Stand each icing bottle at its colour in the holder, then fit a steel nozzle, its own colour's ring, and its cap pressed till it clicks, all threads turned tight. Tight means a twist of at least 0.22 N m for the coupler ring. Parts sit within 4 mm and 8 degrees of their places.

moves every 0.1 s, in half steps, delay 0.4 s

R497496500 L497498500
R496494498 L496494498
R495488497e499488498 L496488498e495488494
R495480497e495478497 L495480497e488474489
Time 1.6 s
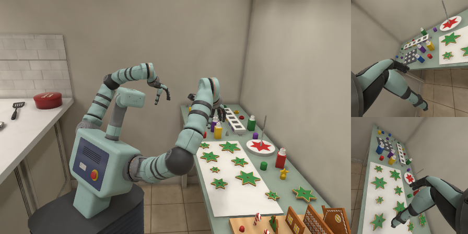C524 R547606480500600500564500576080t513490603i518589604m503590605e507606409 L486609555500600500436500423080t513510603i518411604m503410605e412590577

R493472495502500499500e495468494 L492470496502500499500e487466487
R493468498e498462494 L492466496e488462489
R496462498e499452493 L495462497e488456489
R496456498e499446493 L497458500e489452486
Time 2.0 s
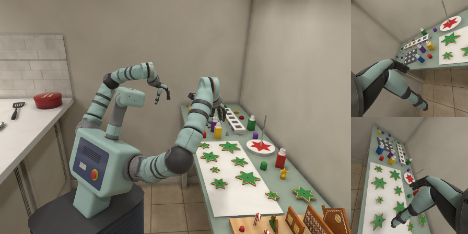C524 R547604480500600500564500577080t513490603i518589604m503590605e506605409 L486608555500600500436500423080t513510603i518411604m503410605e412588577

R496450498e498444494 L497452500e490450485
R496446501502500499500e499442498 L496446498500500497500e490450482
R497450500e500446497 L497450500e493452485
R497454500e501448494 L497454500e494454487
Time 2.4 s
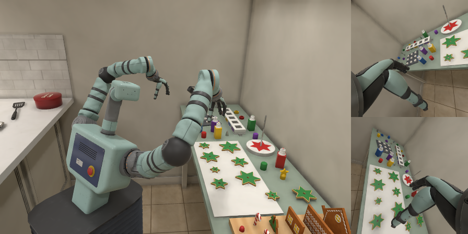C524 R546597479500600501564500577080t513490603i518589604m503590605e504596407 L485600554500600501436501423080t513510603i518411604m503410605e408579573

R497456500e501448494 L498458501500500500500e495456488
R497458500e501450494 L497458503e494456489
R496458501e502450496 L496458501e495458491
R496456501e500450497 L496456498e497458490
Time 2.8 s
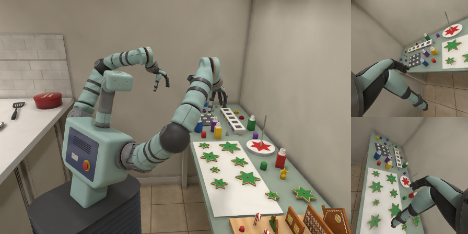C524 R546586479500600501564499577080t513490603i518589604m503590605e503584406 L485589554501600501436501423080t513510603i518411604m503410605e405567569

R497454500e499450498 L497456500e497458487
R497458500e499452498 L497460500e497460490
R497460500e499454496 L497460500e498462491
R497458500e496450498 L497458503e497460490
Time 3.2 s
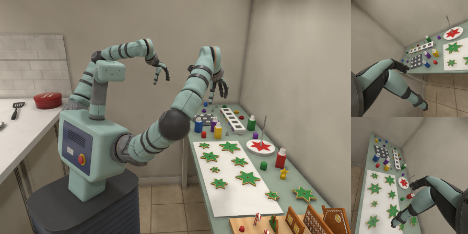C524 R546577479500600501564499576080t513490603i518589604m503590605e502572404 L485580554500600501436501423080t513510603i518411604m503410605e403557566

R497456500e496450498 L496458501e497460490
R497458500e497452500 L496460501e498460491
R496456501e496452501 L497456500e498460488
R496456501e496452501 L498456501e501462489
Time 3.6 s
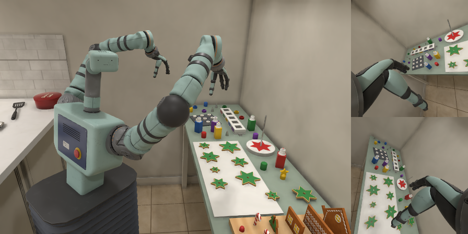C524 R546568479500600501564499577080t513490603i518589604m503590605e501561403 L485571554500600501436501423080t513510603i518411604m503410605e402548563

R497458500e496452501 L497458500e501462492
R497460500e497452500 L497460500e499462493
R497456500e496450501 L496458501e500460490
R497456500e494452502 L496458501e500462490
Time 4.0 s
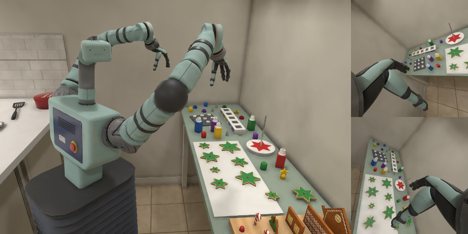C524 R546559479500600501564499576080t513490603i518589604m503590605e500550403 L485562554500600501436501423080t513510603i518411604m503410605e401538561

R497460500e497454503 L497460500e501464492
R497460503500500500500e497454503 L497460500e502464493
R498460501e497454503 L498462501e501464494
R497458500e497454503 L497460503e501462492
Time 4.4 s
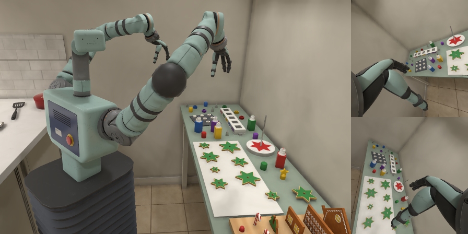C524 R546551479500600501564499576080t513490603i518589604m503590605e499539403 L485554554500600501436501423080t513510603i518411604m503410605e400530559

R496460501e496456501 L496458501e499462493
R496460501e497456503 L496458501e502464493
R497460500e498458501 L497462500498500501500e503466495
R497460500e498458501 L497462500e503464495
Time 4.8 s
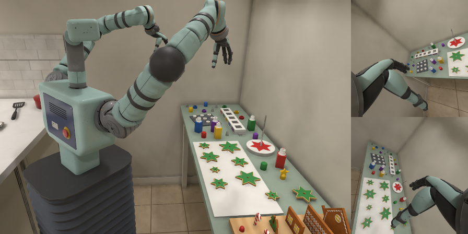C524 R546542479500600501564499576080t513490603i518589604m503590605e497529403 L486545555500600501436501423080t513510603i518411604m503410605e400521557

R497460500500500500500e498456501 L498460501e502462496
R496458501e500456503 L497460503e500462497
R496456501e500456503 L496458501e499460496
R496456501e500456503 L496456501e502462496
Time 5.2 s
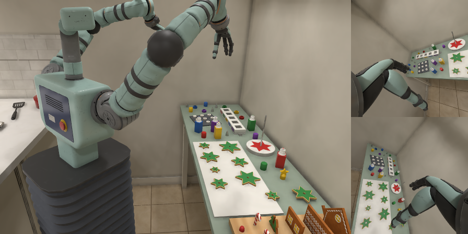C524 R546534480500600501564499576080t513490603i518589604m503590605e496519404 L486537555500600500436500423080t513510603i518411604m503410605e400513556

R497458500e500456503 L496458501e502462496
R497460500e501458502 L497462500e502462499
R497460500500500500500e501458502 L497462500e502462499
R497462503e503460500 L497462500e500462500
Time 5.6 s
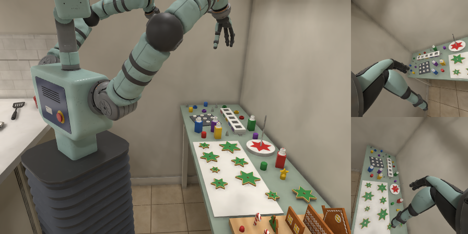C524 R546525480500600501564500576080t513490603i518589604m503590605e496510404 L486528555500600500436500423080t513510603i518411604m503410605e400504555

R496468501e505464496 L497468500e500464503
R497474500e505472496 L497474500e500472503
R497480500e503482500 L496482501e501482502
R494488499e501492502 L496488501e503492500
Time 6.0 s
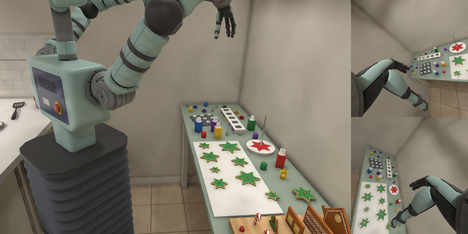C524 R547516480500600500564500576080t513490603i518589604m503590605e495500404 L486520555500600500436500423080t513510603i518411604m503410605e400496554

Re501498502
hold
R497494500
hold
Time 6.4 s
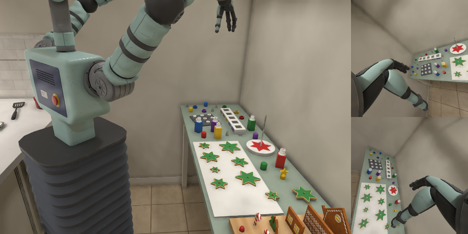C524 R547512480500600500564500576080t513490603i518589604m503590605e496494403 L486515555500600500436500423080t513510603i518411604m503410605e400490555

hold
hold
B501500496
B502501490
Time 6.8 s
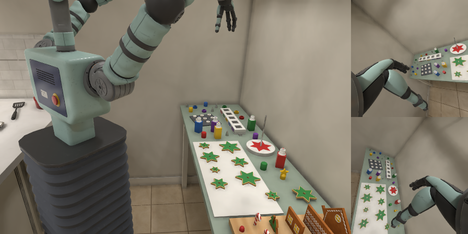C524 R547512480500600500564500576080t513490603i518589604m503590605e496494403 L486515555500600500436500423080t513510603i518411604m503410605e400489555

B503502484
R496496501 B505502479
B506502473
B507502467
B508503462
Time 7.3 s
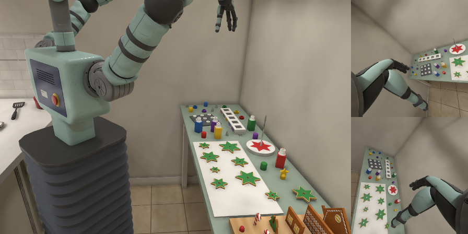C524 R547512478500600501565500576080t513490603i518589604m503590605e495494403 L487515555500600501435500424080t513510603i518411604m503410605e401489555

B510503456
B511504451
B511504447
B512504442
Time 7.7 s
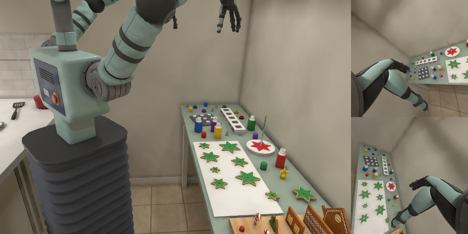C524 R548512470500600500571500570080t513490603i518589604m503590605e491493398 L495515551500600500429500430080t513510603i518411604m503410605e409489558

B514504438
B515505434
B515505431
B515505427
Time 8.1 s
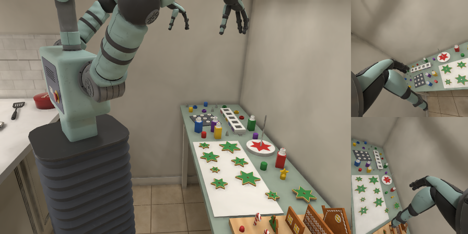C524 R549512454500600501581500559080t513490603i518589604m503590605e481494391 L508515541500600501419500441080t513510603i518411604m503410605e424489561

B516505424
B517506421
B518506419
B518505418
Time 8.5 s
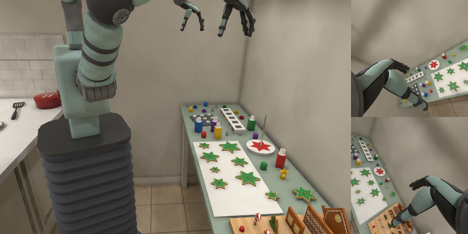C524 R545512432500600501591500542080t513490603i518589604m503590605e467494384 L523515526500600501409500458080t513510603i518411604m503410605e445489562

B518505417
B519506416
B519506416
B518506416
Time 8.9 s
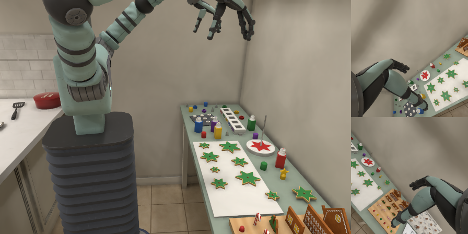C524 R535512407500600501598500519080t513490603i518589604m503590605e448494379 L536515503500600501402500481080t513510603i518411604m503410605e469489557

B518506416
B518506416
B518505418
B518505420
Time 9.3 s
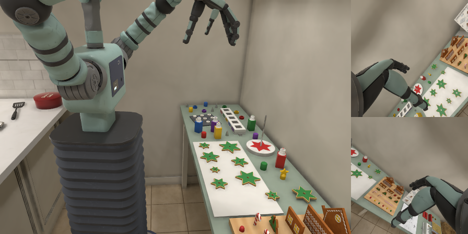C524 R519512383500600501600500493080t513490603i518589604m503590605e427494379 L544515477500600501400500507080t513510603i518411604m503410605e493489546

B517505422
B516506424
B516505427
B516505431
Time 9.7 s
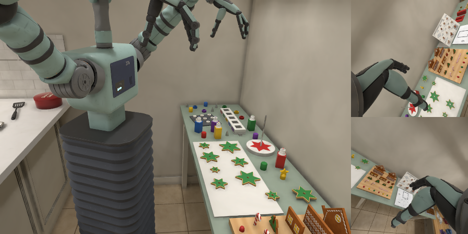C524 R497512365500600500595500468080t513490603i518589604m503590605e407494384 L545515449500600500405500532080t513510603i518411604m503410605e513489529

B514505434
B513505438
B513504442
B512504446
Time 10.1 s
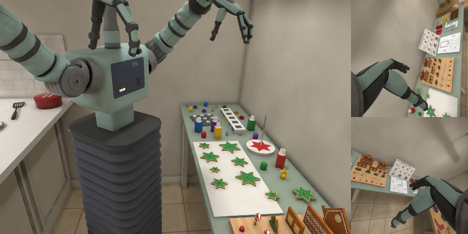C524 R477512355500600501586500449080t513490603i518589604m503590605e391494394 L541515427500600500414500551080t513510603i518411604m503410605e527489509

B510503451
B509503457
B509503462
B507503467
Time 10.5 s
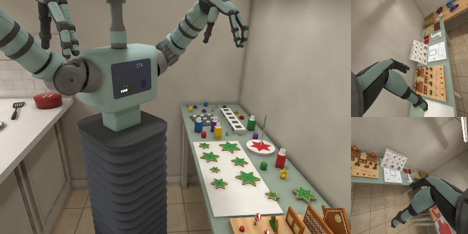C524 R453512349501600500573500431080t513490603i518589604m503590605e379494404 L532515406501600500427500568080t513510603i518411604m503410605e535489491

B506502473
B504502479
B503501485
B502501490
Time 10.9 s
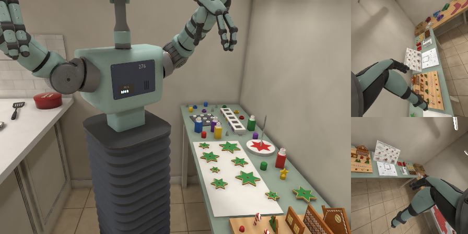C524 R438512348501600500563500422080t513490603i518589604m503590605e372494412 L523515393501600500437500578080t513510603i518411604m503410605e539489478

hold
hold
hold
L501498504
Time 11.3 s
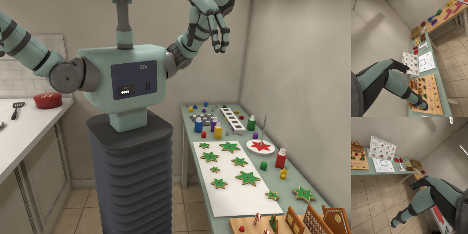C524 R430512348501600500557500418080t513490603i518589604m503590605e369494417 L519515387500600500442500582080t513510603i518411604m503410605e540489471

L501502502501502502500
L502512496501508504500
L505522491501512507500e523528484
L508530488502516509500e532542479
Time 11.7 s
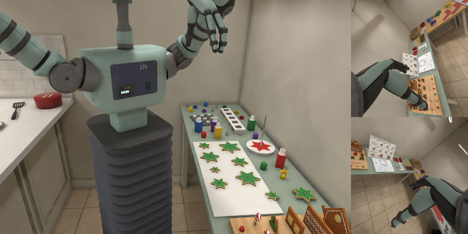C524 R429512348501600500557500418080t513490603i518589604m503590605e369494418 L518515387501600500443500582080t513510603i518411604m503410605e540489470

L510540484503520513500e536554478
L516548482500522516500e543566477
L523552481497524518500e550578479
L530554480495524522500e553590482
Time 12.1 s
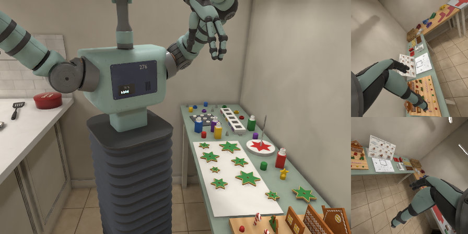C524 R429512348501600500557500418080t513490603i518589604m503590605e369493418 L518519385497600501449497586080t513510603i518411604m503410605e543492469

L543558483492522525500e554606487
L560564484486518524500e556618498
L578570487484514524500e552628509
L597576495481508524500e548636520
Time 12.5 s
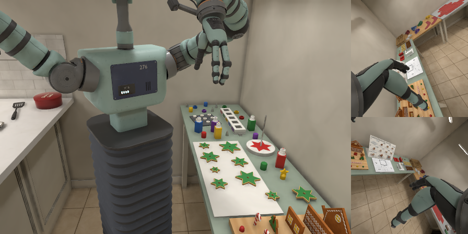C524 R430512348501600500557500418080t513490603i518589604m503590605e369494418 L522530380485599503465492593080t513510603i518411604m503410605e552506464

L614586506478500521500e542640538
L634598521478492518500e533644556
L653612540479484512500e523642569
L669626563482474507500e514636582
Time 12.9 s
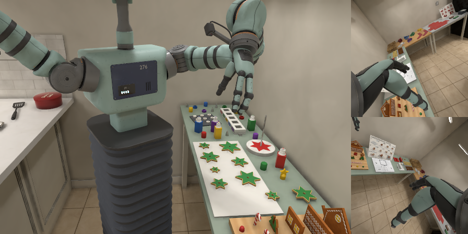C524 R430512348501600500557500418080t513490603i518589604m503590605e369494418 L536545376467594496479496598080t513510603i518411604m503410605e564532464

L676642590488466502500e501630595
L679656619497458497500e492616606
L676664650506452492500e484600612
L664668679515448490500e475586617
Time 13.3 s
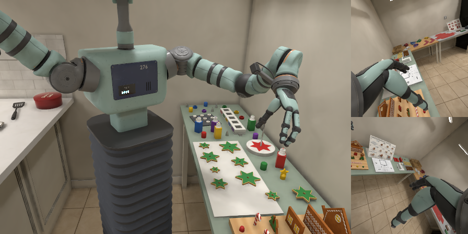C524 R430512348501600500557500418080t513490603i518589604m503590605e369494418 L566568380457588478471510595080t513510603i518411604m503410605e572562475

L643662701522448489500e469570616
L619644716528450487500e464552610
L595626720533454486500e462538604
L572602716533460486500e463526596
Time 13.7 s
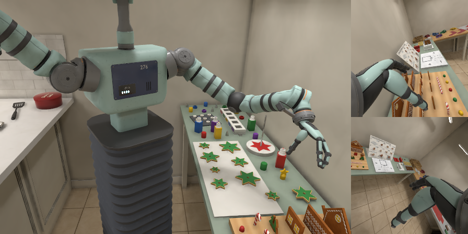C524 R430512348501600500557500418080t513490603i518589604m503590605e369494418 L606603408469589465442511581080t513510603i518411604m503410605e571588498

L552580701531468487500e465518583
L535560677529474489500e469512570
L523542647526478491500e475504557
L513526616521482493500e479502543
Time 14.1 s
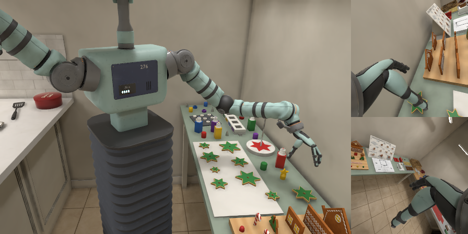C524 R430512349501600500557500418080t513490603i518589604m503590605e369493418 L632633456488597477418504557080t513510603i518411604m503410605e563600523

L507512577515488496500
L502504540
L500500513
hold
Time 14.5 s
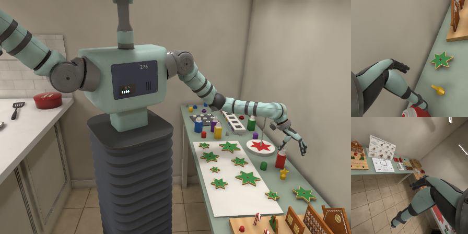C524 R430512349501600500557500418080t513490603i518589604m503590605e369494417 L640646493498600495409501541080t513510603i518411604m503410605e556603540

hold
hold
hold
hold
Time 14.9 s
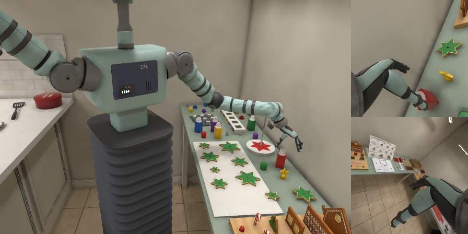C524 R430512349500600500557500418080t513490603i518589604m503590605e369493417 L641647502500600499407500538080t513510603i518411604m503410605e554603544

L497494500
L496494498
hold
hold
L500496503502498499500m500501500
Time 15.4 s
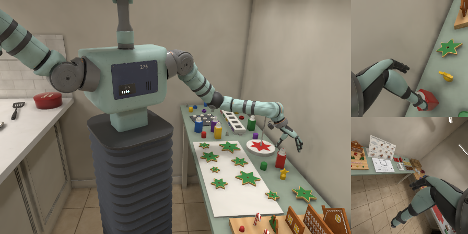C524 R430512349500600500557500418080t513490603i518589604m503590605e369493417 L641647501500600500407500538080t513510603i518411604m503410605e554603544

L497488515t500494501i500506501m500506500
L495484528500498500500t500489501i500511501m500512500
L494494536500496500500t500488501i500512501m500512500
L494506539500496500500t500491500m500507500
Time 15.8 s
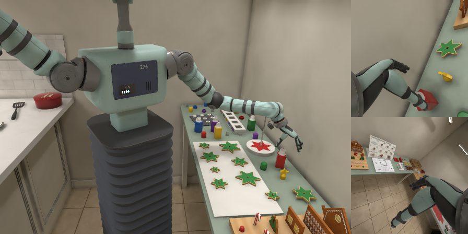C524 R430512349500600500557500418080t513490603i518589604m503590605e369493417 L640647501500600500407500538080t513510603i518411604m503410605e554603544

L495506525t500487501i500507501m500504500
Lt500499500i500500499
Lt500499500i500502500m500504500
Li500498499m500501500
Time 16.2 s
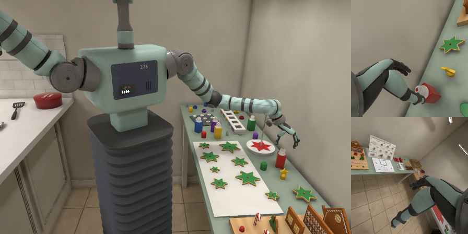C524 R430512349500600500557500418080t513490603i518589604m503590605e369493417 L639646507500600500406500535064t513499605i518423606m503422605e552602548

L500498500t501481498i500511500m500507499
L500510500t500497500i500502500m500502500
L499524498t500504500m500500501
L499534498i500496500m500498501
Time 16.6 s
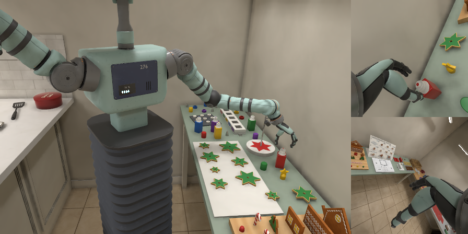C524 R430512349500600500557500418080t513490603i518589604m503590605e369493417 L639647510500600500406500535055t513494605i518426606m504426605e551602549

L500540500m500499500
L500540500
L500536500
L498526501
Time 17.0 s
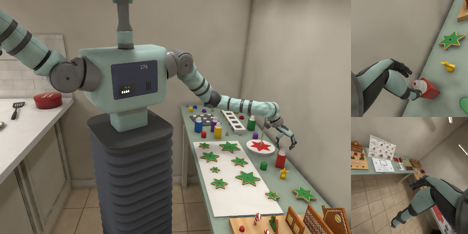C524 R430512349500600500557500418080t513490603i518589604m503590605e369493417 L639651509500600500406500535049t513490605i518429606m504428606e551603548

L498518501
hold
hold
hold
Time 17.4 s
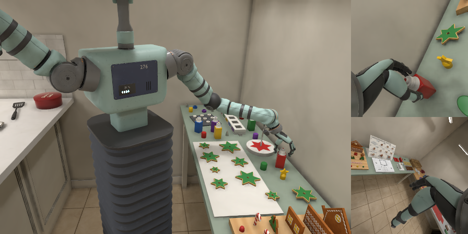C524 R430512349500600500557500418080t513490603i518589604m503590605e369493417 L639659509500600500406500535053t513494605i518428606m504428605e551605545

L497498500t500496500i500505500m500506500
Lt500491500i500510500m500511500
L500498500t500489500i500511500m500512500
Lt500490500i500512500m500511500
Lt500500499i500504500m500500499
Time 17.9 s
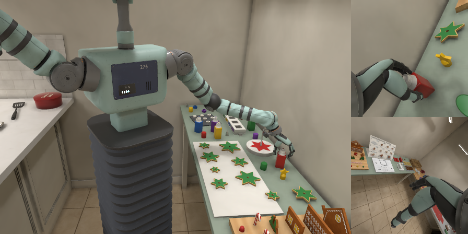C524 R430512349500600500557500418080t513490603i518589604m503590605e369493417 L639662509500600500406500535053t513494605i518428606m504428605e551605545

Lt500495499i500503499m500501499
Lt500488497i500505498m500502498
Lt501483497i500508498m500505499
hold
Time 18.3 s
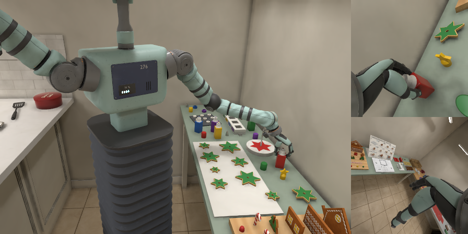C524 R430512349500600500557500418080t513490603i518589604m503590605e369493417 L639662509500600500406500535037t513487605i518437606m504438606e551605544

Li499511498m500507499
hold
hold
hold
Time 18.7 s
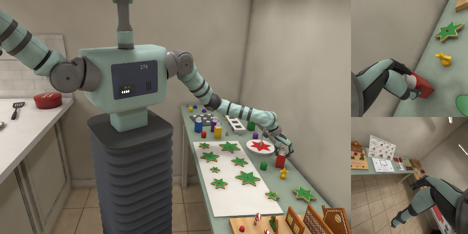C524 R430512349500600500557500418080t513490603i518589604m503590605e369493417 L639662509500600500406500535035t513486604i518438605m503438605e551605544

L490474503500498500500
L478454508
L456444519500496500500
L434438526500494500500
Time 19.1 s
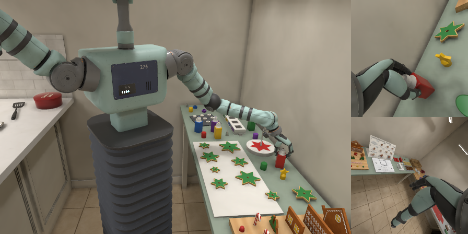C524 R430512349500600500557500418080t513490603i518589604m503590605e369493417 L639662509500600500406500535034t513486604i517439605m503439605e551605544

L419434531500494500500e436504558
L416434531500494500500
L416438531
L421444530500496503500
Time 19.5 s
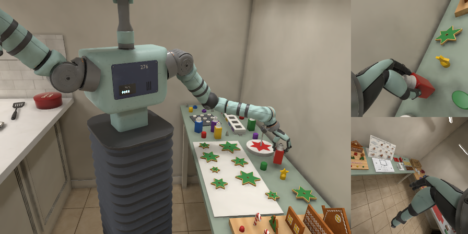C524 R430512349500600500557500418080t513490603i518589604m503590605e369493417 L635655511500600500406500533034t513486604i517439605m503439606e547605551

L435458525500494503500
L453474518
L474488509
L493494504
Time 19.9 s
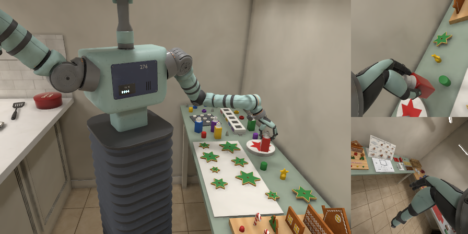C524 R430512349500600500557500418080t513490603i518589604m503590605e369493417 L619643517501600501404501529034t513486604i517439605m503439606e532605563

hold
hold
hold
hold
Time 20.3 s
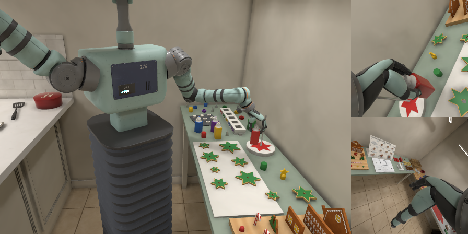C524 R430512349501600500557500418080t513490603i518589604m503590605e369493417 L607635522501600500404500527034t513486604i517439605m503439606e524603569

hold
L500498500
hold
hold
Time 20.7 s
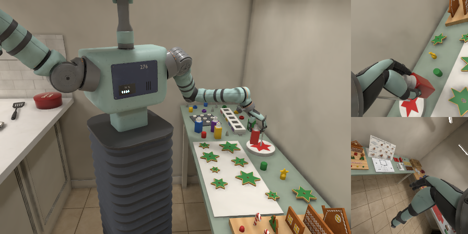C524 R430512349500600500557500418080t513490603i518589604m503590605e369493417 L606635522500600500404500527034t513486604i517439605m503439606e524603569

hold
B498501500
B493505502
Lt500484497i500510498 B485511506
B477517509
B470523512
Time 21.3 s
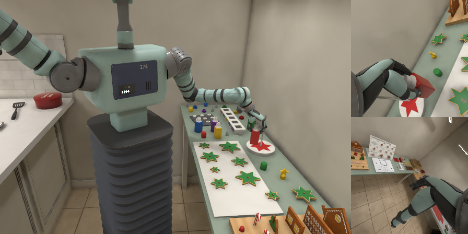C524 R430512349500600500557500418080t513490603i518589604m503590605e369493417 L607635522500600500404500527034t513486604i517439605m503439606e524603569

B464528515
B458531517
B453534519
L499496498 B449537520
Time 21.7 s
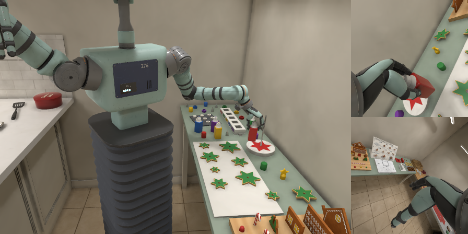C524 R433513356501600501558500419080t513490603i518589604m503590605e370494424 L606635533500600501403500525034t513486604i518439605m503439606e523603578

B447539521
B446540522
B446539522
B446539522
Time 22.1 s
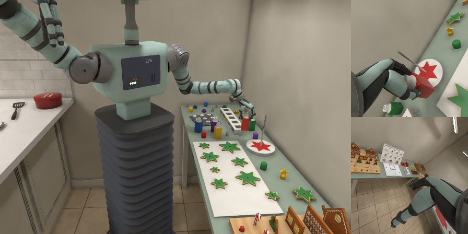C524 R441512381500600500563500422080t513490603i518589604m503590605e374494442 L604635566500600501402500520034t513486604i518439605m503439606e519603604

B449537521
B453535519
B457532517
B462528515
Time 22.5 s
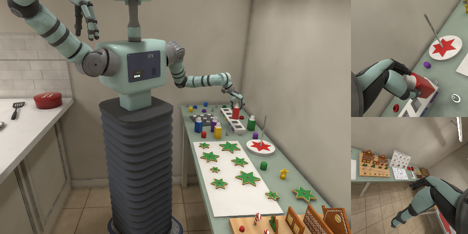C524 R448512410500600500568500426080t513490603i518589604m503590605e378493466 L599635606500600500401500513034t513486604i518439605m503439606e512603637

B469523512
B476518510
B484512507
B492506503
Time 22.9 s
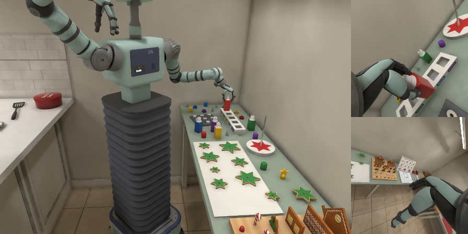C524 R452511433500600500571499430080t513490603i518589604m503590605e380493487 L593635636500600500400500508034t513486604i518439605m503439606e503603666

hold
hold
hold
hold
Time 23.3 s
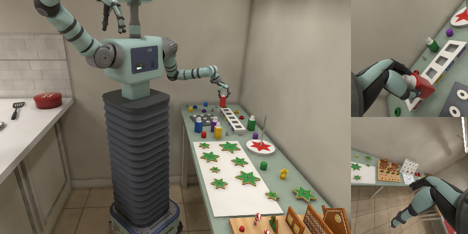C524 R454511447501600500574499432080t513490603i518589604m503590605e380493499 L588635655500600500400500505034t513486604i518439605m503439606e498603681

hold
hold
L508494522499498498500
L520494540499494498500
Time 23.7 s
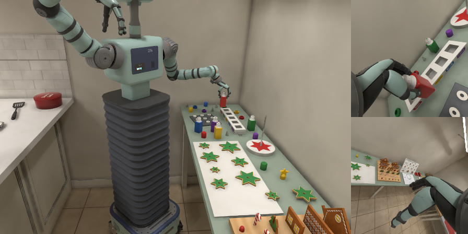C524 R455512445500600500574500432080t513490603i518589604m503590605e380493499 L589635653500600501400500505034t513486604i518439605m503439606e498603682

L530512558498492501500
L537534573500490500500
L541548580502490499500
L540548579502490499500
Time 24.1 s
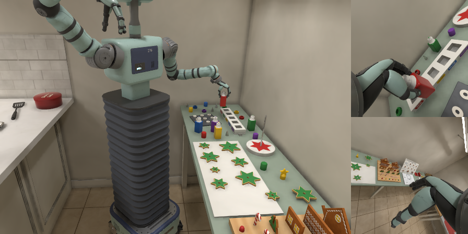C524 R454511447501600500574500432080t513490603i518589604m503590605e380493499 L589635656500600500400500504034t513486604i518439605m503439606e498603683

L532536567500492500500
L522520549500494500500
L510508525502496499500
hold
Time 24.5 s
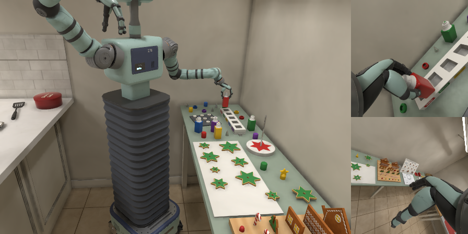C524 R455512446501600500574500432080t513490603i518589604m503590605e380494499 L598643673500600499400500496034t513486604i518439605m503439606e501601683

L499496498
hold
L499498498t502485498m500507498
L501508494500496500500
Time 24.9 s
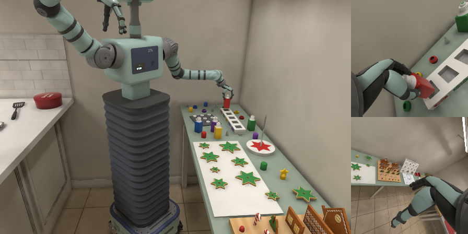C524 R455511447500600500574500432080t513490603i518589604m503590605e380493499 L602648682500600499400500493034t513486604i518439605m503439606e506600683

L504520492500494500500
L502526493
L500528497
L499528498t500484497m501506498
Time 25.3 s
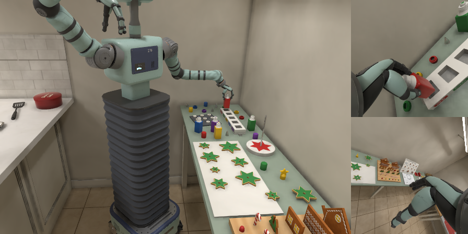C524 R455512446500600500574500432080t513490603i518589604m503590605e380493499 L602649682500600500400500492034t513486605i518439605m503439606e506601683

L497528500
L497524500
L499518498
L500508500
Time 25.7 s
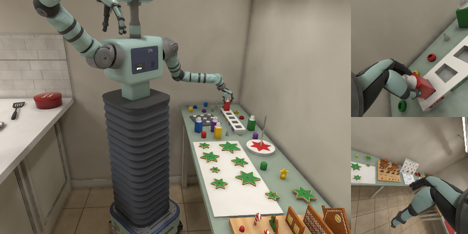C524 R455512446500600500574500432080t513490603i518589604m503590605e380493499 L603655681500600500401500490034t513487605i518439605m503439605e507603680

hold
hold
hold
hold
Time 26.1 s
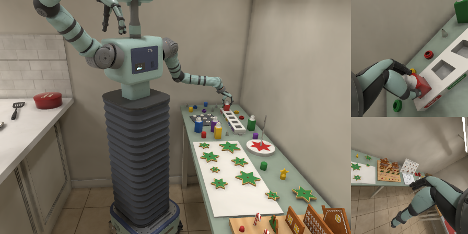C524 R455512446500600500574500432080t513490603i518589604m503590605e380493499 L602660681500600500401500490034t513486605i518439605m504439605e507605678

hold
Lt500492499i500505499m500503499
Lt500499500i500500501m500501500
Lt500501500i500499500m500499500
Lt500501500i500499500m500498500
Lt500502500i500498500m500498500
Lt500502500i500497500m500497500
Lt500507500i500491500m500491500
Lt500506500i500491500
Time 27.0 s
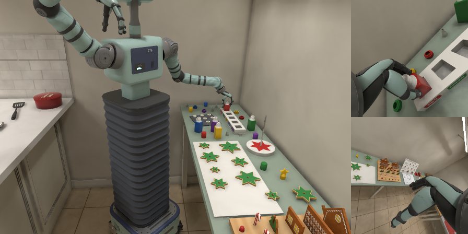C524 R455512446500600500574500432080t513490603i518589604m503590605e380493499 L602661681500600500401500490037t513488605i518438606m504438606e507605678

Lt500503500
hold
L500496497
L499494498
L500484500
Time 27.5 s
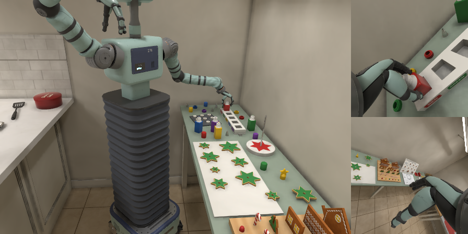C524 R455512446500600500574500432080t513490603i518589604m503590605e380493499 L602661681500600500401500490051t513494605i518430606m504430606e507605678

L500464500
L497438497501508502500e494484518
L494416492501520502500
L481412477500538500500
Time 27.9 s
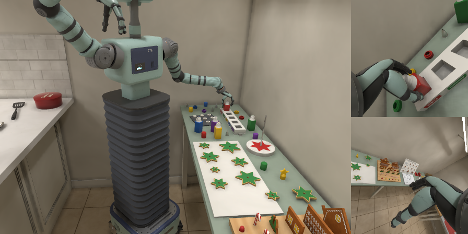C524 R455512446500600500574500432080t513490603i518589604m503590605e380493499 L602660681500600500401500490054t513494605i518427606m504428605e507605678

L460426452500556500500
L445448431500566500500
L436470420498570501500
L433486416498572501500e474484516
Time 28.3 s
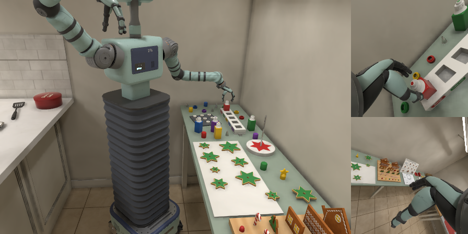C524 R455512446500600500574500432080t513490603i518589604m503590605e380493499 L602648680500600500400500497054t513494605i518427606m504428605e506601683

L431496414498572501500e482492510
L433502413498570501500e491494505
L433504413497570503500e500494503
L433506413497570503500e508496501
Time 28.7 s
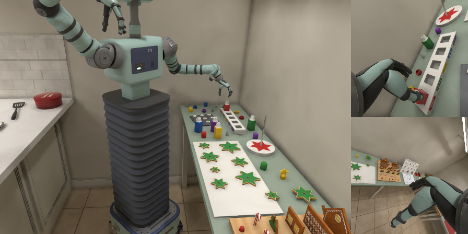C524 R454512446500600500574500432080t513490603i518589604m503590605e380493499 L591637667500600501409500542054t513494605i518427606m504428605e500592691

L433510416498570501500e516500497
L433512416500570503500e525504495
L433512413500570503500e534506490
L434514414498570501500e541508487
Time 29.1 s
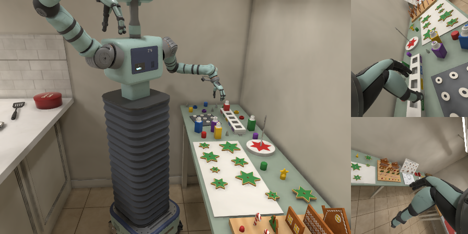C524 R454512446500600500574500432080t513490603i518589604m503590605e380493499 L578637651501600501437500578054t513494605i518427606m504428605e497591693

L433514416498570501500e547510482
L433516416500570503500e554516474
L437516417500568503500e559520464
L445518431498560501500e553522461
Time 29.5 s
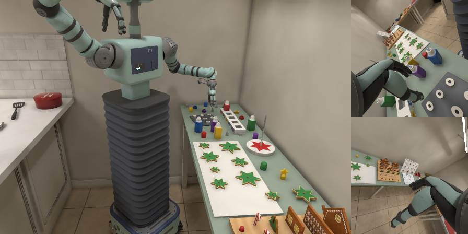C524 R454512446501600500574500432080t513490603i518589604m503590605e380493499 L562640630500600501492499600054t513494605i518427606m504428605e501592691

L459522448498548501500
L476518468498530501500
L490506488
hold
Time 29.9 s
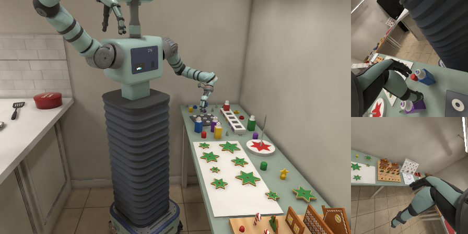C524 R455512446500600500574500432080t513490603i518589604m503590605e380493499 L547643612500600501542499591054t513494605i518427606m504428605e512595686

L498498501500500500500
hold
L500506500500504500500
L500518500500508500500
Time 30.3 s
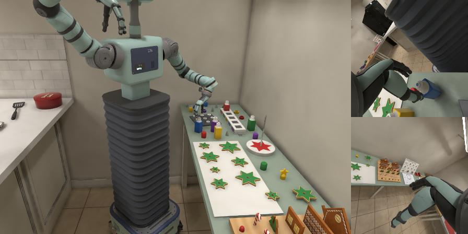C524 R455512446500600500574500432080t513490603i518589604m503590605e380493499 L541647605500600500563499578054t513494605i518427606m504428605e518598680

L500530500500508500500
L500538500
L500540500
L500538500
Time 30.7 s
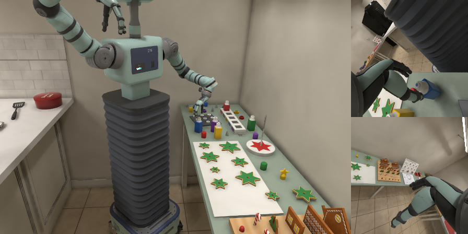C524 R454512446501600500574500432080t513490603i518589604m503590605e380493499 L541648605500600500564499577054t513494605i518427606m504428605e518598680

L498530501500500500500e486518486
L498522501
L500514500
hold
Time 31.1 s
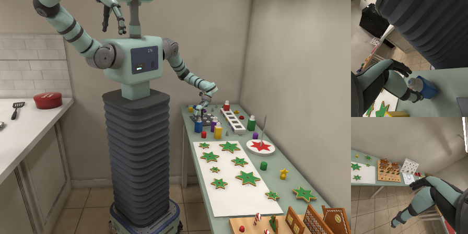C524 R455512446500600500574500432080t513490603i518589604m503590605e380494499 L541656605500600500566500575054t513494605i518427606m504428605e517602677

hold
hold
hold
hold
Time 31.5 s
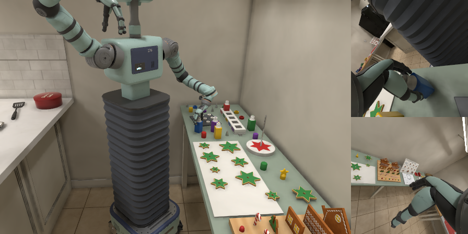C524 R454512446500600500574500432080t513490603i518589604m503590605e380493499 L541662605500600500566500575054t513494605i518427606m504428605e515605675

L500496503
hold
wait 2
Lt500496500i500502500m500506500
Lt500490500i500508500m500511500
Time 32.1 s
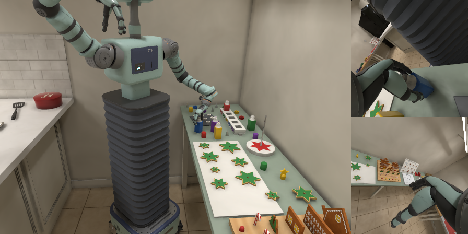C524 R455512446500600500574500432080t513490603i518589604m503590605e380493499 L541662605500600500566500575054t513494605i518427606m504428605e515605675

L500500500t500489500i500509500m500512500
Lt500490500i500509500m500511500
Lt500500499i500507499m500500499
Lt500502499i500505499
Lt500494499i500505499m500504499
Lt500486498i499507499m500507499
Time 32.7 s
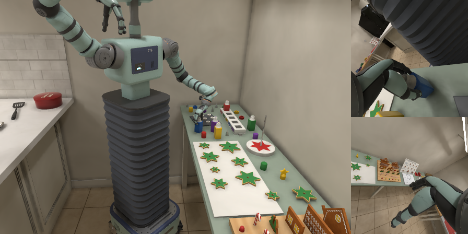C524 R455512446500600500574500432080t513490603i518589604m503590605e380493499 L541662605500600500566500575039t513487605i518434606m504437606e515605675

Lt501481497i499510498m500507499
hold
L498496501t501483497
hold
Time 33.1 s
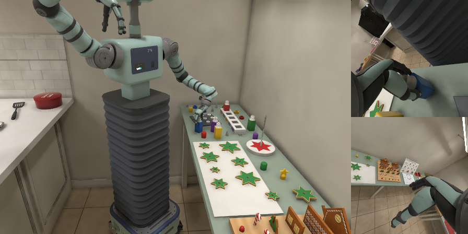C524 R454512446501600500574500432080t513490603i518589604m503590605e380493499 L541662605500600500567500575038t513489604i518439605m504437605e515605675

hold
hold
L502474506500496500500
L507452518500490500500
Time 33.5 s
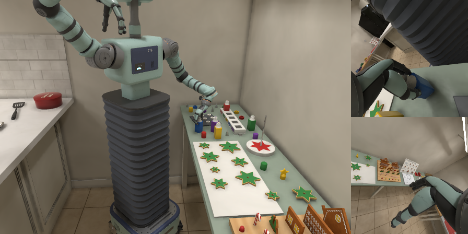C524 R455512446500600500574500432080t513490603i518589604m503590605e380493499 L541662605500600500566500575034t513486604i518439605m504439605e515605675

L524448545500480500500
L545452569500474500500e486460546
L562462578500470500500
L574472576500468500500
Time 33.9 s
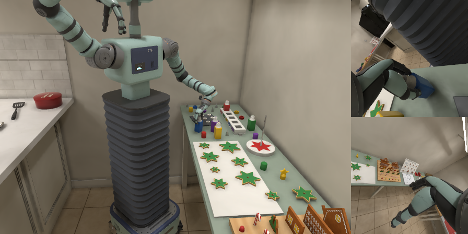C524 R455512446500600500574500432080t513490603i518589604m503590605e380493499 L541660605500600500566500576034t513486604i518439605m504439606e515604676

L586476566500468500500
L594480554500470500500m500507498
L600482539502470499500e537494488
L606484524502468499500
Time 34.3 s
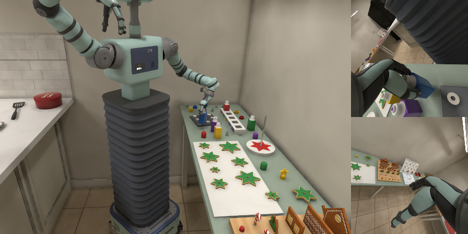C524 R454512446501600500574500432080t513490603i518589604m503590605e380493499 L550650618500600500551500586034t513486604i518439605m504439606e513595685

L608488512502468499500
L608490499502468499500
L605494483500470497500
L599500472500470497500
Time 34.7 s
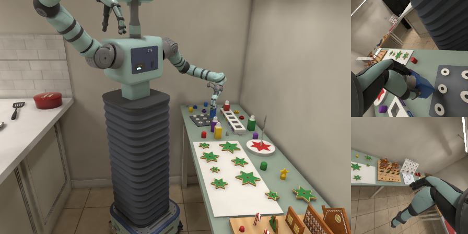C524 R455512446501600500574500432080t513490603i518589604m503590605e380493499 L571646631499600500529500596034t513486604i518439605m504439606e518591686

L574508470502476499500
L546514474502484499500
L523510484502490499500
hold
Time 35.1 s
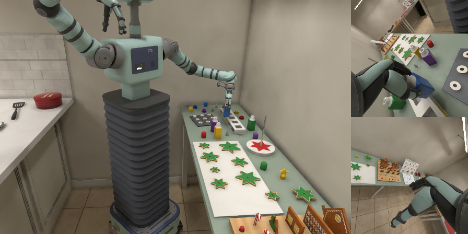C524 R455512446500600500574500432080t513490603i518589604m503590605e380493499 L594645631499600499506501600034t513486604i518439605m504439606e531591678

L497496497500500497500
hold
L497498500
L497508500502498499500
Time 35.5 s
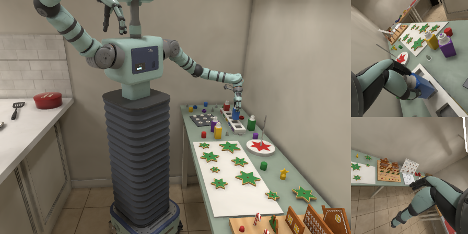C524 R455512446500600500574500432080t513490603i518589604m503590605e380493499 L606648626499600500492500600034t513486604i518439605m504439606e539593669

L497520497502496499500
L497526497
L499528498
L497528500
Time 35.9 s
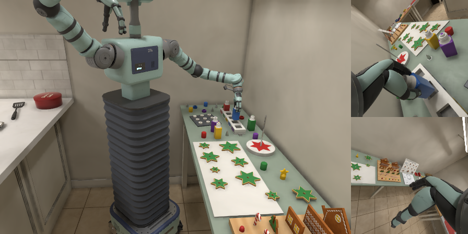C524 R455512446500600500574500432080t513490603i518589604m503590605e380493499 L606648626500600500492500600034t513486604i518439605m504439606e539593669

L497528500
L497524500
L498516501
L498508501
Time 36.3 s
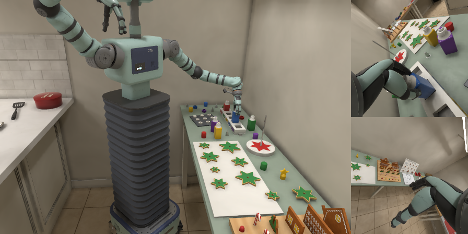C524 R455512446500600500574500432080t513490603i518589604m503590605e380493499 L606654625500600500490500600034t513486604i518439605m504439605e538596667

hold
hold
Lt501484497i500509498m500508497
Lt501488498i500507499m500506498
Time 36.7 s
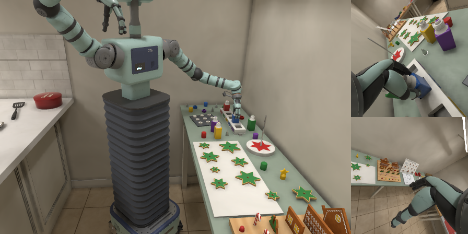C524 R455512446500600500574500432080t513490603i518589604m503590605e380493499 L606660626500600500490500600034t513486604i518439605m504439605e538598664

Lt500496500i500502500m500502500
Lt500501500i500499500m500499500
Lt500501500i500499500m500499500
Lt500501500i500498500m500498500
Lt500502500i500498500m500498500
Lt500505500i500493500m500493500
Lt500507500i500491500m500491500
Lt500504500
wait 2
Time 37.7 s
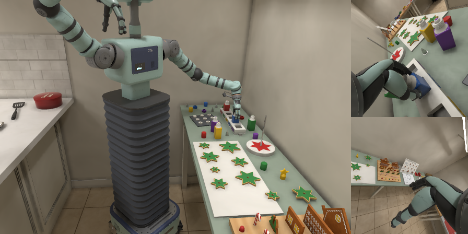C524 R455512446500600500574500432080t513490603i518589604m503590605e380493499 L606661626500600501490499600040t512489605i518436606m504437606e538598664

L500494500
L500490500
L497476500
L497456500
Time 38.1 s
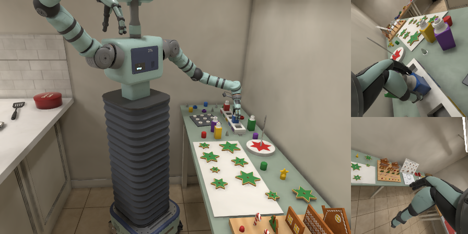C524 R455512446500600500574500432080t513490603i518589604m503590605e380493499 L606661626500600501490499600054t512494605i518428606m503428606e538598664

L494432499498492501500
L486418496498482501500
L463426484500466500500
L435442468500454500500e439488564
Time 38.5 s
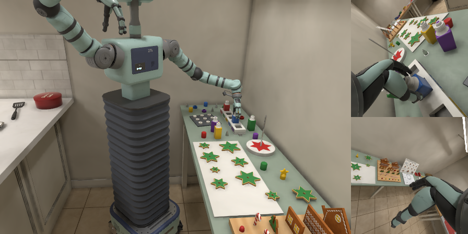C524 R455512446500600500574500432080t513490603i518589604m503590605e380493499 L606657625500600501490499600054t512494605i518428606m503428606e538597665

L416460458498450501500e431500552
L410474455497448500500e433508538
L409484453497448500500e434522518
L411494452498448501500e433542498
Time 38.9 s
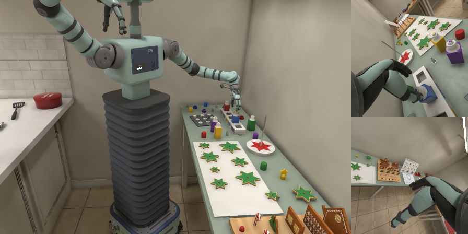C524 R455512446500600500574500432080t513490603i518589604m503590605e380493499 L601642623500600501471499596054t512494605i518428606m503428606e534592676

L417514457498448501500e430562475
L431532464498452501500e426572458
L457540476500460500500e436560454
L481538490500472500500e455538462
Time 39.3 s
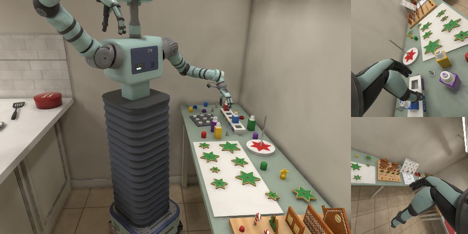C524 R454512446500600500574500432080t513490603i518589604m503590605e380493499 L581638613500600501437500578054t512494605i518428606m503428606e519594684

L495524497500486500500e478518479
hold
L501500502
hold
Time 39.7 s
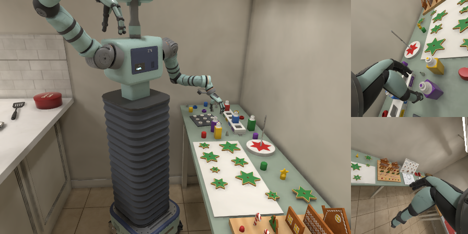C524 R454512446501600500574500432080t513490603i518589604m503590605e380494499 L569645606500600500415500553054t512494605i518428606m503428606e504607676

L501500502
L503512500500504500500
L504524499500508500500
L504534502500506500500
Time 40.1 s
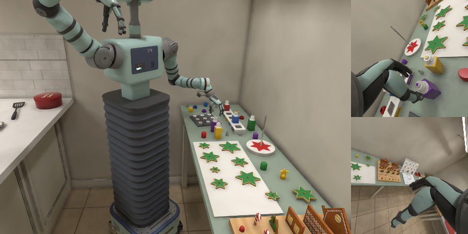C524 R455512446501600500574500432080t513490603i518589604m503590605e380493499 L568647606500600500413500549054t512494605i518428606m503428606e501610674

L501542502
L500542500
L500536500
L500528500
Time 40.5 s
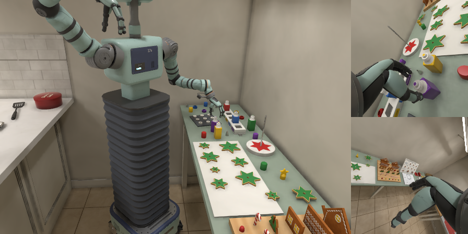C524 R454512446501600500574500432080t513490603i518589604m503590605e380493499 L569651606500600500415500552054t512494605i518428606m503428606e501609674

L500520500
hold
L500502503
hold
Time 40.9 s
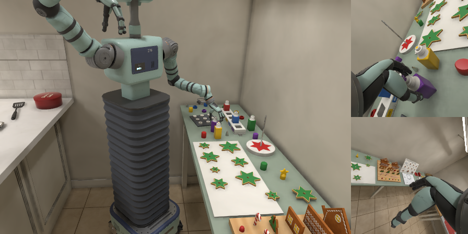C524 R455512446501600500574500432080t513490603i518589604m503590605e380493499 L569660606500600500415500553054t512494605i518428606m503428606e500611673

L500498500
Lt500497500i500501500m500503500
Lt500492500i500506500m500509500
Lt500488500i500510500m500512500
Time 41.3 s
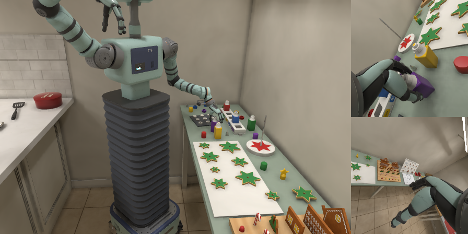C524 R454512446501600500574500432080t513490603i518589604m503590605e380493499 L569662606500600500415500553054t512494605i518428606m503428606e499611672

Lt500489500i500510500m500513500
Lt500497500i500511499m500506499
Lt500498499i500502499m500502498
Lt501490498i500503499m500502498
Lt501483497i499505499m500503499
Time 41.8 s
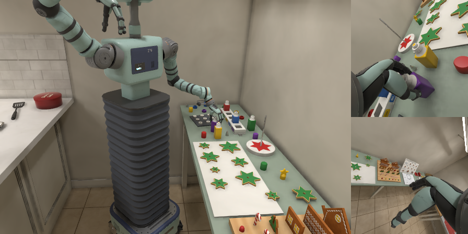C524 R454512446501600500574500432080t513490603i518589604m503590605e380493499 L569662606500600500415500553038t512486605i518435606m503437606e499611672

Li499507499m500505499
Lt501484497i500510498m500507498
Lm500508498
Li500510498
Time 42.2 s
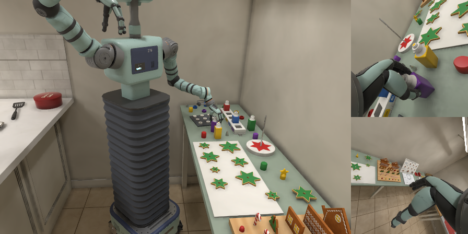C524 R455512446501600500574500432080t513490603i518589604m503590605e380493499 L569662606500600500415500553036t513486604i518437605m503438605e499611672

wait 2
L501476502500496500500
L507454502500490500500
L530444501500480500500
L552442501500470500500
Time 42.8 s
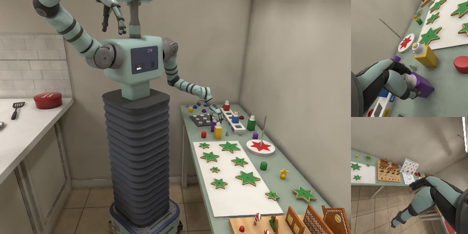C524 R455512446500600500574500432080t513490603i518589604m503590605e380493499 L569662606500600500415500553034t513485604i518438605m503438605e499611672

L572452500500466500500
L584464501500464500500
L588474502500464500500
L588480502500464500500
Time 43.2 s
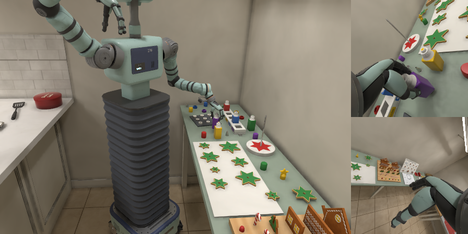C524 R454512446501600500574500432080t513490603i518589604m503590605e380493499 L572655607500600500411500545034t513485604i518438605m503438605e500612671

L588484502502464499500
L581492503502468499500
L559506503502474499500t500485497
L538514502500480497500
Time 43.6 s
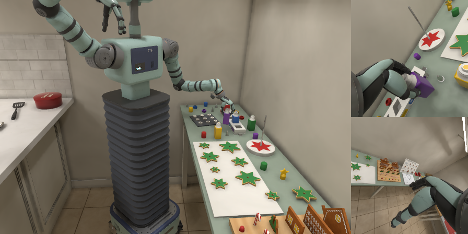C524 R455512446500600500574500432080t513490603i518589604m503590605e380493499 L589647607500600500402500520034t513485604i518438605m503438605e511616659

L517510502500490497500
hold
hold
L498496501
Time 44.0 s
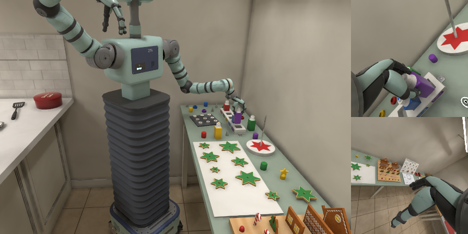C524 R455512446500600500574500432080t513490603i518589604m503590605e380493499 L606646607499600500400499497034t513485604i518438605m503438605e522616648

L498498501
L500510503
L500522503500502500500
L500526503
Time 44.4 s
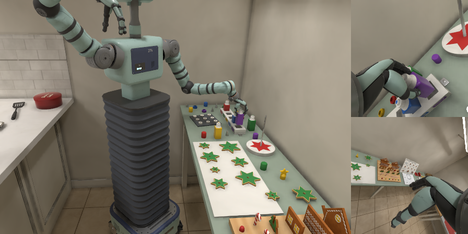C524 R455512446500600500574500432080t513490603i518589604m503590605e380493499 L608648607500600500400500492034t513485604i518438605m503438605e524616646

L498528501500502500500
L498530501
L498528501
L498522501
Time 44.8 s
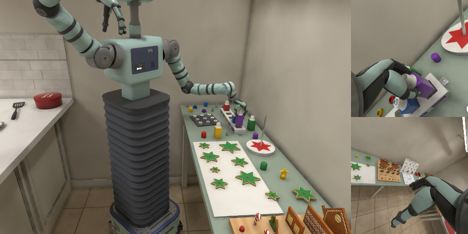C524 R455512446500600500574500432080t513490603i518589604m503590605e380493499 L608651607500600500400500493034t512485604i518438605m503438605e523616646

L498516501
L498508501
hold
hold
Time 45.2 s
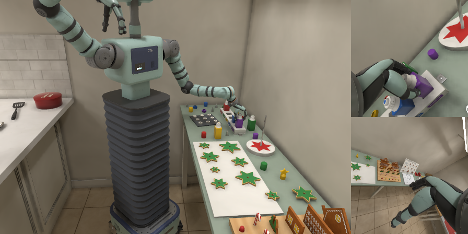C524 R455512446500600500574500432080t513490603i518589604m503590605e380493499 L609658607500600500400500494034t512485604i518438605m503438605e523616646

L498498501t500492499i500505499m500504499
Lt500501500i500501500m500501500
L498496501i500499500m500499500
Lt500501500i500498500m500498500
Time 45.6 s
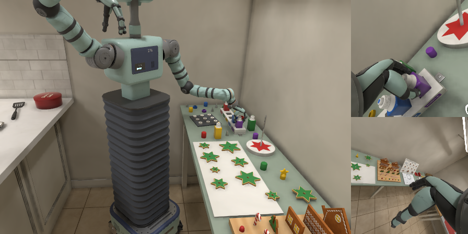C524 R455512446500600500574500432080t513490603i518589604m503590605e380493499 L608661607500600500400500494035t512486604i518438605m503438605e523616646

Lt500501500i500497500m500497500
Lt500502500i500497500m500497500
Lt500508500i500492500m500491500
Lt500506500
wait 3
L498496501
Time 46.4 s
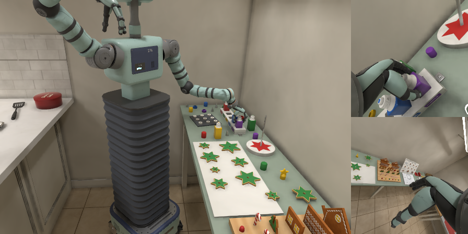C524 R455512446500600500574500432080t513490603i518589604m503590605e380493499 L608661607500600500400500494045t512490605i518432605m503433606e522616646

L498484501
L498468501
L498448501
L497426500e510496502
L480424488500498500500e501502494
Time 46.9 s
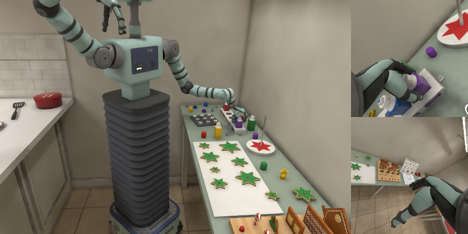C524 R455512446500600500574500432080t513490603i518589604m503590605e380493499 L608661607500600500400500494054t512494604i518428605m503427605e522616646

L451440473
L430462459
L419480453500498500500
L415494451
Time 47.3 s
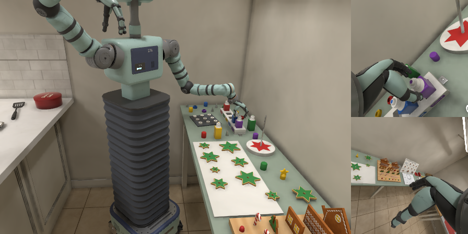C524 R455512446500600500574500432080t513490603i518589604m503590605e380493499 L608650607500600500400500494054t512494604i518428605m503427605e523616647

L414502449501498502500e444520471
L417508450e456512485
L422512453498498501500e467506498
L435518463498498501500e482502510
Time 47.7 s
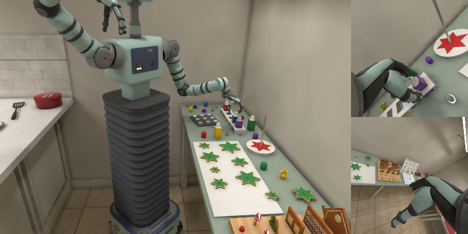C524 R455512446500600500574500432080t513490603i518589604m503590605e380493499 L595641599501600500400501492054t512494604i518428605m503427605e515620642

L457524476e492500512
L477520488e495500507
L492508496e498500501
hold
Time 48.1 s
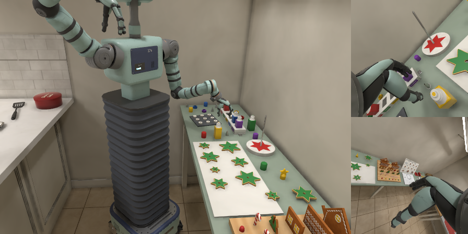C524 R454512446500600500574500432080t513490603i518589604m503590605e380493499 L577643588501600500400501491054t512494604i518428605m503427605e505623638

hold
L501498502
L501506502
L503518503500502500500
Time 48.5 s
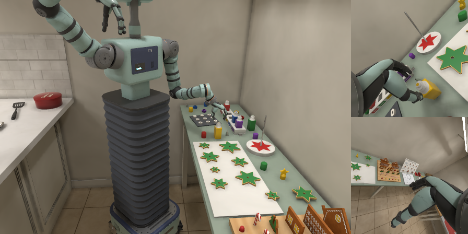C524 R454512446501600500574500432080t513490603i518589604m503590605e380494499 L570647584500600500400500490054t512494604i518428605m503427605e504623640

L503532503
L500540503
L500542503
L501538502
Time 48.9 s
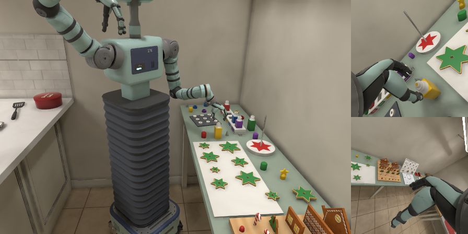C524 R454512446501600500574500432080t513490603i518589604m503590605e380494499 L570648584500600500400500491054t512494604i518428605m503427605e504623640

L501532502e507496512
L498524501
L498514501
hold
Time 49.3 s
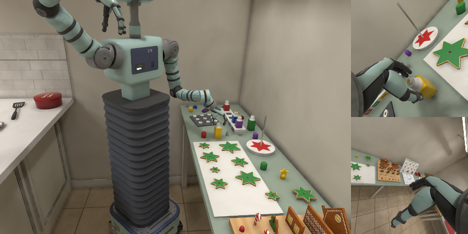C524 R455512446501600500574500432080t513490603i518589604m503590605e380494499 L571657585500600500400500491054t512494604i518428605m503427605e504623643

L501498502
hold
hold
Lt500494500i500506500m500506500
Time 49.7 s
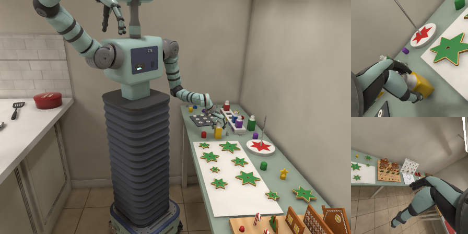C524 R455512446501600500574500432080t513490603i518589604m503590605e380494499 L570662585500600500400500491054t512494604i518428605m503427605e505622645

Lt500488500i500511500m500511500
Lt500488500i500512500m500512500
Lt500489500i500511500m500512500
Lt501499499i500501499m500500499
Lt501492499i499503499m501500499
Lt501485497i499506498m501501498
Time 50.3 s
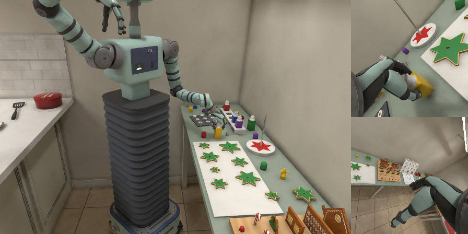C524 R455512446501600500574500432080t513490603i518589604m503590605e380494499 L571662585500600500400500491039t512487605i518435605m503435606e505622645

Li499508499m500503499
Lt501485497i500511498m500506499
Lm500507499
hold
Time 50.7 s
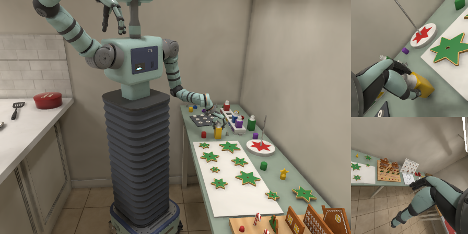C524 R455512446501600500574500432080t513490603i518589604m503590605e380494499 L571662585500600500400500491036t513486605i518437605m503437605e505622645

hold
L498478504
L496458514
L490452542
L485454570e477488553
L490460589
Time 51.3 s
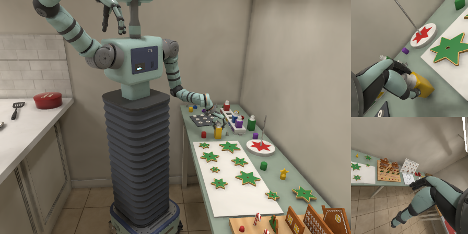C524 R455512446501600500574500432080t513490603i518589604m503590605e380494499 L571662585500600500400500491034t512485604i518438605m503437605e505622645

L500470597
L512478596
L522480596e497462575
L531482591e508458572
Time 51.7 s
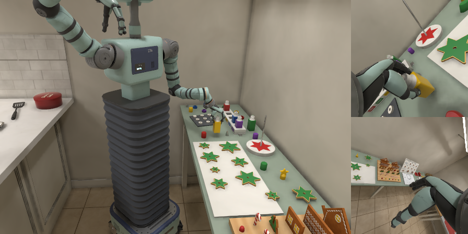C524 R455512445500600500574500432080t513490603i518589604m503590605e380494499 L569653593500600500400500491034t512485604i518438605m503437606e502621651

L543484586e513458562
L555486582e521458550
L563488575
L569490567
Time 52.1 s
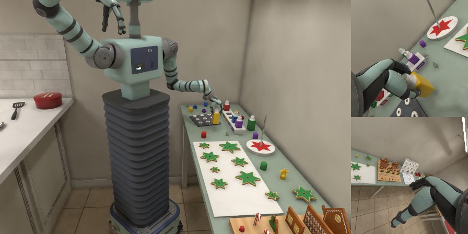C524 R454512446501600500574500432080t513490603i518589604m503590605e380494499 L570648611500600499400500492034t512485604i518438605m503437606e498614667

L575492560
L581496547
L580502537
L563510523
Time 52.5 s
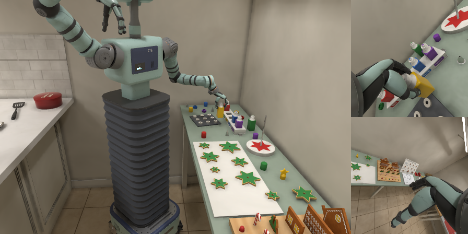C524 R455512446501600500574500432080t513490603i518589604m503590605e380493499 L582646632500600500400500492034t512485604i518438605m503437606e503605679

L542514510
L520508502
hold
hold
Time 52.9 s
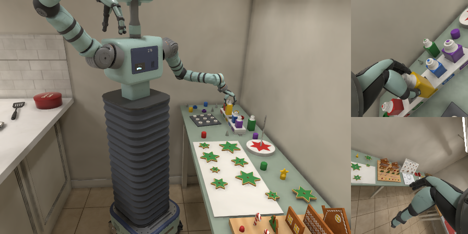C524 R455512446501600500574500432080t513490603i518589604m503590605e380493499 L599646643499600500400499491034t512485604i518438605m503437606e513600681

hold
hold
hold
hold
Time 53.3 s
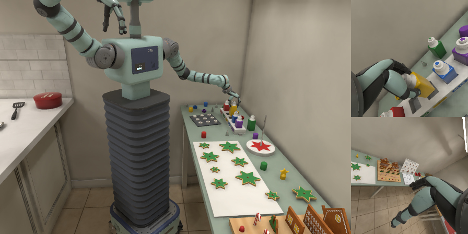C524 R455512446500600500574500432080t513490603i518589604m503590605e380493499 L606648644500600500400500491034t512485604i518438605m503437606e517600679

hold
hold
hold
L497510500500502500500
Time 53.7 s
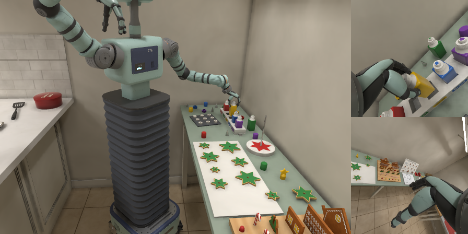C524 R455512446500600500574500432080t513490603i518589604m503590605e380493499 L605648644500600500400500491034t512485604i518438605m503437606e517600679

L497522500500504500500
L498526501
L498528501
L500530500
L499528498
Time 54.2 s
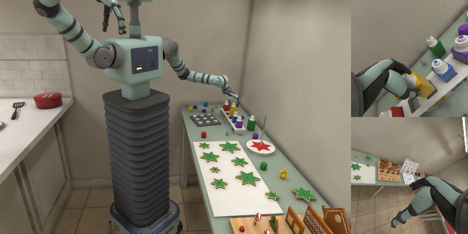C524 R455512446500600500574500432080t513490603i518589604m503590605e380493499 L605650644500600500400500492034t512485604i518438605m503437606e517600679

L497522500
L497516500
L499506498
hold
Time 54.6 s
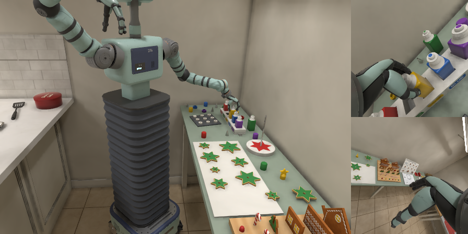C524 R455512446500600500574500432080t513490603i518589604m503590605e380493499 L605657644500600500400500493034t512485604i518438605m503437606e517602677

hold
Lt500492499i500505499m500503499
Lt499500500i500501500m500501500
Lt500501500i500499500m500499500
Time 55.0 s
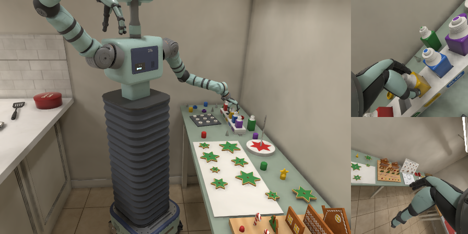C524 R455512446500600500574500432080t513490603i518589604m503590605e380493499 L605661644500600500400500493034t512485604i518438605m503437606e516604675

Lt500501500i500498500m500498500
Lt500502500i500498500m500498500
Lt500502500i500497500m500497500
Lt500508500i500492500m500492500
Lt500506500
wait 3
L500496500
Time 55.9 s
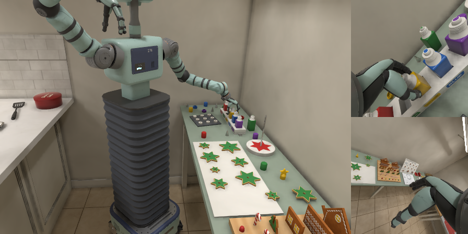C524 R455512446500600500574500432080t513490603i518589604m503590605e380493499 L605661644500600500400500493045t512490605i518432605m503432606e516604675

L500484500
L498464501
L502442499
L505420493500498500500
L521424475500496500500e534482500
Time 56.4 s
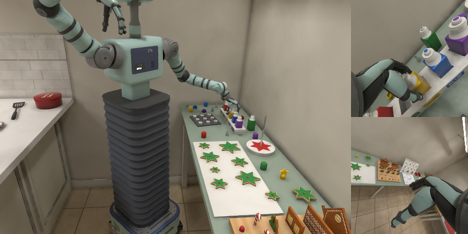C524 R455512446500600500574500432080t513490603i518589604m503590605e380493499 L605661644500600500400500493054t512494605i518427605m503427606e516604675

L545450447500494500500
L562480428500492500500
L567502421500492500500
L567512421500494500500
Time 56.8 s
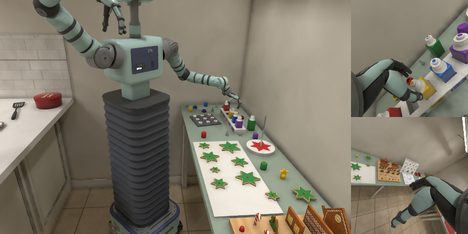C524 R455512446500600500574500432080t513490603i518589604m503590605e380493499 L606649644500600500400500492054t512494605i518427605m503427606e517601678

L565514422500494500500
L554512434500494500500
L540508448500494497500
L524502470500496497500
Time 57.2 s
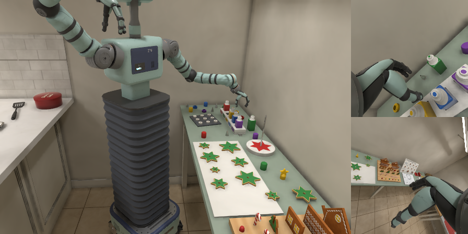C524 R454512446501600500574500432080t513490603i518589604m503590605e380494499 L616643632500600500401500488054t512494605i518427605m503427606e531602667

L508498488
hold
hold
hold
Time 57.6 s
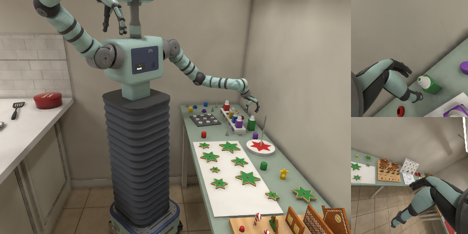C524 R455512446500600500574500432080t513490603i518589604m503590605e380493499 L630647615500600500402500482054t512494605i518427605m503427606e543602649

hold
hold
hold
hold
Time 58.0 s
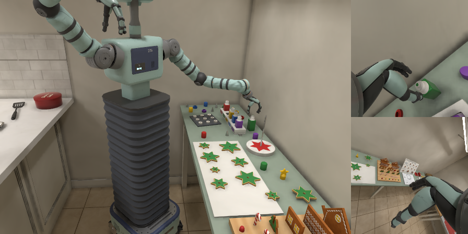C524 R455512446500600500574500432080t513490603i518589604m503590605e380494499 L631647614500600500402500482054t512494605i518427605m503427606e544602647

L498496504
hold
hold
L498510501500502500500
L500526500500504500500
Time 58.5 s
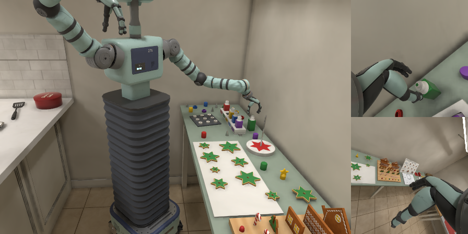C524 R455512446500600500574500432080t513490603i518589604m503590605e380493499 L631647614500600500402500482054t512494605i518427605m503427606e544602647

L500536500
L498540501500502500500
L498538501
L498534501
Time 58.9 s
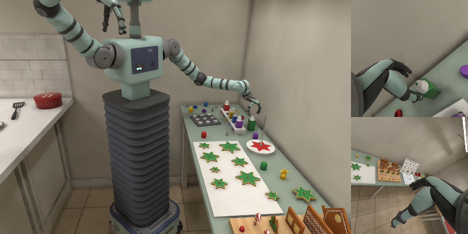C524 R455512446500600500574500432080t513490603i518589604m503590605e380493499 L631649614500600500401500483054t512494605i518427605m503427606e544602647

L498526501
L497518500
L498508501
hold
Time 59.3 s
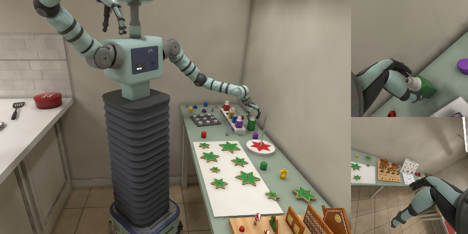C524 R455512446500600500574500432080t513490603i518589604m503590605e380494499 L632657614500600500401500484054t512494605i518427605m503427606e544603645

hold
hold
hold
Lt501494500i499506500m500506500
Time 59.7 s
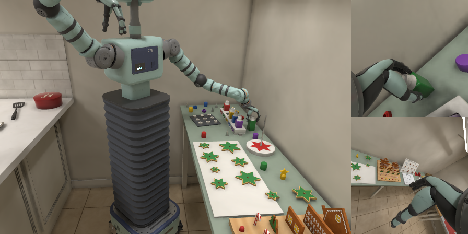C524 R455512446500600500574500432080t513490603i518589604m503590605e380494499 L632662614500600500401500484054t512494605i518427605m503427606e544603644

Lt501489500i499511500m500511500
L498498501t500488500i500512500m500512500
Lt500489500i500512500m500512500
Lt500499499i500501499m500501499
Lt501493499i500503499m500502499
Lt501486497i500506498m500503498
Lt501484497i500509498
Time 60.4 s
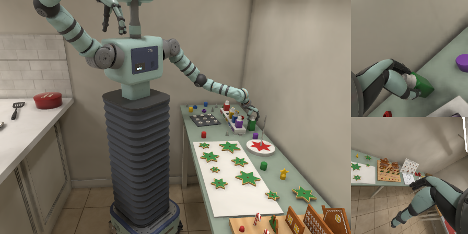C524 R455512446500600500574500432080t513490603i518589604m503590605e380493499 L632662614500600500401500484036t513486605i518437606m503437606e544603644

Lt501484497i500510498m500506498
Lm500507498
L497494500
hold
L498496501
hold
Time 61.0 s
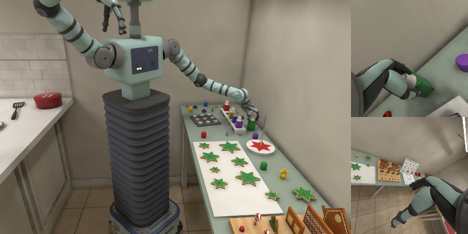C524 R455512446500600500574500432080t513490603i518589604m503590605e380494499 L632662614500600500401500484035t513485604i518438605m503438605e544603644

hold
hold
hold
L498494501
hold
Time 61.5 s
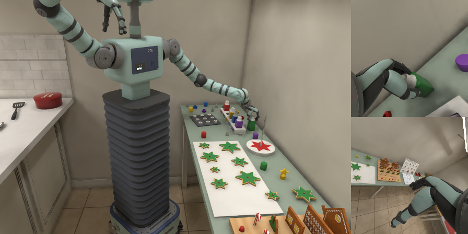C524 R455512446500600500574500432080t513490603i518589604m503590605e380493499 L632662614500600500401500484035t513485604i518438605m503438605e544603644

L496494501
hold
L498494501
L498490501
L498472501
L497450505
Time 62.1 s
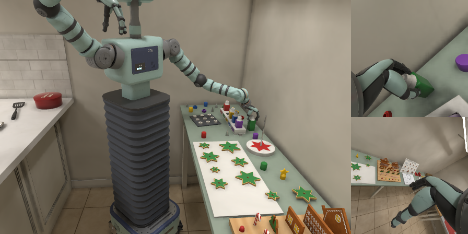C524 R455512446500600500574500432080t513490603i518589604m503590605e380494499 L631662614500600500401500484035t513485604i518438605m503438605e543603644

L488426520500502500500e493490542
L477414538e486488561
L467416554500502500500e477486569
L461422566500502500500
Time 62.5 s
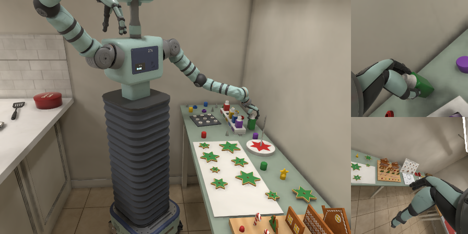C524 R455512446500600500574500432080t513490603i518589604m503590605e380494499 L632658614500600500401500484035t513485604i518438605m503438605e543603645

L456428573500504500500
L455436577
L454440580
L453446581498502501500
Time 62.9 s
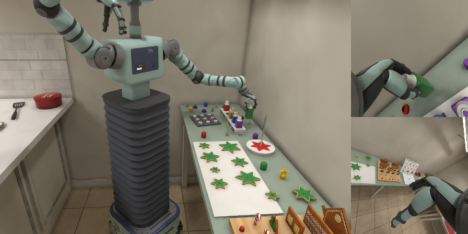C524 R455512446500600500574500432080t513490603i518589604m503590605e380494499 L626641623500600500401500486034t513485604i518438605m503438605e540601657

L449458586501504502500
L448474587501504502500
L453510581
L459546570500502500500
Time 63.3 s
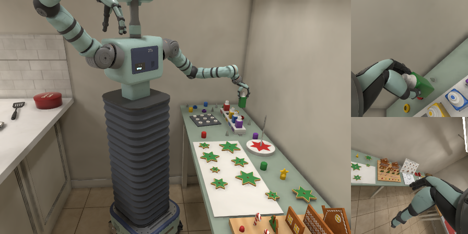C524 R455512446500600500574500432080t513490603i518589604m503590605e380493499 L617628640501600500401501487034t513485604i518438605m503438605e531597673

L471574547
L485588526501502502500
L493580511
L497560503
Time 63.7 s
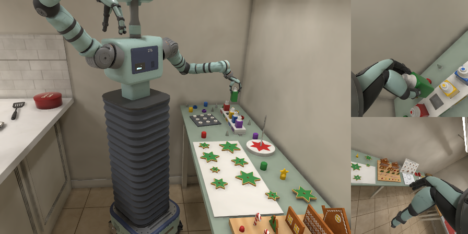C524 R455512446500600500574500432080t513490603i518589604m503590605e380493499 L606628657500600499401500490034t513485604i518438605m503438605e518592685

L499530498
hold
hold
hold
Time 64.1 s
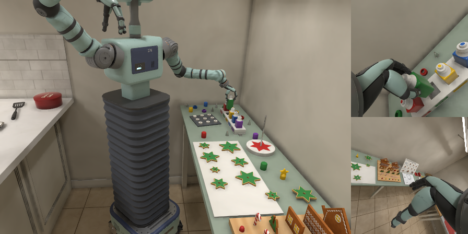C524 R455512446500600500574500432080t513490603i518589604m503590605e380493499 L603645663500600500400500491034t513485604i518438605m503438605e510597684

L499508498499504498500
L499522498
L500528500500502500500
L500528500
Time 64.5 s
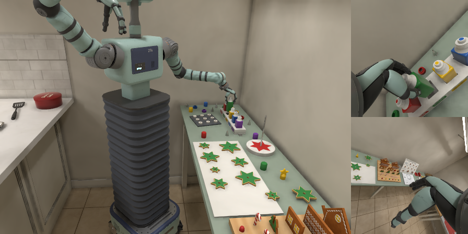C524 R455512446500600500574500432080t513490603i518589604m503590605e380493499 L603648663500600500400500491034t513485604i518438605m503438605e510599683

L499528498
L499528498
L499522498
L500516500
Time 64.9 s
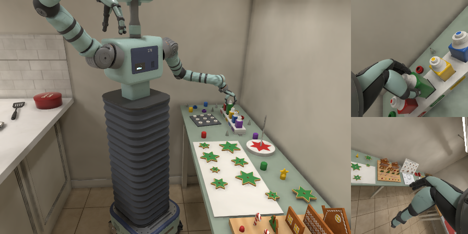C524 R455512446500600500574500432080t513490603i518589604m503590605e380493499 L603653663500600499400500493034t513485604i518438605m503438605e510600682

L499508498
hold
hold
hold
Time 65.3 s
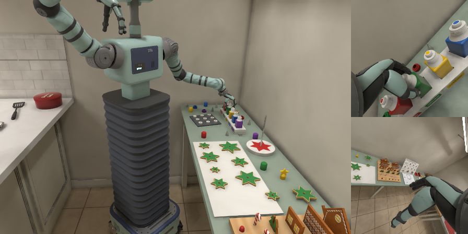C524 R455512446500600500574500432080t513490603i518589604m503590605e380493499 L603660663500600500400500493034t513485604i518438605m503438605e510602680

Lt500492499i499505499m501503499
Lt499500500i500501500m500501500
Lt500501500i500499500m500499500
Lt500501500i500498500m500498500
Lt500501500i500498500m500498500
L498496501t500502500i500497500m500497500
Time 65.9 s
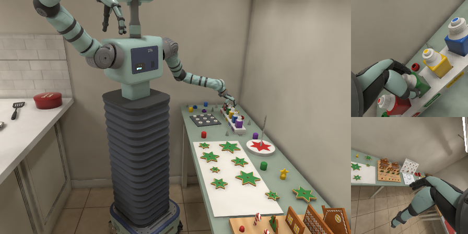C524 R455512446500600500574500432080t513490603i518589604m503590605e380493499 L603661662500600499400500493035t513485604i518438605m503438605e510603679

Lt500507500i500492500m500492500
L500496500
hold
hold
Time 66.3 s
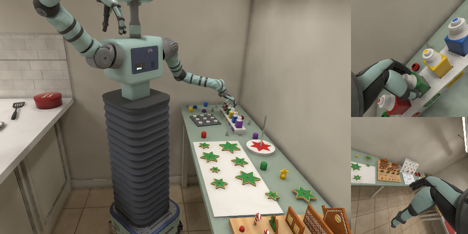C524 R455512446500600500574500432080t513490603i518589604m503590605e380493499 L603661662500600499400500493039t513488605i518435605m503435605e510603679

hold
L499496498
L499484498
L500464500
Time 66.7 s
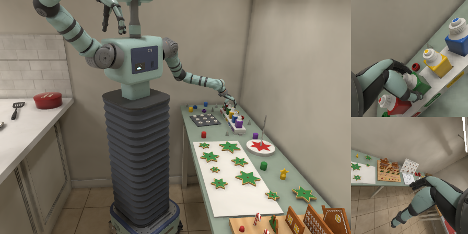C524 R455512446500600500574500432080t513490603i518589604m503590605e380493499 L603660663500600499400500493053t513494605i518428605m503428605e510603679

L497438500502494499500
L494414499502482499500
L480406498500464500500
L456408497500448503500
L432426502500440503500
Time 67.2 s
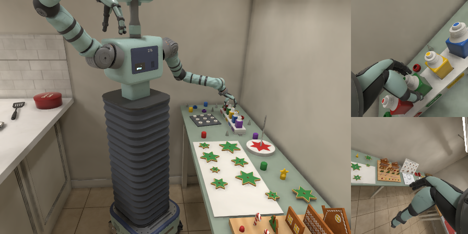C524 R455512446500600500574500432080t513490603i518589604m503590605e380493499 L603657662500600499400500493054t513494605i518428605m503428605e510602681

L411456512500436500500
L400484521500434500500
L396504529501434502500
L400520533501436502500
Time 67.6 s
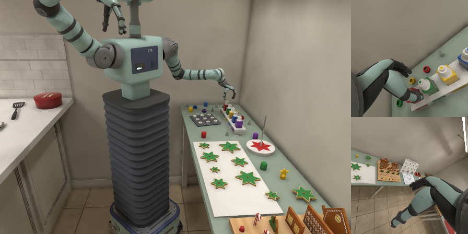C524 R455512446500600500574500432080t513490603i518589604m503590605e380493499 L600640662501600500403500474054t513494605i518428605m503428605e507602681

L404532541501434502500
L409540547501434504500e440526446
L414542553501436504500e447510471
L419544556500436503500e454506473
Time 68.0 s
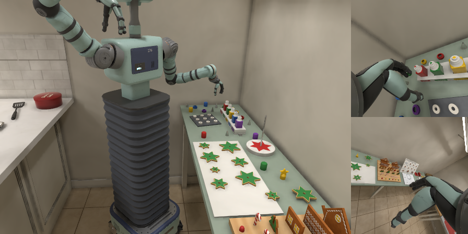C524 R454512446500600500574500432080t513490603i518589604m503590605e380493499 L578633666501600499431500428054t513494605i518428605m503428605e493611674

L423546564501434502500e464510463
L427546568501434502500e475512461
L431548570500434503500e490512466
L436548574500434503500e504512476
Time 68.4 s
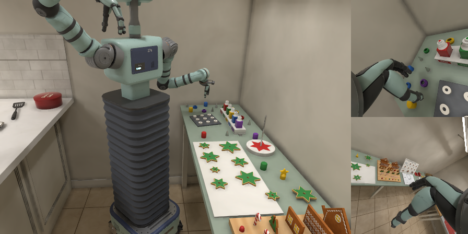C524 R454512446501600500574500432080t513490603i518589604m503590605e380493499 L558641676501600500472500404054t513494605i518428605m503428605e479616664

L443546578500436500500e517510483
L450544583500436500500e534510490
L457540585501436502500
L467536576501446502500
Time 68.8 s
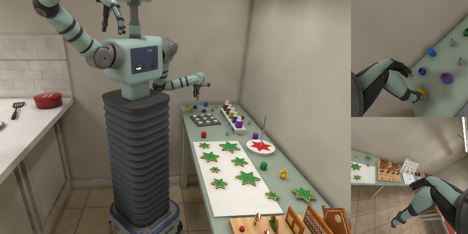C524 R454512446501600500574500432080t513490603i518589604m503590605e380493499 L542651691501600500521500402054t513494605i518428605m503428605e474618657

L479532556501458502500
L490522535501472502500
L496510514500488500500
hold
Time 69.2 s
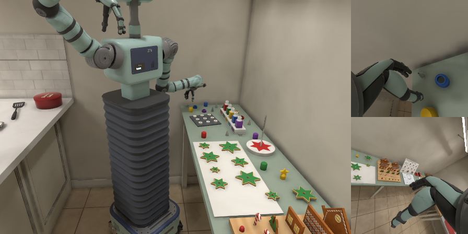C524 R454512446501600500574500432080t513490603i518589604m503590605e380493499 L532659707501600499560499420054t513494605i518428605m503428605e480620655

hold
hold
L502498499
hold
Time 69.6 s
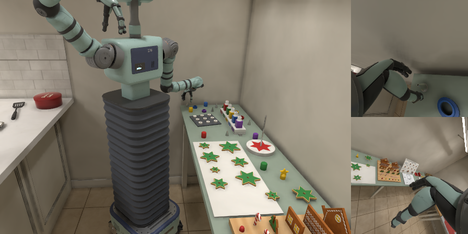C524 R455512446501600500574500432080t513490603i518589604m503590605e380493499 L528665718500600500579500439054t513494605i518428605m503428605e487619658

L504500499
L504500499
hold
hold
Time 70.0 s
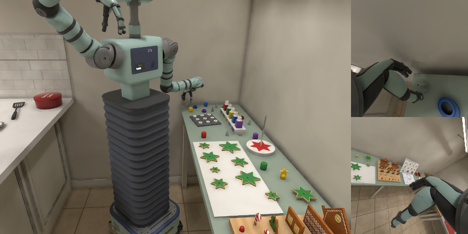C524 R454512446501600500574500432080t513490603i518589604m503590605e380493499 L528665718500600500579500439054t513494605i518428605m503428605e487619658

L500506500t500498500i500502500m500502500
L497514500t500492500i500508500m500507500
L497518500t500488500i500512500m500512500
L497518500t500499500i500501500m500501500
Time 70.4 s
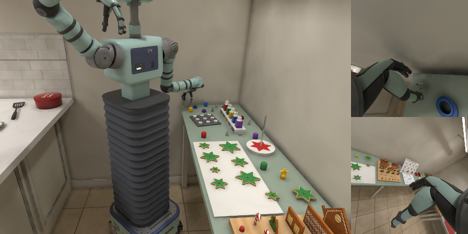C524 R454512446501600500574500432080t513490603i518589604m503590605e380493499 L528666718500600500579500439054t513494605i518428605m503428605e487619658

L500516500t500494499i500504499m500502499
L500518500t500497500i500504500m500504500e495496509
L500518500t500496500i500504500m500505500
L502518499i500500501m500501500
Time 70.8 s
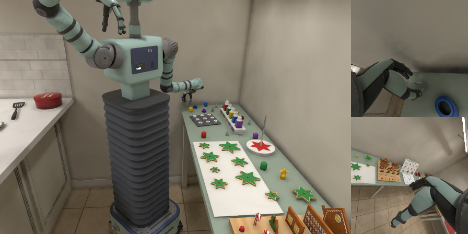C524 R454512446501600500574500432080t513490603i518589604m503590605e380493499 L528669718500600500579500439037t513486605i518436605m503436606e487619659

L502516499t500492498i500504499m500502499
L500516497t500499500i500501500m500501500
L500516500t500494499i500504499m500503499
L500516500t500502501i500499501m500500501
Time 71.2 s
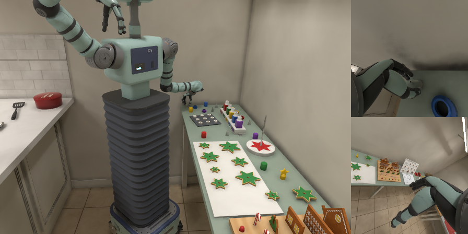C524 R454512446501600500574500432080t513490603i518589604m503590605e380494499 L528674718500600500579500439032t513483605i518439605m503439605e486618660

hold
L500506497500500500500t500503501m500499501
hold
Lt500503500i500498500m500499500
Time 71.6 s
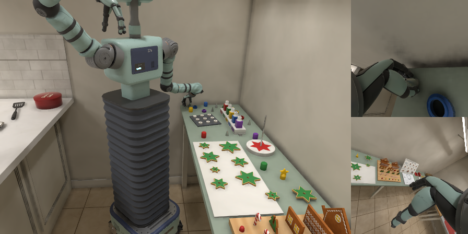C524 R454512446501600500574500432080t513490603i518589604m503590605e380493499 L528677718500600500579500439026t513480604i518441605m503440605e487618661

L500506500t500499500i500502500m500503500
L500500500t500496500i500505500m500505500
L502494499i500504500
L502494499t500496500i500505500m500505500
Lt500496500i500504500m500504500
L502496499t499500500i500501500m500501500
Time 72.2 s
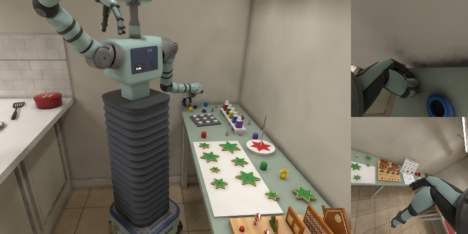C524 R454512446501600500574500432080t513490603i518589604m503590605e380494499 L528677718500600501579500439026t513480604i518442605m503440605e487618661

Lt500496499i499503499m500501499
Lt501495499
Lt501496499m500501500
hold
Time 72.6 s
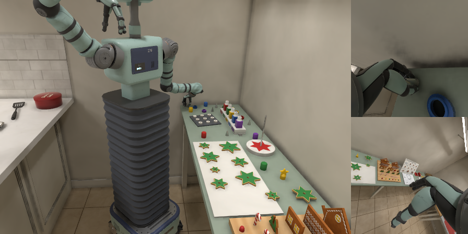C524 R454512446501600500574500432080t513490603i518589604m503590605e380494499 L528677718500600500579500439017t513476604i518447605m503446605e487618660

hold
L502474499500502500500
L509448495500504500500t500497499
L536438481500512500500e511506488
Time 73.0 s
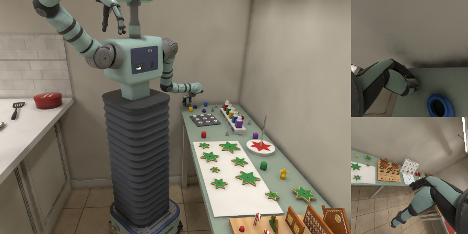C524 R454512446501600500574500432080t513490603i518589604m503590605e380493499 L528677717500600500579500439014t513474604i517448605m503448605e487618660

L564438468501518502500t500496499i500504499m500501499e531506487
L583446459501520502500t500495499m500502499e548508483
L591452456500520500500t500494499i500505499
L592456455500520500500e568506469
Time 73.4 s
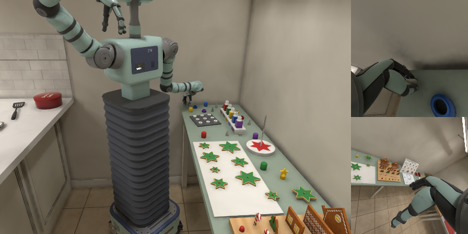C524 R454512446501600500574500432080t513490603i518589604m503590605e380493499 L528672717500600500578500438014t513474604i517448605m503448605e487619659

L594458456500522500500e571502470
L592460455500522500500t501496499i500503499
L591460456500520500500
L591460456500520500500
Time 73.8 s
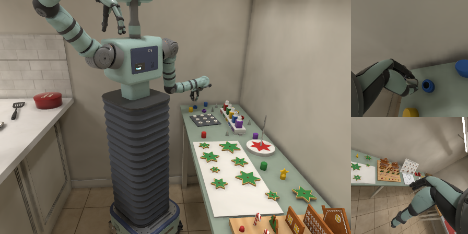C524 R454512446501600500574500432080t513490603i518589604m503590605e380494499 L545660709500600500569500427013t512474604i517448605m503448605e496620655

L592462455500522500500
L592464455500520500500
L594468453499520498500
L592474455499520498500t501494499i500504499
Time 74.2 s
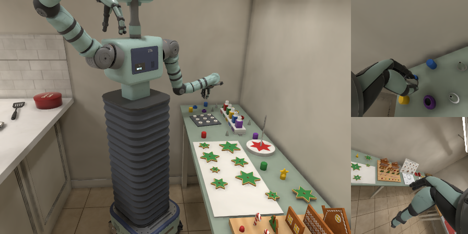C524 R455512446500600500574500432080t513490603i518589604m503590605e380494499 L565651699500600500556500417013t512474604i518448605m503448605e511620649

L586480457499520498500
L568496467500516497500t501493498i500505498m500502499
L546508477500512500500
L522508489t501493498i499506499m500503500
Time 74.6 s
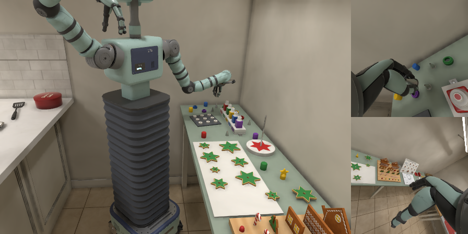C524 R455512446500600500574500432080t513490603i518589604m503590605e380494499 L586644689500600500542500409013t512474604i518448605m503448605e526615645

L503502497500502497500e498498510
Lt500494499i500505499
Lt500495499i500504499m500502499
hold
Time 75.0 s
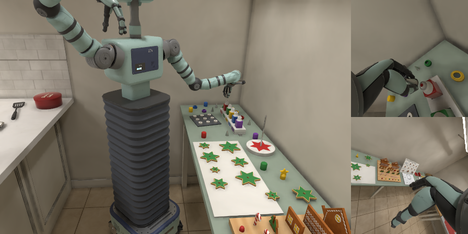C524 R455512446500600500574500432080t513490603i518589604m503590605e380494499 L601643682500600501532501405012t512474604i518448605m503449604e536609644

Lt501496499i500502499m500501499
L498496501
L496496501
Li499503499
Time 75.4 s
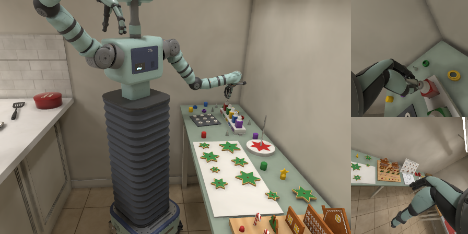C524 R455512446500600500574500432080t513490603i518589604m503590605e380493499 L602644681500600501530501405012t512474604i518449606m503449605e536609645

Lt500495499i499504499
hold
hold
L500512503
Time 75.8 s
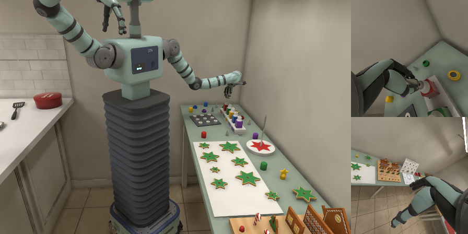C524 R455512446500600500574500432080t513490603i518589604m503590605e380493499 L602644681500600501530501405013t512474604i518448605m503449605e536609645

L501526504498500501500
L500526503
L498522501
L498512501
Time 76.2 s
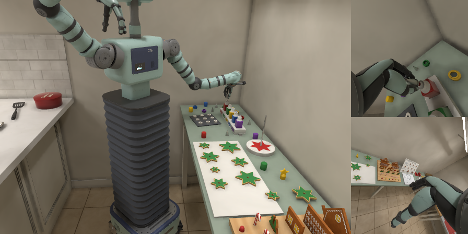C524 R455512446500600500574500432080t513490603i518589604m503590605e380493499 L602644681500600501530501405013t512474605i518449605m503449605e536609645

hold
hold
Lt501496499i500502499
Lt500499500i500501500m500501500
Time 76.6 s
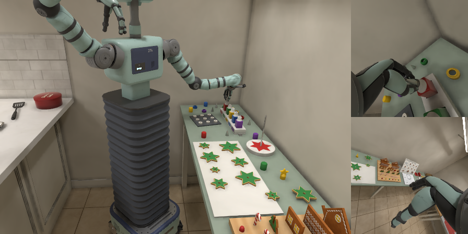C524 R455512446500600500574500432080t513490603i518589604m503590605e380493499 L602649681500600500530500405013t512474605i518449605m503449605e536609647

L497496500t500501500i500499500m500499500
Lt500501500i500499500m500498500
Lt500502500i500498500m500498500
Lt500503500i500497500m500497500
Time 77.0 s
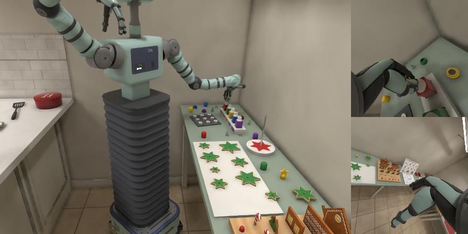C524 R455512446500600500574500432080t513490603i518589604m503590605e380493499 L602650681500600500530500405013t512474605i518448605m503449605e535609647

Lt500506500i500494500m500494500
Lt501505500i500494500m500494500
hold
hold
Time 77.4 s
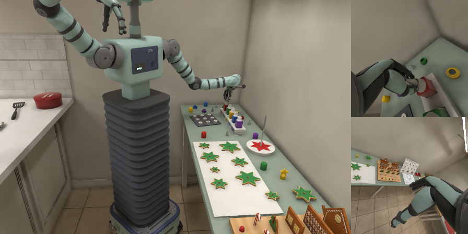C524 R455512446500600500574500432080t513490603i518589604m503590605e380493499 L602650681500600500530500405016t512476605i518447605m503447605e535609647

hold
hold
hold
L498496501
L498492501
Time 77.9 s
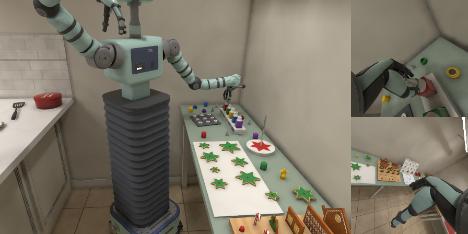C524 R455512446500600500574500432080t513490603i518589604m503590605e380493499 L602650681500600500530500405029t513482605i518440606m503441605e535609647

L498476501
L498456501
L498432504500504500500
L493420514500506500500
L482454541500506500500e489498530
L474502566500508500500
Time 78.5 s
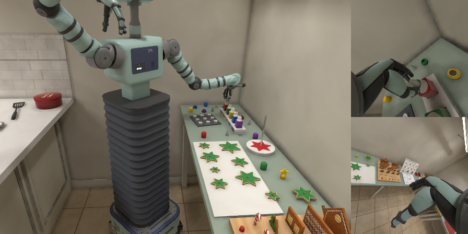C524 R455512446500600500574500432080t513490603i518589604m503590605e380493499 L602647682500600500530500405029t513482605i518440606m503441605e535609646

L470540574500510500500
L472564570500508500500
L474574566502508499500
L476574562502510499500
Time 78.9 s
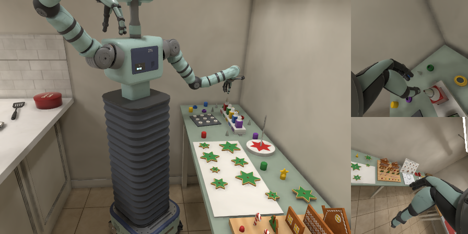C524 R455512446500600500574500432080t513490603i518589604m503590605e380493499 L600635686500600500527500404029t513482605i518440606m503441605e535609648

L476572559499510498500
L476566556499508498500
L478550549502506499500
L484532540502504499500
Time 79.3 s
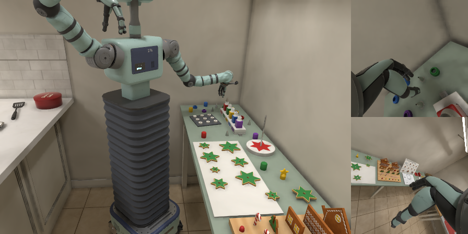C524 R455512446501600500574500432080t513490603i518589604m503590605e380493499 L594650703500600500519500402029t513482605i518440606m503441605e527608661

L491514520
hold
hold
hold
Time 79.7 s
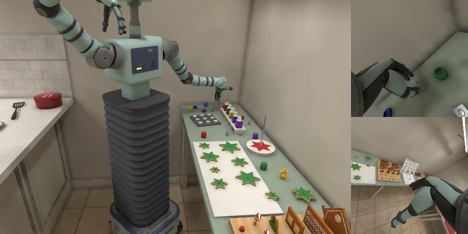C524 R455512446501600500574500432080t513490603i518589604m503590605e380493499 L589664714500600500514500401029t513482605i518440606m503440605e522606669

hold
L500496500
L502496499
Le498496507
hold
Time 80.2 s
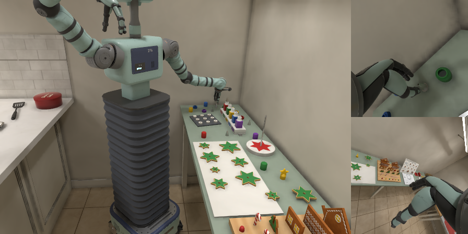C524 R455512446500600500574500432080t513490603i518589604m503590605e380493499 L589665716500600500513500401029t513482605i518440606m503441605e522605670

hold
hold
L497514500
L497534500
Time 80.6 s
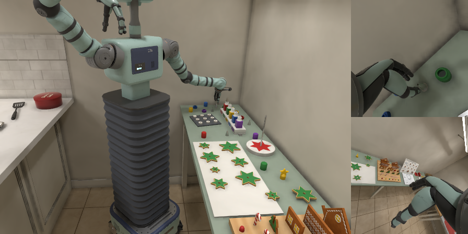C524 R455512446500600500574500432080t513490603i518589604m503590605e380494499 L589665716500600500513500401029t513482605i518440606m503441605e522605671

L499544498
L499546498
L499538498
L498526501
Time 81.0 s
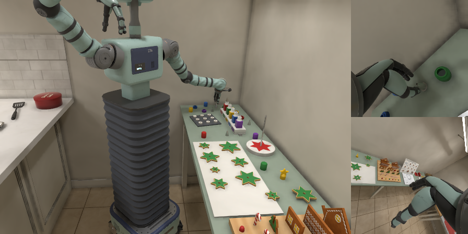C524 R455512446500600500574500432080t513490603i518589604m503590605e380494499 L589666716500600500513500401029t513482605i518440606m503440605e522605671

L500512500
hold
hold
Lt501500500
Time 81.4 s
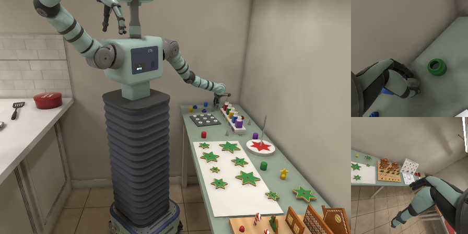C524 R455512446500600500574500432080t513490603i518589604m503590605e380494499 L589676716500600500513500401029t513482605i518440606m503441605e527604668

L498502501t501496500i500503500m500502500
L498498501t500494500i500505500m500505500
L497492500i500506500
Lt500495500i500506500m500505500
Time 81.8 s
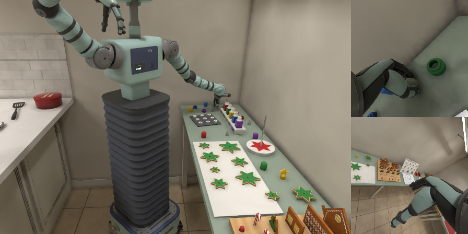C524 R454512446501600500574500432080t513490603i518589604m503590605e380494499 L589677716500600500513500401029t512482605i518440605m503440605e528603668

Li500503500m500502500
Lt501496499i500503499
Lt501491497i500506498m501502499
Lt500494499i500504499
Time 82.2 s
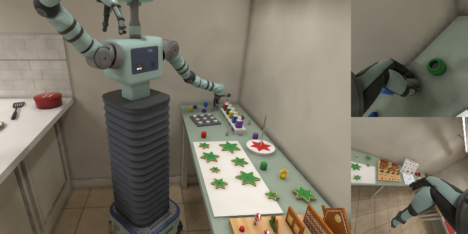C524 R455512446500600500574500432080t513490603i518589604m503590605e380494499 L588677716500600500513500401019t512477605i518445606m503445605e527604668

Lt500496499
Li499504499m500501500
Lt501495499i499505499
L500492500
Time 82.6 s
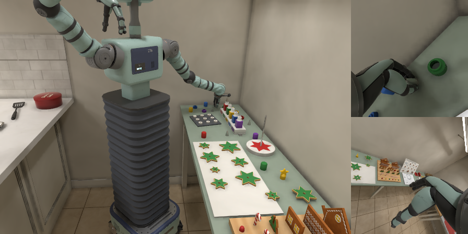C524 R455512446500600500574500432080t513490603i518589604m503590605e380494499 L588677716500600500513500401013t513473604i518447605m504447605e527604668

L500474500
L502452496500502500500
L503432485
L504416471500502500500
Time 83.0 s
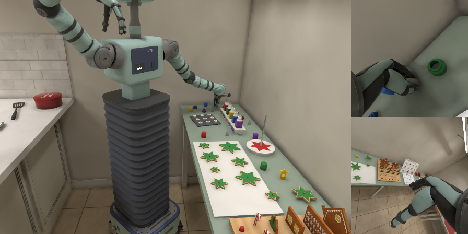C524 R455512446500600500574500432080t513490603i518589604m503590605e380494499 L588677716500600500513500401013t512473604i518447605m504448605e527604668

L510414453500504500500t501493498i500506498m500502500
L516420438e498514478
L519426429498502501500t501492498i500507498
L521430425498504501500m500502499
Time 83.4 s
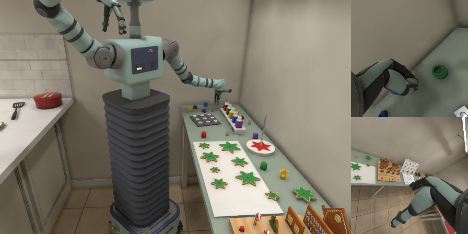C524 R455512446500600500574500432080t513490603i518589604m503590605e380494499 L589665714500600500512500401013t512473604i517448606m504448605e522605670

L521434422
L521436422501502502500
L522440420501502502500
L523444416500504500500
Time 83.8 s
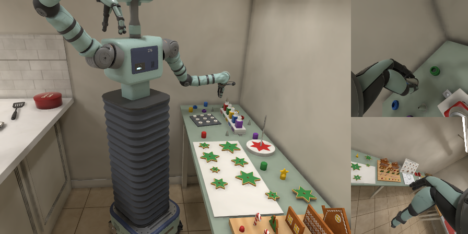C524 R455512446500600500574500432080t513490603i518589604m503590605e380493499 L593648700501600500510500400012t512473604i518448605m504448605e521609666

L525456411e538502432
L524474410498502501500e531498438
L520514424500504503500
L515548443t502495499i499504499m500501500
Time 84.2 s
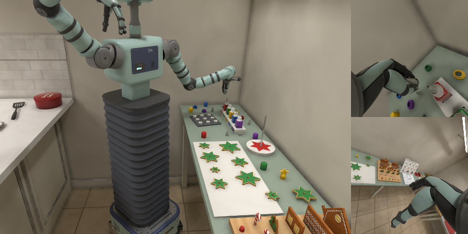C524 R455512446500600500574500432080t513490603i518589604m503590605e380493499 L598635683501600500508500400012t512473604i518448605m504449605e527612653

L509558470t502494499
L502548490499502498500t502493498i499505498
L497528500i500506498
Lt501495499i500504499
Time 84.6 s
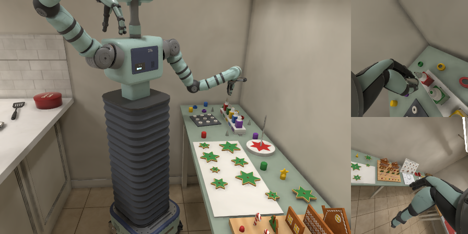C524 R455512446500600500574500432080t513490603i518589604m503590605e380493499 L603634665500600500505500400012t512473604i518448605m504449605e533613640

hold
L498496501i500505499
hold
Lt501496499i500504499
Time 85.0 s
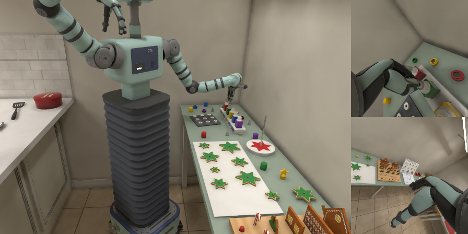C524 R455512446500600500574500432080t513490603i518589604m503590605e380493499 L603643662500600500504500400012t513473604i518448605m504449605e531614640

L500496503i499503499
L498496504
Lt500497499m500500499
Li500502499
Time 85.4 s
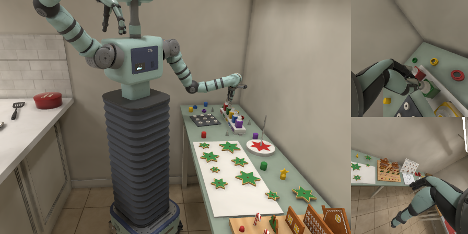C524 R455512446500600500574500432080t513490603i518589604m503590605e380493499 L603643662500600500504500400013t513474605i518448606m504449605e531614640

Li500503499
Lt500495499i500504499
L500506500t501494498m500501500
L500520500
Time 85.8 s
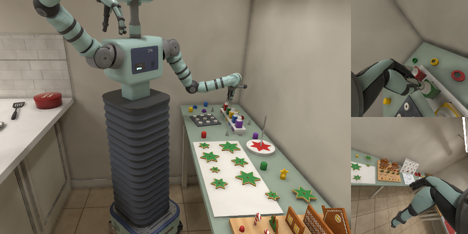C524 R455512446500600500574500432080t513490603i518589604m503590605e380493499 L603643663500600500504500400013t513474605i517448606m504449604e531614640

L500528500i500505499
L499526498
L497516500
L498504501
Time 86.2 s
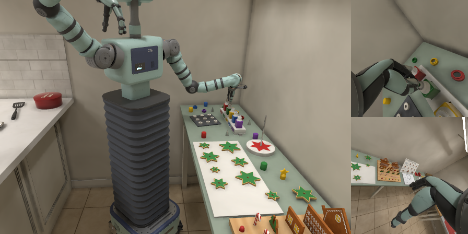C524 R455512446500600500574500432080t513490603i518589604m503590605e380493499 L603645663500600500504500400013t513474604i518448606m504448604e531614640

hold
hold
Lt500496500i499504499
Lt500499500i500501500
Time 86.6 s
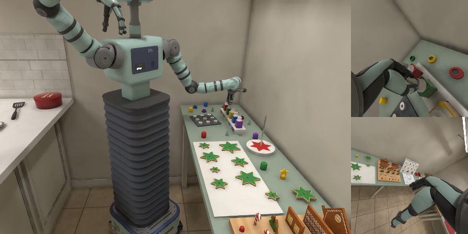C524 R455512446500600500574500432080t513490603i518589604m503590605e380493499 L603650663500600500504500400013t513474604i518448606m503449605e530614641

Lt500501500i500499500m500499500
Li500499500m500498500
Lt500502500i500498500m500497500
Lt500502500i500497500m500497500
Lt500506500i500493500m500494501
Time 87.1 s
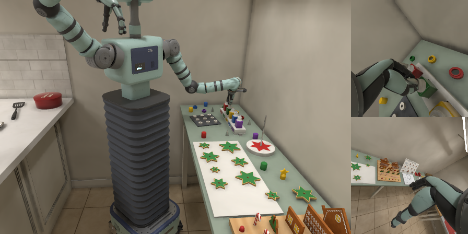C524 R455512446500600500574500432080t513490603i518589604m503590605e380493499 L603650663500600500504500400013t513474605i518448606m504449604e530614641

Lt500505500
Lm500496500
Li500499499m500498500
hold
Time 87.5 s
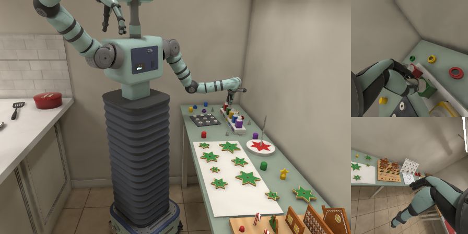C524 R455512446500600500574500432080t513490603i518589604m503590605e380493499 L603650663500600500504500400018t512476604i518445606m503446605e530614641

hold
hold
L500496500
L500490500
L498474501e503498500
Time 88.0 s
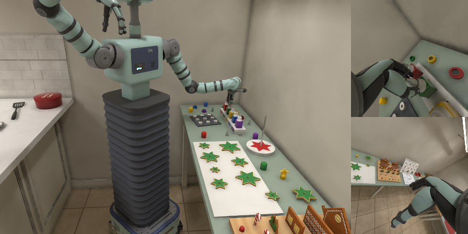C524 R455512446500600500574500432080t513490603i518589604m503590605e380493499 L603650663500600500504500400028t512481604i518440605m503440605e530614641

L497454503e505498496
L494428508e507498489
L486418517500502500500
L465452542500504500500
L447500565501504502500
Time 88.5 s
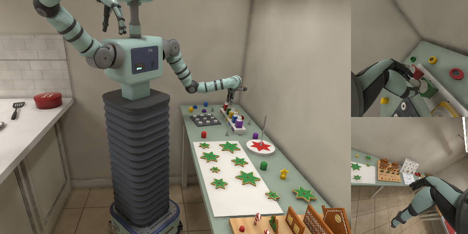C524 R455512446500600500574500432080t513490603i518589604m503590605e380493499 L603646663500600500504500400028t512481604i518440605m503440605e530614641

L442540571501504502500e436516566
L447562570500504500500e429508574
L448572566500504500500e428502570
L452572561500504500500e433496563
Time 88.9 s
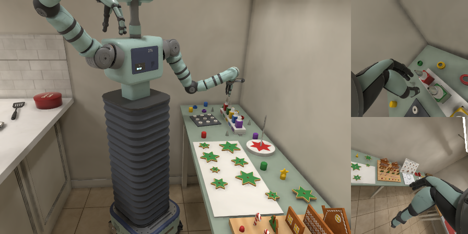C524 R455512446500600500574500432080t513490603i518589604m503590605e380493499 L600634667501600500503500400028t512481604i518440605m503440605e529614641

L453572560500504500500e439490558
L457568554500504500500
L466554541500504500500
L477540529
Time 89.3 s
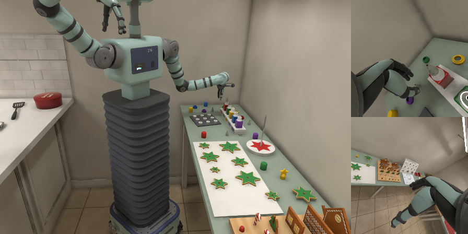C524 R455512446501600500574500432080t513490603i518589604m503590605e380493499 L587649684500600500499500400028t512481604i518440605m503440605e514616656

L489522515
hold
hold
hold
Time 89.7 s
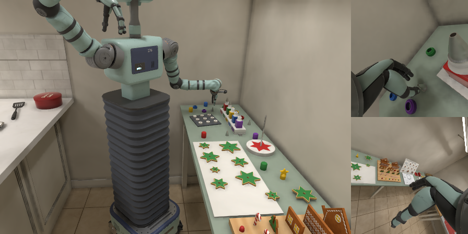C524 R454512446501600500574500432080t513490603i518589604m503590605e380493499 L579662694500600500496500400028t512481604i518440605m503440605e503614666

hold
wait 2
L500498497
hold
hold
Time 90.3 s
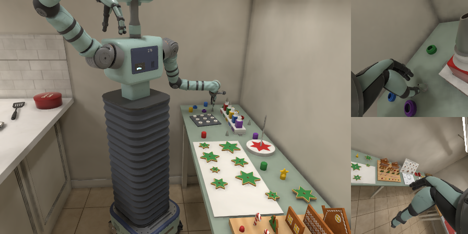C524 R455512446500600500574500432080t513490603i518589604m503590605e380493499 L578665695500600500496500400028t512481604i518440605m503440605e502614667

hold
L498514501
L498532501
L498542501
L500546500
L500538500
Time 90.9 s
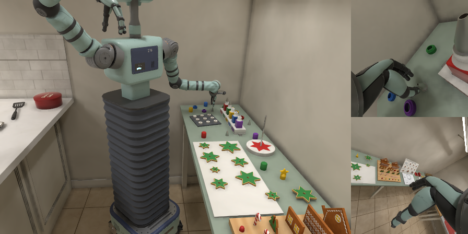C524 R455512446500600500574500432080t513490603i518589604m503590605e380493499 L578665695500600500496500400028t512481604i518440605m503440605e502614667

L500526500
L500512500e502496506
hold
Lt501501500
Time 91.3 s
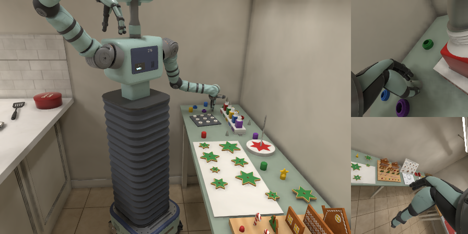C524 R454512446501600500574500432080t513490603i518589604m503590605e380493499 L578674695500600500496500400028t512481604i518440605m503440605e504614666

hold
Lt501498500i500502500m500502500
L500496500t500496500i500507500m500505500
L500492500i500504500
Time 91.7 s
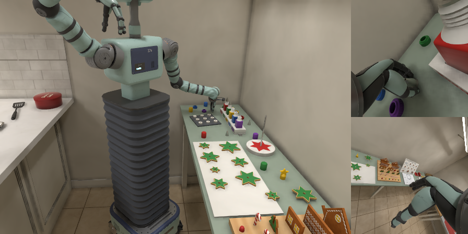C524 R454512446501600500574500432080t513490603i518589604m503590605e380494499 L578677695500600500496500400028t512480604i518440605m503440605e505614667

Lt500496500i500504500m500505500
Lt500497500i500504500m500505500
Lt500497500
Lt500501500i499500500m499500500
Lt500496499i499502499m500501499
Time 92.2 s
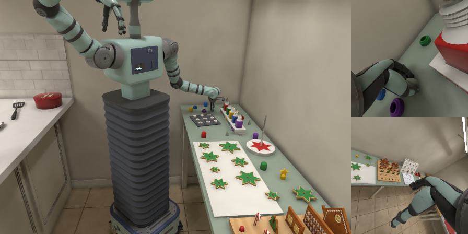C524 R455512446500600500574500432080t513490603i518589604m503590605e380494499 L578677695500600500496500400020t513478604i518445605m504444605e504614667

Lt501492498i500504499m500502499
Lt500495499i500503499
Lt500497500
L499494498t500497499i500503499
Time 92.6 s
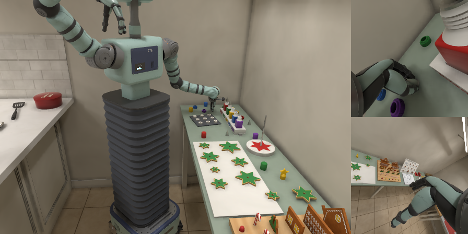C524 R455512446500600500574500432080t513490603i518589604m503590605e380493499 L578677695500600500496500400015t513476604i518447605m503448605e504614667

L497474497t500496499
L489452493t500495499
L471438477i500503500
L451428463t501494498i499504499
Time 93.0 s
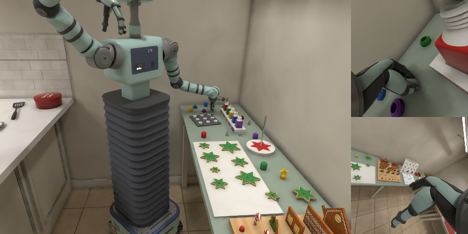C524 R455512446500600500574500432080t513490603i518589604m503590605e380493499 L578677695500600500496500400013t513474604i518448605m503449605e504614667

L440422456t501493498i499505499m500503499e437516477
L439420455500500500500
L440424453
L443430456
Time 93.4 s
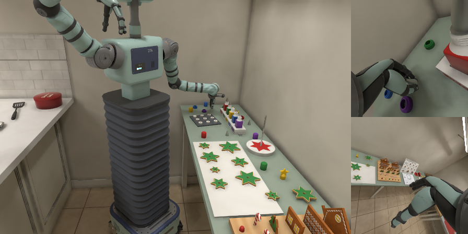C524 R455512446500600500574500432080t513490603i518589604m503590605e380493499 L575668693500600500496500400013t513474604i518448605m503449605e499615666

L452446464500500503500
L464466473e477508469
L480484485
hold
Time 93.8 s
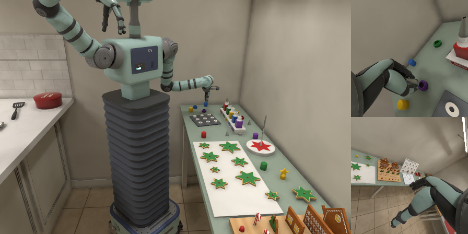C524 R454512446501600500574500432080t513490603i518589604m503590605e380493499 L562651683501600500495500400012t513474604i517448605m503449605e486619659

L500498500
hold
B500500499
B496503492
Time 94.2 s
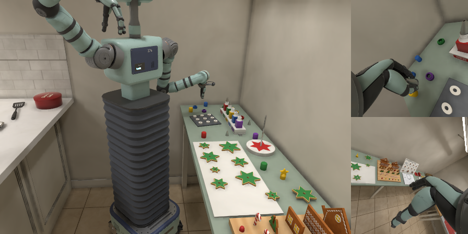C524 R454512446501600500574500432080t513490603i518589604m503590605e380493499 L554643677501600500495500400012t513474604i517448605m503449605e481621652

B490507479
B484512464
B478517450
B473521440
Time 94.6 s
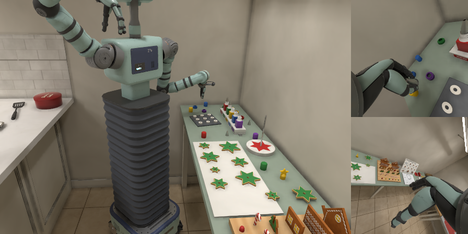C524 R454512446501600500574500432080t513490603i518589604m503590605e380493499 L554643677500600500495500400012t513474604i517448605m503449605e481621652

B470523433
B469524430
B469525429
B471523433
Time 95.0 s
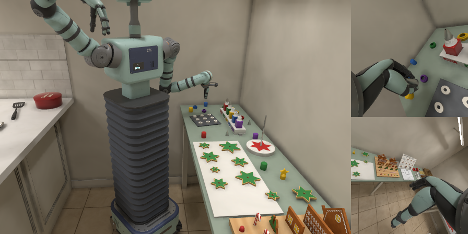C524 R439512452500600501566500425080t513490603i518589604m503590605e370493515 L561643673500600500485500401012t513474604i517448605m503449605e486621657

B474520441
B479517452
B484512465
B491507479
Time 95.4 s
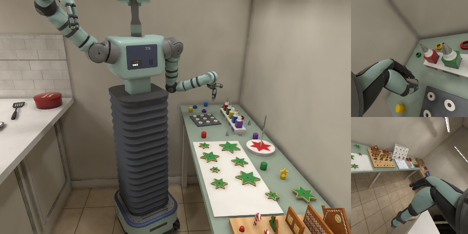C524 R412511474501600500551499414080t513490603i518589604m503590605e355493550 L573643668500600500467500405012t513474604i517448605m503449605e498621664

hold
hold
hold
hold
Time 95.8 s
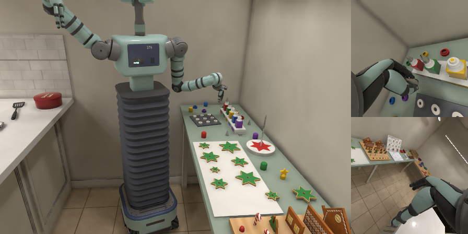C524 R392511497501600499535499406080t513490603i518589604m503590605e349493577 L584643659500600500451499413012t513474604i517448605m503449605e508621668

hold
hold
Lt499494498i500506498
hold
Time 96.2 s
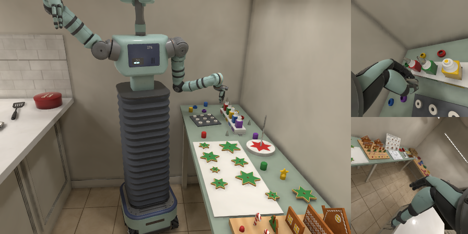C524 R390512497500600500534500406080t513490603i518589604m503590605e349493579 L585643656500600500450500413012t513474604i517448605m503449605e509621668

hold
hold
L511486491
L526476484t501493499i500504499
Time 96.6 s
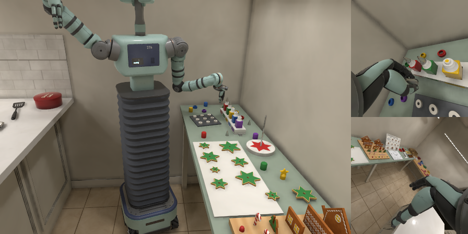C524 R390512498501600500534500406080t513490603i518589604m503590605e349493579 L585643657500600500450500413012t513474604i517448605m503449605e509621668

L545478470500498500500
L563486460
L571496454502498499500e572498458
L567504455502496499500e567492468
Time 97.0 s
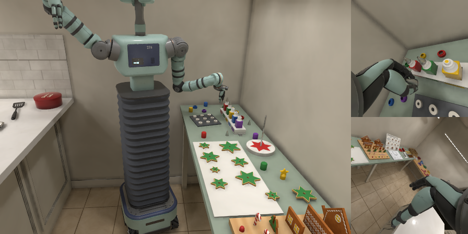C524 R390512497501600500534500406080t513490603i518589604m503590605e349493579 L585643657500600500450500413012t512474604i518449605m503449605e510621667

L547514469
L526522484
L509514495
Lt502493498m501502500
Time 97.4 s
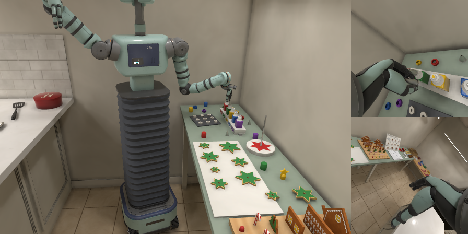C524 R390512497501600500534500406080t513490603i518589604m503590605e349494579 L598640648500600500451500413012t512474604i518449605m503449605e523622657

hold
hold
hold
hold
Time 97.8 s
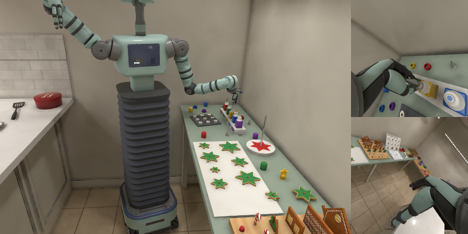C524 R391512497500600500534500406080t513490603i518589604m503590605e349494579 L605643644500600501453501412012t512474604i518449605m503449605e530621655

L501498502
L501500502
hold
hold
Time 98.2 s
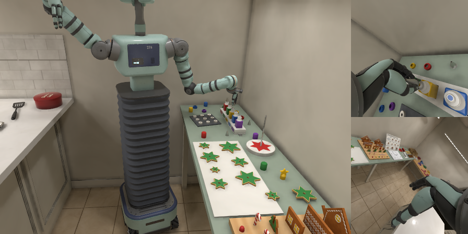C524 R390512497501600500534500406080t513490603i518589604m503590605e349493579 L605643644500600500452501412012t513474604i518448605m504449605e529621655

hold
L500510503
L499524506
L500526503498500501500
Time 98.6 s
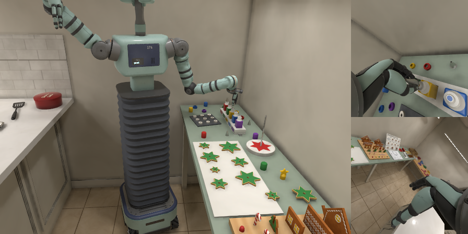C524 R390512497500600500534500406080t513490603i518589604m503590605e349493579 L605644644500600500452500412012t513474604i518448605m504449605e529621655

L498520501
L498510501
hold
hold
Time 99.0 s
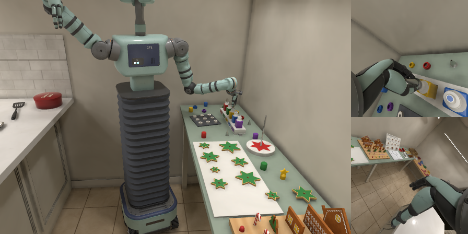C524 R390512497501600500534500406080t513490603i518589604m503590605e349493579 L605647644500600501452501412012t513474604i518448605m504449605e529621657

hold
Lt501497499i500503499m500501499
Lt500501500i500501500m500501500
Li500499500m500499500
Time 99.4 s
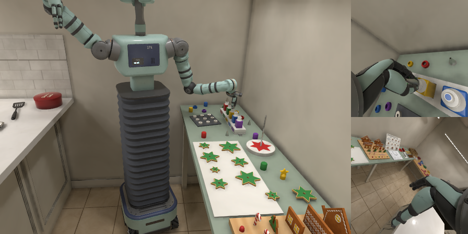C524 R390512497500600500534500406080t513490603i518589604m503590605e349493579 L605650644500600500452500412012t513474604i518448605m504449605e529621657

Lt500501500i500498500m500498500
Lt500502500i500497500m500497500
Lt500503500i500497500m500497500
Lt500505500i500494500m500493500
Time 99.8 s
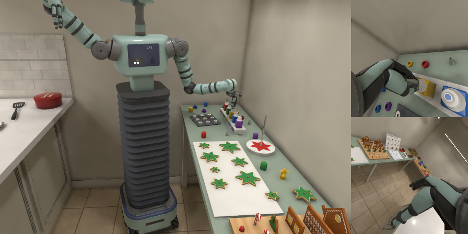C524 R390512497501600500534500406080t513490603i518589604m503590605e349493579 L605650644500600500452500412014t513475604i518448605m504449605e529621658

hold
Lt500503500m500495500
hold
hold
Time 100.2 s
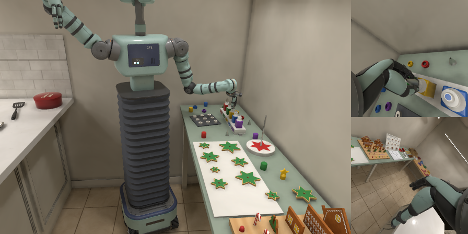C524 R390512497500600500534500406080t513490603i518589604m503590605e349493579 L605650644500600500452500412020t513478604i518445605m504446605e529621657

hold
L500496500
hold
L500484500
L500466500e505500491
L510448497500502500500e517498483
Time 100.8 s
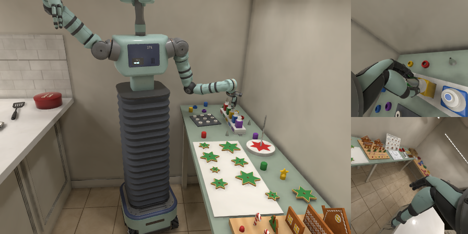C524 R390512497500600500534500406080t513490603i518589604m503590605e349493579 L605650644500600500452500412028t513481604i518440605m504440605e529621657

L528436493500504500500e535494473
L550460485500508500500
L572508477500510500500
L582546474500510500500
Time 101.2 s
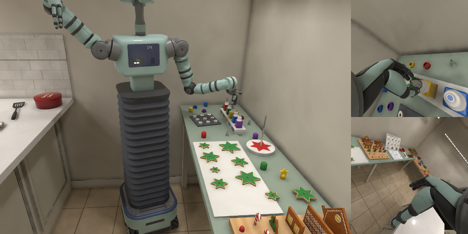C524 R390512497500600500534500406080t513490603i518589604m503590605e349493579 L605646644500600500452500412028t513481604i518440605m504440605e529621656

L580564475500512500500
L573570478499512498500
L563576482499510498500e552462501
L545570489500510497500
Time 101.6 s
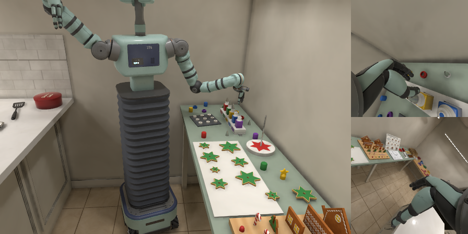C524 R390512497501600500534500406080t513490603i518589604m503590605e349494579 L617641640499600500447500415028t513481604i518440605m504440605e539617653

L523558496499508496500
L507540499497506497500
L500518500
hold
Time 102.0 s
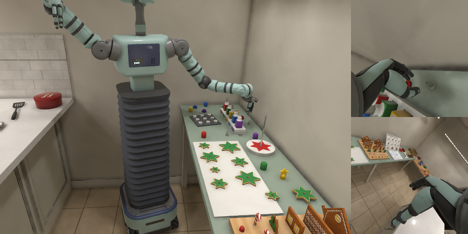C524 R391512497500600500534500406080t513490603i518589604m503590605e349494579 L633657636499600501441500419028t513481604i518440605m504440605e553609654

hold
hold
hold
hold
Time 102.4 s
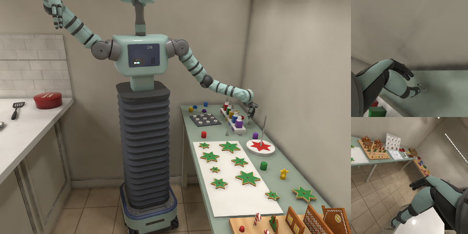C524 R391512497500600500534500406080t513490603i518589604m503590605e349494579 L635665635500600500438500422028t513481604i518440605m504440605e556607653

L498496501
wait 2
L498514501
L500532503
L500544503
L498546501
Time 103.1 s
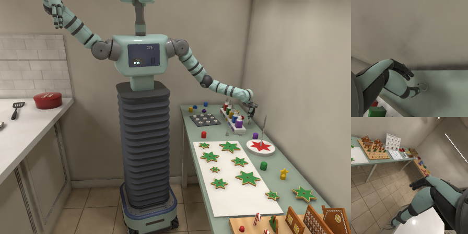C524 R391512497500600500534500406080t513490603i518589604m503590605e349493579 L635665635500600500438500422028t513481604i518440605m504440605e555607653

L500538500
L498526501
L498512501
hold
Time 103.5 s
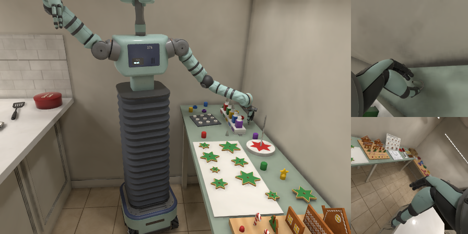C524 R391512497500600500534500406080t513490603i518589604m503590605e349493579 L635673636500600500438500422028t513481604i518440605m504440605e556607651

Li499499500
hold
Lt500497500i499503500m500503500
L498496501t500495500i500504500m500505500
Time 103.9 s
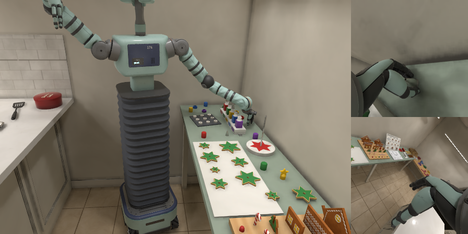C524 R390512497501600500534500406080t513490603i518589604m503590605e349493579 L635677636500600500438500422028t513481604i518440605m504440605e557607648

L498492501i500505500
Lt500496500i500505500m500505500
Lt500496500i500505500m500505500
hold
Lt500497499i500502499m500501499
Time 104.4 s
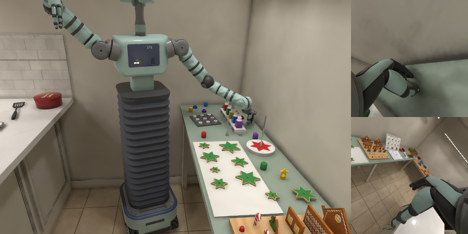C524 R390512497501600500534500406080t513490603i518589604m503590605e349494579 L635677636500600500438500422024t513479604i517442605m504442605e557607648

Lt500495499i500503499
Lt500497499i500502499
Lt500496499i500504499m500501500
hold
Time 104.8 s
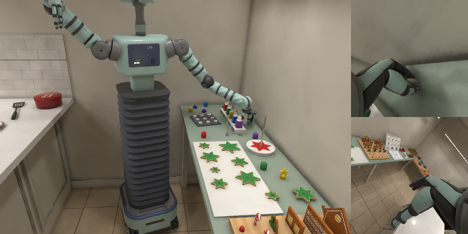C524 R391512497500600500534500406080t513490603i518589604m503590605e349493579 L635677636500600500438500422015t513475605i518447606m504448605e557607648

L499492498t501496499
L496474498
L490454498t501495499
L472434492500502500500i500504499m500501500e474514535
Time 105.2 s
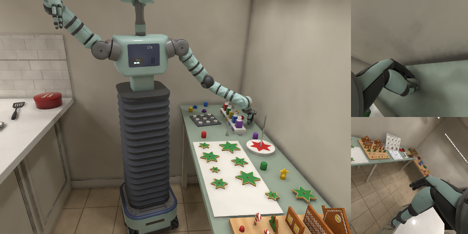C524 R391512497500600500534500406080t513490603i518589604m503590605e349493579 L635677636500600500438500422014t512474604i518447605m504448605e557607648

L453420484500504500500t501494499i500505499m500502500e461522538
L443414482500506500500t501493498
L442410483m500502499
L443410482501504502500t502492498i499506498m500503499
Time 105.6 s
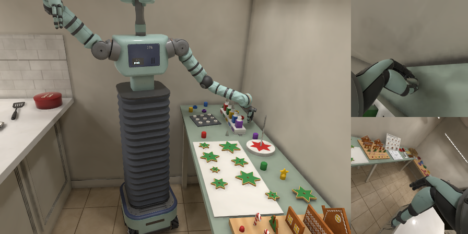C524 R391512497500600500534500406080t513490603i518589604m503590605e349493579 L634672635500600500438500422013t513474604i518448605m504448605e555608651

L442414480501504502500i499507498
L438430479501504502500e458524475
L435452478501504502500e458522475
L453492484501504502500
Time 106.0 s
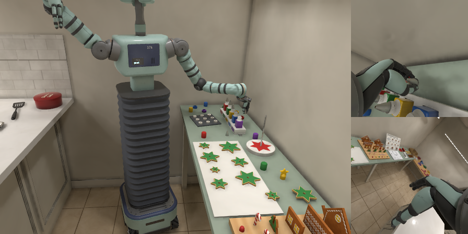C524 R390512498500600500534500406080t513490603i518589604m503590605e349493579 L621651631501600499435500424012t513473604i518448605m504449605e546613657

L478526492
L493526498
hold
hold
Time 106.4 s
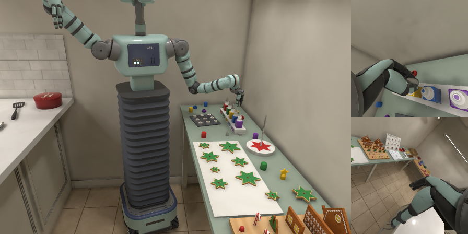C524 R390512497500600500534500406080t513490603i518589604m503590605e349493579 L609639627501600500433500426012t513474604i518448605m504450605e536619652

hold
L500512500
L500526500
L500528500
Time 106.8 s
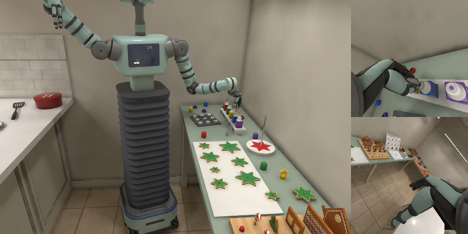C524 R390512497501600500534500406080t513490603i518589604m503590605e349493579 L606643626500600500432500427012t513474604i518448605m504450605e534620653

L500522500500502500500
L501512502
hold
hold
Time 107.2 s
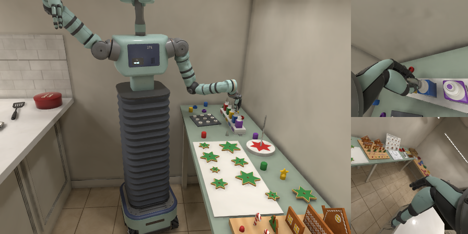C524 R390512497501600500534500406080t513490603i518589604m503590605e349493579 L607647626500600500432500427012t513474604i518448605m504450605e534619654

hold
Lt500496499i500503499m500501499
L500496500t500499500i500501500m500501500
Lt500501500i500499500m500499500
Lt500502500i500498500m500498500
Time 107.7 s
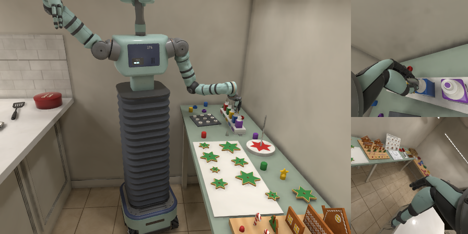C524 R390512497500600500534500406080t513490603i518589604m503590605e349493579 L607650626500600500431500427012t513474604i518448605m504450605e534619656

Lt500502500i500498500m500497500
Lt500503500i500497500m500497500
Lt500505500i500494500m500493500
hold
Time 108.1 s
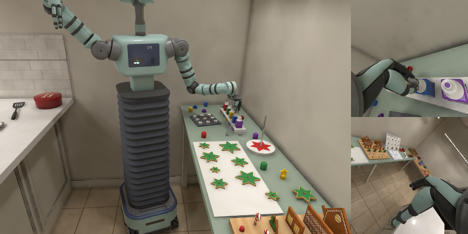C524 R390512497501600500534500406080t513490603i518589604m503590605e349493579 L607650626500600500431500427014t513475605i518447606m504449605e534619655

hold
hold
hold
hold
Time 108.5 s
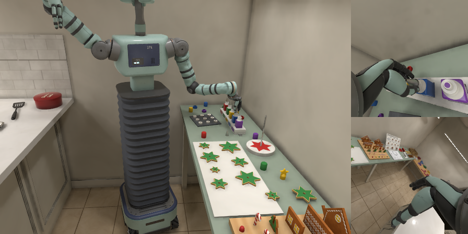C524 R390512497500600500534500406080t513490603i518589604m503590605e349493579 L607650626500600500431500427021t513478605i518444605m504445605e534619655

Lm500499501
L498496501
L498484501
L500466500e504500492
L499444498500498500500e505502475
L496420493500494500500e502506446
L484432474500490500500e494508424
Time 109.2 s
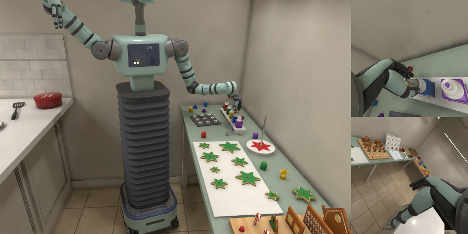C524 R390512497500600500534500406080t513490603i518589604m503590605e349493579 L607649626500600500431500427028t513481605i518440605m504440606e534619655

L468474446501488502500e480510420
L460518429501486502500
L458552431500486500500
L462568435500486500500
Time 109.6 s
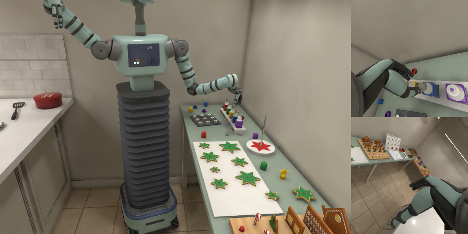C524 R390512498500600500534500406080t513490603i518589604m503590605e349493579 L606636624500600499434500425029t513481605i518440605m504440606e534620649

L463574440500486500500e478502474
L464574441500488500500e485500476
L467572444500488500500e487500472
L472562453498490501500e491498474
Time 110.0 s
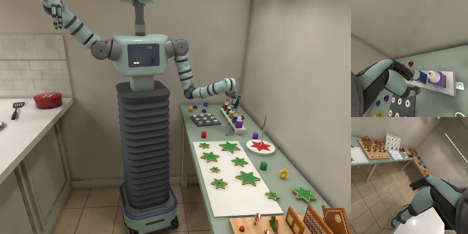C524 R390512497500600500534500406080t513490603i518589604m503590605e349493579 L597642610500600500442500419029t513481605i518440605m504440606e528622635

L479548465498492501500
L487530482
L495512494499498498500
hold
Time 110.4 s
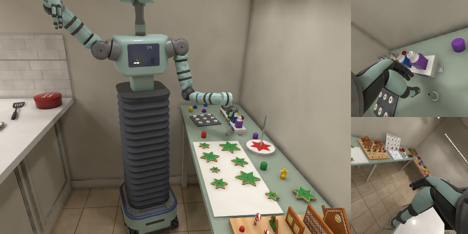C524 R390512497501600500534500406080t513490603i518589604m503590605e349493579 L590659597500600501450501414029t513481605i518440605m504440606e524622629

hold
hold
hold
hold
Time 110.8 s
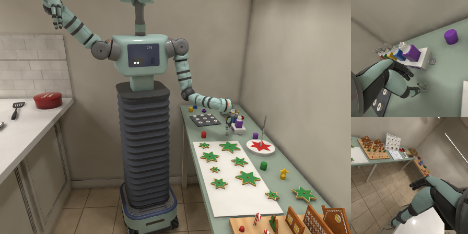C524 R390512497501600500534500406080t513490603i518589604m503590605e349493579 L587665593500600501453501412029t513481605i518440605m504440606e524622625

L503498503
hold
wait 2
L500516503
L500534503
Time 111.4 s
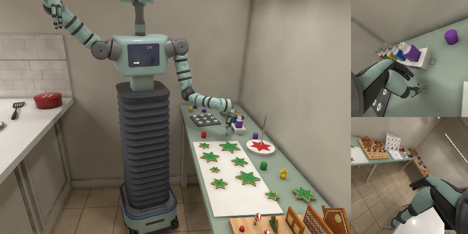C524 R390512497501600500534500406080t513490603i518589604m503590605e349493579 L588665593500600500452500412029t513481605i518440605m504440606e524622626

L500544503
L500546503498500501500
L501538502
L500526500
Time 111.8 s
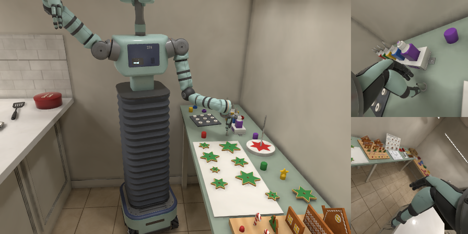C524 R390512497501600500534500406080t513490603i518589604m503590605e349493579 L588668593500600500453500412029t513481605i518440605m504440606e524622626

L500512503
hold
hold
hold
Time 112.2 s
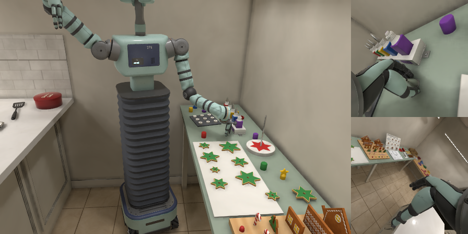C524 R390512497501600500534500406080t513490603i518589604m503590605e349493579 L588677593499600500453500412029t513481605i518440605m504440606e527621627

L500498503t499497500i500503500m500503500e504500505
L500494503t500495500i500505500m500505500e504500505
L501494502t500495500i500505500m500505500
Lt500495500i500505500m500505500
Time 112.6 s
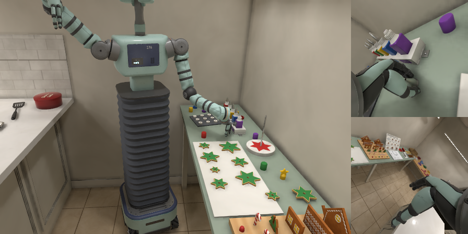C524 R390512497501600500534500406080t513490603i518589604m503590605e349493579 L588677593500600500452500412028t513481605i518440605m504440605e527621627

Lt500496500i500504500m500504500
L498496501t500498499m500502499
Lt500494498i500505499m500502499
Li500504498
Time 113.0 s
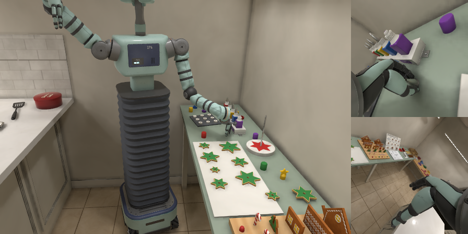C524 R390512497500600500534500406080t513490603i518589604m503590605e349493579 L588677594500600500453500412020t513477605i518445605m504444605e527621628

Lt500496499i500503499
hold
L501494502t501496499i499503499
L501476502500502500500m500502499
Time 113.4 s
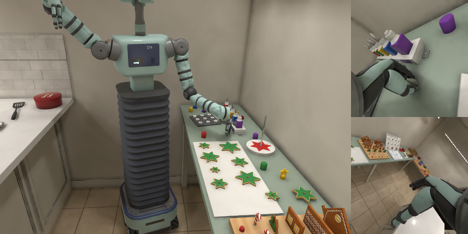C524 R390512497501600500534500406080t513490603i518589604m503590605e349493579 L587677593500600500453500412013t513474604i518448605m504448605e527621628

L500452503t501495499
L503430503500506500500t500495499
L505414506500512500500t500494499i500504499
L515406511500516500500i500505499e498502504
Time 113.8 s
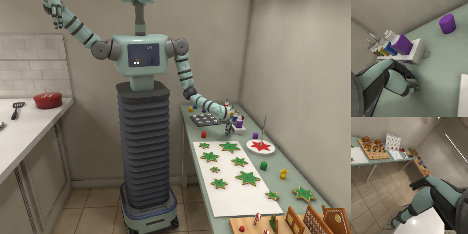C524 R390512497500600500534500406080t513490603i518589604m503590605e349493579 L588676593500600500452500412013t513474604i518448605m504448605e527621628

L525406518502516499500t500493498e511500504
L540416529502516499500m500502500e525496508
L556428539501516502500m500503500e540492516
L567448546501514502500e553488529
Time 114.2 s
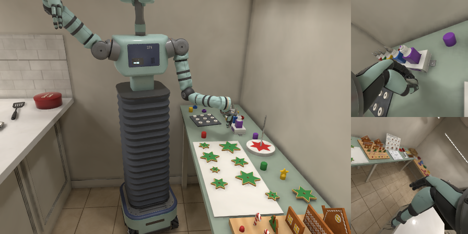C524 R390512497500600500534500406080t513490603i518589604m503590605e349493579 L589660594500600499447499415013t513474604i518448605m504448604e524622627

L568468548500512500500
L552494537500510500500
L532512526500508500500
L515512511
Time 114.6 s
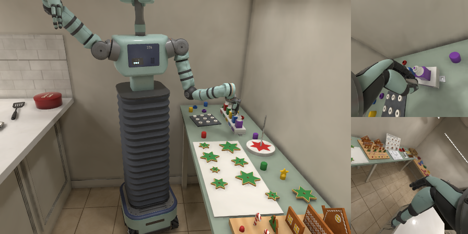C524 R390512497501600500534500406080t513490603i518589604m503590605e349493579 L598643601499600500437499422012t513473604i518448605m503448605e529621630

L503502503499502498500
hold
hold
hold
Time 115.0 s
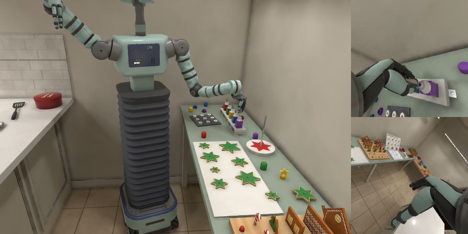C524 R391512497500600500534500406080t513490603i518589604m503590605e349494579 L608643608499600500432499427012t513473604i518448605m503448605e538619638

hold
L500514500
L498528501
L498528501
L498520501e504498515
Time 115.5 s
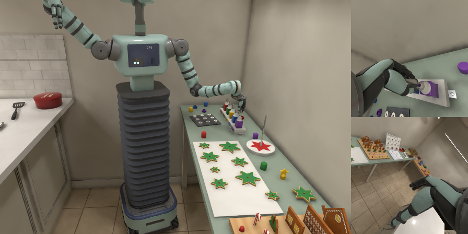C524 R390512497501600500534500406080t513490603i518589604m503590605e349494579 L608643608500600500431500427012t513473604i518448605m503448605e538619639

L500510503
L500502503
hold
hold
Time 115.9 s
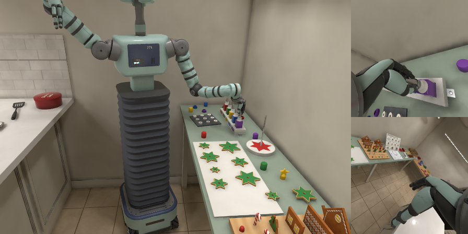C524 R390512497500600500534500406080t513490603i518589604m503590605e349494579 L608648607500600500431500427012t513473604i518448605m503449605e538619640

hold
Lt500495499i500504499
Lt500498500i500501500m500501500
Lt500501500i500499500m500499500
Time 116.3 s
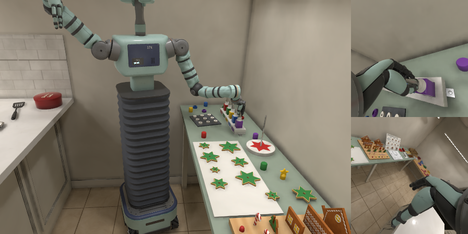C524 R390512497500600500534500406080t513490603i518589604m503590605e349493579 L608650608500600500431500427012t513473604i518448605m503449605e539618642

Lt500501500m500498500
Lt500502500i500498500m500498500
Lt500502500i500497500m500497500
Lt500505500i500493500m500493500
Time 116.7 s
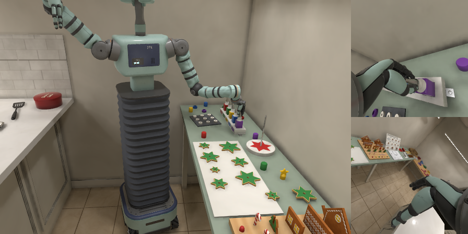C524 R390512497500600500534500406080t513490603i518589604m503590605e349493579 L608650608500600500431500427013t513474604i518448605m503448605e539618642

Lt500511500i500489500m500488500
Lt500512500i500488500m500488500
hold
hold
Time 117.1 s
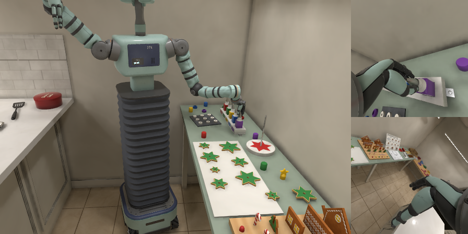C524 R390512497500600500534500406080t513490603i518589604m503590605e349493579 L608650608500600500431500427019t513477604i518445605m503445605e539618642

hold
hold
hold
L500496500
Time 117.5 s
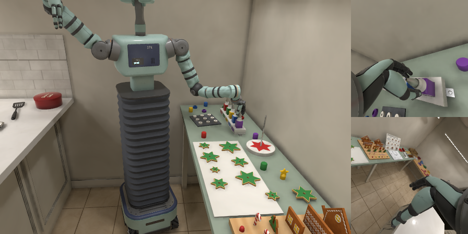C524 R390512497500600500534500406080t513490603i518589604m503590605e349493579 L608650608500600500431500427041t513487605i518433605m503433606e539618642

hold
L498492501
L500476503
L500458503
L500436510500494500500
L504420523502488499500
L511432551502484499500
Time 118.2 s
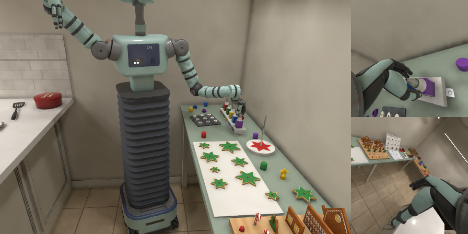C524 R390512497500600500534500406080t513490603i518589604m503590605e349493579 L608650607500600500431500427044t513489604i518432605m503432606e539619641

L515454578500480500500e508496506
L518478594501480502500e510498531
L520496603503480500500e509498545
L519510604502480499500e507498552
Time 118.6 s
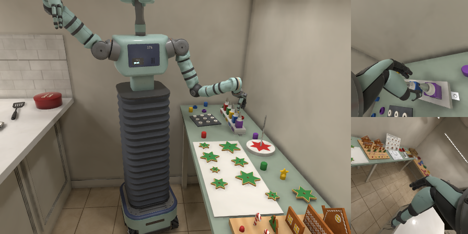C524 R390512497500600500534500406080t513490603i518589604m503590605e349493579 L609637610500600499434500425044t513489604i518432605m503432606e538619635

L519516601500480500500e506496557
L519520598500480500500e507492559
L518522597502480499500e506488560
L517528595502480499500e504486559
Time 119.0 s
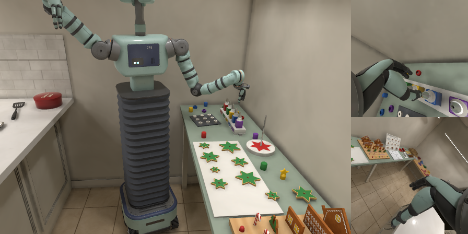C524 R390512497501600500534500406080t513490603i518589604m503590605e349494579 L612631626500600500445500417044t513489604i518432605m503432606e540618640

L517530595500480500500e506484557
L517534592500480500500e509482555
L516538591502480499500e509480552
L517544587502480499500
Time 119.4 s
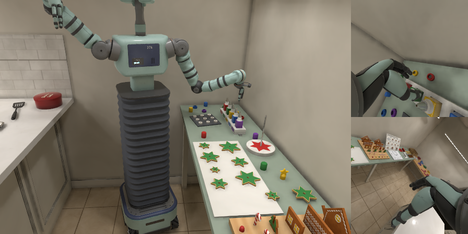C524 R390512497501600500534500406080t513490603i518589604m503590605e349493579 L617636650500600500460500408044t513489604i518432605m503432606e541617653

L515552581499480498500
L511564566499482498500
L508572550502482499500
L506564529502486499500
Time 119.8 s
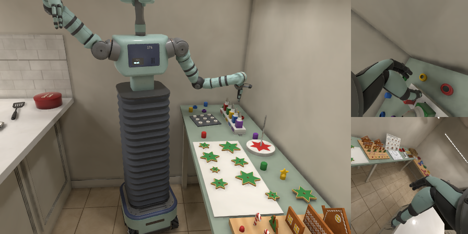C524 R390512497501600500534500406080t513490603i518589604m503590605e349494579 L620645671499600500475500403044t513489604i518432605m503432606e543612665

L502550509502490499500
L500526500
L499506498500498500500
hold
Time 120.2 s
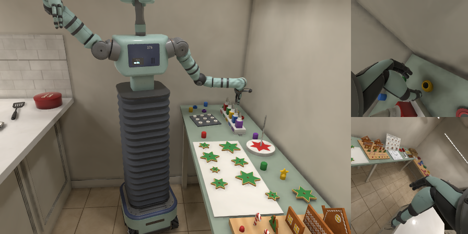C524 R390512498501600500534500406080t513490603i518589604m503590605e349494579 L623657685499600500487499401044t513489604i518432605m503432606e547608670

hold
hold
hold
hold
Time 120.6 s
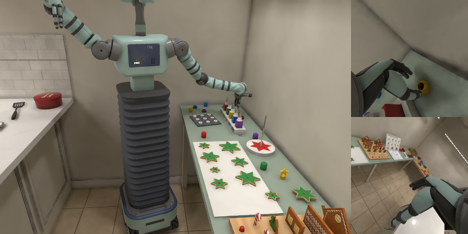C524 R391512497500600500534500406080t513490603i518589604m503590605e349494579 L624666688500600500494500400044t513489604i518432605m503432606e549607669

L499498496
hold
L499496498
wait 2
L498512501
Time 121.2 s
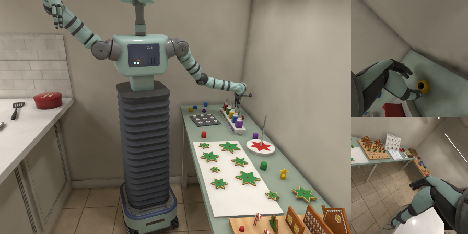C524 R391512498500600500534500406080t513490603i518589604m503590605e349494579 L624666688499600500494500400044t513489604i518432605m503432606e549607668

L498528501
L500534500499500498500
L500536500
L499530498
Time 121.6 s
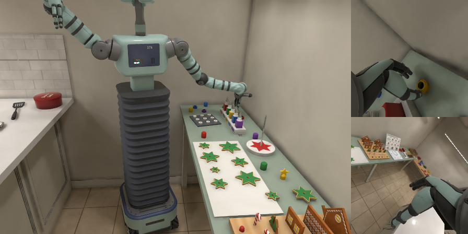C524 R390512498500600500534500406080t513490603i518589604m503590605e349494579 L624666687500600500494500400044t513489604i518432605m503432606e549607668

L499520498
L500508500
hold
hold
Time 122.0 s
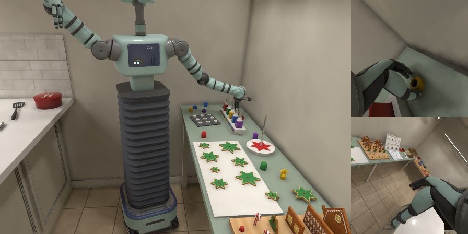C524 R391512498500600500534500406080t513490603i518589604m503590605e349494579 L624675688500600500494500400044t513489604i518432605m503432606e551606667

Lt500496500i500503500m500503500
Lt500494500i500508500m500505500
L499498498t500494500i500505500m500505500
Lt500495500i500505500m500505500
Lt500496500i500505500m500506500
Lt500498500i500502500m500501500
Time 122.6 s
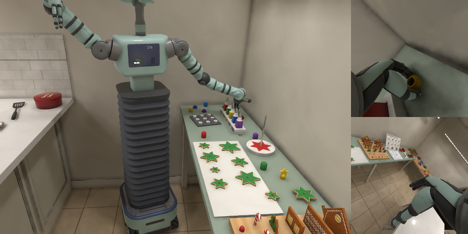C524 R391512498500600500534500406080t513490603i518589604m503590605e349494579 L624677688500600500494500400043t513488604i518433605m503433606e552606666

Lt501493499i499505499m500501499
Lt501487497i499507498m500502498
Lt501487497i499508498
Lt501485497i500511498m500505499
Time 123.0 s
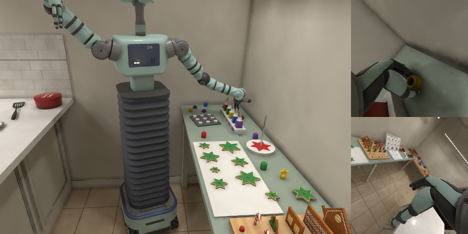C524 R391512498500600500534500406080t513490603i518589604m503590605e349494579 L624677687500600500494500400032t513483605i518438606m503439606e552606665

hold
Lt501486497
Lt501485496i499511497
hold
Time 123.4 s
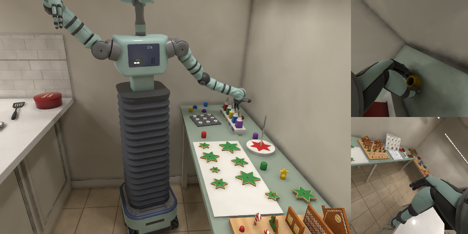C524 R391512498500600500534500406080t513490603i518589604m503590605e349494579 L624677687500600500494500400030t513482604i518439605m503440605e552606665

hold
L500474500
L499450498t502484496i499512497m501505499e484504521
L493430488500498500500t502483496
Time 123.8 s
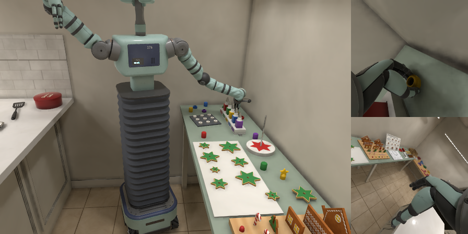C524 R391512498500600500534500406080t513490603i518589604m503590605e349494579 L624677687500600500494500400029t512482604i518440605m503440605e552606665

L488418476t502481495i500513497m500506498
L482414460500496500500m500506498
L475418445
L470424436501496502500
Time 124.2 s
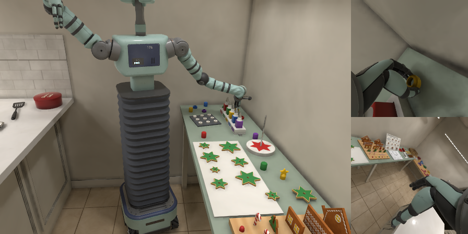C524 R391512497500600500534500406080t513490603i518589604m503590605e349494579 L624672687500600500494500400029t512482604i518440605m503440605e550607668

L469430432501496502500
L470432429501496502500
L470434426501496502500
L469440425501496502500e492510384
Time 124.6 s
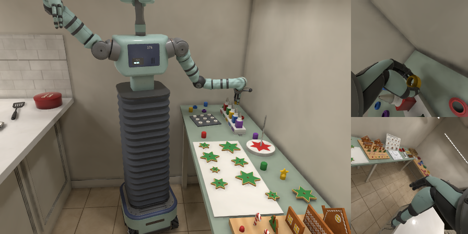C524 R390512498500600500534500406080t513490603i518589604m503590605e349493579 L619652678501600499497499400028t513481604i519440605m503441605e544612665

L466448422500496503500e489502374
L464468418500496503500e481496383
L466490424501496502500e472494404
L478516448e474498446
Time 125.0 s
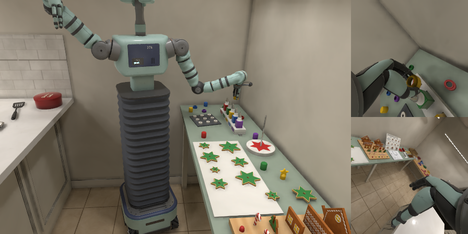C524 R391512497500600500534500406080t513490603i518589604m503590605e349494579 L613638662501600500499500400028t513481604i519440605m503441605e541617648

L491532476e483504486
L496524495498498501500e492504499
L500508503
hold
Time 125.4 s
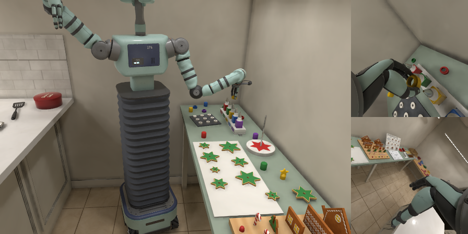C524 R390512497500600500534500406080t513490603i518589604m503590605e349493579 L605633646501600500502500400028t513481604i519440605m503441605e537617624

hold
hold
hold
hold
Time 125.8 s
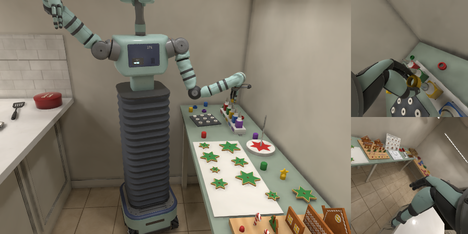C524 R390512497500600500534500406080t513490603i518589604m503590605e349493579 L605638644500600500503500400028t513481604i519440605m503441605e535618622

L500496503
hold
hold
hold
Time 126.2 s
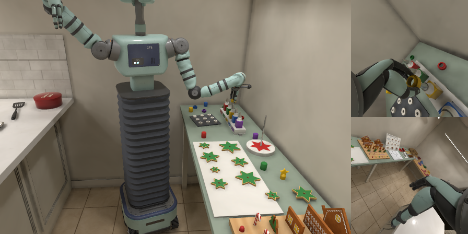C524 R390512497500600500534500406080t513490603i518589604m503590605e349493579 L605638644500600500503500400028t513481604i519440605m503441605e535618622

hold
L500510500
L500524500
L501530502
L501532502
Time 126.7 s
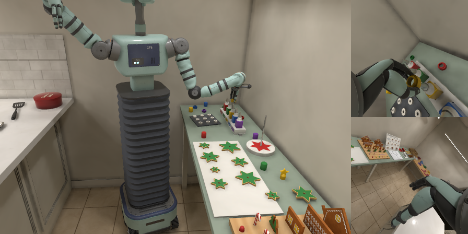C524 R390512497500600500534500406080t513490603i518589604m503590605e349493579 L605637644500600500503500400028t513481604i519440605m503441605e535618622

L500532503
L498530501
L498524501
L500518500
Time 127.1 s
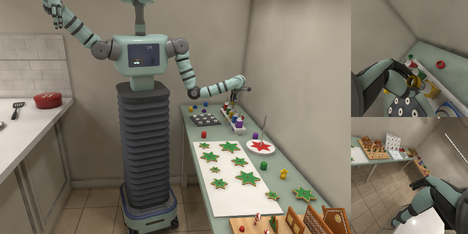C524 R390512497501600500534500406080t513490603i518589604m503590605e349493579 L605642644500600500503500400028t513481604i519440605m503441605e534618623

L500510500t503481495i498514496m501505499
hold
hold
L500500500500512500500e491508520
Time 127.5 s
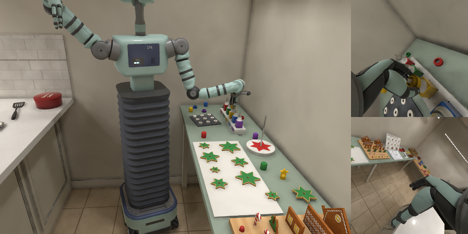C524 R390512497500600500534500406080t513490603i518589604m503590605e349493579 L605649644500600500503500400028t513481604i519440605m503441605e532619626

L500500500500528500500
L500498503500556500500
L500498503500584500500e457518614
L501500502500596500500
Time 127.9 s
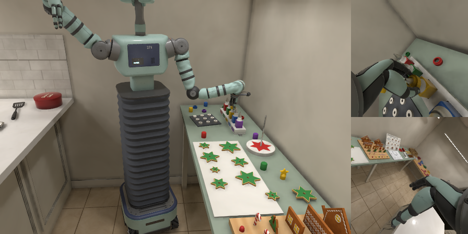C524 R390512497501600500534500406080t513490603i518589604m503590605e349493579 L605650644500600500502500400028t513481604i518440605m504440605e532619626

L501500502497600500500e469488651
L498498501497600500500t500481495
L500498500498600501500e491448655
L502500499498600501500
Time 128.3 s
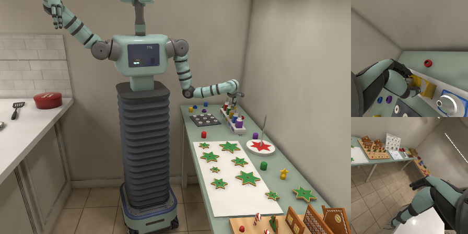C524 R390512497501600500534500406080t513490603i518589604m503590605e349494579 L605650644500600501464501407028t514482604i517440605m504441605e526623642

L500500500498602501500
L500498500498600501500
L499498498498600501500
L499498498497600500500
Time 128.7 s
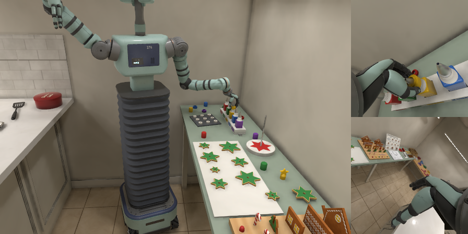C524 R390512498501600500534500406080t513490603i518589604m503590605e349493579 L605651645500600501406500465028t514482604i517440605m504441605e522617673

L499498498497600500500
L500500500498596501500e592372530
L503500503501588502500t499481495i500513497e564436499
L504498502500588500500e532506479
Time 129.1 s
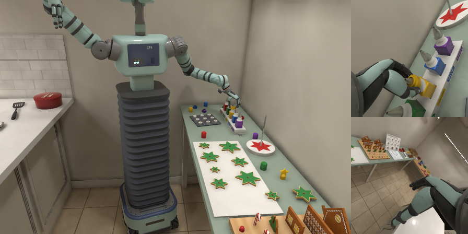C524 R390512498501600500534500406080t513490603i518589604m503590605e349493579 L605651644500600501404499529028t514482604i517440605m504441605e527598698

L500498497498596501500
L499500496498600501500
L500498497498600501500
L502498499500588500500
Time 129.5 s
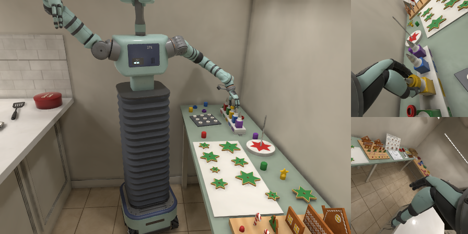C524 R390512498501600500534500406080t513490603i518589604m503590605e349494579 L605651645500600501446499584028t514482604i518440605m504441605e543576705

L502498499500572500500
L500496497500546500500
hold
L499498498
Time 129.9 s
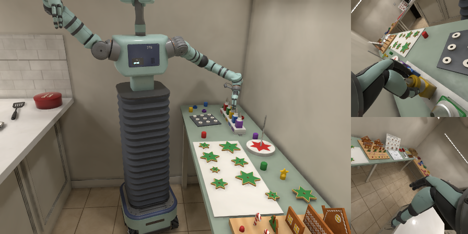C524 R390512498501600500534500406080t513490603i518589604m503590605e349494579 L605651645500600500524500597028t512481604i518440605m504440605e551581697

Lt502481495
hold
Le493516495
Le481542487
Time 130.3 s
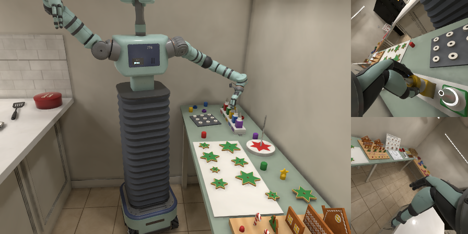C524 R391512497500600500534500406080t513490603i518589604m503590605e349494579 L605651644500600499549500587028t512481604i518440605m504440605e557581690

Le476558478
Le477558472
Le481550471
hold
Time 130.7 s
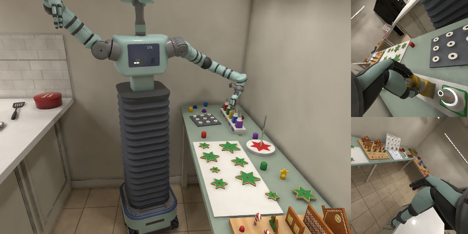C524 R390511498500600500534500406080t513490603i518589604m503590605e349494579 L605651645500600500549500587028t512481604i518440605m504440605e557583690

hold
Le499506496
L500498500t503481495m500506498
hold
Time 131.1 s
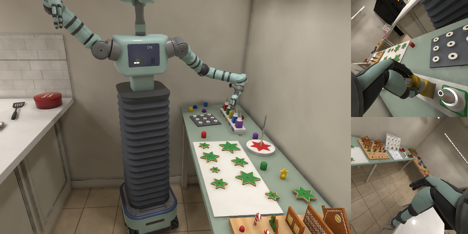C524 R390512498501600500534500406080t513490603i518589604m503590605e349493579 L605651645500600499549501587028t512481604i518440605m504440605e552594685

Lt502490498i499508498m500503499
L500498500500496500500t500499500i500501500m501500500
L500498500500490500500t499501500i500499500m500499500
L499498498500482500500t499501500i500499500m500498500
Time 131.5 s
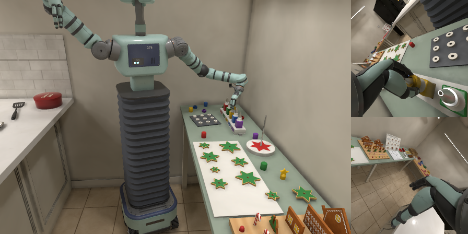C524 R390512498500600500534500406080t513490603i518589604m503590605e349494579 L605651645500600500549500587028t512481604i518440605m504440605e551596684

L499498498500460500500t500501500i500498500m500498500
L500498500500430500500t500502500i500497500m500497500
L498498501500410500500t501505500i500495500m500495500e425530526
L497496500500402500500
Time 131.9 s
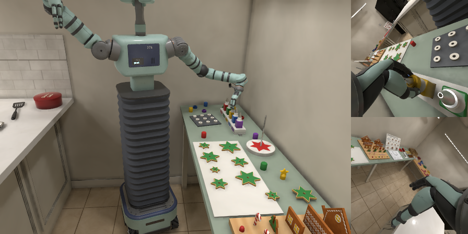C524 R390512497500600500534500406080t513490603i518589604m503590605e349494579 L605651644500600500544500590032t512483604i518438606m504439605e550596684

L497496500500400500500t501503500e417534509
L499498498499400498500
L500498500499400498500i499500500e428544476
L500498497500400500500e435552450
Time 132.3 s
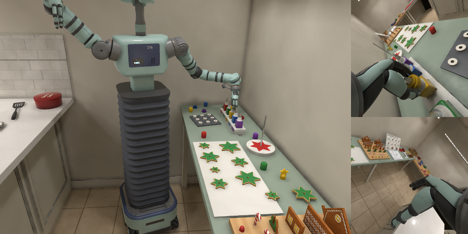C524 R391511498500600500534500406080t513490603i518589604m503590605e349493579 L605651645500600500491500600039t512487604i518435606m504435605e540600689

L500500497500400500500
L500500497503400500500e468536449
L499500498503400500500e494518468
L499498498500400500500e513514469
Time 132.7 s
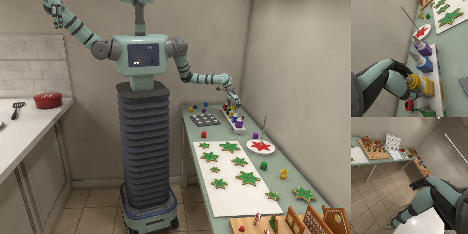C524 R390512498501600500534500406080t513490603i518589604m503590605e349493579 L605651645500600500424500565042t513488604i518433606m504433605e523608688

L502498499500400500500e523520447
L503500500503400500500e531526425
L502500499503402500500e530528395
L502498499503400503500
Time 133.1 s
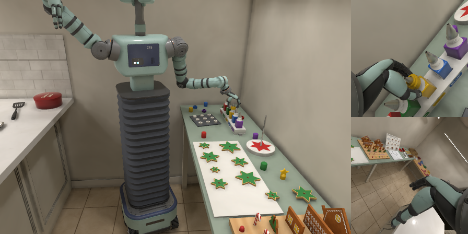C524 R390512497501600500534500406080t513490603i518589604m503590605e349494579 L605651645500600499400500495043t513489604i517433606m504433605e516616678

L500498497503408503500e531514362
L496500495503426503500
L497498497503450503500
L499498498503476503500
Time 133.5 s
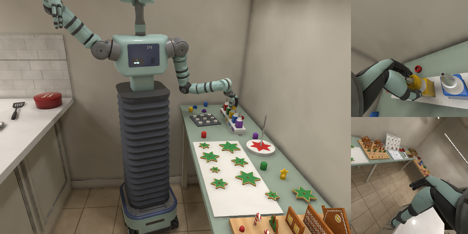C524 R390512498500600500534500406080t513490603i518589604m503590605e349494579 L605651645501600499431500428043t513489604i517433606m504433605e521621662

hold
hold
hold
hold
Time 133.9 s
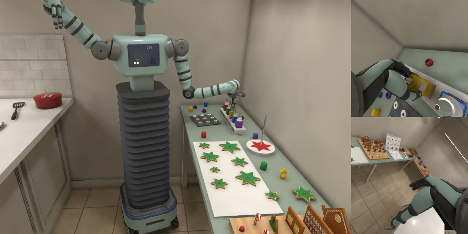C524 R391512497500600500534500406080t513490603i518589604m503590605e349494579 L605651644500600500472500404043t513489604i517433606m504433605e526623638

L500498500500504500500t500497500i500502500m500503500
L501498502500506500500t500495500i500505500m500505500
L501498502500508500500t500495500i500505500m500505500
L501498502500510500500t500495500i500506500m500505500
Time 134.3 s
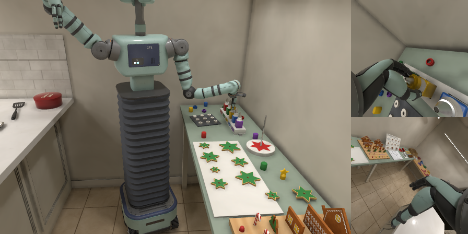C524 R390512497501600500534500406080t513490603i518589604m503590605e349493579 L605651644500600500473500404043t513489604i517433606m504433605e527622636

L501498502500518500500t500496500i500505500m500505500
L501496502500532500500t500501500i500501500m500501500e488502551
L501496502499562498500t500493499i500505499m500502499
L501498502499590498500t500484496i500510497m500503498e479484647
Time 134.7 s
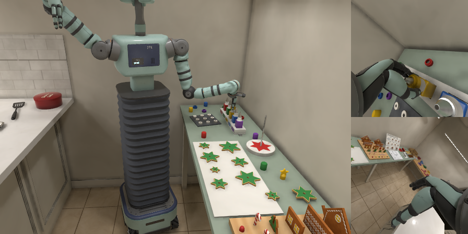C524 R390512497500600500534500406080t513490603i518589604m503590605e349493579 L605651644500600500469500405034t513484605i517438606m504438605e526623638

L500498503498604501500t501479494i500513496m500506497
L497498503498608501500e499436667
L498498501498608501500t500480495i500513497m500508498
L500498500498608501500
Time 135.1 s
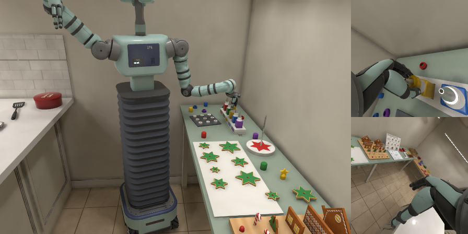C524 R390512497500600500534500406080t513490603i518589604m503590605e349493579 L606651644501600501437501422030t514483605i517440605m504440605e523623650

L501498502498608501500
L501498502498606501500
L500498500497602503500
L500498500497596503500
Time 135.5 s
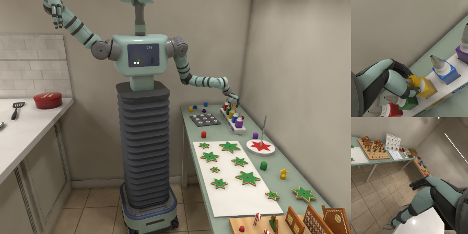C524 R390512498501600500534500406080t513490603i518589604m503590605e349493579 L605651644500600501400500491028t514481604i518441605m503440605e523611685

L505498503498588501500e576406507
L508498504500582500500e531492484
L504498502499584498500e514538473
L500498500497594500500
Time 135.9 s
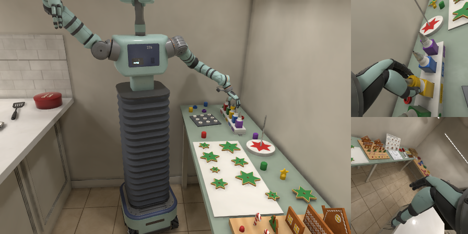C524 R390512498501600500534500406080t513490603i518589604m503590605e349494579 L605651644500600501418499557028t514481604i518441605m503441605e535585704

L502498499498604501500
L503498497500608500500
L505498496500602500500
L503496497501584502500t499480494
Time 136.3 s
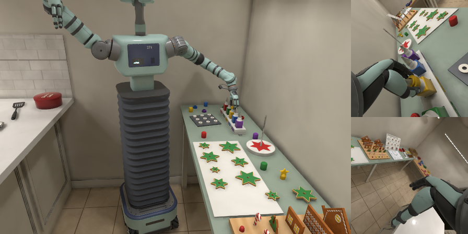C524 R390512497501600500534500406080t513490603i518589604m503590605e349493579 L605651645500600501477499597028t514481604i518442605m503441605e545578703

L503496497501562502500
L502496499502534499500
L502496499502512499500
L500498500t498483495i499510497m501507498
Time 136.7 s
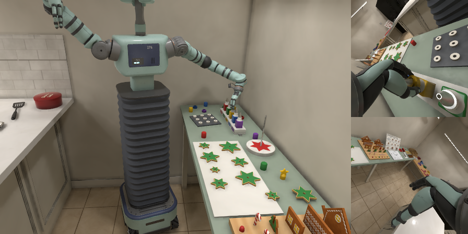C524 R391512498500600500534500406080t513490603i518589604m503590605e349493579 L605651645500600499551500586028t514481604i518442605m503441605e556581691

Lt498487497i499508498m501506499
hold
hold
Le495514497
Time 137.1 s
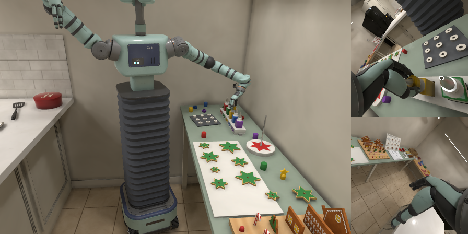C524 R391512497500600500534500406080t513490603i518589604m503590605e349493579 L605651645500600500568500573028t514481604i518442605m503440605e562581685

Lt499485496i499509498e484536490
Li499508498e479550484
Lt499484496i499510498e478552477
Lt499482495i500511497m500507497e480550473
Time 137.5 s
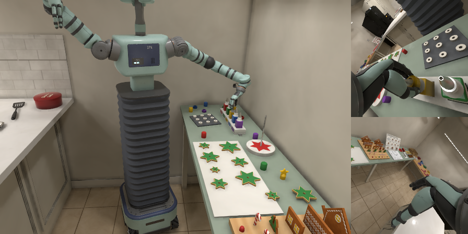C524 R390512498500600500534500406080t513490603i518589604m503590605e349493579 L605651645500600500568500573028t513482604i518441605m504440605e562581685

Lt500480495i500512497m500508498
hold
Lm501508498
Lt500482495i499510497m501507497
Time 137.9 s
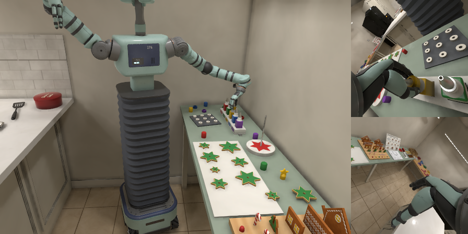C524 R390512498500600500534500406080t513490603i518589604m503590605e349493579 L605651645500600500568500573028t513482604i517441605m504440606e558591682

Lt500480494i499512497m501508497
Lt500487497i499508498m500505498
L500498500500496500500t500497500i500502500m500501500
L500498500500490500500t500501500i500499500m500499500
L500498500500482500500t500501500i500499500m500499500e485512504
L500498500500468500500t500501500i500498500m500498500
L499498498500434500500t500502500i500498500m500497500
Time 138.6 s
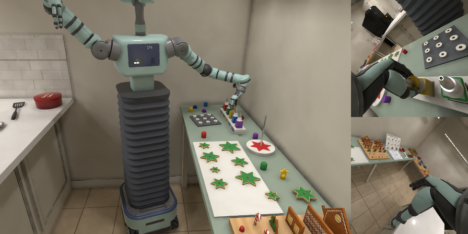C524 R390512498500600500534500406080t513490603i518589604m503590605e349493579 L605651645500600500568500573028t513482604i518441605m504440605e556594680

L499498498500406500500t500505500i500494500m500494500
L498498501499394498500i500494500m500495500e413538533
L498496501499392498500t500502500i500496500m500498500
L497496500500392500500i500499500e411540509
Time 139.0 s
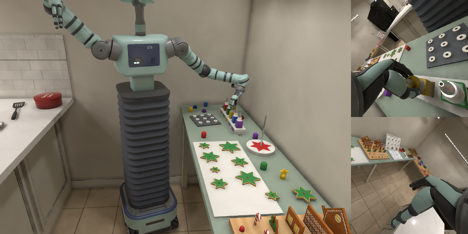C524 R391512498500600500534500406080t513490603i518589604m503590605e349494579 L605651645500600500556500583033t512484605i518439605m504438605e553596681

L499498498500394500500
L500498497499394498500e422546471
L500498497500394497500e429554442
L499500498502392499500e446546438
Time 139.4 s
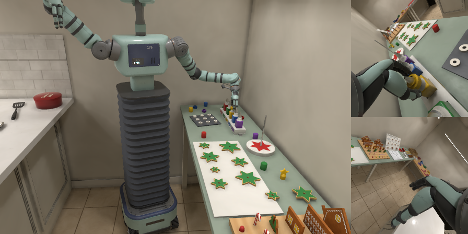C524 R391512498500600500534500406080t513490603i518589604m503590605e349493579 L605651645500600500484500599042t512488605i518433605m504433605e536603689

L499500498501392502500e471528456
L500498497500394500500e496520464
L500498497502394499500e515518459
L502500499503392500500e529520444
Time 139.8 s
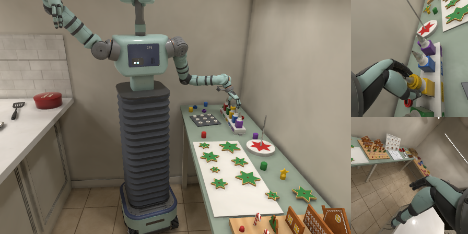C524 R390512498500600500534500406080t513490603i518589604m503590605e349493579 L605651645500600500418500557042t512488605i518433605m504433605e519613683

L502498499503392500500e537522420
L503498497503392500500e535526383
L502498499503398500500
L499498496503418503500
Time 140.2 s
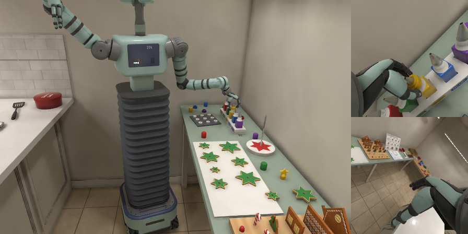C524 R390512497501600500534500406080t513490603i518589604m503590605e349494579 L605651645500600499401499489042t512488605i518433605m504433605e517618673

L496498495503442503500
L497500497501472502500
L498498501501492502500
hold
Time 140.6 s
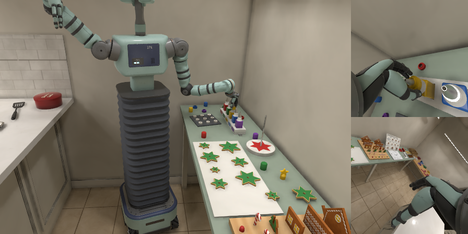C524 R390512498500600500534500406080t513490603i518589604m503590605e349494579 L606651645501600499447500415042t512488605i518433605m504433605e524623651

hold
L500498500
hold
L502500499
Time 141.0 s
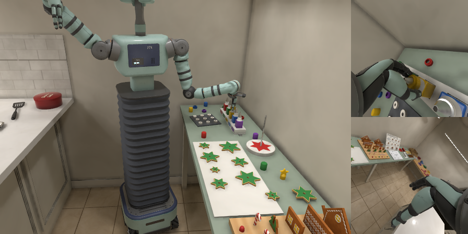C524 R391512497500600500534500406080t513490603i518589604m503590605e349494579 L605651644500600500471500404042t512488605i518433605m504433605e527623638

hold
hold
hold
L501496502500504500500t500496500i500504500m500504500
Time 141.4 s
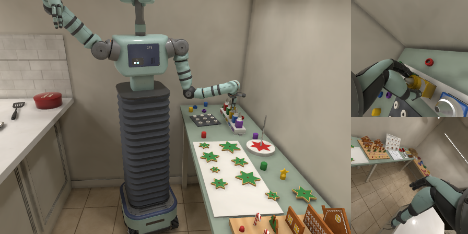C524 R390512497501600500534500406080t513490603i518589604m503590605e349493579 L605651645500600500471500404042t512488605i518433605m504433605e527623638

L498496501500506500500t500495500i500505500m500505500e498500517
L498496501500508500500t500495500i500505500m500505500e497500518
L500496503500510500500t500495500i500505500m500505500
L498496501500518500500t500495500i500504500m500504500
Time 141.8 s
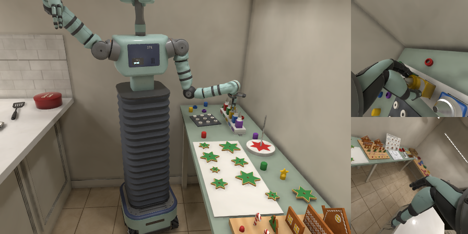C524 R390512497500600500534500406080t513490603i518589604m503590605e349493579 L605651644500600500471500404042t512488605i518434605m504434605e527623638

L500496500500532500500t501493498i500504499m500502499
L501496502500560500500t501485496i500508498m500503498
L500498503500588500500t501479494i499513497m500506498e478482640
L500498503499602498500t500481495
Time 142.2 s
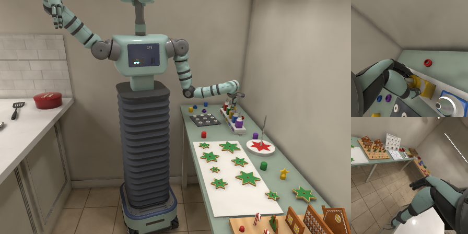C524 R390512497500600500534500406080t513490603i518589604m503590605e349493579 L605651644500600500466500406032t513484605i518439605m504439605e526623641

L500496503497606500500t500481495i499514496m500507498
L500496503498606501500i500514496
L498498501498606501500
L500496500498606501500
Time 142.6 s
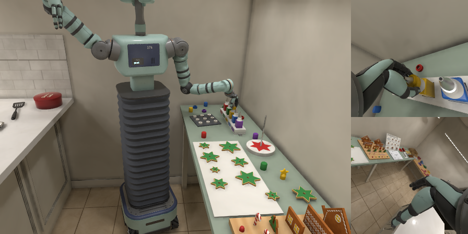C524 R391512497500600500534500406080t513490603i518589604m503590605e349493579 L606651644500600501429501429029t514481604i518439605m504440605e523621660

L502496499498604501500
L500496497498600501500
L500496500497594503500
L503496503498588501500e581398510
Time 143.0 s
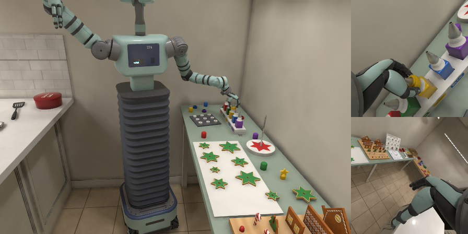C524 R390512498501600500534500406080t513490603i518589604m503590605e349493579 L605651645500600501401500511028t513482604i518440605m503441605e524606691

L505496503500584500500e541478487
L504496499500586500500
L500496497497596500500
L500496497497604500500
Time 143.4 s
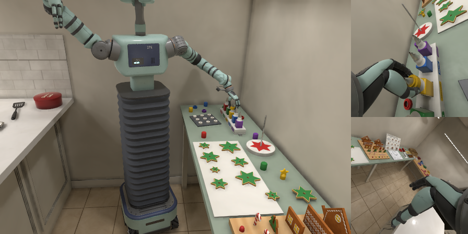C524 R390512498501600500534500406080t513490603i518589604m503590605e349493579 L605652645499600501434499575028t513482604i518440605m503441605e539579706

L502496499498606501500t499480495
L503496497501600502500
L503496497501582502500
L502494499500558500500
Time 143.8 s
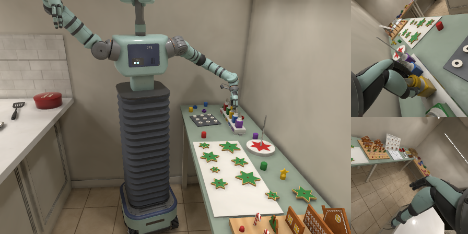C524 R390512498501600500534500406080t513490603i518589604m503590605e349494579 L605652645501600501497500600028t513482604i518440605m503441605e547579701

L500494500502530499500
hold
L499496498500502500500
hold
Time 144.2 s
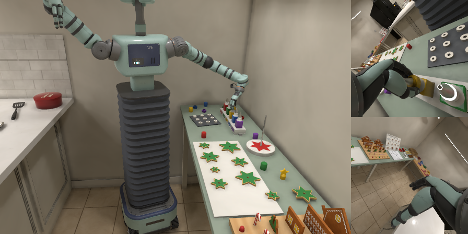C524 R391512498500600500534500406080t513490603i518589604m503590605e349494579 L605652645500600500559500580028t512482604i518440605m503441605e559581688

hold
hold
hold
L499494498
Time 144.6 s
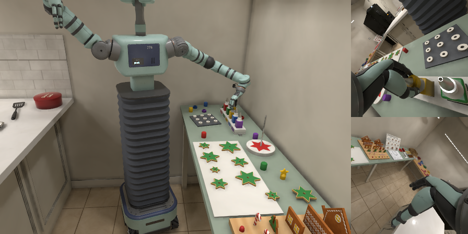C524 R391512498500600500534500406080t513490603i518589604m503590605e349494579 L605652645500600500566500575028t512482604i518440605m503441605e561581686

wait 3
Le493514498
Le482536491
Le477550485
Lt502480494e476552478
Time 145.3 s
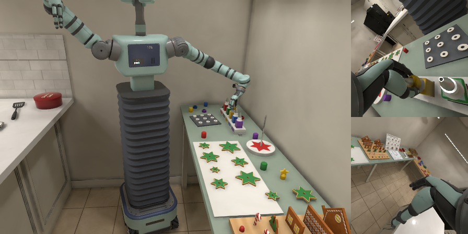C524 R391512498500600500534500406080t513490603i518589604m503590605e349494579 L605652645500600500566500575028t512482604i518440605m503441605e561581686

Le480548475
L497496500
hold
hold
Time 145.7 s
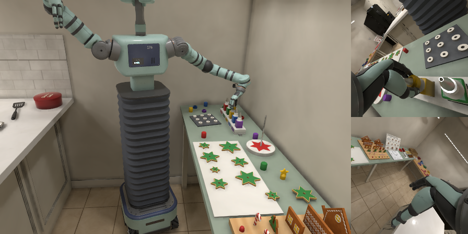C524 R391512498500600500534500406080t513490603i518589604m503590605e349493579 L605651645500600499566500575028t512482604i518440605m503441605e558588684

L500496500500496500500t501483496i499511498m501505499e497504497
L500496500500492500500t500493498i500505499m500502499e494506499
L499496498500486500500t500501500i501500500m499500500e489506506
L497496500500472500500t500501500i500499500m500499500
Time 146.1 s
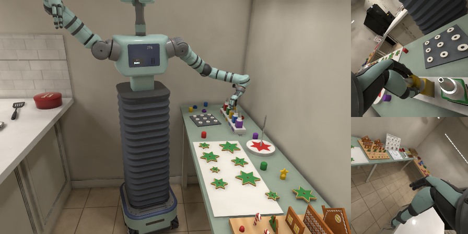C524 R391512497500600500534500406080t513490603i518589604m503590605e349494579 L605651645500600500566500575028t512482604i518440605m503441605e556594681

L497496500502440499500t500501500i500498500m500498500
L497496500502412499500t500501500i499498500m500498500
L498496501500398500500t501504500i500496500m500496500e417534532
L498496501498396501500t501505500i500496500m500495500
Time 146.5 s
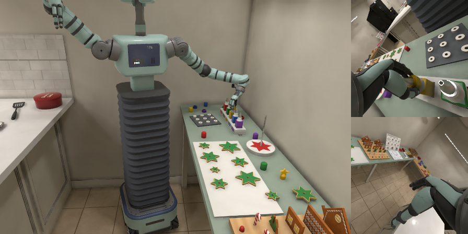C524 R391512498500600500534500406080t513490603i518589604m503590605e349494579 L605652644500600500559500581031t512484604i518439605m503440605e554595681

L498498501499394498500t501503500e411538512
L499500498499394498500
L500498497499396498500e422544479
L500498497500396500500e431552451
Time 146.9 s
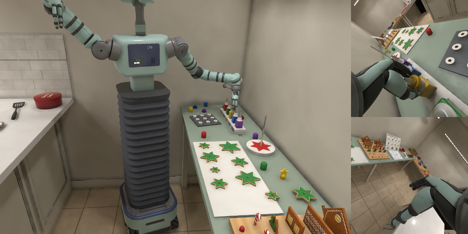C524 R391511498500600500534500406080t513490603i518589604m503590605e349494579 L605651645499600501496499600037t512486604i518436605m503436605e541600688

L499500498500394500500
L499500498502396499500e463540440
L500500497503396500500e490522459
L500500497501394502500e512516461
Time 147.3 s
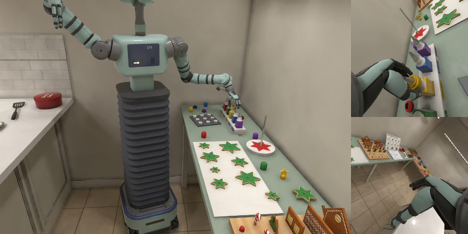C524 R390512498500600500534500406080t513490603i518589604m503590605e349493579 L605651645500600500433500574042t512488604i518434605m503433605e524608688

L500500497501396502500e529516453
L502498499503396500500e535524427
L503496500503394500500
L502498499503398500500e529524356
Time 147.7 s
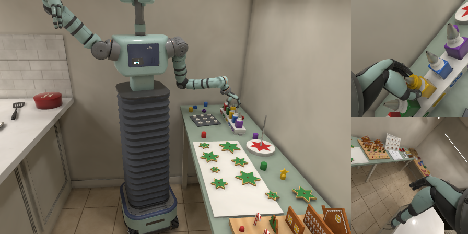C524 R390512497501600500534500406080t513490603i518589604m503590605e349493579 L605651645499600499400499494042t512488604i518434605m503433605e515617676

L498500494504416502500
L498500494503436503500
L497500497503466503500
L497498500503490503500
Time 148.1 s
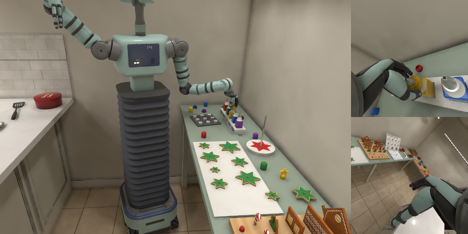C524 R390512498501600500534500406080t513490603i518589604m503590605e349494579 L605651645501600498434499425042t512488604i518434605m503433605e521622659

hold
hold
L500498500500500500500
hold
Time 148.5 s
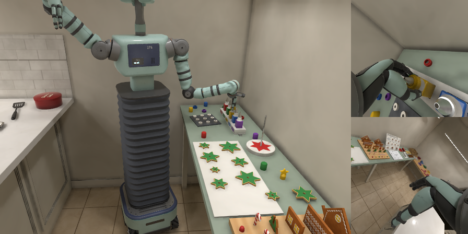C524 R391512497500600500534500406080t513490603i518589604m503590605e349493579 L605651644501600500468500405042t512488604i518434605m503433605e526623639

L502498499500502500500t500494500i500505500m500505500
L502500499500506500500
L501500502500508500500i500505500m500505500
L501498502500508500500t500496500i499500500m500505500
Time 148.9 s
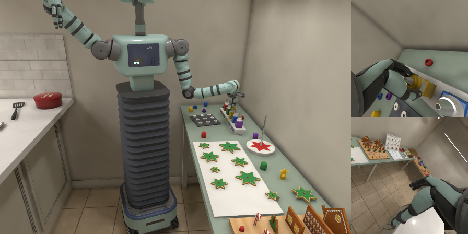C524 R390512498501600500534500406080t513490603i518589604m503590605e349493579 L605651645500600500468500405042t512488604i518434605m503433605e526623638

L501498502500512500500t500501500i500501500m500502500
L500498500500522500500t501493499i500505499e492502538
L500498500500546500500t501485497i500510498m500504499
L501498502500576500500t501480495i499513497m500506498
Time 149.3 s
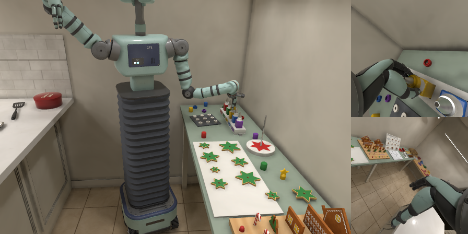C524 R390512497500600500534500406080t513490603i518589604m503590605e349493579 L605651644500600500464500407032t513483604i518438605m503438605e526623639

L501498502498596501500e479474647
L500498503498604501500t501481495i499514497m501508498
L500498503498604501500i500514497
L500498503497604500500
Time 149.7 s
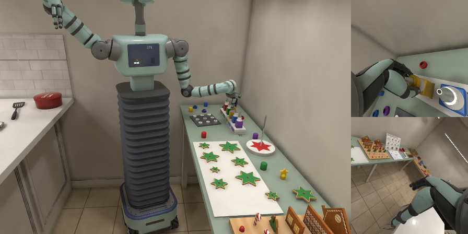C524 R390512497500600500534500406080t513490603i518589604m503590605e349493579 L605652644500600501441501419029t513481604i518439605m503439605e524623648

L500498500497606500500
L502498499498604501500t500480494
L502498499498604501500
L502498499497602503500
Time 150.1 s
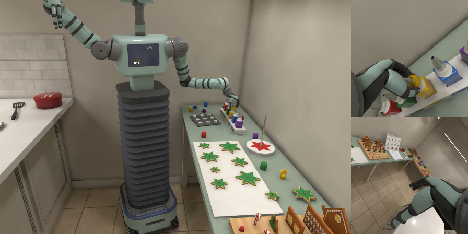C524 R390512498501600500534500406080t513490603i518589604m503590605e349493579 L605652644500600501401500483028t514481604i518440605m503440605e521614679

L503498500498596501500e589386525
L505498503500590500500e552460493
L504498502500590500500
L502498499497598500500
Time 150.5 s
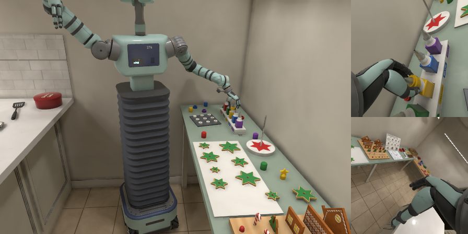C524 R390512498501600500534500406080t513490603i518589604m503590605e349493579 L605652644500600501419499558028t513481604i518440605m503440605e531591702

L503498497497602500500
L503498497498604501500
L503498497501600502500
L503496497500584500500
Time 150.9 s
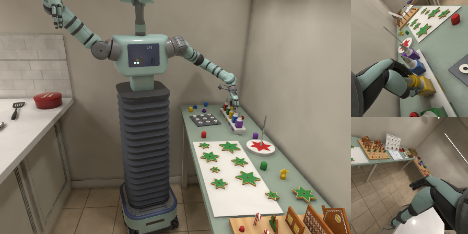C524 R390512497501600500534500406080t513490603i518589604m503590605e349493579 L605652645500600501475499597028t513481604i518440605m503440605e544579703

L503496497500562500500
L500496497503534500500
hold
hold
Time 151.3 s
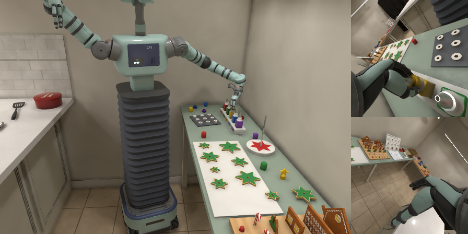C524 R390511498501600500534500406080t513490603i518589604m503590605e349493579 L605652645500600500547500588028t513481604i518440605m503440605e556582691

Lt499486497i499509498m501505498
hold
Le489526493
Le480548485
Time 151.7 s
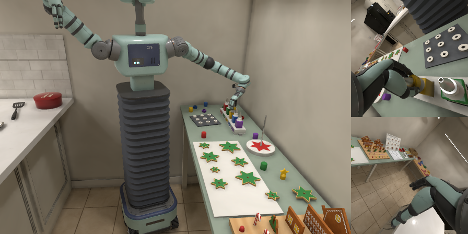C524 R391512497500600500534500406080t513490603i518589604m503590605e349493579 L605652644500600500565500576028t513481604i518440605m503440605e561582686

Le478552479
Lt500483496i499510498m500506498e478550474
Lt500481495i499511497e483542473
Lt501480494i499513497m500507498
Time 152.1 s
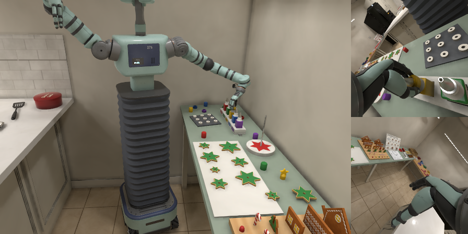C524 R391512498500600500534500406080t513490603i518589604m503590605e349493579 L605652645500600500565500576029t513482605i518440605m504440605e560584685

hold
L500498500t500486496i499509498m501505498
Lt500487497
Li499509498
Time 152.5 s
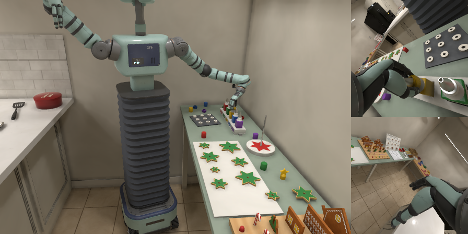C524 R391512498500600500534500406080t513490603i518589604m503590605e349493579 L605652644500600500565500576028t512481604i518440605m503440605e555595680

L500498500500498500500t500493499i500504499m500503499
L500498500500496500500t500499500i501500500m499500500
L499498498500488500500t500501500i500499500m500499500
L499498498500480500500t500501500i500498500m500498500
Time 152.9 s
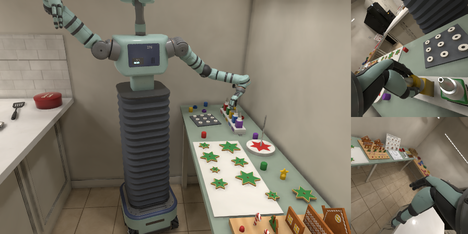C524 R390512498500600500534500406080t513490603i518589604m503590605e349493579 L605652645500600500565500576029t513481604i518440605m504440605e555595679

L500498500499456498500t500501500i499498500m500498500
L500498500500422500500t500503500i500497500m500496500e437530531
L498496501500402500500t500505500i500495500m500495500
L498496501499398498500t500504500i500497500
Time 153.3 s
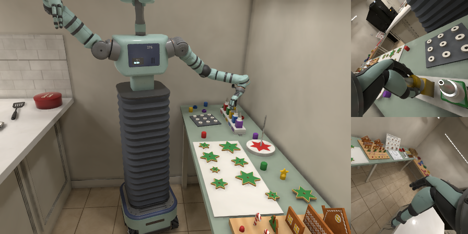C524 R391512498500600500534500406080t513490603i518589604m503590605e349493579 L605652644500600500559500580032t512483605i518439605m503439605e554596680

L497496500499398498500e412536516
L497498500500396500500
L499498498500396500500e421542483
L500498497499398498500
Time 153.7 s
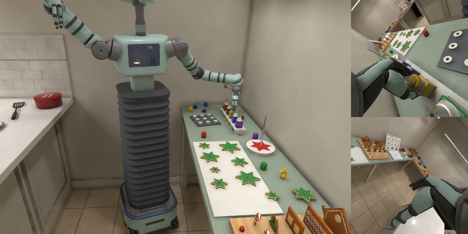C524 R391512498500600500534500406080t513490603i518589604m503590605e349494579 L606652645500600501504499600040t512487605i518434605m503434605e543601686

L500500497500398500500e437552440
L500500497500396500500e457540445
L500500497503396500500e481522464
L499498498503398500500e502514467
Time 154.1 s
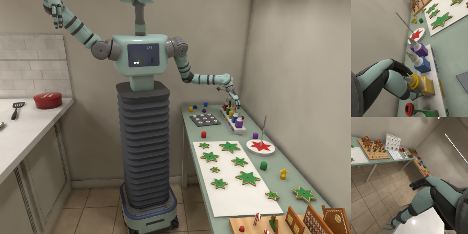C524 R390512498501600500534500406080t513490603i518589604m503590605e349493579 L605652645499600500440499580042t512488605i518434605m503433605e525609687

L500498497503398500500e519514461
L502500499503396500500e531518440
L503500500503396500500e535524414
L502498499503396500500
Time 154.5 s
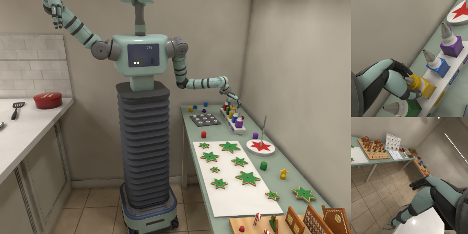C524 R390512497501600500534500406080t513490603i518589604m503590605e349494579 L605652644499600500400499504042t512488605i518434605m503433605e515617677

L500498497503410500500e528520370
L498500494503428503500
L497500497503454503500
L499498498501482502500
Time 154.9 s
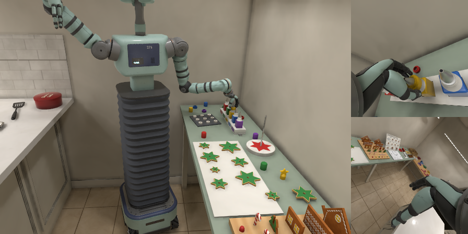C524 R390512498501600500534500406080t513490603i518589604m503590605e349493579 L606652645501600499427500432042t512488605i518434605m503433605e521621664

L500498500501496502500
hold
Lt500498500i500501500
L500496500500504500500t500494500i500505500m500505500
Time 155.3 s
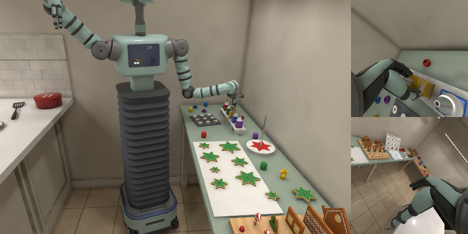C524 R391512497500600500534500406080t513490603i518589604m503590605e349494579 L605652644501600500464500407042t512488605i518434605m503433605e525623641

L500496500500506500500
L500496500500508500500t500495500i500505500m500505500
L500496500500508500500t500495500i500505500m500505500
L500496503500514500500t500499500i500501500m501500500
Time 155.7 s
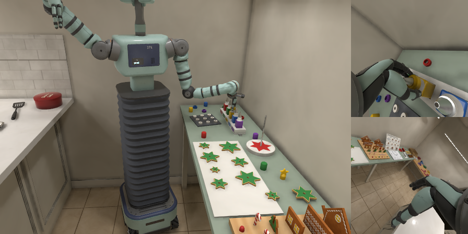C524 R390512498501600500534500406080t513490603i518589604m503590605e349494579 L605652644500600500465500406041t512487605i518434605m503433605e526623640

L500496503500524500500t501491498i499506498m500501499e492500540
L500498503500548500500t502484496i499510498m500504499
L501498502500578500500t501480494i499513496m500506498e480484620
L501496502500596500500
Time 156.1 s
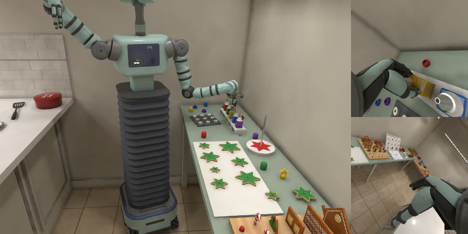C524 R390512497500600500534500406080t513490603i518589604m503590605e349494579 L605652644500600500459500409031t512483605i518439606m503439605e525623642

L500496503498602501500t500480494i500515496m500507498
L500498503498602501500e506426648
L500496500497602500500
L500496500498604501500m501506499
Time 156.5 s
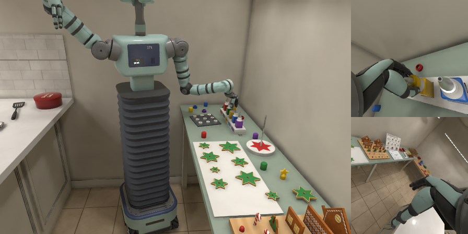C524 R390512497500600500534500406080t513490603i518589604m503590605e349493579 L606652644500600501424501435029t513481604i517439605m503440605e522622658

L500498500498602501500
L499496498496600501500
L500496497496598501500e588370549
L503498500498590501500e585392518
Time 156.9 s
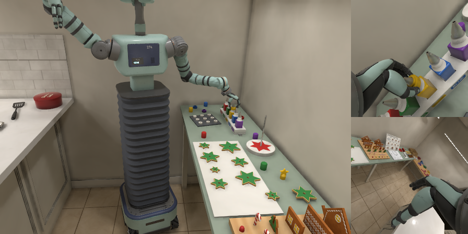C524 R390512498501600500534500406080t513490603i518589604m503590605e349493579 L605652644500600501400500507028t513481604i518439605m503440605e523607689

L505498503500584500500e550460492
L506496501500586500500
L500496497498594501500
L500496497498598501500
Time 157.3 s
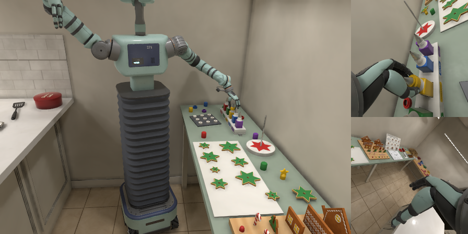C524 R390512498501600500534500406080t513490603i518589604m503590605e349493579 L605652644500600501431499573028t512481604i518439605m504440605e537582705

L503496497500602500500
L503496497500600500500
L500496497500584500500
L500496497500564500500
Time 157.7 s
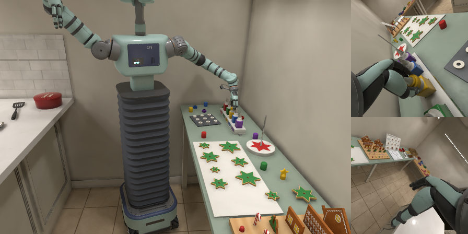C524 R390512498501600500534500406080t513490603i518589604m503590605e349493579 L605652645500600501482499598028t513481604i518439605m504440605e546579701

L502496499501536502500
hold
L499496498
L497496500502500499500
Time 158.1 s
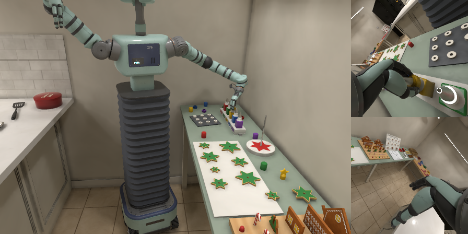C524 R391512498500600500534500406080t513490603i518589604m503590605e349493579 L605652645500600499555500583028t513481604i518439605m504440605e558582689

hold
hold
L499496498500496500500t500485497i500511498m500505499
L499496498500492500500t500495499i500504499m500502499
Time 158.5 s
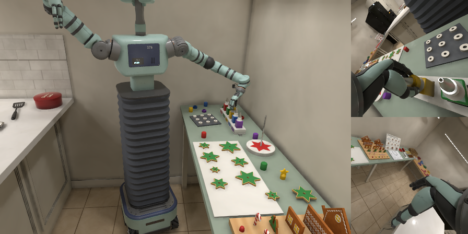C524 R391512498500600500534500406080t513490603i518589604m503590605e349493579 L605652644500600500563500577028t513481604i518439605m504440605e561582685

L500496500500484500500t500501500i500499500m500499500
L500496500500472500500
L498496501500444500500t500501500i500498500m500498500
L497498500500418500500t501502500i500497500m500497500
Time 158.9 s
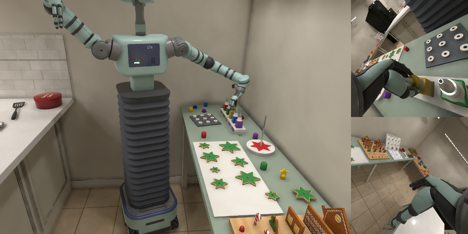C524 R391512498500600500534500406080t513490603i518589604m503590605e349493579 L605652644500600500562500579029t512481604i518439605m504440605e561582686

L498498501500404500500t501505500i500495500m500495500
L498496501499400498500t501505500i499496500
L498496501500400497500t500503500i499498500
L497498500502402499500e475460539
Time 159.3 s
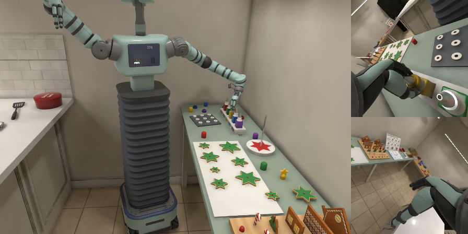C524 R391512497500600500534500406080t513490603i518589604m503590605e349493579 L605652644500600501533500594034t512484605i518437605m504438605e556582691

L497498497499408498500e471490524
L498496494497414500500
L501496494497410500500e422598484
L503498500500404497500
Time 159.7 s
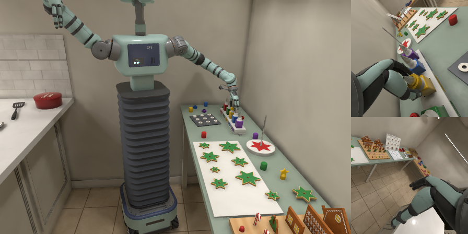C524 R390511498500600500534500406080t513490603i518589604m503590605e349493579 L605652645500600502460498592042t513488605i518433605m503433605e545578702

L501498502502400499500
L500498500502400499500
L502498499502400499500
L502500499503400500500
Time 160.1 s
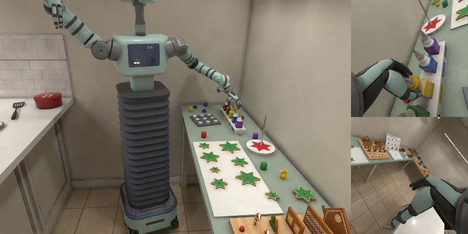C524 R391512498500600500534500406080t513490603i518589604m503590605e349493579 L605652644499600500416499554042t513488605i517433605m503433605e534586704

L500502497503400500500
L499502498503402503500
L497500497503414503500
L496500495504430502500
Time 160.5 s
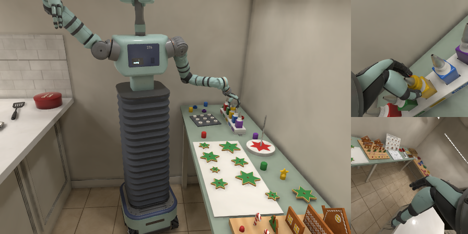C524 R390512498501600500534500406080t513490603i518589604m503590605e349493579 L605652645501600499404500473042t513488605i517433605m504433605e523609687

L497500497504456502500
L499500498501484502500
hold
hold
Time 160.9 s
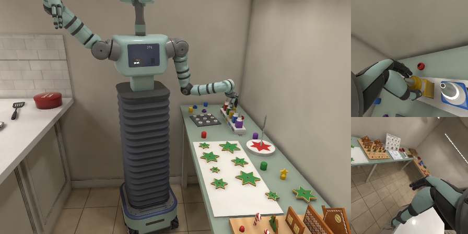C524 R390512497500600500534500406080t513490603i518589604m503590605e349494579 L605652645501600499443500418042t513488605i517433605m504433605e523622656

hold
hold
hold
L501498502
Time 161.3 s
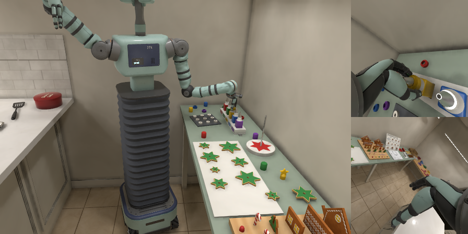C524 R390512497500600500534500406080t513490603i518589604m503590605e349494579 L605652644500600500454500411042t513488605i517433605m504433605e524623647

hold
hold
L500498500500504500500t500498500i500501500m500501500
L500498500500506500500t500494500i500505500m500505500
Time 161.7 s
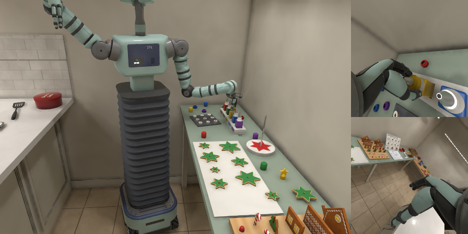C524 R390512497501600500534500406080t513490603i518589604m503590605e349493579 L605652644500600500454500411042t513488605i517433605m504433605e525623647

L500498500500506500500
L500498500500510500500t500495500i500505500m500505500
L500498500500518500500t500501500i500505500m500505500e495496535
L500498500500532500500t500500499i501500500m500501500
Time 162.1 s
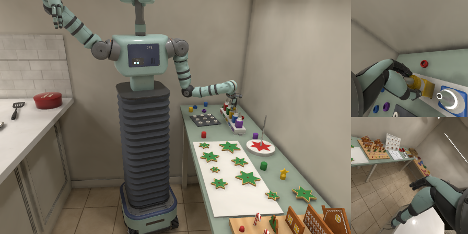C524 R390512497501600500534500406080t513490603i518589604m503590605e349493579 L605652644500600500452500412041t513487605i517434605m504434605e525623648

L500498503500560500500t500492498i500504499m500502499
L500498503498586501500t501483496i500508498m500503498
L500498503498598501500t501479495i499512497m500506498e499442649
L501496502497600500500
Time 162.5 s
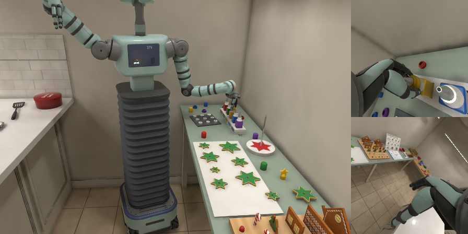C524 R390512497500600500534500406080t513490603i518589604m503590605e349493579 L605652644500600501442501418032t513485605i517439605m504440606e524623652

L500498500497600500500i499513497m501507498
L500498500497600500500
L500498500498600501500i500513497
L503498500498598501500t500481495
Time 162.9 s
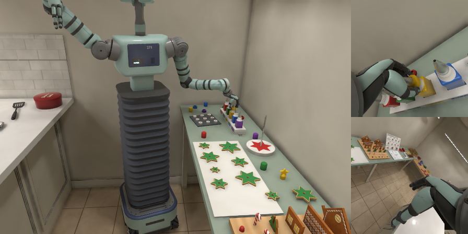C524 R390512497501600500534500406080t513490603i518589604m503590605e349493579 L605653644500600501405500469029t514481604i518439605m503440605e522616676

L503496500497584500500
L503496500497562500500
L504496499500534500500
L503496500500512500500
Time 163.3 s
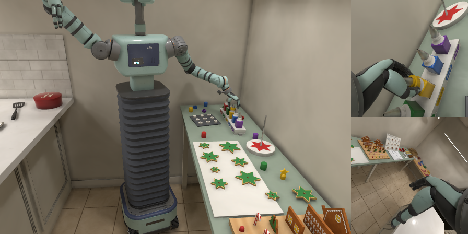C524 R390512498501600500534500406080t513490603i518589604m503590605e349493579 L605653644500600501409499542028t514481604i518440605m503440605e529595700

hold
hold
hold
hold
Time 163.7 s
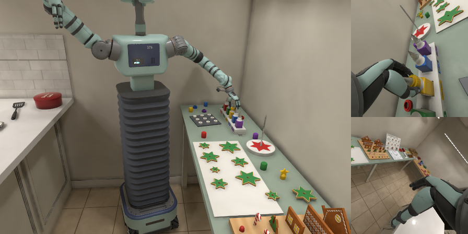C524 R391512498500600500534500406080t513490603i518589604m503590605e349493579 L605653645500600501432500573028t514481604i518440605m504440605e543575706

L500498497500506500500t500477493i499515496m500508498
L500498497500512500500t500476493
L502496499500518500500i499516496
L502496499500524500500
L500498500500530500500
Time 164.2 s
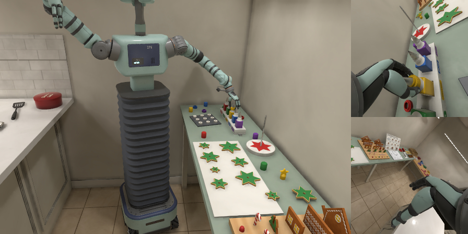C524 R390512498501600500534500406080t513490603i518589604m503590605e349493579 L605653645500600500432500573028t514481604i518440605m504440605e543574706

L500498500500532500500
L500498500500534500500
L500498497500536500500
L500498497500536500500
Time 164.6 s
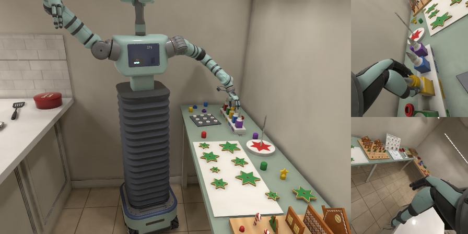C524 R390512498501600500534500406080t513490603i518589604m503590605e349493579 L605653645500600500442500582028t514481604i518440605m503440605e547570705

L502496499500536500500
L500496497500536500500
L500496497500534500500t497477492i499516495
L499496498502534499500
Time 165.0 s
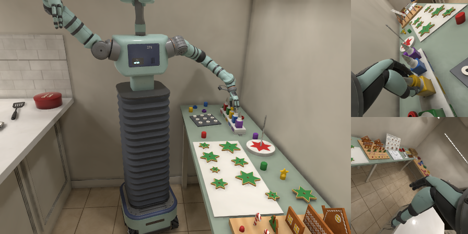C524 R390512498501600500534500406080t513490603i518589604m503590605e349493579 L605653645500600500465500594028t514481604i518440605m503440605e547574703

L499496498502532499500t494477492
L500496497500522500500
L500496497t492477492i500517495
hold
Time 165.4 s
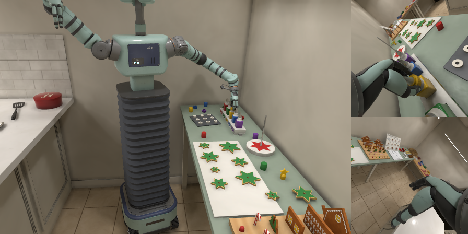C524 R391512498500600500534500406080t513490603i518589604m503590605e349493579 L605653645500600500490500600027t517480604i518440605m503441605e549578700

Lt490477492m502507497
L499496498500500500500t495483495i500513497m501505498
L499496498500494500500t497494499i500504499m500502499
L499496498500488500500t500501500i500499500m499500500
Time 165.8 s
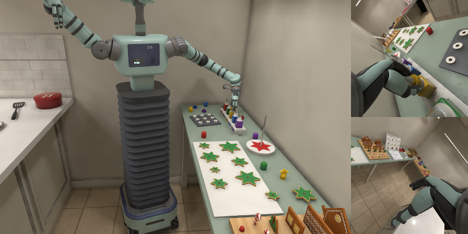C524 R391512498500600500534500406080t513490603i518589604m503590605e349493579 L605653645500600500506500600027t519480604i517440605m503442605e551579698

L500496500500484500500t500501500i500498500m500499500
L500496500500484500500t500501500i500498500m500498500e498488510
L499496498500490500500t500501500i500498500m500497500
L499496498500496500500t499505500i500495500m500494500
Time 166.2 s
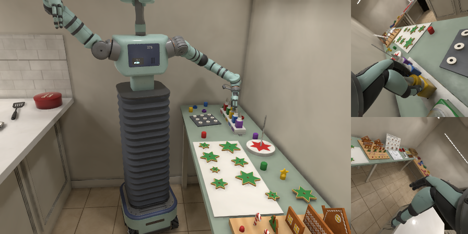C524 R391512498500600500534500406080t513490603i518589604m503590605e349493579 L605653644500600500502500600029t519481604i517439605m503441605e550579698

Lt496507500i500494500m500493500
Lt495505500i500496500m501495500
Lt495503500
Lt497496500i501503500m501503500
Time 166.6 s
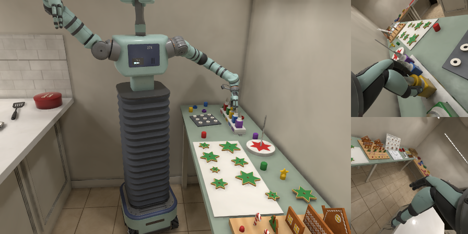C524 R390512498501600500534500406080t513490603i518589604m503590605e349494579 L605653645500600500492500600034t519484604i517436605m502438605e550577700

L499498498500504500500t498489500i501509500m500509500
L499498498500506500500t499487500i500512500m500512500
L497498500500508500500t499492500i500512500m500512500
L497498500502508499500t500496499i500502499m500500499
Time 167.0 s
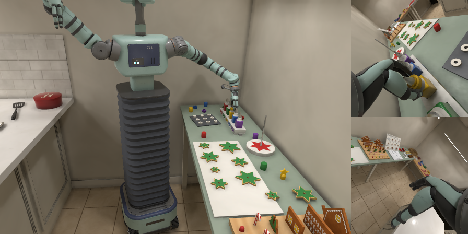C524 R391512498500600500534500406080t513490603i518589604m503590605e349494579 L605652645500600500492500600044t514489605i517432605m503432605e550577700

L499498498502508499500t501484496i500506498m500500498
L497498500500510500500t502474492i499512496m500503497
L497498500500518500500t501481494i499511497
L499498498500526500500t501484496
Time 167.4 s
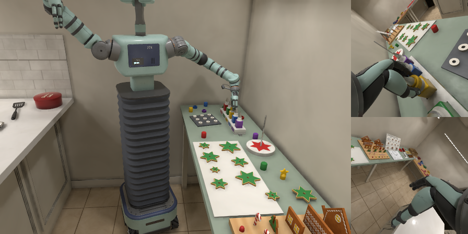C524 R390512498500600500534500406080t513490603i518589604m503590605e349494579 L605652644500600500497500600030t513484605i518440606m503442606e550578700

L500498497501530502500t501484495i500513497m501505499
L499498498501530502500t500481495i500515497m501505499
L499496498500530500500t498478493i500516496m501505499
L499496498500530500500t496477492i500517495
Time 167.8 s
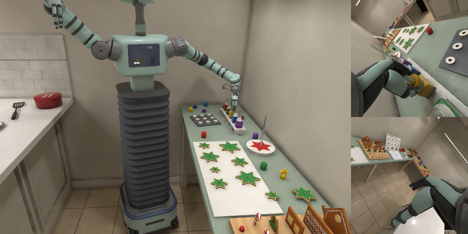C524 R391512498500600500534500406080t513490603i518589604m503590605e349494579 L605653645501600500508500600028t514480604i517438605m503440604e551578698

L497498500500530500500
L497498500502528499500t494478492
L496496498502518499500
Lt492478493i501518495
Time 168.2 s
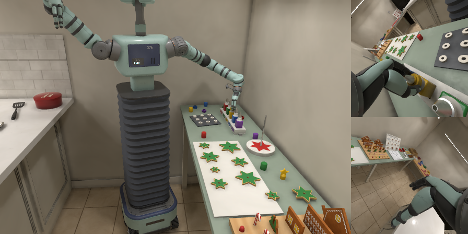C524 R391512498500600500534500406080t513490603i518589604m503590605e349494579 L605653645500600500530500596027t518480604i517438605m503442604e555579694

hold
Lt491478492
Lt495484495i501513497m501502499
L496496501500496500500t497494499i501505499m500501500
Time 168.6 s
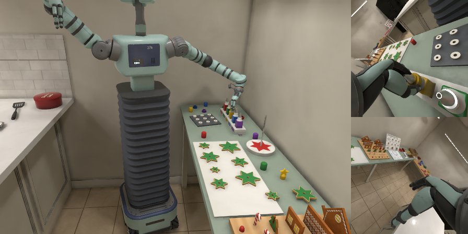C524 R391512498500600500534500406080t513490603i518589604m503590605e349494579 L605653644500600500544500590026t519479604i516438605m503443604e558580691

L496496501500488500500t500501500i500499500m500499500
L496496498500484500500t500501500i500499500m500498500
L497496500500482500500t500501500i500498500m500498500
L497496500500488500500t499502500i500498500m500497500
Lt499506500i500495500m500494500
Lt496507500i501494500m500493500
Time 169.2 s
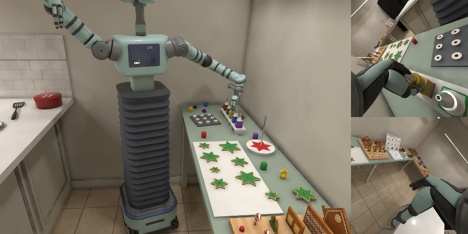C524 R391512498500600500534500406080t513490603i518589604m503590605e349494579 L605653645500600500539500592028t519481604i516437605m503442604e557580692

Lt496505500i501497500m500494501
Lt496503500i501500500
Lt497501500
hold
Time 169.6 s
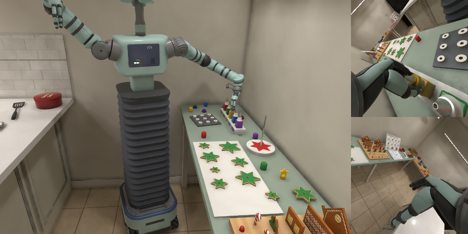C524 R390512498500600500534500406080t513490603i518589604m503590605e349494579 L605652645500600500531500595035t519484604i516434605m503438604e555579694

L499496498
hold
hold
L499474498
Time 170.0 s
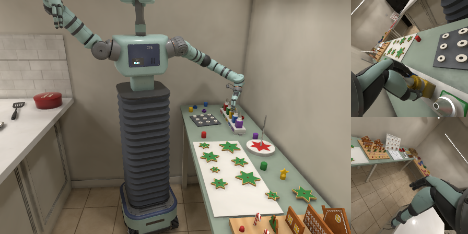C524 R391512498500600500534500406080t513490603i518589604m503590605e349494579 L605652644500600500531500595045t513489604i517432605m503432605e555579694

L499446498
L505422496500492500500
L517412489500482500500
L541434477501462502500e515454503
L562466472500444500500e522474489
L565500478500436500500
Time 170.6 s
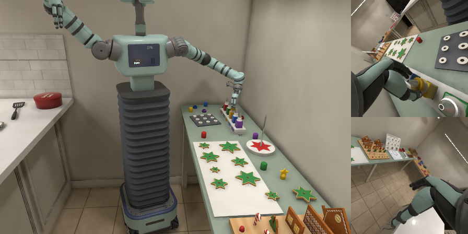C524 R391512498500600500534500406080t513490603i518589604m503590605e349494579 L605647644500600500531500595045t513489604i517432605m503432605e555576696

L557524487500432500500
L544534497499430498500
L535538508499430498500
L526536512500430497500e518464493
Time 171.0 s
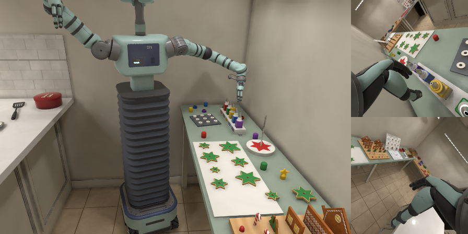C524 R390511498501600500534500406080t513490603i518589604m503590605e349493579 L613633640500600501505499600045t513489604i517432605m503432605e558566697

L520534515502432499500e538432477
L510528512500444500500e542434466
L506520511499456498500e503498495
L508516509499460498500e473554520
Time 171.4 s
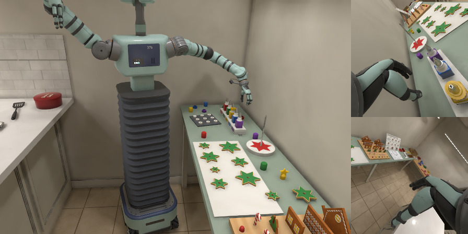C524 R391512497500600500534500406080t513490603i518589604m503590605e349494579 L623639639499600500460499592045t513489604i517432605m503432605e560566696

L510520515500452500500
L509524521502440499500
L508520525500432497500
L506522523500430497500
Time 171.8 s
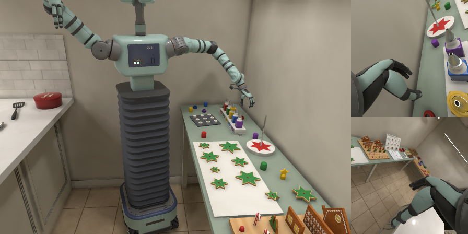C524 R390512498500600500534500406080t513490603i518589604m503590605e349493579 L627647642499600500424499565045t513489604i517432605m503432605e565557692

L502522522502430499500
L501522520503430500500
L499520521500430500500
L499518524500430500500
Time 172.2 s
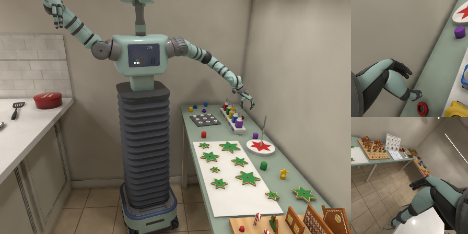C524 R391511498500600500534500406080t513490603i518589604m503590605e349494579 L629652646500600500403500524045t513489604i517432605m503432605e556576695

L496516524501432502500
L496516524503432500500
L494516524503432500500e505536446
L492514522501432502500
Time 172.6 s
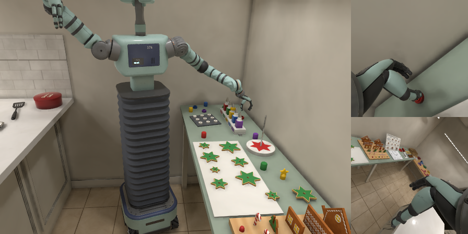C524 R390512497500600500534500406080t513490603i518589604m503590605e349494579 L630657651500600499404500472045t513489604i517432605m503432605e551591689

L494512521501432502500
L493512519501432502500
L493512516500442500500
L496512511500454500500
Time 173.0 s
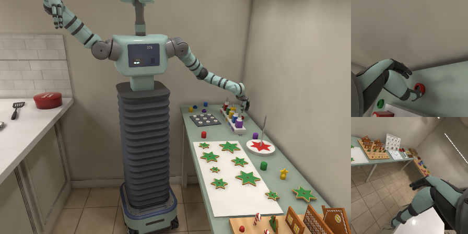C524 R391512498500600500534500406080t513490603i518589604m503590605e349494579 L629661656500600500431500428045t513489604i517432605m503432605e550601678

L497506505501472502500
L497500503501488502500
hold
hold
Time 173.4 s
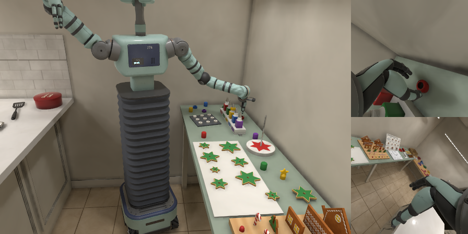C524 R391512497500600500534500406080t513490603i518589604m503590605e349494579 L628665660500600499472500404045t513489604i517432605m503432605e553606665

L499498498
L500512500
L500526500
L498534501
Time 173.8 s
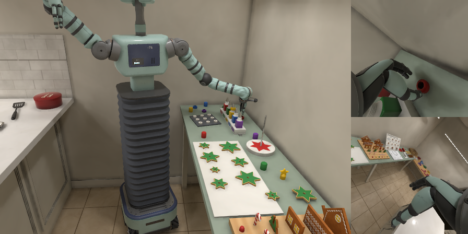C524 R391512497500600500534500406080t513490603i518589604m503590605e349494579 L628666661500600500486500401045t513489604i517432605m503432605e555606661

L498536501
L498530501
L498520501
L498510501
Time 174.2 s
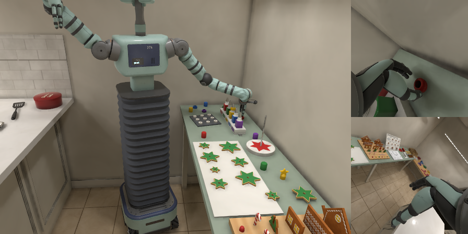C524 R390512497500600500534500406080t513490603i518589604m503590605e349494579 L628670661500600500485500401045t513489604i517432605m503432605e555606660

hold
hold
hold
Lt500495500i500506500m501505500
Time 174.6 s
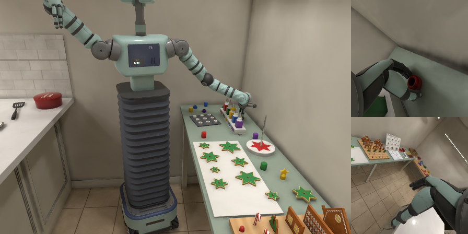C524 R391512497500600500534500406080t513490603i518589604m503590605e349494579 L628677662500600500485500401045t513489604i517432605m503432605e557605657

Li500510500
L500498500t500495500i500505500m500505500
Lt500496500i500505500m500505500
Lt500496500m500505500
Lt500498500i500502500m500501500
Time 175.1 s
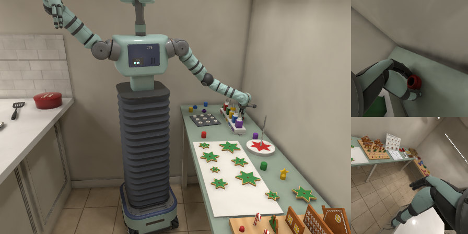C524 R391512497500600500534500406080t513490603i518589604m503590605e349494579 L627677662500600500485500401040t513487604i517435605m503435605e557605657

Lt500491499i500506499m500501499
Lt501483496i500510497m500503498
Lt501482496i500512497m500504498
Lt502481495i500514496m500507498
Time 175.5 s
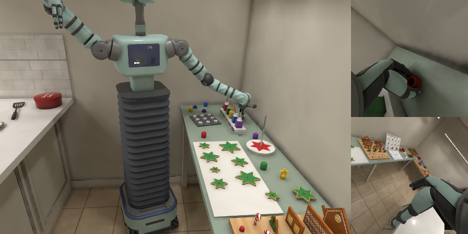C524 R391512497500600500534500406080t513490603i518589604m503590605e349494579 L628677662500600500485500401031t513484605i517440605m504441605e557605656

hold
Lm500506499
hold
hold
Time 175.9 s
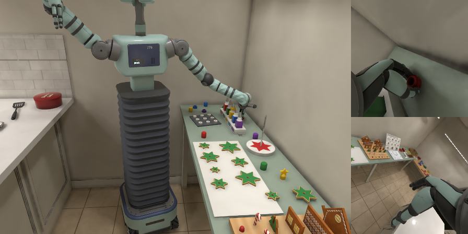C524 R391512497500600500534500406080t513490603i518589604m503590605e349494579 L628677662500600500485500401029t512482604i518440605m503441604e557605656

L497478500
L499456498
L498438501e489500530
L498426501e489498530
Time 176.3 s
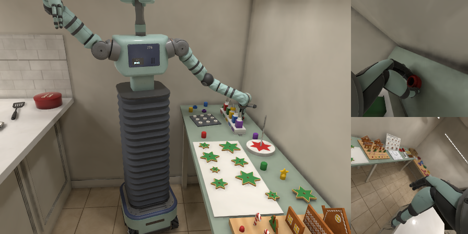C524 R391512497500600500534500406080t513490603i518589604m503590605e349494579 L628677662500600500485500401028t512482604i518440605m503442605e557605656

L498430501
L498446501500500500500
L500470500
L500490500
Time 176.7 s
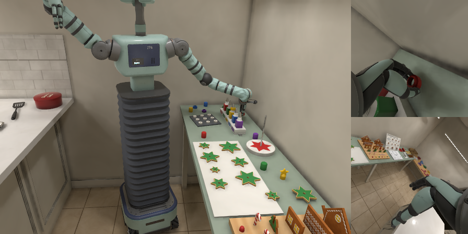C524 R391512497500600500534500406080t513490603i518589604m503590605e349494579 L627667661500600500485500401028t512482604i518440605m503442605e555606661

Lt503482495
hold
hold
Le493510485
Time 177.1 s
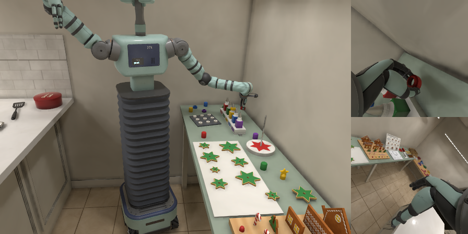C524 R390512498500600500534500406080t513490603i518589604m503590605e349494579 L627658662500600500485500401028t512482604i518440605m503442605e554606663

Le487518469
Le485520463
Le489516471
hold
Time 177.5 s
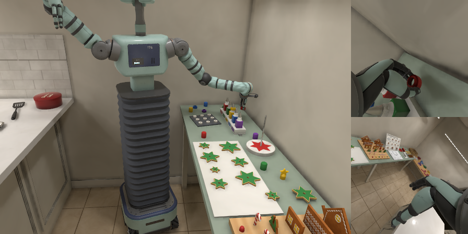C524 R391512497500600500534500406080t513490603i518589604m503590605e349494579 L628658662500600500485500401028t513482604i518440605m503442605e554606663

hold
hold
L497472500
L492444499500498500500
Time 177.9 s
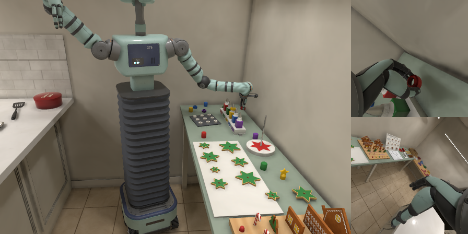C524 R391512497500600500534500406080t513490603i518589604m503590605e349493579 L627658662500600500485500401028t513482604i518440605m503442605e551610657

L471426496500496500500
L448416494500494500500
L427422493500494500500
L413436492503494500500
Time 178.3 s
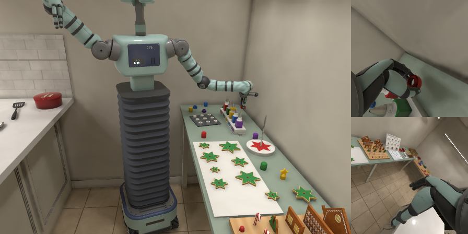C524 R391512497500600500534500406080t513490603i518589604m503590605e349494579 L627656661500600500485500401028t513482604i518440605m503442605e551610656

L403452492504492502500e433532423
L401468491503492503500
L423492491500494503500
L449512495
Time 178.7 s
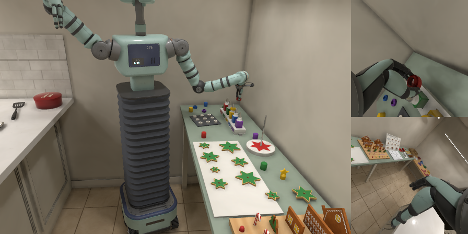C524 R391512497500600500534500406080t513490603i518589604m503590605e349493579 L617640660501600499488499401028t513482604i518440605m503442605e543616649

L476512499501498502500
hold
hold
hold
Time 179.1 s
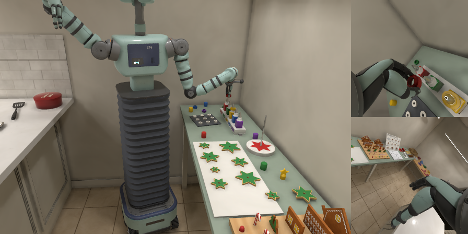C524 R390512497500600500534500406080t513490603i518589604m503590605e349493579 L598633658501600500493500400028t513482604i518440605m503442605e529622637

L500498500
hold
B503498505
B511493518
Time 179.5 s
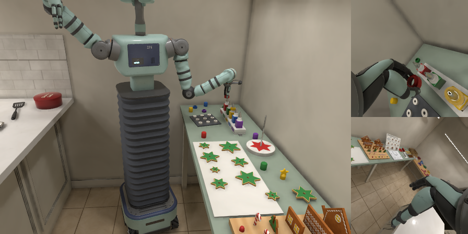C524 R390512497500600500534500406080t513490603i518589604m503590605e349493579 L595635658501600500494500400028t513482604i518440605m503442605e526623637

B521486535
B530480550
B535477558
B535477558
B530480551
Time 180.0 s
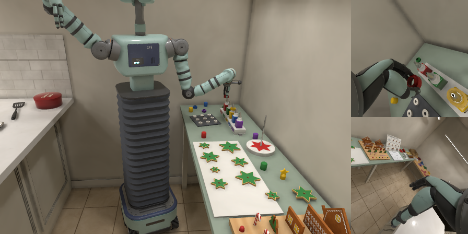C524 R393511496500600499536499407080t513490603i518589604m503590605e349493574 L594635661500600500496500400028t513482604i518440605m503442605e525623636

B522485537
B511493519
hold
Li498515496m501505498
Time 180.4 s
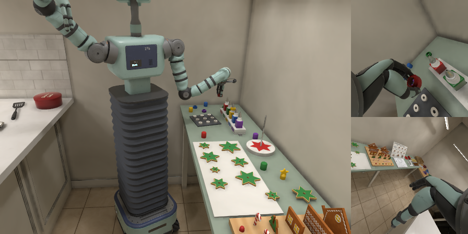C524 R409512472501600500549500413080t513490603i518589604m503590605e356493542 L584635665501600500511500401028t513482604i518440605m503442605e519623631

hold
hold
hold
hold
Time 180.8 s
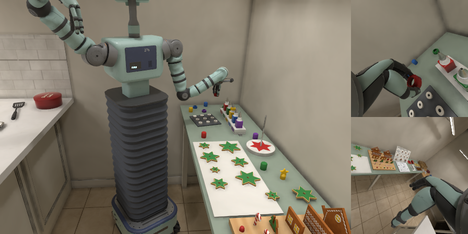C524 R421513457500600501557500418080t513490603i518589604m503590605e359493529 L577634666501600501520501402028t513482604i518440605m503442605e516623630

hold
hold
hold
L514490517498492501500
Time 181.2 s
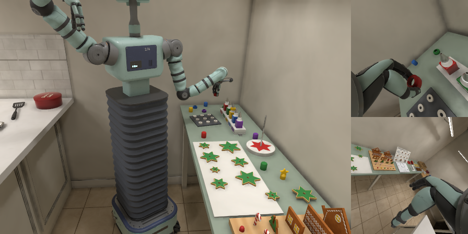C524 R421511461501600500557499418080t513490603i518589604m503590605e360493529 L577635669501600500520500402028t514482604i516441605m504442605e516623630

L532480523498484501500
L554484531500478500500e581470488
L573494541500472500500e592460499
L581506544500470500500
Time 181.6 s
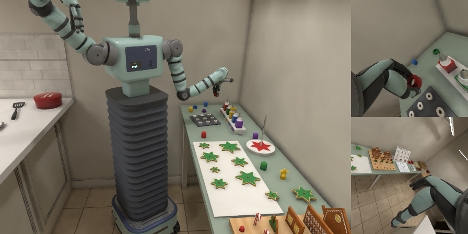C524 R421512460500600500557500418080t513490603i518589604m503590605e360493529 L578635667500600500520500402028t514482604i516441605m504442605e516623629

L578514544502472499500
L556522536502476499500
L530524524500482497500
L512514511
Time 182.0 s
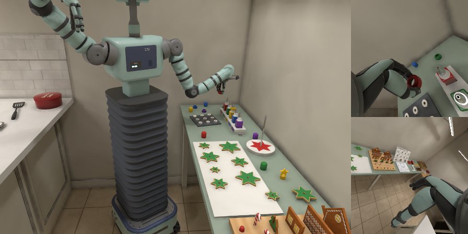C524 R421512460501600500557500418080t513490603i518589604m503590605e360493529 L589632675500600499536499407028t514482604i516441605m504442605e533616628

Lt500481495i500514497m500504499
hold
L499496498
L500500500500500500500
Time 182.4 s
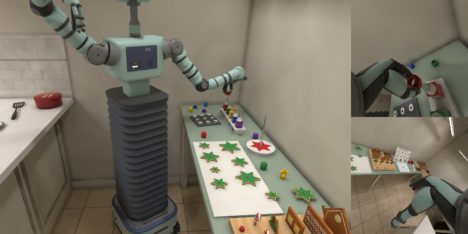C524 R421512460500600500557500418080t513490603i518589604m503590605e360493529 L601637682499600499552500415028t514482604i516441605m504442605e546608634

L499510498
L499522496
L497528497
L497528500
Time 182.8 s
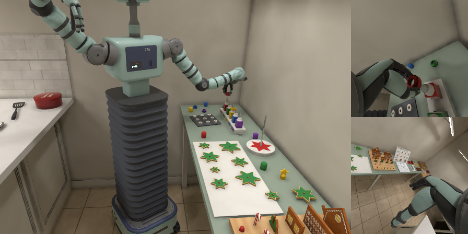C524 R421512460501600500557500418080t513490603i518589604m503590605e360493529 L602638682500600500553500415028t513482604i517441606m504442605e546607634

L497528500
L497528500
L499524498e493504514
L500518500
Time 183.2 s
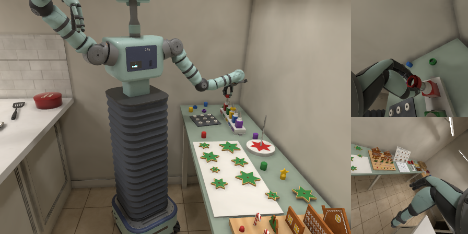C524 R421512460500600500557500418080t513490603i518589604m503590605e360493529 L602642682500600500553500415028t513482604i517441606m504442605e545608634

L498508501500500500500
L498500501
hold
hold
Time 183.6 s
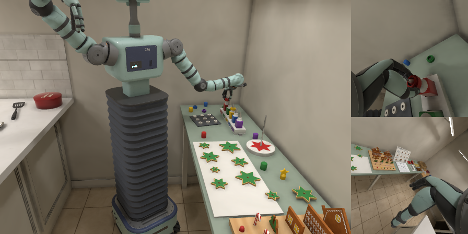C524 R421512460500600500557500418080t513490603i518589604m503590605e360493529 L602649681500600500553500415028t513482604i517441606m504442605e544609636

L500500500500510500500
L500500500500528500500
L500500503499560498500
L500500503499590498500e411538568
L498500501500604500500
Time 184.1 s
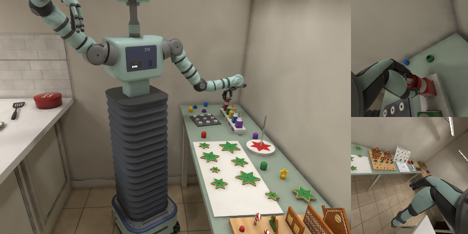C524 R421512460501600500557500418080t513490603i518589604m503590605e360493529 L602650681500600500553500415028t512482604i517441606m504442605e543609637

L497500500500608500500e403504612
L498500501500610500500
L500500500497608500500
L500500500497608500500
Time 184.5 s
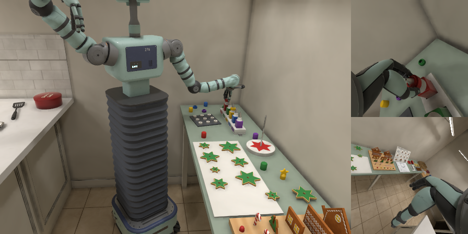C524 R421512460500600500557500418080t513490603i518589604m503590605e360493529 L602650682500600500513500401028t513482604i516441606m504442605e532615645

L499498498498608501500
L499498498498610501500
L499500498497610500500
L499500498497606500500
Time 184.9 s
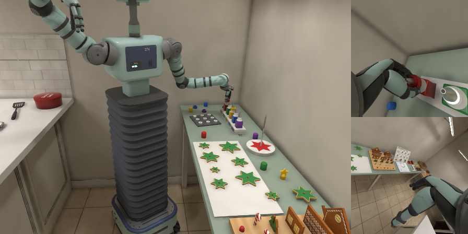C524 R421512460501600500557500418080t513490603i518589604m503590605e360493529 L602650682500600501438501422028t513482604i516440606m504442605e513612669

L498500501498602501500e536426543
L500500503498602501500
L501500502499606498500
L502500499499610498500
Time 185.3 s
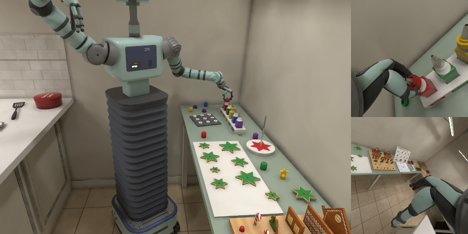C524 R421512461501600500557500418080t513490603i518589604m503590605e360493529 L602651681499600501402499482028t513482604i516440606m504442605e507595691

L502500499497608500500
L502498499500590500500
L502498499500568500500
L500498500500540500500
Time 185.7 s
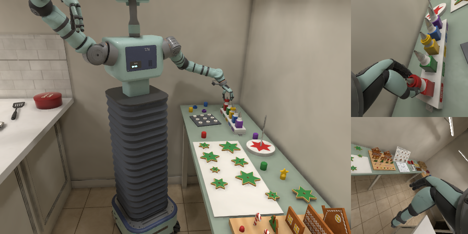C524 R421512460501600500557500418080t513490603i518589604m503590605e360493529 L601651682500600501423499564028t513482604i516440606m504442605e516586695

hold
hold
hold
L499498498501496502500t500485497i501512497m500503500
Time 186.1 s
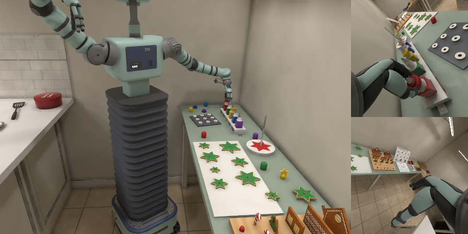C524 R421512461500600500557500418080t513490603i518589604m503590605e360493529 L602651682500600500479501598028t513482604i516440606m504442605e534585686

L499498498501492502500t500494499i500505499m500501500
L500498500500484500500t500501500i499500500m500500499
L500498500500472500500i499499500m500499500
L497498500500444500500t501501500i500498500m500498500
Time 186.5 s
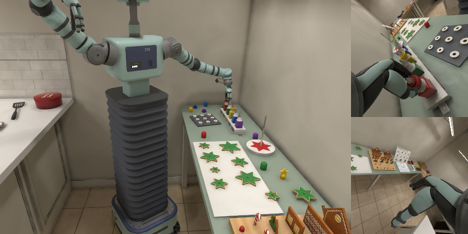C524 R421512460501600500557500418080t513490603i518589604m503590605e360493529 L602651682500600500485500599028t513482604i516440606m504442605e536585685

L497498500500416500500t501502500i500498500m500498500
L498496501502402499500t501505500i500494500m500494500
L498496501502400499500m500493500
L497498497499400498500t500502500i501497499m500496500e446482526
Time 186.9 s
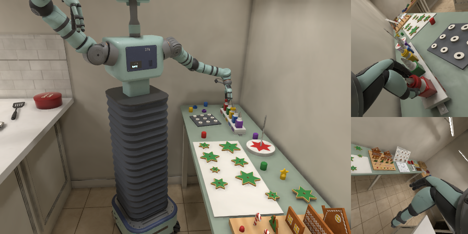C524 R421512460500600500557500418080t513490603i518589604m503590605e360493529 L602651682500600500473500596031t512484604i516439606m503441605e532586687

L498498494499402498500e452522501
L502496493499402498500i501500500
L504496499500400497500e471582449
L503496500502398499500
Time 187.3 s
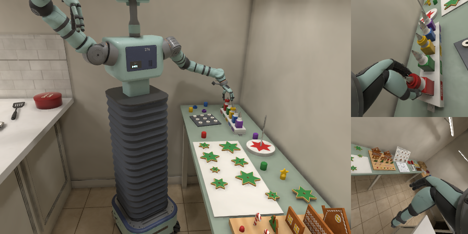C524 R421511461501600500557500418080t513490603i518589604m503590605e360493529 L601651682499600501418498557041t513488604i516434606m503435605e516584696

L500498500502398499500
L500498500503400500500
L502498499501400502500
L502500499501398502500
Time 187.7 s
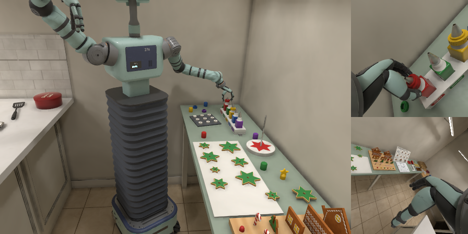C524 R421512461501600500557500418080t513490603i518589604m503590605e360493529 L601651681499600499400499496042t513488604i517433605m503433605e507594692

L499500498503398503500
L497500497503400503500
L499500496501400504500
L499500496501400504500e598476408
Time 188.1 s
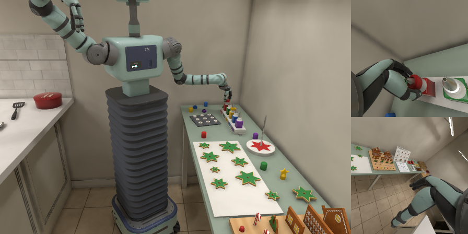C524 R421512461501600500557500418080t513490603i518589604m503590605e360493529 L602651682501600499438500422042t513488604i518433606m503433605e513610673

L499500496500404503500
L499498496500418503500
L499498496500438503500
L497498497500466503500
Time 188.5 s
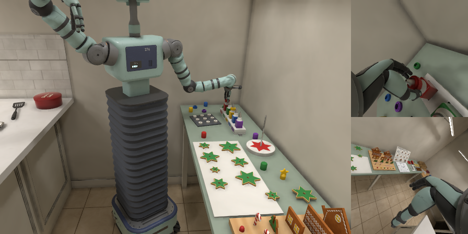C524 R421512460501600500557500418080t513490603i518589604m503590605e360493529 L602651682501600499509499400042t513488604i518433606m503433605e530615648

hold
hold
hold
L499496498500504500500t500497500i500503500m500503500
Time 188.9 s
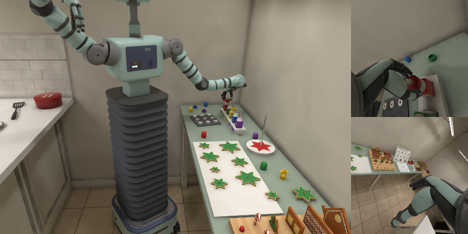C524 R421512460500600500557500418080t513490603i518589604m503590605e360493529 L602651682501600500565500424042t513488604i518433606m503433605e547606637

L499496498500506500500t500495500i500505500m500505500
L499496498500508500500i500505500m500505500
L499496498500510500500t500496500i500506500m500505500
L500496500500518500500t500496500i500505500m500505500
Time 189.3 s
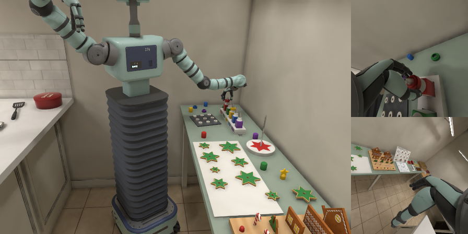C524 R421512460500600500557500418080t513490603i518589604m503590605e360493529 L602651682500600500569500427042t513488604i518433606m503433605e549605636

L498496501500532500500t499500500i500502500m500499500
L497498503500562500500t500493499i500505499m500501500
L500498503499592498500t501485496i500510497m500503498
L498498501499606498500t501480495i500514496m500506498e397538588
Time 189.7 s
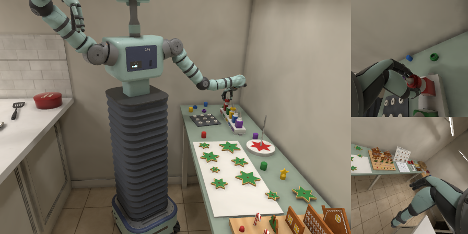C524 R421512460500600500557500418080t513490603i518589604m503590605e360493529 L602651681500600500564500423032t513484604i518438606m503439605e547606636

L497496500500608500500
L497496500500608500500t500481495i499514496m501507498e407492619
L498496501499608498500
L498496501497608500500
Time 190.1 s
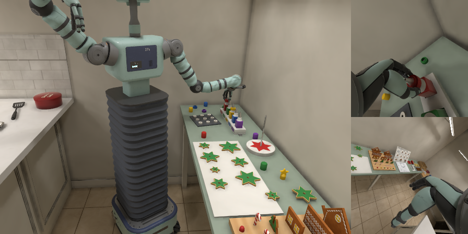C524 R421512460500600500557500418080t513490603i518589604m503590605e360493529 L602651681500600500524500403030t514482604i518440605m503440605e535614642

L500496500497608500500
L500496500497608500500
L500496500497608500500
L500498500497606500500
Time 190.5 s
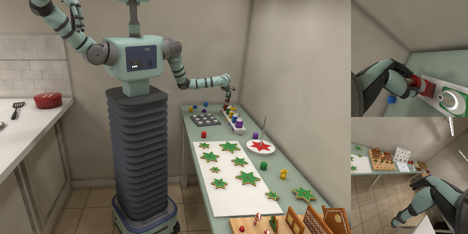C524 R421512461500600500557500418080t513490603i518589604m503590605e360493529 L602651681500600501446501416028t514482604i518440605m503441605e515613667

L500498500497604500500
L501498504498602501500
L502498506500600500500
L504496502499604498500
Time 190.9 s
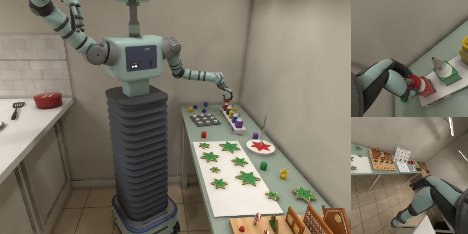C524 R421512461501600500557500418080t513490603i518589604m503590605e360493529 L601651681499600501402499482028t513482604i518440605m504441605e507597689

L504496499497606500500
L503496497497590500500
L502496499499570498500
L502494499500540500500
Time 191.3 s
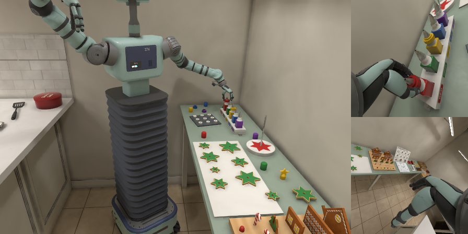C524 R421512461501600500557500418080t513490603i518589604m503590605e360493529 L601651681499600501417498556028t513482604i518441605m504441604e515584696

L502494499501514502500
Lt502480495i499513497m500506499
hold
hold
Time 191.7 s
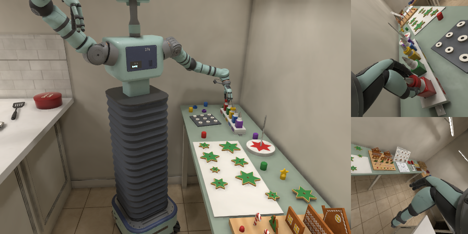C524 R421512461500600500557500418080t513490603i518589604m503590605e360493529 L601651681500600500465500594028t513482604i518441605m504441604e530585688

hold
L499496498500496500500t501488497i500509498m500504499
L499496498500492500500t500498500i500502500m500501500
L499496498500484500500t500501500i500499500m500499500
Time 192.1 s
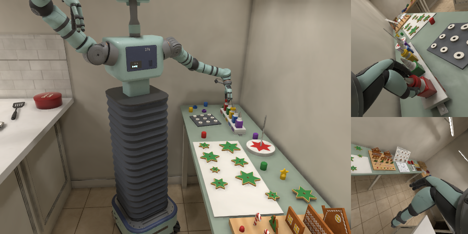C524 R421512461500600500557500418080t513490603i518589604m503590605e360493529 L602651681500600500476500597028t513482604i518440605m503441605e533585687

L499496498500472500500t500501500i500498500m500498500
L497496500500442500500t500501500i500498500m500498500
L498496501500414500500t500502500i500498500m500497500
L498498501500400500500t500505500i500495500m500494500
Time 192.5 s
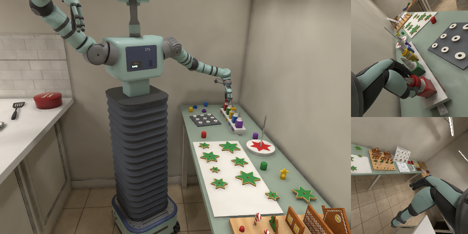C524 R421512461500600500557500418080t513490603i518589604m503590605e360493529 L602651681500600500473500596029t513482604i518440605m503441605e532585688

L497498500502396499500t500504500e440476534
L496498495499400498500e449502514
L499496493497404497500i500499500e454546486
L502496496500402497500m501500500
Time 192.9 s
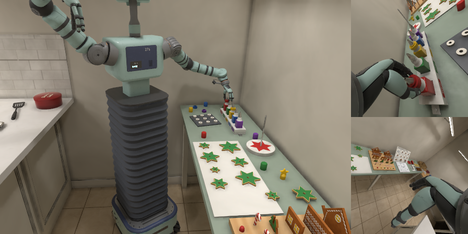C524 R421512461500600500557500418080t513490603i518589604m503590605e360493529 L602651682499600501436499577034t513484605i518437606m503438605e521585693

L504498499502398499500
L503498500502394499500
L500498500503394500500
L500498500501396502500
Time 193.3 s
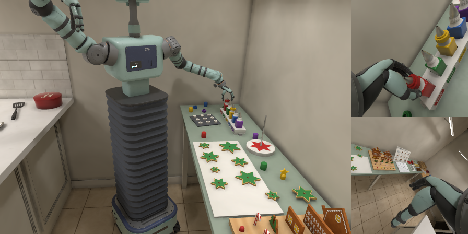C524 R421511461501600500557500418080t513490603i518589604m503590605e360493529 L601651681499600500402499521042t513488605i518433606m503433605e510587696

L502498499501396502500
L500500497503396503500
L497500497503398503500
L497500497501398504500
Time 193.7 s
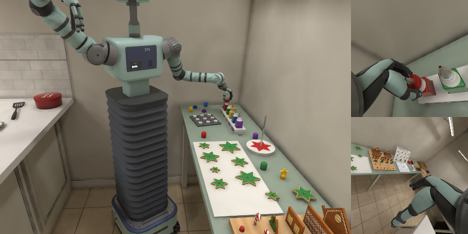C524 R421512461501600500557500418080t513490603i518589604m503590605e360493529 L602651681501600499421500439043t513488605i518433606m504433605e509605681

L499500496500398503500
L499500496501414504500e585468430
L498500494501436504500
L497498497501464502500
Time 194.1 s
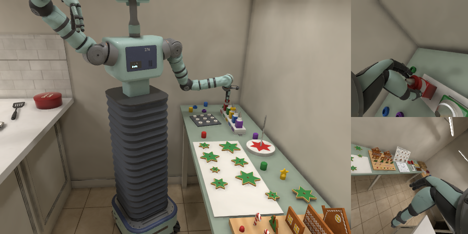C524 R421512460501600500557500418080t513490603i518589604m503590605e360493529 L602651682502600499486500401043t513488605i518433606m504433605e524616656

hold
L499496498498498501500
hold
hold
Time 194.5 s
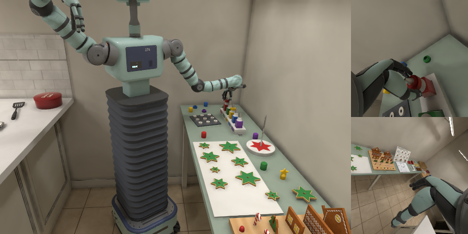C524 R421512460500600500557500418080t513490603i518589604m503590605e360493529 L602651681500600500549500413043t513488605i518433606m504433605e541611640

L498498501500504500500t500498500i500503500m500503500
L500498503500506500500t500495500i500505500m500505500
L500498503500508500500t500495500i500505500m500505500
L500498503500510500500t500495500i500506500m500505500
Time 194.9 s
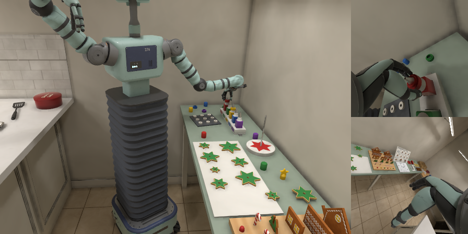C524 R421512460500600500557500418080t513490603i518589604m503590605e360493529 L602651681500600500554500416043t513488605i518433606m504433605e543609638

L500498500500518500500t500496500i500505500m500505500
L498498501500532500500i500503499m500501499
L498498501502560499500t500490498i500507498m500502499e437526550
L498498501499588498500t501482495i499511497m500504498
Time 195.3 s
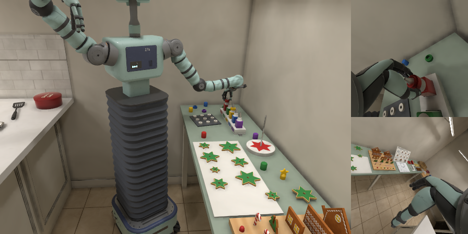C524 R421512460500600500557500418080t513490603i518589604m503590605e360493529 L602651681500600500550500414035t513485605i518437606m504437605e542610639

L498496501499602498500t501480494i499513497m500505498
L498496501500606500500t501480494i499514496m500507498e411490615
L498496501500604500500i500515496
L498496501497604500500t501481495
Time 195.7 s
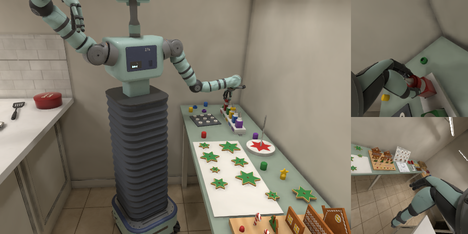C524 R421512460500600500557500418080t513490603i518589604m503590605e360493529 L602651682500600501525501403030t513483605i518440605m504440605e534614645

L500496500497606500500
L500496500497604500500e463418606
L500496500497604500500
L499496498497604500500
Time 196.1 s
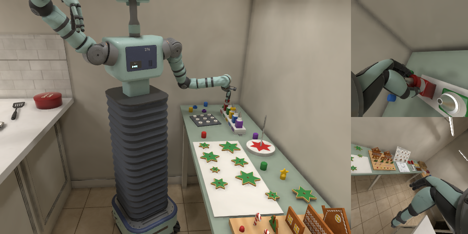C524 R421512460500600500557500418080t513490603i518589604m503590605e360493529 L602651682500600501450501413028t513481604i517440605m503441605e516612668

L499496498497600500500
L500498503497594500500e538424533
L502498506500594500500
L504496502500598500500
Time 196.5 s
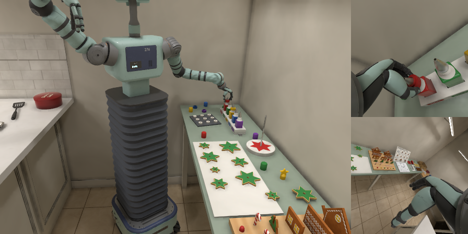C524 R421512461501600500557500418080t513490603i518589604m503590605e360494529 L602652681499600501403499474028t513482604i518440605m504441605e508596690

L503496497497602500500
L502496499497604500500
L502496499499592498500
L502496499502572499500
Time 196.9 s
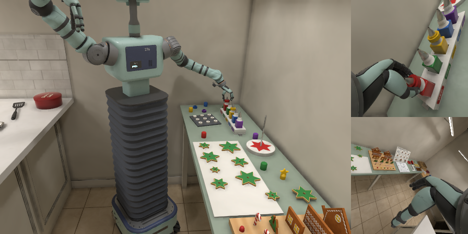C524 R421511461501600500557500418080t513490603i518589604m503590605e360493529 L601652682499600501411499546028t513482604i518440605m504441605e515581698

L500496500503544500500
L500494500501516502500t500480495
hold
hold
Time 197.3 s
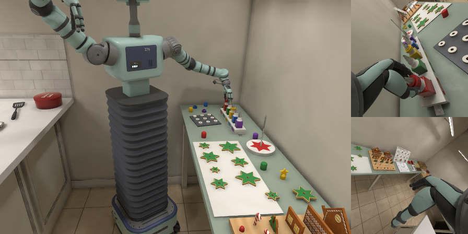C524 R421512461501600500557500418080t513490603i518589604m503590605e360493529 L602652682500600499465501594028t513482604i518440605m504441605e530585689

L497496500500496500500t500482495i499513497m500505499
L497496500500492500500t500492499i500506499m500502500
L499496498502484499500t501500500i500499500m500500499
L499496498502474499500t501501500m500499500
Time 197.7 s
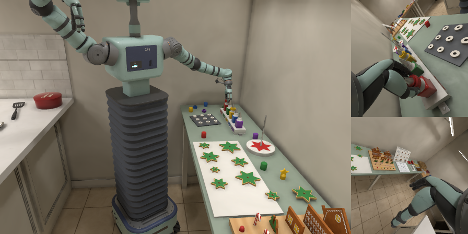C524 R421512460500600500557500418080t513490603i518589604m503590605e360493529 L602652682500600500484500599028t513482604i518440605m504441605e536584685

L499496498500446500500t501501500i500498500m500498500
L500498500500416500500t501502500i500498500m500498500
L498498501500404500500t501504500i500496500m500496500
L496496501500402500500t500505500i500495500m500495500
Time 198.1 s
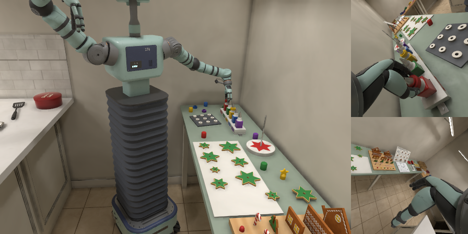C524 R421512461500600500557500418080t513490603i518589604m503590605e360493529 L602652682500600500480500598029t512482605i518440605m503441605e534584687

L497496500500404500500t500503500i499497500
L499498493499410498500e462502511
L501498492497412497500e448574475
L502496499500404497500
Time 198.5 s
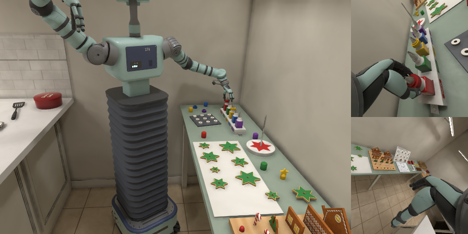C524 R421512461500600500557500418080t513490603i518589604m503590605e360493529 L602652682499600501437499577034t513485605i518437605m503438605e520584694

L503496503502400499500
L501496502502400499500
L500500500501400502500
L500500500501400502500
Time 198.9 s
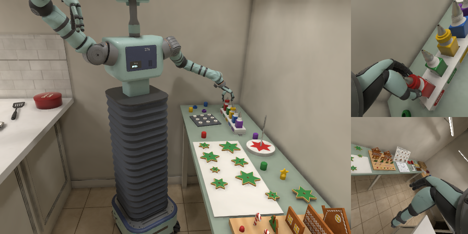C524 R421512461501600500557500418080t513490603i518589604m503590605e360493529 L602652681499600499401499510042t513488605i517433605m503434605e510586696

L500500500503400503500
L499502498503400503500
L497502497503402503500
L497500497501402504500
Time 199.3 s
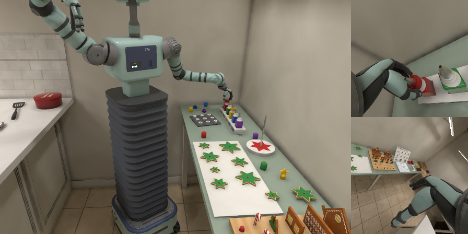C524 R421512461501600500557500418080t513490603i518589604m503590605e360493529 L602651682501600499415500447042t513488605i517433605m503434605e510604682

L497500497500402503500
L498500494500402503500
L498500494501416504500
L498500494501434504500
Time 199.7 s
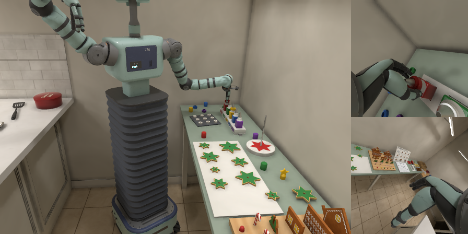C524 R421512460500600500557500418080t513490603i518589604m503590605e360494529 L602651682502600500483500402042t513488605i517433605m503434605e523615658

L497500497500460503500
L497498497
hold
hold
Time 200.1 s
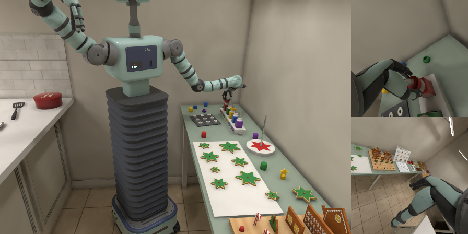C524 R421512460500600500557500418080t513490603i518589604m503590605e360494529 L602651682501600500551500414042t513488605i517433605m503434605e542610639

hold
hold
L500496500500504500500t500494500i500505500m500504500
L500496500500506500500m500505500
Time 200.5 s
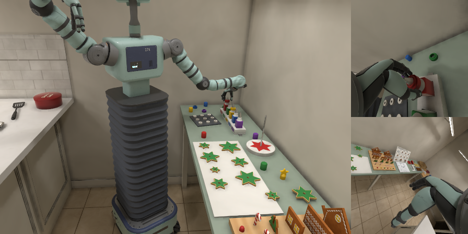C524 R421512460500600500557500418080t513490603i518589604m503590605e360494529 L602652681500600500565500424042t513488605i517433605m503434605e547606637

L498496501500508500500t499494500i500505500m500505500
L498496501500510500500t499495500i500505500m500505500
L498496501499518498500t500497500i500502500m500501500
L498498501499532498500t501489497i500507498m500502499
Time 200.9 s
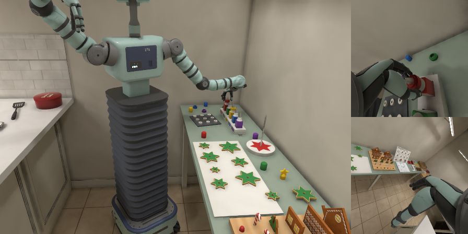C524 R421512460500600500557500418080t513490603i518589604m503590605e360494529 L602652681500600500564500423040t513487605i517434605m503435605e547607637

L498498501500560500500t502482495i500511497m500504498e440534537
L498498501500588500500t501480494i500513497m500505498
L498496501500602500500t501480495i500514497m500507499
L498496501500604500500e405508605
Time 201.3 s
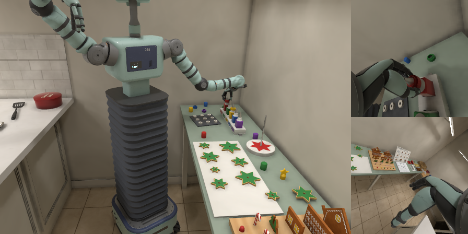C524 R421512460500600500557500418080t513490603i518589604m503590605e360493529 L602651682500600500559500419031t512483605i517438606m503440605e545609638

L498496501499604498500
L498498501497604500500m501506498
L498498501497606500500e435444622
L500496500497606500500
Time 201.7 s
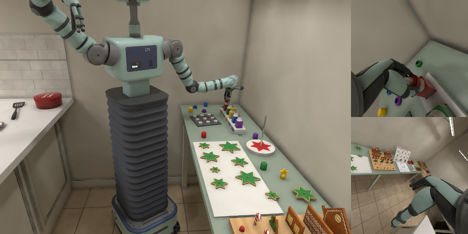C524 R421512460500600500557500418080t513490603i518589604m503590605e360493529 L602652682500600501501501400028t514481604i518439605m503440605e528616650

L500496500499604498500
L500496500499604498500
L500498500497604500500
L500498500497600500500e533402558
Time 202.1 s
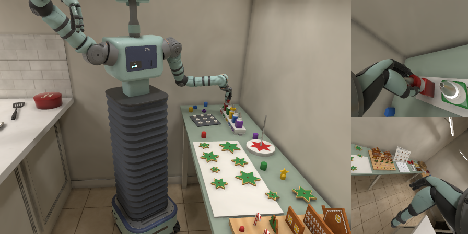C524 R421512460501600500557500418080t513490603i518589604m503590605e360493529 L602652681500600501430500429028t514481604i518440605m503441605e512609675

L501496504498596501500e540438526
L502496506500594500500
L503496500499596498500
L503496497497600500500
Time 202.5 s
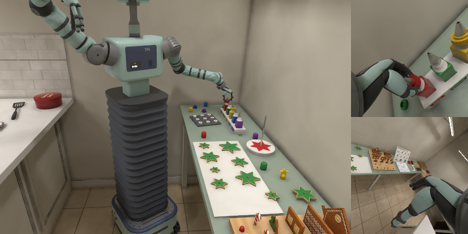C524 R421512461501600500557500418080t513490603i518589604m503590605e360493529 L602652681499600501400499500028t514481604i518440605m503440605e509590694

L502496499499590498500
L502496499500572500500
L502494499501544502500
L500494500500518500500
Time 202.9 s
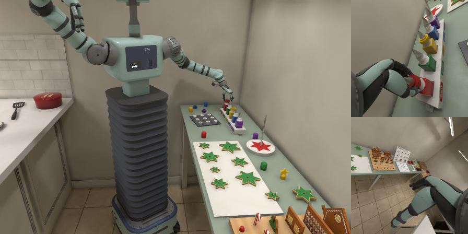C524 R421512461501600500557500418080t513490603i518589604m503590605e360493529 L602652682500600501425499566028t514481605i518440605m503440605e518584695

hold
hold
hold
L500496497503496500500t500483495i499513497
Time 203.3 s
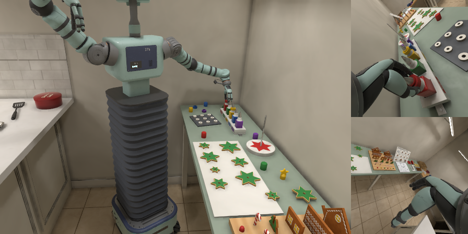C524 R421512461500600500557500418080t513490603i518589604m503590605e360493529 L602652682500600499469501595028t514481605i518440605m503440605e531585688

L500496497503492500500t500492498i499506499m500503499
L499496498500484500500t500501500i500499500m500499500
L497496500500472500500
L497496500500442500500t500501500i500498500m500498500
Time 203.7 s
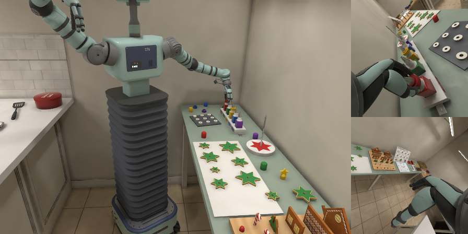C524 R421512461500600500557500418080t513490603i518589604m503590605e360493529 L602652682500600499471501596028t514481605i518440605m503440605e532585688

L498496501500414500500t501501500i500498500m500498500
L498496501500402500500t501503500i500496500m500496500
L497498500500400500500t500506500i500495500m500495500e453466534
L498498494499404498500t499504500i499496500e455508509
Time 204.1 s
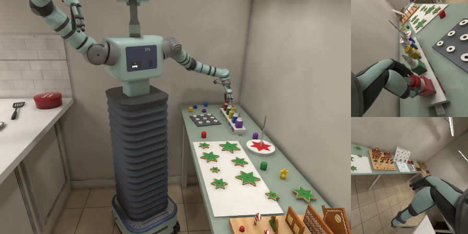C524 R421512461500600500557500418080t513490603i518589604m503590605e360493529 L602652682500600500459500591032t513483605i519438606m503439605e528585690

L501496492499408498500i499499500e451564476
L503496497500406497500
L501498502502400499500i500501500
L501498502502398499500e502592418
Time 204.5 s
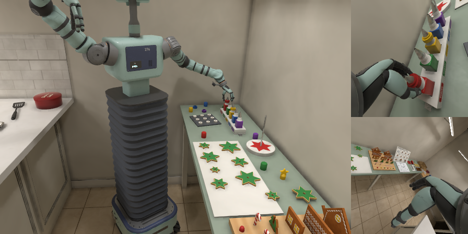C524 R421512461501600500557500418080t513490603i518589604m503590605e360493529 L602652682498600501410498543038t514486605i519434606m503435605e515581698

L501498502503398500500
L500500500501398502500
L499500498501398502500
L500500497503398503500
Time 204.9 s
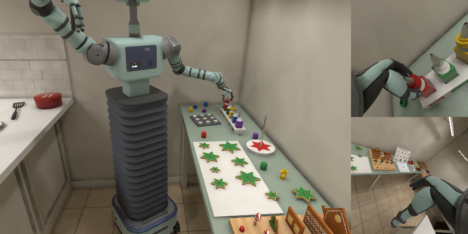C524 R421512461501600500557500418080t513490603i518589604m503590605e360493529 L602652681500600499404499474042t513488605i518433606m503433605e508597689

L499502496501398504500
L497500497501398504500e589502395
L497500497501402504500
L499500496501416504500
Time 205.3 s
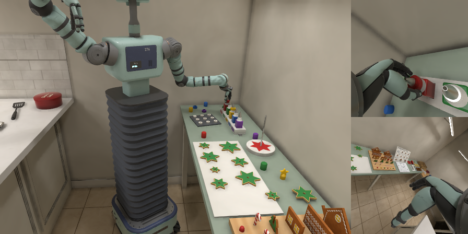C524 R421512461501600500557500418080t513490603i518589604m503590605e360493529 L602651682502600499449500414042t513488605i518433606m503433605e515613668

L498500494500432503500
L497498497500460503500
L497498497501486502500
hold
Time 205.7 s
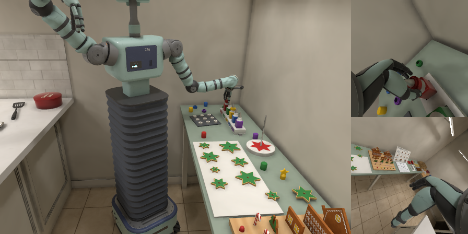C524 R421512460501600500557500418080t513490603i518589604m503590605e360493529 L602652682501600500523499403042t513488605i518433606m503433605e534614645

hold
hold
hold
L500498500498504501500t500495500i500505500m500504500
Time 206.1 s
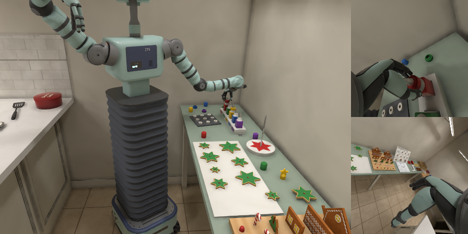C524 R421512460500600500557500418080t513490603i518589604m503590605e360493529 L602652682500600500553500415042t513488605i518433606m503433605e543609638

L500496500500506500500m500505500
L500496500500508500500t500495500i500506500m500505500
L498498501500510500500t500496500i500506500m500505500
L498498501500518500500t500496500i500502500m500505500
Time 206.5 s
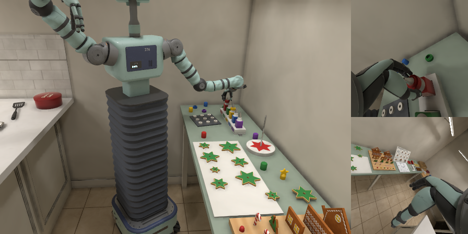C524 R421512460500600500557500418080t513490603i518589604m503590605e360493529 L602652681500600500553500415042t513488605i518433606m503433605e543609638

L498496501500532500500t500496499i500503499m500501500
L498496501500560500500t500488497i500508498m500502499e437528550
L498498501499588498500t501481495i499513497m501504498
L498498501499602498500t501480495i499514497m501505498
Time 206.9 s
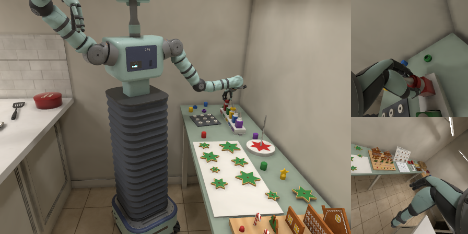C524 R421512460500600500557500418080t513490603i518589604m503590605e360493529 L602652681500600500549500413033t513484605i518438606m503438605e542610639

L498496501500606500500t501480494i499515496m500506498e411492615
L498496501500606500500i500515496
L498496501497604500500
L500496500497604500500t500480495
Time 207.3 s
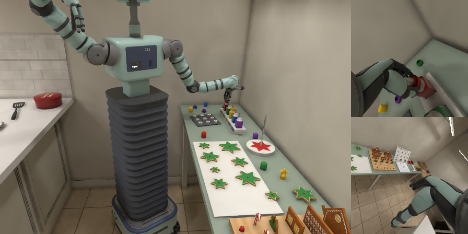C524 R421512460500600500557500418080t513490603i518589604m503590605e360493529 L602652682500600501507501400029t514482604i518439605m503440605e529615649

L500496500497606500500e463416606
L500496500497606500500
L500496500497604500500
L500498500497600500500
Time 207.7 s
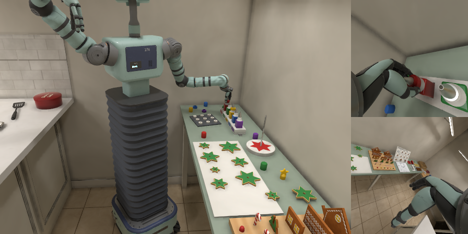C524 R421512461501600500557500418080t513490603i518589604m503590605e360493529 L602652681500600501434500425028t514481604i518440606m503441605e512610673

L500498503500596500500e539428535
L502496506500596500500
L503496503499600498500
L503496497497604500500
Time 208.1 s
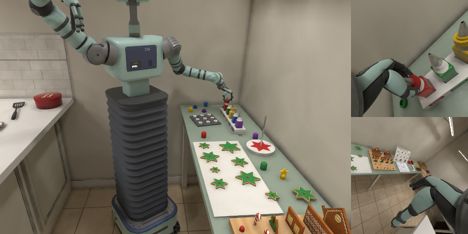C524 R421512461501600500557500418080t513490603i518589604m503590605e360493529 L602652681499600500401499485028t513481604i518440605m503441605e509591693

L503496497497604500500t501481495
L502496499499590498500
L502496499500570500500
L502494499501542502500
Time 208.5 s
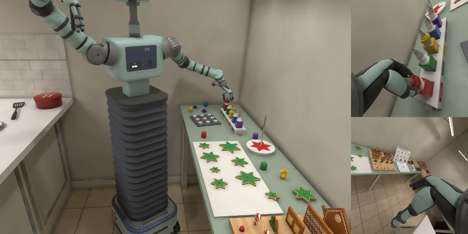C524 R421512460501600500557500418080t513490603i518589604m503590605e360493529 L602652682500600501423499563028t513481604i518440605m503441605e517584695

hold
hold
hold
hold
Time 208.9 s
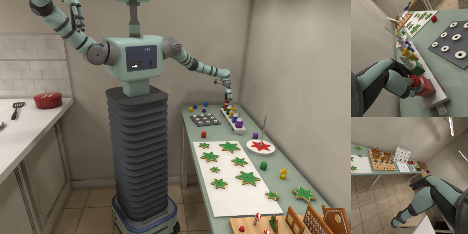C524 R421512461500600500557500418080t513490603i518589604m503590605e360493529 L602653682501600499478501598028t513481604i518440605m503441605e534585686

L500496500500496500500t501484496i499512497m501505499
L499496498500492500500t500493499i499505499m500502500
L499496498500486500500t500501500i500499500m500499500
L499496498500472500500t500501500
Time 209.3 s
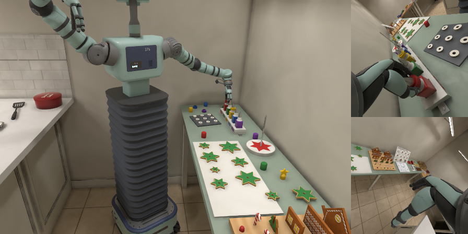C524 R421512461500600500557500418080t513490603i518589604m503590605e360493529 L602652682500600500485500599028t513481605i518440605m503441605e537585685

L499496498500440500500t500501500i500498500m500498500
L500496500500412500500t500502500i500498500m500498500
L498496501500400500500t501504500i500496500m500495500
L497498500502398499500t501505500i500495500m500495500
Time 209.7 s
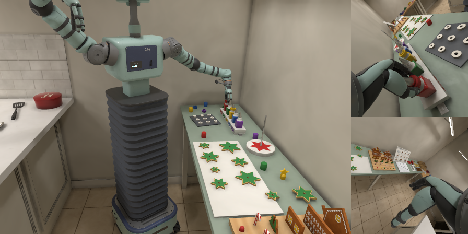C524 R421512461500600500557500418080t513490603i518589604m503590605e360493529 L602652682500600500479500598030t513483605i518439606m503440605e535585686

L496498498500402497500t500503500i500497500e454470533
L499496493497408497500e454522501
L502496493499406498500e452578467
L503498497500398500500m501500500
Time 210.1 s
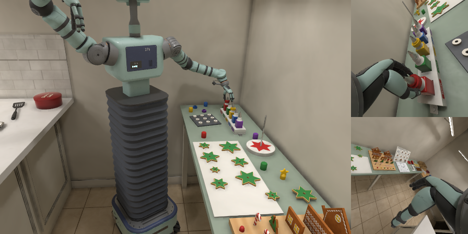C524 R421511461500600500557500418080t513490603i518589604m503590605e360493529 L602652682499600501428499570036t512485605i518436606m503437605e520584694

L501498502502394499500
L501496502502394499500
L500498500503394500500
L500500500503396503500
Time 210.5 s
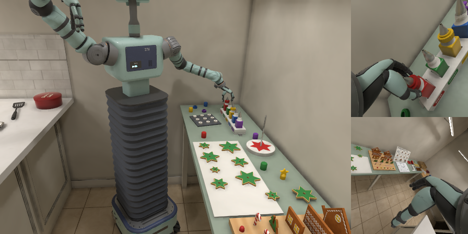C524 R421511461501600500557500418080t513490603i518589604m503590605e360493529 L602652681499600499400499505042t513488605i518433606m503434605e510588695

L499502498503396503500
L499502496501394502500
L499500496501394502500
L499500496501396504500
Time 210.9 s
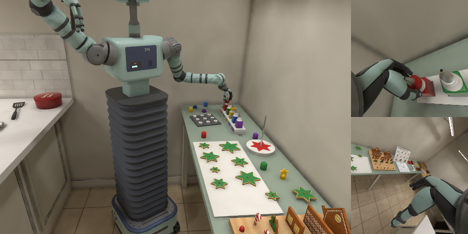C524 R421512461501600500557500418080t513490603i518589604m503590605e360493529 L602652682501600499420500440042t513488605i518433606m504434605e511607678

L498500494501412504500
L498500494501430504500
L497500497500458503500
L497498497500484503500
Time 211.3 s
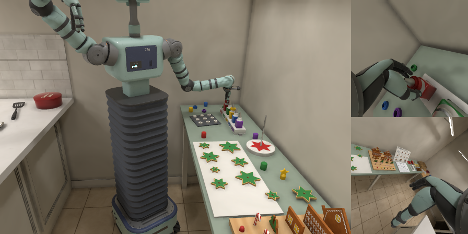C524 R421512460501600500557500418080t513490603i518589604m503590605e360493529 L602652682502600499497499400042t513488605i518433606m504434605e526616652

hold
hold
L499498498500504500500t500499500i500501500m500501500
L499498498500506500500t500495500i500505500m500505500
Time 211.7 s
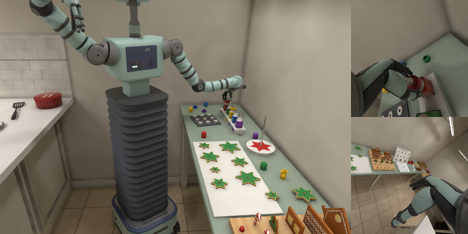C524 R421512460500600500557500418080t513490603i518589604m503590605e360493529 L602652682501600500547500412042t513488605i518433606m504434605e541611639

L499496498500508500500
L500496500500510500500t500495500i500506500m500505500
L498498501500518500500t500495500i500506500m500505500e481510518
L498498501499530498500t500499500i500502500m499500500
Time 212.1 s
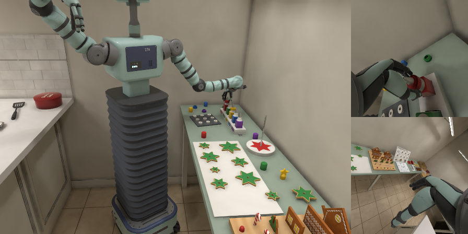C524 R421512460500600500557500418080t513490603i518589604m503590605e360493529 L602652681500600500548500412042t513488605i518433606m504434605e542610639

L498498501499554498500t501492498i499505498m500501499
L498498501500576500500t501484496i499510497m500503499
L497498500500586500500t501479494i499513496m500506498e422510585
L498496501500586500500i500513497
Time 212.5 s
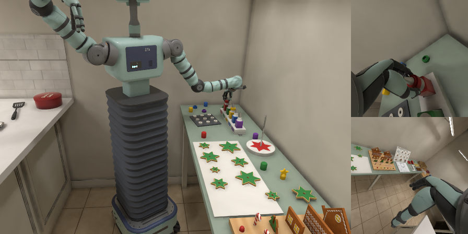C524 R421512460500600500557500418080t513490603i518589604m503590605e360493529 L602652681500600501540501408032t513484605i518439606m504440605e539612641

L498496501498586501500i500515497m500506499
L498496501497588500500e439464605
L500496500499588498500t500481495i499515496m501506498
L500496500499588498500
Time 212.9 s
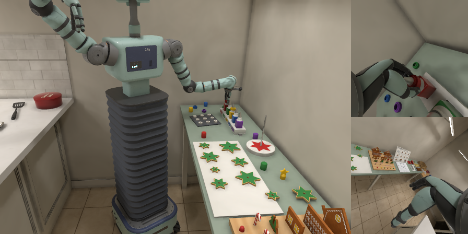C524 R421512460500600500557500418080t513490603i518589604m503590605e360493529 L602652681500600501489501401029t514481604i517439605m503440605e525616654

L500496500497588500500
L500496500497586500500
L501496502499574498500
L501496502499560498500
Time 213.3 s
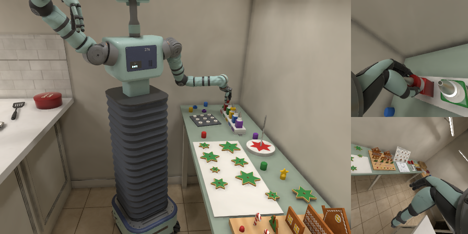C524 R421512461501600500557500418080t513490603i518589604m503590605e360493529 L602652681500600501431501428028t514481604i518440606m503441605e512609675

L501494502500534500500
hold
L500496500500502500500
hold
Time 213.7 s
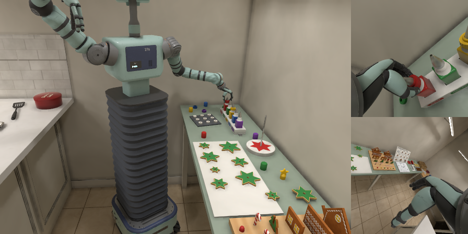C524 R421512461501600500557500418080t513490603i518589604m503590605e360493529 L602653681500600501402500482028t513481604i517440605m504441605e508595691

hold
L500496500500506500500t500477493i500516495m500506498
L502496499500512500500t500476492i500517495m500507498
L502496499500518500500t500475492
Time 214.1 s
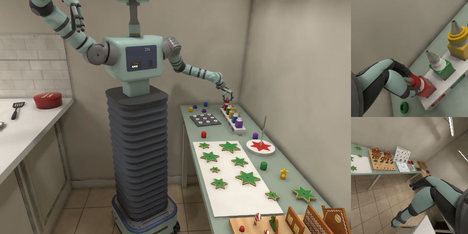C524 R421512461500600500557500418080t513490603i518589604m503590605e360493529 L602653681500600501400500496028t513482604i517440605m504441605e509590694

L500496500500524500500
L499496498500530500500
L499496498498534501500
L499496498498536501500
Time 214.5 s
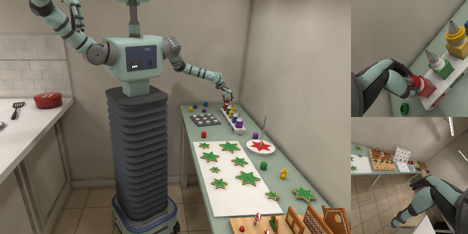C524 R421512461501600500557500418080t513490603i518589604m503590605e360493529 L602653681500600501400500501028t513481604i518440605m503441605e509589695

L500496500500536500500
L500494500500536500500
L500494497500534500500
L499496496502526499500
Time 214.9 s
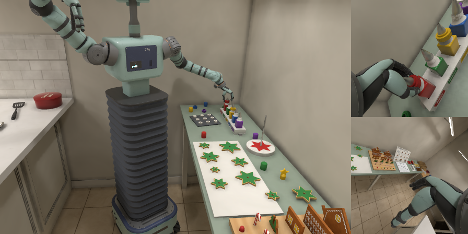C524 R421512461501600500557500418080t513490603i518589604m503590605e360493529 L602653681500600500403500522028t513481604i518440605m503441605e512583698

L499496498500518500500t494476492i499518495
L499494498500514500500
L500494497500512500500
L500496497500512500500t492476492
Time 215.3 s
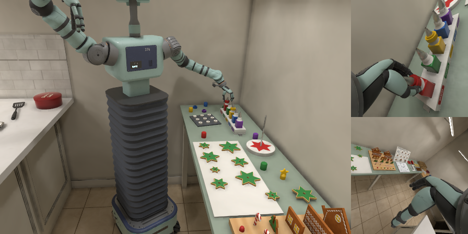C524 R421512461500600500557500418080t513490603i518589604m503590605e360493529 L602653682500600500411500546027t517481604i518440605m503442605e515582697

L499496498500514500500
L497496497500514500500
L499496496500514500500t490476492
L500494497500514500500
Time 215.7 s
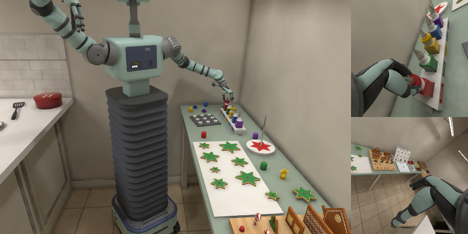C524 R421511461500600500557500418080t513490603i518589604m503590605e360493529 L602653682500600500417500555027t518481604i517440605m502442605e516583696

L499496498500496500500
Lt489476491m502506498
hold
hold
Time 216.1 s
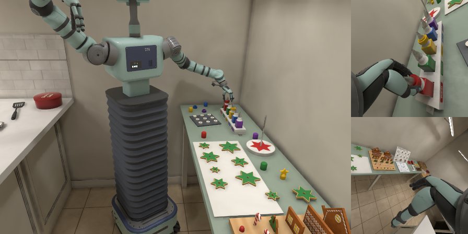C524 R421511461500600500557500418080t513490603i518589604m503590605e360493529 L602653682500600500422500562027t518480604i517440605m502442605e517584695

Lt489476491
L500496497500498500500t494488497i500510498m501503499
L500496497503492500500t501500500i500501500m499500500
L499496498503488500500t501501500i500499500m500499500
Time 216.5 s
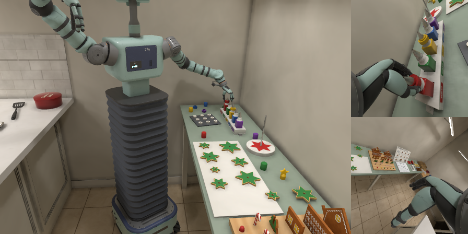C524 R421512461501600500557500418080t513490603i518589604m503590605e360493529 L602653682500600500420500560027t516480604i517439605m503442605e517584696

L499496498500484500500t500501500i500498500m500498500
L499496498500486500500t499501500i500498500m500497500
Lt499502500i500498500m500497500
Lt498507500i500494500m500493500
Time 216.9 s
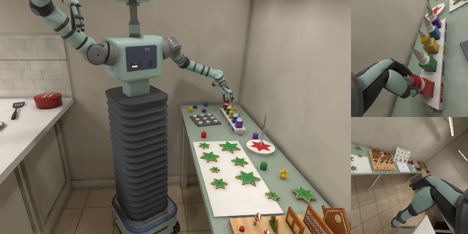C524 R421512461500600500557500418080t513490603i518589604m503590605e360493529 L602653682500600501417500556030t517482605i517438606m502441605e516583696

L500498497500500500500t498506500i500496500m501494500
Lt498504500
Lt498501500
L499496498500498500500t499499500i500501500m501500501
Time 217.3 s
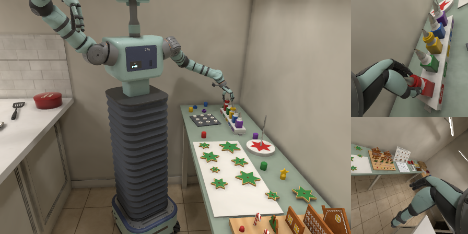C524 R421512461501600500557500418080t513490603i518589604m503590605e360493529 L602652682500600501413500549035t516484605i517436606m502438605e515582697

L499496498500494500500t499499500
L500496500500488500500m500501500
L500496500500482500500
L499498498500462500500e486506502
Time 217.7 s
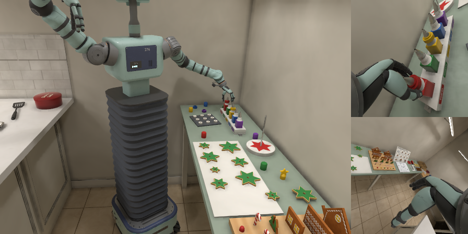C524 R421512461500600500557500418080t513490603i518589604m503590605e360493529 L602653681500600500413500549044t513489605i517432606m503433605e515582697

L499500496500436500500e472530492
L500498497500424500500
L500494500502428499500
L501494502502448499500
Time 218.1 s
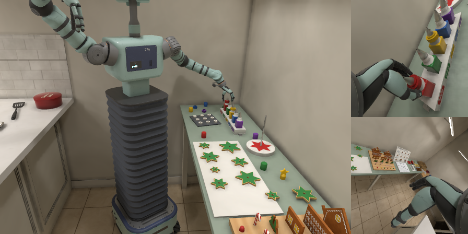C524 R421512461500600500557500418080t513490603i518589604m503590605e360493529 L602652682500600500408499538042t513488605i517433606m503434605e515581698

L502498499502474499500
hold
L500498500500500500500
hold
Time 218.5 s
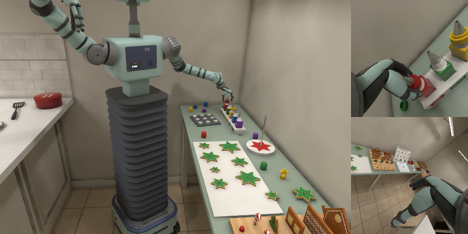C524 R421512461501600500557500418080t513490603i518589604m503590605e360493529 L602652681500600500401500488042t513488605i517433606m503434605e509589694

hold
L500498497500504500500t500495500i500506500m500505500
L500498497500508500500t500489500i500511500m500511500
L500496497500508500500t500488500i500513500m500512500
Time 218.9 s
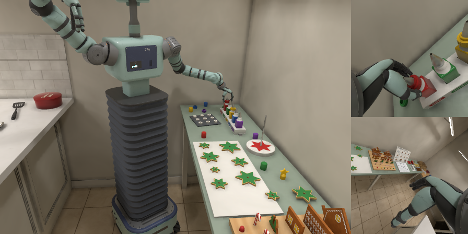C524 R421512460500600500557500418080t513490603i518589604m503590605e360493529 L602652682500600500402500481042t513488605i517433606m503434605e508593692

L500496497500508500500t500488500i500502500m500510500
L499498498500508500500t500491498i500508498m500501499
L499500498500510500500t501482494i500514495m501503497
L499498498500518500500t501482494
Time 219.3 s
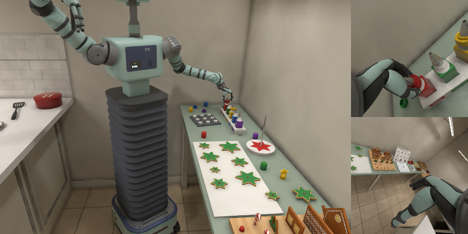C524 R421512461501600500557500418080t513490603i518589604m503590605e360493529 L602652682500600500401500485030t513483605i517439606m503441606e508592693

L500498497500526500500t501480494i499516496m501505498e509478514
L500498497500530500500t500478493i499518495m500505498
L500496497498532501500t498475492i500519494m500506498
L499496496498534501500t497476492i500520494
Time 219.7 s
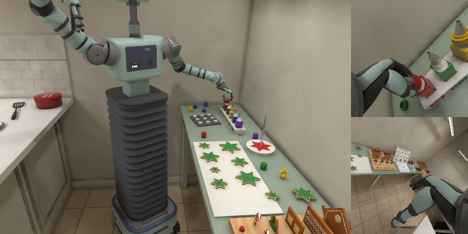C524 R421512461501600500557500418080t513490603i518589604m503590605e360493529 L602653681500600500400500492028t514482605i518440606m503442605e509590694

L500496497500532500500t496476492
L500496497500532500500t494476492
L499496496500532500500
L501496494500520500500t490477492
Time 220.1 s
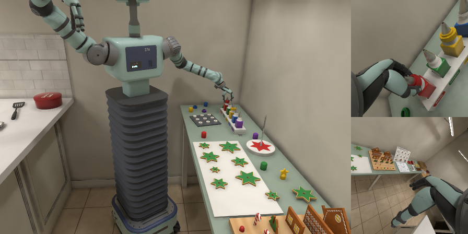C524 R421511461501600500557500418080t513490603i518589604m503590605e360493529 L602653682500600500401500515027t518481604i517440606m503443604e511584697

L499496498500492500500
Lt488477492i501519494
hold
hold
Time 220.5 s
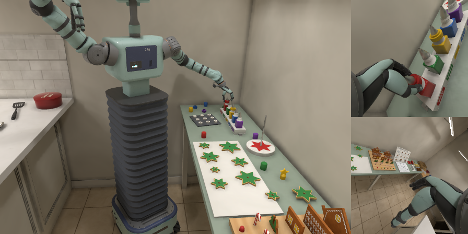C524 R421511461500600500557500418080t513490603i518589604m503590605e360493529 L602653682500600500406500535026t521480604i516440606m502443604e515579699

hold
L499496498501496502500t494485496i500512497m501504499
L499496498501490502500t498496500i500503500m500501500
L499496498500484500500t500501500i500499500m500499500
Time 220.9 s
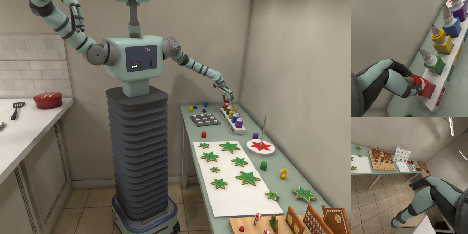C524 R421512460500600500557500418080t513490603i518589604m503590605e360493529 L602653682500600500404500530027t518481604i517440606m503442605e514579699

L499496498500482500500t500501500i500499500m500499500
L499496498502490499500t500501500i500498500m500498500
Lt500502500i500498500m500498500
L502496499500500500500t498506500i500494500m500493500
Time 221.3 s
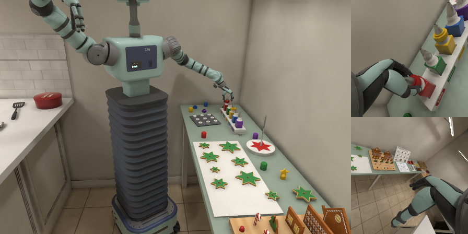C524 R421512461500600500557500418080t513490603i518589604m503590605e360493529 L602653682499600500403499524029t519482605i517439606m503441605e514579699

Lt496506500i500494499m501493500
Lt496505500i500496499
L499498498t496502500
L499494498
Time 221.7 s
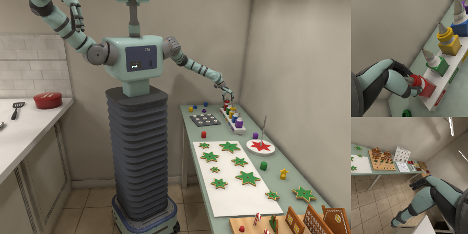C524 R421512461501600500557500418080t513490603i518589604m503590605e360493529 L602652682500600501401500517034t519484605i517436606m502438605e513580699

L499472498
L499450498500498500500
L499444498500490500500
L501446502500480500500
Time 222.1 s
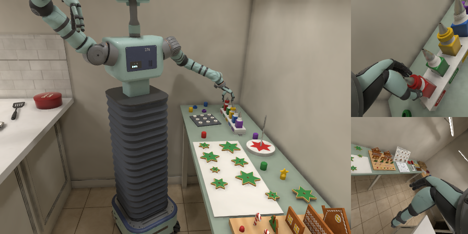C524 R421512461500600500557500418080t513490603i518589604m503590605e360493529 L602652682500600500401500517045t514489605i517432605m503432605e513580699

L503458519500472500500
L505478540500466500500
L508516556500464500500
L508550566500464500500
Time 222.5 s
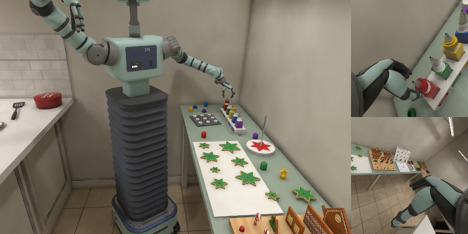C524 R421512461500600500557500418080t513490603i518589604m503590605e360493529 L602643682500600500401500512045t513490605i517432605m503432605e512575701

L508568572500466500500
L508576572502468499500
L508578569503472500500
L507572565503476500500
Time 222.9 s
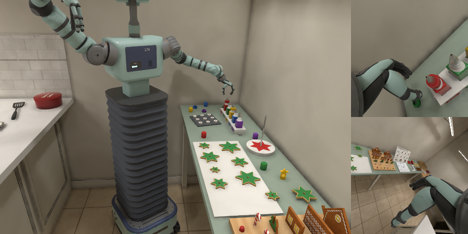C524 R421512461501600500557500418080t513490603i518589604m503590605e360493529 L603642692500600500401500486045t513490605i517432605m503432605e510576701

L505552556502480499500
L503534544502486499500
L502514524
L501502507503498500500
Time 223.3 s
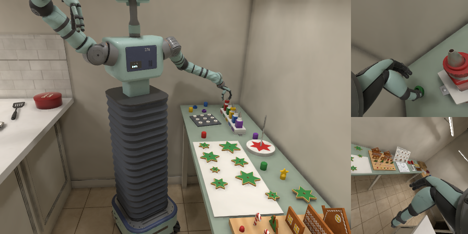C524 R421511461501600500557500418080t513490603i518589604m503590605e360493529 L605659707500600500407499464045t513490605i517432605m503432605e514586695

hold
hold
L497512497500500500500
L497528497
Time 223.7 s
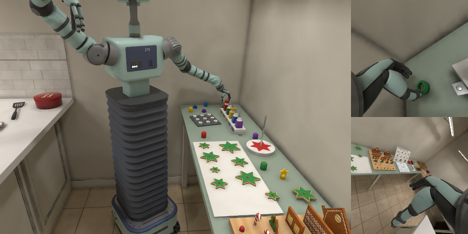C524 R421512461501600500557500418080t513490603i518589604m503590605e360493529 L605665715500600500410500456045t513490605i517432605m503432605e519590691

L499538498
L499538498
L499530498
L499520498
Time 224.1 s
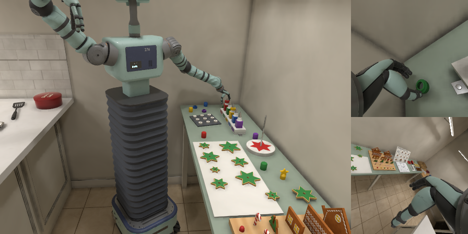C524 R421512461501600500557500418080t513490603i518589604m503590605e360493529 L605668715500600500410500456045t513490605i517432605m503432605e520591690

L500508497
hold
L500498500
hold
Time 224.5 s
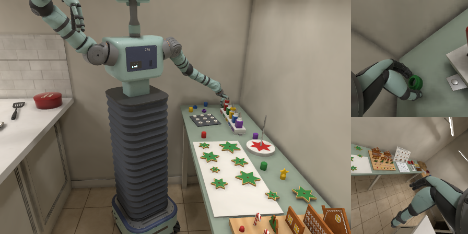C524 R421512461500600500557500418080t513490603i518589604m503590605e360493529 L605675715500600500410500456045t513490605i517432605m503432605e524594686

hold
Lt500497500i500503500m500503500
Lt500491500i500508500m500508500
Lt500497500i500501500m500501500
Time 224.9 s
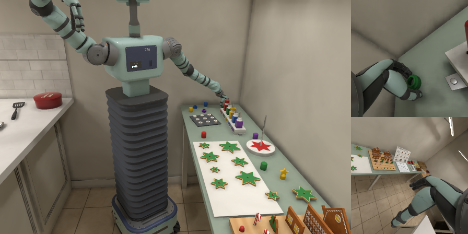C524 R421512461501600500557500418080t513490603i518589604m503590605e360493529 L605677715500600500410500456045t513490605i517432605m503432605e525595685

Lt500491499i500505500m500502500
Lt500497500m500504500
Lt500496500i500504500
Lt500502500i500499500m500505500
Lt500493498i500503499m500500499
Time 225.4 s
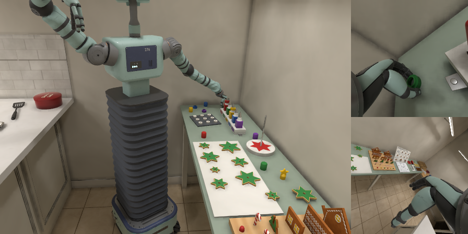C524 R421512461500600500557500418080t513490603i518589604m503590605e360493529 L605677715500600500410500456035t513484605i517436605m503437605e525595685

Lt501485497i500508499m500502499
Li500508499
Li500509498m500504499
Li500510498
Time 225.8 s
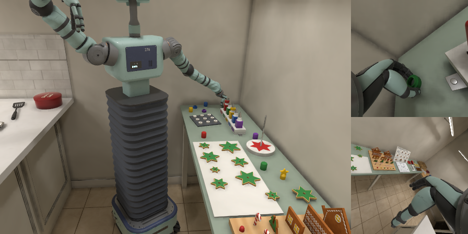C524 R421512461501600500557500418080t513490603i518589604m503590605e360493529 L605677715500600500410500456032t513483605i517437605m503440605e525595685

hold
hold
L500472497500496500500
L499444496500492500500
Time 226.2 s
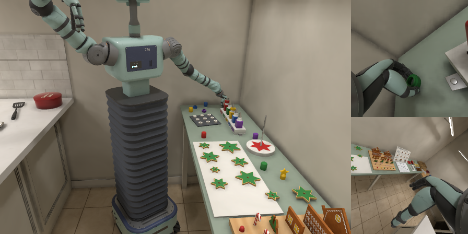C524 R421512461500600500557500418080t513490603i518589604m503590605e360493529 L605677715500600500410500456029t513480604i518438605m503439605e525595685

L498420491500482500500t501485496i499510498m500505499
L499404480500472500500t501483496i499512498
L498398463500466500500t502482495i499513497m500506498e466496515
L498404444500466500500
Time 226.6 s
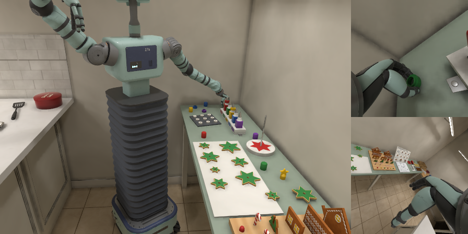C524 R421512461500600500557500418080t513490603i518589604m503590605e360493529 L605675715500600500411500455029t513481604i518438605m503439605e523594686

L498416429500466500500
L498426416498464501500
L497436409498464501500
L498442403500466503500
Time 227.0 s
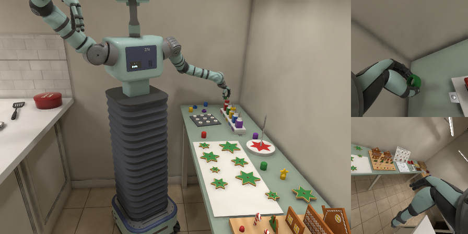C524 R421511461500600500557500418080t513490603i518589604m503590605e360493529 L605653709500600500423500436028t513480604i517438605m503440605e515591692

L497452399500466503500
L497460396500466503500
L498478395498466501500
L498502400498468501500
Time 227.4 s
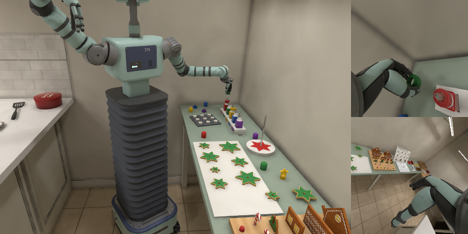C524 R421512461500600500557500418080t513490603i518589604m503590605e360493529 L604639694501600500440501420028t513480604i517438605m503440605e516596688

L498526429500474503500
L498538463501482502500e510516458
L500526487501490502500e503504487
L499510498
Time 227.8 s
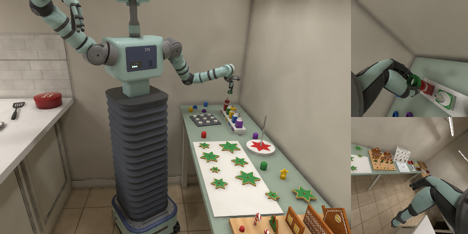C524 R421512461500600500557500418080t513490603i518589604m503590605e360493529 L603631670501600500465500406028t513480604i517438605m503440605e525608670

hold
hold
L500510500
L500522500
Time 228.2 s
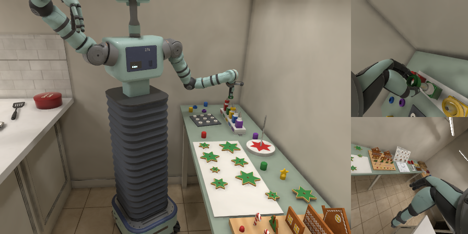C524 R421512460500600500557500418080t513490603i518589604m503590605e360493529 L603637662500600501477501403028t513480604i517438605m503440605e528613658

L500528500
L500530500
L500530500
L498528501
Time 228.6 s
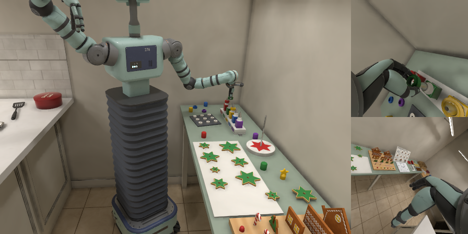C524 R421512460501600500557500418080t513490603i518589604m503590605e360493529 L603640663500600501477500403028t513480604i517438605m503440605e528613659

L500524500
L500518500
L500508500499500498500e499496511
hold
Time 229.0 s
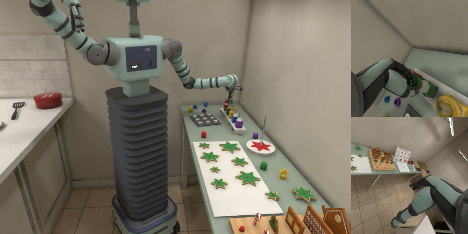C524 R421512460500600500557500418080t513490603i518589604m503590605e360493529 L603647663500600501477501403028t513480604i517438605m503440605e527612660

Lt501482495m501504499
hold
L498498501498502501500
L500498500498512501500
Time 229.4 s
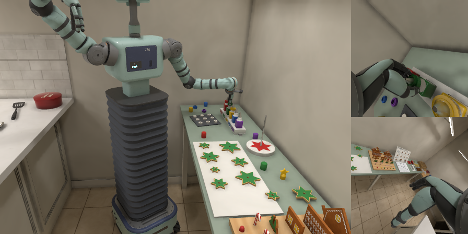C524 R421512460501600500557500418080t513490603i518589604m503590605e360493529 L603650662500600500477500403028t513480604i517439605m503440605e526612662

L500498500500526500500
L500498500500558500500
L500498500500592500500
L498498501499606498500e469408619
L497500500497610500500
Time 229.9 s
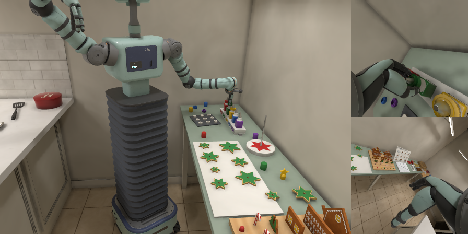C524 R421512460500600500557500418080t513490603i518589604m503590605e360494529 L603650662500600500473500404028t513480604i517438605m504440605e526611663

L499500498498610501500
L500498500498608501500
L500500497497608500500e540374548
L499502493497604500500
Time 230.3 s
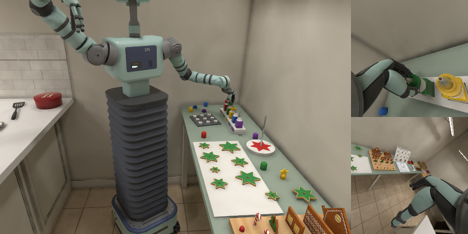C524 R421512460501600500557500418080t513490603i518589604m503590605e360493529 L603650663500600501424500435028t513480604i517438605m504440605e520599683

L500500497497576500500
L499506493497546500500
L503502500500532500500
L505496506502528499500
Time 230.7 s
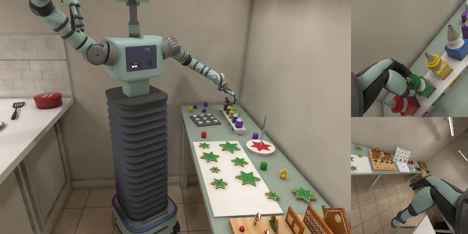C524 R421512461501600500557500418080t513490603i518589604m503590605e360493529 L603651662499600500401499512028t513480604i517438605m504440605e523575698

L505496506502528499500
L502496499500530500500
L499496498501532502500
L500496500500552500500
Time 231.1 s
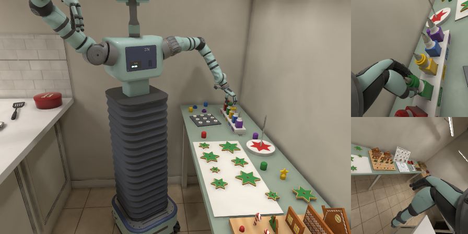C524 R420511461501600500557499418080t513490603i518589604m503590605e360493529 L603651662500600499415500553029t511480604i517439605m503439605e547546688

L502496499499582498500
L500496497500600500500
L499498498503606500500
L499498498502608499500
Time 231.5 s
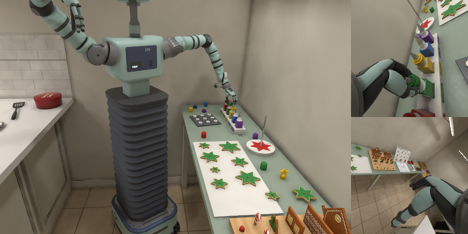C524 R421512460500600500557500418080t513490603i518589604m503590605e360493529 L603651662500600500429500570029t513481604i517439605m504440605e553544681

L499498498500608500500
L497496497500594500500
L497496497500574500500
L499496496500548500500
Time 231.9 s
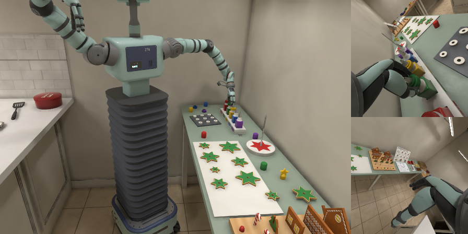C524 R421511461501600500557500418080t513490603i518589604m503590605e360493529 L603651663500600500491500600029t513481604i517439605m504440605e556554677

hold
hold
hold
hold
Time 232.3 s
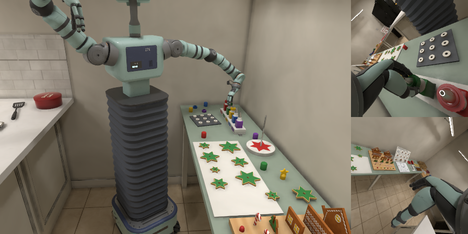C524 R421512460500600500557500418080t513490603i518589604m503590605e360493529 L603651663500600499557501582029t513481604i517439605m504440605e561567667

L497496500500502500500
hold
L496496498
hold
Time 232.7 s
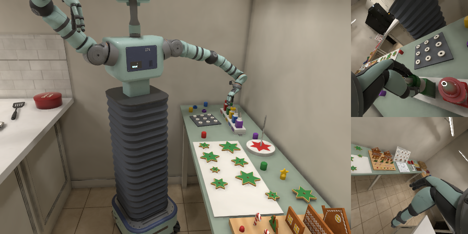C524 R421512460500600500557500418080t513490603i518589604m503590605e360493529 L603651663499600500563501577029t513481604i517439605m504440605e562568665

hold
hold
hold
Le494502505
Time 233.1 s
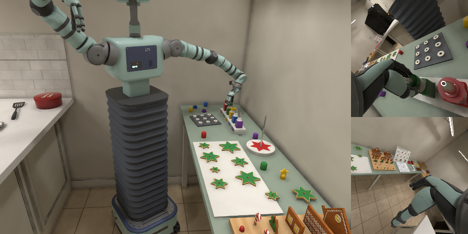C524 R421512461500600500557500418080t513490603i518589604m503590605e360493529 L603651663499600500564501577029t513481604i517439605m504440605e562568665

Le491510510
hold
Le489512509
hold
Le492510506
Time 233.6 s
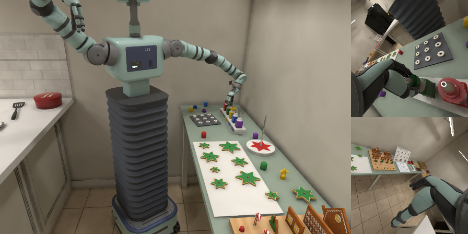C524 R421512460500600500557500418080t513490603i518589604m503590605e360493529 L603651663499600500564500577029t513481604i517439605m504440605e562568666

hold
hold
hold
L499496498500496500500t502487497i500509498m500503499
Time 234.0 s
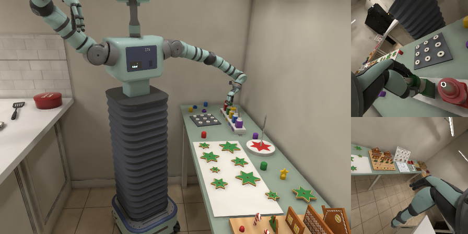C524 R421512461500600500557500418080t513490603i518589604m503590605e360494529 L603651663499600500564500577029t513481604i517439605m504440605e560571667

L499496498500492500500t500496500i500503500m500501500
L499496498500484500500t500501500i500499500m500499500
L497496500499472498500t500501500i500498500m500498500
L496498501499442498500t500501500i500498500m500498500
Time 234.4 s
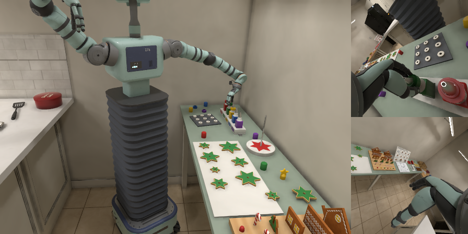C524 R421512461500600500557500418080t513490603i518589604m503590605e360494529 L603651663499600500564500577029t513481604i517439605m504440605e559571668

L497498500500410500500t501502500i500497500m500497500
L498496501500396500500t501505500i500496500m500496500
L497494500499392498500t501505500i500497500
L499494498499392498500i500499500
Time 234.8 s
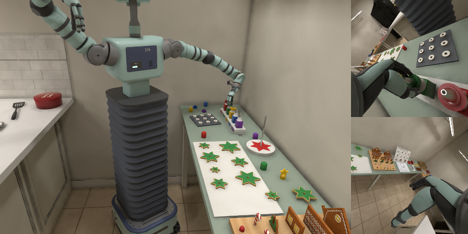C524 R421512460500600500557500418080t513490603i518589604m503590605e360494529 L603651663500600500548500587033t512483605i517437605m504438605e558570671

L499494498499392498500t500501500m500499500
L499496498500392500500
L499498498498392501500
L500498497499392498500
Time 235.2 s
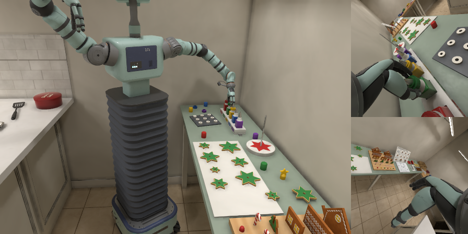C524 R421511461500600500557500418080t513490603i518589604m503590605e360494529 L603651663500600500473499596041t513488605i517433605m504434605e547560687

L502498499499392498500
L498498501500394500500e525492480
L496498501501394502500
L498498501503394500500
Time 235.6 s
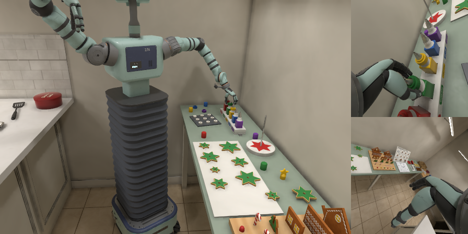C524 R421512461500600500557500418080t513490603i518589604m503590605e360494529 L603651662499600499411500546042t513488605i517434605m503434605e542550692

L497500500501392502500e519552479
L499498498501392502500
L499496498501396502500
L499498496501414502500
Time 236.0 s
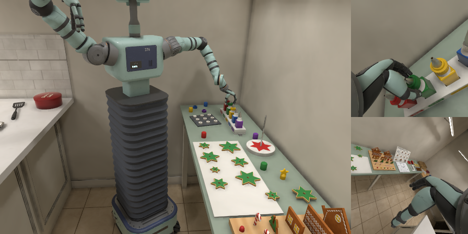C524 R421512460500600500557500418080t513490603i518589604m503590605e360493529 L603651663500600499405500468042t513488605i517434605m503434605e546549689

L499498496501438502500
L500498497501466502500
hold
hold
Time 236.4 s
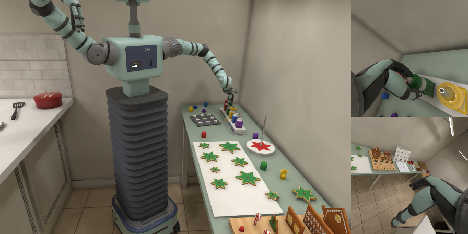C524 R421512460500600500557500418080t513490603i518589604m503590605e360493529 L603651663501600499456499410042t513488605i517434605m503433605e550560684

L498496501500500500500
Lt500497500i500503500m500503500
L500496500500504500500t500495500i500505500m500505500
L501496502500506500500t500495500m500505500
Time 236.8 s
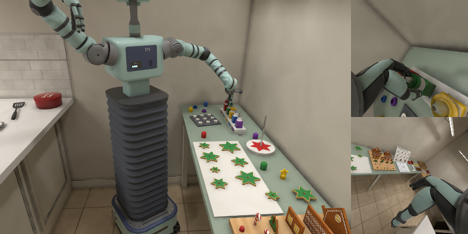C524 R421512460500600500557500418080t513490603i518589604m503590605e360493529 L603651662500600500477500403042t513488605i517434605m503433605e552565680

L501496502500508500500t500495500i500505500m500505500
L501496502500510500500t500495500i500505500m500504500
L501496502500518500500t500497500i500502500m500501500
L500496500500532500500t500489498i500506499m500502499
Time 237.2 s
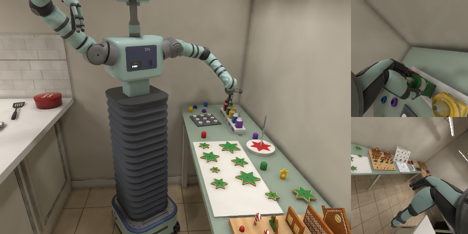C524 R421512460500600500557500418080t513490603i518589604m503590605e360493529 L603651663500600500476500403037t513486605i517436605m504436605e552565680

L500496500499562498500t501481495i500511497m500504498
L500498500499590498500t501480494i500513497m500505498
L500496500499604498500t501479494i500515496m500508498e484444524
Re501502502 L497496500499606498500
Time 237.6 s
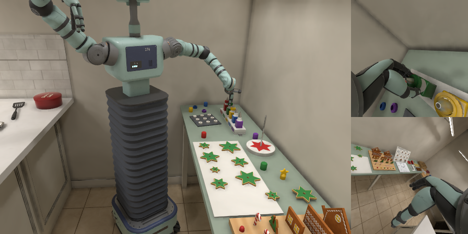C524 R421512460500600500557500418080t513490603i518589604m503590605e360493529 L604651663499600500467500406031t513484605i517438606m503440605e551564682

L497496500500606500500
L499500498500606500500m501507498
L502496499499606498500
L500496500499606498500
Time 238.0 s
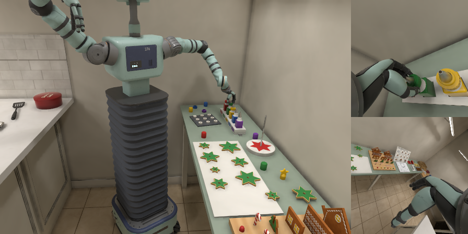C524 R421511461500600500557500418080t513490603i518589604m503590605e360493529 L604650663500600500414500449028t514481604i518439605m503441605e548554687

L498496501499606498500
L498498501500606500500
L500498500500606500500
L500496500500606500500
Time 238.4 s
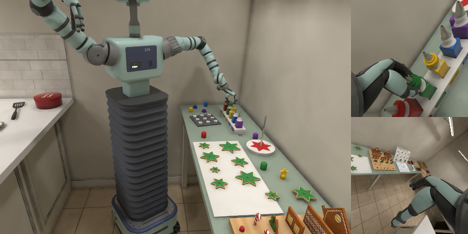C524 R421511461501600500557500418080t513490603i518589604m503590605e360493529 L604651663500600500401500516028t513481604i518439605m503441605e544548690

L499496498500606500500
L500496497500606500500
L500496497500606500500
L499496498500602500500
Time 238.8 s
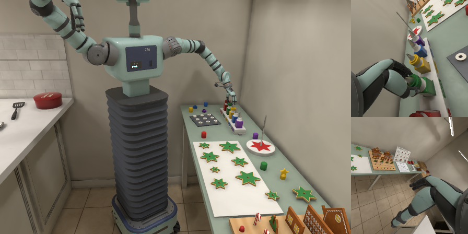C524 R421511461501600500557500418080t513490603i518589604m503590605e360493529 L603651663500600500452500588028t514481604i518439605m503441605e543555691

L500496497501584502500
L500496497501564502500
L500496497500536500500
hold
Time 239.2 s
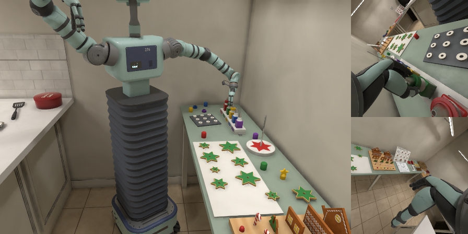C524 R421512461500600500557500418080t513490603i518589604m503590605e360493529 L603651663501600499530500596028t513481604i518439605m503441605e552566680

hold
hold
L497496500500498500500t500485496i499511497m500505498
L497496500500492500500t500495499i500504499m500502499
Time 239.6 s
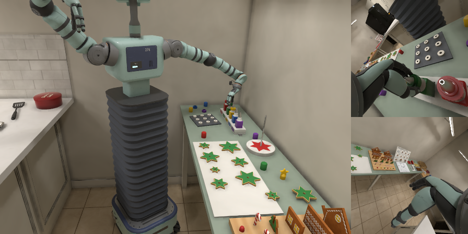C524 R421512460500600500557500418080t513490603i518589604m503590605e360493529 L604651663500600499564501577028t514481604i518439605m503441605e560572667

L499496498502484499500t500501500i500499500m500499500
L500496500502472499500i500498500
L498496501500440500500t501501500i500498500m500498500
L498496501500410500500t501502500i500498500m500497500
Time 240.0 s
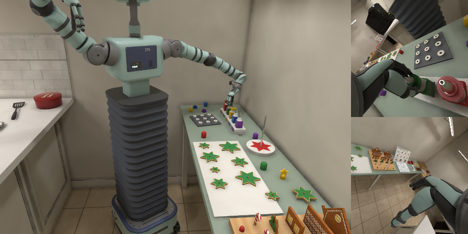C524 R421512461500600500557500418080t513490603i518589604m503590605e360493529 L604651663500600499563501578029t513482604i518439605m503441605e560572666

L497494500500396500500t500506500i500495500m500494500
L497494500497392500500i500497500e439452574
L497494500497392500500t499503500i499498500
L500494500499392498500
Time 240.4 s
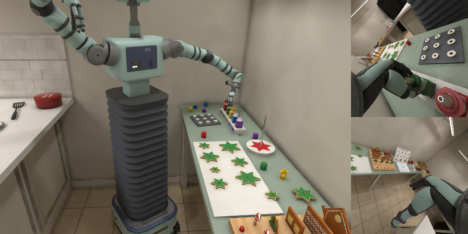C524 R421512460500600500557500418080t513490603i518589604m503590605e360493529 L604651663500600500541500591032t513483605i518437605m503440605e556569674

L500496497499392498500
L500498497500392500500
L500498497500392500500
L499498498500392500500
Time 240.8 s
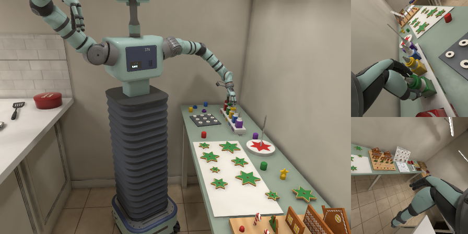C524 R421511461500600500557500418080t513490603i518589604m503590605e360493529 L604651663499600500455500589042t513488605i518433605m503434605e545559689

L498498501500392500500
L498498501503392500500e525508480
L497498500503394500500
L499496498501394502500
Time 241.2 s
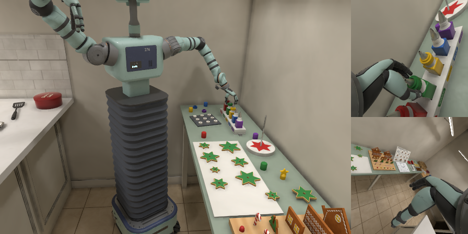C524 R421512461500600500557500418080t513490603i518589604m503590605e360493529 L604651663500600499404500527042t513489605i518433605m503434605e543549691

L499498498501392502500e516554479
L499498498501396502500
L499498496501414502500
L499498496501438502500
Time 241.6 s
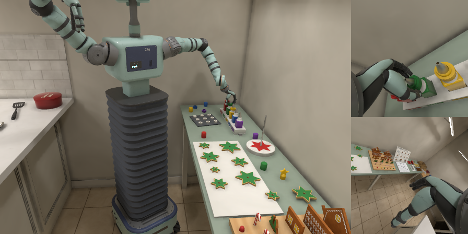C524 R421512460500600500557500418080t513490603i518589604m503590605e360493529 L604651663500600499414500449042t513489605i518433605m503434605e547551687

L500498497501466502500
L500496500500488500500
hold
hold
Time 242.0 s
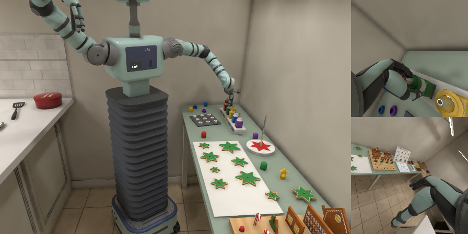C524 R421512460500600500557500418080t513490603i518589604m503590605e360493529 L603651663500600499467499405042t513489605i518433605m503434605e551562682

hold
hold
L500498500
hold
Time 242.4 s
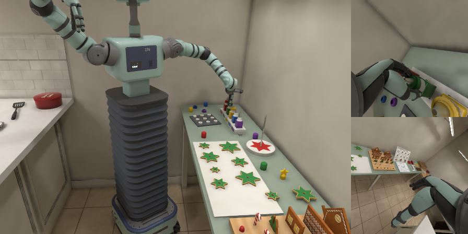C524 R421512460500600500557500418080t513490603i518589604m503590605e360493529 L604651663500600499477499403042t513489605i518433605m503434605e552564680

L500498500
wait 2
L497496500500504500500t500496500i500503500m500503500
L497496500500506500500t500494500i500505500m500505500
L499496498500508500500m500505500
L497496497500510500500t500495500i500505500m500505500
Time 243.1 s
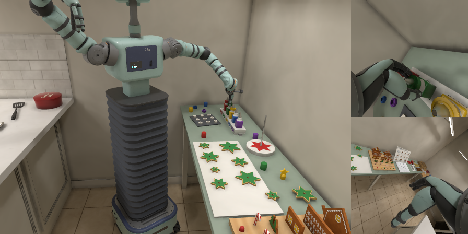C524 R421512460500600500557500418080t513490603i518589604m503590605e360493529 L604651663500600500477499403042t513489605i518433605m503434605e552565680

L499496498500518500500t500500499i500504500m500504500
L500498500500532500500t500496499i500502500m500501500
L498498501502562499500t501488498i500506499m500502499
L497496500499590498500t501480495i500510497m500504498
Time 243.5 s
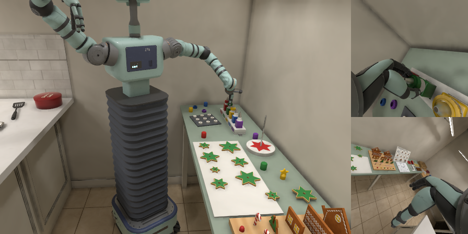C524 R421512460500600500557500418080t513490603i518589604m503590605e360493529 L604651663500600500472499404033t513484605i518438605m503439605e552564681

L499496498499602498500t501480495i500512497m500505498
L500498500499606498500t501480495i500514497m501507498e487444519
L500496500500606500500
L500496497500606500500
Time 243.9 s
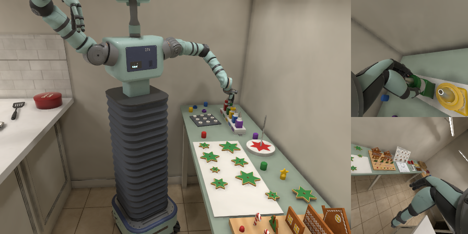C524 R421512460500600500557500418080t513490603i518589604m503590605e360493529 L604651663500600500447500415030t513483604i518439605m503440605e550560683

L502496499499606498500
L500498500499606498500
L498498501500606500500
L498498501500606500500
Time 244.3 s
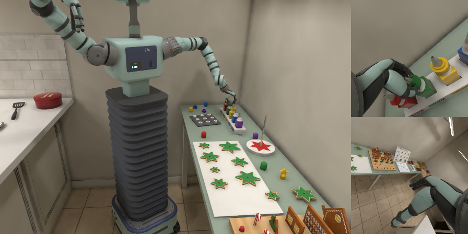C524 R421512461501600500557500418080t513490603i518589604m503590605e360494529 L604651663500600500401500487028t513481604i518440605m504441605e547549688

L500498500499604498500
L500498500499604498500
L502498499500604500500
L502498499500604500500
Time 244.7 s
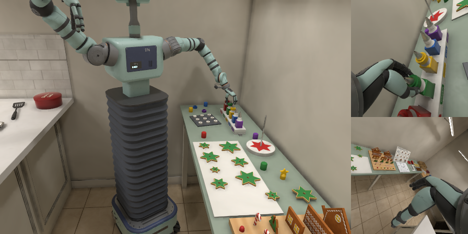C524 R421512461501600500557500418080t513490603i518589604m503590605e360494529 L603651663500600500422499563028t513481604i518440605m504441605e542551692

L500498497500606500500
L500498497501602502500
L502496499501584502500
L500496497500562500500
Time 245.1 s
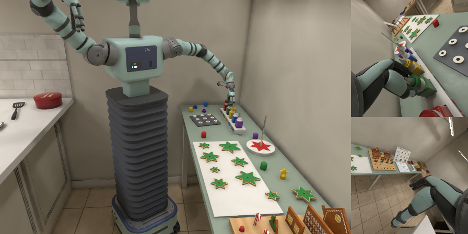C524 R421511461501600500557500418080t513490603i518589604m503590605e360494529 L603652663500600500480500598028t513481604i518440605m504441605e546561687

L500496497502536499500
hold
hold
hold
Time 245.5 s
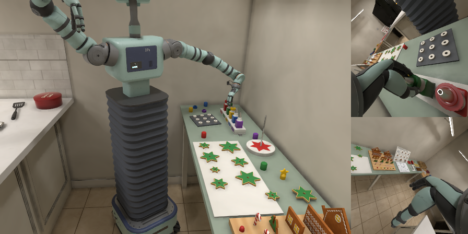C524 R421512460500600500557500418080t513490603i518589604m503590605e360494529 L603652663500600499556501583028t513481604i518440605m504441605e557571671

L499496498500496500500t500485497i499510498m500505499
L499496498500492500500t500495499i500503499m500502499
L499496498500484500500t500501500i500499500m500499500
L497498500500472500500t500501500i500499500m500499500
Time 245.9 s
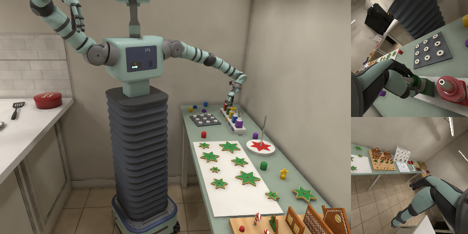C524 R421512460500600500557500418080t513490603i518589604m503590605e360494529 L604652663500600500564500577028t513481604i519440605m504441605e560573667

L498498501500442500500t500501500i500498500m500498500
L498496501500410500500t500502500i500498500m500497500
L498496501500394500500t501505500i500495500m500495500
L498494501499392498500t500504500e439452574
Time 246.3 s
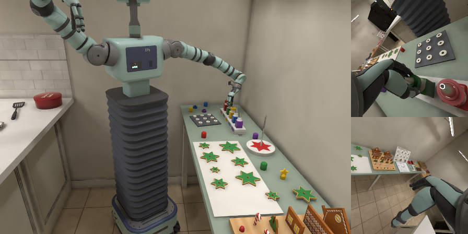C524 R421512460500600500557500418080t513490603i518589604m503590605e360494529 L604652663500600500556500583031t513483605i519439605m504440605e559572669

L497494500499392498500i499497500m500497500
L499494498499392498500
L500496497499392498500
L500498497499392498500
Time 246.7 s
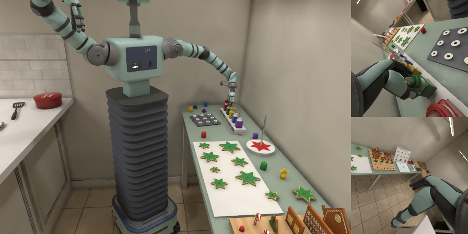C524 R421512461500600500557500418080t513490603i518589604m503590605e360494529 L604652663499600501493499600039t513487605i519435606m504436605e550564683

L500498497500392500500
L499498498500394500500
L498498501500394500500
L498498501500392500500e526506478
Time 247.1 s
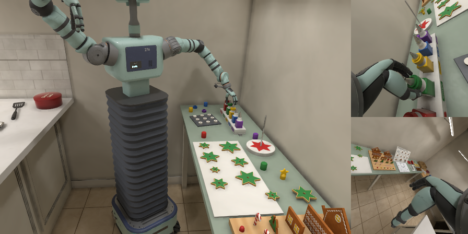C524 R421512461500600500557500418080t513490603i518589604m503590605e360493529 L604651663500600500423500563042t513488605i518433606m504434605e542554692

L497498500501392502500
L497496500501392502500
L497498500501394502500
L499498498501398502500e521560469
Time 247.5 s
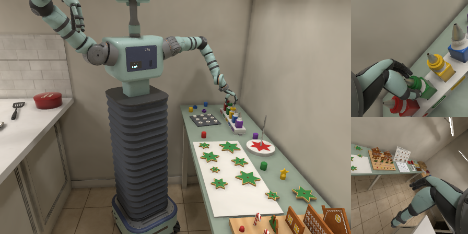C524 R421512460500600500557500418080t513490603i518589604m503590605e360493529 L604651663500600499401500487042t513488605i518433606m504434605e546548689

L499498496501414502500
L499498496501436502500
L499498498501466502500
hold
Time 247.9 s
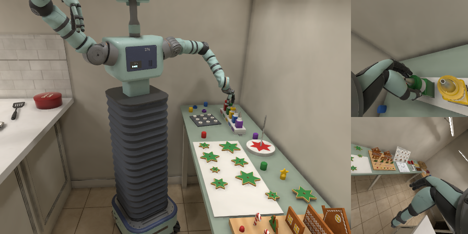C524 R421512460500600500557500418080t513490603i518589604m503590605e360493529 L604651663501600499433499425042t513488605i518433606m504434605e549557685

L498496501500498500500
hold
L499496498t500496500i500503500m500503500
L499496498500504500500t500494500i500505500m500505500
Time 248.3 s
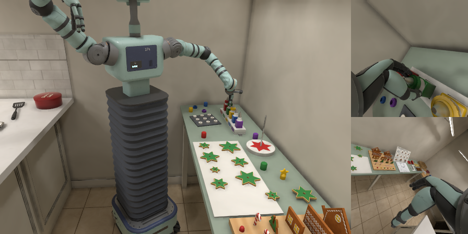C524 R421512460500600500557500418080t513490603i518589604m503590605e360493529 L604652663500600500476500403042t513488605i518433606m504434605e553564680

L500498500500508500500i500505500m500505500
L500498500500508500500t500495500i500506500m500505500
L500496500500510500500t500499500i500505500m500504500
L499496498500518500500t500493499i500505499m500502500
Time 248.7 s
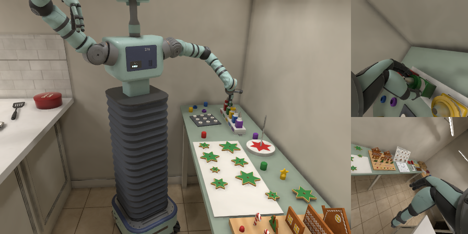C524 R421512461500600500557500418080t513490603i518589604m503590605e360493529 L603651663500600499477499403039t513486605i518434606m504435605e553564680

L497496500502532499500t501485497i500508498m500503499
L498496501502560499500t501479494i500512497m500505498
L500496500500588500500
L500496500499600498500t501479494i499514496m500508497
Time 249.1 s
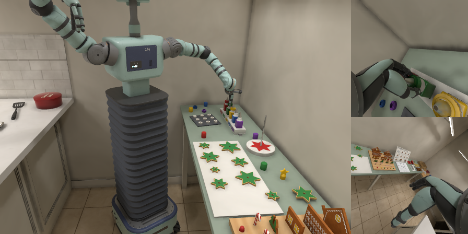C524 R421512460500600500557500418080t513490603i518589604m503590605e360493529 L604651663500600499469499405031t513484605i518439606m504440605e552563680

L499496498499604498500i499515496
L499496498500604500500t500480494e487454513
L500496500500604500500
L500498500499604498500
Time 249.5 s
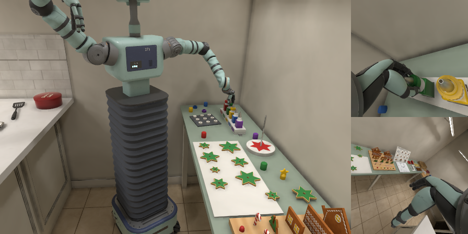C524 R421512460500600500557500418080t513490603i518589604m503590605e360493529 L604652663500600500426500432028t514481604i518440606m503440605e550557684

L500496497499604498500
L500496500500604500500
L500496503500604500500
L500498503499604498500
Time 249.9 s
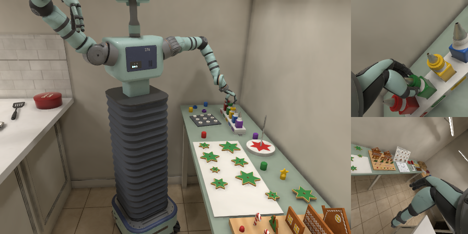C524 R421512461501600500557500418080t513490603i518589604m503590605e360493529 L604652663500600500400500504028t514481604i518440605m503440605e547548688

L500498500499602498500
L502496499500602500500
L502496499500604500500
L502496499500604500500
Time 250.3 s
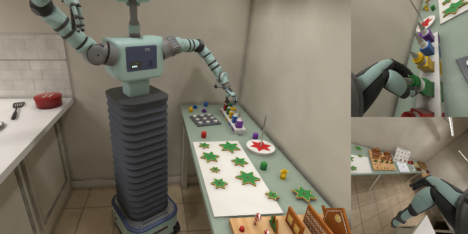C524 R421511461501600500557500418080t513490603i518589604m503590605e360493529 L603652663500600500432499574028t513481604i518440605m503440605e542553692

L500496497500600500500
L500496497500584500500
L500496497500562500500
L500494497500534500500
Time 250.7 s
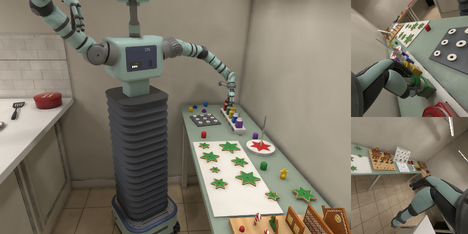C524 R421512461501600500557500418080t513490603i518589604m503590605e360493529 L603652663500600500504500600028t513481604i518440605m503440605e548564685

L500494497501512502500
hold
L499496498
Lt500485496i499511497m501506498
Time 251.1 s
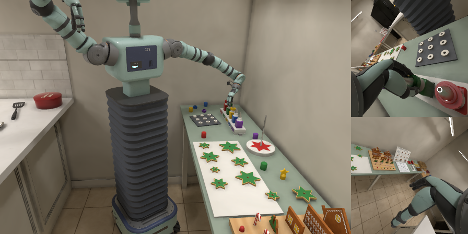C524 R421512460500600500557500418080t513490603i518589604m503590605e360493529 L603652663500600499556501583028t513481604i518440605m503440605e558572670

L499496498502496499500t500495499i500504499m500502499
L499496498502492499500t500501500i500499500m500499500
L499496498499486498500t500501500i500498500
L498496501499472498500t500501500i500498500m500498500
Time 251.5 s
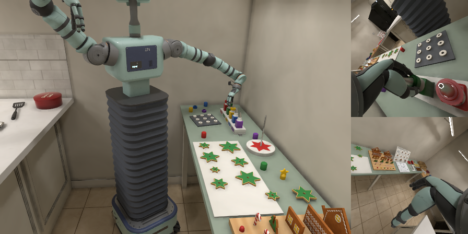C524 R421512461500600500557500418080t513490603i518589604m503590605e360493529 L604652663499600500558501581028t513481604i518440605m503440605e559573667

L498498501500442500500t500501500i500498500m500497500
L497496500500412500500t500505500i500495500m500494500
L497494500500398500500m500496500e440456581
L497494500497396500500i499497500
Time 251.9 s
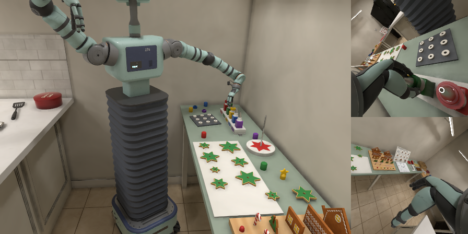C524 R421512460500600500557500418080t513490603i518589604m503590605e360493529 L604652663500600500551500586032t513483604i519438605m503439605e558572670

L498494501499396498500
L499496498499396498500
L500496497499394498500
L500498497499394498500
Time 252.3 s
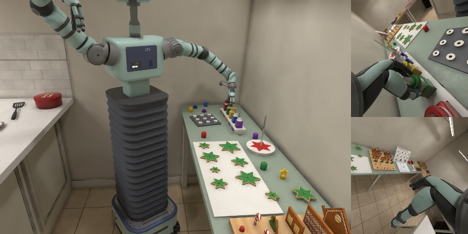C524 R421512461500600500557500418080t513490603i518589604m503590605e360493529 L604652663499600501498499600040t513487604i519434605m503434605e549564684

L500498497500396500500
L499498498500396500500
L498498501500396500500
L498498501501396502500
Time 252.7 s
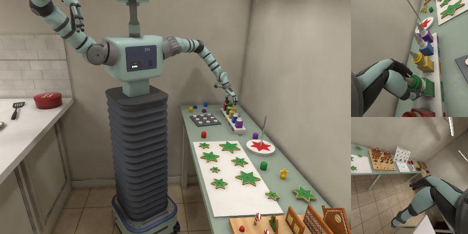C524 R421512461500600500557500418080t513490603i518589604m503590605e360493529 L604652663500600500421500561042t513488604i518433605m503434605e541554692

L498498501501398502500
L497498500501398502500e517542480
L497498500501396502500
L499496498501400502500
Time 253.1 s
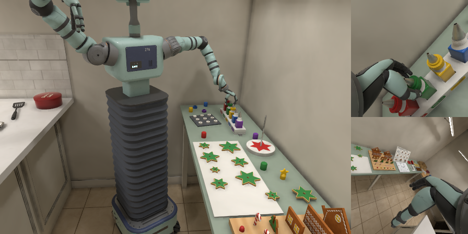C524 R421512460500600500557500418080t513490603i518589604m503590605e360493529 L604652663500600499401500486042t513488604i518433605m503434605e547547688

L499500496501416502500
L499498496501438502500
L500498497501466502500
L500498497500488500500
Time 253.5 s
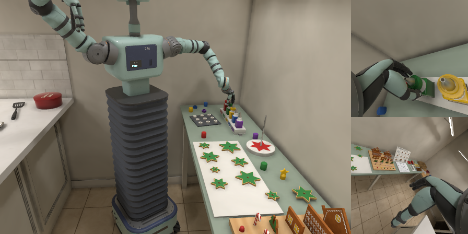C524 R421512461501600500557500418080t513490603i518589604m503590605e359493529 L603652664500600499439499421042t513488604i518433605m503434605e550555684

L500496500
hold
hold
hold
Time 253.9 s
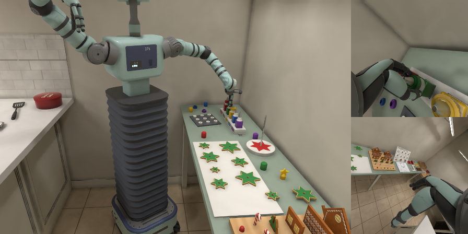C524 R421512460500600500557500418080t513490603i518589604m503590605e359493529 L603652663500600500474499403042t513488604i518433605m503434605e553563680

L499498498500504500500t500494500i500505500m500505500
L499498498500506500500
L500496500500508500500i500505500
L500496500500510500500t499496500i500505500m500504500
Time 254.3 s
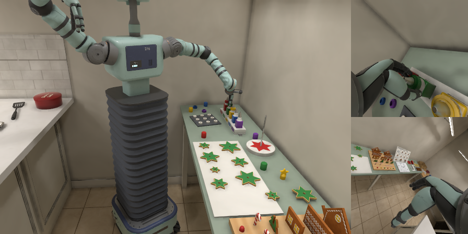C524 R421512460500600500557500418080t513490603i518589604m503590605e359493529 L604652663500600499474499403042t513488604i518433605m503434605e553563679

L497498500500518500500t499500500i500501500m501500500
L497498500500532500500t500492499i500505499m500502500
L500496500500560500500t501484497i500510498m500504499
L500496500500586497500t502480494i500513496m500506498
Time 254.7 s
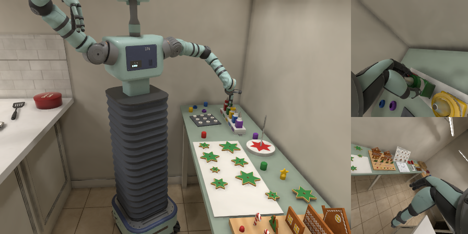C524 R421512460500600500557500418080t513490603i518589604m503590605e359493529 L604652663500600499469499405033t513484605i518438605m503439605e553563680

L500496500500598497500t501481495
L499498498500600500500t501480494i499515496m501507498
L499498498500600500500
L500496500499600498500
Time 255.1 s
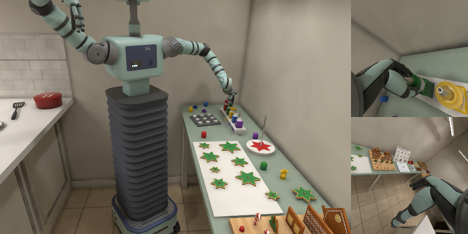C524 R421512460500600500557500418080t513490603i518589604m503590605e359493529 L604652663500600500439500421029t513481605i518439605m503440605e551559683

L502496499499602498500
L500498500500602500500
L498498501500600500500
L500496503499600498500
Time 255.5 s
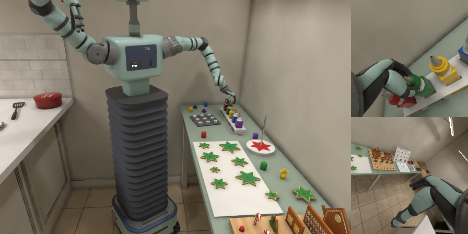C524 R421512461501600500557500418080t513490603i518589604m503590605e359493529 L604652663500600500401500485028t513481604i517439605m504441605e548549687

L500496503499600498500
L500498500500598500500
L500498497500600500500
L500496497500600500500
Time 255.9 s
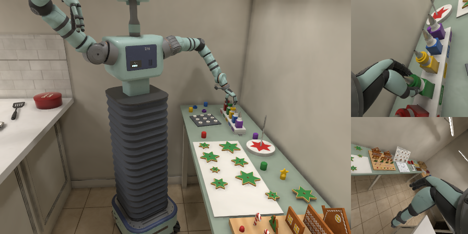C524 R421512461501600500557500418080t513490603i518589604m503590605e359493529 L603652663500600500418500558028t513481604i517439605m504441605e542551692

L500496497500600500500
L500498497500596500500
L502496499500582500500
L502496499501562502500
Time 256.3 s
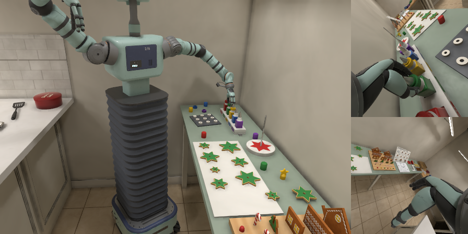C524 R421511461501600500557500418080t513490603i518589604m503590605e359493529 L603653663500600500481500598028t513481604i517439605m504441605e544562688

L500496497501534502500
hold
hold
hold
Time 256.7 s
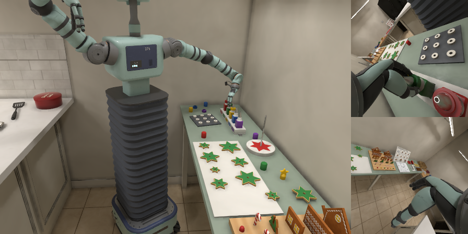C524 R421512460500600500557500418080t513490603i518589604m503590605e359493529 L603652663500600499545501589028t513481604i517439605m504441605e555571673

hold
hold
L497496497
hold
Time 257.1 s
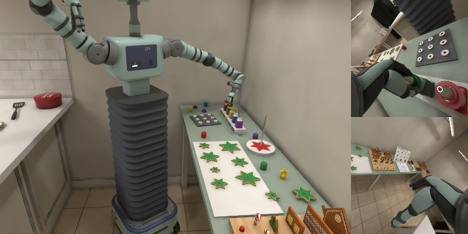C524 R421512461500600500557500418080t513490603i518589604m503590605e359493529 L604652663499600500553501585028t513481604i517439605m504441605e558573668

hold
L499496498500498500500t500485496i500511498m500505499
L499496498500492500500t500495499i500504499m500502499
L499494498500484500500t500501500i500499500m500499500
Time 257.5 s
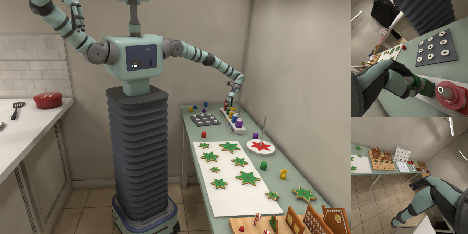C524 R421512460500600500557500418080t513490603i518589604m503590605e359493529 L603652663500600500553501585028t513481604i517440605m504441605e558573668

L497496500500472500500t500501500
L497496500500442500500t500501500i500498500m500498500
L497496500500414500500t500501500i500497500m500497500
L497496500499400498500t501505500i500494500m500495500e437460581
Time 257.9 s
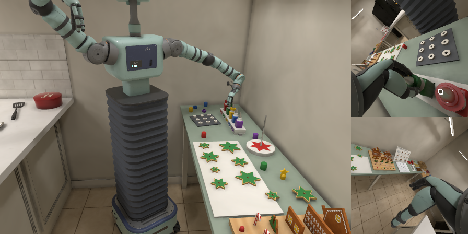C524 R421512460500600500557500418080t513490603i518589604m503590605e359493529 L603652663499600500550501587030t513482604i518439605m504441605e558572669

L497494500499396498500m500495500
L498494501499394498500t500503500i500498500
L500496500499394498500
L500496497500396500500i500501500
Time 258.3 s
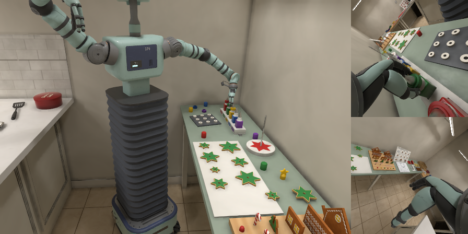C524 R421512460500600500557500418080t513490603i518589604m503590605e359493529 L603653663499600501503499600035t513484604i518436605m504438605e551567680

L501496494500396500500
L502498496499396498500
L500498500500398500500
L498498501502398499500
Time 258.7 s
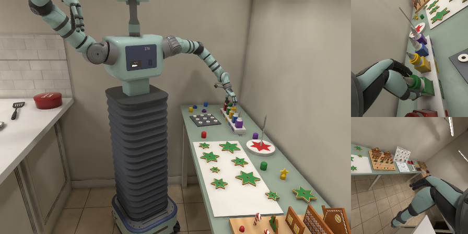C524 R421511461501600500557500418080t513490603i518589604m503590605e359493529 L603652663500600500438500578042t513488604i518433605m504434605e541557692

L498498501503396500500e529510476
L498498501501396502500
L498496501501396502500
L499496498501398502500
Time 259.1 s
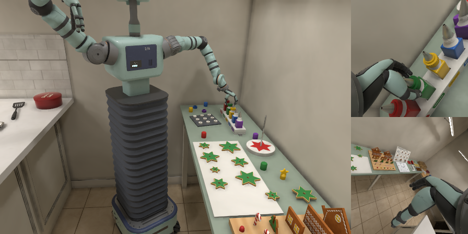C524 R421512460500600500557500418080t513490603i518589604m503590605e359493529 L604652663500600499400500501042t513488604i518433605m504433605e546547688

L500498497501402502500
L500498497501416502500
L500498497500436500500
L500498497500466500500
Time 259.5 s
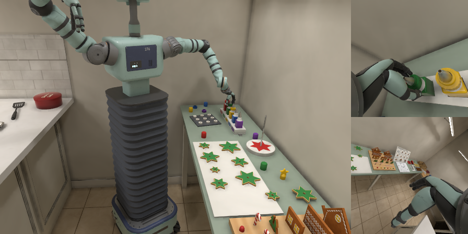C524 R421512460500600500557500418080t513490603i518589604m503590605e360493529 L603652663500600499429500430042t513488604i518433605m504433605e550553684

hold
hold
L500496500500502500500t500497500i500503500m500502500
L500496500500506500500t500495500i500505500m500505500
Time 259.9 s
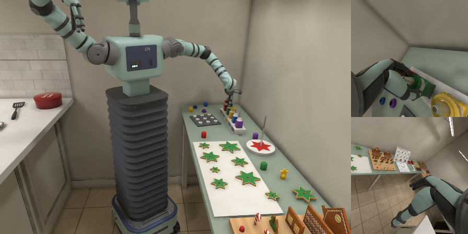C524 R421512460500600500557500418080t513490603i518589604m503590605e360493529 L603652663500600499477499403042t513488604i518433605m504433605e553563680

L502496499500508500500t500495500i500505500
L502498499500510500500t500495500i500505500m500504500
L500498500500518500500t500496500i500505500m500504500
L498496501500532500500t499500500i500501500m500499500
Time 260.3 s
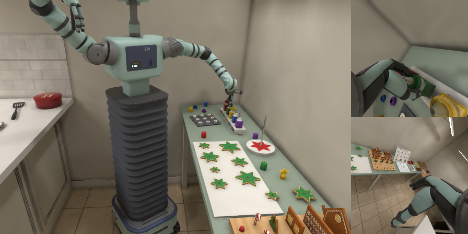C524 R421512460500600500557500418080t513490603i518589604m503590605e360493529 L603652663500600499478499403040t513487605i518435605m504434605e553564679

L500496500499558498500t500494499i500504499m500501500e493464516
L500498500500582497500t500486497i500508498m500503499
L498498501502592499500t501481495i500512497m500506498
L497498500500594500500t501480495
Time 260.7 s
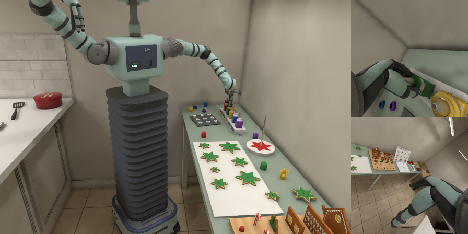C524 R421512460500600500557500418080t513490603i518589604m503590605e360493529 L604652663499600500466499406032t513483605i518439606m504439605e553563680

L500498500500596500500t501480494i499513496m500507498
L500498500499596498500i499513497
L500498500497596500500t500481495
L500498500500594500500
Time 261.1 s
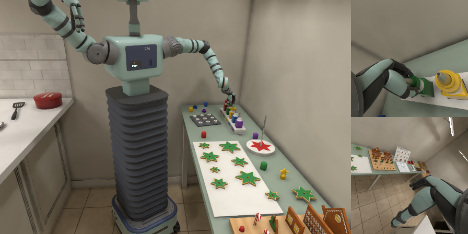C524 R421512460501600500557500418080t513490603i518589604m503590605e359493529 L604652663500600500419500442029t514481604i518440605m503439605e551554684

L500498503500580500500
L498498504500562500500
L500498503499534498500
hold
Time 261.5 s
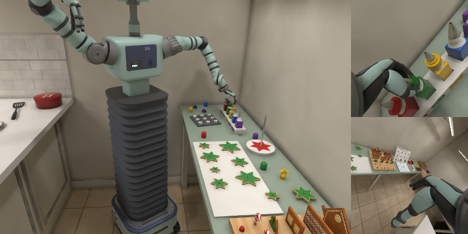C524 R421512460501600500557500418080t513490603i518589604m503590605e359493529 L604652662500600500401500510028t514481604i518441605m503440605e547548688

L500498500500502500500
hold
Lt499485497i499510498m501506499
L502498499500504500500t499483496
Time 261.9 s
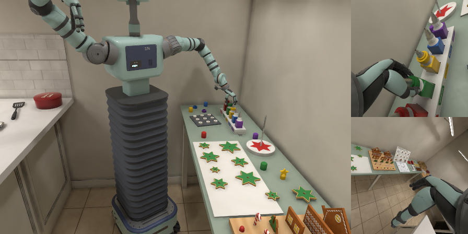C524 R421512461501600500557500418080t513490603i518589604m503590605e359493529 L603652663500600500411500546028t514481604i518441605m503440605e542551692

L500498500500512500500t499480494i499513496m501507498
L500498500500518500500t500477493i499514496m501508498
L500498500500524500500t500475492i499516495m500509497
L500498500500530500500
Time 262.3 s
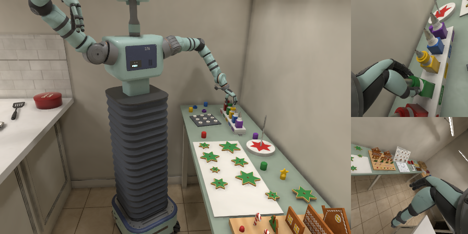C524 R421512460501600500557500418080t513490603i518589604m503590605e359493529 L603652663500600500412500547028t514481604i518441605m503440605e542551692

L500498500500534500500t499482495i500511497m500507498
L502498499500534500500t500480494i500512497m501507498e490526503
L502498499500534500500t500478493i499514496m501508497
L500498500500534500500t500476492m501509497
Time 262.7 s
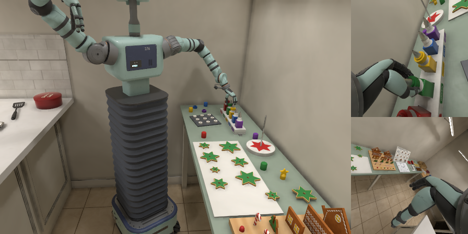C524 R421512460501600500557500418080t513490603i518589604m503590605e359493529 L603652663500600500418500558028t513481604i518441605m503440605e541553692

L502498499499534498500t499475492i499515495
L502498499500534500500
L500496500500536500500
L502496499500536500500
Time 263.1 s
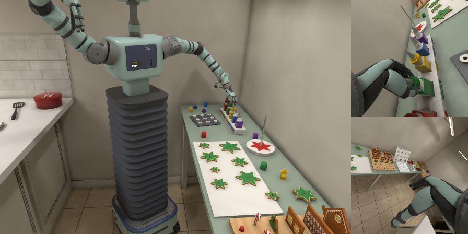C524 R421512461501600500557500418080t513490603i518589604m503590605e359493529 L603652663500600500438500579028t514481604i518441605m503440605e540558693

L500496497500532500500
L500496497500520500500t494475492
hold
hold
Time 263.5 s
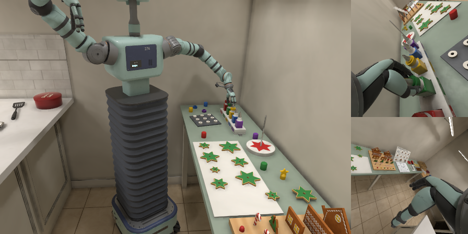C524 R421512461501600500557500418080t513490603i518589604m503590605e359493529 L603652663500600499461500592027t517481604i517441605m503441605e542562691

L500496497500510500500t491475492
L500496497500518500500
L502496499502520499500
L502496499502520499500t490476491
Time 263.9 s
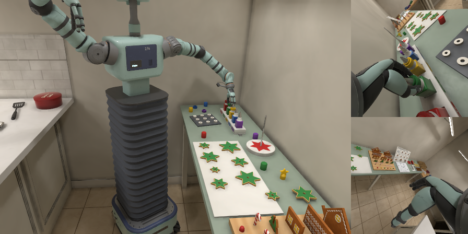C524 R421512461500600500557500418080t513490603i518589604m503590605e359493529 L604653663500600499471500596027t518481604i517441605m503441605e544564689

L502498499500514500500
hold
L499496498t488476491
hold
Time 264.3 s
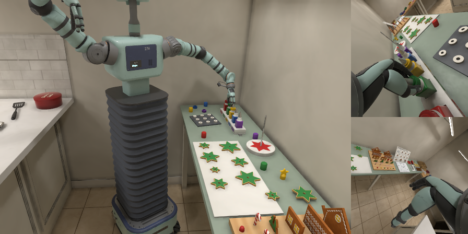C524 R421512461501600500557500418080t513490603i518589604m503590605e359493529 L604652663500600500482500598026t518480604i517441605m503441605e545564687

hold
L502496499500496500500t494483495i500512497m501506498
L502496499500490500500t496494499i500504500m501502500
L502496499500484500500t500501500i500499500m500499500
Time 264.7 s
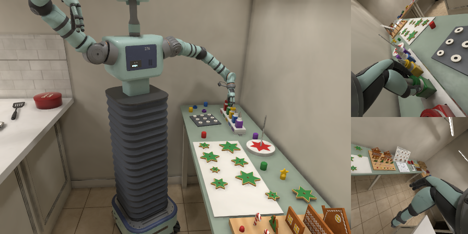C524 R421512461501600500557500418080t513490603i518589604m503590605e359493529 L603652663500600500486500599026t517480604i517441605m503441605e546565686

L499496498500482500500t500501500i500499500
Lt500501500i500498500m500498500
L498498501500498500500t500501500i500498500m500498500
Lt499506500i500494500m500495500
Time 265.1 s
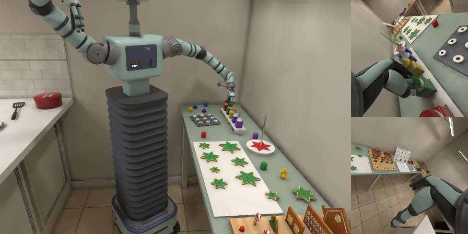C524 R421512461500600500557500418080t513490603i518589604m503590605e359493529 L604652663500600500480500598028t517481605i517440605m503440605e545565687

L499496498t497507500i500493500m500494500
Lt496506500
Li501498500
L499498498500498500500t498499500i501501500m501501500
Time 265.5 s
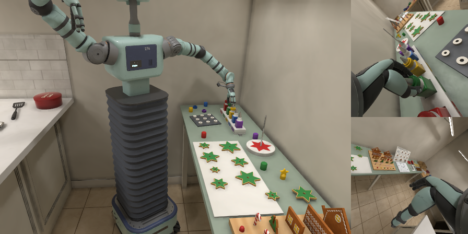C524 R421512461500600500557500418080t513490603i518589604m503590605e359493529 L604652663500600500474500596033t518483605i517437605m503437605e544563688

L499498498500496500500
L499496498500492500500t499499500
L500496500500484500500i500501500
L499496498500474500500t499500500
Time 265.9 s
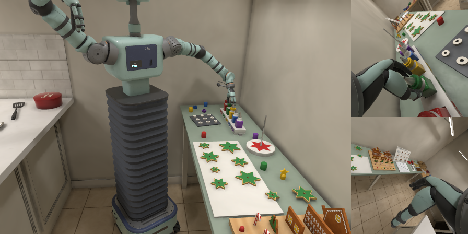C524 R421512461500600500557500418080t513490603i518589604m503590605e359493529 L604652663500600500474500596045t514489605i517432605m503432605e544563688

L499498498502448499500
L497498500500426500500
L497496500500426500500
L499496498500440500500
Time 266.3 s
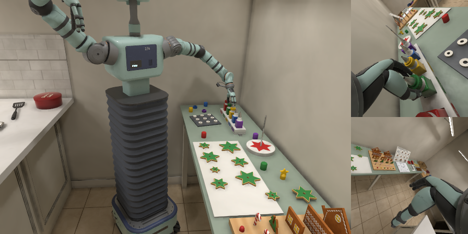C524 R421512461500600500557500418080t513490603i518589604m503590605e359493529 L604652663499600500464500593042t513488605i518433605m504433605e543563689

L500496500500466500500
L500496500502488499500
hold
hold
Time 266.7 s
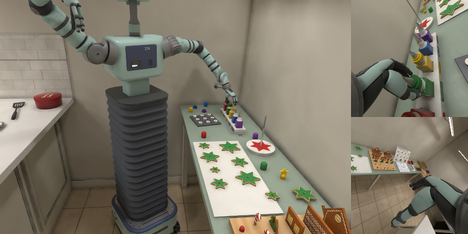C524 R421512461500600500557500418080t513490603i518589604m503590605e359493529 L604652663499600500424500565042t513488605i518433605m504434605e540556693

hold
hold
L499498498500504500500t500494500i500506500m500506500
L499498496500508500500t500489500i500511500m500511500
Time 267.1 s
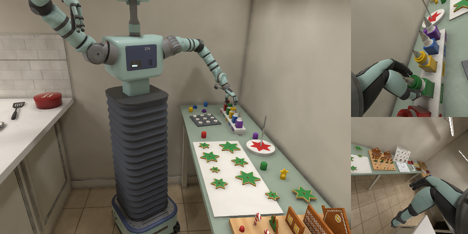C524 R421512461500600500557500418080t513490603i518589604m503590605e359493529 L604652663500600500418500557042t513488605i518433605m504434605e541553693

L499498496500508500500t500488500i500512500m500512500
L497498497500508500500t500499500i500505500m500503500
L497498500500508500500t501490497i499505498m500500498
L497498500500510500500t502479494i499510497m500502498
L497498500500518500500t502473491i499515495m500505497
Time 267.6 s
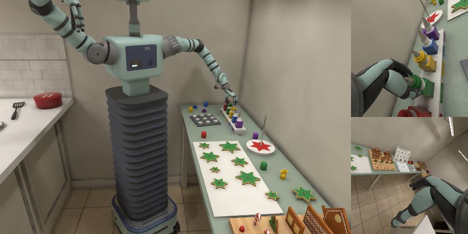C524 R421512461500600500557500418080t513490603i518589604m503590605e359493529 L603652663500600500419500559036t513485605i518437605m504437605e541554693

L499496498500526500500t502476493m500506498
L499496498500530500500t501475492i500519494m500509497
L500496497500530500500
L499496496500530500500t498475492m501508498
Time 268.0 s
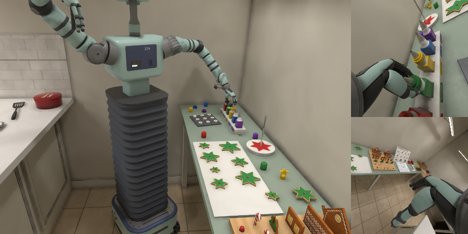C524 R421512461500600500557500418080t513490603i518589604m503590605e359493529 L603652663500600500423500564030t513483605i518440606m504441605e540555693

L497496497500530500500
L497496497500530500500t494475492m501506499
L497496497500528500500
L497496497500518500500t491475492m502506498
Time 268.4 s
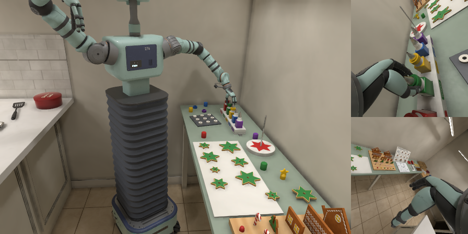C524 R421511461500600500557500418080t513490603i518589604m503590605e359493529 L603652663500600500438500579027t517481604i518440605m502443604e540558693

hold
L499496498500500500500
Lt489475491
hold
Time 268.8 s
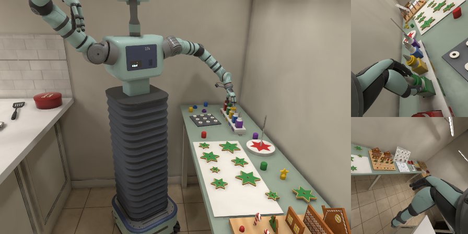C524 R421512461500600500557500418080t513490603i518589604m503590605e359493529 L603652663500600500456500590027t519481604i518440605m502443605e542561691

hold
Lt488475491i500517495
Lt493477493i500516496
L497496497500498500500t494490498i500507499m500503499
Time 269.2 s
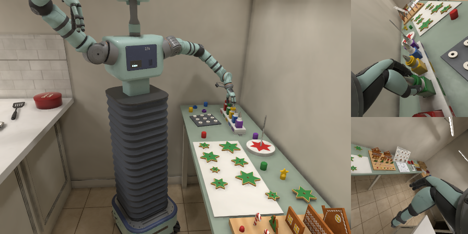C524 R421512461500600500557500418080t513490603i518589604m503590605e359493529 L603652663500600500457500590027t519481604i518440605m503442605e542561691

L497496497502492499500t501500500i499500500m500499500
L499496498502486499500t500501500i500499500
L499496498500482500500t500501500i500498500m500498500
L499496498500486500500t500501500i500498500m500498500
Lt500503500i500496500m500496500
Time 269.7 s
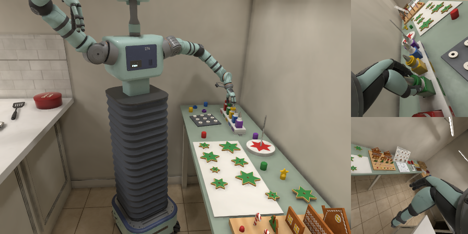C524 R421512461500600500557500418080t513490603i518589604m503590605e359493529 L603652663500600500456500590028t519481605i518440605m503442605e542561691

Lt497507500i500493500m500492500
Lt496506500i500495500
Lt495503500
hold
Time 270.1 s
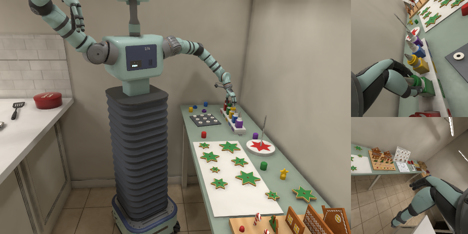C524 R421512461500600500557500418080t513490603i518589604m503590605e359493529 L603652663500600500446500584032t519484605i518438605m503440605e541559692

L499488498
L499476498t499500500
L499460498
L499450498
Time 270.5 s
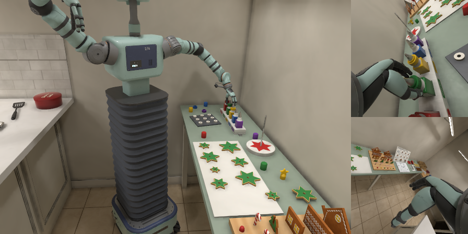C524 R421512461500600500557500418080t513490603i518589604m503590605e359493529 L603652663500600500446500584045t515490605i518432605m503432605e541559692

L499452498
L499460498
L499474498
L499488498
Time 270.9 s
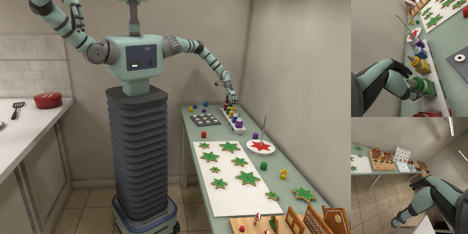C524 R421512461500600500557500418080t513490603i518589604m503590605e359493529 L603649663500600500446500584045t513490605i518432605m503432605e540554693

hold
hold
hold
hold
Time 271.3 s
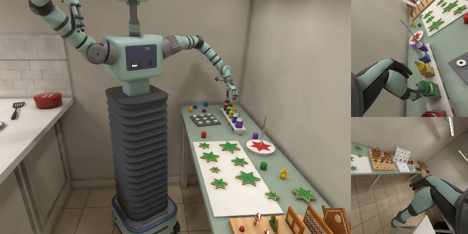C524 R421512461500600500557500418080t513490603i518589604m503590605e359493529 L603640663500600500446500584045t513490605i518432605m503432605e540547694

Le497506505
Le483524511
Le473540517
Le466548518
Le467554514
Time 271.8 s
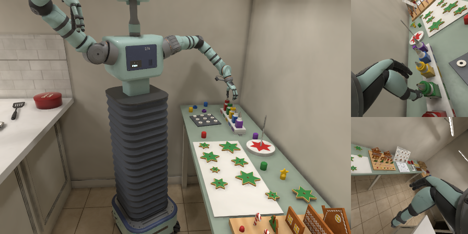C524 R421512461500600500557500418080t513490603i518589604m503590605e359493529 L603639663500600500446500584045t513490605i518432605m503432605e540547694

Le466560510
Le463566505
Le465572498
L500496500e468574490
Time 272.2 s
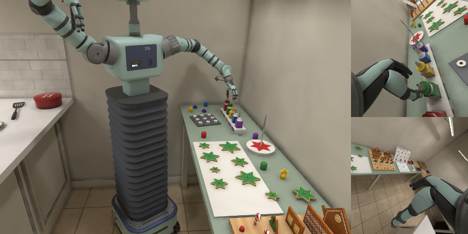C524 R421512461500600500557500418080t513490603i518589604m503590605e359492529 L603639663500600500446500584045t513490605i518432605m503432605e535554697

Le472576482
Le475578474
Le484562474
hold
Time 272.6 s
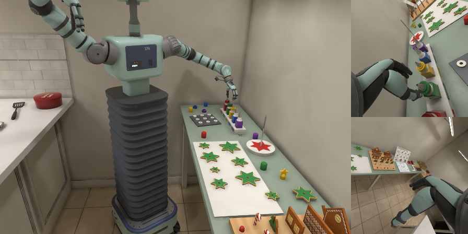C524 R421512461500600500557500418080t513490603i518589604m503590605e359493529 L603639663500600500445500584045t513490605i518432605m503432605e527569698

L500498500
hold
L499498498
L499496498
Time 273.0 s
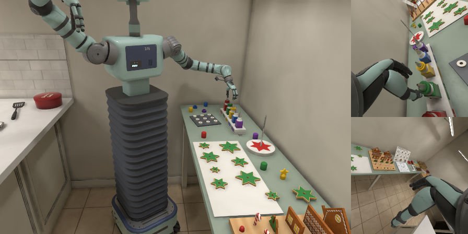C524 R421512461500600500557500418080t513490603i518589604m503590605e359493529 L603639663500600500445500584045t513490605i518432605m503432605e522584693

L495488507500488500500
L492480515500474500500
L480482529500460500500
L472486544500448500500
L468490552500442500500e428516508
L467492554500440500500
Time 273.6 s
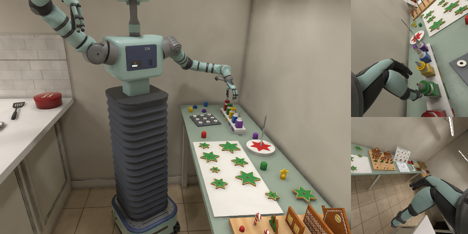C524 R421512461500600500557500418080t513490603i518589604m503590605e359493529 L603639663500600500442500582045t513490605i518432605m503432605e521585693

L467496554500440500500
L471498550500444500500e443526488
L478498539500454500500e457534479
L483498527500466500500e472526482
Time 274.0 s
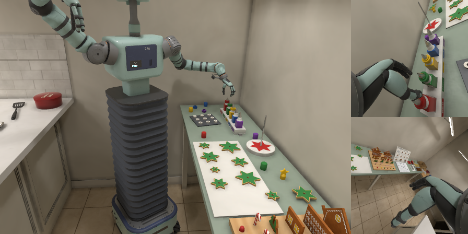C524 R421512461500600500557500418080t513490603i518589604m503590605e359493529 L598636672500600500417500556045t513490605i518432605m503432605e508586696

L490500513500482500500
L498498504
L502498499501498502500
L502498499
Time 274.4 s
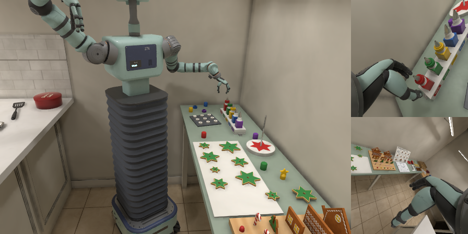C524 R421512461501600500557500418080t513490603i518589604m503590605e359493529 L591635683500600500402500518045t513490605i518432605m503432605e496592694

hold
hold
hold
hold
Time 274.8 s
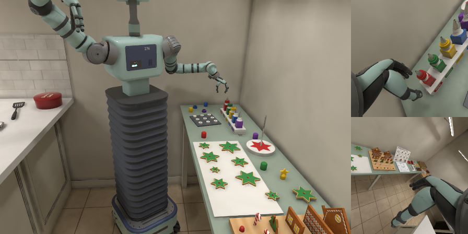C524 R421512461501600500557500418080t513490603i518589604m503590605e359493529 L590636685500600500400500509045t513490605i518432605m503432605e494593693

L502498496
hold
L502498499
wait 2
B502498504
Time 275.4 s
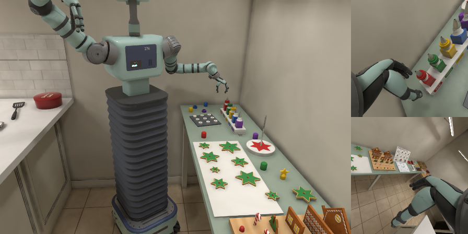C524 R421512461501600500557500418080t513490603i518589604m503590605e359493529 L590636685500600500400500509045t513490605i518432605m503432605e495593693

B508492516
B517485534
B526478550
B531474558
B532473559
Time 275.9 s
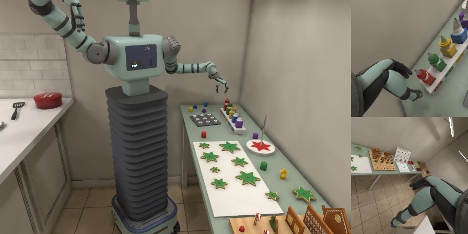C524 R422511460501600500558499418080t513490603i518589604m503590605e360493528 L589636686500600500400500508045t513490605i518432605m503432605e494593692

B528476553
B521482541
B512490523
hold
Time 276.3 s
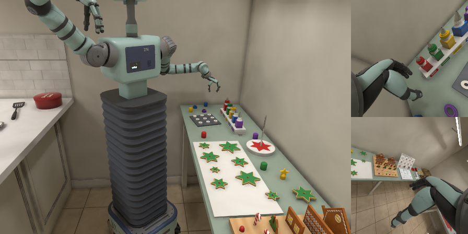C524 R442512442501600500570500428080t513490603i518589604m503590605e370493503 L573636691500600500400500493045t513490605i518432605m503432605e480593685

hold
hold
hold
hold
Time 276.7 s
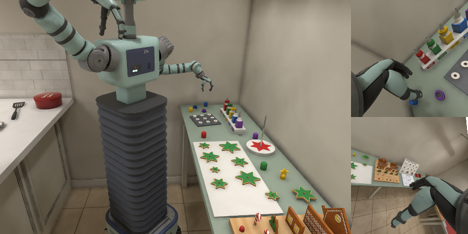C524 R458513429500600501577501436080t513490603i518589604m503590605e380492482 L562635691500600501402500483045t513490605i518432605m503432605e468593676

hold
hold
hold
hold
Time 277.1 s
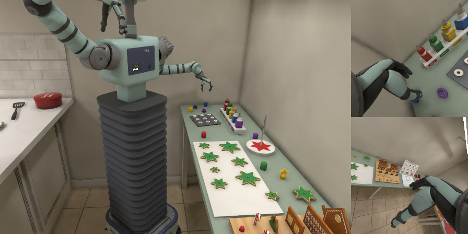C524 R457511435501600499577499436080t513490603i518589604m503590605e380493482 L562636695500600499402500483045t513490605i518432605m503432605e468593676

hold
L500500500
L502504490498504501500
L502514477496512501500
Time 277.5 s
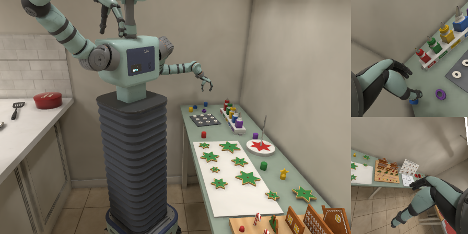C524 R457512431500600500577500436080t513490603i518589604m503590605e380493482 L562635693500600500401500483045t513490605i518432605m503432605e468593676

L504520468493518501500e503496503
L510512465491522495500e502492506
L516500466489524486500e498496504
L520492465486524477500e497498503
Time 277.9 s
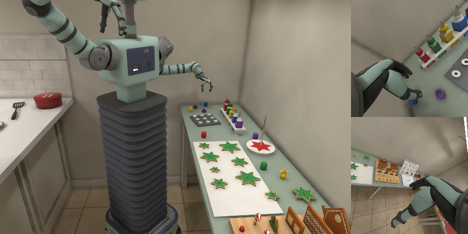C524 R457511433501600500577500436080t513490603i518589604m503590605e380493482 L562637693500600499401499484045t513490605i518432605m503432605e468593676

L522486467485522473500e496498501
L524480467486520470500e496496501
L527476473486516465500e496496501
L530472483488510461500e496496501
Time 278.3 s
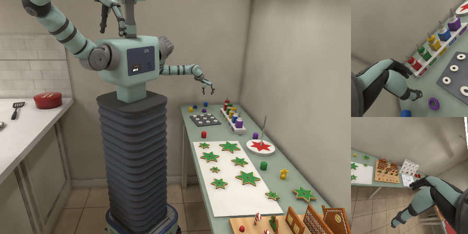C524 R457512432501600500577500436080t513490603i518589604m503590605e380493482 L565639685505599491400506502045t513490605i518432605m503432605e469593676

L530470496490500459500e496496501
L527470511492490460500e493498501
L523476531495480463500e493498501
L518484547497470468500e494498499
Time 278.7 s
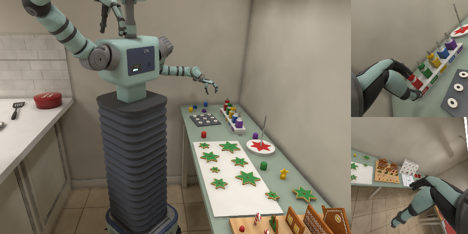C524 R457512433501600500577500436080t513490603i518589604m503590605e380493482 L571635678528594479406531514045t513490605i518432605m503432605e468592677

L510496562499462480500e496496501
L499512574501458492500e496496501
L486530577504456502500e496498501
L472546575503454513500
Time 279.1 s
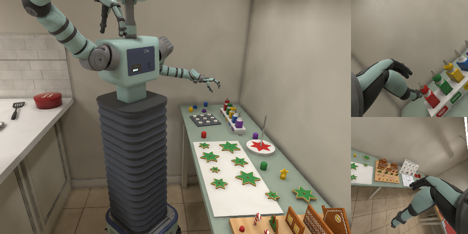C524 R457512433501600500577500436080t513490603i518589604m503590605e380493482 L577630681552583478416554506045t513490605i518432605m503432605e467591677

L459560570502456524500e493496501
L449566561500462531500e494494502
L442568546497468537500e494494502
L439564533494474539500e493496501
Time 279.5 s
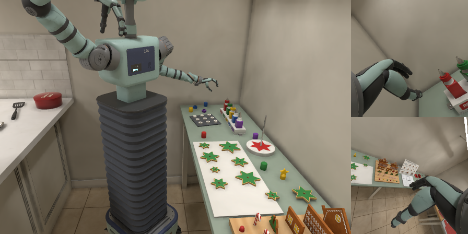C524 R457512433501600500577500436080t513490603i518589604m503590605e380493482 L576634700561579500423560479045t513490605i518432605m503432605e466590678

L438558520491482539500e493496501
L441552507488488536500e496496501
L446544498487492534500e496496501
L454536491487494529500e496496501
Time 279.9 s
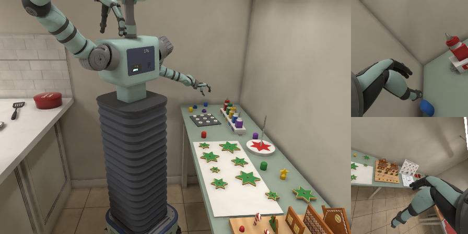C524 R457512433501600500577500436080t513490603i518589604m503590605e380493482 L564649713539591513419540457045t513490605i518432605m503432605e464589678

L463528489488498523500e497496503
L471518490490500519500e498496501
L481512490492500512500e500498500
L492504494495500507500e500498500
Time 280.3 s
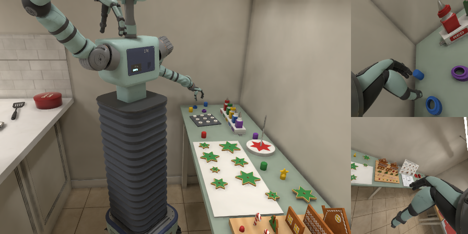C524 R457512433501600500577500436080t513490603i518589604m503590605e380493482 L550661714512599507416514448045t513490605i518432605m503432605e463588678

L497500497e501500502
hold
hold
L502500499
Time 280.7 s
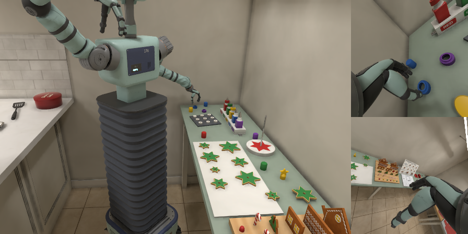C524 R457511433501600500577500436080t513490603i518589604m503590605e380493482 L544666712501600500415501447045t513490605i518432605m503432605e462588678

L503512497
L503526497
L502536499
L502538499
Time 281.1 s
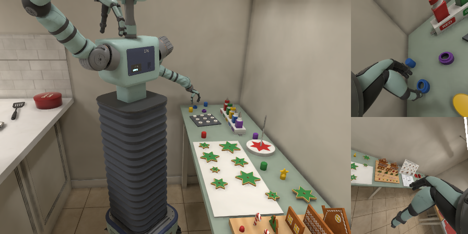C524 R457512433501600500577500436080t513490603i518589604m503590605e380493482 L543666712500600500415500447045t513490605i518432605m503432605e462588678

L502530499
L502520499
L502510499
hold
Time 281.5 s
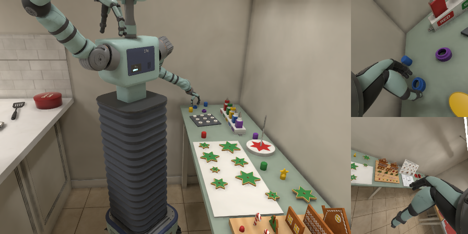C524 R457512433501600500577500436080t513490603i518589604m503590605e380493482 L544673712500600500415500447045t513490605i518432605m503432605e465590677

hold
L500496500
Lt500497500i500503500m500503500
Lt500492500i500508500m500509500
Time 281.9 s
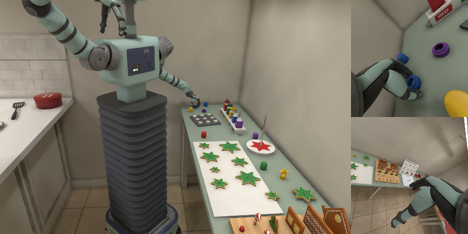C524 R457512433501600500577500436080t513490603i518589604m503590605e380493482 L544677711500600500415500447045t513490605i518432605m503432605e467593676

L502498499t500498500i500501500m500501500
Lt500491498i500505499m500503499
L502498499t499496500i500505500m500504500
Lt499496500i500505500
Lt500502500i500499500m500505500
Lt501493498i500503499m500500499
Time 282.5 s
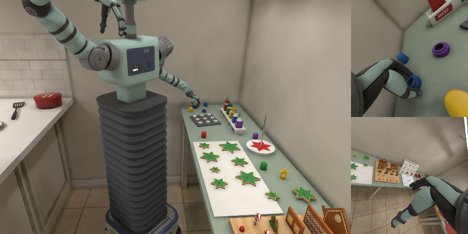C524 R457512433501600500577500436080t513490603i518589604m503590605e380493482 L544677712500600500415500447036t513485605i518437606m503437605e467593676

Lt501485497i500508498m501502499
hold
Lt501488498m500504499
Lt501488497i499509498m500505498
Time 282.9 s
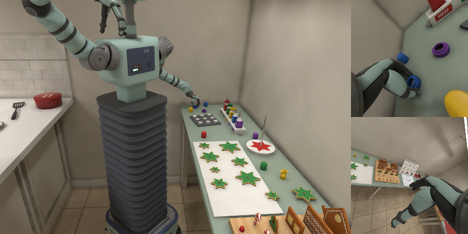C524 R457512433501600500577500436080t513490603i518589604m503590605e380493482 L544677712500600500415500447032t512484605i518439606m503440606e467593676

Lt501487497
Li499510498m500505499
Lt501486497
hold
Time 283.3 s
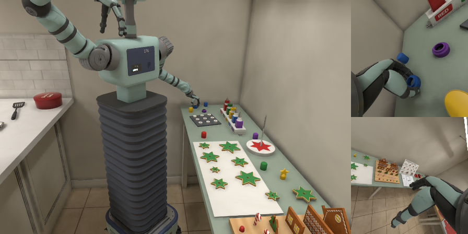C524 R457512433501600500577500436080t513490603i518589604m503590605e380493482 L544677712500600500415500447029t513481604i518439605m504439605e467593676

hold
L502472496500496500500t501485496i500510498
L508450488500492500500t501484496
L526444463500482500500i500511498m501505498
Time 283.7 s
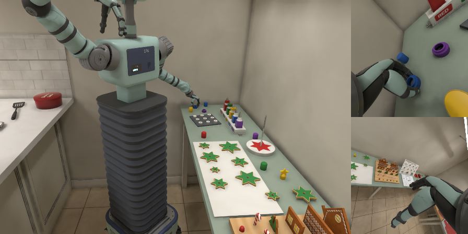C524 R457512433501600500577500436080t513490603i518589604m503590605e380493482 L544677712500600500415500447029t513481604i517439605m503439605e467593676

L543444439500472500500t502483495i499512497m501506498
L555446426501466502500t502482495
L560454419501464502500
L563458416500464500500
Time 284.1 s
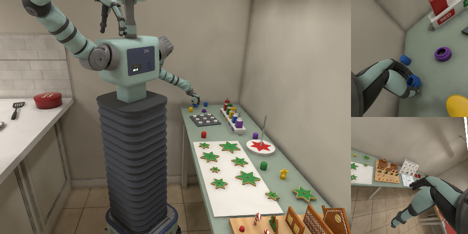C524 R457511433501600500577500436080t513490603i518589604m503590605e380493482 L545672711500600500417500444029t513481604i518440605m503439605e465593675

L563460416500464500500
L562462418501464502500
L560462416501464502500
L562462415501466502500
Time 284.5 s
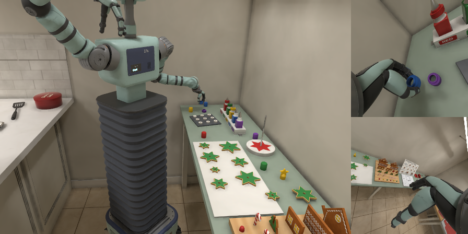C524 R457512433501600500576500436080t513490603i518589604m503590605e380493482 L555661696500600500433500426028t513481604i517440605m503439605e468605664

L562462415501466502500
L562462415500464500500e601514406
L562464415500464500500e600500407
L563466416501466502500e598488405
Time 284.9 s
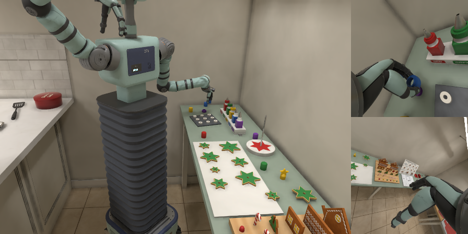C524 R457512433500600500577500436080t513490603i518589604m503590605e380493482 L569652678500600500455500410028t513481604i517440605m503439605e484617648

L562468415501466502500e595476405
L562468415500464500500e590464407
L560470416500464500500e586452413
L560476416500466500500e581444422
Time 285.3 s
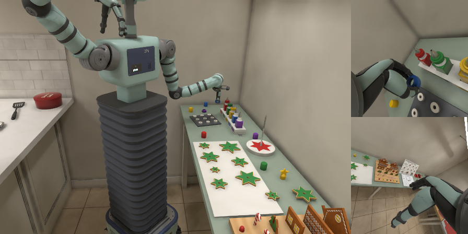C524 R457512432500600500577500436080t513490603i518589604m503590605e380493482 L582644659501600500481500402028t513481604i517440605m503439605e506621627

L559484420499468498500e573438434
L545496439499474498500e555448457
L529508460500482500500
L513508481500490500500
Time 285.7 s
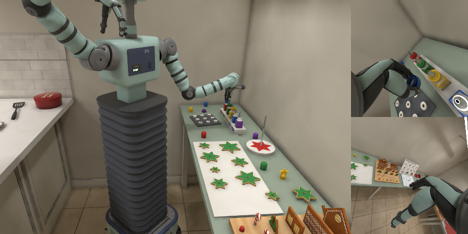C524 R458512432500600500577500436080t513490603i518589604m503590605e380493482 L596638640500600501508501400028t513481604i517440605m503439605e526613607

hold
L498498501499500498500
hold
hold
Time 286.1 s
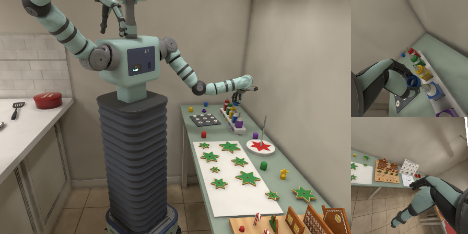C524 R458512432500600500577500436080t513490603i518589604m503590605e380493482 L606638626499600501528501404028t513481604i517440605m503439605e539602597

hold
L497498503
hold
L498498504
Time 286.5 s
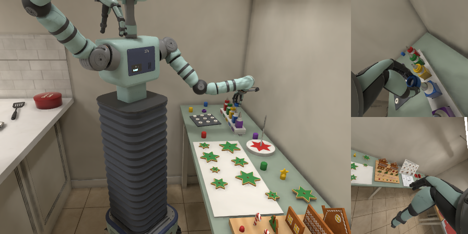C524 R458512432500600500577500436080t513490603i518589604m503590605e380493482 L607638625500600501530501405028t513481604i517440605m503439605e540601596

hold
hold
hold
L500510503
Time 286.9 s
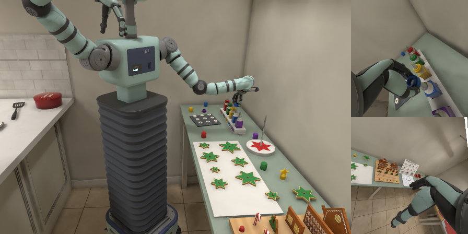C524 R458512432500600500577500436080t513490603i518589604m503590605e380493482 L607638625500600501530501404028t513481604i517440605m503439605e539601596

L498522504
L498528504
L500530503
L500530503
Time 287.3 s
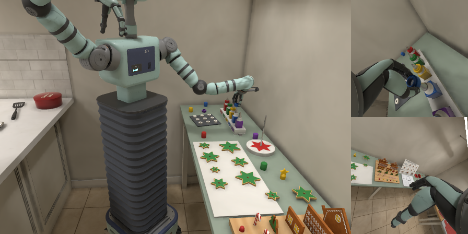C524 R458512432500600500577500436080t513490603i518589604m503590605e380493482 L607638626500600501530501404028t513481604i517440605m503439605e539601597

L498528501
L498522501
L498516501
L498508501
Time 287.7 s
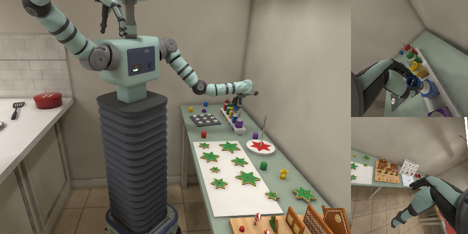C524 R458512432500600500577500436080t513490603i518589604m503590605e380493482 L607645626500600501530501404028t513481604i517440605m503439605e539602598

hold
hold
L498500501497512500500
L500500503497528500500
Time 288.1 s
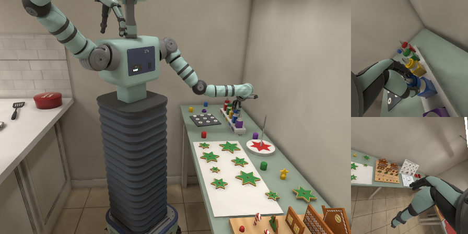C524 R458512432500600500577500436080t513490603i518589604m503590605e380493482 L607650626500600501530501404028t513481604i517440605m504439605e539602600

L498500504500560500500
L498500504500590500500e427560566
L498500501500604500500
L498500501500608500500
L498500501499608498500t499482495i500512497m500505499e442520624
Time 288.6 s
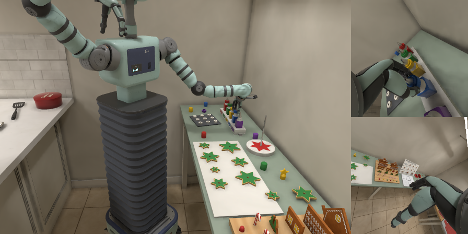C524 R458512432500600500577500436080t513490603i518589604m503590605e380493482 L607650626500600500520500402028t514481604i517440605m504440605e537605601

L500500503499608498500
L498500501498608501500
L498500501498610501500
L500500503497610500500
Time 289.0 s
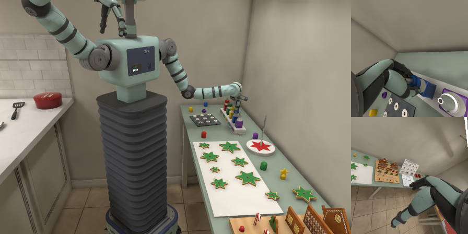C524 R457512432500600500577500436080t513490603i518589604m503590605e380493482 L607650626500600501450500414028t514481604i517440605m504440605e522616618

L500500503497608500500
L500500503497608500500
L500500503498608501500
L503500503500608500500e550456513
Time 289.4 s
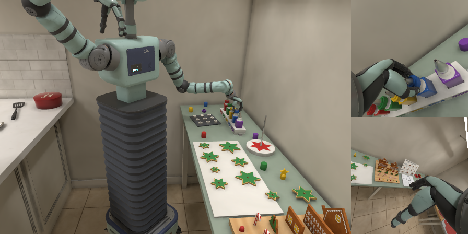C524 R457512432501600500577500436080t513490603i518589604m503590605e380493482 L607650626500600501403500477028t513481604i518440605m503439605e515612645

L503500503497608500500
L501500502497608500500
L502500499499604498500
L502498499500588500500
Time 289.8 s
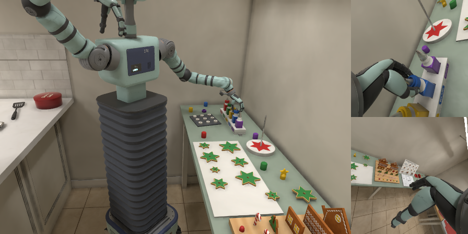C524 R457512432501600500577500436080t513490603i518589604m503590605e380493482 L606651626499600501416499555028t513481604i518440605m503439605e520597663

L500498500500566500500
L500498500500536500500
L499498498501514502500
hold
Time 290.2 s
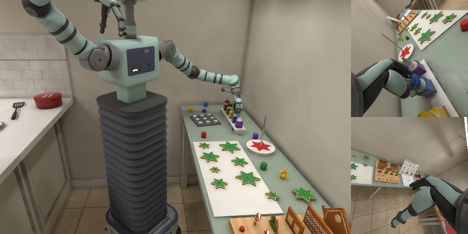C524 R457512432501600500577500436080t513490603i518589604m503590605e380493482 L607651626500600500471500596028t513481604i518440605m503439605e534592656

hold
L500498500500496500500t500486497i500509498m500504499
L500498500500492500500t500495499i500503499m500502499
L500500500500486500500t500501500i500499500m500499500
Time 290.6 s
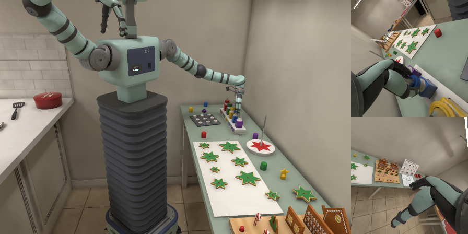C524 R458512432500600500577500436080t513490603i518589604m503590605e380493482 L607651626500600499510500599028t513481604i518440605m503439605e543589648

L498500501500472500500t500501500i500499500m500499500
L498498501500440500500t500502500i500498500m500498500
L498498501500410500500t500502500i500498500m500497500
L497496503499398498500t501505500i499495500m500495500e419522556
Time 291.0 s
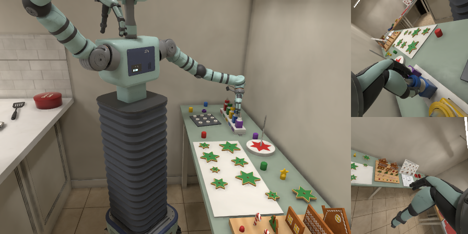C524 R458512432500600500577500436080t513490603i518589604m503590605e380493482 L607651626500600500508500600029t513481604i518440605m503439605e542589649

L496496501499396498500t500504500m500497500
L496496498499394498500i500498500e444518526
L497498497499394498500
L500496497500394497500e462556467
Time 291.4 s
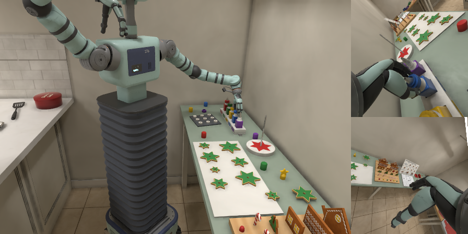C524 R458512432500600500577500436080t513490603i518589604m503590605e380493482 L607651626499600501466499594034t513484604i518437605m503437605e532593658

L502496499502394499500
L502496499502394499500
L500496500502394499500
L500498500502392499500
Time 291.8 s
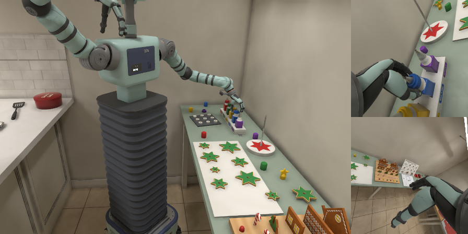C524 R457512433500600500576500436080t513490603i518589604m503590605e380493482 L606651626499600500409499542041t513488604i518433605m503434605e519597664

L500498500503392500500
L499498498503394503500
L497498497501394502500
L499498498501394502500
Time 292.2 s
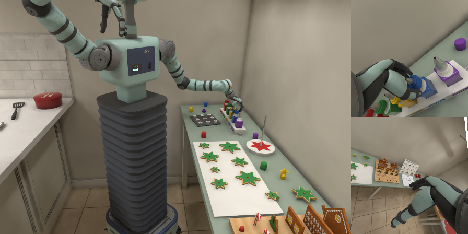C524 R458512432500600500577500436080t513490603i518589604m503590605e380493482 L607651626500600499407500464041t513488604i518433605m503434605e516611646

L497498500503396503500e574450407
L495498497503414503500
L497498497503438503500
L497498497501466502500
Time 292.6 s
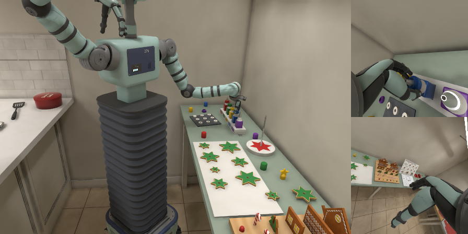C524 R458512432500600500577500436080t513490603i518589604m503590605e380493482 L607651627501600498461499408042t513488604i518434605m503434605e524614618

L497496500
hold
hold
L497496500500504500500t500497500i500503500m500503500
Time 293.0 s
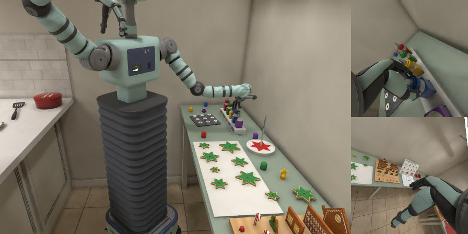C524 R458512432500600500577500436080t513490603i518589604m503590605e380493482 L607651626500600500525500403042t513488604i518434605m503434605e538604603

L497496500500506500500t500494500i500505500m500505500
L498496501500508500500i500505500
L498498501500510500500t500496500i500505500m500505500
L497498500500518500500t500499500i500504500m500504500
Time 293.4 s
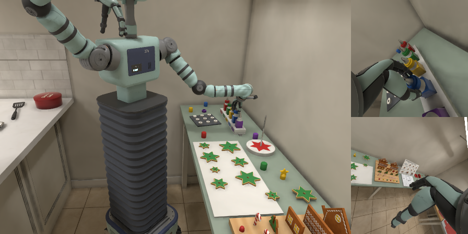C524 R457512432500600500577500436080t513490603i518589604m503590605e380493482 L607651626500600500529500404042t513488604i518434605m503434605e539603602

L497498503500532500500t500494499m500501500
L498498504500560500500t501486497i499508498m500502499
L500498503500588500500t501479495i499512497m500504498e436548576
L498498501499602498500t501481495
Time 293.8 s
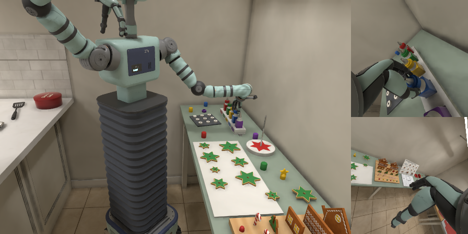C524 R458512432500600500577500436080t513490603i518589604m503590605e380493482 L607651626500600500523500403032t513484604i518438605m503439605e537605603

L498498501497604500500t500480495i500514497m501506499
L500496503500604500500e453504628
L500496503500604500500
L498498501497606500500m500506498
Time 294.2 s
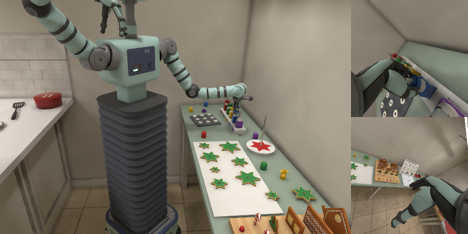C524 R458512432500600500577500436080t513490603i518589604m503590605e380493482 L607651626500600501480501402029t514481604i517439605m503441605e527613612

L498498501497606500500
L500496500497604500500
L500496500497604500500
L500498503498604501500
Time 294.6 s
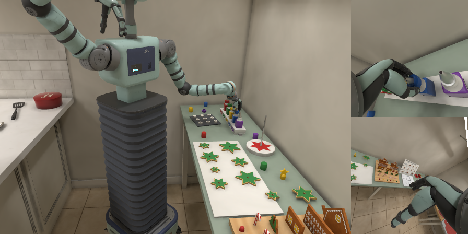C524 R457512432500600500577500436080t513490603i518589604m503590605e380493482 L607651626500600501417500445028t513481604i518439605m504441605e517614638

L501498504498604501500e542436538
L501498504497602500500
L501496502497602500500
L503496500498604501500
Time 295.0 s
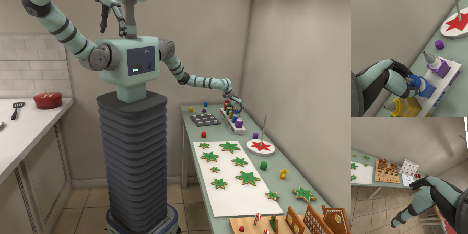C524 R457512432501600500577500436080t513490603i518589604m503590605e380493482 L606651626500600501401500511028t513481604i518439605m503441605e517602661

L502496499500602500500
L500496497499586498500
L499496498500564500500
L497496500500534500500
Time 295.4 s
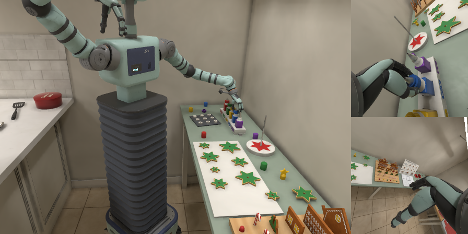C524 R457512433501600500577500436080t513490603i518589604m503590605e380493482 L606651626500600501445499584028t512481604i518439605m503441605e527592663

hold
hold
hold
hold
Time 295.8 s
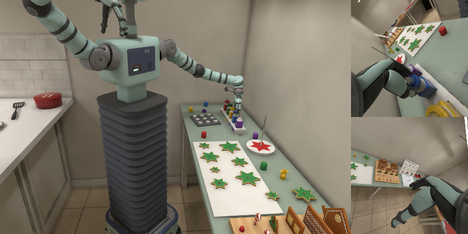C524 R458512432500600500577500436080t513490603i518589604m503590605e380493482 L606651626500600499506501600028t512481604i518440605m503441605e541588651

hold
L499494498
L499494498500502500500
hold
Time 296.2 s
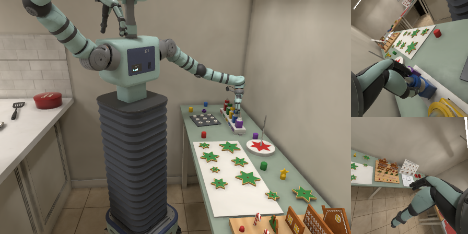C524 R458512432500600500577500436080t513490603i518589604m503590605e380493482 L606651626500600499510501599028t512481604i518439605m503441605e542588649

hold
L497496500500496500500t502485496i499511497m500505498
L497496500500492500500t500495499i500504499m500502499
L497494500500484500500t500501500i500499500m500499500
L498494501500472500500t500501500m500498500
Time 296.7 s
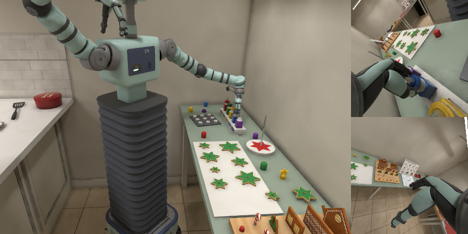C524 R458512432500600500577500436080t513490603i518589604m503590605e380493482 L607651626500600500511500599028t512481604i518439606m503441605e543588649

L498496501500444500500t500501500i500498500m500498500
L498496501500416500500t500501500i500497500m500498500
L496496501500404500500t501505500i500494500m500495500e428514560
L496496501499400498500i500496500
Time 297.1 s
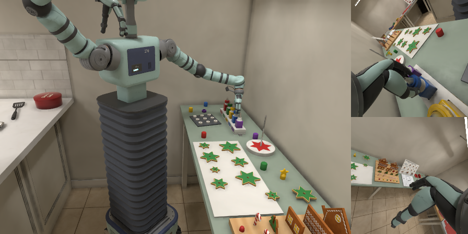C524 R458512432500600500577500436080t513490603i518589604m503590605e380493482 L606651626500600500504500600030t512483604i518439605m503440605e541589651

L497498500500400497500i500498500e448506535
L497498497499402498500t500501500
L499498496499400498500e463548481
L502496499500400500500
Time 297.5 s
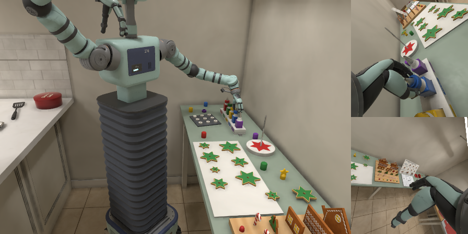C524 R458512432500600500577500436080t513490603i518589604m503590605e380493482 L607651626499600501451499587036t512485605i518435606m503437605e529591662

L501496502502398499500
L500498500502398499500m501499500
L500498500502400499500
L499498498503400500500
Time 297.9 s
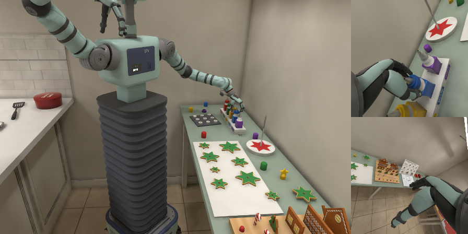C524 R457512433500600500576500436080t513490603i518589604m503590605e380493482 L606651626499600500405499530042t513488605i518433606m503434605e519596665

L499500498501400502500
L499500498501400502500
L496500498503400503500
L496500498503400503500
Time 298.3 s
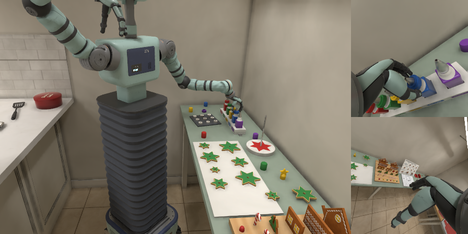C524 R458512432500600500577500436080t513490603i518589604m503590605e380493482 L607651626500600499410500456042t513488605i518433606m504433605e517610648

L497500497503400503500
L496498495501404504500e575438425
L496498495500420503500
L497496497501438502500
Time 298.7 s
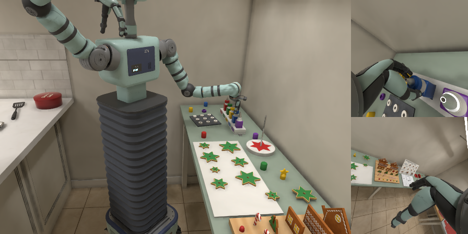C524 R458512432500600500577500436080t513490603i518589604m503590605e380493482 L607651627501600499465499406042t513488605i518433606m504433605e525614620

L497498497501466502500
hold
L497496500
hold
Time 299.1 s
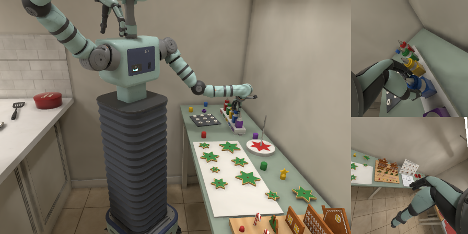C524 R458512432500600500577500436080t513490603i518589604m503590605e380493482 L607651626501600500534499406042t513488605i518433606m504433605e539603604

Lt500497500i500503500m500502500
L498498501500502500500t500495500i500505500m500505500
L500498503500506500500t500495500i500505500
L500500503498508501500t500495500i500506500m500505500
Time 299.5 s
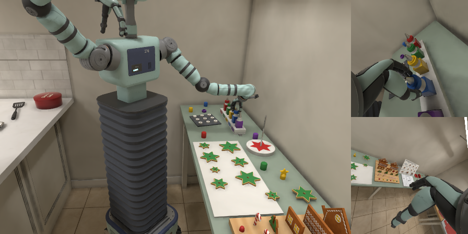C524 R458512432500600500577500436080t513490603i518589604m503590605e380493482 L606651626500600500547500412042t513488605i518433606m504433605e543599602

L500498503498510501500t500496500i500505500m500504500
L500498503499518498500t500500499i500502500m500499500
L498498501500532497500t500492499i500506499m500501500
L500498503502562499500t501484496i499510497m500503499
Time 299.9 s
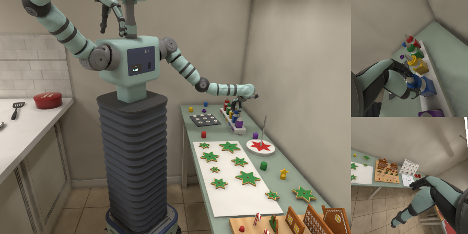C524 R458512432500600500577500436080t513490603i518589604m503590605e380493482 L606651626500600501546500411034t513484605i518437606m504437605e543599602

L500498503500592500500t501479495i499514496m500506498e430562566
L497498503500604500500
L497498503499608498500t501480495i500515496m500506499
L498498501497608500500e444514630
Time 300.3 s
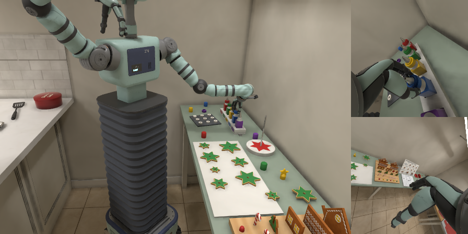C524 R458512432500600500577500436080t513490603i518589604m503590605e380493482 L607651626500600500535500406032t513483604i518439606m504439605e539603604

L500496503500608500500
L500498503500608500500
L500498503497610500500
L498496501497608500500
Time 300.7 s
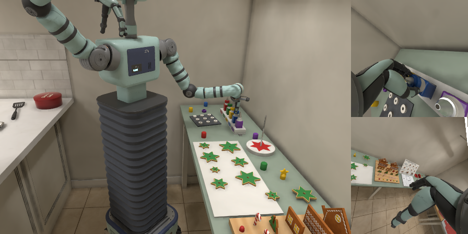C524 R458512432500600500577500436080t513490603i518589604m503590605e380493482 L607651626500600500459500409028t513481604i517439605m504441605e524614621

L500496500498608501500
L500498500498610501500
L500498503497608500500
L501498507497606500500
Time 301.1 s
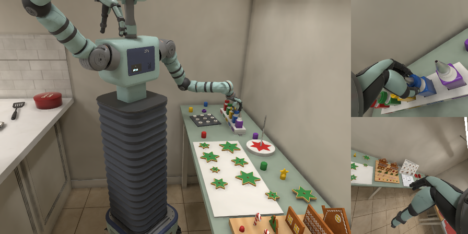C524 R457512432501600500577500436080t513490603i518589604m503590605e380493482 L606651626500600501405500468028t513481604i518440605m504441605e517609650

L502498506498606501500e547478482
L504496502498608501500
L503496500497604500500
L502496499497586500500
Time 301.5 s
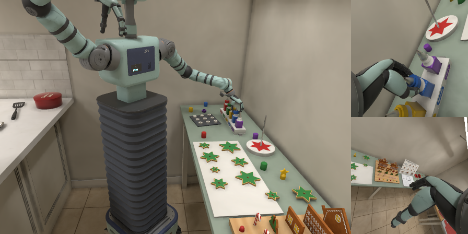C524 R457512433501600500577500436080t513490603i518589604m503590605e380493482 L606651626500600501412499547028t512481604i518440605m504441605e522592667

L500496500500564500500
L498496501502536499500
L497494500
hold
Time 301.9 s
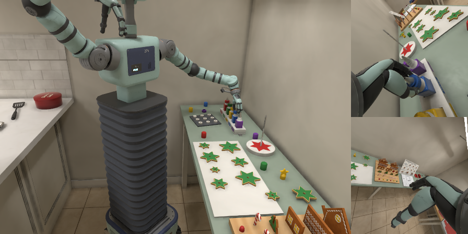C524 R458512432501600500577500436080t513490603i518589604m503590605e380493482 L606652626500600500473500596028t512481604i518440605m504441605e534589659

hold
hold
hold
L499496498500496500500t501490498i500508499m500503499
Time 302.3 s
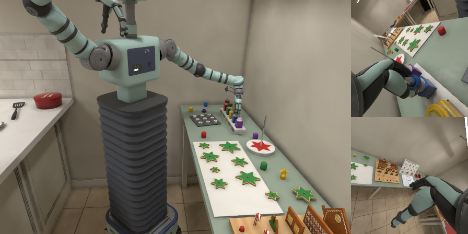C524 R458512432500600500577500436080t513490603i518589604m503590605e380493482 L607652626500600500503500600028t512481604i518440605m504441605e541588652

L497496500500492500500t501500500i500500501m500501500
L498496501500486500500t500501500i500499500m500499500
L498496501500472500500t500501500i500499500m500498500
L498496501500440500500t500501500i500498499m500497500
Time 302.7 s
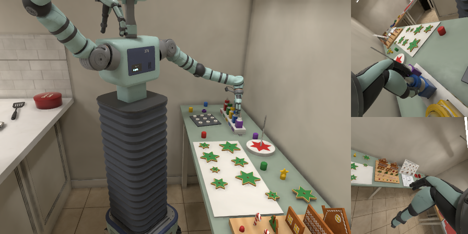C524 R458512432500600500577500436080t513490603i518589604m503590605e380493482 L607652626500600500503500600028t512481604i518440605m504441605e541588652

L497496503500410500500t500502500i500497500m500497500
L497498503500398500500t500506500i500495500m500495500
L496498501499396498500t500505500e450492549
L496496498499396498500t501503500i500498500
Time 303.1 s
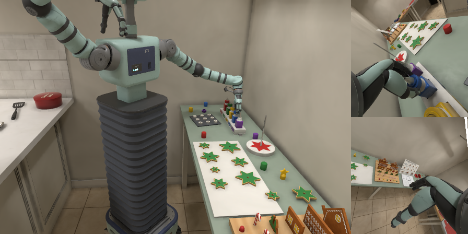C524 R458512432500600500577500436080t513490603i518589604m503590605e380493482 L607651626500600500494500600032t512483605i518438606m504440605e538589655

L498496494499396498500t501500500e462538495
L501496494499394498500
L503496500500392497500
L501496502502392499500
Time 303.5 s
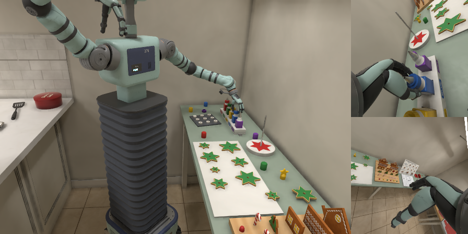C524 R458512433500600500576500436080t513490603i518589604m503590605e380493482 L606652627499600501426498568041t512488605i518434606m504435605e526588668

L498498501502392499500
L500498500503394500500
L500500500503394503500
L499500498503394503500
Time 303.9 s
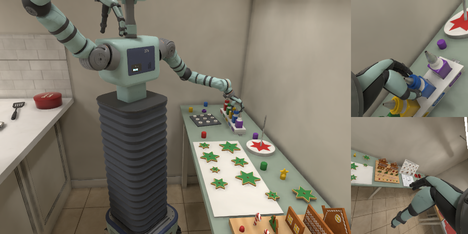C524 R457512432500600500576500436080t513490603i518589604m503590605e380492482 L606651626499600499400499495042t513488605i518433606m504434605e519600661

L496500498501394502500
L496500498501394502500
L496500495503398503500e570456400
L495498494503416503500
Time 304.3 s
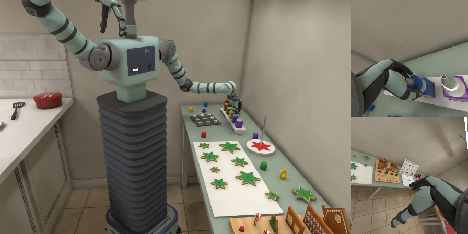C524 R457512432500600500577500436080t513490603i518589604m503590605e380492482 L607651627501600499427499431042t513488605i518433606m504434605e522612637

L496498495501438504500
L496498498500466503500
hold
L497496500500498500500
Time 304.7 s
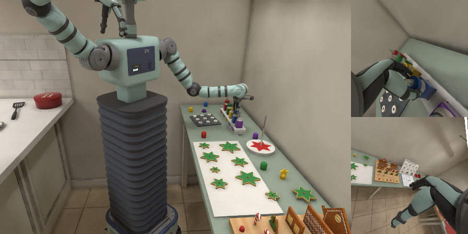C524 R458512432500600500577500436080t513490603i518589604m503590605e380493482 L607651627501600499508499400042t513488605i518433606m504434605e534608612

hold
hold
hold
hold
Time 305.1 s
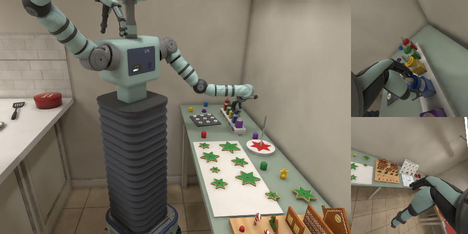C524 R458512432500600500577500436080t513490603i518589604m503590605e380493482 L607651626500600500537500407042t513488605i518433606m504434605e540602606

L500498503
L499498506
hold
L498498501
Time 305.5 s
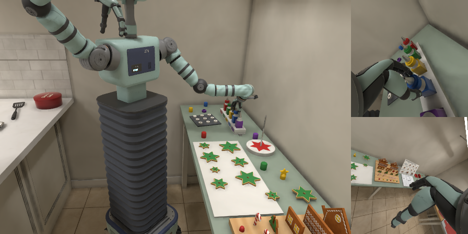C524 R458512432500600500577500436080t513490603i518589604m503590605e380493482 L606651626500600500537500407042t513488605i518433606m504434605e541602605

hold
hold
L498496501500504500500t500495500i499505500m500505500
L498496501500506500500
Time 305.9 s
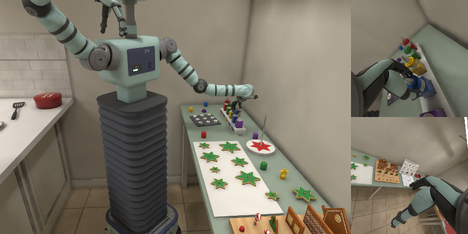C524 R458512432500600500577500436080t513490603i518589604m503590605e380493482 L607651626500600500537500407042t513488605i518433606m504434605e541602606

L497498500500508500500t500495500i500506500m500505500
L499498498500510500500t500495500i500506500m500505500
L498498501500518500500t500499500i500502500m500501500
L498498501500532500500t500492498i500506498m500502499
L500498503500560500500t501484496i500510497m500504498e454540548
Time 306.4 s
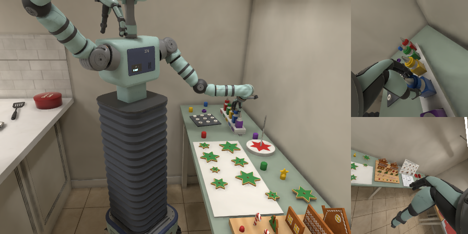C524 R458512432500600500577500436080t513490603i518589604m503590605e380493482 L607651626500600500535500406035t513485605i518437606m504437605e540602606

L500496503499588498500t501479494i500514496m500506498
L500496503499602498500t500481495
L498496501500604500500t500480494i499514496m500507498e445516621
L497498503500604500500t500481495
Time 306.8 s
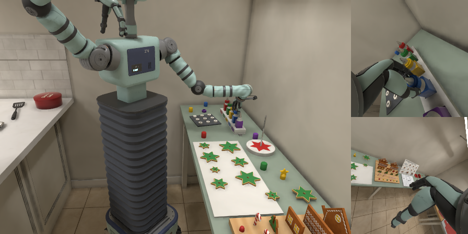C524 R458512432500600500577500436080t513490603i518589604m503590605e380493482 L607651626500600500520500402031t514483605i518439606m504440605e537606608

L498498501497606500500
L498496501497606500500
L498496501499604498500e487438620
L498496501499604498500
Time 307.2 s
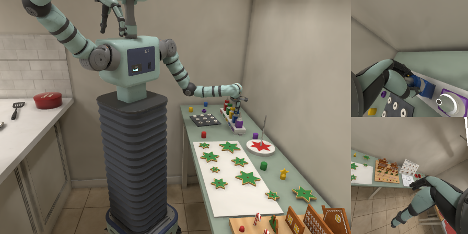C524 R458512432500600500577500436080t513490603i518589604m503590605e380493482 L607651626500600501451501413028t514481604i518440605m503440605e524613629

L498496501498604501500
L498496501497602503500
L500496503497600500500e539424538
L504496505497598500500
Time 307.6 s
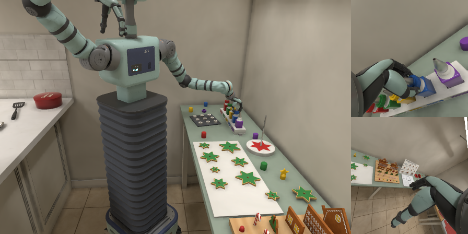C524 R458512432500600500577500436080t513490603i518589604m503590605e380493482 L607652626500600501404500473028t514482604i518440605m503440605e519605655

L504496505500598500500
L504496502499600498500
L503496500497602500500
L502494499497590500500
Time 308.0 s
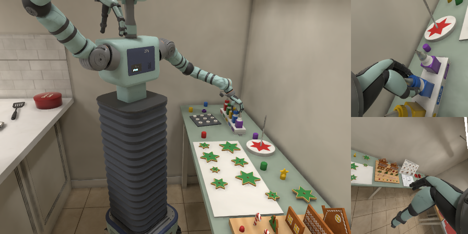C524 R457512433501600500577500436080t513490603i518589604m503590605e380493482 L606652626499600501413499548028t513482604i518441605m503441605e524588669

L500494500500568500500
L500494500500540500500
hold
hold
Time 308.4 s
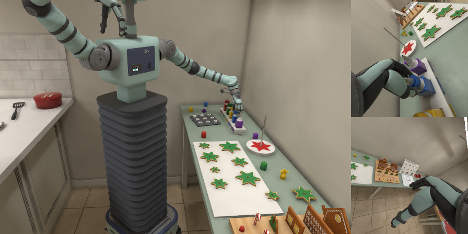C524 R457512432501600500577500436080t513490603i518589604m503590605e380493482 L606652626500600500470500595028t513482604i518441605m503441605e534587661

hold
L498494501502502499500
Lt500483496i500511498m501506499
L499496498500498500500t500493498i500505499m500502499
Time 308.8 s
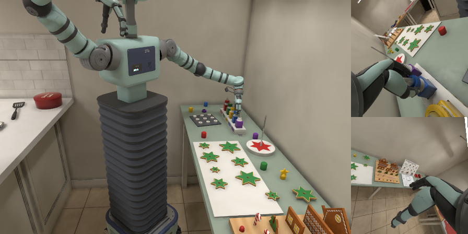C524 R458512432500600500577500436080t513490603i518589604m503590605e380493482 L607652626500600499502501600028t513482604i518441605m503441605e541587653

L499496498500492500500t500501500i499500500m499500500
L498496501500486500500t500501500i500499500m500499500
L498496501500476500500t500501500i500498500m500498500
L498496501500448500500t500501500i500498500m500497500
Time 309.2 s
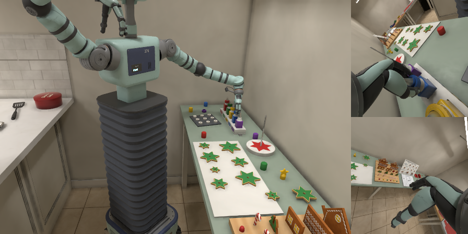C524 R458512432500600500577500436080t513490603i518589604m503590605e380493482 L607652626500600500503500600028t513482604i518440605m503440605e542586652

L497496503500416500500t500504500i500496500m500496500
L497496503500400500500t500504500i500495500m500496500
L496496501500398500500i500497500e457478554
L495498497499400498500m501498500e460502530
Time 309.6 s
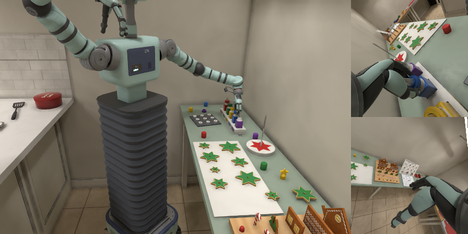C524 R458512432500600500577500436080t513490603i518589604m503590605e380493482 L607652626500600500492500600033t513484604i518439605m503439605e539587655

L496498495499402498500e459540503
L500496497499398498500
L503496500500394497500
L501496502502392499500
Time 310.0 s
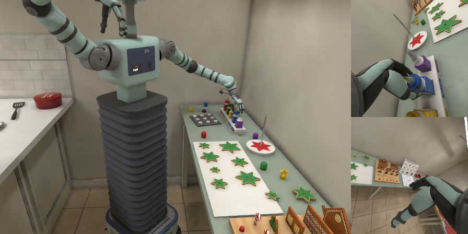C524 R457512433500600500577500436080t513490603i518589604m503590605e380493482 L607652627499600501430498571041t513488604i518434605m503434605e528584668

L501498502502392499500
L500498500503394500500
L497500500501394502500
L497500500501392502500
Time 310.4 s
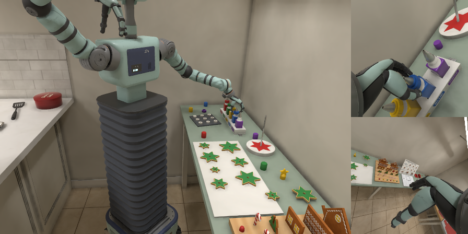C524 R457512432500600500577500436080t513490603i518589604m503590605e380493482 L607652626499600499400499503042t513488604i518434605m504433605e520596664

L497500500503392503500
L497500497503394503500
L496500495503396503500
L493500495501408504500e566450414
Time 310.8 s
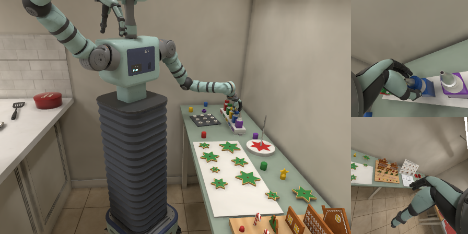C524 R458512432500600500577500436080t513490603i518589604m503590605e380493482 L607652626501600498428499430042t513488604i518434605m504433605e522611642

L495498494501428504500
L497498497503456503500
L496498498501482502500
hold
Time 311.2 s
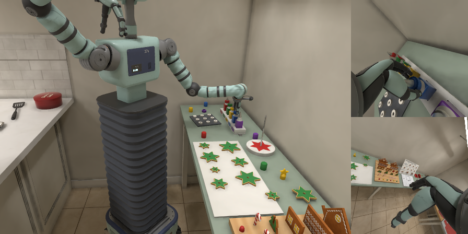C524 R458512432500600500577500436080t513490603i518589604m503590605e380493482 L607652627502600499491499400042t513488604i518434605m504433605e533609614

hold
Lt500499500m500501500
L498498501500504500500t500494500i500505500m500505500
L500498503500506500500
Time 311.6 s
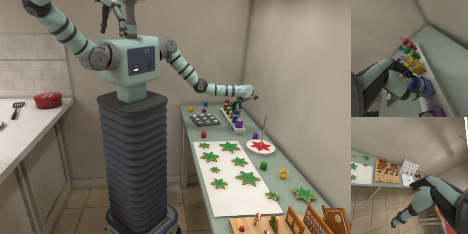C524 R458512432500600500577500436080t513490603i518589604m503590605e380493482 L607652626500600500537500407042t513488604i518434605m504433605e541602607

L498498501500508500500i500505500m500505500
L498498501500510500500t500496500i500505500m500505500
L498498501499518498500i500502500m500501500
L498498504500532500500t500489498i500507498m500502499
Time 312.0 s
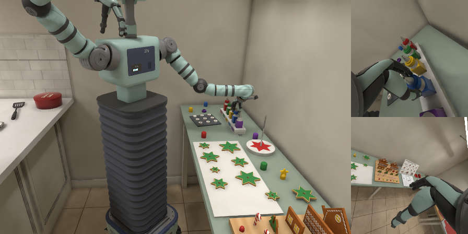C524 R458512432500600500577500436080t513490603i518589604m503590605e380493482 L607652626500600500536500407039t513487604i518435605m504435605e541602607

L498498504500560500500t501482495i500511497m500504498
L500498503500588500500t501481495i500512497m500505498
L498498501500600500500t501480494i499514496m500507498
L498498501499604498500t501481495e446516623
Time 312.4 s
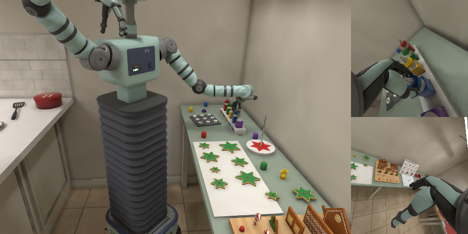C524 R458512432500600500577500436080t513490603i518589604m503590605e380493482 L607652626500600500527500404031t513483605i518439606m504440605e538604608

L498498501497606500500
L497498503498606501500m500506499
L498496501500604500500e478454627
L500496500497604500500
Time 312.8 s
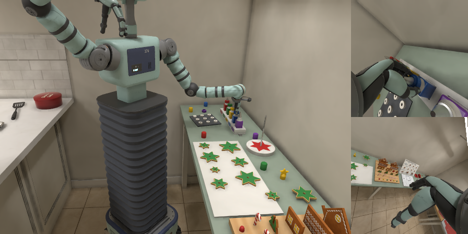C524 R458512432500600500577500436080t513490603i518589604m503590605e380493482 L607652626500600501470501405028t514481604i518439605m504441605e527613622

L500496500497604500500
L498496501497604500500
L498498501498604501500t499480494i500514497
L500498503498602501500
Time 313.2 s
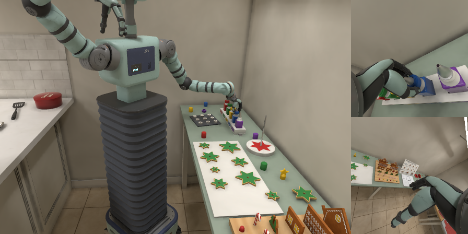C524 R457512432500600500577500436080t513490603i518589604m503590605e380493482 L607652626500600501411501455028t514481604i517440605m503441605e519608650

L502498506498598501500e539454506
L504496505498596501500
L503496500497600500500
L502496499497602500500
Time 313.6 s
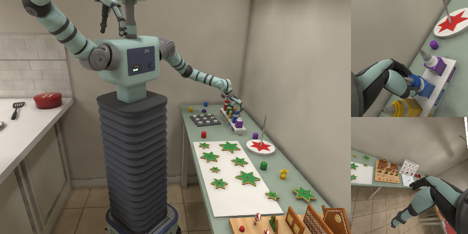C524 R457512433500600500577500436080t513490603i518589604m503590605e380493482 L606652626500600501405499532028t513481604i517440605m503441605e522591668

L500496500497590500500
L500496500499568498500
L500496500500540500500
L500494500501516502500
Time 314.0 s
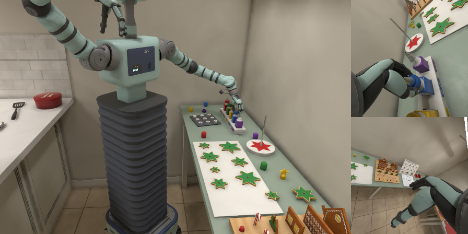C524 R457512432501600500577500436080t513490603i518589604m503590605e380493482 L606653626500600501452499587028t512481604i517439605m503441605e531587665

hold
hold
hold
hold
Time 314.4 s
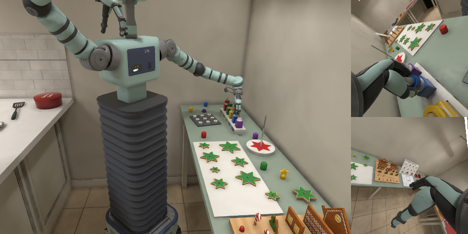C524 R458512432500600500577500436080t513490603i518589604m503590605e380493482 L607653626501600499501501600028t512481604i517440605m503441605e541587653

hold
L497494500
hold
hold
L499494498500496500500t501484496i500513497m501506498
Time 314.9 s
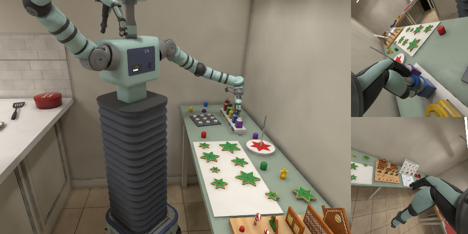C524 R458512432500600500577500436080t513490603i518589604m503590605e380493482 L607652626500600500503500600028t512481604i517440605m503441605e542587652

L499494498500492500500t501493499i500505499m500502499
L497496500500486500500t500501500i500499500m500499500
L498496501500472500500
L498496501500442500500t500501500i500498500m500498500
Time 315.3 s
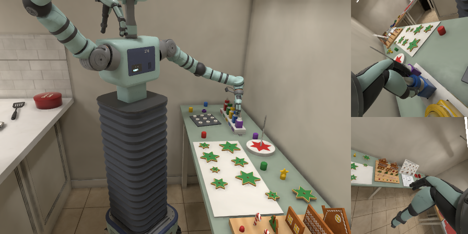C524 R458512432500600500577500436080t513490603i518589604m503590605e380493482 L607652626500600500503500600028t512481604i517440605m503441605e542587653

L497496503500412500500t500501500i500498500m500498500
L497496503502400499500t500504500i500495500m500495500
L496496501502400499500t501505500i500495500m500495500
L495498497499404498500t501504500i500497500e465496529
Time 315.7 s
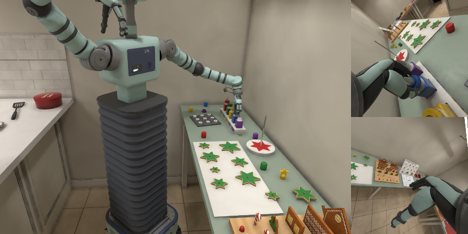C524 R458512432500600500577500436080t513490603i518589604m503590605e380493482 L607652626499600500484500599032t512483604i518438605m503439605e539587656

L495498494496408498500e459542500
L500496497499404498500i500501500e458570475
L503496500502398499500
L503498503502394499500
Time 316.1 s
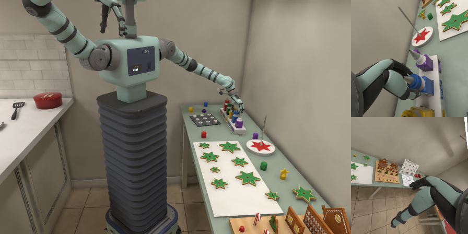C524 R457512433500600500577500436080t513490603i518589604m503590605e380493482 L606652627499600502422498563041t512487604i518433605m503434605e529583669

L500498503502394499500
L498498501503394500500
L497498500503394500500
L499500498501396502500
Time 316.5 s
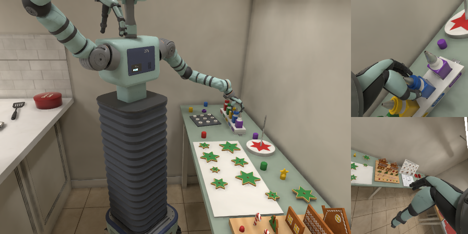C524 R458512432500600500576500436080t513490603i518589604m503590605e380493482 L607652626499600499400499494042t513488604i518433605m503433605e521596665

L499500498503396503500
L496500498503396503500
L495500497503396503500e563472388
L493502495501410504500
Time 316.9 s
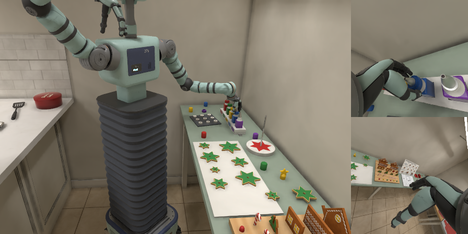C524 R458512432500600500577500436080t513490603i518589604m503590605e380493482 L607652626501600499434500424042t513488604i518434605m503433605e521610643

L495500494501430504500
L496498495500458503500
hold
hold
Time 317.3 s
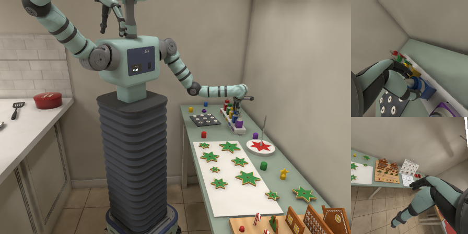C524 R458512432500600500577500436080t513490603i518589604m503590605e380493482 L607652627501600500506500400042t513488604i518434605m503433605e532610616

hold
L497498500
hold
hold
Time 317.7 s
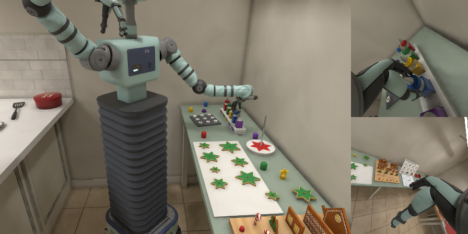C524 R458512432500600500577500436080t513490603i518589604m503590605e380493482 L607652626500600500532500405042t513488604i518434605m503433605e539604608

L498500501500498500500
hold
hold
L497498503500504500500t500499500i500501500m500502500
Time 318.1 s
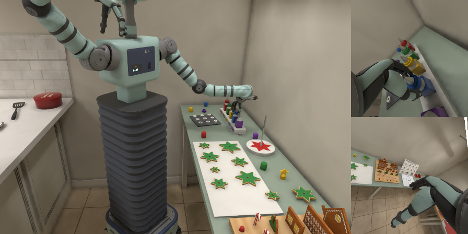C524 R458512432500600500577500436080t513490603i518589604m503590605e380493482 L607652626500600500531500405042t513488604i518434605m503433605e539604608

L497498503500508500500t500495500i500505500m500505500
L500496503500508500500i500505500m500505500
L500496503500510500500t500495500i500505500m500505500
L500496503500518500500t500496500i500505500m500505500
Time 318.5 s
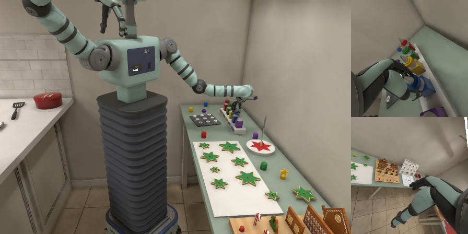C524 R458512432500600500577500436080t513490603i518589604m503590605e380493482 L607652626500600500532500405042t513488604i518434605m503433605e540603608

L498498504500532500500t500498500i500502500m500501500
L500498503499562498500t500491499i500506499m500502499e455534555
L500496503499590498500t501484496i499510497m501504498
L497498503500604500500t501480495i499512497m501506498e441524617
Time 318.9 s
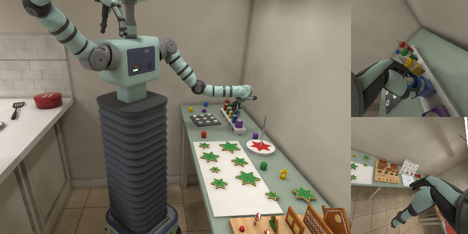C524 R458512432500600500577500436080t513490603i518589604m503590605e380493482 L607652626500600500524500403032t513484605i518439606m503439606e538605609

L497498503500608500500
L497498503500610500500t500480494i500515496m500508498
L497498500498608501500e472456635
L498498501497608500500
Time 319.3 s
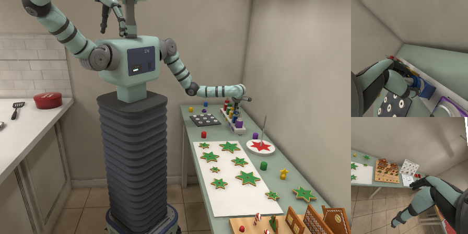C524 R458512432500600500577500436080t513490603i518589604m503590605e380493482 L607652626500600500472500404029t514482604i517440605m503441605e529611620

L498498501497604500500
L498496501497586500500
L500496503497564500500
L501496502497536500500
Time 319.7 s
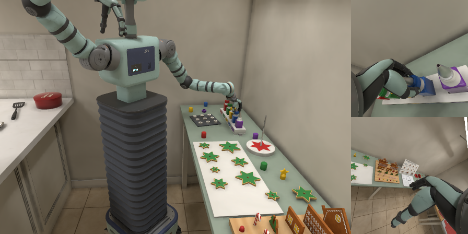C524 R457512432500600500577500436080t513490603i518589604m503590605e380493482 L607652626500600501411500455028t514482604i518440605m503441605e521608648

hold
L498496501500502500500
hold
hold
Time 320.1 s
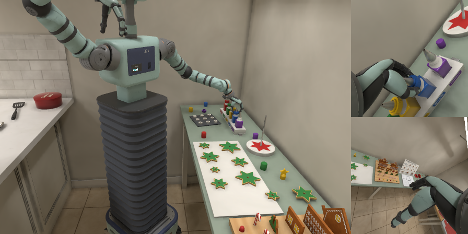C524 R458512432500600500577500436080t513490603i518589604m503590605e380493482 L606653626500600500401500511028t514482604i518440605m503441605e521595666

L498496501500506500500t499478493i499516495
L498496501500512500500t499476493i499518495m501508498
L498496501498518501500t499475492m501509497
L498496501498524501500
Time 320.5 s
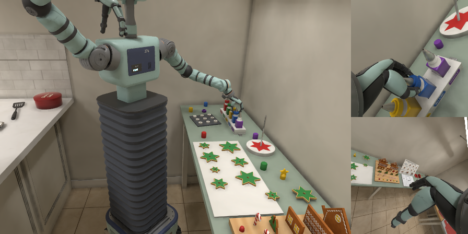C524 R458512432500600500577500436080t513490603i518589604m503590605e380493482 L606653626500600500401500513028t514482604i518440605m503441605e521593667

L498496501500530500500
L497496500500534500500m500508497
L497496500500536500500
L498496501500536500500
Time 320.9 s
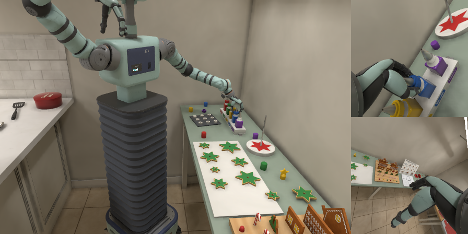C524 R458512432500600500577500436080t513490603i518589604m503590605e380493482 L606653626500600500403500523028t514482604i518441605m504442605e522591668

L498496501500536500500
L498496501500534500500t494476492i500519494
L500496500500526500500
L499496498501518502500
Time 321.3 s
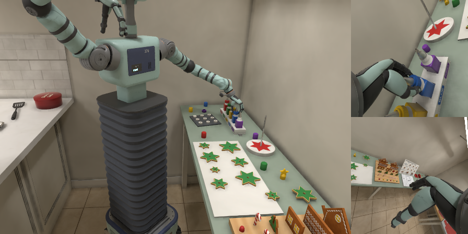C524 R458512432500600500577500436080t513490603i518589604m503590605e380493482 L607653626500600500412500547027t517481604i517440606m503442605e525585670

L497496500500514500500t491476492
L497496500500514500500
L497496500500514500500
L497496500500514500500t489476492
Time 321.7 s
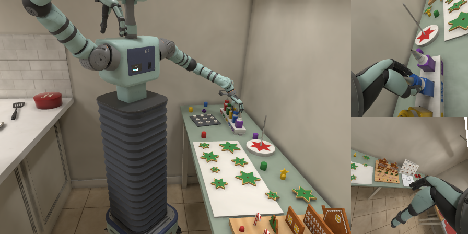C524 R458512432500600500577500436080t513490603i518589604m503590605e380493482 L607653626501600500422500563027t519481604i518440606m502443605e528582670

L497496500500514500500
L497496500500514500500
L497496500500514500500
L497496500500514500500t488476492m502506498
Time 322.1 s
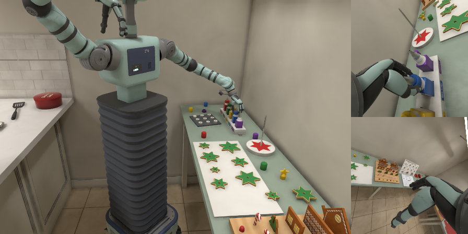C524 R458512432500600500577500436080t513490603i518589604m503590605e380493482 L607653627500600500429500570026t519481604i518440606m502443605e528583669

L497496500500514500500
L497496500500498500500t487476491
hold
L497496500
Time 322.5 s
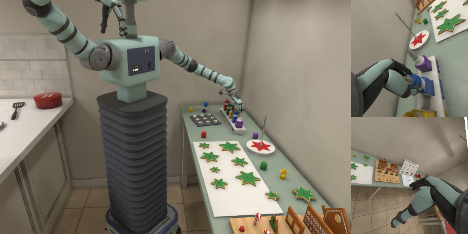C524 R458512432500600500577500436080t513490603i518589604m503590605e380493482 L607653627500600500434500575026t518481604i518440606m502443605e529584668

hold
hold
L497496500500496500500t494482495i499515496m501505498
L497496500501490502500t496494499i500505499m501502500
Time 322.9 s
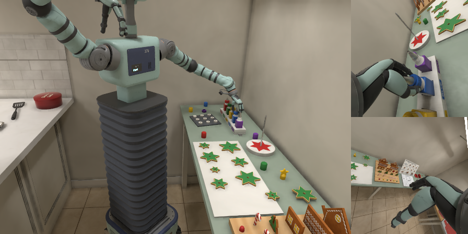C524 R458512432500600500577500436080t513490603i518589604m503590605e380493482 L607653627500600500434500575027t517481604i518440606m502443605e529584668

L499496498501486502500t500501500i500499500m500499500
L499496498500484500500t500501500i500499500m500499500
Lt500501500i500498500m500498500
L497496500500498500500t500502500i500498500m500497500
Lt499505500i500495500m500493500
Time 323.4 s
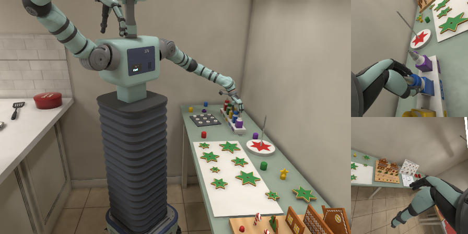C524 R458512432500600500577500436080t513490603i518589604m503590605e380493482 L607653627500600500431500572028t517481604i518439606m502442605e529583669

Lt497507500i500494500m501490500
Lt497505500i499496500m501493500
Lt497502500m501497500
L500492500
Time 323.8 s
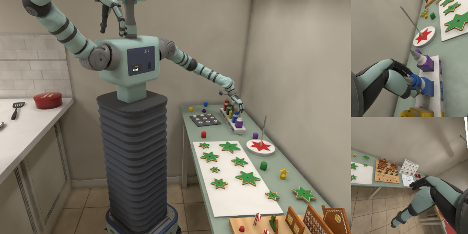C524 R458512432500600500577500436080t513490603i518589604m503590605e380493482 L607653626500600500425500567033t517484605i519437606m502440605e528582670

L500474500
L498450501500498500500
L497424503500488500500
L492408506500478500500
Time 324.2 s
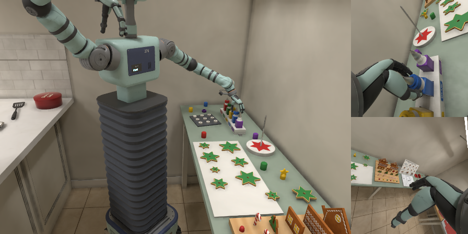C524 R458512432500600500577500436080t513490603i518589604m503590605e380493482 L607653626500600500425500567045t514490605i518432606m503431605e528582670

L481408521500468500500
L468422540500460500500e466422544
L455458558500456500500e446458542
L445494574500454500500e427496540
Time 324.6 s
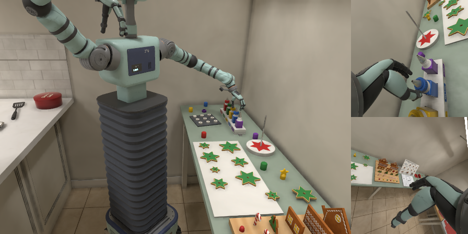C524 R458512432500600500577500436080t513490603i518589604m503590605e380493482 L607643627500600500423500563045t513490605i518432606m503431605e529575674

L444520580500454500500
L447538580500454500500
L449550576500456500500
L449554573500456500500
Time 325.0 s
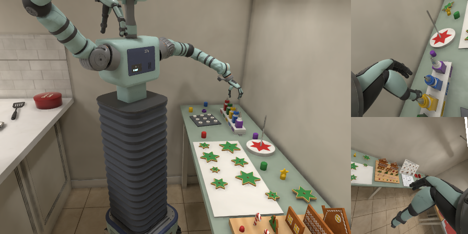C524 R458512432500600500577500436080t513490603i518589604m503590605e380493482 L601628635500600501408500539045t513489605i518432606m503431605e522559683

L451556572501454502500
L451556569501454502500
L451558566500456500500
L452558568500456500500
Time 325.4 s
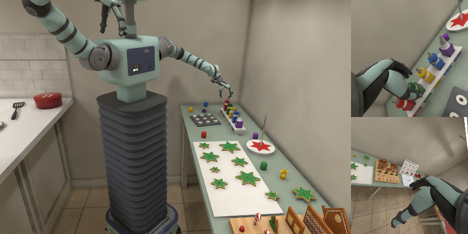C524 R457512433500600500577500436080t513490603i518589604m503590605e380493482 L589635652500600500400500506045t513489605i518432606m503431605e505567688

L452556568501456502500
L451554569503456500500
L452550568502456499500
L454544567500460500500
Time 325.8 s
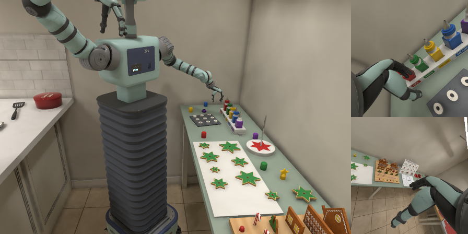C524 R457512433501600500577500436080t513490603i518589604m503590605e380493482 L578648668500600499404500472045t513489605i518432606m503431605e490579686

L462532555501468502500
L471518540503476500500
L484506521503486500500
L497500505
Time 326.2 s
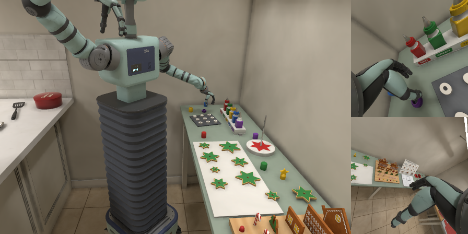C524 R457512433501600500577500436080t513490603i518589604m503590605e380493482 L567660683501600500419500442045t513489605i518432606m503431605e480589681

hold
hold
hold
hold
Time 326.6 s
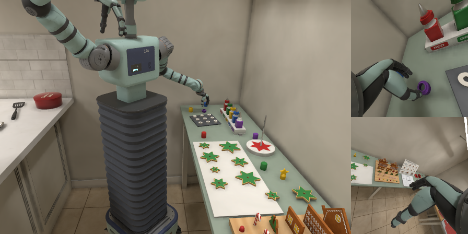C524 R457512433501600500577500436080t513490603i518589604m503590605e380493482 L561665692500600500431500428045t513489605i518432606m503431605e476593678

L502496499
L503496497
hold
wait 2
L499512498498500501500e506500501
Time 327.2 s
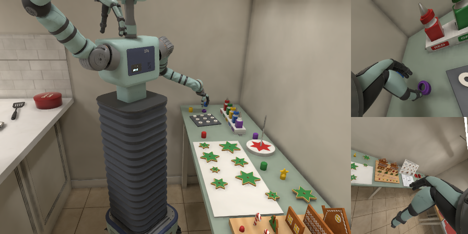C524 R457512433501600500577500436080t513490603i518589604m503590605e380493482 L561666692500600501431501428045t513489605i518432606m503431605e476593678

L497530497e507506496
L497538497
L497540497
L497532497499500498500
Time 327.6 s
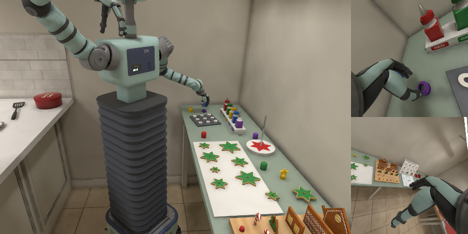C524 R457512433501600500577500436080t513490603i518589604m503590605e380493482 L561666692500600500431500428045t513489605i518432606m503431605e476593677

L499522498
L500510497
hold
L500498500
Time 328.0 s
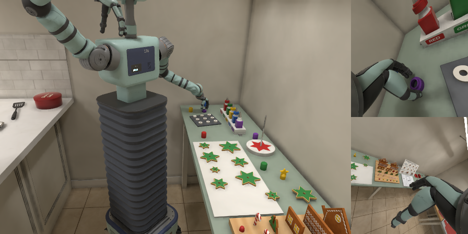C524 R457512433501600500577500436080t513490603i518589604m503590605e380493482 L561675692500600500431500428045t513489605i518432606m503431605e478596675

hold
Lt500496500i500503500m500503500
Lt500494500i500508500m500508500
L500498500i500510500m500510500
Lt500496500i500506500m500505500
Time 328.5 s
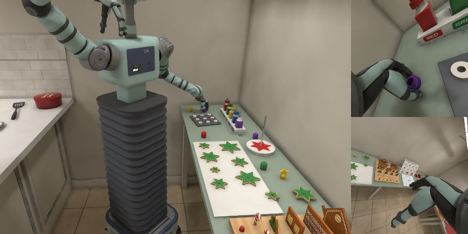C524 R457512433501600500577500436080t513490603i518589604m503590605e380493482 L560677691500600499431500428045t513489605i518432606m503431605e479598674

Lt500496500i500504500m500504500
Li500504499m500501500
Lt500489498i500509498m500503499
Lt501482495i500513496m500505498
Lt502481495
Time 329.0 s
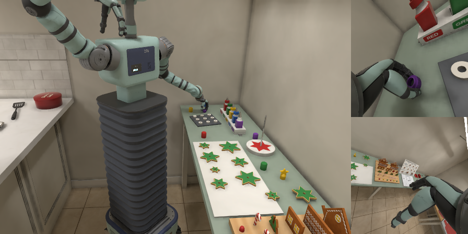C524 R457512433501600500577500436080t513490603i518589604m503590605e380493482 L560677692500600499431500428032t513485605i518440606m503440605e479598674

Lt502480495i499515496m500507498
hold
hold
hold
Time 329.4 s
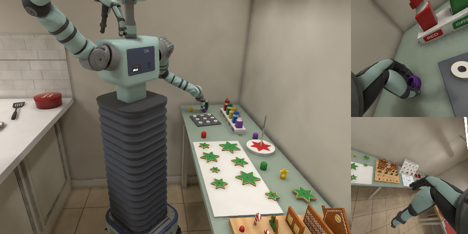C524 R457512433501600500577500436080t513490603i518589604m503590605e380493482 L560677692500600499431500428029t513483604i518441605m503441605e479598674

L502474499500498500500
L503448495501494502500
L512432477501486502500
L524426460500476500500
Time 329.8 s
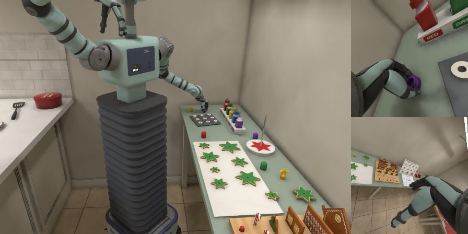C524 R457512433501600500577500436080t513490603i518589604m503590605e380493482 L560677692500600499431500428028t513483604i518441606m503442605e479598674

L534432441500472500500e524530475
L542442426500472500500
L549450418500472500500t502481495m501505498
L549456415501470502500
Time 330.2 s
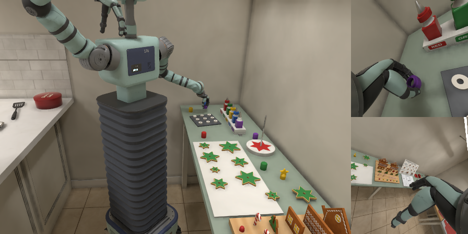C524 R457512433501600500577500436080t513490603i518589604m503590605e380493482 L562666688500600500437500423028t513483604i518441606m503442605e477596675

L549462415501470502500
L549464415501470502500e580548405
L548464414501472502500e582536398
L548464414500472500500t503480495e580526390
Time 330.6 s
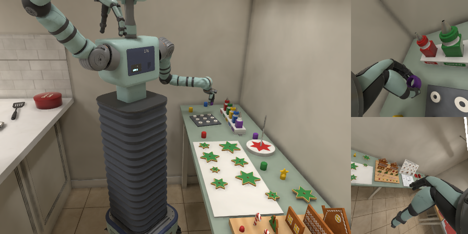C524 R457512433501600500577500436080t513490603i518589604m503590605e380493482 L571654672500600499455500411028t513483604i518442606m503442605e485606666

L548468414500470500500e580514387
L548470414501472502500
L549470415501472502500
L549470415500470500500
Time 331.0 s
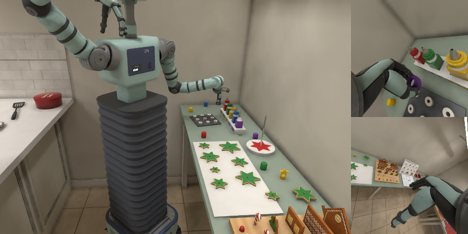C524 R458512432500600500577500436080t513490603i518589604m503590605e380493482 L582646654500600500476500403028t513483604i518442606m504442605e502616646

L549474412500472500500
L548476411500472500500
L546480415500472500500
L544488422500474500500e556436417
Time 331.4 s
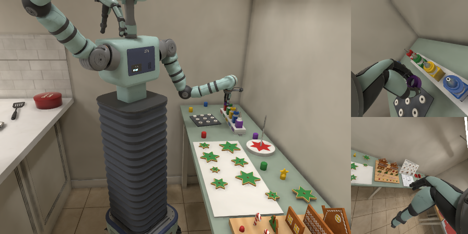C524 R458512432500600500577500436080t513490603i518589604m503590605e380493482 L593640634500600500498500400028t514483604i518441606m504442605e519617621

L533500439500480497500e541444437
L522510458500486497500e527460467
L510506481e517480489
L500500497500498500500
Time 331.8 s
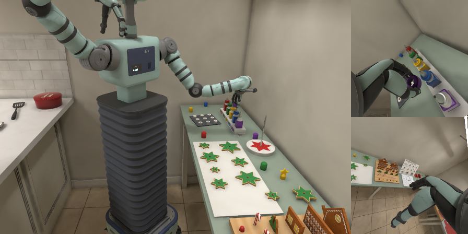C524 R458512432500600500577500436080t513490603i518589604m503590605e380493482 L604636615499600500520500402028t514483604i518441606m504442605e534606599

L498498504
L500498503
L498498501499500498500
hold
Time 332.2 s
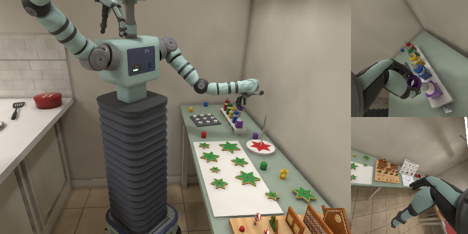C524 R458512432500600500577500436080t513490603i518589604m503590605e380493482 L608637607500600500529501404028t514483604i518441606m504442605e540597590

hold
hold
hold
L498498504
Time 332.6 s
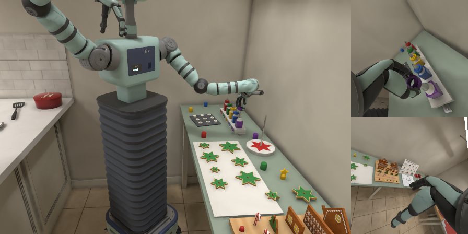C524 R458512432500600500577500436080t513490603i518589604m503590605e380493482 L608637607500600500529500404028t514483604i518441606m504442605e540597590

L498498507
hold
hold
L500512503
L500524503
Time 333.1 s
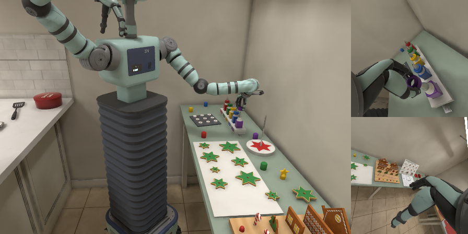C524 R458512432500600500577500436080t513490603i518589604m503590605e380493482 L608637607500600500529500404028t514483604i518441606m504442605e540598590

L500530503
L500530503
L498530501
L498530501
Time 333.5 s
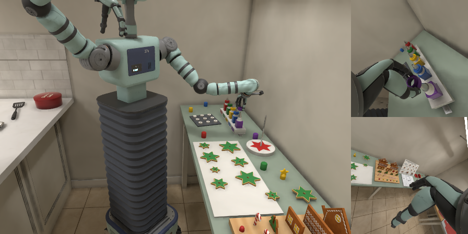C524 R458512432500600500577500436080t513490603i518589604m503590605e380493482 L608639608500600500529500404028t514483604i518441606m504442605e540598591

L500524503
L498518501
L498510501
Lt501480495m500504500
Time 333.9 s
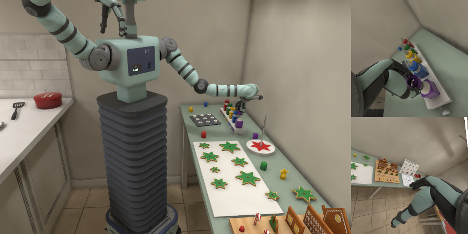C524 R458512432500600500577500436080t513490603i518589604m503590605e380493482 L608646608500600500529500404028t514483604i518441606m504442605e541598593

L498500501498500501500
hold
L498500501500502500500
L500500500500512500500t501482496
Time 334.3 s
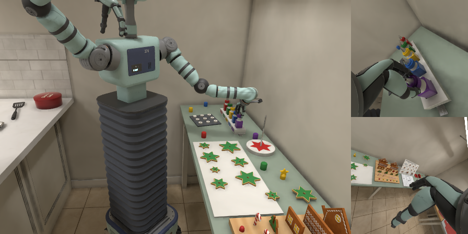C524 R458512432500600500577500436080t513490603i518589604m503590605e380493482 L608650608500600500529500404028t514483604i518441606m504442604e541598594

L498500501500526500500t501483496i499513497
L498500504499558498500
L499500506499590498500t501484496m500503499
L500500503500604500500i500512497
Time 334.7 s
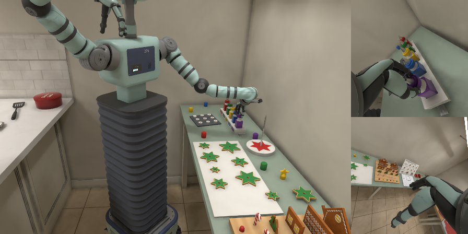C524 R458512432500600500577500436080t513490603i518589604m503590605e380493482 L608650608500600500529500404028t514483604i518441606m503442605e541598594

L498502501498608501500t500485497
L498502501498610501500
L498500501499610498500e465510630
L498500501497608500500t499484496
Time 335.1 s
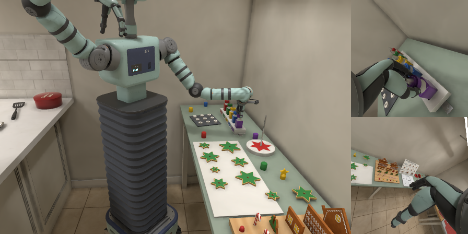C524 R457512432500600500577500436080t513490603i518589604m503590605e380493482 L608650608500600500488500401029t514483604i517441606m503442605e532608601

L497500503498608501500
L497500503498608501500e505452625
L497500503497608500500t500483496i500513496
L497500503497610500500t500482496i500514496m500504499
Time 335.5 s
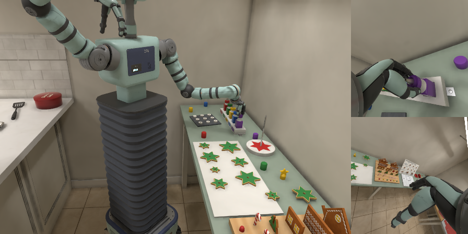C524 R457512432501600500577500436080t513490603i518589604m503590605e380493482 L609650608500600501420500441029t514483604i518442606m503442605e522615625

L497500503498608501500i499515496e539432556
L500500503498606501500t500481495m501505499
L500500503498608501500i499516496
L500500503498608501500e555482460
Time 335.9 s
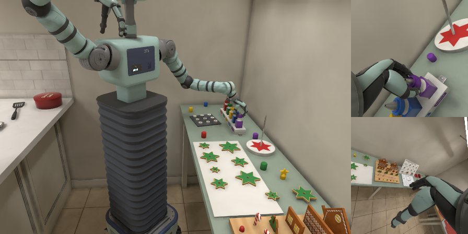C524 R457512432501600500577500436080t513490603i518589604m503590605e380493482 L608651608500600501400500507028t514483604i518441606m503442605e523606650

L500500500497606500500
L500500500497588500500
L498498501498566501500t500483496i499515496
L498498501501538502500i499514496
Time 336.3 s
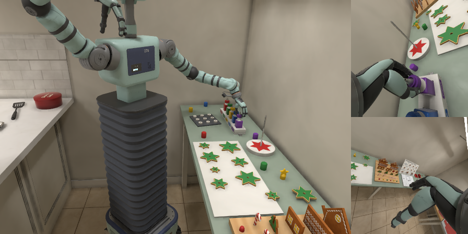C524 R457512432501600500576500436080t513490603i518589604m503590605e380492482 L608651608500600501444499583028t513482604i518441606m504442605e532594656

Lt500484496
Lt500485497i499513497m500504499
hold
Lt500489498i499509498m500503499
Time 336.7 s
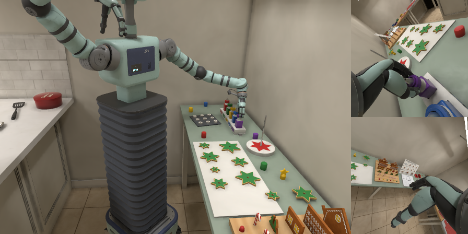C524 R458512432500600500577500436080t513490603i518589604m503590605e380493482 L608651608500600499505501600028t513482604i518441606m504442605e543591644

L498500501500498500500t500496499i500503499m500501499
L498500501500492500500t500500499i500499500m500499500
L498498501500484500500t500501500i500499500m500499500
L500498503500472500500t500502500i500498500m500498500
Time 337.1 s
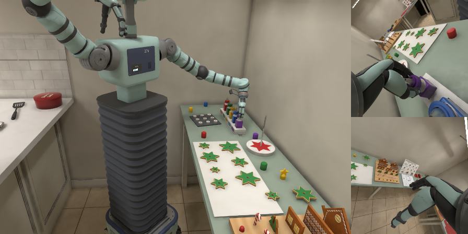C524 R458512432500600500577500436080t513490603i518589604m503590605e380493482 L608651608500600500511500599029t513483604i518441606m504442605e545590642

L500498503500442500500t500502500i500498500m500498500
L498498501502412499500t500505500i500493500m500493500
L496496501502398499500t500504500i500493499
L496496501499394498500t500502500i500496499e449512545
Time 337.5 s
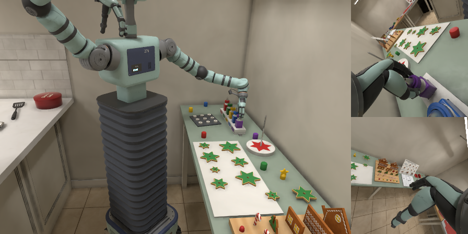C524 R458512432500600500577500436080t513490603i518589604m503590605e380493482 L608651608499600500505500600032t513484604i518439606m504440605e544590644

L496496498499394498500i499500500m500499500
L499496496499396498500e459548485
L502496496499396498500i500501500
L502496499500392497500
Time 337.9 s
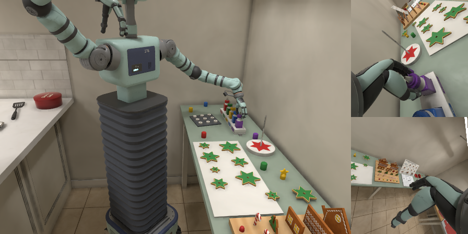C524 R458512432500600500577500436080t513490603i518589604m503590605e380493482 L608652608499600502448498586042t513488604i518433606m504434605e533593656

L500496500502392499500
L498498501503392500500
L498498501503394500500
L499498498503394500500
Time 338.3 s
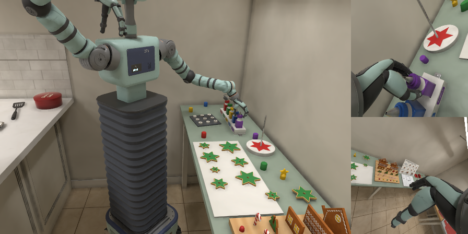C524 R457512432500600500576500436080t513490603i518589604m503590605e380493482 L608651608498600499403499524043t513489604i518433606m504433605e525602654

L497498497504394502500
L497498500504394502500
L497498500503394503500e557456390
L496498495503398503500
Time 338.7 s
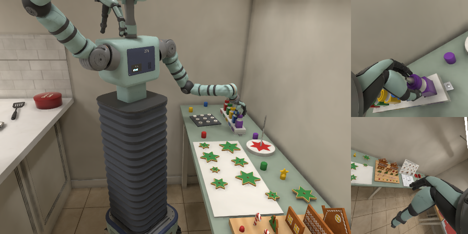C524 R458512432500600500577500436080t513490603i518589604m503590605e380493482 L608651608500600498411499454043t513489604i518433605m504433605e523613631

L496498495503416503500
L495498497501438502500
L496496498501466502500
L497494500501488502500
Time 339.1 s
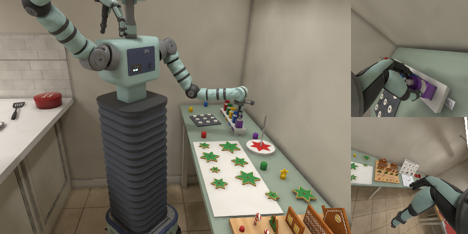C524 R458512432500600500577500436080t513490603i518589604m503590605e380493482 L609651609500600499481499402043t513489604i518433605m504433605e531609605

L498496501500498500500
hold
Lt500497500i500503500m500503500
L498496501500504500500t500495500i500505500m500505500
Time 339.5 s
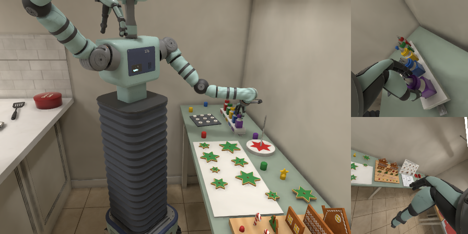C524 R458512432500600500577500436080t513490603i518589604m503590605e380493482 L608651608500600500527500404043t513489604i518433605m504433605e541599595

L500496500500508500500i500505500m500505500
L499496498500508500500t500496500i500505500m500505500
L497496500500510500500t500496500i500505500m500505500
L498496501500518500500t500499500i499500500
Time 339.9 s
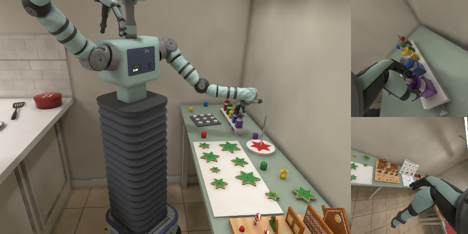C524 R457512432500600500577500436080t513490603i518589604m503590605e380493482 L608651608500600500529500404043t513489604i518433605m504433605e542598595

L500496503499530498500t500494499i499504499m500502499
L498496504499560498500t501485497i500509498m500503498e455548543
L500498503500588500500t500486497i500509498
L498498501500602500500t500485497i500509498m500505499
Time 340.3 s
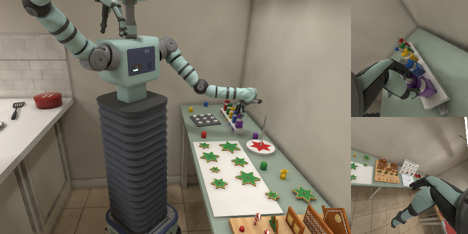C524 R458512432500600500577500436080t513490603i518589604m503590605e380493482 L608651608499600500523500403032t513484604i518439605m504440606e540600595

L497498503499606498500t500484496i499511497m500506498e451538616
L498496501497606500500t500482496i499512497
L498496501498604501500
L500498503499604498500t500482495e488478632
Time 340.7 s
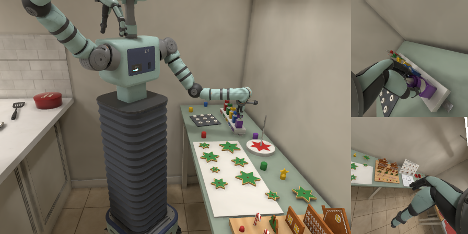C524 R458512432500600500577500436080t513490603i518589604m503590605e380492482 L609651608500600500480500402029t514482604i518440605m503440605e531609604

L500498503497606500500
L498496501497606500500
L498496501497604500500
L500496503498604501500
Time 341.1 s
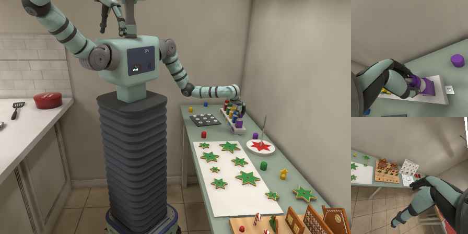C524 R457512432500600500577500436080t513490603i518589604m503590605e380492482 L608651608499600501417500445028t514482604i517440605m503441605e523614629

L501496504498604501500
L501496504496604501500e542448517
L503496503497602500500t499483495m501506498
L504496502497602500500
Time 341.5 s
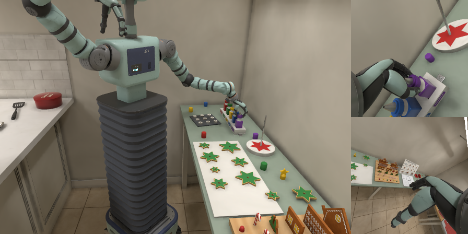C524 R458512432500600500577500436080t513490603i518589604m503590605e380493482 L608651607500600501402500521028t513481604i517440605m503441605e524603653

L503494500498600501500
L500494500497586500500
L500494500499564498500
L500494500500536500500
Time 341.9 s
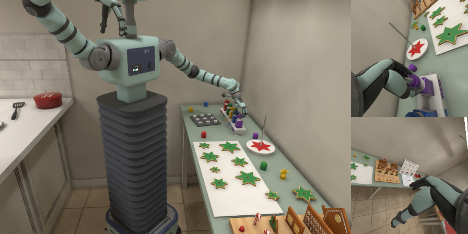C524 R458512432500600500577500436080t513490603i518589604m503590605e380493482 L608651608500600501446499584028t513481604i517440605m503441605e533592658

hold
hold
hold
hold
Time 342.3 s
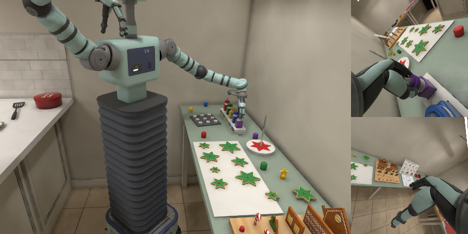C524 R458512432500600500577500436080t513490603i518589604m503590605e380493482 L608652608500600499501501600028t512481604i517440605m503441605e544589645

hold
L499494498
hold
hold
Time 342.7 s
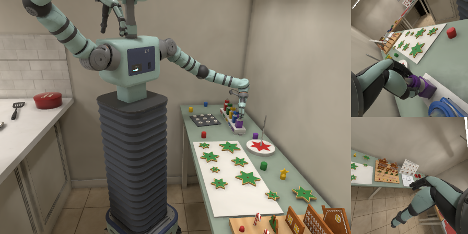C524 R458512432500600500577500436080t513490603i518589604m503590605e380493482 L608651608499600500511501599028t512481604i517440605m503441605e546589643

hold
L497494500500496500500t500491498i500506498m501503499
L497494500500492500500t501500500i500501500m500501500
L498494501500486500500t500501500i500499500m500499500
L498494501500472500500t500501500i500498500m500498500
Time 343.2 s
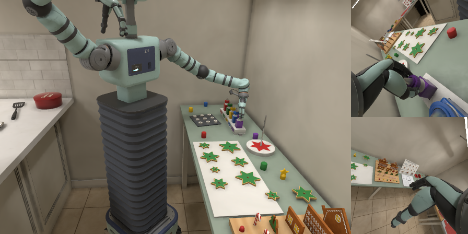C524 R458512432500600500577500436080t513490603i518589604m503590605e380493482 L608651607499600500511500599028t512481604i517440605m503441605e546589643

L497496503502440499500t500501500i500498500m500497500
L497496503502410499500t500502500i500497500m500497500
L497496503500398500500t500504500i500496500m500495500e443506563
L496498501499396498500
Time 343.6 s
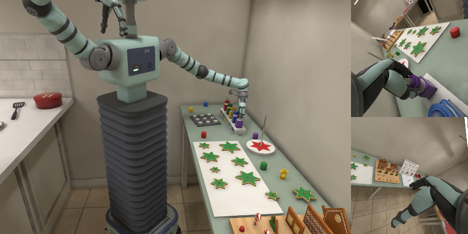C524 R458512432500600500577500436080t513490603i518589604m503590605e380493482 L608651607499600500505500600031t512484604i518439605m503440605e544589645

L496498498499396498500e461518522
L496498495499396498500
L500496497499394498500
L503496500502392499500
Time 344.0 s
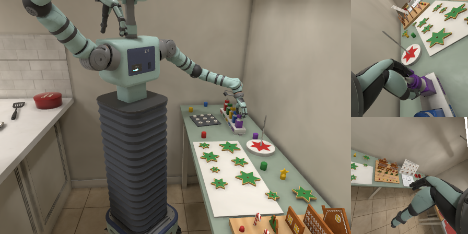C524 R458512432500600500577500436080t513490603i518589604m503590605e380493482 L608651608499600502457498590036t512485604i518436605m503437605e534591657

L501498502502392499500
L498498501503392500500
L497498500503394500500
L497500500503394500500
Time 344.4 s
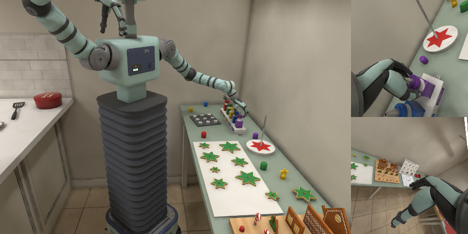C524 R457512432500600500576500436080t513490603i518589604m503590605e380493482 L608651607499600499403499523042t512488604i518434605m503433605e526598657

L497500500503394503500
L497500497503394503500
L497500497503394503500
L495500497503398503500
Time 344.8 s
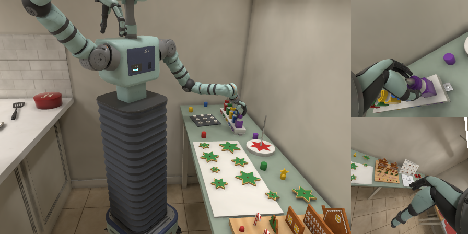C524 R458512432500600500577500436080t513490603i518589604m503590605e380493482 L609651608500600498416499446042t512488604i518434605m503433605e524611635

L493500495503416503500e560440435
L493498495501438504500
L496496498500466503500
hold
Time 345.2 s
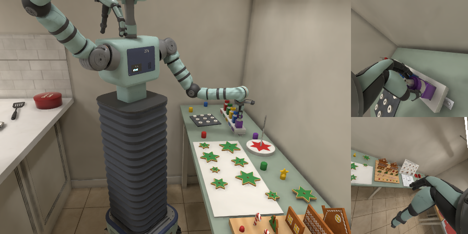C524 R458512432500600500577500436080t513490603i518589604m503590605e380493482 L609651608501600499481499402042t512488604i518434605m503433605e532609606

hold
L498498501500500500500
hold
hold
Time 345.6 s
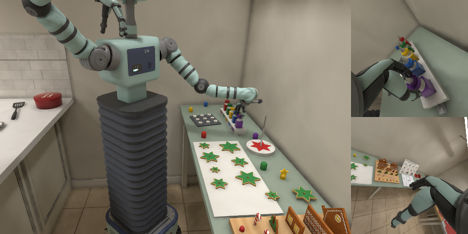C524 R458512432500600500577500436080t513490603i518589604m503590605e380493482 L608651607500600500529500404042t512488604i518434605m503433605e542599597

hold
L498496501
L498496501500502500500t501494500i500505500m500505500
L497498503500506500500
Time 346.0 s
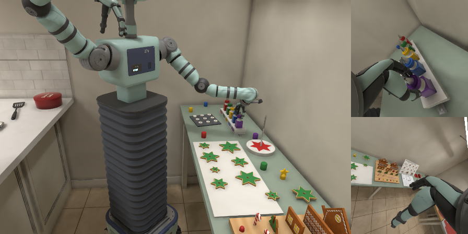C524 R457512432500600500577500436080t513490603i518589604m503590605e380493482 L608651607500600500530500404042t512488604i518434605m503433605e542598597

L497498503500508500500i500505500m500505500
L497498503500508500500t500496500i500504500m500505500
L498498504500512500500t500498500i500502500m500501500
L500498503500522500500t501490498i500506499m500502499
L500498503499546498500t501482496i499510498m501504499
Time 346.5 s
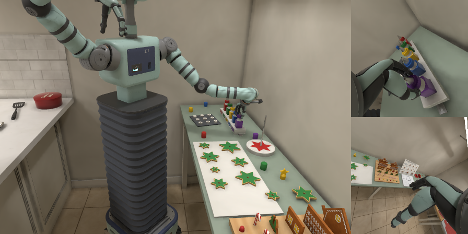C524 R458512432500600500577500436080t513490603i518589604m503590605e380493482 L608651607500600500527500404034t513484604i518437605m503437605e542599597

L500498503499576498500t501481495i499512497m501505498
L500498503500596500500t501481495i500514497m500507498e446554592
L498498504500604500500m500507498
L497498503497606500500
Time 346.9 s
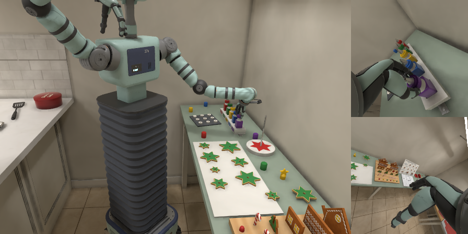C524 R458512432500600500577500436080t513490603i518589604m503590605e380493482 L608651608500600500517500401031t513483604i518439605m503440605e539602598

L498498501497604500500e474496631
L500498503500604500500
L500498503498604501500
L501498502497604500500
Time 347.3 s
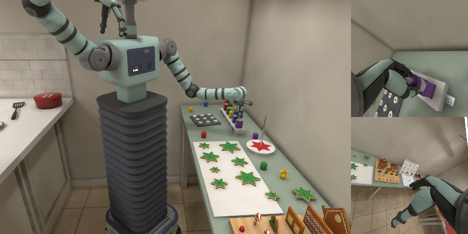C524 R457512432500600500577500436080t513490603i518589604m503590605e380493482 L608651608500600500452500412028t513481604i518440605m503441605e528613616

L500498500497604500500
L498498501497606500500
L500498503497606503500
L501498504497604503500
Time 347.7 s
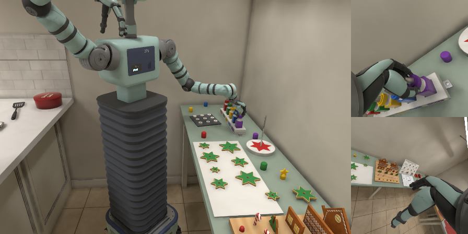C524 R457512432500600500577500436080t513490603i518589604m503590605e380493482 L608651608499600501404500472028t513481604i518440605m503441605e524609643

L504498505498602501500
L505498503497602500500
L503496500497604500500
L500496500497594500500
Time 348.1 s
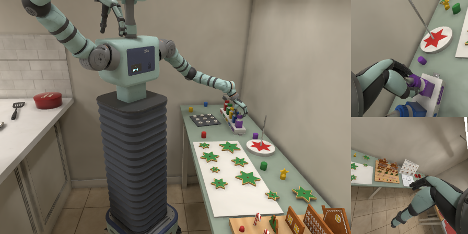C524 R457512432501600500577500436080t513490603i518589604m503590605e380493482 L607651607499600501413499549028t513481604i518440605m503441605e529593660

L500496500497574500500
L500496500500548500500
L498496501500522500500
hold
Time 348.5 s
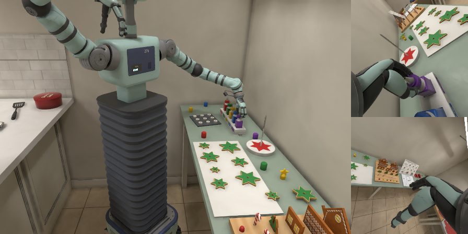C524 R458512432500600500577500436080t513490603i518589604m503590605e380493482 L608652608500600501473499596028t513481604i518440605m503441605e539589654

hold
hold
hold
L499496498500496500500t500490498i499507498m500503499
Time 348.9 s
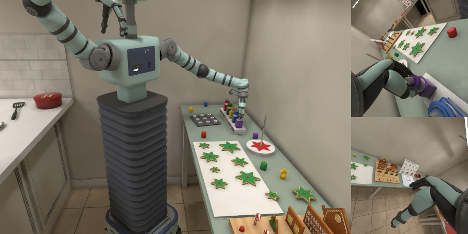C524 R458512432500600500577500436080t513490603i518589604m503590605e380493482 L608652608500600499510501599028t513481604i518440605m503441605e546587644

L499496498500492500500t500499500i500501500m500501500
L498496501500484500500t500501500i500499500m500499500
L498496501500472500500t500501500i500498500m500498500
L497498503502442499500t500501500i500498500m500498500
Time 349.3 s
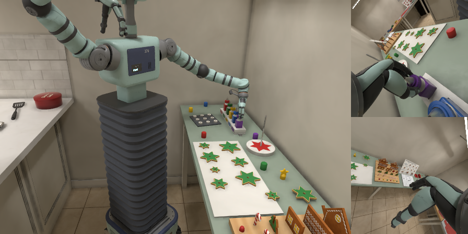C524 R458512432500600500577500436080t513490603i518589604m503590605e380493482 L608651608500600499511501599028t513481604i518440605m503441605e546587644

L497496503502410499500t500502500i500497500m500497500
L497496503500396500500t500504500i500495500m500495500e451494566
L497496503500394500500
L496496498499398498500i499498500e469508526
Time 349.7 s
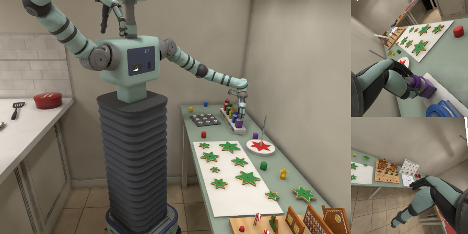C524 R458512432500600500577500436080t513490603i518589604m503590605e380493482 L608651608499600500502500600032t513484604i518438605m503440605e543588647

L498496494497400497500
L500496497499398498500
L503496500500394500500
L501498502502392499500
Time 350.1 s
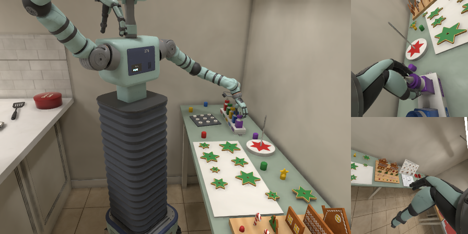C524 R458512433500600500576500436080t513490603i518589604m503590605e380492482 L608652609498600502432498573040t513487604i518433605m503435605e534587661

L498498501502392499500
L498498501503392500500
L498498501504394502500
L499498498504394502500
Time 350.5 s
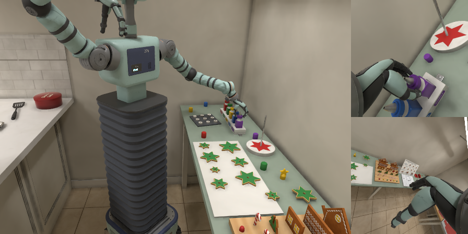C524 R458512432500600500577500436080t513490603i518589604m503590605e380493482 L608651608499600499400499506042t513488604i517433605m503434605e528598656

L497500497503394503500
L496500498503394503500
L494500499503396503500
L493500495503414503500
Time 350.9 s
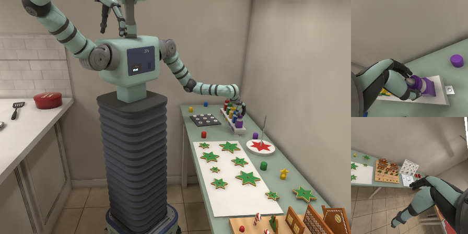C524 R458512432500600500577500436080t513490603i518589604m503590605e380493482 L609651608500600499427499432042t513488604i517433605m503434605e527611632

L493500495503436503500
L496498498501462502500
hold
hold
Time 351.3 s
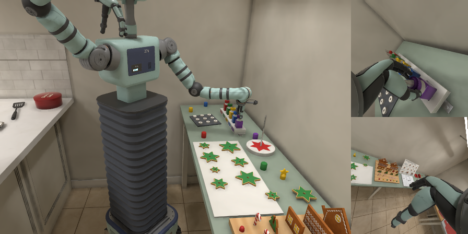C524 R458512432500600500577500436080t513490603i518589604m503590605e380493482 L609651609501600499499499400042t513488604i517433605m503434605e536606605

hold
L497498500
hold
Lt500494500i500505500m500505500
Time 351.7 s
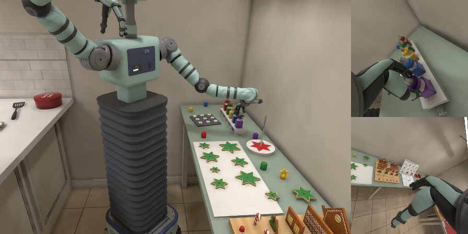C524 R458512432500600500577500436080t513490603i518589604m503590605e380493482 L609651608500600500530500405042t513488604i517433605m503434605e542598598

L498498501500504500500
L498498501500508500500i500505500m500505500
L497498500500508500500t500496500i500506500m500505500
L498498501498512501500t500498500i500502500m501500500
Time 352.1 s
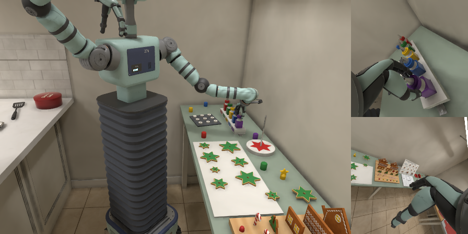C524 R458512432500600500577500436080t513490603i518589604m503590605e380493482 L608651608500600500529500404042t513488604i517433605m503434605e542598598

L498498501497522500500t501490498i500506498m500502499
L500498503499542498500t501482495i500511497m500504498
L500496503499574498500t501480495i500513497m500506499
L500496503500596500500i500514497m501507499
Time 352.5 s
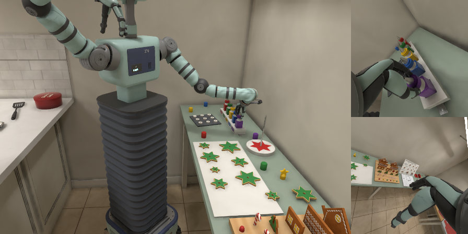C524 R458512432500600500577500436080t513490603i518589604m503590605e380493482 L608651607500600500525501403032t513483605i517438606m503440605e541600598

L498498501500602500500m501507498e451540611
L497498503499604498500
L497498503499606498500t500481495
L500496503497606500500e486474634
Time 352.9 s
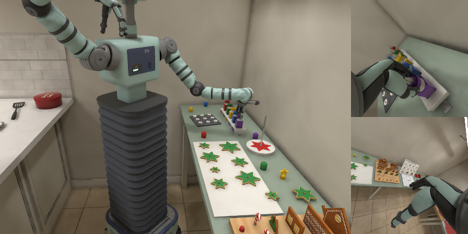C524 R458512432500600500577500436080t513490603i518589604m503590605e380493482 L609651608500600500491500400029t514481604i518439605m503440605e534607605

L501496502498604501500
L500496500498604501500
L500496500497604500500
L498498501496604501500
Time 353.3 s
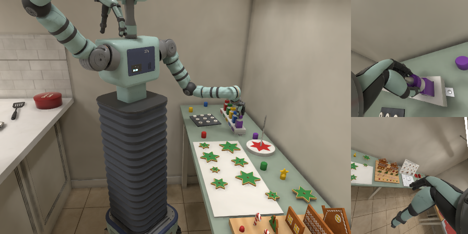C524 R457512432500600500577500436080t513490603i518589604m503590605e380493482 L608652607500600500430500428028t513481604i519440605m504441605e525613630

L498498501496604501500
L501498504497604500500
L505498506498602501500t503481495
L505498503498602501500
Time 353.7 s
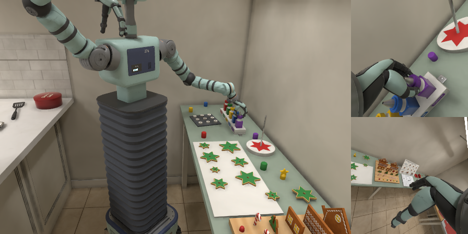C524 R458512432500600500577500436080t513490603i518589604m503590605e380493482 L608652607499600501400499509028t513481604i519440605m504441605e526601654

L503496500497604500500
L502496499496596498500
L499496498497578500500
L499494498500552500500
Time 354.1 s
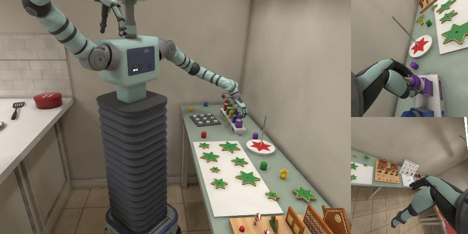C524 R457512433501600500577500436080t513490603i518589604m503590605e380493482 L608652608499600501436498577028t512481604i519440605m504441605e534587661

L499494498502524499500
hold
hold
L498496501500496500500t500489497i499507498m500503499
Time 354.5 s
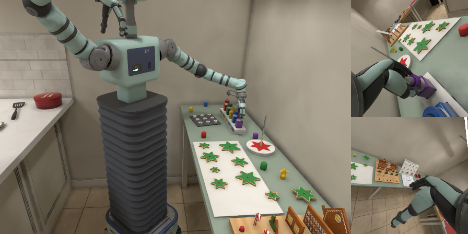C524 R458512432500600500577500436080t513490603i518589604m503590605e380493482 L608652608500600499500501600028t514481604i519440605m504441605e544588647

L498496501500492500500t500499500i500501500m500501500
L498496501500484500500t500501500i500499500m500499500
L498496501500472500500t500501500i500499500m500498500
L498496501500442500500t500501500i500498500m500498500
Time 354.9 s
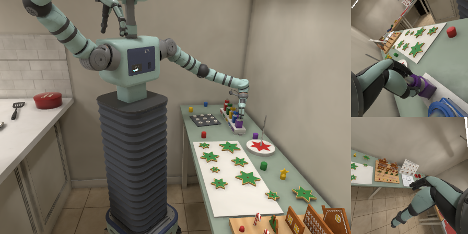C524 R458512432500600500577500436080t513490603i518589604m503590605e380493482 L608652607500600500511500599028t514481604i519440605m504441605e546587644

L498496501500410500500t501502500i500497500m500497500
L497496503500398500500t500505500i500495500m500495500
L496496501500398500500i499497500e466488549
L495498497499400498500t499502500m500497500e460524520
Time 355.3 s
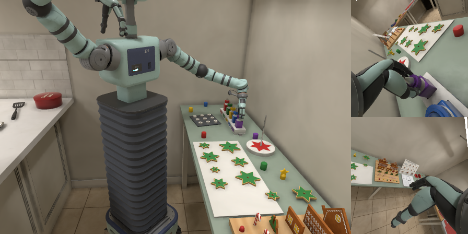C524 R458512432500600500577500436080t513490603i518589604m503590605e380493482 L608652608500600500498500600032t514484605i519438605m503440605e544588648

L496498495499398498500
L500496497499394498500e459574464
L503494500500392497500
L503496503502392499500
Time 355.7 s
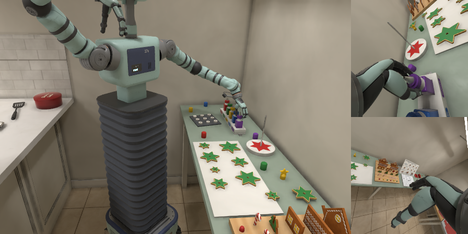C524 R458512433500600500577500436080t513490603i518589604m503590605e380493482 L608652608498600501440498580039t514487605i519434605m503436605e535586661

L500498503503392500500
L498500501503392500500
L497500500504394502500
L496500498503394503500
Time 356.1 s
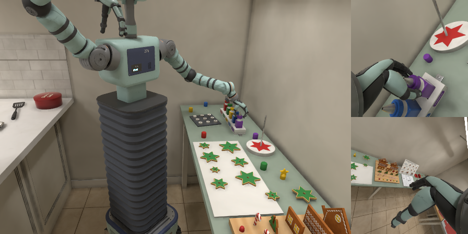C524 R458512432500600500576500436080t513490603i518589604m503590605e380493482 L608652607499600499400499506041t513488605i518434605m503434605e527600655

L496500498503394503500
L496500498503394503500e548468379
L495500497503398503500
L495498497503414503500
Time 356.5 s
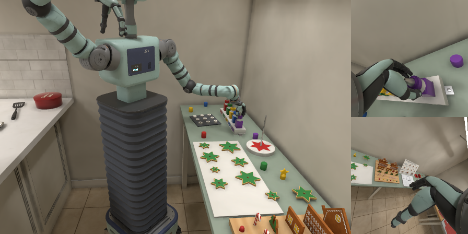C524 R458512432500600500577500436080t513490603i518589604m503590605e380493482 L609652608500600498427499432041t513488605i518434605m503434605e526612630

L495498497503434503500
L496498498501462502500
hold
hold
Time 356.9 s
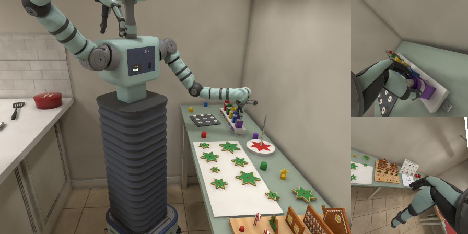C524 R458512432500600500577500436080t513490603i518589604m503590605e380493482 L609652608501600499498499400041t513488605i518434605m503434605e535606605

hold
hold
hold
hold
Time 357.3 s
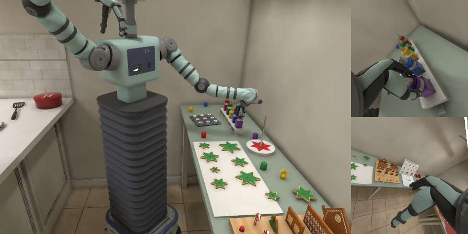C524 R458512432500600500577500436080t513490603i518589604m503590605e380493482 L608652608500600500530500404041t513488605i518434605m503434605e542599598

L498500501
hold
hold
hold
L498496501500504500500t500494500i500505500m500504500
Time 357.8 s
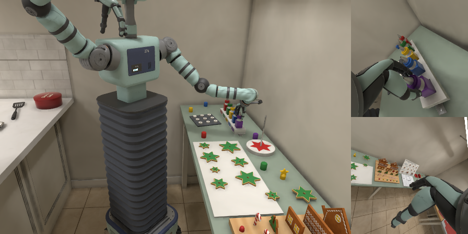C524 R458512432500600500577500436080t513490603i518589604m503590605e380493482 L608652607500600500529500404041t513488605i518434605m503434605e542599598

L498494501500506500500
L497494503500506500500i500505500m500505500
L497496503500510500500t500495500i500505500m500504500
L500496503500518500500t499501500i500501500m500504500
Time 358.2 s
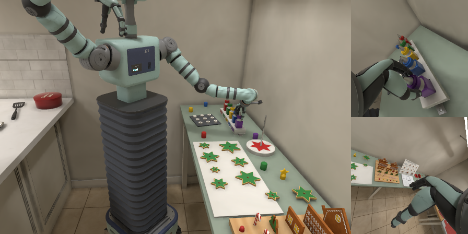C524 R458512432500600500577500436080t513490603i518589604m503590605e380493482 L608652608500600500529500404041t513488605i518434605m503434605e542599598

L500496503500532500500t500493499i500505499m500501500
L500498503500560500500t501485496i500509497m500502499
L500498503499588498500t501478494i500513496m500504498
L497498503497602500500e446546604
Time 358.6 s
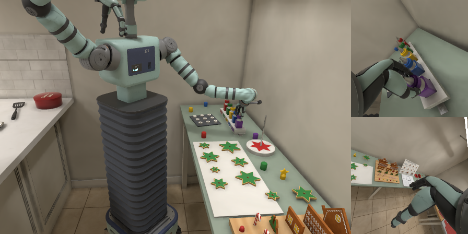C524 R458512432500600500577500436080t513490603i518589604m503590605e380493482 L608652608500600500522500402032t513483605i518439606m503439605e540600598

L497498503498604501500i499515497m500506499
L498498501500606500500
L498498501499606498500e482484635
L498496501497604500500
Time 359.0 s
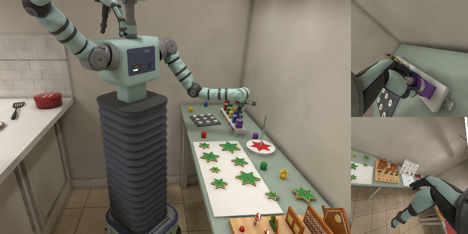C524 R458512432500600500577500436080t513490603i518589604m503590605e380493482 L608652608500600500471500404028t513481604i518439605m503440604e532609607

L500496503496604501500
L500496500497604500500
L498498501498604501500
L498498501497606503500
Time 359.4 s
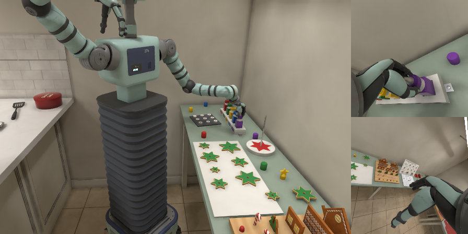C524 R458512432500600500577500436080t513490603i518589604m503590605e380492482 L608652608500600501411500454028t513481604i517439605m503441605e525611634

L500498503497604503500
L501498504498602501500
L504498505497602500500
L504496502497604500500
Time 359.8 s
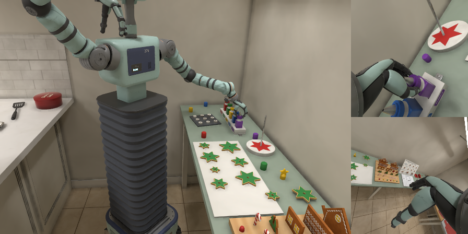C524 R458512432500600500577500436080t513490603i518589604m503590605e380492482 L608652607499600501405499531028t513481604i517439605m503441605e527598656

L502496499497602500500
L500496500497586500500
L499496498500564500500
L497496500500534500500
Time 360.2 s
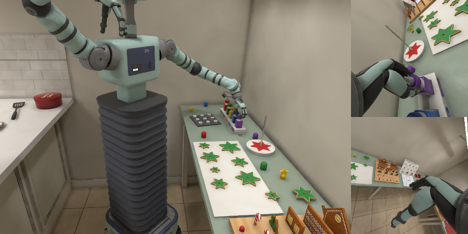C524 R458512432500600500577500436080t513490603i518589604m503590605e380492482 L608652608499600501454499589028t513481604i517439605m503441605e535587659

hold
L498494501502502499500
hold
L498496501t501485496i500511497m501504498
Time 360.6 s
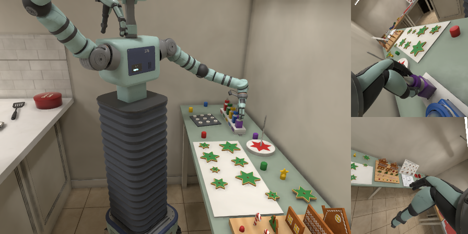C524 R458512432500600500577500436080t513490603i518589604m503590605e380492482 L608652608500600499506501600028t513481604i517440605m503441605e545587645

L498496501501496502500t500495499i500504499m500501499
L497496500501492502500t500501500i500499500m500499500
L497496500500484500500t500501500i500499500m500499500
L498496501499472498500t500501500i500498500m500498500
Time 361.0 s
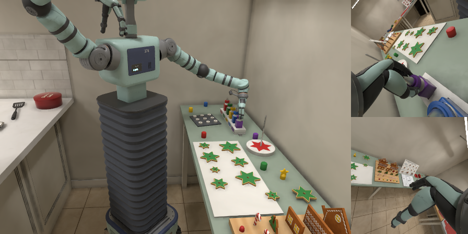C524 R458512432500600500577500436080t513490603i518589604m503590605e380492482 L608652608500600500511500599028t513481604i517439606m503441605e546587644

L498496504500442500500t500502500i500498500m500497500
L498496504501412502500t500505500i500495500m500494500
L497498503502398499500
L496498498500400497500t500503500e464490551
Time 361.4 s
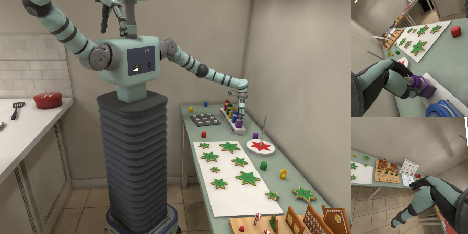C524 R458512432500600500577500436080t513490603i518589604m503590605e380492482 L608652608499600500505500600032t513483604i517438605m503440605e545587646

L495496494499400498500e460526520
L496496495497398500500e457556492
L502496499499394498500i500501500
L503496500500394497500
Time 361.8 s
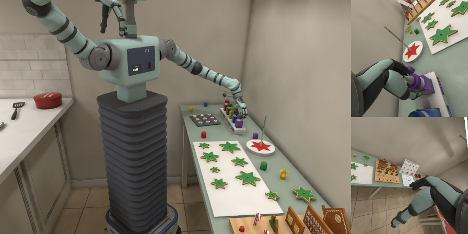C524 R458512432500600500577500436080t513490603i518589604m503590605e380492482 L608652608499600502449498586040t513487604i518434606m503434605e537586659

L501498502502394499500
L500498503503394500500
L498498501503394500500
L497498500503394500500
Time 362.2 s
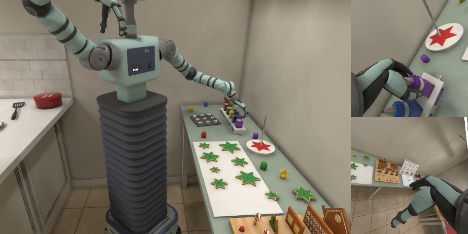C524 R458512432500600500576500436080t513490603i518589604m503590605e380492482 L608652608499600499401499517042t513488604i517433605m503433605e528595658

L499500498504394502500
L497500497503394503500
L496500498503394503500e544474378
L495500497503398503500
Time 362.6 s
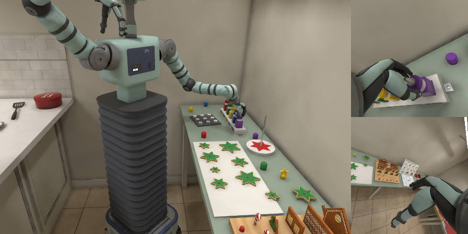C524 R458512432500600500577500436080t513490603i518589604m503590605e380492482 L608652608500600498419499441042t513488604i517434605m503433605e525609638

L495498497503414503500
L493498495503436503500
L495498497501464502500
hold
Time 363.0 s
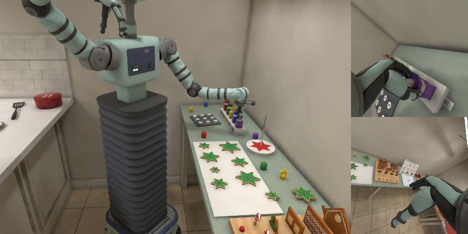C524 R458512432500600500577500436080t513490603i518589604m503590605e380493482 L609652608501600499487499401042t513488604i517434605m503433605e532609610

hold
hold
L500496500498504501500t500498500i500502500m500502500
L501498502498506501500t500495500i500505500m500505500
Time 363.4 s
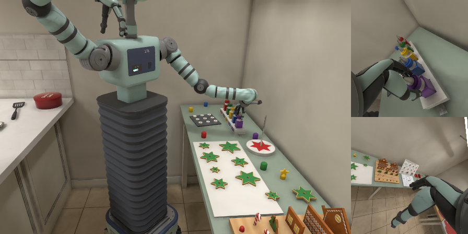C524 R458512432500600500577500436080t513490603i518589604m503590605e380493482 L608652608500600500527500404042t513488604i517434605m503433605e541600598

L501498502500508500500t500495500i500505500
L500498500500510500500t500495500i500505500m500504500
L498498501500518500500t500496500i500505500m500504500
L500498503499530498500t500501500i500501500m500502501
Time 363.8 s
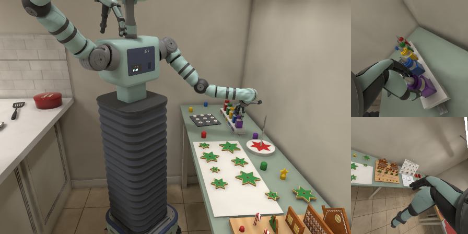C524 R457512432500600500577500436080t513490603i518589604m503590605e380493482 L608652608500600500525500403040t513487604i517435606m503434605e541600598

L500498503499554498500t500494499i500505499m500501500
L498498501500576500500t501487497i500509498m501502499
L497498503500586500500t501480495i500512497m501505498e454542585
L498498504499588498500i500513497
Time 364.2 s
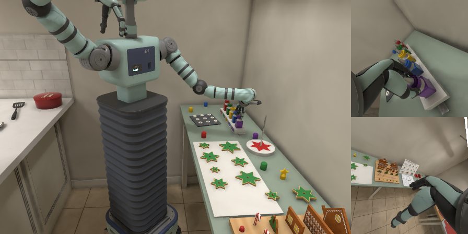C524 R458512432500600500577500436080t513490603i518589604m503590605e380493482 L609652608500600500514500401032t513484605i517439606m503439605e540602599

L498498501497588500500t500480495i499515496m500507498
L498498501498588501500e480496610
L500496503500588500500m500507498
L500496503499588498500
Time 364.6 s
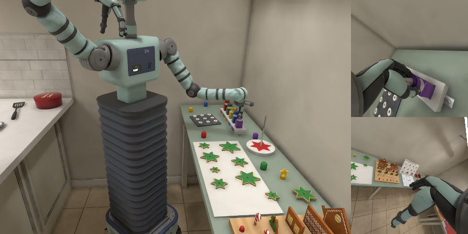C524 R458512432500600500577500436080t513490603i518589604m503590605e380493482 L609652608500600500466500406029t514482604i518440605m504440605e530611612

L500496503497588500500
L498496504497586500500
L501496504497576500500
L501496504497560500500
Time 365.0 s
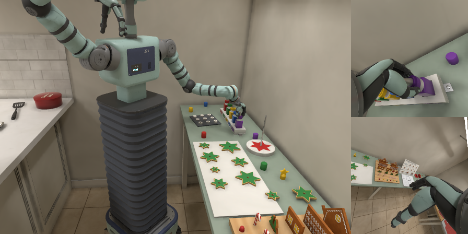C524 R458512432500600500577500436080t513490603i518589604m503590605e380493482 L608652607500600501415500447028t514481604i517441605m503440605e525611635

L501496504498534501500
hold
hold
L501496502
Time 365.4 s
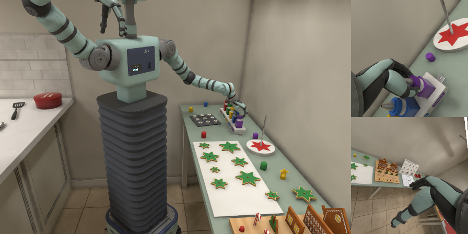C524 R458512432500600500577500436080t513490603i518589604m503590605e380493482 L608652607500600500401500513028t514481604i517441605m503440605e526602653

hold
L501496502499500498500
L500496503499504498500t500476492i500517495m501508497
L498496501500508500500t500475492
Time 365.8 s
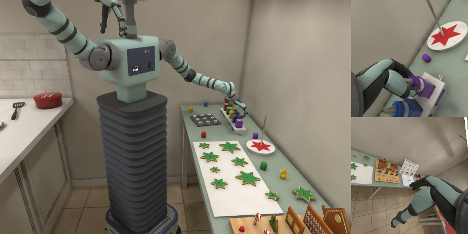C524 R458512432500600500577500436080t513490603i518589604m503590605e380493482 L608652608499600500403499522028t514481604i517441605m503440605e527598657

L500496500500514500500
L500496500500522500500
L498496501500528500500
L498496501500532500500
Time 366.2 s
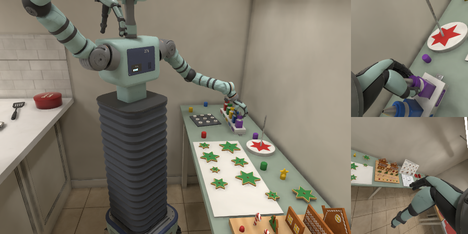C524 R458512432500600500577500436080t513490603i518589604m503590605e380493482 L608652608500600500403500524028t514481604i518441605m503440605e527598657

L498496501500534500500
L500496500500536500500
L500496500500536500500
L498496501499536498500t496475492m500507498
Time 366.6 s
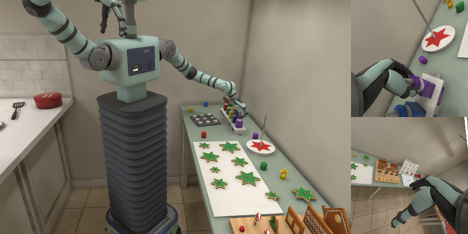C524 R458512432500600500577500436080t513490603i518589604m503590605e380493482 L608652608500600500407500538028t514481604i518441605m504440605e529595659

L498496501499536498500
L498496501500536500500t492475491
L499496498500530500500
L499496498500522500500
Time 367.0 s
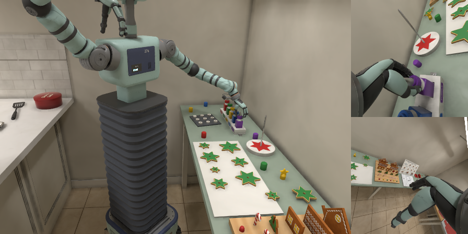C524 R458512432500600500577500436080t513490603i518589604m503590605e380493482 L608652608500600500422500563027t518481604i518441605m504442604e532589661

L497496500500516500500
L498496501500514500500t490476492i500519494
L499496498500514500500
L499496498500514500500
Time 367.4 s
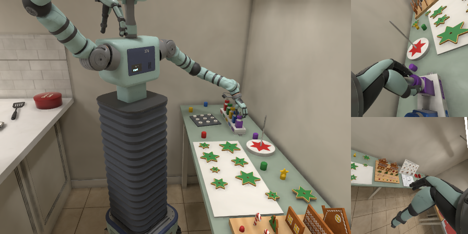C524 R458512432500600500577500436080t513490603i518589604m503590605e380493482 L608653608500600500438500579027t519481604i518440606m503443604e534588660

L499494498500510500500
L497494500500506500500t489475491i499518494
hold
Lt488476491m502505498
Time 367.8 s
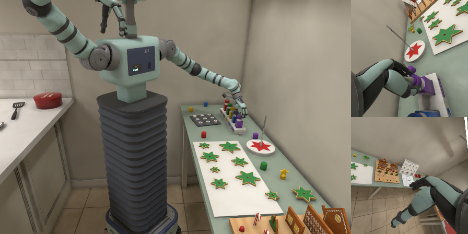C524 R458512432500600500577500436080t513490603i518589604m503590605e380493482 L608653608500600500446500584026t518481604i519440605m502443604e535588659

hold
hold
hold
L497492497t488475491
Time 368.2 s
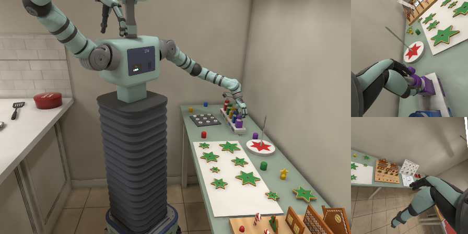C524 R458512432500600500577500436080t513490603i518589604m503590605e380493482 L608653608500600500448500585027t518481604i519440605m502443604e535588658

hold
hold
hold
L497492497500496500500t495482495i499513497m501504499
L497492497500490500500t497493499i499505499m500502500
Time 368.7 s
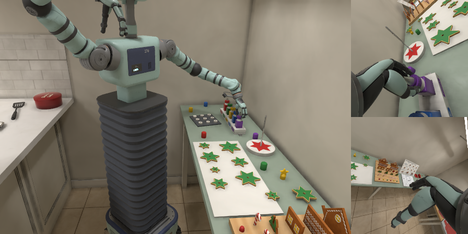C524 R458512433500600500577500436080t513490603i518589604m503590605e380493482 L608652608499600500448500585027t515481604i519440605m503442605e535588659

L497492500500486500500t501500500i500499500m500499500
L497492500500484500500t500501500i500499500m500499500
L497494500499490498500t500501500i500498500m500498500
L497496500t500502500i500498500m500498500
L497496500500500500500t500505500i500495500m500494500
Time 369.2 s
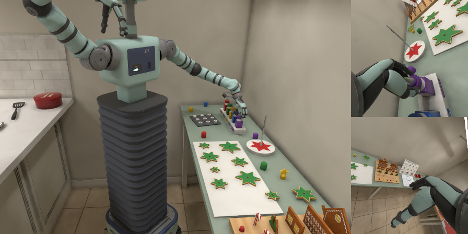C524 R458512433500600500577500436080t513490603i518589604m503590605e380493482 L608652608499600500444500583028t514482605i519440606m503442605e535588659

Lt499506500i499494500m500493500
Lt498504500m501494500
hold
hold
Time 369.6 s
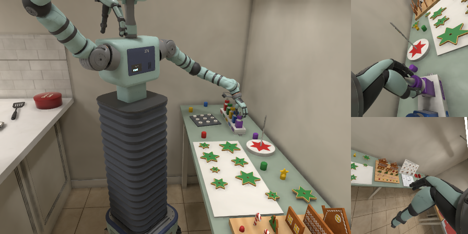C524 R458512432500600500577500436080t513490603i518589604m503590605e380493482 L608652607500600499437501578033t515485605i519438606m503440605e534587660

L498500501
hold
L498498501
hold
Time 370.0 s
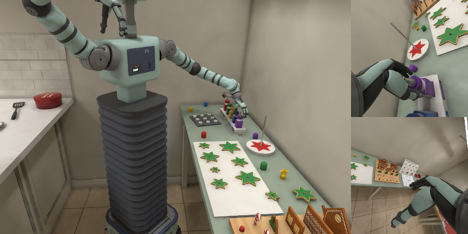C524 R458512432500600500577500436080t513490603i518589604m503590605e380493482 L608652607500600499437500578044t514490605i518432606m503433605e534587660

hold
L498496501500496500500t500498500
L498496501500492500500i500501500m500501500e502492506
L499498498500484500500
L497498500500474500500
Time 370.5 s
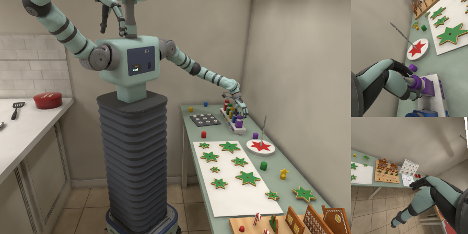C524 R458512432500600500577500436080t513490603i518589604m503590605e380493482 L608652608500600499437500578045t513490605i518432606m504432605e534588660

L498498501503448500500
L497498500501424502500i500501500e476530496
L499494498499424498500
L501494502500438497500
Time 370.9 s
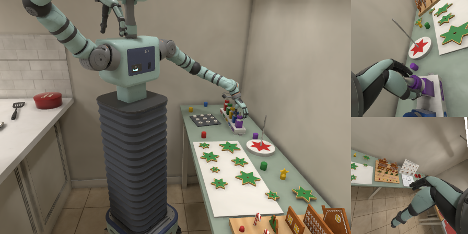C524 R458512432500600500577500436080t513490603i518589604m503590605e380493482 L608652608499600499430500572042t513488605i518433606m504433605e534587661

L500496500502464499500
hold
L498498501500498500500
hold
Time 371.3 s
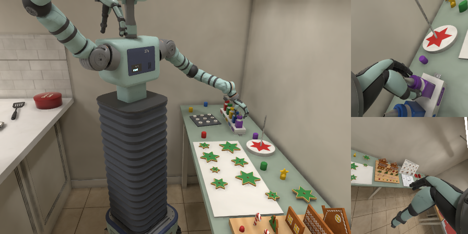C524 R458512432500600500577500436080t513490603i518589604m503590605e380493482 L608652608499600499404500530042t513488605i518433606m504433605e530592661

Lt499497500i500503500m500503500
L497498500500504500500t499492500i500509500m500508500
L496498498500506500500t500488500i500513500m500512500
L497498500500508500500t500488500i500512500m500512500
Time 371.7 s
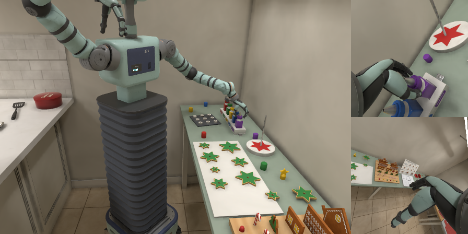C524 R458512432500600500577500436080t513490603i518589604m503590605e380493482 L608652608500600500402500519042t513488605i518433606m504433605e529595658

L497498500500508500500t501495499i499504499m500499500
L497500500500508500500t501485495i499509496m500500498
L497500500500510500500t502475491i499515494m500503497
L497498500500518500500t502475491i500518494m500506497
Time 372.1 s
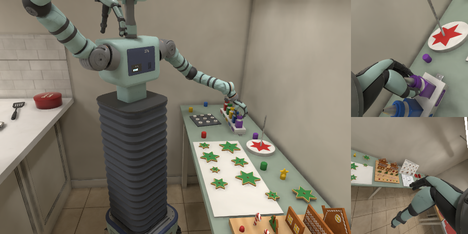C524 R458512432500600500577500436080t513490603i518589604m503590605e380493482 L608652608500600500402500522030t512483605i518440606m504441606e529595659

L499498498500526500500t501475492i500520494m500508498
L499498498500530500500
L499498498498530501500m501507498
L499498498498530501500t498475492
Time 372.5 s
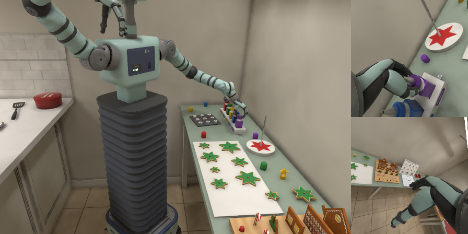C524 R458512432500600500577500436080t513490603i518589604m503590605e380493482 L608652608500600500404500528028t513481604i517439605m503441605e529593660

L499498498500530500500
L497498497500522500500t494475492
L497498497500514500500
L497498497500512500500t491476491i499520494
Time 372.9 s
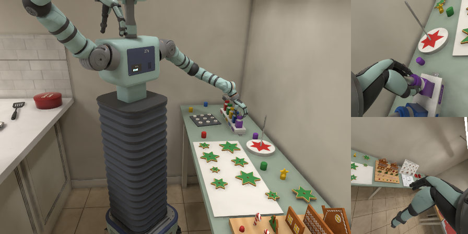C524 R458512433500600500577500436080t513490603i518589604m503590605e380493482 L608653608500600500413500549027t517480604i518440605m502442604e532589662

L497498497500512500500
L499496498500496500500t490475491
hold
Lt489475491
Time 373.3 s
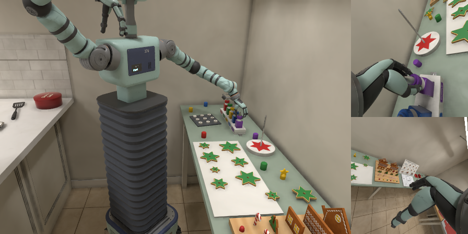C524 R458512433500600500577500436080t513490603i518589604m503590605e380493482 L608653608500600500420500560026t520480604i518440605m502443604e534585663

hold
Lt488475491
L499496498500500500500t494486497i500511498m501503499
L499496498500494500500t500499500i500501500m500501500
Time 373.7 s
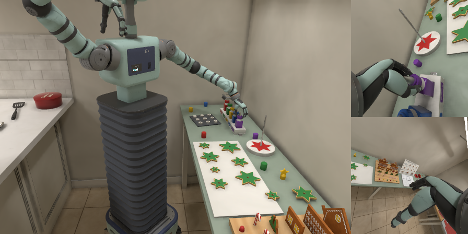C524 R458512432500600500577500436080t513490603i518589604m503590605e380493482 L608653608500600500419500559027t518481604i518440605m502442604e534585663

L499496498502488499500t500501500i500499500m500499500
L497496500502484499500t500501500i500498500m500498500
L497496500499484498500t499501500i500498500m500498500
Lt500502500i500498500m500497500
Lt498508500i500493500m500492500
Lt496506500i500495500m501493501
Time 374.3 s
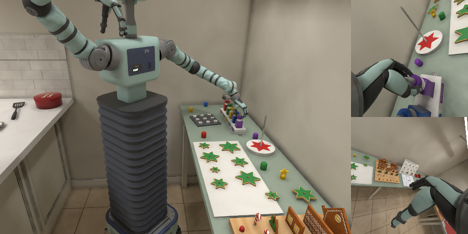C524 R458512432500600500577500436080t513490603i518589604m503590605e380493482 L608652608500600500416500554030t519483605i518439606m502442605e533586662

Lt496504500
Lt496501500m501498500
L499486498
L497466500
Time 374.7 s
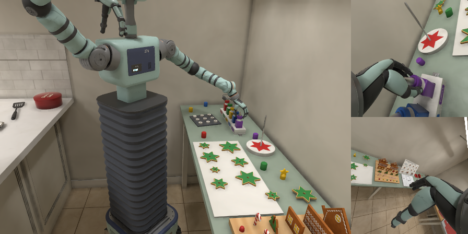C524 R458512432500600500577500436080t513490603i518589604m503590605e380493482 L608652608500600500412500548034t518485605i518436606m502439605e532588662

L496442501501502502500
L493418498501504502500
L475418492500506500500
L445438481500508500500
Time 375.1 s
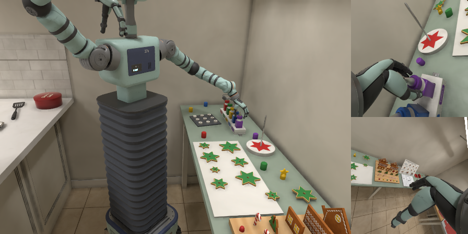C524 R458512432500600500577500436080t513490603i518589604m503590605e380493482 L608652608500600500412500548045t514490605i518432606m503432605e532587663

L420470473500508500500
L410504470498510501500
L409526469498510501500
L411540468500510500500e460544505
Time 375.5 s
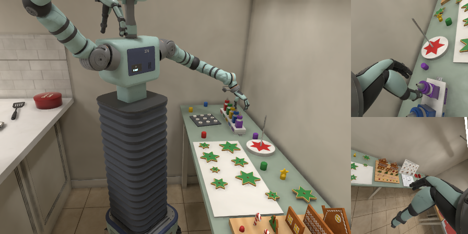C524 R458512432500600500577500436080t513490603i518589604m503590605e380493482 L606637607500600500414500551045t513490605i518432606m503432605e533578668

L415546469500510500500e456550500
L416548471500510503500e455550496
L416548471500510503500e455546493
L416550471500510500500
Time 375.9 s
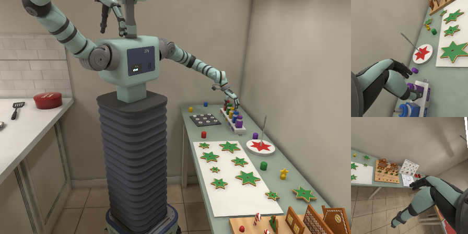C524 R457512432500600500577500436080t513490603i518589604m503590605e380493482 L588636600501600500417500556045t513490605i518432606m503432605e527578673

L418550470500510500500
L420548473500510500500
L431542477498508501500
L452536483498506501500
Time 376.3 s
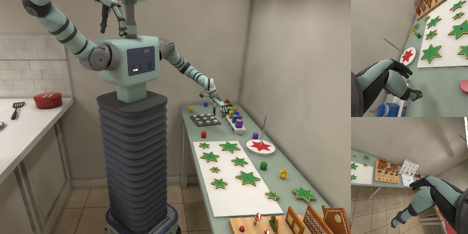C524 R458512432500600500577500436080t513490603i518589604m503590605e380493482 L569647594500600500422500562045t513490605i518432606m503432605e517589672

L471528490501504502500
L489512496
hold
hold
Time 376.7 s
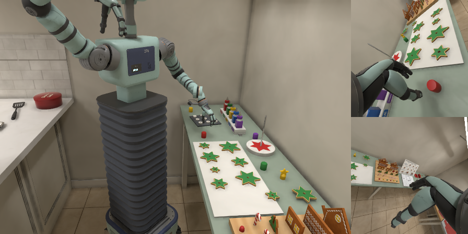C524 R457512432500600500577500436080t513490603i518589604m503590605e380493482 L552658588501600500426500568045t513490605i518432606m503432605e506599670

hold
hold
hold
hold
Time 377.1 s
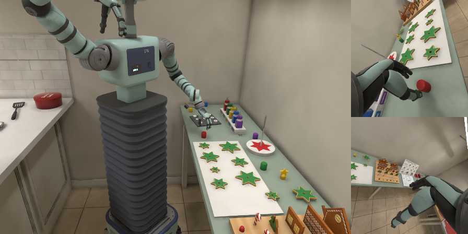C524 R457512432501600500577500436080t513490603i518589604m503590605e380493482 L548662586500600501427500569045t513490605i518432606m503432605e503601668

L503498500
hold
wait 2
L500514500t500497500i500501500m500501500
L499528498499500498500t500489499i500507499m500503500
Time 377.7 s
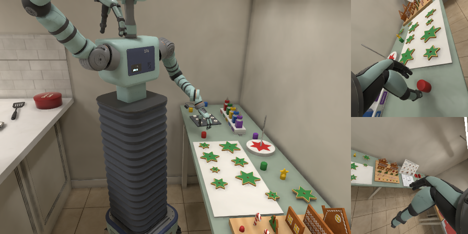C524 R457512432501600500577500436080t513490603i518589604m503590605e380493482 L549661586500600501427500569045t513490605i518432606m503432605e504601668

L500536497t500496500i500502500m500501500
L500540497t500501500m500501500
L500532500
L500522503
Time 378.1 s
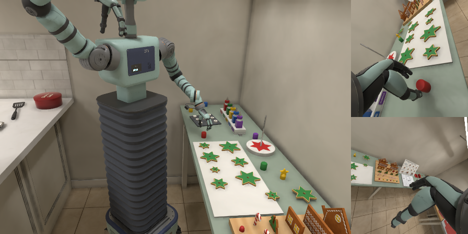C524 R457512432500600500577500436080t513490603i518589604m503590605e380493482 L549664586500600500427500569043t513488605i518433606m503433605e503601668

L500510500
L500502500
hold
hold
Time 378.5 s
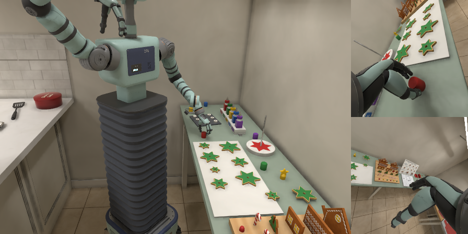C524 R457512432501600500577500436080t513490603i518589604m503590605e380493482 L549671586500600500427500569039t513486605i518434606m503434605e502604665

Lt500497500i500504500m500503500
Lt500495500i500506500m500505500
Lt500495500i500506500
Lt500495500i500506500m500505500
Lt500496500m500505500
Lt500499499i500502499m500499500
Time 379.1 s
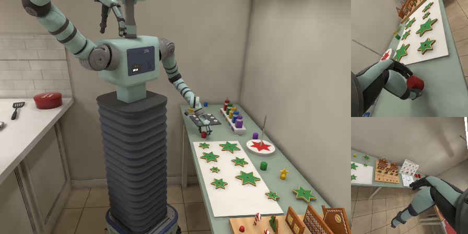C524 R457512432501600500577500436080t513490603i518589604m503590605e380493482 L549673586501600500427500569039t513487605i518435606m503435605e502605665

Lt500494499i500505499m500500499
Lt501488497i499508498m500502499
Lt501485496i499510497m500504499
hold
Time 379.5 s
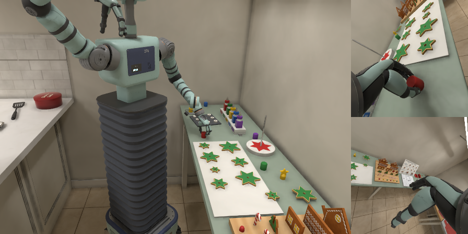C524 R457512432501600500577500436080t513490603i518589604m503590605e380493482 L549673586501600500427500569028t513482605i518441606m503441605e502605665

Lt501486497i500512497m500504499
hold
Lt502486497
Li499511497
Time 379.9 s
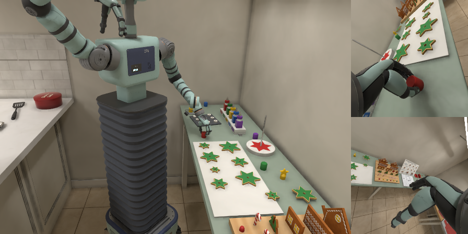C524 R457512432501600500577500436080t513490603i518589604m503590605e380493482 L549673586501600500427500569026t513480604i518442605m503441604e502605665

hold
L500494500
L500480500500494500500
L501466504500484500500
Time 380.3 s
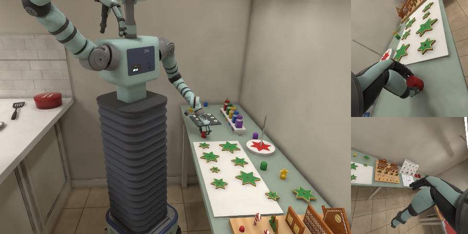C524 R457512432500600500577500436080t513490603i518589604m503590605e380493482 L549673586501600500427500569025t512480604i519442605m503442604e502605665

L508458516500464500500
L518454532500446500500
L532452557500440500500
L541454578500440500500e458506496
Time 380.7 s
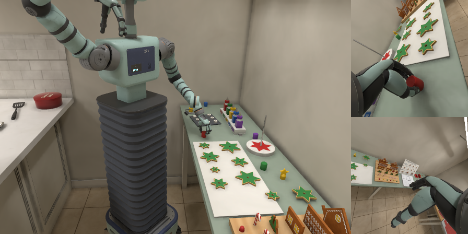C524 R457512432500600500577500436080t513490603i518589604m503590605e380493482 L549672586501600500427500568025t513480604i518442605m503442604e501605665

L547458585500444500500e474502500
L550460588502450499500
L551460590502456499500
L551462590503460500500
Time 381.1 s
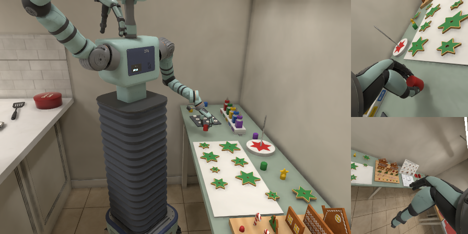C524 R457512432501600500577500436080t513490603i518589604m503590605e380493482 L553662593500600500408500538025t513480604i518442605m503442604e490608663

L550462588503462500500
L550462588502462499500e516492507
L550462588502464499500
L551462590502468499500
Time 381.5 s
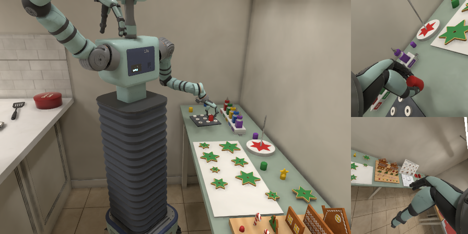C524 R457512432501600500577500436080t513490603i518589604m503590605e380493482 L563653612500600499400500501025t513480604i518442605m503442604e486608663

L551464590500470500500
L550466588500468500500
L550466588502470499500
L551466590503472500500e543482511
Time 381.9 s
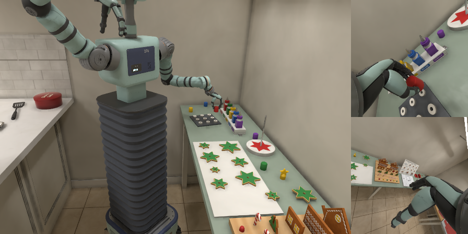C524 R457512432501600500577500436080t513490603i518589604m503590605e380493482 L574645631500600500404500473025t513480604i518442605m503442604e489607665

L551468590503472500500e546480511
L551472590502472499500e546480509
L551478590502474499500
L547484585502476499500
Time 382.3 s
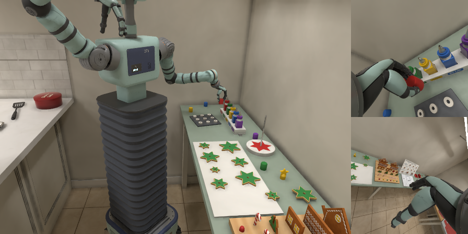C524 R457512432501600500577500436080t513490603i518589604m503590605e380493482 L585638651500600499412499452025t513480604i518442605m503442604e496605666

L538496565502480499500
L527506545502486499500
L512506524
L502500506502498499500
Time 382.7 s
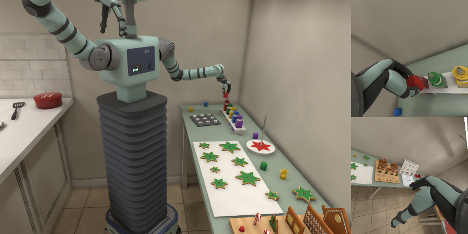C524 R457512432501600500577500436080t513490603i518589604m503590605e380493482 L595633668500600499422499437025t513480604i518442605m503442604e506600668

hold
hold
hold
hold
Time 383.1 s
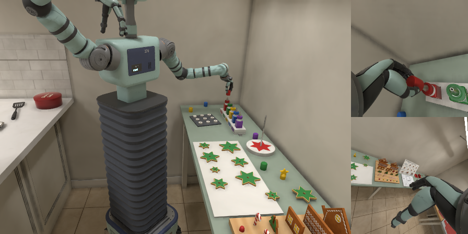C524 R458512433500600500577500436080t513490603i518589604m503590605e380493482 L602633681500600499431499428025t513480604i518442605m503442604e512598668

L500514500
L498528501
L498534501
L498536501
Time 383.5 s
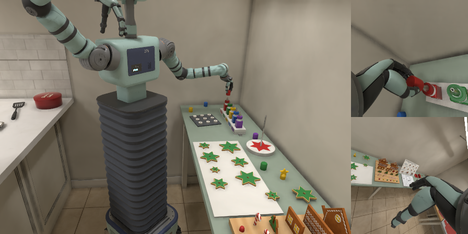C524 R457512432500600500577500436080t513490603i518589604m503590605e380493482 L602633681500600500431500427025t513480604i518442605m503442604e512598668

L499530498
L499522498
L499512498
hold
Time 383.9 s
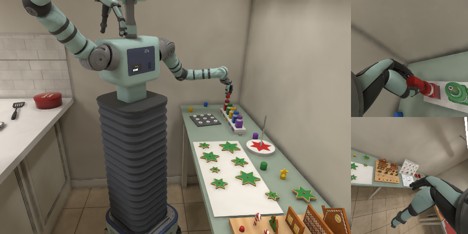C524 R458512433500600500577500436080t513490603i518589604m503590605e380493482 L602640681500600500431500427025t513480604i518442605m503442604e512599667

hold
hold
hold
Lt504474491i499518494m501507497
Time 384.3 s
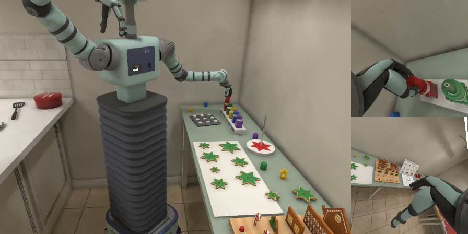C524 R458512432500600500577500436080t513490603i518589604m503590605e380493482 L602645681500600500431500427025t513480604i518442605m503442604e511600666

Lt506461481i499527488m501512495
L498498501t506458477i499530486m501514495
Lt505460479
L500502500t504466485i500526490m500511496
L500510500t503469487i500524491m500510496
L500514500t503466485i497525490m501511496
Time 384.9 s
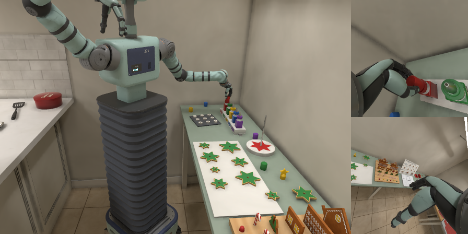C524 R458512432500600500577500436080t513490603i518589604m503590605e380493482 L602645681500600500431500427023t514479604i517442605m503443604e511600666

L500518500t505462481i495526488m501512495
L500522500t506459478i499529487m501513495
L500524500t506457476i499531485m501514494
L500524503i498530485m501514495
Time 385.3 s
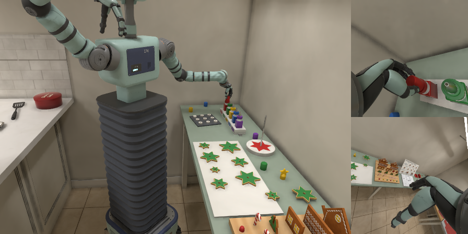C524 R457512432501600500577500436080t513490603i518589604m503590605e380493482 L602645681501600500431500427023t513479604i519443605m503443604e511600666

L500524503500500503500
hold
hold
L501522502t504466485i498524491m501511497
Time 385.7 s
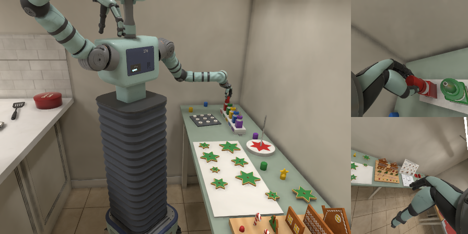C524 R456512432501600500577500436080t513490603i518589604m503590605e380493482 L602646681501600500431501427023t513479604i518443605m503443604e512600665

L500518503t501487497i499508498m500504499
L500514503t500501500i501500500m500499500
L500510503t500501500i502500500m500499500
L500502503t500501500i501499500m500498500
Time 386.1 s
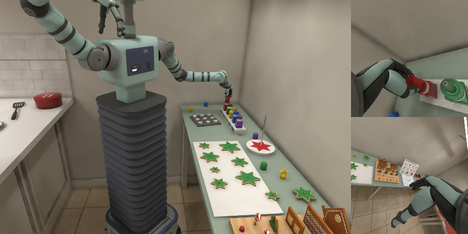C524 R456512432501600500577500436080t513490603i518589604m503590605e380493482 L602646681501600501431501427023t513479604i518443605m503443604e512600665

L500490500t500501500i500498500m500498500
L499474498t500505500i500495500m500494501e500490510
L494456499t500509500i500492500m500491501
L474444503500494500500t500506500i500495500m500494501
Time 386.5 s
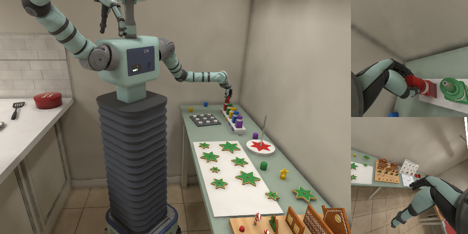C524 R457512432500600500577500436080t513490603i518589604m503590605e380493482 L602647681500600500431500427028t513482604i518441605m503441604e512601665

L450446505500486500500t500502500m500498500
L425468510500482500500
L408494514500482500500t500499500
L401512515500482500500
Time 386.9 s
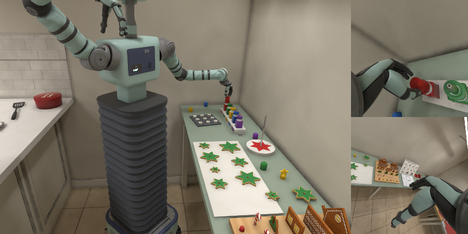C524 R458512433500600500577500436080t513490603i518589604m503590605e380493482 L601640682500600500432500427040t513488605i518435606m503434605e511599667

L401522515501480502500
L402526514500480503500e416512492
L404530512498480501500e416506489
L404532512500480500500e416506484
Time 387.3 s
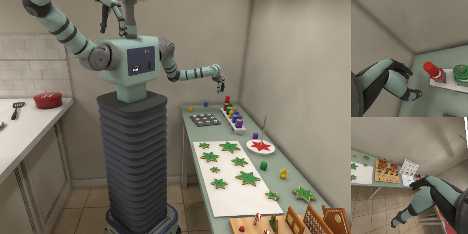C524 R458512432500600500577500436080t513490603i518589604m503590605e380493482 L587635684501600500440501420042t513488604i518434606m503433605e499602669

L405534514501480502500e418502480
L408538514500482503500e424500477
L411540512498482501500e427496475
L418546511500480500500e437494477
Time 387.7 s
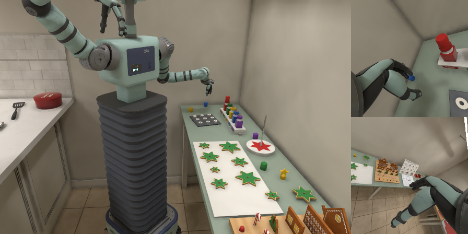C524 R457512433500600500577500436080t513490603i518589604m503590605e380493482 L563642687501600500455500411041t513488604i518434606m503433605e480605667

L428550510501482502500e449480495
L453550506500486503500e471484503
L477544504500490500500e493492504
L494526502500494500500e501498504
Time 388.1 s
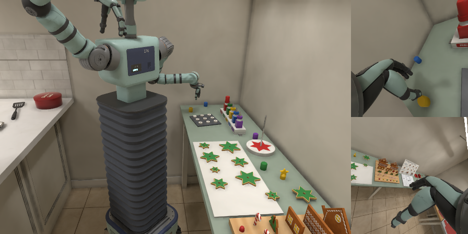C524 R457512432501600500577500436080t513490603i518589604m503590605e380493482 L545649690500600500466500406041t513488604i518434606m503433605e462604662

L500506500
hold
hold
L502512499
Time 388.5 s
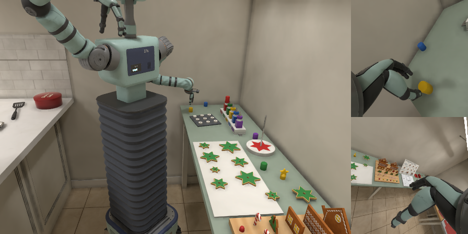C524 R457512432501600500577500436080t513490603i518589604m503590605e380493482 L533661691500600501477501403041t513488604i518434606m503433605e455602661

L503528497
L503538497
L503540497
L502532499
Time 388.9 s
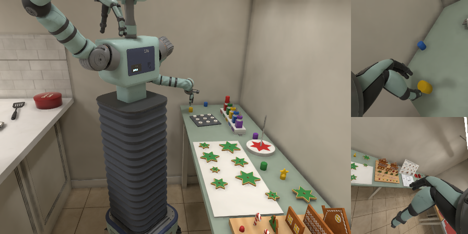C524 R457512432501600500577500436080t513490603i518589604m503590605e380493482 L533662691500600500478500403041t513488604i518434606m503433605e455602662

L502522499
L502510499
hold
hold
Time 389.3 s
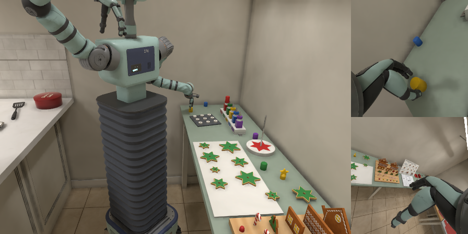C524 R457512433501600500577500436080t513490603i518589604m503590605e380493482 L534670691500600500478500403041t513488604i518434606m503433605e457604660

Lt500497500i499503500m501502500
L501498502t500495500i499506500m501508500
Lt500495500m500509500
Lt500495500i500506500m500504500
Lt500496500m500503500
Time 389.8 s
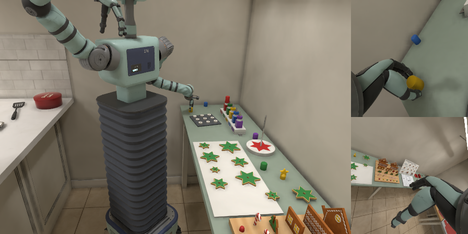C524 R457512432501600500577500436080t513490603i518589604m503590605e380493482 L534673691500600500478500403041t513488604i518434606m503433605e458605660

Lt500496500i500503500
Lt500497499i500503499m500501500
Lt501491498i500507498m500502499
Lt501486496i500510497m500504498
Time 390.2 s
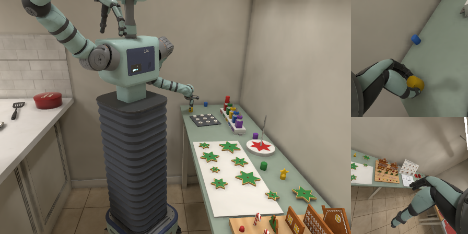C524 R457512433501600500577500436080t513490603i518589604m503590605e380493482 L534673691500600500478500403029t513483605i517441606m503441605e458605660

Lt501486497m500504499
Lt501486496i499510497m500504499
Lt501486497
hold
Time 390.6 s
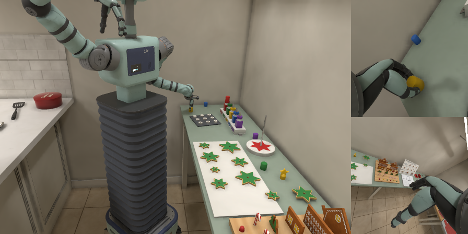C524 R457512432501600500577500436080t513490603i518589604m503590605e380493482 L534673691500600500478500403026t513481604i518442605m504442605e458605660

Lt502486497m500504499
hold
hold
L502476499
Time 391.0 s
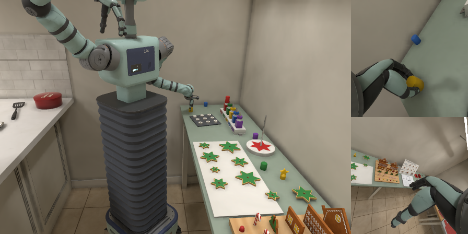C524 R457512432501600500577500436080t513490603i518589604m503590605e380493482 L534673691500600500478500403025t512481604i517442605m503443605e458605660

L508452494e494490508
L529442481
L553440467
L569446455
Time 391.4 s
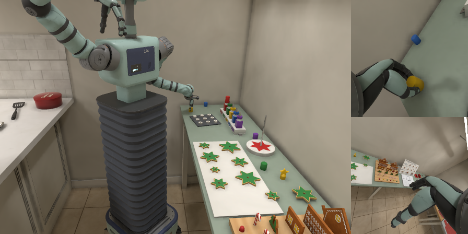C524 R457512433501600500577500436080t513490603i518589604m503590605e380493482 L534672691500600500478500403025t513481604i517443605m503443605e458605660

L576452450e567534483
L579454448e574534480
L580454449e581534472
L578456450e586530465
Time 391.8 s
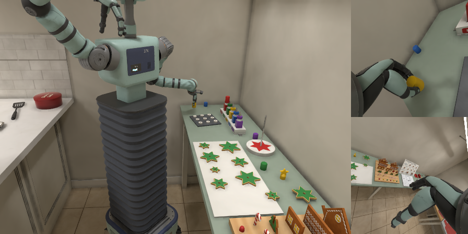C524 R457512433501600500576500436080t513490603i518589604m503590605e380493482 L540661687500600500478500403025t513481604i517443605m503443605e461605660

L577456449e587524461
L577456449e589518457
L579458448e591512456
L579460448e592506455
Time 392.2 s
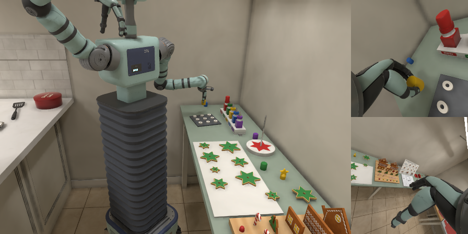C524 R457512432500600500577500436080t513490603i518589604m503590605e380493482 L556651676500600500478500403025t513481604i517443605m503443605e476613655

L579460448e591498453
L579462448e589490454
L579466448e585482458
L579472448e582478461
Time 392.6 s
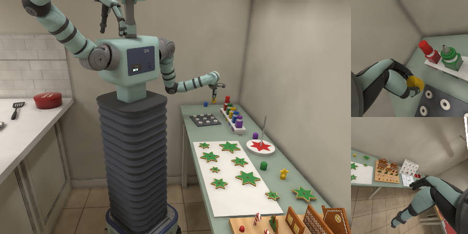C524 R457512432501600500577500436080t513490603i518589604m503590605e380493482 L574642665500600500478500403025t513481604i517443605m503443605e496617646

L574478452e571474467
L556494464
L536506475
L517506489t500486497i500510498
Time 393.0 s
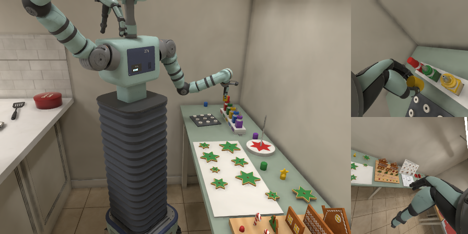C524 R458512432500600500577500436080t513490603i518589604m503590605e380493482 L591634653500600500478500402025t513481604i517443605m503443605e516615635

L503500497
hold
L497498503
L498500501
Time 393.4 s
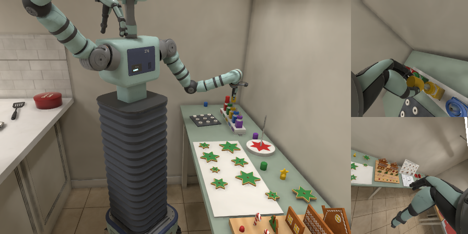C524 R458512432500600500577500436080t513490603i518589604m503590605e380493482 L605633644500600501478501403025t513481604i517443605m503443605e528611630

L500512503
L499526506
L499532506498500501500
L497534503
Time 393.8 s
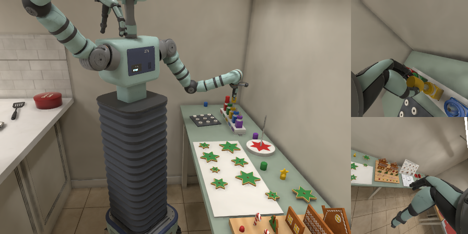C524 R458512432500600500577500436080t513490603i518589604m503590605e380493482 L605634644500600501478501403025t512481604i518443605m503443605e528610630

L498530501t502486497
L498522501
L498510501
hold
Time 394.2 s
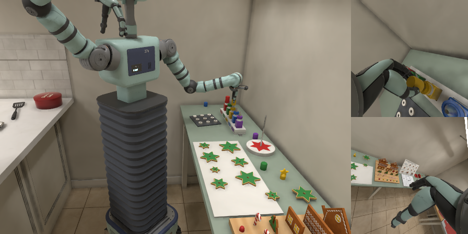C524 R458512432500600500577500436080t513490603i518589604m503590605e380493482 L605640645499600500478500403025t512481604i518443605m503443605e527611631

L498498501
hold
hold
hold
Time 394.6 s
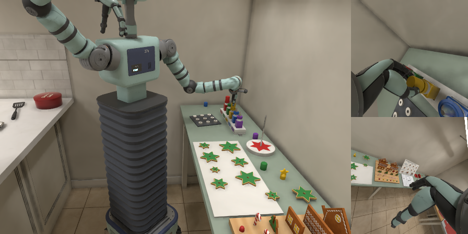C524 R458512432500600500577500436080t513490603i518589604m503590605e380493482 L605644645499600500478500403025t512481604i518443605m503443605e527611632

hold
L497498500t503485497
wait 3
Lt502475491i499518494m501508497
Lt504461481i499527488m501513495
L498500501t505458477i499530486m501515494
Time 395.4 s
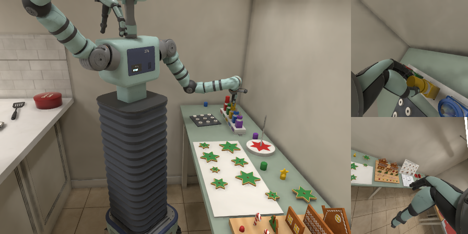C524 R458512432500600500577500436080t513490603i518589604m503590605e380493482 L605644645500600500478500403025t513481604i518442605m503443605e526611632

Lt505457476i499532485m501516493e498498510
L498504501
L498510504m500517493
L498516501
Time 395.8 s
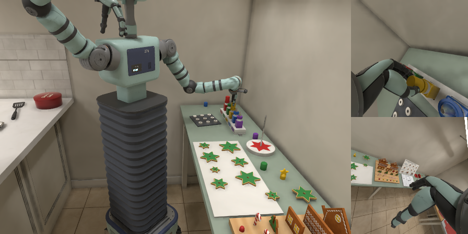C524 R458512432500600500577500436080t513490603i518589604m503590605e380493482 L605644645500600500478500403024t513479604i518443605m504443605e526611632

L498520501
L498522504
L498524504
L498526504
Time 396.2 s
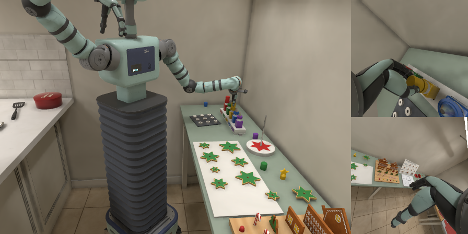C524 R457512432501600500577500436080t513490603i518589604m503590605e380493482 L605645645500600500478500403023t513479604i518443605m504443605e526611633

hold
L498526504
hold
hold
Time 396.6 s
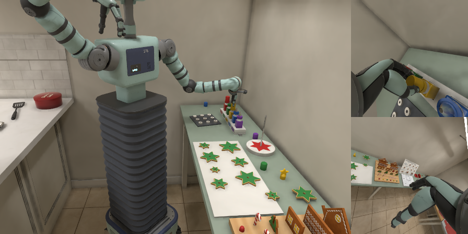C524 R457512432501600500577500436080t513490603i518589604m503590605e380493482 L605645644501600501478501403023t513479604i518443605m503444604e527611634

L498522504t502476492i499517495m501508498
L498520504t500500501i500501500m500501500
L498514504t500501500i500499500m500499500
L500506503t500501500i500498500m500498500
L498496501t500500499i500498500m500497500
L497486500t500501499i500497500m500497500
L497468500t500507500i500492500m500492501
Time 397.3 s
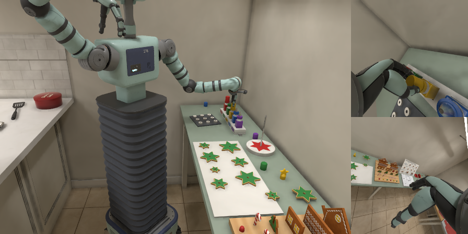C524 R457512432501600500577500436080t513490603i518589604m503590605e380492482 L605646645500600500478500403024t513481605i519443605m503444604e527611634

L495450504i499493500
L488432520499502498500t500504500i499496499
L481426539500504500500i499499500e494498518
L468450568500508500500t500499500m501499500
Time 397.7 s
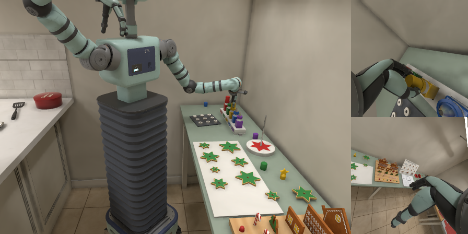C524 R458512432500600500577500436080t513490603i518589604m503590605e380493482 L605646645499600500478500403030t513483604i519440606m503441604e526611633

L456484591500510500500
L451510598500512500500
L451524598500516500500e429488593
L453530596502520499500e424476597
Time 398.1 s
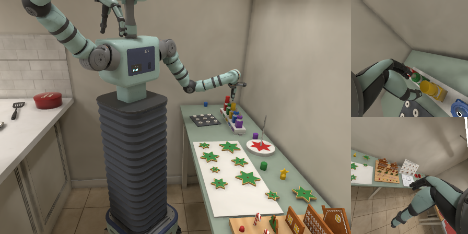C524 R458512432500600500577500436080t513490603i518589604m503590605e380493482 L603633649500600499476500403042t513488604i518434605m503434605e526611634

L453536594500522500500e421470586
L453540591500524500500e423466577
L455540590500526500500e427462568
L455542590500528500500e434460558
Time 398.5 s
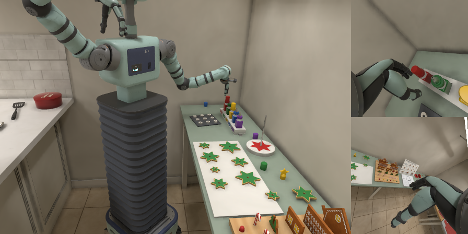C524 R458512432500600500577500436080t513490603i518589604m503590605e380493482 L593634669500600499467499406041t513488604i517433606m504434605e513610651

L456544588499530498500e442456549
L456544588499534498500
L456542588502536499500
L458542584500536497500
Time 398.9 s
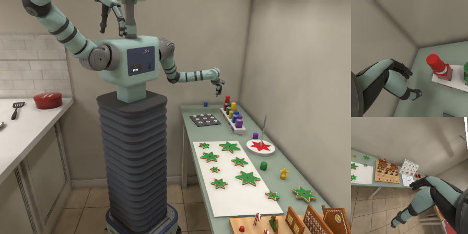C524 R457512433501600500577500436080t513490603i518589604m503590605e380493482 L583643690499600500450499413041t513488604i517433606m504434605e497603668

L462540576499536498500
L473532559502530499500
L482524538502520499500
L491512518500510500500
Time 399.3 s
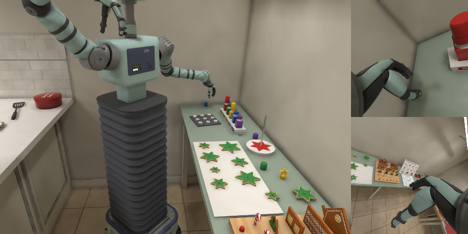C524 R457512433501600500577500436080t513490603i518589604m503590605e380492482 L573653710499600500430499429041t513488604i517433606m504434605e486593678

hold
hold
hold
hold
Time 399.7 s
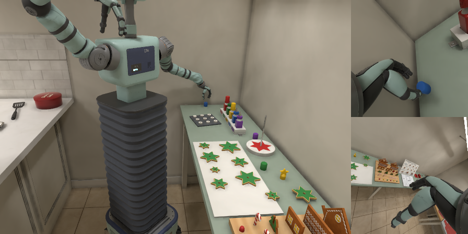C524 R457511433501600500577500436080t513490603i518589604m503590605e380493482 L567661723500600500416500446041t513488604i517433606m504434605e487587682

hold
hold
L502498496
hold
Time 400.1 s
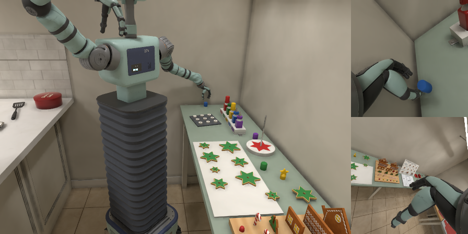C524 R457512433501600500577500436080t513490603i518589604m503590605e380492482 L566662724500600499415500447041t513488604i517433606m504434605e487587682

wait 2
Re505508503 L500512497502500499500e500514497
L500526497
L502536499
L502534499
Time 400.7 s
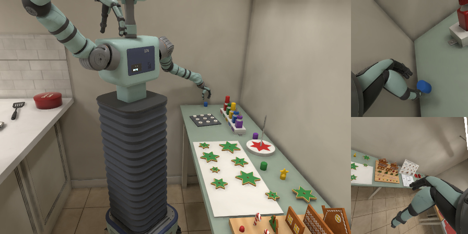C524 R457512433501600500577500436080t513490603i518589604m503590605e380492482 L567662723500600499415499447041t513488604i517433606m504434605e487587682

L500530497
L500520497
L500508500
hold
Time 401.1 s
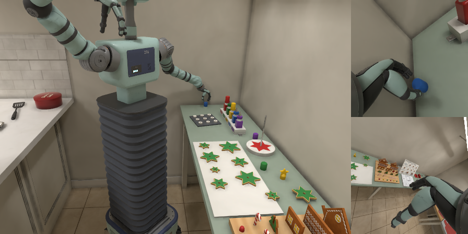C524 R457511433501600500577500436080t513490603i518589604m503590605e381494483 L567668723500600500415500447041t513488604i517433606m504434605e489590681

hold
hold
L500498497t500495500i500505500m500505500
hold
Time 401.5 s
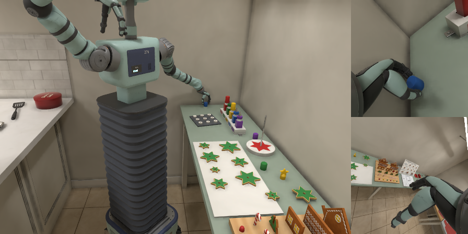C524 R457512433500600500577500436080t513490603i518589604m503590605e381493483 L567673723500600500415500447041t513488604i517433606m504434605e492593679

Lt500495500i500506500m500505500
L500498500t500496500i500506500m500505500
Lt500496500m500505500
Lt500496500
Lt500496499i500504499m500501499
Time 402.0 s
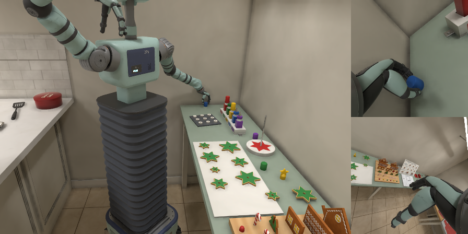C524 R457512433501600500577500436080t513490603i518589604m503590605e381493483 L567673723500600500415500447033t513484604i517438606m504438605e492593679

Lt500490498i500508498m500502499
Lt501485496i500510497m500504498
hold
Lt501485496i500511497m500505498
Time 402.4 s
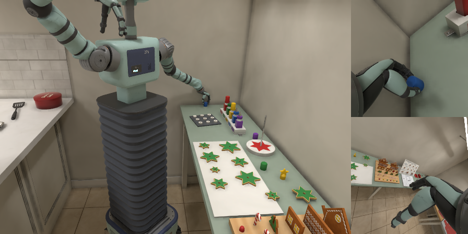C524 R457512433501600500577500436080t513490603i518589604m503590605e381493483 L567673723500600500415500447027t513482605i517441606m504442606e492593679

Lm500505499
hold
Li499511497
hold
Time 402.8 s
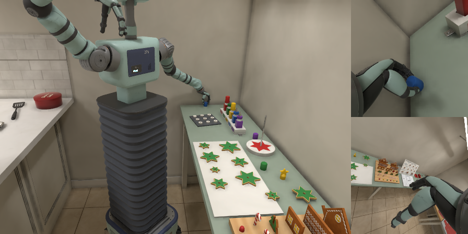C524 R457512433501600500577500436080t513490603i518589604m503590605e381493483 L567673723500600500415500447025t513480604i518442605m504442605e492593679

hold
L502474496
L502452490
L507438471
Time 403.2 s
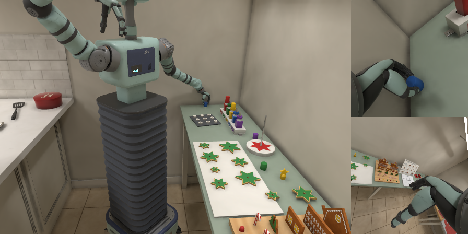C524 R457512433501600500577500436080t513490603i518589604m503590605e381493483 L567673723500600500415500447025t513480604i518443605m503442605e492593679

L513430450
L514422442t502486496
L515418440
L515416440
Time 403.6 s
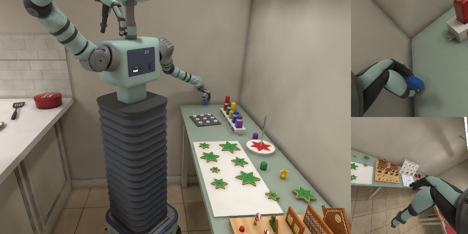C524 R458511433500600500577500436080t513490603i518589604m503590605e381493483 L567667722500600500415500447025t513480604i518443605m503442605e489591681

L517416442
L517418442
L517420442
L517422442
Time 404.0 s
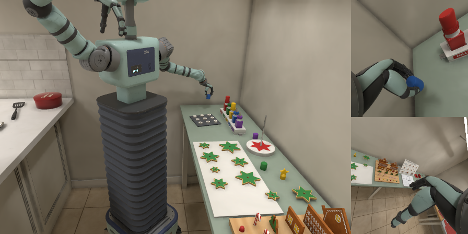C524 R457512433501600500576500436080t513490603i518589604m503590605e381493483 L570650710501600501415501447025t513480604i518443605m503443605e481586683

L515430443
L513448450
L512466461
L508482478
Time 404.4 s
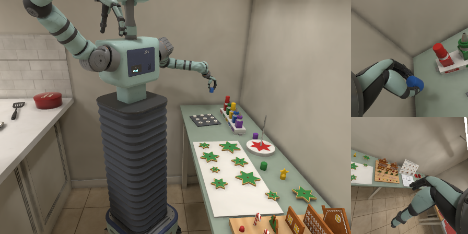C524 R457512433500600500577500436080t513490603i518589604m503590605e381493483 L574632697501600501415501447025t513480604i518443605m503443605e480581686

L502492493
hold
hold
hold
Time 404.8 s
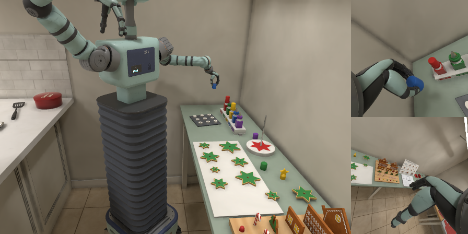C524 R457512433500600500577500436080t513490603i518589604m503590605e381493483 L576623688500600500415501447025t513480604i518443605m503443605e483577688

hold
B503498495
B510494482
B519488464
L504496489501500502500 B526482450
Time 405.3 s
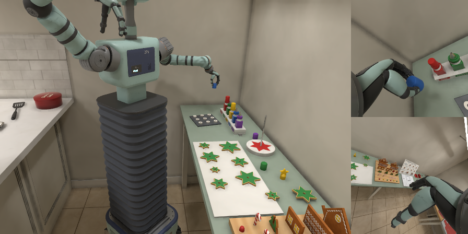C524 R457512433501600500577500436080t513490603i518589604m503590605e381493483 L576622688500600500415500447025t513480604i518443605m503443605e483576688

L504494483 B530478442
B531478441
B528481447
B521486461
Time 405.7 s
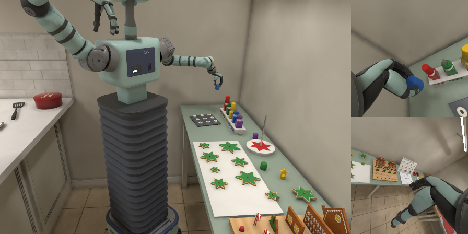C524 R450510430501600499573499431080t513490603i518589604m503590605e378493482 L584623677501600499412500452025t513480604i518443605m503443605e491576681

B511493479
hold
hold
hold
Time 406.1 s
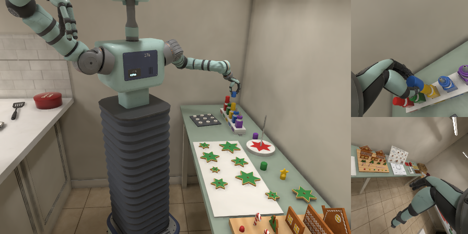C524 R430513411500600501560500420080t513490603i518589604m503590605e366494479 L604622633500600501405500467025t513480604i518443605m503443605e513576657

hold
hold
hold
Lt502485497i499511497
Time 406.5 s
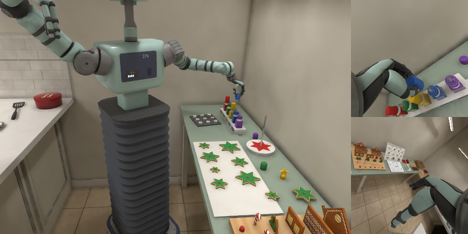C524 R424511411501600500557499418080t513490603i518589604m503590605e364494480 L606622626500600500404500471025t513480604i518443605m503443605e516576651

hold
hold
hold
L500502503
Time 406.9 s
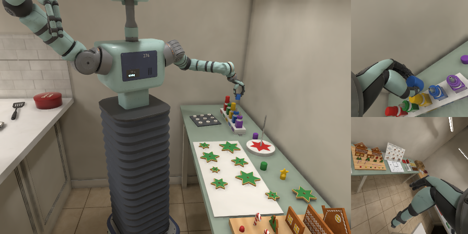C524 R425512411500600500557500418080t513490603i518589604m503590605e364493479 L607622626500600500404500471025t513480604i518443605m503443605e517576651

L500508500
L502526499
L502546499
L500546500
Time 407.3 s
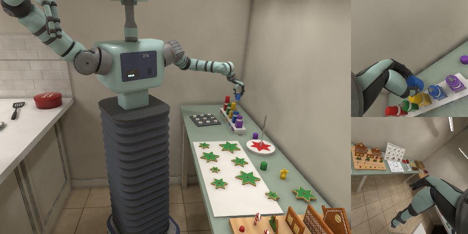C524 R425512411501600500557500418080t513490603i518589604m503590605e364493479 L606622626500600500404500471025t514480604i518443605m503443605e517576651

L500534503
L500518503
hold
hold
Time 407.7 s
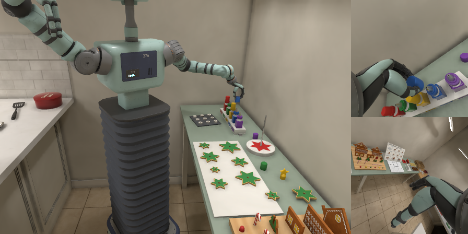C524 R425512411501600500557500418080t513490603i518589604m503590605e364493479 L606629626500600500404500471025t514480604i518443605m503443605e516580650

hold
hold
hold
L499512493
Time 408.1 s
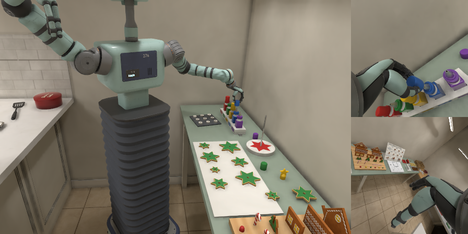C524 R425512411501600500557500418080t513490603i518589604m503590605e364493479 L607634627500600500404500471025t514480604i518443605m503443605e516582648

L501526489
L502532493
L500536497
L500530497
L500524500
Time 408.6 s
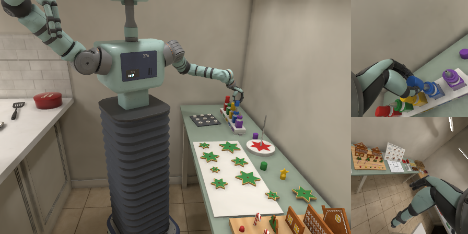C524 R425512411501600500557500418080t513490603i518589604m503590605e364493479 L606634627500600500404500471025t514480604i518443605m503443605e516583648

L500512500
hold
hold
hold
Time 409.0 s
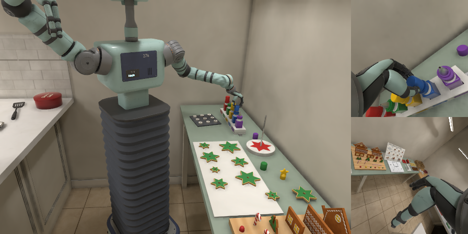C524 R425512411501600500557500418080t513490603i518589604m503590605e364493479 L607643626500600500404500471025t514480604i518443605m503443605e516587646

Lt502474491i499518494m501508497
Lt504461481i499527488m501514494
L499498498t505457477i499530486m501515494
Lt505457476i499531485m500516493
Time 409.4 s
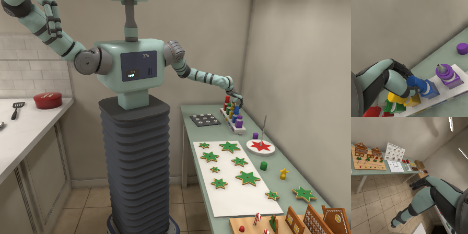C524 R425512411501600500557500418080t513490603i518589604m503590605e364493479 L607645626500600500404500471025t514480604i518443605m503443605e516588645

L499502498
L502508499
L502514499
L500518500
L502522499
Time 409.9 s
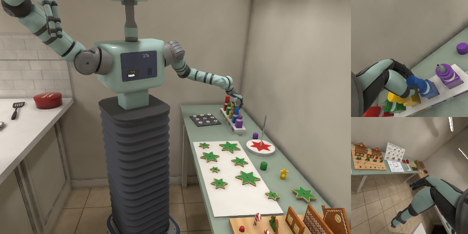C524 R425512411501600500557500418080t513490603i518589604m503590605e364493479 L607645626500600500404500471023t513479604i518443605m504443605e516588645

L503524500
L501524502
hold
hold
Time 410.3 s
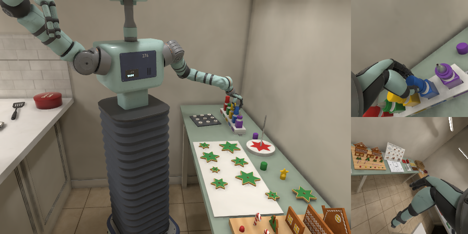C524 R424512411501600500557500418080t513490603i518589604m503590605e364493479 L606645626501600500404501471023t513478604i518443605m503443605e516589644

L502524499
hold
hold
L503520500t504467485i499524491m501513496
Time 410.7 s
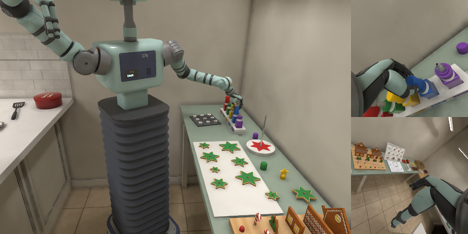C524 R424512411501600500557500418080t513490603i518589604m503590605e364493479 L606646626501600500404501471023t513478604i518443605m503443605e516589644

L503516500t501488497i500509498m500504499
L503512500t500501500i499499500m500499500
L503508500t500501500i497498500m500499500
L500502500t500501500i499498500m500499500
L500490500t500501500i499498500m500498500
L500474500t500506500i499494500m500494500
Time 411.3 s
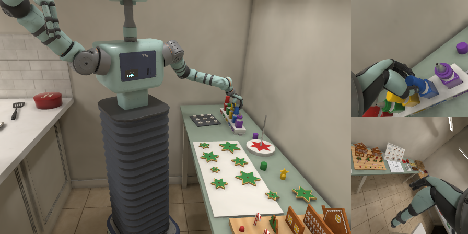C524 R424512411501600500557500418080t513490603i518589604m503590605e364493479 L607646625501600500404501471024t512479604i521443605m502442605e516589644

L502458496500502500500t501509500i499492500m501491500
L507444484500504500500t501506500i500495500m501494500
L517438465500508500500t500502500m501499500
L530460442500510500500
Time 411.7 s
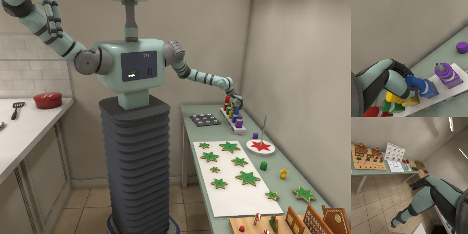C524 R425512411500600500557500418080t513490603i518589604m503590605e364493479 L607646626500600500404500471029t512482604i519440605m502440605e516589645

L543486423500510500500
L549504415500512500500
L549514415500512500500
L546524418500510500500
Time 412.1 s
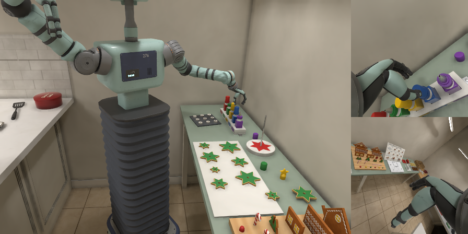C524 R425512411501600500557500418080t513490603i518589604m503590605e364493479 L609634620500600500403500475042t513488604i518434605m503433605e519585647

L541532421499512498500
L538544427499512498500
L533554433499512498500
L524566451500510500500
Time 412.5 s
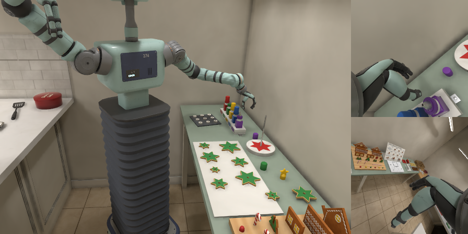C524 R425512411500600500557500418080t513490603i518589604m503590605e364493479 L620636602500600500401500483041t513488604i518434605m504434605e532588639

L516574469500510500500
L507566484499508498500
L501550494499506498500
L499526498
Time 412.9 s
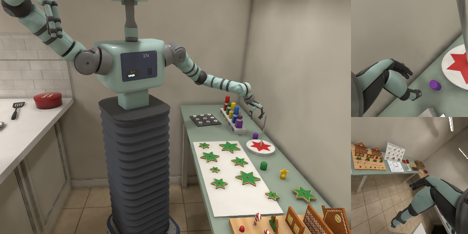C524 R425512411500600500557500418080t513490603i518589604m503590605e364493479 L627646588500600500400500491041t513488604i518434605m504434605e542594627

L498506501
hold
hold
hold
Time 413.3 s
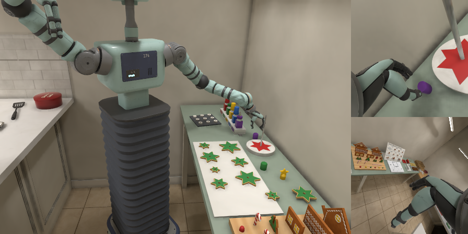C524 R425512411500600500557500418080t513490603i518589604m503590605e364493479 L630661584500600500400500497041t513488604i518434605m504434605e544599619

hold
hold
L498498501
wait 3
L498512501
L498528501
L500536500
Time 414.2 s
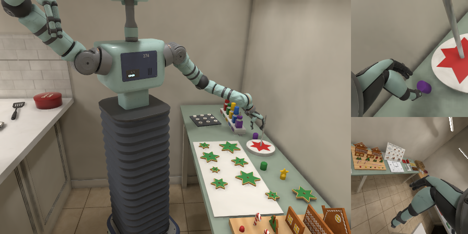C524 R425512411500600500557500418080t513490603i518589604m503590605e364493479 L630661584500600500400500497041t513488604i518434605m504434605e544599619

L500538500
L500532500
L499522498
L498510501
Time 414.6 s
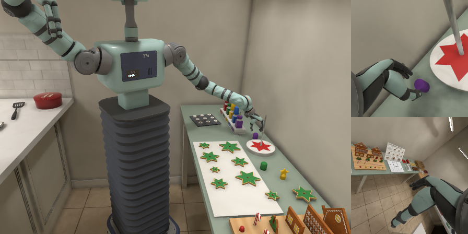C524 R425512411500600500557500418080t513490603i518589604m503590605e364493479 L630666584500600500400500497041t513488604i518434605m504434605e544600618

hold
hold
Lt500497500i500503500m500502500
Lt500494500i500505500m500504500
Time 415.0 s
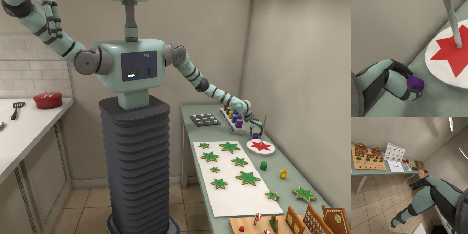C524 R425512411500600500557500418080t513490603i518589604m503590605e364493479 L630673584500600500400500497041t513488604i518434605m504434605e544603614

Li500505500m500504500
Lt500496500i500506500m500504500
Lt500496500i500505500m500504500
Lm500504500
Lt500499500m500499500
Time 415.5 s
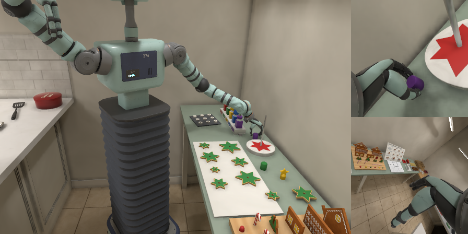C524 R425512411500600500557500418080t513490603i518589604m503590605e364493479 L630673584500600500400500497035t513484604i518437605m504437605e544603614

Lt501494499i499505499m500500499
Lt501489498i499508498m500501500
Lt501488497i499509497m500503499
Lt501487497i500511497m500504499
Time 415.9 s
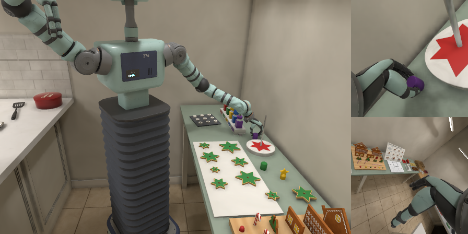C524 R425512411500600500557500418080t513490603i518589604m503590605e364493479 L630673584500600500400500497028t513482604i518441606m504441605e544603614

Lt501487497
hold
Lm500503500
hold
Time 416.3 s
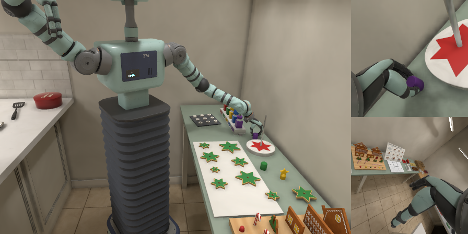C524 R425512411500600500557500418080t513490603i518589604m503590605e364493479 L630673584500600500400500497026t513480604i517442605m504441604e544603614

hold
L498478501500498500500
L498460501500492500500
L497448500500482500500
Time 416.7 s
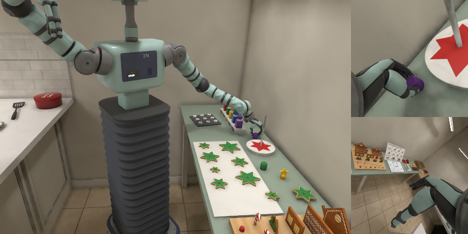C524 R425512411500600500557500418080t513490603i518589604m503590605e364493479 L630673584500600500400500497025t512480604i518442605m504442604e544603614

L497438503500472500500e496498508
L491420508500470500500t502486497i499511498m500503499
L484406516500470500500
L473404527500472500500i499511497
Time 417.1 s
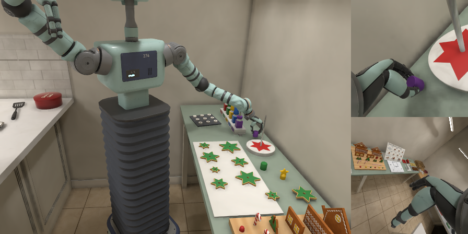C524 R425512411500600500557500418080t513490603i518589604m503590605e364493479 L630667584500600500400500493025t512480604i518442605m503442605e543602615

L462412539501476502500
L453424550501480502500
L445436559501480502500e460492543
L441450564500482500500e452492545
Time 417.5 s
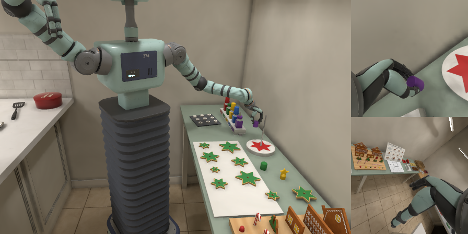C524 R425512411500600500557500418080t513490603i518589604m503590605e364493479 L627650587501600500404500471025t513480604i518442606m503442605e541602618

L441464564500484500500e447494539
L453488550500486503500e456498526
L469510531500490503500
L486512514
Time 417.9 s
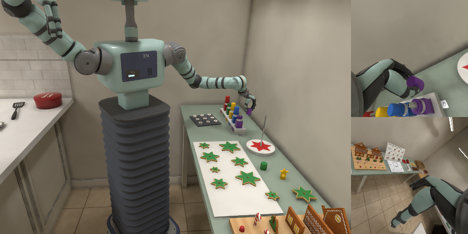C524 R425512411500600500557500418080t513490603i518589604m503590605e364493479 L617634598501600500410501456025t513480604i518442606m503442605e534600627

hold
L500500500501500502500
hold
L499500498
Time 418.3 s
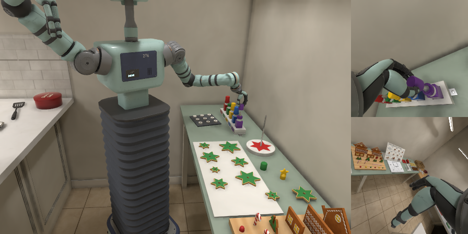C524 R425512411501600500557500418080t513490603i518589604m503590605e364493479 L608633608500600499415500448025t513480604i518442605m503442605e524600633

L500512497
L502526499
L502534499
L499536498
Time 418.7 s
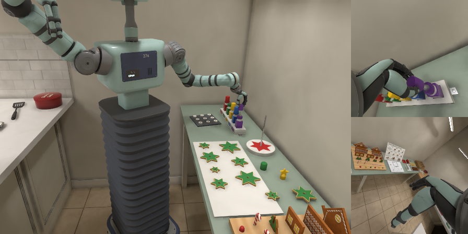C524 R425512411500600500557500418080t513490603i518589604m503590605e364493479 L608633608500600500415500448025t513480604i518442605m503442605e524600633

L500532500
L500524500
L500512500
hold
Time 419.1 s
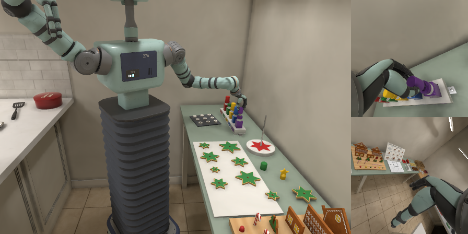C524 R425512411501600500557500418080t513490603i518589604m503590605e364493479 L608640608500600500415500448025t513480604i518442606m503442605e523601632

hold
hold
hold
hold
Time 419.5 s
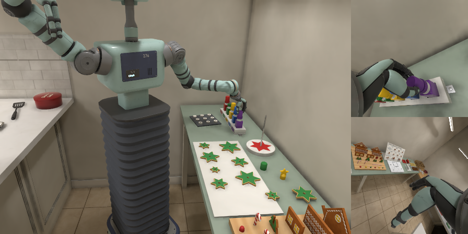C524 R425512411501600500557500418080t513490603i518589604m503590605e364493479 L608644608500600500415500448025t513480604i518443605m503442605e523602631

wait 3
L502500499t502474491i499518494m500507497
Lt505461481i499527488m501512495
Lt506457477i499530486m501514495
L500500500t506459479
L500504500t504466485i499525490m500511496
L500510500t504465483i499526489m500512495
L500516500t506461480i497528488m500513495
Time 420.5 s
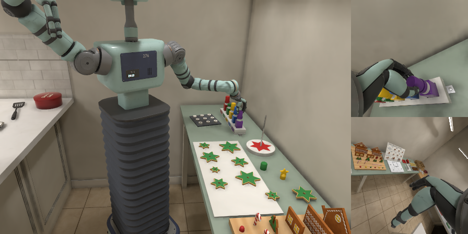C524 R425512411501600500557500418080t513490603i518589604m503590605e364493479 L608645607500600500415500448024t512479604i518443605m503443604e523602631

L500520500t507457476i495529486m501515494
L500524500t508458476m501515494
L501526502i498530485
L500526503
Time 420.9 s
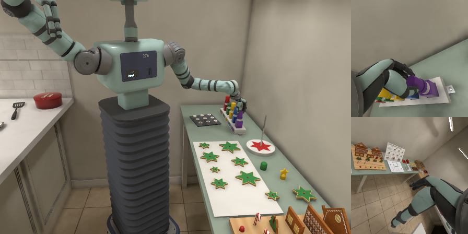C524 R425512411501600500557500418080t513490603i518589604m503590605e364493479 L608645607500600500415500448023t512479604i521444605m504443604e523603631

L501526502
hold
hold
L500522503t505466485i498524490m501511496
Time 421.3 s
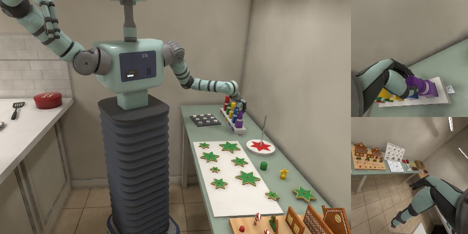C524 R424512410501600500557500418080t513490603i518589604m503590605e364493479 L608646607501600500415501448023t511478604i519443605m503442604e523603630

L500518503t502488497i499509498m500504499
L501514502t500501500i499500500m500499500
L501510502t500501500i499499500
L501502502t500501500i499498500m500498500
L500490500t500501500i500498500m500498500
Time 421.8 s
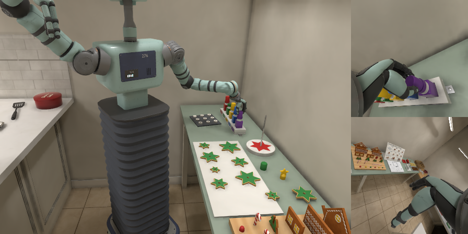C524 R424512411501600500557500418080t513490603i518589604m503590605e364493479 L608646607501600500415501448023t511478604i520444605m503442604e523603630

L497472500t501506500i499495500m500494501e504490507
L495454497500502500500t502508500i499493500m500492501e505486512
L487436482500510500500m500494501e502486514
L479428463500520500500t501502501m500499501e502486514
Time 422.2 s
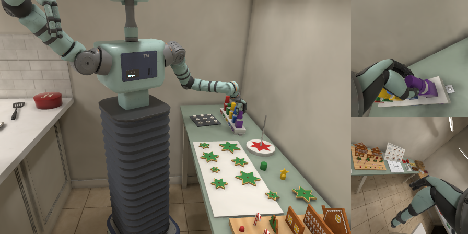C524 R425512411500600500557500418080t513490603i518589604m503590605e364493479 L609646607500600500415500448028t511482604i519441605m503440604e522603630

L469446435500526500500i500499500m500501500e501494504
L464472413500528500500e504506492
L467496400500530500500
L473510398500530500500
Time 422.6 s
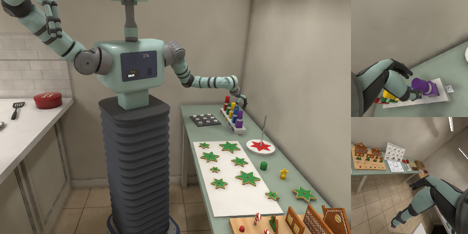C524 R425512411501600500557500418080t513490603i518589604m503590605e364493479 L607636605500600500412500453042t512489604i518434605m503433605e523601633

L478518396498528501500t500499500
L487524397498528501500
L493528397498530501500
L497532399500530500500e536512459
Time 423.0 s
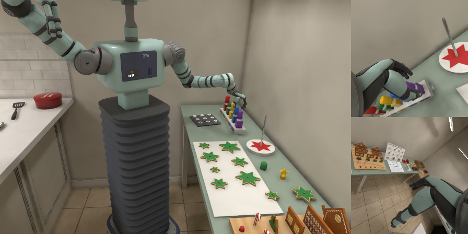C524 R425512411500600500557500418080t513490603i518589604m503590605e364493479 L599631586501600500404501473041t512488605i518434605m503434605e524601631

L504534401500528500500e541508456
L509534401498528501500
L514534400498530501500
L518536402497530500500
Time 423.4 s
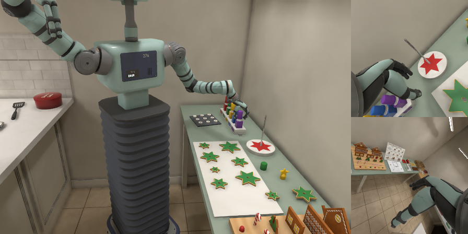C524 R425512411500600500557500418080t513490603i518589604m503590605e364493479 L597637563500600500400500494041t512488605i518434605m503434605e529606623

L525536404497528500500
L530534405497528500500
L536534408499530498500
L542534410500530500500
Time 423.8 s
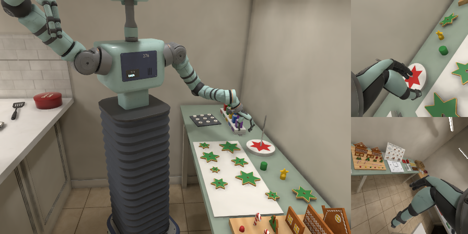C524 R425512411500600500557500418080t513490603i518589604m503590605e364493479 L598644544500600501401500513041t512488605i518434605m503434605e538608611

L548532414498528501500
L550528422497526500500
L542526441497522500500
L532522463499516498500
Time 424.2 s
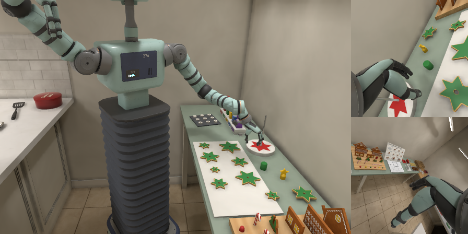C524 R425512411500600500557500418080t513490603i518589604m503590605e364493479 L606654520500600501407500537041t512488605i518434605m503434605e547608596

L516510484499508498500
hold
L500498503
hold
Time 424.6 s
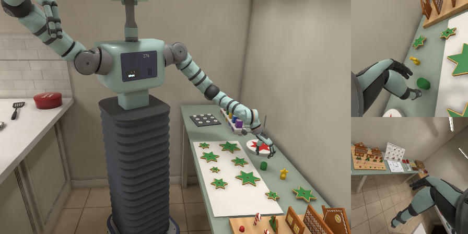C524 R425512410500600500557500418080t513490603i518589604m503590605e364493479 L615661505499600501415499553041t512488605i518434605m503434605e555603579

hold
L500512503
L500528503497500500500
L498536504
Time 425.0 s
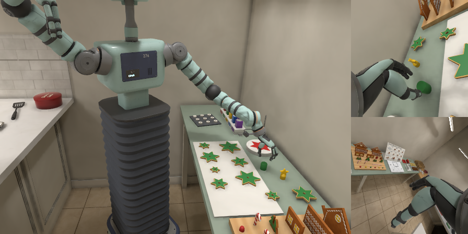C524 R425512411500600500557500418080t513490603i518589604m503590605e364493479 L617662503500600501417500555041t512488605i518434605m503434605e556602576

L499536506
L500530503
L498520501
L498508501
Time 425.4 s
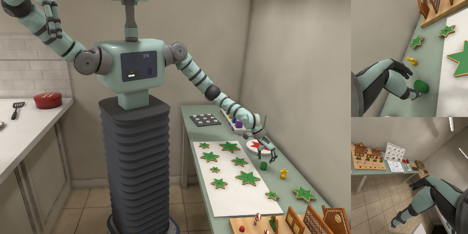C524 R425512410500600500557500418080t513490603i518589604m503590605e364493479 L617666504500600499417500555041t512488605i518434605m503434605e556603575

hold
hold
hold
hold
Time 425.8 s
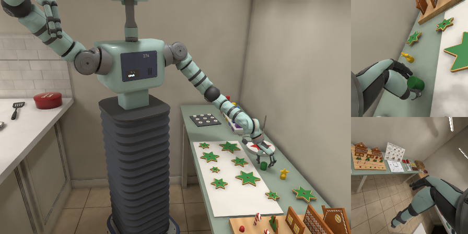C524 R425512410500600500557500418080t513490603i518589604m503590605e364493479 L617673504500600499417500555041t512488605i518434605m503434605e555604572

hold
L498496504
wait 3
Lt500495500i500505500m500505500
L500498500
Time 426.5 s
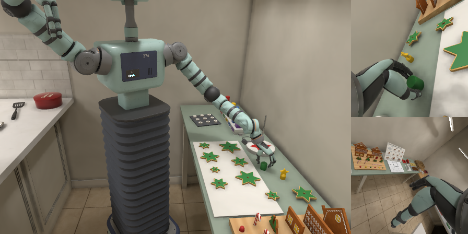C524 R425512410500600500557500418080t513490603i518589604m503590605e364493479 L616673504500600499417500555041t512488605i518434605m503434605e554604572

Lt500495500i500505500m500505500
L498498501t500495500i500506500m500505500
Lt500495500
Lt500495499i500503499m500501500
Lt501489497i500506498m500501499
Lt502484496i499509498m500503499
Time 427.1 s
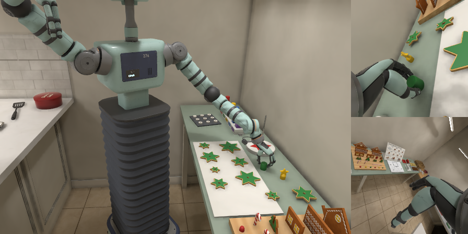C524 R425512410500600500557500418080t513490603i518589604m503590605e364493479 L617673504500600499417500555032t512483605i518439605m503439605e554604572

Li499510498
Li499512497m501505498
Lm501505499
hold
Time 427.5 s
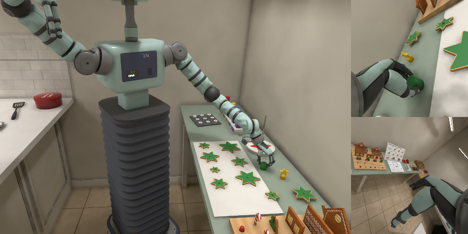C524 R425512410500600500557500418080t513490603i518589604m503590605e364493479 L617673504500600499417500555027t512480605i518441605m503441605e554604572

L500496503
Lt500490498i500508498m500503499
hold
L498482501
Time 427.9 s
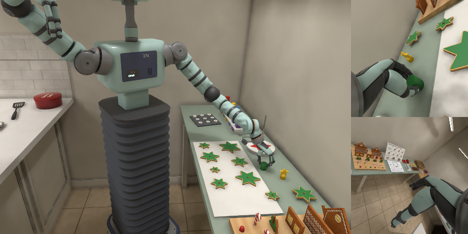C524 R425512410500600500557500418080t513490603i518589604m503590605e364493479 L617673504500600499417500555025t513479604i518441605m503442605e554604572

L498458501
L499432506
L498410510e518484540
L498398520500498500500t502488497i499509498e521478547
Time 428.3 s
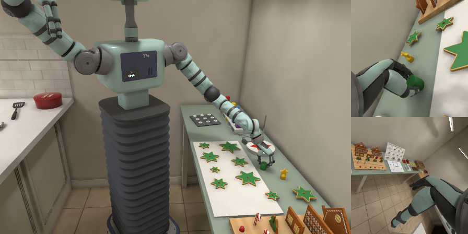C524 R425512410500600500557500418080t513490603i518589604m503590605e364493479 L617673504500600499417500555025t512480605i518441605m503442605e554604572

L497396531t502486497
L496400545t502485496i499510498m500504499
L493408560501498502500
L492420574i500511497
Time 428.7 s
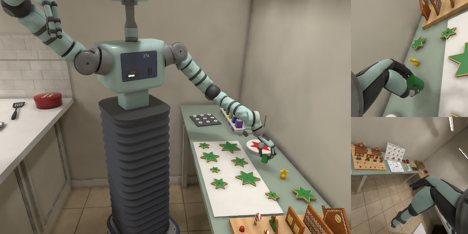C524 R425512410500600500557500418080t513490603i518589604m503590605e364493479 L617659505500600499417501555025t512480605i518441605m503442605e557602579

L492432587
L492446597
L490460604500498500500
L490468607
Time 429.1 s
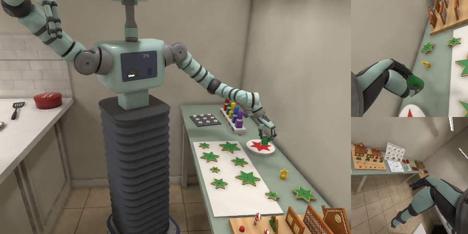C524 R425512410500600500557500418080t513490603i518589604m503590605e364493479 L616638514500600499416501554025t513479604i518441605m503442605e560597592

L491476609501498502500
L490484610
L490490610501498502500e447474577
L491494611e441482570
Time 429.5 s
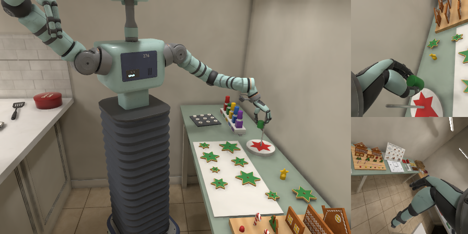C524 R425512410500600500557500418080t513490603i518589604m503590605e364493479 L614627531501600499415501553025t513479604i519441605m503442605e558589612

L491496611500498500500
L491500611
L490502610
L491504609503496500500
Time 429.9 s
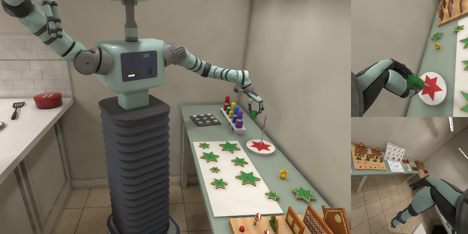C524 R425512411500600500557500418080t513490603i518589604m503590605e364493479 L612623555500600500415501552025t513480604i519441605m503443605e549582630

L490504607
L490506607
L490506607500498500500e448494522
L492508606e453500516
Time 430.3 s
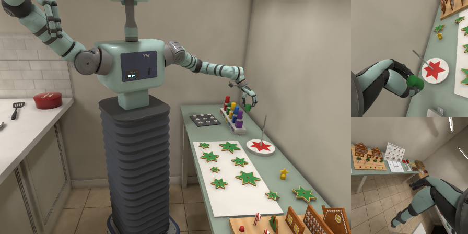C524 R425512411501600500557500418080t513490603i518589604m503590605e364493479 L610623582500600499414501552025t513480604i519441605m503443605e535578643

L492510606e461500512
L490510607e466500510
L490510607502498499500e474504506
L492510606e481506503
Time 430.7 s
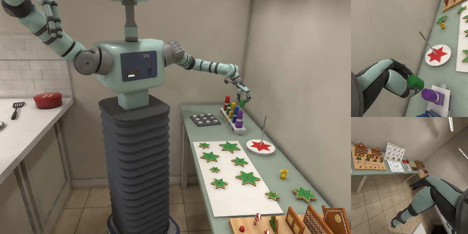C524 R425512411501600500557500418080t513490603i518589604m503590605e364493479 L608625603500600500414500550025t513480604i519441605m503443605e523575650

L492510606503498500500e492506499
L492512603
L491514601501498502500
L492516587
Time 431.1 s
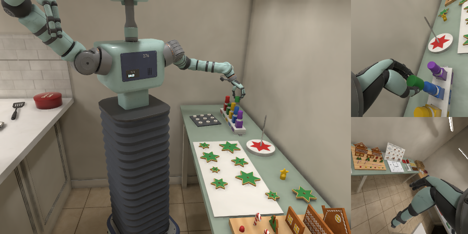C524 R425512411501600500557500418080t513490603i518589604m503590605e364493479 L606627630500600499413501549025t513480604i519441605m503443605e515576652

L496518563502498499500
L499514537
L500504513
L500498500
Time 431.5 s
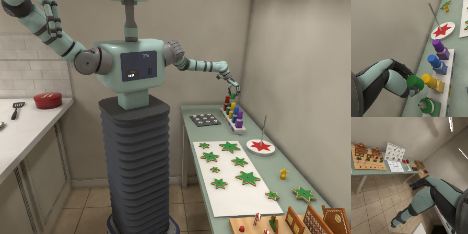C524 R425512411501600500557500418080t513490603i518589604m503590605e364493479 L603631654500600499412501548025t513480604i519441605m503443605e515577651

hold
hold
L500496497501500502500
L500500497
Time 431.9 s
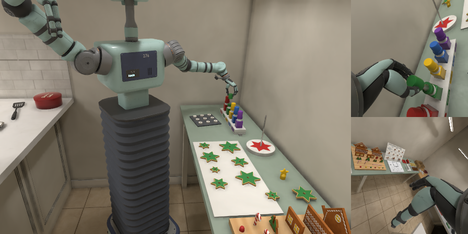C524 R425511411501600500557500418080t513490603i518589604m503590605e364493479 L603634663501600499412501548025t513480604i519441605m503443605e518579650

L500512497
L502524496501500502500
L502532496
L500532497
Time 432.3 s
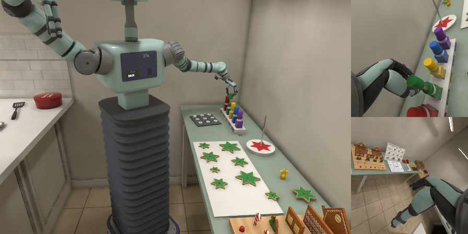C524 R425512411501600500557500418080t513490603i518589604m503590605e364493479 L603634663500600500412500548025t513480604i519441605m503443605e518579650

L500528497
L499522498
L499512498
hold
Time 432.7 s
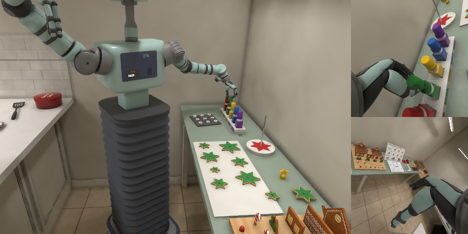C524 R425511411501600500557500418080t513490603i518589604m503590605e364493479 L603639663499600500412499548025t513480604i519441605m503443605e519581648

Lt503485496
hold
Lt503480494i498513496m501505498
Lt504467486i498522492m501510496
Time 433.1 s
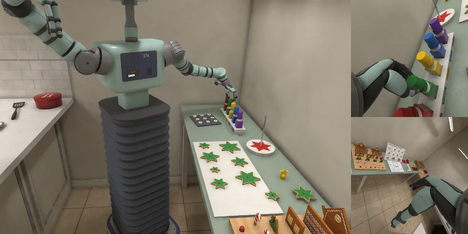C524 R425512411501600500557500418080t513490603i518589604m503590605e364493479 L603644663499600500412499548025t512480604i519442605m503443605e521584646

Lt506457477i499530487m501514494
Lt506457476
L502502499i500531486m500515494
L502508499
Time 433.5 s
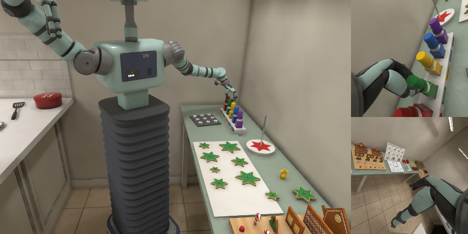C524 R425512411501600500557500418080t513490603i518589604m503590605e364493479 L603644663500600500412499548025t513480604i518442605m503443605e521584646

L500514500
L500518500
L500520500
L497520500
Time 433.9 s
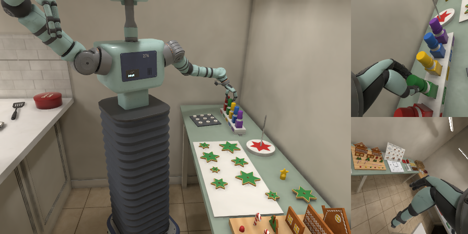C524 R425512411501600500557500418080t513490603i518589604m503590605e364493479 L603644663500600500412500548023t514478604i516442605m504443604e521584646

L497522500
L500524500
hold
hold
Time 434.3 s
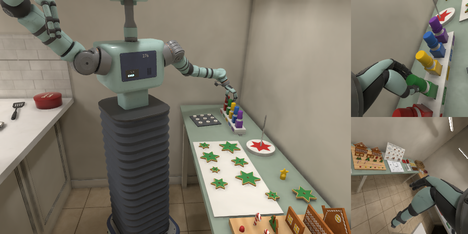C524 R424512411501600500557500418080t513490603i518589604m503590605e364493479 L603645663500600500412500548022t513478604i518441605m502444604e522585645

hold
hold
L498520501t502476491i499517495m501507497
L498516501t500501500i500501500m500501500
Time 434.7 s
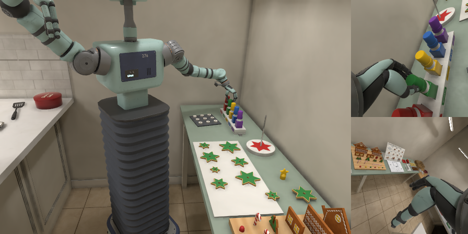C524 R424512410501600500557500418080t513490603i518589604m503590605e364493479 L603646663500600500412500548022t513478604i518441605m502444604e522585645

L498512501i500499500m500499500
L500506500t501501500i500498500m500498500
L502494499t501500500i500498500m500498500
L499484498t501501500i500498500m500497500
L497470497t500509500i500491500m500491501
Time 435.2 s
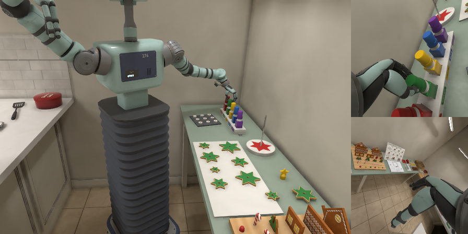C524 R424512411501600500557500418080t513490603i518589604m503590605e364493479 L603646663500600500412500548025t512480604i517441605m502444604e522585645

L495456494499500498500t500513500i500487500m501486501
L480442483t500516500i500484500m501483501
L463436468t500512500
L447440455t500507500i500496500m501494500e420482522
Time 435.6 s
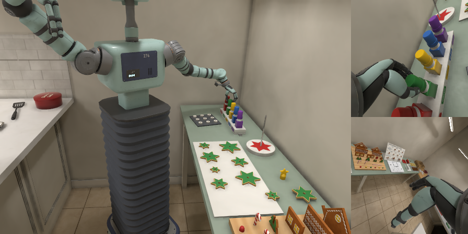C524 R425511411500600500557500418080t513490603i518589604m503590605e364493479 L603645663499600500412499548030t513482604i518438605m502440604e521585646

L441448450e420504507
L449460457i500501500e437518496
L463474468e458522490
L482488481
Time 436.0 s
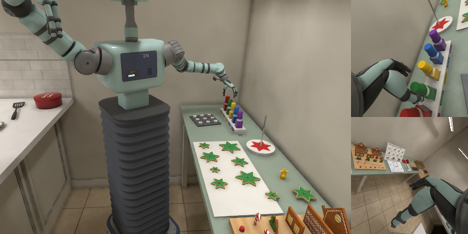C524 R425511411500600500557500418080t513490603i518589604m503590605e364493479 L598633659500600500412500547064t513498604i518421605m503423605e512580651

hold
hold
L502498499500500500500
hold
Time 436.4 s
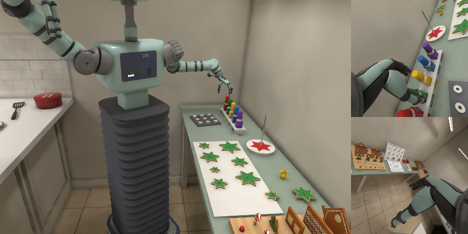C524 R424512411501600500557500418080t513490603i518589604m503590605e364493479 L588626651500600500412500547065t513500604i518422605m503422605e498582651

hold
hold
L500498497
L502498496
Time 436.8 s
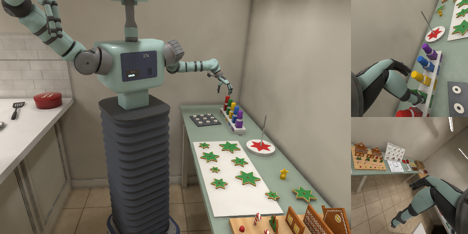C524 R425511411500600500557500418080t513490603i518589604m503590605e364493479 L588626651500600500412500547065t513500604i518422605m503422605e497582651

L502500496
L502500496
hold
hold
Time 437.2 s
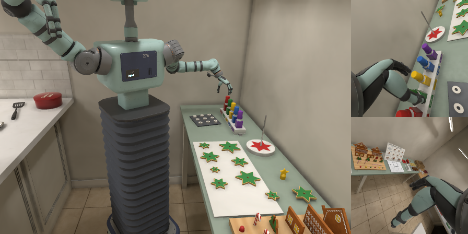C524 R425512411501600500557500418080t513490603i518589604m503590605e364493479 L587626650500600500412500547065t513500604i518422605m503422605e497582651

hold
hold
hold
hold
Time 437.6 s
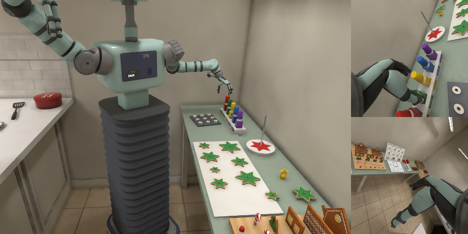C524 R425512411501600500557500418080t513490603i518589604m503590605e364493479 L588627650500600500412500548065t513500604i518422605m503422605e497583650

hold
hold
hold
hold
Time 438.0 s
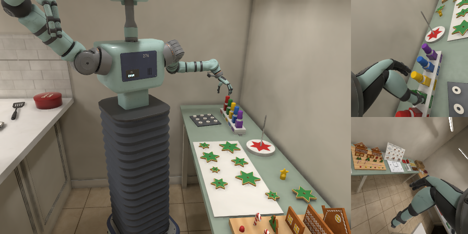C524 R425512411501600500557500418080t513490603i518589604m503590605e364493479 L588627650500600500412500547065t513500604i518422605m503422605e497583650

hold
hold
hold
hold
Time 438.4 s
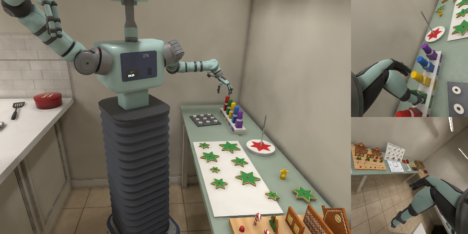C524 R425512411501600500557500418080t513490603i518589604m503590605e364493479 L588627650500600500412500547065t513500604i518422605m503422605e497583650

done
